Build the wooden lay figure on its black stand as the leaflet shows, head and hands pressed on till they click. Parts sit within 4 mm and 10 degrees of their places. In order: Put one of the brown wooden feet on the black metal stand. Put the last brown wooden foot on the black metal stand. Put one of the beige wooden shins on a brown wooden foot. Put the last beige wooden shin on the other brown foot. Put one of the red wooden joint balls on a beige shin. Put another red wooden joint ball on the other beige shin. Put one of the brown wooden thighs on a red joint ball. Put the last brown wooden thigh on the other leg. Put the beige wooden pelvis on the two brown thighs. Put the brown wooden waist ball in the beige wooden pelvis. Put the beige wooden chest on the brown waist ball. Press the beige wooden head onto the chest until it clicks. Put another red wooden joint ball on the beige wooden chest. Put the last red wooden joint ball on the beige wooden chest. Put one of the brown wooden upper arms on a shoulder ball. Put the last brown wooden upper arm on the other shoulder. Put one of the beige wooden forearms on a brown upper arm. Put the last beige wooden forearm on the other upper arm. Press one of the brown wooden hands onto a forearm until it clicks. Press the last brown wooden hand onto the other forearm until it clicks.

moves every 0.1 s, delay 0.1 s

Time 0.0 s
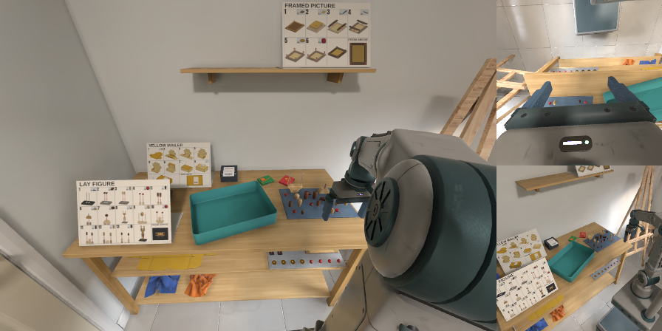C531 R578606345500600499400500491110e540524269

hold
R500498500
R500492500e500492500
R500485500e500483500
R500479500e500478500
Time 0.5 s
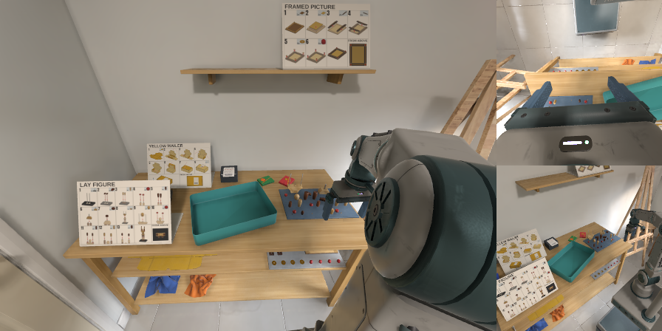C531 R578605345500600499400500490110e540525269

R500474500e500478499
R500474500e500479499
R500477500e500480500
R500480500e500480500
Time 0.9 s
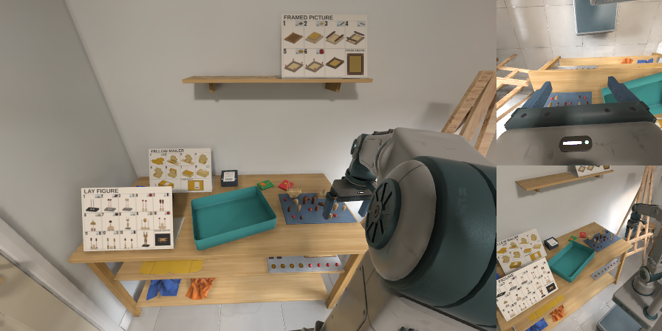C531 R578604345500600499400500490110e540524269

R500480500e500480500
R500480500e500480500
R500480500e500480500
R500481500e500480501
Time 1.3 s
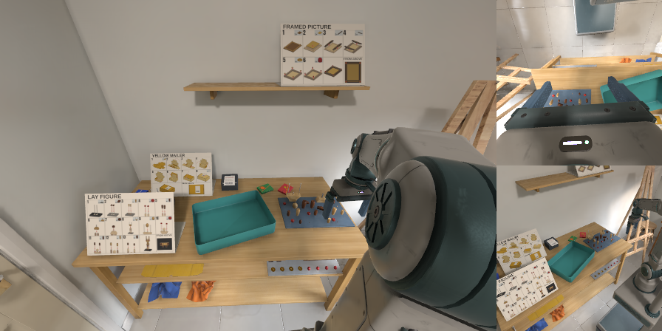C531 R578604345500600499400500490110e540525269

R500485500e500480501
R500492500e501485502
hold
hold
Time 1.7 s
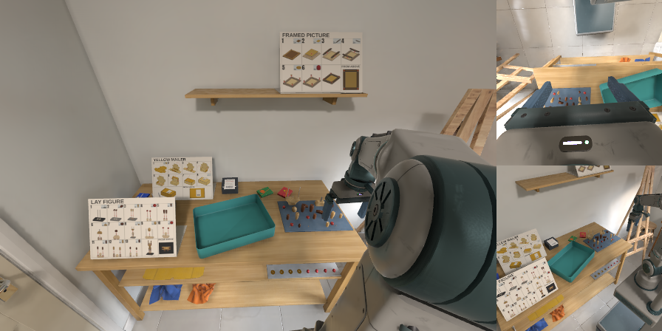C531 R577606345500600499400499490110e540524269

hold
hold
R501499500
B500500503
B500500511
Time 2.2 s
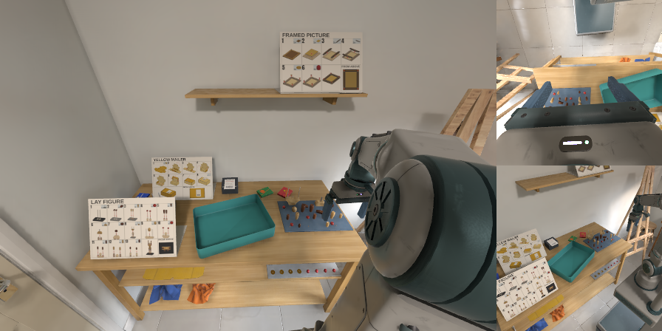C531 R578606345500600499400500490110e540524269

B500500523
R499500500 B500500535
B500500545
B500500553
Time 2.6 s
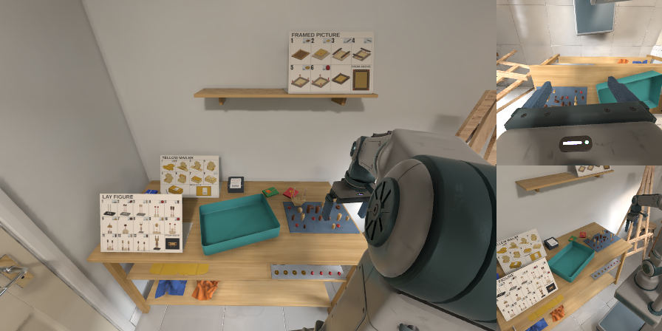C531 R578606345500600499400499490110e540524269

B500500561
R499500500 B500500567
B500500573
B500500577
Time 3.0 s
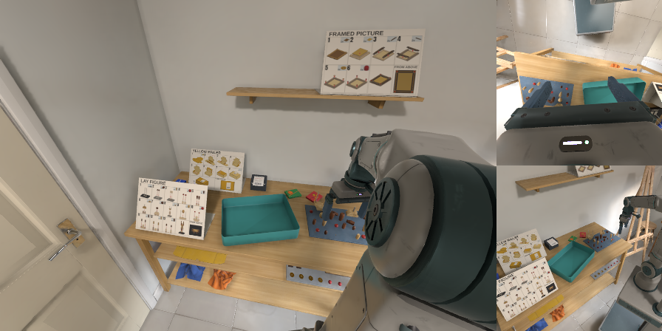C531 R577606345500600499400499490110e540524269

B501500579
B501500580
B500500579
R500499500 B500500577
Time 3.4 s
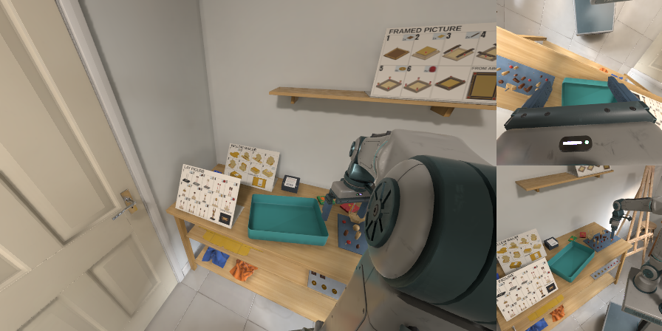C531 R577606345500600499400500490110e540524269

B500500572
B500500566
B500500559
B500500551
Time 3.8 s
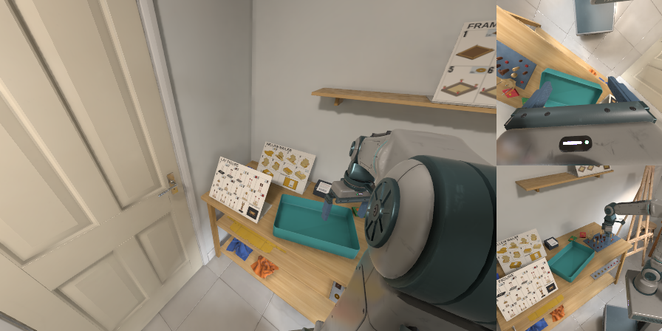C531 R577606345500600499400500490110e540524269

B500500541
R501500500 B500500531
B500500520
B500500509
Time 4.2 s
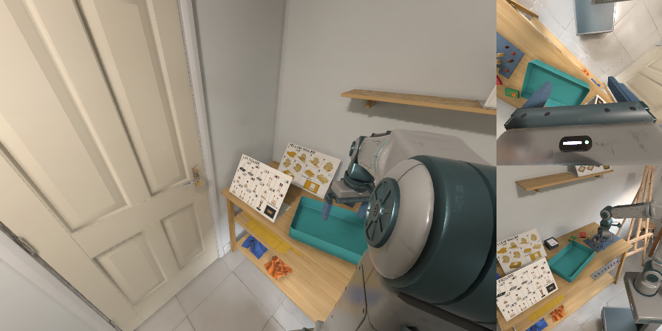C531 R577606345500600499400500490110e540524269

R501500500 B506500503
B519500504
R500501502 B534500508
B546500512
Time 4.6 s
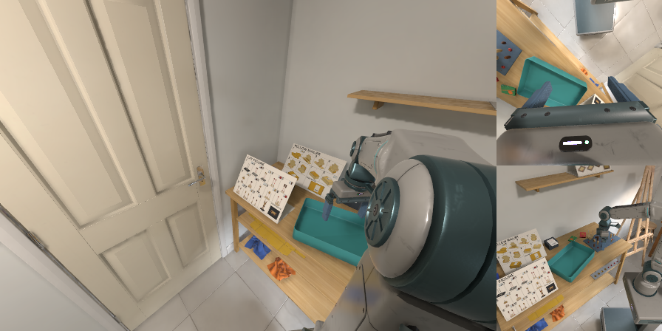C531 R578605346500600500400500490110e540524270

B554501515
B557501516
B556501515
B550501512
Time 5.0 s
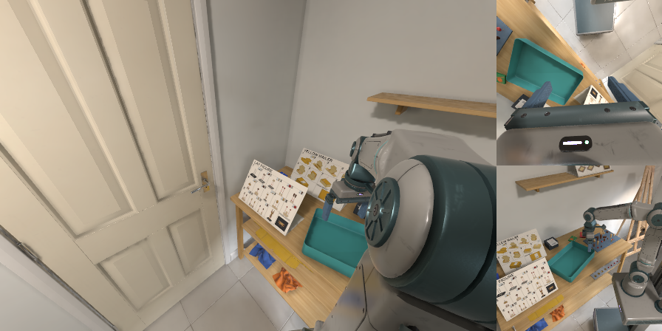C531 R578606345500600499400500490110e540524269

B540500511
B527500506
B512500503
B503500497
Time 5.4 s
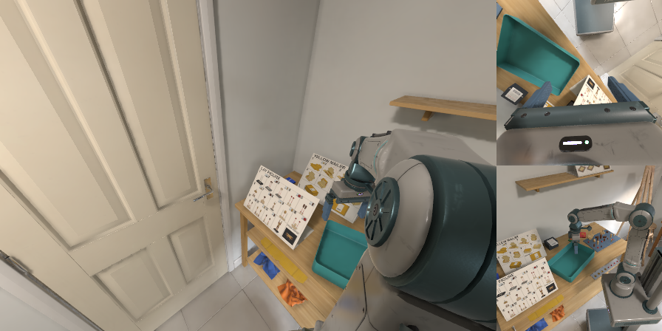C531 R578606345500600499400500490110e540524269

B501500487
B504500476
B507500465
R501500500 B510500457
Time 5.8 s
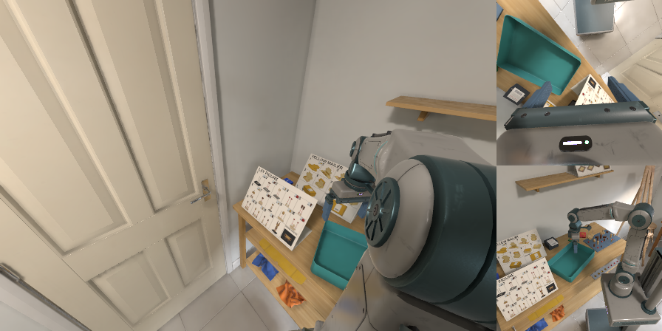C531 R578606345500600499400500490110e540524269

B511500449
B513499442
B514499435
B516499430
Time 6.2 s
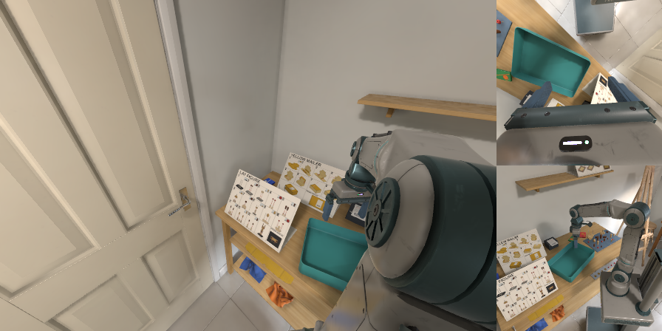C531 R578606345500600499400500490110e541524270

R501500500 B517499426
B517499421
B518499419
B518499418
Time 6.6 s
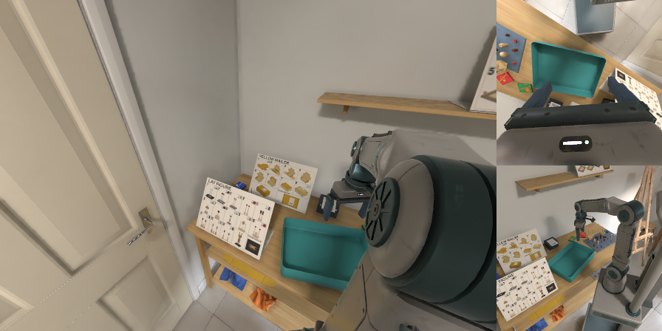C531 R578606345500600499400500490110e540524269

B518498418
B518498419
B517499423
B516499428
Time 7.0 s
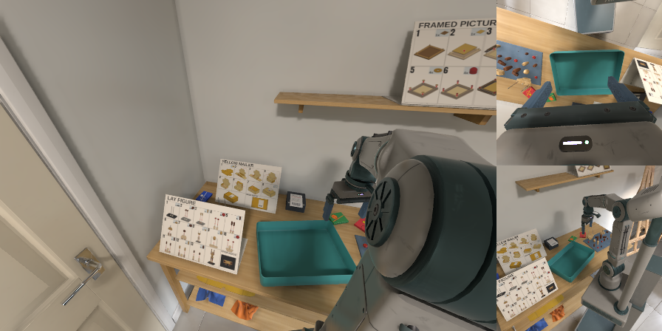C531 R578606345500600499400500490110e540524269

B515499432
B514499438
B512499446
B510499454
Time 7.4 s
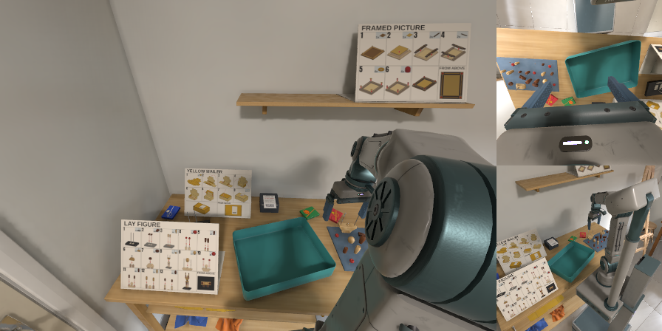C531 R578606345500600499400499490110e540524269

B508499463
R499500500 B507499472
B505499482
B502499491
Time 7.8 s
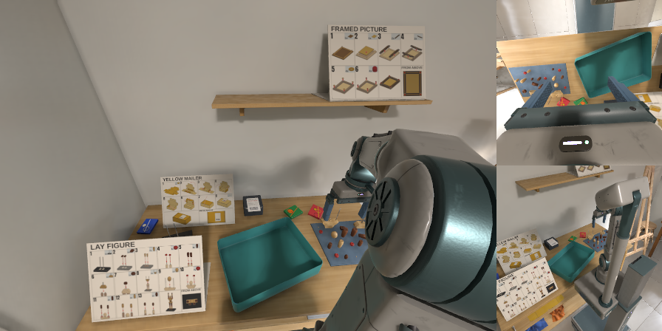C531 R578606345500600499400499490110e540524269

hold
hold
hold
B500500500
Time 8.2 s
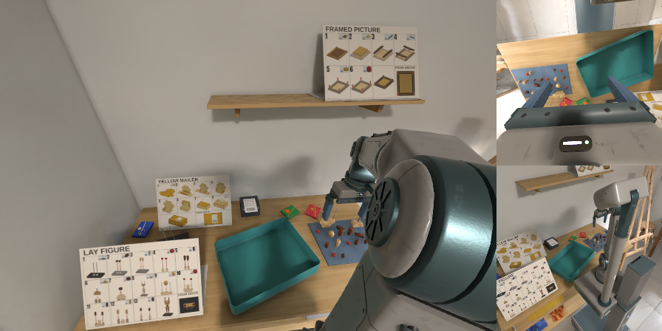C531 R578606345500600499400500490110e540524269

B505500502
B516500506
B524500509
B521500511
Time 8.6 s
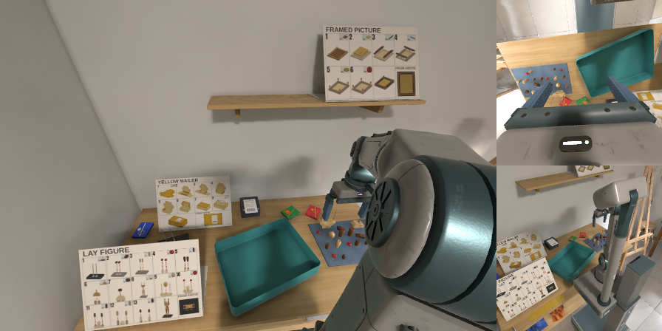C531 R578605345500600499400500490110e540524271

hold
hold
hold
hold
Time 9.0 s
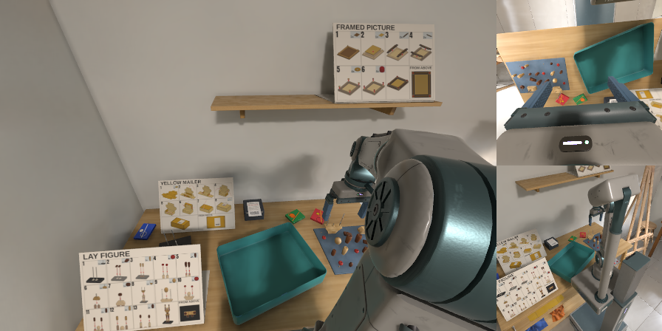C531 R578605345500600499400500490110e540524270

hold
hold
hold
hold
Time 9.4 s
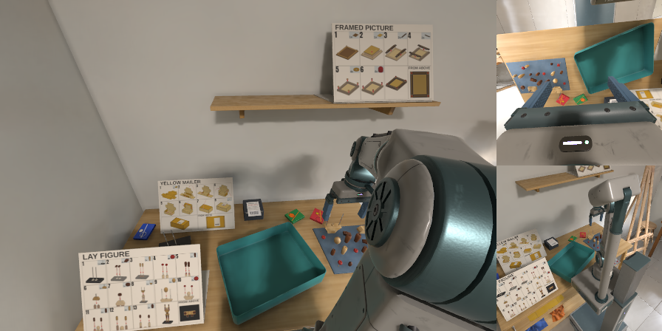C531 R578606345500600499400500490110e540524269

hold
hold
R506493503500503500500
R514490507501509500500
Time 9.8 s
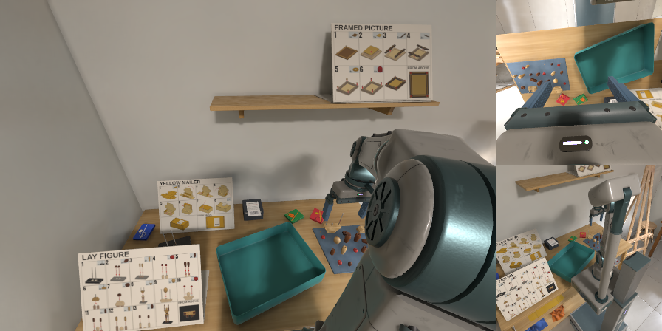C531 R578605345500600499400500491110e540524270

R527502514502518500500
R537518520502527499500
R543528523502531499500
R545530524503532499460
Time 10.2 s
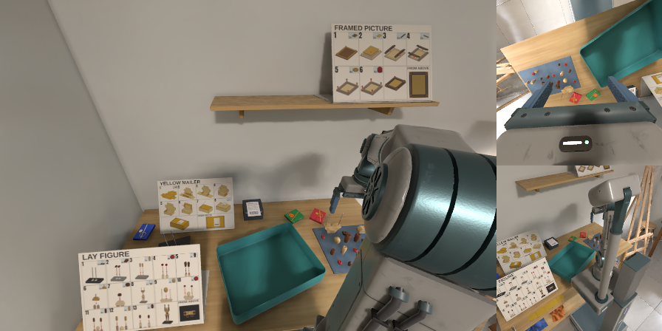C531 R588607351500600501401500516110e544525278

R545530523504533498460
R545531523503533498460
R545531523503533498462
R545531523503533498500
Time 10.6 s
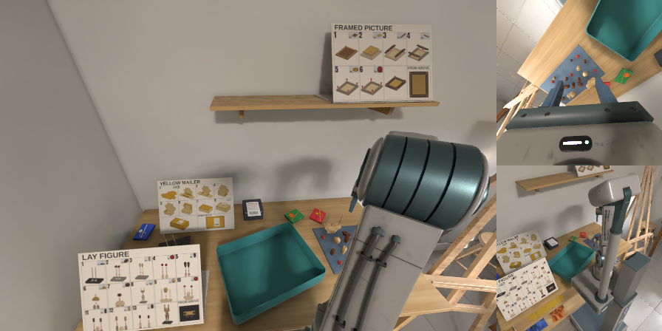C531 R608620361503600504421500561061e553530295

R545530522503533497500
R546530522502533497500
R545530523502533497500
R545531523501533497500
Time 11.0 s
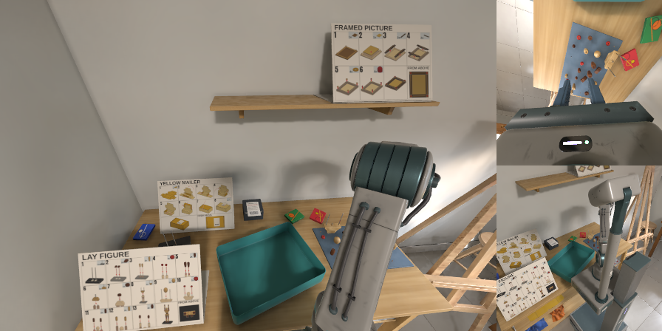C531 R630635372509600503465500594033e566544317

R545530522501533496500
R545530522501533496500
R544530522500532497500
R543530522500530497500
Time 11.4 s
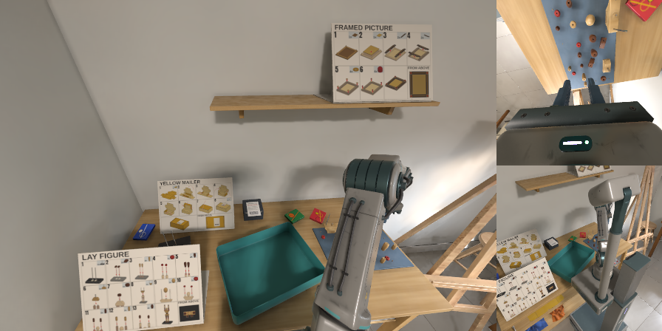C531 R647647380514599498509501600033e573559330

R539527520500521497500
R531522516501509498500
R518512509501502499500
hold
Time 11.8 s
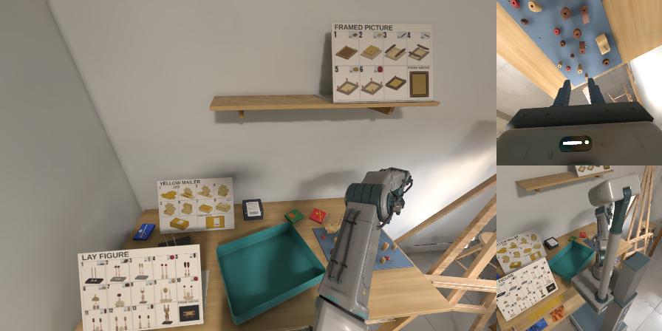C531 R663659389516598493539501592033e587583338

hold
hold
hold
hold
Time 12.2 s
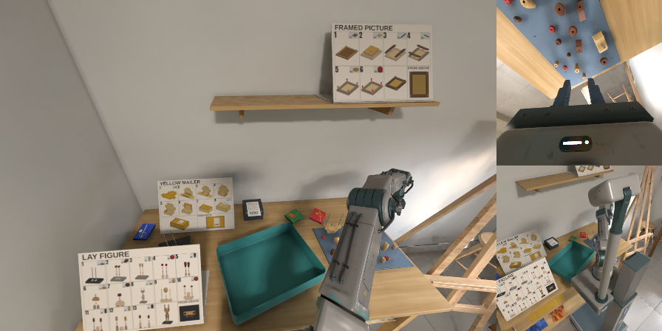C531 R664660390516598493539500592033e588585338

R499521501
R499542502500501500500
R499555502
R500556502
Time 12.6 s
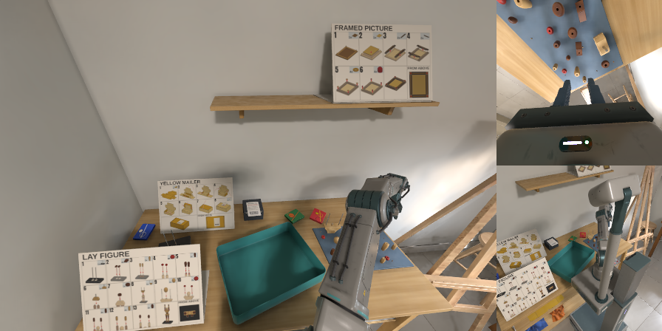C531 R664672390516598493540500592033e589592340

R499555501
R499550502
R499539502
R500525501
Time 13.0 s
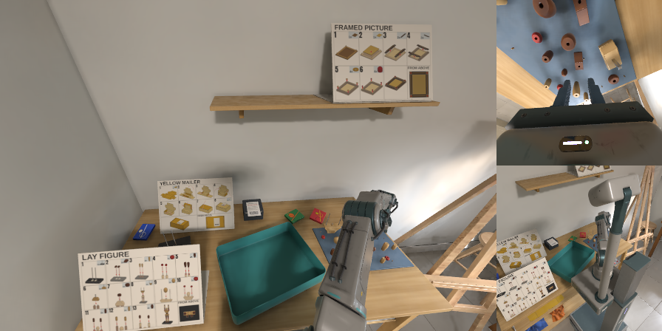C531 R664692390516598493540500592033e591603342

R500512500
hold
hold
hold
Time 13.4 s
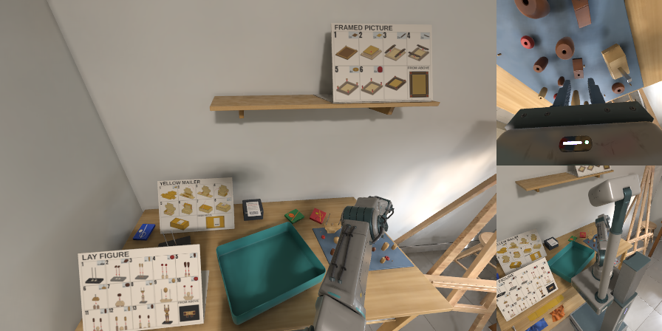C531 R664699391516598493540500592033e592607342

hold
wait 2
R500508500
R500516500500500501500
R500518500
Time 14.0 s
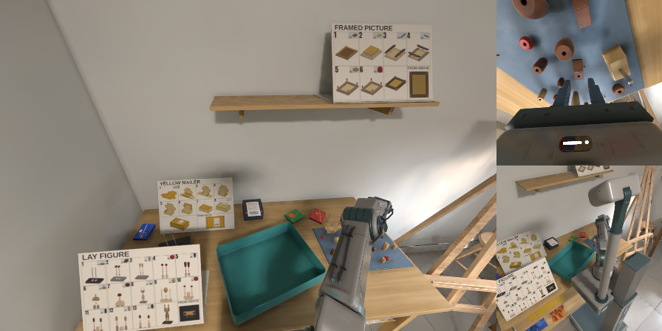C531 R664701391516598493540500592033e592608342

R500514500
R499509500
R500505500
hold
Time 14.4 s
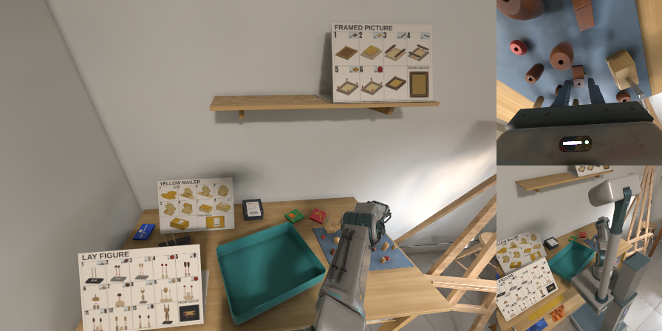C531 R664707391515599493540500592033e593614342

hold
R500500500500500500467
hold
hold
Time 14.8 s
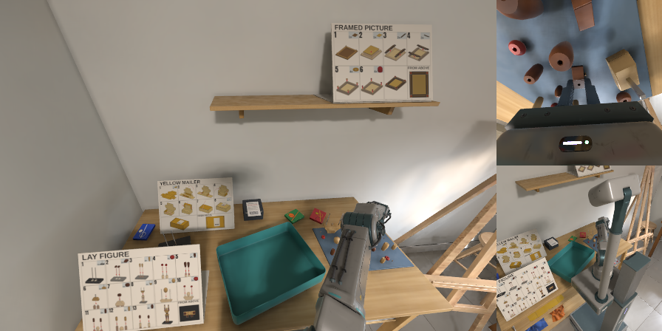C531 R664707391515599493540500592019e594614342

hold
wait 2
R500490500
R499479498500499500500
R493470488500494500500
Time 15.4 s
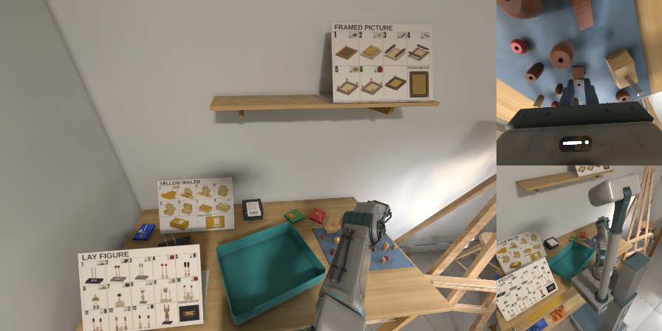C531 R664704391515599493540500592019e593613342

R486468476500489500500
R479474465500485500500
R476487458499484500500
R476505460499484500500
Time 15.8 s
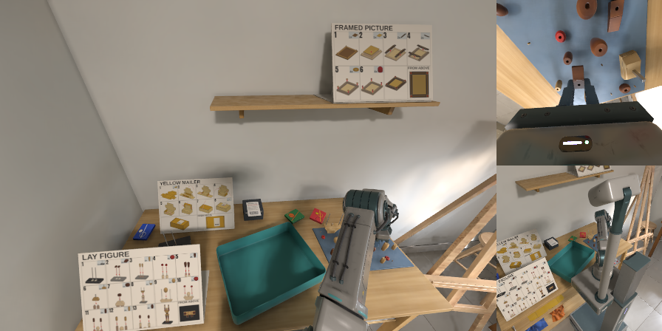C531 R658693379517599497522499597019e588589341

R480518467499486500500
R489522480499491501500
R496520492
R499512498
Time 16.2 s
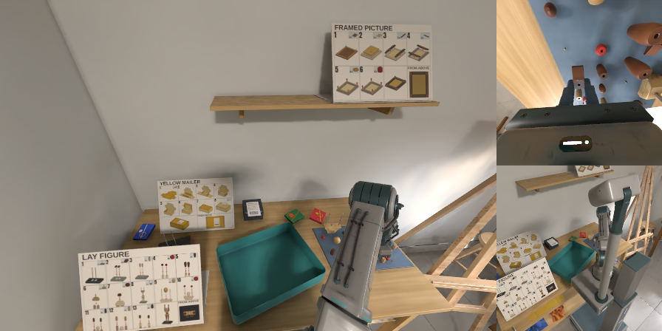C531 R651700367517599499505500600019e587579336

hold
hold
R500500500
hold
hold
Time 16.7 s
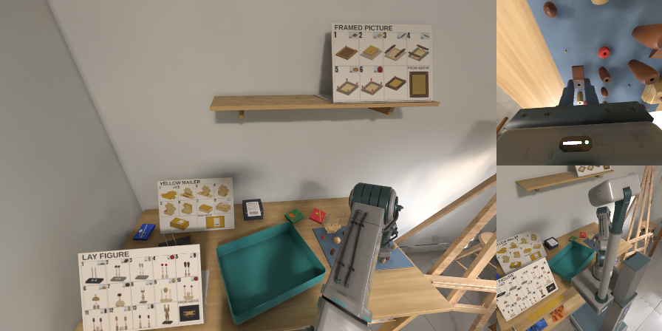C531 R650702367516599499506501600019e587580336

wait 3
R500508500500499499500
R500516500
R500515500
R501508500
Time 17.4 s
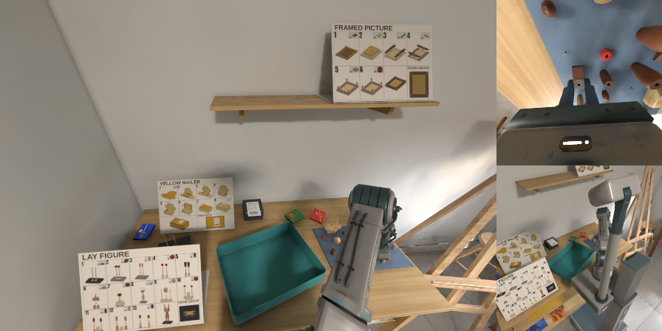C531 R650706367517598499505501600019e588584337

hold
hold
R500501500500500500514
hold
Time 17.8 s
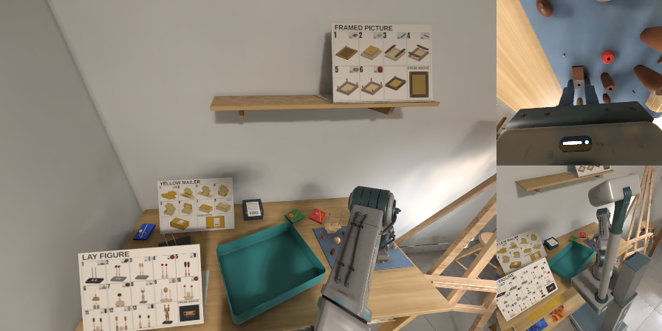C531 R651707367517599499505500600021e589584338

hold
hold
R500495500
R499484499500501501500
R498481499502509504500
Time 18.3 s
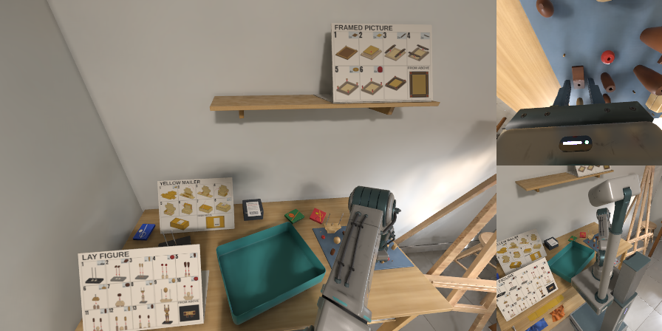C531 R650706367517599499505501600033e588582337

R497488499503521508500
R497495500504529511500
R496498501505531513500
R496497501506532513522
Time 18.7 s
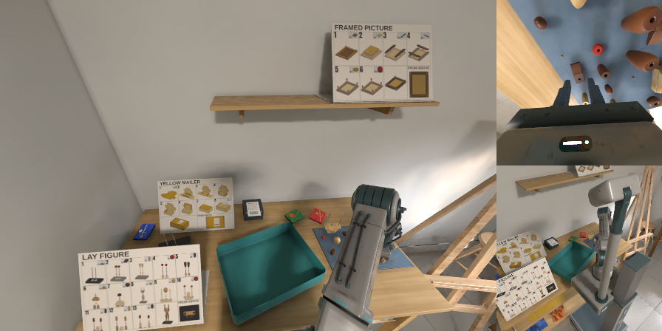C531 R649701367504600500537499593033e591582334

R497497501508532512500
R496497502510532510500
R497497502511532509500
R497497502512532508500
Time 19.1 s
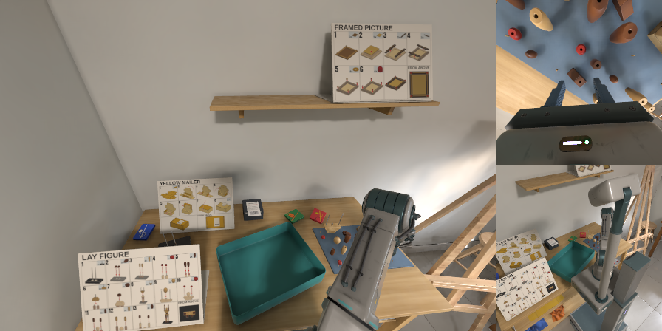C531 R648700368491599512573498569055e595581331

R498498502513532507500
R499498501513532505500
R500498501513531503500
R499499501511526502500
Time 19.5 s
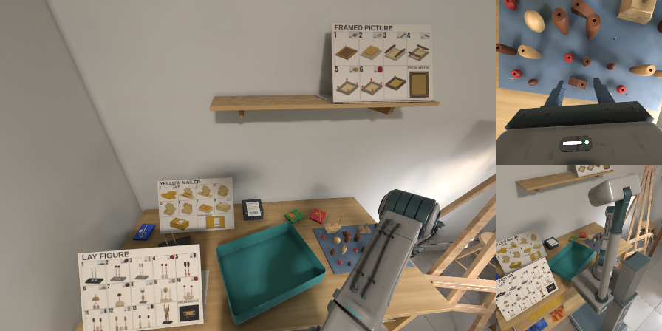C531 R647699369492594534597499526055e600576323

R500500500508519502500
R500500500505512501500
hold
hold
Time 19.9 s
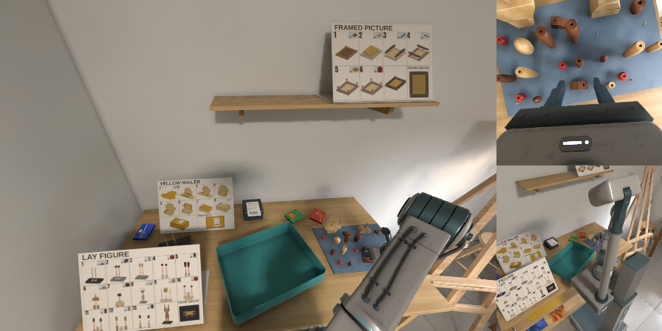C531 R647699369503589546600500494055e604572315

R500500500500500500500
hold
hold
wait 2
R499508501
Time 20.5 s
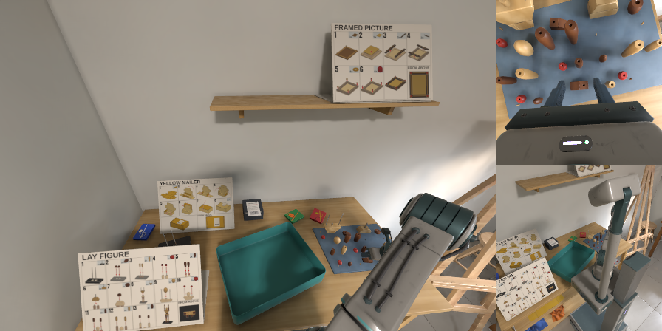C531 R647698369503588547600500494055e604572314

R499515502501499501500
R499516501
R499513500
R499509500
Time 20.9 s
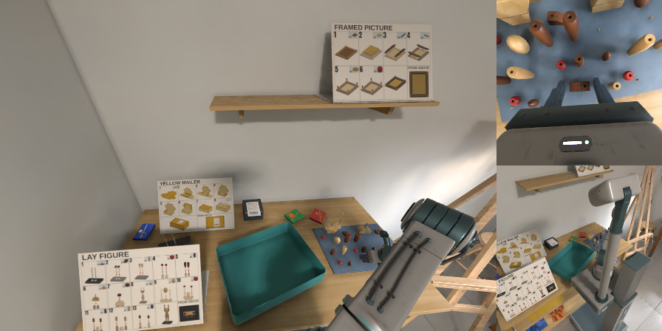C531 R646704369502588547600501495055e607576314

R500505500
R500502500
R500500500
hold
R500500500499500500460
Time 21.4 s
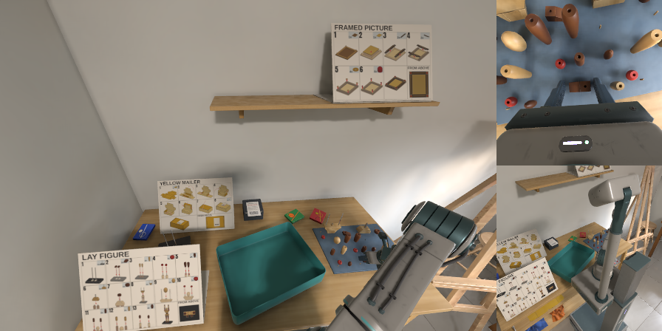C531 R646706369502588547600501495055e608579314

R500500500500500500460
R500500501500500500460
hold
hold
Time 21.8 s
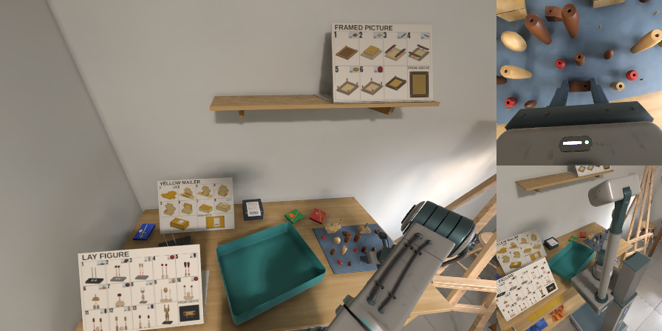C531 R646706370502588547600501495041e608579315

hold
hold
hold
R499486500
R495473500500499500500
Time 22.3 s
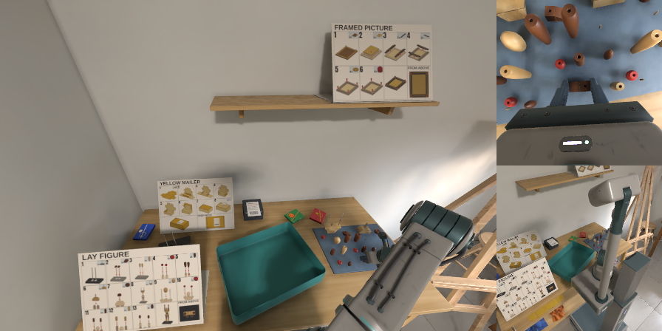C531 R646706369501588547600501495041e608579315

R476465501500494500500
R456465503500488500500
R443468503500485500500
R437474503500484500500
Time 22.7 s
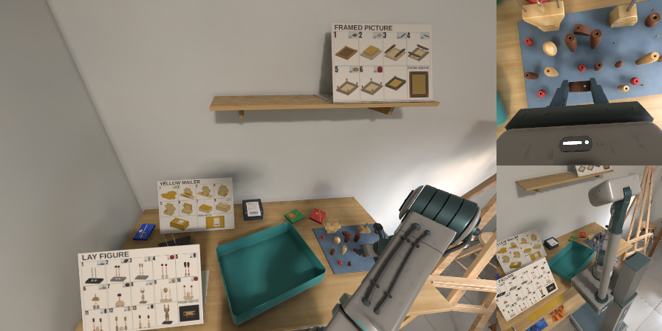C531 R630689370495588547600500510041e597562312

R435477504500483500500
R435477504499483500500
R435477504499484500500
R435477504500484500500
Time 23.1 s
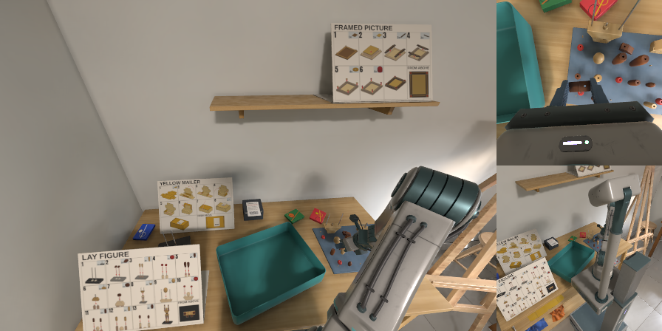C531 R602679372485588544594499533041e585550311

R435477503500483500500
R435476503500484501500
R435476503500484501500
R436477503499484500500
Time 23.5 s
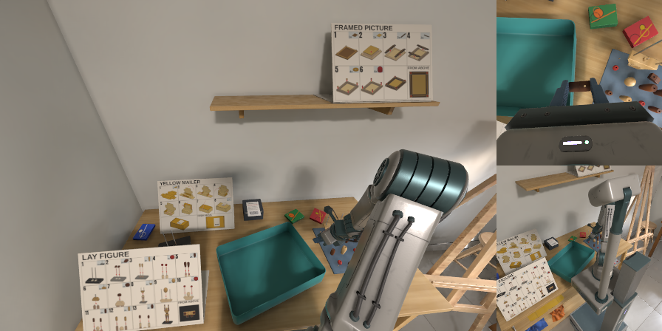C531 R578670373476588540585499552041e574543309

R436477503499484500500
R436477503500484501500
R436478502500484501500
R436480503500484500500
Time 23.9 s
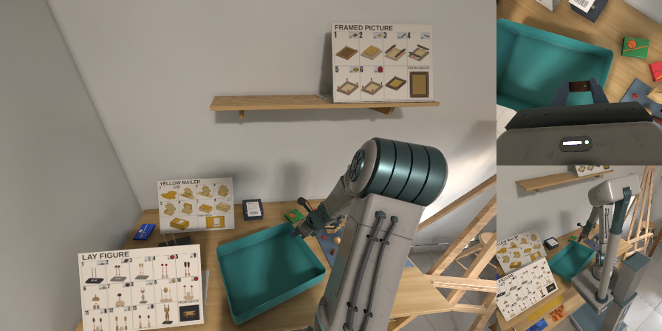C531 R546658374466588532568500573041e555534305

R434484503500484500500
R433488503500484500500
R433492503500484501500
R433495503500484501500
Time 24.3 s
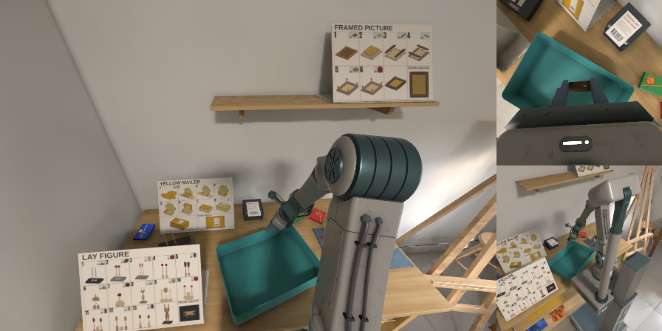C531 R518653374459589523548500588041e545533305

R433498503500484500500
R433500503500484500500
R433502503500485501500
R433503503500485501500
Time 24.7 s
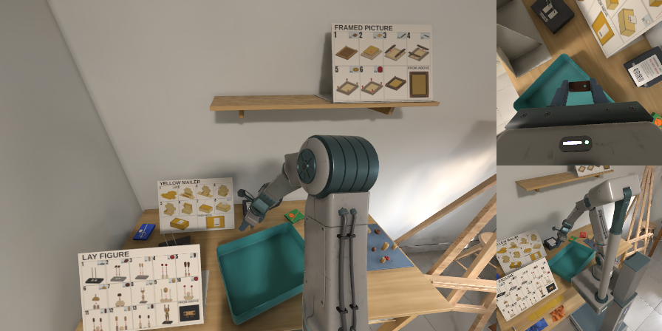C531 R492653375456589513529500596041e537535310

R433503502500484500500
R433503502500484500500e474516521
R434503502500485501500
R435503503501485501500
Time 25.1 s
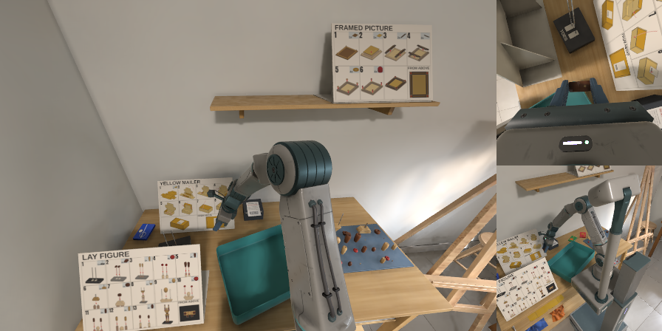C531 R463655376454589502505501600041e526541319

R434503502501484500500
R433503502500484500500
R434503503500484501500
R436503503500486501500
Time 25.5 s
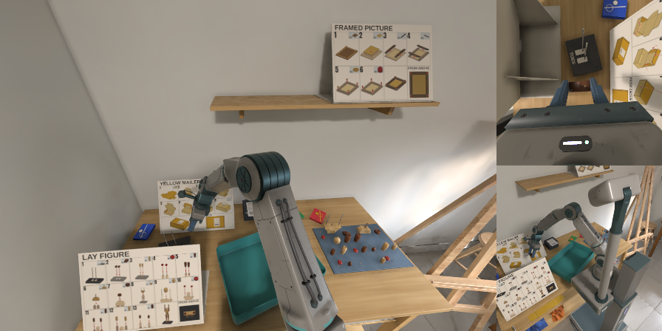C531 R430656377455589489478500598041e506555328

R443503502500490501500
R454502502501495500500
R474501501
R492499500500500501500
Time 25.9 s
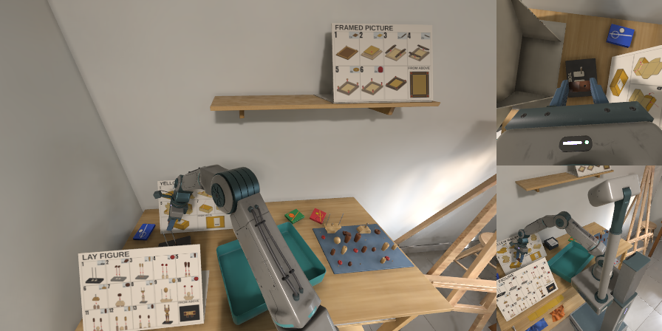C531 R411658377457589485468500595041e494566331

hold
hold
hold
R499500500
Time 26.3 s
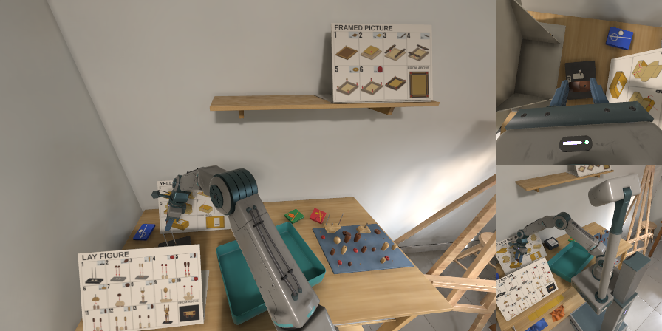C531 R411657377456588485469500595041e494566331

R500500500
R502502500
R509511498
R515519497
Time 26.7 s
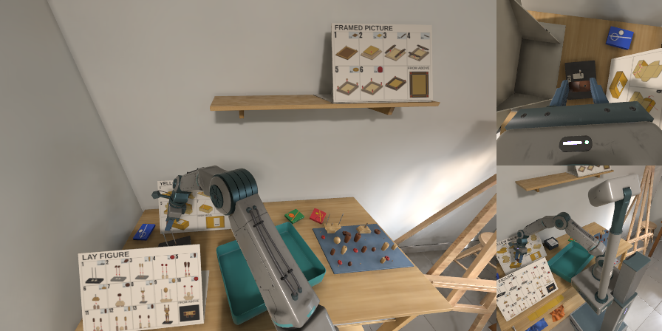C531 R412659377456588485468500595041e494566331

R512514498
hold
hold
hold
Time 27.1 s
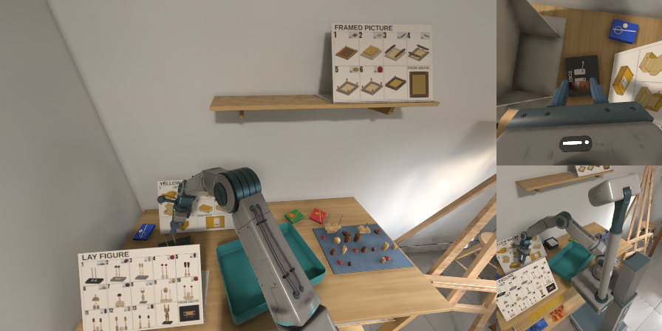C531 R415663377455588485469500595041e496566332

hold
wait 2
R493503498500500499500
R487506497
R489506498
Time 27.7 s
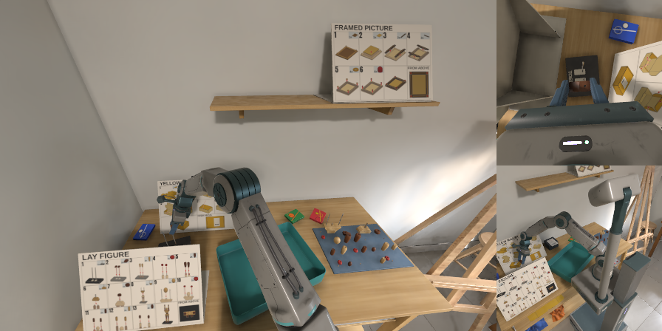C531 R414663376456589485469500595041e494566332

R497505500499500500500
R501503500
R500504500
R499504500
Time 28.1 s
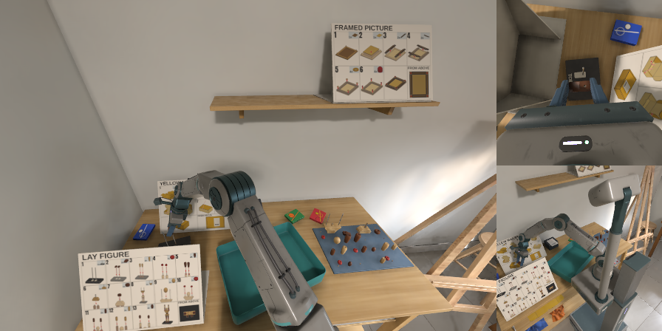C531 R411666376456589484468501595041e492569333

R500504500
R501504500
R500503500
R500502500
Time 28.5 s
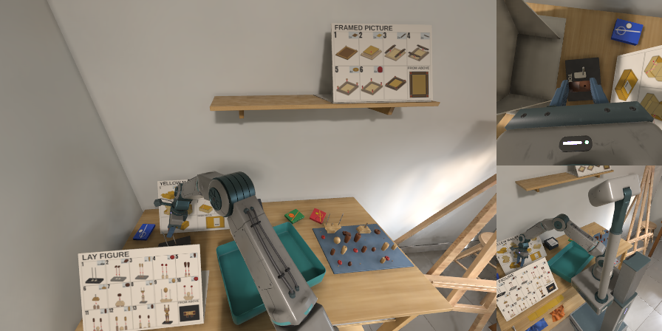C531 R411668376456589484468501595041e492570333

hold
hold
hold
R500516500
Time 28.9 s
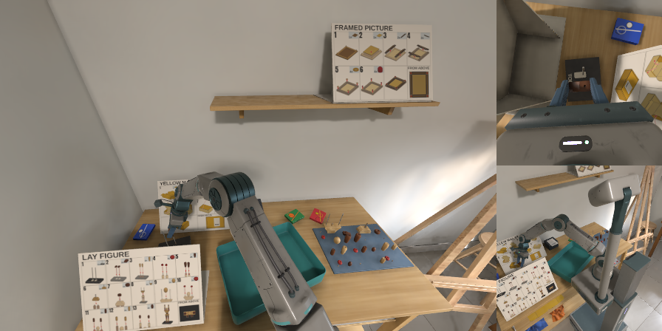C531 R411668376456589484468501595041e492570333

R500533500
R500543501
R500544501
R500545501501500500500
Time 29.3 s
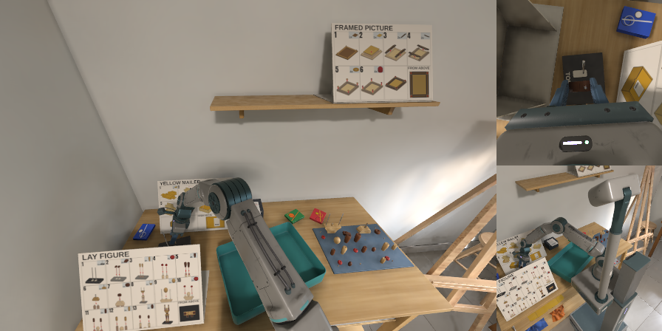C531 R411682376457589484468502595041e490576336

R500545501
R500539501
R501531501
R501519501
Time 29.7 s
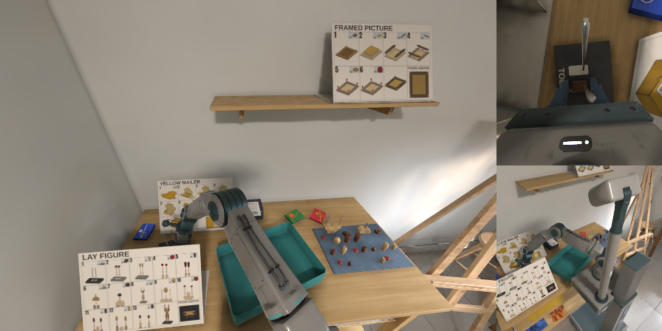C531 R411702376457589485468501595041e487591341

R500509501
hold
hold
R500500500
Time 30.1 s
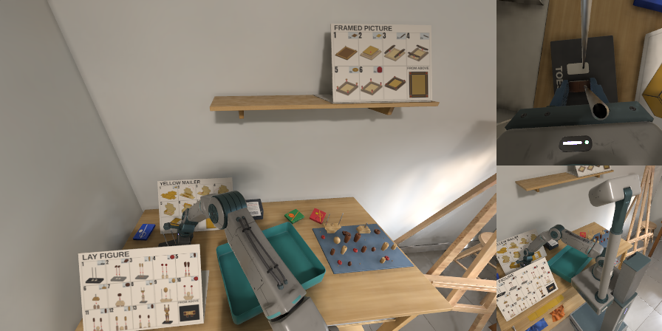C531 R411703376456589484468501595041e487593342

hold
hold
hold
R500500500500500500510
R500500500500500500508
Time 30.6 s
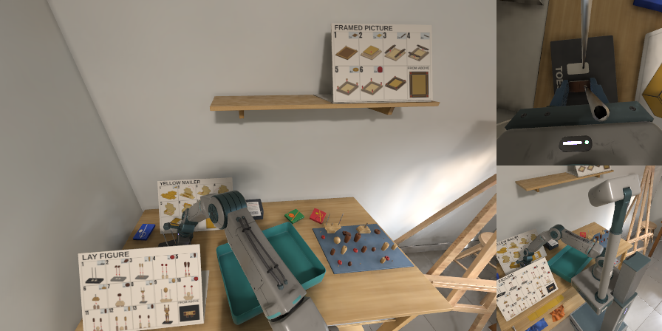C531 R411703376457589484468501595051e487592342

hold
R500500500
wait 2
R500487500
R501471499
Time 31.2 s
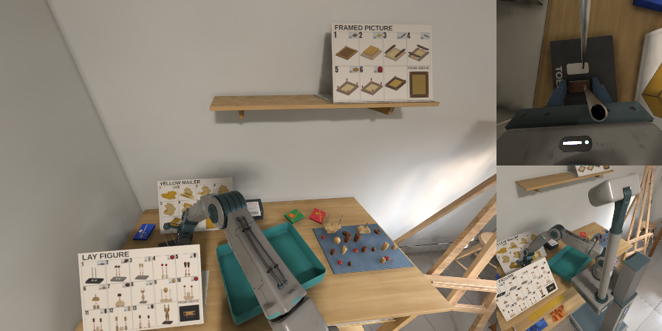C531 R412703375457589484468501595049e487592342

R501452499
R500441499
R499434500
R501434499
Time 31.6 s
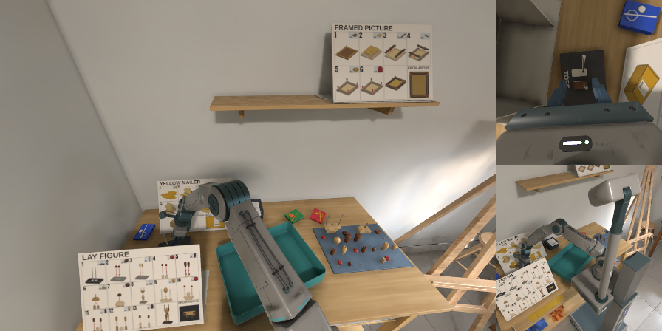C531 R411678376456589485468501595049e490575335

R506434500500501499500
R514438501500502499500
R532452503500503498500
R551468507500503498484
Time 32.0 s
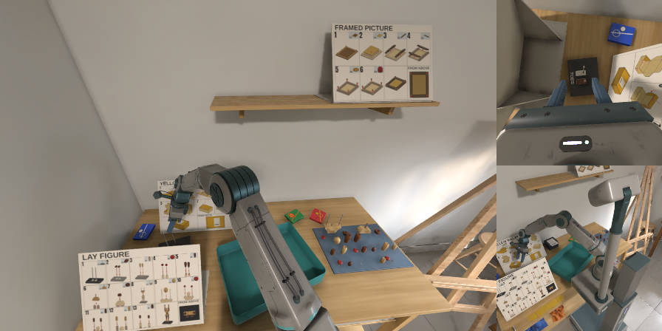C531 R419652376458590486471501596049e498558327

R562484508500503498500
R565496508500504498500
R566504508499504498500
R566506509499503497500
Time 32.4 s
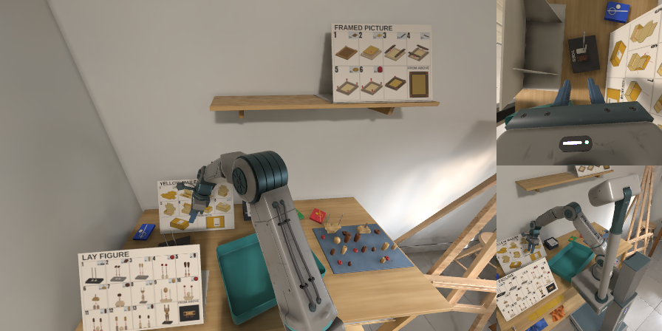C531 R442648380459590489476501597033e508550324

R567506509500503497500
R566505508500504497500e531491498
R567506507500504498500e530493499
R567506508500503498500e526494499
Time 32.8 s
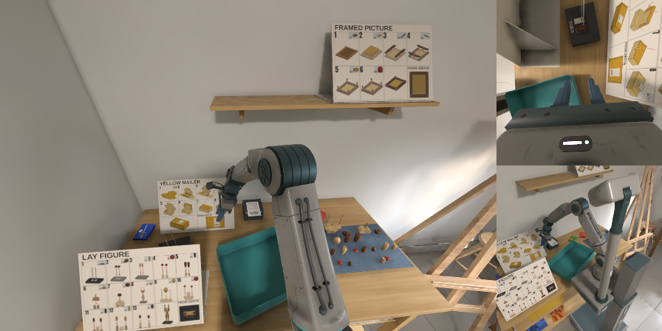C531 R471650383461592491482502598033e522545323

R566506508500503497500e524496499
R566505509500504497500
R566505508500504498500
R567506508500504498500
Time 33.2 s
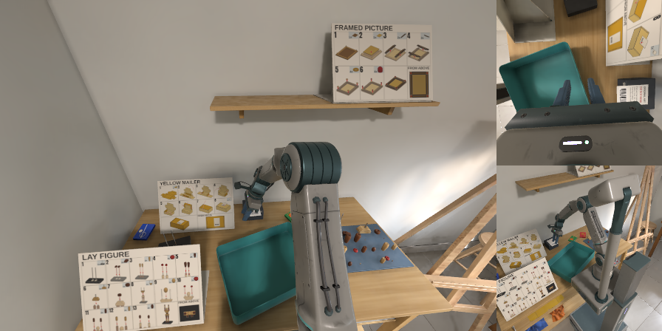C531 R504653388464593494488502599033e536543323

R566506508500503497500
R566506508500503497500
R566505508500504498500
R567505508500504498500
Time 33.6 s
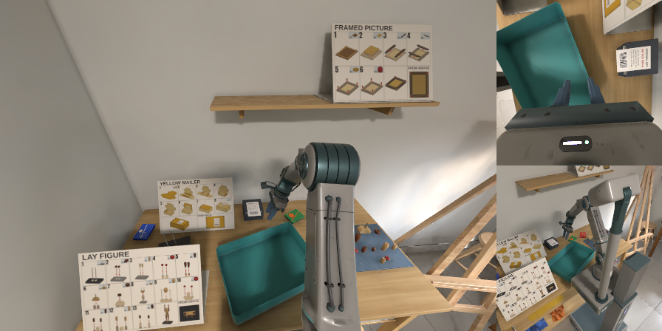C531 R529655391466594495492502600033e543544324

R567506508500504497500
R566506508500504497500
R566506508501503498500
R566505508501503498500
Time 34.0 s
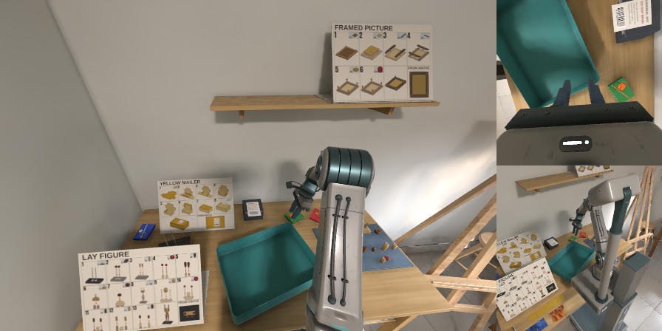C531 R561658395469595498498502600033e557550328

R566505508500504497500
R566505508500504497500
R566506508500504498500
R567506507500504498500
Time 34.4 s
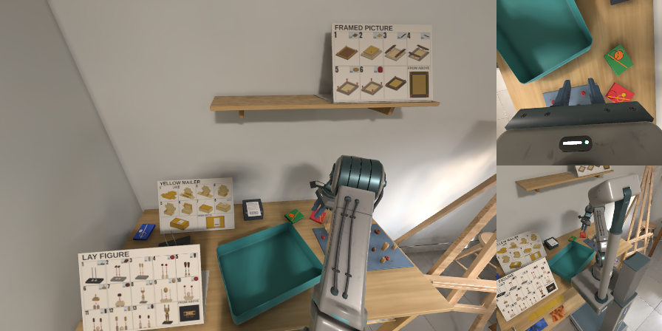C531 R587660399472596499504502600033e566557332

R566505508501504497500
R565506508501504497500
R563513508501503498500
R561523507500503498500
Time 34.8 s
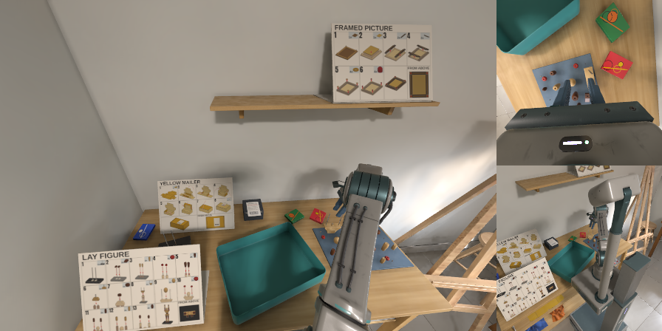C531 R619664403475597501510501600033e583575337

R550538506500504497500
R536547505501504497500
R518533503
R506512501
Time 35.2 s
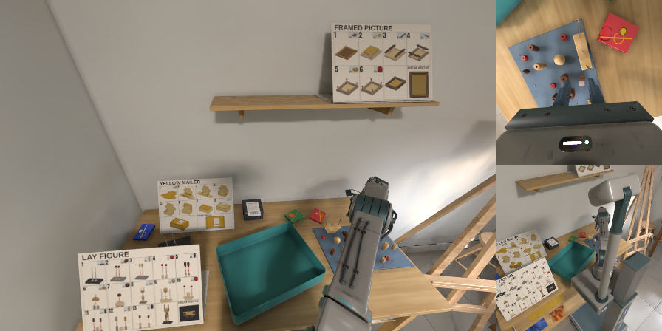C531 R635680404478598502514501599033e593596339

hold
hold
hold
hold
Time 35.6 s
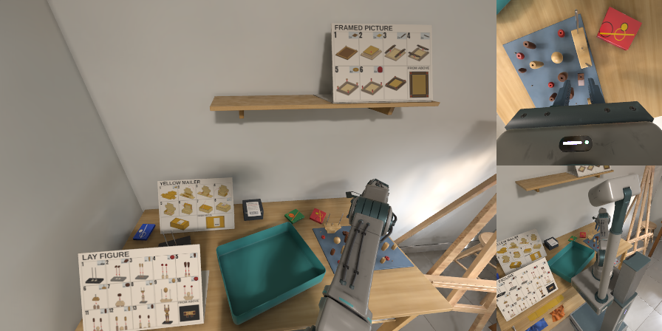C531 R635680405478598503514500599033e593596339

R504525501500501499500
R508549502500502499500
R506550501
R503533501
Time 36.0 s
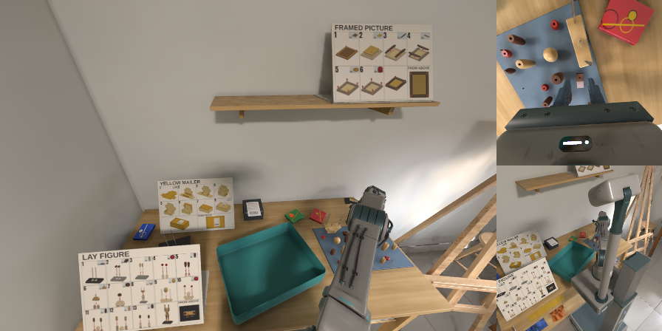C531 R637693405479598503516500599033e594605340

R500515500
hold
hold
hold
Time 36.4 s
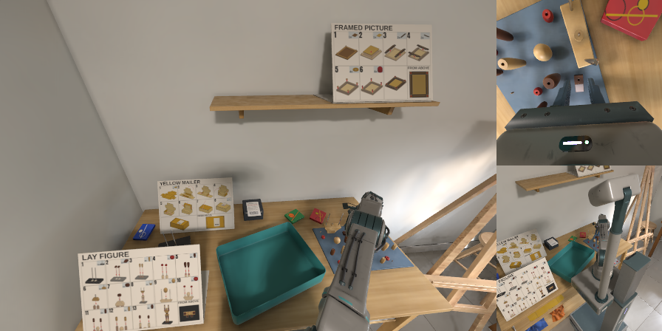C531 R637699405479598503516500599033e595612340

R500500500
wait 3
R501508499500501500500
R502516498499502500500
R501517499
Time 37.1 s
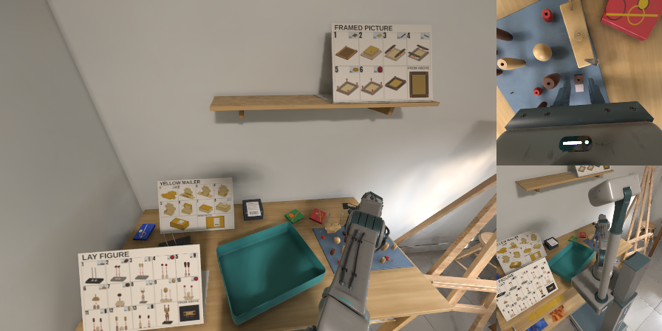C531 R638700405479598504517500599033e596613340

R500513500
R500509500
R500506500
hold
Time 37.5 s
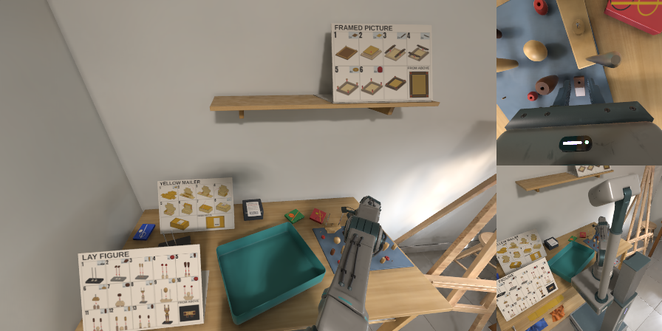C531 R638707405479598503518501598033e596619340

R500500500
R500500500500500500467
hold
hold
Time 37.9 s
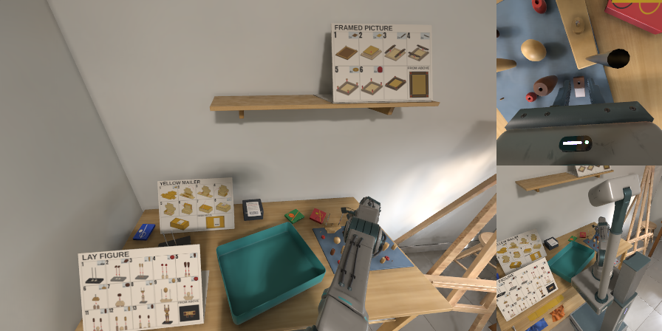C531 R638707405479598503518501598031e596620340

hold
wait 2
R500486499
R500473498500502500500
R498465494501515500500
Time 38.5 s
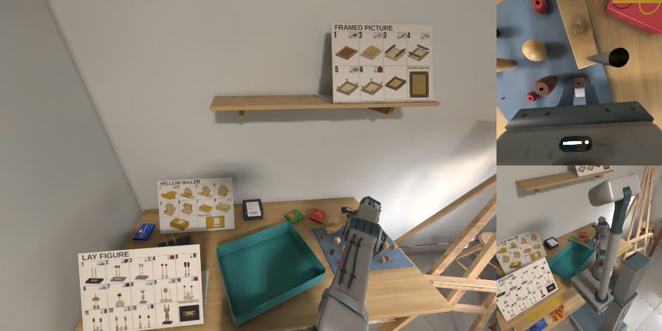C531 R638703405480598503518501598019e596613340

R496467487501528500500
R495470477501534500500
R494477470500536501500
R493485465500536501500
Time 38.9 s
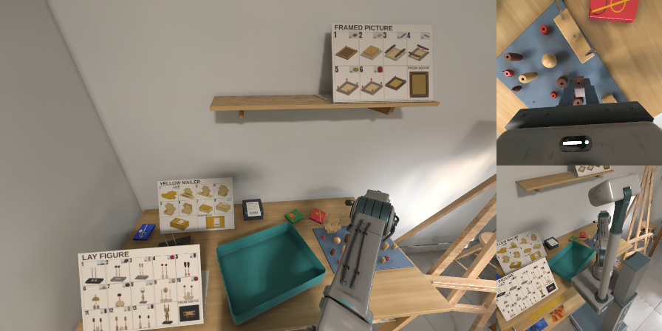C531 R637690398483598512557499583019e591585336

R494492463500536500500
R498499462500536500500
R503506462499536501500
R509514465499536501500e502490492
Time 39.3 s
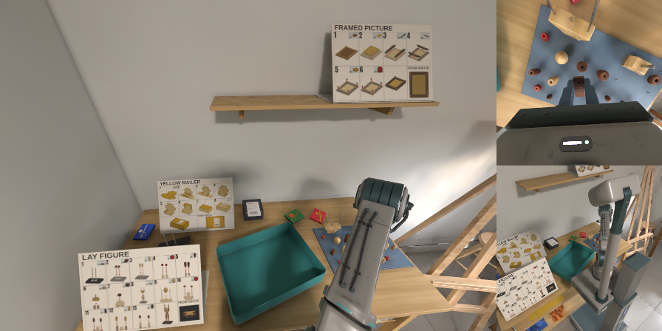C531 R635687382492598520591499541019e587570331

R515520469500535500500e506499495
R518524474500534500500
R518525479500533501500
R515520486500526501500
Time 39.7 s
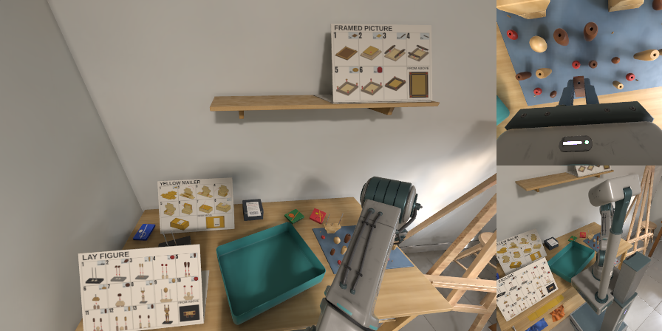C531 R642696369502598521599500489019e589573330

R511514491500517500500
R506507496500509499500
hold
R500500500
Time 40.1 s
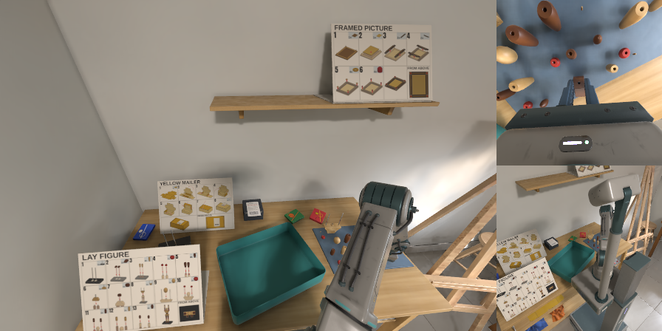C531 R646702366506598520594501466019e590576332

hold
hold
hold
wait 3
R500509501499500501500
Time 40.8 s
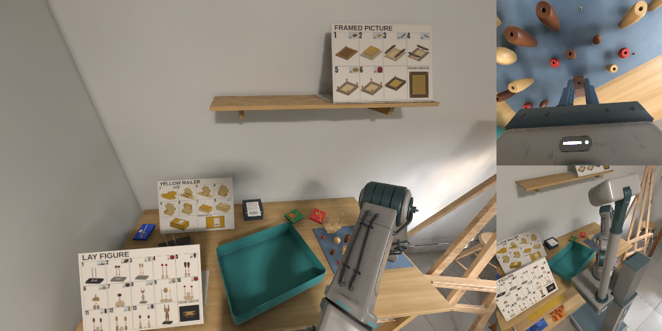C531 R646702366507598520594500466019e590576332

R500516501
R500515500
R500507500500501500500
hold
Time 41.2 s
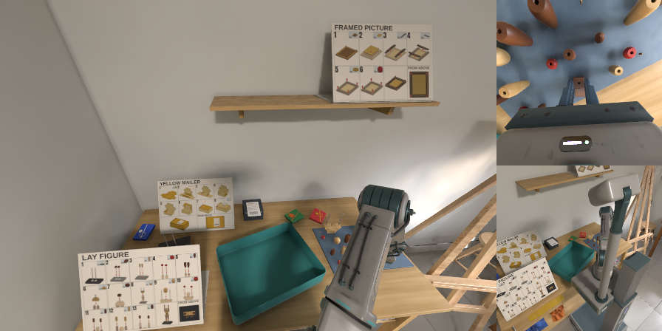C531 R646707366506598519594501466019e592580333

hold
R500501500500500500514
hold
hold
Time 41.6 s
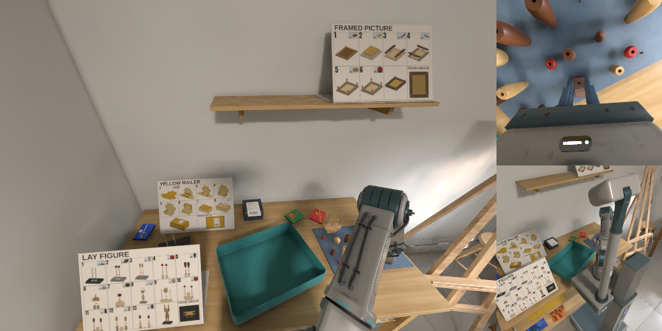C531 R646707366506598519594501466032e592580333

hold
R500499500
R501490500500499500500
R501481500502496500500
R500483500506485500500
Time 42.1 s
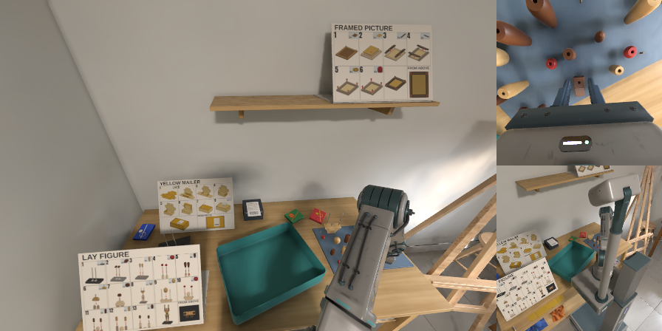C531 R646706366506598519594501466033e591579333

R500491501510475499500
R501495501512469498500
R501495502513468498522
R500495502514468501500
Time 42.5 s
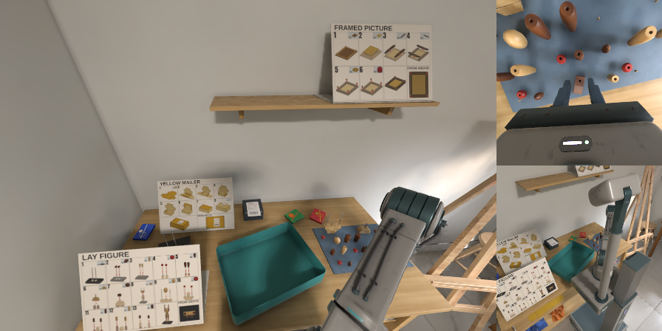C531 R646701367499595532600502498033e600574321

R499497500513467504500
R499498499512467505500
R498498499512467506500
R497499498511467508500
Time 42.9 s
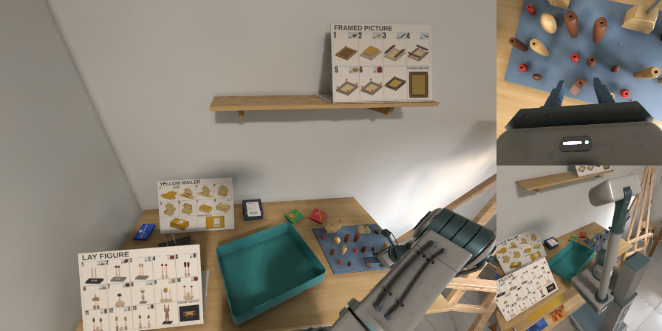C531 R645699367476586544589501546055e613580308

R498499497510468510500
R498500497508469510500
R498500496507471510500
R498500496505477508500
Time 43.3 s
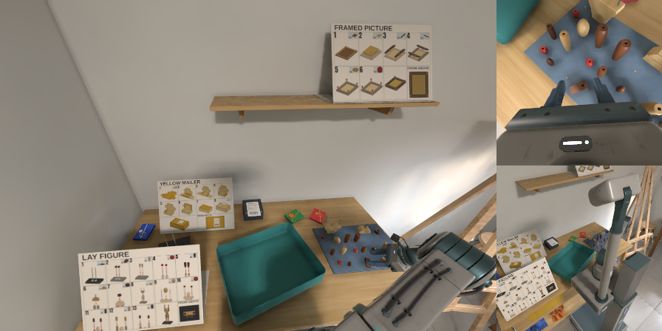C531 R645698366445575537557501582055e621598306

R498500497503484506500
R498499499502492503500
hold
hold
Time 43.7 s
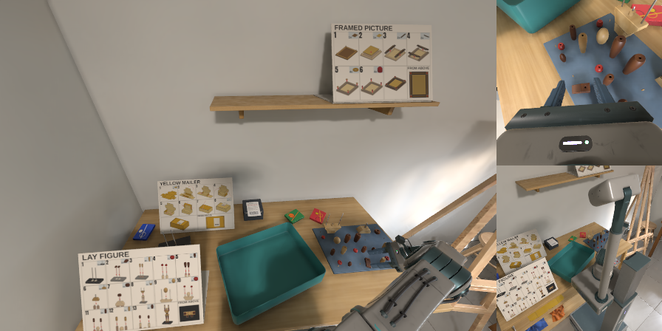C531 R644698364430567525534500594055e622612308

hold
hold
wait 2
R500513501
R500524501500500501500
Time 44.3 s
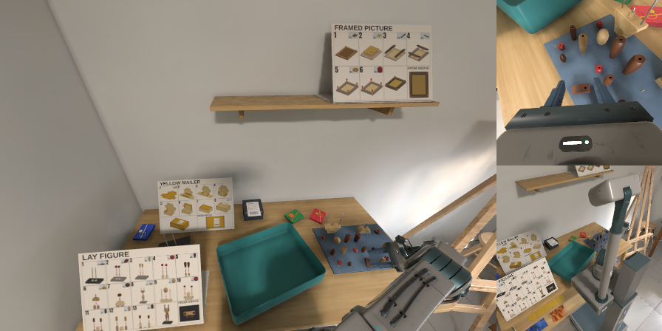C531 R644698365430567525534500594055e622612309

R499521501
R500509501
hold
R500501500
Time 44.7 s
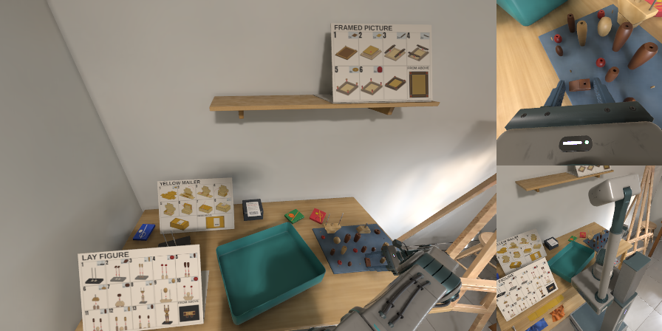C531 R644705365430566525534500594055e622621309

R500501500500500500460
R499500500500500500460
R500500500500500500460
R500500500
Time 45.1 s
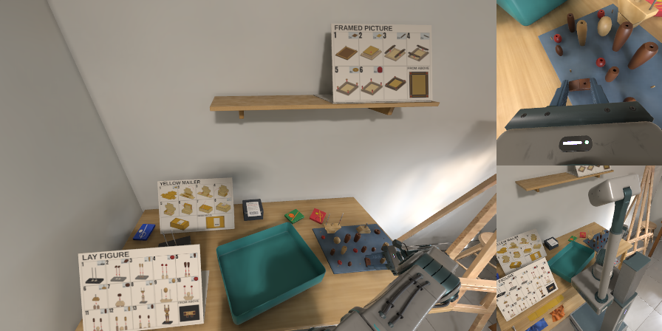C531 R644706365430566525534500594041e622621309

hold
hold
R499488500
R496475500
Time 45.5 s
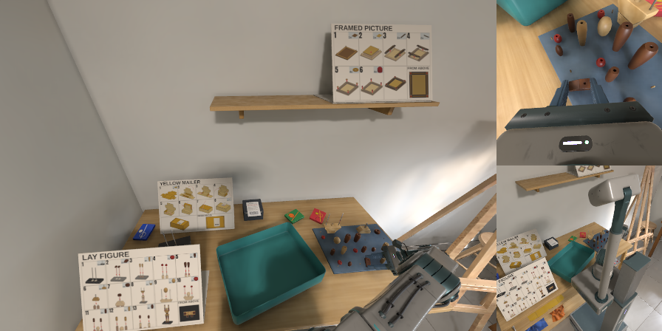C531 R644705365430566525534500594041e622619309

R479466501500498499500
R460466502500496500500
R446470503500494500500e486440501
R441476503500494500500
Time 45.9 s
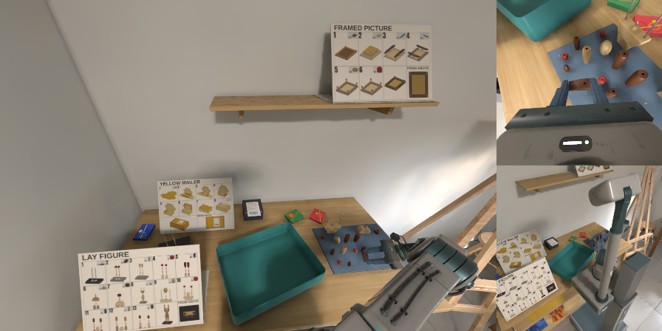C531 R632692366429567523531500595041e618595309

R439479503500495500500
R438480503500495500500
R438480503499494500500
R439480503499494501500
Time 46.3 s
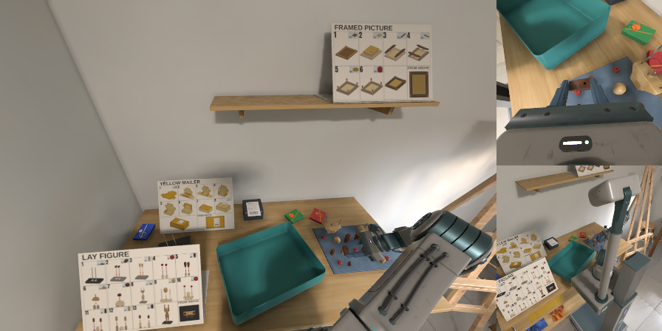C531 R606682367428567518523499597041e609575311

R438479504500495501500
R438479503500495500500
R439480503500495500500e476473502
R439480504500495500500e476477502
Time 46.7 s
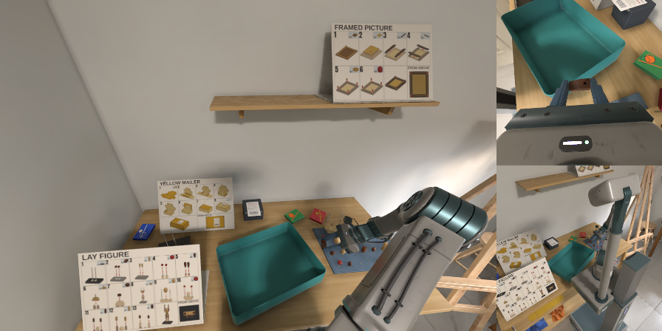C531 R582674368427567512516500599041e600565312

R440480503500494501500
R439479503500495501500
R438480504500495500500
R439482504500495500500
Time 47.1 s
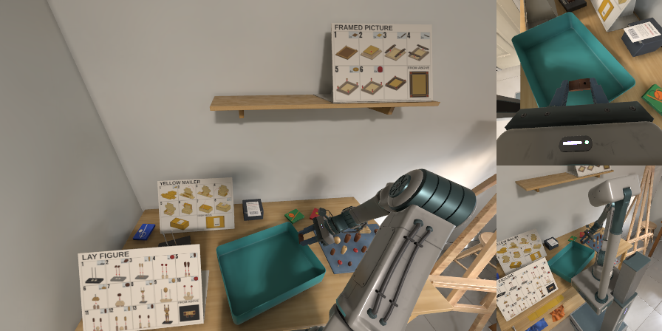C531 R556665369426567506509500600041e589555313

R438485503500495500500
R437488503500495500500
R437491504500495501500
R437494504500495501500e480499513
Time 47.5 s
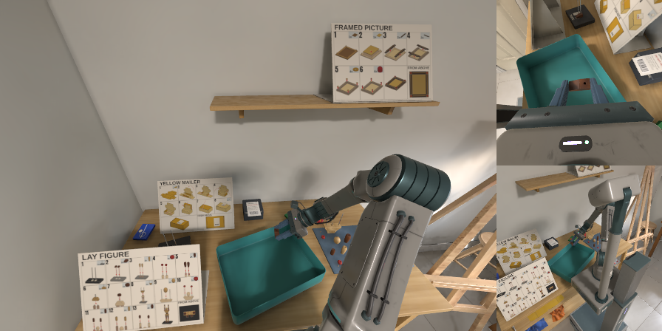C531 R525658370426567500500500600041e573548318

R437498504500495500500e480502516
R436500503500495500500
R435501504501495500500
R436502504501495500500
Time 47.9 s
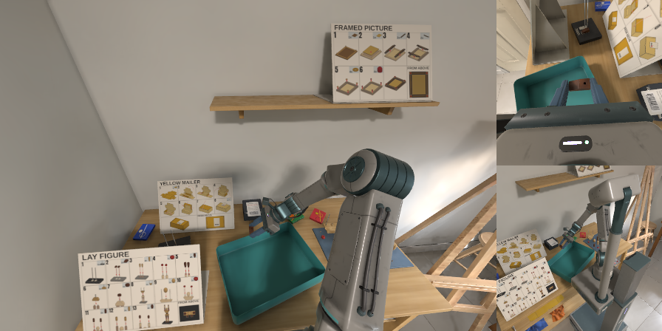C531 R501658371426567494493501600041e566549324

R437502504500495501500
R437502504500495501500
R436503503500496500500
R436503503501496500500
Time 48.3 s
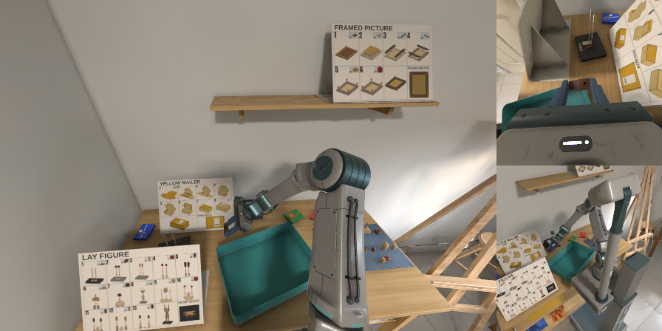C531 R473659373426567488485500599041e553554333

R436503503501495500500
R437502504500495500500
R437502504500495500500
R437503504500495500500
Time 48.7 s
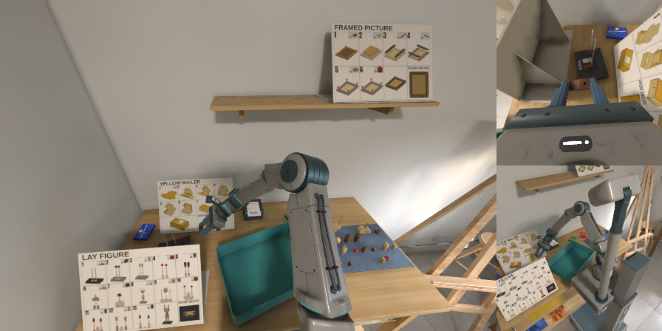C531 R445660374428567483477501597041e535560340

R438503504501496501500
R442502503501496501500
R456501502500497500500
R471501502500498500500
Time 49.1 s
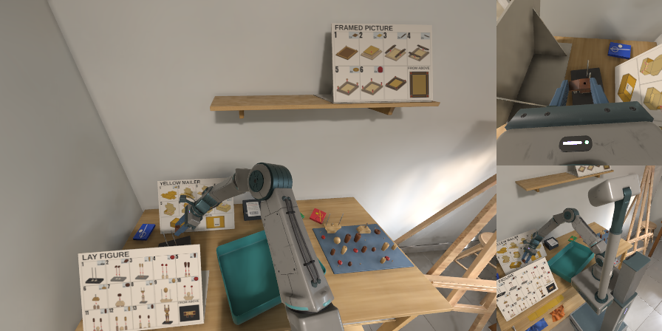C531 R418662375429567477470500595041e515569343

R486500502
hold
hold
hold
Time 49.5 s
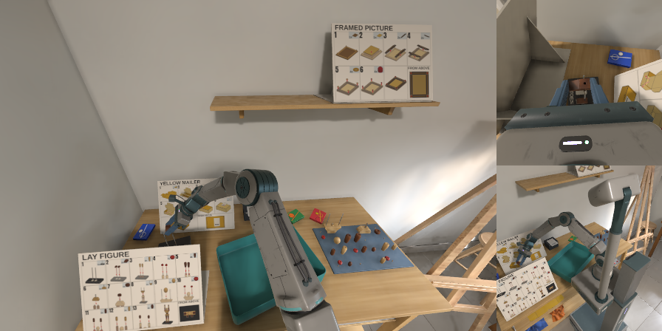C531 R410662375430567476468500595041e508573343

hold
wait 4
R487502496
R476503492499501499500
R481504494
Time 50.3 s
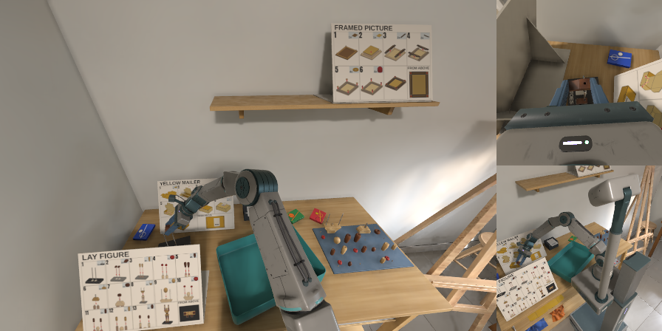C531 R408662375429567476468500595041e507573343

R494504498500500500500
R501504501
R501504500
R499504499
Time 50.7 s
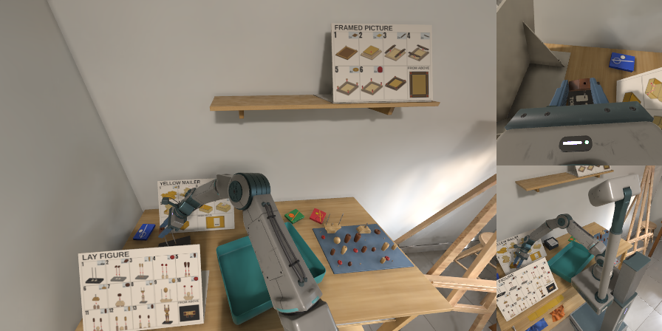C531 R403664373430567476469501595041e503575342

R500503500
R501503500
R500503500
R500502500
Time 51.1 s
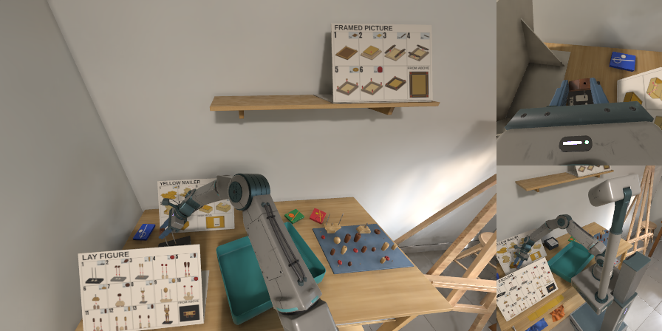C531 R403666373430567476469501595041e503576343

hold
hold
hold
R500516500
R500533500
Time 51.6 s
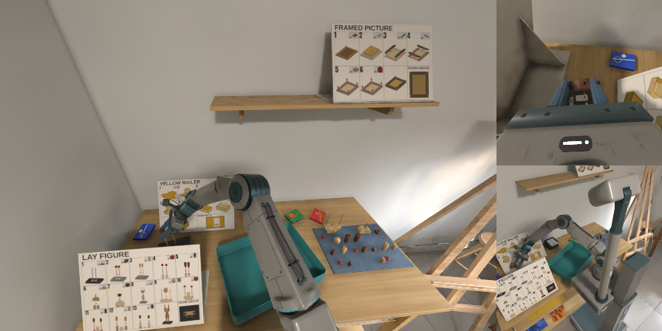C531 R403667373430567476469501595041e503578344

R500543500
R500544500e499532513
R500545500
R501544500
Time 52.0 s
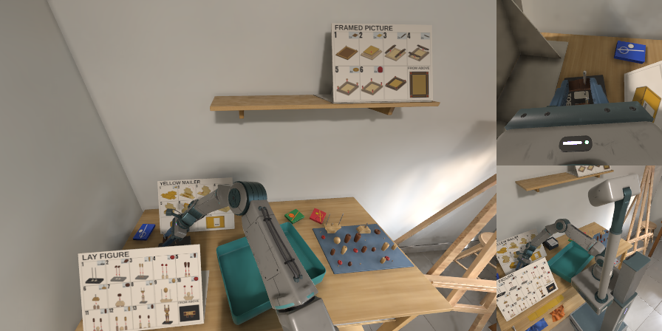C531 R403683373430567476469501595041e502588348

R500539500
R500530500
R500519500
R501509500
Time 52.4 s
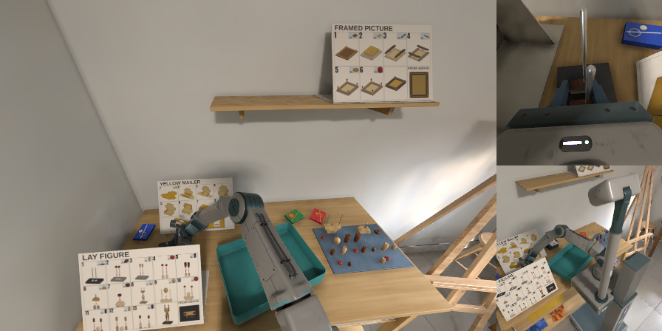C531 R403700373430567476469501595041e501602351

hold
R500500500
R500500500
hold
R500500500500500500510
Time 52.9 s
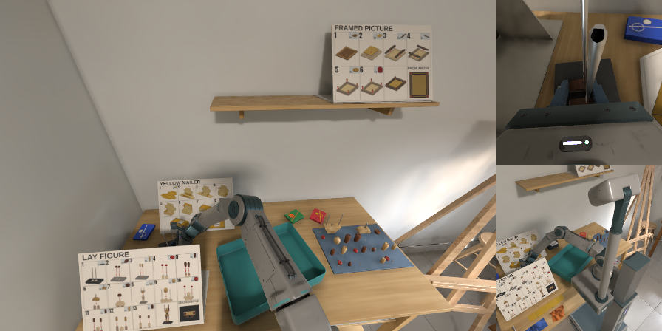C531 R403703373430567476469501595041e500604351

R500499500500500500508
hold
hold
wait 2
R500487500
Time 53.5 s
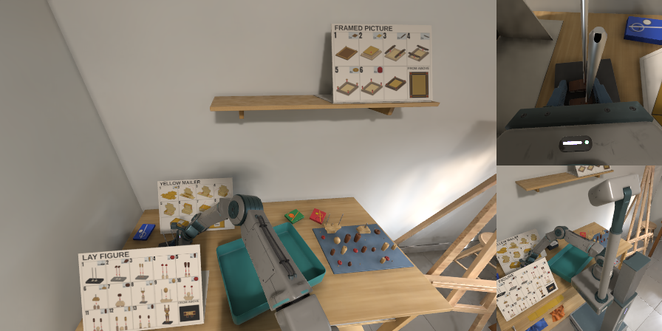C531 R403702373430567476469501595049e500604351

R501471500
R501454500
R500442499
R500436499
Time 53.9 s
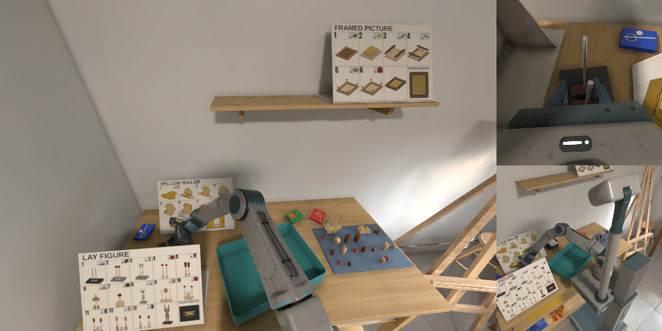C531 R404691373430567476469501595049e502594350

R503437499
R516447500500503500500
R533461502500507500500
R549482502500510501500
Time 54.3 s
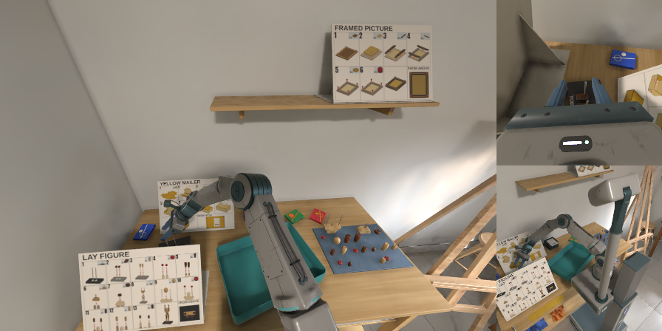C531 R406665373429567478471501596049e506574343

R559499503500511501486
R564508503500512500500
R565509503500512500500e560492500
R565508502500512501500e563497499
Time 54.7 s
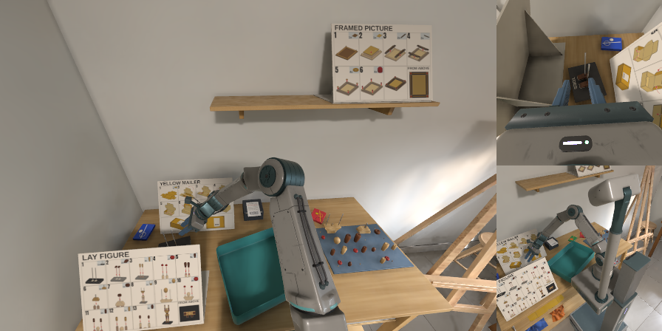C531 R434662374426567492490500599035e534562341

R565508503500513501500e562499495
R565508502500513500500e562502492
R565509502499512500500
R565509503499512501500
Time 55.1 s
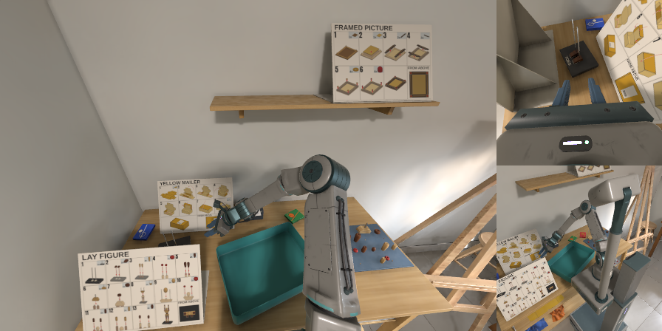C531 R462665376425566507509500600035e562563338

R565509503500512501500
R565508502500512500500
R565508502500512500500
R565508502500513500500
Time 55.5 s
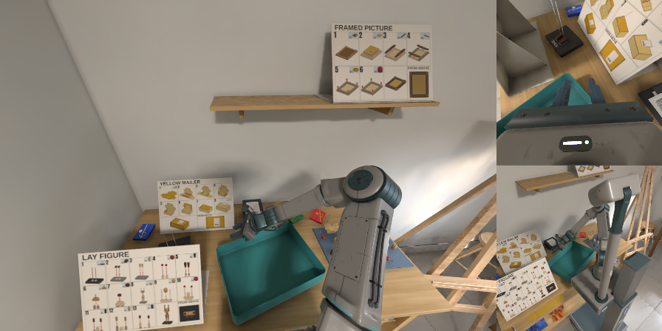C531 R487668377427565519525500597035e581566331

R565508503500513500500
R565508502500513501500
R565508502500512501500
R566508502500512500500
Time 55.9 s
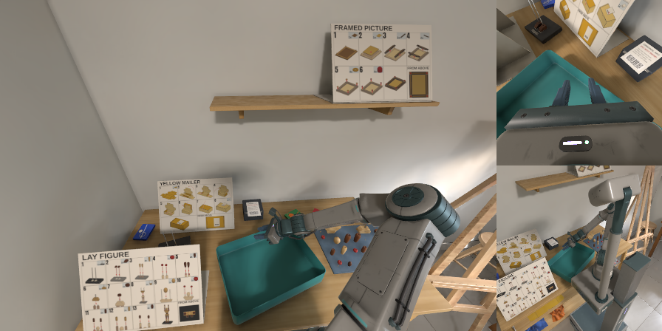C531 R519672379432564535546500589035e604570313

R566507503500513500500
R566508502500513500500
R566508502500512500500
R566507503501512500500e515504474
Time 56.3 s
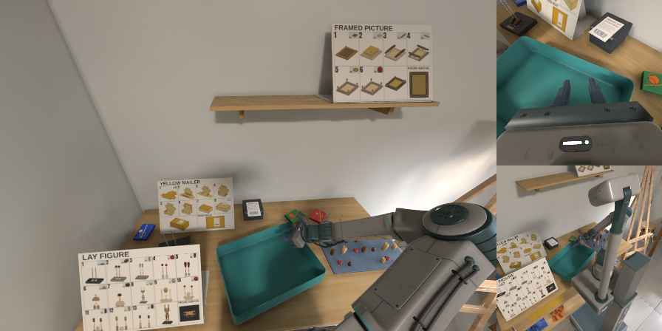C531 R544675380439564546560500580035e610570303

R566507503501513500500
R567508502500513500500
R566507502500513500500
R565507502501513500500
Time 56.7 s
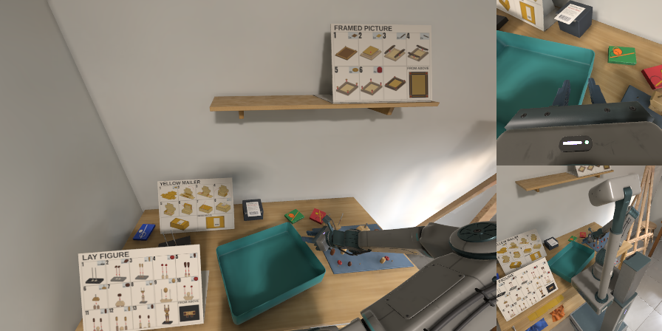C531 R577679381449564558575500566035e616572292

R566507501501513500500
R567508502500513501500
R567508502500513500500
R566507502501513500500
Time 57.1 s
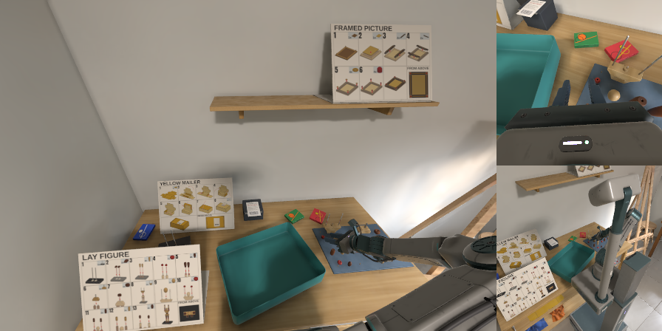C531 R606682382461563567587501550035e619576289

R567507501501513500500e509516494
R567507501501513500500e509518497
R566507501501513500500e508518500
R567507501500513499500e507519503
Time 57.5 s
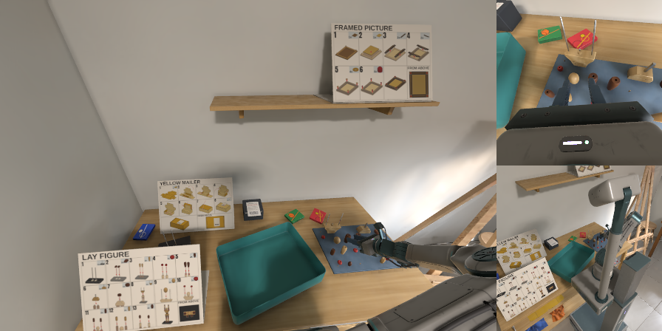C531 R631685383472562573594501535035e622581288

R562507501500512499500
R538503501501508500500
R513500501
hold
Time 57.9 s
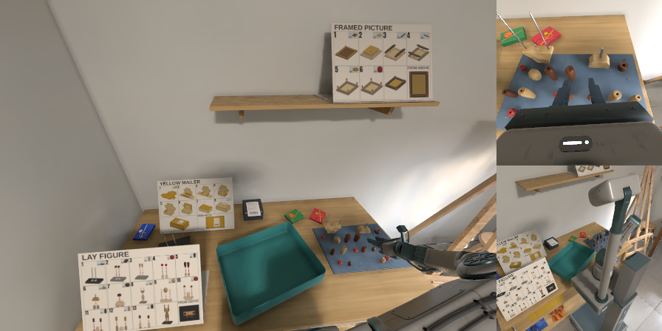C531 R655687384485562577598501519035e624589289

R499500501
R504501501
R526502501500505500500
R546504501500509500500
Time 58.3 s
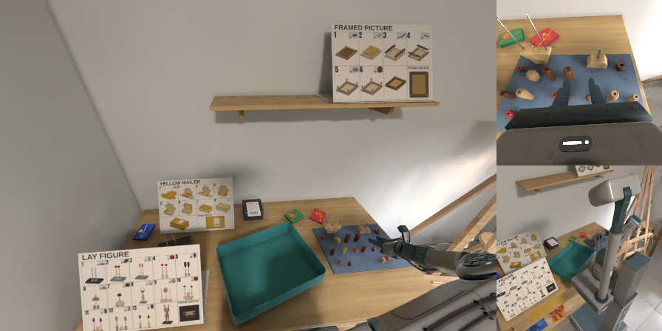C531 R658687384486562577598500518035e625591290

R545505501500509500500
R532503501500506500500
R517501500500504499500
hold
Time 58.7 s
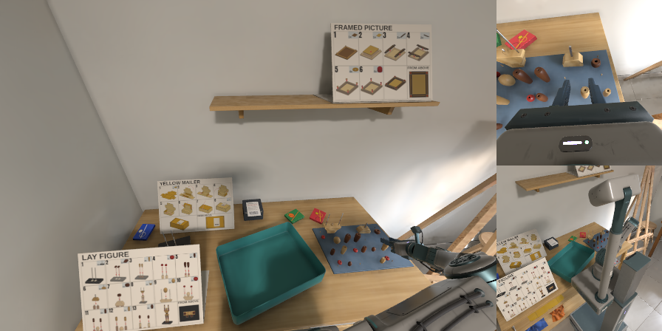C531 R674689384494562578600501508035e626597293

hold
R500499500501500500500
hold
hold
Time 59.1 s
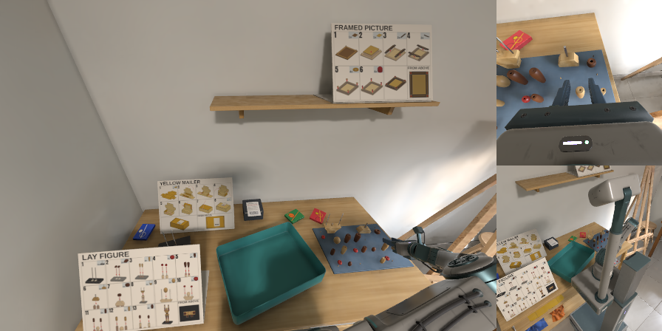C531 R675689384495562579600500506035e626597293

R499500500
hold
hold
hold
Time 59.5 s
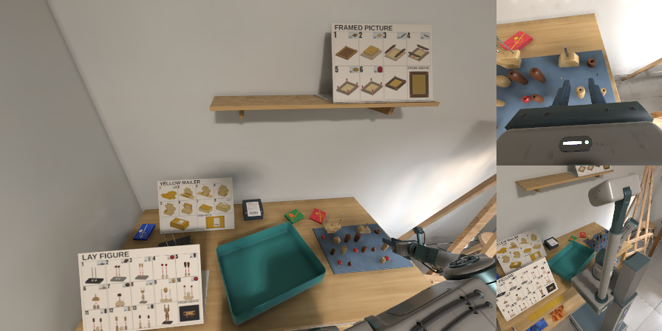C531 R675689384495561579600500506035e626597293

R499512501499500501500
R498523501
R498526501
R500520500
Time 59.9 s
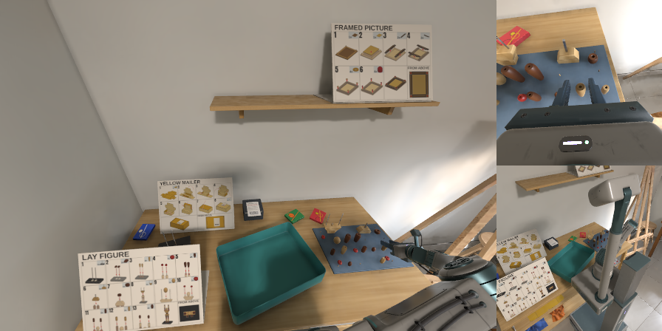C531 R674696384495562578600501506035e626601294

R500511500
hold
hold
R499500500500500500465
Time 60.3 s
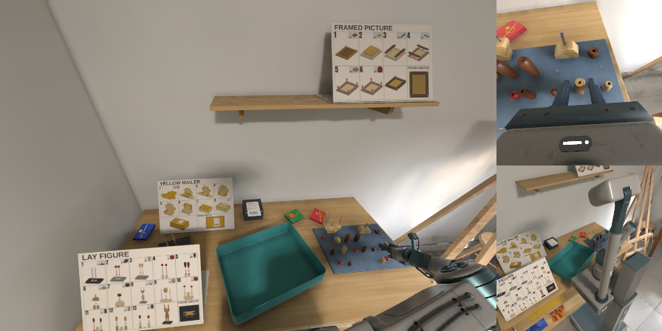C531 R675700385495562578600501506035e627606294

hold
R500500500
hold
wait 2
R499487500
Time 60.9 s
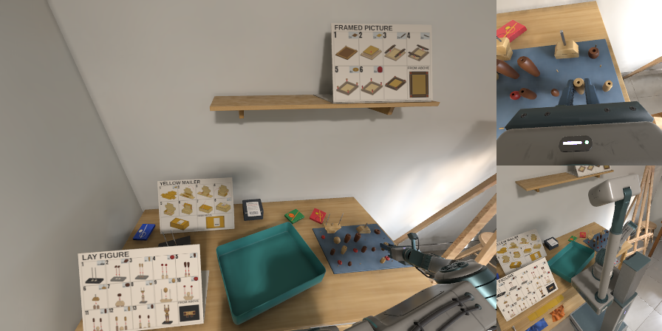C531 R674700385495562578600501506020e627606294

R495474500500499500500
R477467500500495500500
R456468500500491500500
R443473499500488500500
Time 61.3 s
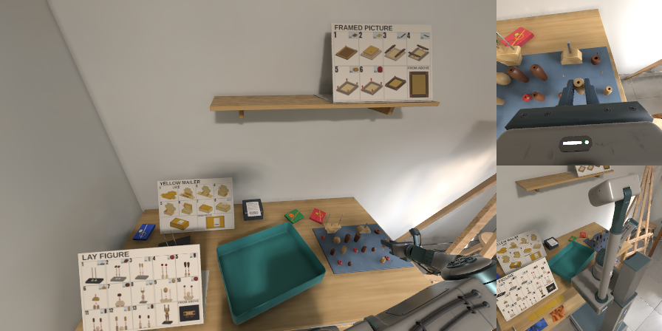C531 R668689385491562578599501511020e625592292

R436479499500487500500
R433482499500487500500
R433482499500487501500e490473492
R433482499500486501500e489475494
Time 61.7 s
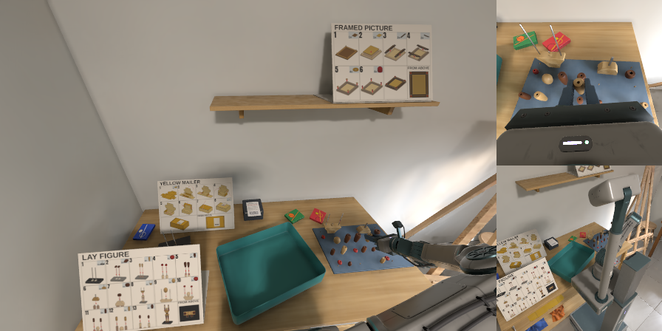C531 R644681384480562576597500526020e621580288

R433482499500486500500e487475498
R433482499500487500500e486476500
R433482499500487500500e485478502
R433482499500487500500e485479504
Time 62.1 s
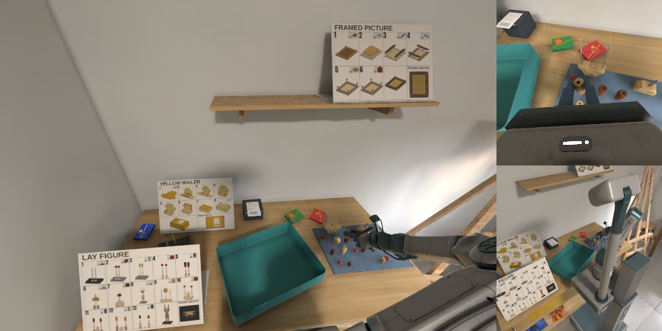C531 R612672383464562570589500546020e615567287

R433482499499487500500e484480506
R433482499499487501500e483481508
R434482498500487501500
R435482498500487500500
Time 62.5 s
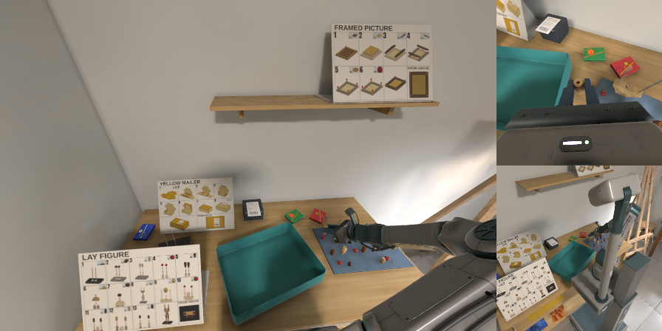C531 R586665383453562562580500560020e609561289

R435482499500487500500
R434483499500487500500
R434484498500487501500
R434486498500487501500
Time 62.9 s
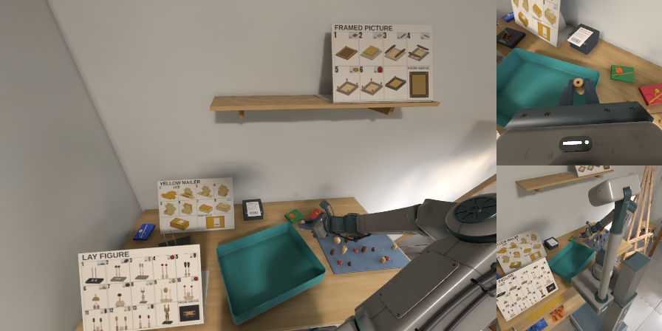C531 R558657382442562552567500575020e600553294

R434489498500487500500e484495519
R433493498500487500500
R433495498500488500500
R433498498500488500500
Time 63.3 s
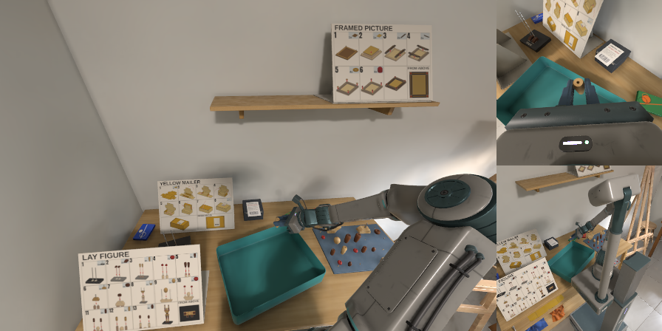C531 R529652380432562540551500586020e593551302

R433500498500488500500
R433501498500487501500
R433502498500487501500
R433502498500488500500
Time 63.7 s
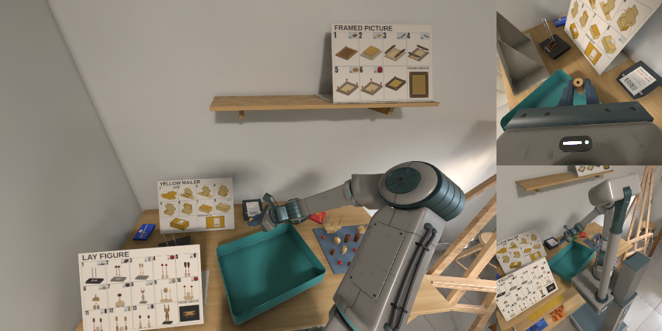C531 R496652379425562524531501595020e580554320

R434502498501488500500
R434502497501488500500
R434502498500488500500
R434502498500488500500
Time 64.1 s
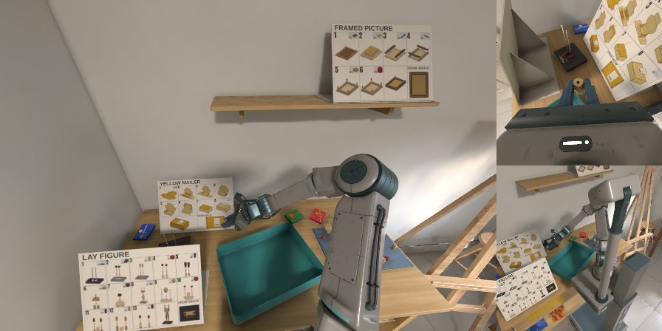C531 R470653378422562512515500599020e567556331

R434502497500488500500
R435502497500488500500
R435502498500488500500
R434502498501488501500
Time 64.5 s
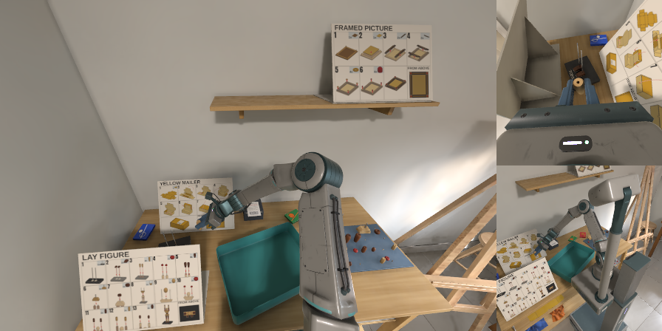C531 R438655376422562495494501600020e536561341

R435502497501488501500e447523511
R437502497500488500500e447525507
R442502498500489500500
R465501498
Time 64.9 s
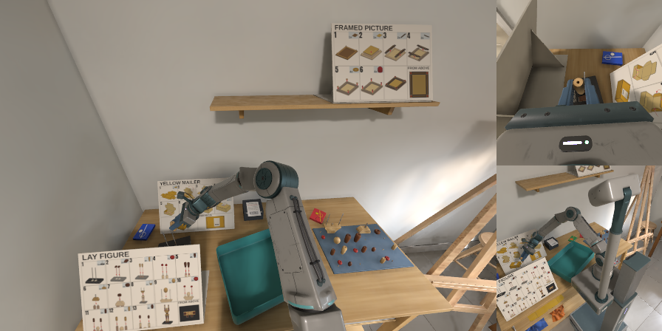C531 R413656375423562482478501597020e518569344

R489500499501498501500
hold
R502499501500500500500
hold
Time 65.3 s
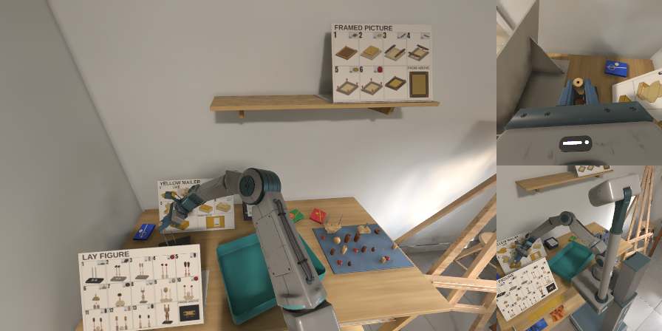C531 R404656374424561478472500596020e510573344

hold
hold
hold
R489501500500498500500
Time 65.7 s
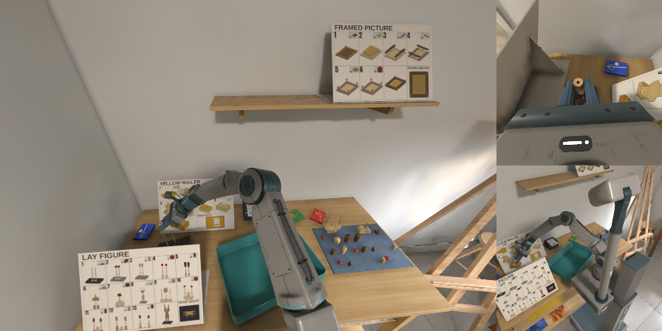C531 R404656374424562478472500596020e510573344

R480501499500496500500
R484501499
R494500499
R501499500
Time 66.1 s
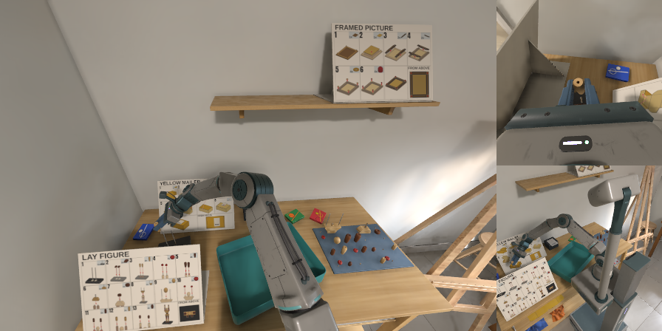C531 R399656374426562475468500595020e506576344

hold
hold
hold
hold
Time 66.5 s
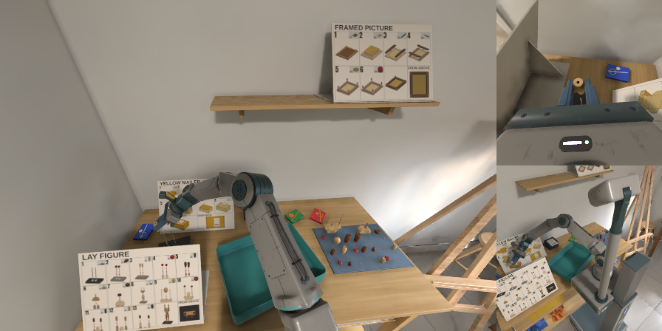C531 R399656374425562475468500595020e505576344

hold
hold
R518500506498500500500
R534500511496500500500
R535499512
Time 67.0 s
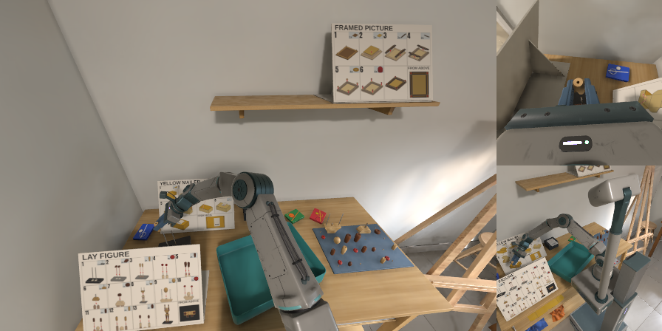C531 R404656376425561474469502595020e511575345

R524499508498499499500
R511500503
hold
hold
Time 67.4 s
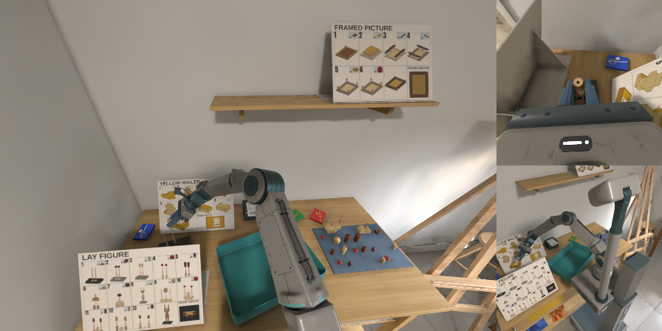C531 R412656379426561472468505595020e514575346

hold
hold
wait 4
R490501496
R479502493499500500500
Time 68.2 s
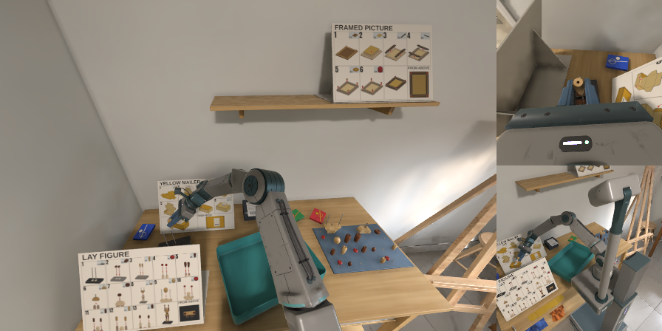C531 R412656379426561472468505595020e513575346

R474503491
R477503493
R487503496500501500500
R496503499
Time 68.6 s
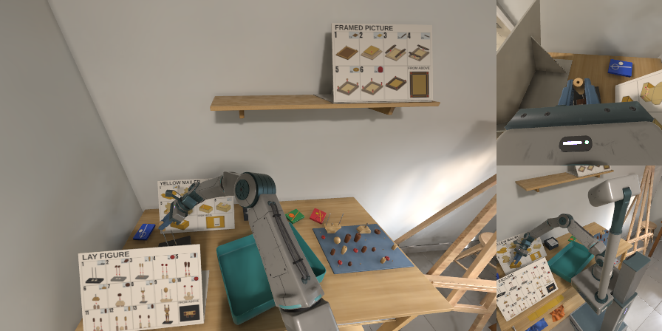C531 R403657376426561471468506595020e507577345

R500504500
R501504500
R500503500
R500503500
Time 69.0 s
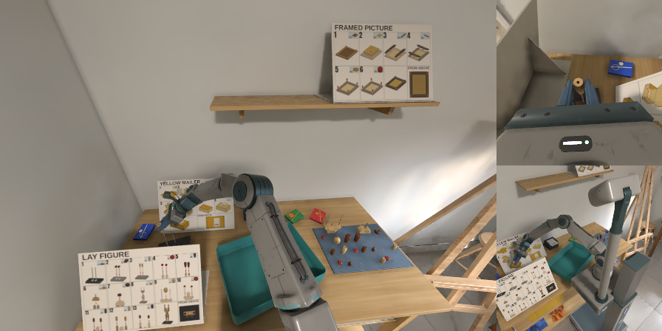C531 R401659375426561472469506595020e506579345

R500504500
R500504500
hold
R500500500
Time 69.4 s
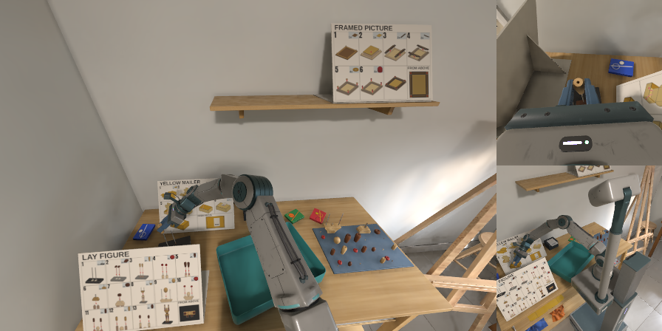C531 R401661375426561472469506595020e506579346

hold
hold
R500515500
R500530500
R500539501
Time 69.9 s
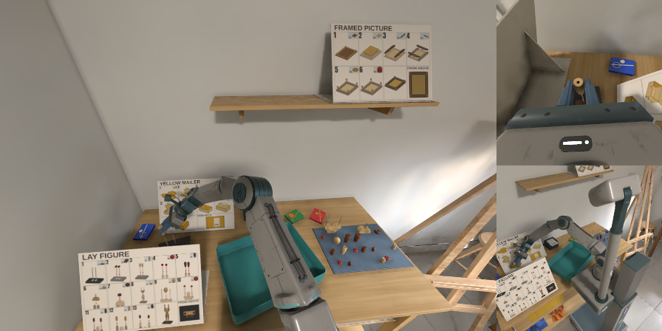C531 R401667375426561472469506595020e505583347

R500540500
R500542500
R500541500
R500536500
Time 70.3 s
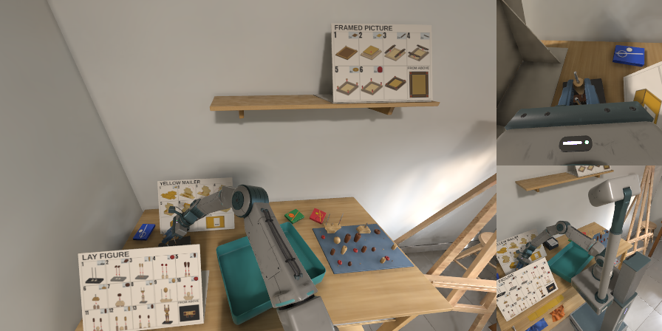C531 R401683375426561472468506595020e504593350

R500527500
R500517500
R500508500
R500503500
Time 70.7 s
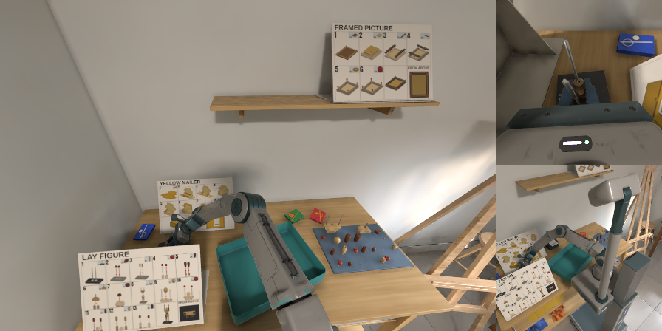C531 R401693375426561472469506595020e502602352

hold
hold
R500500500500500500510
R500500500500500500509
R500500500
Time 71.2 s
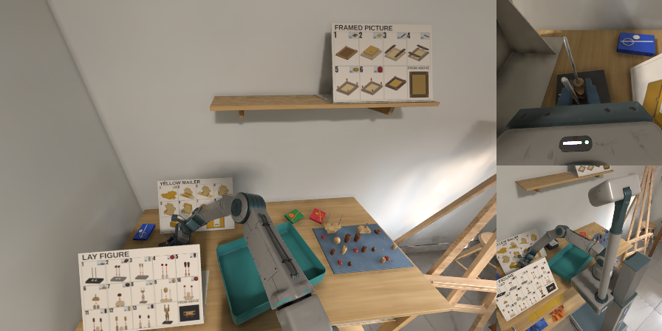C531 R401693375426561472469506595029e502603352

hold
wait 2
R501487500
R501472500
R500455500
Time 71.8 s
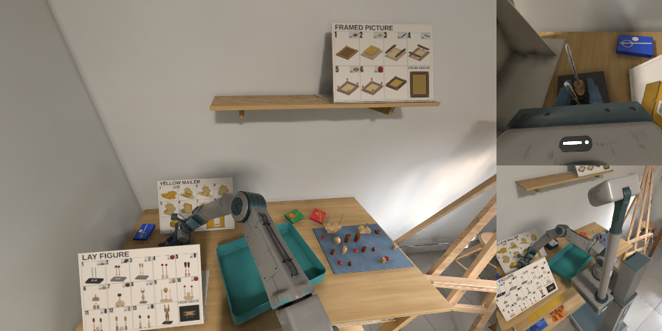C531 R402690375426561472469506595029e503601352

R501444500
R504438500
R511443499500502499500e515457487
R530465500501506498500
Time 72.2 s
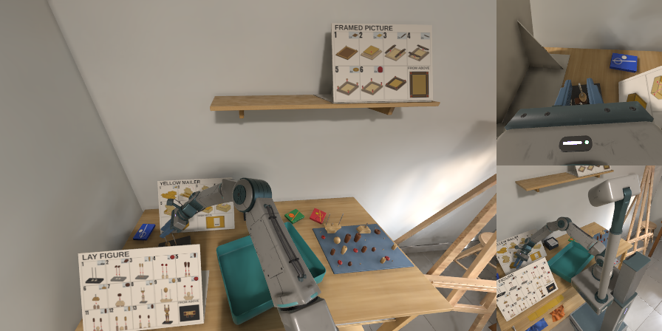C531 R404663375426562473470505595029e508579346

R552489501501511497500
R563503502501513497500
R564508502501513497506
R563511502501513496500
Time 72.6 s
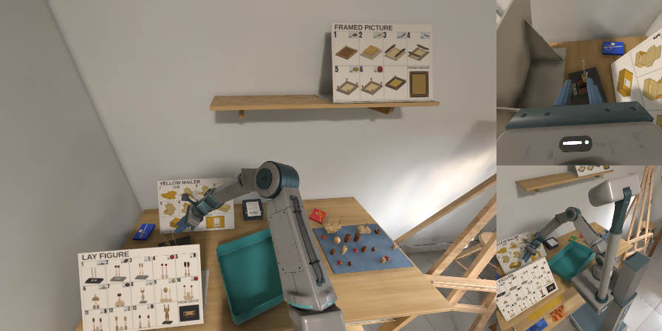C531 R425661376425565486486504599029e522568344

R564511502501513496500
R565510501501513496500
R565510501502512496500
R564510502502512496500e553497490
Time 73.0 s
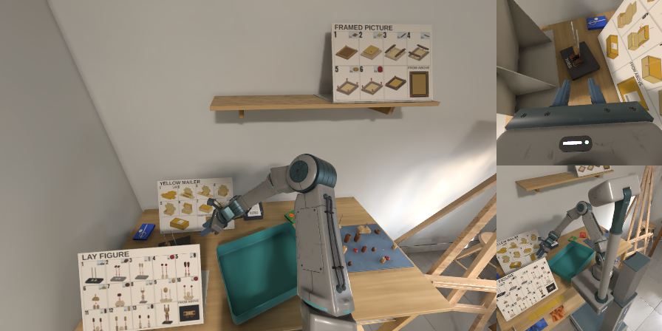C531 R456666377428570505508502600035e549561340

R564511502501513496500e554501488
R564511501500513497500e550501484
R564510500499513497500e544500480
R564509500498513496500e540498478
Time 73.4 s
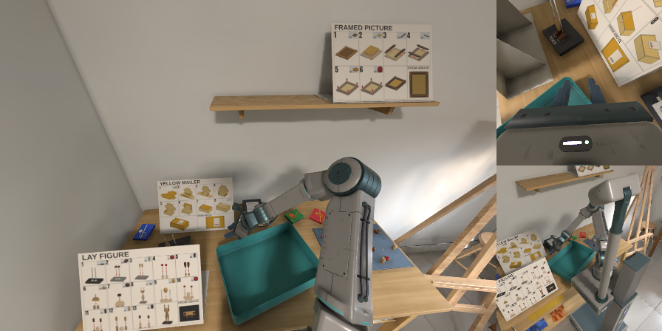C531 R484670378434573519528500596035e571561333

R565510501498513496500e536498477
R565510501498513497500e533498476
R565510500498514497500
R565510500498514496500
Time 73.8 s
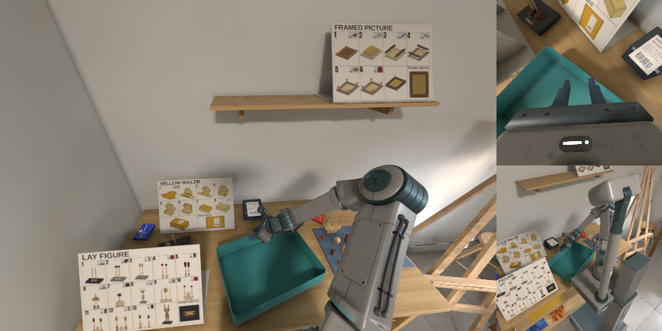C531 R513674378443577529547501588035e587561322

R565510500498513496500
R564510500498513497500
R565510500498513497500
R565509500498513497500
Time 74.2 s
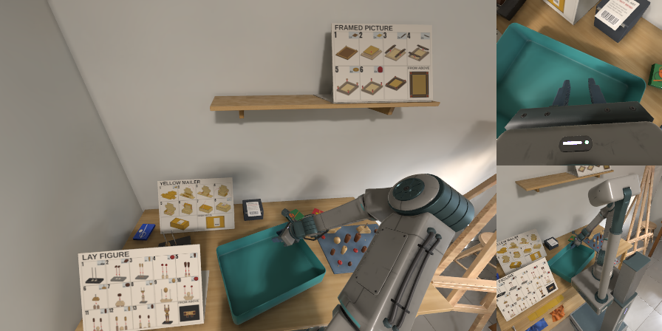C531 R537678379452580537562501579035e594560315

R565509500498514497500
R565509500497514497500
R565509500497513498500
R565509500497513498500
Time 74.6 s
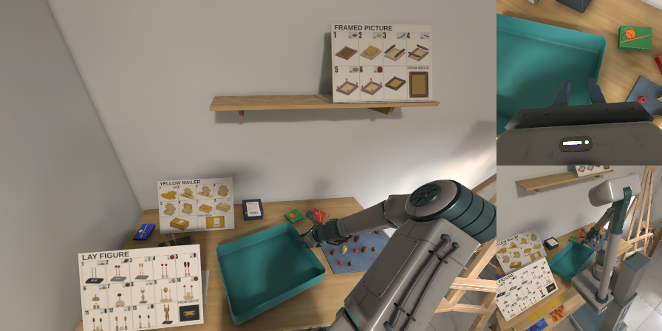C531 R566682379463583542576501565035e597559308

R565510499497514498500
R565509499497514498500
R565509499497513498500
R563509499497513497500
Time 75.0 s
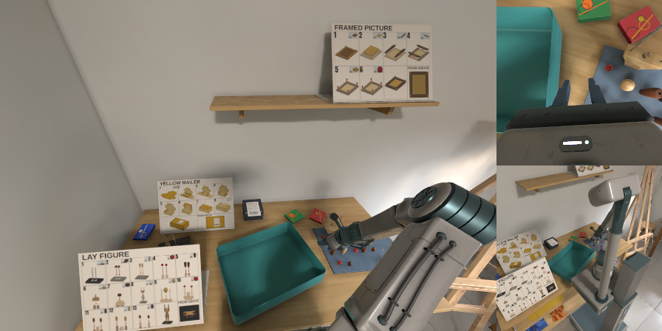C531 R594686379474586545588502548035e599560308

R558508499497512497500
R545506499498509498500
R531504499499506499500
R516502500499504499500
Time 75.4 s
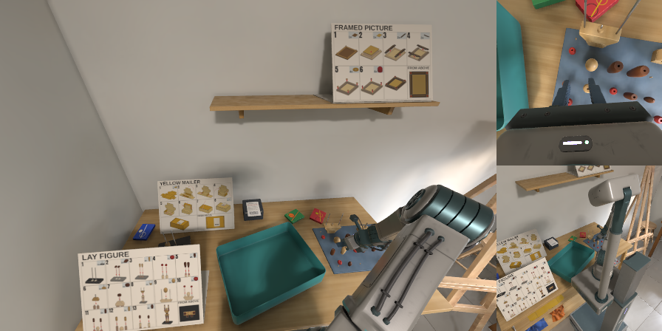C531 R618690379484588545594501533035e601564311

hold
hold
hold
hold
hold
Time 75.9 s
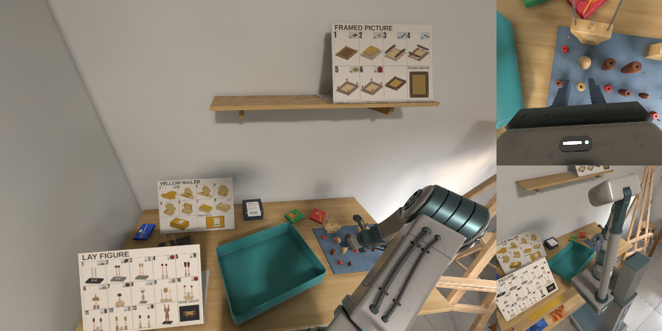C531 R619690379485588544595500531035e601565311

hold
R501512499
R502523498500500501500
R502525498
R501520499
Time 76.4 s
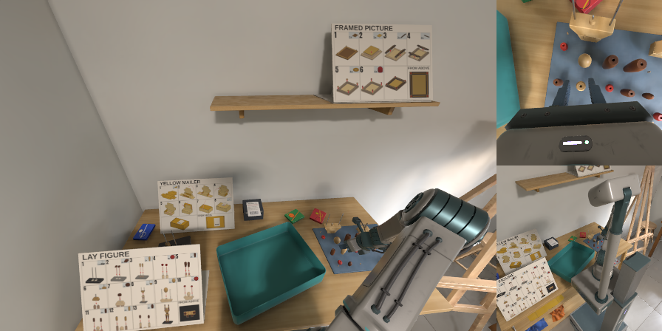C531 R620696378484588544595501531035e605570312

R500511500
hold
hold
R500500499499500500465
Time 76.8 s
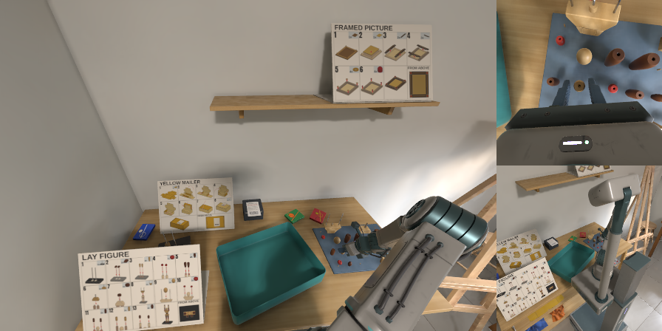C531 R620701378484588544595501532035e606573312

R500500500
hold
hold
hold
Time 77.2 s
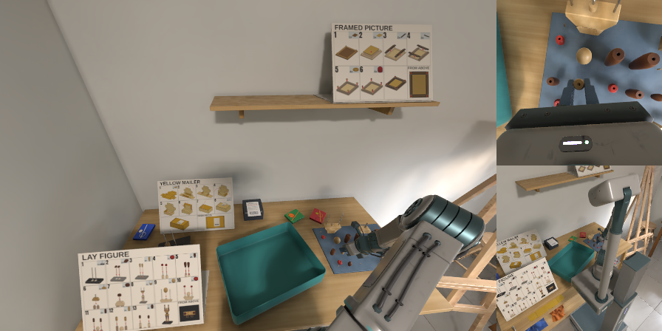C531 R620701378484589544595501531019e606573313

hold
R499488500
R496475500501499500500
R480467500500496500500e483472493
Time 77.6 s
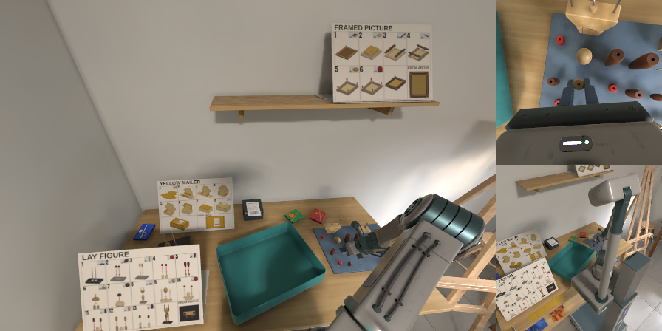C531 R619697378484589544595501532019e603568312

R461465500500492500500e477468494
R448468501500489500500e473468497
R442474501500488500500e473473498
R439478502500488500500
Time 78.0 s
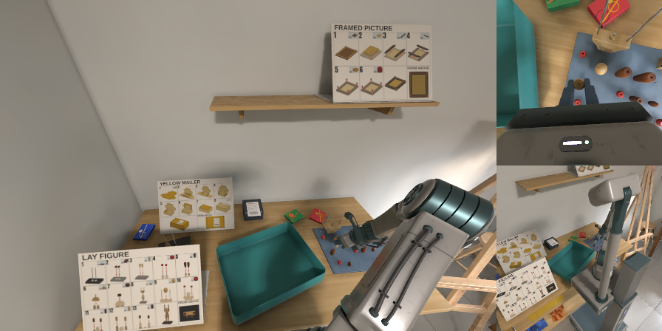C531 R606684378480588542591500541019e596558310

R439478501500489500500
R439477501500489500500
R439477501500489500500
R439478502500488501500
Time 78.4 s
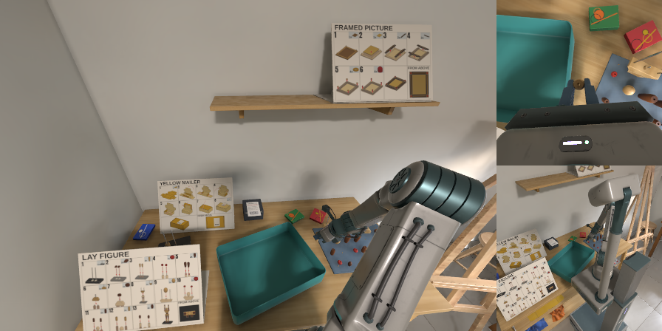C531 R579674379474588539583500556019e583548309

R439478501500488501500
R439477501500489500500
R439477501500489500500
R439478501500488500500
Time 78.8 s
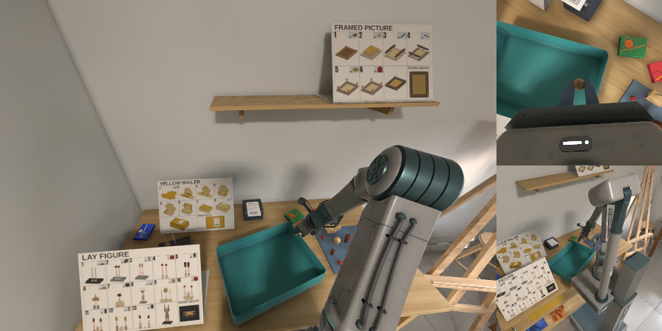C531 R552664379468588534572500570019e568540308

R439480501500488500500
R438482501500489501500
R437486501500489501500e477496501
R437490501500489500500e478499505
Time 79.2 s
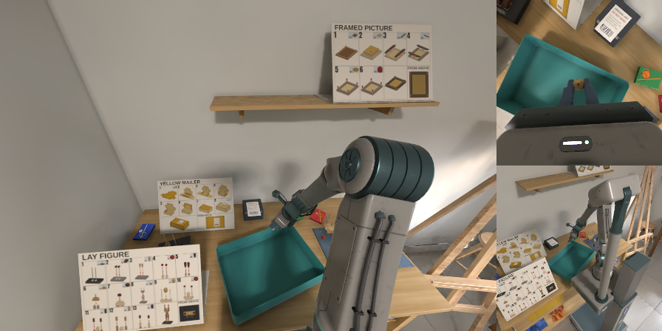C531 R522655379462588527557500582019e551535307

R436493501500489500500
R435496501500488501500
R435499500500488501500
R436501501500489500500
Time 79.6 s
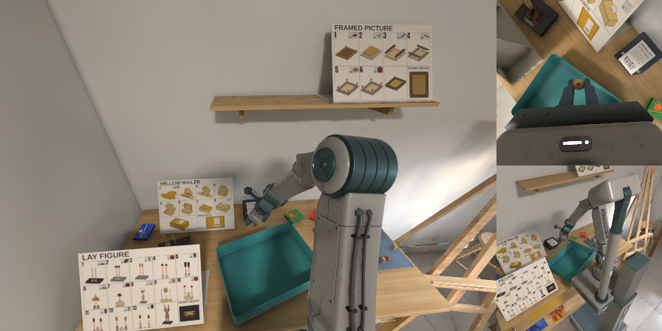C531 R494653379457588519542500591019e540536312

R436503501500489500500
R436503501500489501500
R437503501500489501500
R436503500501489500500
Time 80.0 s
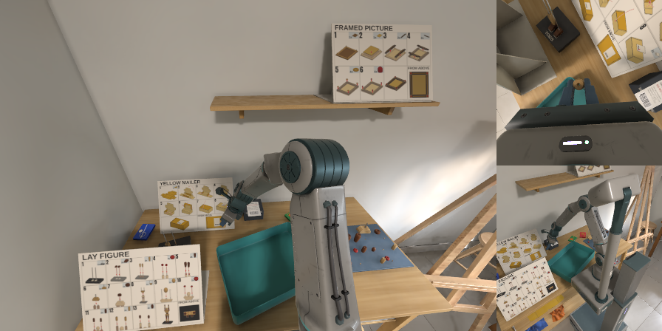C531 R467654379455588512526501597019e527541319

R436504500501489500500
R436503500500489501500
R437503501500489501500e467523515
R439503500500489500500e467525514
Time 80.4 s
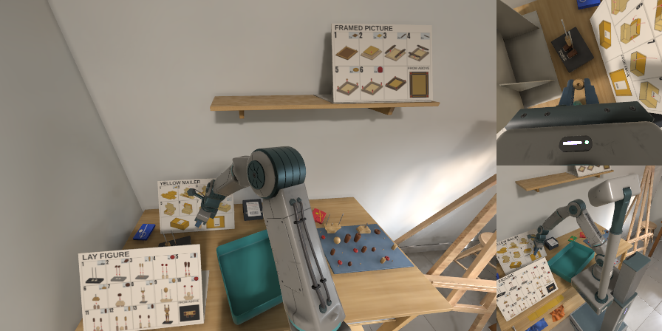C531 R442655379454588505511500599019e515547324

R443503500500490500500
R455502500501492501500
R470501500501495501500
R486500500500497500500
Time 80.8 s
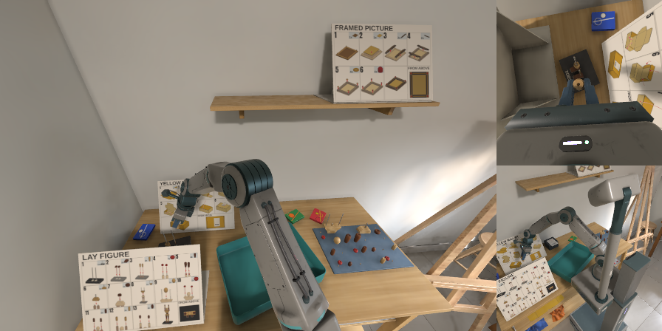C531 R417657378453588498495500600019e499559329

R496500500500499500500
hold
hold
hold
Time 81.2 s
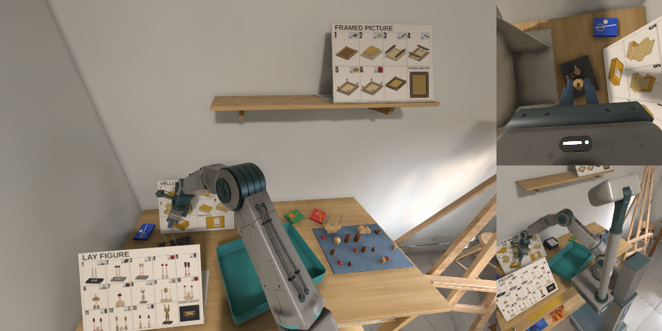C531 R414657378453588497494500600019e498560329

hold
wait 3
R504500500499500502500
R507500501499500504500
hold
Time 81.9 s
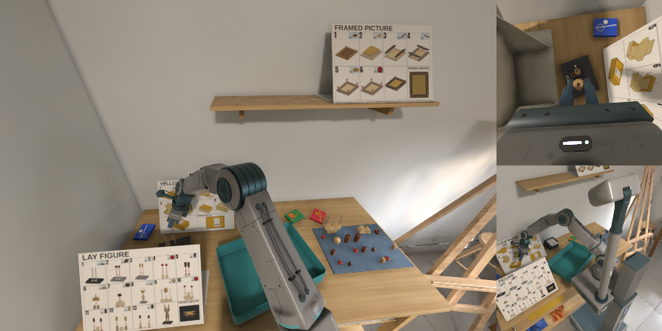C531 R415657378453588497494501600019e499560330

R502500500
hold
hold
hold
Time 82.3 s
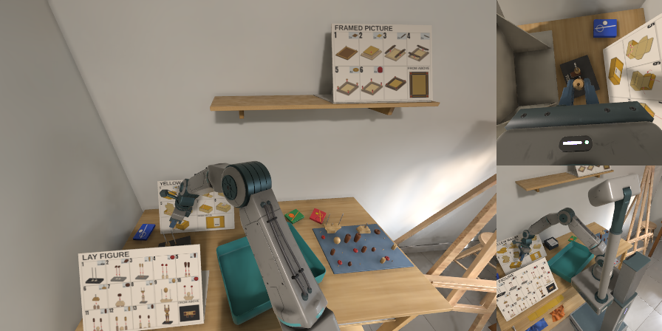C531 R416657379450587496494501600019e502560331

hold
hold
R490502500499500501500
R483505500
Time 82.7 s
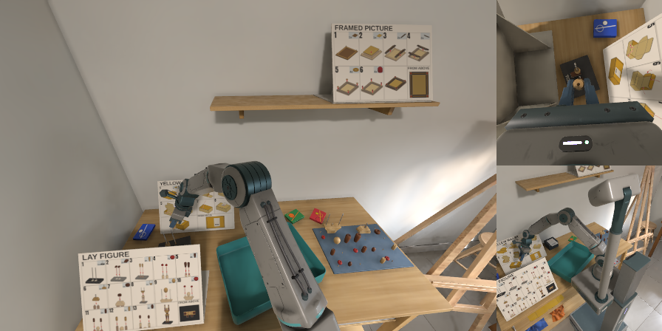C531 R416657379450587496494501600019e501560330

R487506500
R496504500
R500502500
R500503500
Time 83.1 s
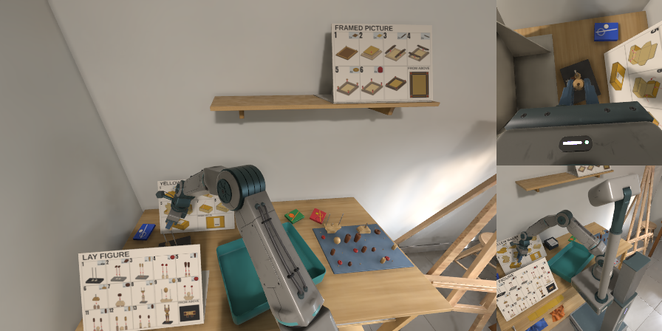C531 R411659379450586496494502600019e498563331

R500504500
R501504500
R501503500
R500503500
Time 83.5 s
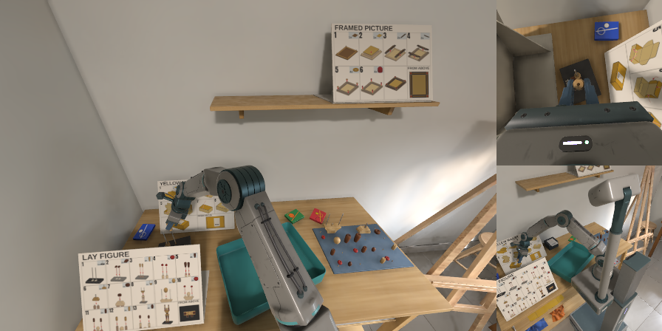C531 R411661379449586496494502600019e498564332

hold
R500501500
hold
hold
R500514500
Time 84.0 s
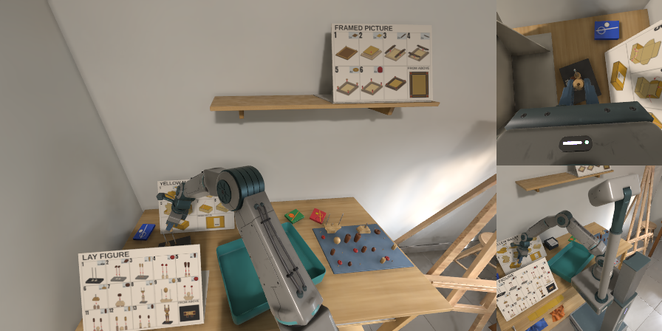C531 R411662379450586496494502600019e498564332

R500530500
R500540501
R501541500
R500541500
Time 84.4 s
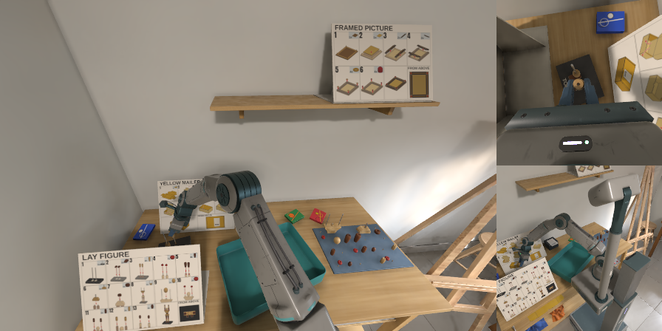C531 R411677379450586495494502600019e496572337

R500540500
R500535500
R501527500
R501517500
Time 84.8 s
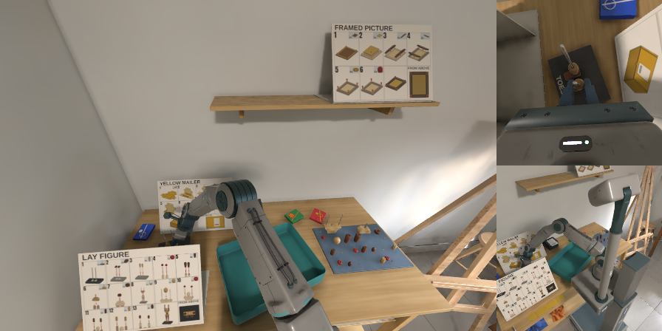C531 R411692378450586495494502600019e494582342

R500508500
R500502500
hold
hold
R501500500500500500510
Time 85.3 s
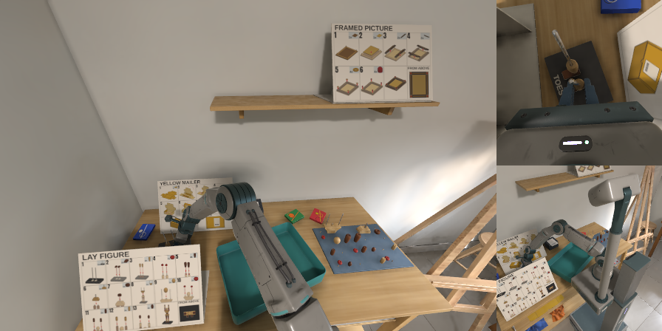C531 R411694378450586496494502600019e494584342

hold
R500500500
hold
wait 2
R500488500
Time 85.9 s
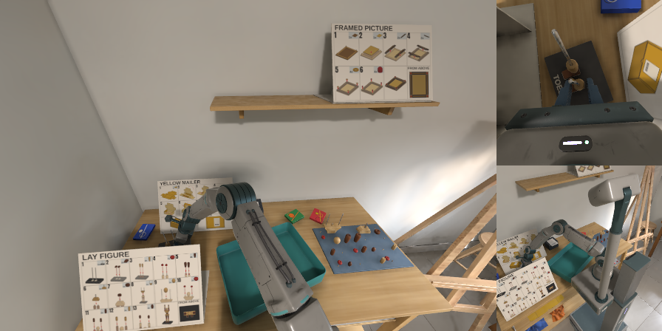C531 R411695378450586496494502600029e494584342

R500473500
R501456499
R501445499e508466484
R503439500e510464482
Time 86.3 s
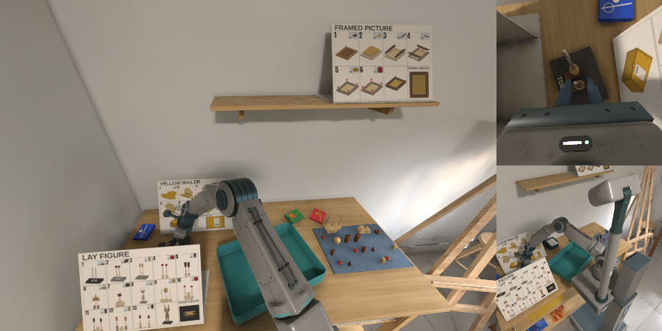C531 R411681378449586496494501600029e496572337

R510442501499502499500e512465481
R531464503499505498500
R552489506499508497500
R563504508499510496500
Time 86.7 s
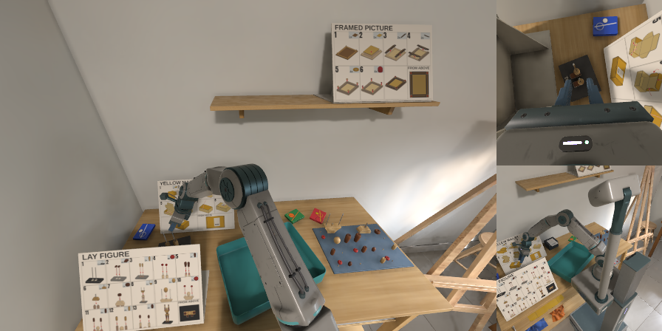C531 R418661379451587497498502600029e502561332

R564508507499511496504
R564510506500510496500
R565510507500510496500
R565510507499510496500
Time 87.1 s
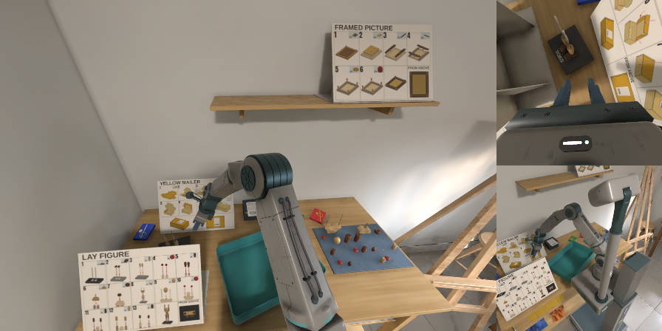C531 R448664383456590505515502599033e517551329

R564510507499510496500e529492500
R564510507499510496500
R565510507500510496500
R564510506500511496500
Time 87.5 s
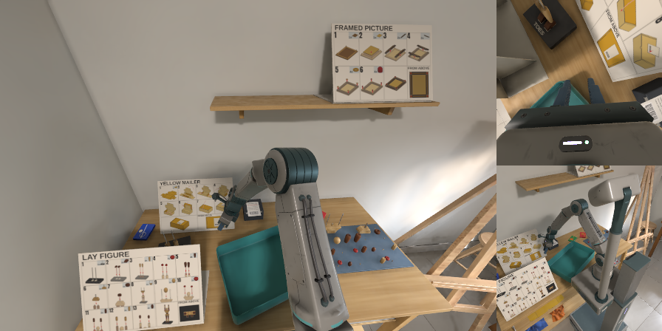C531 R473668386461592510529502596033e527549329

R564510506499511496500
R564510507499510497500
R565510506499510497500
R564509506498510497500
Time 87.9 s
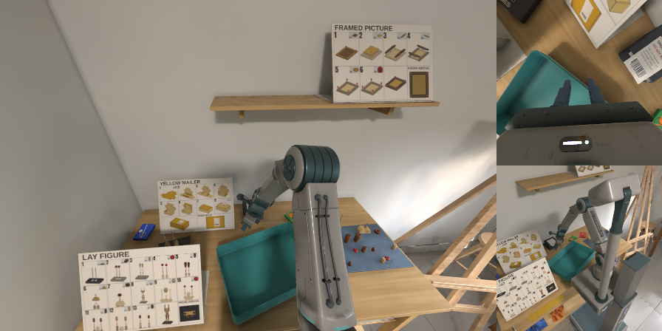C531 R501673389468594515543501590033e537548329

R564509506497510497500
R564510506497511497500
R564510506498511497500e524507504
R564509505498510497500e524509504
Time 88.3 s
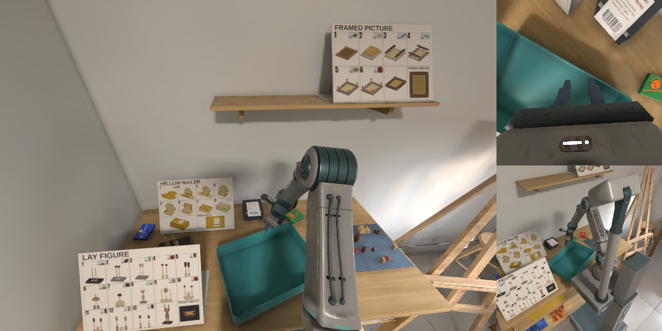C531 R532677392475596516559502581033e550550330

R565509505498510497500e522510505
R564510506498510497500e520512506
R564510506498510497500e520514507
R564510505497511497500e520515507
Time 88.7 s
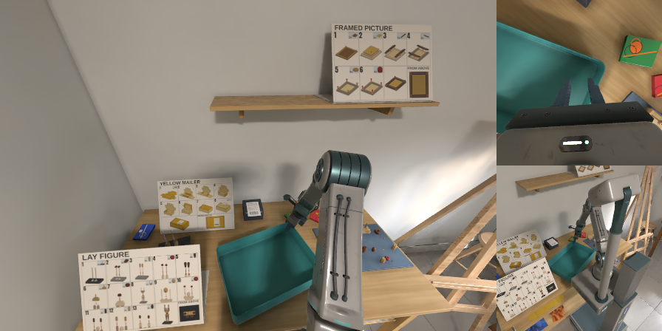C531 R557681395481597516569501572033e557554332

R564509505497511497500
R564509506498510497500
R562509506498509497500
R555507504499507498500
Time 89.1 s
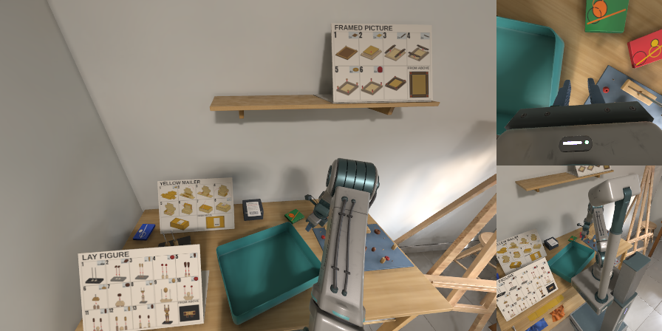C531 R585685397487598515580501561033e566561335

R544506503
R525503502500501499500
R508501501
hold
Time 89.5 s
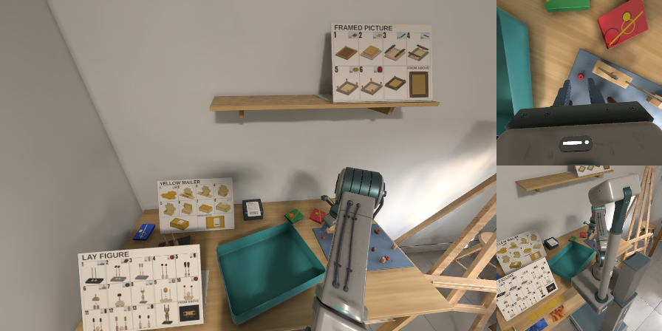C531 R603688399490598514583501555033e573569337

hold
hold
R500514500
R500528499
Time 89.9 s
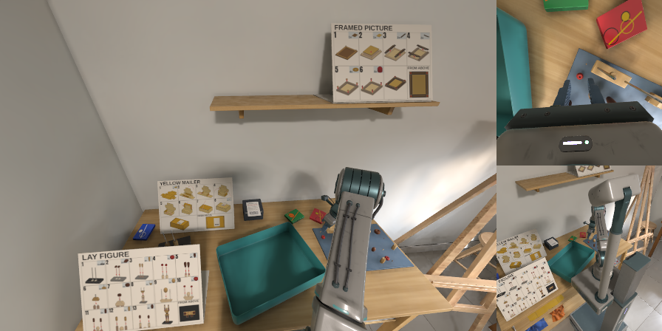C531 R603688399490598514583500555033e574569337

R500529499
R500519499
R500509499
hold
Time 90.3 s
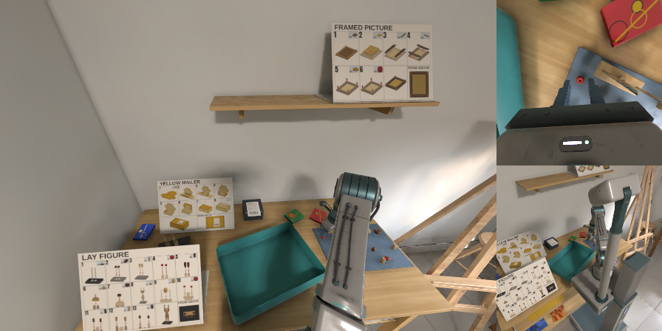C531 R603698399490598514583500555033e576575340

hold
hold
hold
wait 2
R500508500
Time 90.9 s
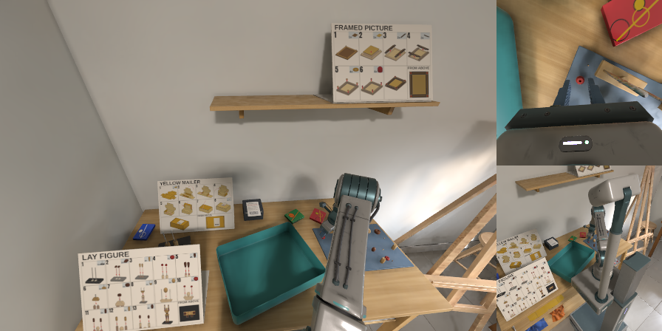C531 R603699398490598514583500555033e576575340

R501515500499500500500
R501517500
R500514500
R500509500
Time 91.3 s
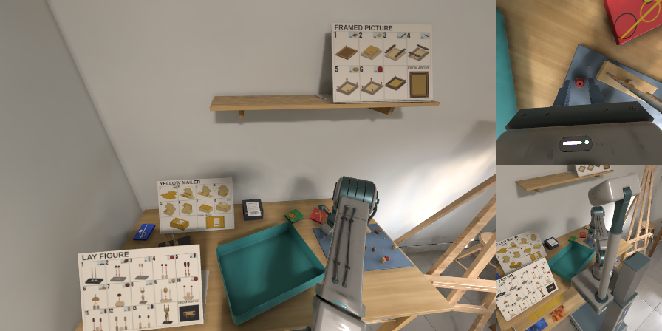C531 R604705398490599513583501555033e577579342

R500505500
R500502500
hold
R500500500500500500467
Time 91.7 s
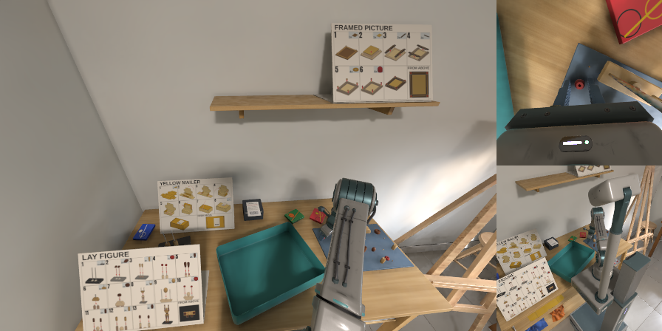C531 R604707398490599514583501555033e578581343

hold
hold
hold
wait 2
R500487500
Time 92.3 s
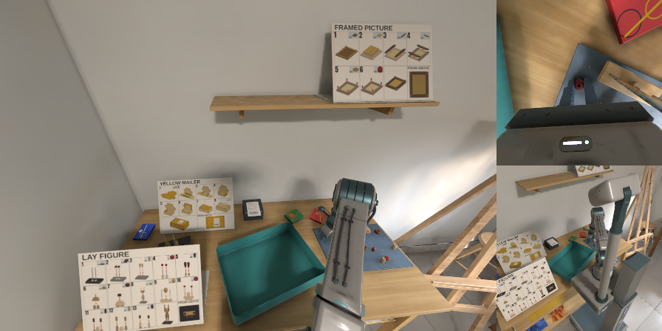C531 R604707398490599513583501555018e578581343

R498472500500499500500e498480491
R490457498500494500500e492468486
R480450497500489500500
R463455497500487500500
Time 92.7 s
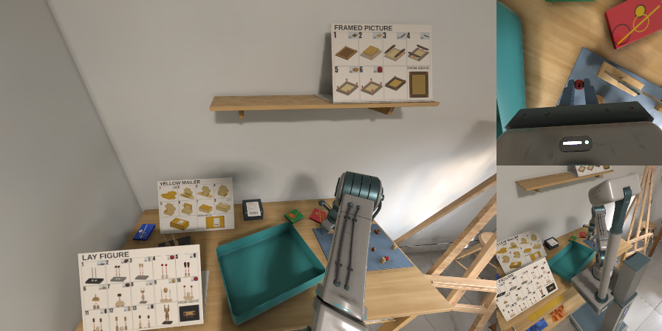C531 R599690398489599513578500562018e574569337

R449467496500486500500
R441479495499485500500
R437487495499485501500
R435492495500485501500
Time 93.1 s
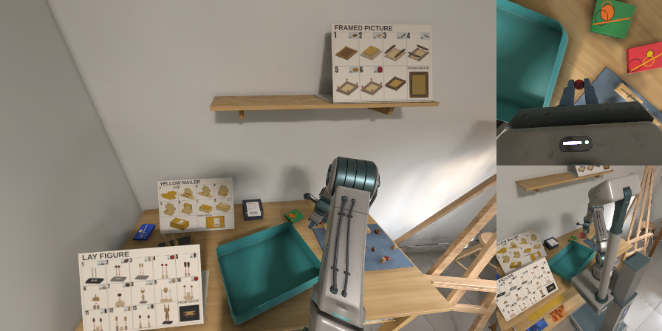C531 R579680396487599511565500576018e564559334

R435494495500486500500
R435494495500486500500
R435493495500486500500
R436493494500485500500e475492496
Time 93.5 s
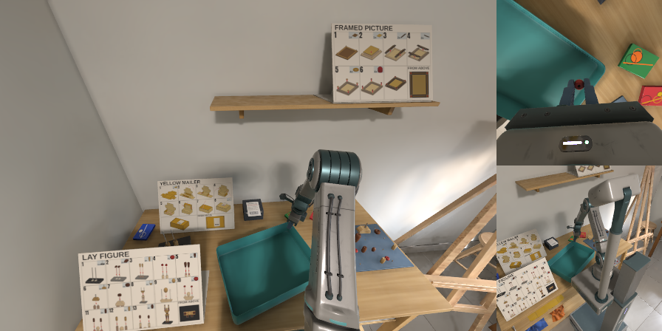C531 R551677394485599508547500588018e551553332

R436493494500485500500
R436494494500486501500
R435494495500486501500
R436494495500486500500
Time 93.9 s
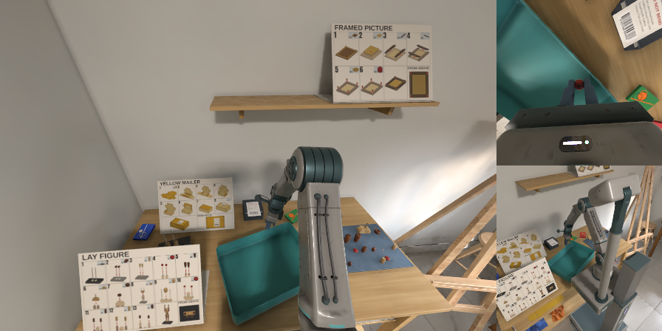C531 R523674391483598505527500596018e540549330

R436493495500485500500
R435493494500485500500
R435494494500486500500
R436494494500486501500
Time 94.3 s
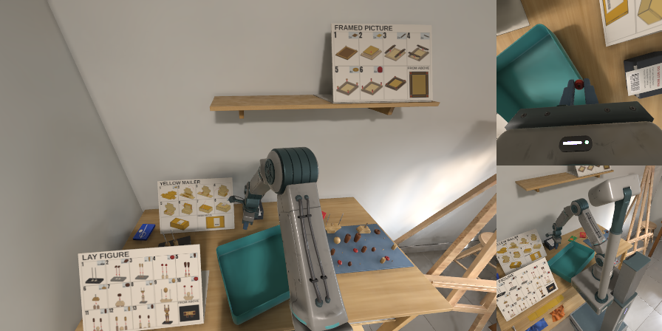C531 R494672388483599501505500600018e526550329

R436493495500486501500e475508501
R436493495500486500500e474510502
R436493494500485500500
R436494494500485500500
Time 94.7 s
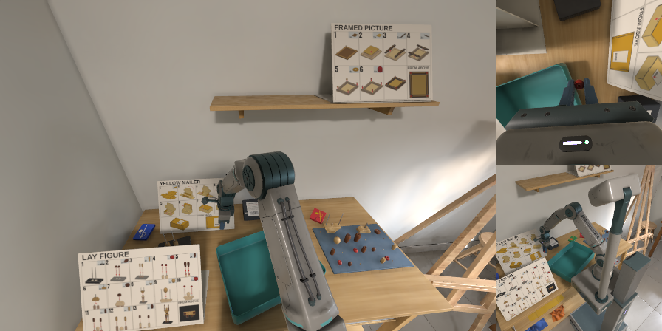C531 R466669385483599497483500599018e514553329

R436494494500486501500
R436493494500486501500
R437493494501486500500
R438494495501486500500
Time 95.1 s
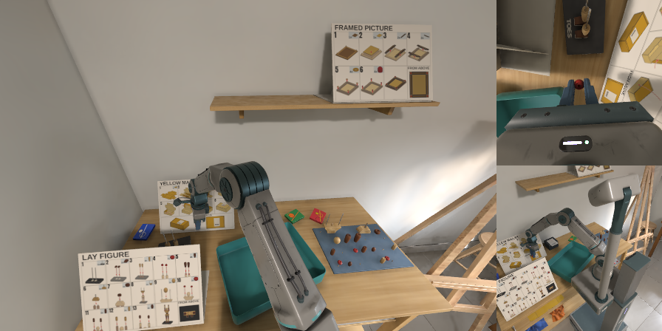C531 R439666382484598493462500593018e500560330

R442494495500487501500
R455495496500490501500
R470497497500493500500
R485498498
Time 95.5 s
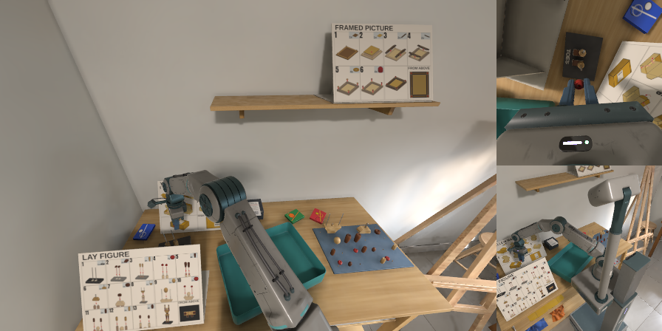C531 R415664380486598490446500584018e485574330

R496499500500499501500
hold
R501500500500500500500
hold
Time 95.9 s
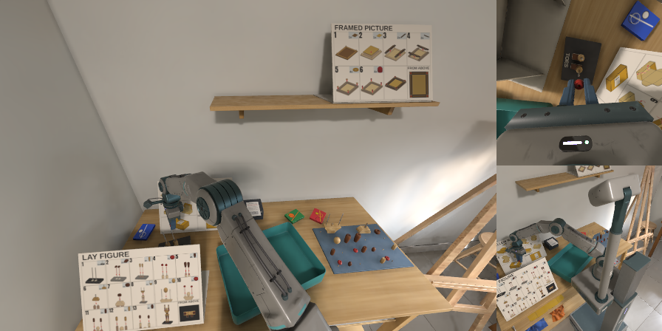C531 R414663380485598490445500583018e484574331

hold
hold
hold
hold
R496502498500500498500
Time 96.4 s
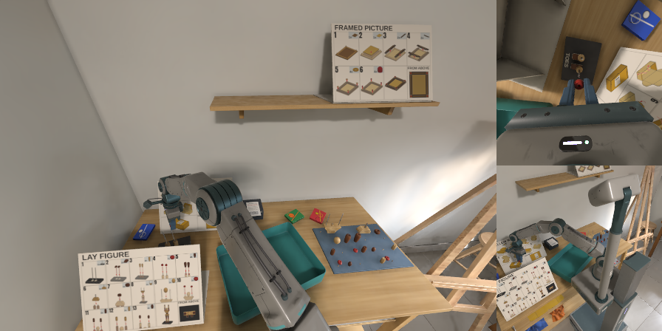C531 R414664380485598490445500583018e484574330

R492505496500500496500
R493506496
R497505499
R501504500
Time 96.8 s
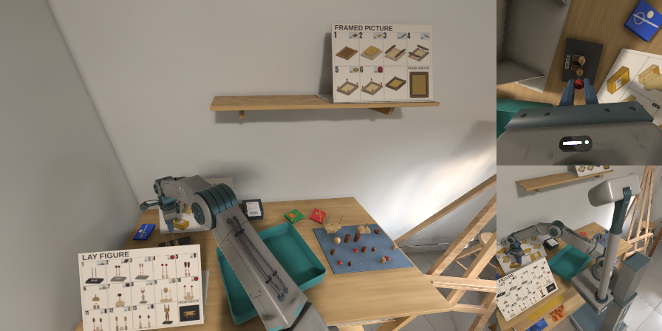C531 R412665379489599490445502583018e482577330

R501504500
R500503500
R500503500
R500503500
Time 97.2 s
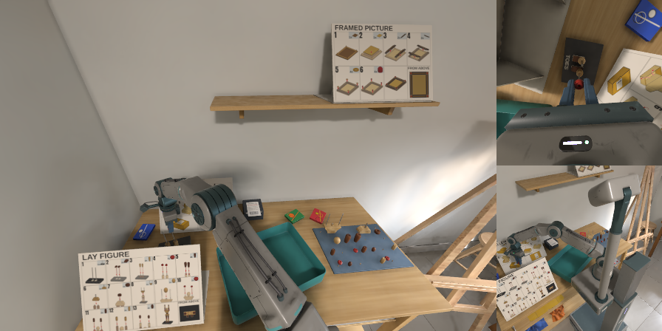C531 R412667379489599490445502583018e481578330

R500503500
hold
hold
hold
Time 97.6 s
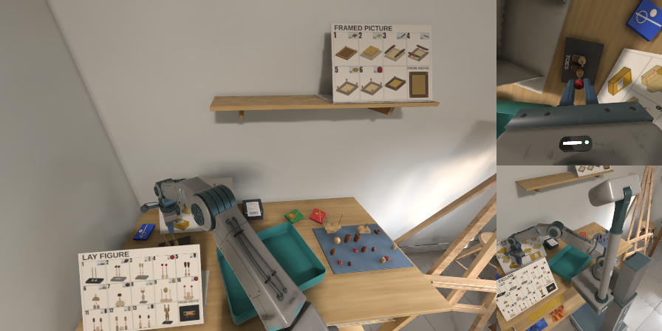C531 R412668379489599490445502583018e481578330

hold
R500513501
R500525501
R499534501
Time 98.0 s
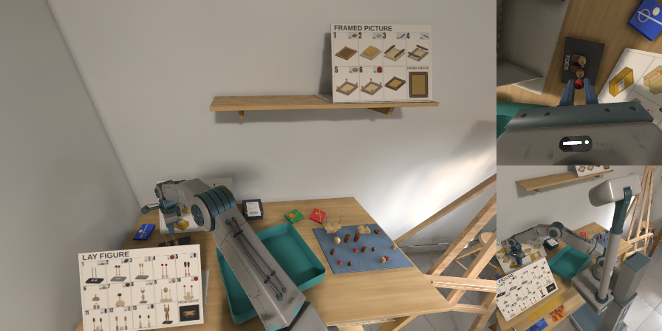C531 R412673379489599490445502583018e480581331

R499533500
R499529500
R499523500
R500515500
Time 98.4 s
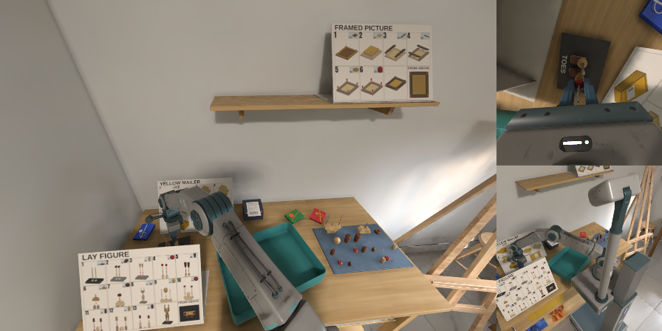C531 R412686379489599490445502583018e478588333

R500508501
hold
hold
hold
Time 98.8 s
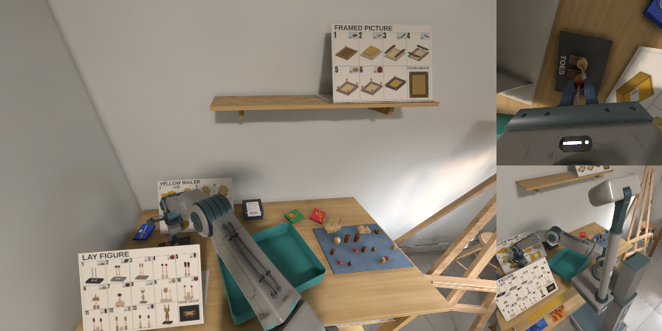C531 R412688379489599490445502583018e478589333

R500500500500500500510
hold
R500500500
hold
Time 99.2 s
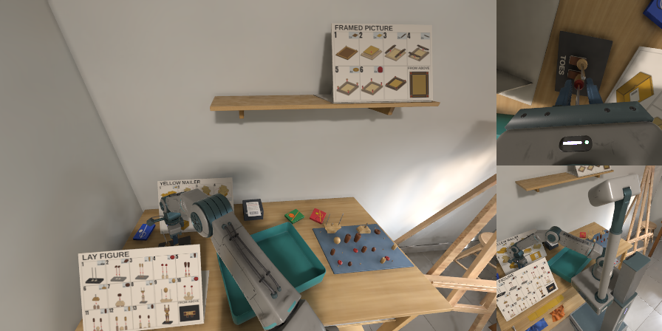C531 R412688379489599490445502583028e478589333

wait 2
R500488500
R500474500e507486499
R501457500
R504447500
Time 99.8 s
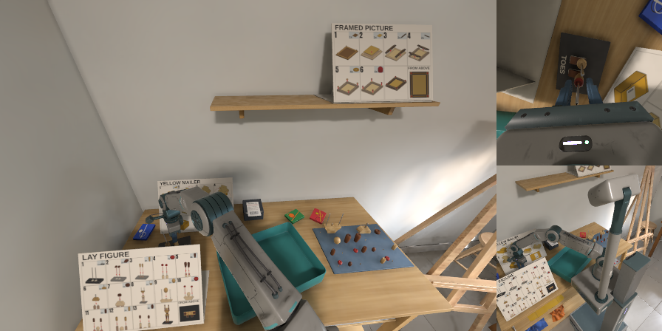C531 R412683379489599490445502583028e479586333

R517450497500499500500
R534463496500497500500
R550482496500496500500
R559500496499496500505
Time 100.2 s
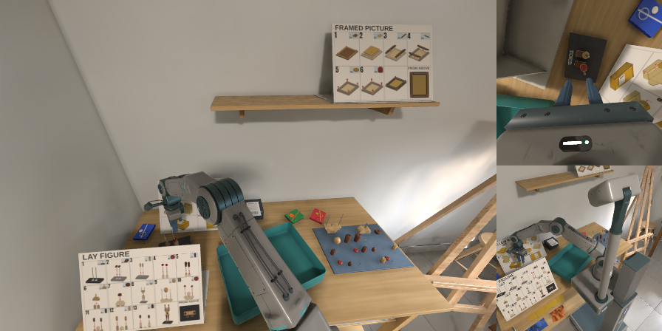C531 R422662378489599490443501582028e491566329

R563508495499495500500
R564509495500495500500
R564508494500495500500
R564508495500495500500
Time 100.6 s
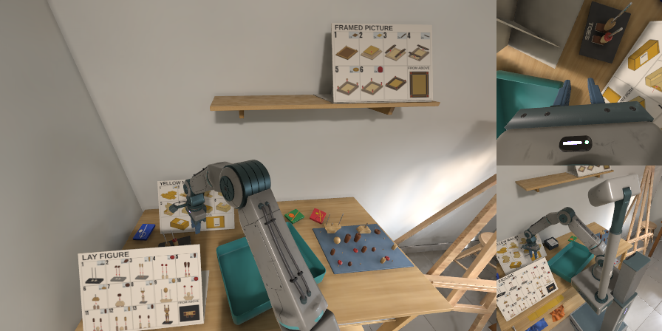C531 R446664376489599489438501578033e503557328

R564508495499496500500e537485500
R564508495499496499500e536488500
R564508495500495499500
R563508494500495500500
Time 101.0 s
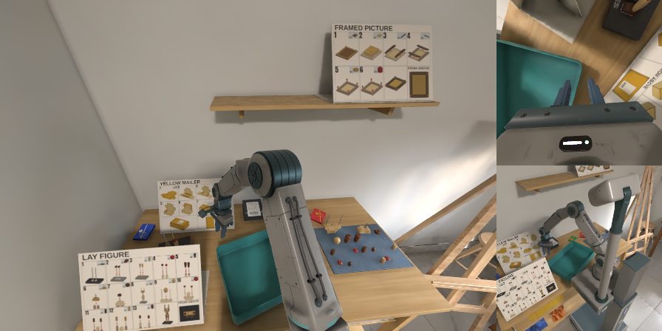C531 R477668374489599488432501573033e522549328

R564508494500496500500
R564509495499496500500
R564508495499495500500
R564508495500495499500
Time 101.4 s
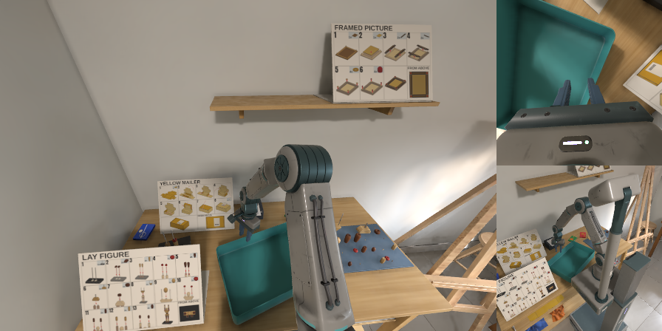C531 R505672372489599487427501568033e536546327

R564508495500495499500
R563508494500495500500
R564508494500496500500e536503497
R564508494500496500500e536505497
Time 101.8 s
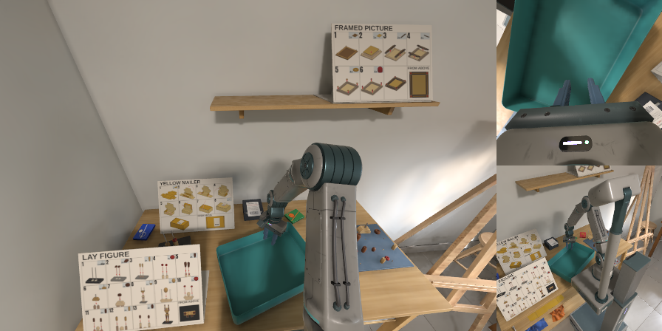C531 R532675369490599487422500562033e551546325

R564508495500495500500e534506497
R563508495499495499500e533507497
R563508494499496499500e532509496
R564508494500495500500e532510496
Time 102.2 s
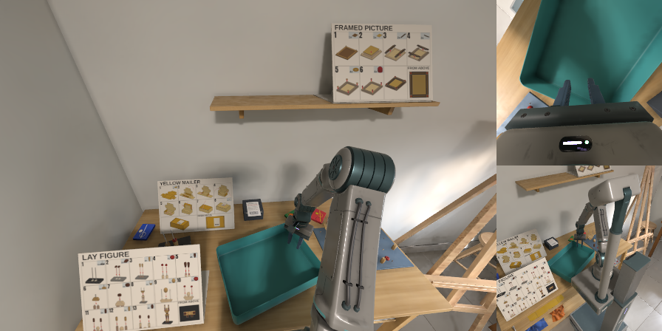C531 R557678368491599486418501558033e562548324

R564508495500495500500e532511495
R564508494500496500500
R563510494500496500500
R561514495500495500500
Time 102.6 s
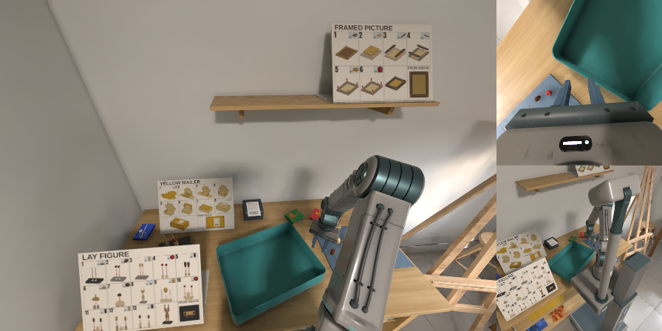C531 R584682366491598485414500552033e577553322

R554524496500495500500
R544533496500496499500
R527532497500498499500
R511526499
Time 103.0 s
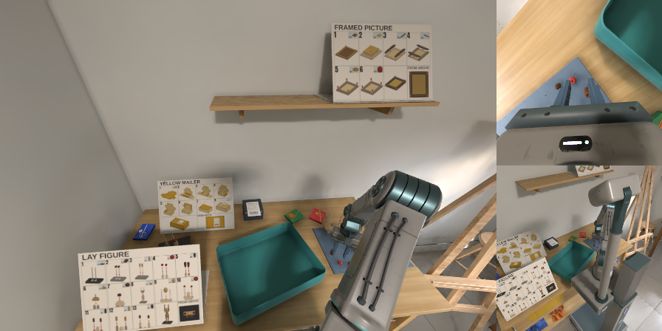C531 R608692364491598484411500546033e590564323

R503514501
hold
R500500500
R499500499500499500500
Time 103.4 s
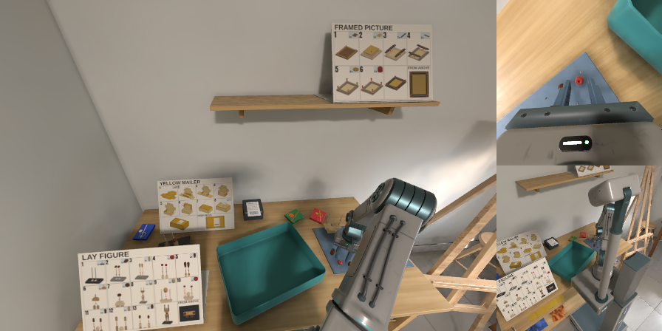C531 R611699364492598484411500545033e593570325

hold
R500500500500500500500
hold
hold
R500508501
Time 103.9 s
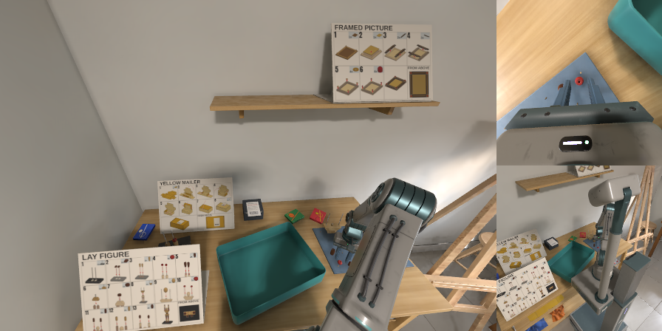C531 R611699364492598484411500545033e593570325

R501515502
R501516502
R500513501
R500509500
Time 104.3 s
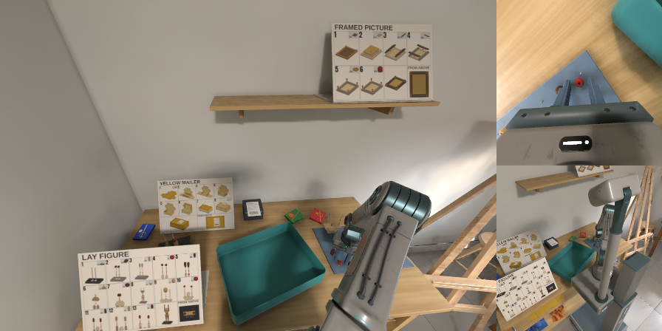C531 R611705364492598484411500545033e594574327

R500505500
R500502500
hold
R500500500500500500467
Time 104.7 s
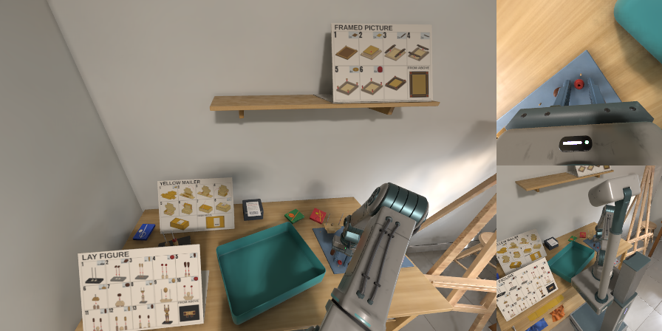C531 R611706364492598484411500545033e594575328

hold
hold
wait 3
R499487500
R497473500500498500500
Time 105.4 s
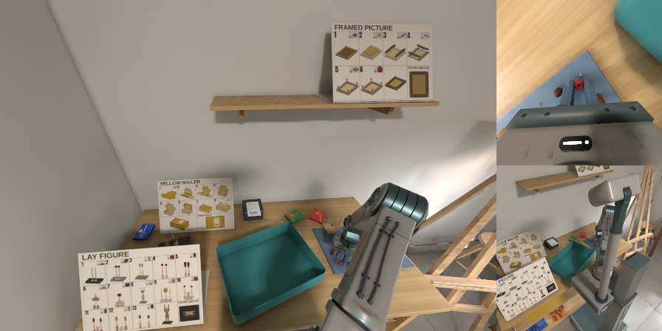C531 R611706364492598484411500545018e594574327

R485460500500490500500e488469487
R471455501500480500500
R456460501499474500500
R444470502499473500500
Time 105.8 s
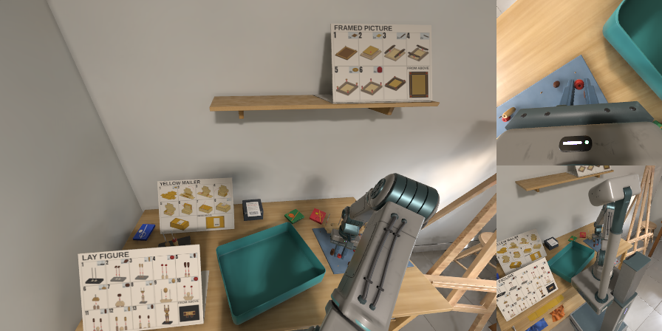C531 R602689365496599484403500526018e585560322

R440477503499473500500
R438480503500473500500
R437481503500473500500
R438480503500473500500
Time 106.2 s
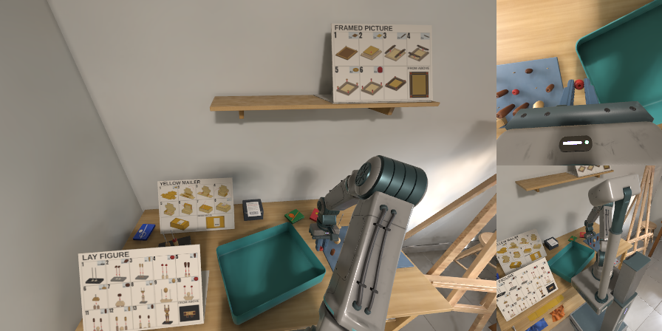C531 R576679365503599483401500485018e570549322

R438480503499473500500e473487496
R438481503499474500500
R438481504500474500500
R437481504500473501500
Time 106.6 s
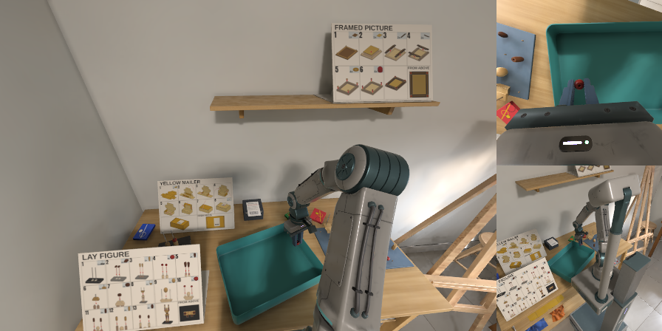C531 R553671366509598485413501451018e560545320

R437482503499473501500
R437482504500473500500
R436485504500473500500
R435488503500473500500
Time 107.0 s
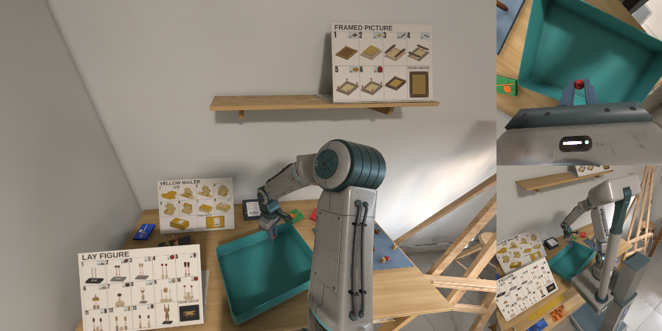C531 R522662368515598490444500417018e546542321

R435492504500473500500e477508514
R435495505500473500500
R434498505500474500500
R434500504500474501500
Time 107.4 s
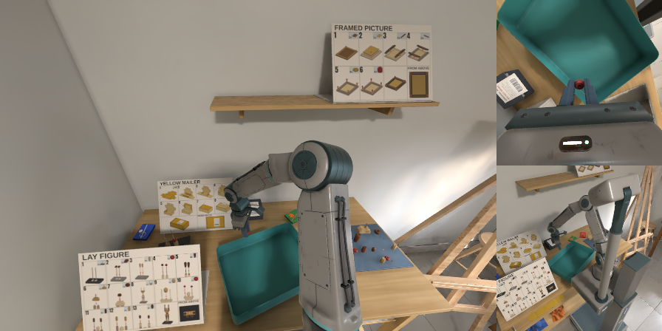C531 R497659369518598496477500403018e537545325

R434502504500473501500
R434503504500473500500
R433504504501473500500e464526517
R433504504501473500500
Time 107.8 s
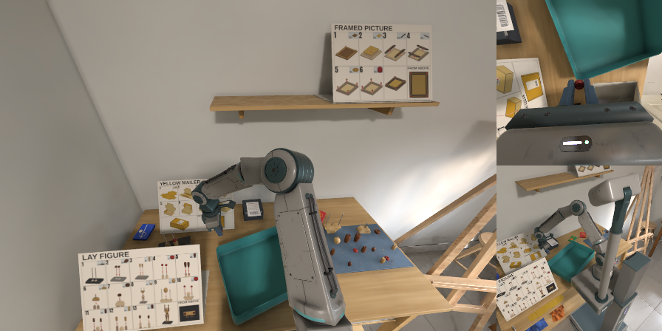C531 R468660371518598502517499402018e523554333

R434503504500473501500
R434503504500473501500
R434504504501473500500
R434504504501473500500
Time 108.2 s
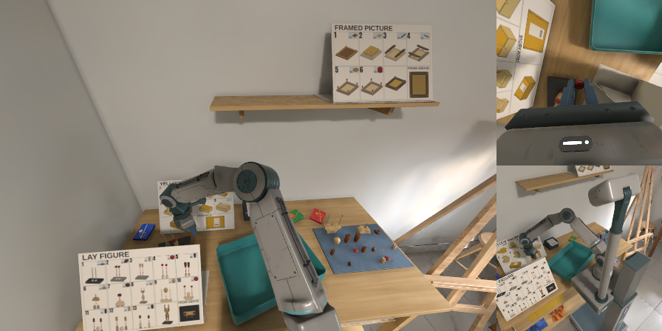C531 R439661372515599509555499417018e506567338

R435503504501474501500
R439503504501475501500
R452503503501480501500
R467502503501487501500
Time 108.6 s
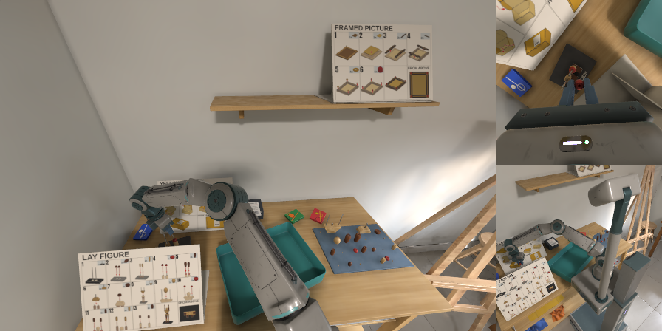C531 R411663373510598514583499444018e486582336

R484500502500494501500
R496499501500498500500e498507501
Re502503502
R501500501
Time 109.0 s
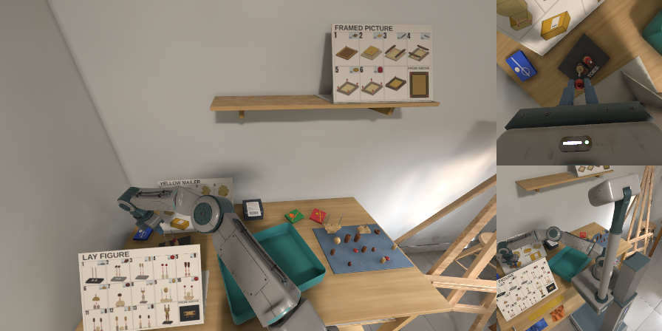C531 R402664374508598515589500455018e479589334

hold
hold
hold
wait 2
R503502505500500498500
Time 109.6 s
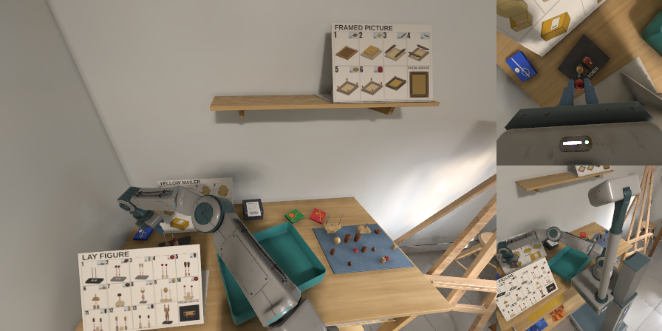C531 R402663374508598515589500455018e479589334

R505505510500500496500
R504506508
R502505503
R501503500
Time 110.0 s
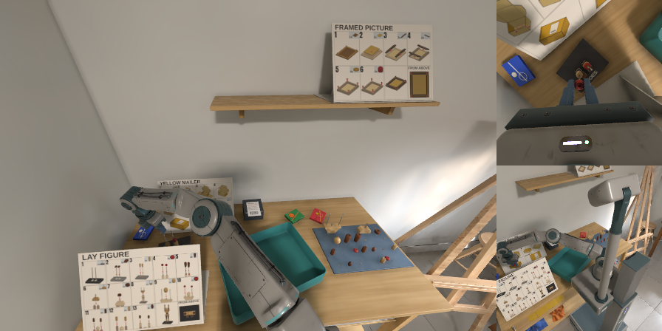C531 R404666377512598515589496455018e477592334

R500503499
R500504500
R500503500
R500503500
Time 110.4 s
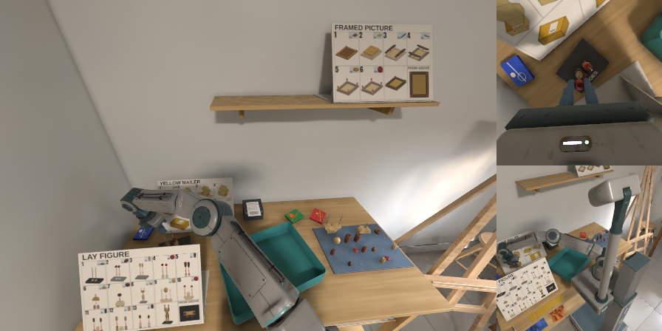C531 R403667376512598515589496455018e477593334

R500504501
R500504501
hold
R500500501500500500500
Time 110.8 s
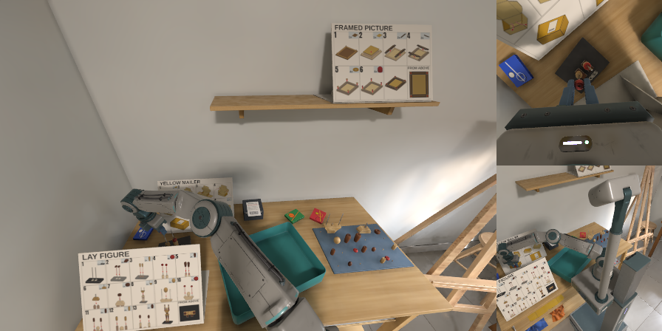C531 R404668376512598515589496455018e477593334

hold
R500502501
R500512501
R500524501
R500533501
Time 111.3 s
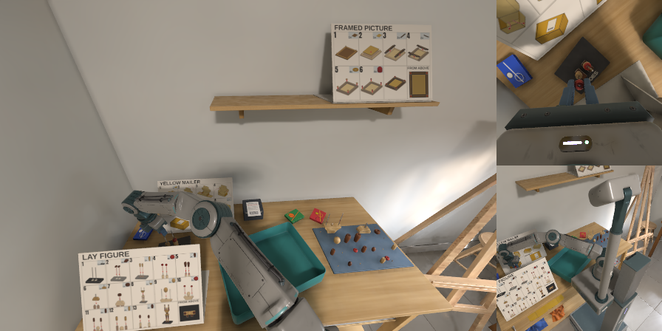C531 R403671376512598515589496455018e476594334

R500534501
R500529501
R500523501
R500515501
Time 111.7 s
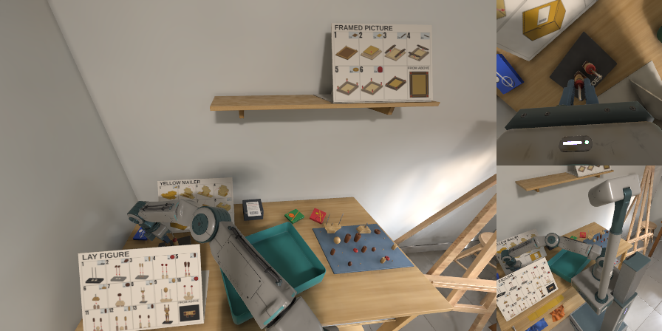C531 R404686376512598515589496455018e475602335

R500508501
hold
hold
hold
R500500500500500500510
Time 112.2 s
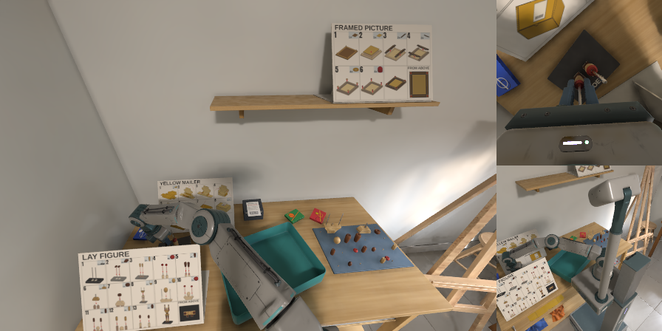C531 R404688376512598515589496455018e475603335

R500500500500500500509
hold
R500500500
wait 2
R500487499
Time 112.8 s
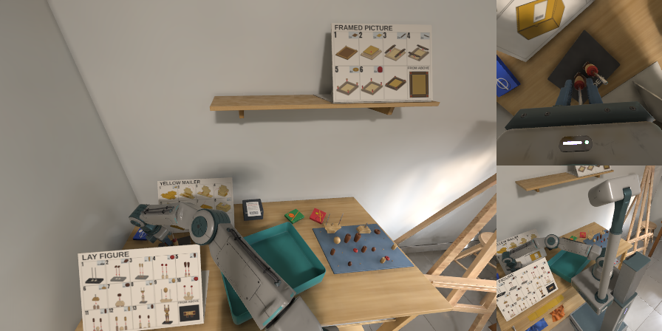C531 R404688376512598515589496455027e475604335

R500473499
R500456499
R504446500e509472499
R517449501500503500500e522464504
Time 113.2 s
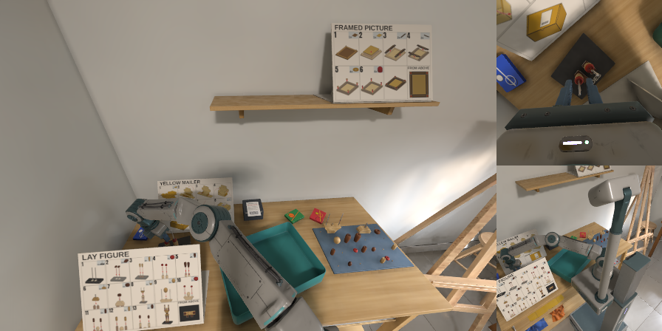C531 R403677376512598515589496455027e476597334

R534461502501506500500e533459509
R550480504501509500500e543460512
R561496505501511499512e548464512
R565504505501512499500e548468509
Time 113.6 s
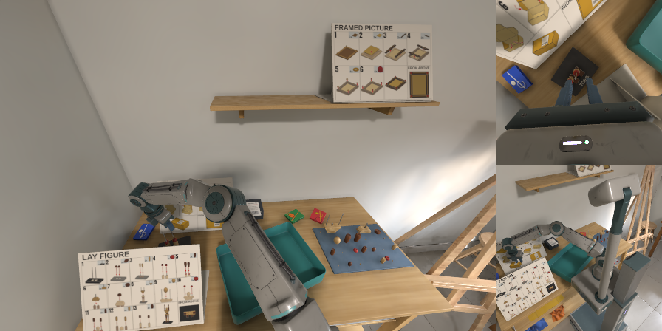C531 R416660377513598516585497448027e489580338

R565505505501512500500e546471505
R566505504501512499500e544474501
R566504504501512499500e541476498
R565504505501512499500e539478496
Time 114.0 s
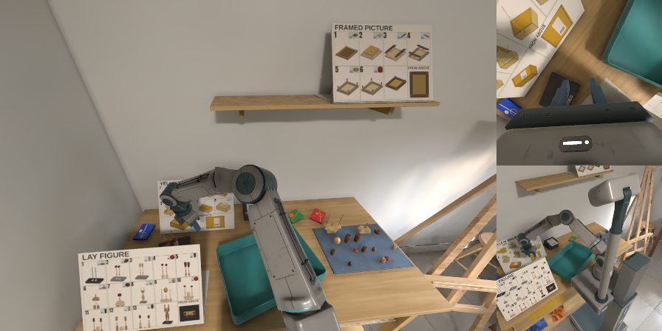C531 R445662379516597515575498434039e509567340

R565504505501512499500e537480494
R564505505502512500500e536481492
R564505505502512500500e534483491
R565504504501511499500e532486491
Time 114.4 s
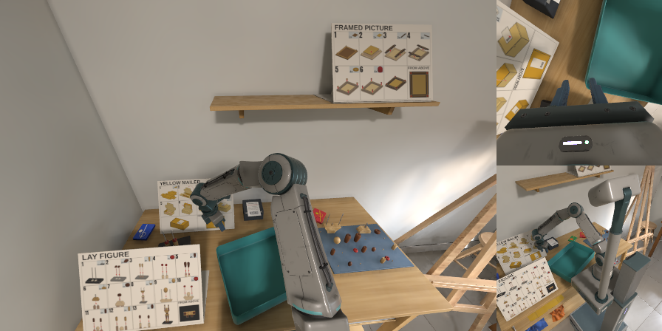C531 R476664382520597515560500420039e530556336

R565504504500511498500
R565504504500512498500
R564504504500512499500
R565503504500512499500
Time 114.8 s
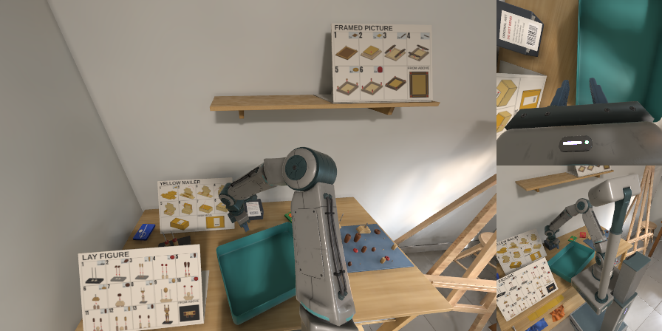C531 R501666384523596512547500412039e539552333

R565504504500511498500e528496492
R565504504501511498500e527498493
R565504504501512498500e526499493
R564503504500512498500
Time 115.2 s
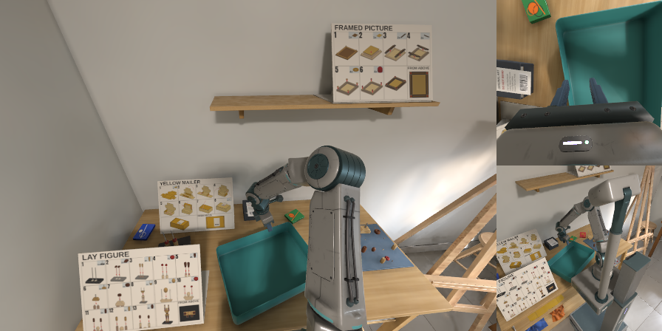C531 R529668386527596508531500405039e552550329

R564504504500512498500
R565504504501512498500
R565504504501511499500
R564504504500511499500
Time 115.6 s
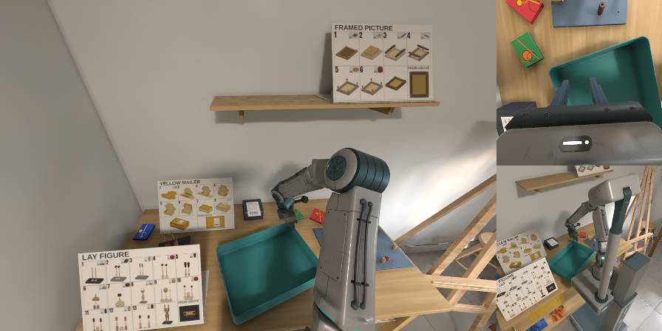C531 R557670388530595504513500401039e562551327

R564504504500512498500e527511499
R564504504500512498500
R565503503500512498500
R564504503500511498500
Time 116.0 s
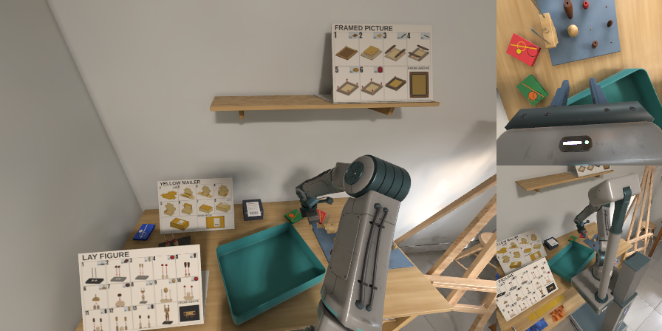C531 R585672390532595498495500400039e574556326

R563504503500511498500
R564504503500512498500
R564504504500512498500e526526502
R564506504500511498500
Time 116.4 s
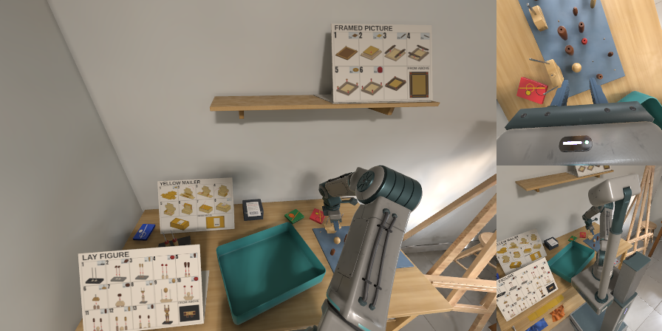C531 R613673392534594492478500403039e584564327

R562509503500511499500
R555519503500511499500
R545530502500510498500
R527532502500507498500
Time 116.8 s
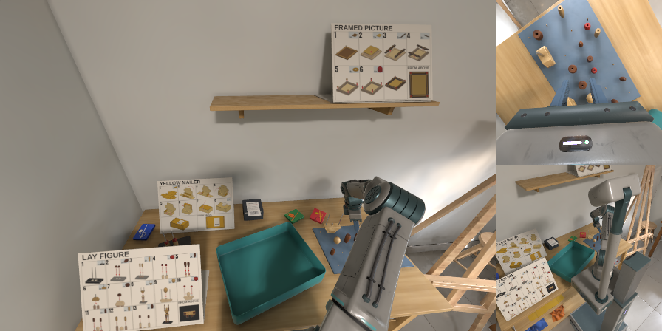C531 R640678394533593486461499408039e594579330

R511526502
R502514501
hold
hold
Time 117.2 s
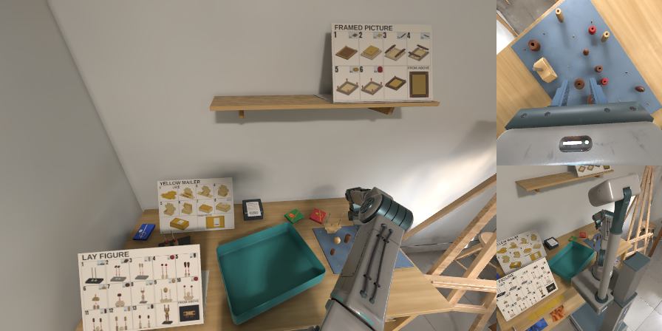C531 R647689394533593483455500410039e597590333

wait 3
R500500500
hold
hold
R499512501
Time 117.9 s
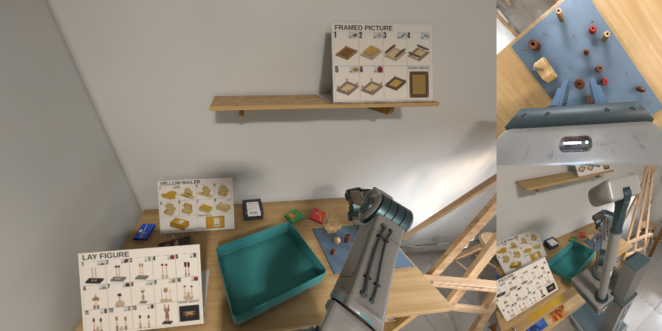C531 R647689394534593483456500410039e597590334

R499524501
R499527501
R501520500
R500510500
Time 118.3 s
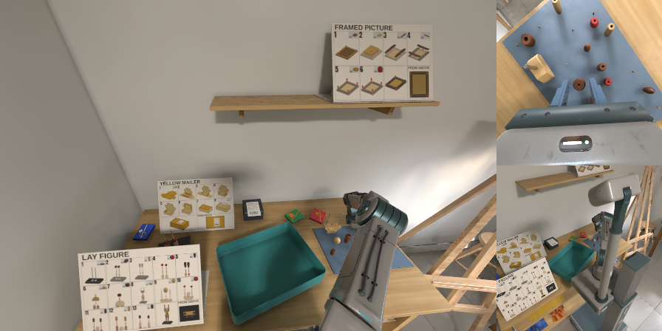C531 R647698394533593483456500410039e597597336

R500503500
hold
R500500500500500500461
hold
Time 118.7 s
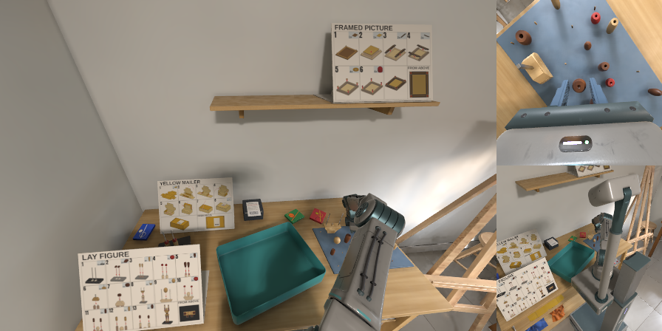C531 R647700394534593483456500410036e597597336

hold
R499500500
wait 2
R499487500
R496472500500502500500
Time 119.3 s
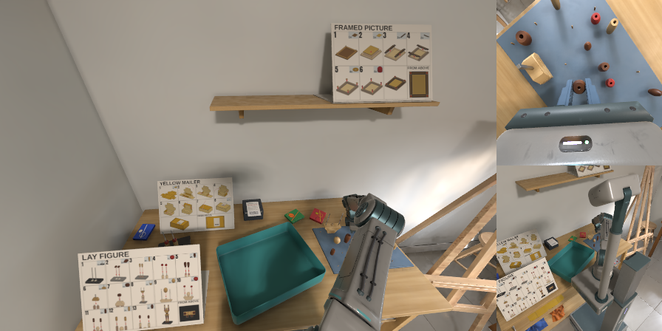C531 R647699394534593483456500410023e597596336

R482458499500508500500e493470494
R466454497500513501500
R451460496500516501500
R440470495499517500500
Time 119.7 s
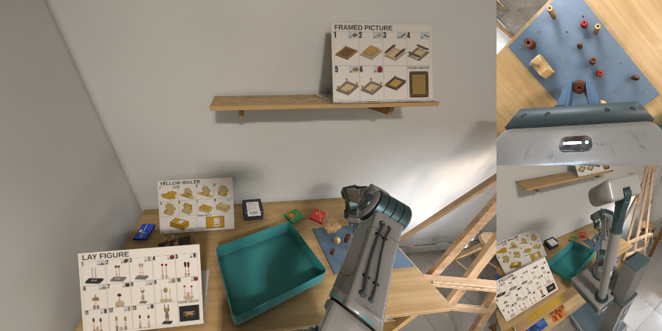C531 R640684394532593481447501415023e594585334

R435478495499517500500
R434481496499518501500
R434482495500518501500e476478501
R434482495500517501500
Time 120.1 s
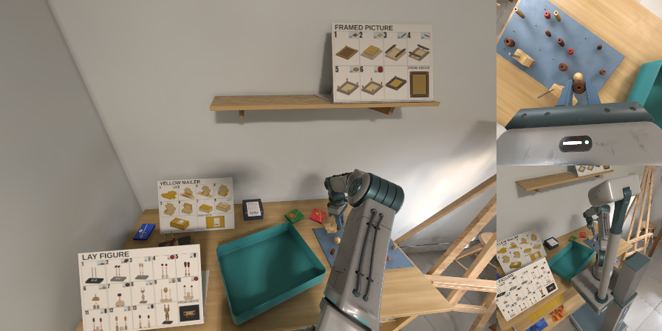C531 R609672391525593472425500434023e580569334

R433482496500517501500
R433482496499518500500
R433482496499518500500
R433482496500517501500
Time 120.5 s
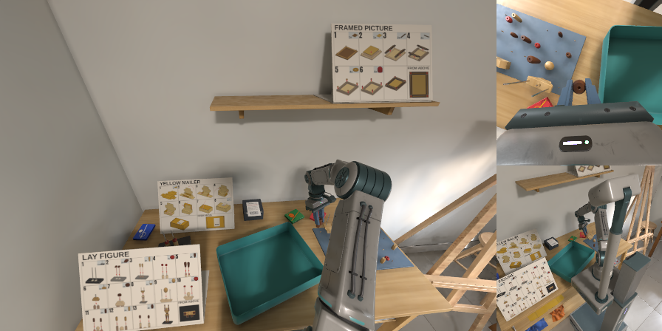C531 R584665390518593467412501452023e571562334

R434481496500517501500e478488498
R433482496500518501500
R433484496500518501500
R432486497500517501500
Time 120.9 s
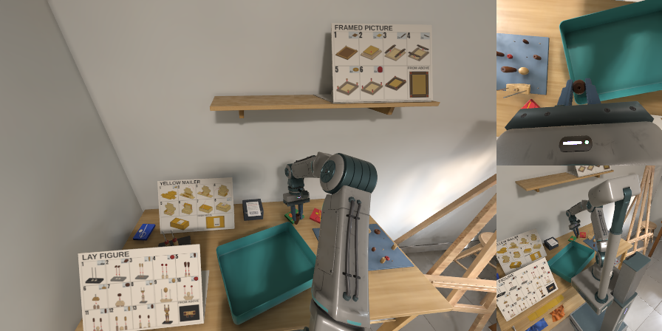C531 R556657388509593464403501477023e560556333

R432488497500517501500
R432492497499517501500
R432496497500517501500
R431498497500517501500e477501504
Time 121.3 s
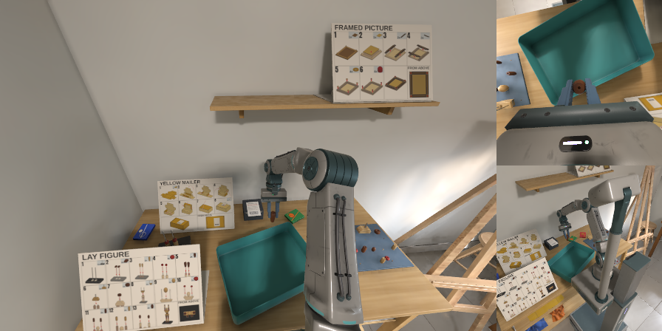C531 R523652386498593462400500505023e545554334

R431500497500517501500e477503505
R432502498500517500500e474505506
R432503497500517500500
R431503497500517501500
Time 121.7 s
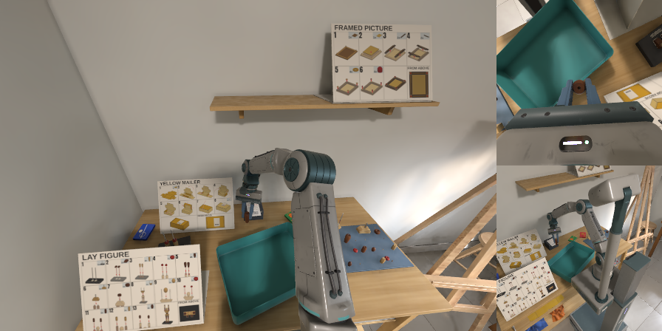C531 R496652384490593464404501528023e537555336

R432503498501517501500
R432504499501517501500
R432504498500517501500
R432503498500517501500
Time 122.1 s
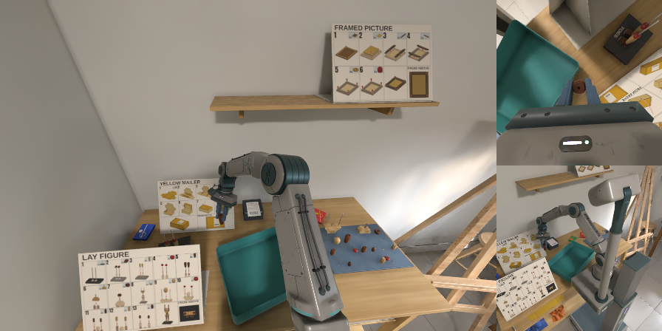C531 R463654383480593468416501554023e519560338

R432503498501517501500
R433503498501517501500
R434503498501516500500
R438503499501515500500e466521498
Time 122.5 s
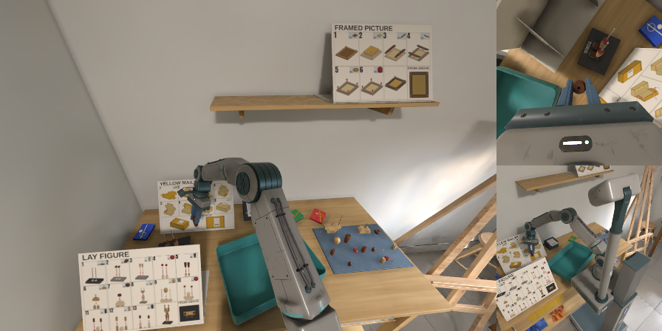C531 R433655381473593474432501573023e502567337

R451502499500512501500e474518498
R468501500500509501500
R485500501
hold
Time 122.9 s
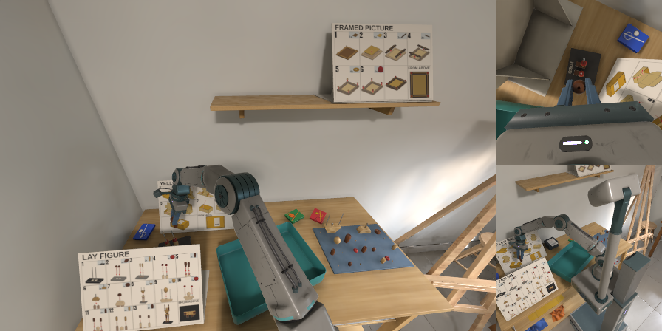C531 R414656380469593479445501583023e494572336

R501500501
hold
hold
hold
hold
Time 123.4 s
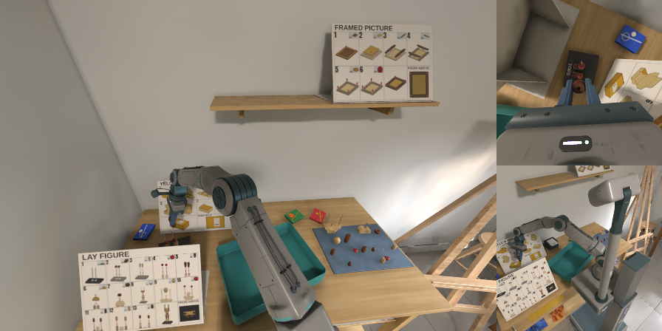C531 R414656381469593479445500583023e494572336

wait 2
R493502496501500498500
R488505492501500497500
R490506493
R496504498
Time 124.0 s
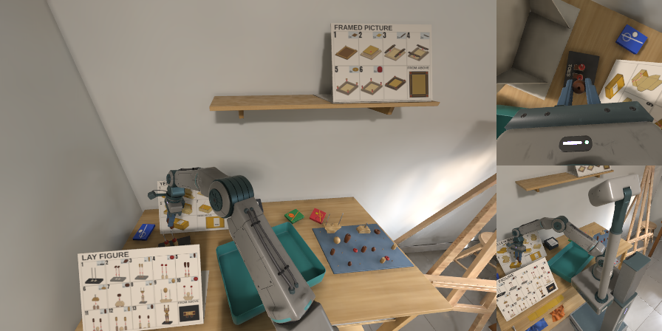C531 R411658379472594480445501583023e490574335

R500503500
R500504500
R500504499
R501503500
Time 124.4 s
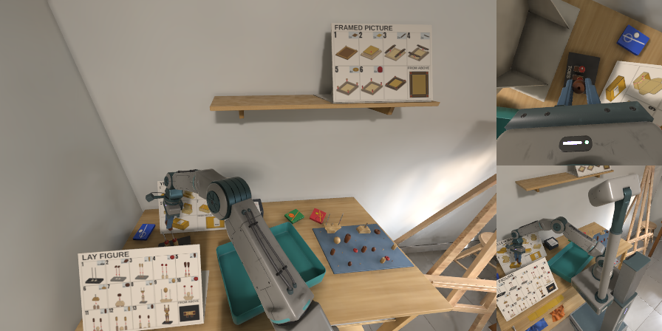C531 R411659378471594480445501583023e490575335

R500504500
R500504500
hold
hold
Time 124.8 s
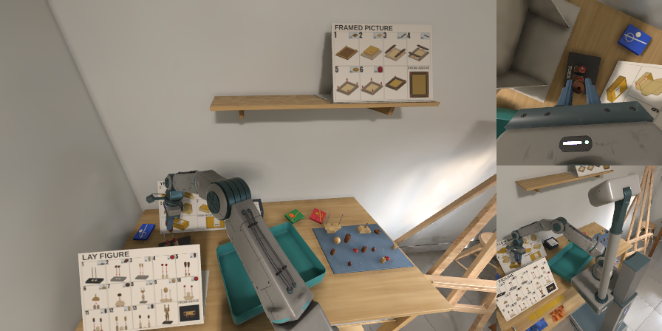C531 R411661378471594480445501583023e490575335

R500516500
R500532500
R500536501
R500529500
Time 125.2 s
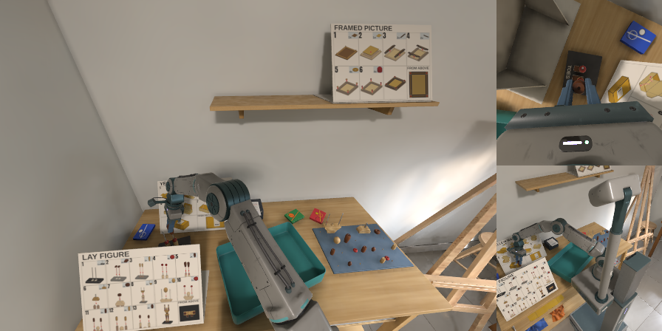C531 R411668378472594480445501583023e489578336

R500519500
R500510500
hold
hold
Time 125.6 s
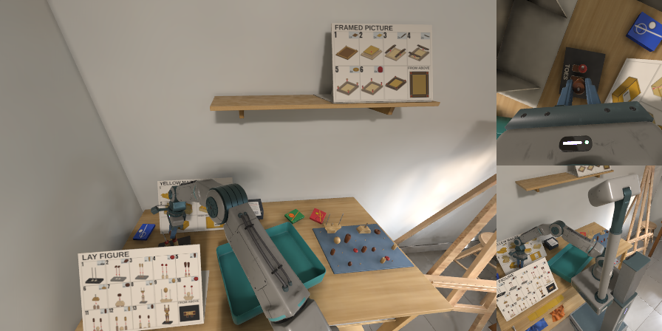C531 R411677378471594480445501583023e488582338

R500501500500500499510
hold
R500500500
hold
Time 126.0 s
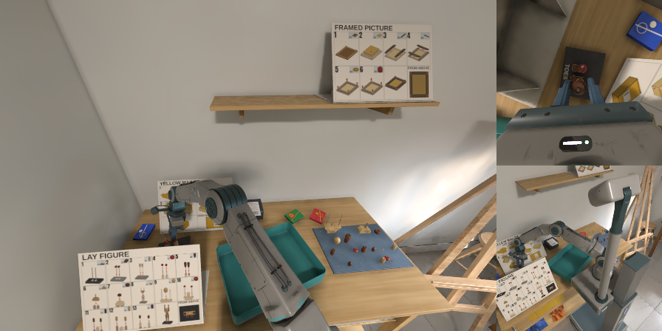C531 R411677378472594480445501583033e487583338

hold
hold
R501487500
R503472500500501501500
R512459500500504501500
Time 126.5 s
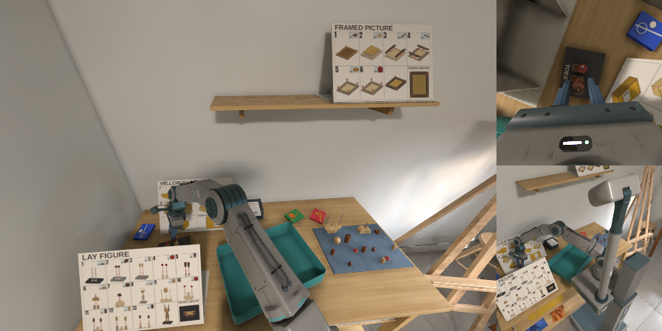C531 R411673378472594480445501583033e489579336

R525457501500507500500
R543469503500510500500
R558486504500513500500e542461493
R565495504500515500500
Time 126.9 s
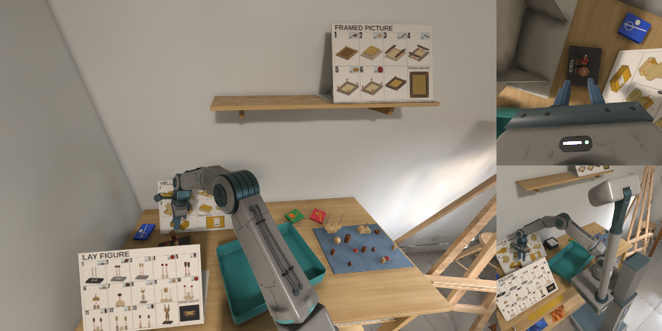C531 R425658379469594484456501590033e502562333

R566497504500515501506
R565497504500515501500
R566496505500515500500
R566496505500515500500
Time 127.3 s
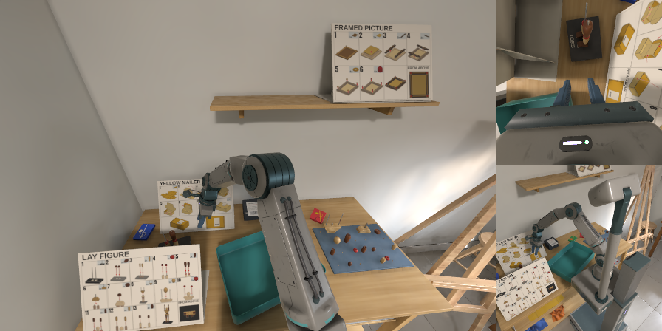C531 R450657381465593491475500597033e516552329

R565496504500515500500
R565497504499515500500
R566497504499515500500
R566497505500515500500
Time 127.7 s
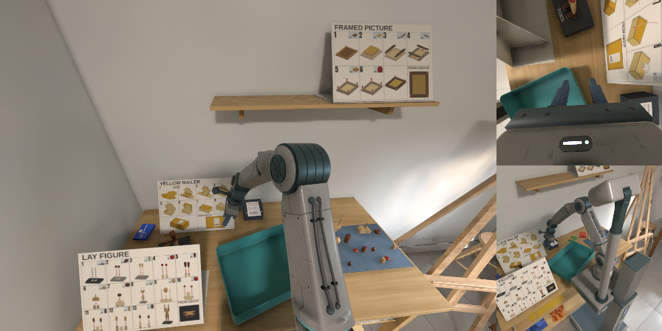C531 R482655383464593500500500600039e533542321

R566497504500515500500e528491488
R565500504500515499500e527494490
R566503504500515499500
R565507504499515500500
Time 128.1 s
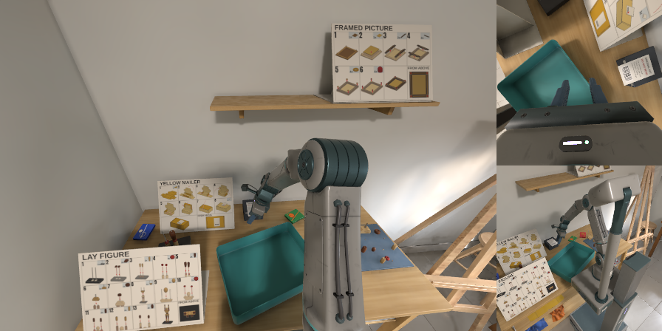C531 R507654385465593508521500598039e542539317

R565510504500515500500
R565514504500515500500
R565516504500515500500
R564518505500515500500
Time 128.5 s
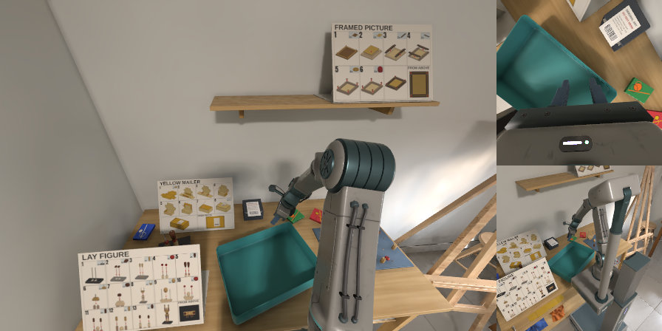C531 R535659387467593515542500591039e552540317

R563519504500515500500
R563520504500515500500
R564520504500515500500
R563520504501515500500e532518506
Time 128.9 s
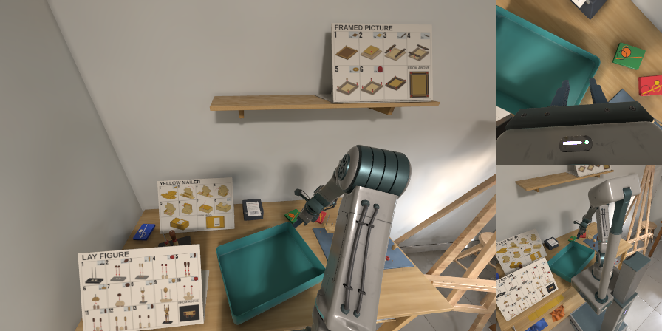C531 R563667390471593522562501579039e564546320

R563520503501516500500e532519505
R563520503500516500500e530521506
R563521504500515499500e528524506
R564521504500515499500
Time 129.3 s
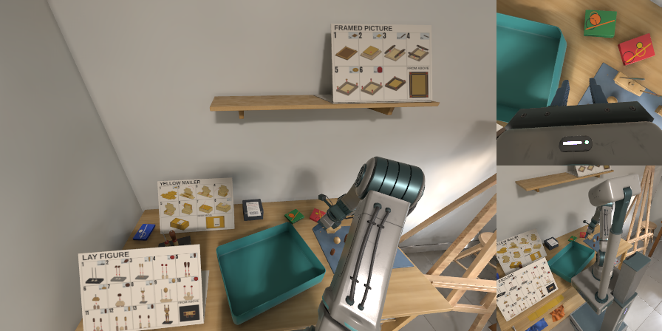C531 R594677392477593529580501560039e581557324

R563520503501515500500
R562519503501515500500
R558518503501514500500
R545514503500511499500
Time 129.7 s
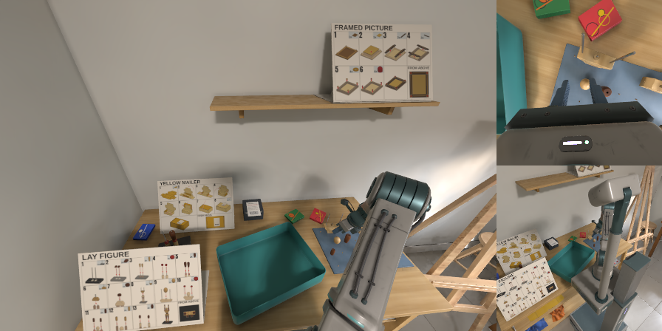C531 R621686393484593534591501541039e591570326

R530509502500508499500
R514504501
hold
hold
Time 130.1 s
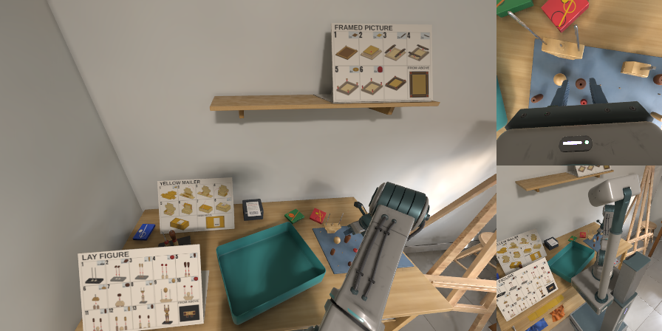C531 R632690394488593535595500532039e594574327

hold
hold
hold
hold
R500512500
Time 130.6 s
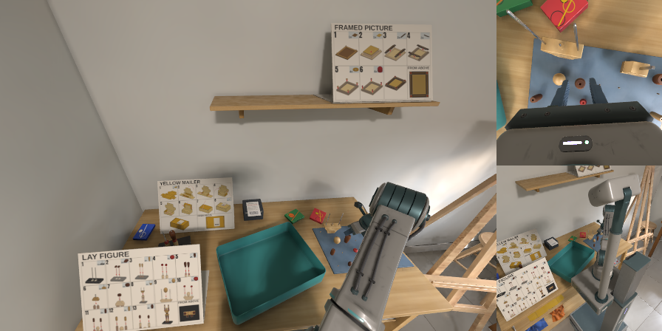C531 R632689394488593535595500532039e594574327

R500523500
R500525500
R500519501
R500510500
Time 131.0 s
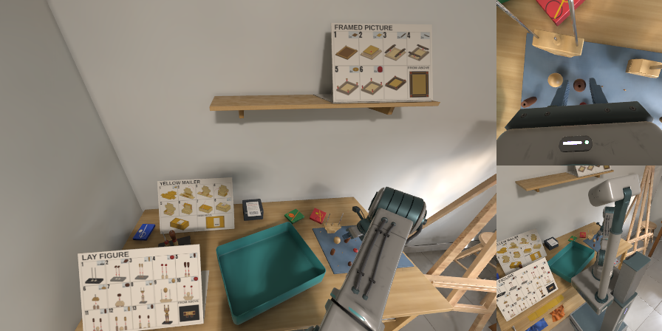C531 R632698394488593535595500532039e596579328

R500503500499500500500
hold
R499500500
hold
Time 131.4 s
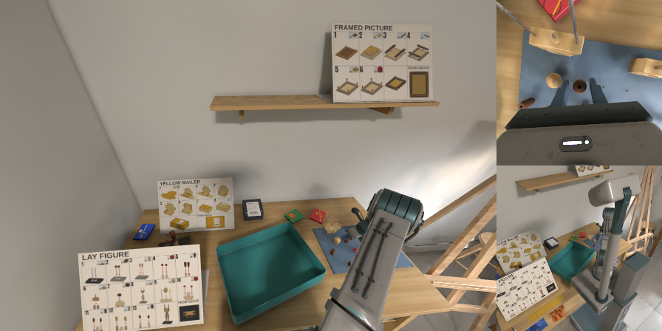C531 R632700394488593534595500532039e597581329

R500500500500500500461
hold
hold
hold
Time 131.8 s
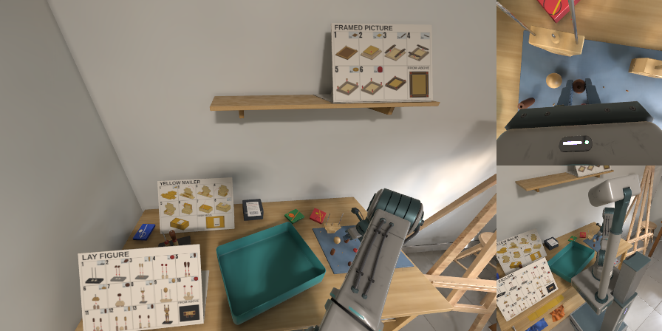C531 R632700394488593534595501532023e597581329

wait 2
R499486500
R495473500
R477466498500494500500
R457466497500488500500
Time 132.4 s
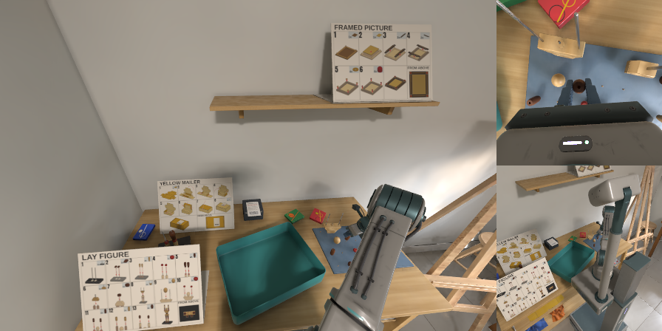C531 R630692394488593534594500533023e595577329

R444470497500486500500
R438476497500485500500
R436479497500485500500e476472492
R436479497499485501500e476474491
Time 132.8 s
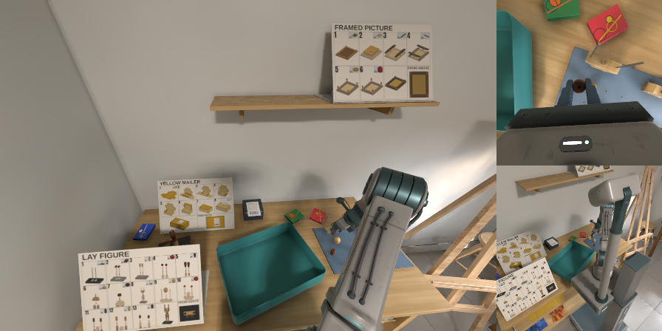C531 R606680393481593532585499552023e584562325

R436479496499485501500e474476493
R436479496500485500500
R437479496500485500500
R437479496500485501500
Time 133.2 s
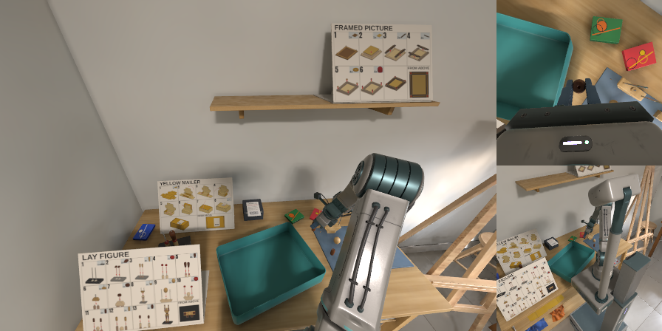C531 R578671391475593527572499570023e573551321

R437479497500485501500
R437479497500485500500
R437479496500485500500
R437479496499485500500
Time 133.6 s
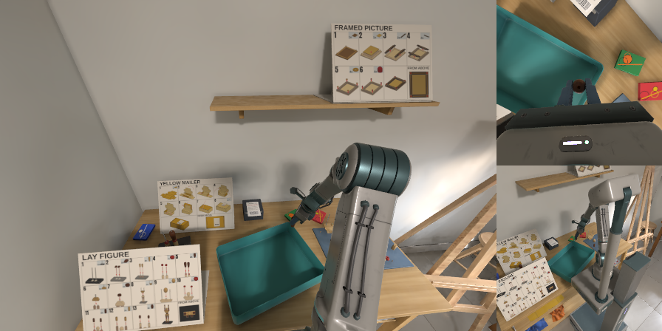C531 R548660388469593520552499586023e557541317

R437481496499485500500
R436484496500485501500
R435488496500485501500
R435491496500486500500e481500502
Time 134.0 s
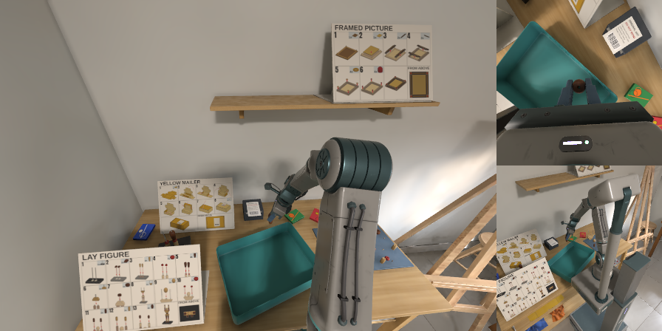C531 R520653386465593511531500595023e546538315

R434494496500486500500e481502505
R435497496500485501500
R435500496500485501500
R435502496500485500500
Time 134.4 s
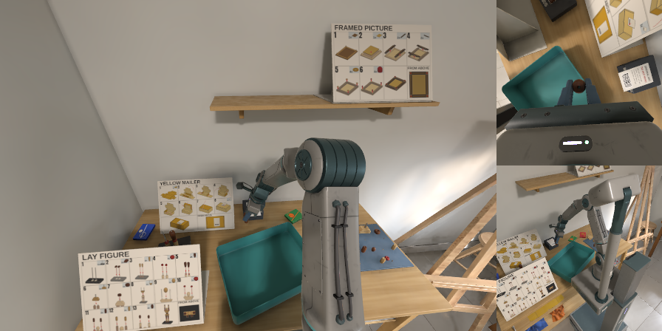C531 R491652384463593503509500600023e536540319

R434502496501485500500
R434503496500486501500
R435503495500486501500
R435503496500485500500
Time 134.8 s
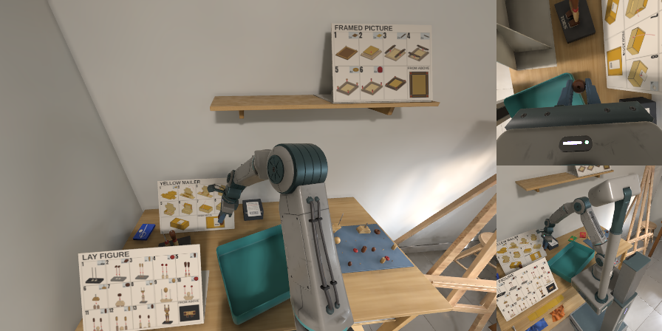C531 R466653382463593496490500599023e527544324

R435503496500485500500
R435503496500485501500
R435503496501486501500
R436503495501486500500
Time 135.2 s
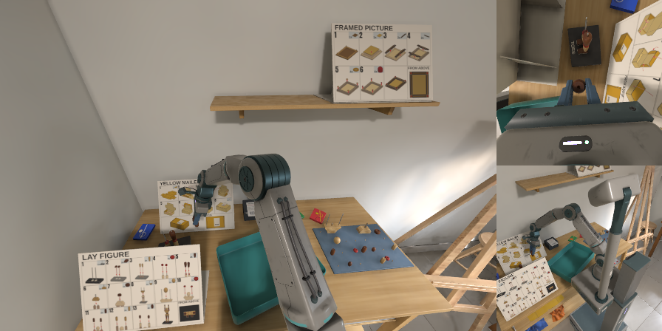C531 R438654380465593487467501594023e512554330

R437503495500486500500e463536511
R441503496500487501500
R455503498500490501500
R469501498500493501500
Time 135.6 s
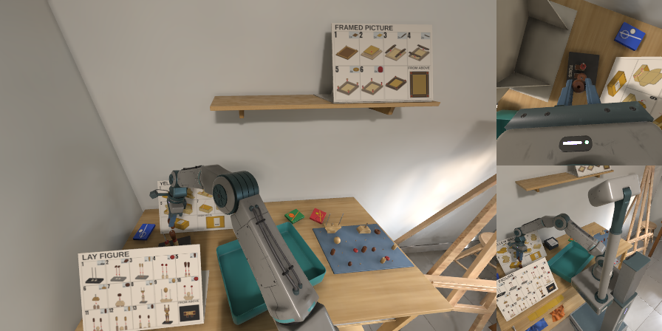C531 R412656378468593480449501586023e495569334

R485500499501496501500
hold
R501499500
hold
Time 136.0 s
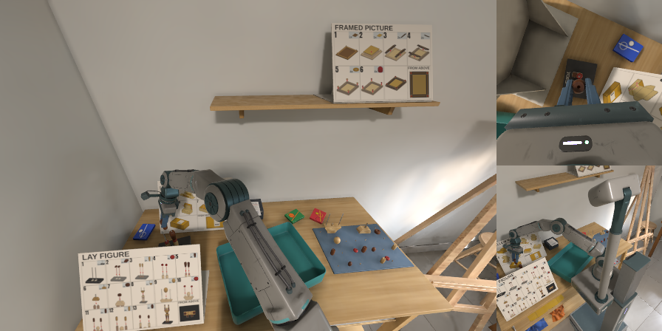C531 R406656378469593480445500583023e488576335

R500500500
hold
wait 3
R493502496498500499500
R488505493497500498500
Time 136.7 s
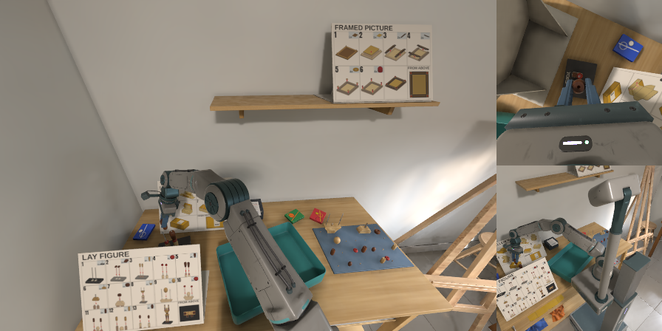C531 R406656378469593480445500583023e489576334

R490507494
R497505497499500500500
R501503500
R501503501
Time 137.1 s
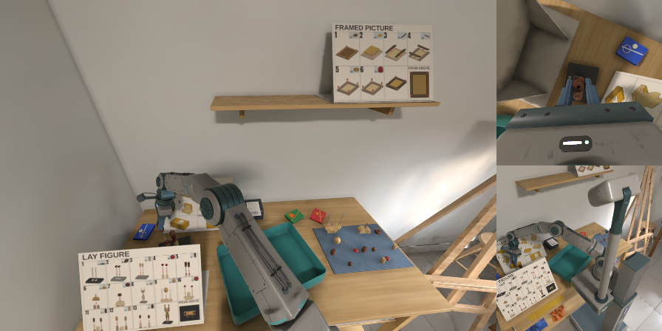C531 R402659375470593477445503583023e485580334

R500504500
R500503500
R500504500
R500503501
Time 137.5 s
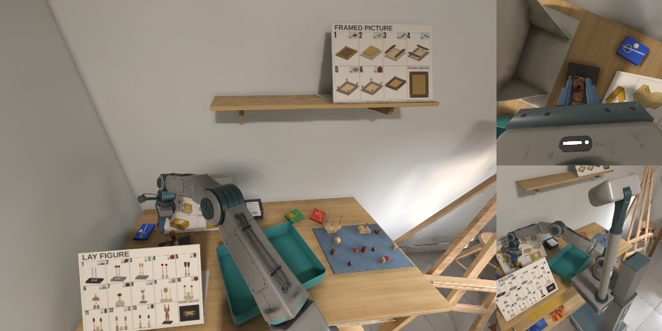C531 R402660375470592476445503583023e485581335

R500502501
hold
hold
R500516500
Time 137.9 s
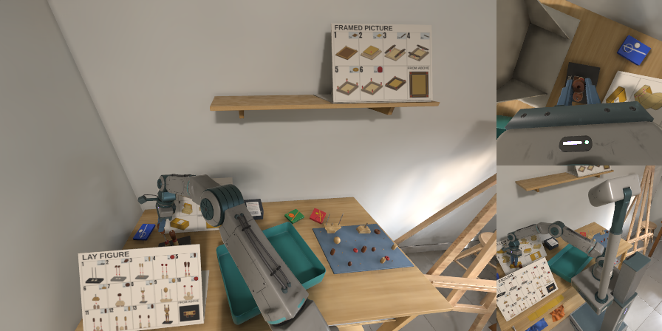C531 R402661376470592476445504583023e485581335

R500532500
R500537500
R500530500
R500519500
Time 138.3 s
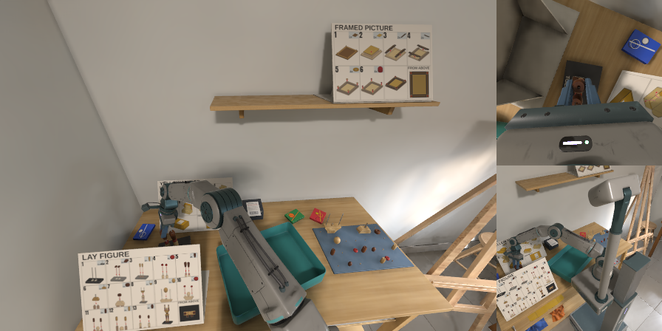C531 R403674375470592476445503583023e484587337

R500509500
R500503500
hold
hold
R500500500
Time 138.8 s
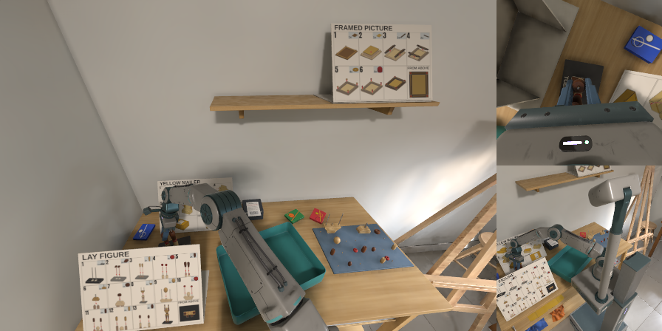C531 R403676375470592477445503583023e483588337

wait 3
R500500500500500500510
hold
hold
R500500500
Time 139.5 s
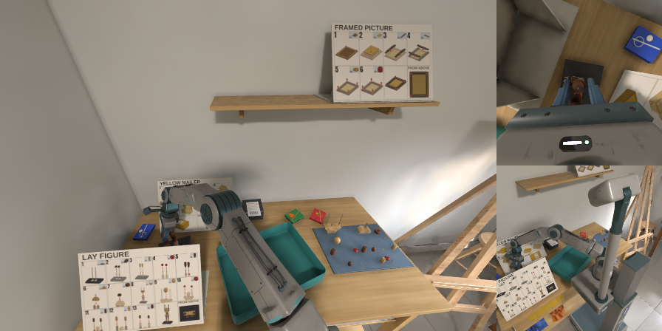C531 R403677375470592477445503583033e483588337

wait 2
R501488500
R502475499
R506458499500497500500
R513448499500493500500
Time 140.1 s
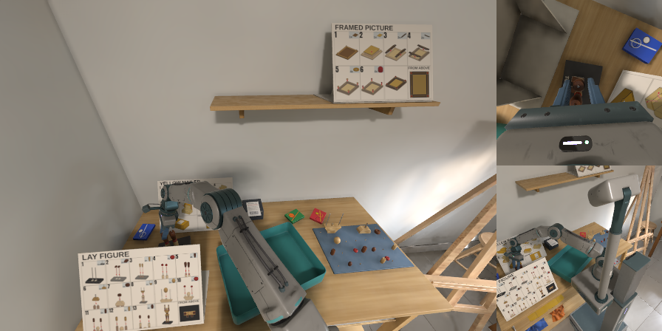C531 R403670375470592476444503583033e485582336

R530451499500489501500
R548463499500485501500
R560476499500483501500
R564485499500482500510
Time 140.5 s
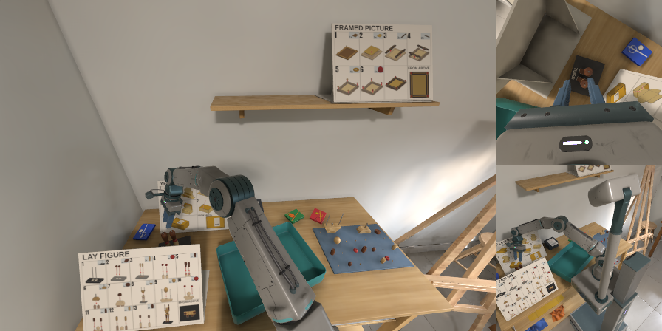C531 R415652375473592473432502574033e494571335

R566489499500482500500
R566489498500482501500
R567489499499483501500e539481498
R567490499499483500500e537484497
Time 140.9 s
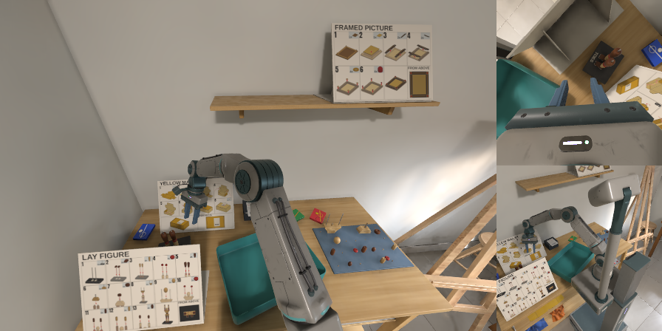C531 R446645375480592466414499551043e515556333

R567490499499482499500e533486495
R566489499499482499500e530486493
R566489499499482499500e529487492
R567490499499482499500
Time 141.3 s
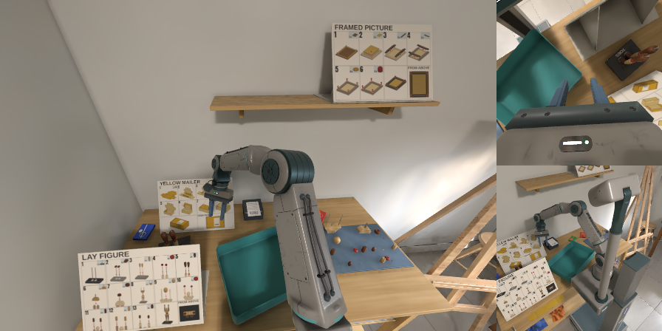C531 R475640375489592462404500527043e529550330

R567490500499482500500
R567489500499482500500
R567490500498482499500
R567491500498483499500
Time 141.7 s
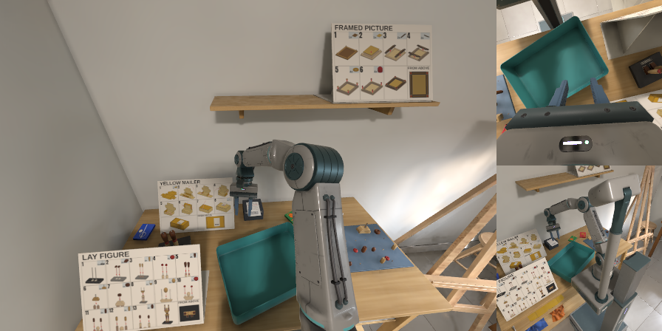C531 R504635375499591459400499501043e540545325

R567495503499483499500
R567500505499482499500
R567506507499482499500e523503499
R566511509499483499500e524506502
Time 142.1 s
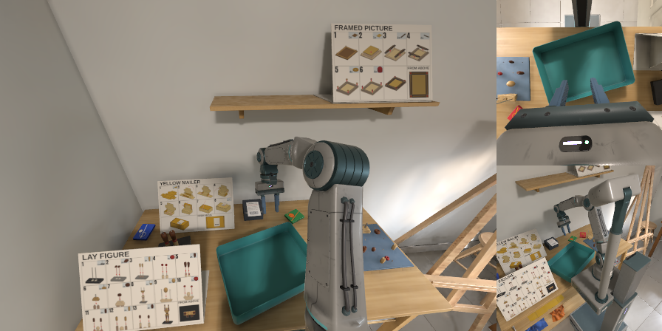C531 R532634377510591459403500475043e549544323

R565516510499483499500e522508505
R563519512500482499500e521510507
R561523513500482499500e521513508
R561525514500483499500e521516510
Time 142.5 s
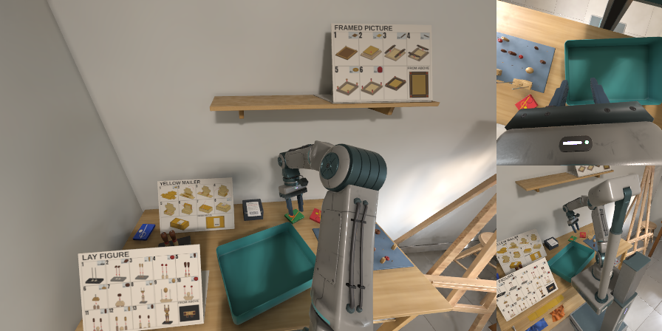C531 R557640381520590462412499453043e557547325

R560526515500483499500e522518510
R560526516500483499500e523519510
R560526516500482498500e523520510
R559526515500482498500
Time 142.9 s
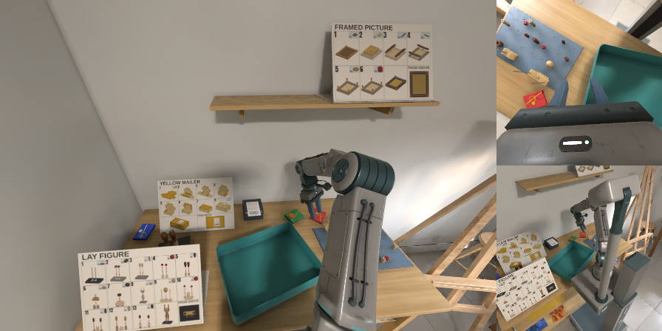C531 R587652388530590468429499430043e569557330

R559526515500483499500
R560526516500483499500
R560526517500482499500
R559526517501482499500
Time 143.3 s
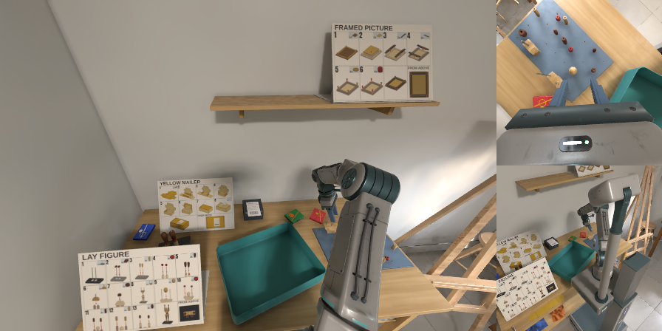C531 R612664395539589476449499414043e579568334

R559526516501482499500
R559526516501482499500e527533502
R559526517501483499500e527537501
R555524515501484498500e525538502
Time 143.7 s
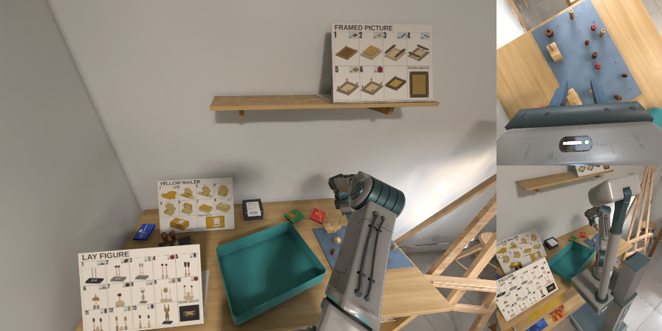C531 R638675402544589487474499404043e591582335

R534515510501490498500e514524501
R511506504501496499500
R499500502
hold
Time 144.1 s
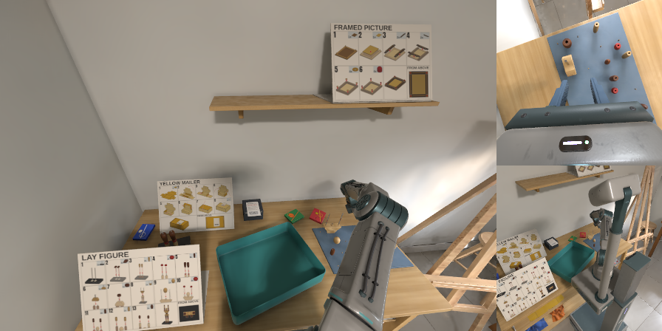C531 R650681405546589493485500401043e594589335

hold
hold
hold
R499500501
hold
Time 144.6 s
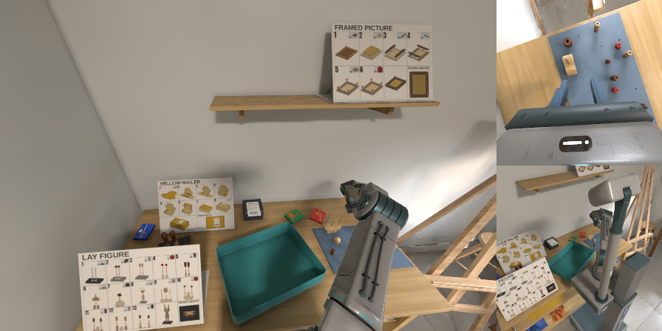C531 R650680405546588493486500401043e594588335

hold
hold
R523510506500493500500
R544519512500487500500
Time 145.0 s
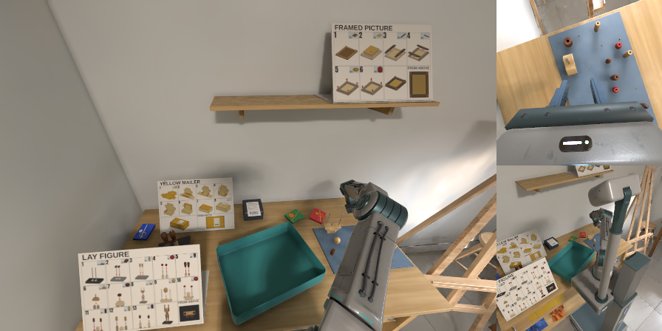C531 R653682407547588495490500401043e596592336

R544520511500488500500
R530513507500491499500
R513505504
hold
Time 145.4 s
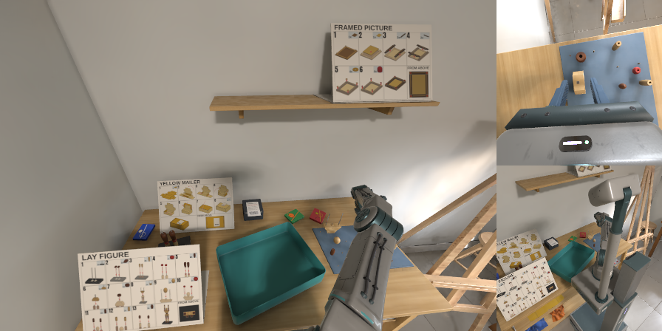C531 R666688410547588501503500400043e600604336

hold
hold
hold
R501500500
hold
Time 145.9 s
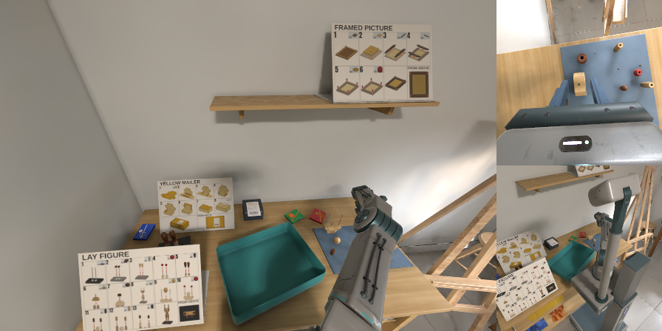C531 R666688410547588501503500400043e600606336

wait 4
R500500499
hold
hold
hold
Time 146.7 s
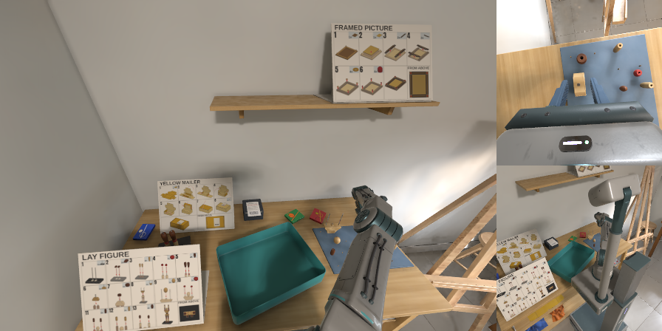C531 R666688410547588501503500400043e600606336

R500511500
R500523501500499501500
R500530501
R500529501
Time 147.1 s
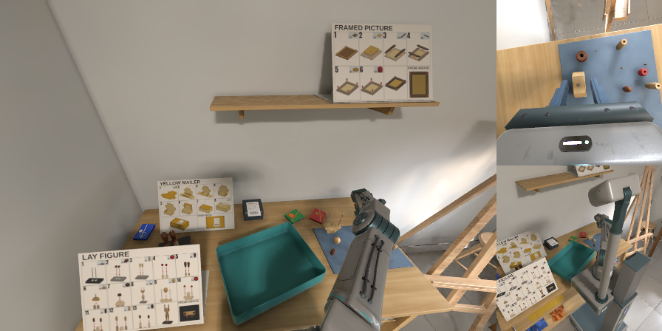C531 R666696410546589502504500400043e599612337

R500525500
R500519500
R501510500
hold
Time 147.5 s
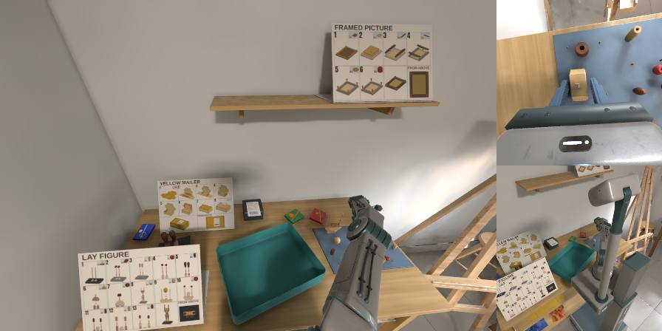C531 R666705410546589501504500400043e599619338

hold
R499500500499500500460
R500500500499500500460
R500500500500500500463
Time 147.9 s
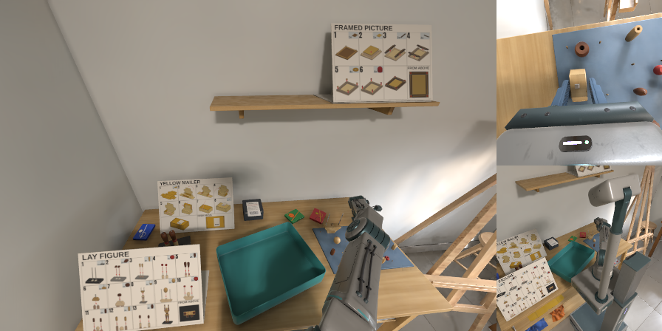C531 R666704410546589501504499400029e598620338

hold
hold
hold
R500488500
R498473499500501500500
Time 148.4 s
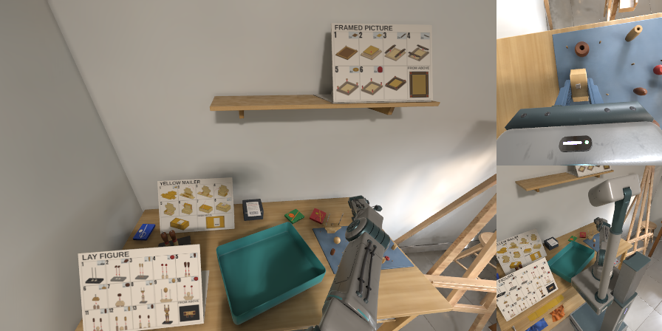C531 R667704410546589501504499400029e598620338

R491455496500508500500
R481447492500515500500
R465451489500519500500e490448497
R450461485500521501500
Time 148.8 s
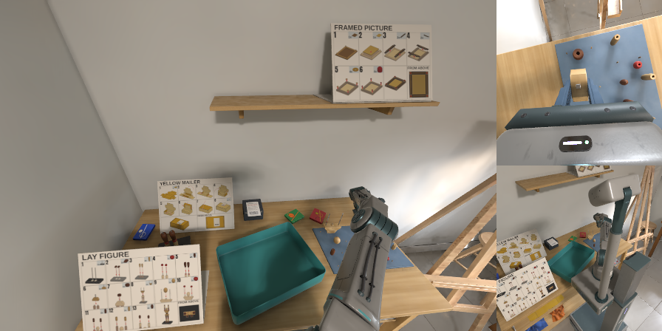C531 R663688409547588496493500400029e598604337

R441472482500522501500
R437481480500521501500
R435486480500521501500
R435487480499522501500
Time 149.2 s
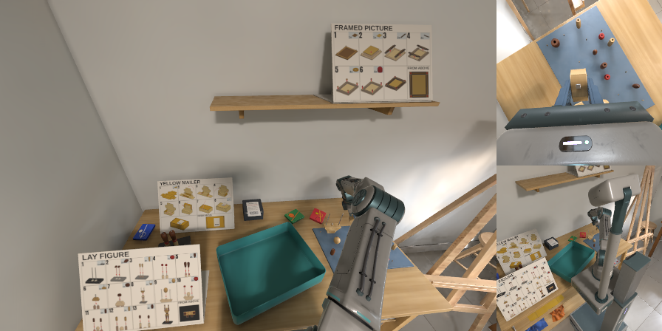C531 R636674400542589482459501409029e587578336

R434487481499522501500e477475500
R434488481499521500500e478477498
R434488481499521500500
R433488481500521501500
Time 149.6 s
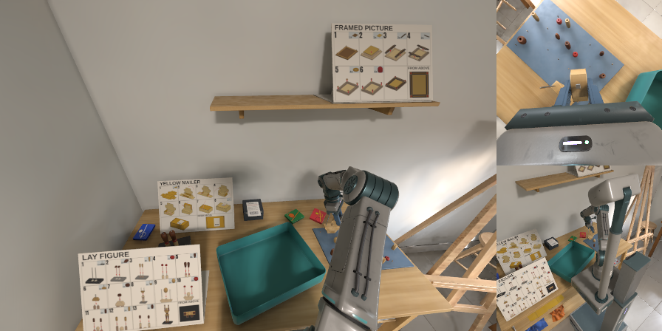C531 R608668391535588469433501426029e576567335

R433488481500521501500
R433487481499521501500
R433487482499521501500
R433488482500522501500e482485494
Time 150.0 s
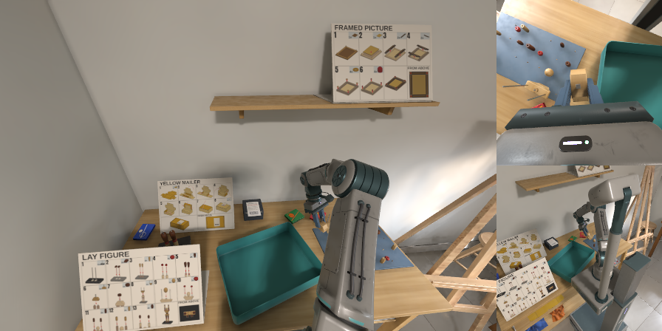C531 R580663383524588460413501450029e566559333

R433488482500522501500
R433489483500521501500
R431492486500521501500
R430494489499521501500
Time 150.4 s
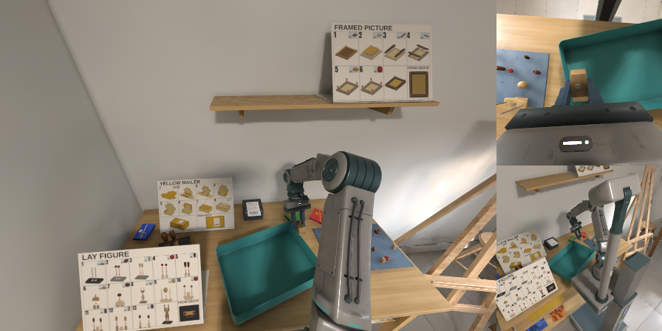C531 R555658376512589455403501476029e559554331

R430496491499521501500
R430498493500521501500
R429500495500521501500e482499503
R429501497500521502500
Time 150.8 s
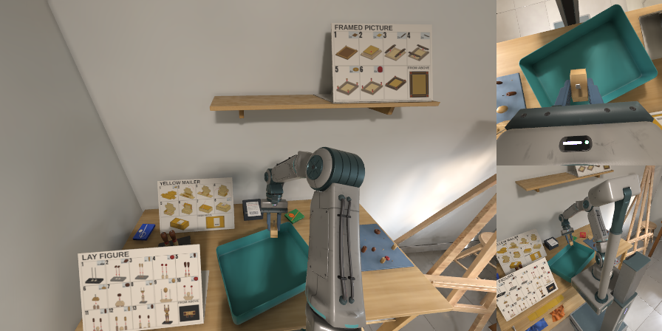C531 R526656371498588453400501507029e549551331

R430503498500521502500
R429503499500521501500
R429503499500521501500
R430503499501521501500
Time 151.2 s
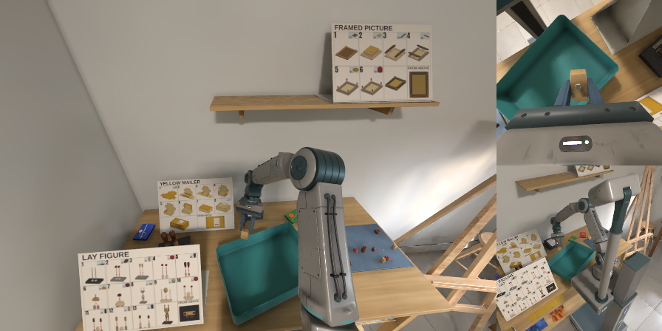C531 R496657370483588456407501537029e540552333

R430503500501521501500
R430503500500521501500
R430504500500521501500e471508503
R430503500501521501500e470508501
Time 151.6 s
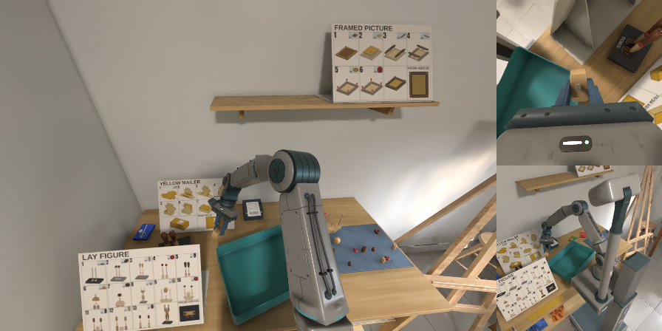C531 R466658369471588463423501564029e527554334

R430503500501521501500
R430502500500521501500
R432503500500521501500
R437503500501520501500
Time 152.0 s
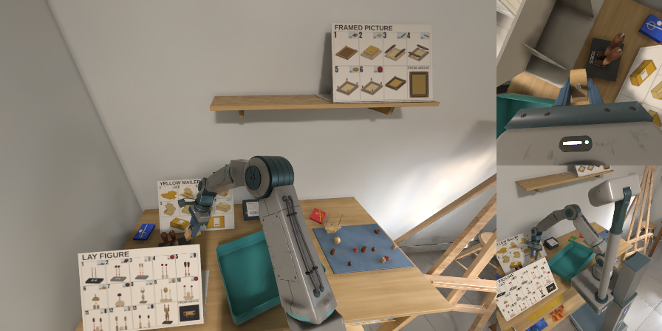C531 R433660369460588475449501586029e508559333

R450502500501515501500
R465501500501510501500
R482500501500506501500
hold
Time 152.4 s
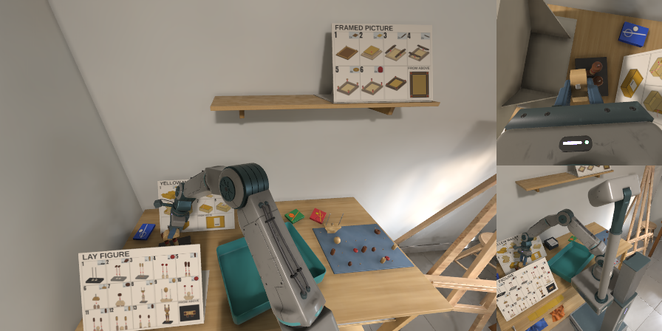C531 R414661368456588485467500595029e498562330

hold
hold
hold
hold
hold
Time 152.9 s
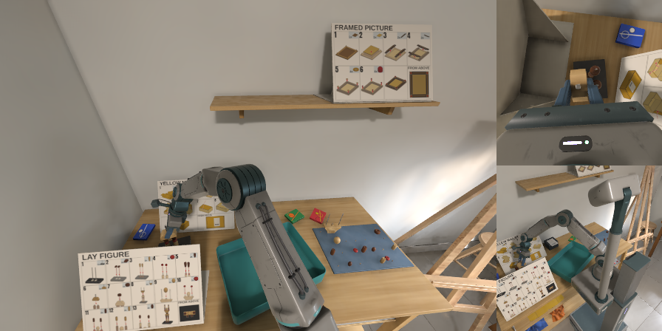C531 R413661368456588485468500595029e498562331

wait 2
R493501509
R487502517
R484502520501500500500
R486502517
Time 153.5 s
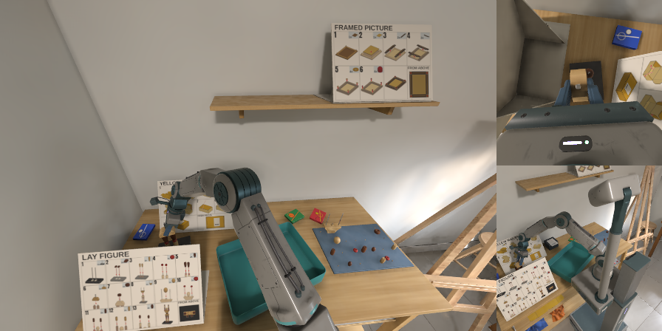C531 R409662374456588485468500595029e495567332

R492502510
R497503504
R500503501
R501503500
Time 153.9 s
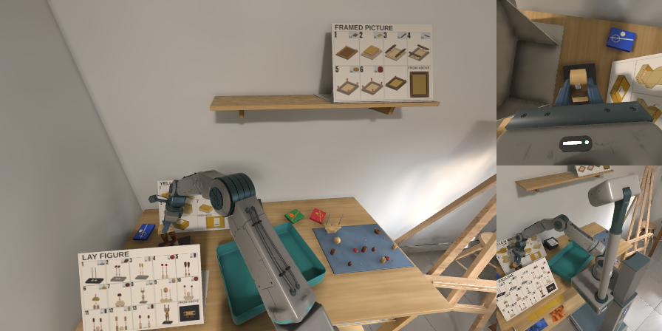C531 R406663377456588486468500595029e492571334

R500504500
R500504500
R500503500
R501503500
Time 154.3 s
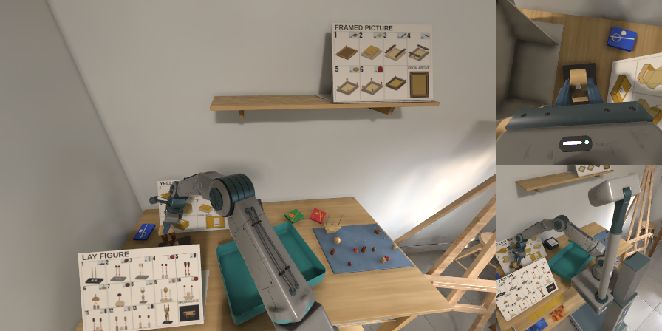C531 R407665377456588486468500595029e492571334

hold
hold
hold
R500501499
R500503500
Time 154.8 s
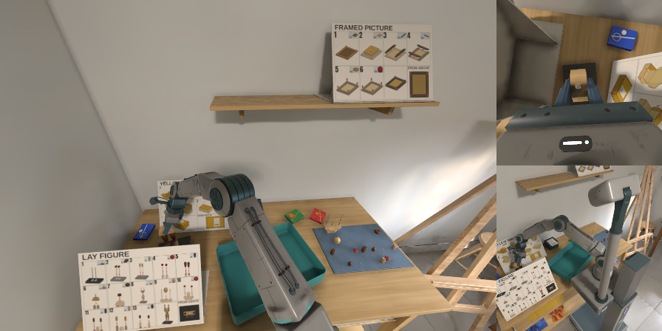C531 R407665377456588486468500595029e492572334

R500505500
R500504500
R500502500
hold
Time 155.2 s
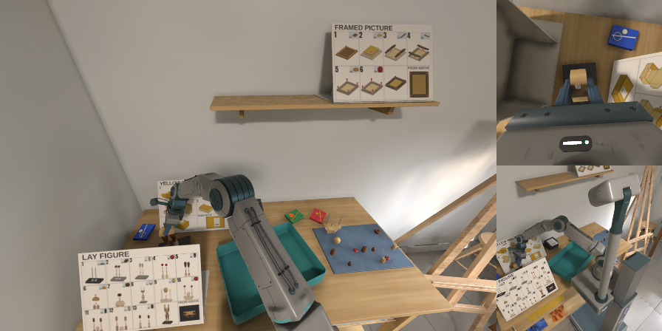C531 R406667377455588486468500595029e492573335

hold
R500501500500500500510
R500501500500500500508
hold
hold
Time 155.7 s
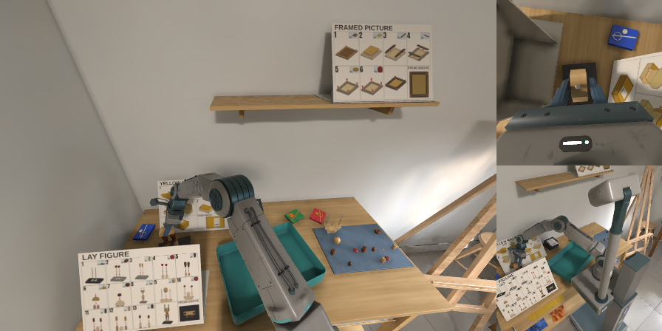C531 R407667377456588485468500595037e492573335

hold
hold
R501488500
R501473499
R504456499500501500500
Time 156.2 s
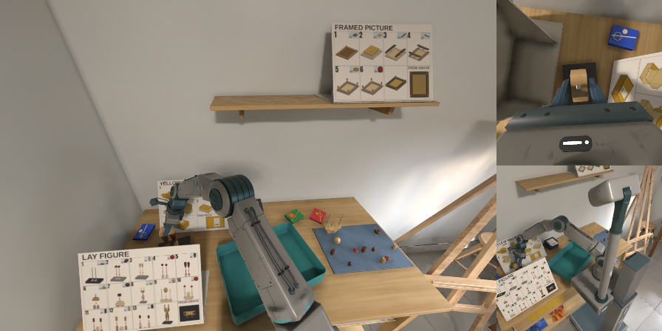C531 R407665377456588485468500595037e492572334

R511450501500503500500
R532467504500508500500
R553492507500513500500e537468492
R564507508499516501500
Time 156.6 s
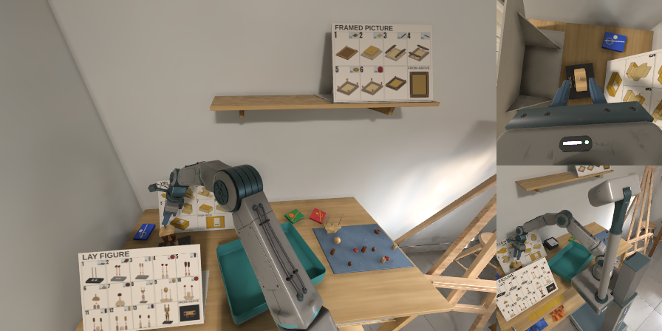C531 R413648378455588489474499597037e499560329

R565511508499516501506
R564512507500516501500
R563512507500516501500
R564513508500515500500
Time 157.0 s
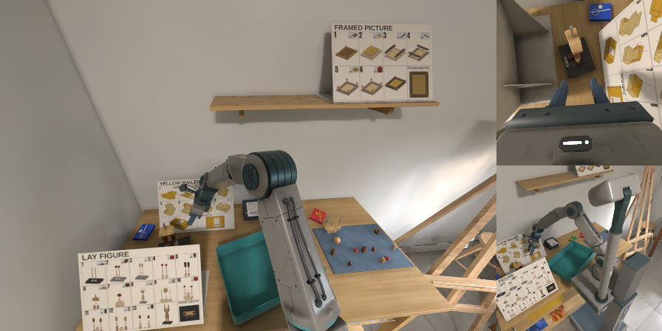C531 R444653382451587501501499600043e520548326

R565513508500515500500
R565513508500516501500
R565512508500516501500
R565512508500516500500
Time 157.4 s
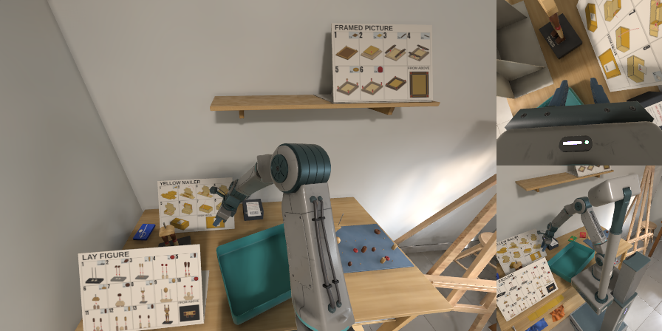C531 R469658385452587511522500598043e531545324

R565513508500516500500e537500498
R565513507500515501500e540502498
R565512507500515501500e539503498
R565512508500516500500e538504497
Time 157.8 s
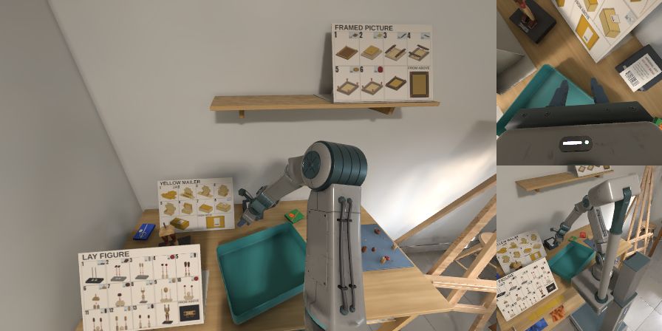C531 R500663389455586524547500588043e551544323

R565513508500516500500e538507496
R566513507501516501500e537508495
R566512507501516501500e536509494
R565512507500516500500e535510493
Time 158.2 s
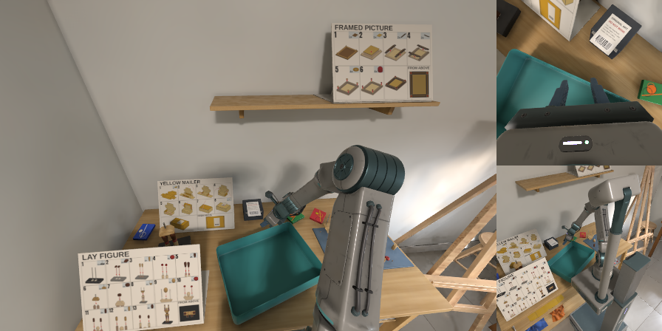C531 R525668392461586533565500576043e564547322

R565512507500516500500e534512493
R566512507501516500500e532512493
R566512507501516500500e530513494
R566512507501516500500e528514494
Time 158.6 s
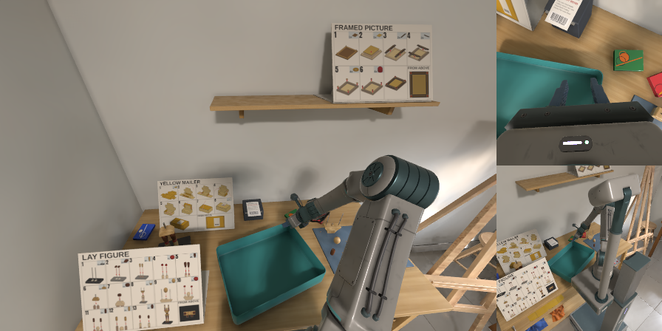C531 R557674396471585544583500556043e582553318

R566512507501516500500
R566512507501516500500
R566512507501516500500
R567512506501516500500
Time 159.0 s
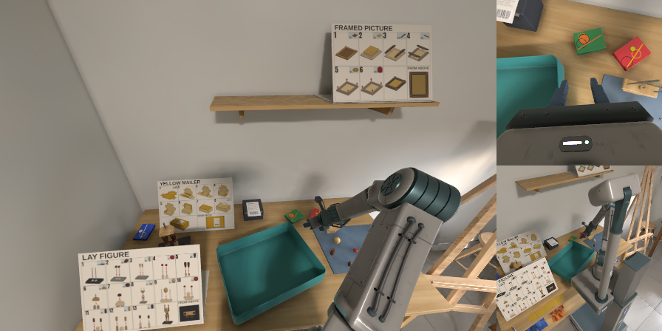C531 R582679399480585549593500537043e590558317

R566512506501516500500
R566511506501516500500
R566511507501516500500
R566511507502516499500
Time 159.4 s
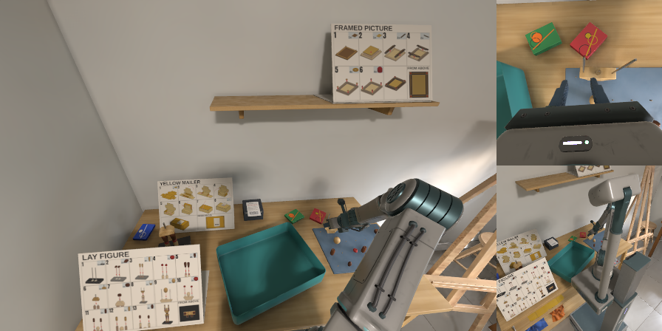C531 R615685402494584554599500511043e597569319

R566512506502516499500
R567512505501516500500
R566511506501516500500
R565511507501516499500
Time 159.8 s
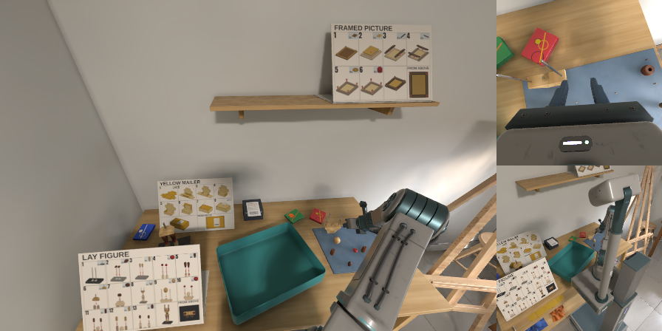C531 R644691405506583555599501487043e601581325

R561510506501515499500
R537506504501509499500
R512502502
hold
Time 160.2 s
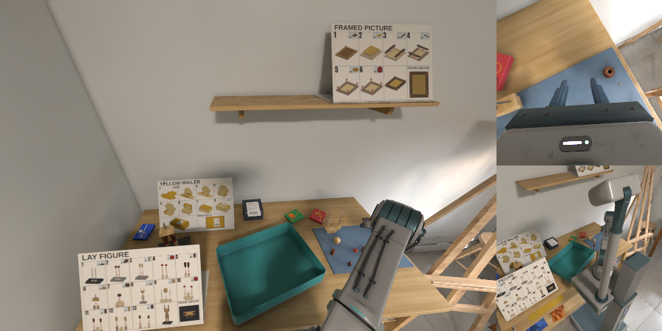C531 R664695407516583554596500471043e602592329

hold
hold
hold
R526505502500507500500
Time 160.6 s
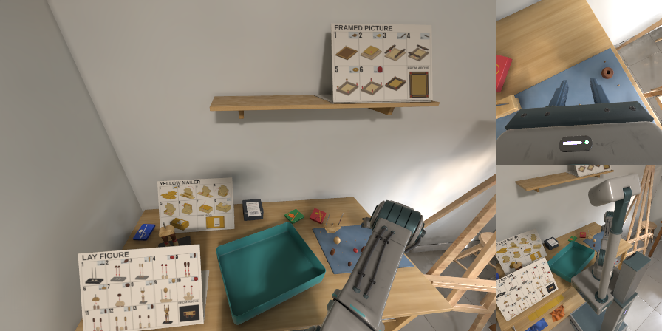C531 R665694407517582554596500471043e602592329

R551510504501513500500
R547511505501511500500
R531506503501507500500
R515501501501504499500
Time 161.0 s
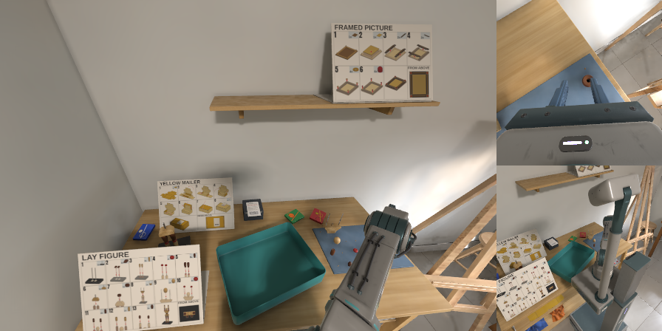C531 R681698409524582552591500458043e604610332

R506500500500502499500
hold
R499500500
hold
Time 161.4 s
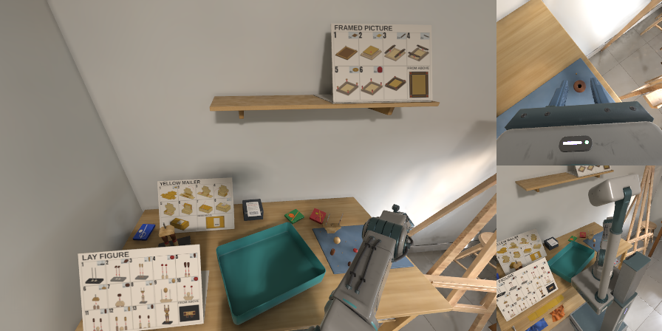C531 R684698409526582551589500455043e605611332

hold
hold
R500509501
R499517501500500501500
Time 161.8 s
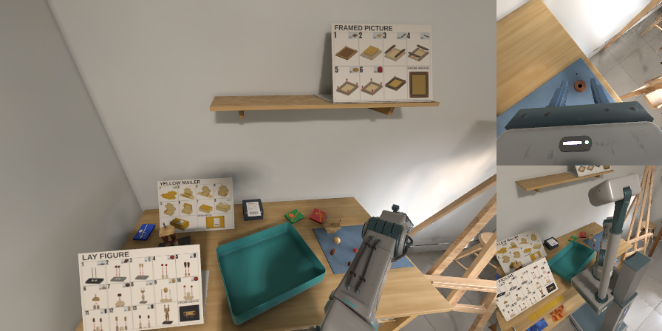C531 R684698409526582551589500455043e605611332

R499519500
R500514500
R500509500
R500506500
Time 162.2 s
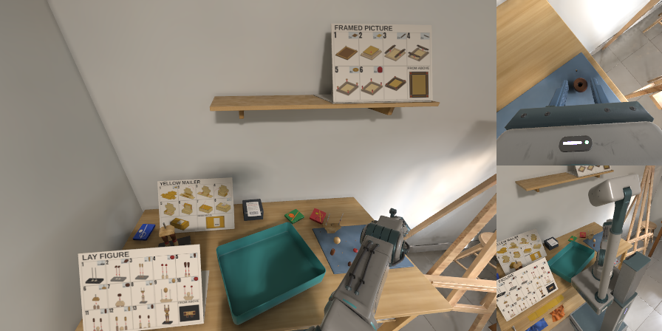C531 R684706409525582551589501455043e606618332

hold
hold
R501500500500500500460
R501500500500500500460
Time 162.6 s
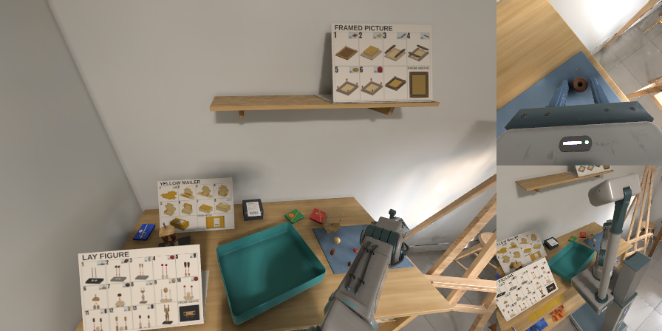C531 R684707409525582551589501455043e606619332

R500500500500500500460
R499500500500500500490
R500500500500500500490
R500500500500500500490
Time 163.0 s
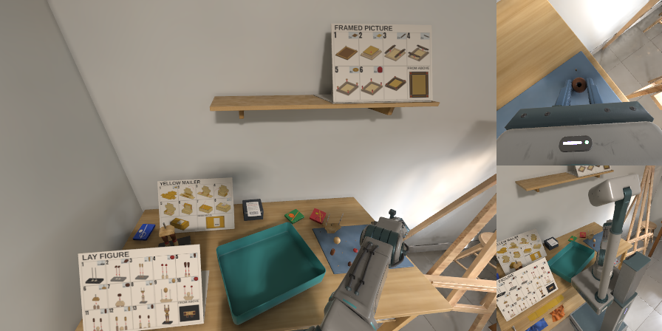C531 R684707409525582551589501455028e606619332

hold
hold
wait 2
R499487500
R496474499500499500500
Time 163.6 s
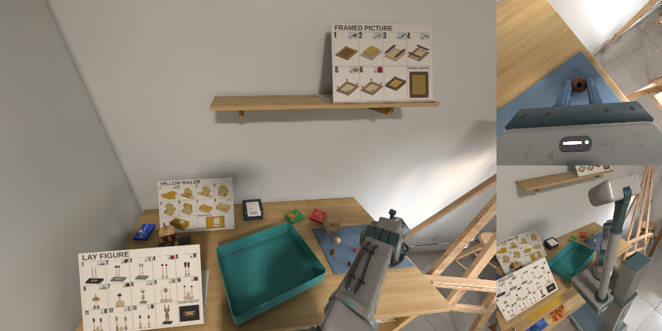C531 R684707409525582551589501455028e606619332

R480465496500494500500
R460465492500488500500
R445467490500485500500e494429483
R437473489499484500500e494438478
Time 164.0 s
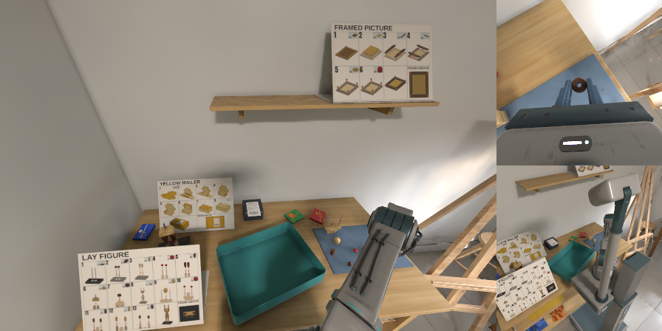C531 R672692407520582554594500466028e604598330

R435476489499483500500e492447477
R435477489499483501500e491454477
R436477488499483501500e490459478
R437477488500483501500e488463480
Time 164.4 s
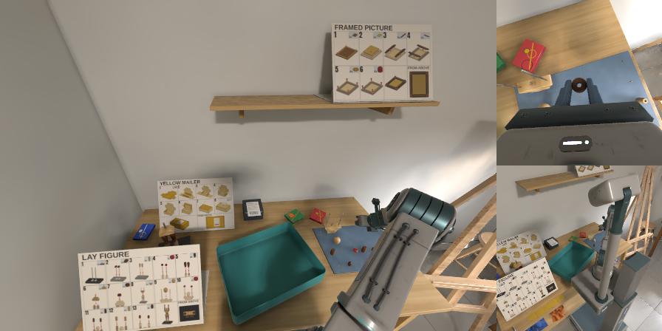C531 R641680401505582557600499492028e600569318

R436477488500483501500e485466481
R436477488499483501500e483469482
R436477488499483500500e481471484
R436477488500483500500e479472486
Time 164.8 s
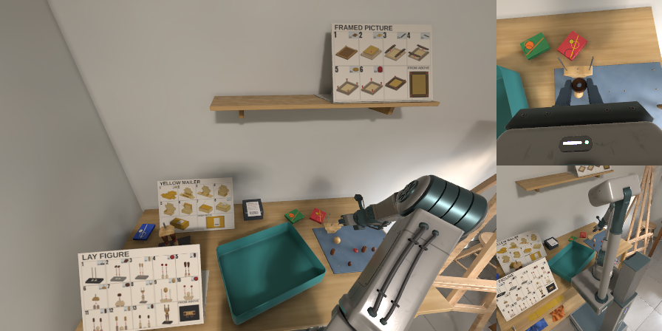C531 R617670397492582557599500514028e595558311

R436477487500484501500e477473487
R436477487499484501500e475475488
R437477488499483501500e473477488
R437476488500483501500e471478489
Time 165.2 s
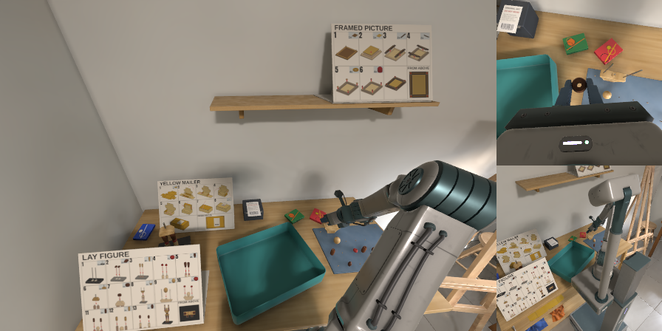C531 R590660391479582553593499538028e585546305

R436476487500483501500e470479489
R436477487500484500500e470481489
R436480489500484500500e471484491
R434483491499483501500e474488494
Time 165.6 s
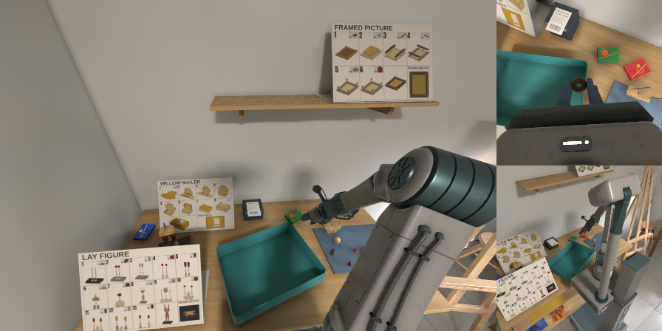C531 R559649384465582546579499561028e569535299

R433487493499483501500
R433491494500484500500
R432495496500484500500
R432497498500484501500
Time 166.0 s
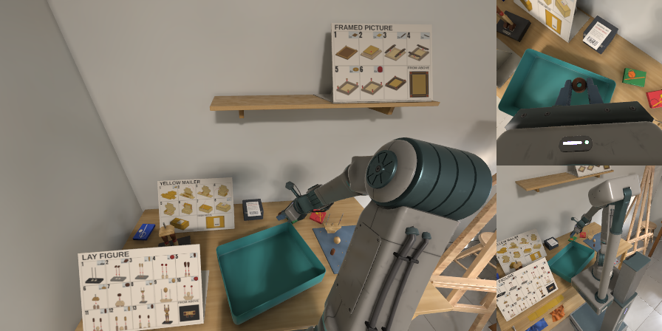C531 R530644381455582535561500579028e559533299

R433500499500484501500
R433501499500484500500
R433502500500484500500
R433502500500484500500
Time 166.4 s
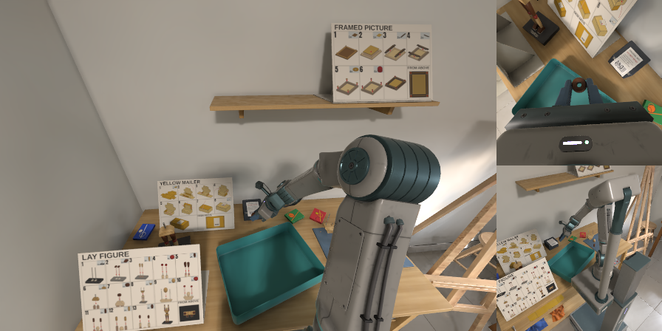C531 R500645381448582523540500591028e552535307

R433503500500484501500
R433503500500484501500e480513527
R433503500501484500500e476515527
R434502500501484500500
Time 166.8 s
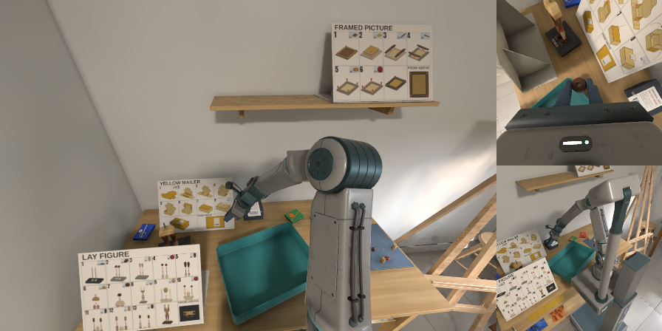C531 R475646380444582511520500598028e544539316

R434502499500484501500
R434502499500484501500
R434502500500484500500
R434502499500485500500
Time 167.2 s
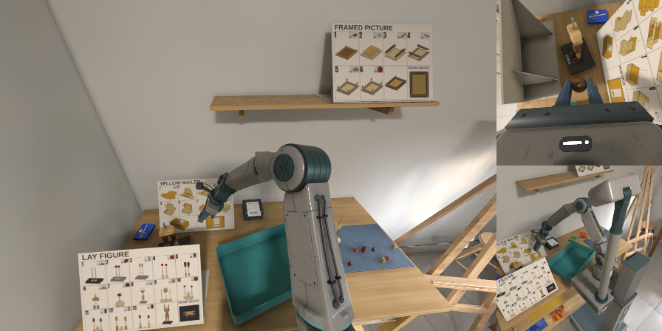C531 R446648379443582497495500600028e530547327

R436503499501485500500
R443502500501486501500
R465501500500492501500
R488500500
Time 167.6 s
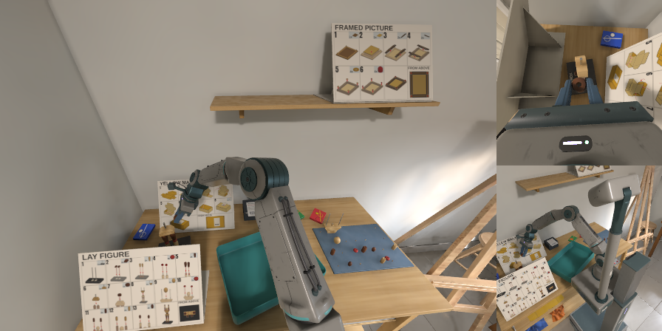C531 R420649379445582485474500597028e512559334

hold
R502499500
hold
hold
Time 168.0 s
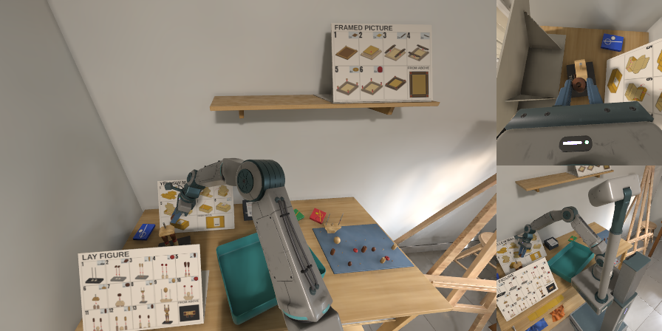C531 R419649379445582485474500596028e510560335

R490499500500497500500
R480500500500494500500
R483501500
hold
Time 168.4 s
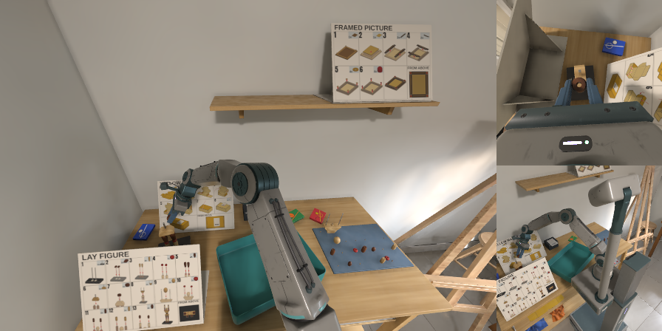C531 R414649379446582482469500595028e507563336

hold
hold
hold
hold
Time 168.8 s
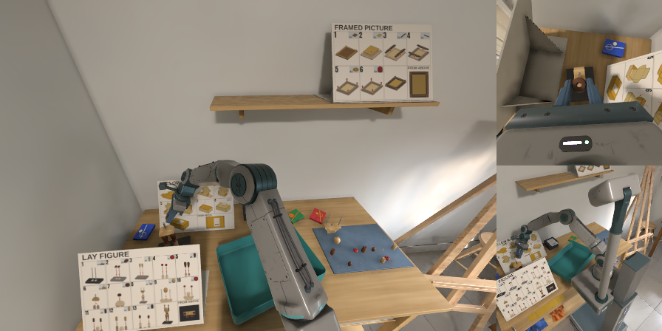C531 R413649379445582482469500595028e506564336

hold
hold
hold
R487501496499500500500
R476502494
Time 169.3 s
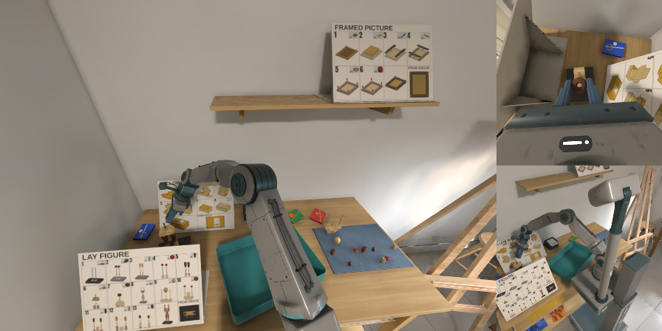C531 R413649379445582482469500595028e506564336

R481504495499499501500
R494504498
R502503501
R501503500
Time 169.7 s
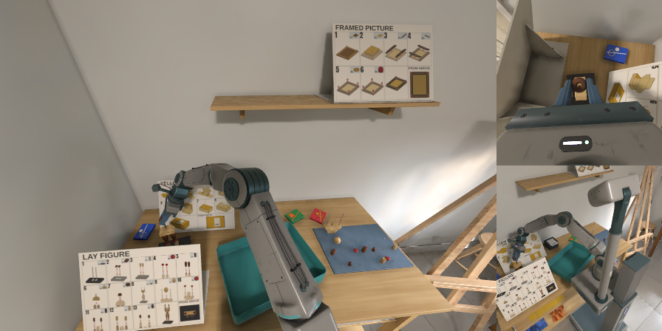C531 R406650377445581480468501595028e501567336

R499504499
R500503500
R501503500
R500503500
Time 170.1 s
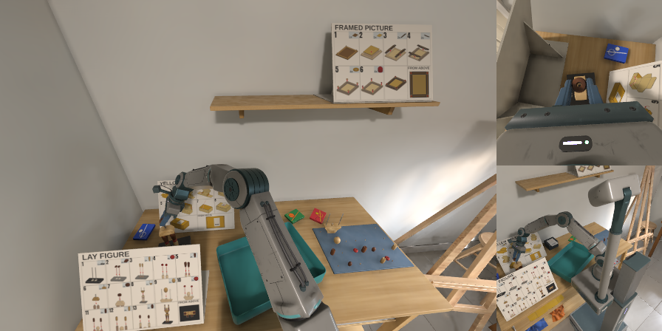C531 R406652377445581480468501595028e501568337

R500502500
hold
hold
R500507500e501504504
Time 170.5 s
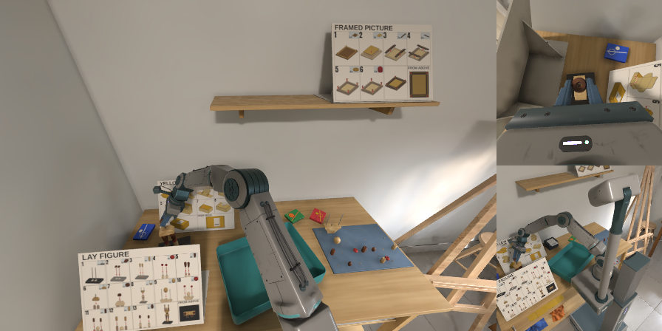C531 R406653377445581480468501595028e501568337

R500515500e501508506
R500517500e500508505
R500513500e499506503
R500508499e499504502
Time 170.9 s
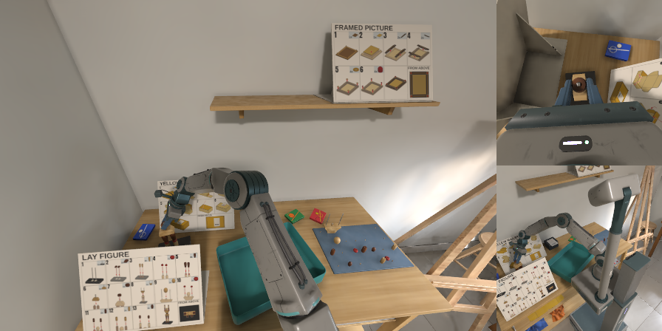C531 R406659377445581480468501595028e501572339

R500506500e500503501
Re500502501
hold
hold
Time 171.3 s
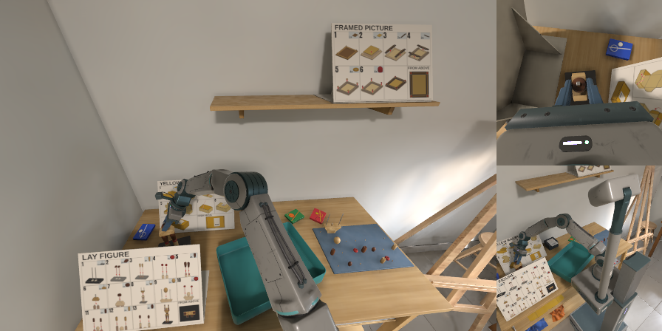C531 R406661377445581480468501595028e501573340

hold
R500500500500500500510
R501500500500500500509
hold
hold
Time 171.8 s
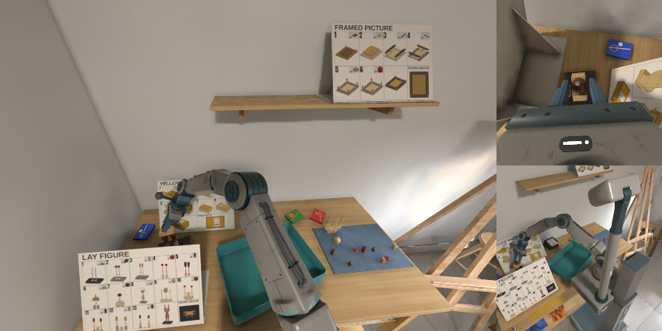C531 R406661377445581480468501595037e501573340

hold
hold
R500488499
R502476500500501500500
R513466501500504499500
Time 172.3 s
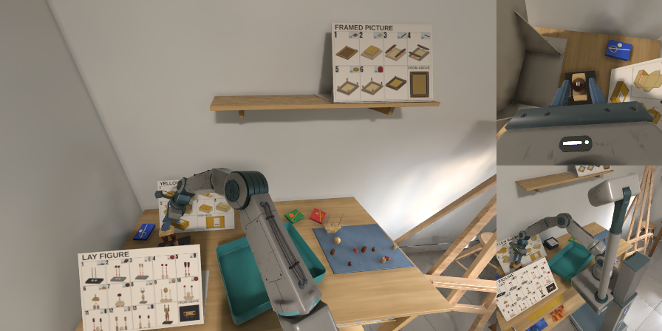C531 R407657377445581480468501595037e501571339

R527465504500508499500
R544479508501512499500
R558497510500515499500
R563506511500516499500
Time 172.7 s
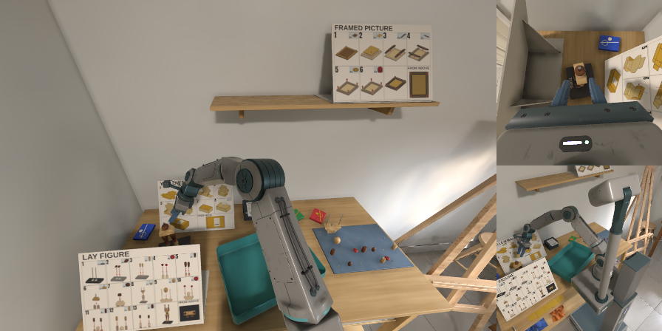C531 R421646380444582489482501598037e509559334

R563508511500516499540
R563508511501516499540e536482490
R564507511501517498540e534485489
R564507511500516498540
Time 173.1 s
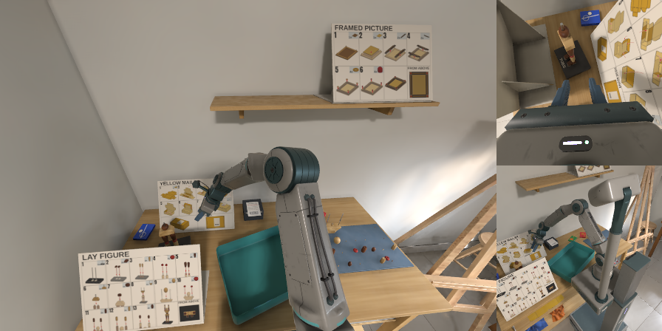C531 R448650385444583504507500600040e526549329

R563507510499516499540
R563507511499517499528
R564507510499517498500
R564508510500516498500
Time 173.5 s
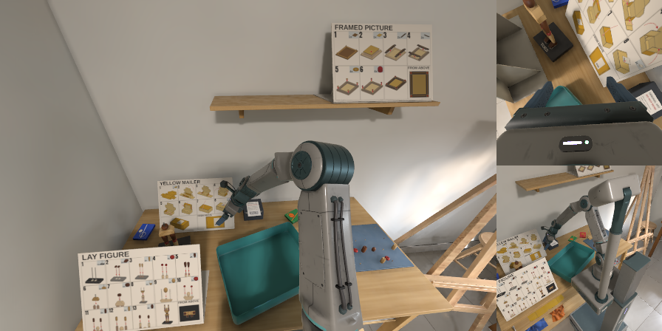C531 R479653390449584519535500594105e541543323

R564508510500516499500
R564507510499516499500
R564507510499516499500
R564507510499516499500e523500494
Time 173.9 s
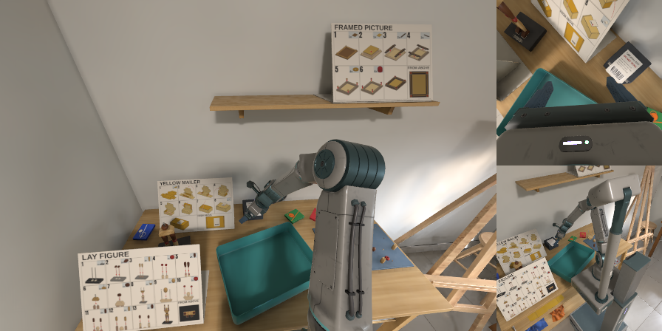C531 R507656395456585530556500583105e552542319

R565507510499517499500e523501495
R565507510499517499500e520502496
R564507509499516499500e518503497
R564507509499516498500e517505498
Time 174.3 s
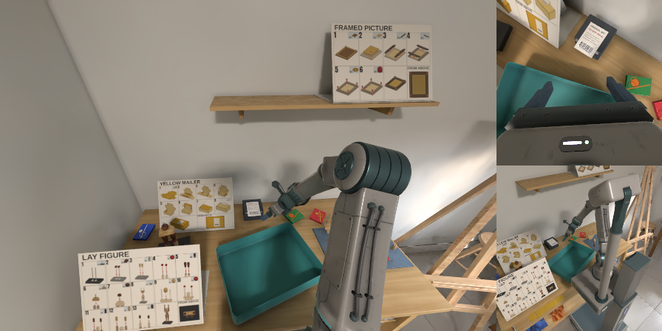C531 R532659399464586537573501568105e559543318

R565507509499517499500e516506500
R565507509499517499500e515507502
R565507509499517499500e514508503
R565507509499517499500
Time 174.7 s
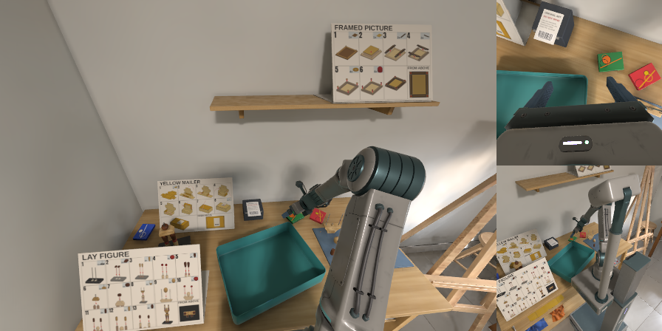C531 R560662403476587543588501548105e567545318

R564506509499516499500
R564506509499516499500
R565507509500517499500
R565507508500517500500
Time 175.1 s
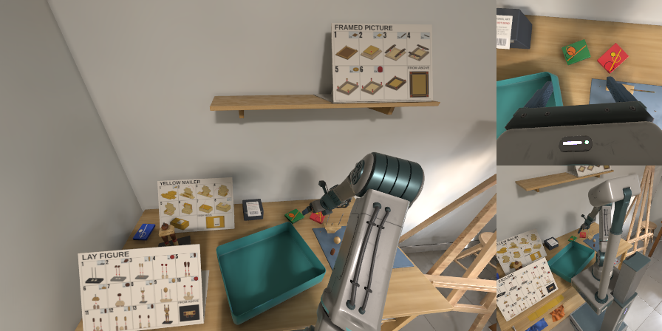C531 R588665407488588546597500525105e572550321

R563506507499516500500
R555505507499511499500
R543505506
R525503503
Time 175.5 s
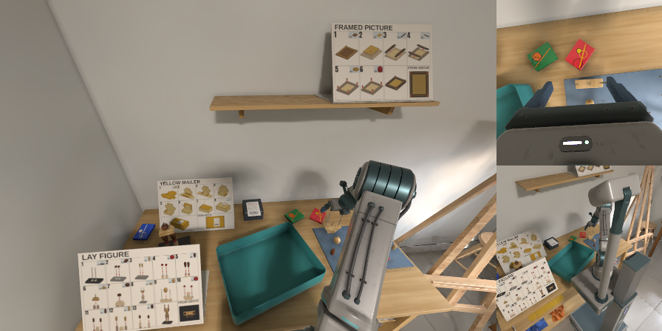C531 R614667411497588547600500506105e577558326

R509500500
hold
R499499501500501500500
hold
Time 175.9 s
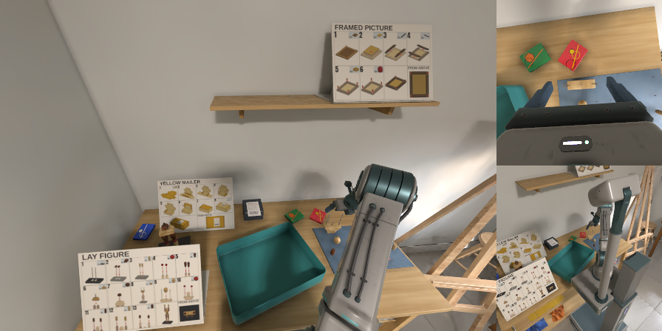C531 R618668411497588547600500505105e580560327

hold
R499518500
R500536500
R501544500
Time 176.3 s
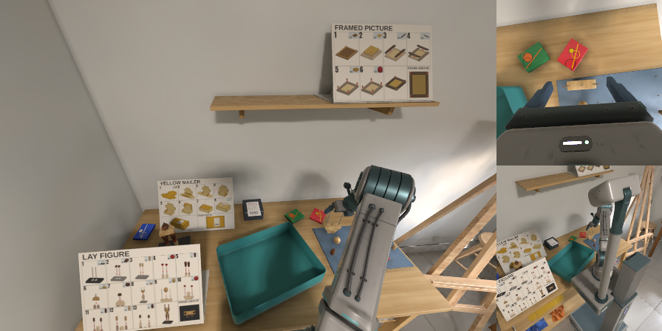C531 R618676412497588547600500505105e583565329

R501539500
R500530499
R500521500500501499500
R500510500
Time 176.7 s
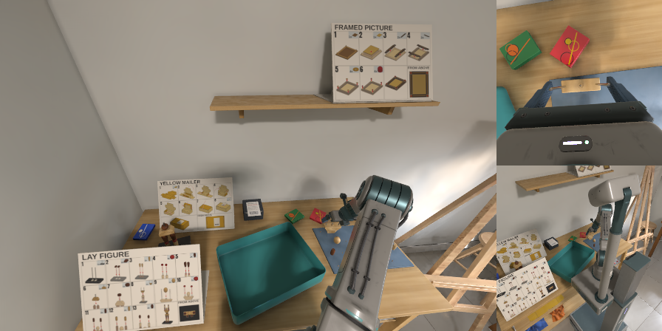C531 R618689411498588547600500504105e587573332

R499503500
hold
hold
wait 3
R500509499500499501500e509507498
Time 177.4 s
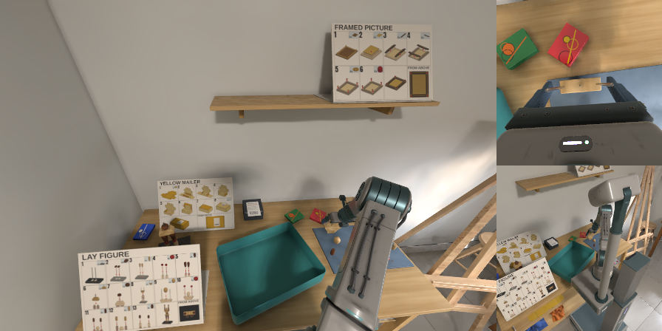C531 R618690411499588547600500504105e588573332

R500517499
R501519499
R500514501
R500507500
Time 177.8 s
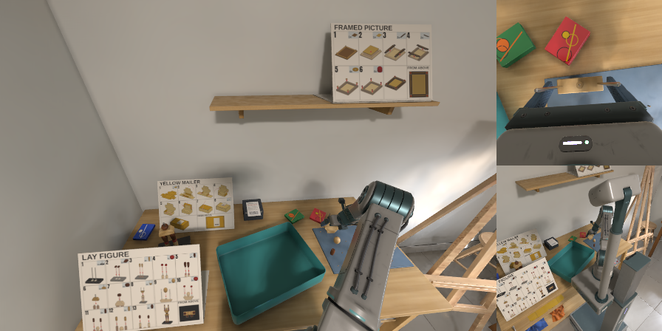C531 R618697411497588547600501505105e591579332

hold
R500500500
R500500500500500501460
R500500500500500501460
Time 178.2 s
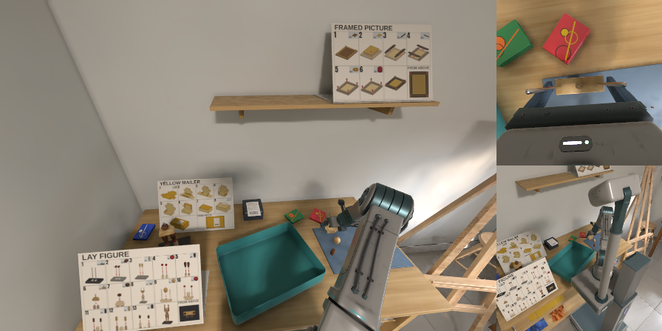C531 R618698411497588547600500505105e592579332

R500500500500500500460
R499500500500500500490
R499500500500500500490
R500500500500500500490
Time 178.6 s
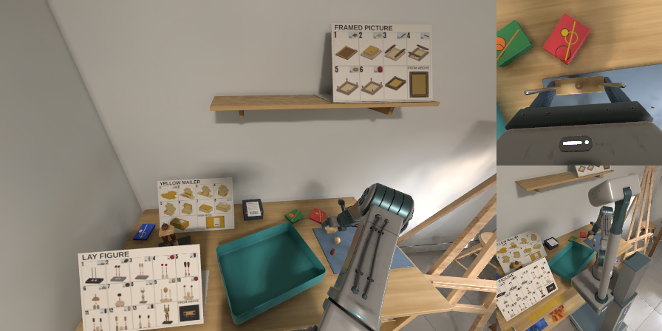C531 R618698411497588547600501505091e592579332

hold
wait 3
R499488500
R497476499500497500500
R487468497500486499500
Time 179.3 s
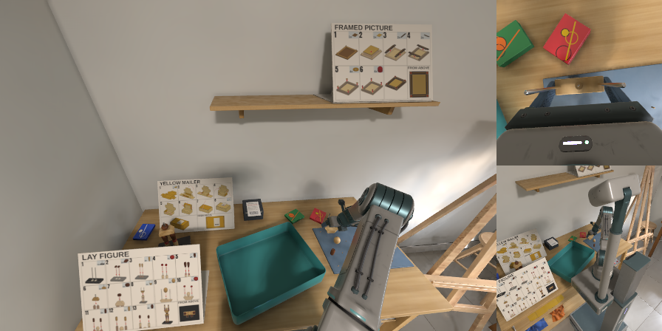C531 R618696411497588547600501505091e591578332

R476469495500474499500
R467473493499467499500
R461478492499464500500
R459481491500464500500
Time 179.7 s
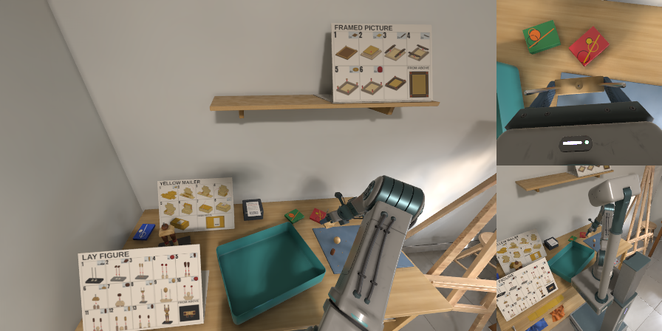C531 R606682409480589542590500543091e589568327

R459481490500464500500
R459481490500464500500
R459481490499464500500
R460481489499464500500e493496502
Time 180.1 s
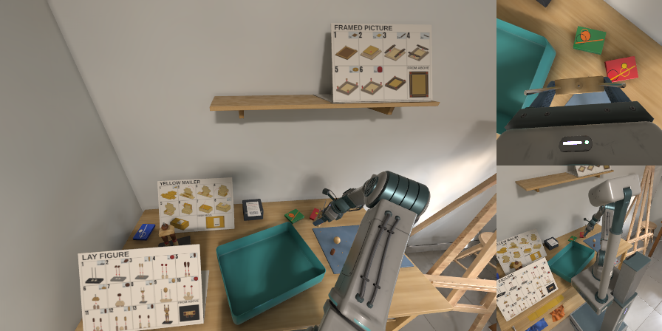C531 R589674404462589526555499583091e586564326

R460481489499464500500
R461481489500464500500
R461482489500464500500
R462481489499464500500
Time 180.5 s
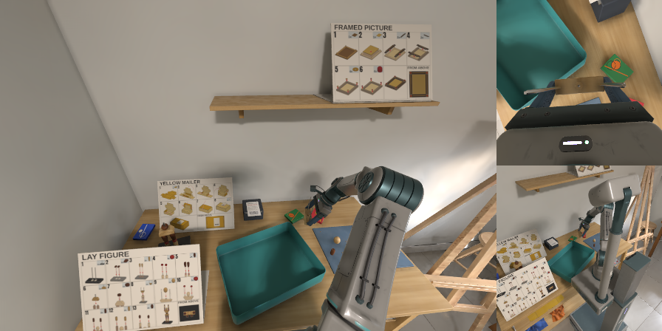C531 R572665399454589503504499600091e581562328

R463481489499464500500
R463481489499464500500
R464481489499464500500
R464481490500464500500
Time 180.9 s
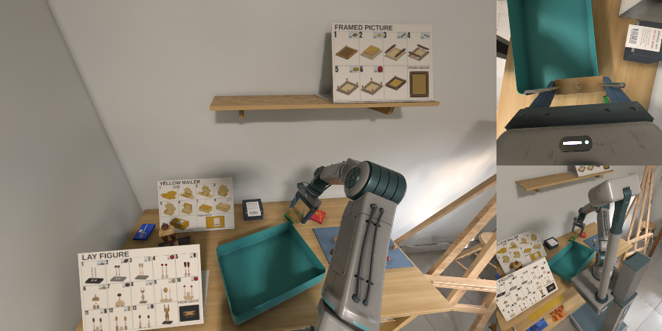C531 R556657394460589478452500588091e572560331

R465481490500465500500e482497507
R466481490499465500500
R467481490499465500500
R466482491500465500500
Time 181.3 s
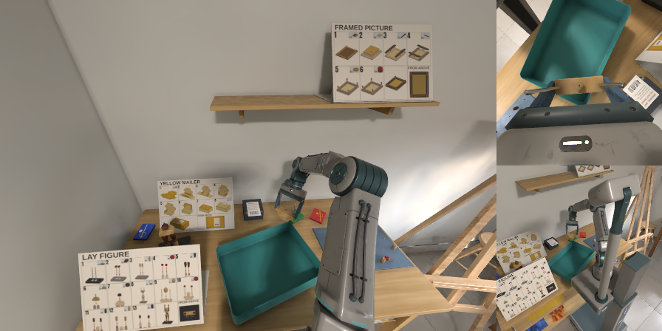C531 R541649390477589460413500550091e563558334

R465482492500465500500
R465483492500465499500
R465485493500465499500
R464487492499464500500
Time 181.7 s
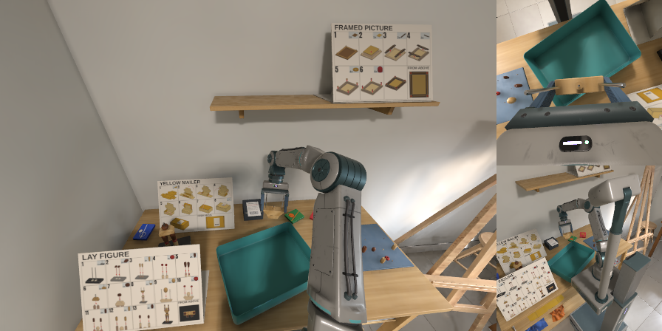C531 R526641386501589454400500499091e551556335

R464490493499464500500e476499503
R463492494500465500500e476500503
R463494494500465500500e475500502
R462496495500465499500e474500501
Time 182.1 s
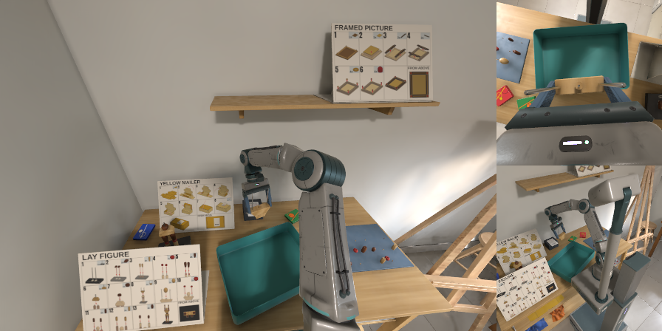C531 R510637383524589460415500447091e540556336

R461497495500465499500
R461499495500465500500
R461500495500465500500
R460500496500465500500
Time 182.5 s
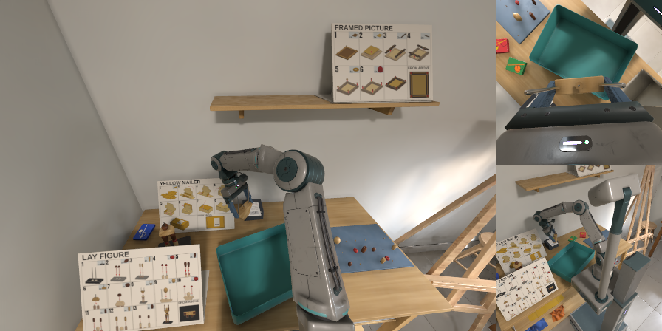C531 R496636381540588476448500414091e532556336

R459501497500465500500
R459502497501464500500e481502498
R459502496501464500500
R459502496500465500500
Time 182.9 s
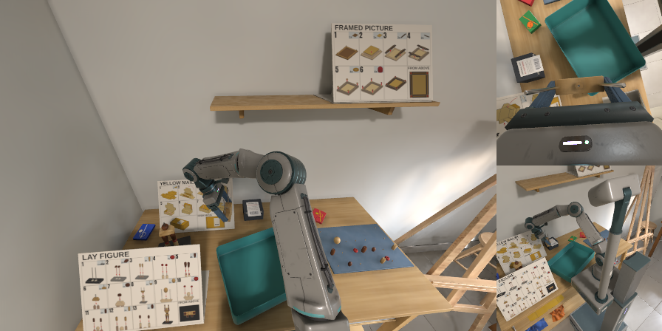C531 R478637380547588500500500400091e522556335

R457502496500465500500
R456502496500465500500
R457502496500465500500e487504499
R456502496500465500500e489504500
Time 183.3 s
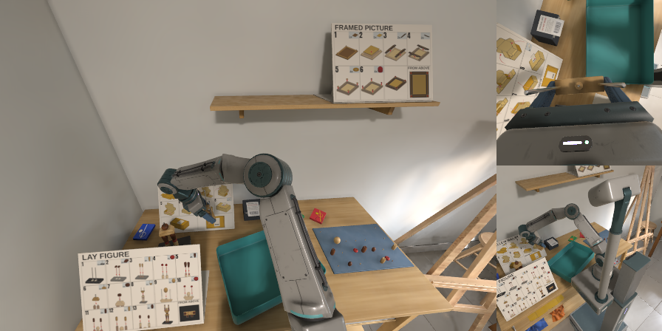C531 R457638377539588526557500418091e513558334

R456502495501464500500e490504500
R455502494501464500500
R455502494500465500500
R455502494500465500500
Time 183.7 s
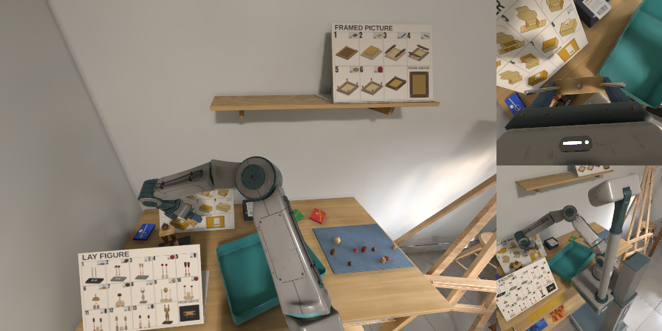C531 R437639375520588543591500459091e508560334

R458502494500467501500
R474501496500479501500
R491500499
hold
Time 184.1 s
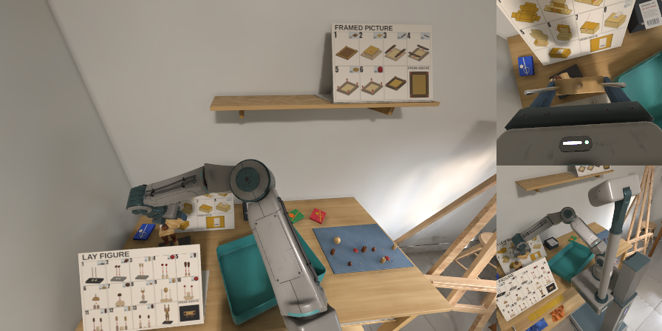C531 R423640373502588547600500495091e506562334

hold
hold
hold
R502500500
hold
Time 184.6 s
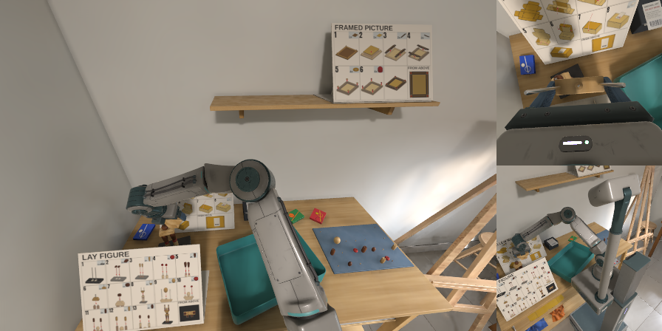C531 R423640373502588547600500496091e506562334

hold
hold
R482501497500486500500e498507505
R465501494500473499500e495513508
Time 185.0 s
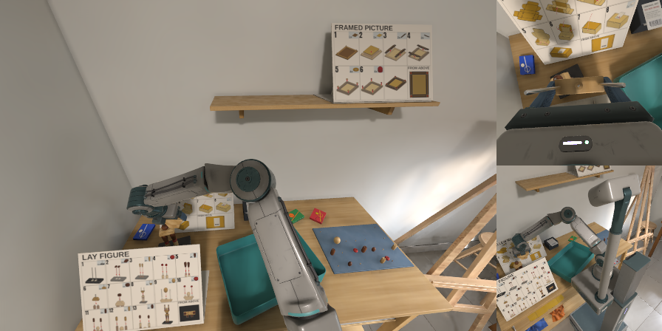C531 R420640372498588547600500504091e506563335

R467502495500474499500
R477501496500482500500
R489500497500491501500
R497499499
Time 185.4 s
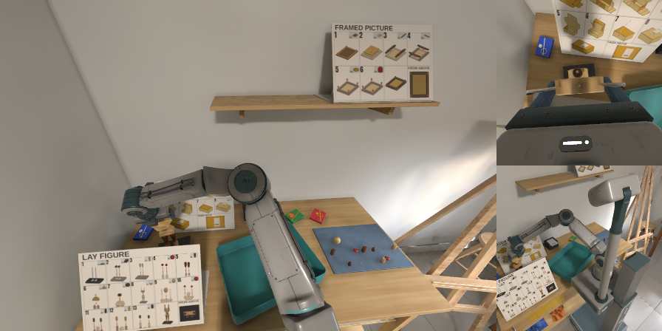C531 R410641370486588544595500532091e504566337

hold
hold
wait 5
R497501509
R495501517
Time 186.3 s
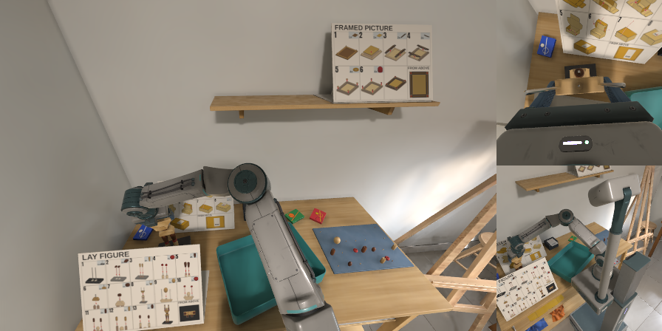C531 R410641370485588544595500532091e504566337

R494502519499499500500
R495502516
R497502510
R499503503
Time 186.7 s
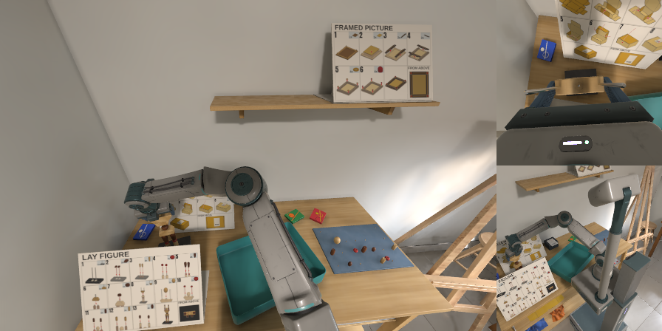C531 R407642378485589543595500532091e501571339

R500503500
R501503500
R501503500
R500503500
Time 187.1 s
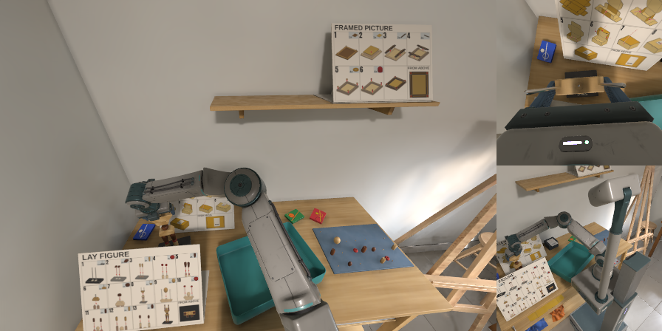C531 R407643379485589544595500532091e501571339

R500503500
R500503500
hold
hold
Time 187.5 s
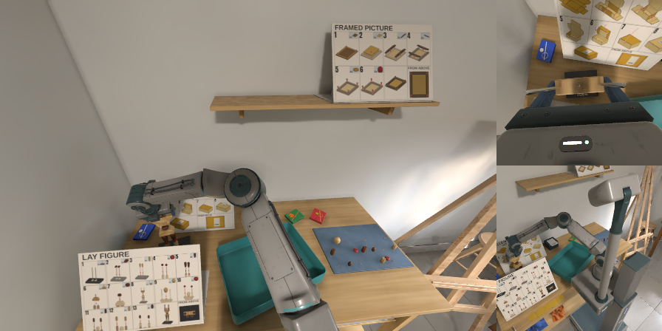C531 R407645379485589544595500532091e501572339

hold
hold
R501504500
R501508500
R500508500
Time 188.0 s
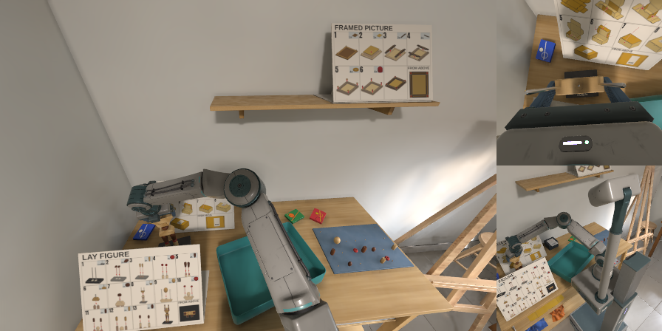C531 R407646379485589544595500532091e501572340

R500505500
R500503500
hold
hold
R501501500500500499510
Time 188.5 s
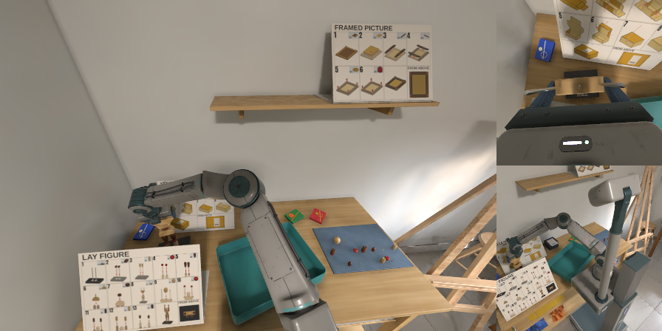C531 R407648379485589544595500533091e500573340

R501501500500500499508
R500501500
Re501503502
hold
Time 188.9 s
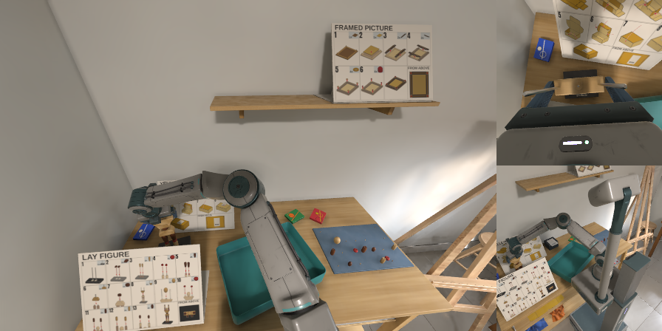C531 R407648379486589544595499532099e500573340

hold
hold
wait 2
R500486500
R500470500
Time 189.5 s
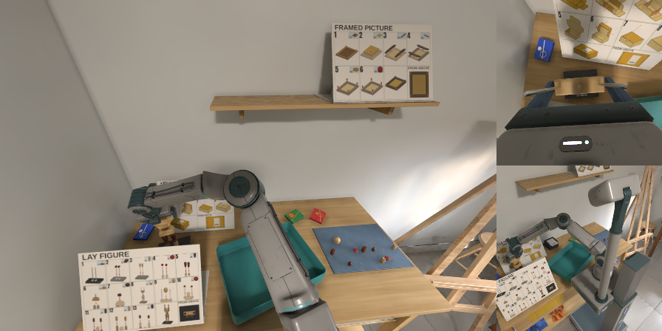C531 R407648379486589544595499533099e501574340

R501453499
R502441499500501501500e506481490
R506436500500504501500
R515442501499507500500
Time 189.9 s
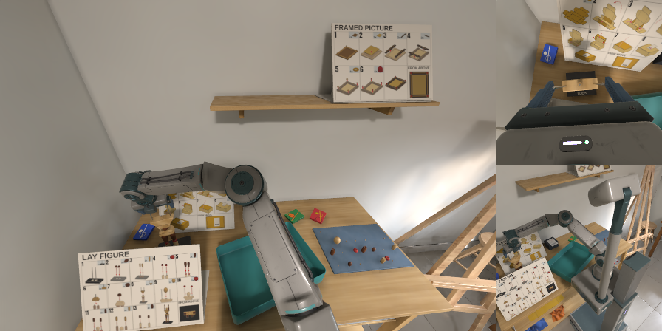C531 R408626379485589544595500531099e503564335

R535466502498513500500
R556493504497519500500e535479497
R567513506497522499500e540483499
R566523505497523499460e538486498
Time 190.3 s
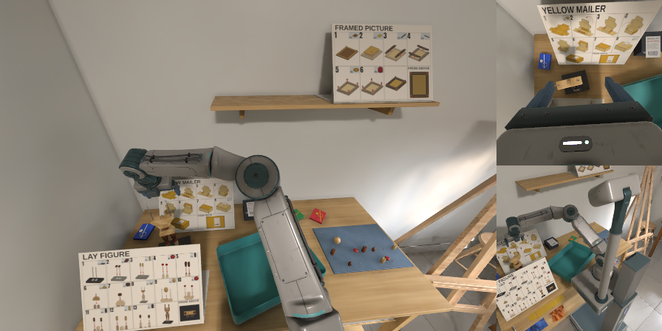C531 R425615380495590543600501510099e516555333

R564527503497523500460e536488497
R565527504497522500460e534489495
R566527504497522500486e532490494
R564526503497522501500e531492494
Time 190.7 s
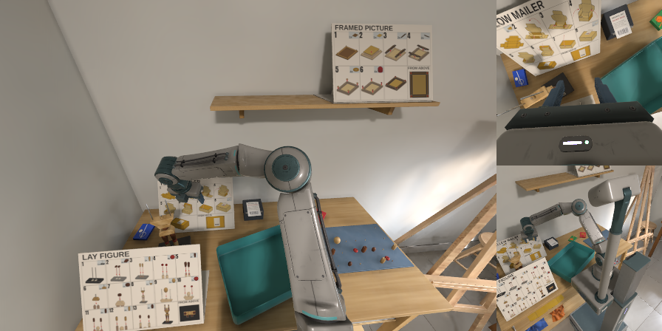C531 R454626382509592539597501476045e531550330

R563525503497522501500e530493494
R564526503497522501500e528495495
R564525503498522501500e527497495
R564525503498522501500
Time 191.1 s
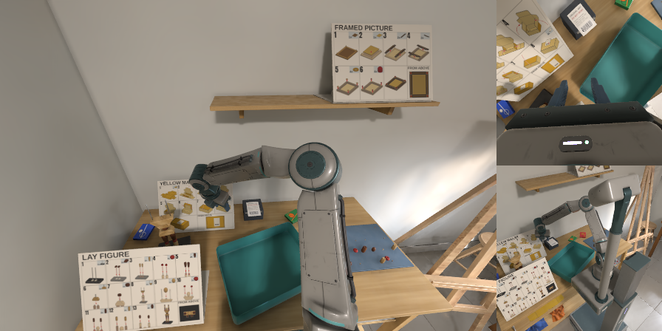C531 R481637384519593531584501445045e544548328

R563525503498522501500
R563525503498522501500
R562525503498522502500e527504498
R562525502498522502500e528507499
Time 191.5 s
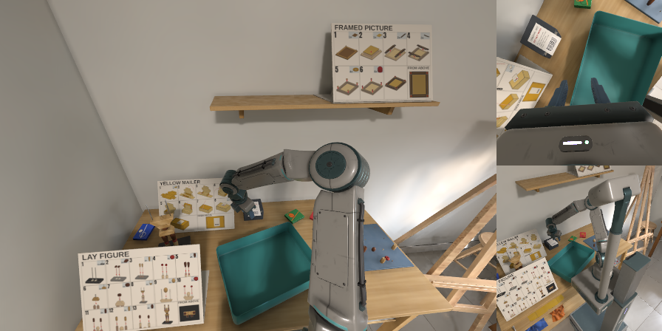C531 R505647385525594522564501424045e552547326

R563526503498522502500e527508499
R562525503499522502500e527509500
R561525503499521502500
R562525502500521503500
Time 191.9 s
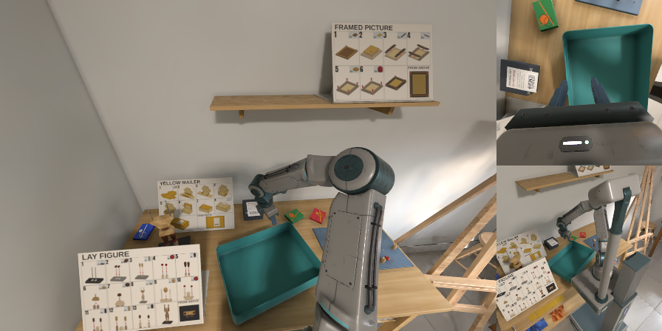C531 R532658386528596511535500406045e564550326

R562525503500522503500
R562524503500522502500e529517501
R561525503500522502500e530520501
R561525503500522502500e529521500
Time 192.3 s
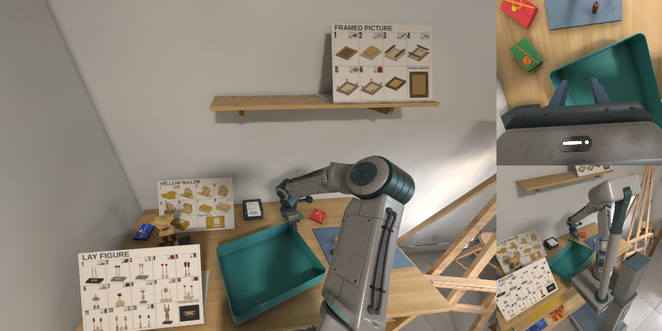C531 R559669388526597501503500400045e576557326

R561525503501522502500
R561525503501522502500
R561525503501521503500
R561524504502521502500e528530499
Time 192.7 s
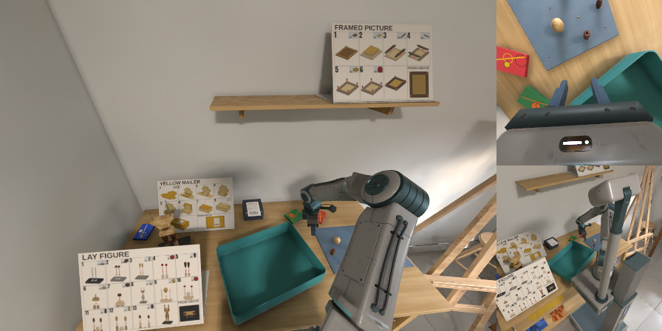C531 R586680389521598493470500405045e588567326

R560524504502521502500
R555523503501520502500
R543518502501516501500
R529511502501511501500
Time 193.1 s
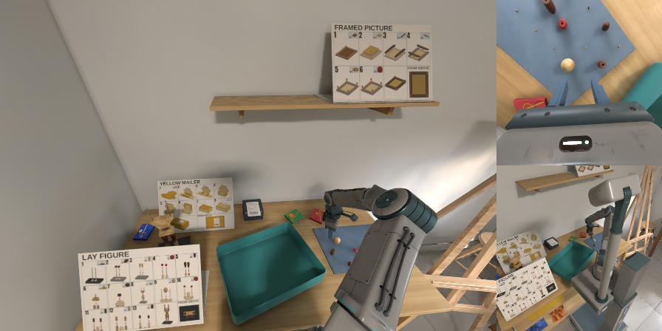C531 R614692391514598489439499421045e601583326

R515505501501505500500
hold
hold
hold
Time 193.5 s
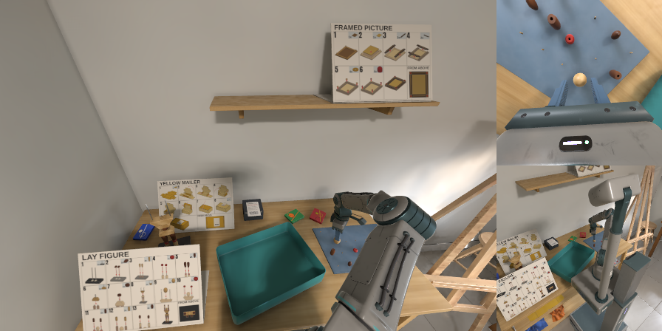C531 R619694392513599489434500425045e602585326

hold
hold
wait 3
R499500500
hold
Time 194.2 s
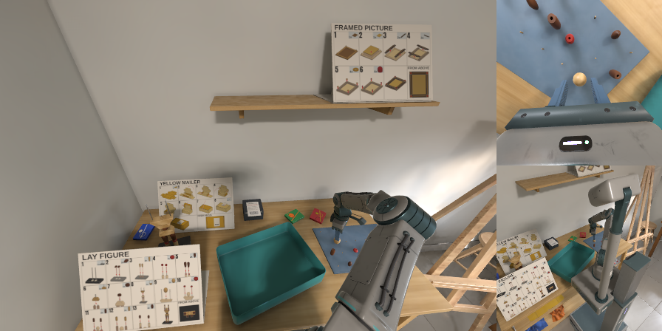C531 R619694392513599489434500425045e602585326

hold
hold
R500512500
R499524501499500501500
R499527501
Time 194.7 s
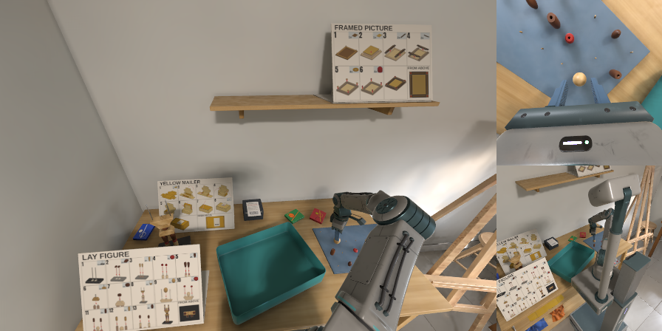C531 R619696392513599489434500425045e602586327

R500521500
R500511499
hold
hold
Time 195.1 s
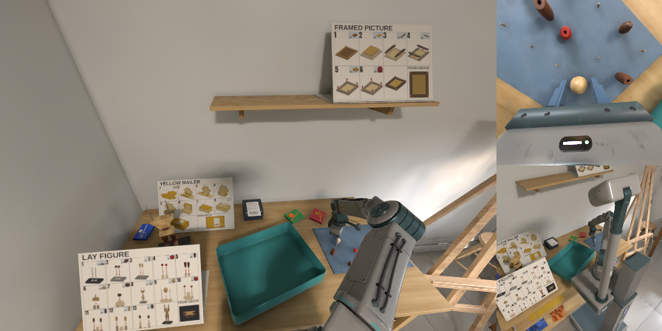C531 R619705392512599488434499425045e602593330

R499500500500500500460
R499500500500500500460e503502498
R500500500500500500460
R500500499500500500490
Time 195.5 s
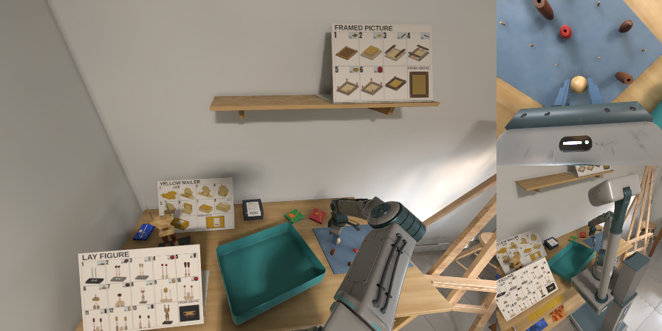C531 R619705392512599488434499425030e603593329

R500500500500500500490
R500500500500500500490
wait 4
R500489500
R496477500500501500500
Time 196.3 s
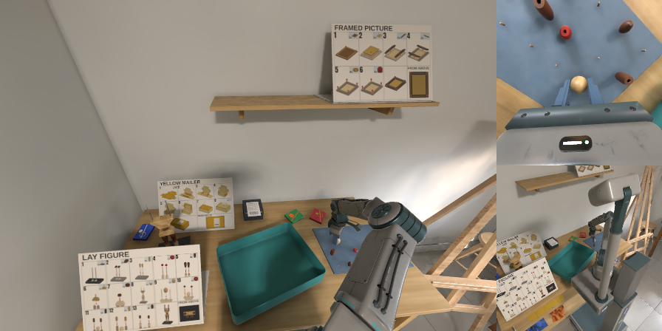C531 R619705392512599488434499425030e603593329

R481467498500507500500
R464464498500514500500
R450467498500518500500
R443473497500519500500e477470502
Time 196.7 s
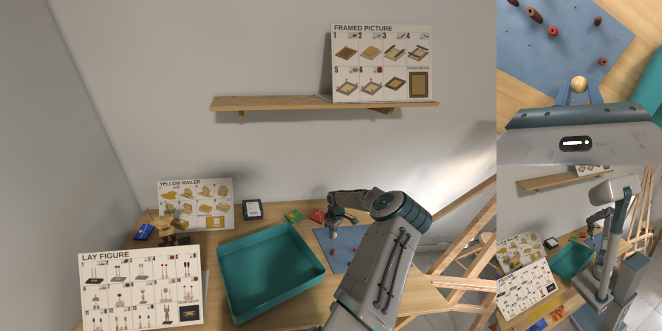C531 R605689391510599487422500438030e596578328

R440475496500519500500e476473502
R440476496500520500500
R439476497500520501500
R439476497500519501500
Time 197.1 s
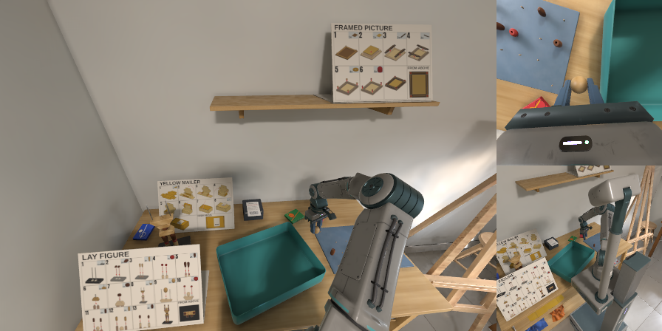C531 R579678389507599484407500463030e585566329

R440476497500519501500
R440476497500520501500e473481500
R440476497500520501500e474483500
R440475497500519501500e472484499
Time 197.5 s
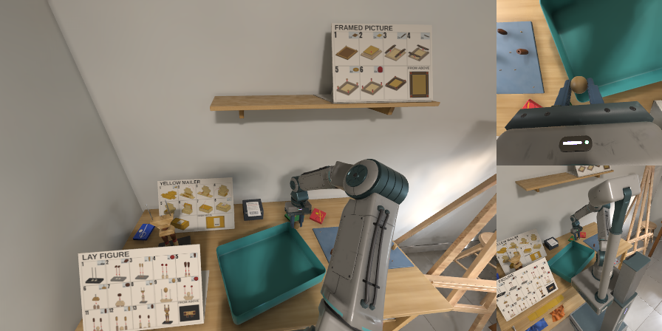C531 R556669388502599484401500489030e575559329

R440475497500519500500e471485499
R440476497499519500500
R440476497500519501500
R440476498500519501500
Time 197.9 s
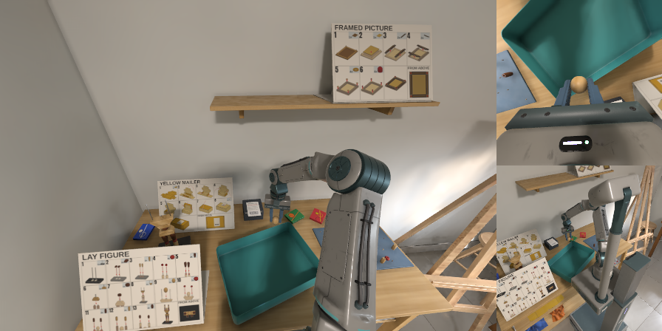C531 R530658386498599483402501517030e562552328

R440476497500520501500
R440476497500520501500
R441475498500519501500e474493497
R441476497500519501500e474496498
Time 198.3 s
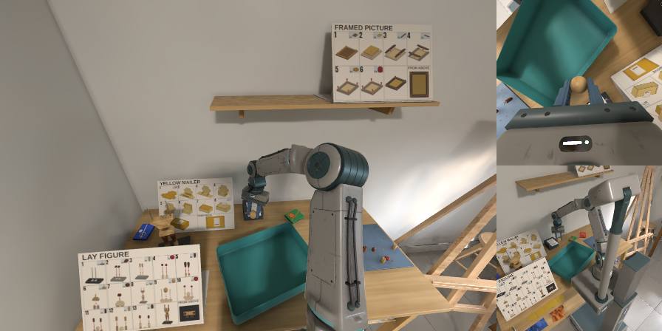C531 R504648385492599485411500546030e549547327

R440476498500519501500e472496498
R440475498500519500500e471497498
R441476497500519500500
R441476497500520501500
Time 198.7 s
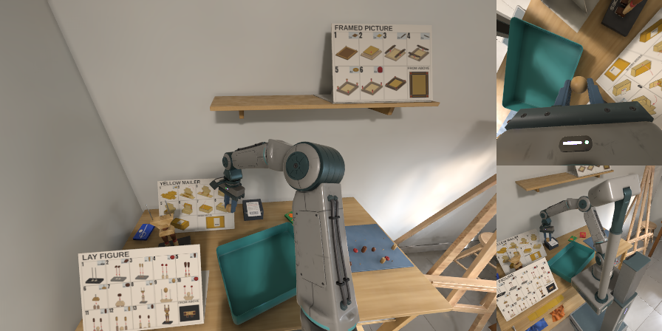C531 R475636383488599488430501572030e533546326

R440475498500520501500
R440475498500519501500
R441476498501519501500
R441476497501519501500
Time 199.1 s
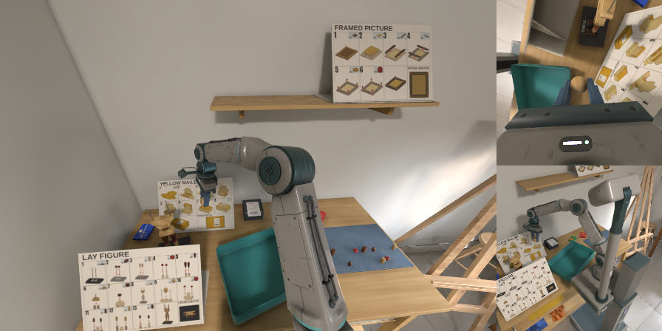C531 R452627382485598491451500587030e522547325

R441475497500519500500e464514502
R441476498500519500500e461519503
R441477498500520501500
R443479497500519501500
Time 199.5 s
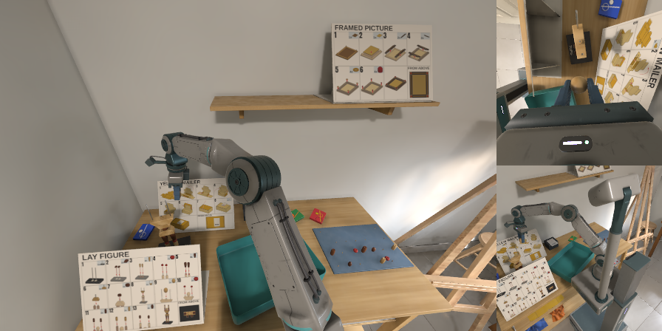C531 R426616381483599496478500598030e505553325

R453492498501512500500
R466507499501505500500
R482509500500502501500
hold
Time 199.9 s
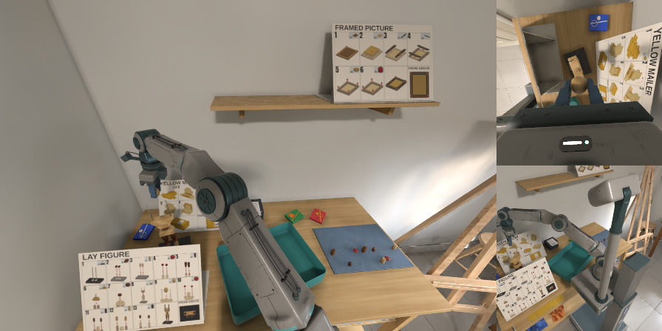C531 R408615380483599499494500600030e487566326

hold
hold
hold
R502517502
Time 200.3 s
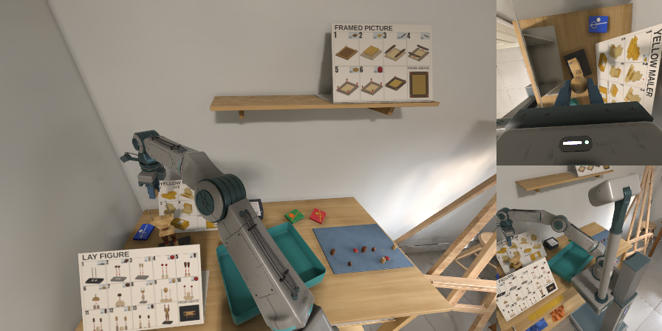C531 R408615380482598499494500600030e487566326

R503534503
R504542505
R504539504
R503529502
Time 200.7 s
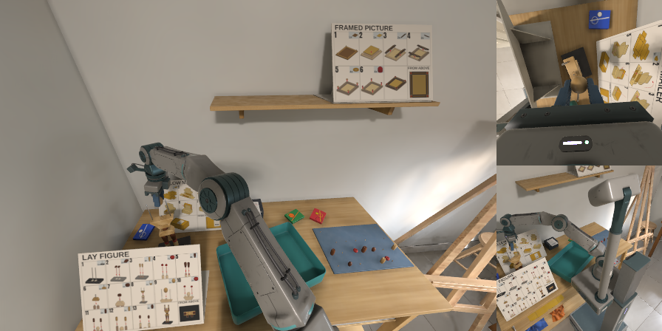C531 R409631381482598499494500600030e489566328

R502519502
R501510501
hold
hold
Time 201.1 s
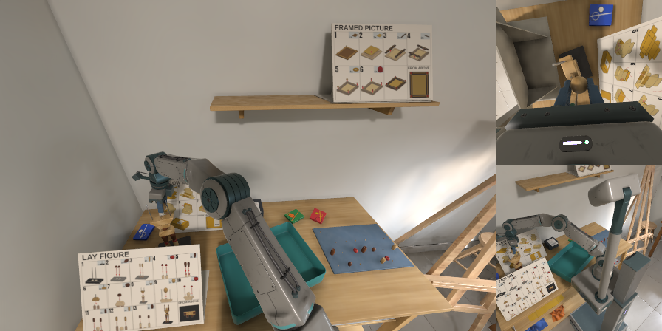C531 R409636382482598499494500600030e489567329

hold
hold
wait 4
R497502492500500499500
R494505484
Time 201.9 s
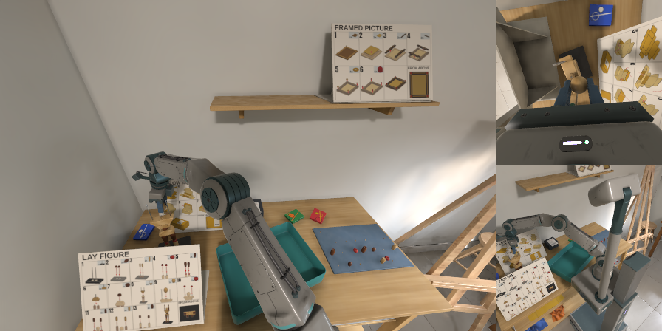C531 R409636382482598499494500600030e489567329

R495505487
R498504495e501501502
R500504500499500500500
R501504501
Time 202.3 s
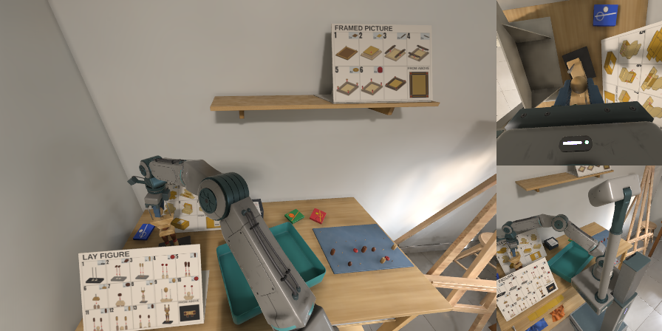C531 R408638377483599499494500600030e489566327

R500504500
R500504500
R501505500
R501506500
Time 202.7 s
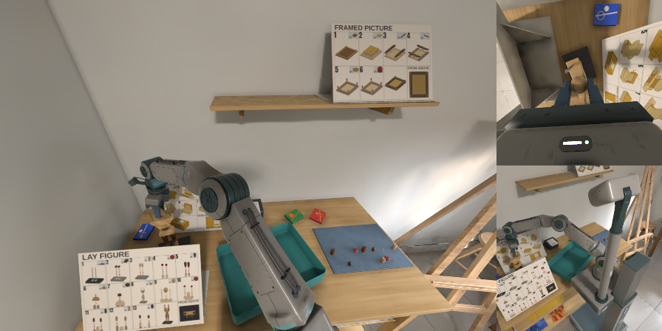C531 R407639378483599498494501600030e488567328

hold
hold
R500508501
R499511501
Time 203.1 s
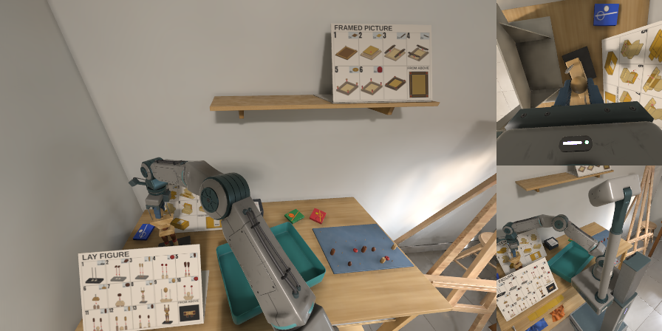C531 R407640378483598499494500600030e489566328

R499513500
R500514500
hold
hold
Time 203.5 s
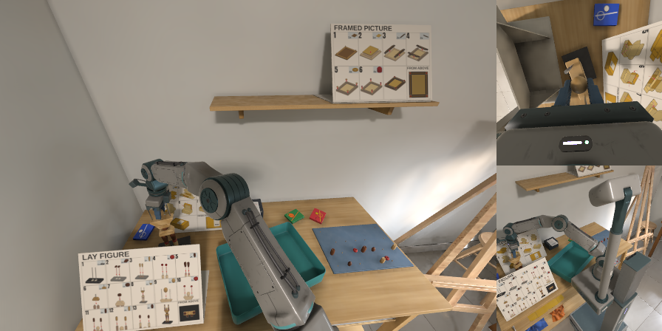C531 R407641378482598499494500600030e488567329

R500505500
R500501500
R500500500
hold
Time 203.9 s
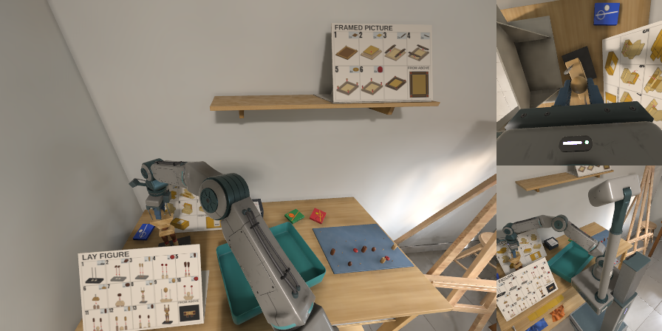C531 R407641377483599498494501600030e489567328

hold
hold
R500500500500500500510
R500500500500500500509
hold
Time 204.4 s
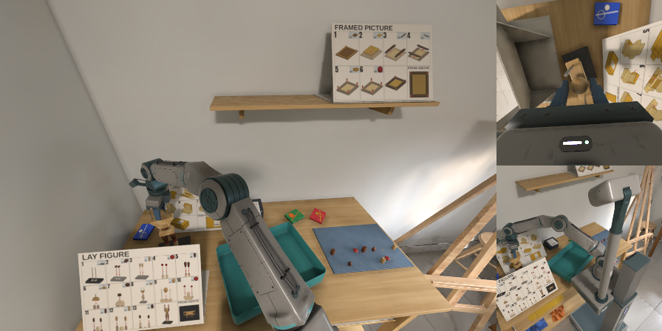C531 R407641377483599498494501600039e488567328

hold
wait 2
R500487500
R501473500
R505457500500501500500
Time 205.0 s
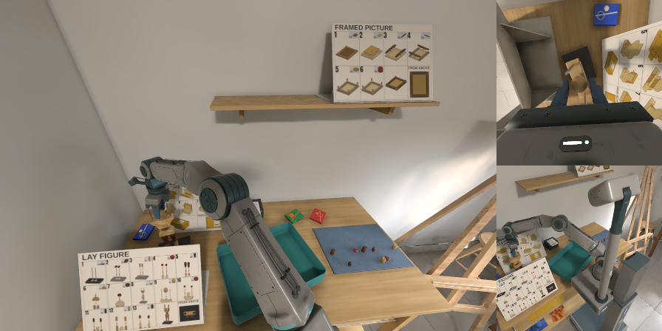C531 R408635378483599498494501600039e489566327

R512449499500502501500
R531460499500503501500
R551479500500503501494
R561500501500504502500e549463489
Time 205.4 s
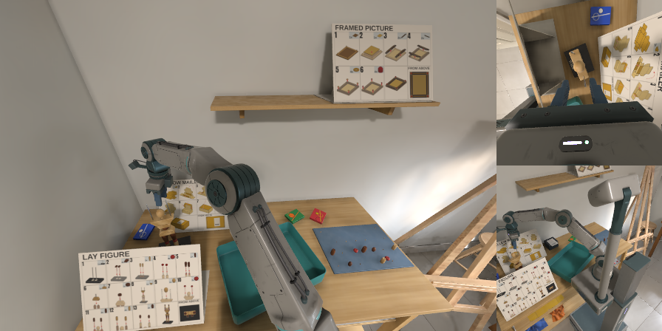C531 R417620378482598499497500600039e494558324

R562513501501504502500e547469489
R560521500500503501500
R560522500500503501500
R561523500500504501500
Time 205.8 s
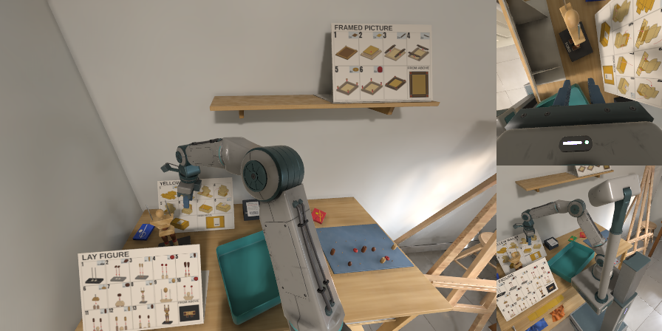C531 R447627378479598501503499600033e518542317

R561522500500504501500
R560522500500504501500
R560523500500504501500e529492493
R560523501500504501500
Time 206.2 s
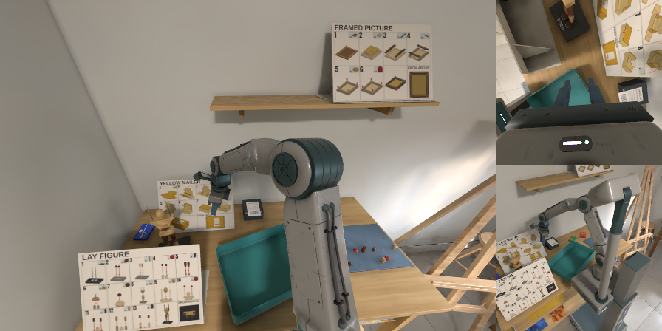C531 R470635378477597503509499600033e527537313

R561523501500504501500
R560523500500503501500
R560522500500503501500
R561522500500504501500
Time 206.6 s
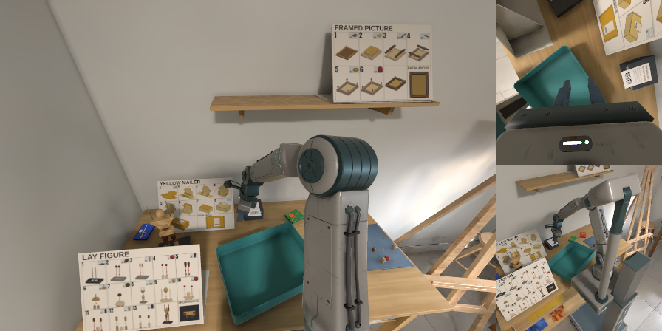C531 R496646379475597504514499599033e539536312

R561523500500504501500e530504502
R560523500501504501500
R560523501501504502500
R560522500500503502500
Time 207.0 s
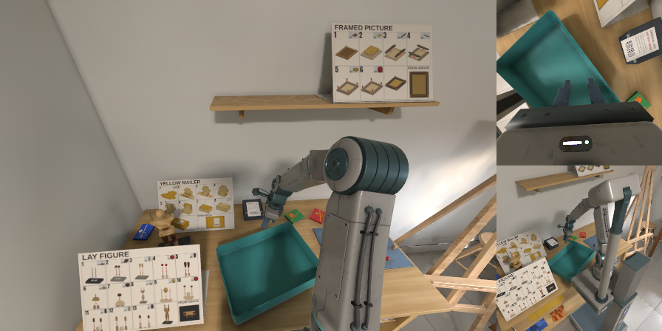C531 R522655379473596507520499598033e551537312

R561522500500503501500
R561523500500504501500e535514504
R560523500500504501500e538517503
R560522501500504501500
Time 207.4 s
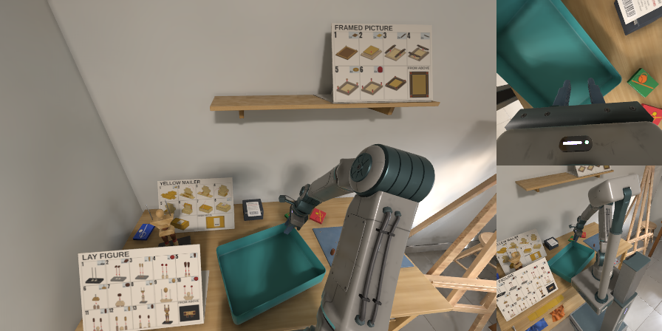C531 R548665379471595508525499597033e566543315

R560522500501504501500
R560522500501504501500
R561523500500504501500
R561523500500504501500
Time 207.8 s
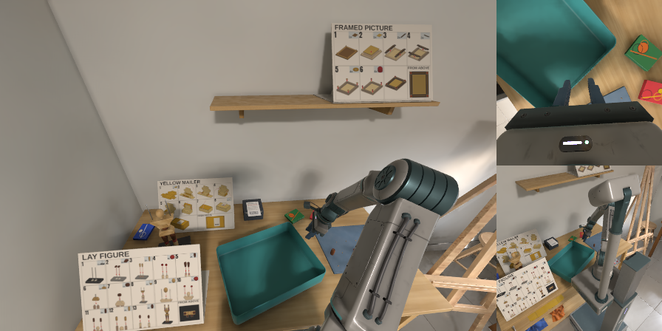C531 R578676380469595511532499595033e585554316

R560522500501504501500e536528497
R560522500501504501500e536531496
R560522500500504501500
R560522500500504501500
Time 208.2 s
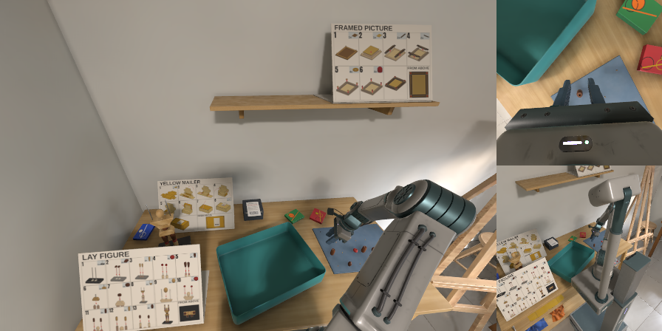C531 R601685380468594513537499593033e597564315

R559522500501503501500
R558522500501503501500
R554520500501504501500
R543516500500503501500
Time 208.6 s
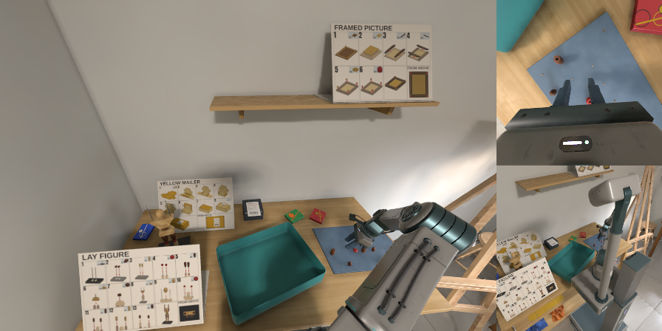C531 R626695381467593515541500591033e609580315

R529511500500502501500
R514505500
R504501500
hold
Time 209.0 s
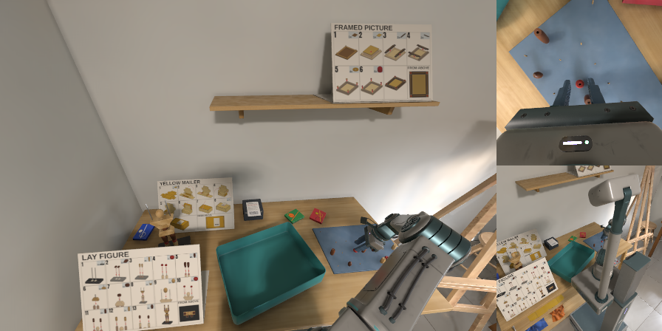C531 R637698380466593516543500590033e614591315

hold
hold
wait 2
R500508501
R500515501e505513499
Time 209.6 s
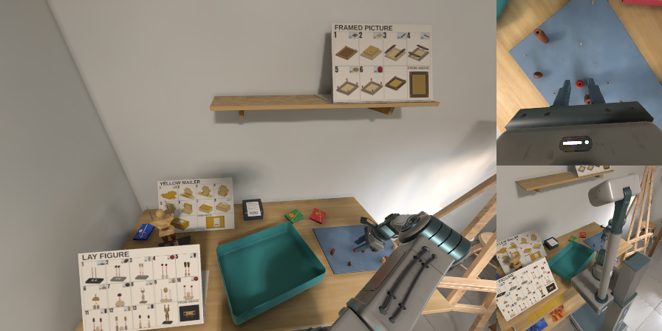C531 R637698381466593516544500590033e614591315

R500517500e505513498
R500513499e503509499
R499509500e500505501
R500505501e499503502
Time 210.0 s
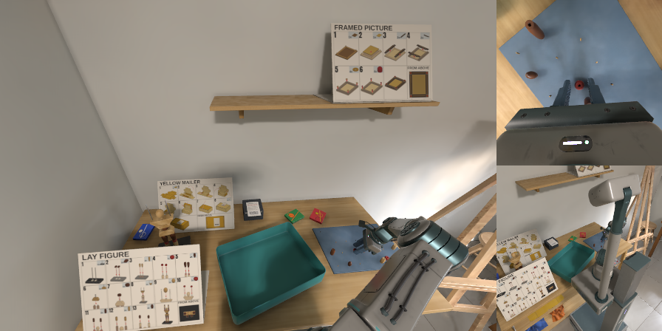C531 R637705381466593516544500590033e615596315

hold
hold
R500500500501500500467
hold
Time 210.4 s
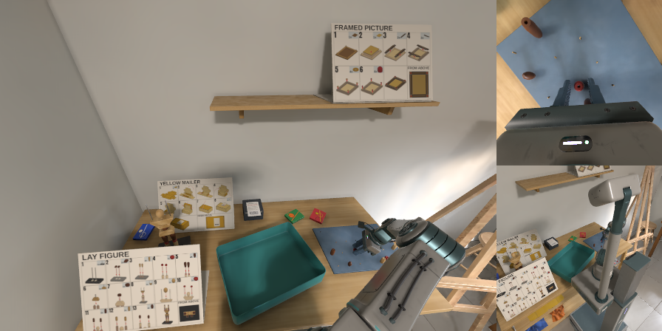C531 R637706381466593516544500590033e615597316

hold
hold
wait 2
R499487499
R495473499
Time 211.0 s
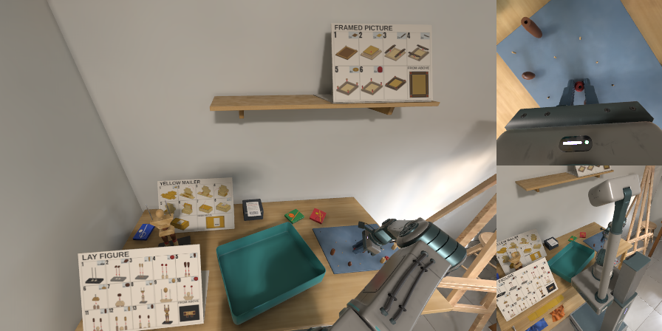C531 R637706381466592517544500590018e615595315

R478465500500497500500
R458465501499495500500
R445470501499494500500
R439475501500494500500
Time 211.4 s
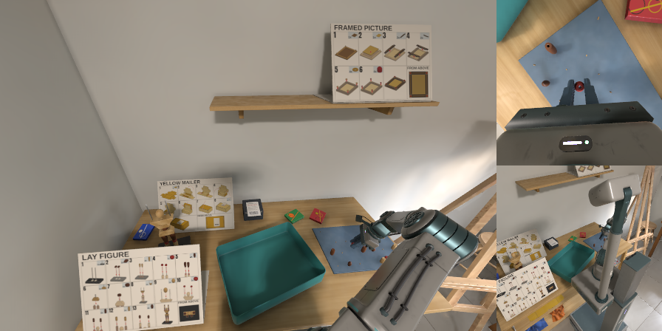C531 R625691381466593515539499592018e608578314

R437478501500493501500e477466499
R438478501500493501500e477469500
R438478501500494500500e474471501
R438478501499494500500e472472502
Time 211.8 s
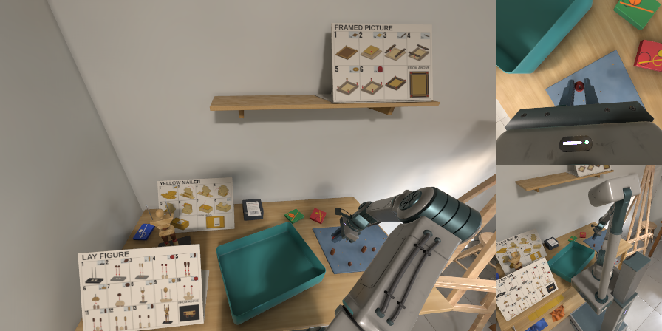C531 R601683381464593512531499595018e600566314

R437478501499493500500e472475503
R438478501500493501500e471477502
R438479501500494501500e470479502
R438478501500494500500e470480502
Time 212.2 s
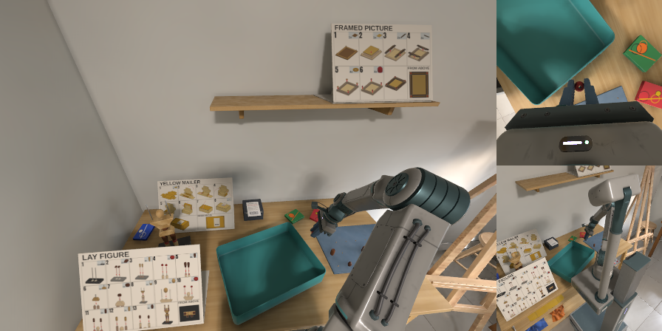C531 R574673381464593509522500598018e587555315

R437478501500493500500e470481501
R438478501500493501500
R438478501500494501500
R438478501500494500500
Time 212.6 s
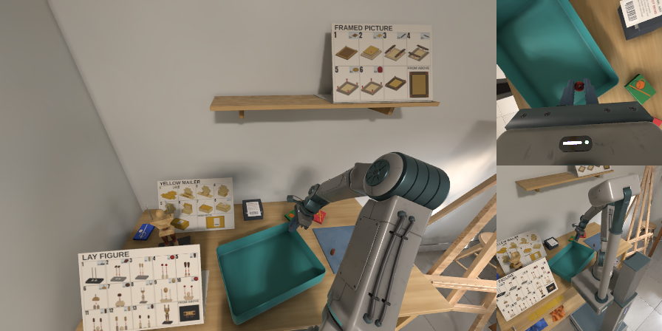C531 R544662381463593505511500599018e570545315

R438478501500494500500
R438478501500493500500e473492501
R438478501500493500500
R438478501500494501500
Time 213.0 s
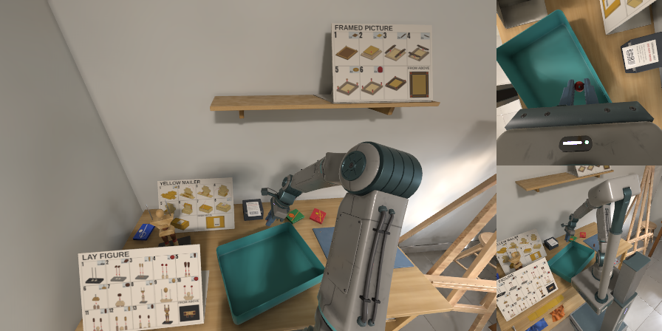C531 R520654381463593501503500600018e560541316

R438477500500494501500
R438478500500494500500
R438478501500494500500
R438478501500493501500e476503509
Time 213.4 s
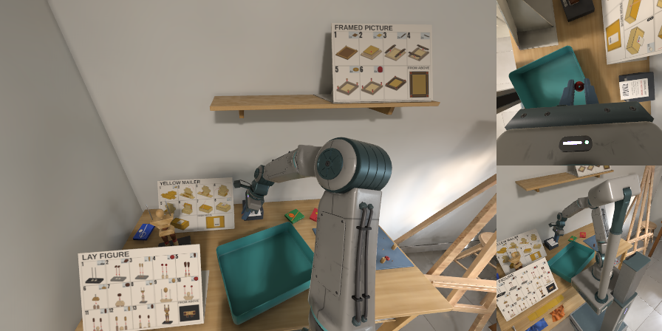C531 R489643381463593497492500600018e544540318

R439478501500493501500e477506510
R439478501500494500500e474507511
R438478500500494500500
R438478500500494501500
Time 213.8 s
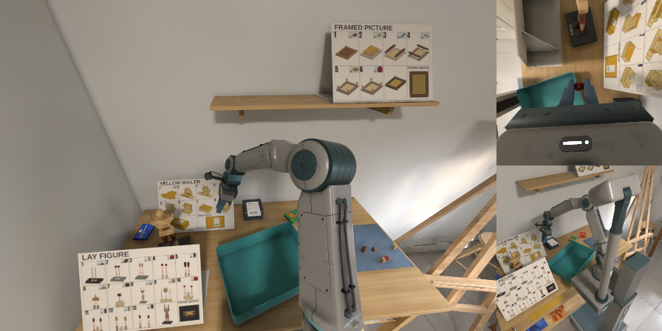C531 R463634381464593493482500598018e533543323

R439478501500494501500
R439478501500494500500
R440478500501494500500
R443480500501494501500
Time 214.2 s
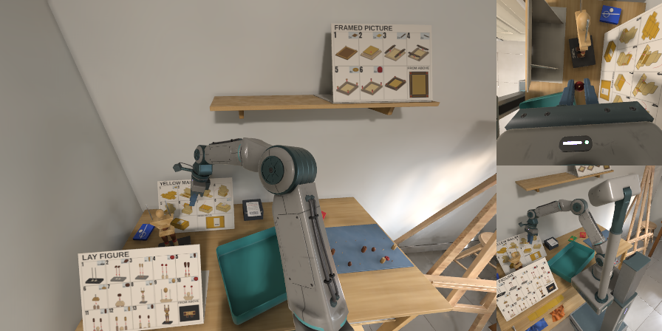C531 R439625381464593490474501597018e521548327

R456484500500495501500
R471490500500497500500
R486495501
R496498500
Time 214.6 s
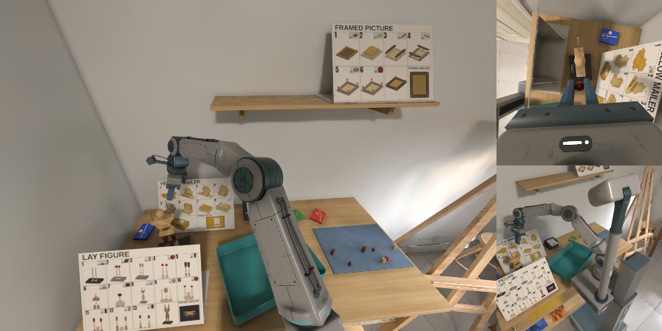C531 R420619381465593488467500594018e507556330

hold
hold
hold
hold
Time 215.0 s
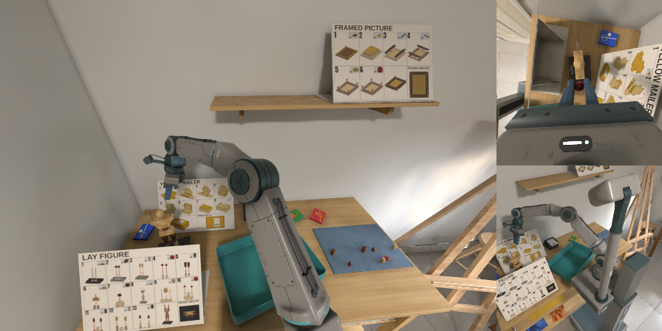C531 R419618381465593488467500594018e506557330

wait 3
R492501498504500502500e502498499
R485503496507500504500
R489505497506500503500
R496504499
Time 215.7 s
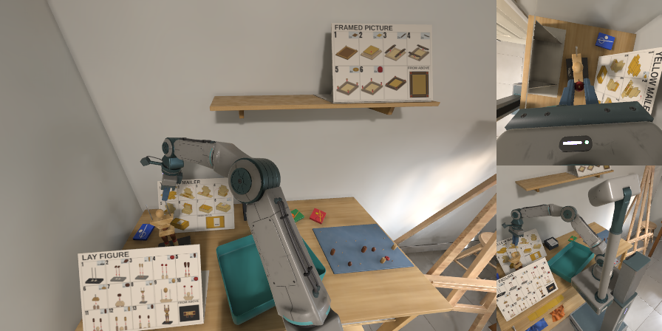C531 R415619380462592493467494594018e506556329

R500504501
R500504500
R500504499
R500503500
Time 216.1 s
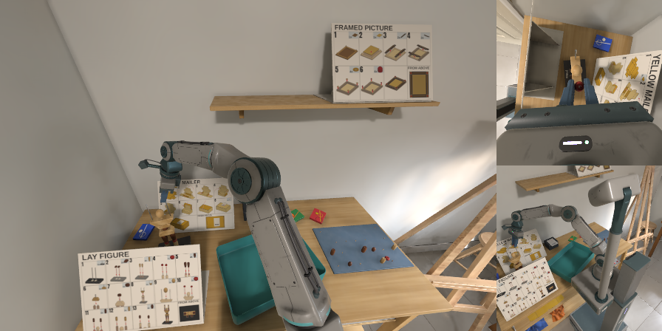C531 R414621380461592495468492594018e506555329

R501503501
R500503500
hold
hold
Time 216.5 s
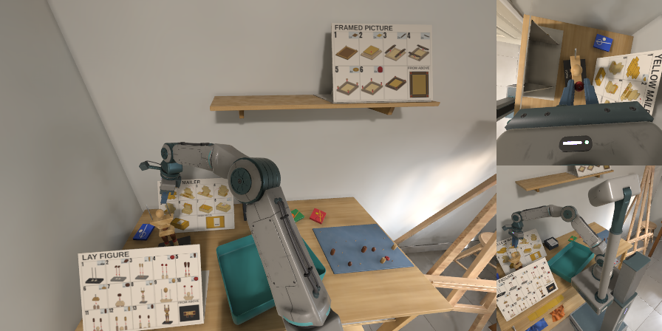C531 R414622380461592495468492594018e506556329

hold
R501514500
R500528500
R500537501
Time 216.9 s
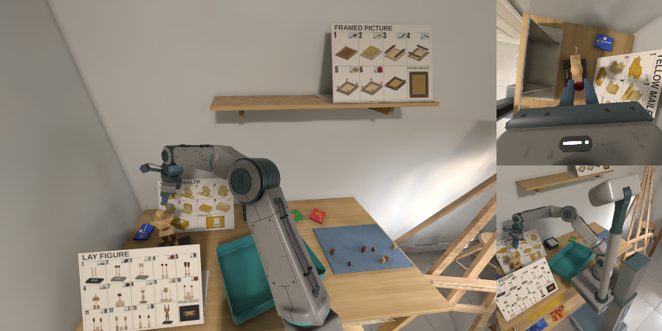C531 R414626380461592495467492594018e506556330

R500538501
R501533500
R501525499
R500515500
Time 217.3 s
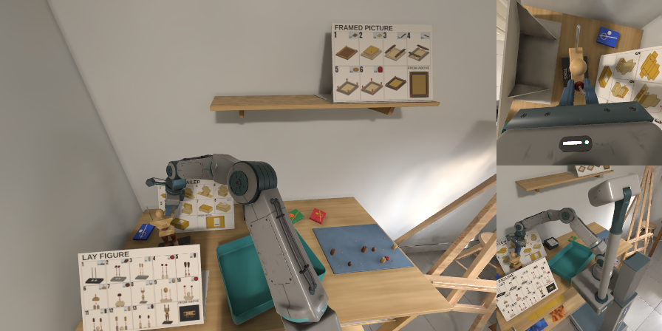C531 R414641380461592495468492594018e505560333

R500508500
R500503500
hold
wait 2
R500501500500500500510
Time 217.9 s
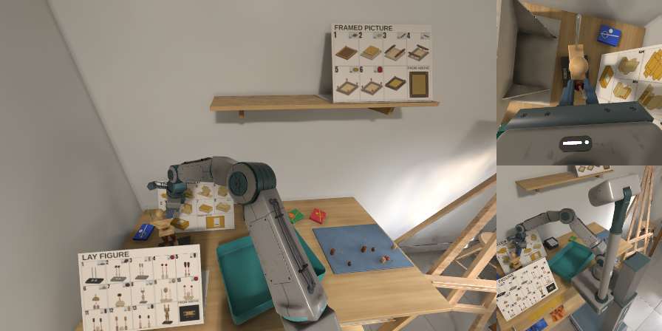C531 R414644380461592495468492594018e505561334

R500501500500500500509
hold
hold
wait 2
R500489500
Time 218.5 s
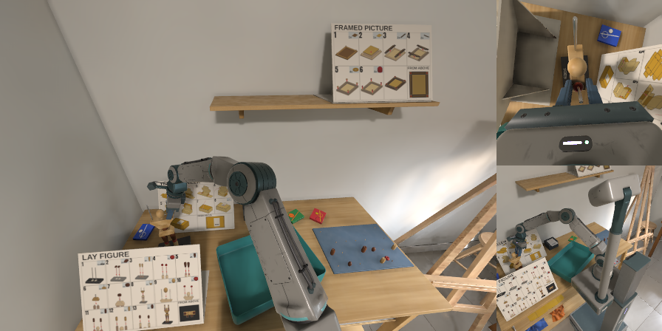C531 R414644380461592495468492594027e505561334

R500474500
R500455499
R502444499e505487490
R514447499500500499500e511483489
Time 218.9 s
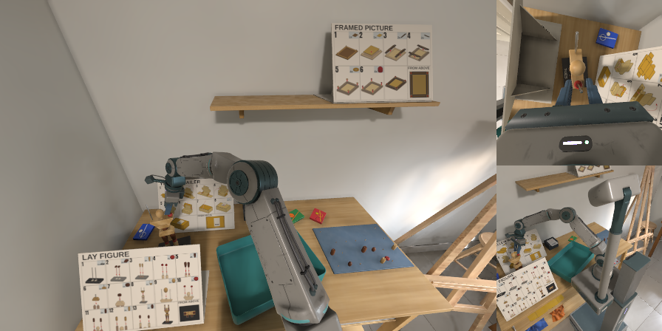C531 R414630380461592495467491594027e506556330

R529460499499502497500e518479487
R545485498499503495500e526477486
R558509497500503494500e531478486
R564519498500503494500
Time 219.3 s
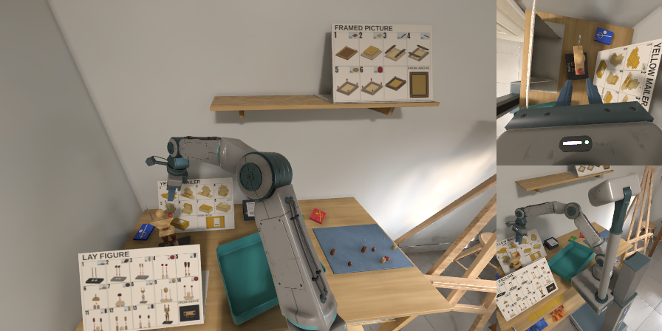C531 R426618380465594495470493595027e513549326

R565520497499504494506
R564520497499504493500
R564520498500503493500
R564520498500503493500
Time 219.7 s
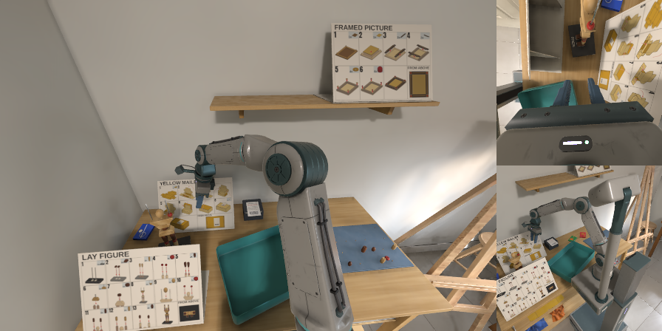C531 R457627379474597497475496597033e528539317

R565520497499504493500e521491488
R564520497500504493500e520492490
R564519497500504494500
R564519497500504494500
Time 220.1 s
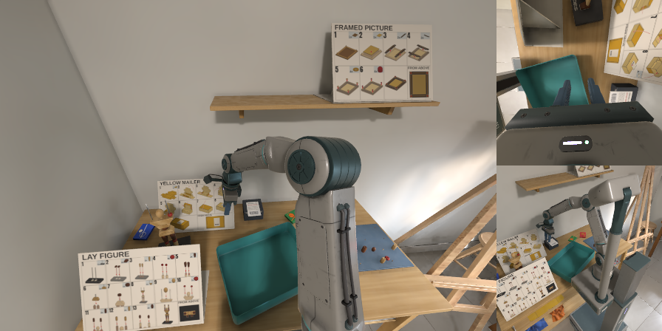C531 R485636378483599499480498598033e537536311

R564519497499503493500
R564519497499503493500
R564520497500504493500
R564520497500504493500
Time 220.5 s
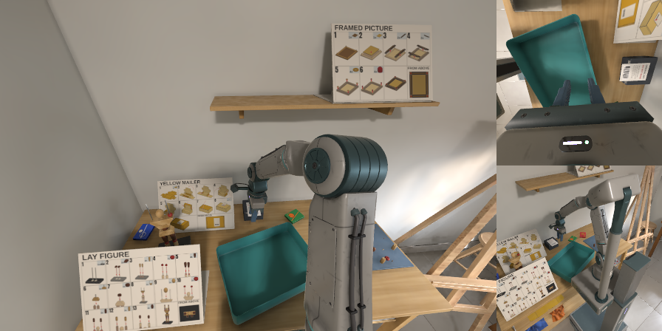C531 R510643377491600498484500599033e541535309

R564519498500504493500e517503502
R564519498500504493500
R564519497500504494500
R564518496500504494500
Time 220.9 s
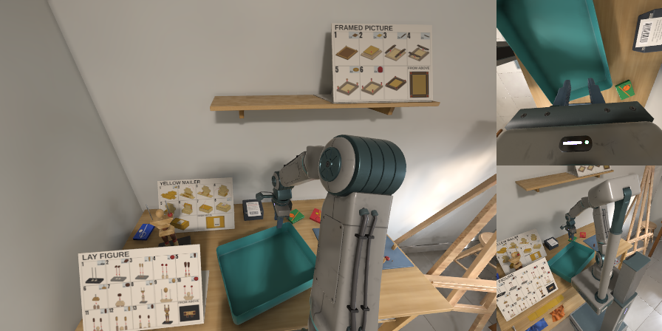C531 R541653376502600499491501600033e550536310

R564519496500504493500
R564519497500503493500
R564519497499503493500e520511511
R564519497500504493500e522513511
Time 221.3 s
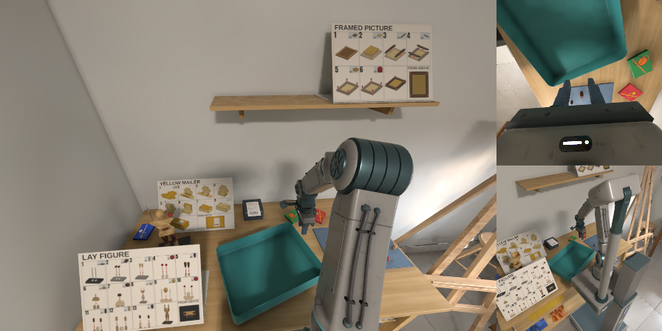C531 R569661374511599498496502600033e558540315

R565519497500504493500
R564518497500504494500
R563518498500504493500
R564518497500504493500
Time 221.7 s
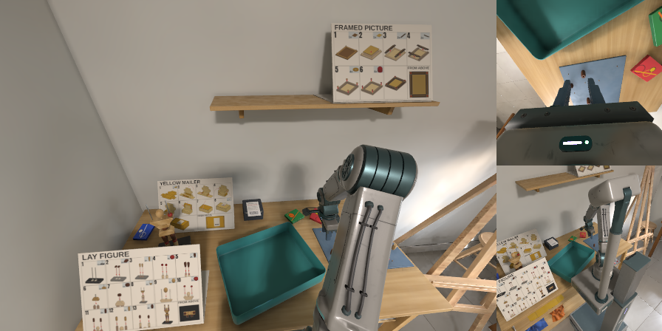C531 R594668373519598497502503600033e565545319

R564518497500503493500
R564518497500503493500e526523511
R564518497500504493500
R564518497501504494500
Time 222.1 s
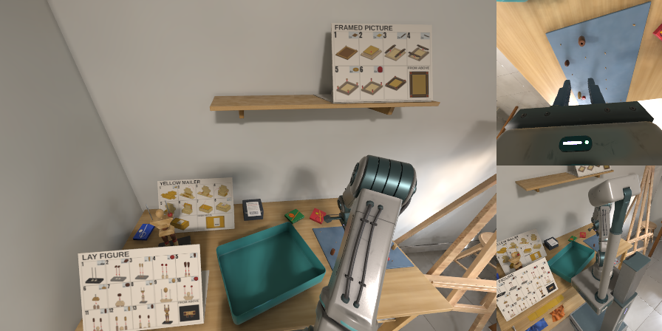C531 R625678372529595495508503600033e578557325

R563518498501503494500
R563518498500503493500
R559517498500504493500
R537510499
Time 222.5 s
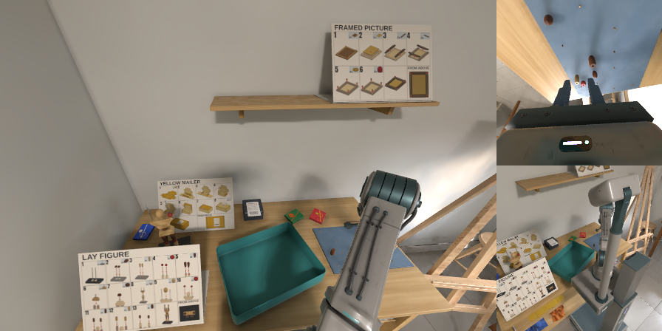C531 R649685371536593494513502599033e586567328

R512503500
hold
hold
hold
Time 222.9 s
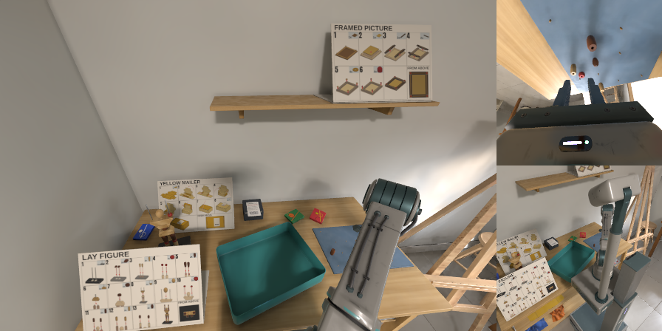C531 R659688371539592493515501599033e591573329

R500500500
R513505499500501498500
R536515498500502496500e518525501
R542522498500503496500e522533501
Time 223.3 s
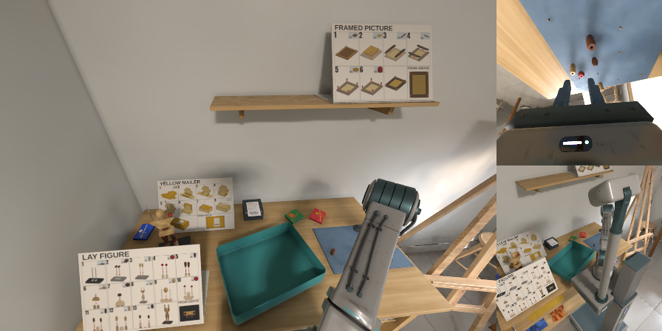C531 R661688371540591493516501599033e591574330

R528524498500502497500
R511518500
hold
R501502499500500499500
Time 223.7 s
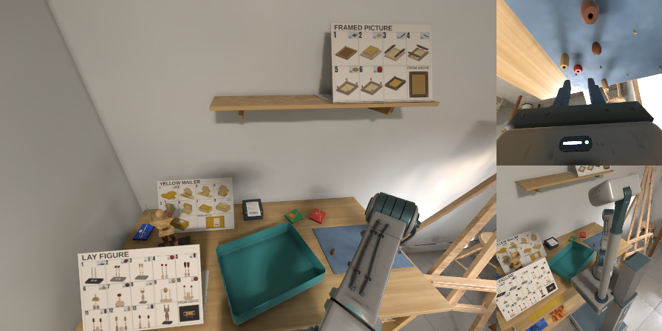C531 R673698370544589491519500598033e598586331

hold
hold
hold
hold
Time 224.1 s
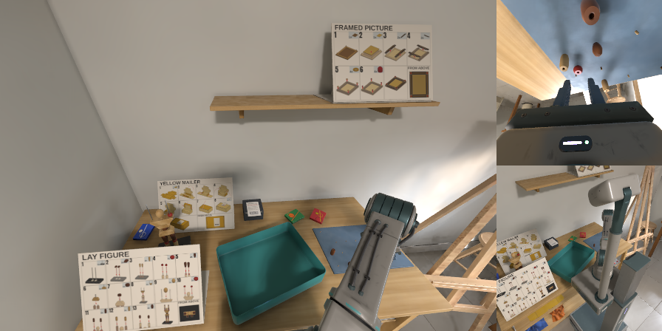C531 R673698370545589491519500598033e597587332

hold
R500508501
R500516500
R500518500
R500514500
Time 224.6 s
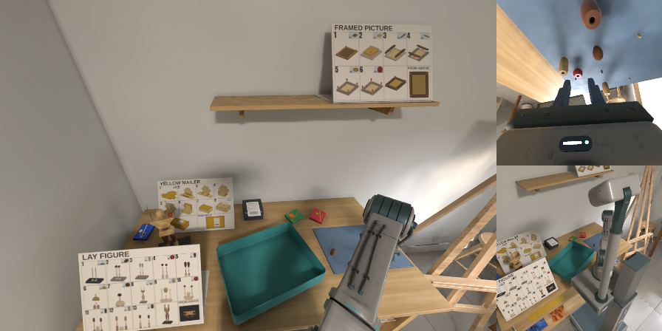C531 R673703370545589491518500598033e598591333

R500508500
R500505499
hold
R500501500
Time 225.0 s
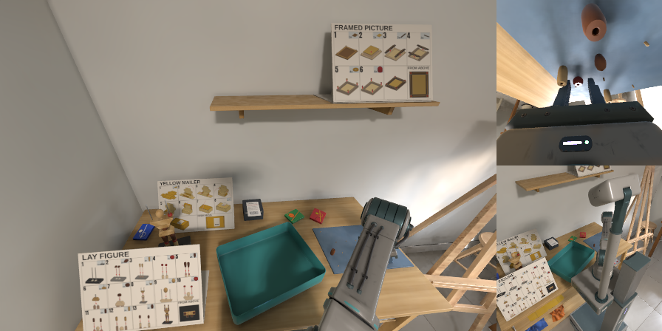C531 R673706370545589491519500598033e598593333

R500500500501500500467
hold
hold
hold
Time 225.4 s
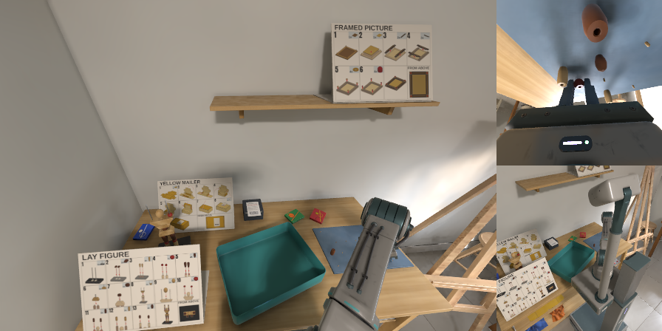C531 R673706370545589492519499598019e598592333

hold
hold
R500488500
R496475500499499500500
R479467501499491501500
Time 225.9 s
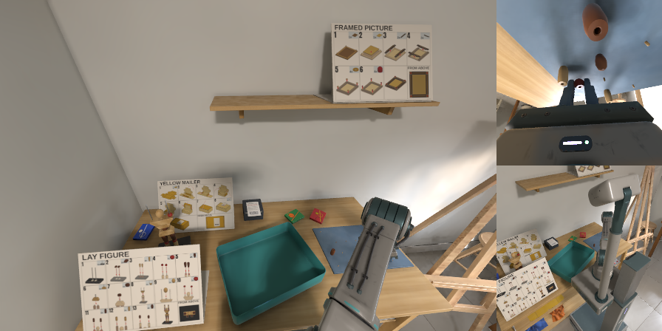C531 R673705370545589492519499598018e598591333

R461467503500483500500
R447471504500478500500
R440478505499476500500e464456496
R437481505499476500500
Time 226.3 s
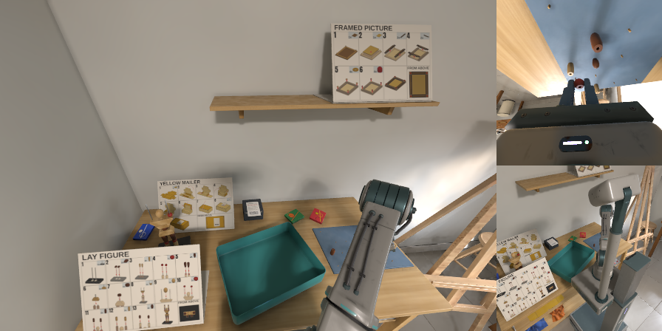C531 R655690371545589504492500600018e584568331

R437482504500477501500
R436482504500477501500
R436482504500476500500
R436481505499476500500
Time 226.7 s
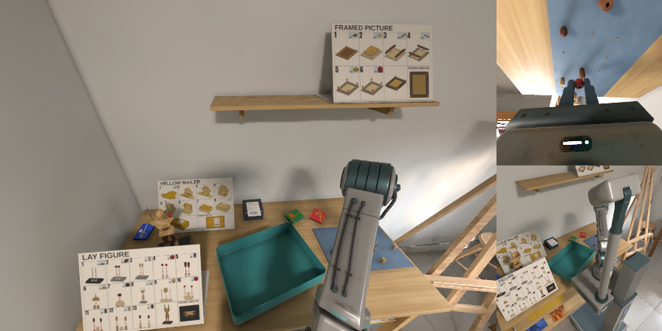C531 R628681373541589520457499590018e563554330

R436481505499476500500
R437482504500476500500
R436482504500476500500
R435481503500476500500e468480477
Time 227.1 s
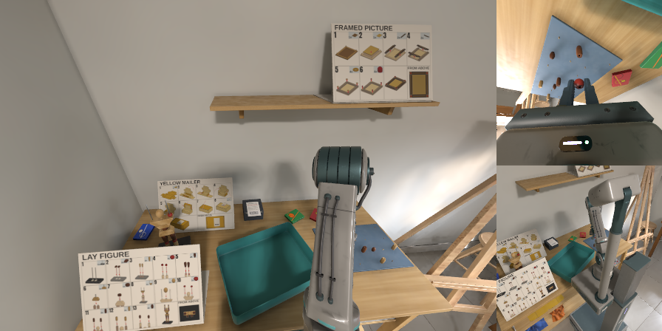C531 R603674374533589532431500572018e549546326

R436481503500476500500e474480474
R436482503500476500500e482481471
R436482503499476500500e490482469
R436481503499476500500
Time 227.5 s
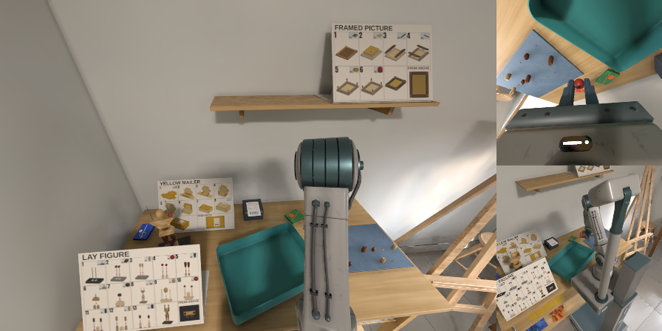C531 R575665375520589541410500543018e537537314

R438482502500477500500
R450486501500482501500e516490478
R463490501500486501500e525494485
R471491502500488500500e525497489
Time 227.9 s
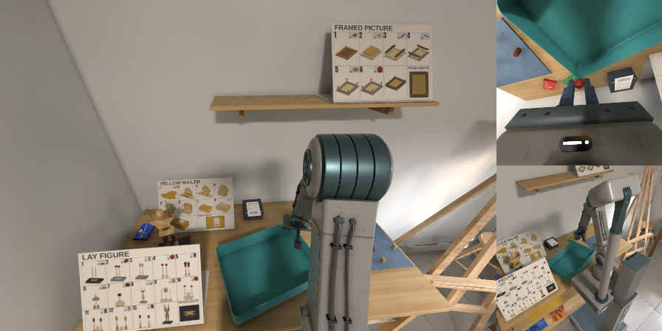C531 R550658376506589545401501511018e539531302

R470491502500489500500e519498492
R457487502500485500500e515498492
R444484502500479500500e515499494
R437483501500476500500
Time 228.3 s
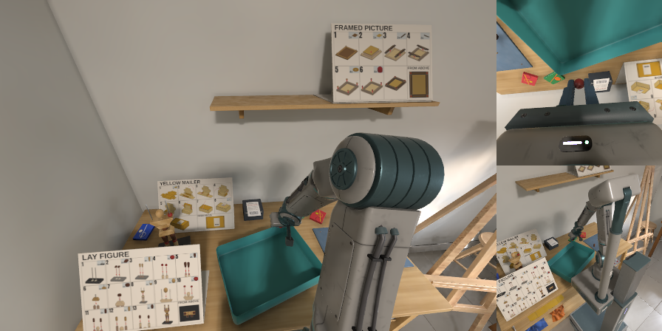C531 R531652376495589545401501487018e548530297

R434482501500476501500
R434481501499476501500
R435481500499475501500
R435482500500475501500
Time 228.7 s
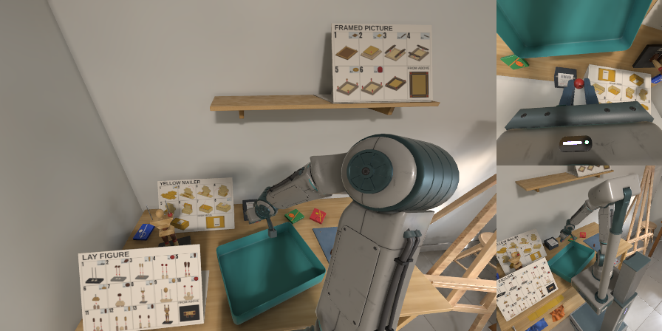C531 R507645376481589541410501457018e553531299

R434482501500476500500e510516530
R434481500500476500500e507520535
R436481500500476501500e501522538
R437481500500476501500e494525540
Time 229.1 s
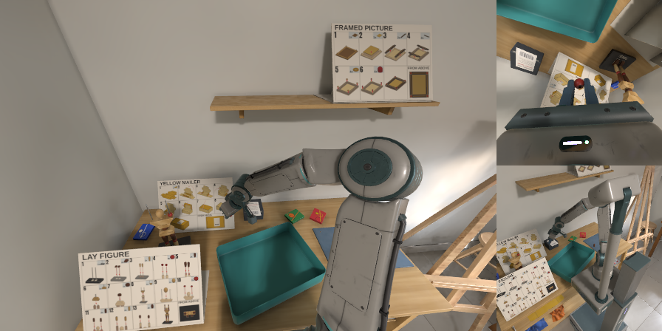C531 R478636376468589531431500427018e557538311

R436481499500476500500e487527541
R436481499500476500500e479529540
R437480499500476500500e472530538
R437480499500476501500e465531535
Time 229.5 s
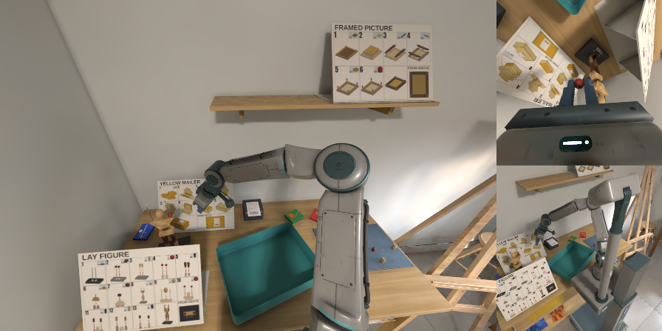C531 R447627375458589515467500406018e547553333

R438481499500477501500e457532530
R438481499501477500500e448532525
R438480498501476500500
R440482499500477501500
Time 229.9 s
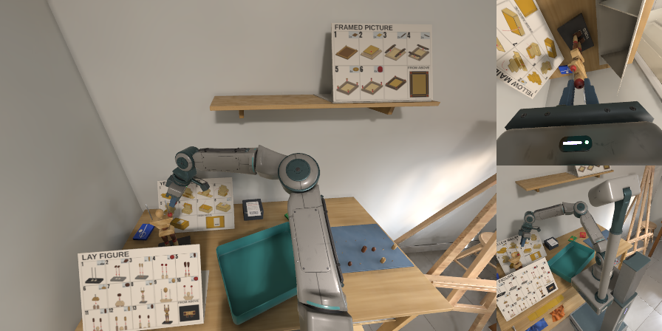C531 R423619375455589501498500400018e532563342

R443485500500479501500
R461491500501486501500
R484497499
hold
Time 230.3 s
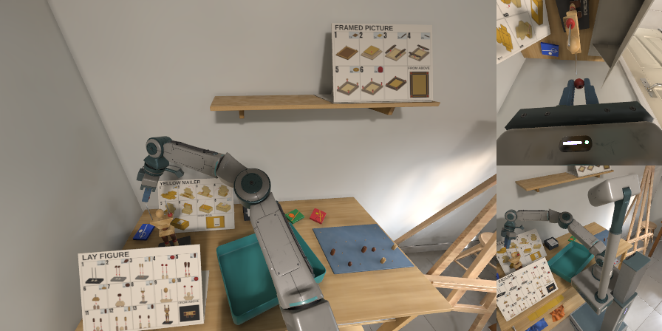C531 R400614374457589487529500404018e505576343

R503498502500500500500
R500499501
hold
hold
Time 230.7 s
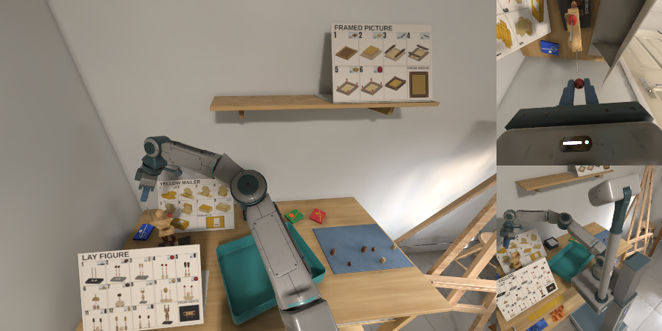C531 R400614374457589487529500404018e504576343

hold
R494509500500498500500
R490515500500495500500
R492512500
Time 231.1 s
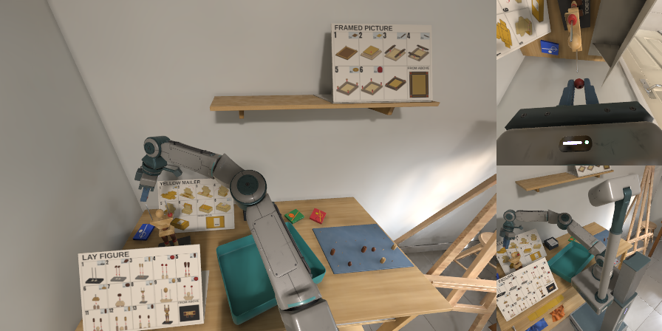C531 R399615374457589487530500404018e502577343

hold
hold
hold
hold
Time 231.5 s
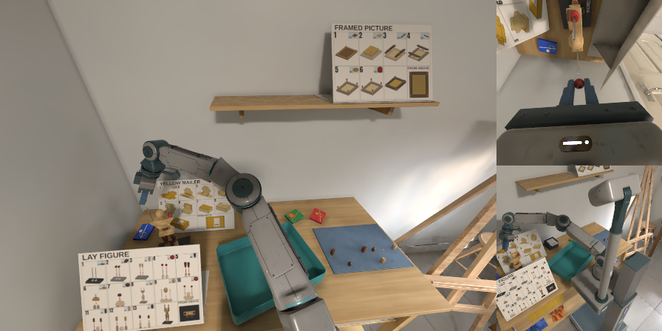C531 R397618374457589485533500405018e500579343

hold
hold
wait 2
R500502500495502499500
R501503500490504499500
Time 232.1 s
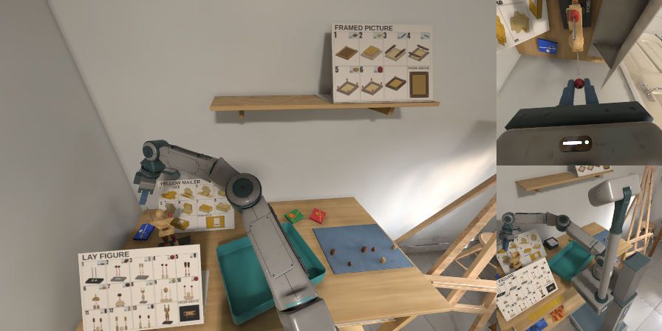C531 R397618374457589485533500405018e500579343

R500504500490504499500
R501502500493503499500
hold
hold
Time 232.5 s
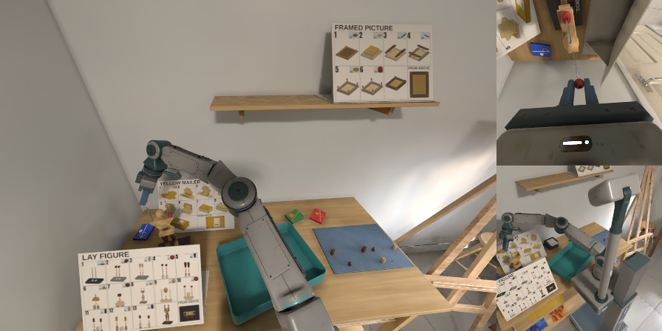C531 R397619374458587476527487405018e497583343

hold
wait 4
R500501500
R499502501
R500503501
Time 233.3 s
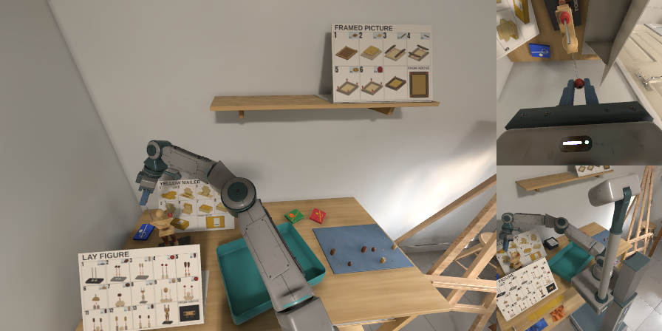C531 R397620374458587476527487405018e496583343

R500503500
R501504500
R500504500
R500504500
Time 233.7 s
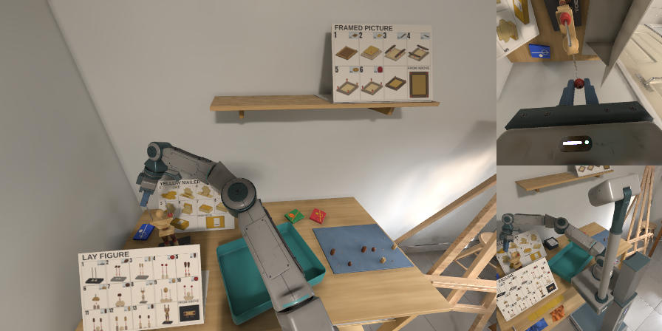C531 R397621374458587476527486405018e497584344

R500503500
R500503500
R500503500
hold
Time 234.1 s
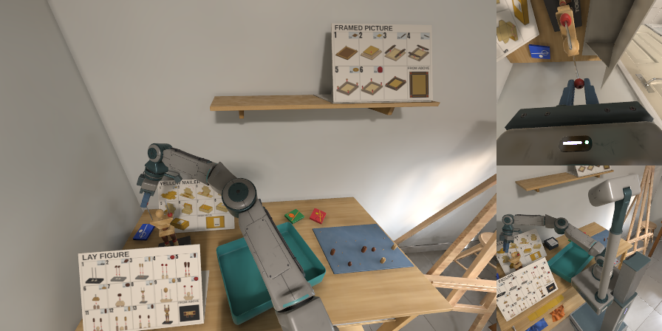C531 R397623374458587476527487405018e497584344

hold
hold
R501513500e503508506
R500527500
R500533501499501500500
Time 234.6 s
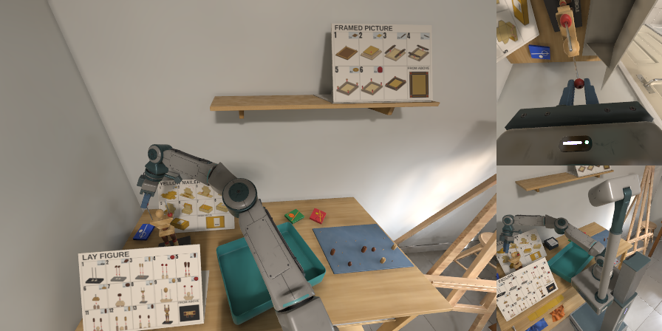C531 R397625374458588476527487405018e498585345

R500532501
R500530500500500500500
R501526500
R501518500
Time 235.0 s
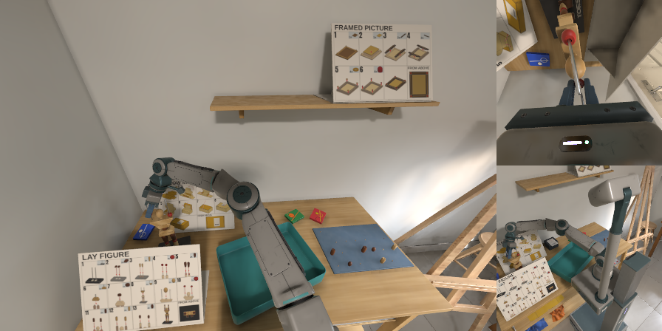C531 R397640374458587475527486405018e501592349

R500509500
hold
hold
hold
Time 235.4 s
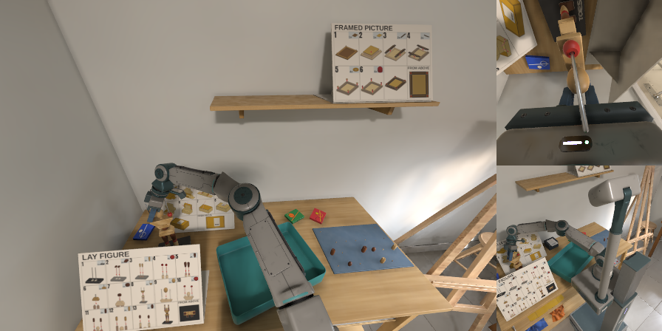C531 R397644374458587476527486405018e501593349

R500501500500500500510
R500501500500500500509
hold
hold
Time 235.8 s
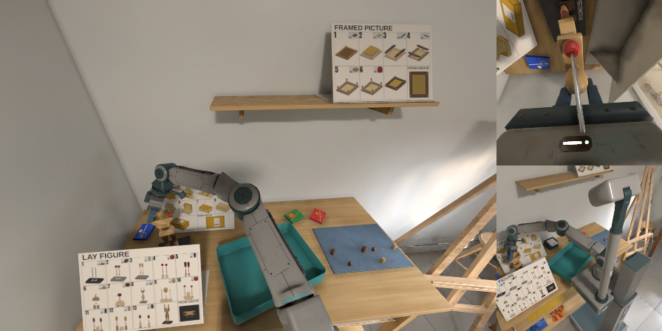C531 R397644374458587476527486405027e501593349

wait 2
R500488499
R501473499
R500454499
R502443499e491480488
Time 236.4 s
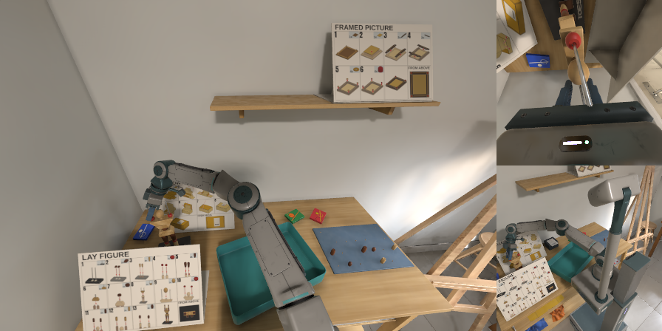C531 R397636374458587476526486405027e500588347

R509440500501503499500e499475489
R521448501502506497500e513470492
R539473502503510495500e540468500
R554501502504513493500e561469504
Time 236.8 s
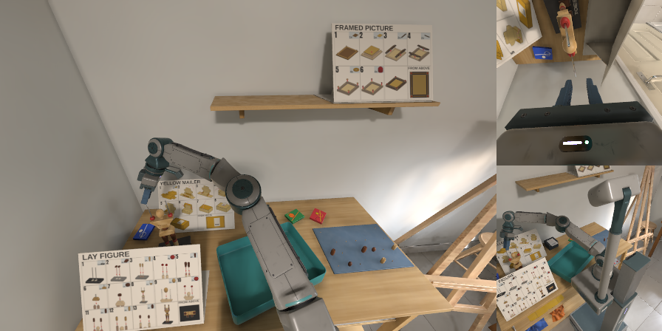C531 R404613375459589480520488403027e507575344

R562519504505514493500e566472501
R563524503505514493504e561473495
R562526502504514493500e553475489
R562526502504514493500e546476485
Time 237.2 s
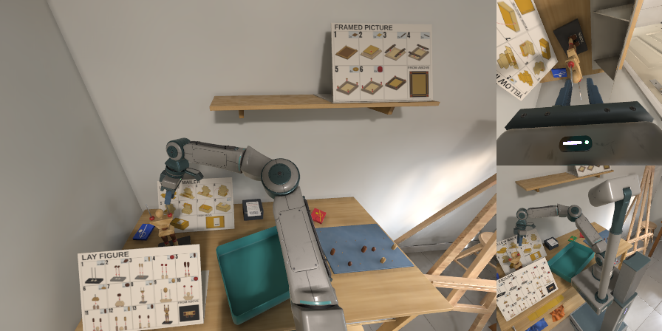C531 R426619376465593494501494400031e528566344

R562526502503514493500e541479483
R562526501501514492500e535482483
R562526501499514492500
R562526500497514493500
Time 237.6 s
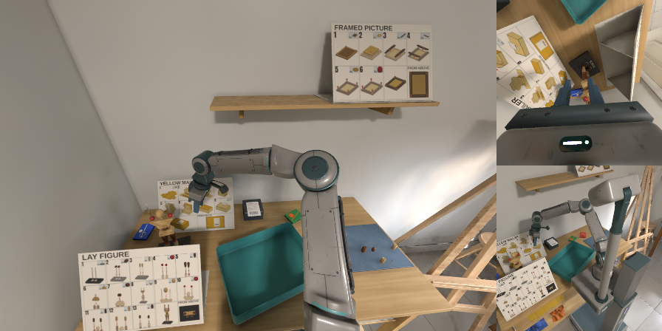C531 R453630377475597505479499402031e546557337

R562526500497514493500
R562525500497514493500e524493486
R562525500497515493500e523496488
R562525500497515493500e521496488
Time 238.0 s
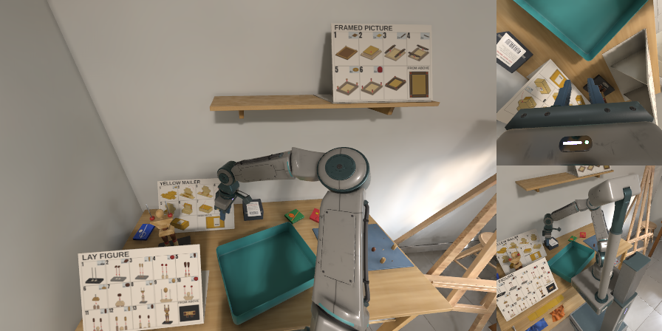C531 R484643377487599505456499410031e561551328

R562525499496515493500e519498490
R562525499495515494500
R562525500495514494500
R561525499495514494500
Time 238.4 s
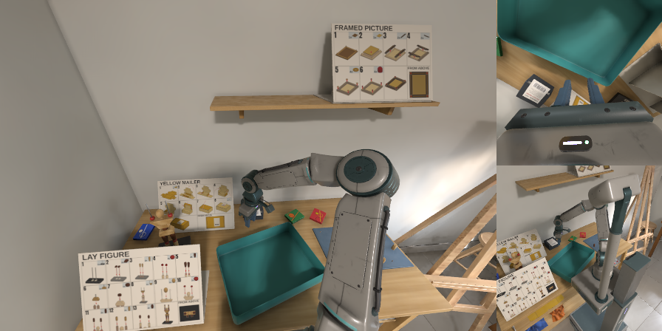C531 R511654377497600501437499423031e569551324

R561524498495515495500e521508497
R561524498494515495500e523512499
R562525498494515495500e520513500
R561525499495514495500e518513501
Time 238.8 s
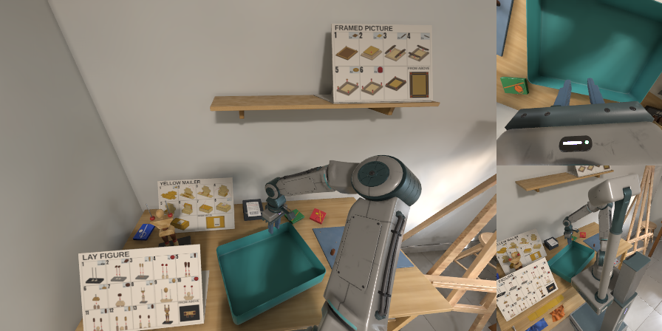C531 R534664377504600493423498437031e576554323

R561524498494514495500e520516501
R560524498494515496500e521519502
R560525498494515497500e522521503
R560525498493515497500e522524504
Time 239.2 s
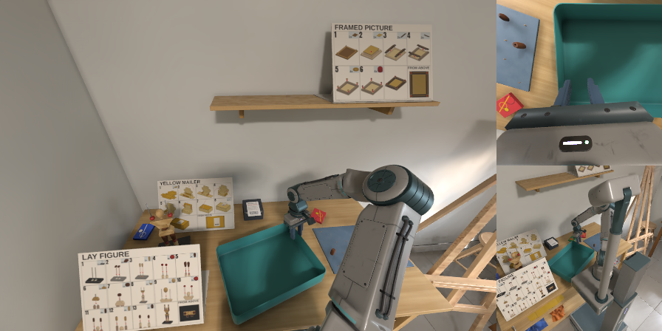C531 R560674376507598483411499455031e585561324

R559525498493514498500e522527504
R559524498493514498500e521529503
R558523498493514497500e519530504
R555522498494514497500e517531505
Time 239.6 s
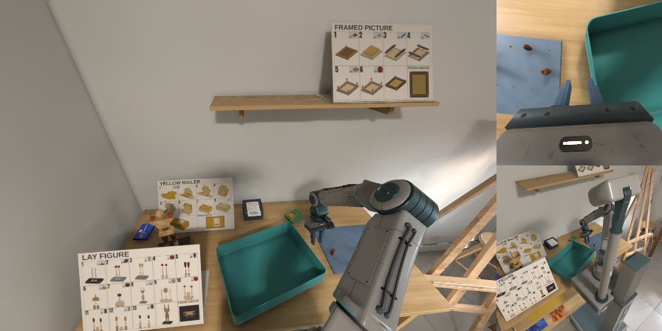C531 R590687376505595470402498479031e597576326

R543518499495511498500
R530512499497507499500
R515506499499503499500
hold
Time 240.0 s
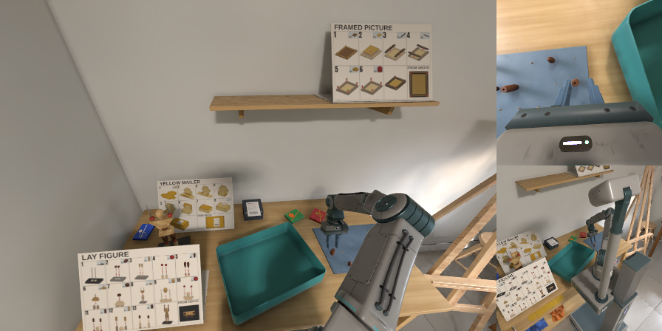C531 R605693375502593463400499493031e601584327

hold
hold
hold
hold
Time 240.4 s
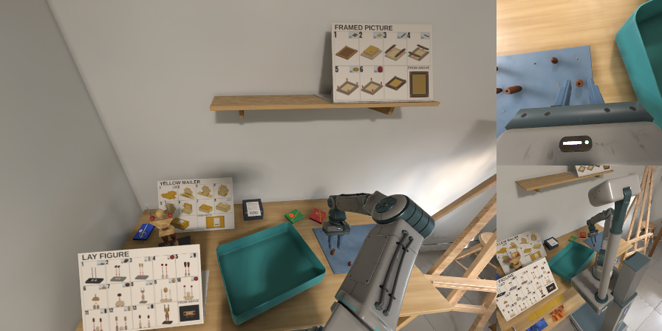C531 R607694375503593463400500493031e601585327

hold
R500511500
R501523500
R501525500
R500519500
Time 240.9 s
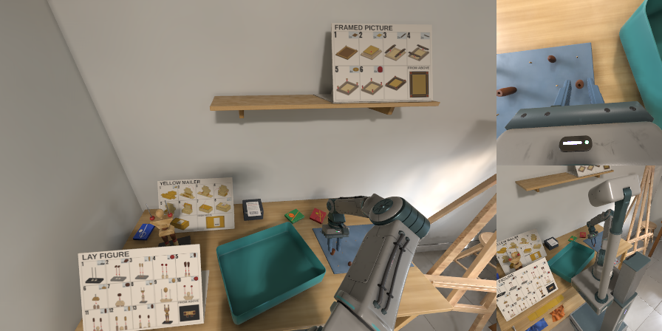C531 R607700375503593463400500493031e601588328

R499510500
hold
R500500500
R500500499500500500469
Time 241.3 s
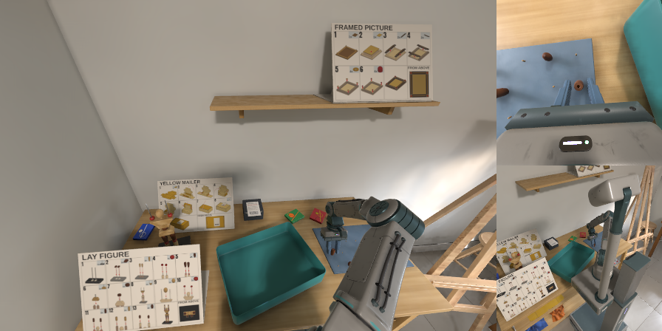C531 R607704375503593463400500493031e602591330

hold
hold
hold
hold
hold
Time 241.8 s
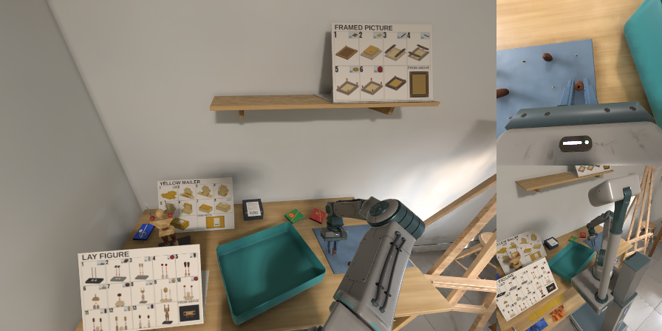C531 R607704375503593463400500493017e602591330

R500487500e502493495
R497472501500501500500
R486459500500505500500
R470453501500510500500
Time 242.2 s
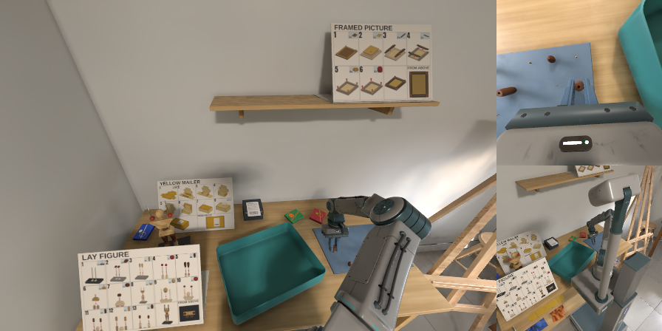C531 R604694375501593463400500496017e601584327

R455457502500512500500e484467495
R444466502499512501500e482473498
R439473502499512501500e480477502
R437476503500512501500e478478503
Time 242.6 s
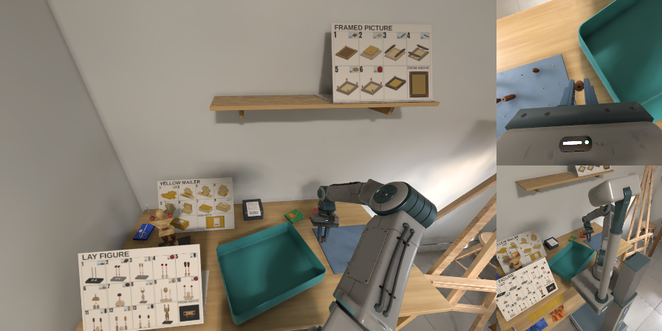C531 R585679376496593463401500512017e595573326

R437477502500512501500e477480503
R437476502500512500500e476481503
R437476503500512500500e476483503
R437477503500512501500
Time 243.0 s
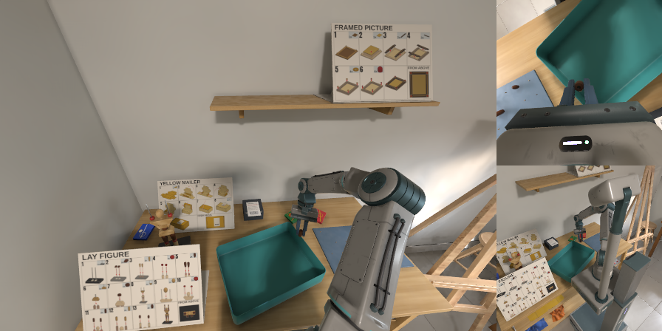C531 R558668376490593464404501530017e585564327

R437477503500512501500
R437476503500512501500
R437476503500512501500e475488502
R438477502500512501500e475489502
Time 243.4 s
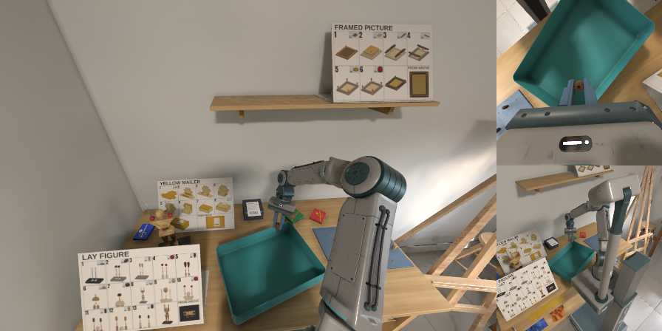C531 R531658377483593467411500546017e573557328

R438477503500513501500e473490502
R437476503500513500500e472491503
R437476503500512500500
R438476503501512501500
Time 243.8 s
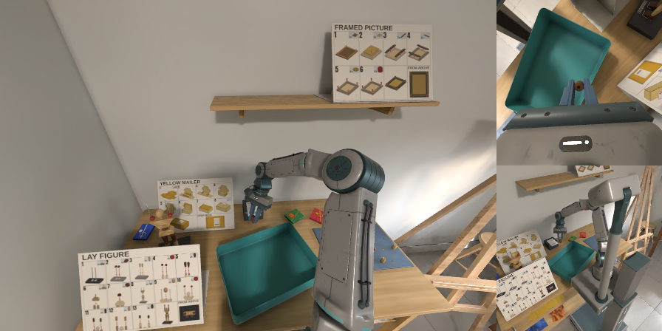C531 R503648378477593470422501562017e561553329

R438477503501512501500
R438476502500512501500
R438476503500512501500e470500504
R438476503500512501500e469502504
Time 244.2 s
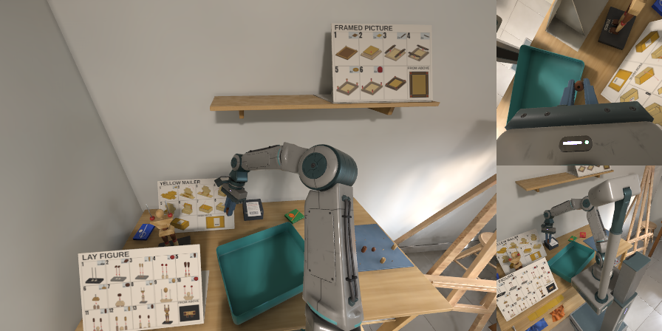C531 R476638379472593475434500575017e546550330

R438476503500512501500e466502503
R438476503501512500500e464503503
R438477503501512500500
R438477503500512501500
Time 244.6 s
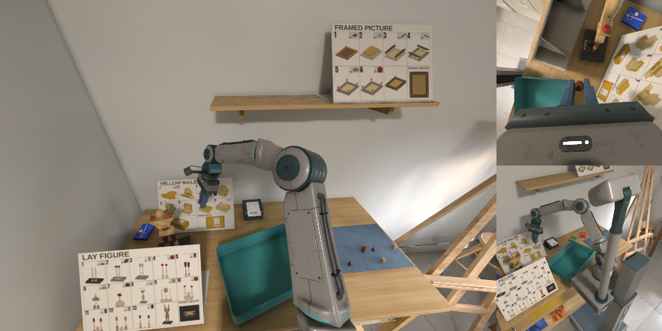C531 R449627380469593481449501586017e532551332

R440477503500512501500
R444478503501511501500
R456483502501508501500
R470488501501506501500
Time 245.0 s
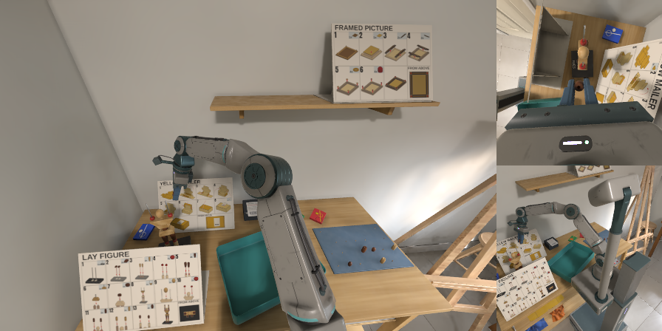C531 R422617381465593487465500594017e510557332

R486494501
R497498501500501500500
R501500500
hold
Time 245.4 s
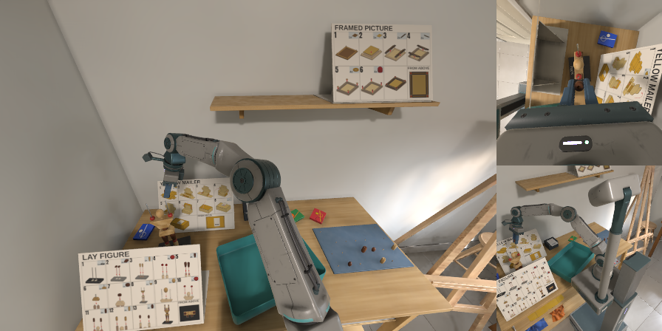C531 R418616381465593488468500595017e507558332

hold
hold
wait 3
R493502497500500499500
R487504494500500498500
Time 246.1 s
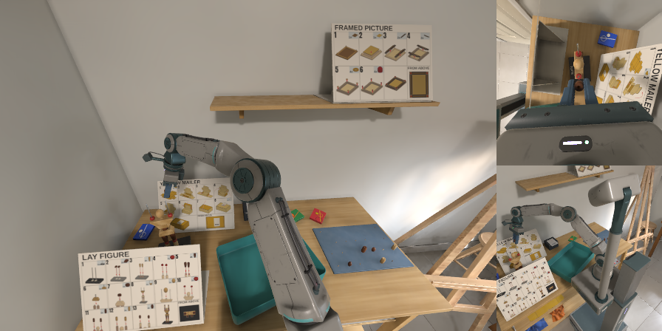C531 R418616381465593488468500595017e507558332

R490505496
R497504499
R501503500
R501504500
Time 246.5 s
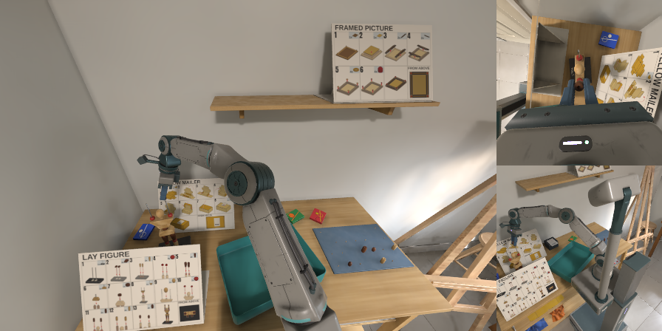C531 R415618380466593488468501595017e503560331

R500504500
R500504500
R501503500
R500503500
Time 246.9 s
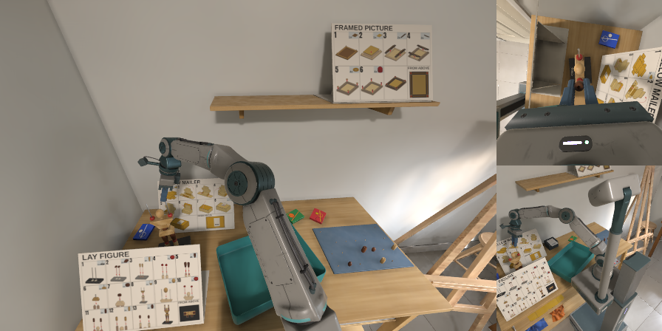C531 R415620380466593488468501595017e504560332

hold
hold
hold
R501511500
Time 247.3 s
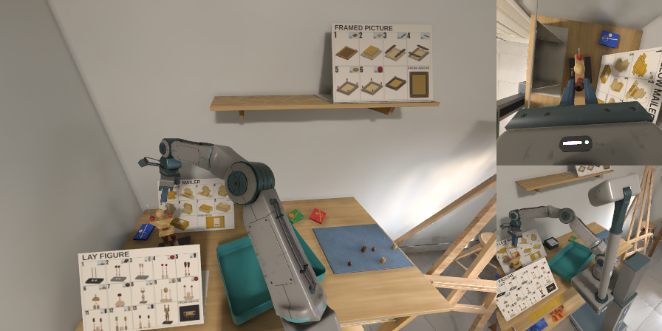C531 R415620380466593488468501595017e504560332

R500523500e503507507
R500531501e503509509
R500532502
R500527500
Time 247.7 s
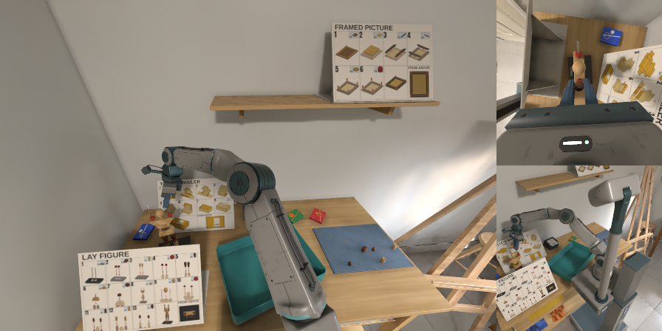C531 R415632380466593488468501595017e504563335

R500520500
R500512501
R500507500
hold
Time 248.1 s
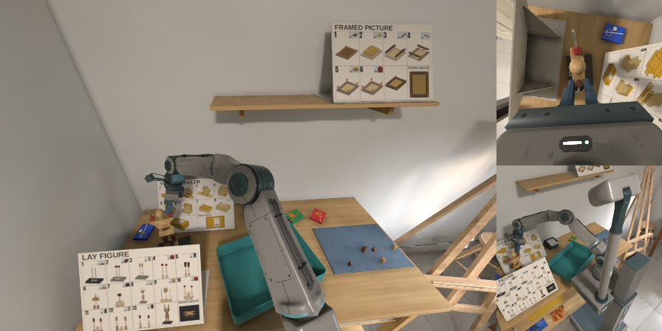C531 R415638380466593488468501595017e504564336

R501501500
hold
hold
hold
R500500500500500500510
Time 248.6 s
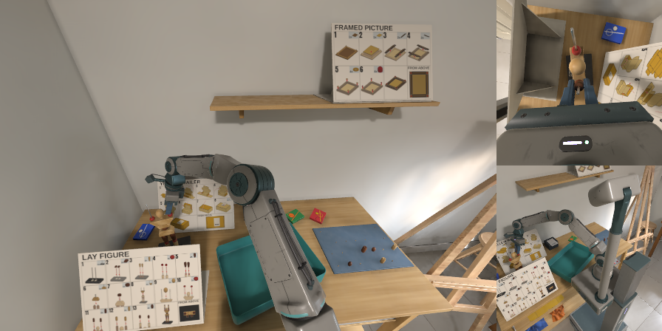C531 R415639380466593488468501595017e504565336

R500500500500500500508
hold
hold
hold
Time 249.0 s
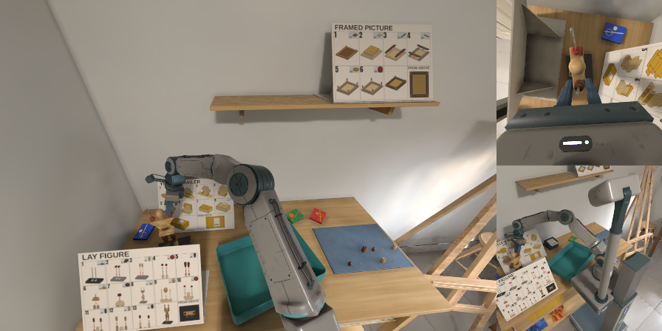C531 R415639380466593488468501595025e504565336

hold
R500487500
R500472499
R501455499
R505448499500501500500
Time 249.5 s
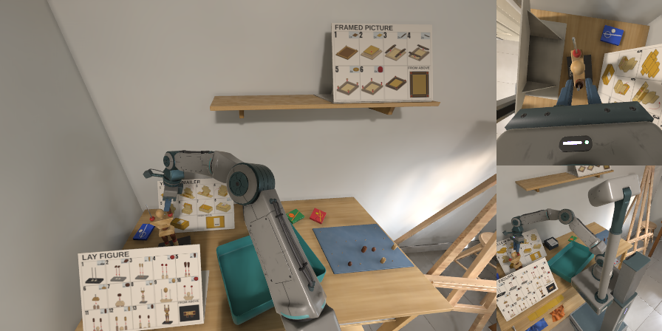C531 R415631380466593488468501595025e504563335

R525464500500506500500
R547488500500511499500e539469487
R560507501500513499500
R561517500500514500506
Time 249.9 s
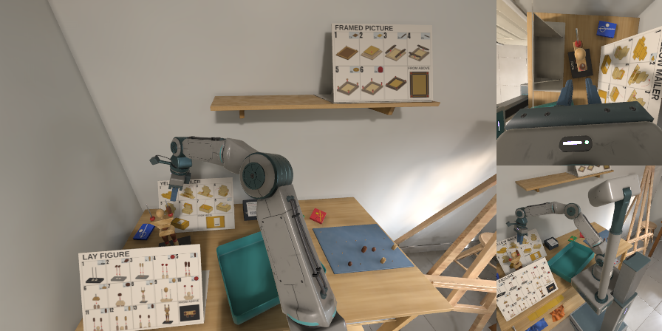C531 R428619380466594492479500598025e513553329

R560521499500514500500
R561521499500514499500
R562521500500514499500
R562522501500515499500
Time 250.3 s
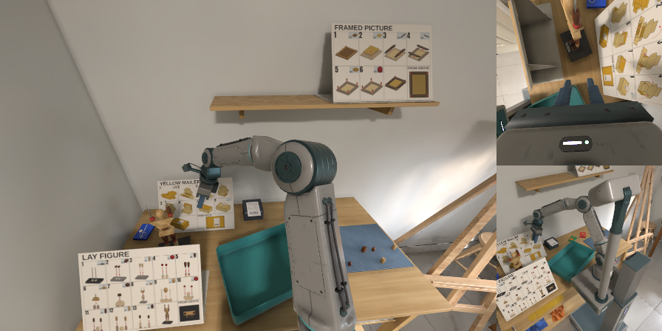C531 R455628380465594500500500600031e529542320

R562521501500515499500e525489484
R562521500500514499500
R562521500499514499500
R561521499499514499500
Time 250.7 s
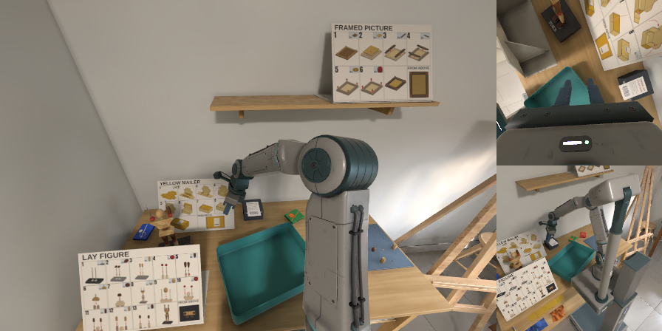C531 R482637381467594508522500598031e540536312

R561521499500514499500
R562521500500514499500
R563521500500514499500e522501496
R562521500499515499500
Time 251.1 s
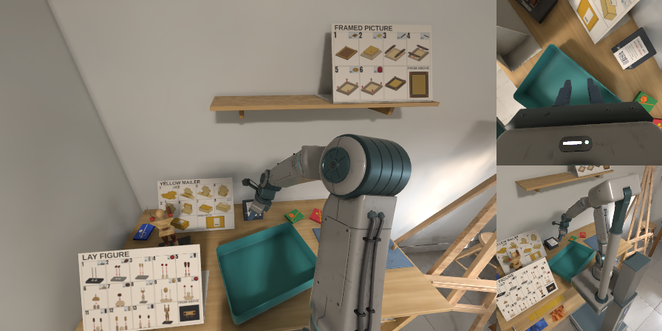C531 R512648381471594515545500589031e550535308

R562521499499515500500
R562521499500514500500
R563521499500514499500
R563521500500515499500
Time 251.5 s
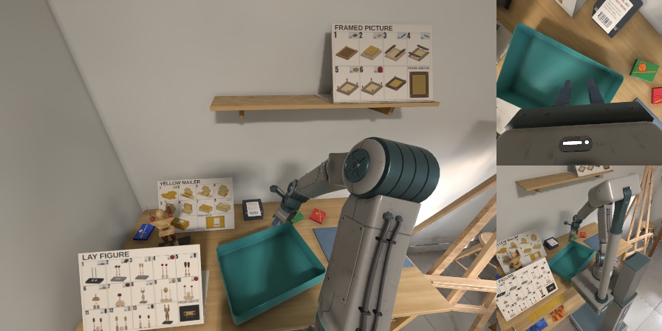C531 R539657381475595520563500577031e560537308

R562521499500515499500e527511503
R562521499499514499500e529513503
R562521499499514499500
R562521500500514499500
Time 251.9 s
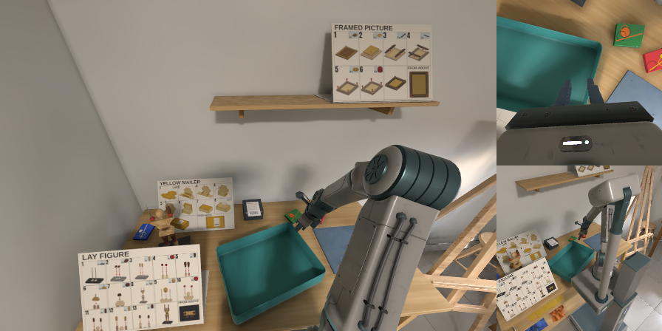C531 R563665381480595524577500564031e569541309

R562520499500514499500
R563520498500515499500
R563521499500515499500
R562521499500515500500e529522504
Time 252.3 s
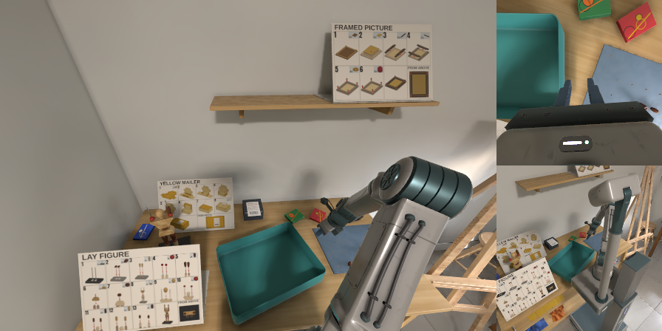C531 R590674381486595527589500545031e581548311

R562521499500514500500e529523503
R563520498499514499500e526525504
R562520498499515499500
R561520499500515500500
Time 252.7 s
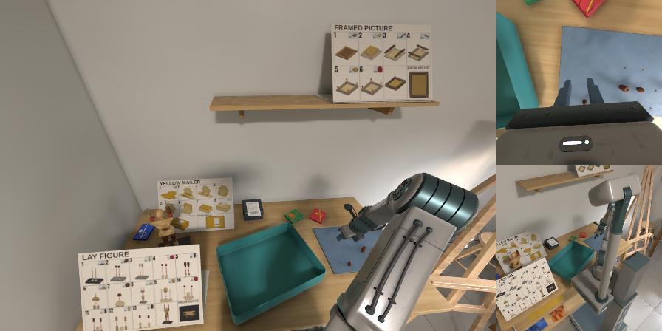C531 R621684381493596529597500522031e595561314

R560520499500514499500
R556519498500513499500
R543514499500510499500
R530509499500507500500
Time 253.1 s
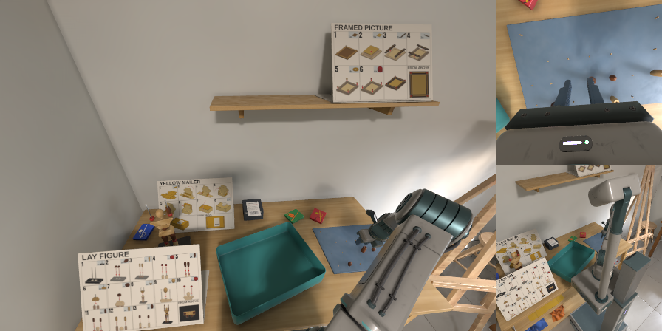C531 R644692380499596529600500503031e603573316

R515505500
R504502500500501499500
hold
hold
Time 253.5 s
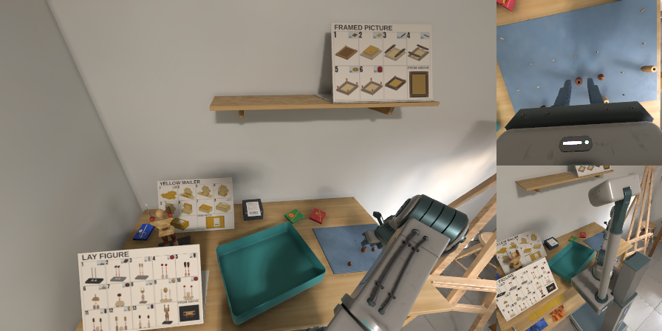C531 R648694380500596529600500501031e605575317

hold
hold
hold
R499511500
R499523501
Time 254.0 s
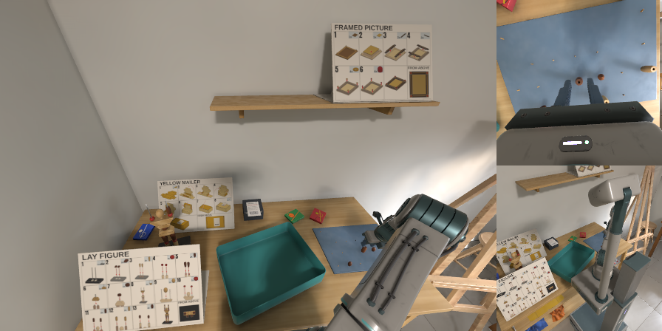C531 R648694380500596529600500501031e605575317

R499526501
R500520500
R500510500
R500503500
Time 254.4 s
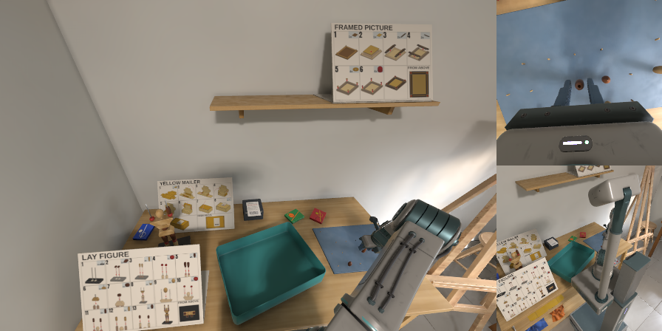C531 R648703380500596529600500501031e607582319

hold
hold
R500500500500500500469
hold
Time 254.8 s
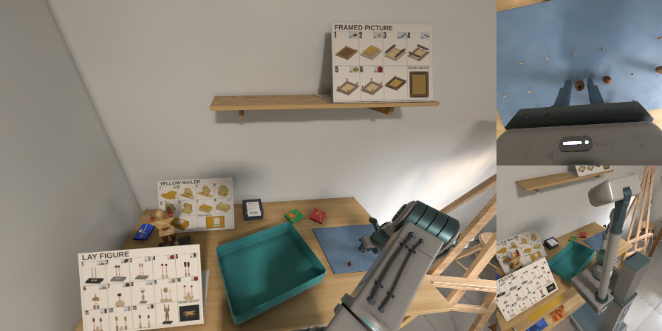C531 R648704380500596529600500501031e607582319

hold
hold
hold
hold
R500487500e499491495
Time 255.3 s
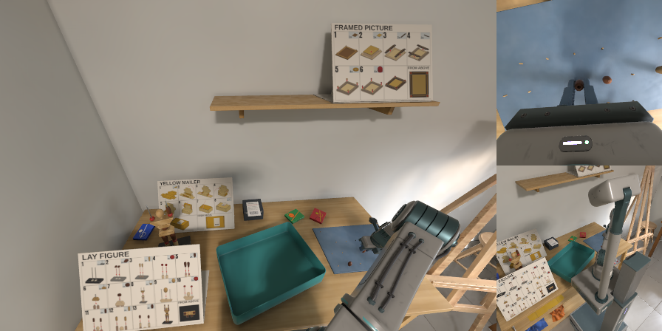C531 R648704380500596529600500501016e607583319

R496474500
R478465499500496500500
R457466500500491501500
R444470500500489500500
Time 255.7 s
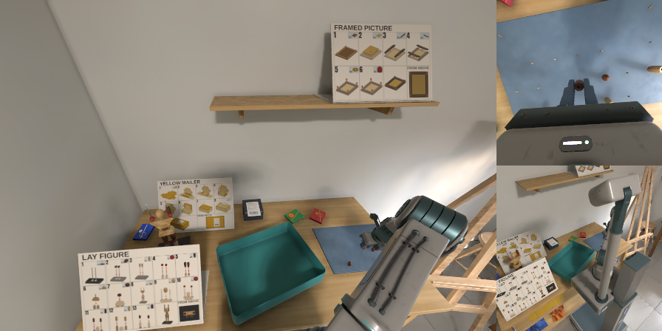C531 R644695380500596529600500503016e604574317

R439476500499489500500
R436479500499488501500
R436479500500488501500e474472494
R436479500500488500500e473473494
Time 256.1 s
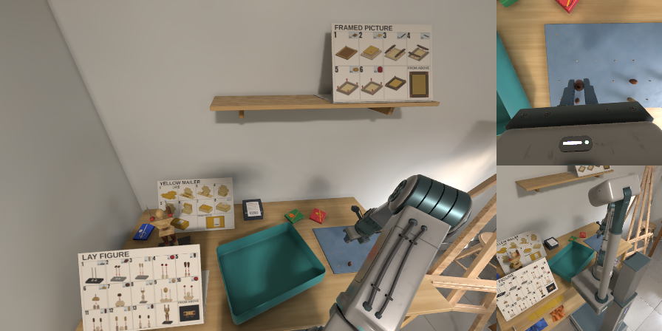C531 R618683380495596528598500519016e592559315

R436479500499489500500e471475495
R436479500499489501500e469477496
R437479500500488501500e468478495
R437479500500488500500e468480494
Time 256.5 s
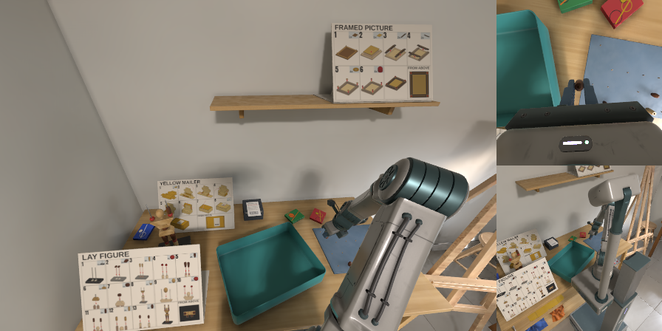C531 R591674379490596527593500536016e580548312

R436479500500489500500
R437479500500489501500
R437479500500488501500
R437479499500488500500
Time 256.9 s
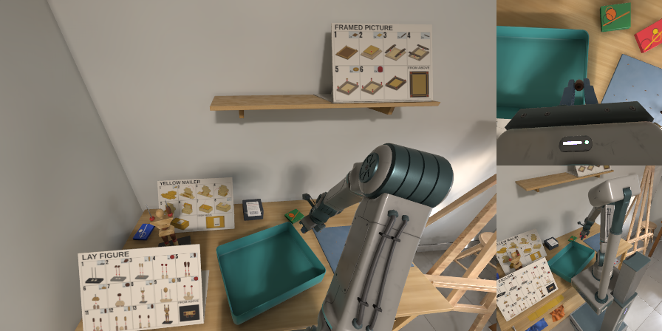C531 R560663379485596525584500553016e562538308

R436478499500489500500
R436478500499489501500
R437479500499488501500e477492494
R438479500500488500500e479494494
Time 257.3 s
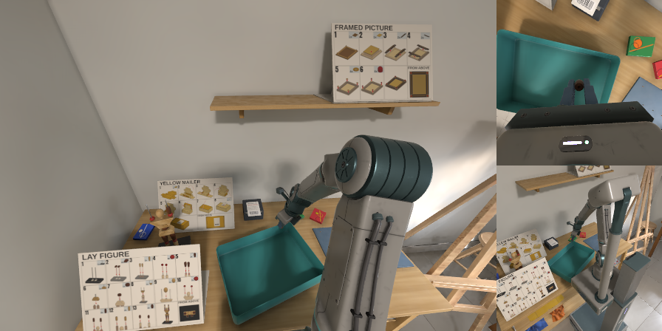C531 R536655378481596522576500566016e551534306

R438479499500489500500
R436478499500489500500
R437478500500489501500
R438479500500488501500
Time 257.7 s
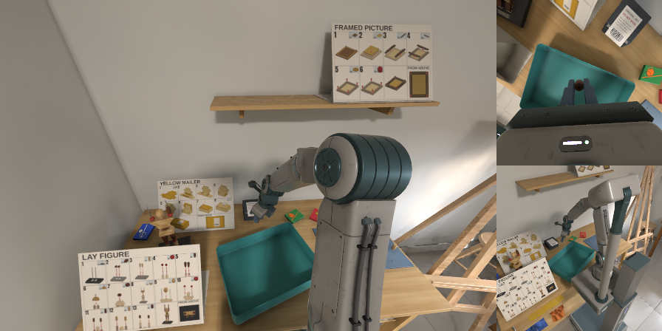C531 R508646378478596518563500578016e541532303

R437479499500488501500
R436479499500489500500
R437478499500489500500e484505510
R438478499500489501500
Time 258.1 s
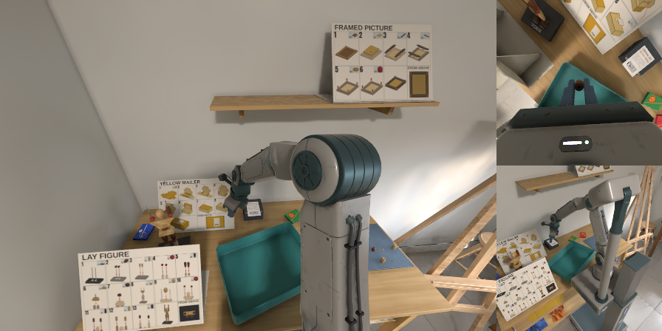C531 R481637377475596514549500587016e533532305

R439479500500489501500
R437479499500488500500
R436479499501488500500
R437478499501489501500
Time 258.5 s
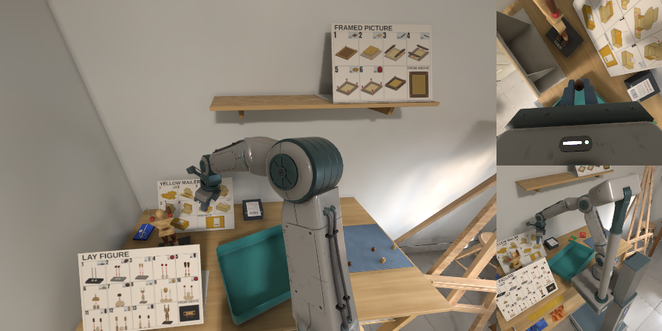C531 R450626377473596508531500595016e521538312

R438478499500489501500
R438479499500489500500e468524521
R438479499500489500500
R440481500500489501500
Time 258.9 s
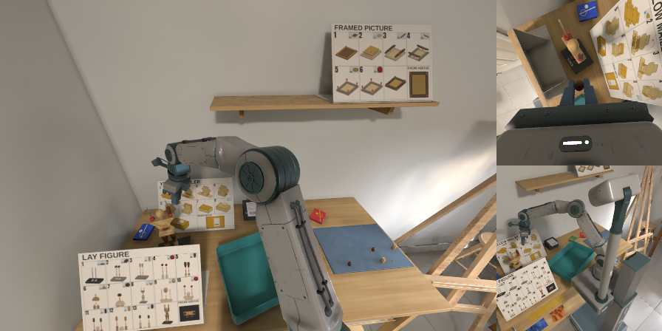C531 R423617376472596504514500599016e506548321

R443485499500489501500
R459499499501492501500
R477511500501496501500
R492509501
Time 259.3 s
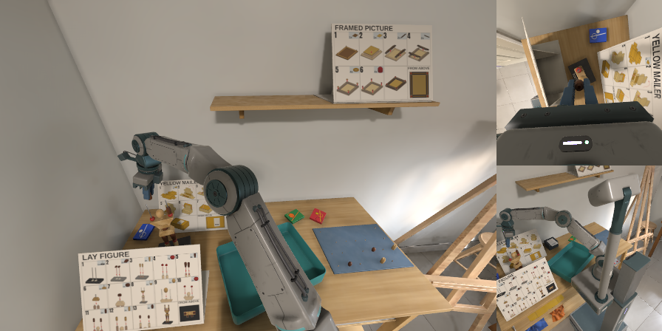C531 R402614375471596500501500600016e491561324

R499503501
hold
hold
hold
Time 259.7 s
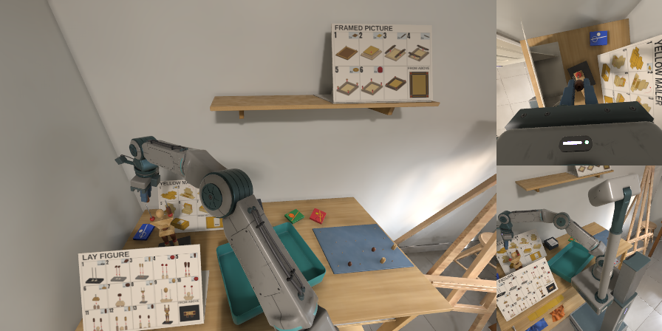C531 R401616375471596500500500600016e491561325

hold
hold
hold
hold
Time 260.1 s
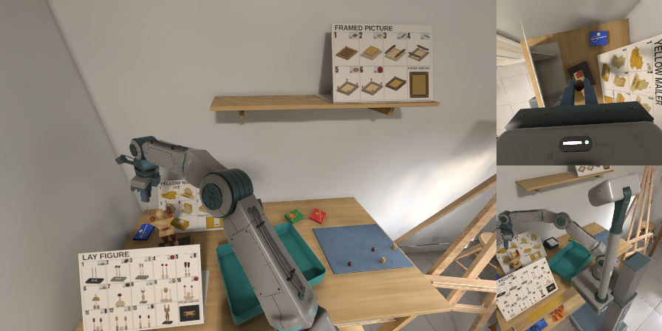C531 R401616375471596500500500600016e491561325

R495503499499500500500
R491505498
R493506498
R498504499
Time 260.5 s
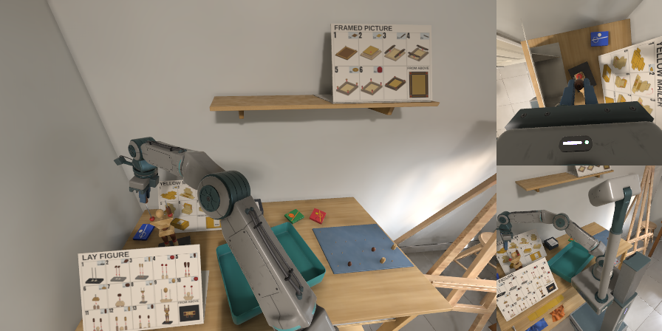C531 R399617375471596499500501600016e489563325

R501503500
R501504500
R500504500
R500503500
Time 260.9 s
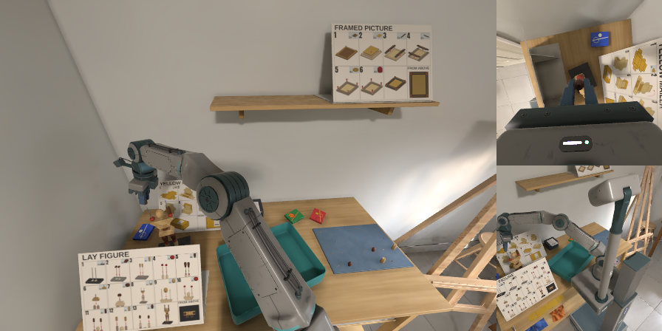C531 R398619375471596499500501600016e489563325

R500503500
R500503500
R500502500
hold
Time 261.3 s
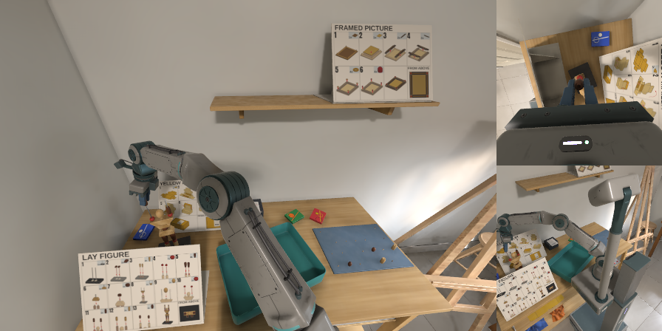C531 R398620375471596499500501600016e489564325

hold
hold
R501511500
R501523500
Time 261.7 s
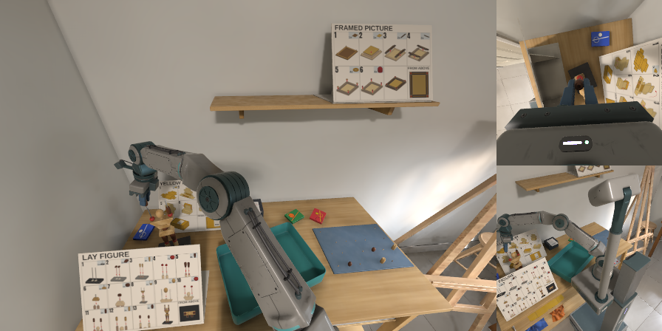C531 R398621375471596500500501600016e489564326

R500531501
R500532501
R500527500
R500519500
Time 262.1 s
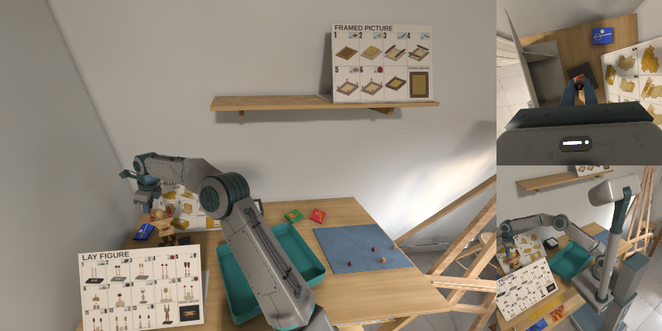C531 R398633375471596499500501600016e489565327

R500512500
R501507500
R500503500
hold
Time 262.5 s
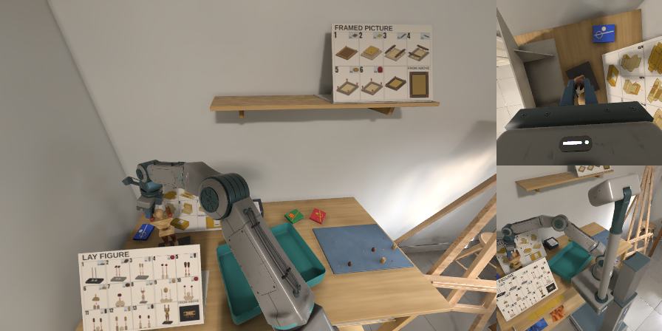C531 R398639375471596500500501600016e489566328

hold
hold
R501501501500499500510
R501501501500499500509e502503504
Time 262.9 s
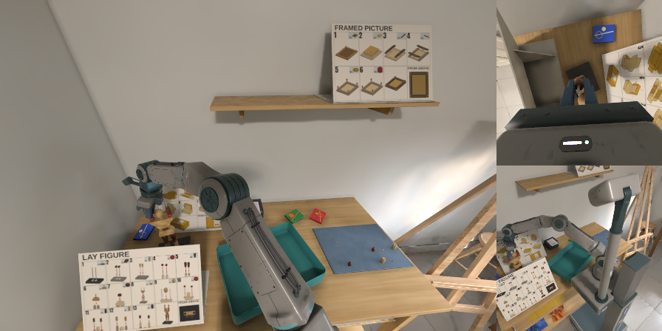C531 R398639375471596500500500600016e488566328

hold
hold
hold
hold
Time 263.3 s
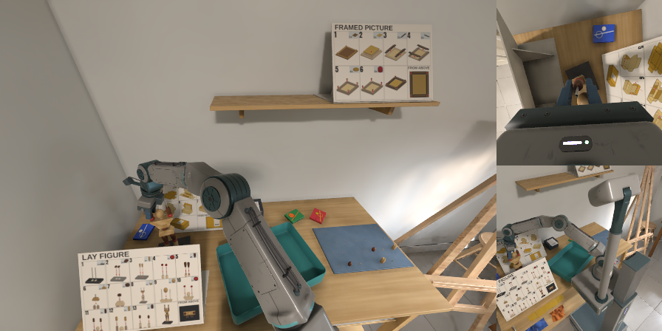C531 R398639375471596499499501600025e489567329

hold
R500486499
R500469499
R501452498500501500500
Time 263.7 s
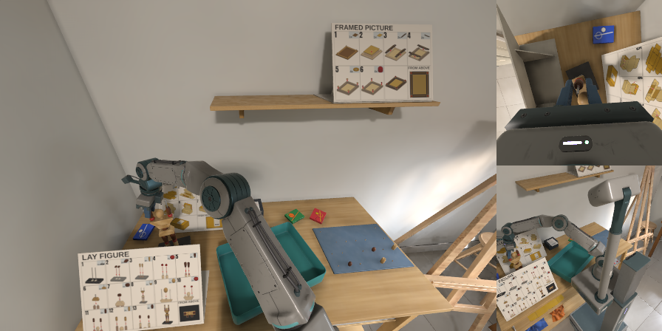C531 R398632375471596499499500600025e489565327

R506444499
R524453499500505500500
R544471499500510500500
R558493499500512500500e547459485
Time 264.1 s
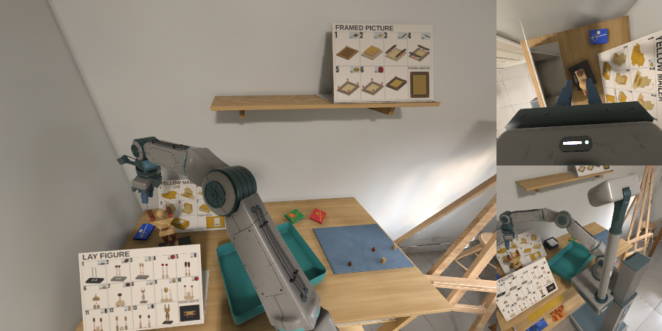C531 R408614375470596502507500600025e498554322

R563511498500512499504e548464484
R563520498499512499500e542469481
R563520497499512500500e536474478
R563521497500512500500e532478478
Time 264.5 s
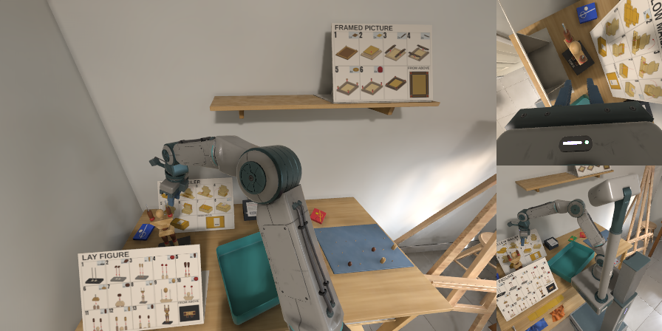C531 R432619374471596507523500597029e512543316

R563521498500512499500e529482479
R563521498500511499500
R563521498500511500500
R563521498500512500500
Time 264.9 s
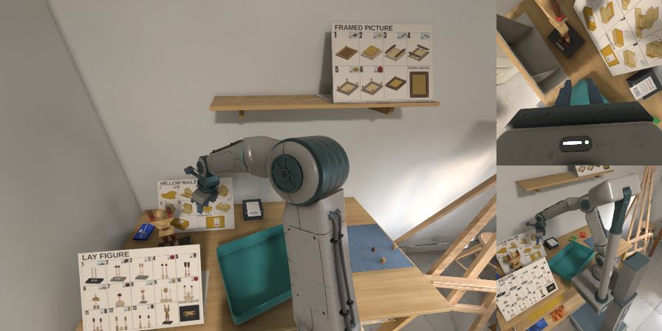C531 R459628373473596512540500592029e526534307

R563521498500512499500
R563521497499512499500
R563521497499512500500
R563521498500512500500
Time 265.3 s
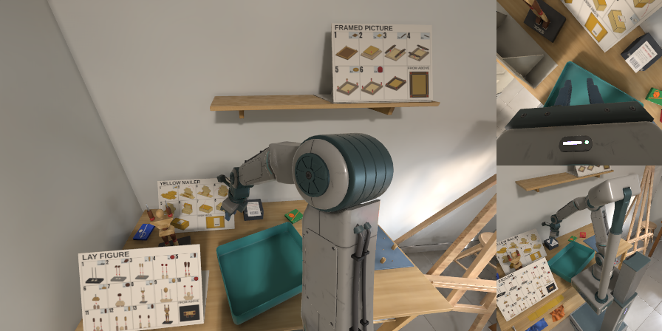C531 R490638372476596517558501581029e535530298

R563521498500512499500
R563520498500512499500e519500498
R563520497500512500500
R564521497500511500500
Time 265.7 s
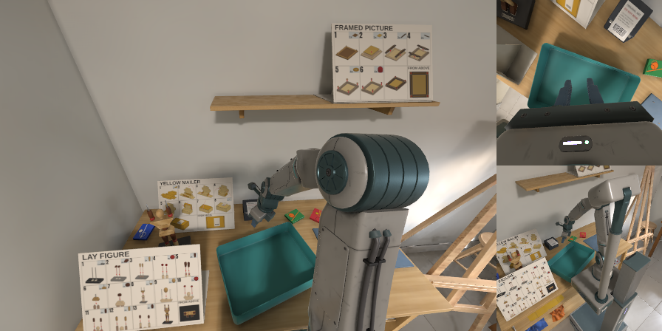C531 R518647372479596521572500569029e543529297

R563521497500511499500
R563521497500512499500
R564521497500512500500
R564521497500512500500
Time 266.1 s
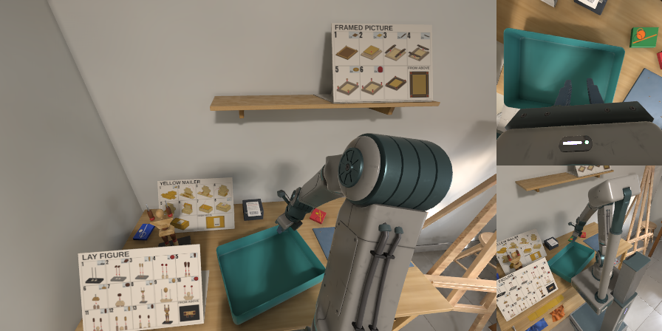C531 R545656371483596524583500556029e553532300

R564521498500512499500e532511509
R564520498500512499500
R564520497500512500500
R563521496500512500500
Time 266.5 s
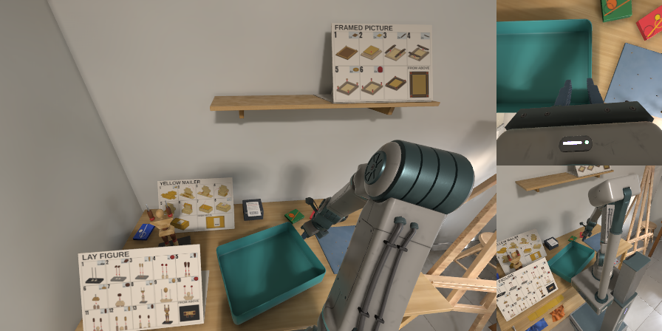C531 R573666370488596527592500540029e568537304

R563521497500512499500
R563520497500512499500
R563520497500512500500e534521503
R564520497500512500500e534523502
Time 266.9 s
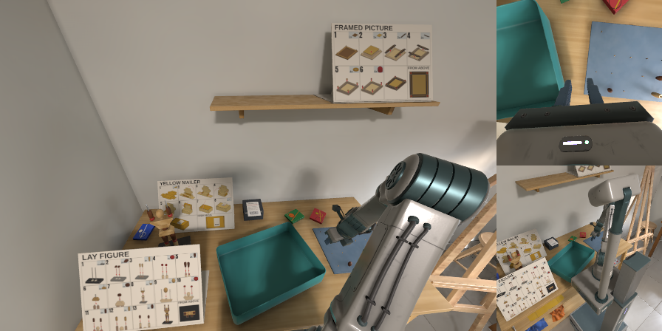C531 R600675369493596528597501523029e582546306

R564520496500512499500e532524503
R563520497500512499500
R563520497500512500500
R563520497500512500500
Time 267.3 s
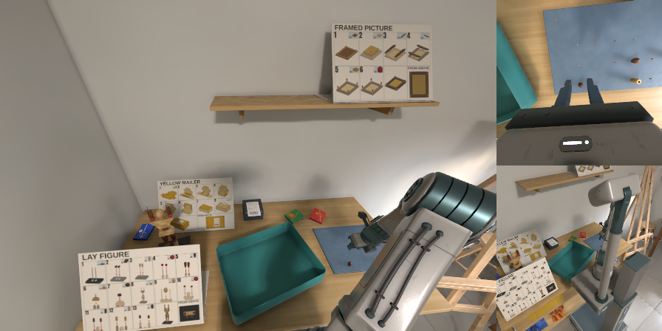C531 R625683368497596529600501507029e593554308

R559519497500512499500
R536512498
R512503499501502499500
hold
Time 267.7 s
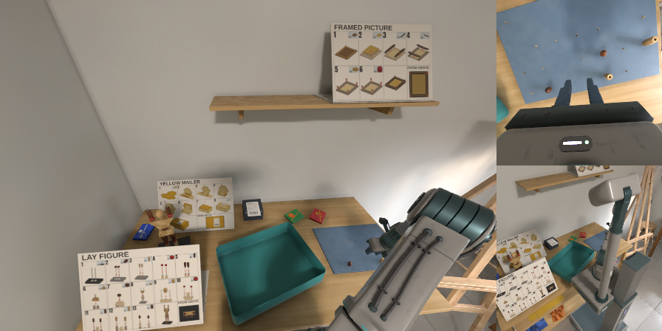C531 R644690367501596529600500494029e602565310

hold
hold
hold
R524508499500505500500
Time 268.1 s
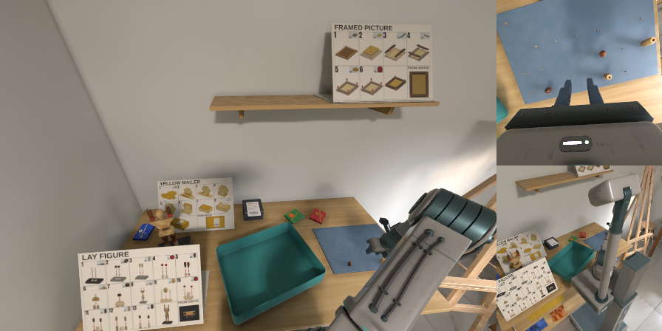C531 R644689367502596529600500494029e602565309

R547516498500509500500
R546517498500509500500e519529502
R531510498500506500500
R514503499
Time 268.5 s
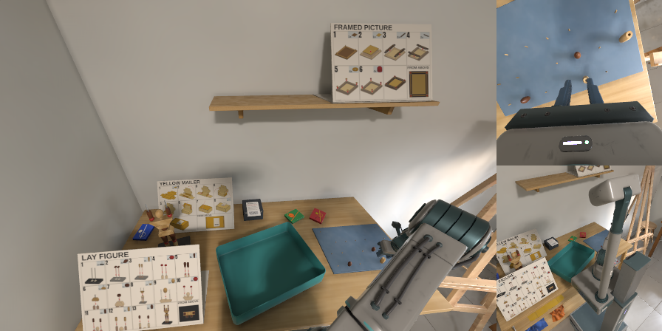C531 R661695366505596528598500483029e609576311

R505501500
hold
hold
hold
R499500501500501500500
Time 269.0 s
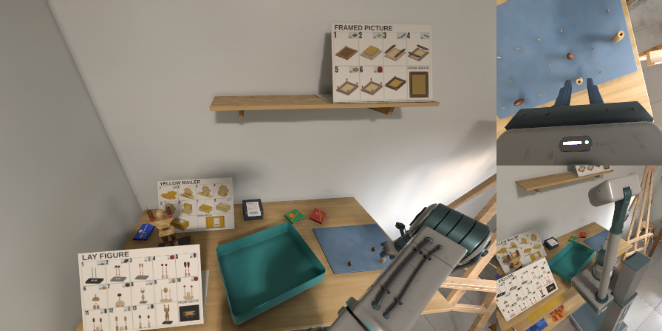C531 R663695366505596529598500482029e610577311

hold
hold
hold
R500511500
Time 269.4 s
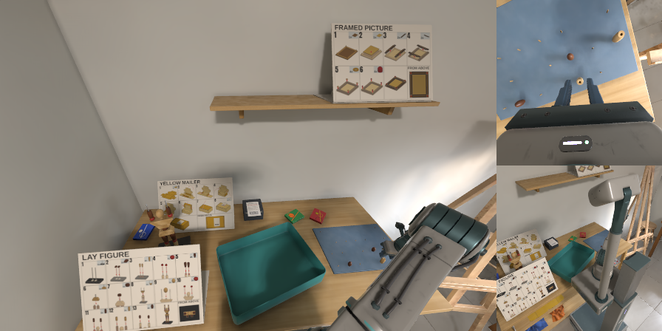C531 R663695366505596529598500481029e610577311

R499522501
R499524501
R500518501
R500510500
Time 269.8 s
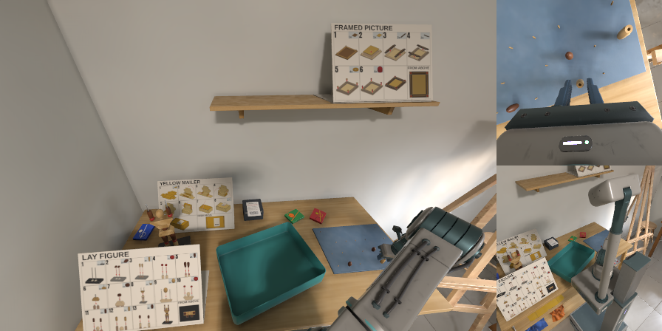C531 R662704367505596528598500481029e612583312

hold
hold
R500499500500500500471
hold
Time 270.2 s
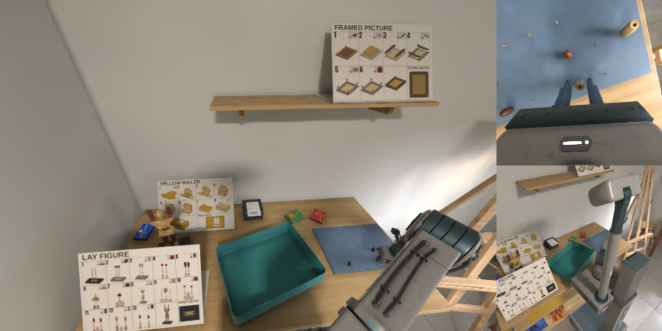C531 R662705367505596529598500481029e612584313

hold
hold
hold
hold
R499488500
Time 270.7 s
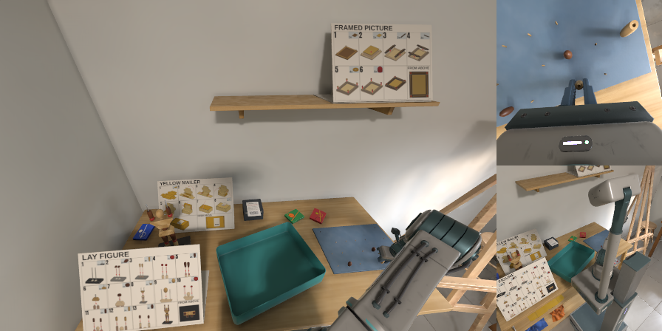C531 R663705367505596528598500481014e612584313

R495475500500499500500
R478467501500494500500
R460467503500490501500
R447471505500488501500
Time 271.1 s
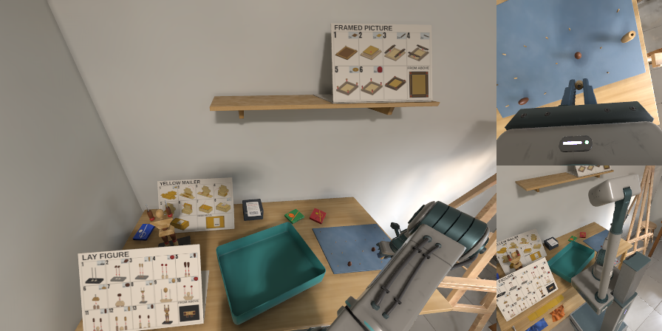C531 R656695367504596529599500487014e609576311

R440477505500487500500e477465494
R437481505499486500500e476469494
R437481504499486500500e475471496
R437481504500487500500
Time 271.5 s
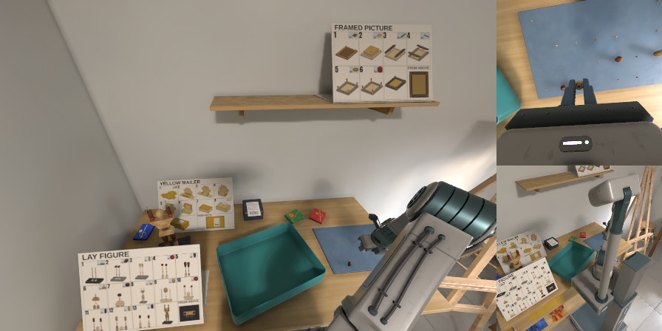C531 R631684369498596529600500507014e599560309

R438480505500487501500
R438481505500487501500
R438481505499487500500
R437481504499487500500
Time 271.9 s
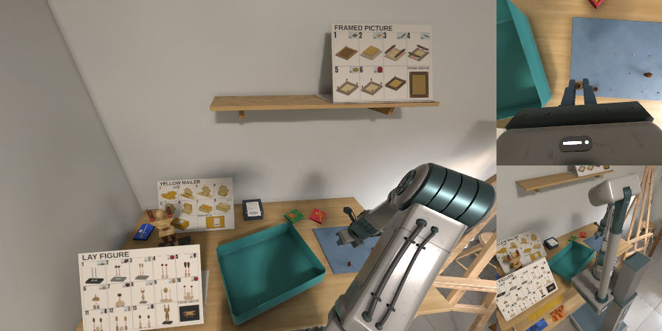C531 R600675371492596528596499528014e582547308

R438480504500486501500
R438480505500486501500
R438481505500487500500e471485495
R437481505500487500500
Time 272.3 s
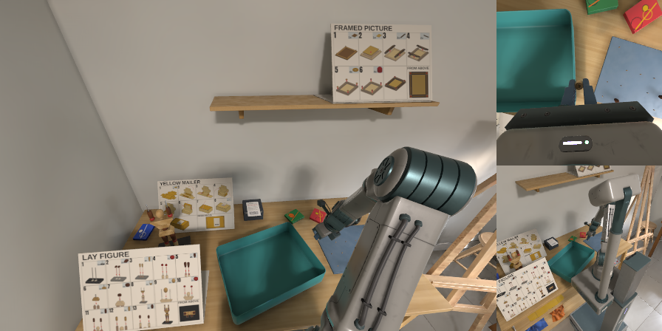C531 R576667372487596526589500545014e572540307

R438480504500487501500
R438480504500487501500
R438481504500487500500
R438481504499486500500
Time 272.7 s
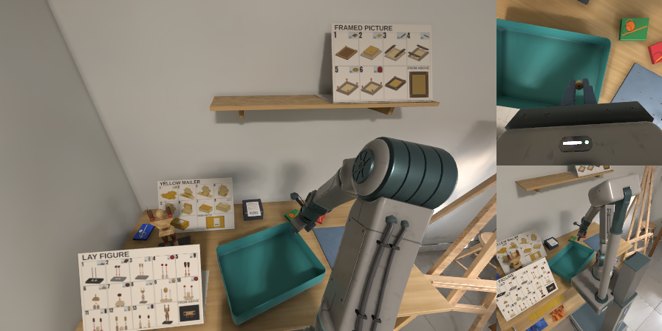C531 R549658374482596523579500562014e559535304

R438480504500486501500
R438480505500487501500
R438480504500487500500e482498499
R438481504500487500500
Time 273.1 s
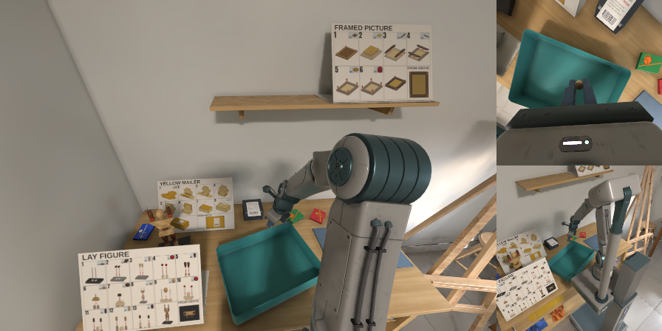C531 R519649375478596518562500578014e545531302

R439480504500487501500
R439480504500487501500
R438480504500487500500
R438481504500487500500
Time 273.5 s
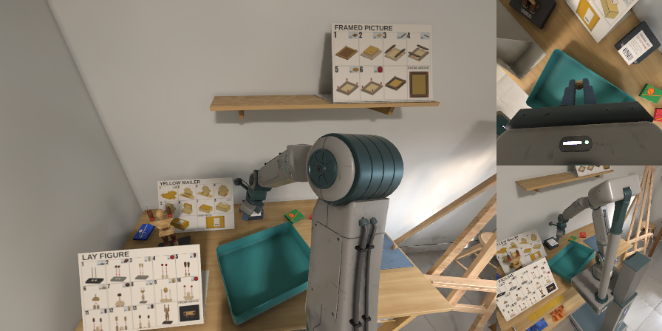C531 R495641377475596514548500588014e540532303

R439481504500487501500
R439480504500486501500
R439480504500486500500e483511519
R438480504500487500500
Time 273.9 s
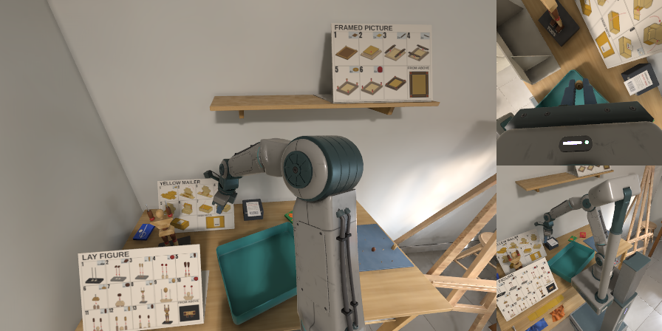C531 R465632378473596507527500596014e529536311

R439480504500487501500
R439480503500487501500
R439481503501487500500
R441481504501488500500
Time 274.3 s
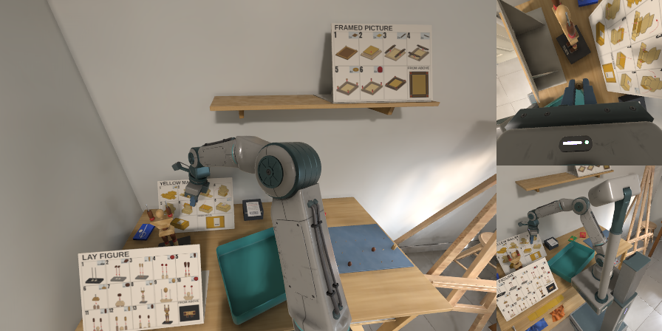C531 R438623380472596502507500600014e517543319

R445482503500488501500
R457486502500491501500
R472491502500494501500
R486495501e492510507
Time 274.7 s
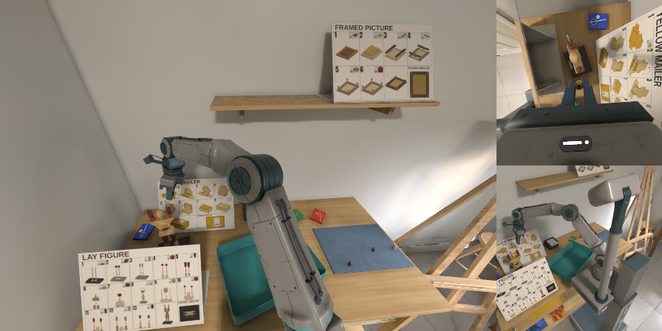C531 R421618380471596498494500600014e507551324

R496498500500499500500
hold
hold
hold
hold
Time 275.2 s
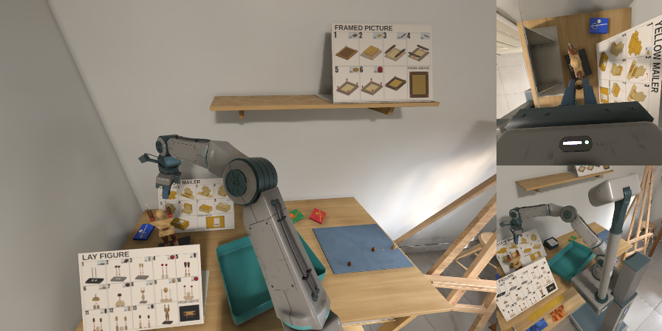C531 R418617380471596497492500600014e504554326

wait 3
R495503500500500503500
R490505499499500506500
R492506499
R497505500
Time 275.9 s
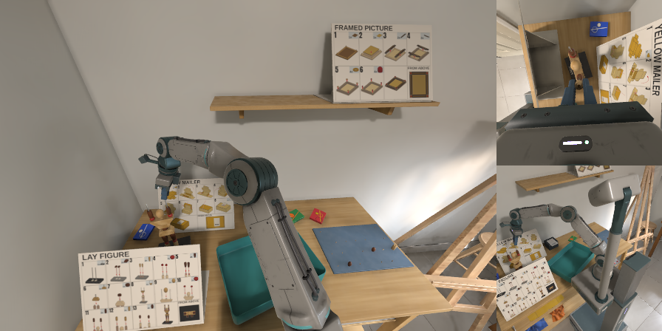C531 R416618380467594497492501600014e504554327

R500504500
R501503500
R501503500
R500503500
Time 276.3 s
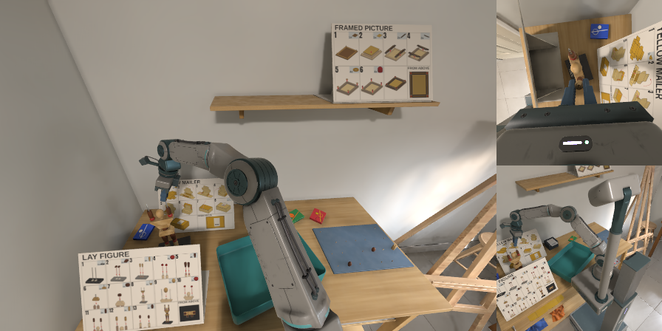C531 R416620380466594496492501600014e504555327

R500503500
R500503500
hold
hold
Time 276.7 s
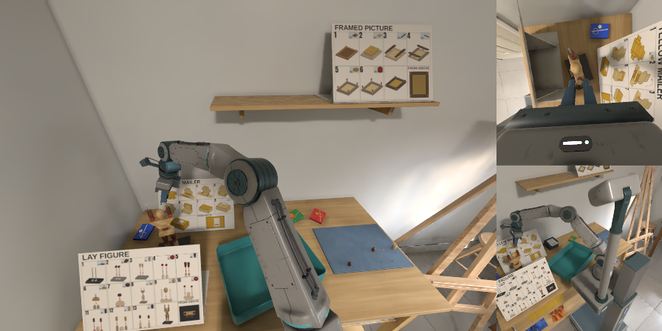C531 R415621380466594496492501600014e504555328

R500500500
hold
R500502500
R500509500
R500516501
R500518501
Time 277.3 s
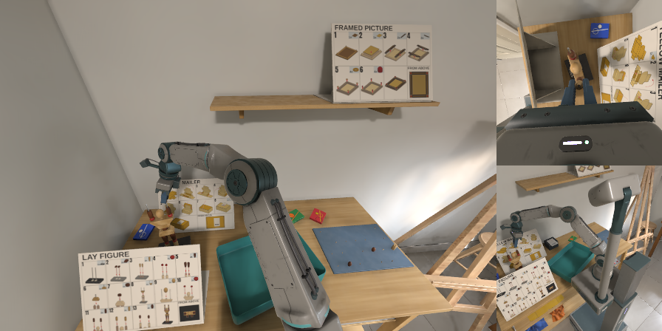C531 R415624380466594496492501600014e504556328

R501516501
R501511500
R500506500
R500503500
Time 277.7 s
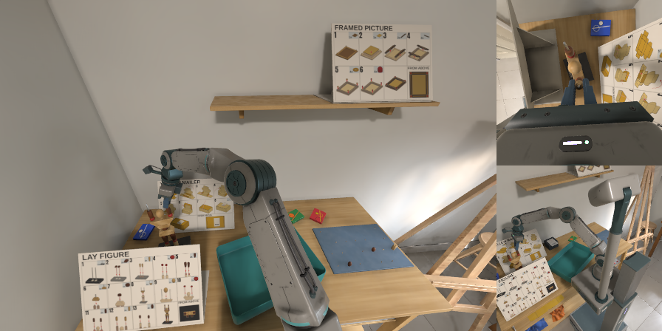C531 R415630380466594496492501600014e504557329

hold
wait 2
R500500500
hold
hold
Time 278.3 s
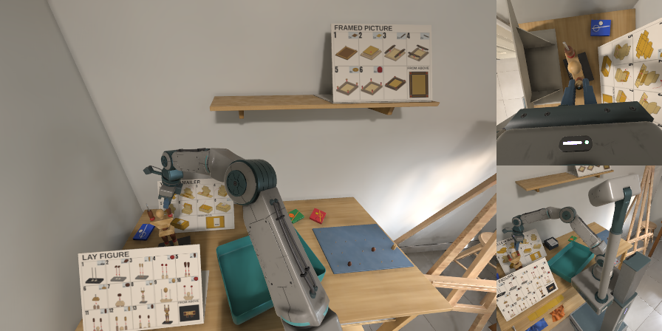C531 R416630381466594496492501600014e504557329

hold
R500500500500500500510
R500500500500500500509
hold
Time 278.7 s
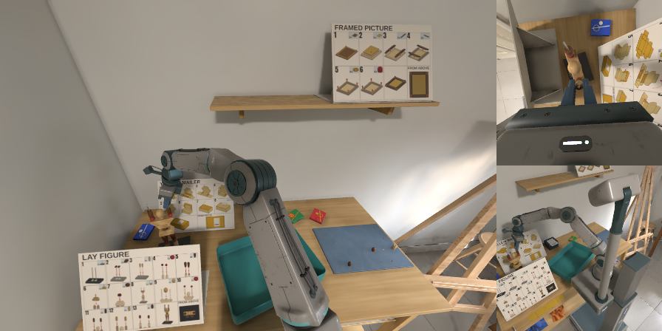C531 R416630381466594496492501600019e504557329

R500500500
hold
hold
R500489499
R502477499
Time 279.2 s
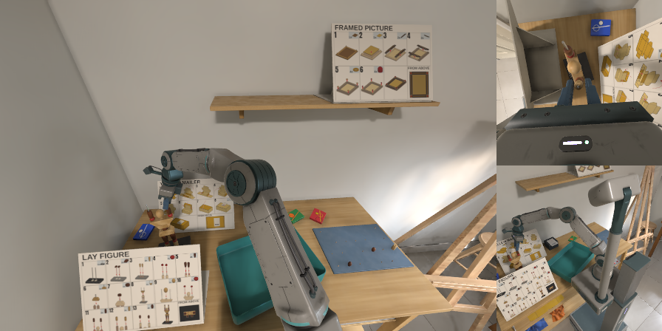C531 R416630380466594496492501600023e504557329

R514468499500503501500
R529469500500506501500
R546486501500510501500
R557508501500513500500
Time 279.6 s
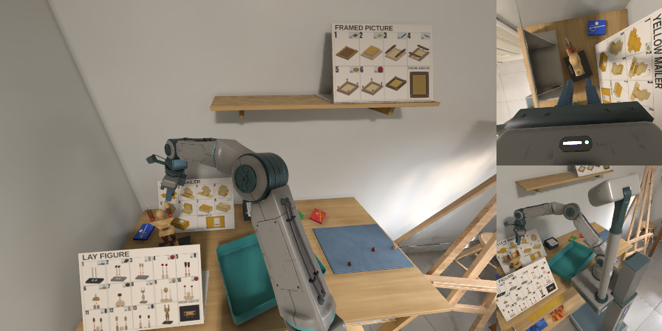C531 R424617381465594499499501600023e509550325

R561518501500514500500
R562519501500514501506e535479480
R563519501500514501500e532483481
R563519501500514501500e527485481
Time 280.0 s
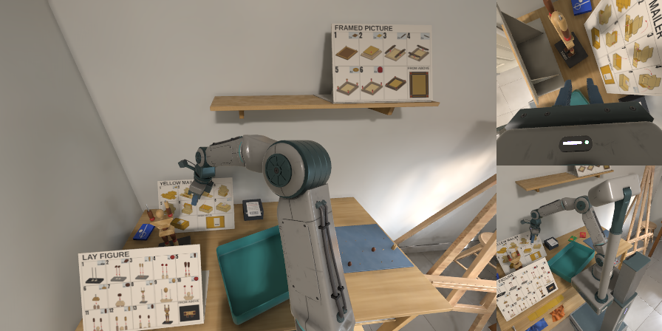C531 R451625381464593507520501598029e524539316

R562518501501514500500e524487481
R562518501501514500500
R563519501500514500500
R563519501500514500500
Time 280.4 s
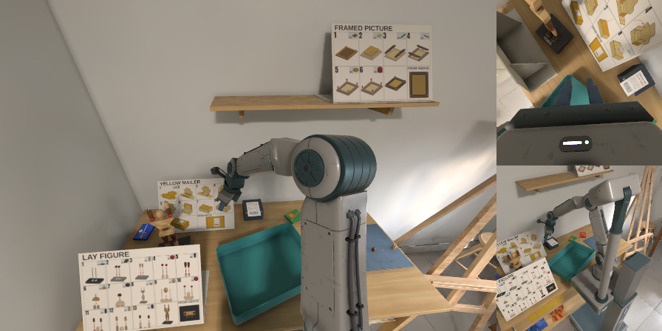C531 R478633382466593515540500591029e535534308

R563519501500514501500
R563519501500514501500
R563519501501514500500
R563519501501514500500e521501497
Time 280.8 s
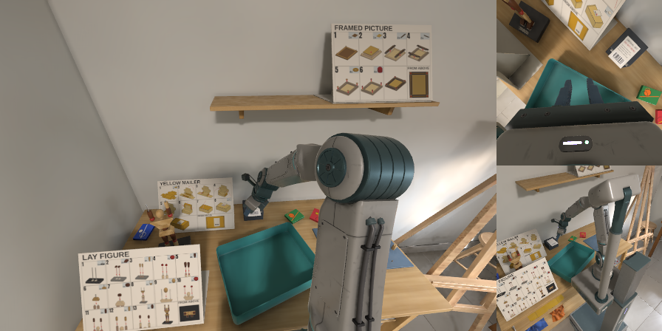C531 R508642383469592524561500579029e545532303

R563518501500514500500e524503499
R564519501500514500500
R564519501501514500500
R563518500501515500500
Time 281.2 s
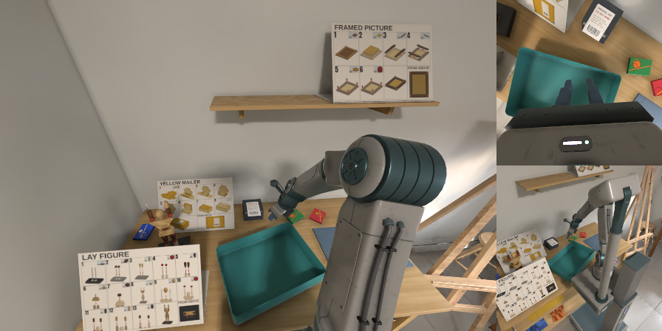C531 R536650383474592531577500564029e556534303

R563518500500515500500
R564519500501514500500
R564519501501514500500
R564519500501514500500e534514503
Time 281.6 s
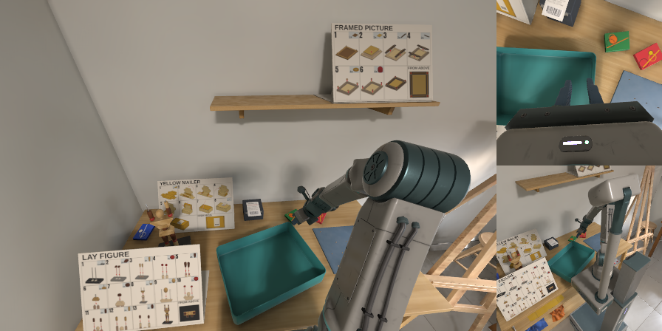C531 R564659384481591537589500546029e568538305

R563518500501514500500
R563518500501514500500
R564518500501514500500
R564518500501515500500
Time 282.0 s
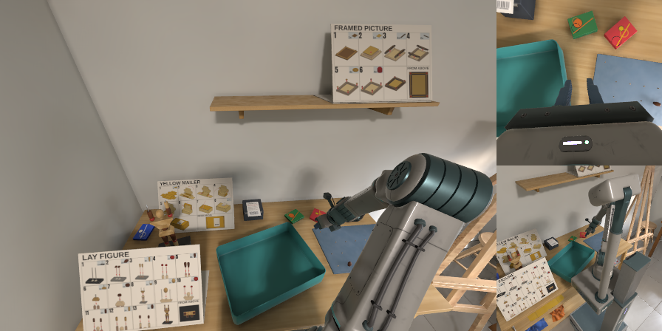C531 R588666384488591540596500529029e579543306

R564518500501515500500
R563518500501514500500
R563519500501514500500e528524502
R564518500501514500500
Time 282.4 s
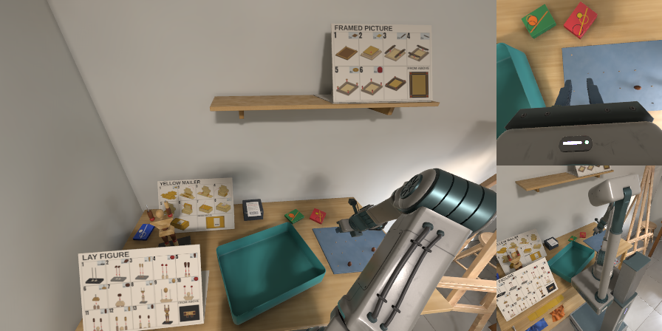C531 R619675385497590543600500505029e594555308

R564518499501514499500
R564518499501515499500
R563518500502515499500
R563518500502514499500
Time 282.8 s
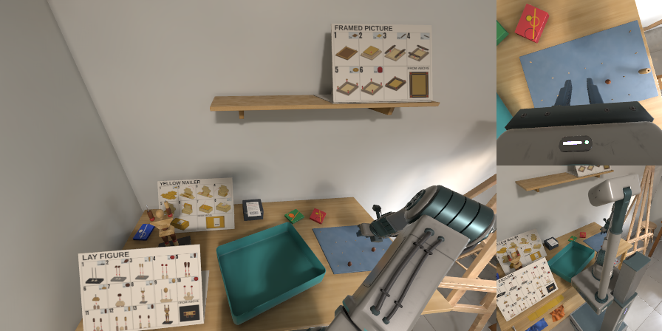C531 R644682385506590544599500486029e601564310

R563518500501514499500
R558516500501513499500
R536510501501508499500
hold
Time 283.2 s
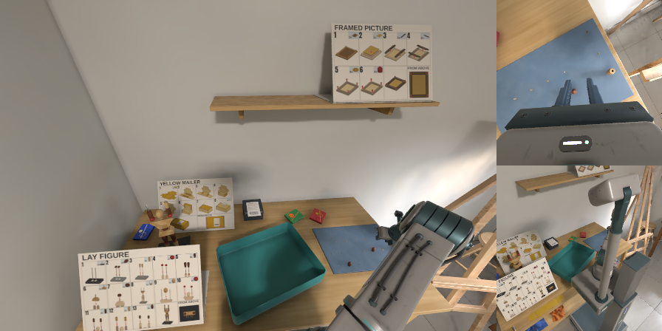C531 R669690384515589543594500467029e608579315

hold
hold
R525507500500506500500e508519502
R548514500501511500500e513539506
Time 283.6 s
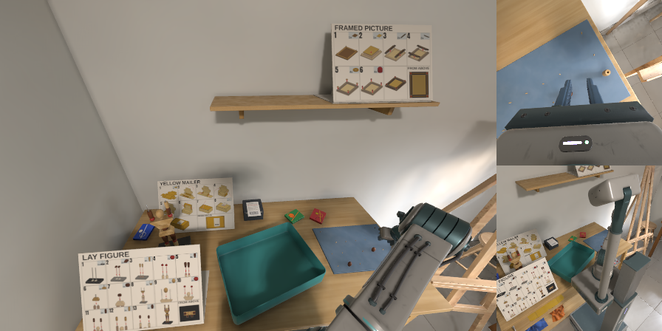C531 R671690385516589543594500465029e609581316

R546515499501510500500
R530509500501507500500
R514502500
R505501500
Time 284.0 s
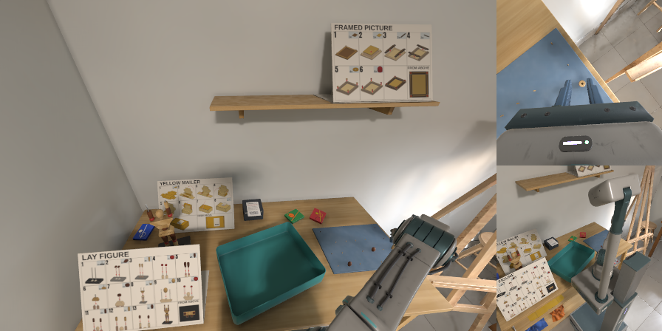C531 R689695385522588541588500453029e614597318

hold
hold
hold
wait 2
R500511500
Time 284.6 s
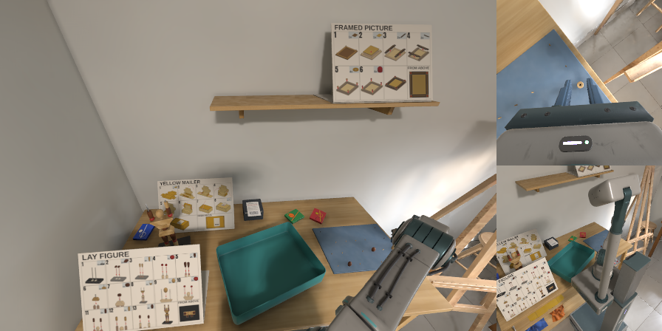C531 R689695385522588542588500453029e614597318

R500522500
R500525500
R500518500500501500500
R500510500
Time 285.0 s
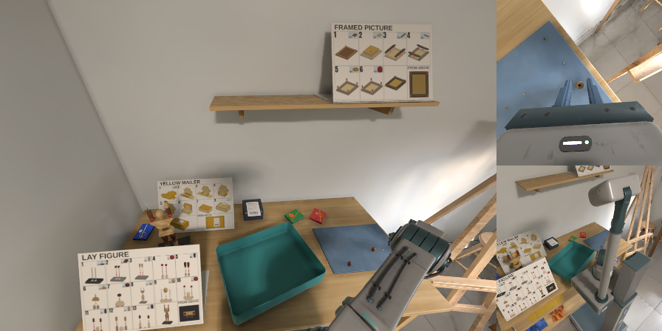C531 R689705384522588541588500453029e615604319

hold
hold
R500499499500500500471
hold
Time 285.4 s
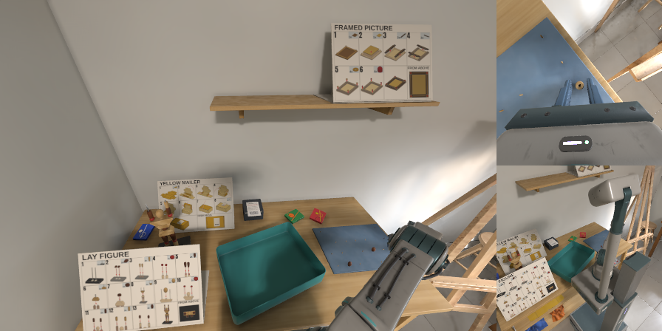C531 R689705385522588541588500452027e615605319

R500500500
hold
R499500500
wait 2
R498487500
R494474500500499500500
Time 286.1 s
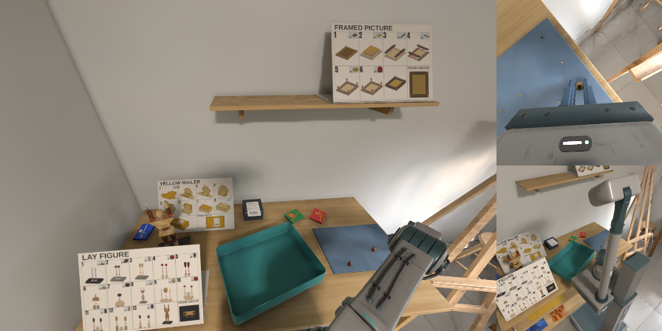C531 R689705385522588541588500452014e615605319

R477465500500494500500
R458467499500490500500
R445472499500488500500
R438479500499487500500
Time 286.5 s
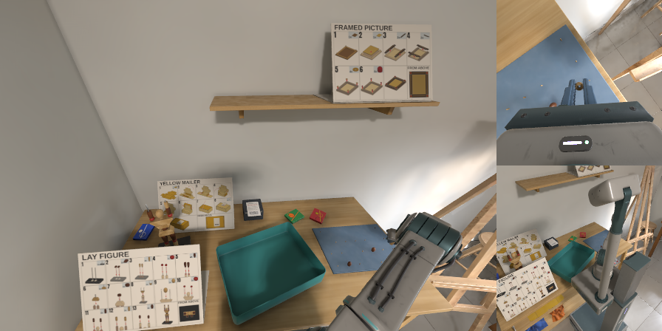C531 R679693384519588543591500459014e611588316

R436482500499486501500e486459485
R436482500500486501500e487464484
R437482499500487501500e485467485
R436482500500487500500e483470488
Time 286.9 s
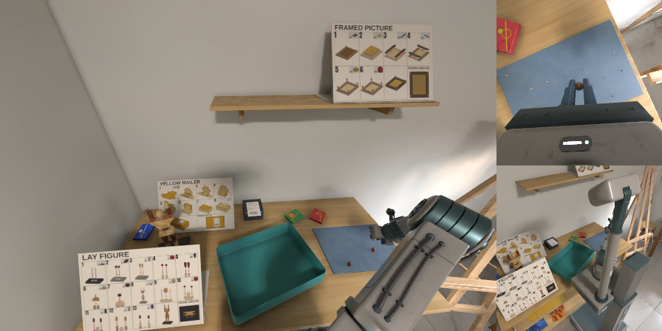C531 R652684384510588546598500478014e605569310

R435482501500486500500e482472490
R436482500499486500500e481474491
R436482499499487501500e480476492
R436482499500487501500
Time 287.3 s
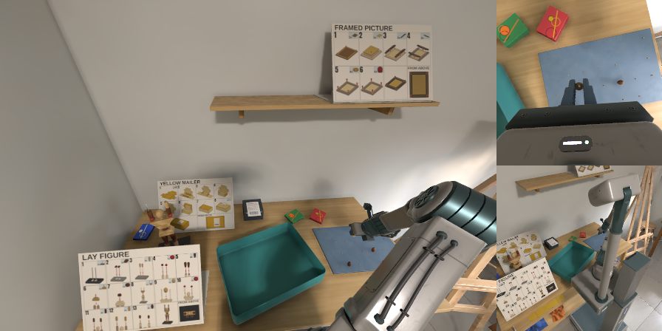C531 R621675384501588547600499500014e595554304

R436482500500487501500
R437482500500487500500
R437482500500486500500
R436482499500486501500
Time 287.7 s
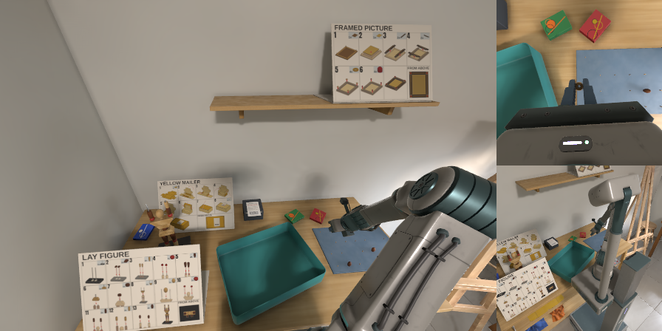C531 R597668383492588546598499517014e587547302

R436482499499487501500
R437482499499487500500
R436482499500487500500
R437482499500487501500
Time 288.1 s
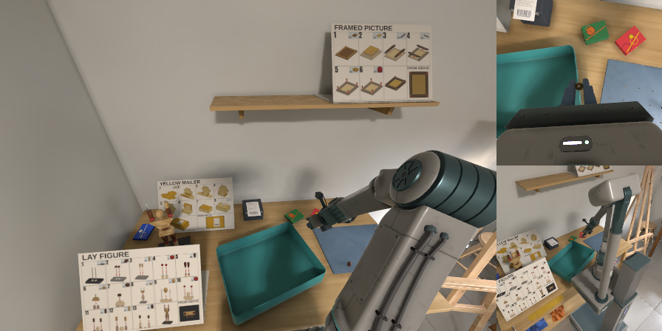C531 R570660382483589543593500537014e574539301

R437482499500487501500e474489496
R437482499500487500500e474490496
R437481498500487500500
R437481498500487500500
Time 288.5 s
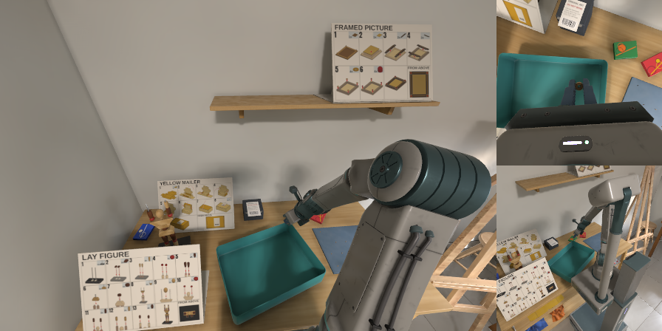C531 R542652381475588539584500554014e562534300

R437482499500487501500
R437482499500487501500
R438481499500486500500
R437481498500486500500
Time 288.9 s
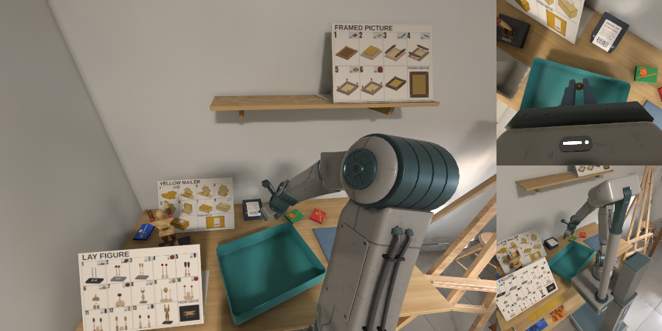C531 R515644380468588534572500569014e550531299

R437481498500487501500
R438481498500487501500e485501507
R438481498500487500500e485503510
R438482499500487500500
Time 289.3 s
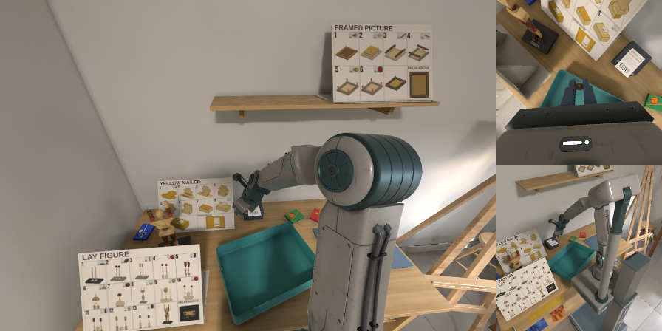C531 R487636379461588526556500583014e541530300

R437482498500487501500
R437481498500487501500
R438481498500487500500
R438481498500487500500
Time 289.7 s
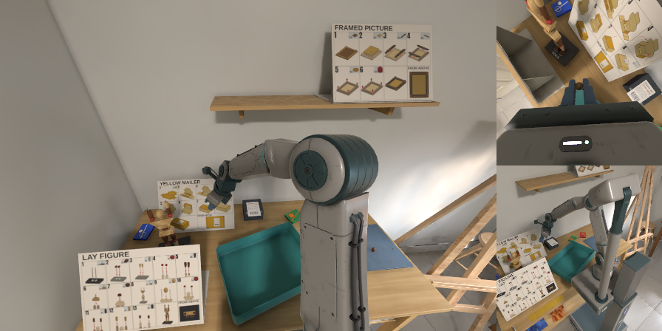C531 R457627378457589517537500593014e530534308

R438481498500487501500e478514521
R439481497501487501500e476517522
R439482498501487501500
R438482498500487501500
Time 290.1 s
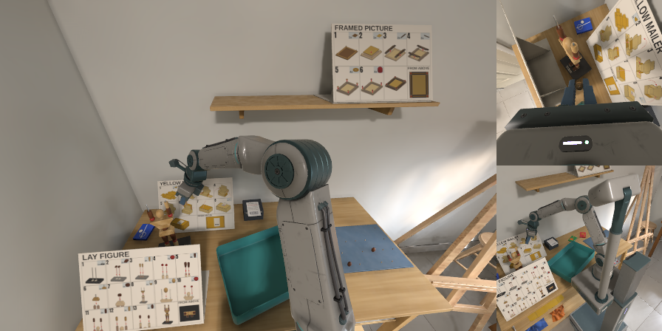C531 R430618377454589508517500598014e518541317

R439484498500488500500
R446487498500489500500
R467493498500493501500
hold
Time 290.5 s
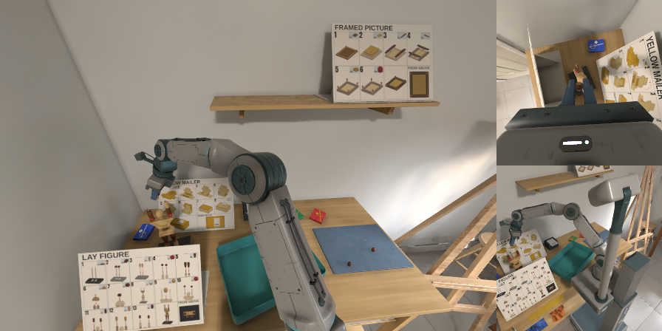C531 R408613376454589500502500600014e506550323

R501498500
hold
R499502500
R494509500500499500500
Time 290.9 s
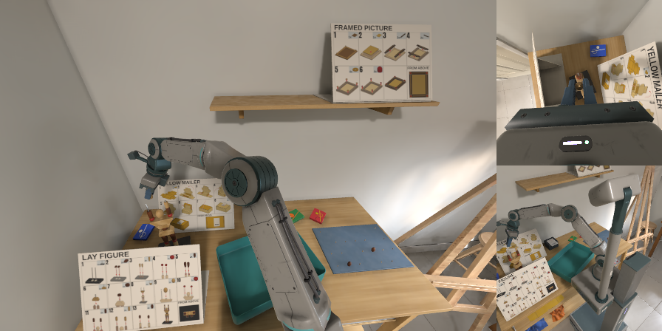C531 R405612375453588500499500600014e504552324

R491514500500498500500
R492511500500498500500
hold
hold
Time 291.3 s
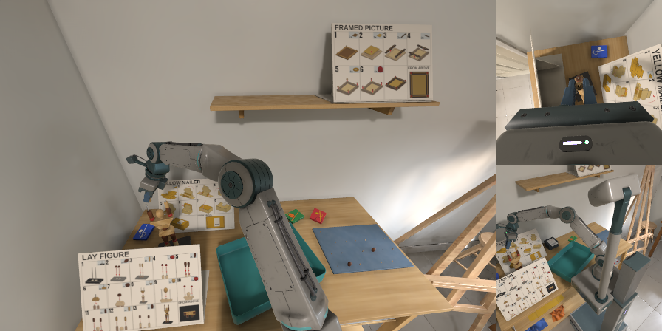C531 R402617375453588498497500600014e502555325

hold
hold
hold
hold
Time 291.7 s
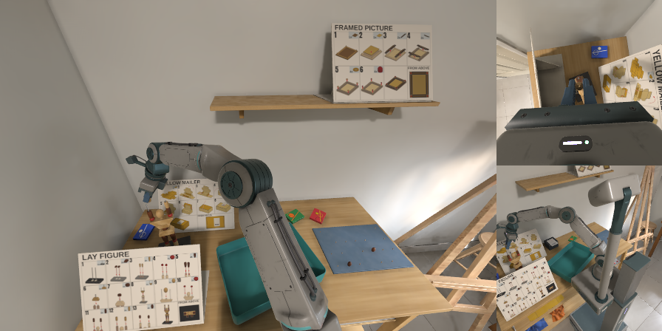C531 R402616375453588498497500600014e501555326

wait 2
R492502499
R485504499499500499500
R488506499
R496505500
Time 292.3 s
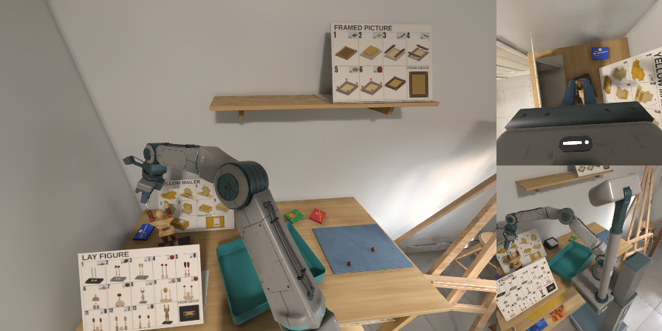C531 R398617375453588498497501600014e498557326

R501503500
R501503500
R500504500
R500504500
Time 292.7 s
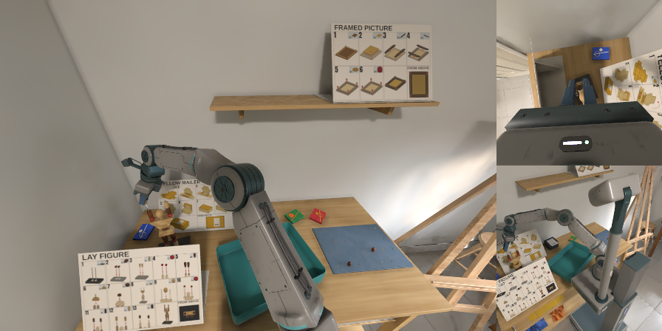C531 R397619375454589498497501600014e497558326

R501503500
R500503500
hold
hold
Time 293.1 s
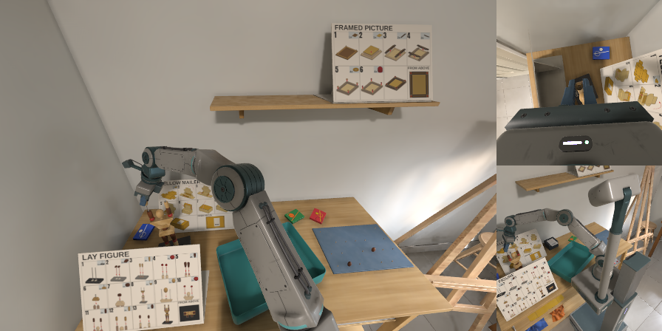C531 R397621375454589498497501600014e497558327

hold
R501509500
R501518500
R500519500e502505506
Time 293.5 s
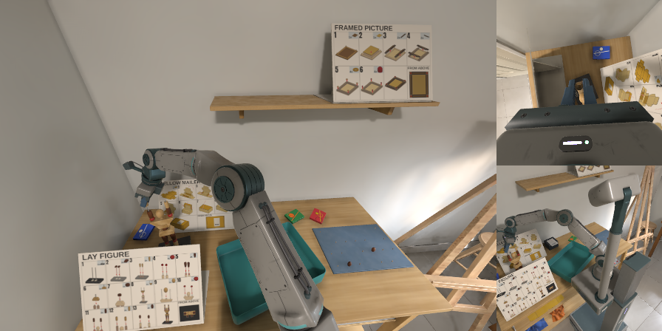C531 R397624375454589498497501600014e497559327

R500515500
R501510500
R500506499
R500503499
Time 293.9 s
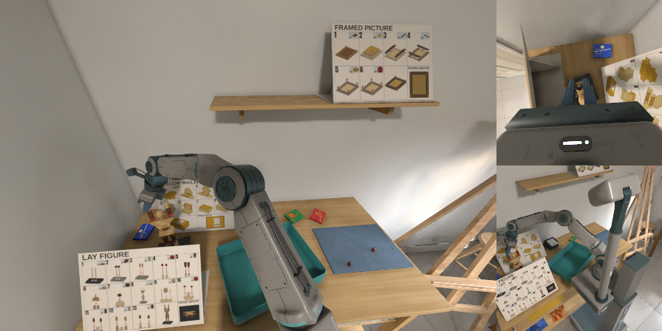C531 R397630375454589498497501600014e498560329

hold
hold
R500501500500500500510
R500501500500500500509
hold
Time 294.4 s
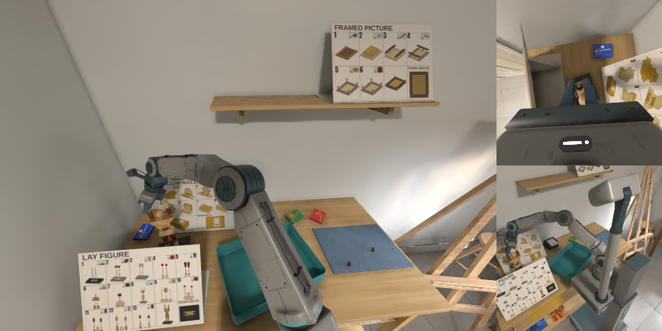C531 R397630375454589498497501600024e497560329

hold
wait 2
R500487500
R502472500500499500500
R511459498500495500500
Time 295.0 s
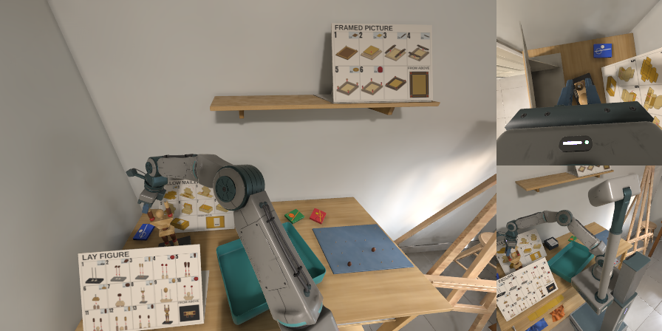C531 R397628375454589498497501600023e498560328

R523456496501490499500
R542476496501485499500
R557501495500481498500e543484504
R564517495500479498500e546488506
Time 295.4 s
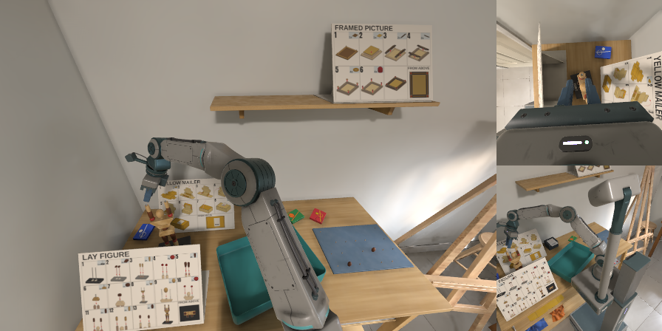C531 R411614374455589491480500598023e510552327

R564523495500479498506e543491505
R563525493500479498500e540494504
R563525494501479498500e538496503
R564525495501479498500
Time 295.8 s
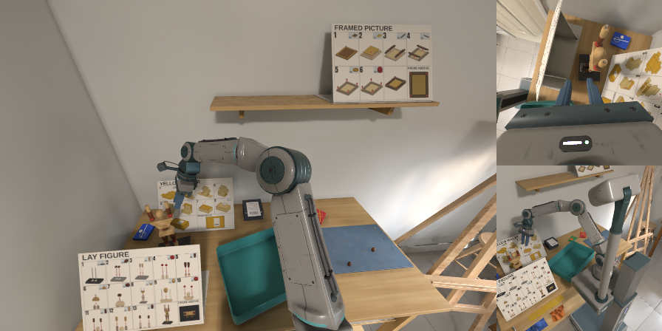C531 R434621371461590480454500589029e524549328

R564524494500479498500
R564524494500479498500
R564525495501479498500e531502501
R564525495501479498500e531503501
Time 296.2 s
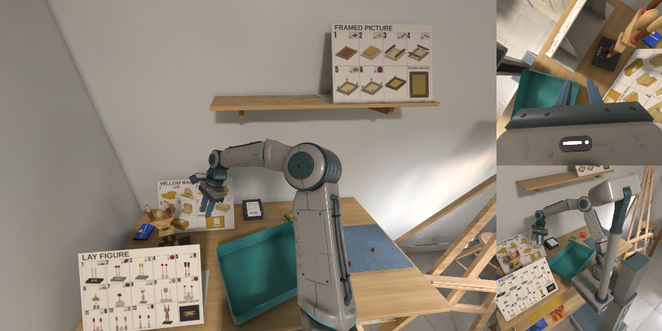C531 R462631369470591471429499570029e539547328

R564524495500479498500e529503500
R564523495500479498500e527503499
R564524495501479499500e527504497
R564524495501479499500e527504497
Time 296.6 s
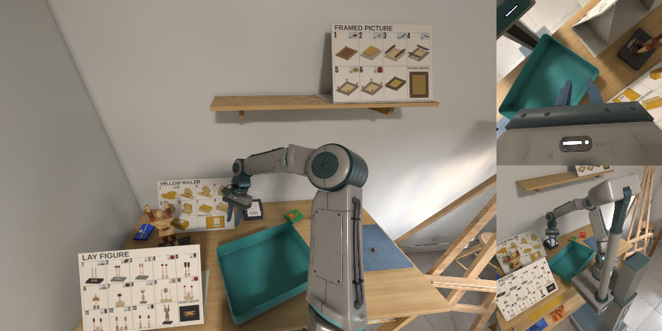C531 R493643367483592464409499541029e555549327

R564523496501479498500e526505497
R563523497501479498500
R563523496501479499500
R563523496502479499500
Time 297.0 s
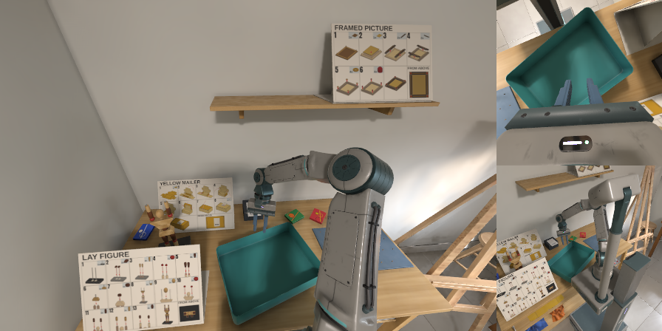C531 R517652366494593463401500515029e563551326

R563523497502480499500e527507493
R563523497501480500500
R563523497501479500500
R563523497502479499500
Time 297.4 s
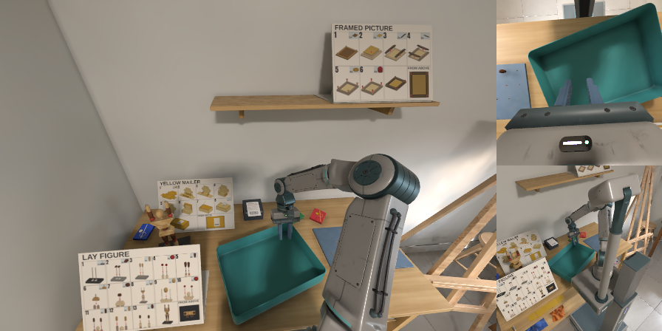C531 R548663364506594465402499480029e578554322

R562522497502479499500e526509491
R562522497501480500500e528512490
R563523497501480500500e527512489
R562523498501479500500e526513488
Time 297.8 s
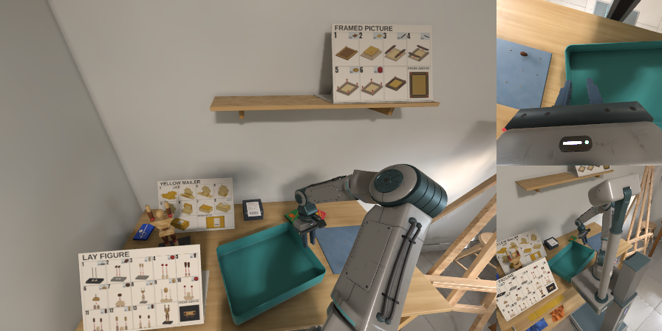C531 R575673363516594471413499451029e589559318

R562522498501479500500e525513488
R563523497502480500500e526515487
R562523497502480501500e526516486
R558524498501480501500e525519487
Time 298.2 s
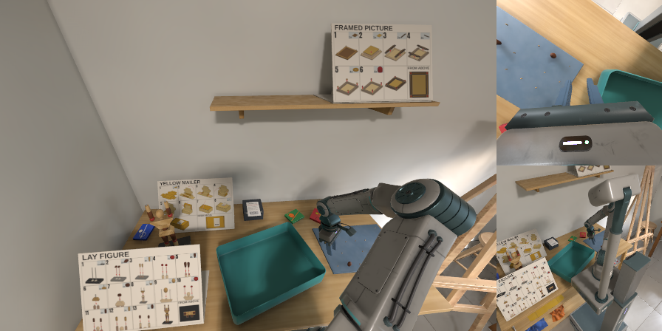C531 R602684362522595479432499426029e601566312

R552526499501481500500e523522489
R535526500501486500500
R518523500501492500500
R505513501
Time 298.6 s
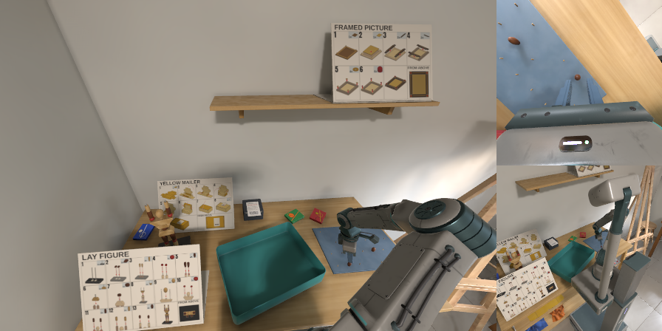C531 R621695362525596485452499412029e609575310

R501504501501499499500
hold
hold
hold
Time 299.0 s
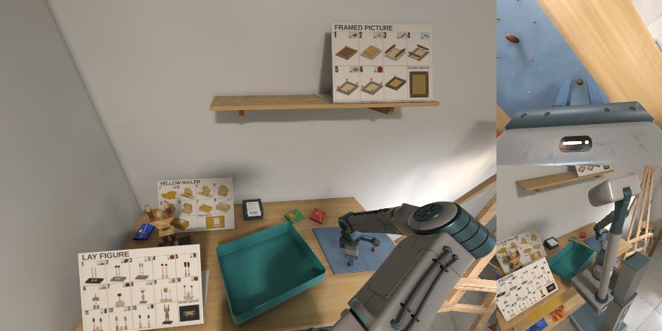C531 R622697362526596487454500411029e609575310

hold
hold
R499509500
R499518500
R499520501
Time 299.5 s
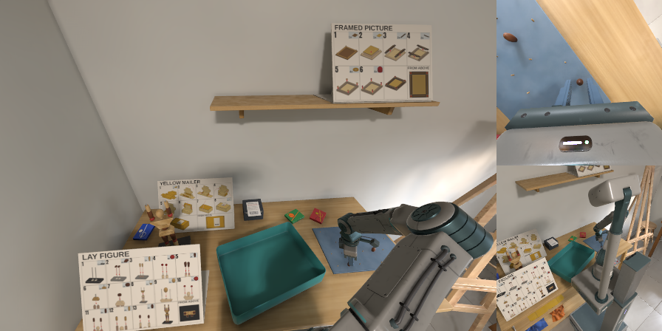C531 R622699362526596487454500411029e609576311

R500516501
R499511499
R500505500
R500502500
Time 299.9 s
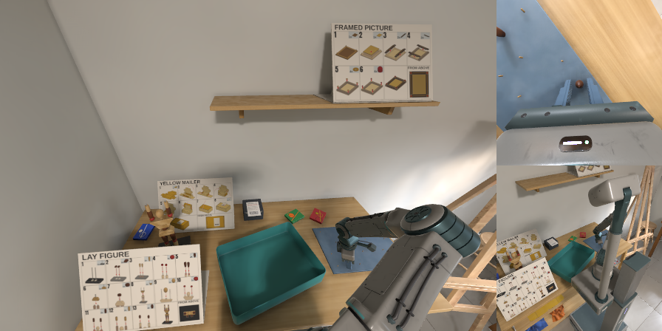C531 R622706362526596487454500411029e610581314

hold
hold
R500500500500500500471
hold
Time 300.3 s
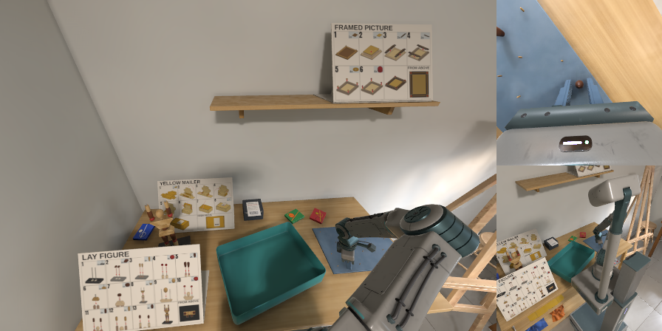C531 R622706362526596487454500411029e610581314

hold
hold
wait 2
R500487500e501493493
R497473500500499500500
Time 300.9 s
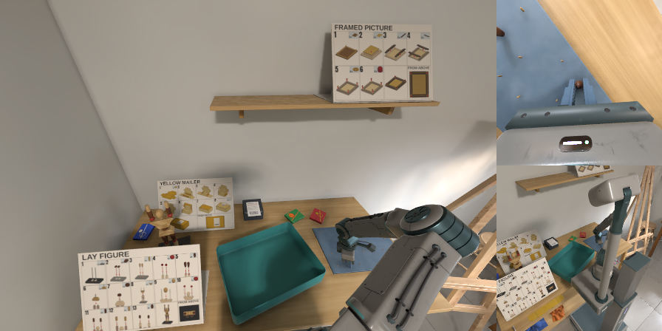C531 R621706362526596487454500411014e610580313

R485459501500492500500
R471453503500485500500
R456458505499481500500e479464492
R445468505499480501500e478471497
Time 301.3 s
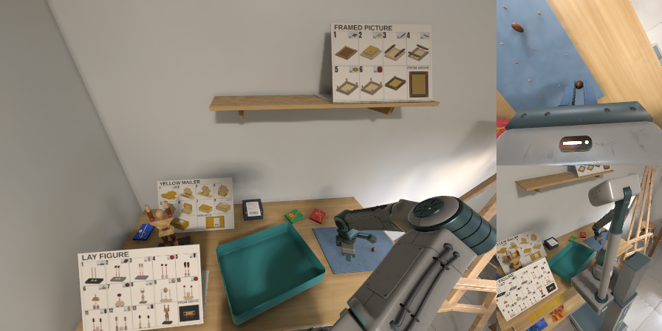C531 R615690363528596490464501407014e605568309

R440475506499480500500e476475502
R438477506499480500500e475478505
R437478506500480500500e475481506
R437479506500480501500e475483506
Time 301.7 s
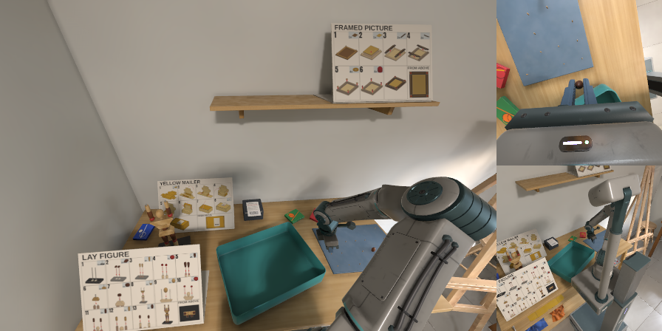C531 R590678365530595498494500400014e595557309

R437479506499480501500e475485506
R437478507499480500500e475487507
R437478507500479500500e476489507
R437478506500479501500e476490507
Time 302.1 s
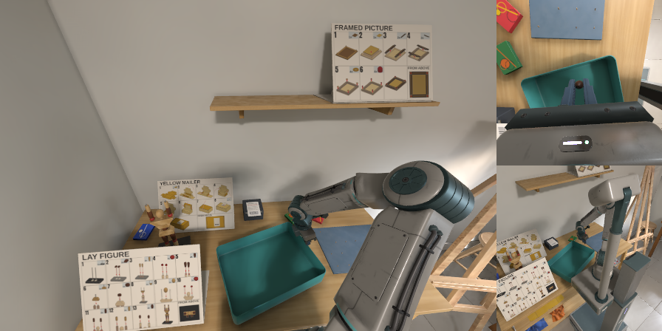C531 R559667368529595508528500404014e581549313

R437478506500480501500e477492509
R436479506500480500500e478496511
R436479506500480500500e477498512
R437478506500480500500e477499512
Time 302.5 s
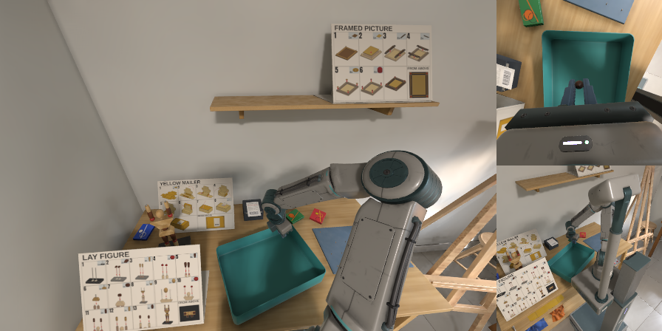C531 R535659370525596516553500415014e573547316

R437477506500480500500e477501514
R436478506500480501500e477503516
R436478505500480501500e476505517
R437478505500480500500e474507518
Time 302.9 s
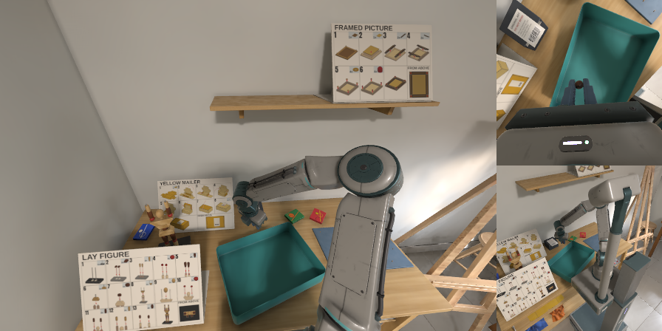C531 R504647372518596523579500438014e560547324

R437478506500480500500e472508518
R436478506500480500500e470509518
R436478505500480500500e468511517
R436478504500479501500e467512516
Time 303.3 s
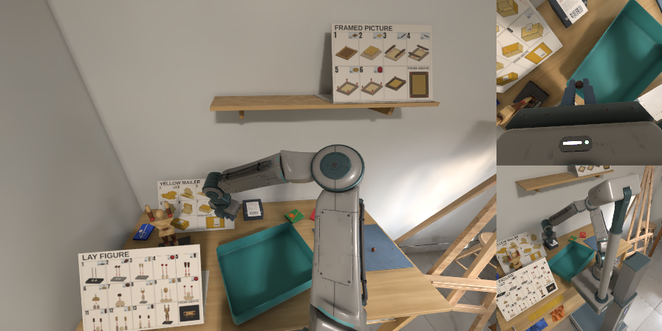C531 R480639374512596527592499461014e550550330

R436478505500479501500e465513515
R436477505501480500500e461514514
R436478505501480500500e459516512
R436478504500480501500e457517509
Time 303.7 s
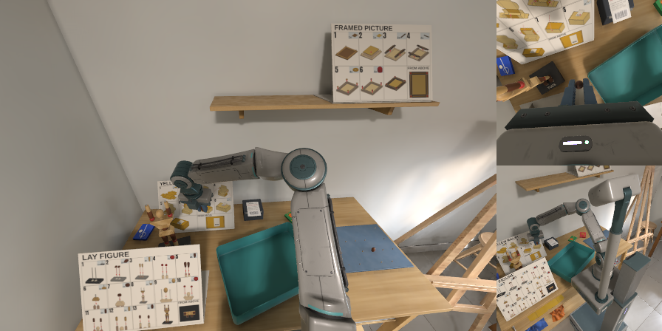C531 R448628376502596529600499495014e529558338

R438478504500480501500e455518505
R442479504501481501500e455517502
R455484503501486500500e463514499
R470489502501491500500
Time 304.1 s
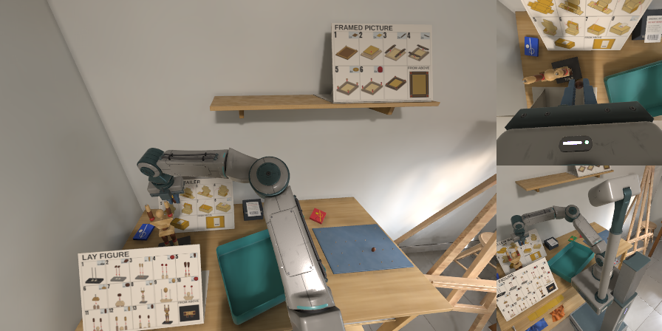C531 R422619377493596528597500524014e510565339

R486494502501495501500
R496498501
hold
hold
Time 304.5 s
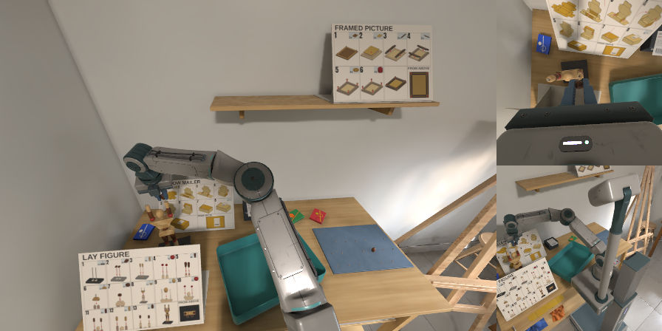C531 R416617378491596528595500530014e507567339

hold
hold
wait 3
R499502506498500503500
R498505511496500506500
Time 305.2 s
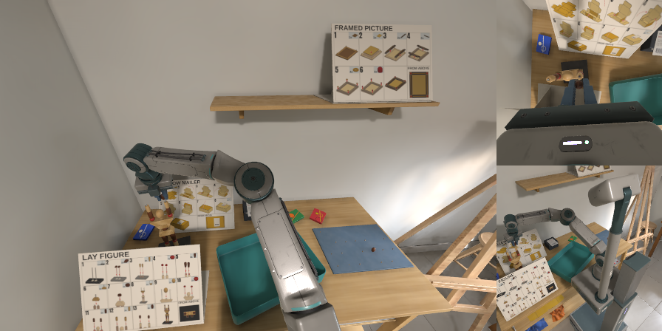C531 R416617378491596528595501530014e507567339

R499506509497500505500
R500504503
R499504499
R500504500
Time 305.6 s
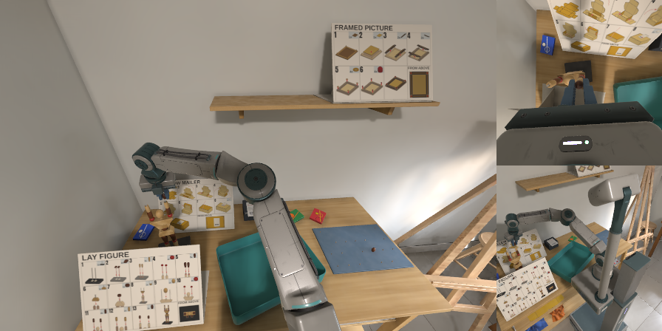C531 R416619381486596524595507530014e509569341

R501504501
R501503500
R500504499
R500505500
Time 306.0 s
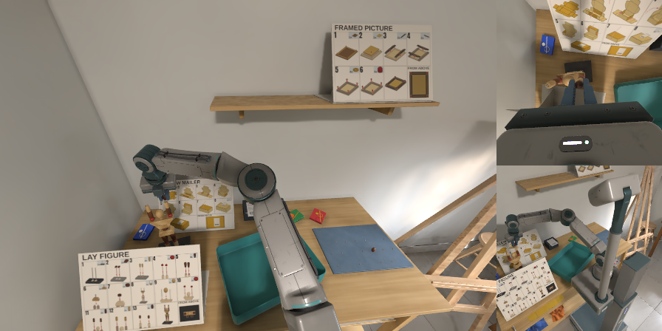C531 R416621381486596525595507530014e509569341

R500505500
R500503500
R500502500
hold
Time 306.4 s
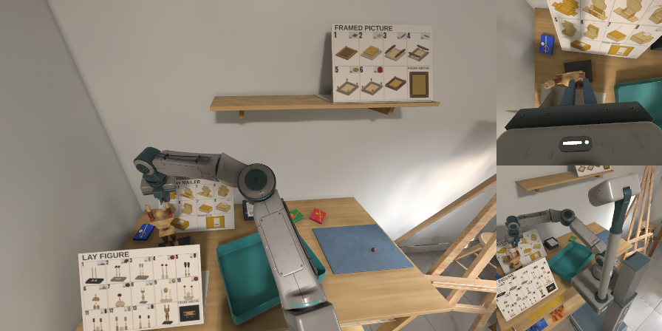C531 R416623381486596525595507529014e509570342

hold
R500500500
hold
R500503500
R500506500
R500509500
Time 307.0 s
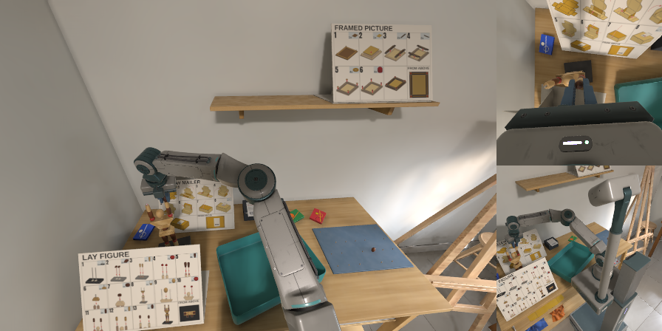C531 R416623381485596525595507529014e509570342

R499511500
hold
hold
R498504500
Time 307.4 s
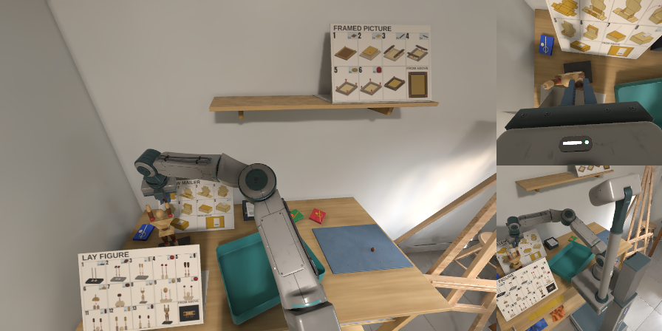C531 R416624381485596526595507529014e509570342

R498499500
R498498500
hold
hold
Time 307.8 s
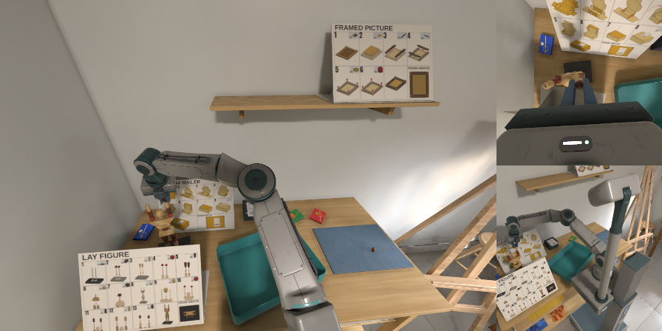C531 R416623381486596525595506529014e509570341

hold
R500500500500500501510
R500500500500500501509
hold
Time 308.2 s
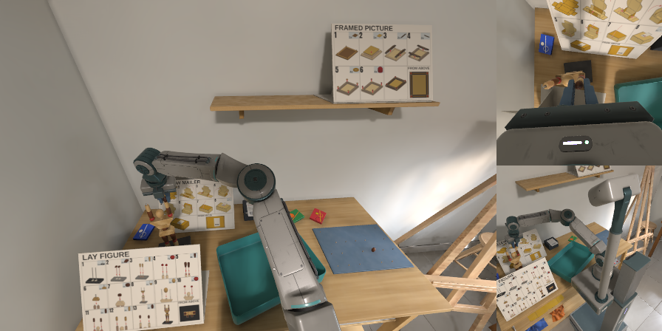C531 R416623381485596525595507530023e509570341

hold
hold
hold
R501487500e499499499
R503473499e499494496
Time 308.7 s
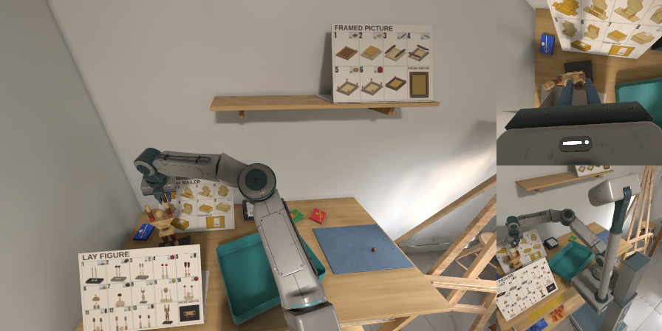C531 R416621381485596525595507529023e509569341

R516464499500504499500e508485492
R532464500500508499500e520478492
R549483501501511498500e538477494
R560507501501513498506e550480496
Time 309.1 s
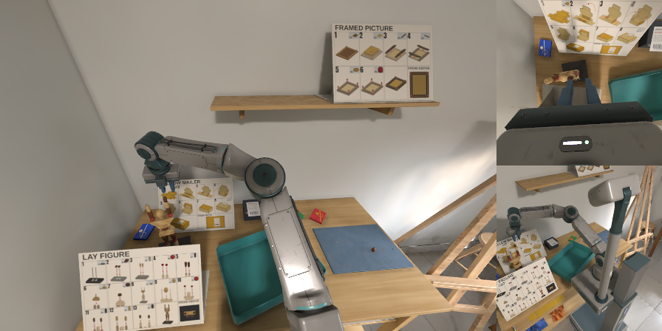C531 R425609381488596526597506522023e514564339

R564520501500513498500e553483495
R564523500500513498500e550485492
R564524499500514497500e546487489
R564525500500514497500e542488487
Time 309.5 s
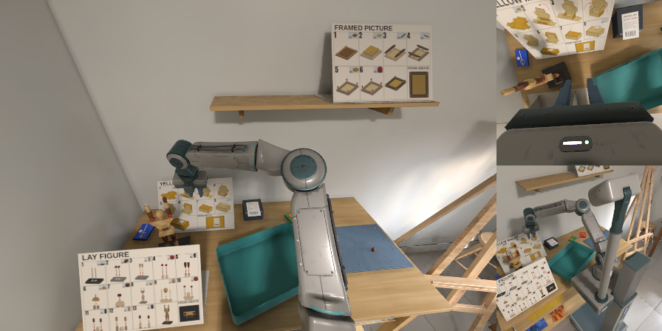C531 R456618381498596529600502499029e540554335

R563524500501513498500e540489485
R563524500501513498500e538491483
R563524500500513499500e536493482
R563524500500513499500e535494482
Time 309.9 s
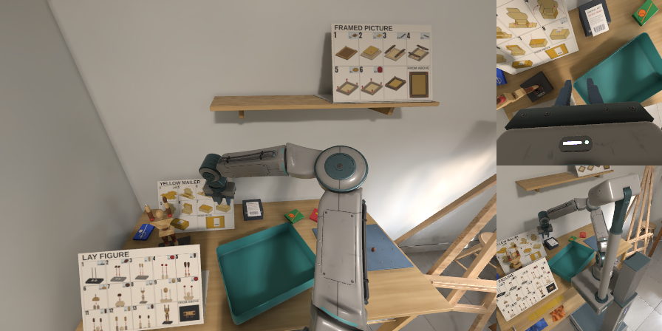C531 R484629382506595530598500480029e557550328

R563524500500513499500e533495482
R563524499500514499500e530496481
R563524499501514499500e528498481
R563523500501513499500e527499482
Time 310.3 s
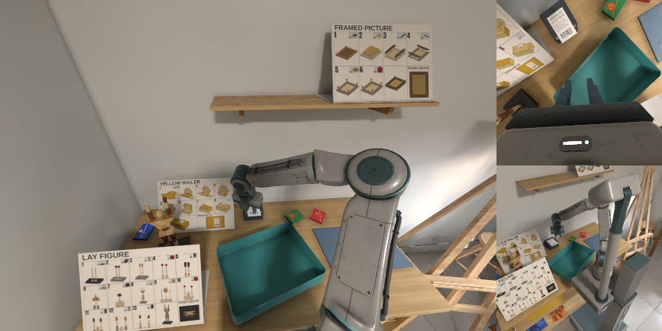C531 R508638382512595529593500462029e568549322

R564523500500513500500e526501483
R563524499500513500500e525502484
R563524499501513499500e523504486
R563524499501513499500e522506487
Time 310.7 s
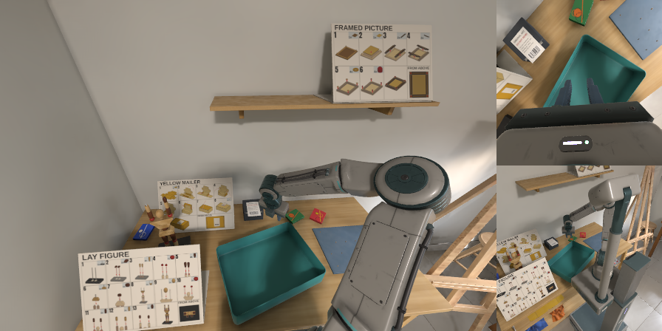C531 R539650382518595527582500443029e582550313

R563523499501513499500e522508489
R563523499500513499500e522510490
R563524499500514499500e521512492
R563524499501514499500e521513492
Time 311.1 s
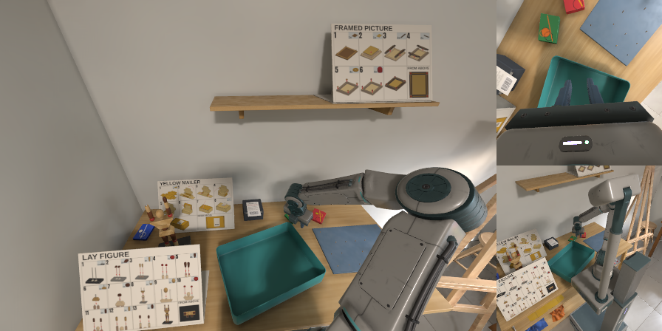C531 R563659382524594523571500429029e590552309

R562523499501513499500e522515493
R563523498501513499500e522517494
R563523499501513499500e521518495
R562523499501513499500e520520496
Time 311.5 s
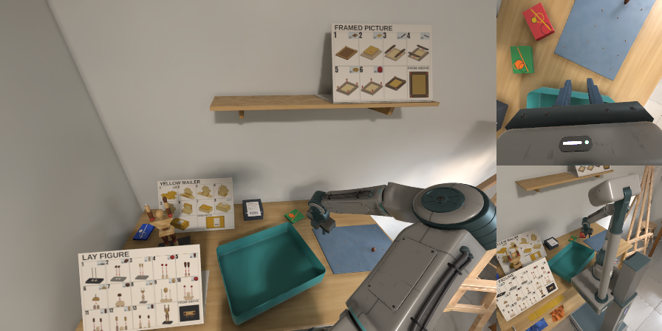C531 R594671382529594518553500415029e602561306

R562523499500513499500e520522497
R563523498500513499500e519524498
R563523498500513499500e518525499
R562523499501514499500e517527500
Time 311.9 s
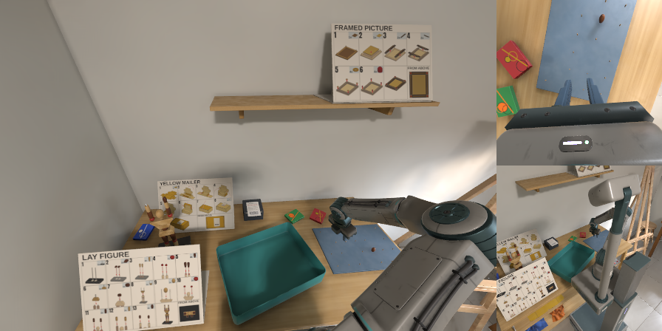C531 R621681381533594512535499406029e610572305

R562523499501514499500e516529501
R562523499501513498500e515531502
R560522499500512498500e514534504
R556521499500512499500e511534505
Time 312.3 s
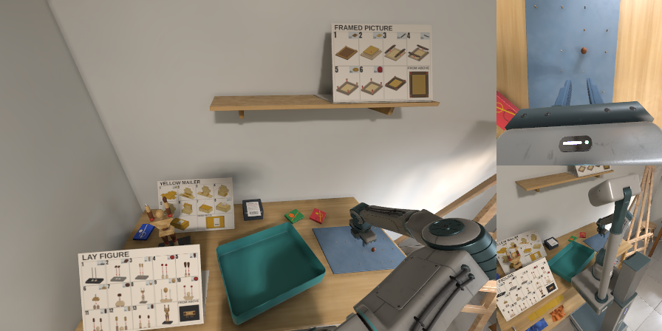C531 R648692381536593505516499401029e617586306

R544516499501510499500e508528504
R530510500501506499500
R514504501500503499500
R503501501
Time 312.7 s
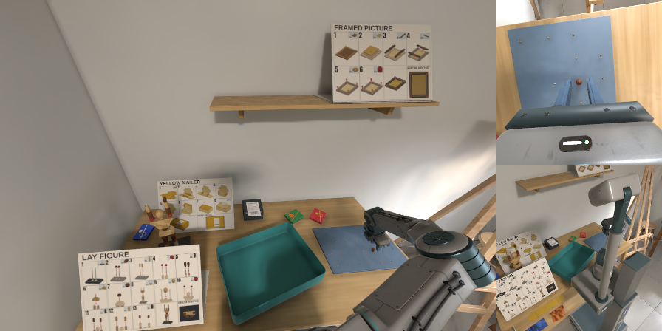C531 R662697380537593501505500400029e619595307

R499500501
hold
hold
hold
hold
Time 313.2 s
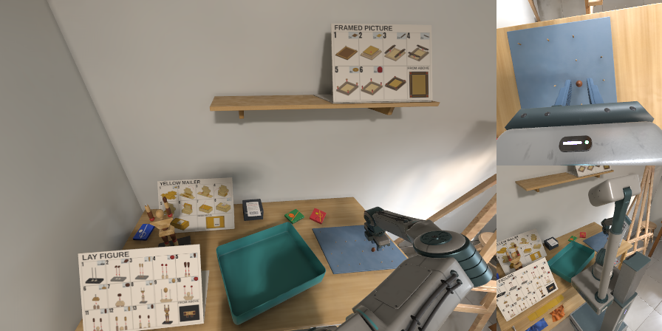C531 R662697381538593501505499400029e619595307

R499509501
R499518502501500500500
R499520502
R500515500
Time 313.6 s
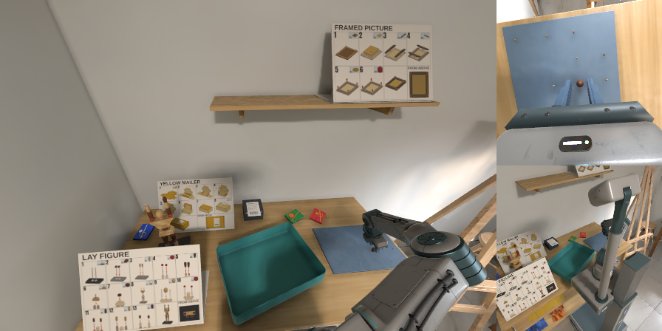C531 R661702381537593502505500400029e619598308

R500510499
R500505500
hold
R499501500
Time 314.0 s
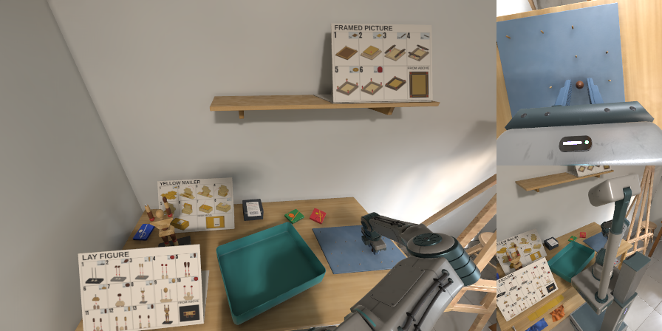C531 R661706381538593502505500400029e620601310

R499500500500500500471
R500500500
hold
hold
hold
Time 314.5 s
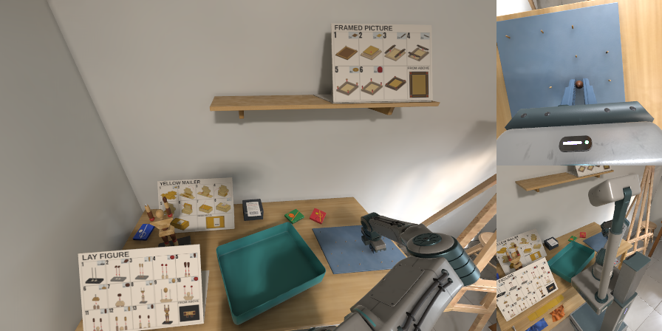C531 R661706381538593502505500400014e620601310

hold
R499488500
R495475500500499500500e500484494
R479466500500495500500e497470489
R460466499500491501500e493461489
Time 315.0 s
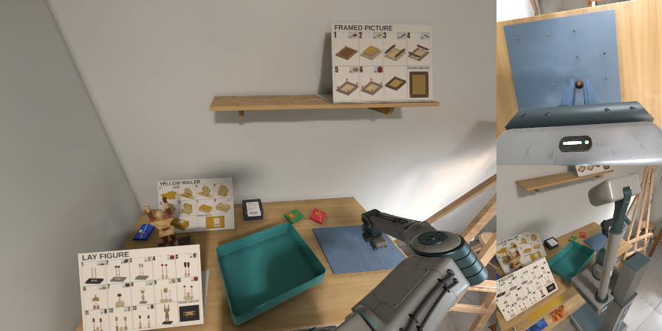C531 R659699381538593503506500400014e619597308

R446470499499488500500e489460492
R439477499499488500500e486464495
R437480499500488501500e484467498
R436480499500487501500e483469499
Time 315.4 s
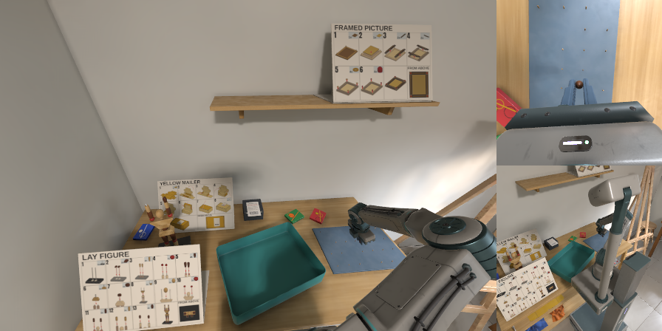C531 R636687381537593509524500403014e615580305

R436480499499487500500e482472501
R436481499499488500500e481475503
R436481500500488501500e481476503
R436480499500487501500e480477504
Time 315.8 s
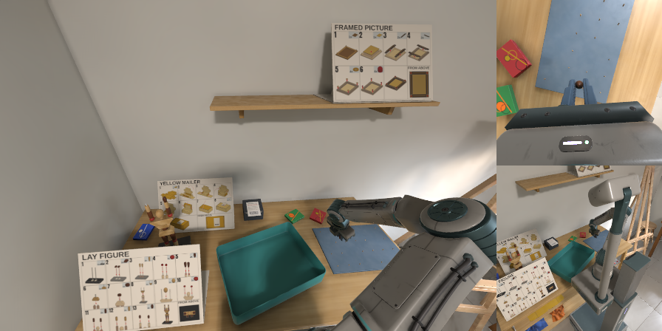C531 R609678380535592516542500409014e607567305

R436480499499487501500e478479505
R436480499499487500500e478481506
R436480499500487500500e477483507
R437480499500488500500e477484508
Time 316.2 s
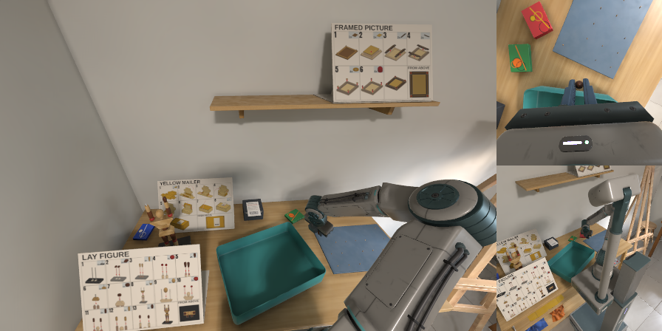C531 R581669379531593522559500419014e598558307

R437481499500488501500e477486509
R436480499499487501500e476487510
R436480499499487500500e476489510
R437480499500488500500e475491511
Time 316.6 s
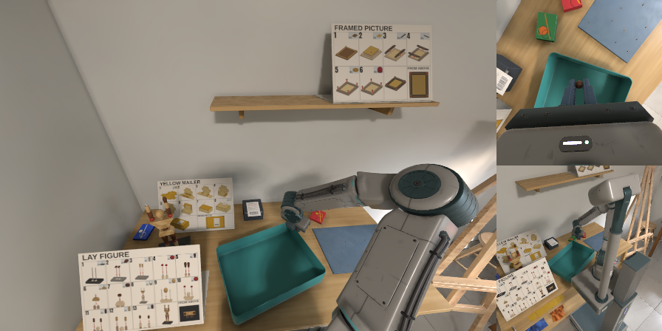C531 R553660378526593527573500432014e587552311

R437480499500488500500e475493512
R437480499500487501500e475494513
R437480499500487501500e475496514
R437480499500488500500e474498515
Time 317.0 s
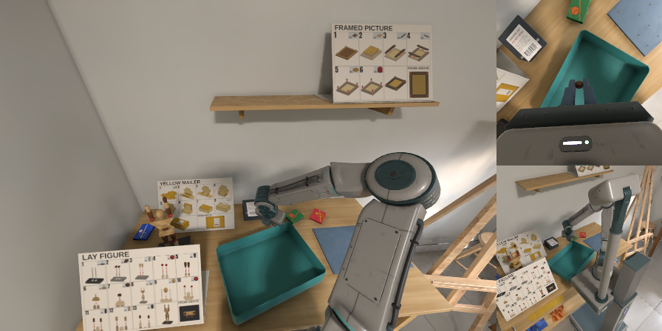C531 R523650377519593532586500449014e573548317

R436480498500487500500e472501516
R436480498500487500500e472501516
R437480498500488500500e470503517
R436480499500488501500e469504517
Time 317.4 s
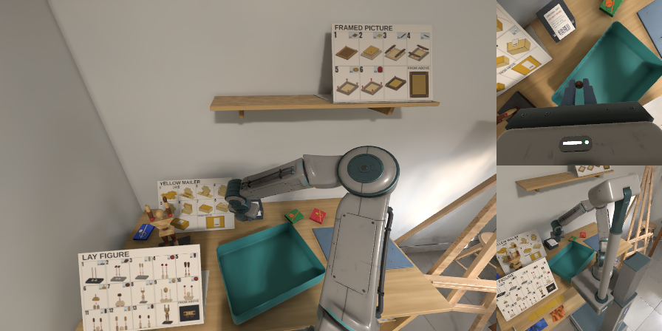C531 R498642376514593535593499464014e564548323

R436480499500487501500e467505517
R437479498500487500500e466507516
R437479498500487500500e464509515
R437480498500487500500e462510514
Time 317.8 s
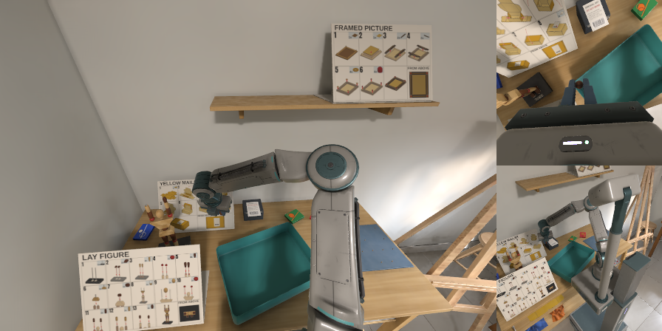C531 R467632375506593536599499484014e545551332

R437480498501488501500e459510512
R437480498501488501500e458512510
R436479498500487500500e456513508
R436479497500487500500e453515505
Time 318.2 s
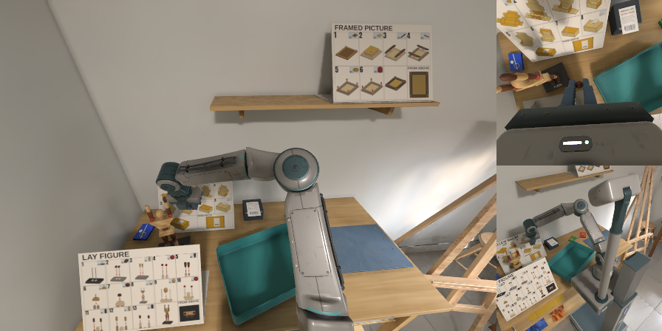C531 R439624374499593537600499503014e526557336

R436479497501487501500e452516501
R437480498501487501500e450517498
R439482498501488501500e448519495
R444485498501489501500
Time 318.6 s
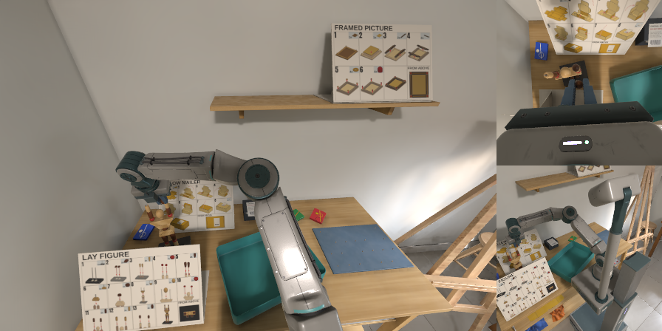C531 R415616373493593536598500520014e509562336

R466491499501493500500
R489496500
R501499501500500501500
hold
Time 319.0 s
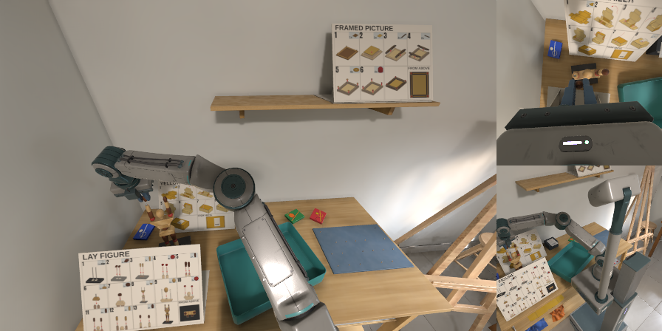C531 R403613372490593536596500528014e495567333

R499501500
R494508499500499500500
R490514500500497500500
R492511501
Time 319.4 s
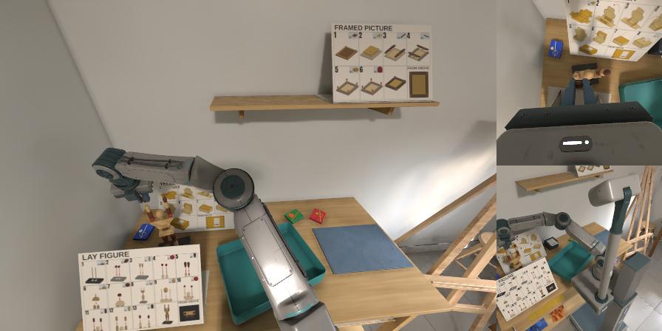C531 R401615372489593536596500529014e494568333

R497504500
hold
hold
hold
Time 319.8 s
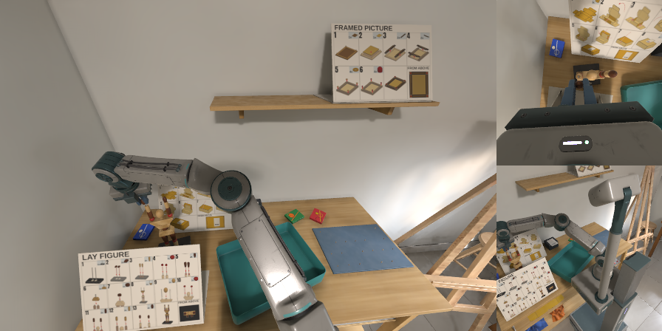C531 R400617372489593536595500531014e493570334

hold
hold
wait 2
R498502507499500502500
R497504512499500503500
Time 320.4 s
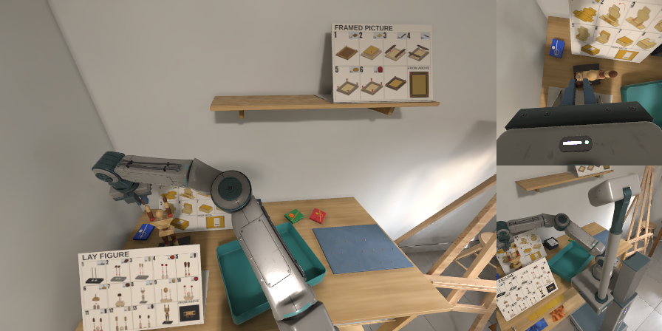C531 R400617372488593535595500531014e493570334

R498504510499500502500
R499503504
R500504500
R500504500
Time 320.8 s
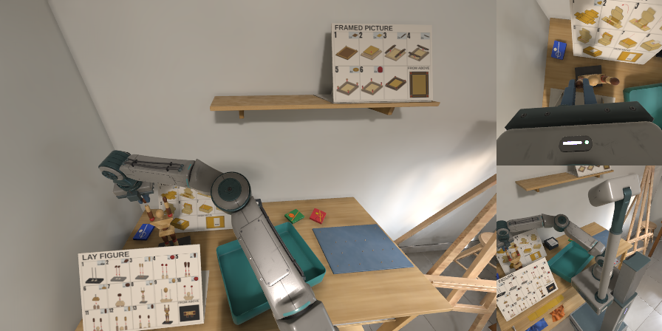C531 R399619375486593534595503531014e493572335

R501504500
R500503499
R500504500
R500504500
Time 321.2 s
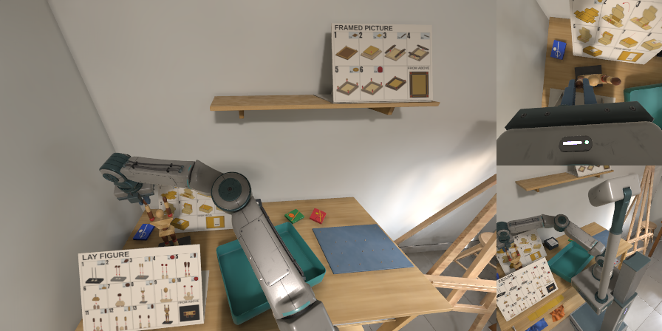C531 R399621375486593534595503531014e493572335

R501504500
R501503500
R500502500
hold
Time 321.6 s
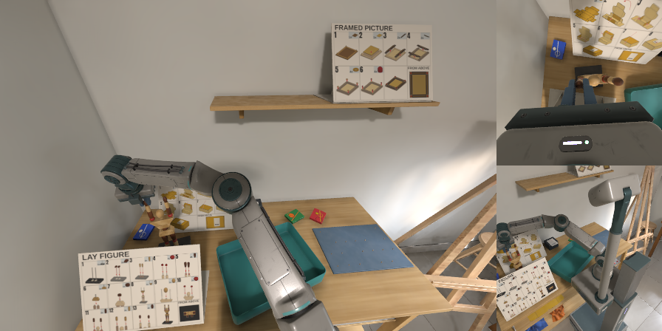C531 R399622375486593534595503531014e493573336

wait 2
R501504500
R501507500
R501509501
R501512502
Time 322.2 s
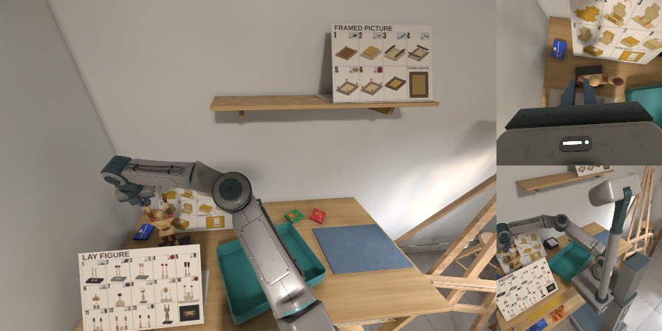C531 R399623375485593535595503531014e493572336

hold
R501510502
R501505502
R501500502e498504502
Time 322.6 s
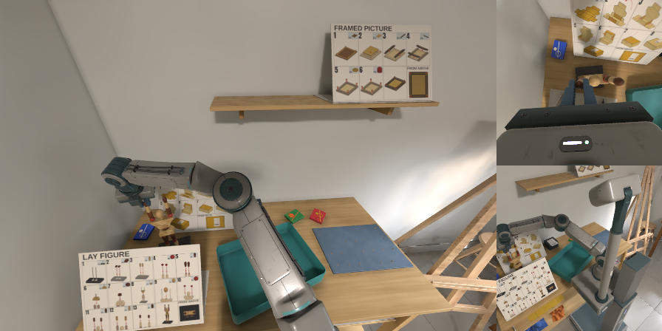C531 R398623375485592535595504531014e493572336

R501499502
hold
hold
hold
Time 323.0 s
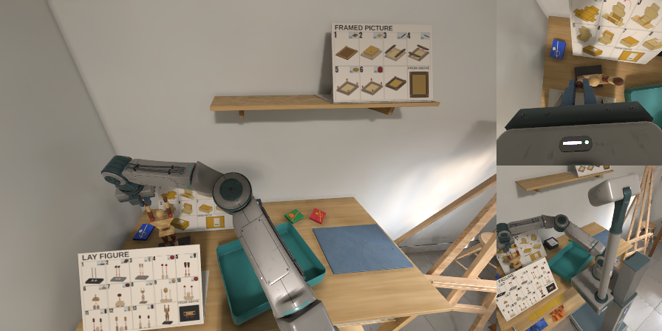C531 R399623375486593534595503531014e493573336

R500500500500500500510
R500500500500500500509
hold
hold
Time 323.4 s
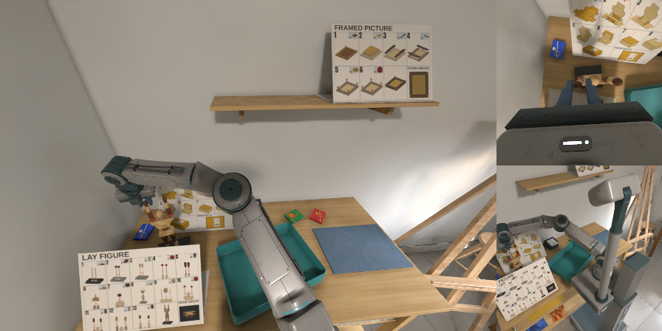C531 R399623375486593534595503531023e493573336

R500498500
R500489500
R501477499
R506463495
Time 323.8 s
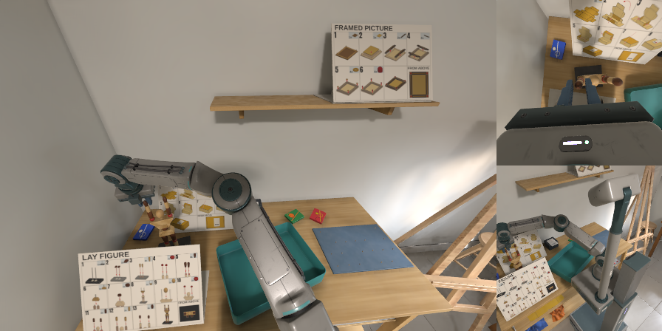C531 R399621375486593534595503531023e493573335

R512456488
R524460478e525474494
R534471469
R540484466
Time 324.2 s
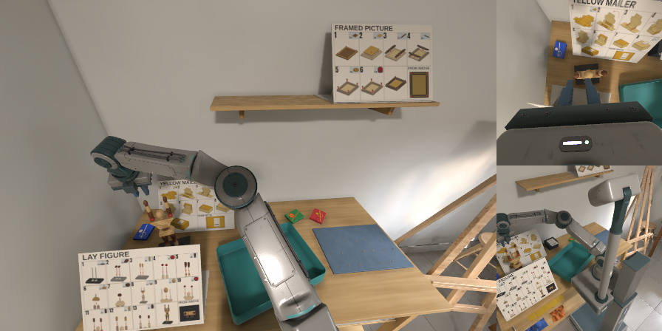C531 R404604370486593534595503531023e498564332

R540492465500500500540
R532497471499500499540
R523499479499500499540e523488496
R511500489499500500518
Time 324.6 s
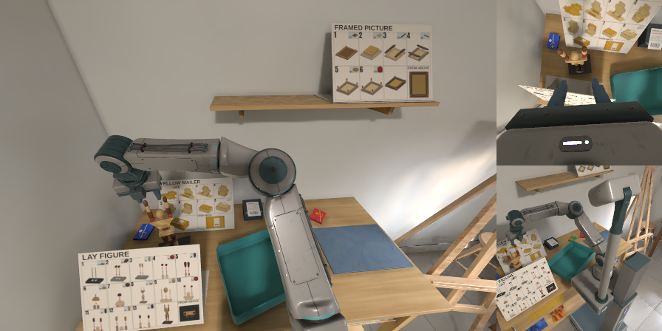C531 R420599357486593535595503531062e516551329

hold
hold
R500501500
hold
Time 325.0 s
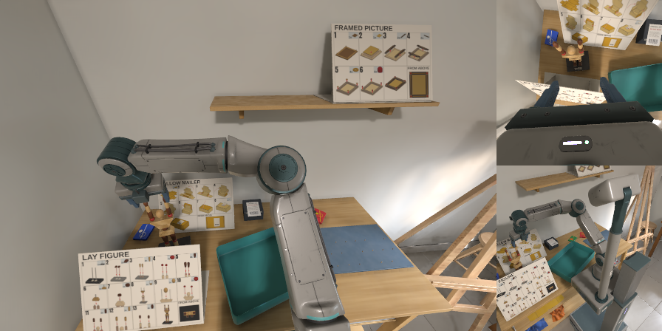C531 R423599354486593534595503531080e520550329

hold
hold
hold
hold
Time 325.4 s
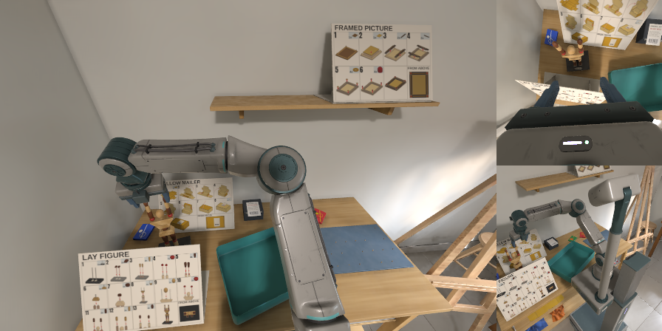C531 R423599354486593534595503531080e520550329

hold
hold
hold
hold
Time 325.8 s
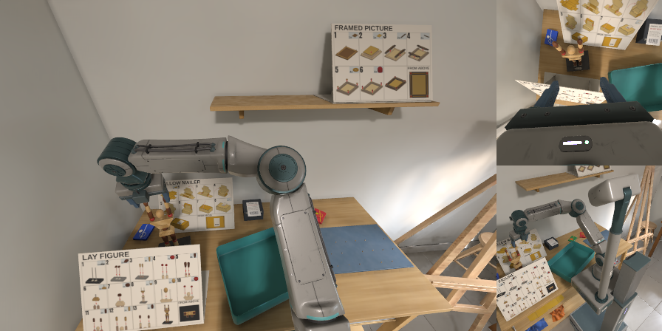C531 R423599354486593534595503531080e520550329

done
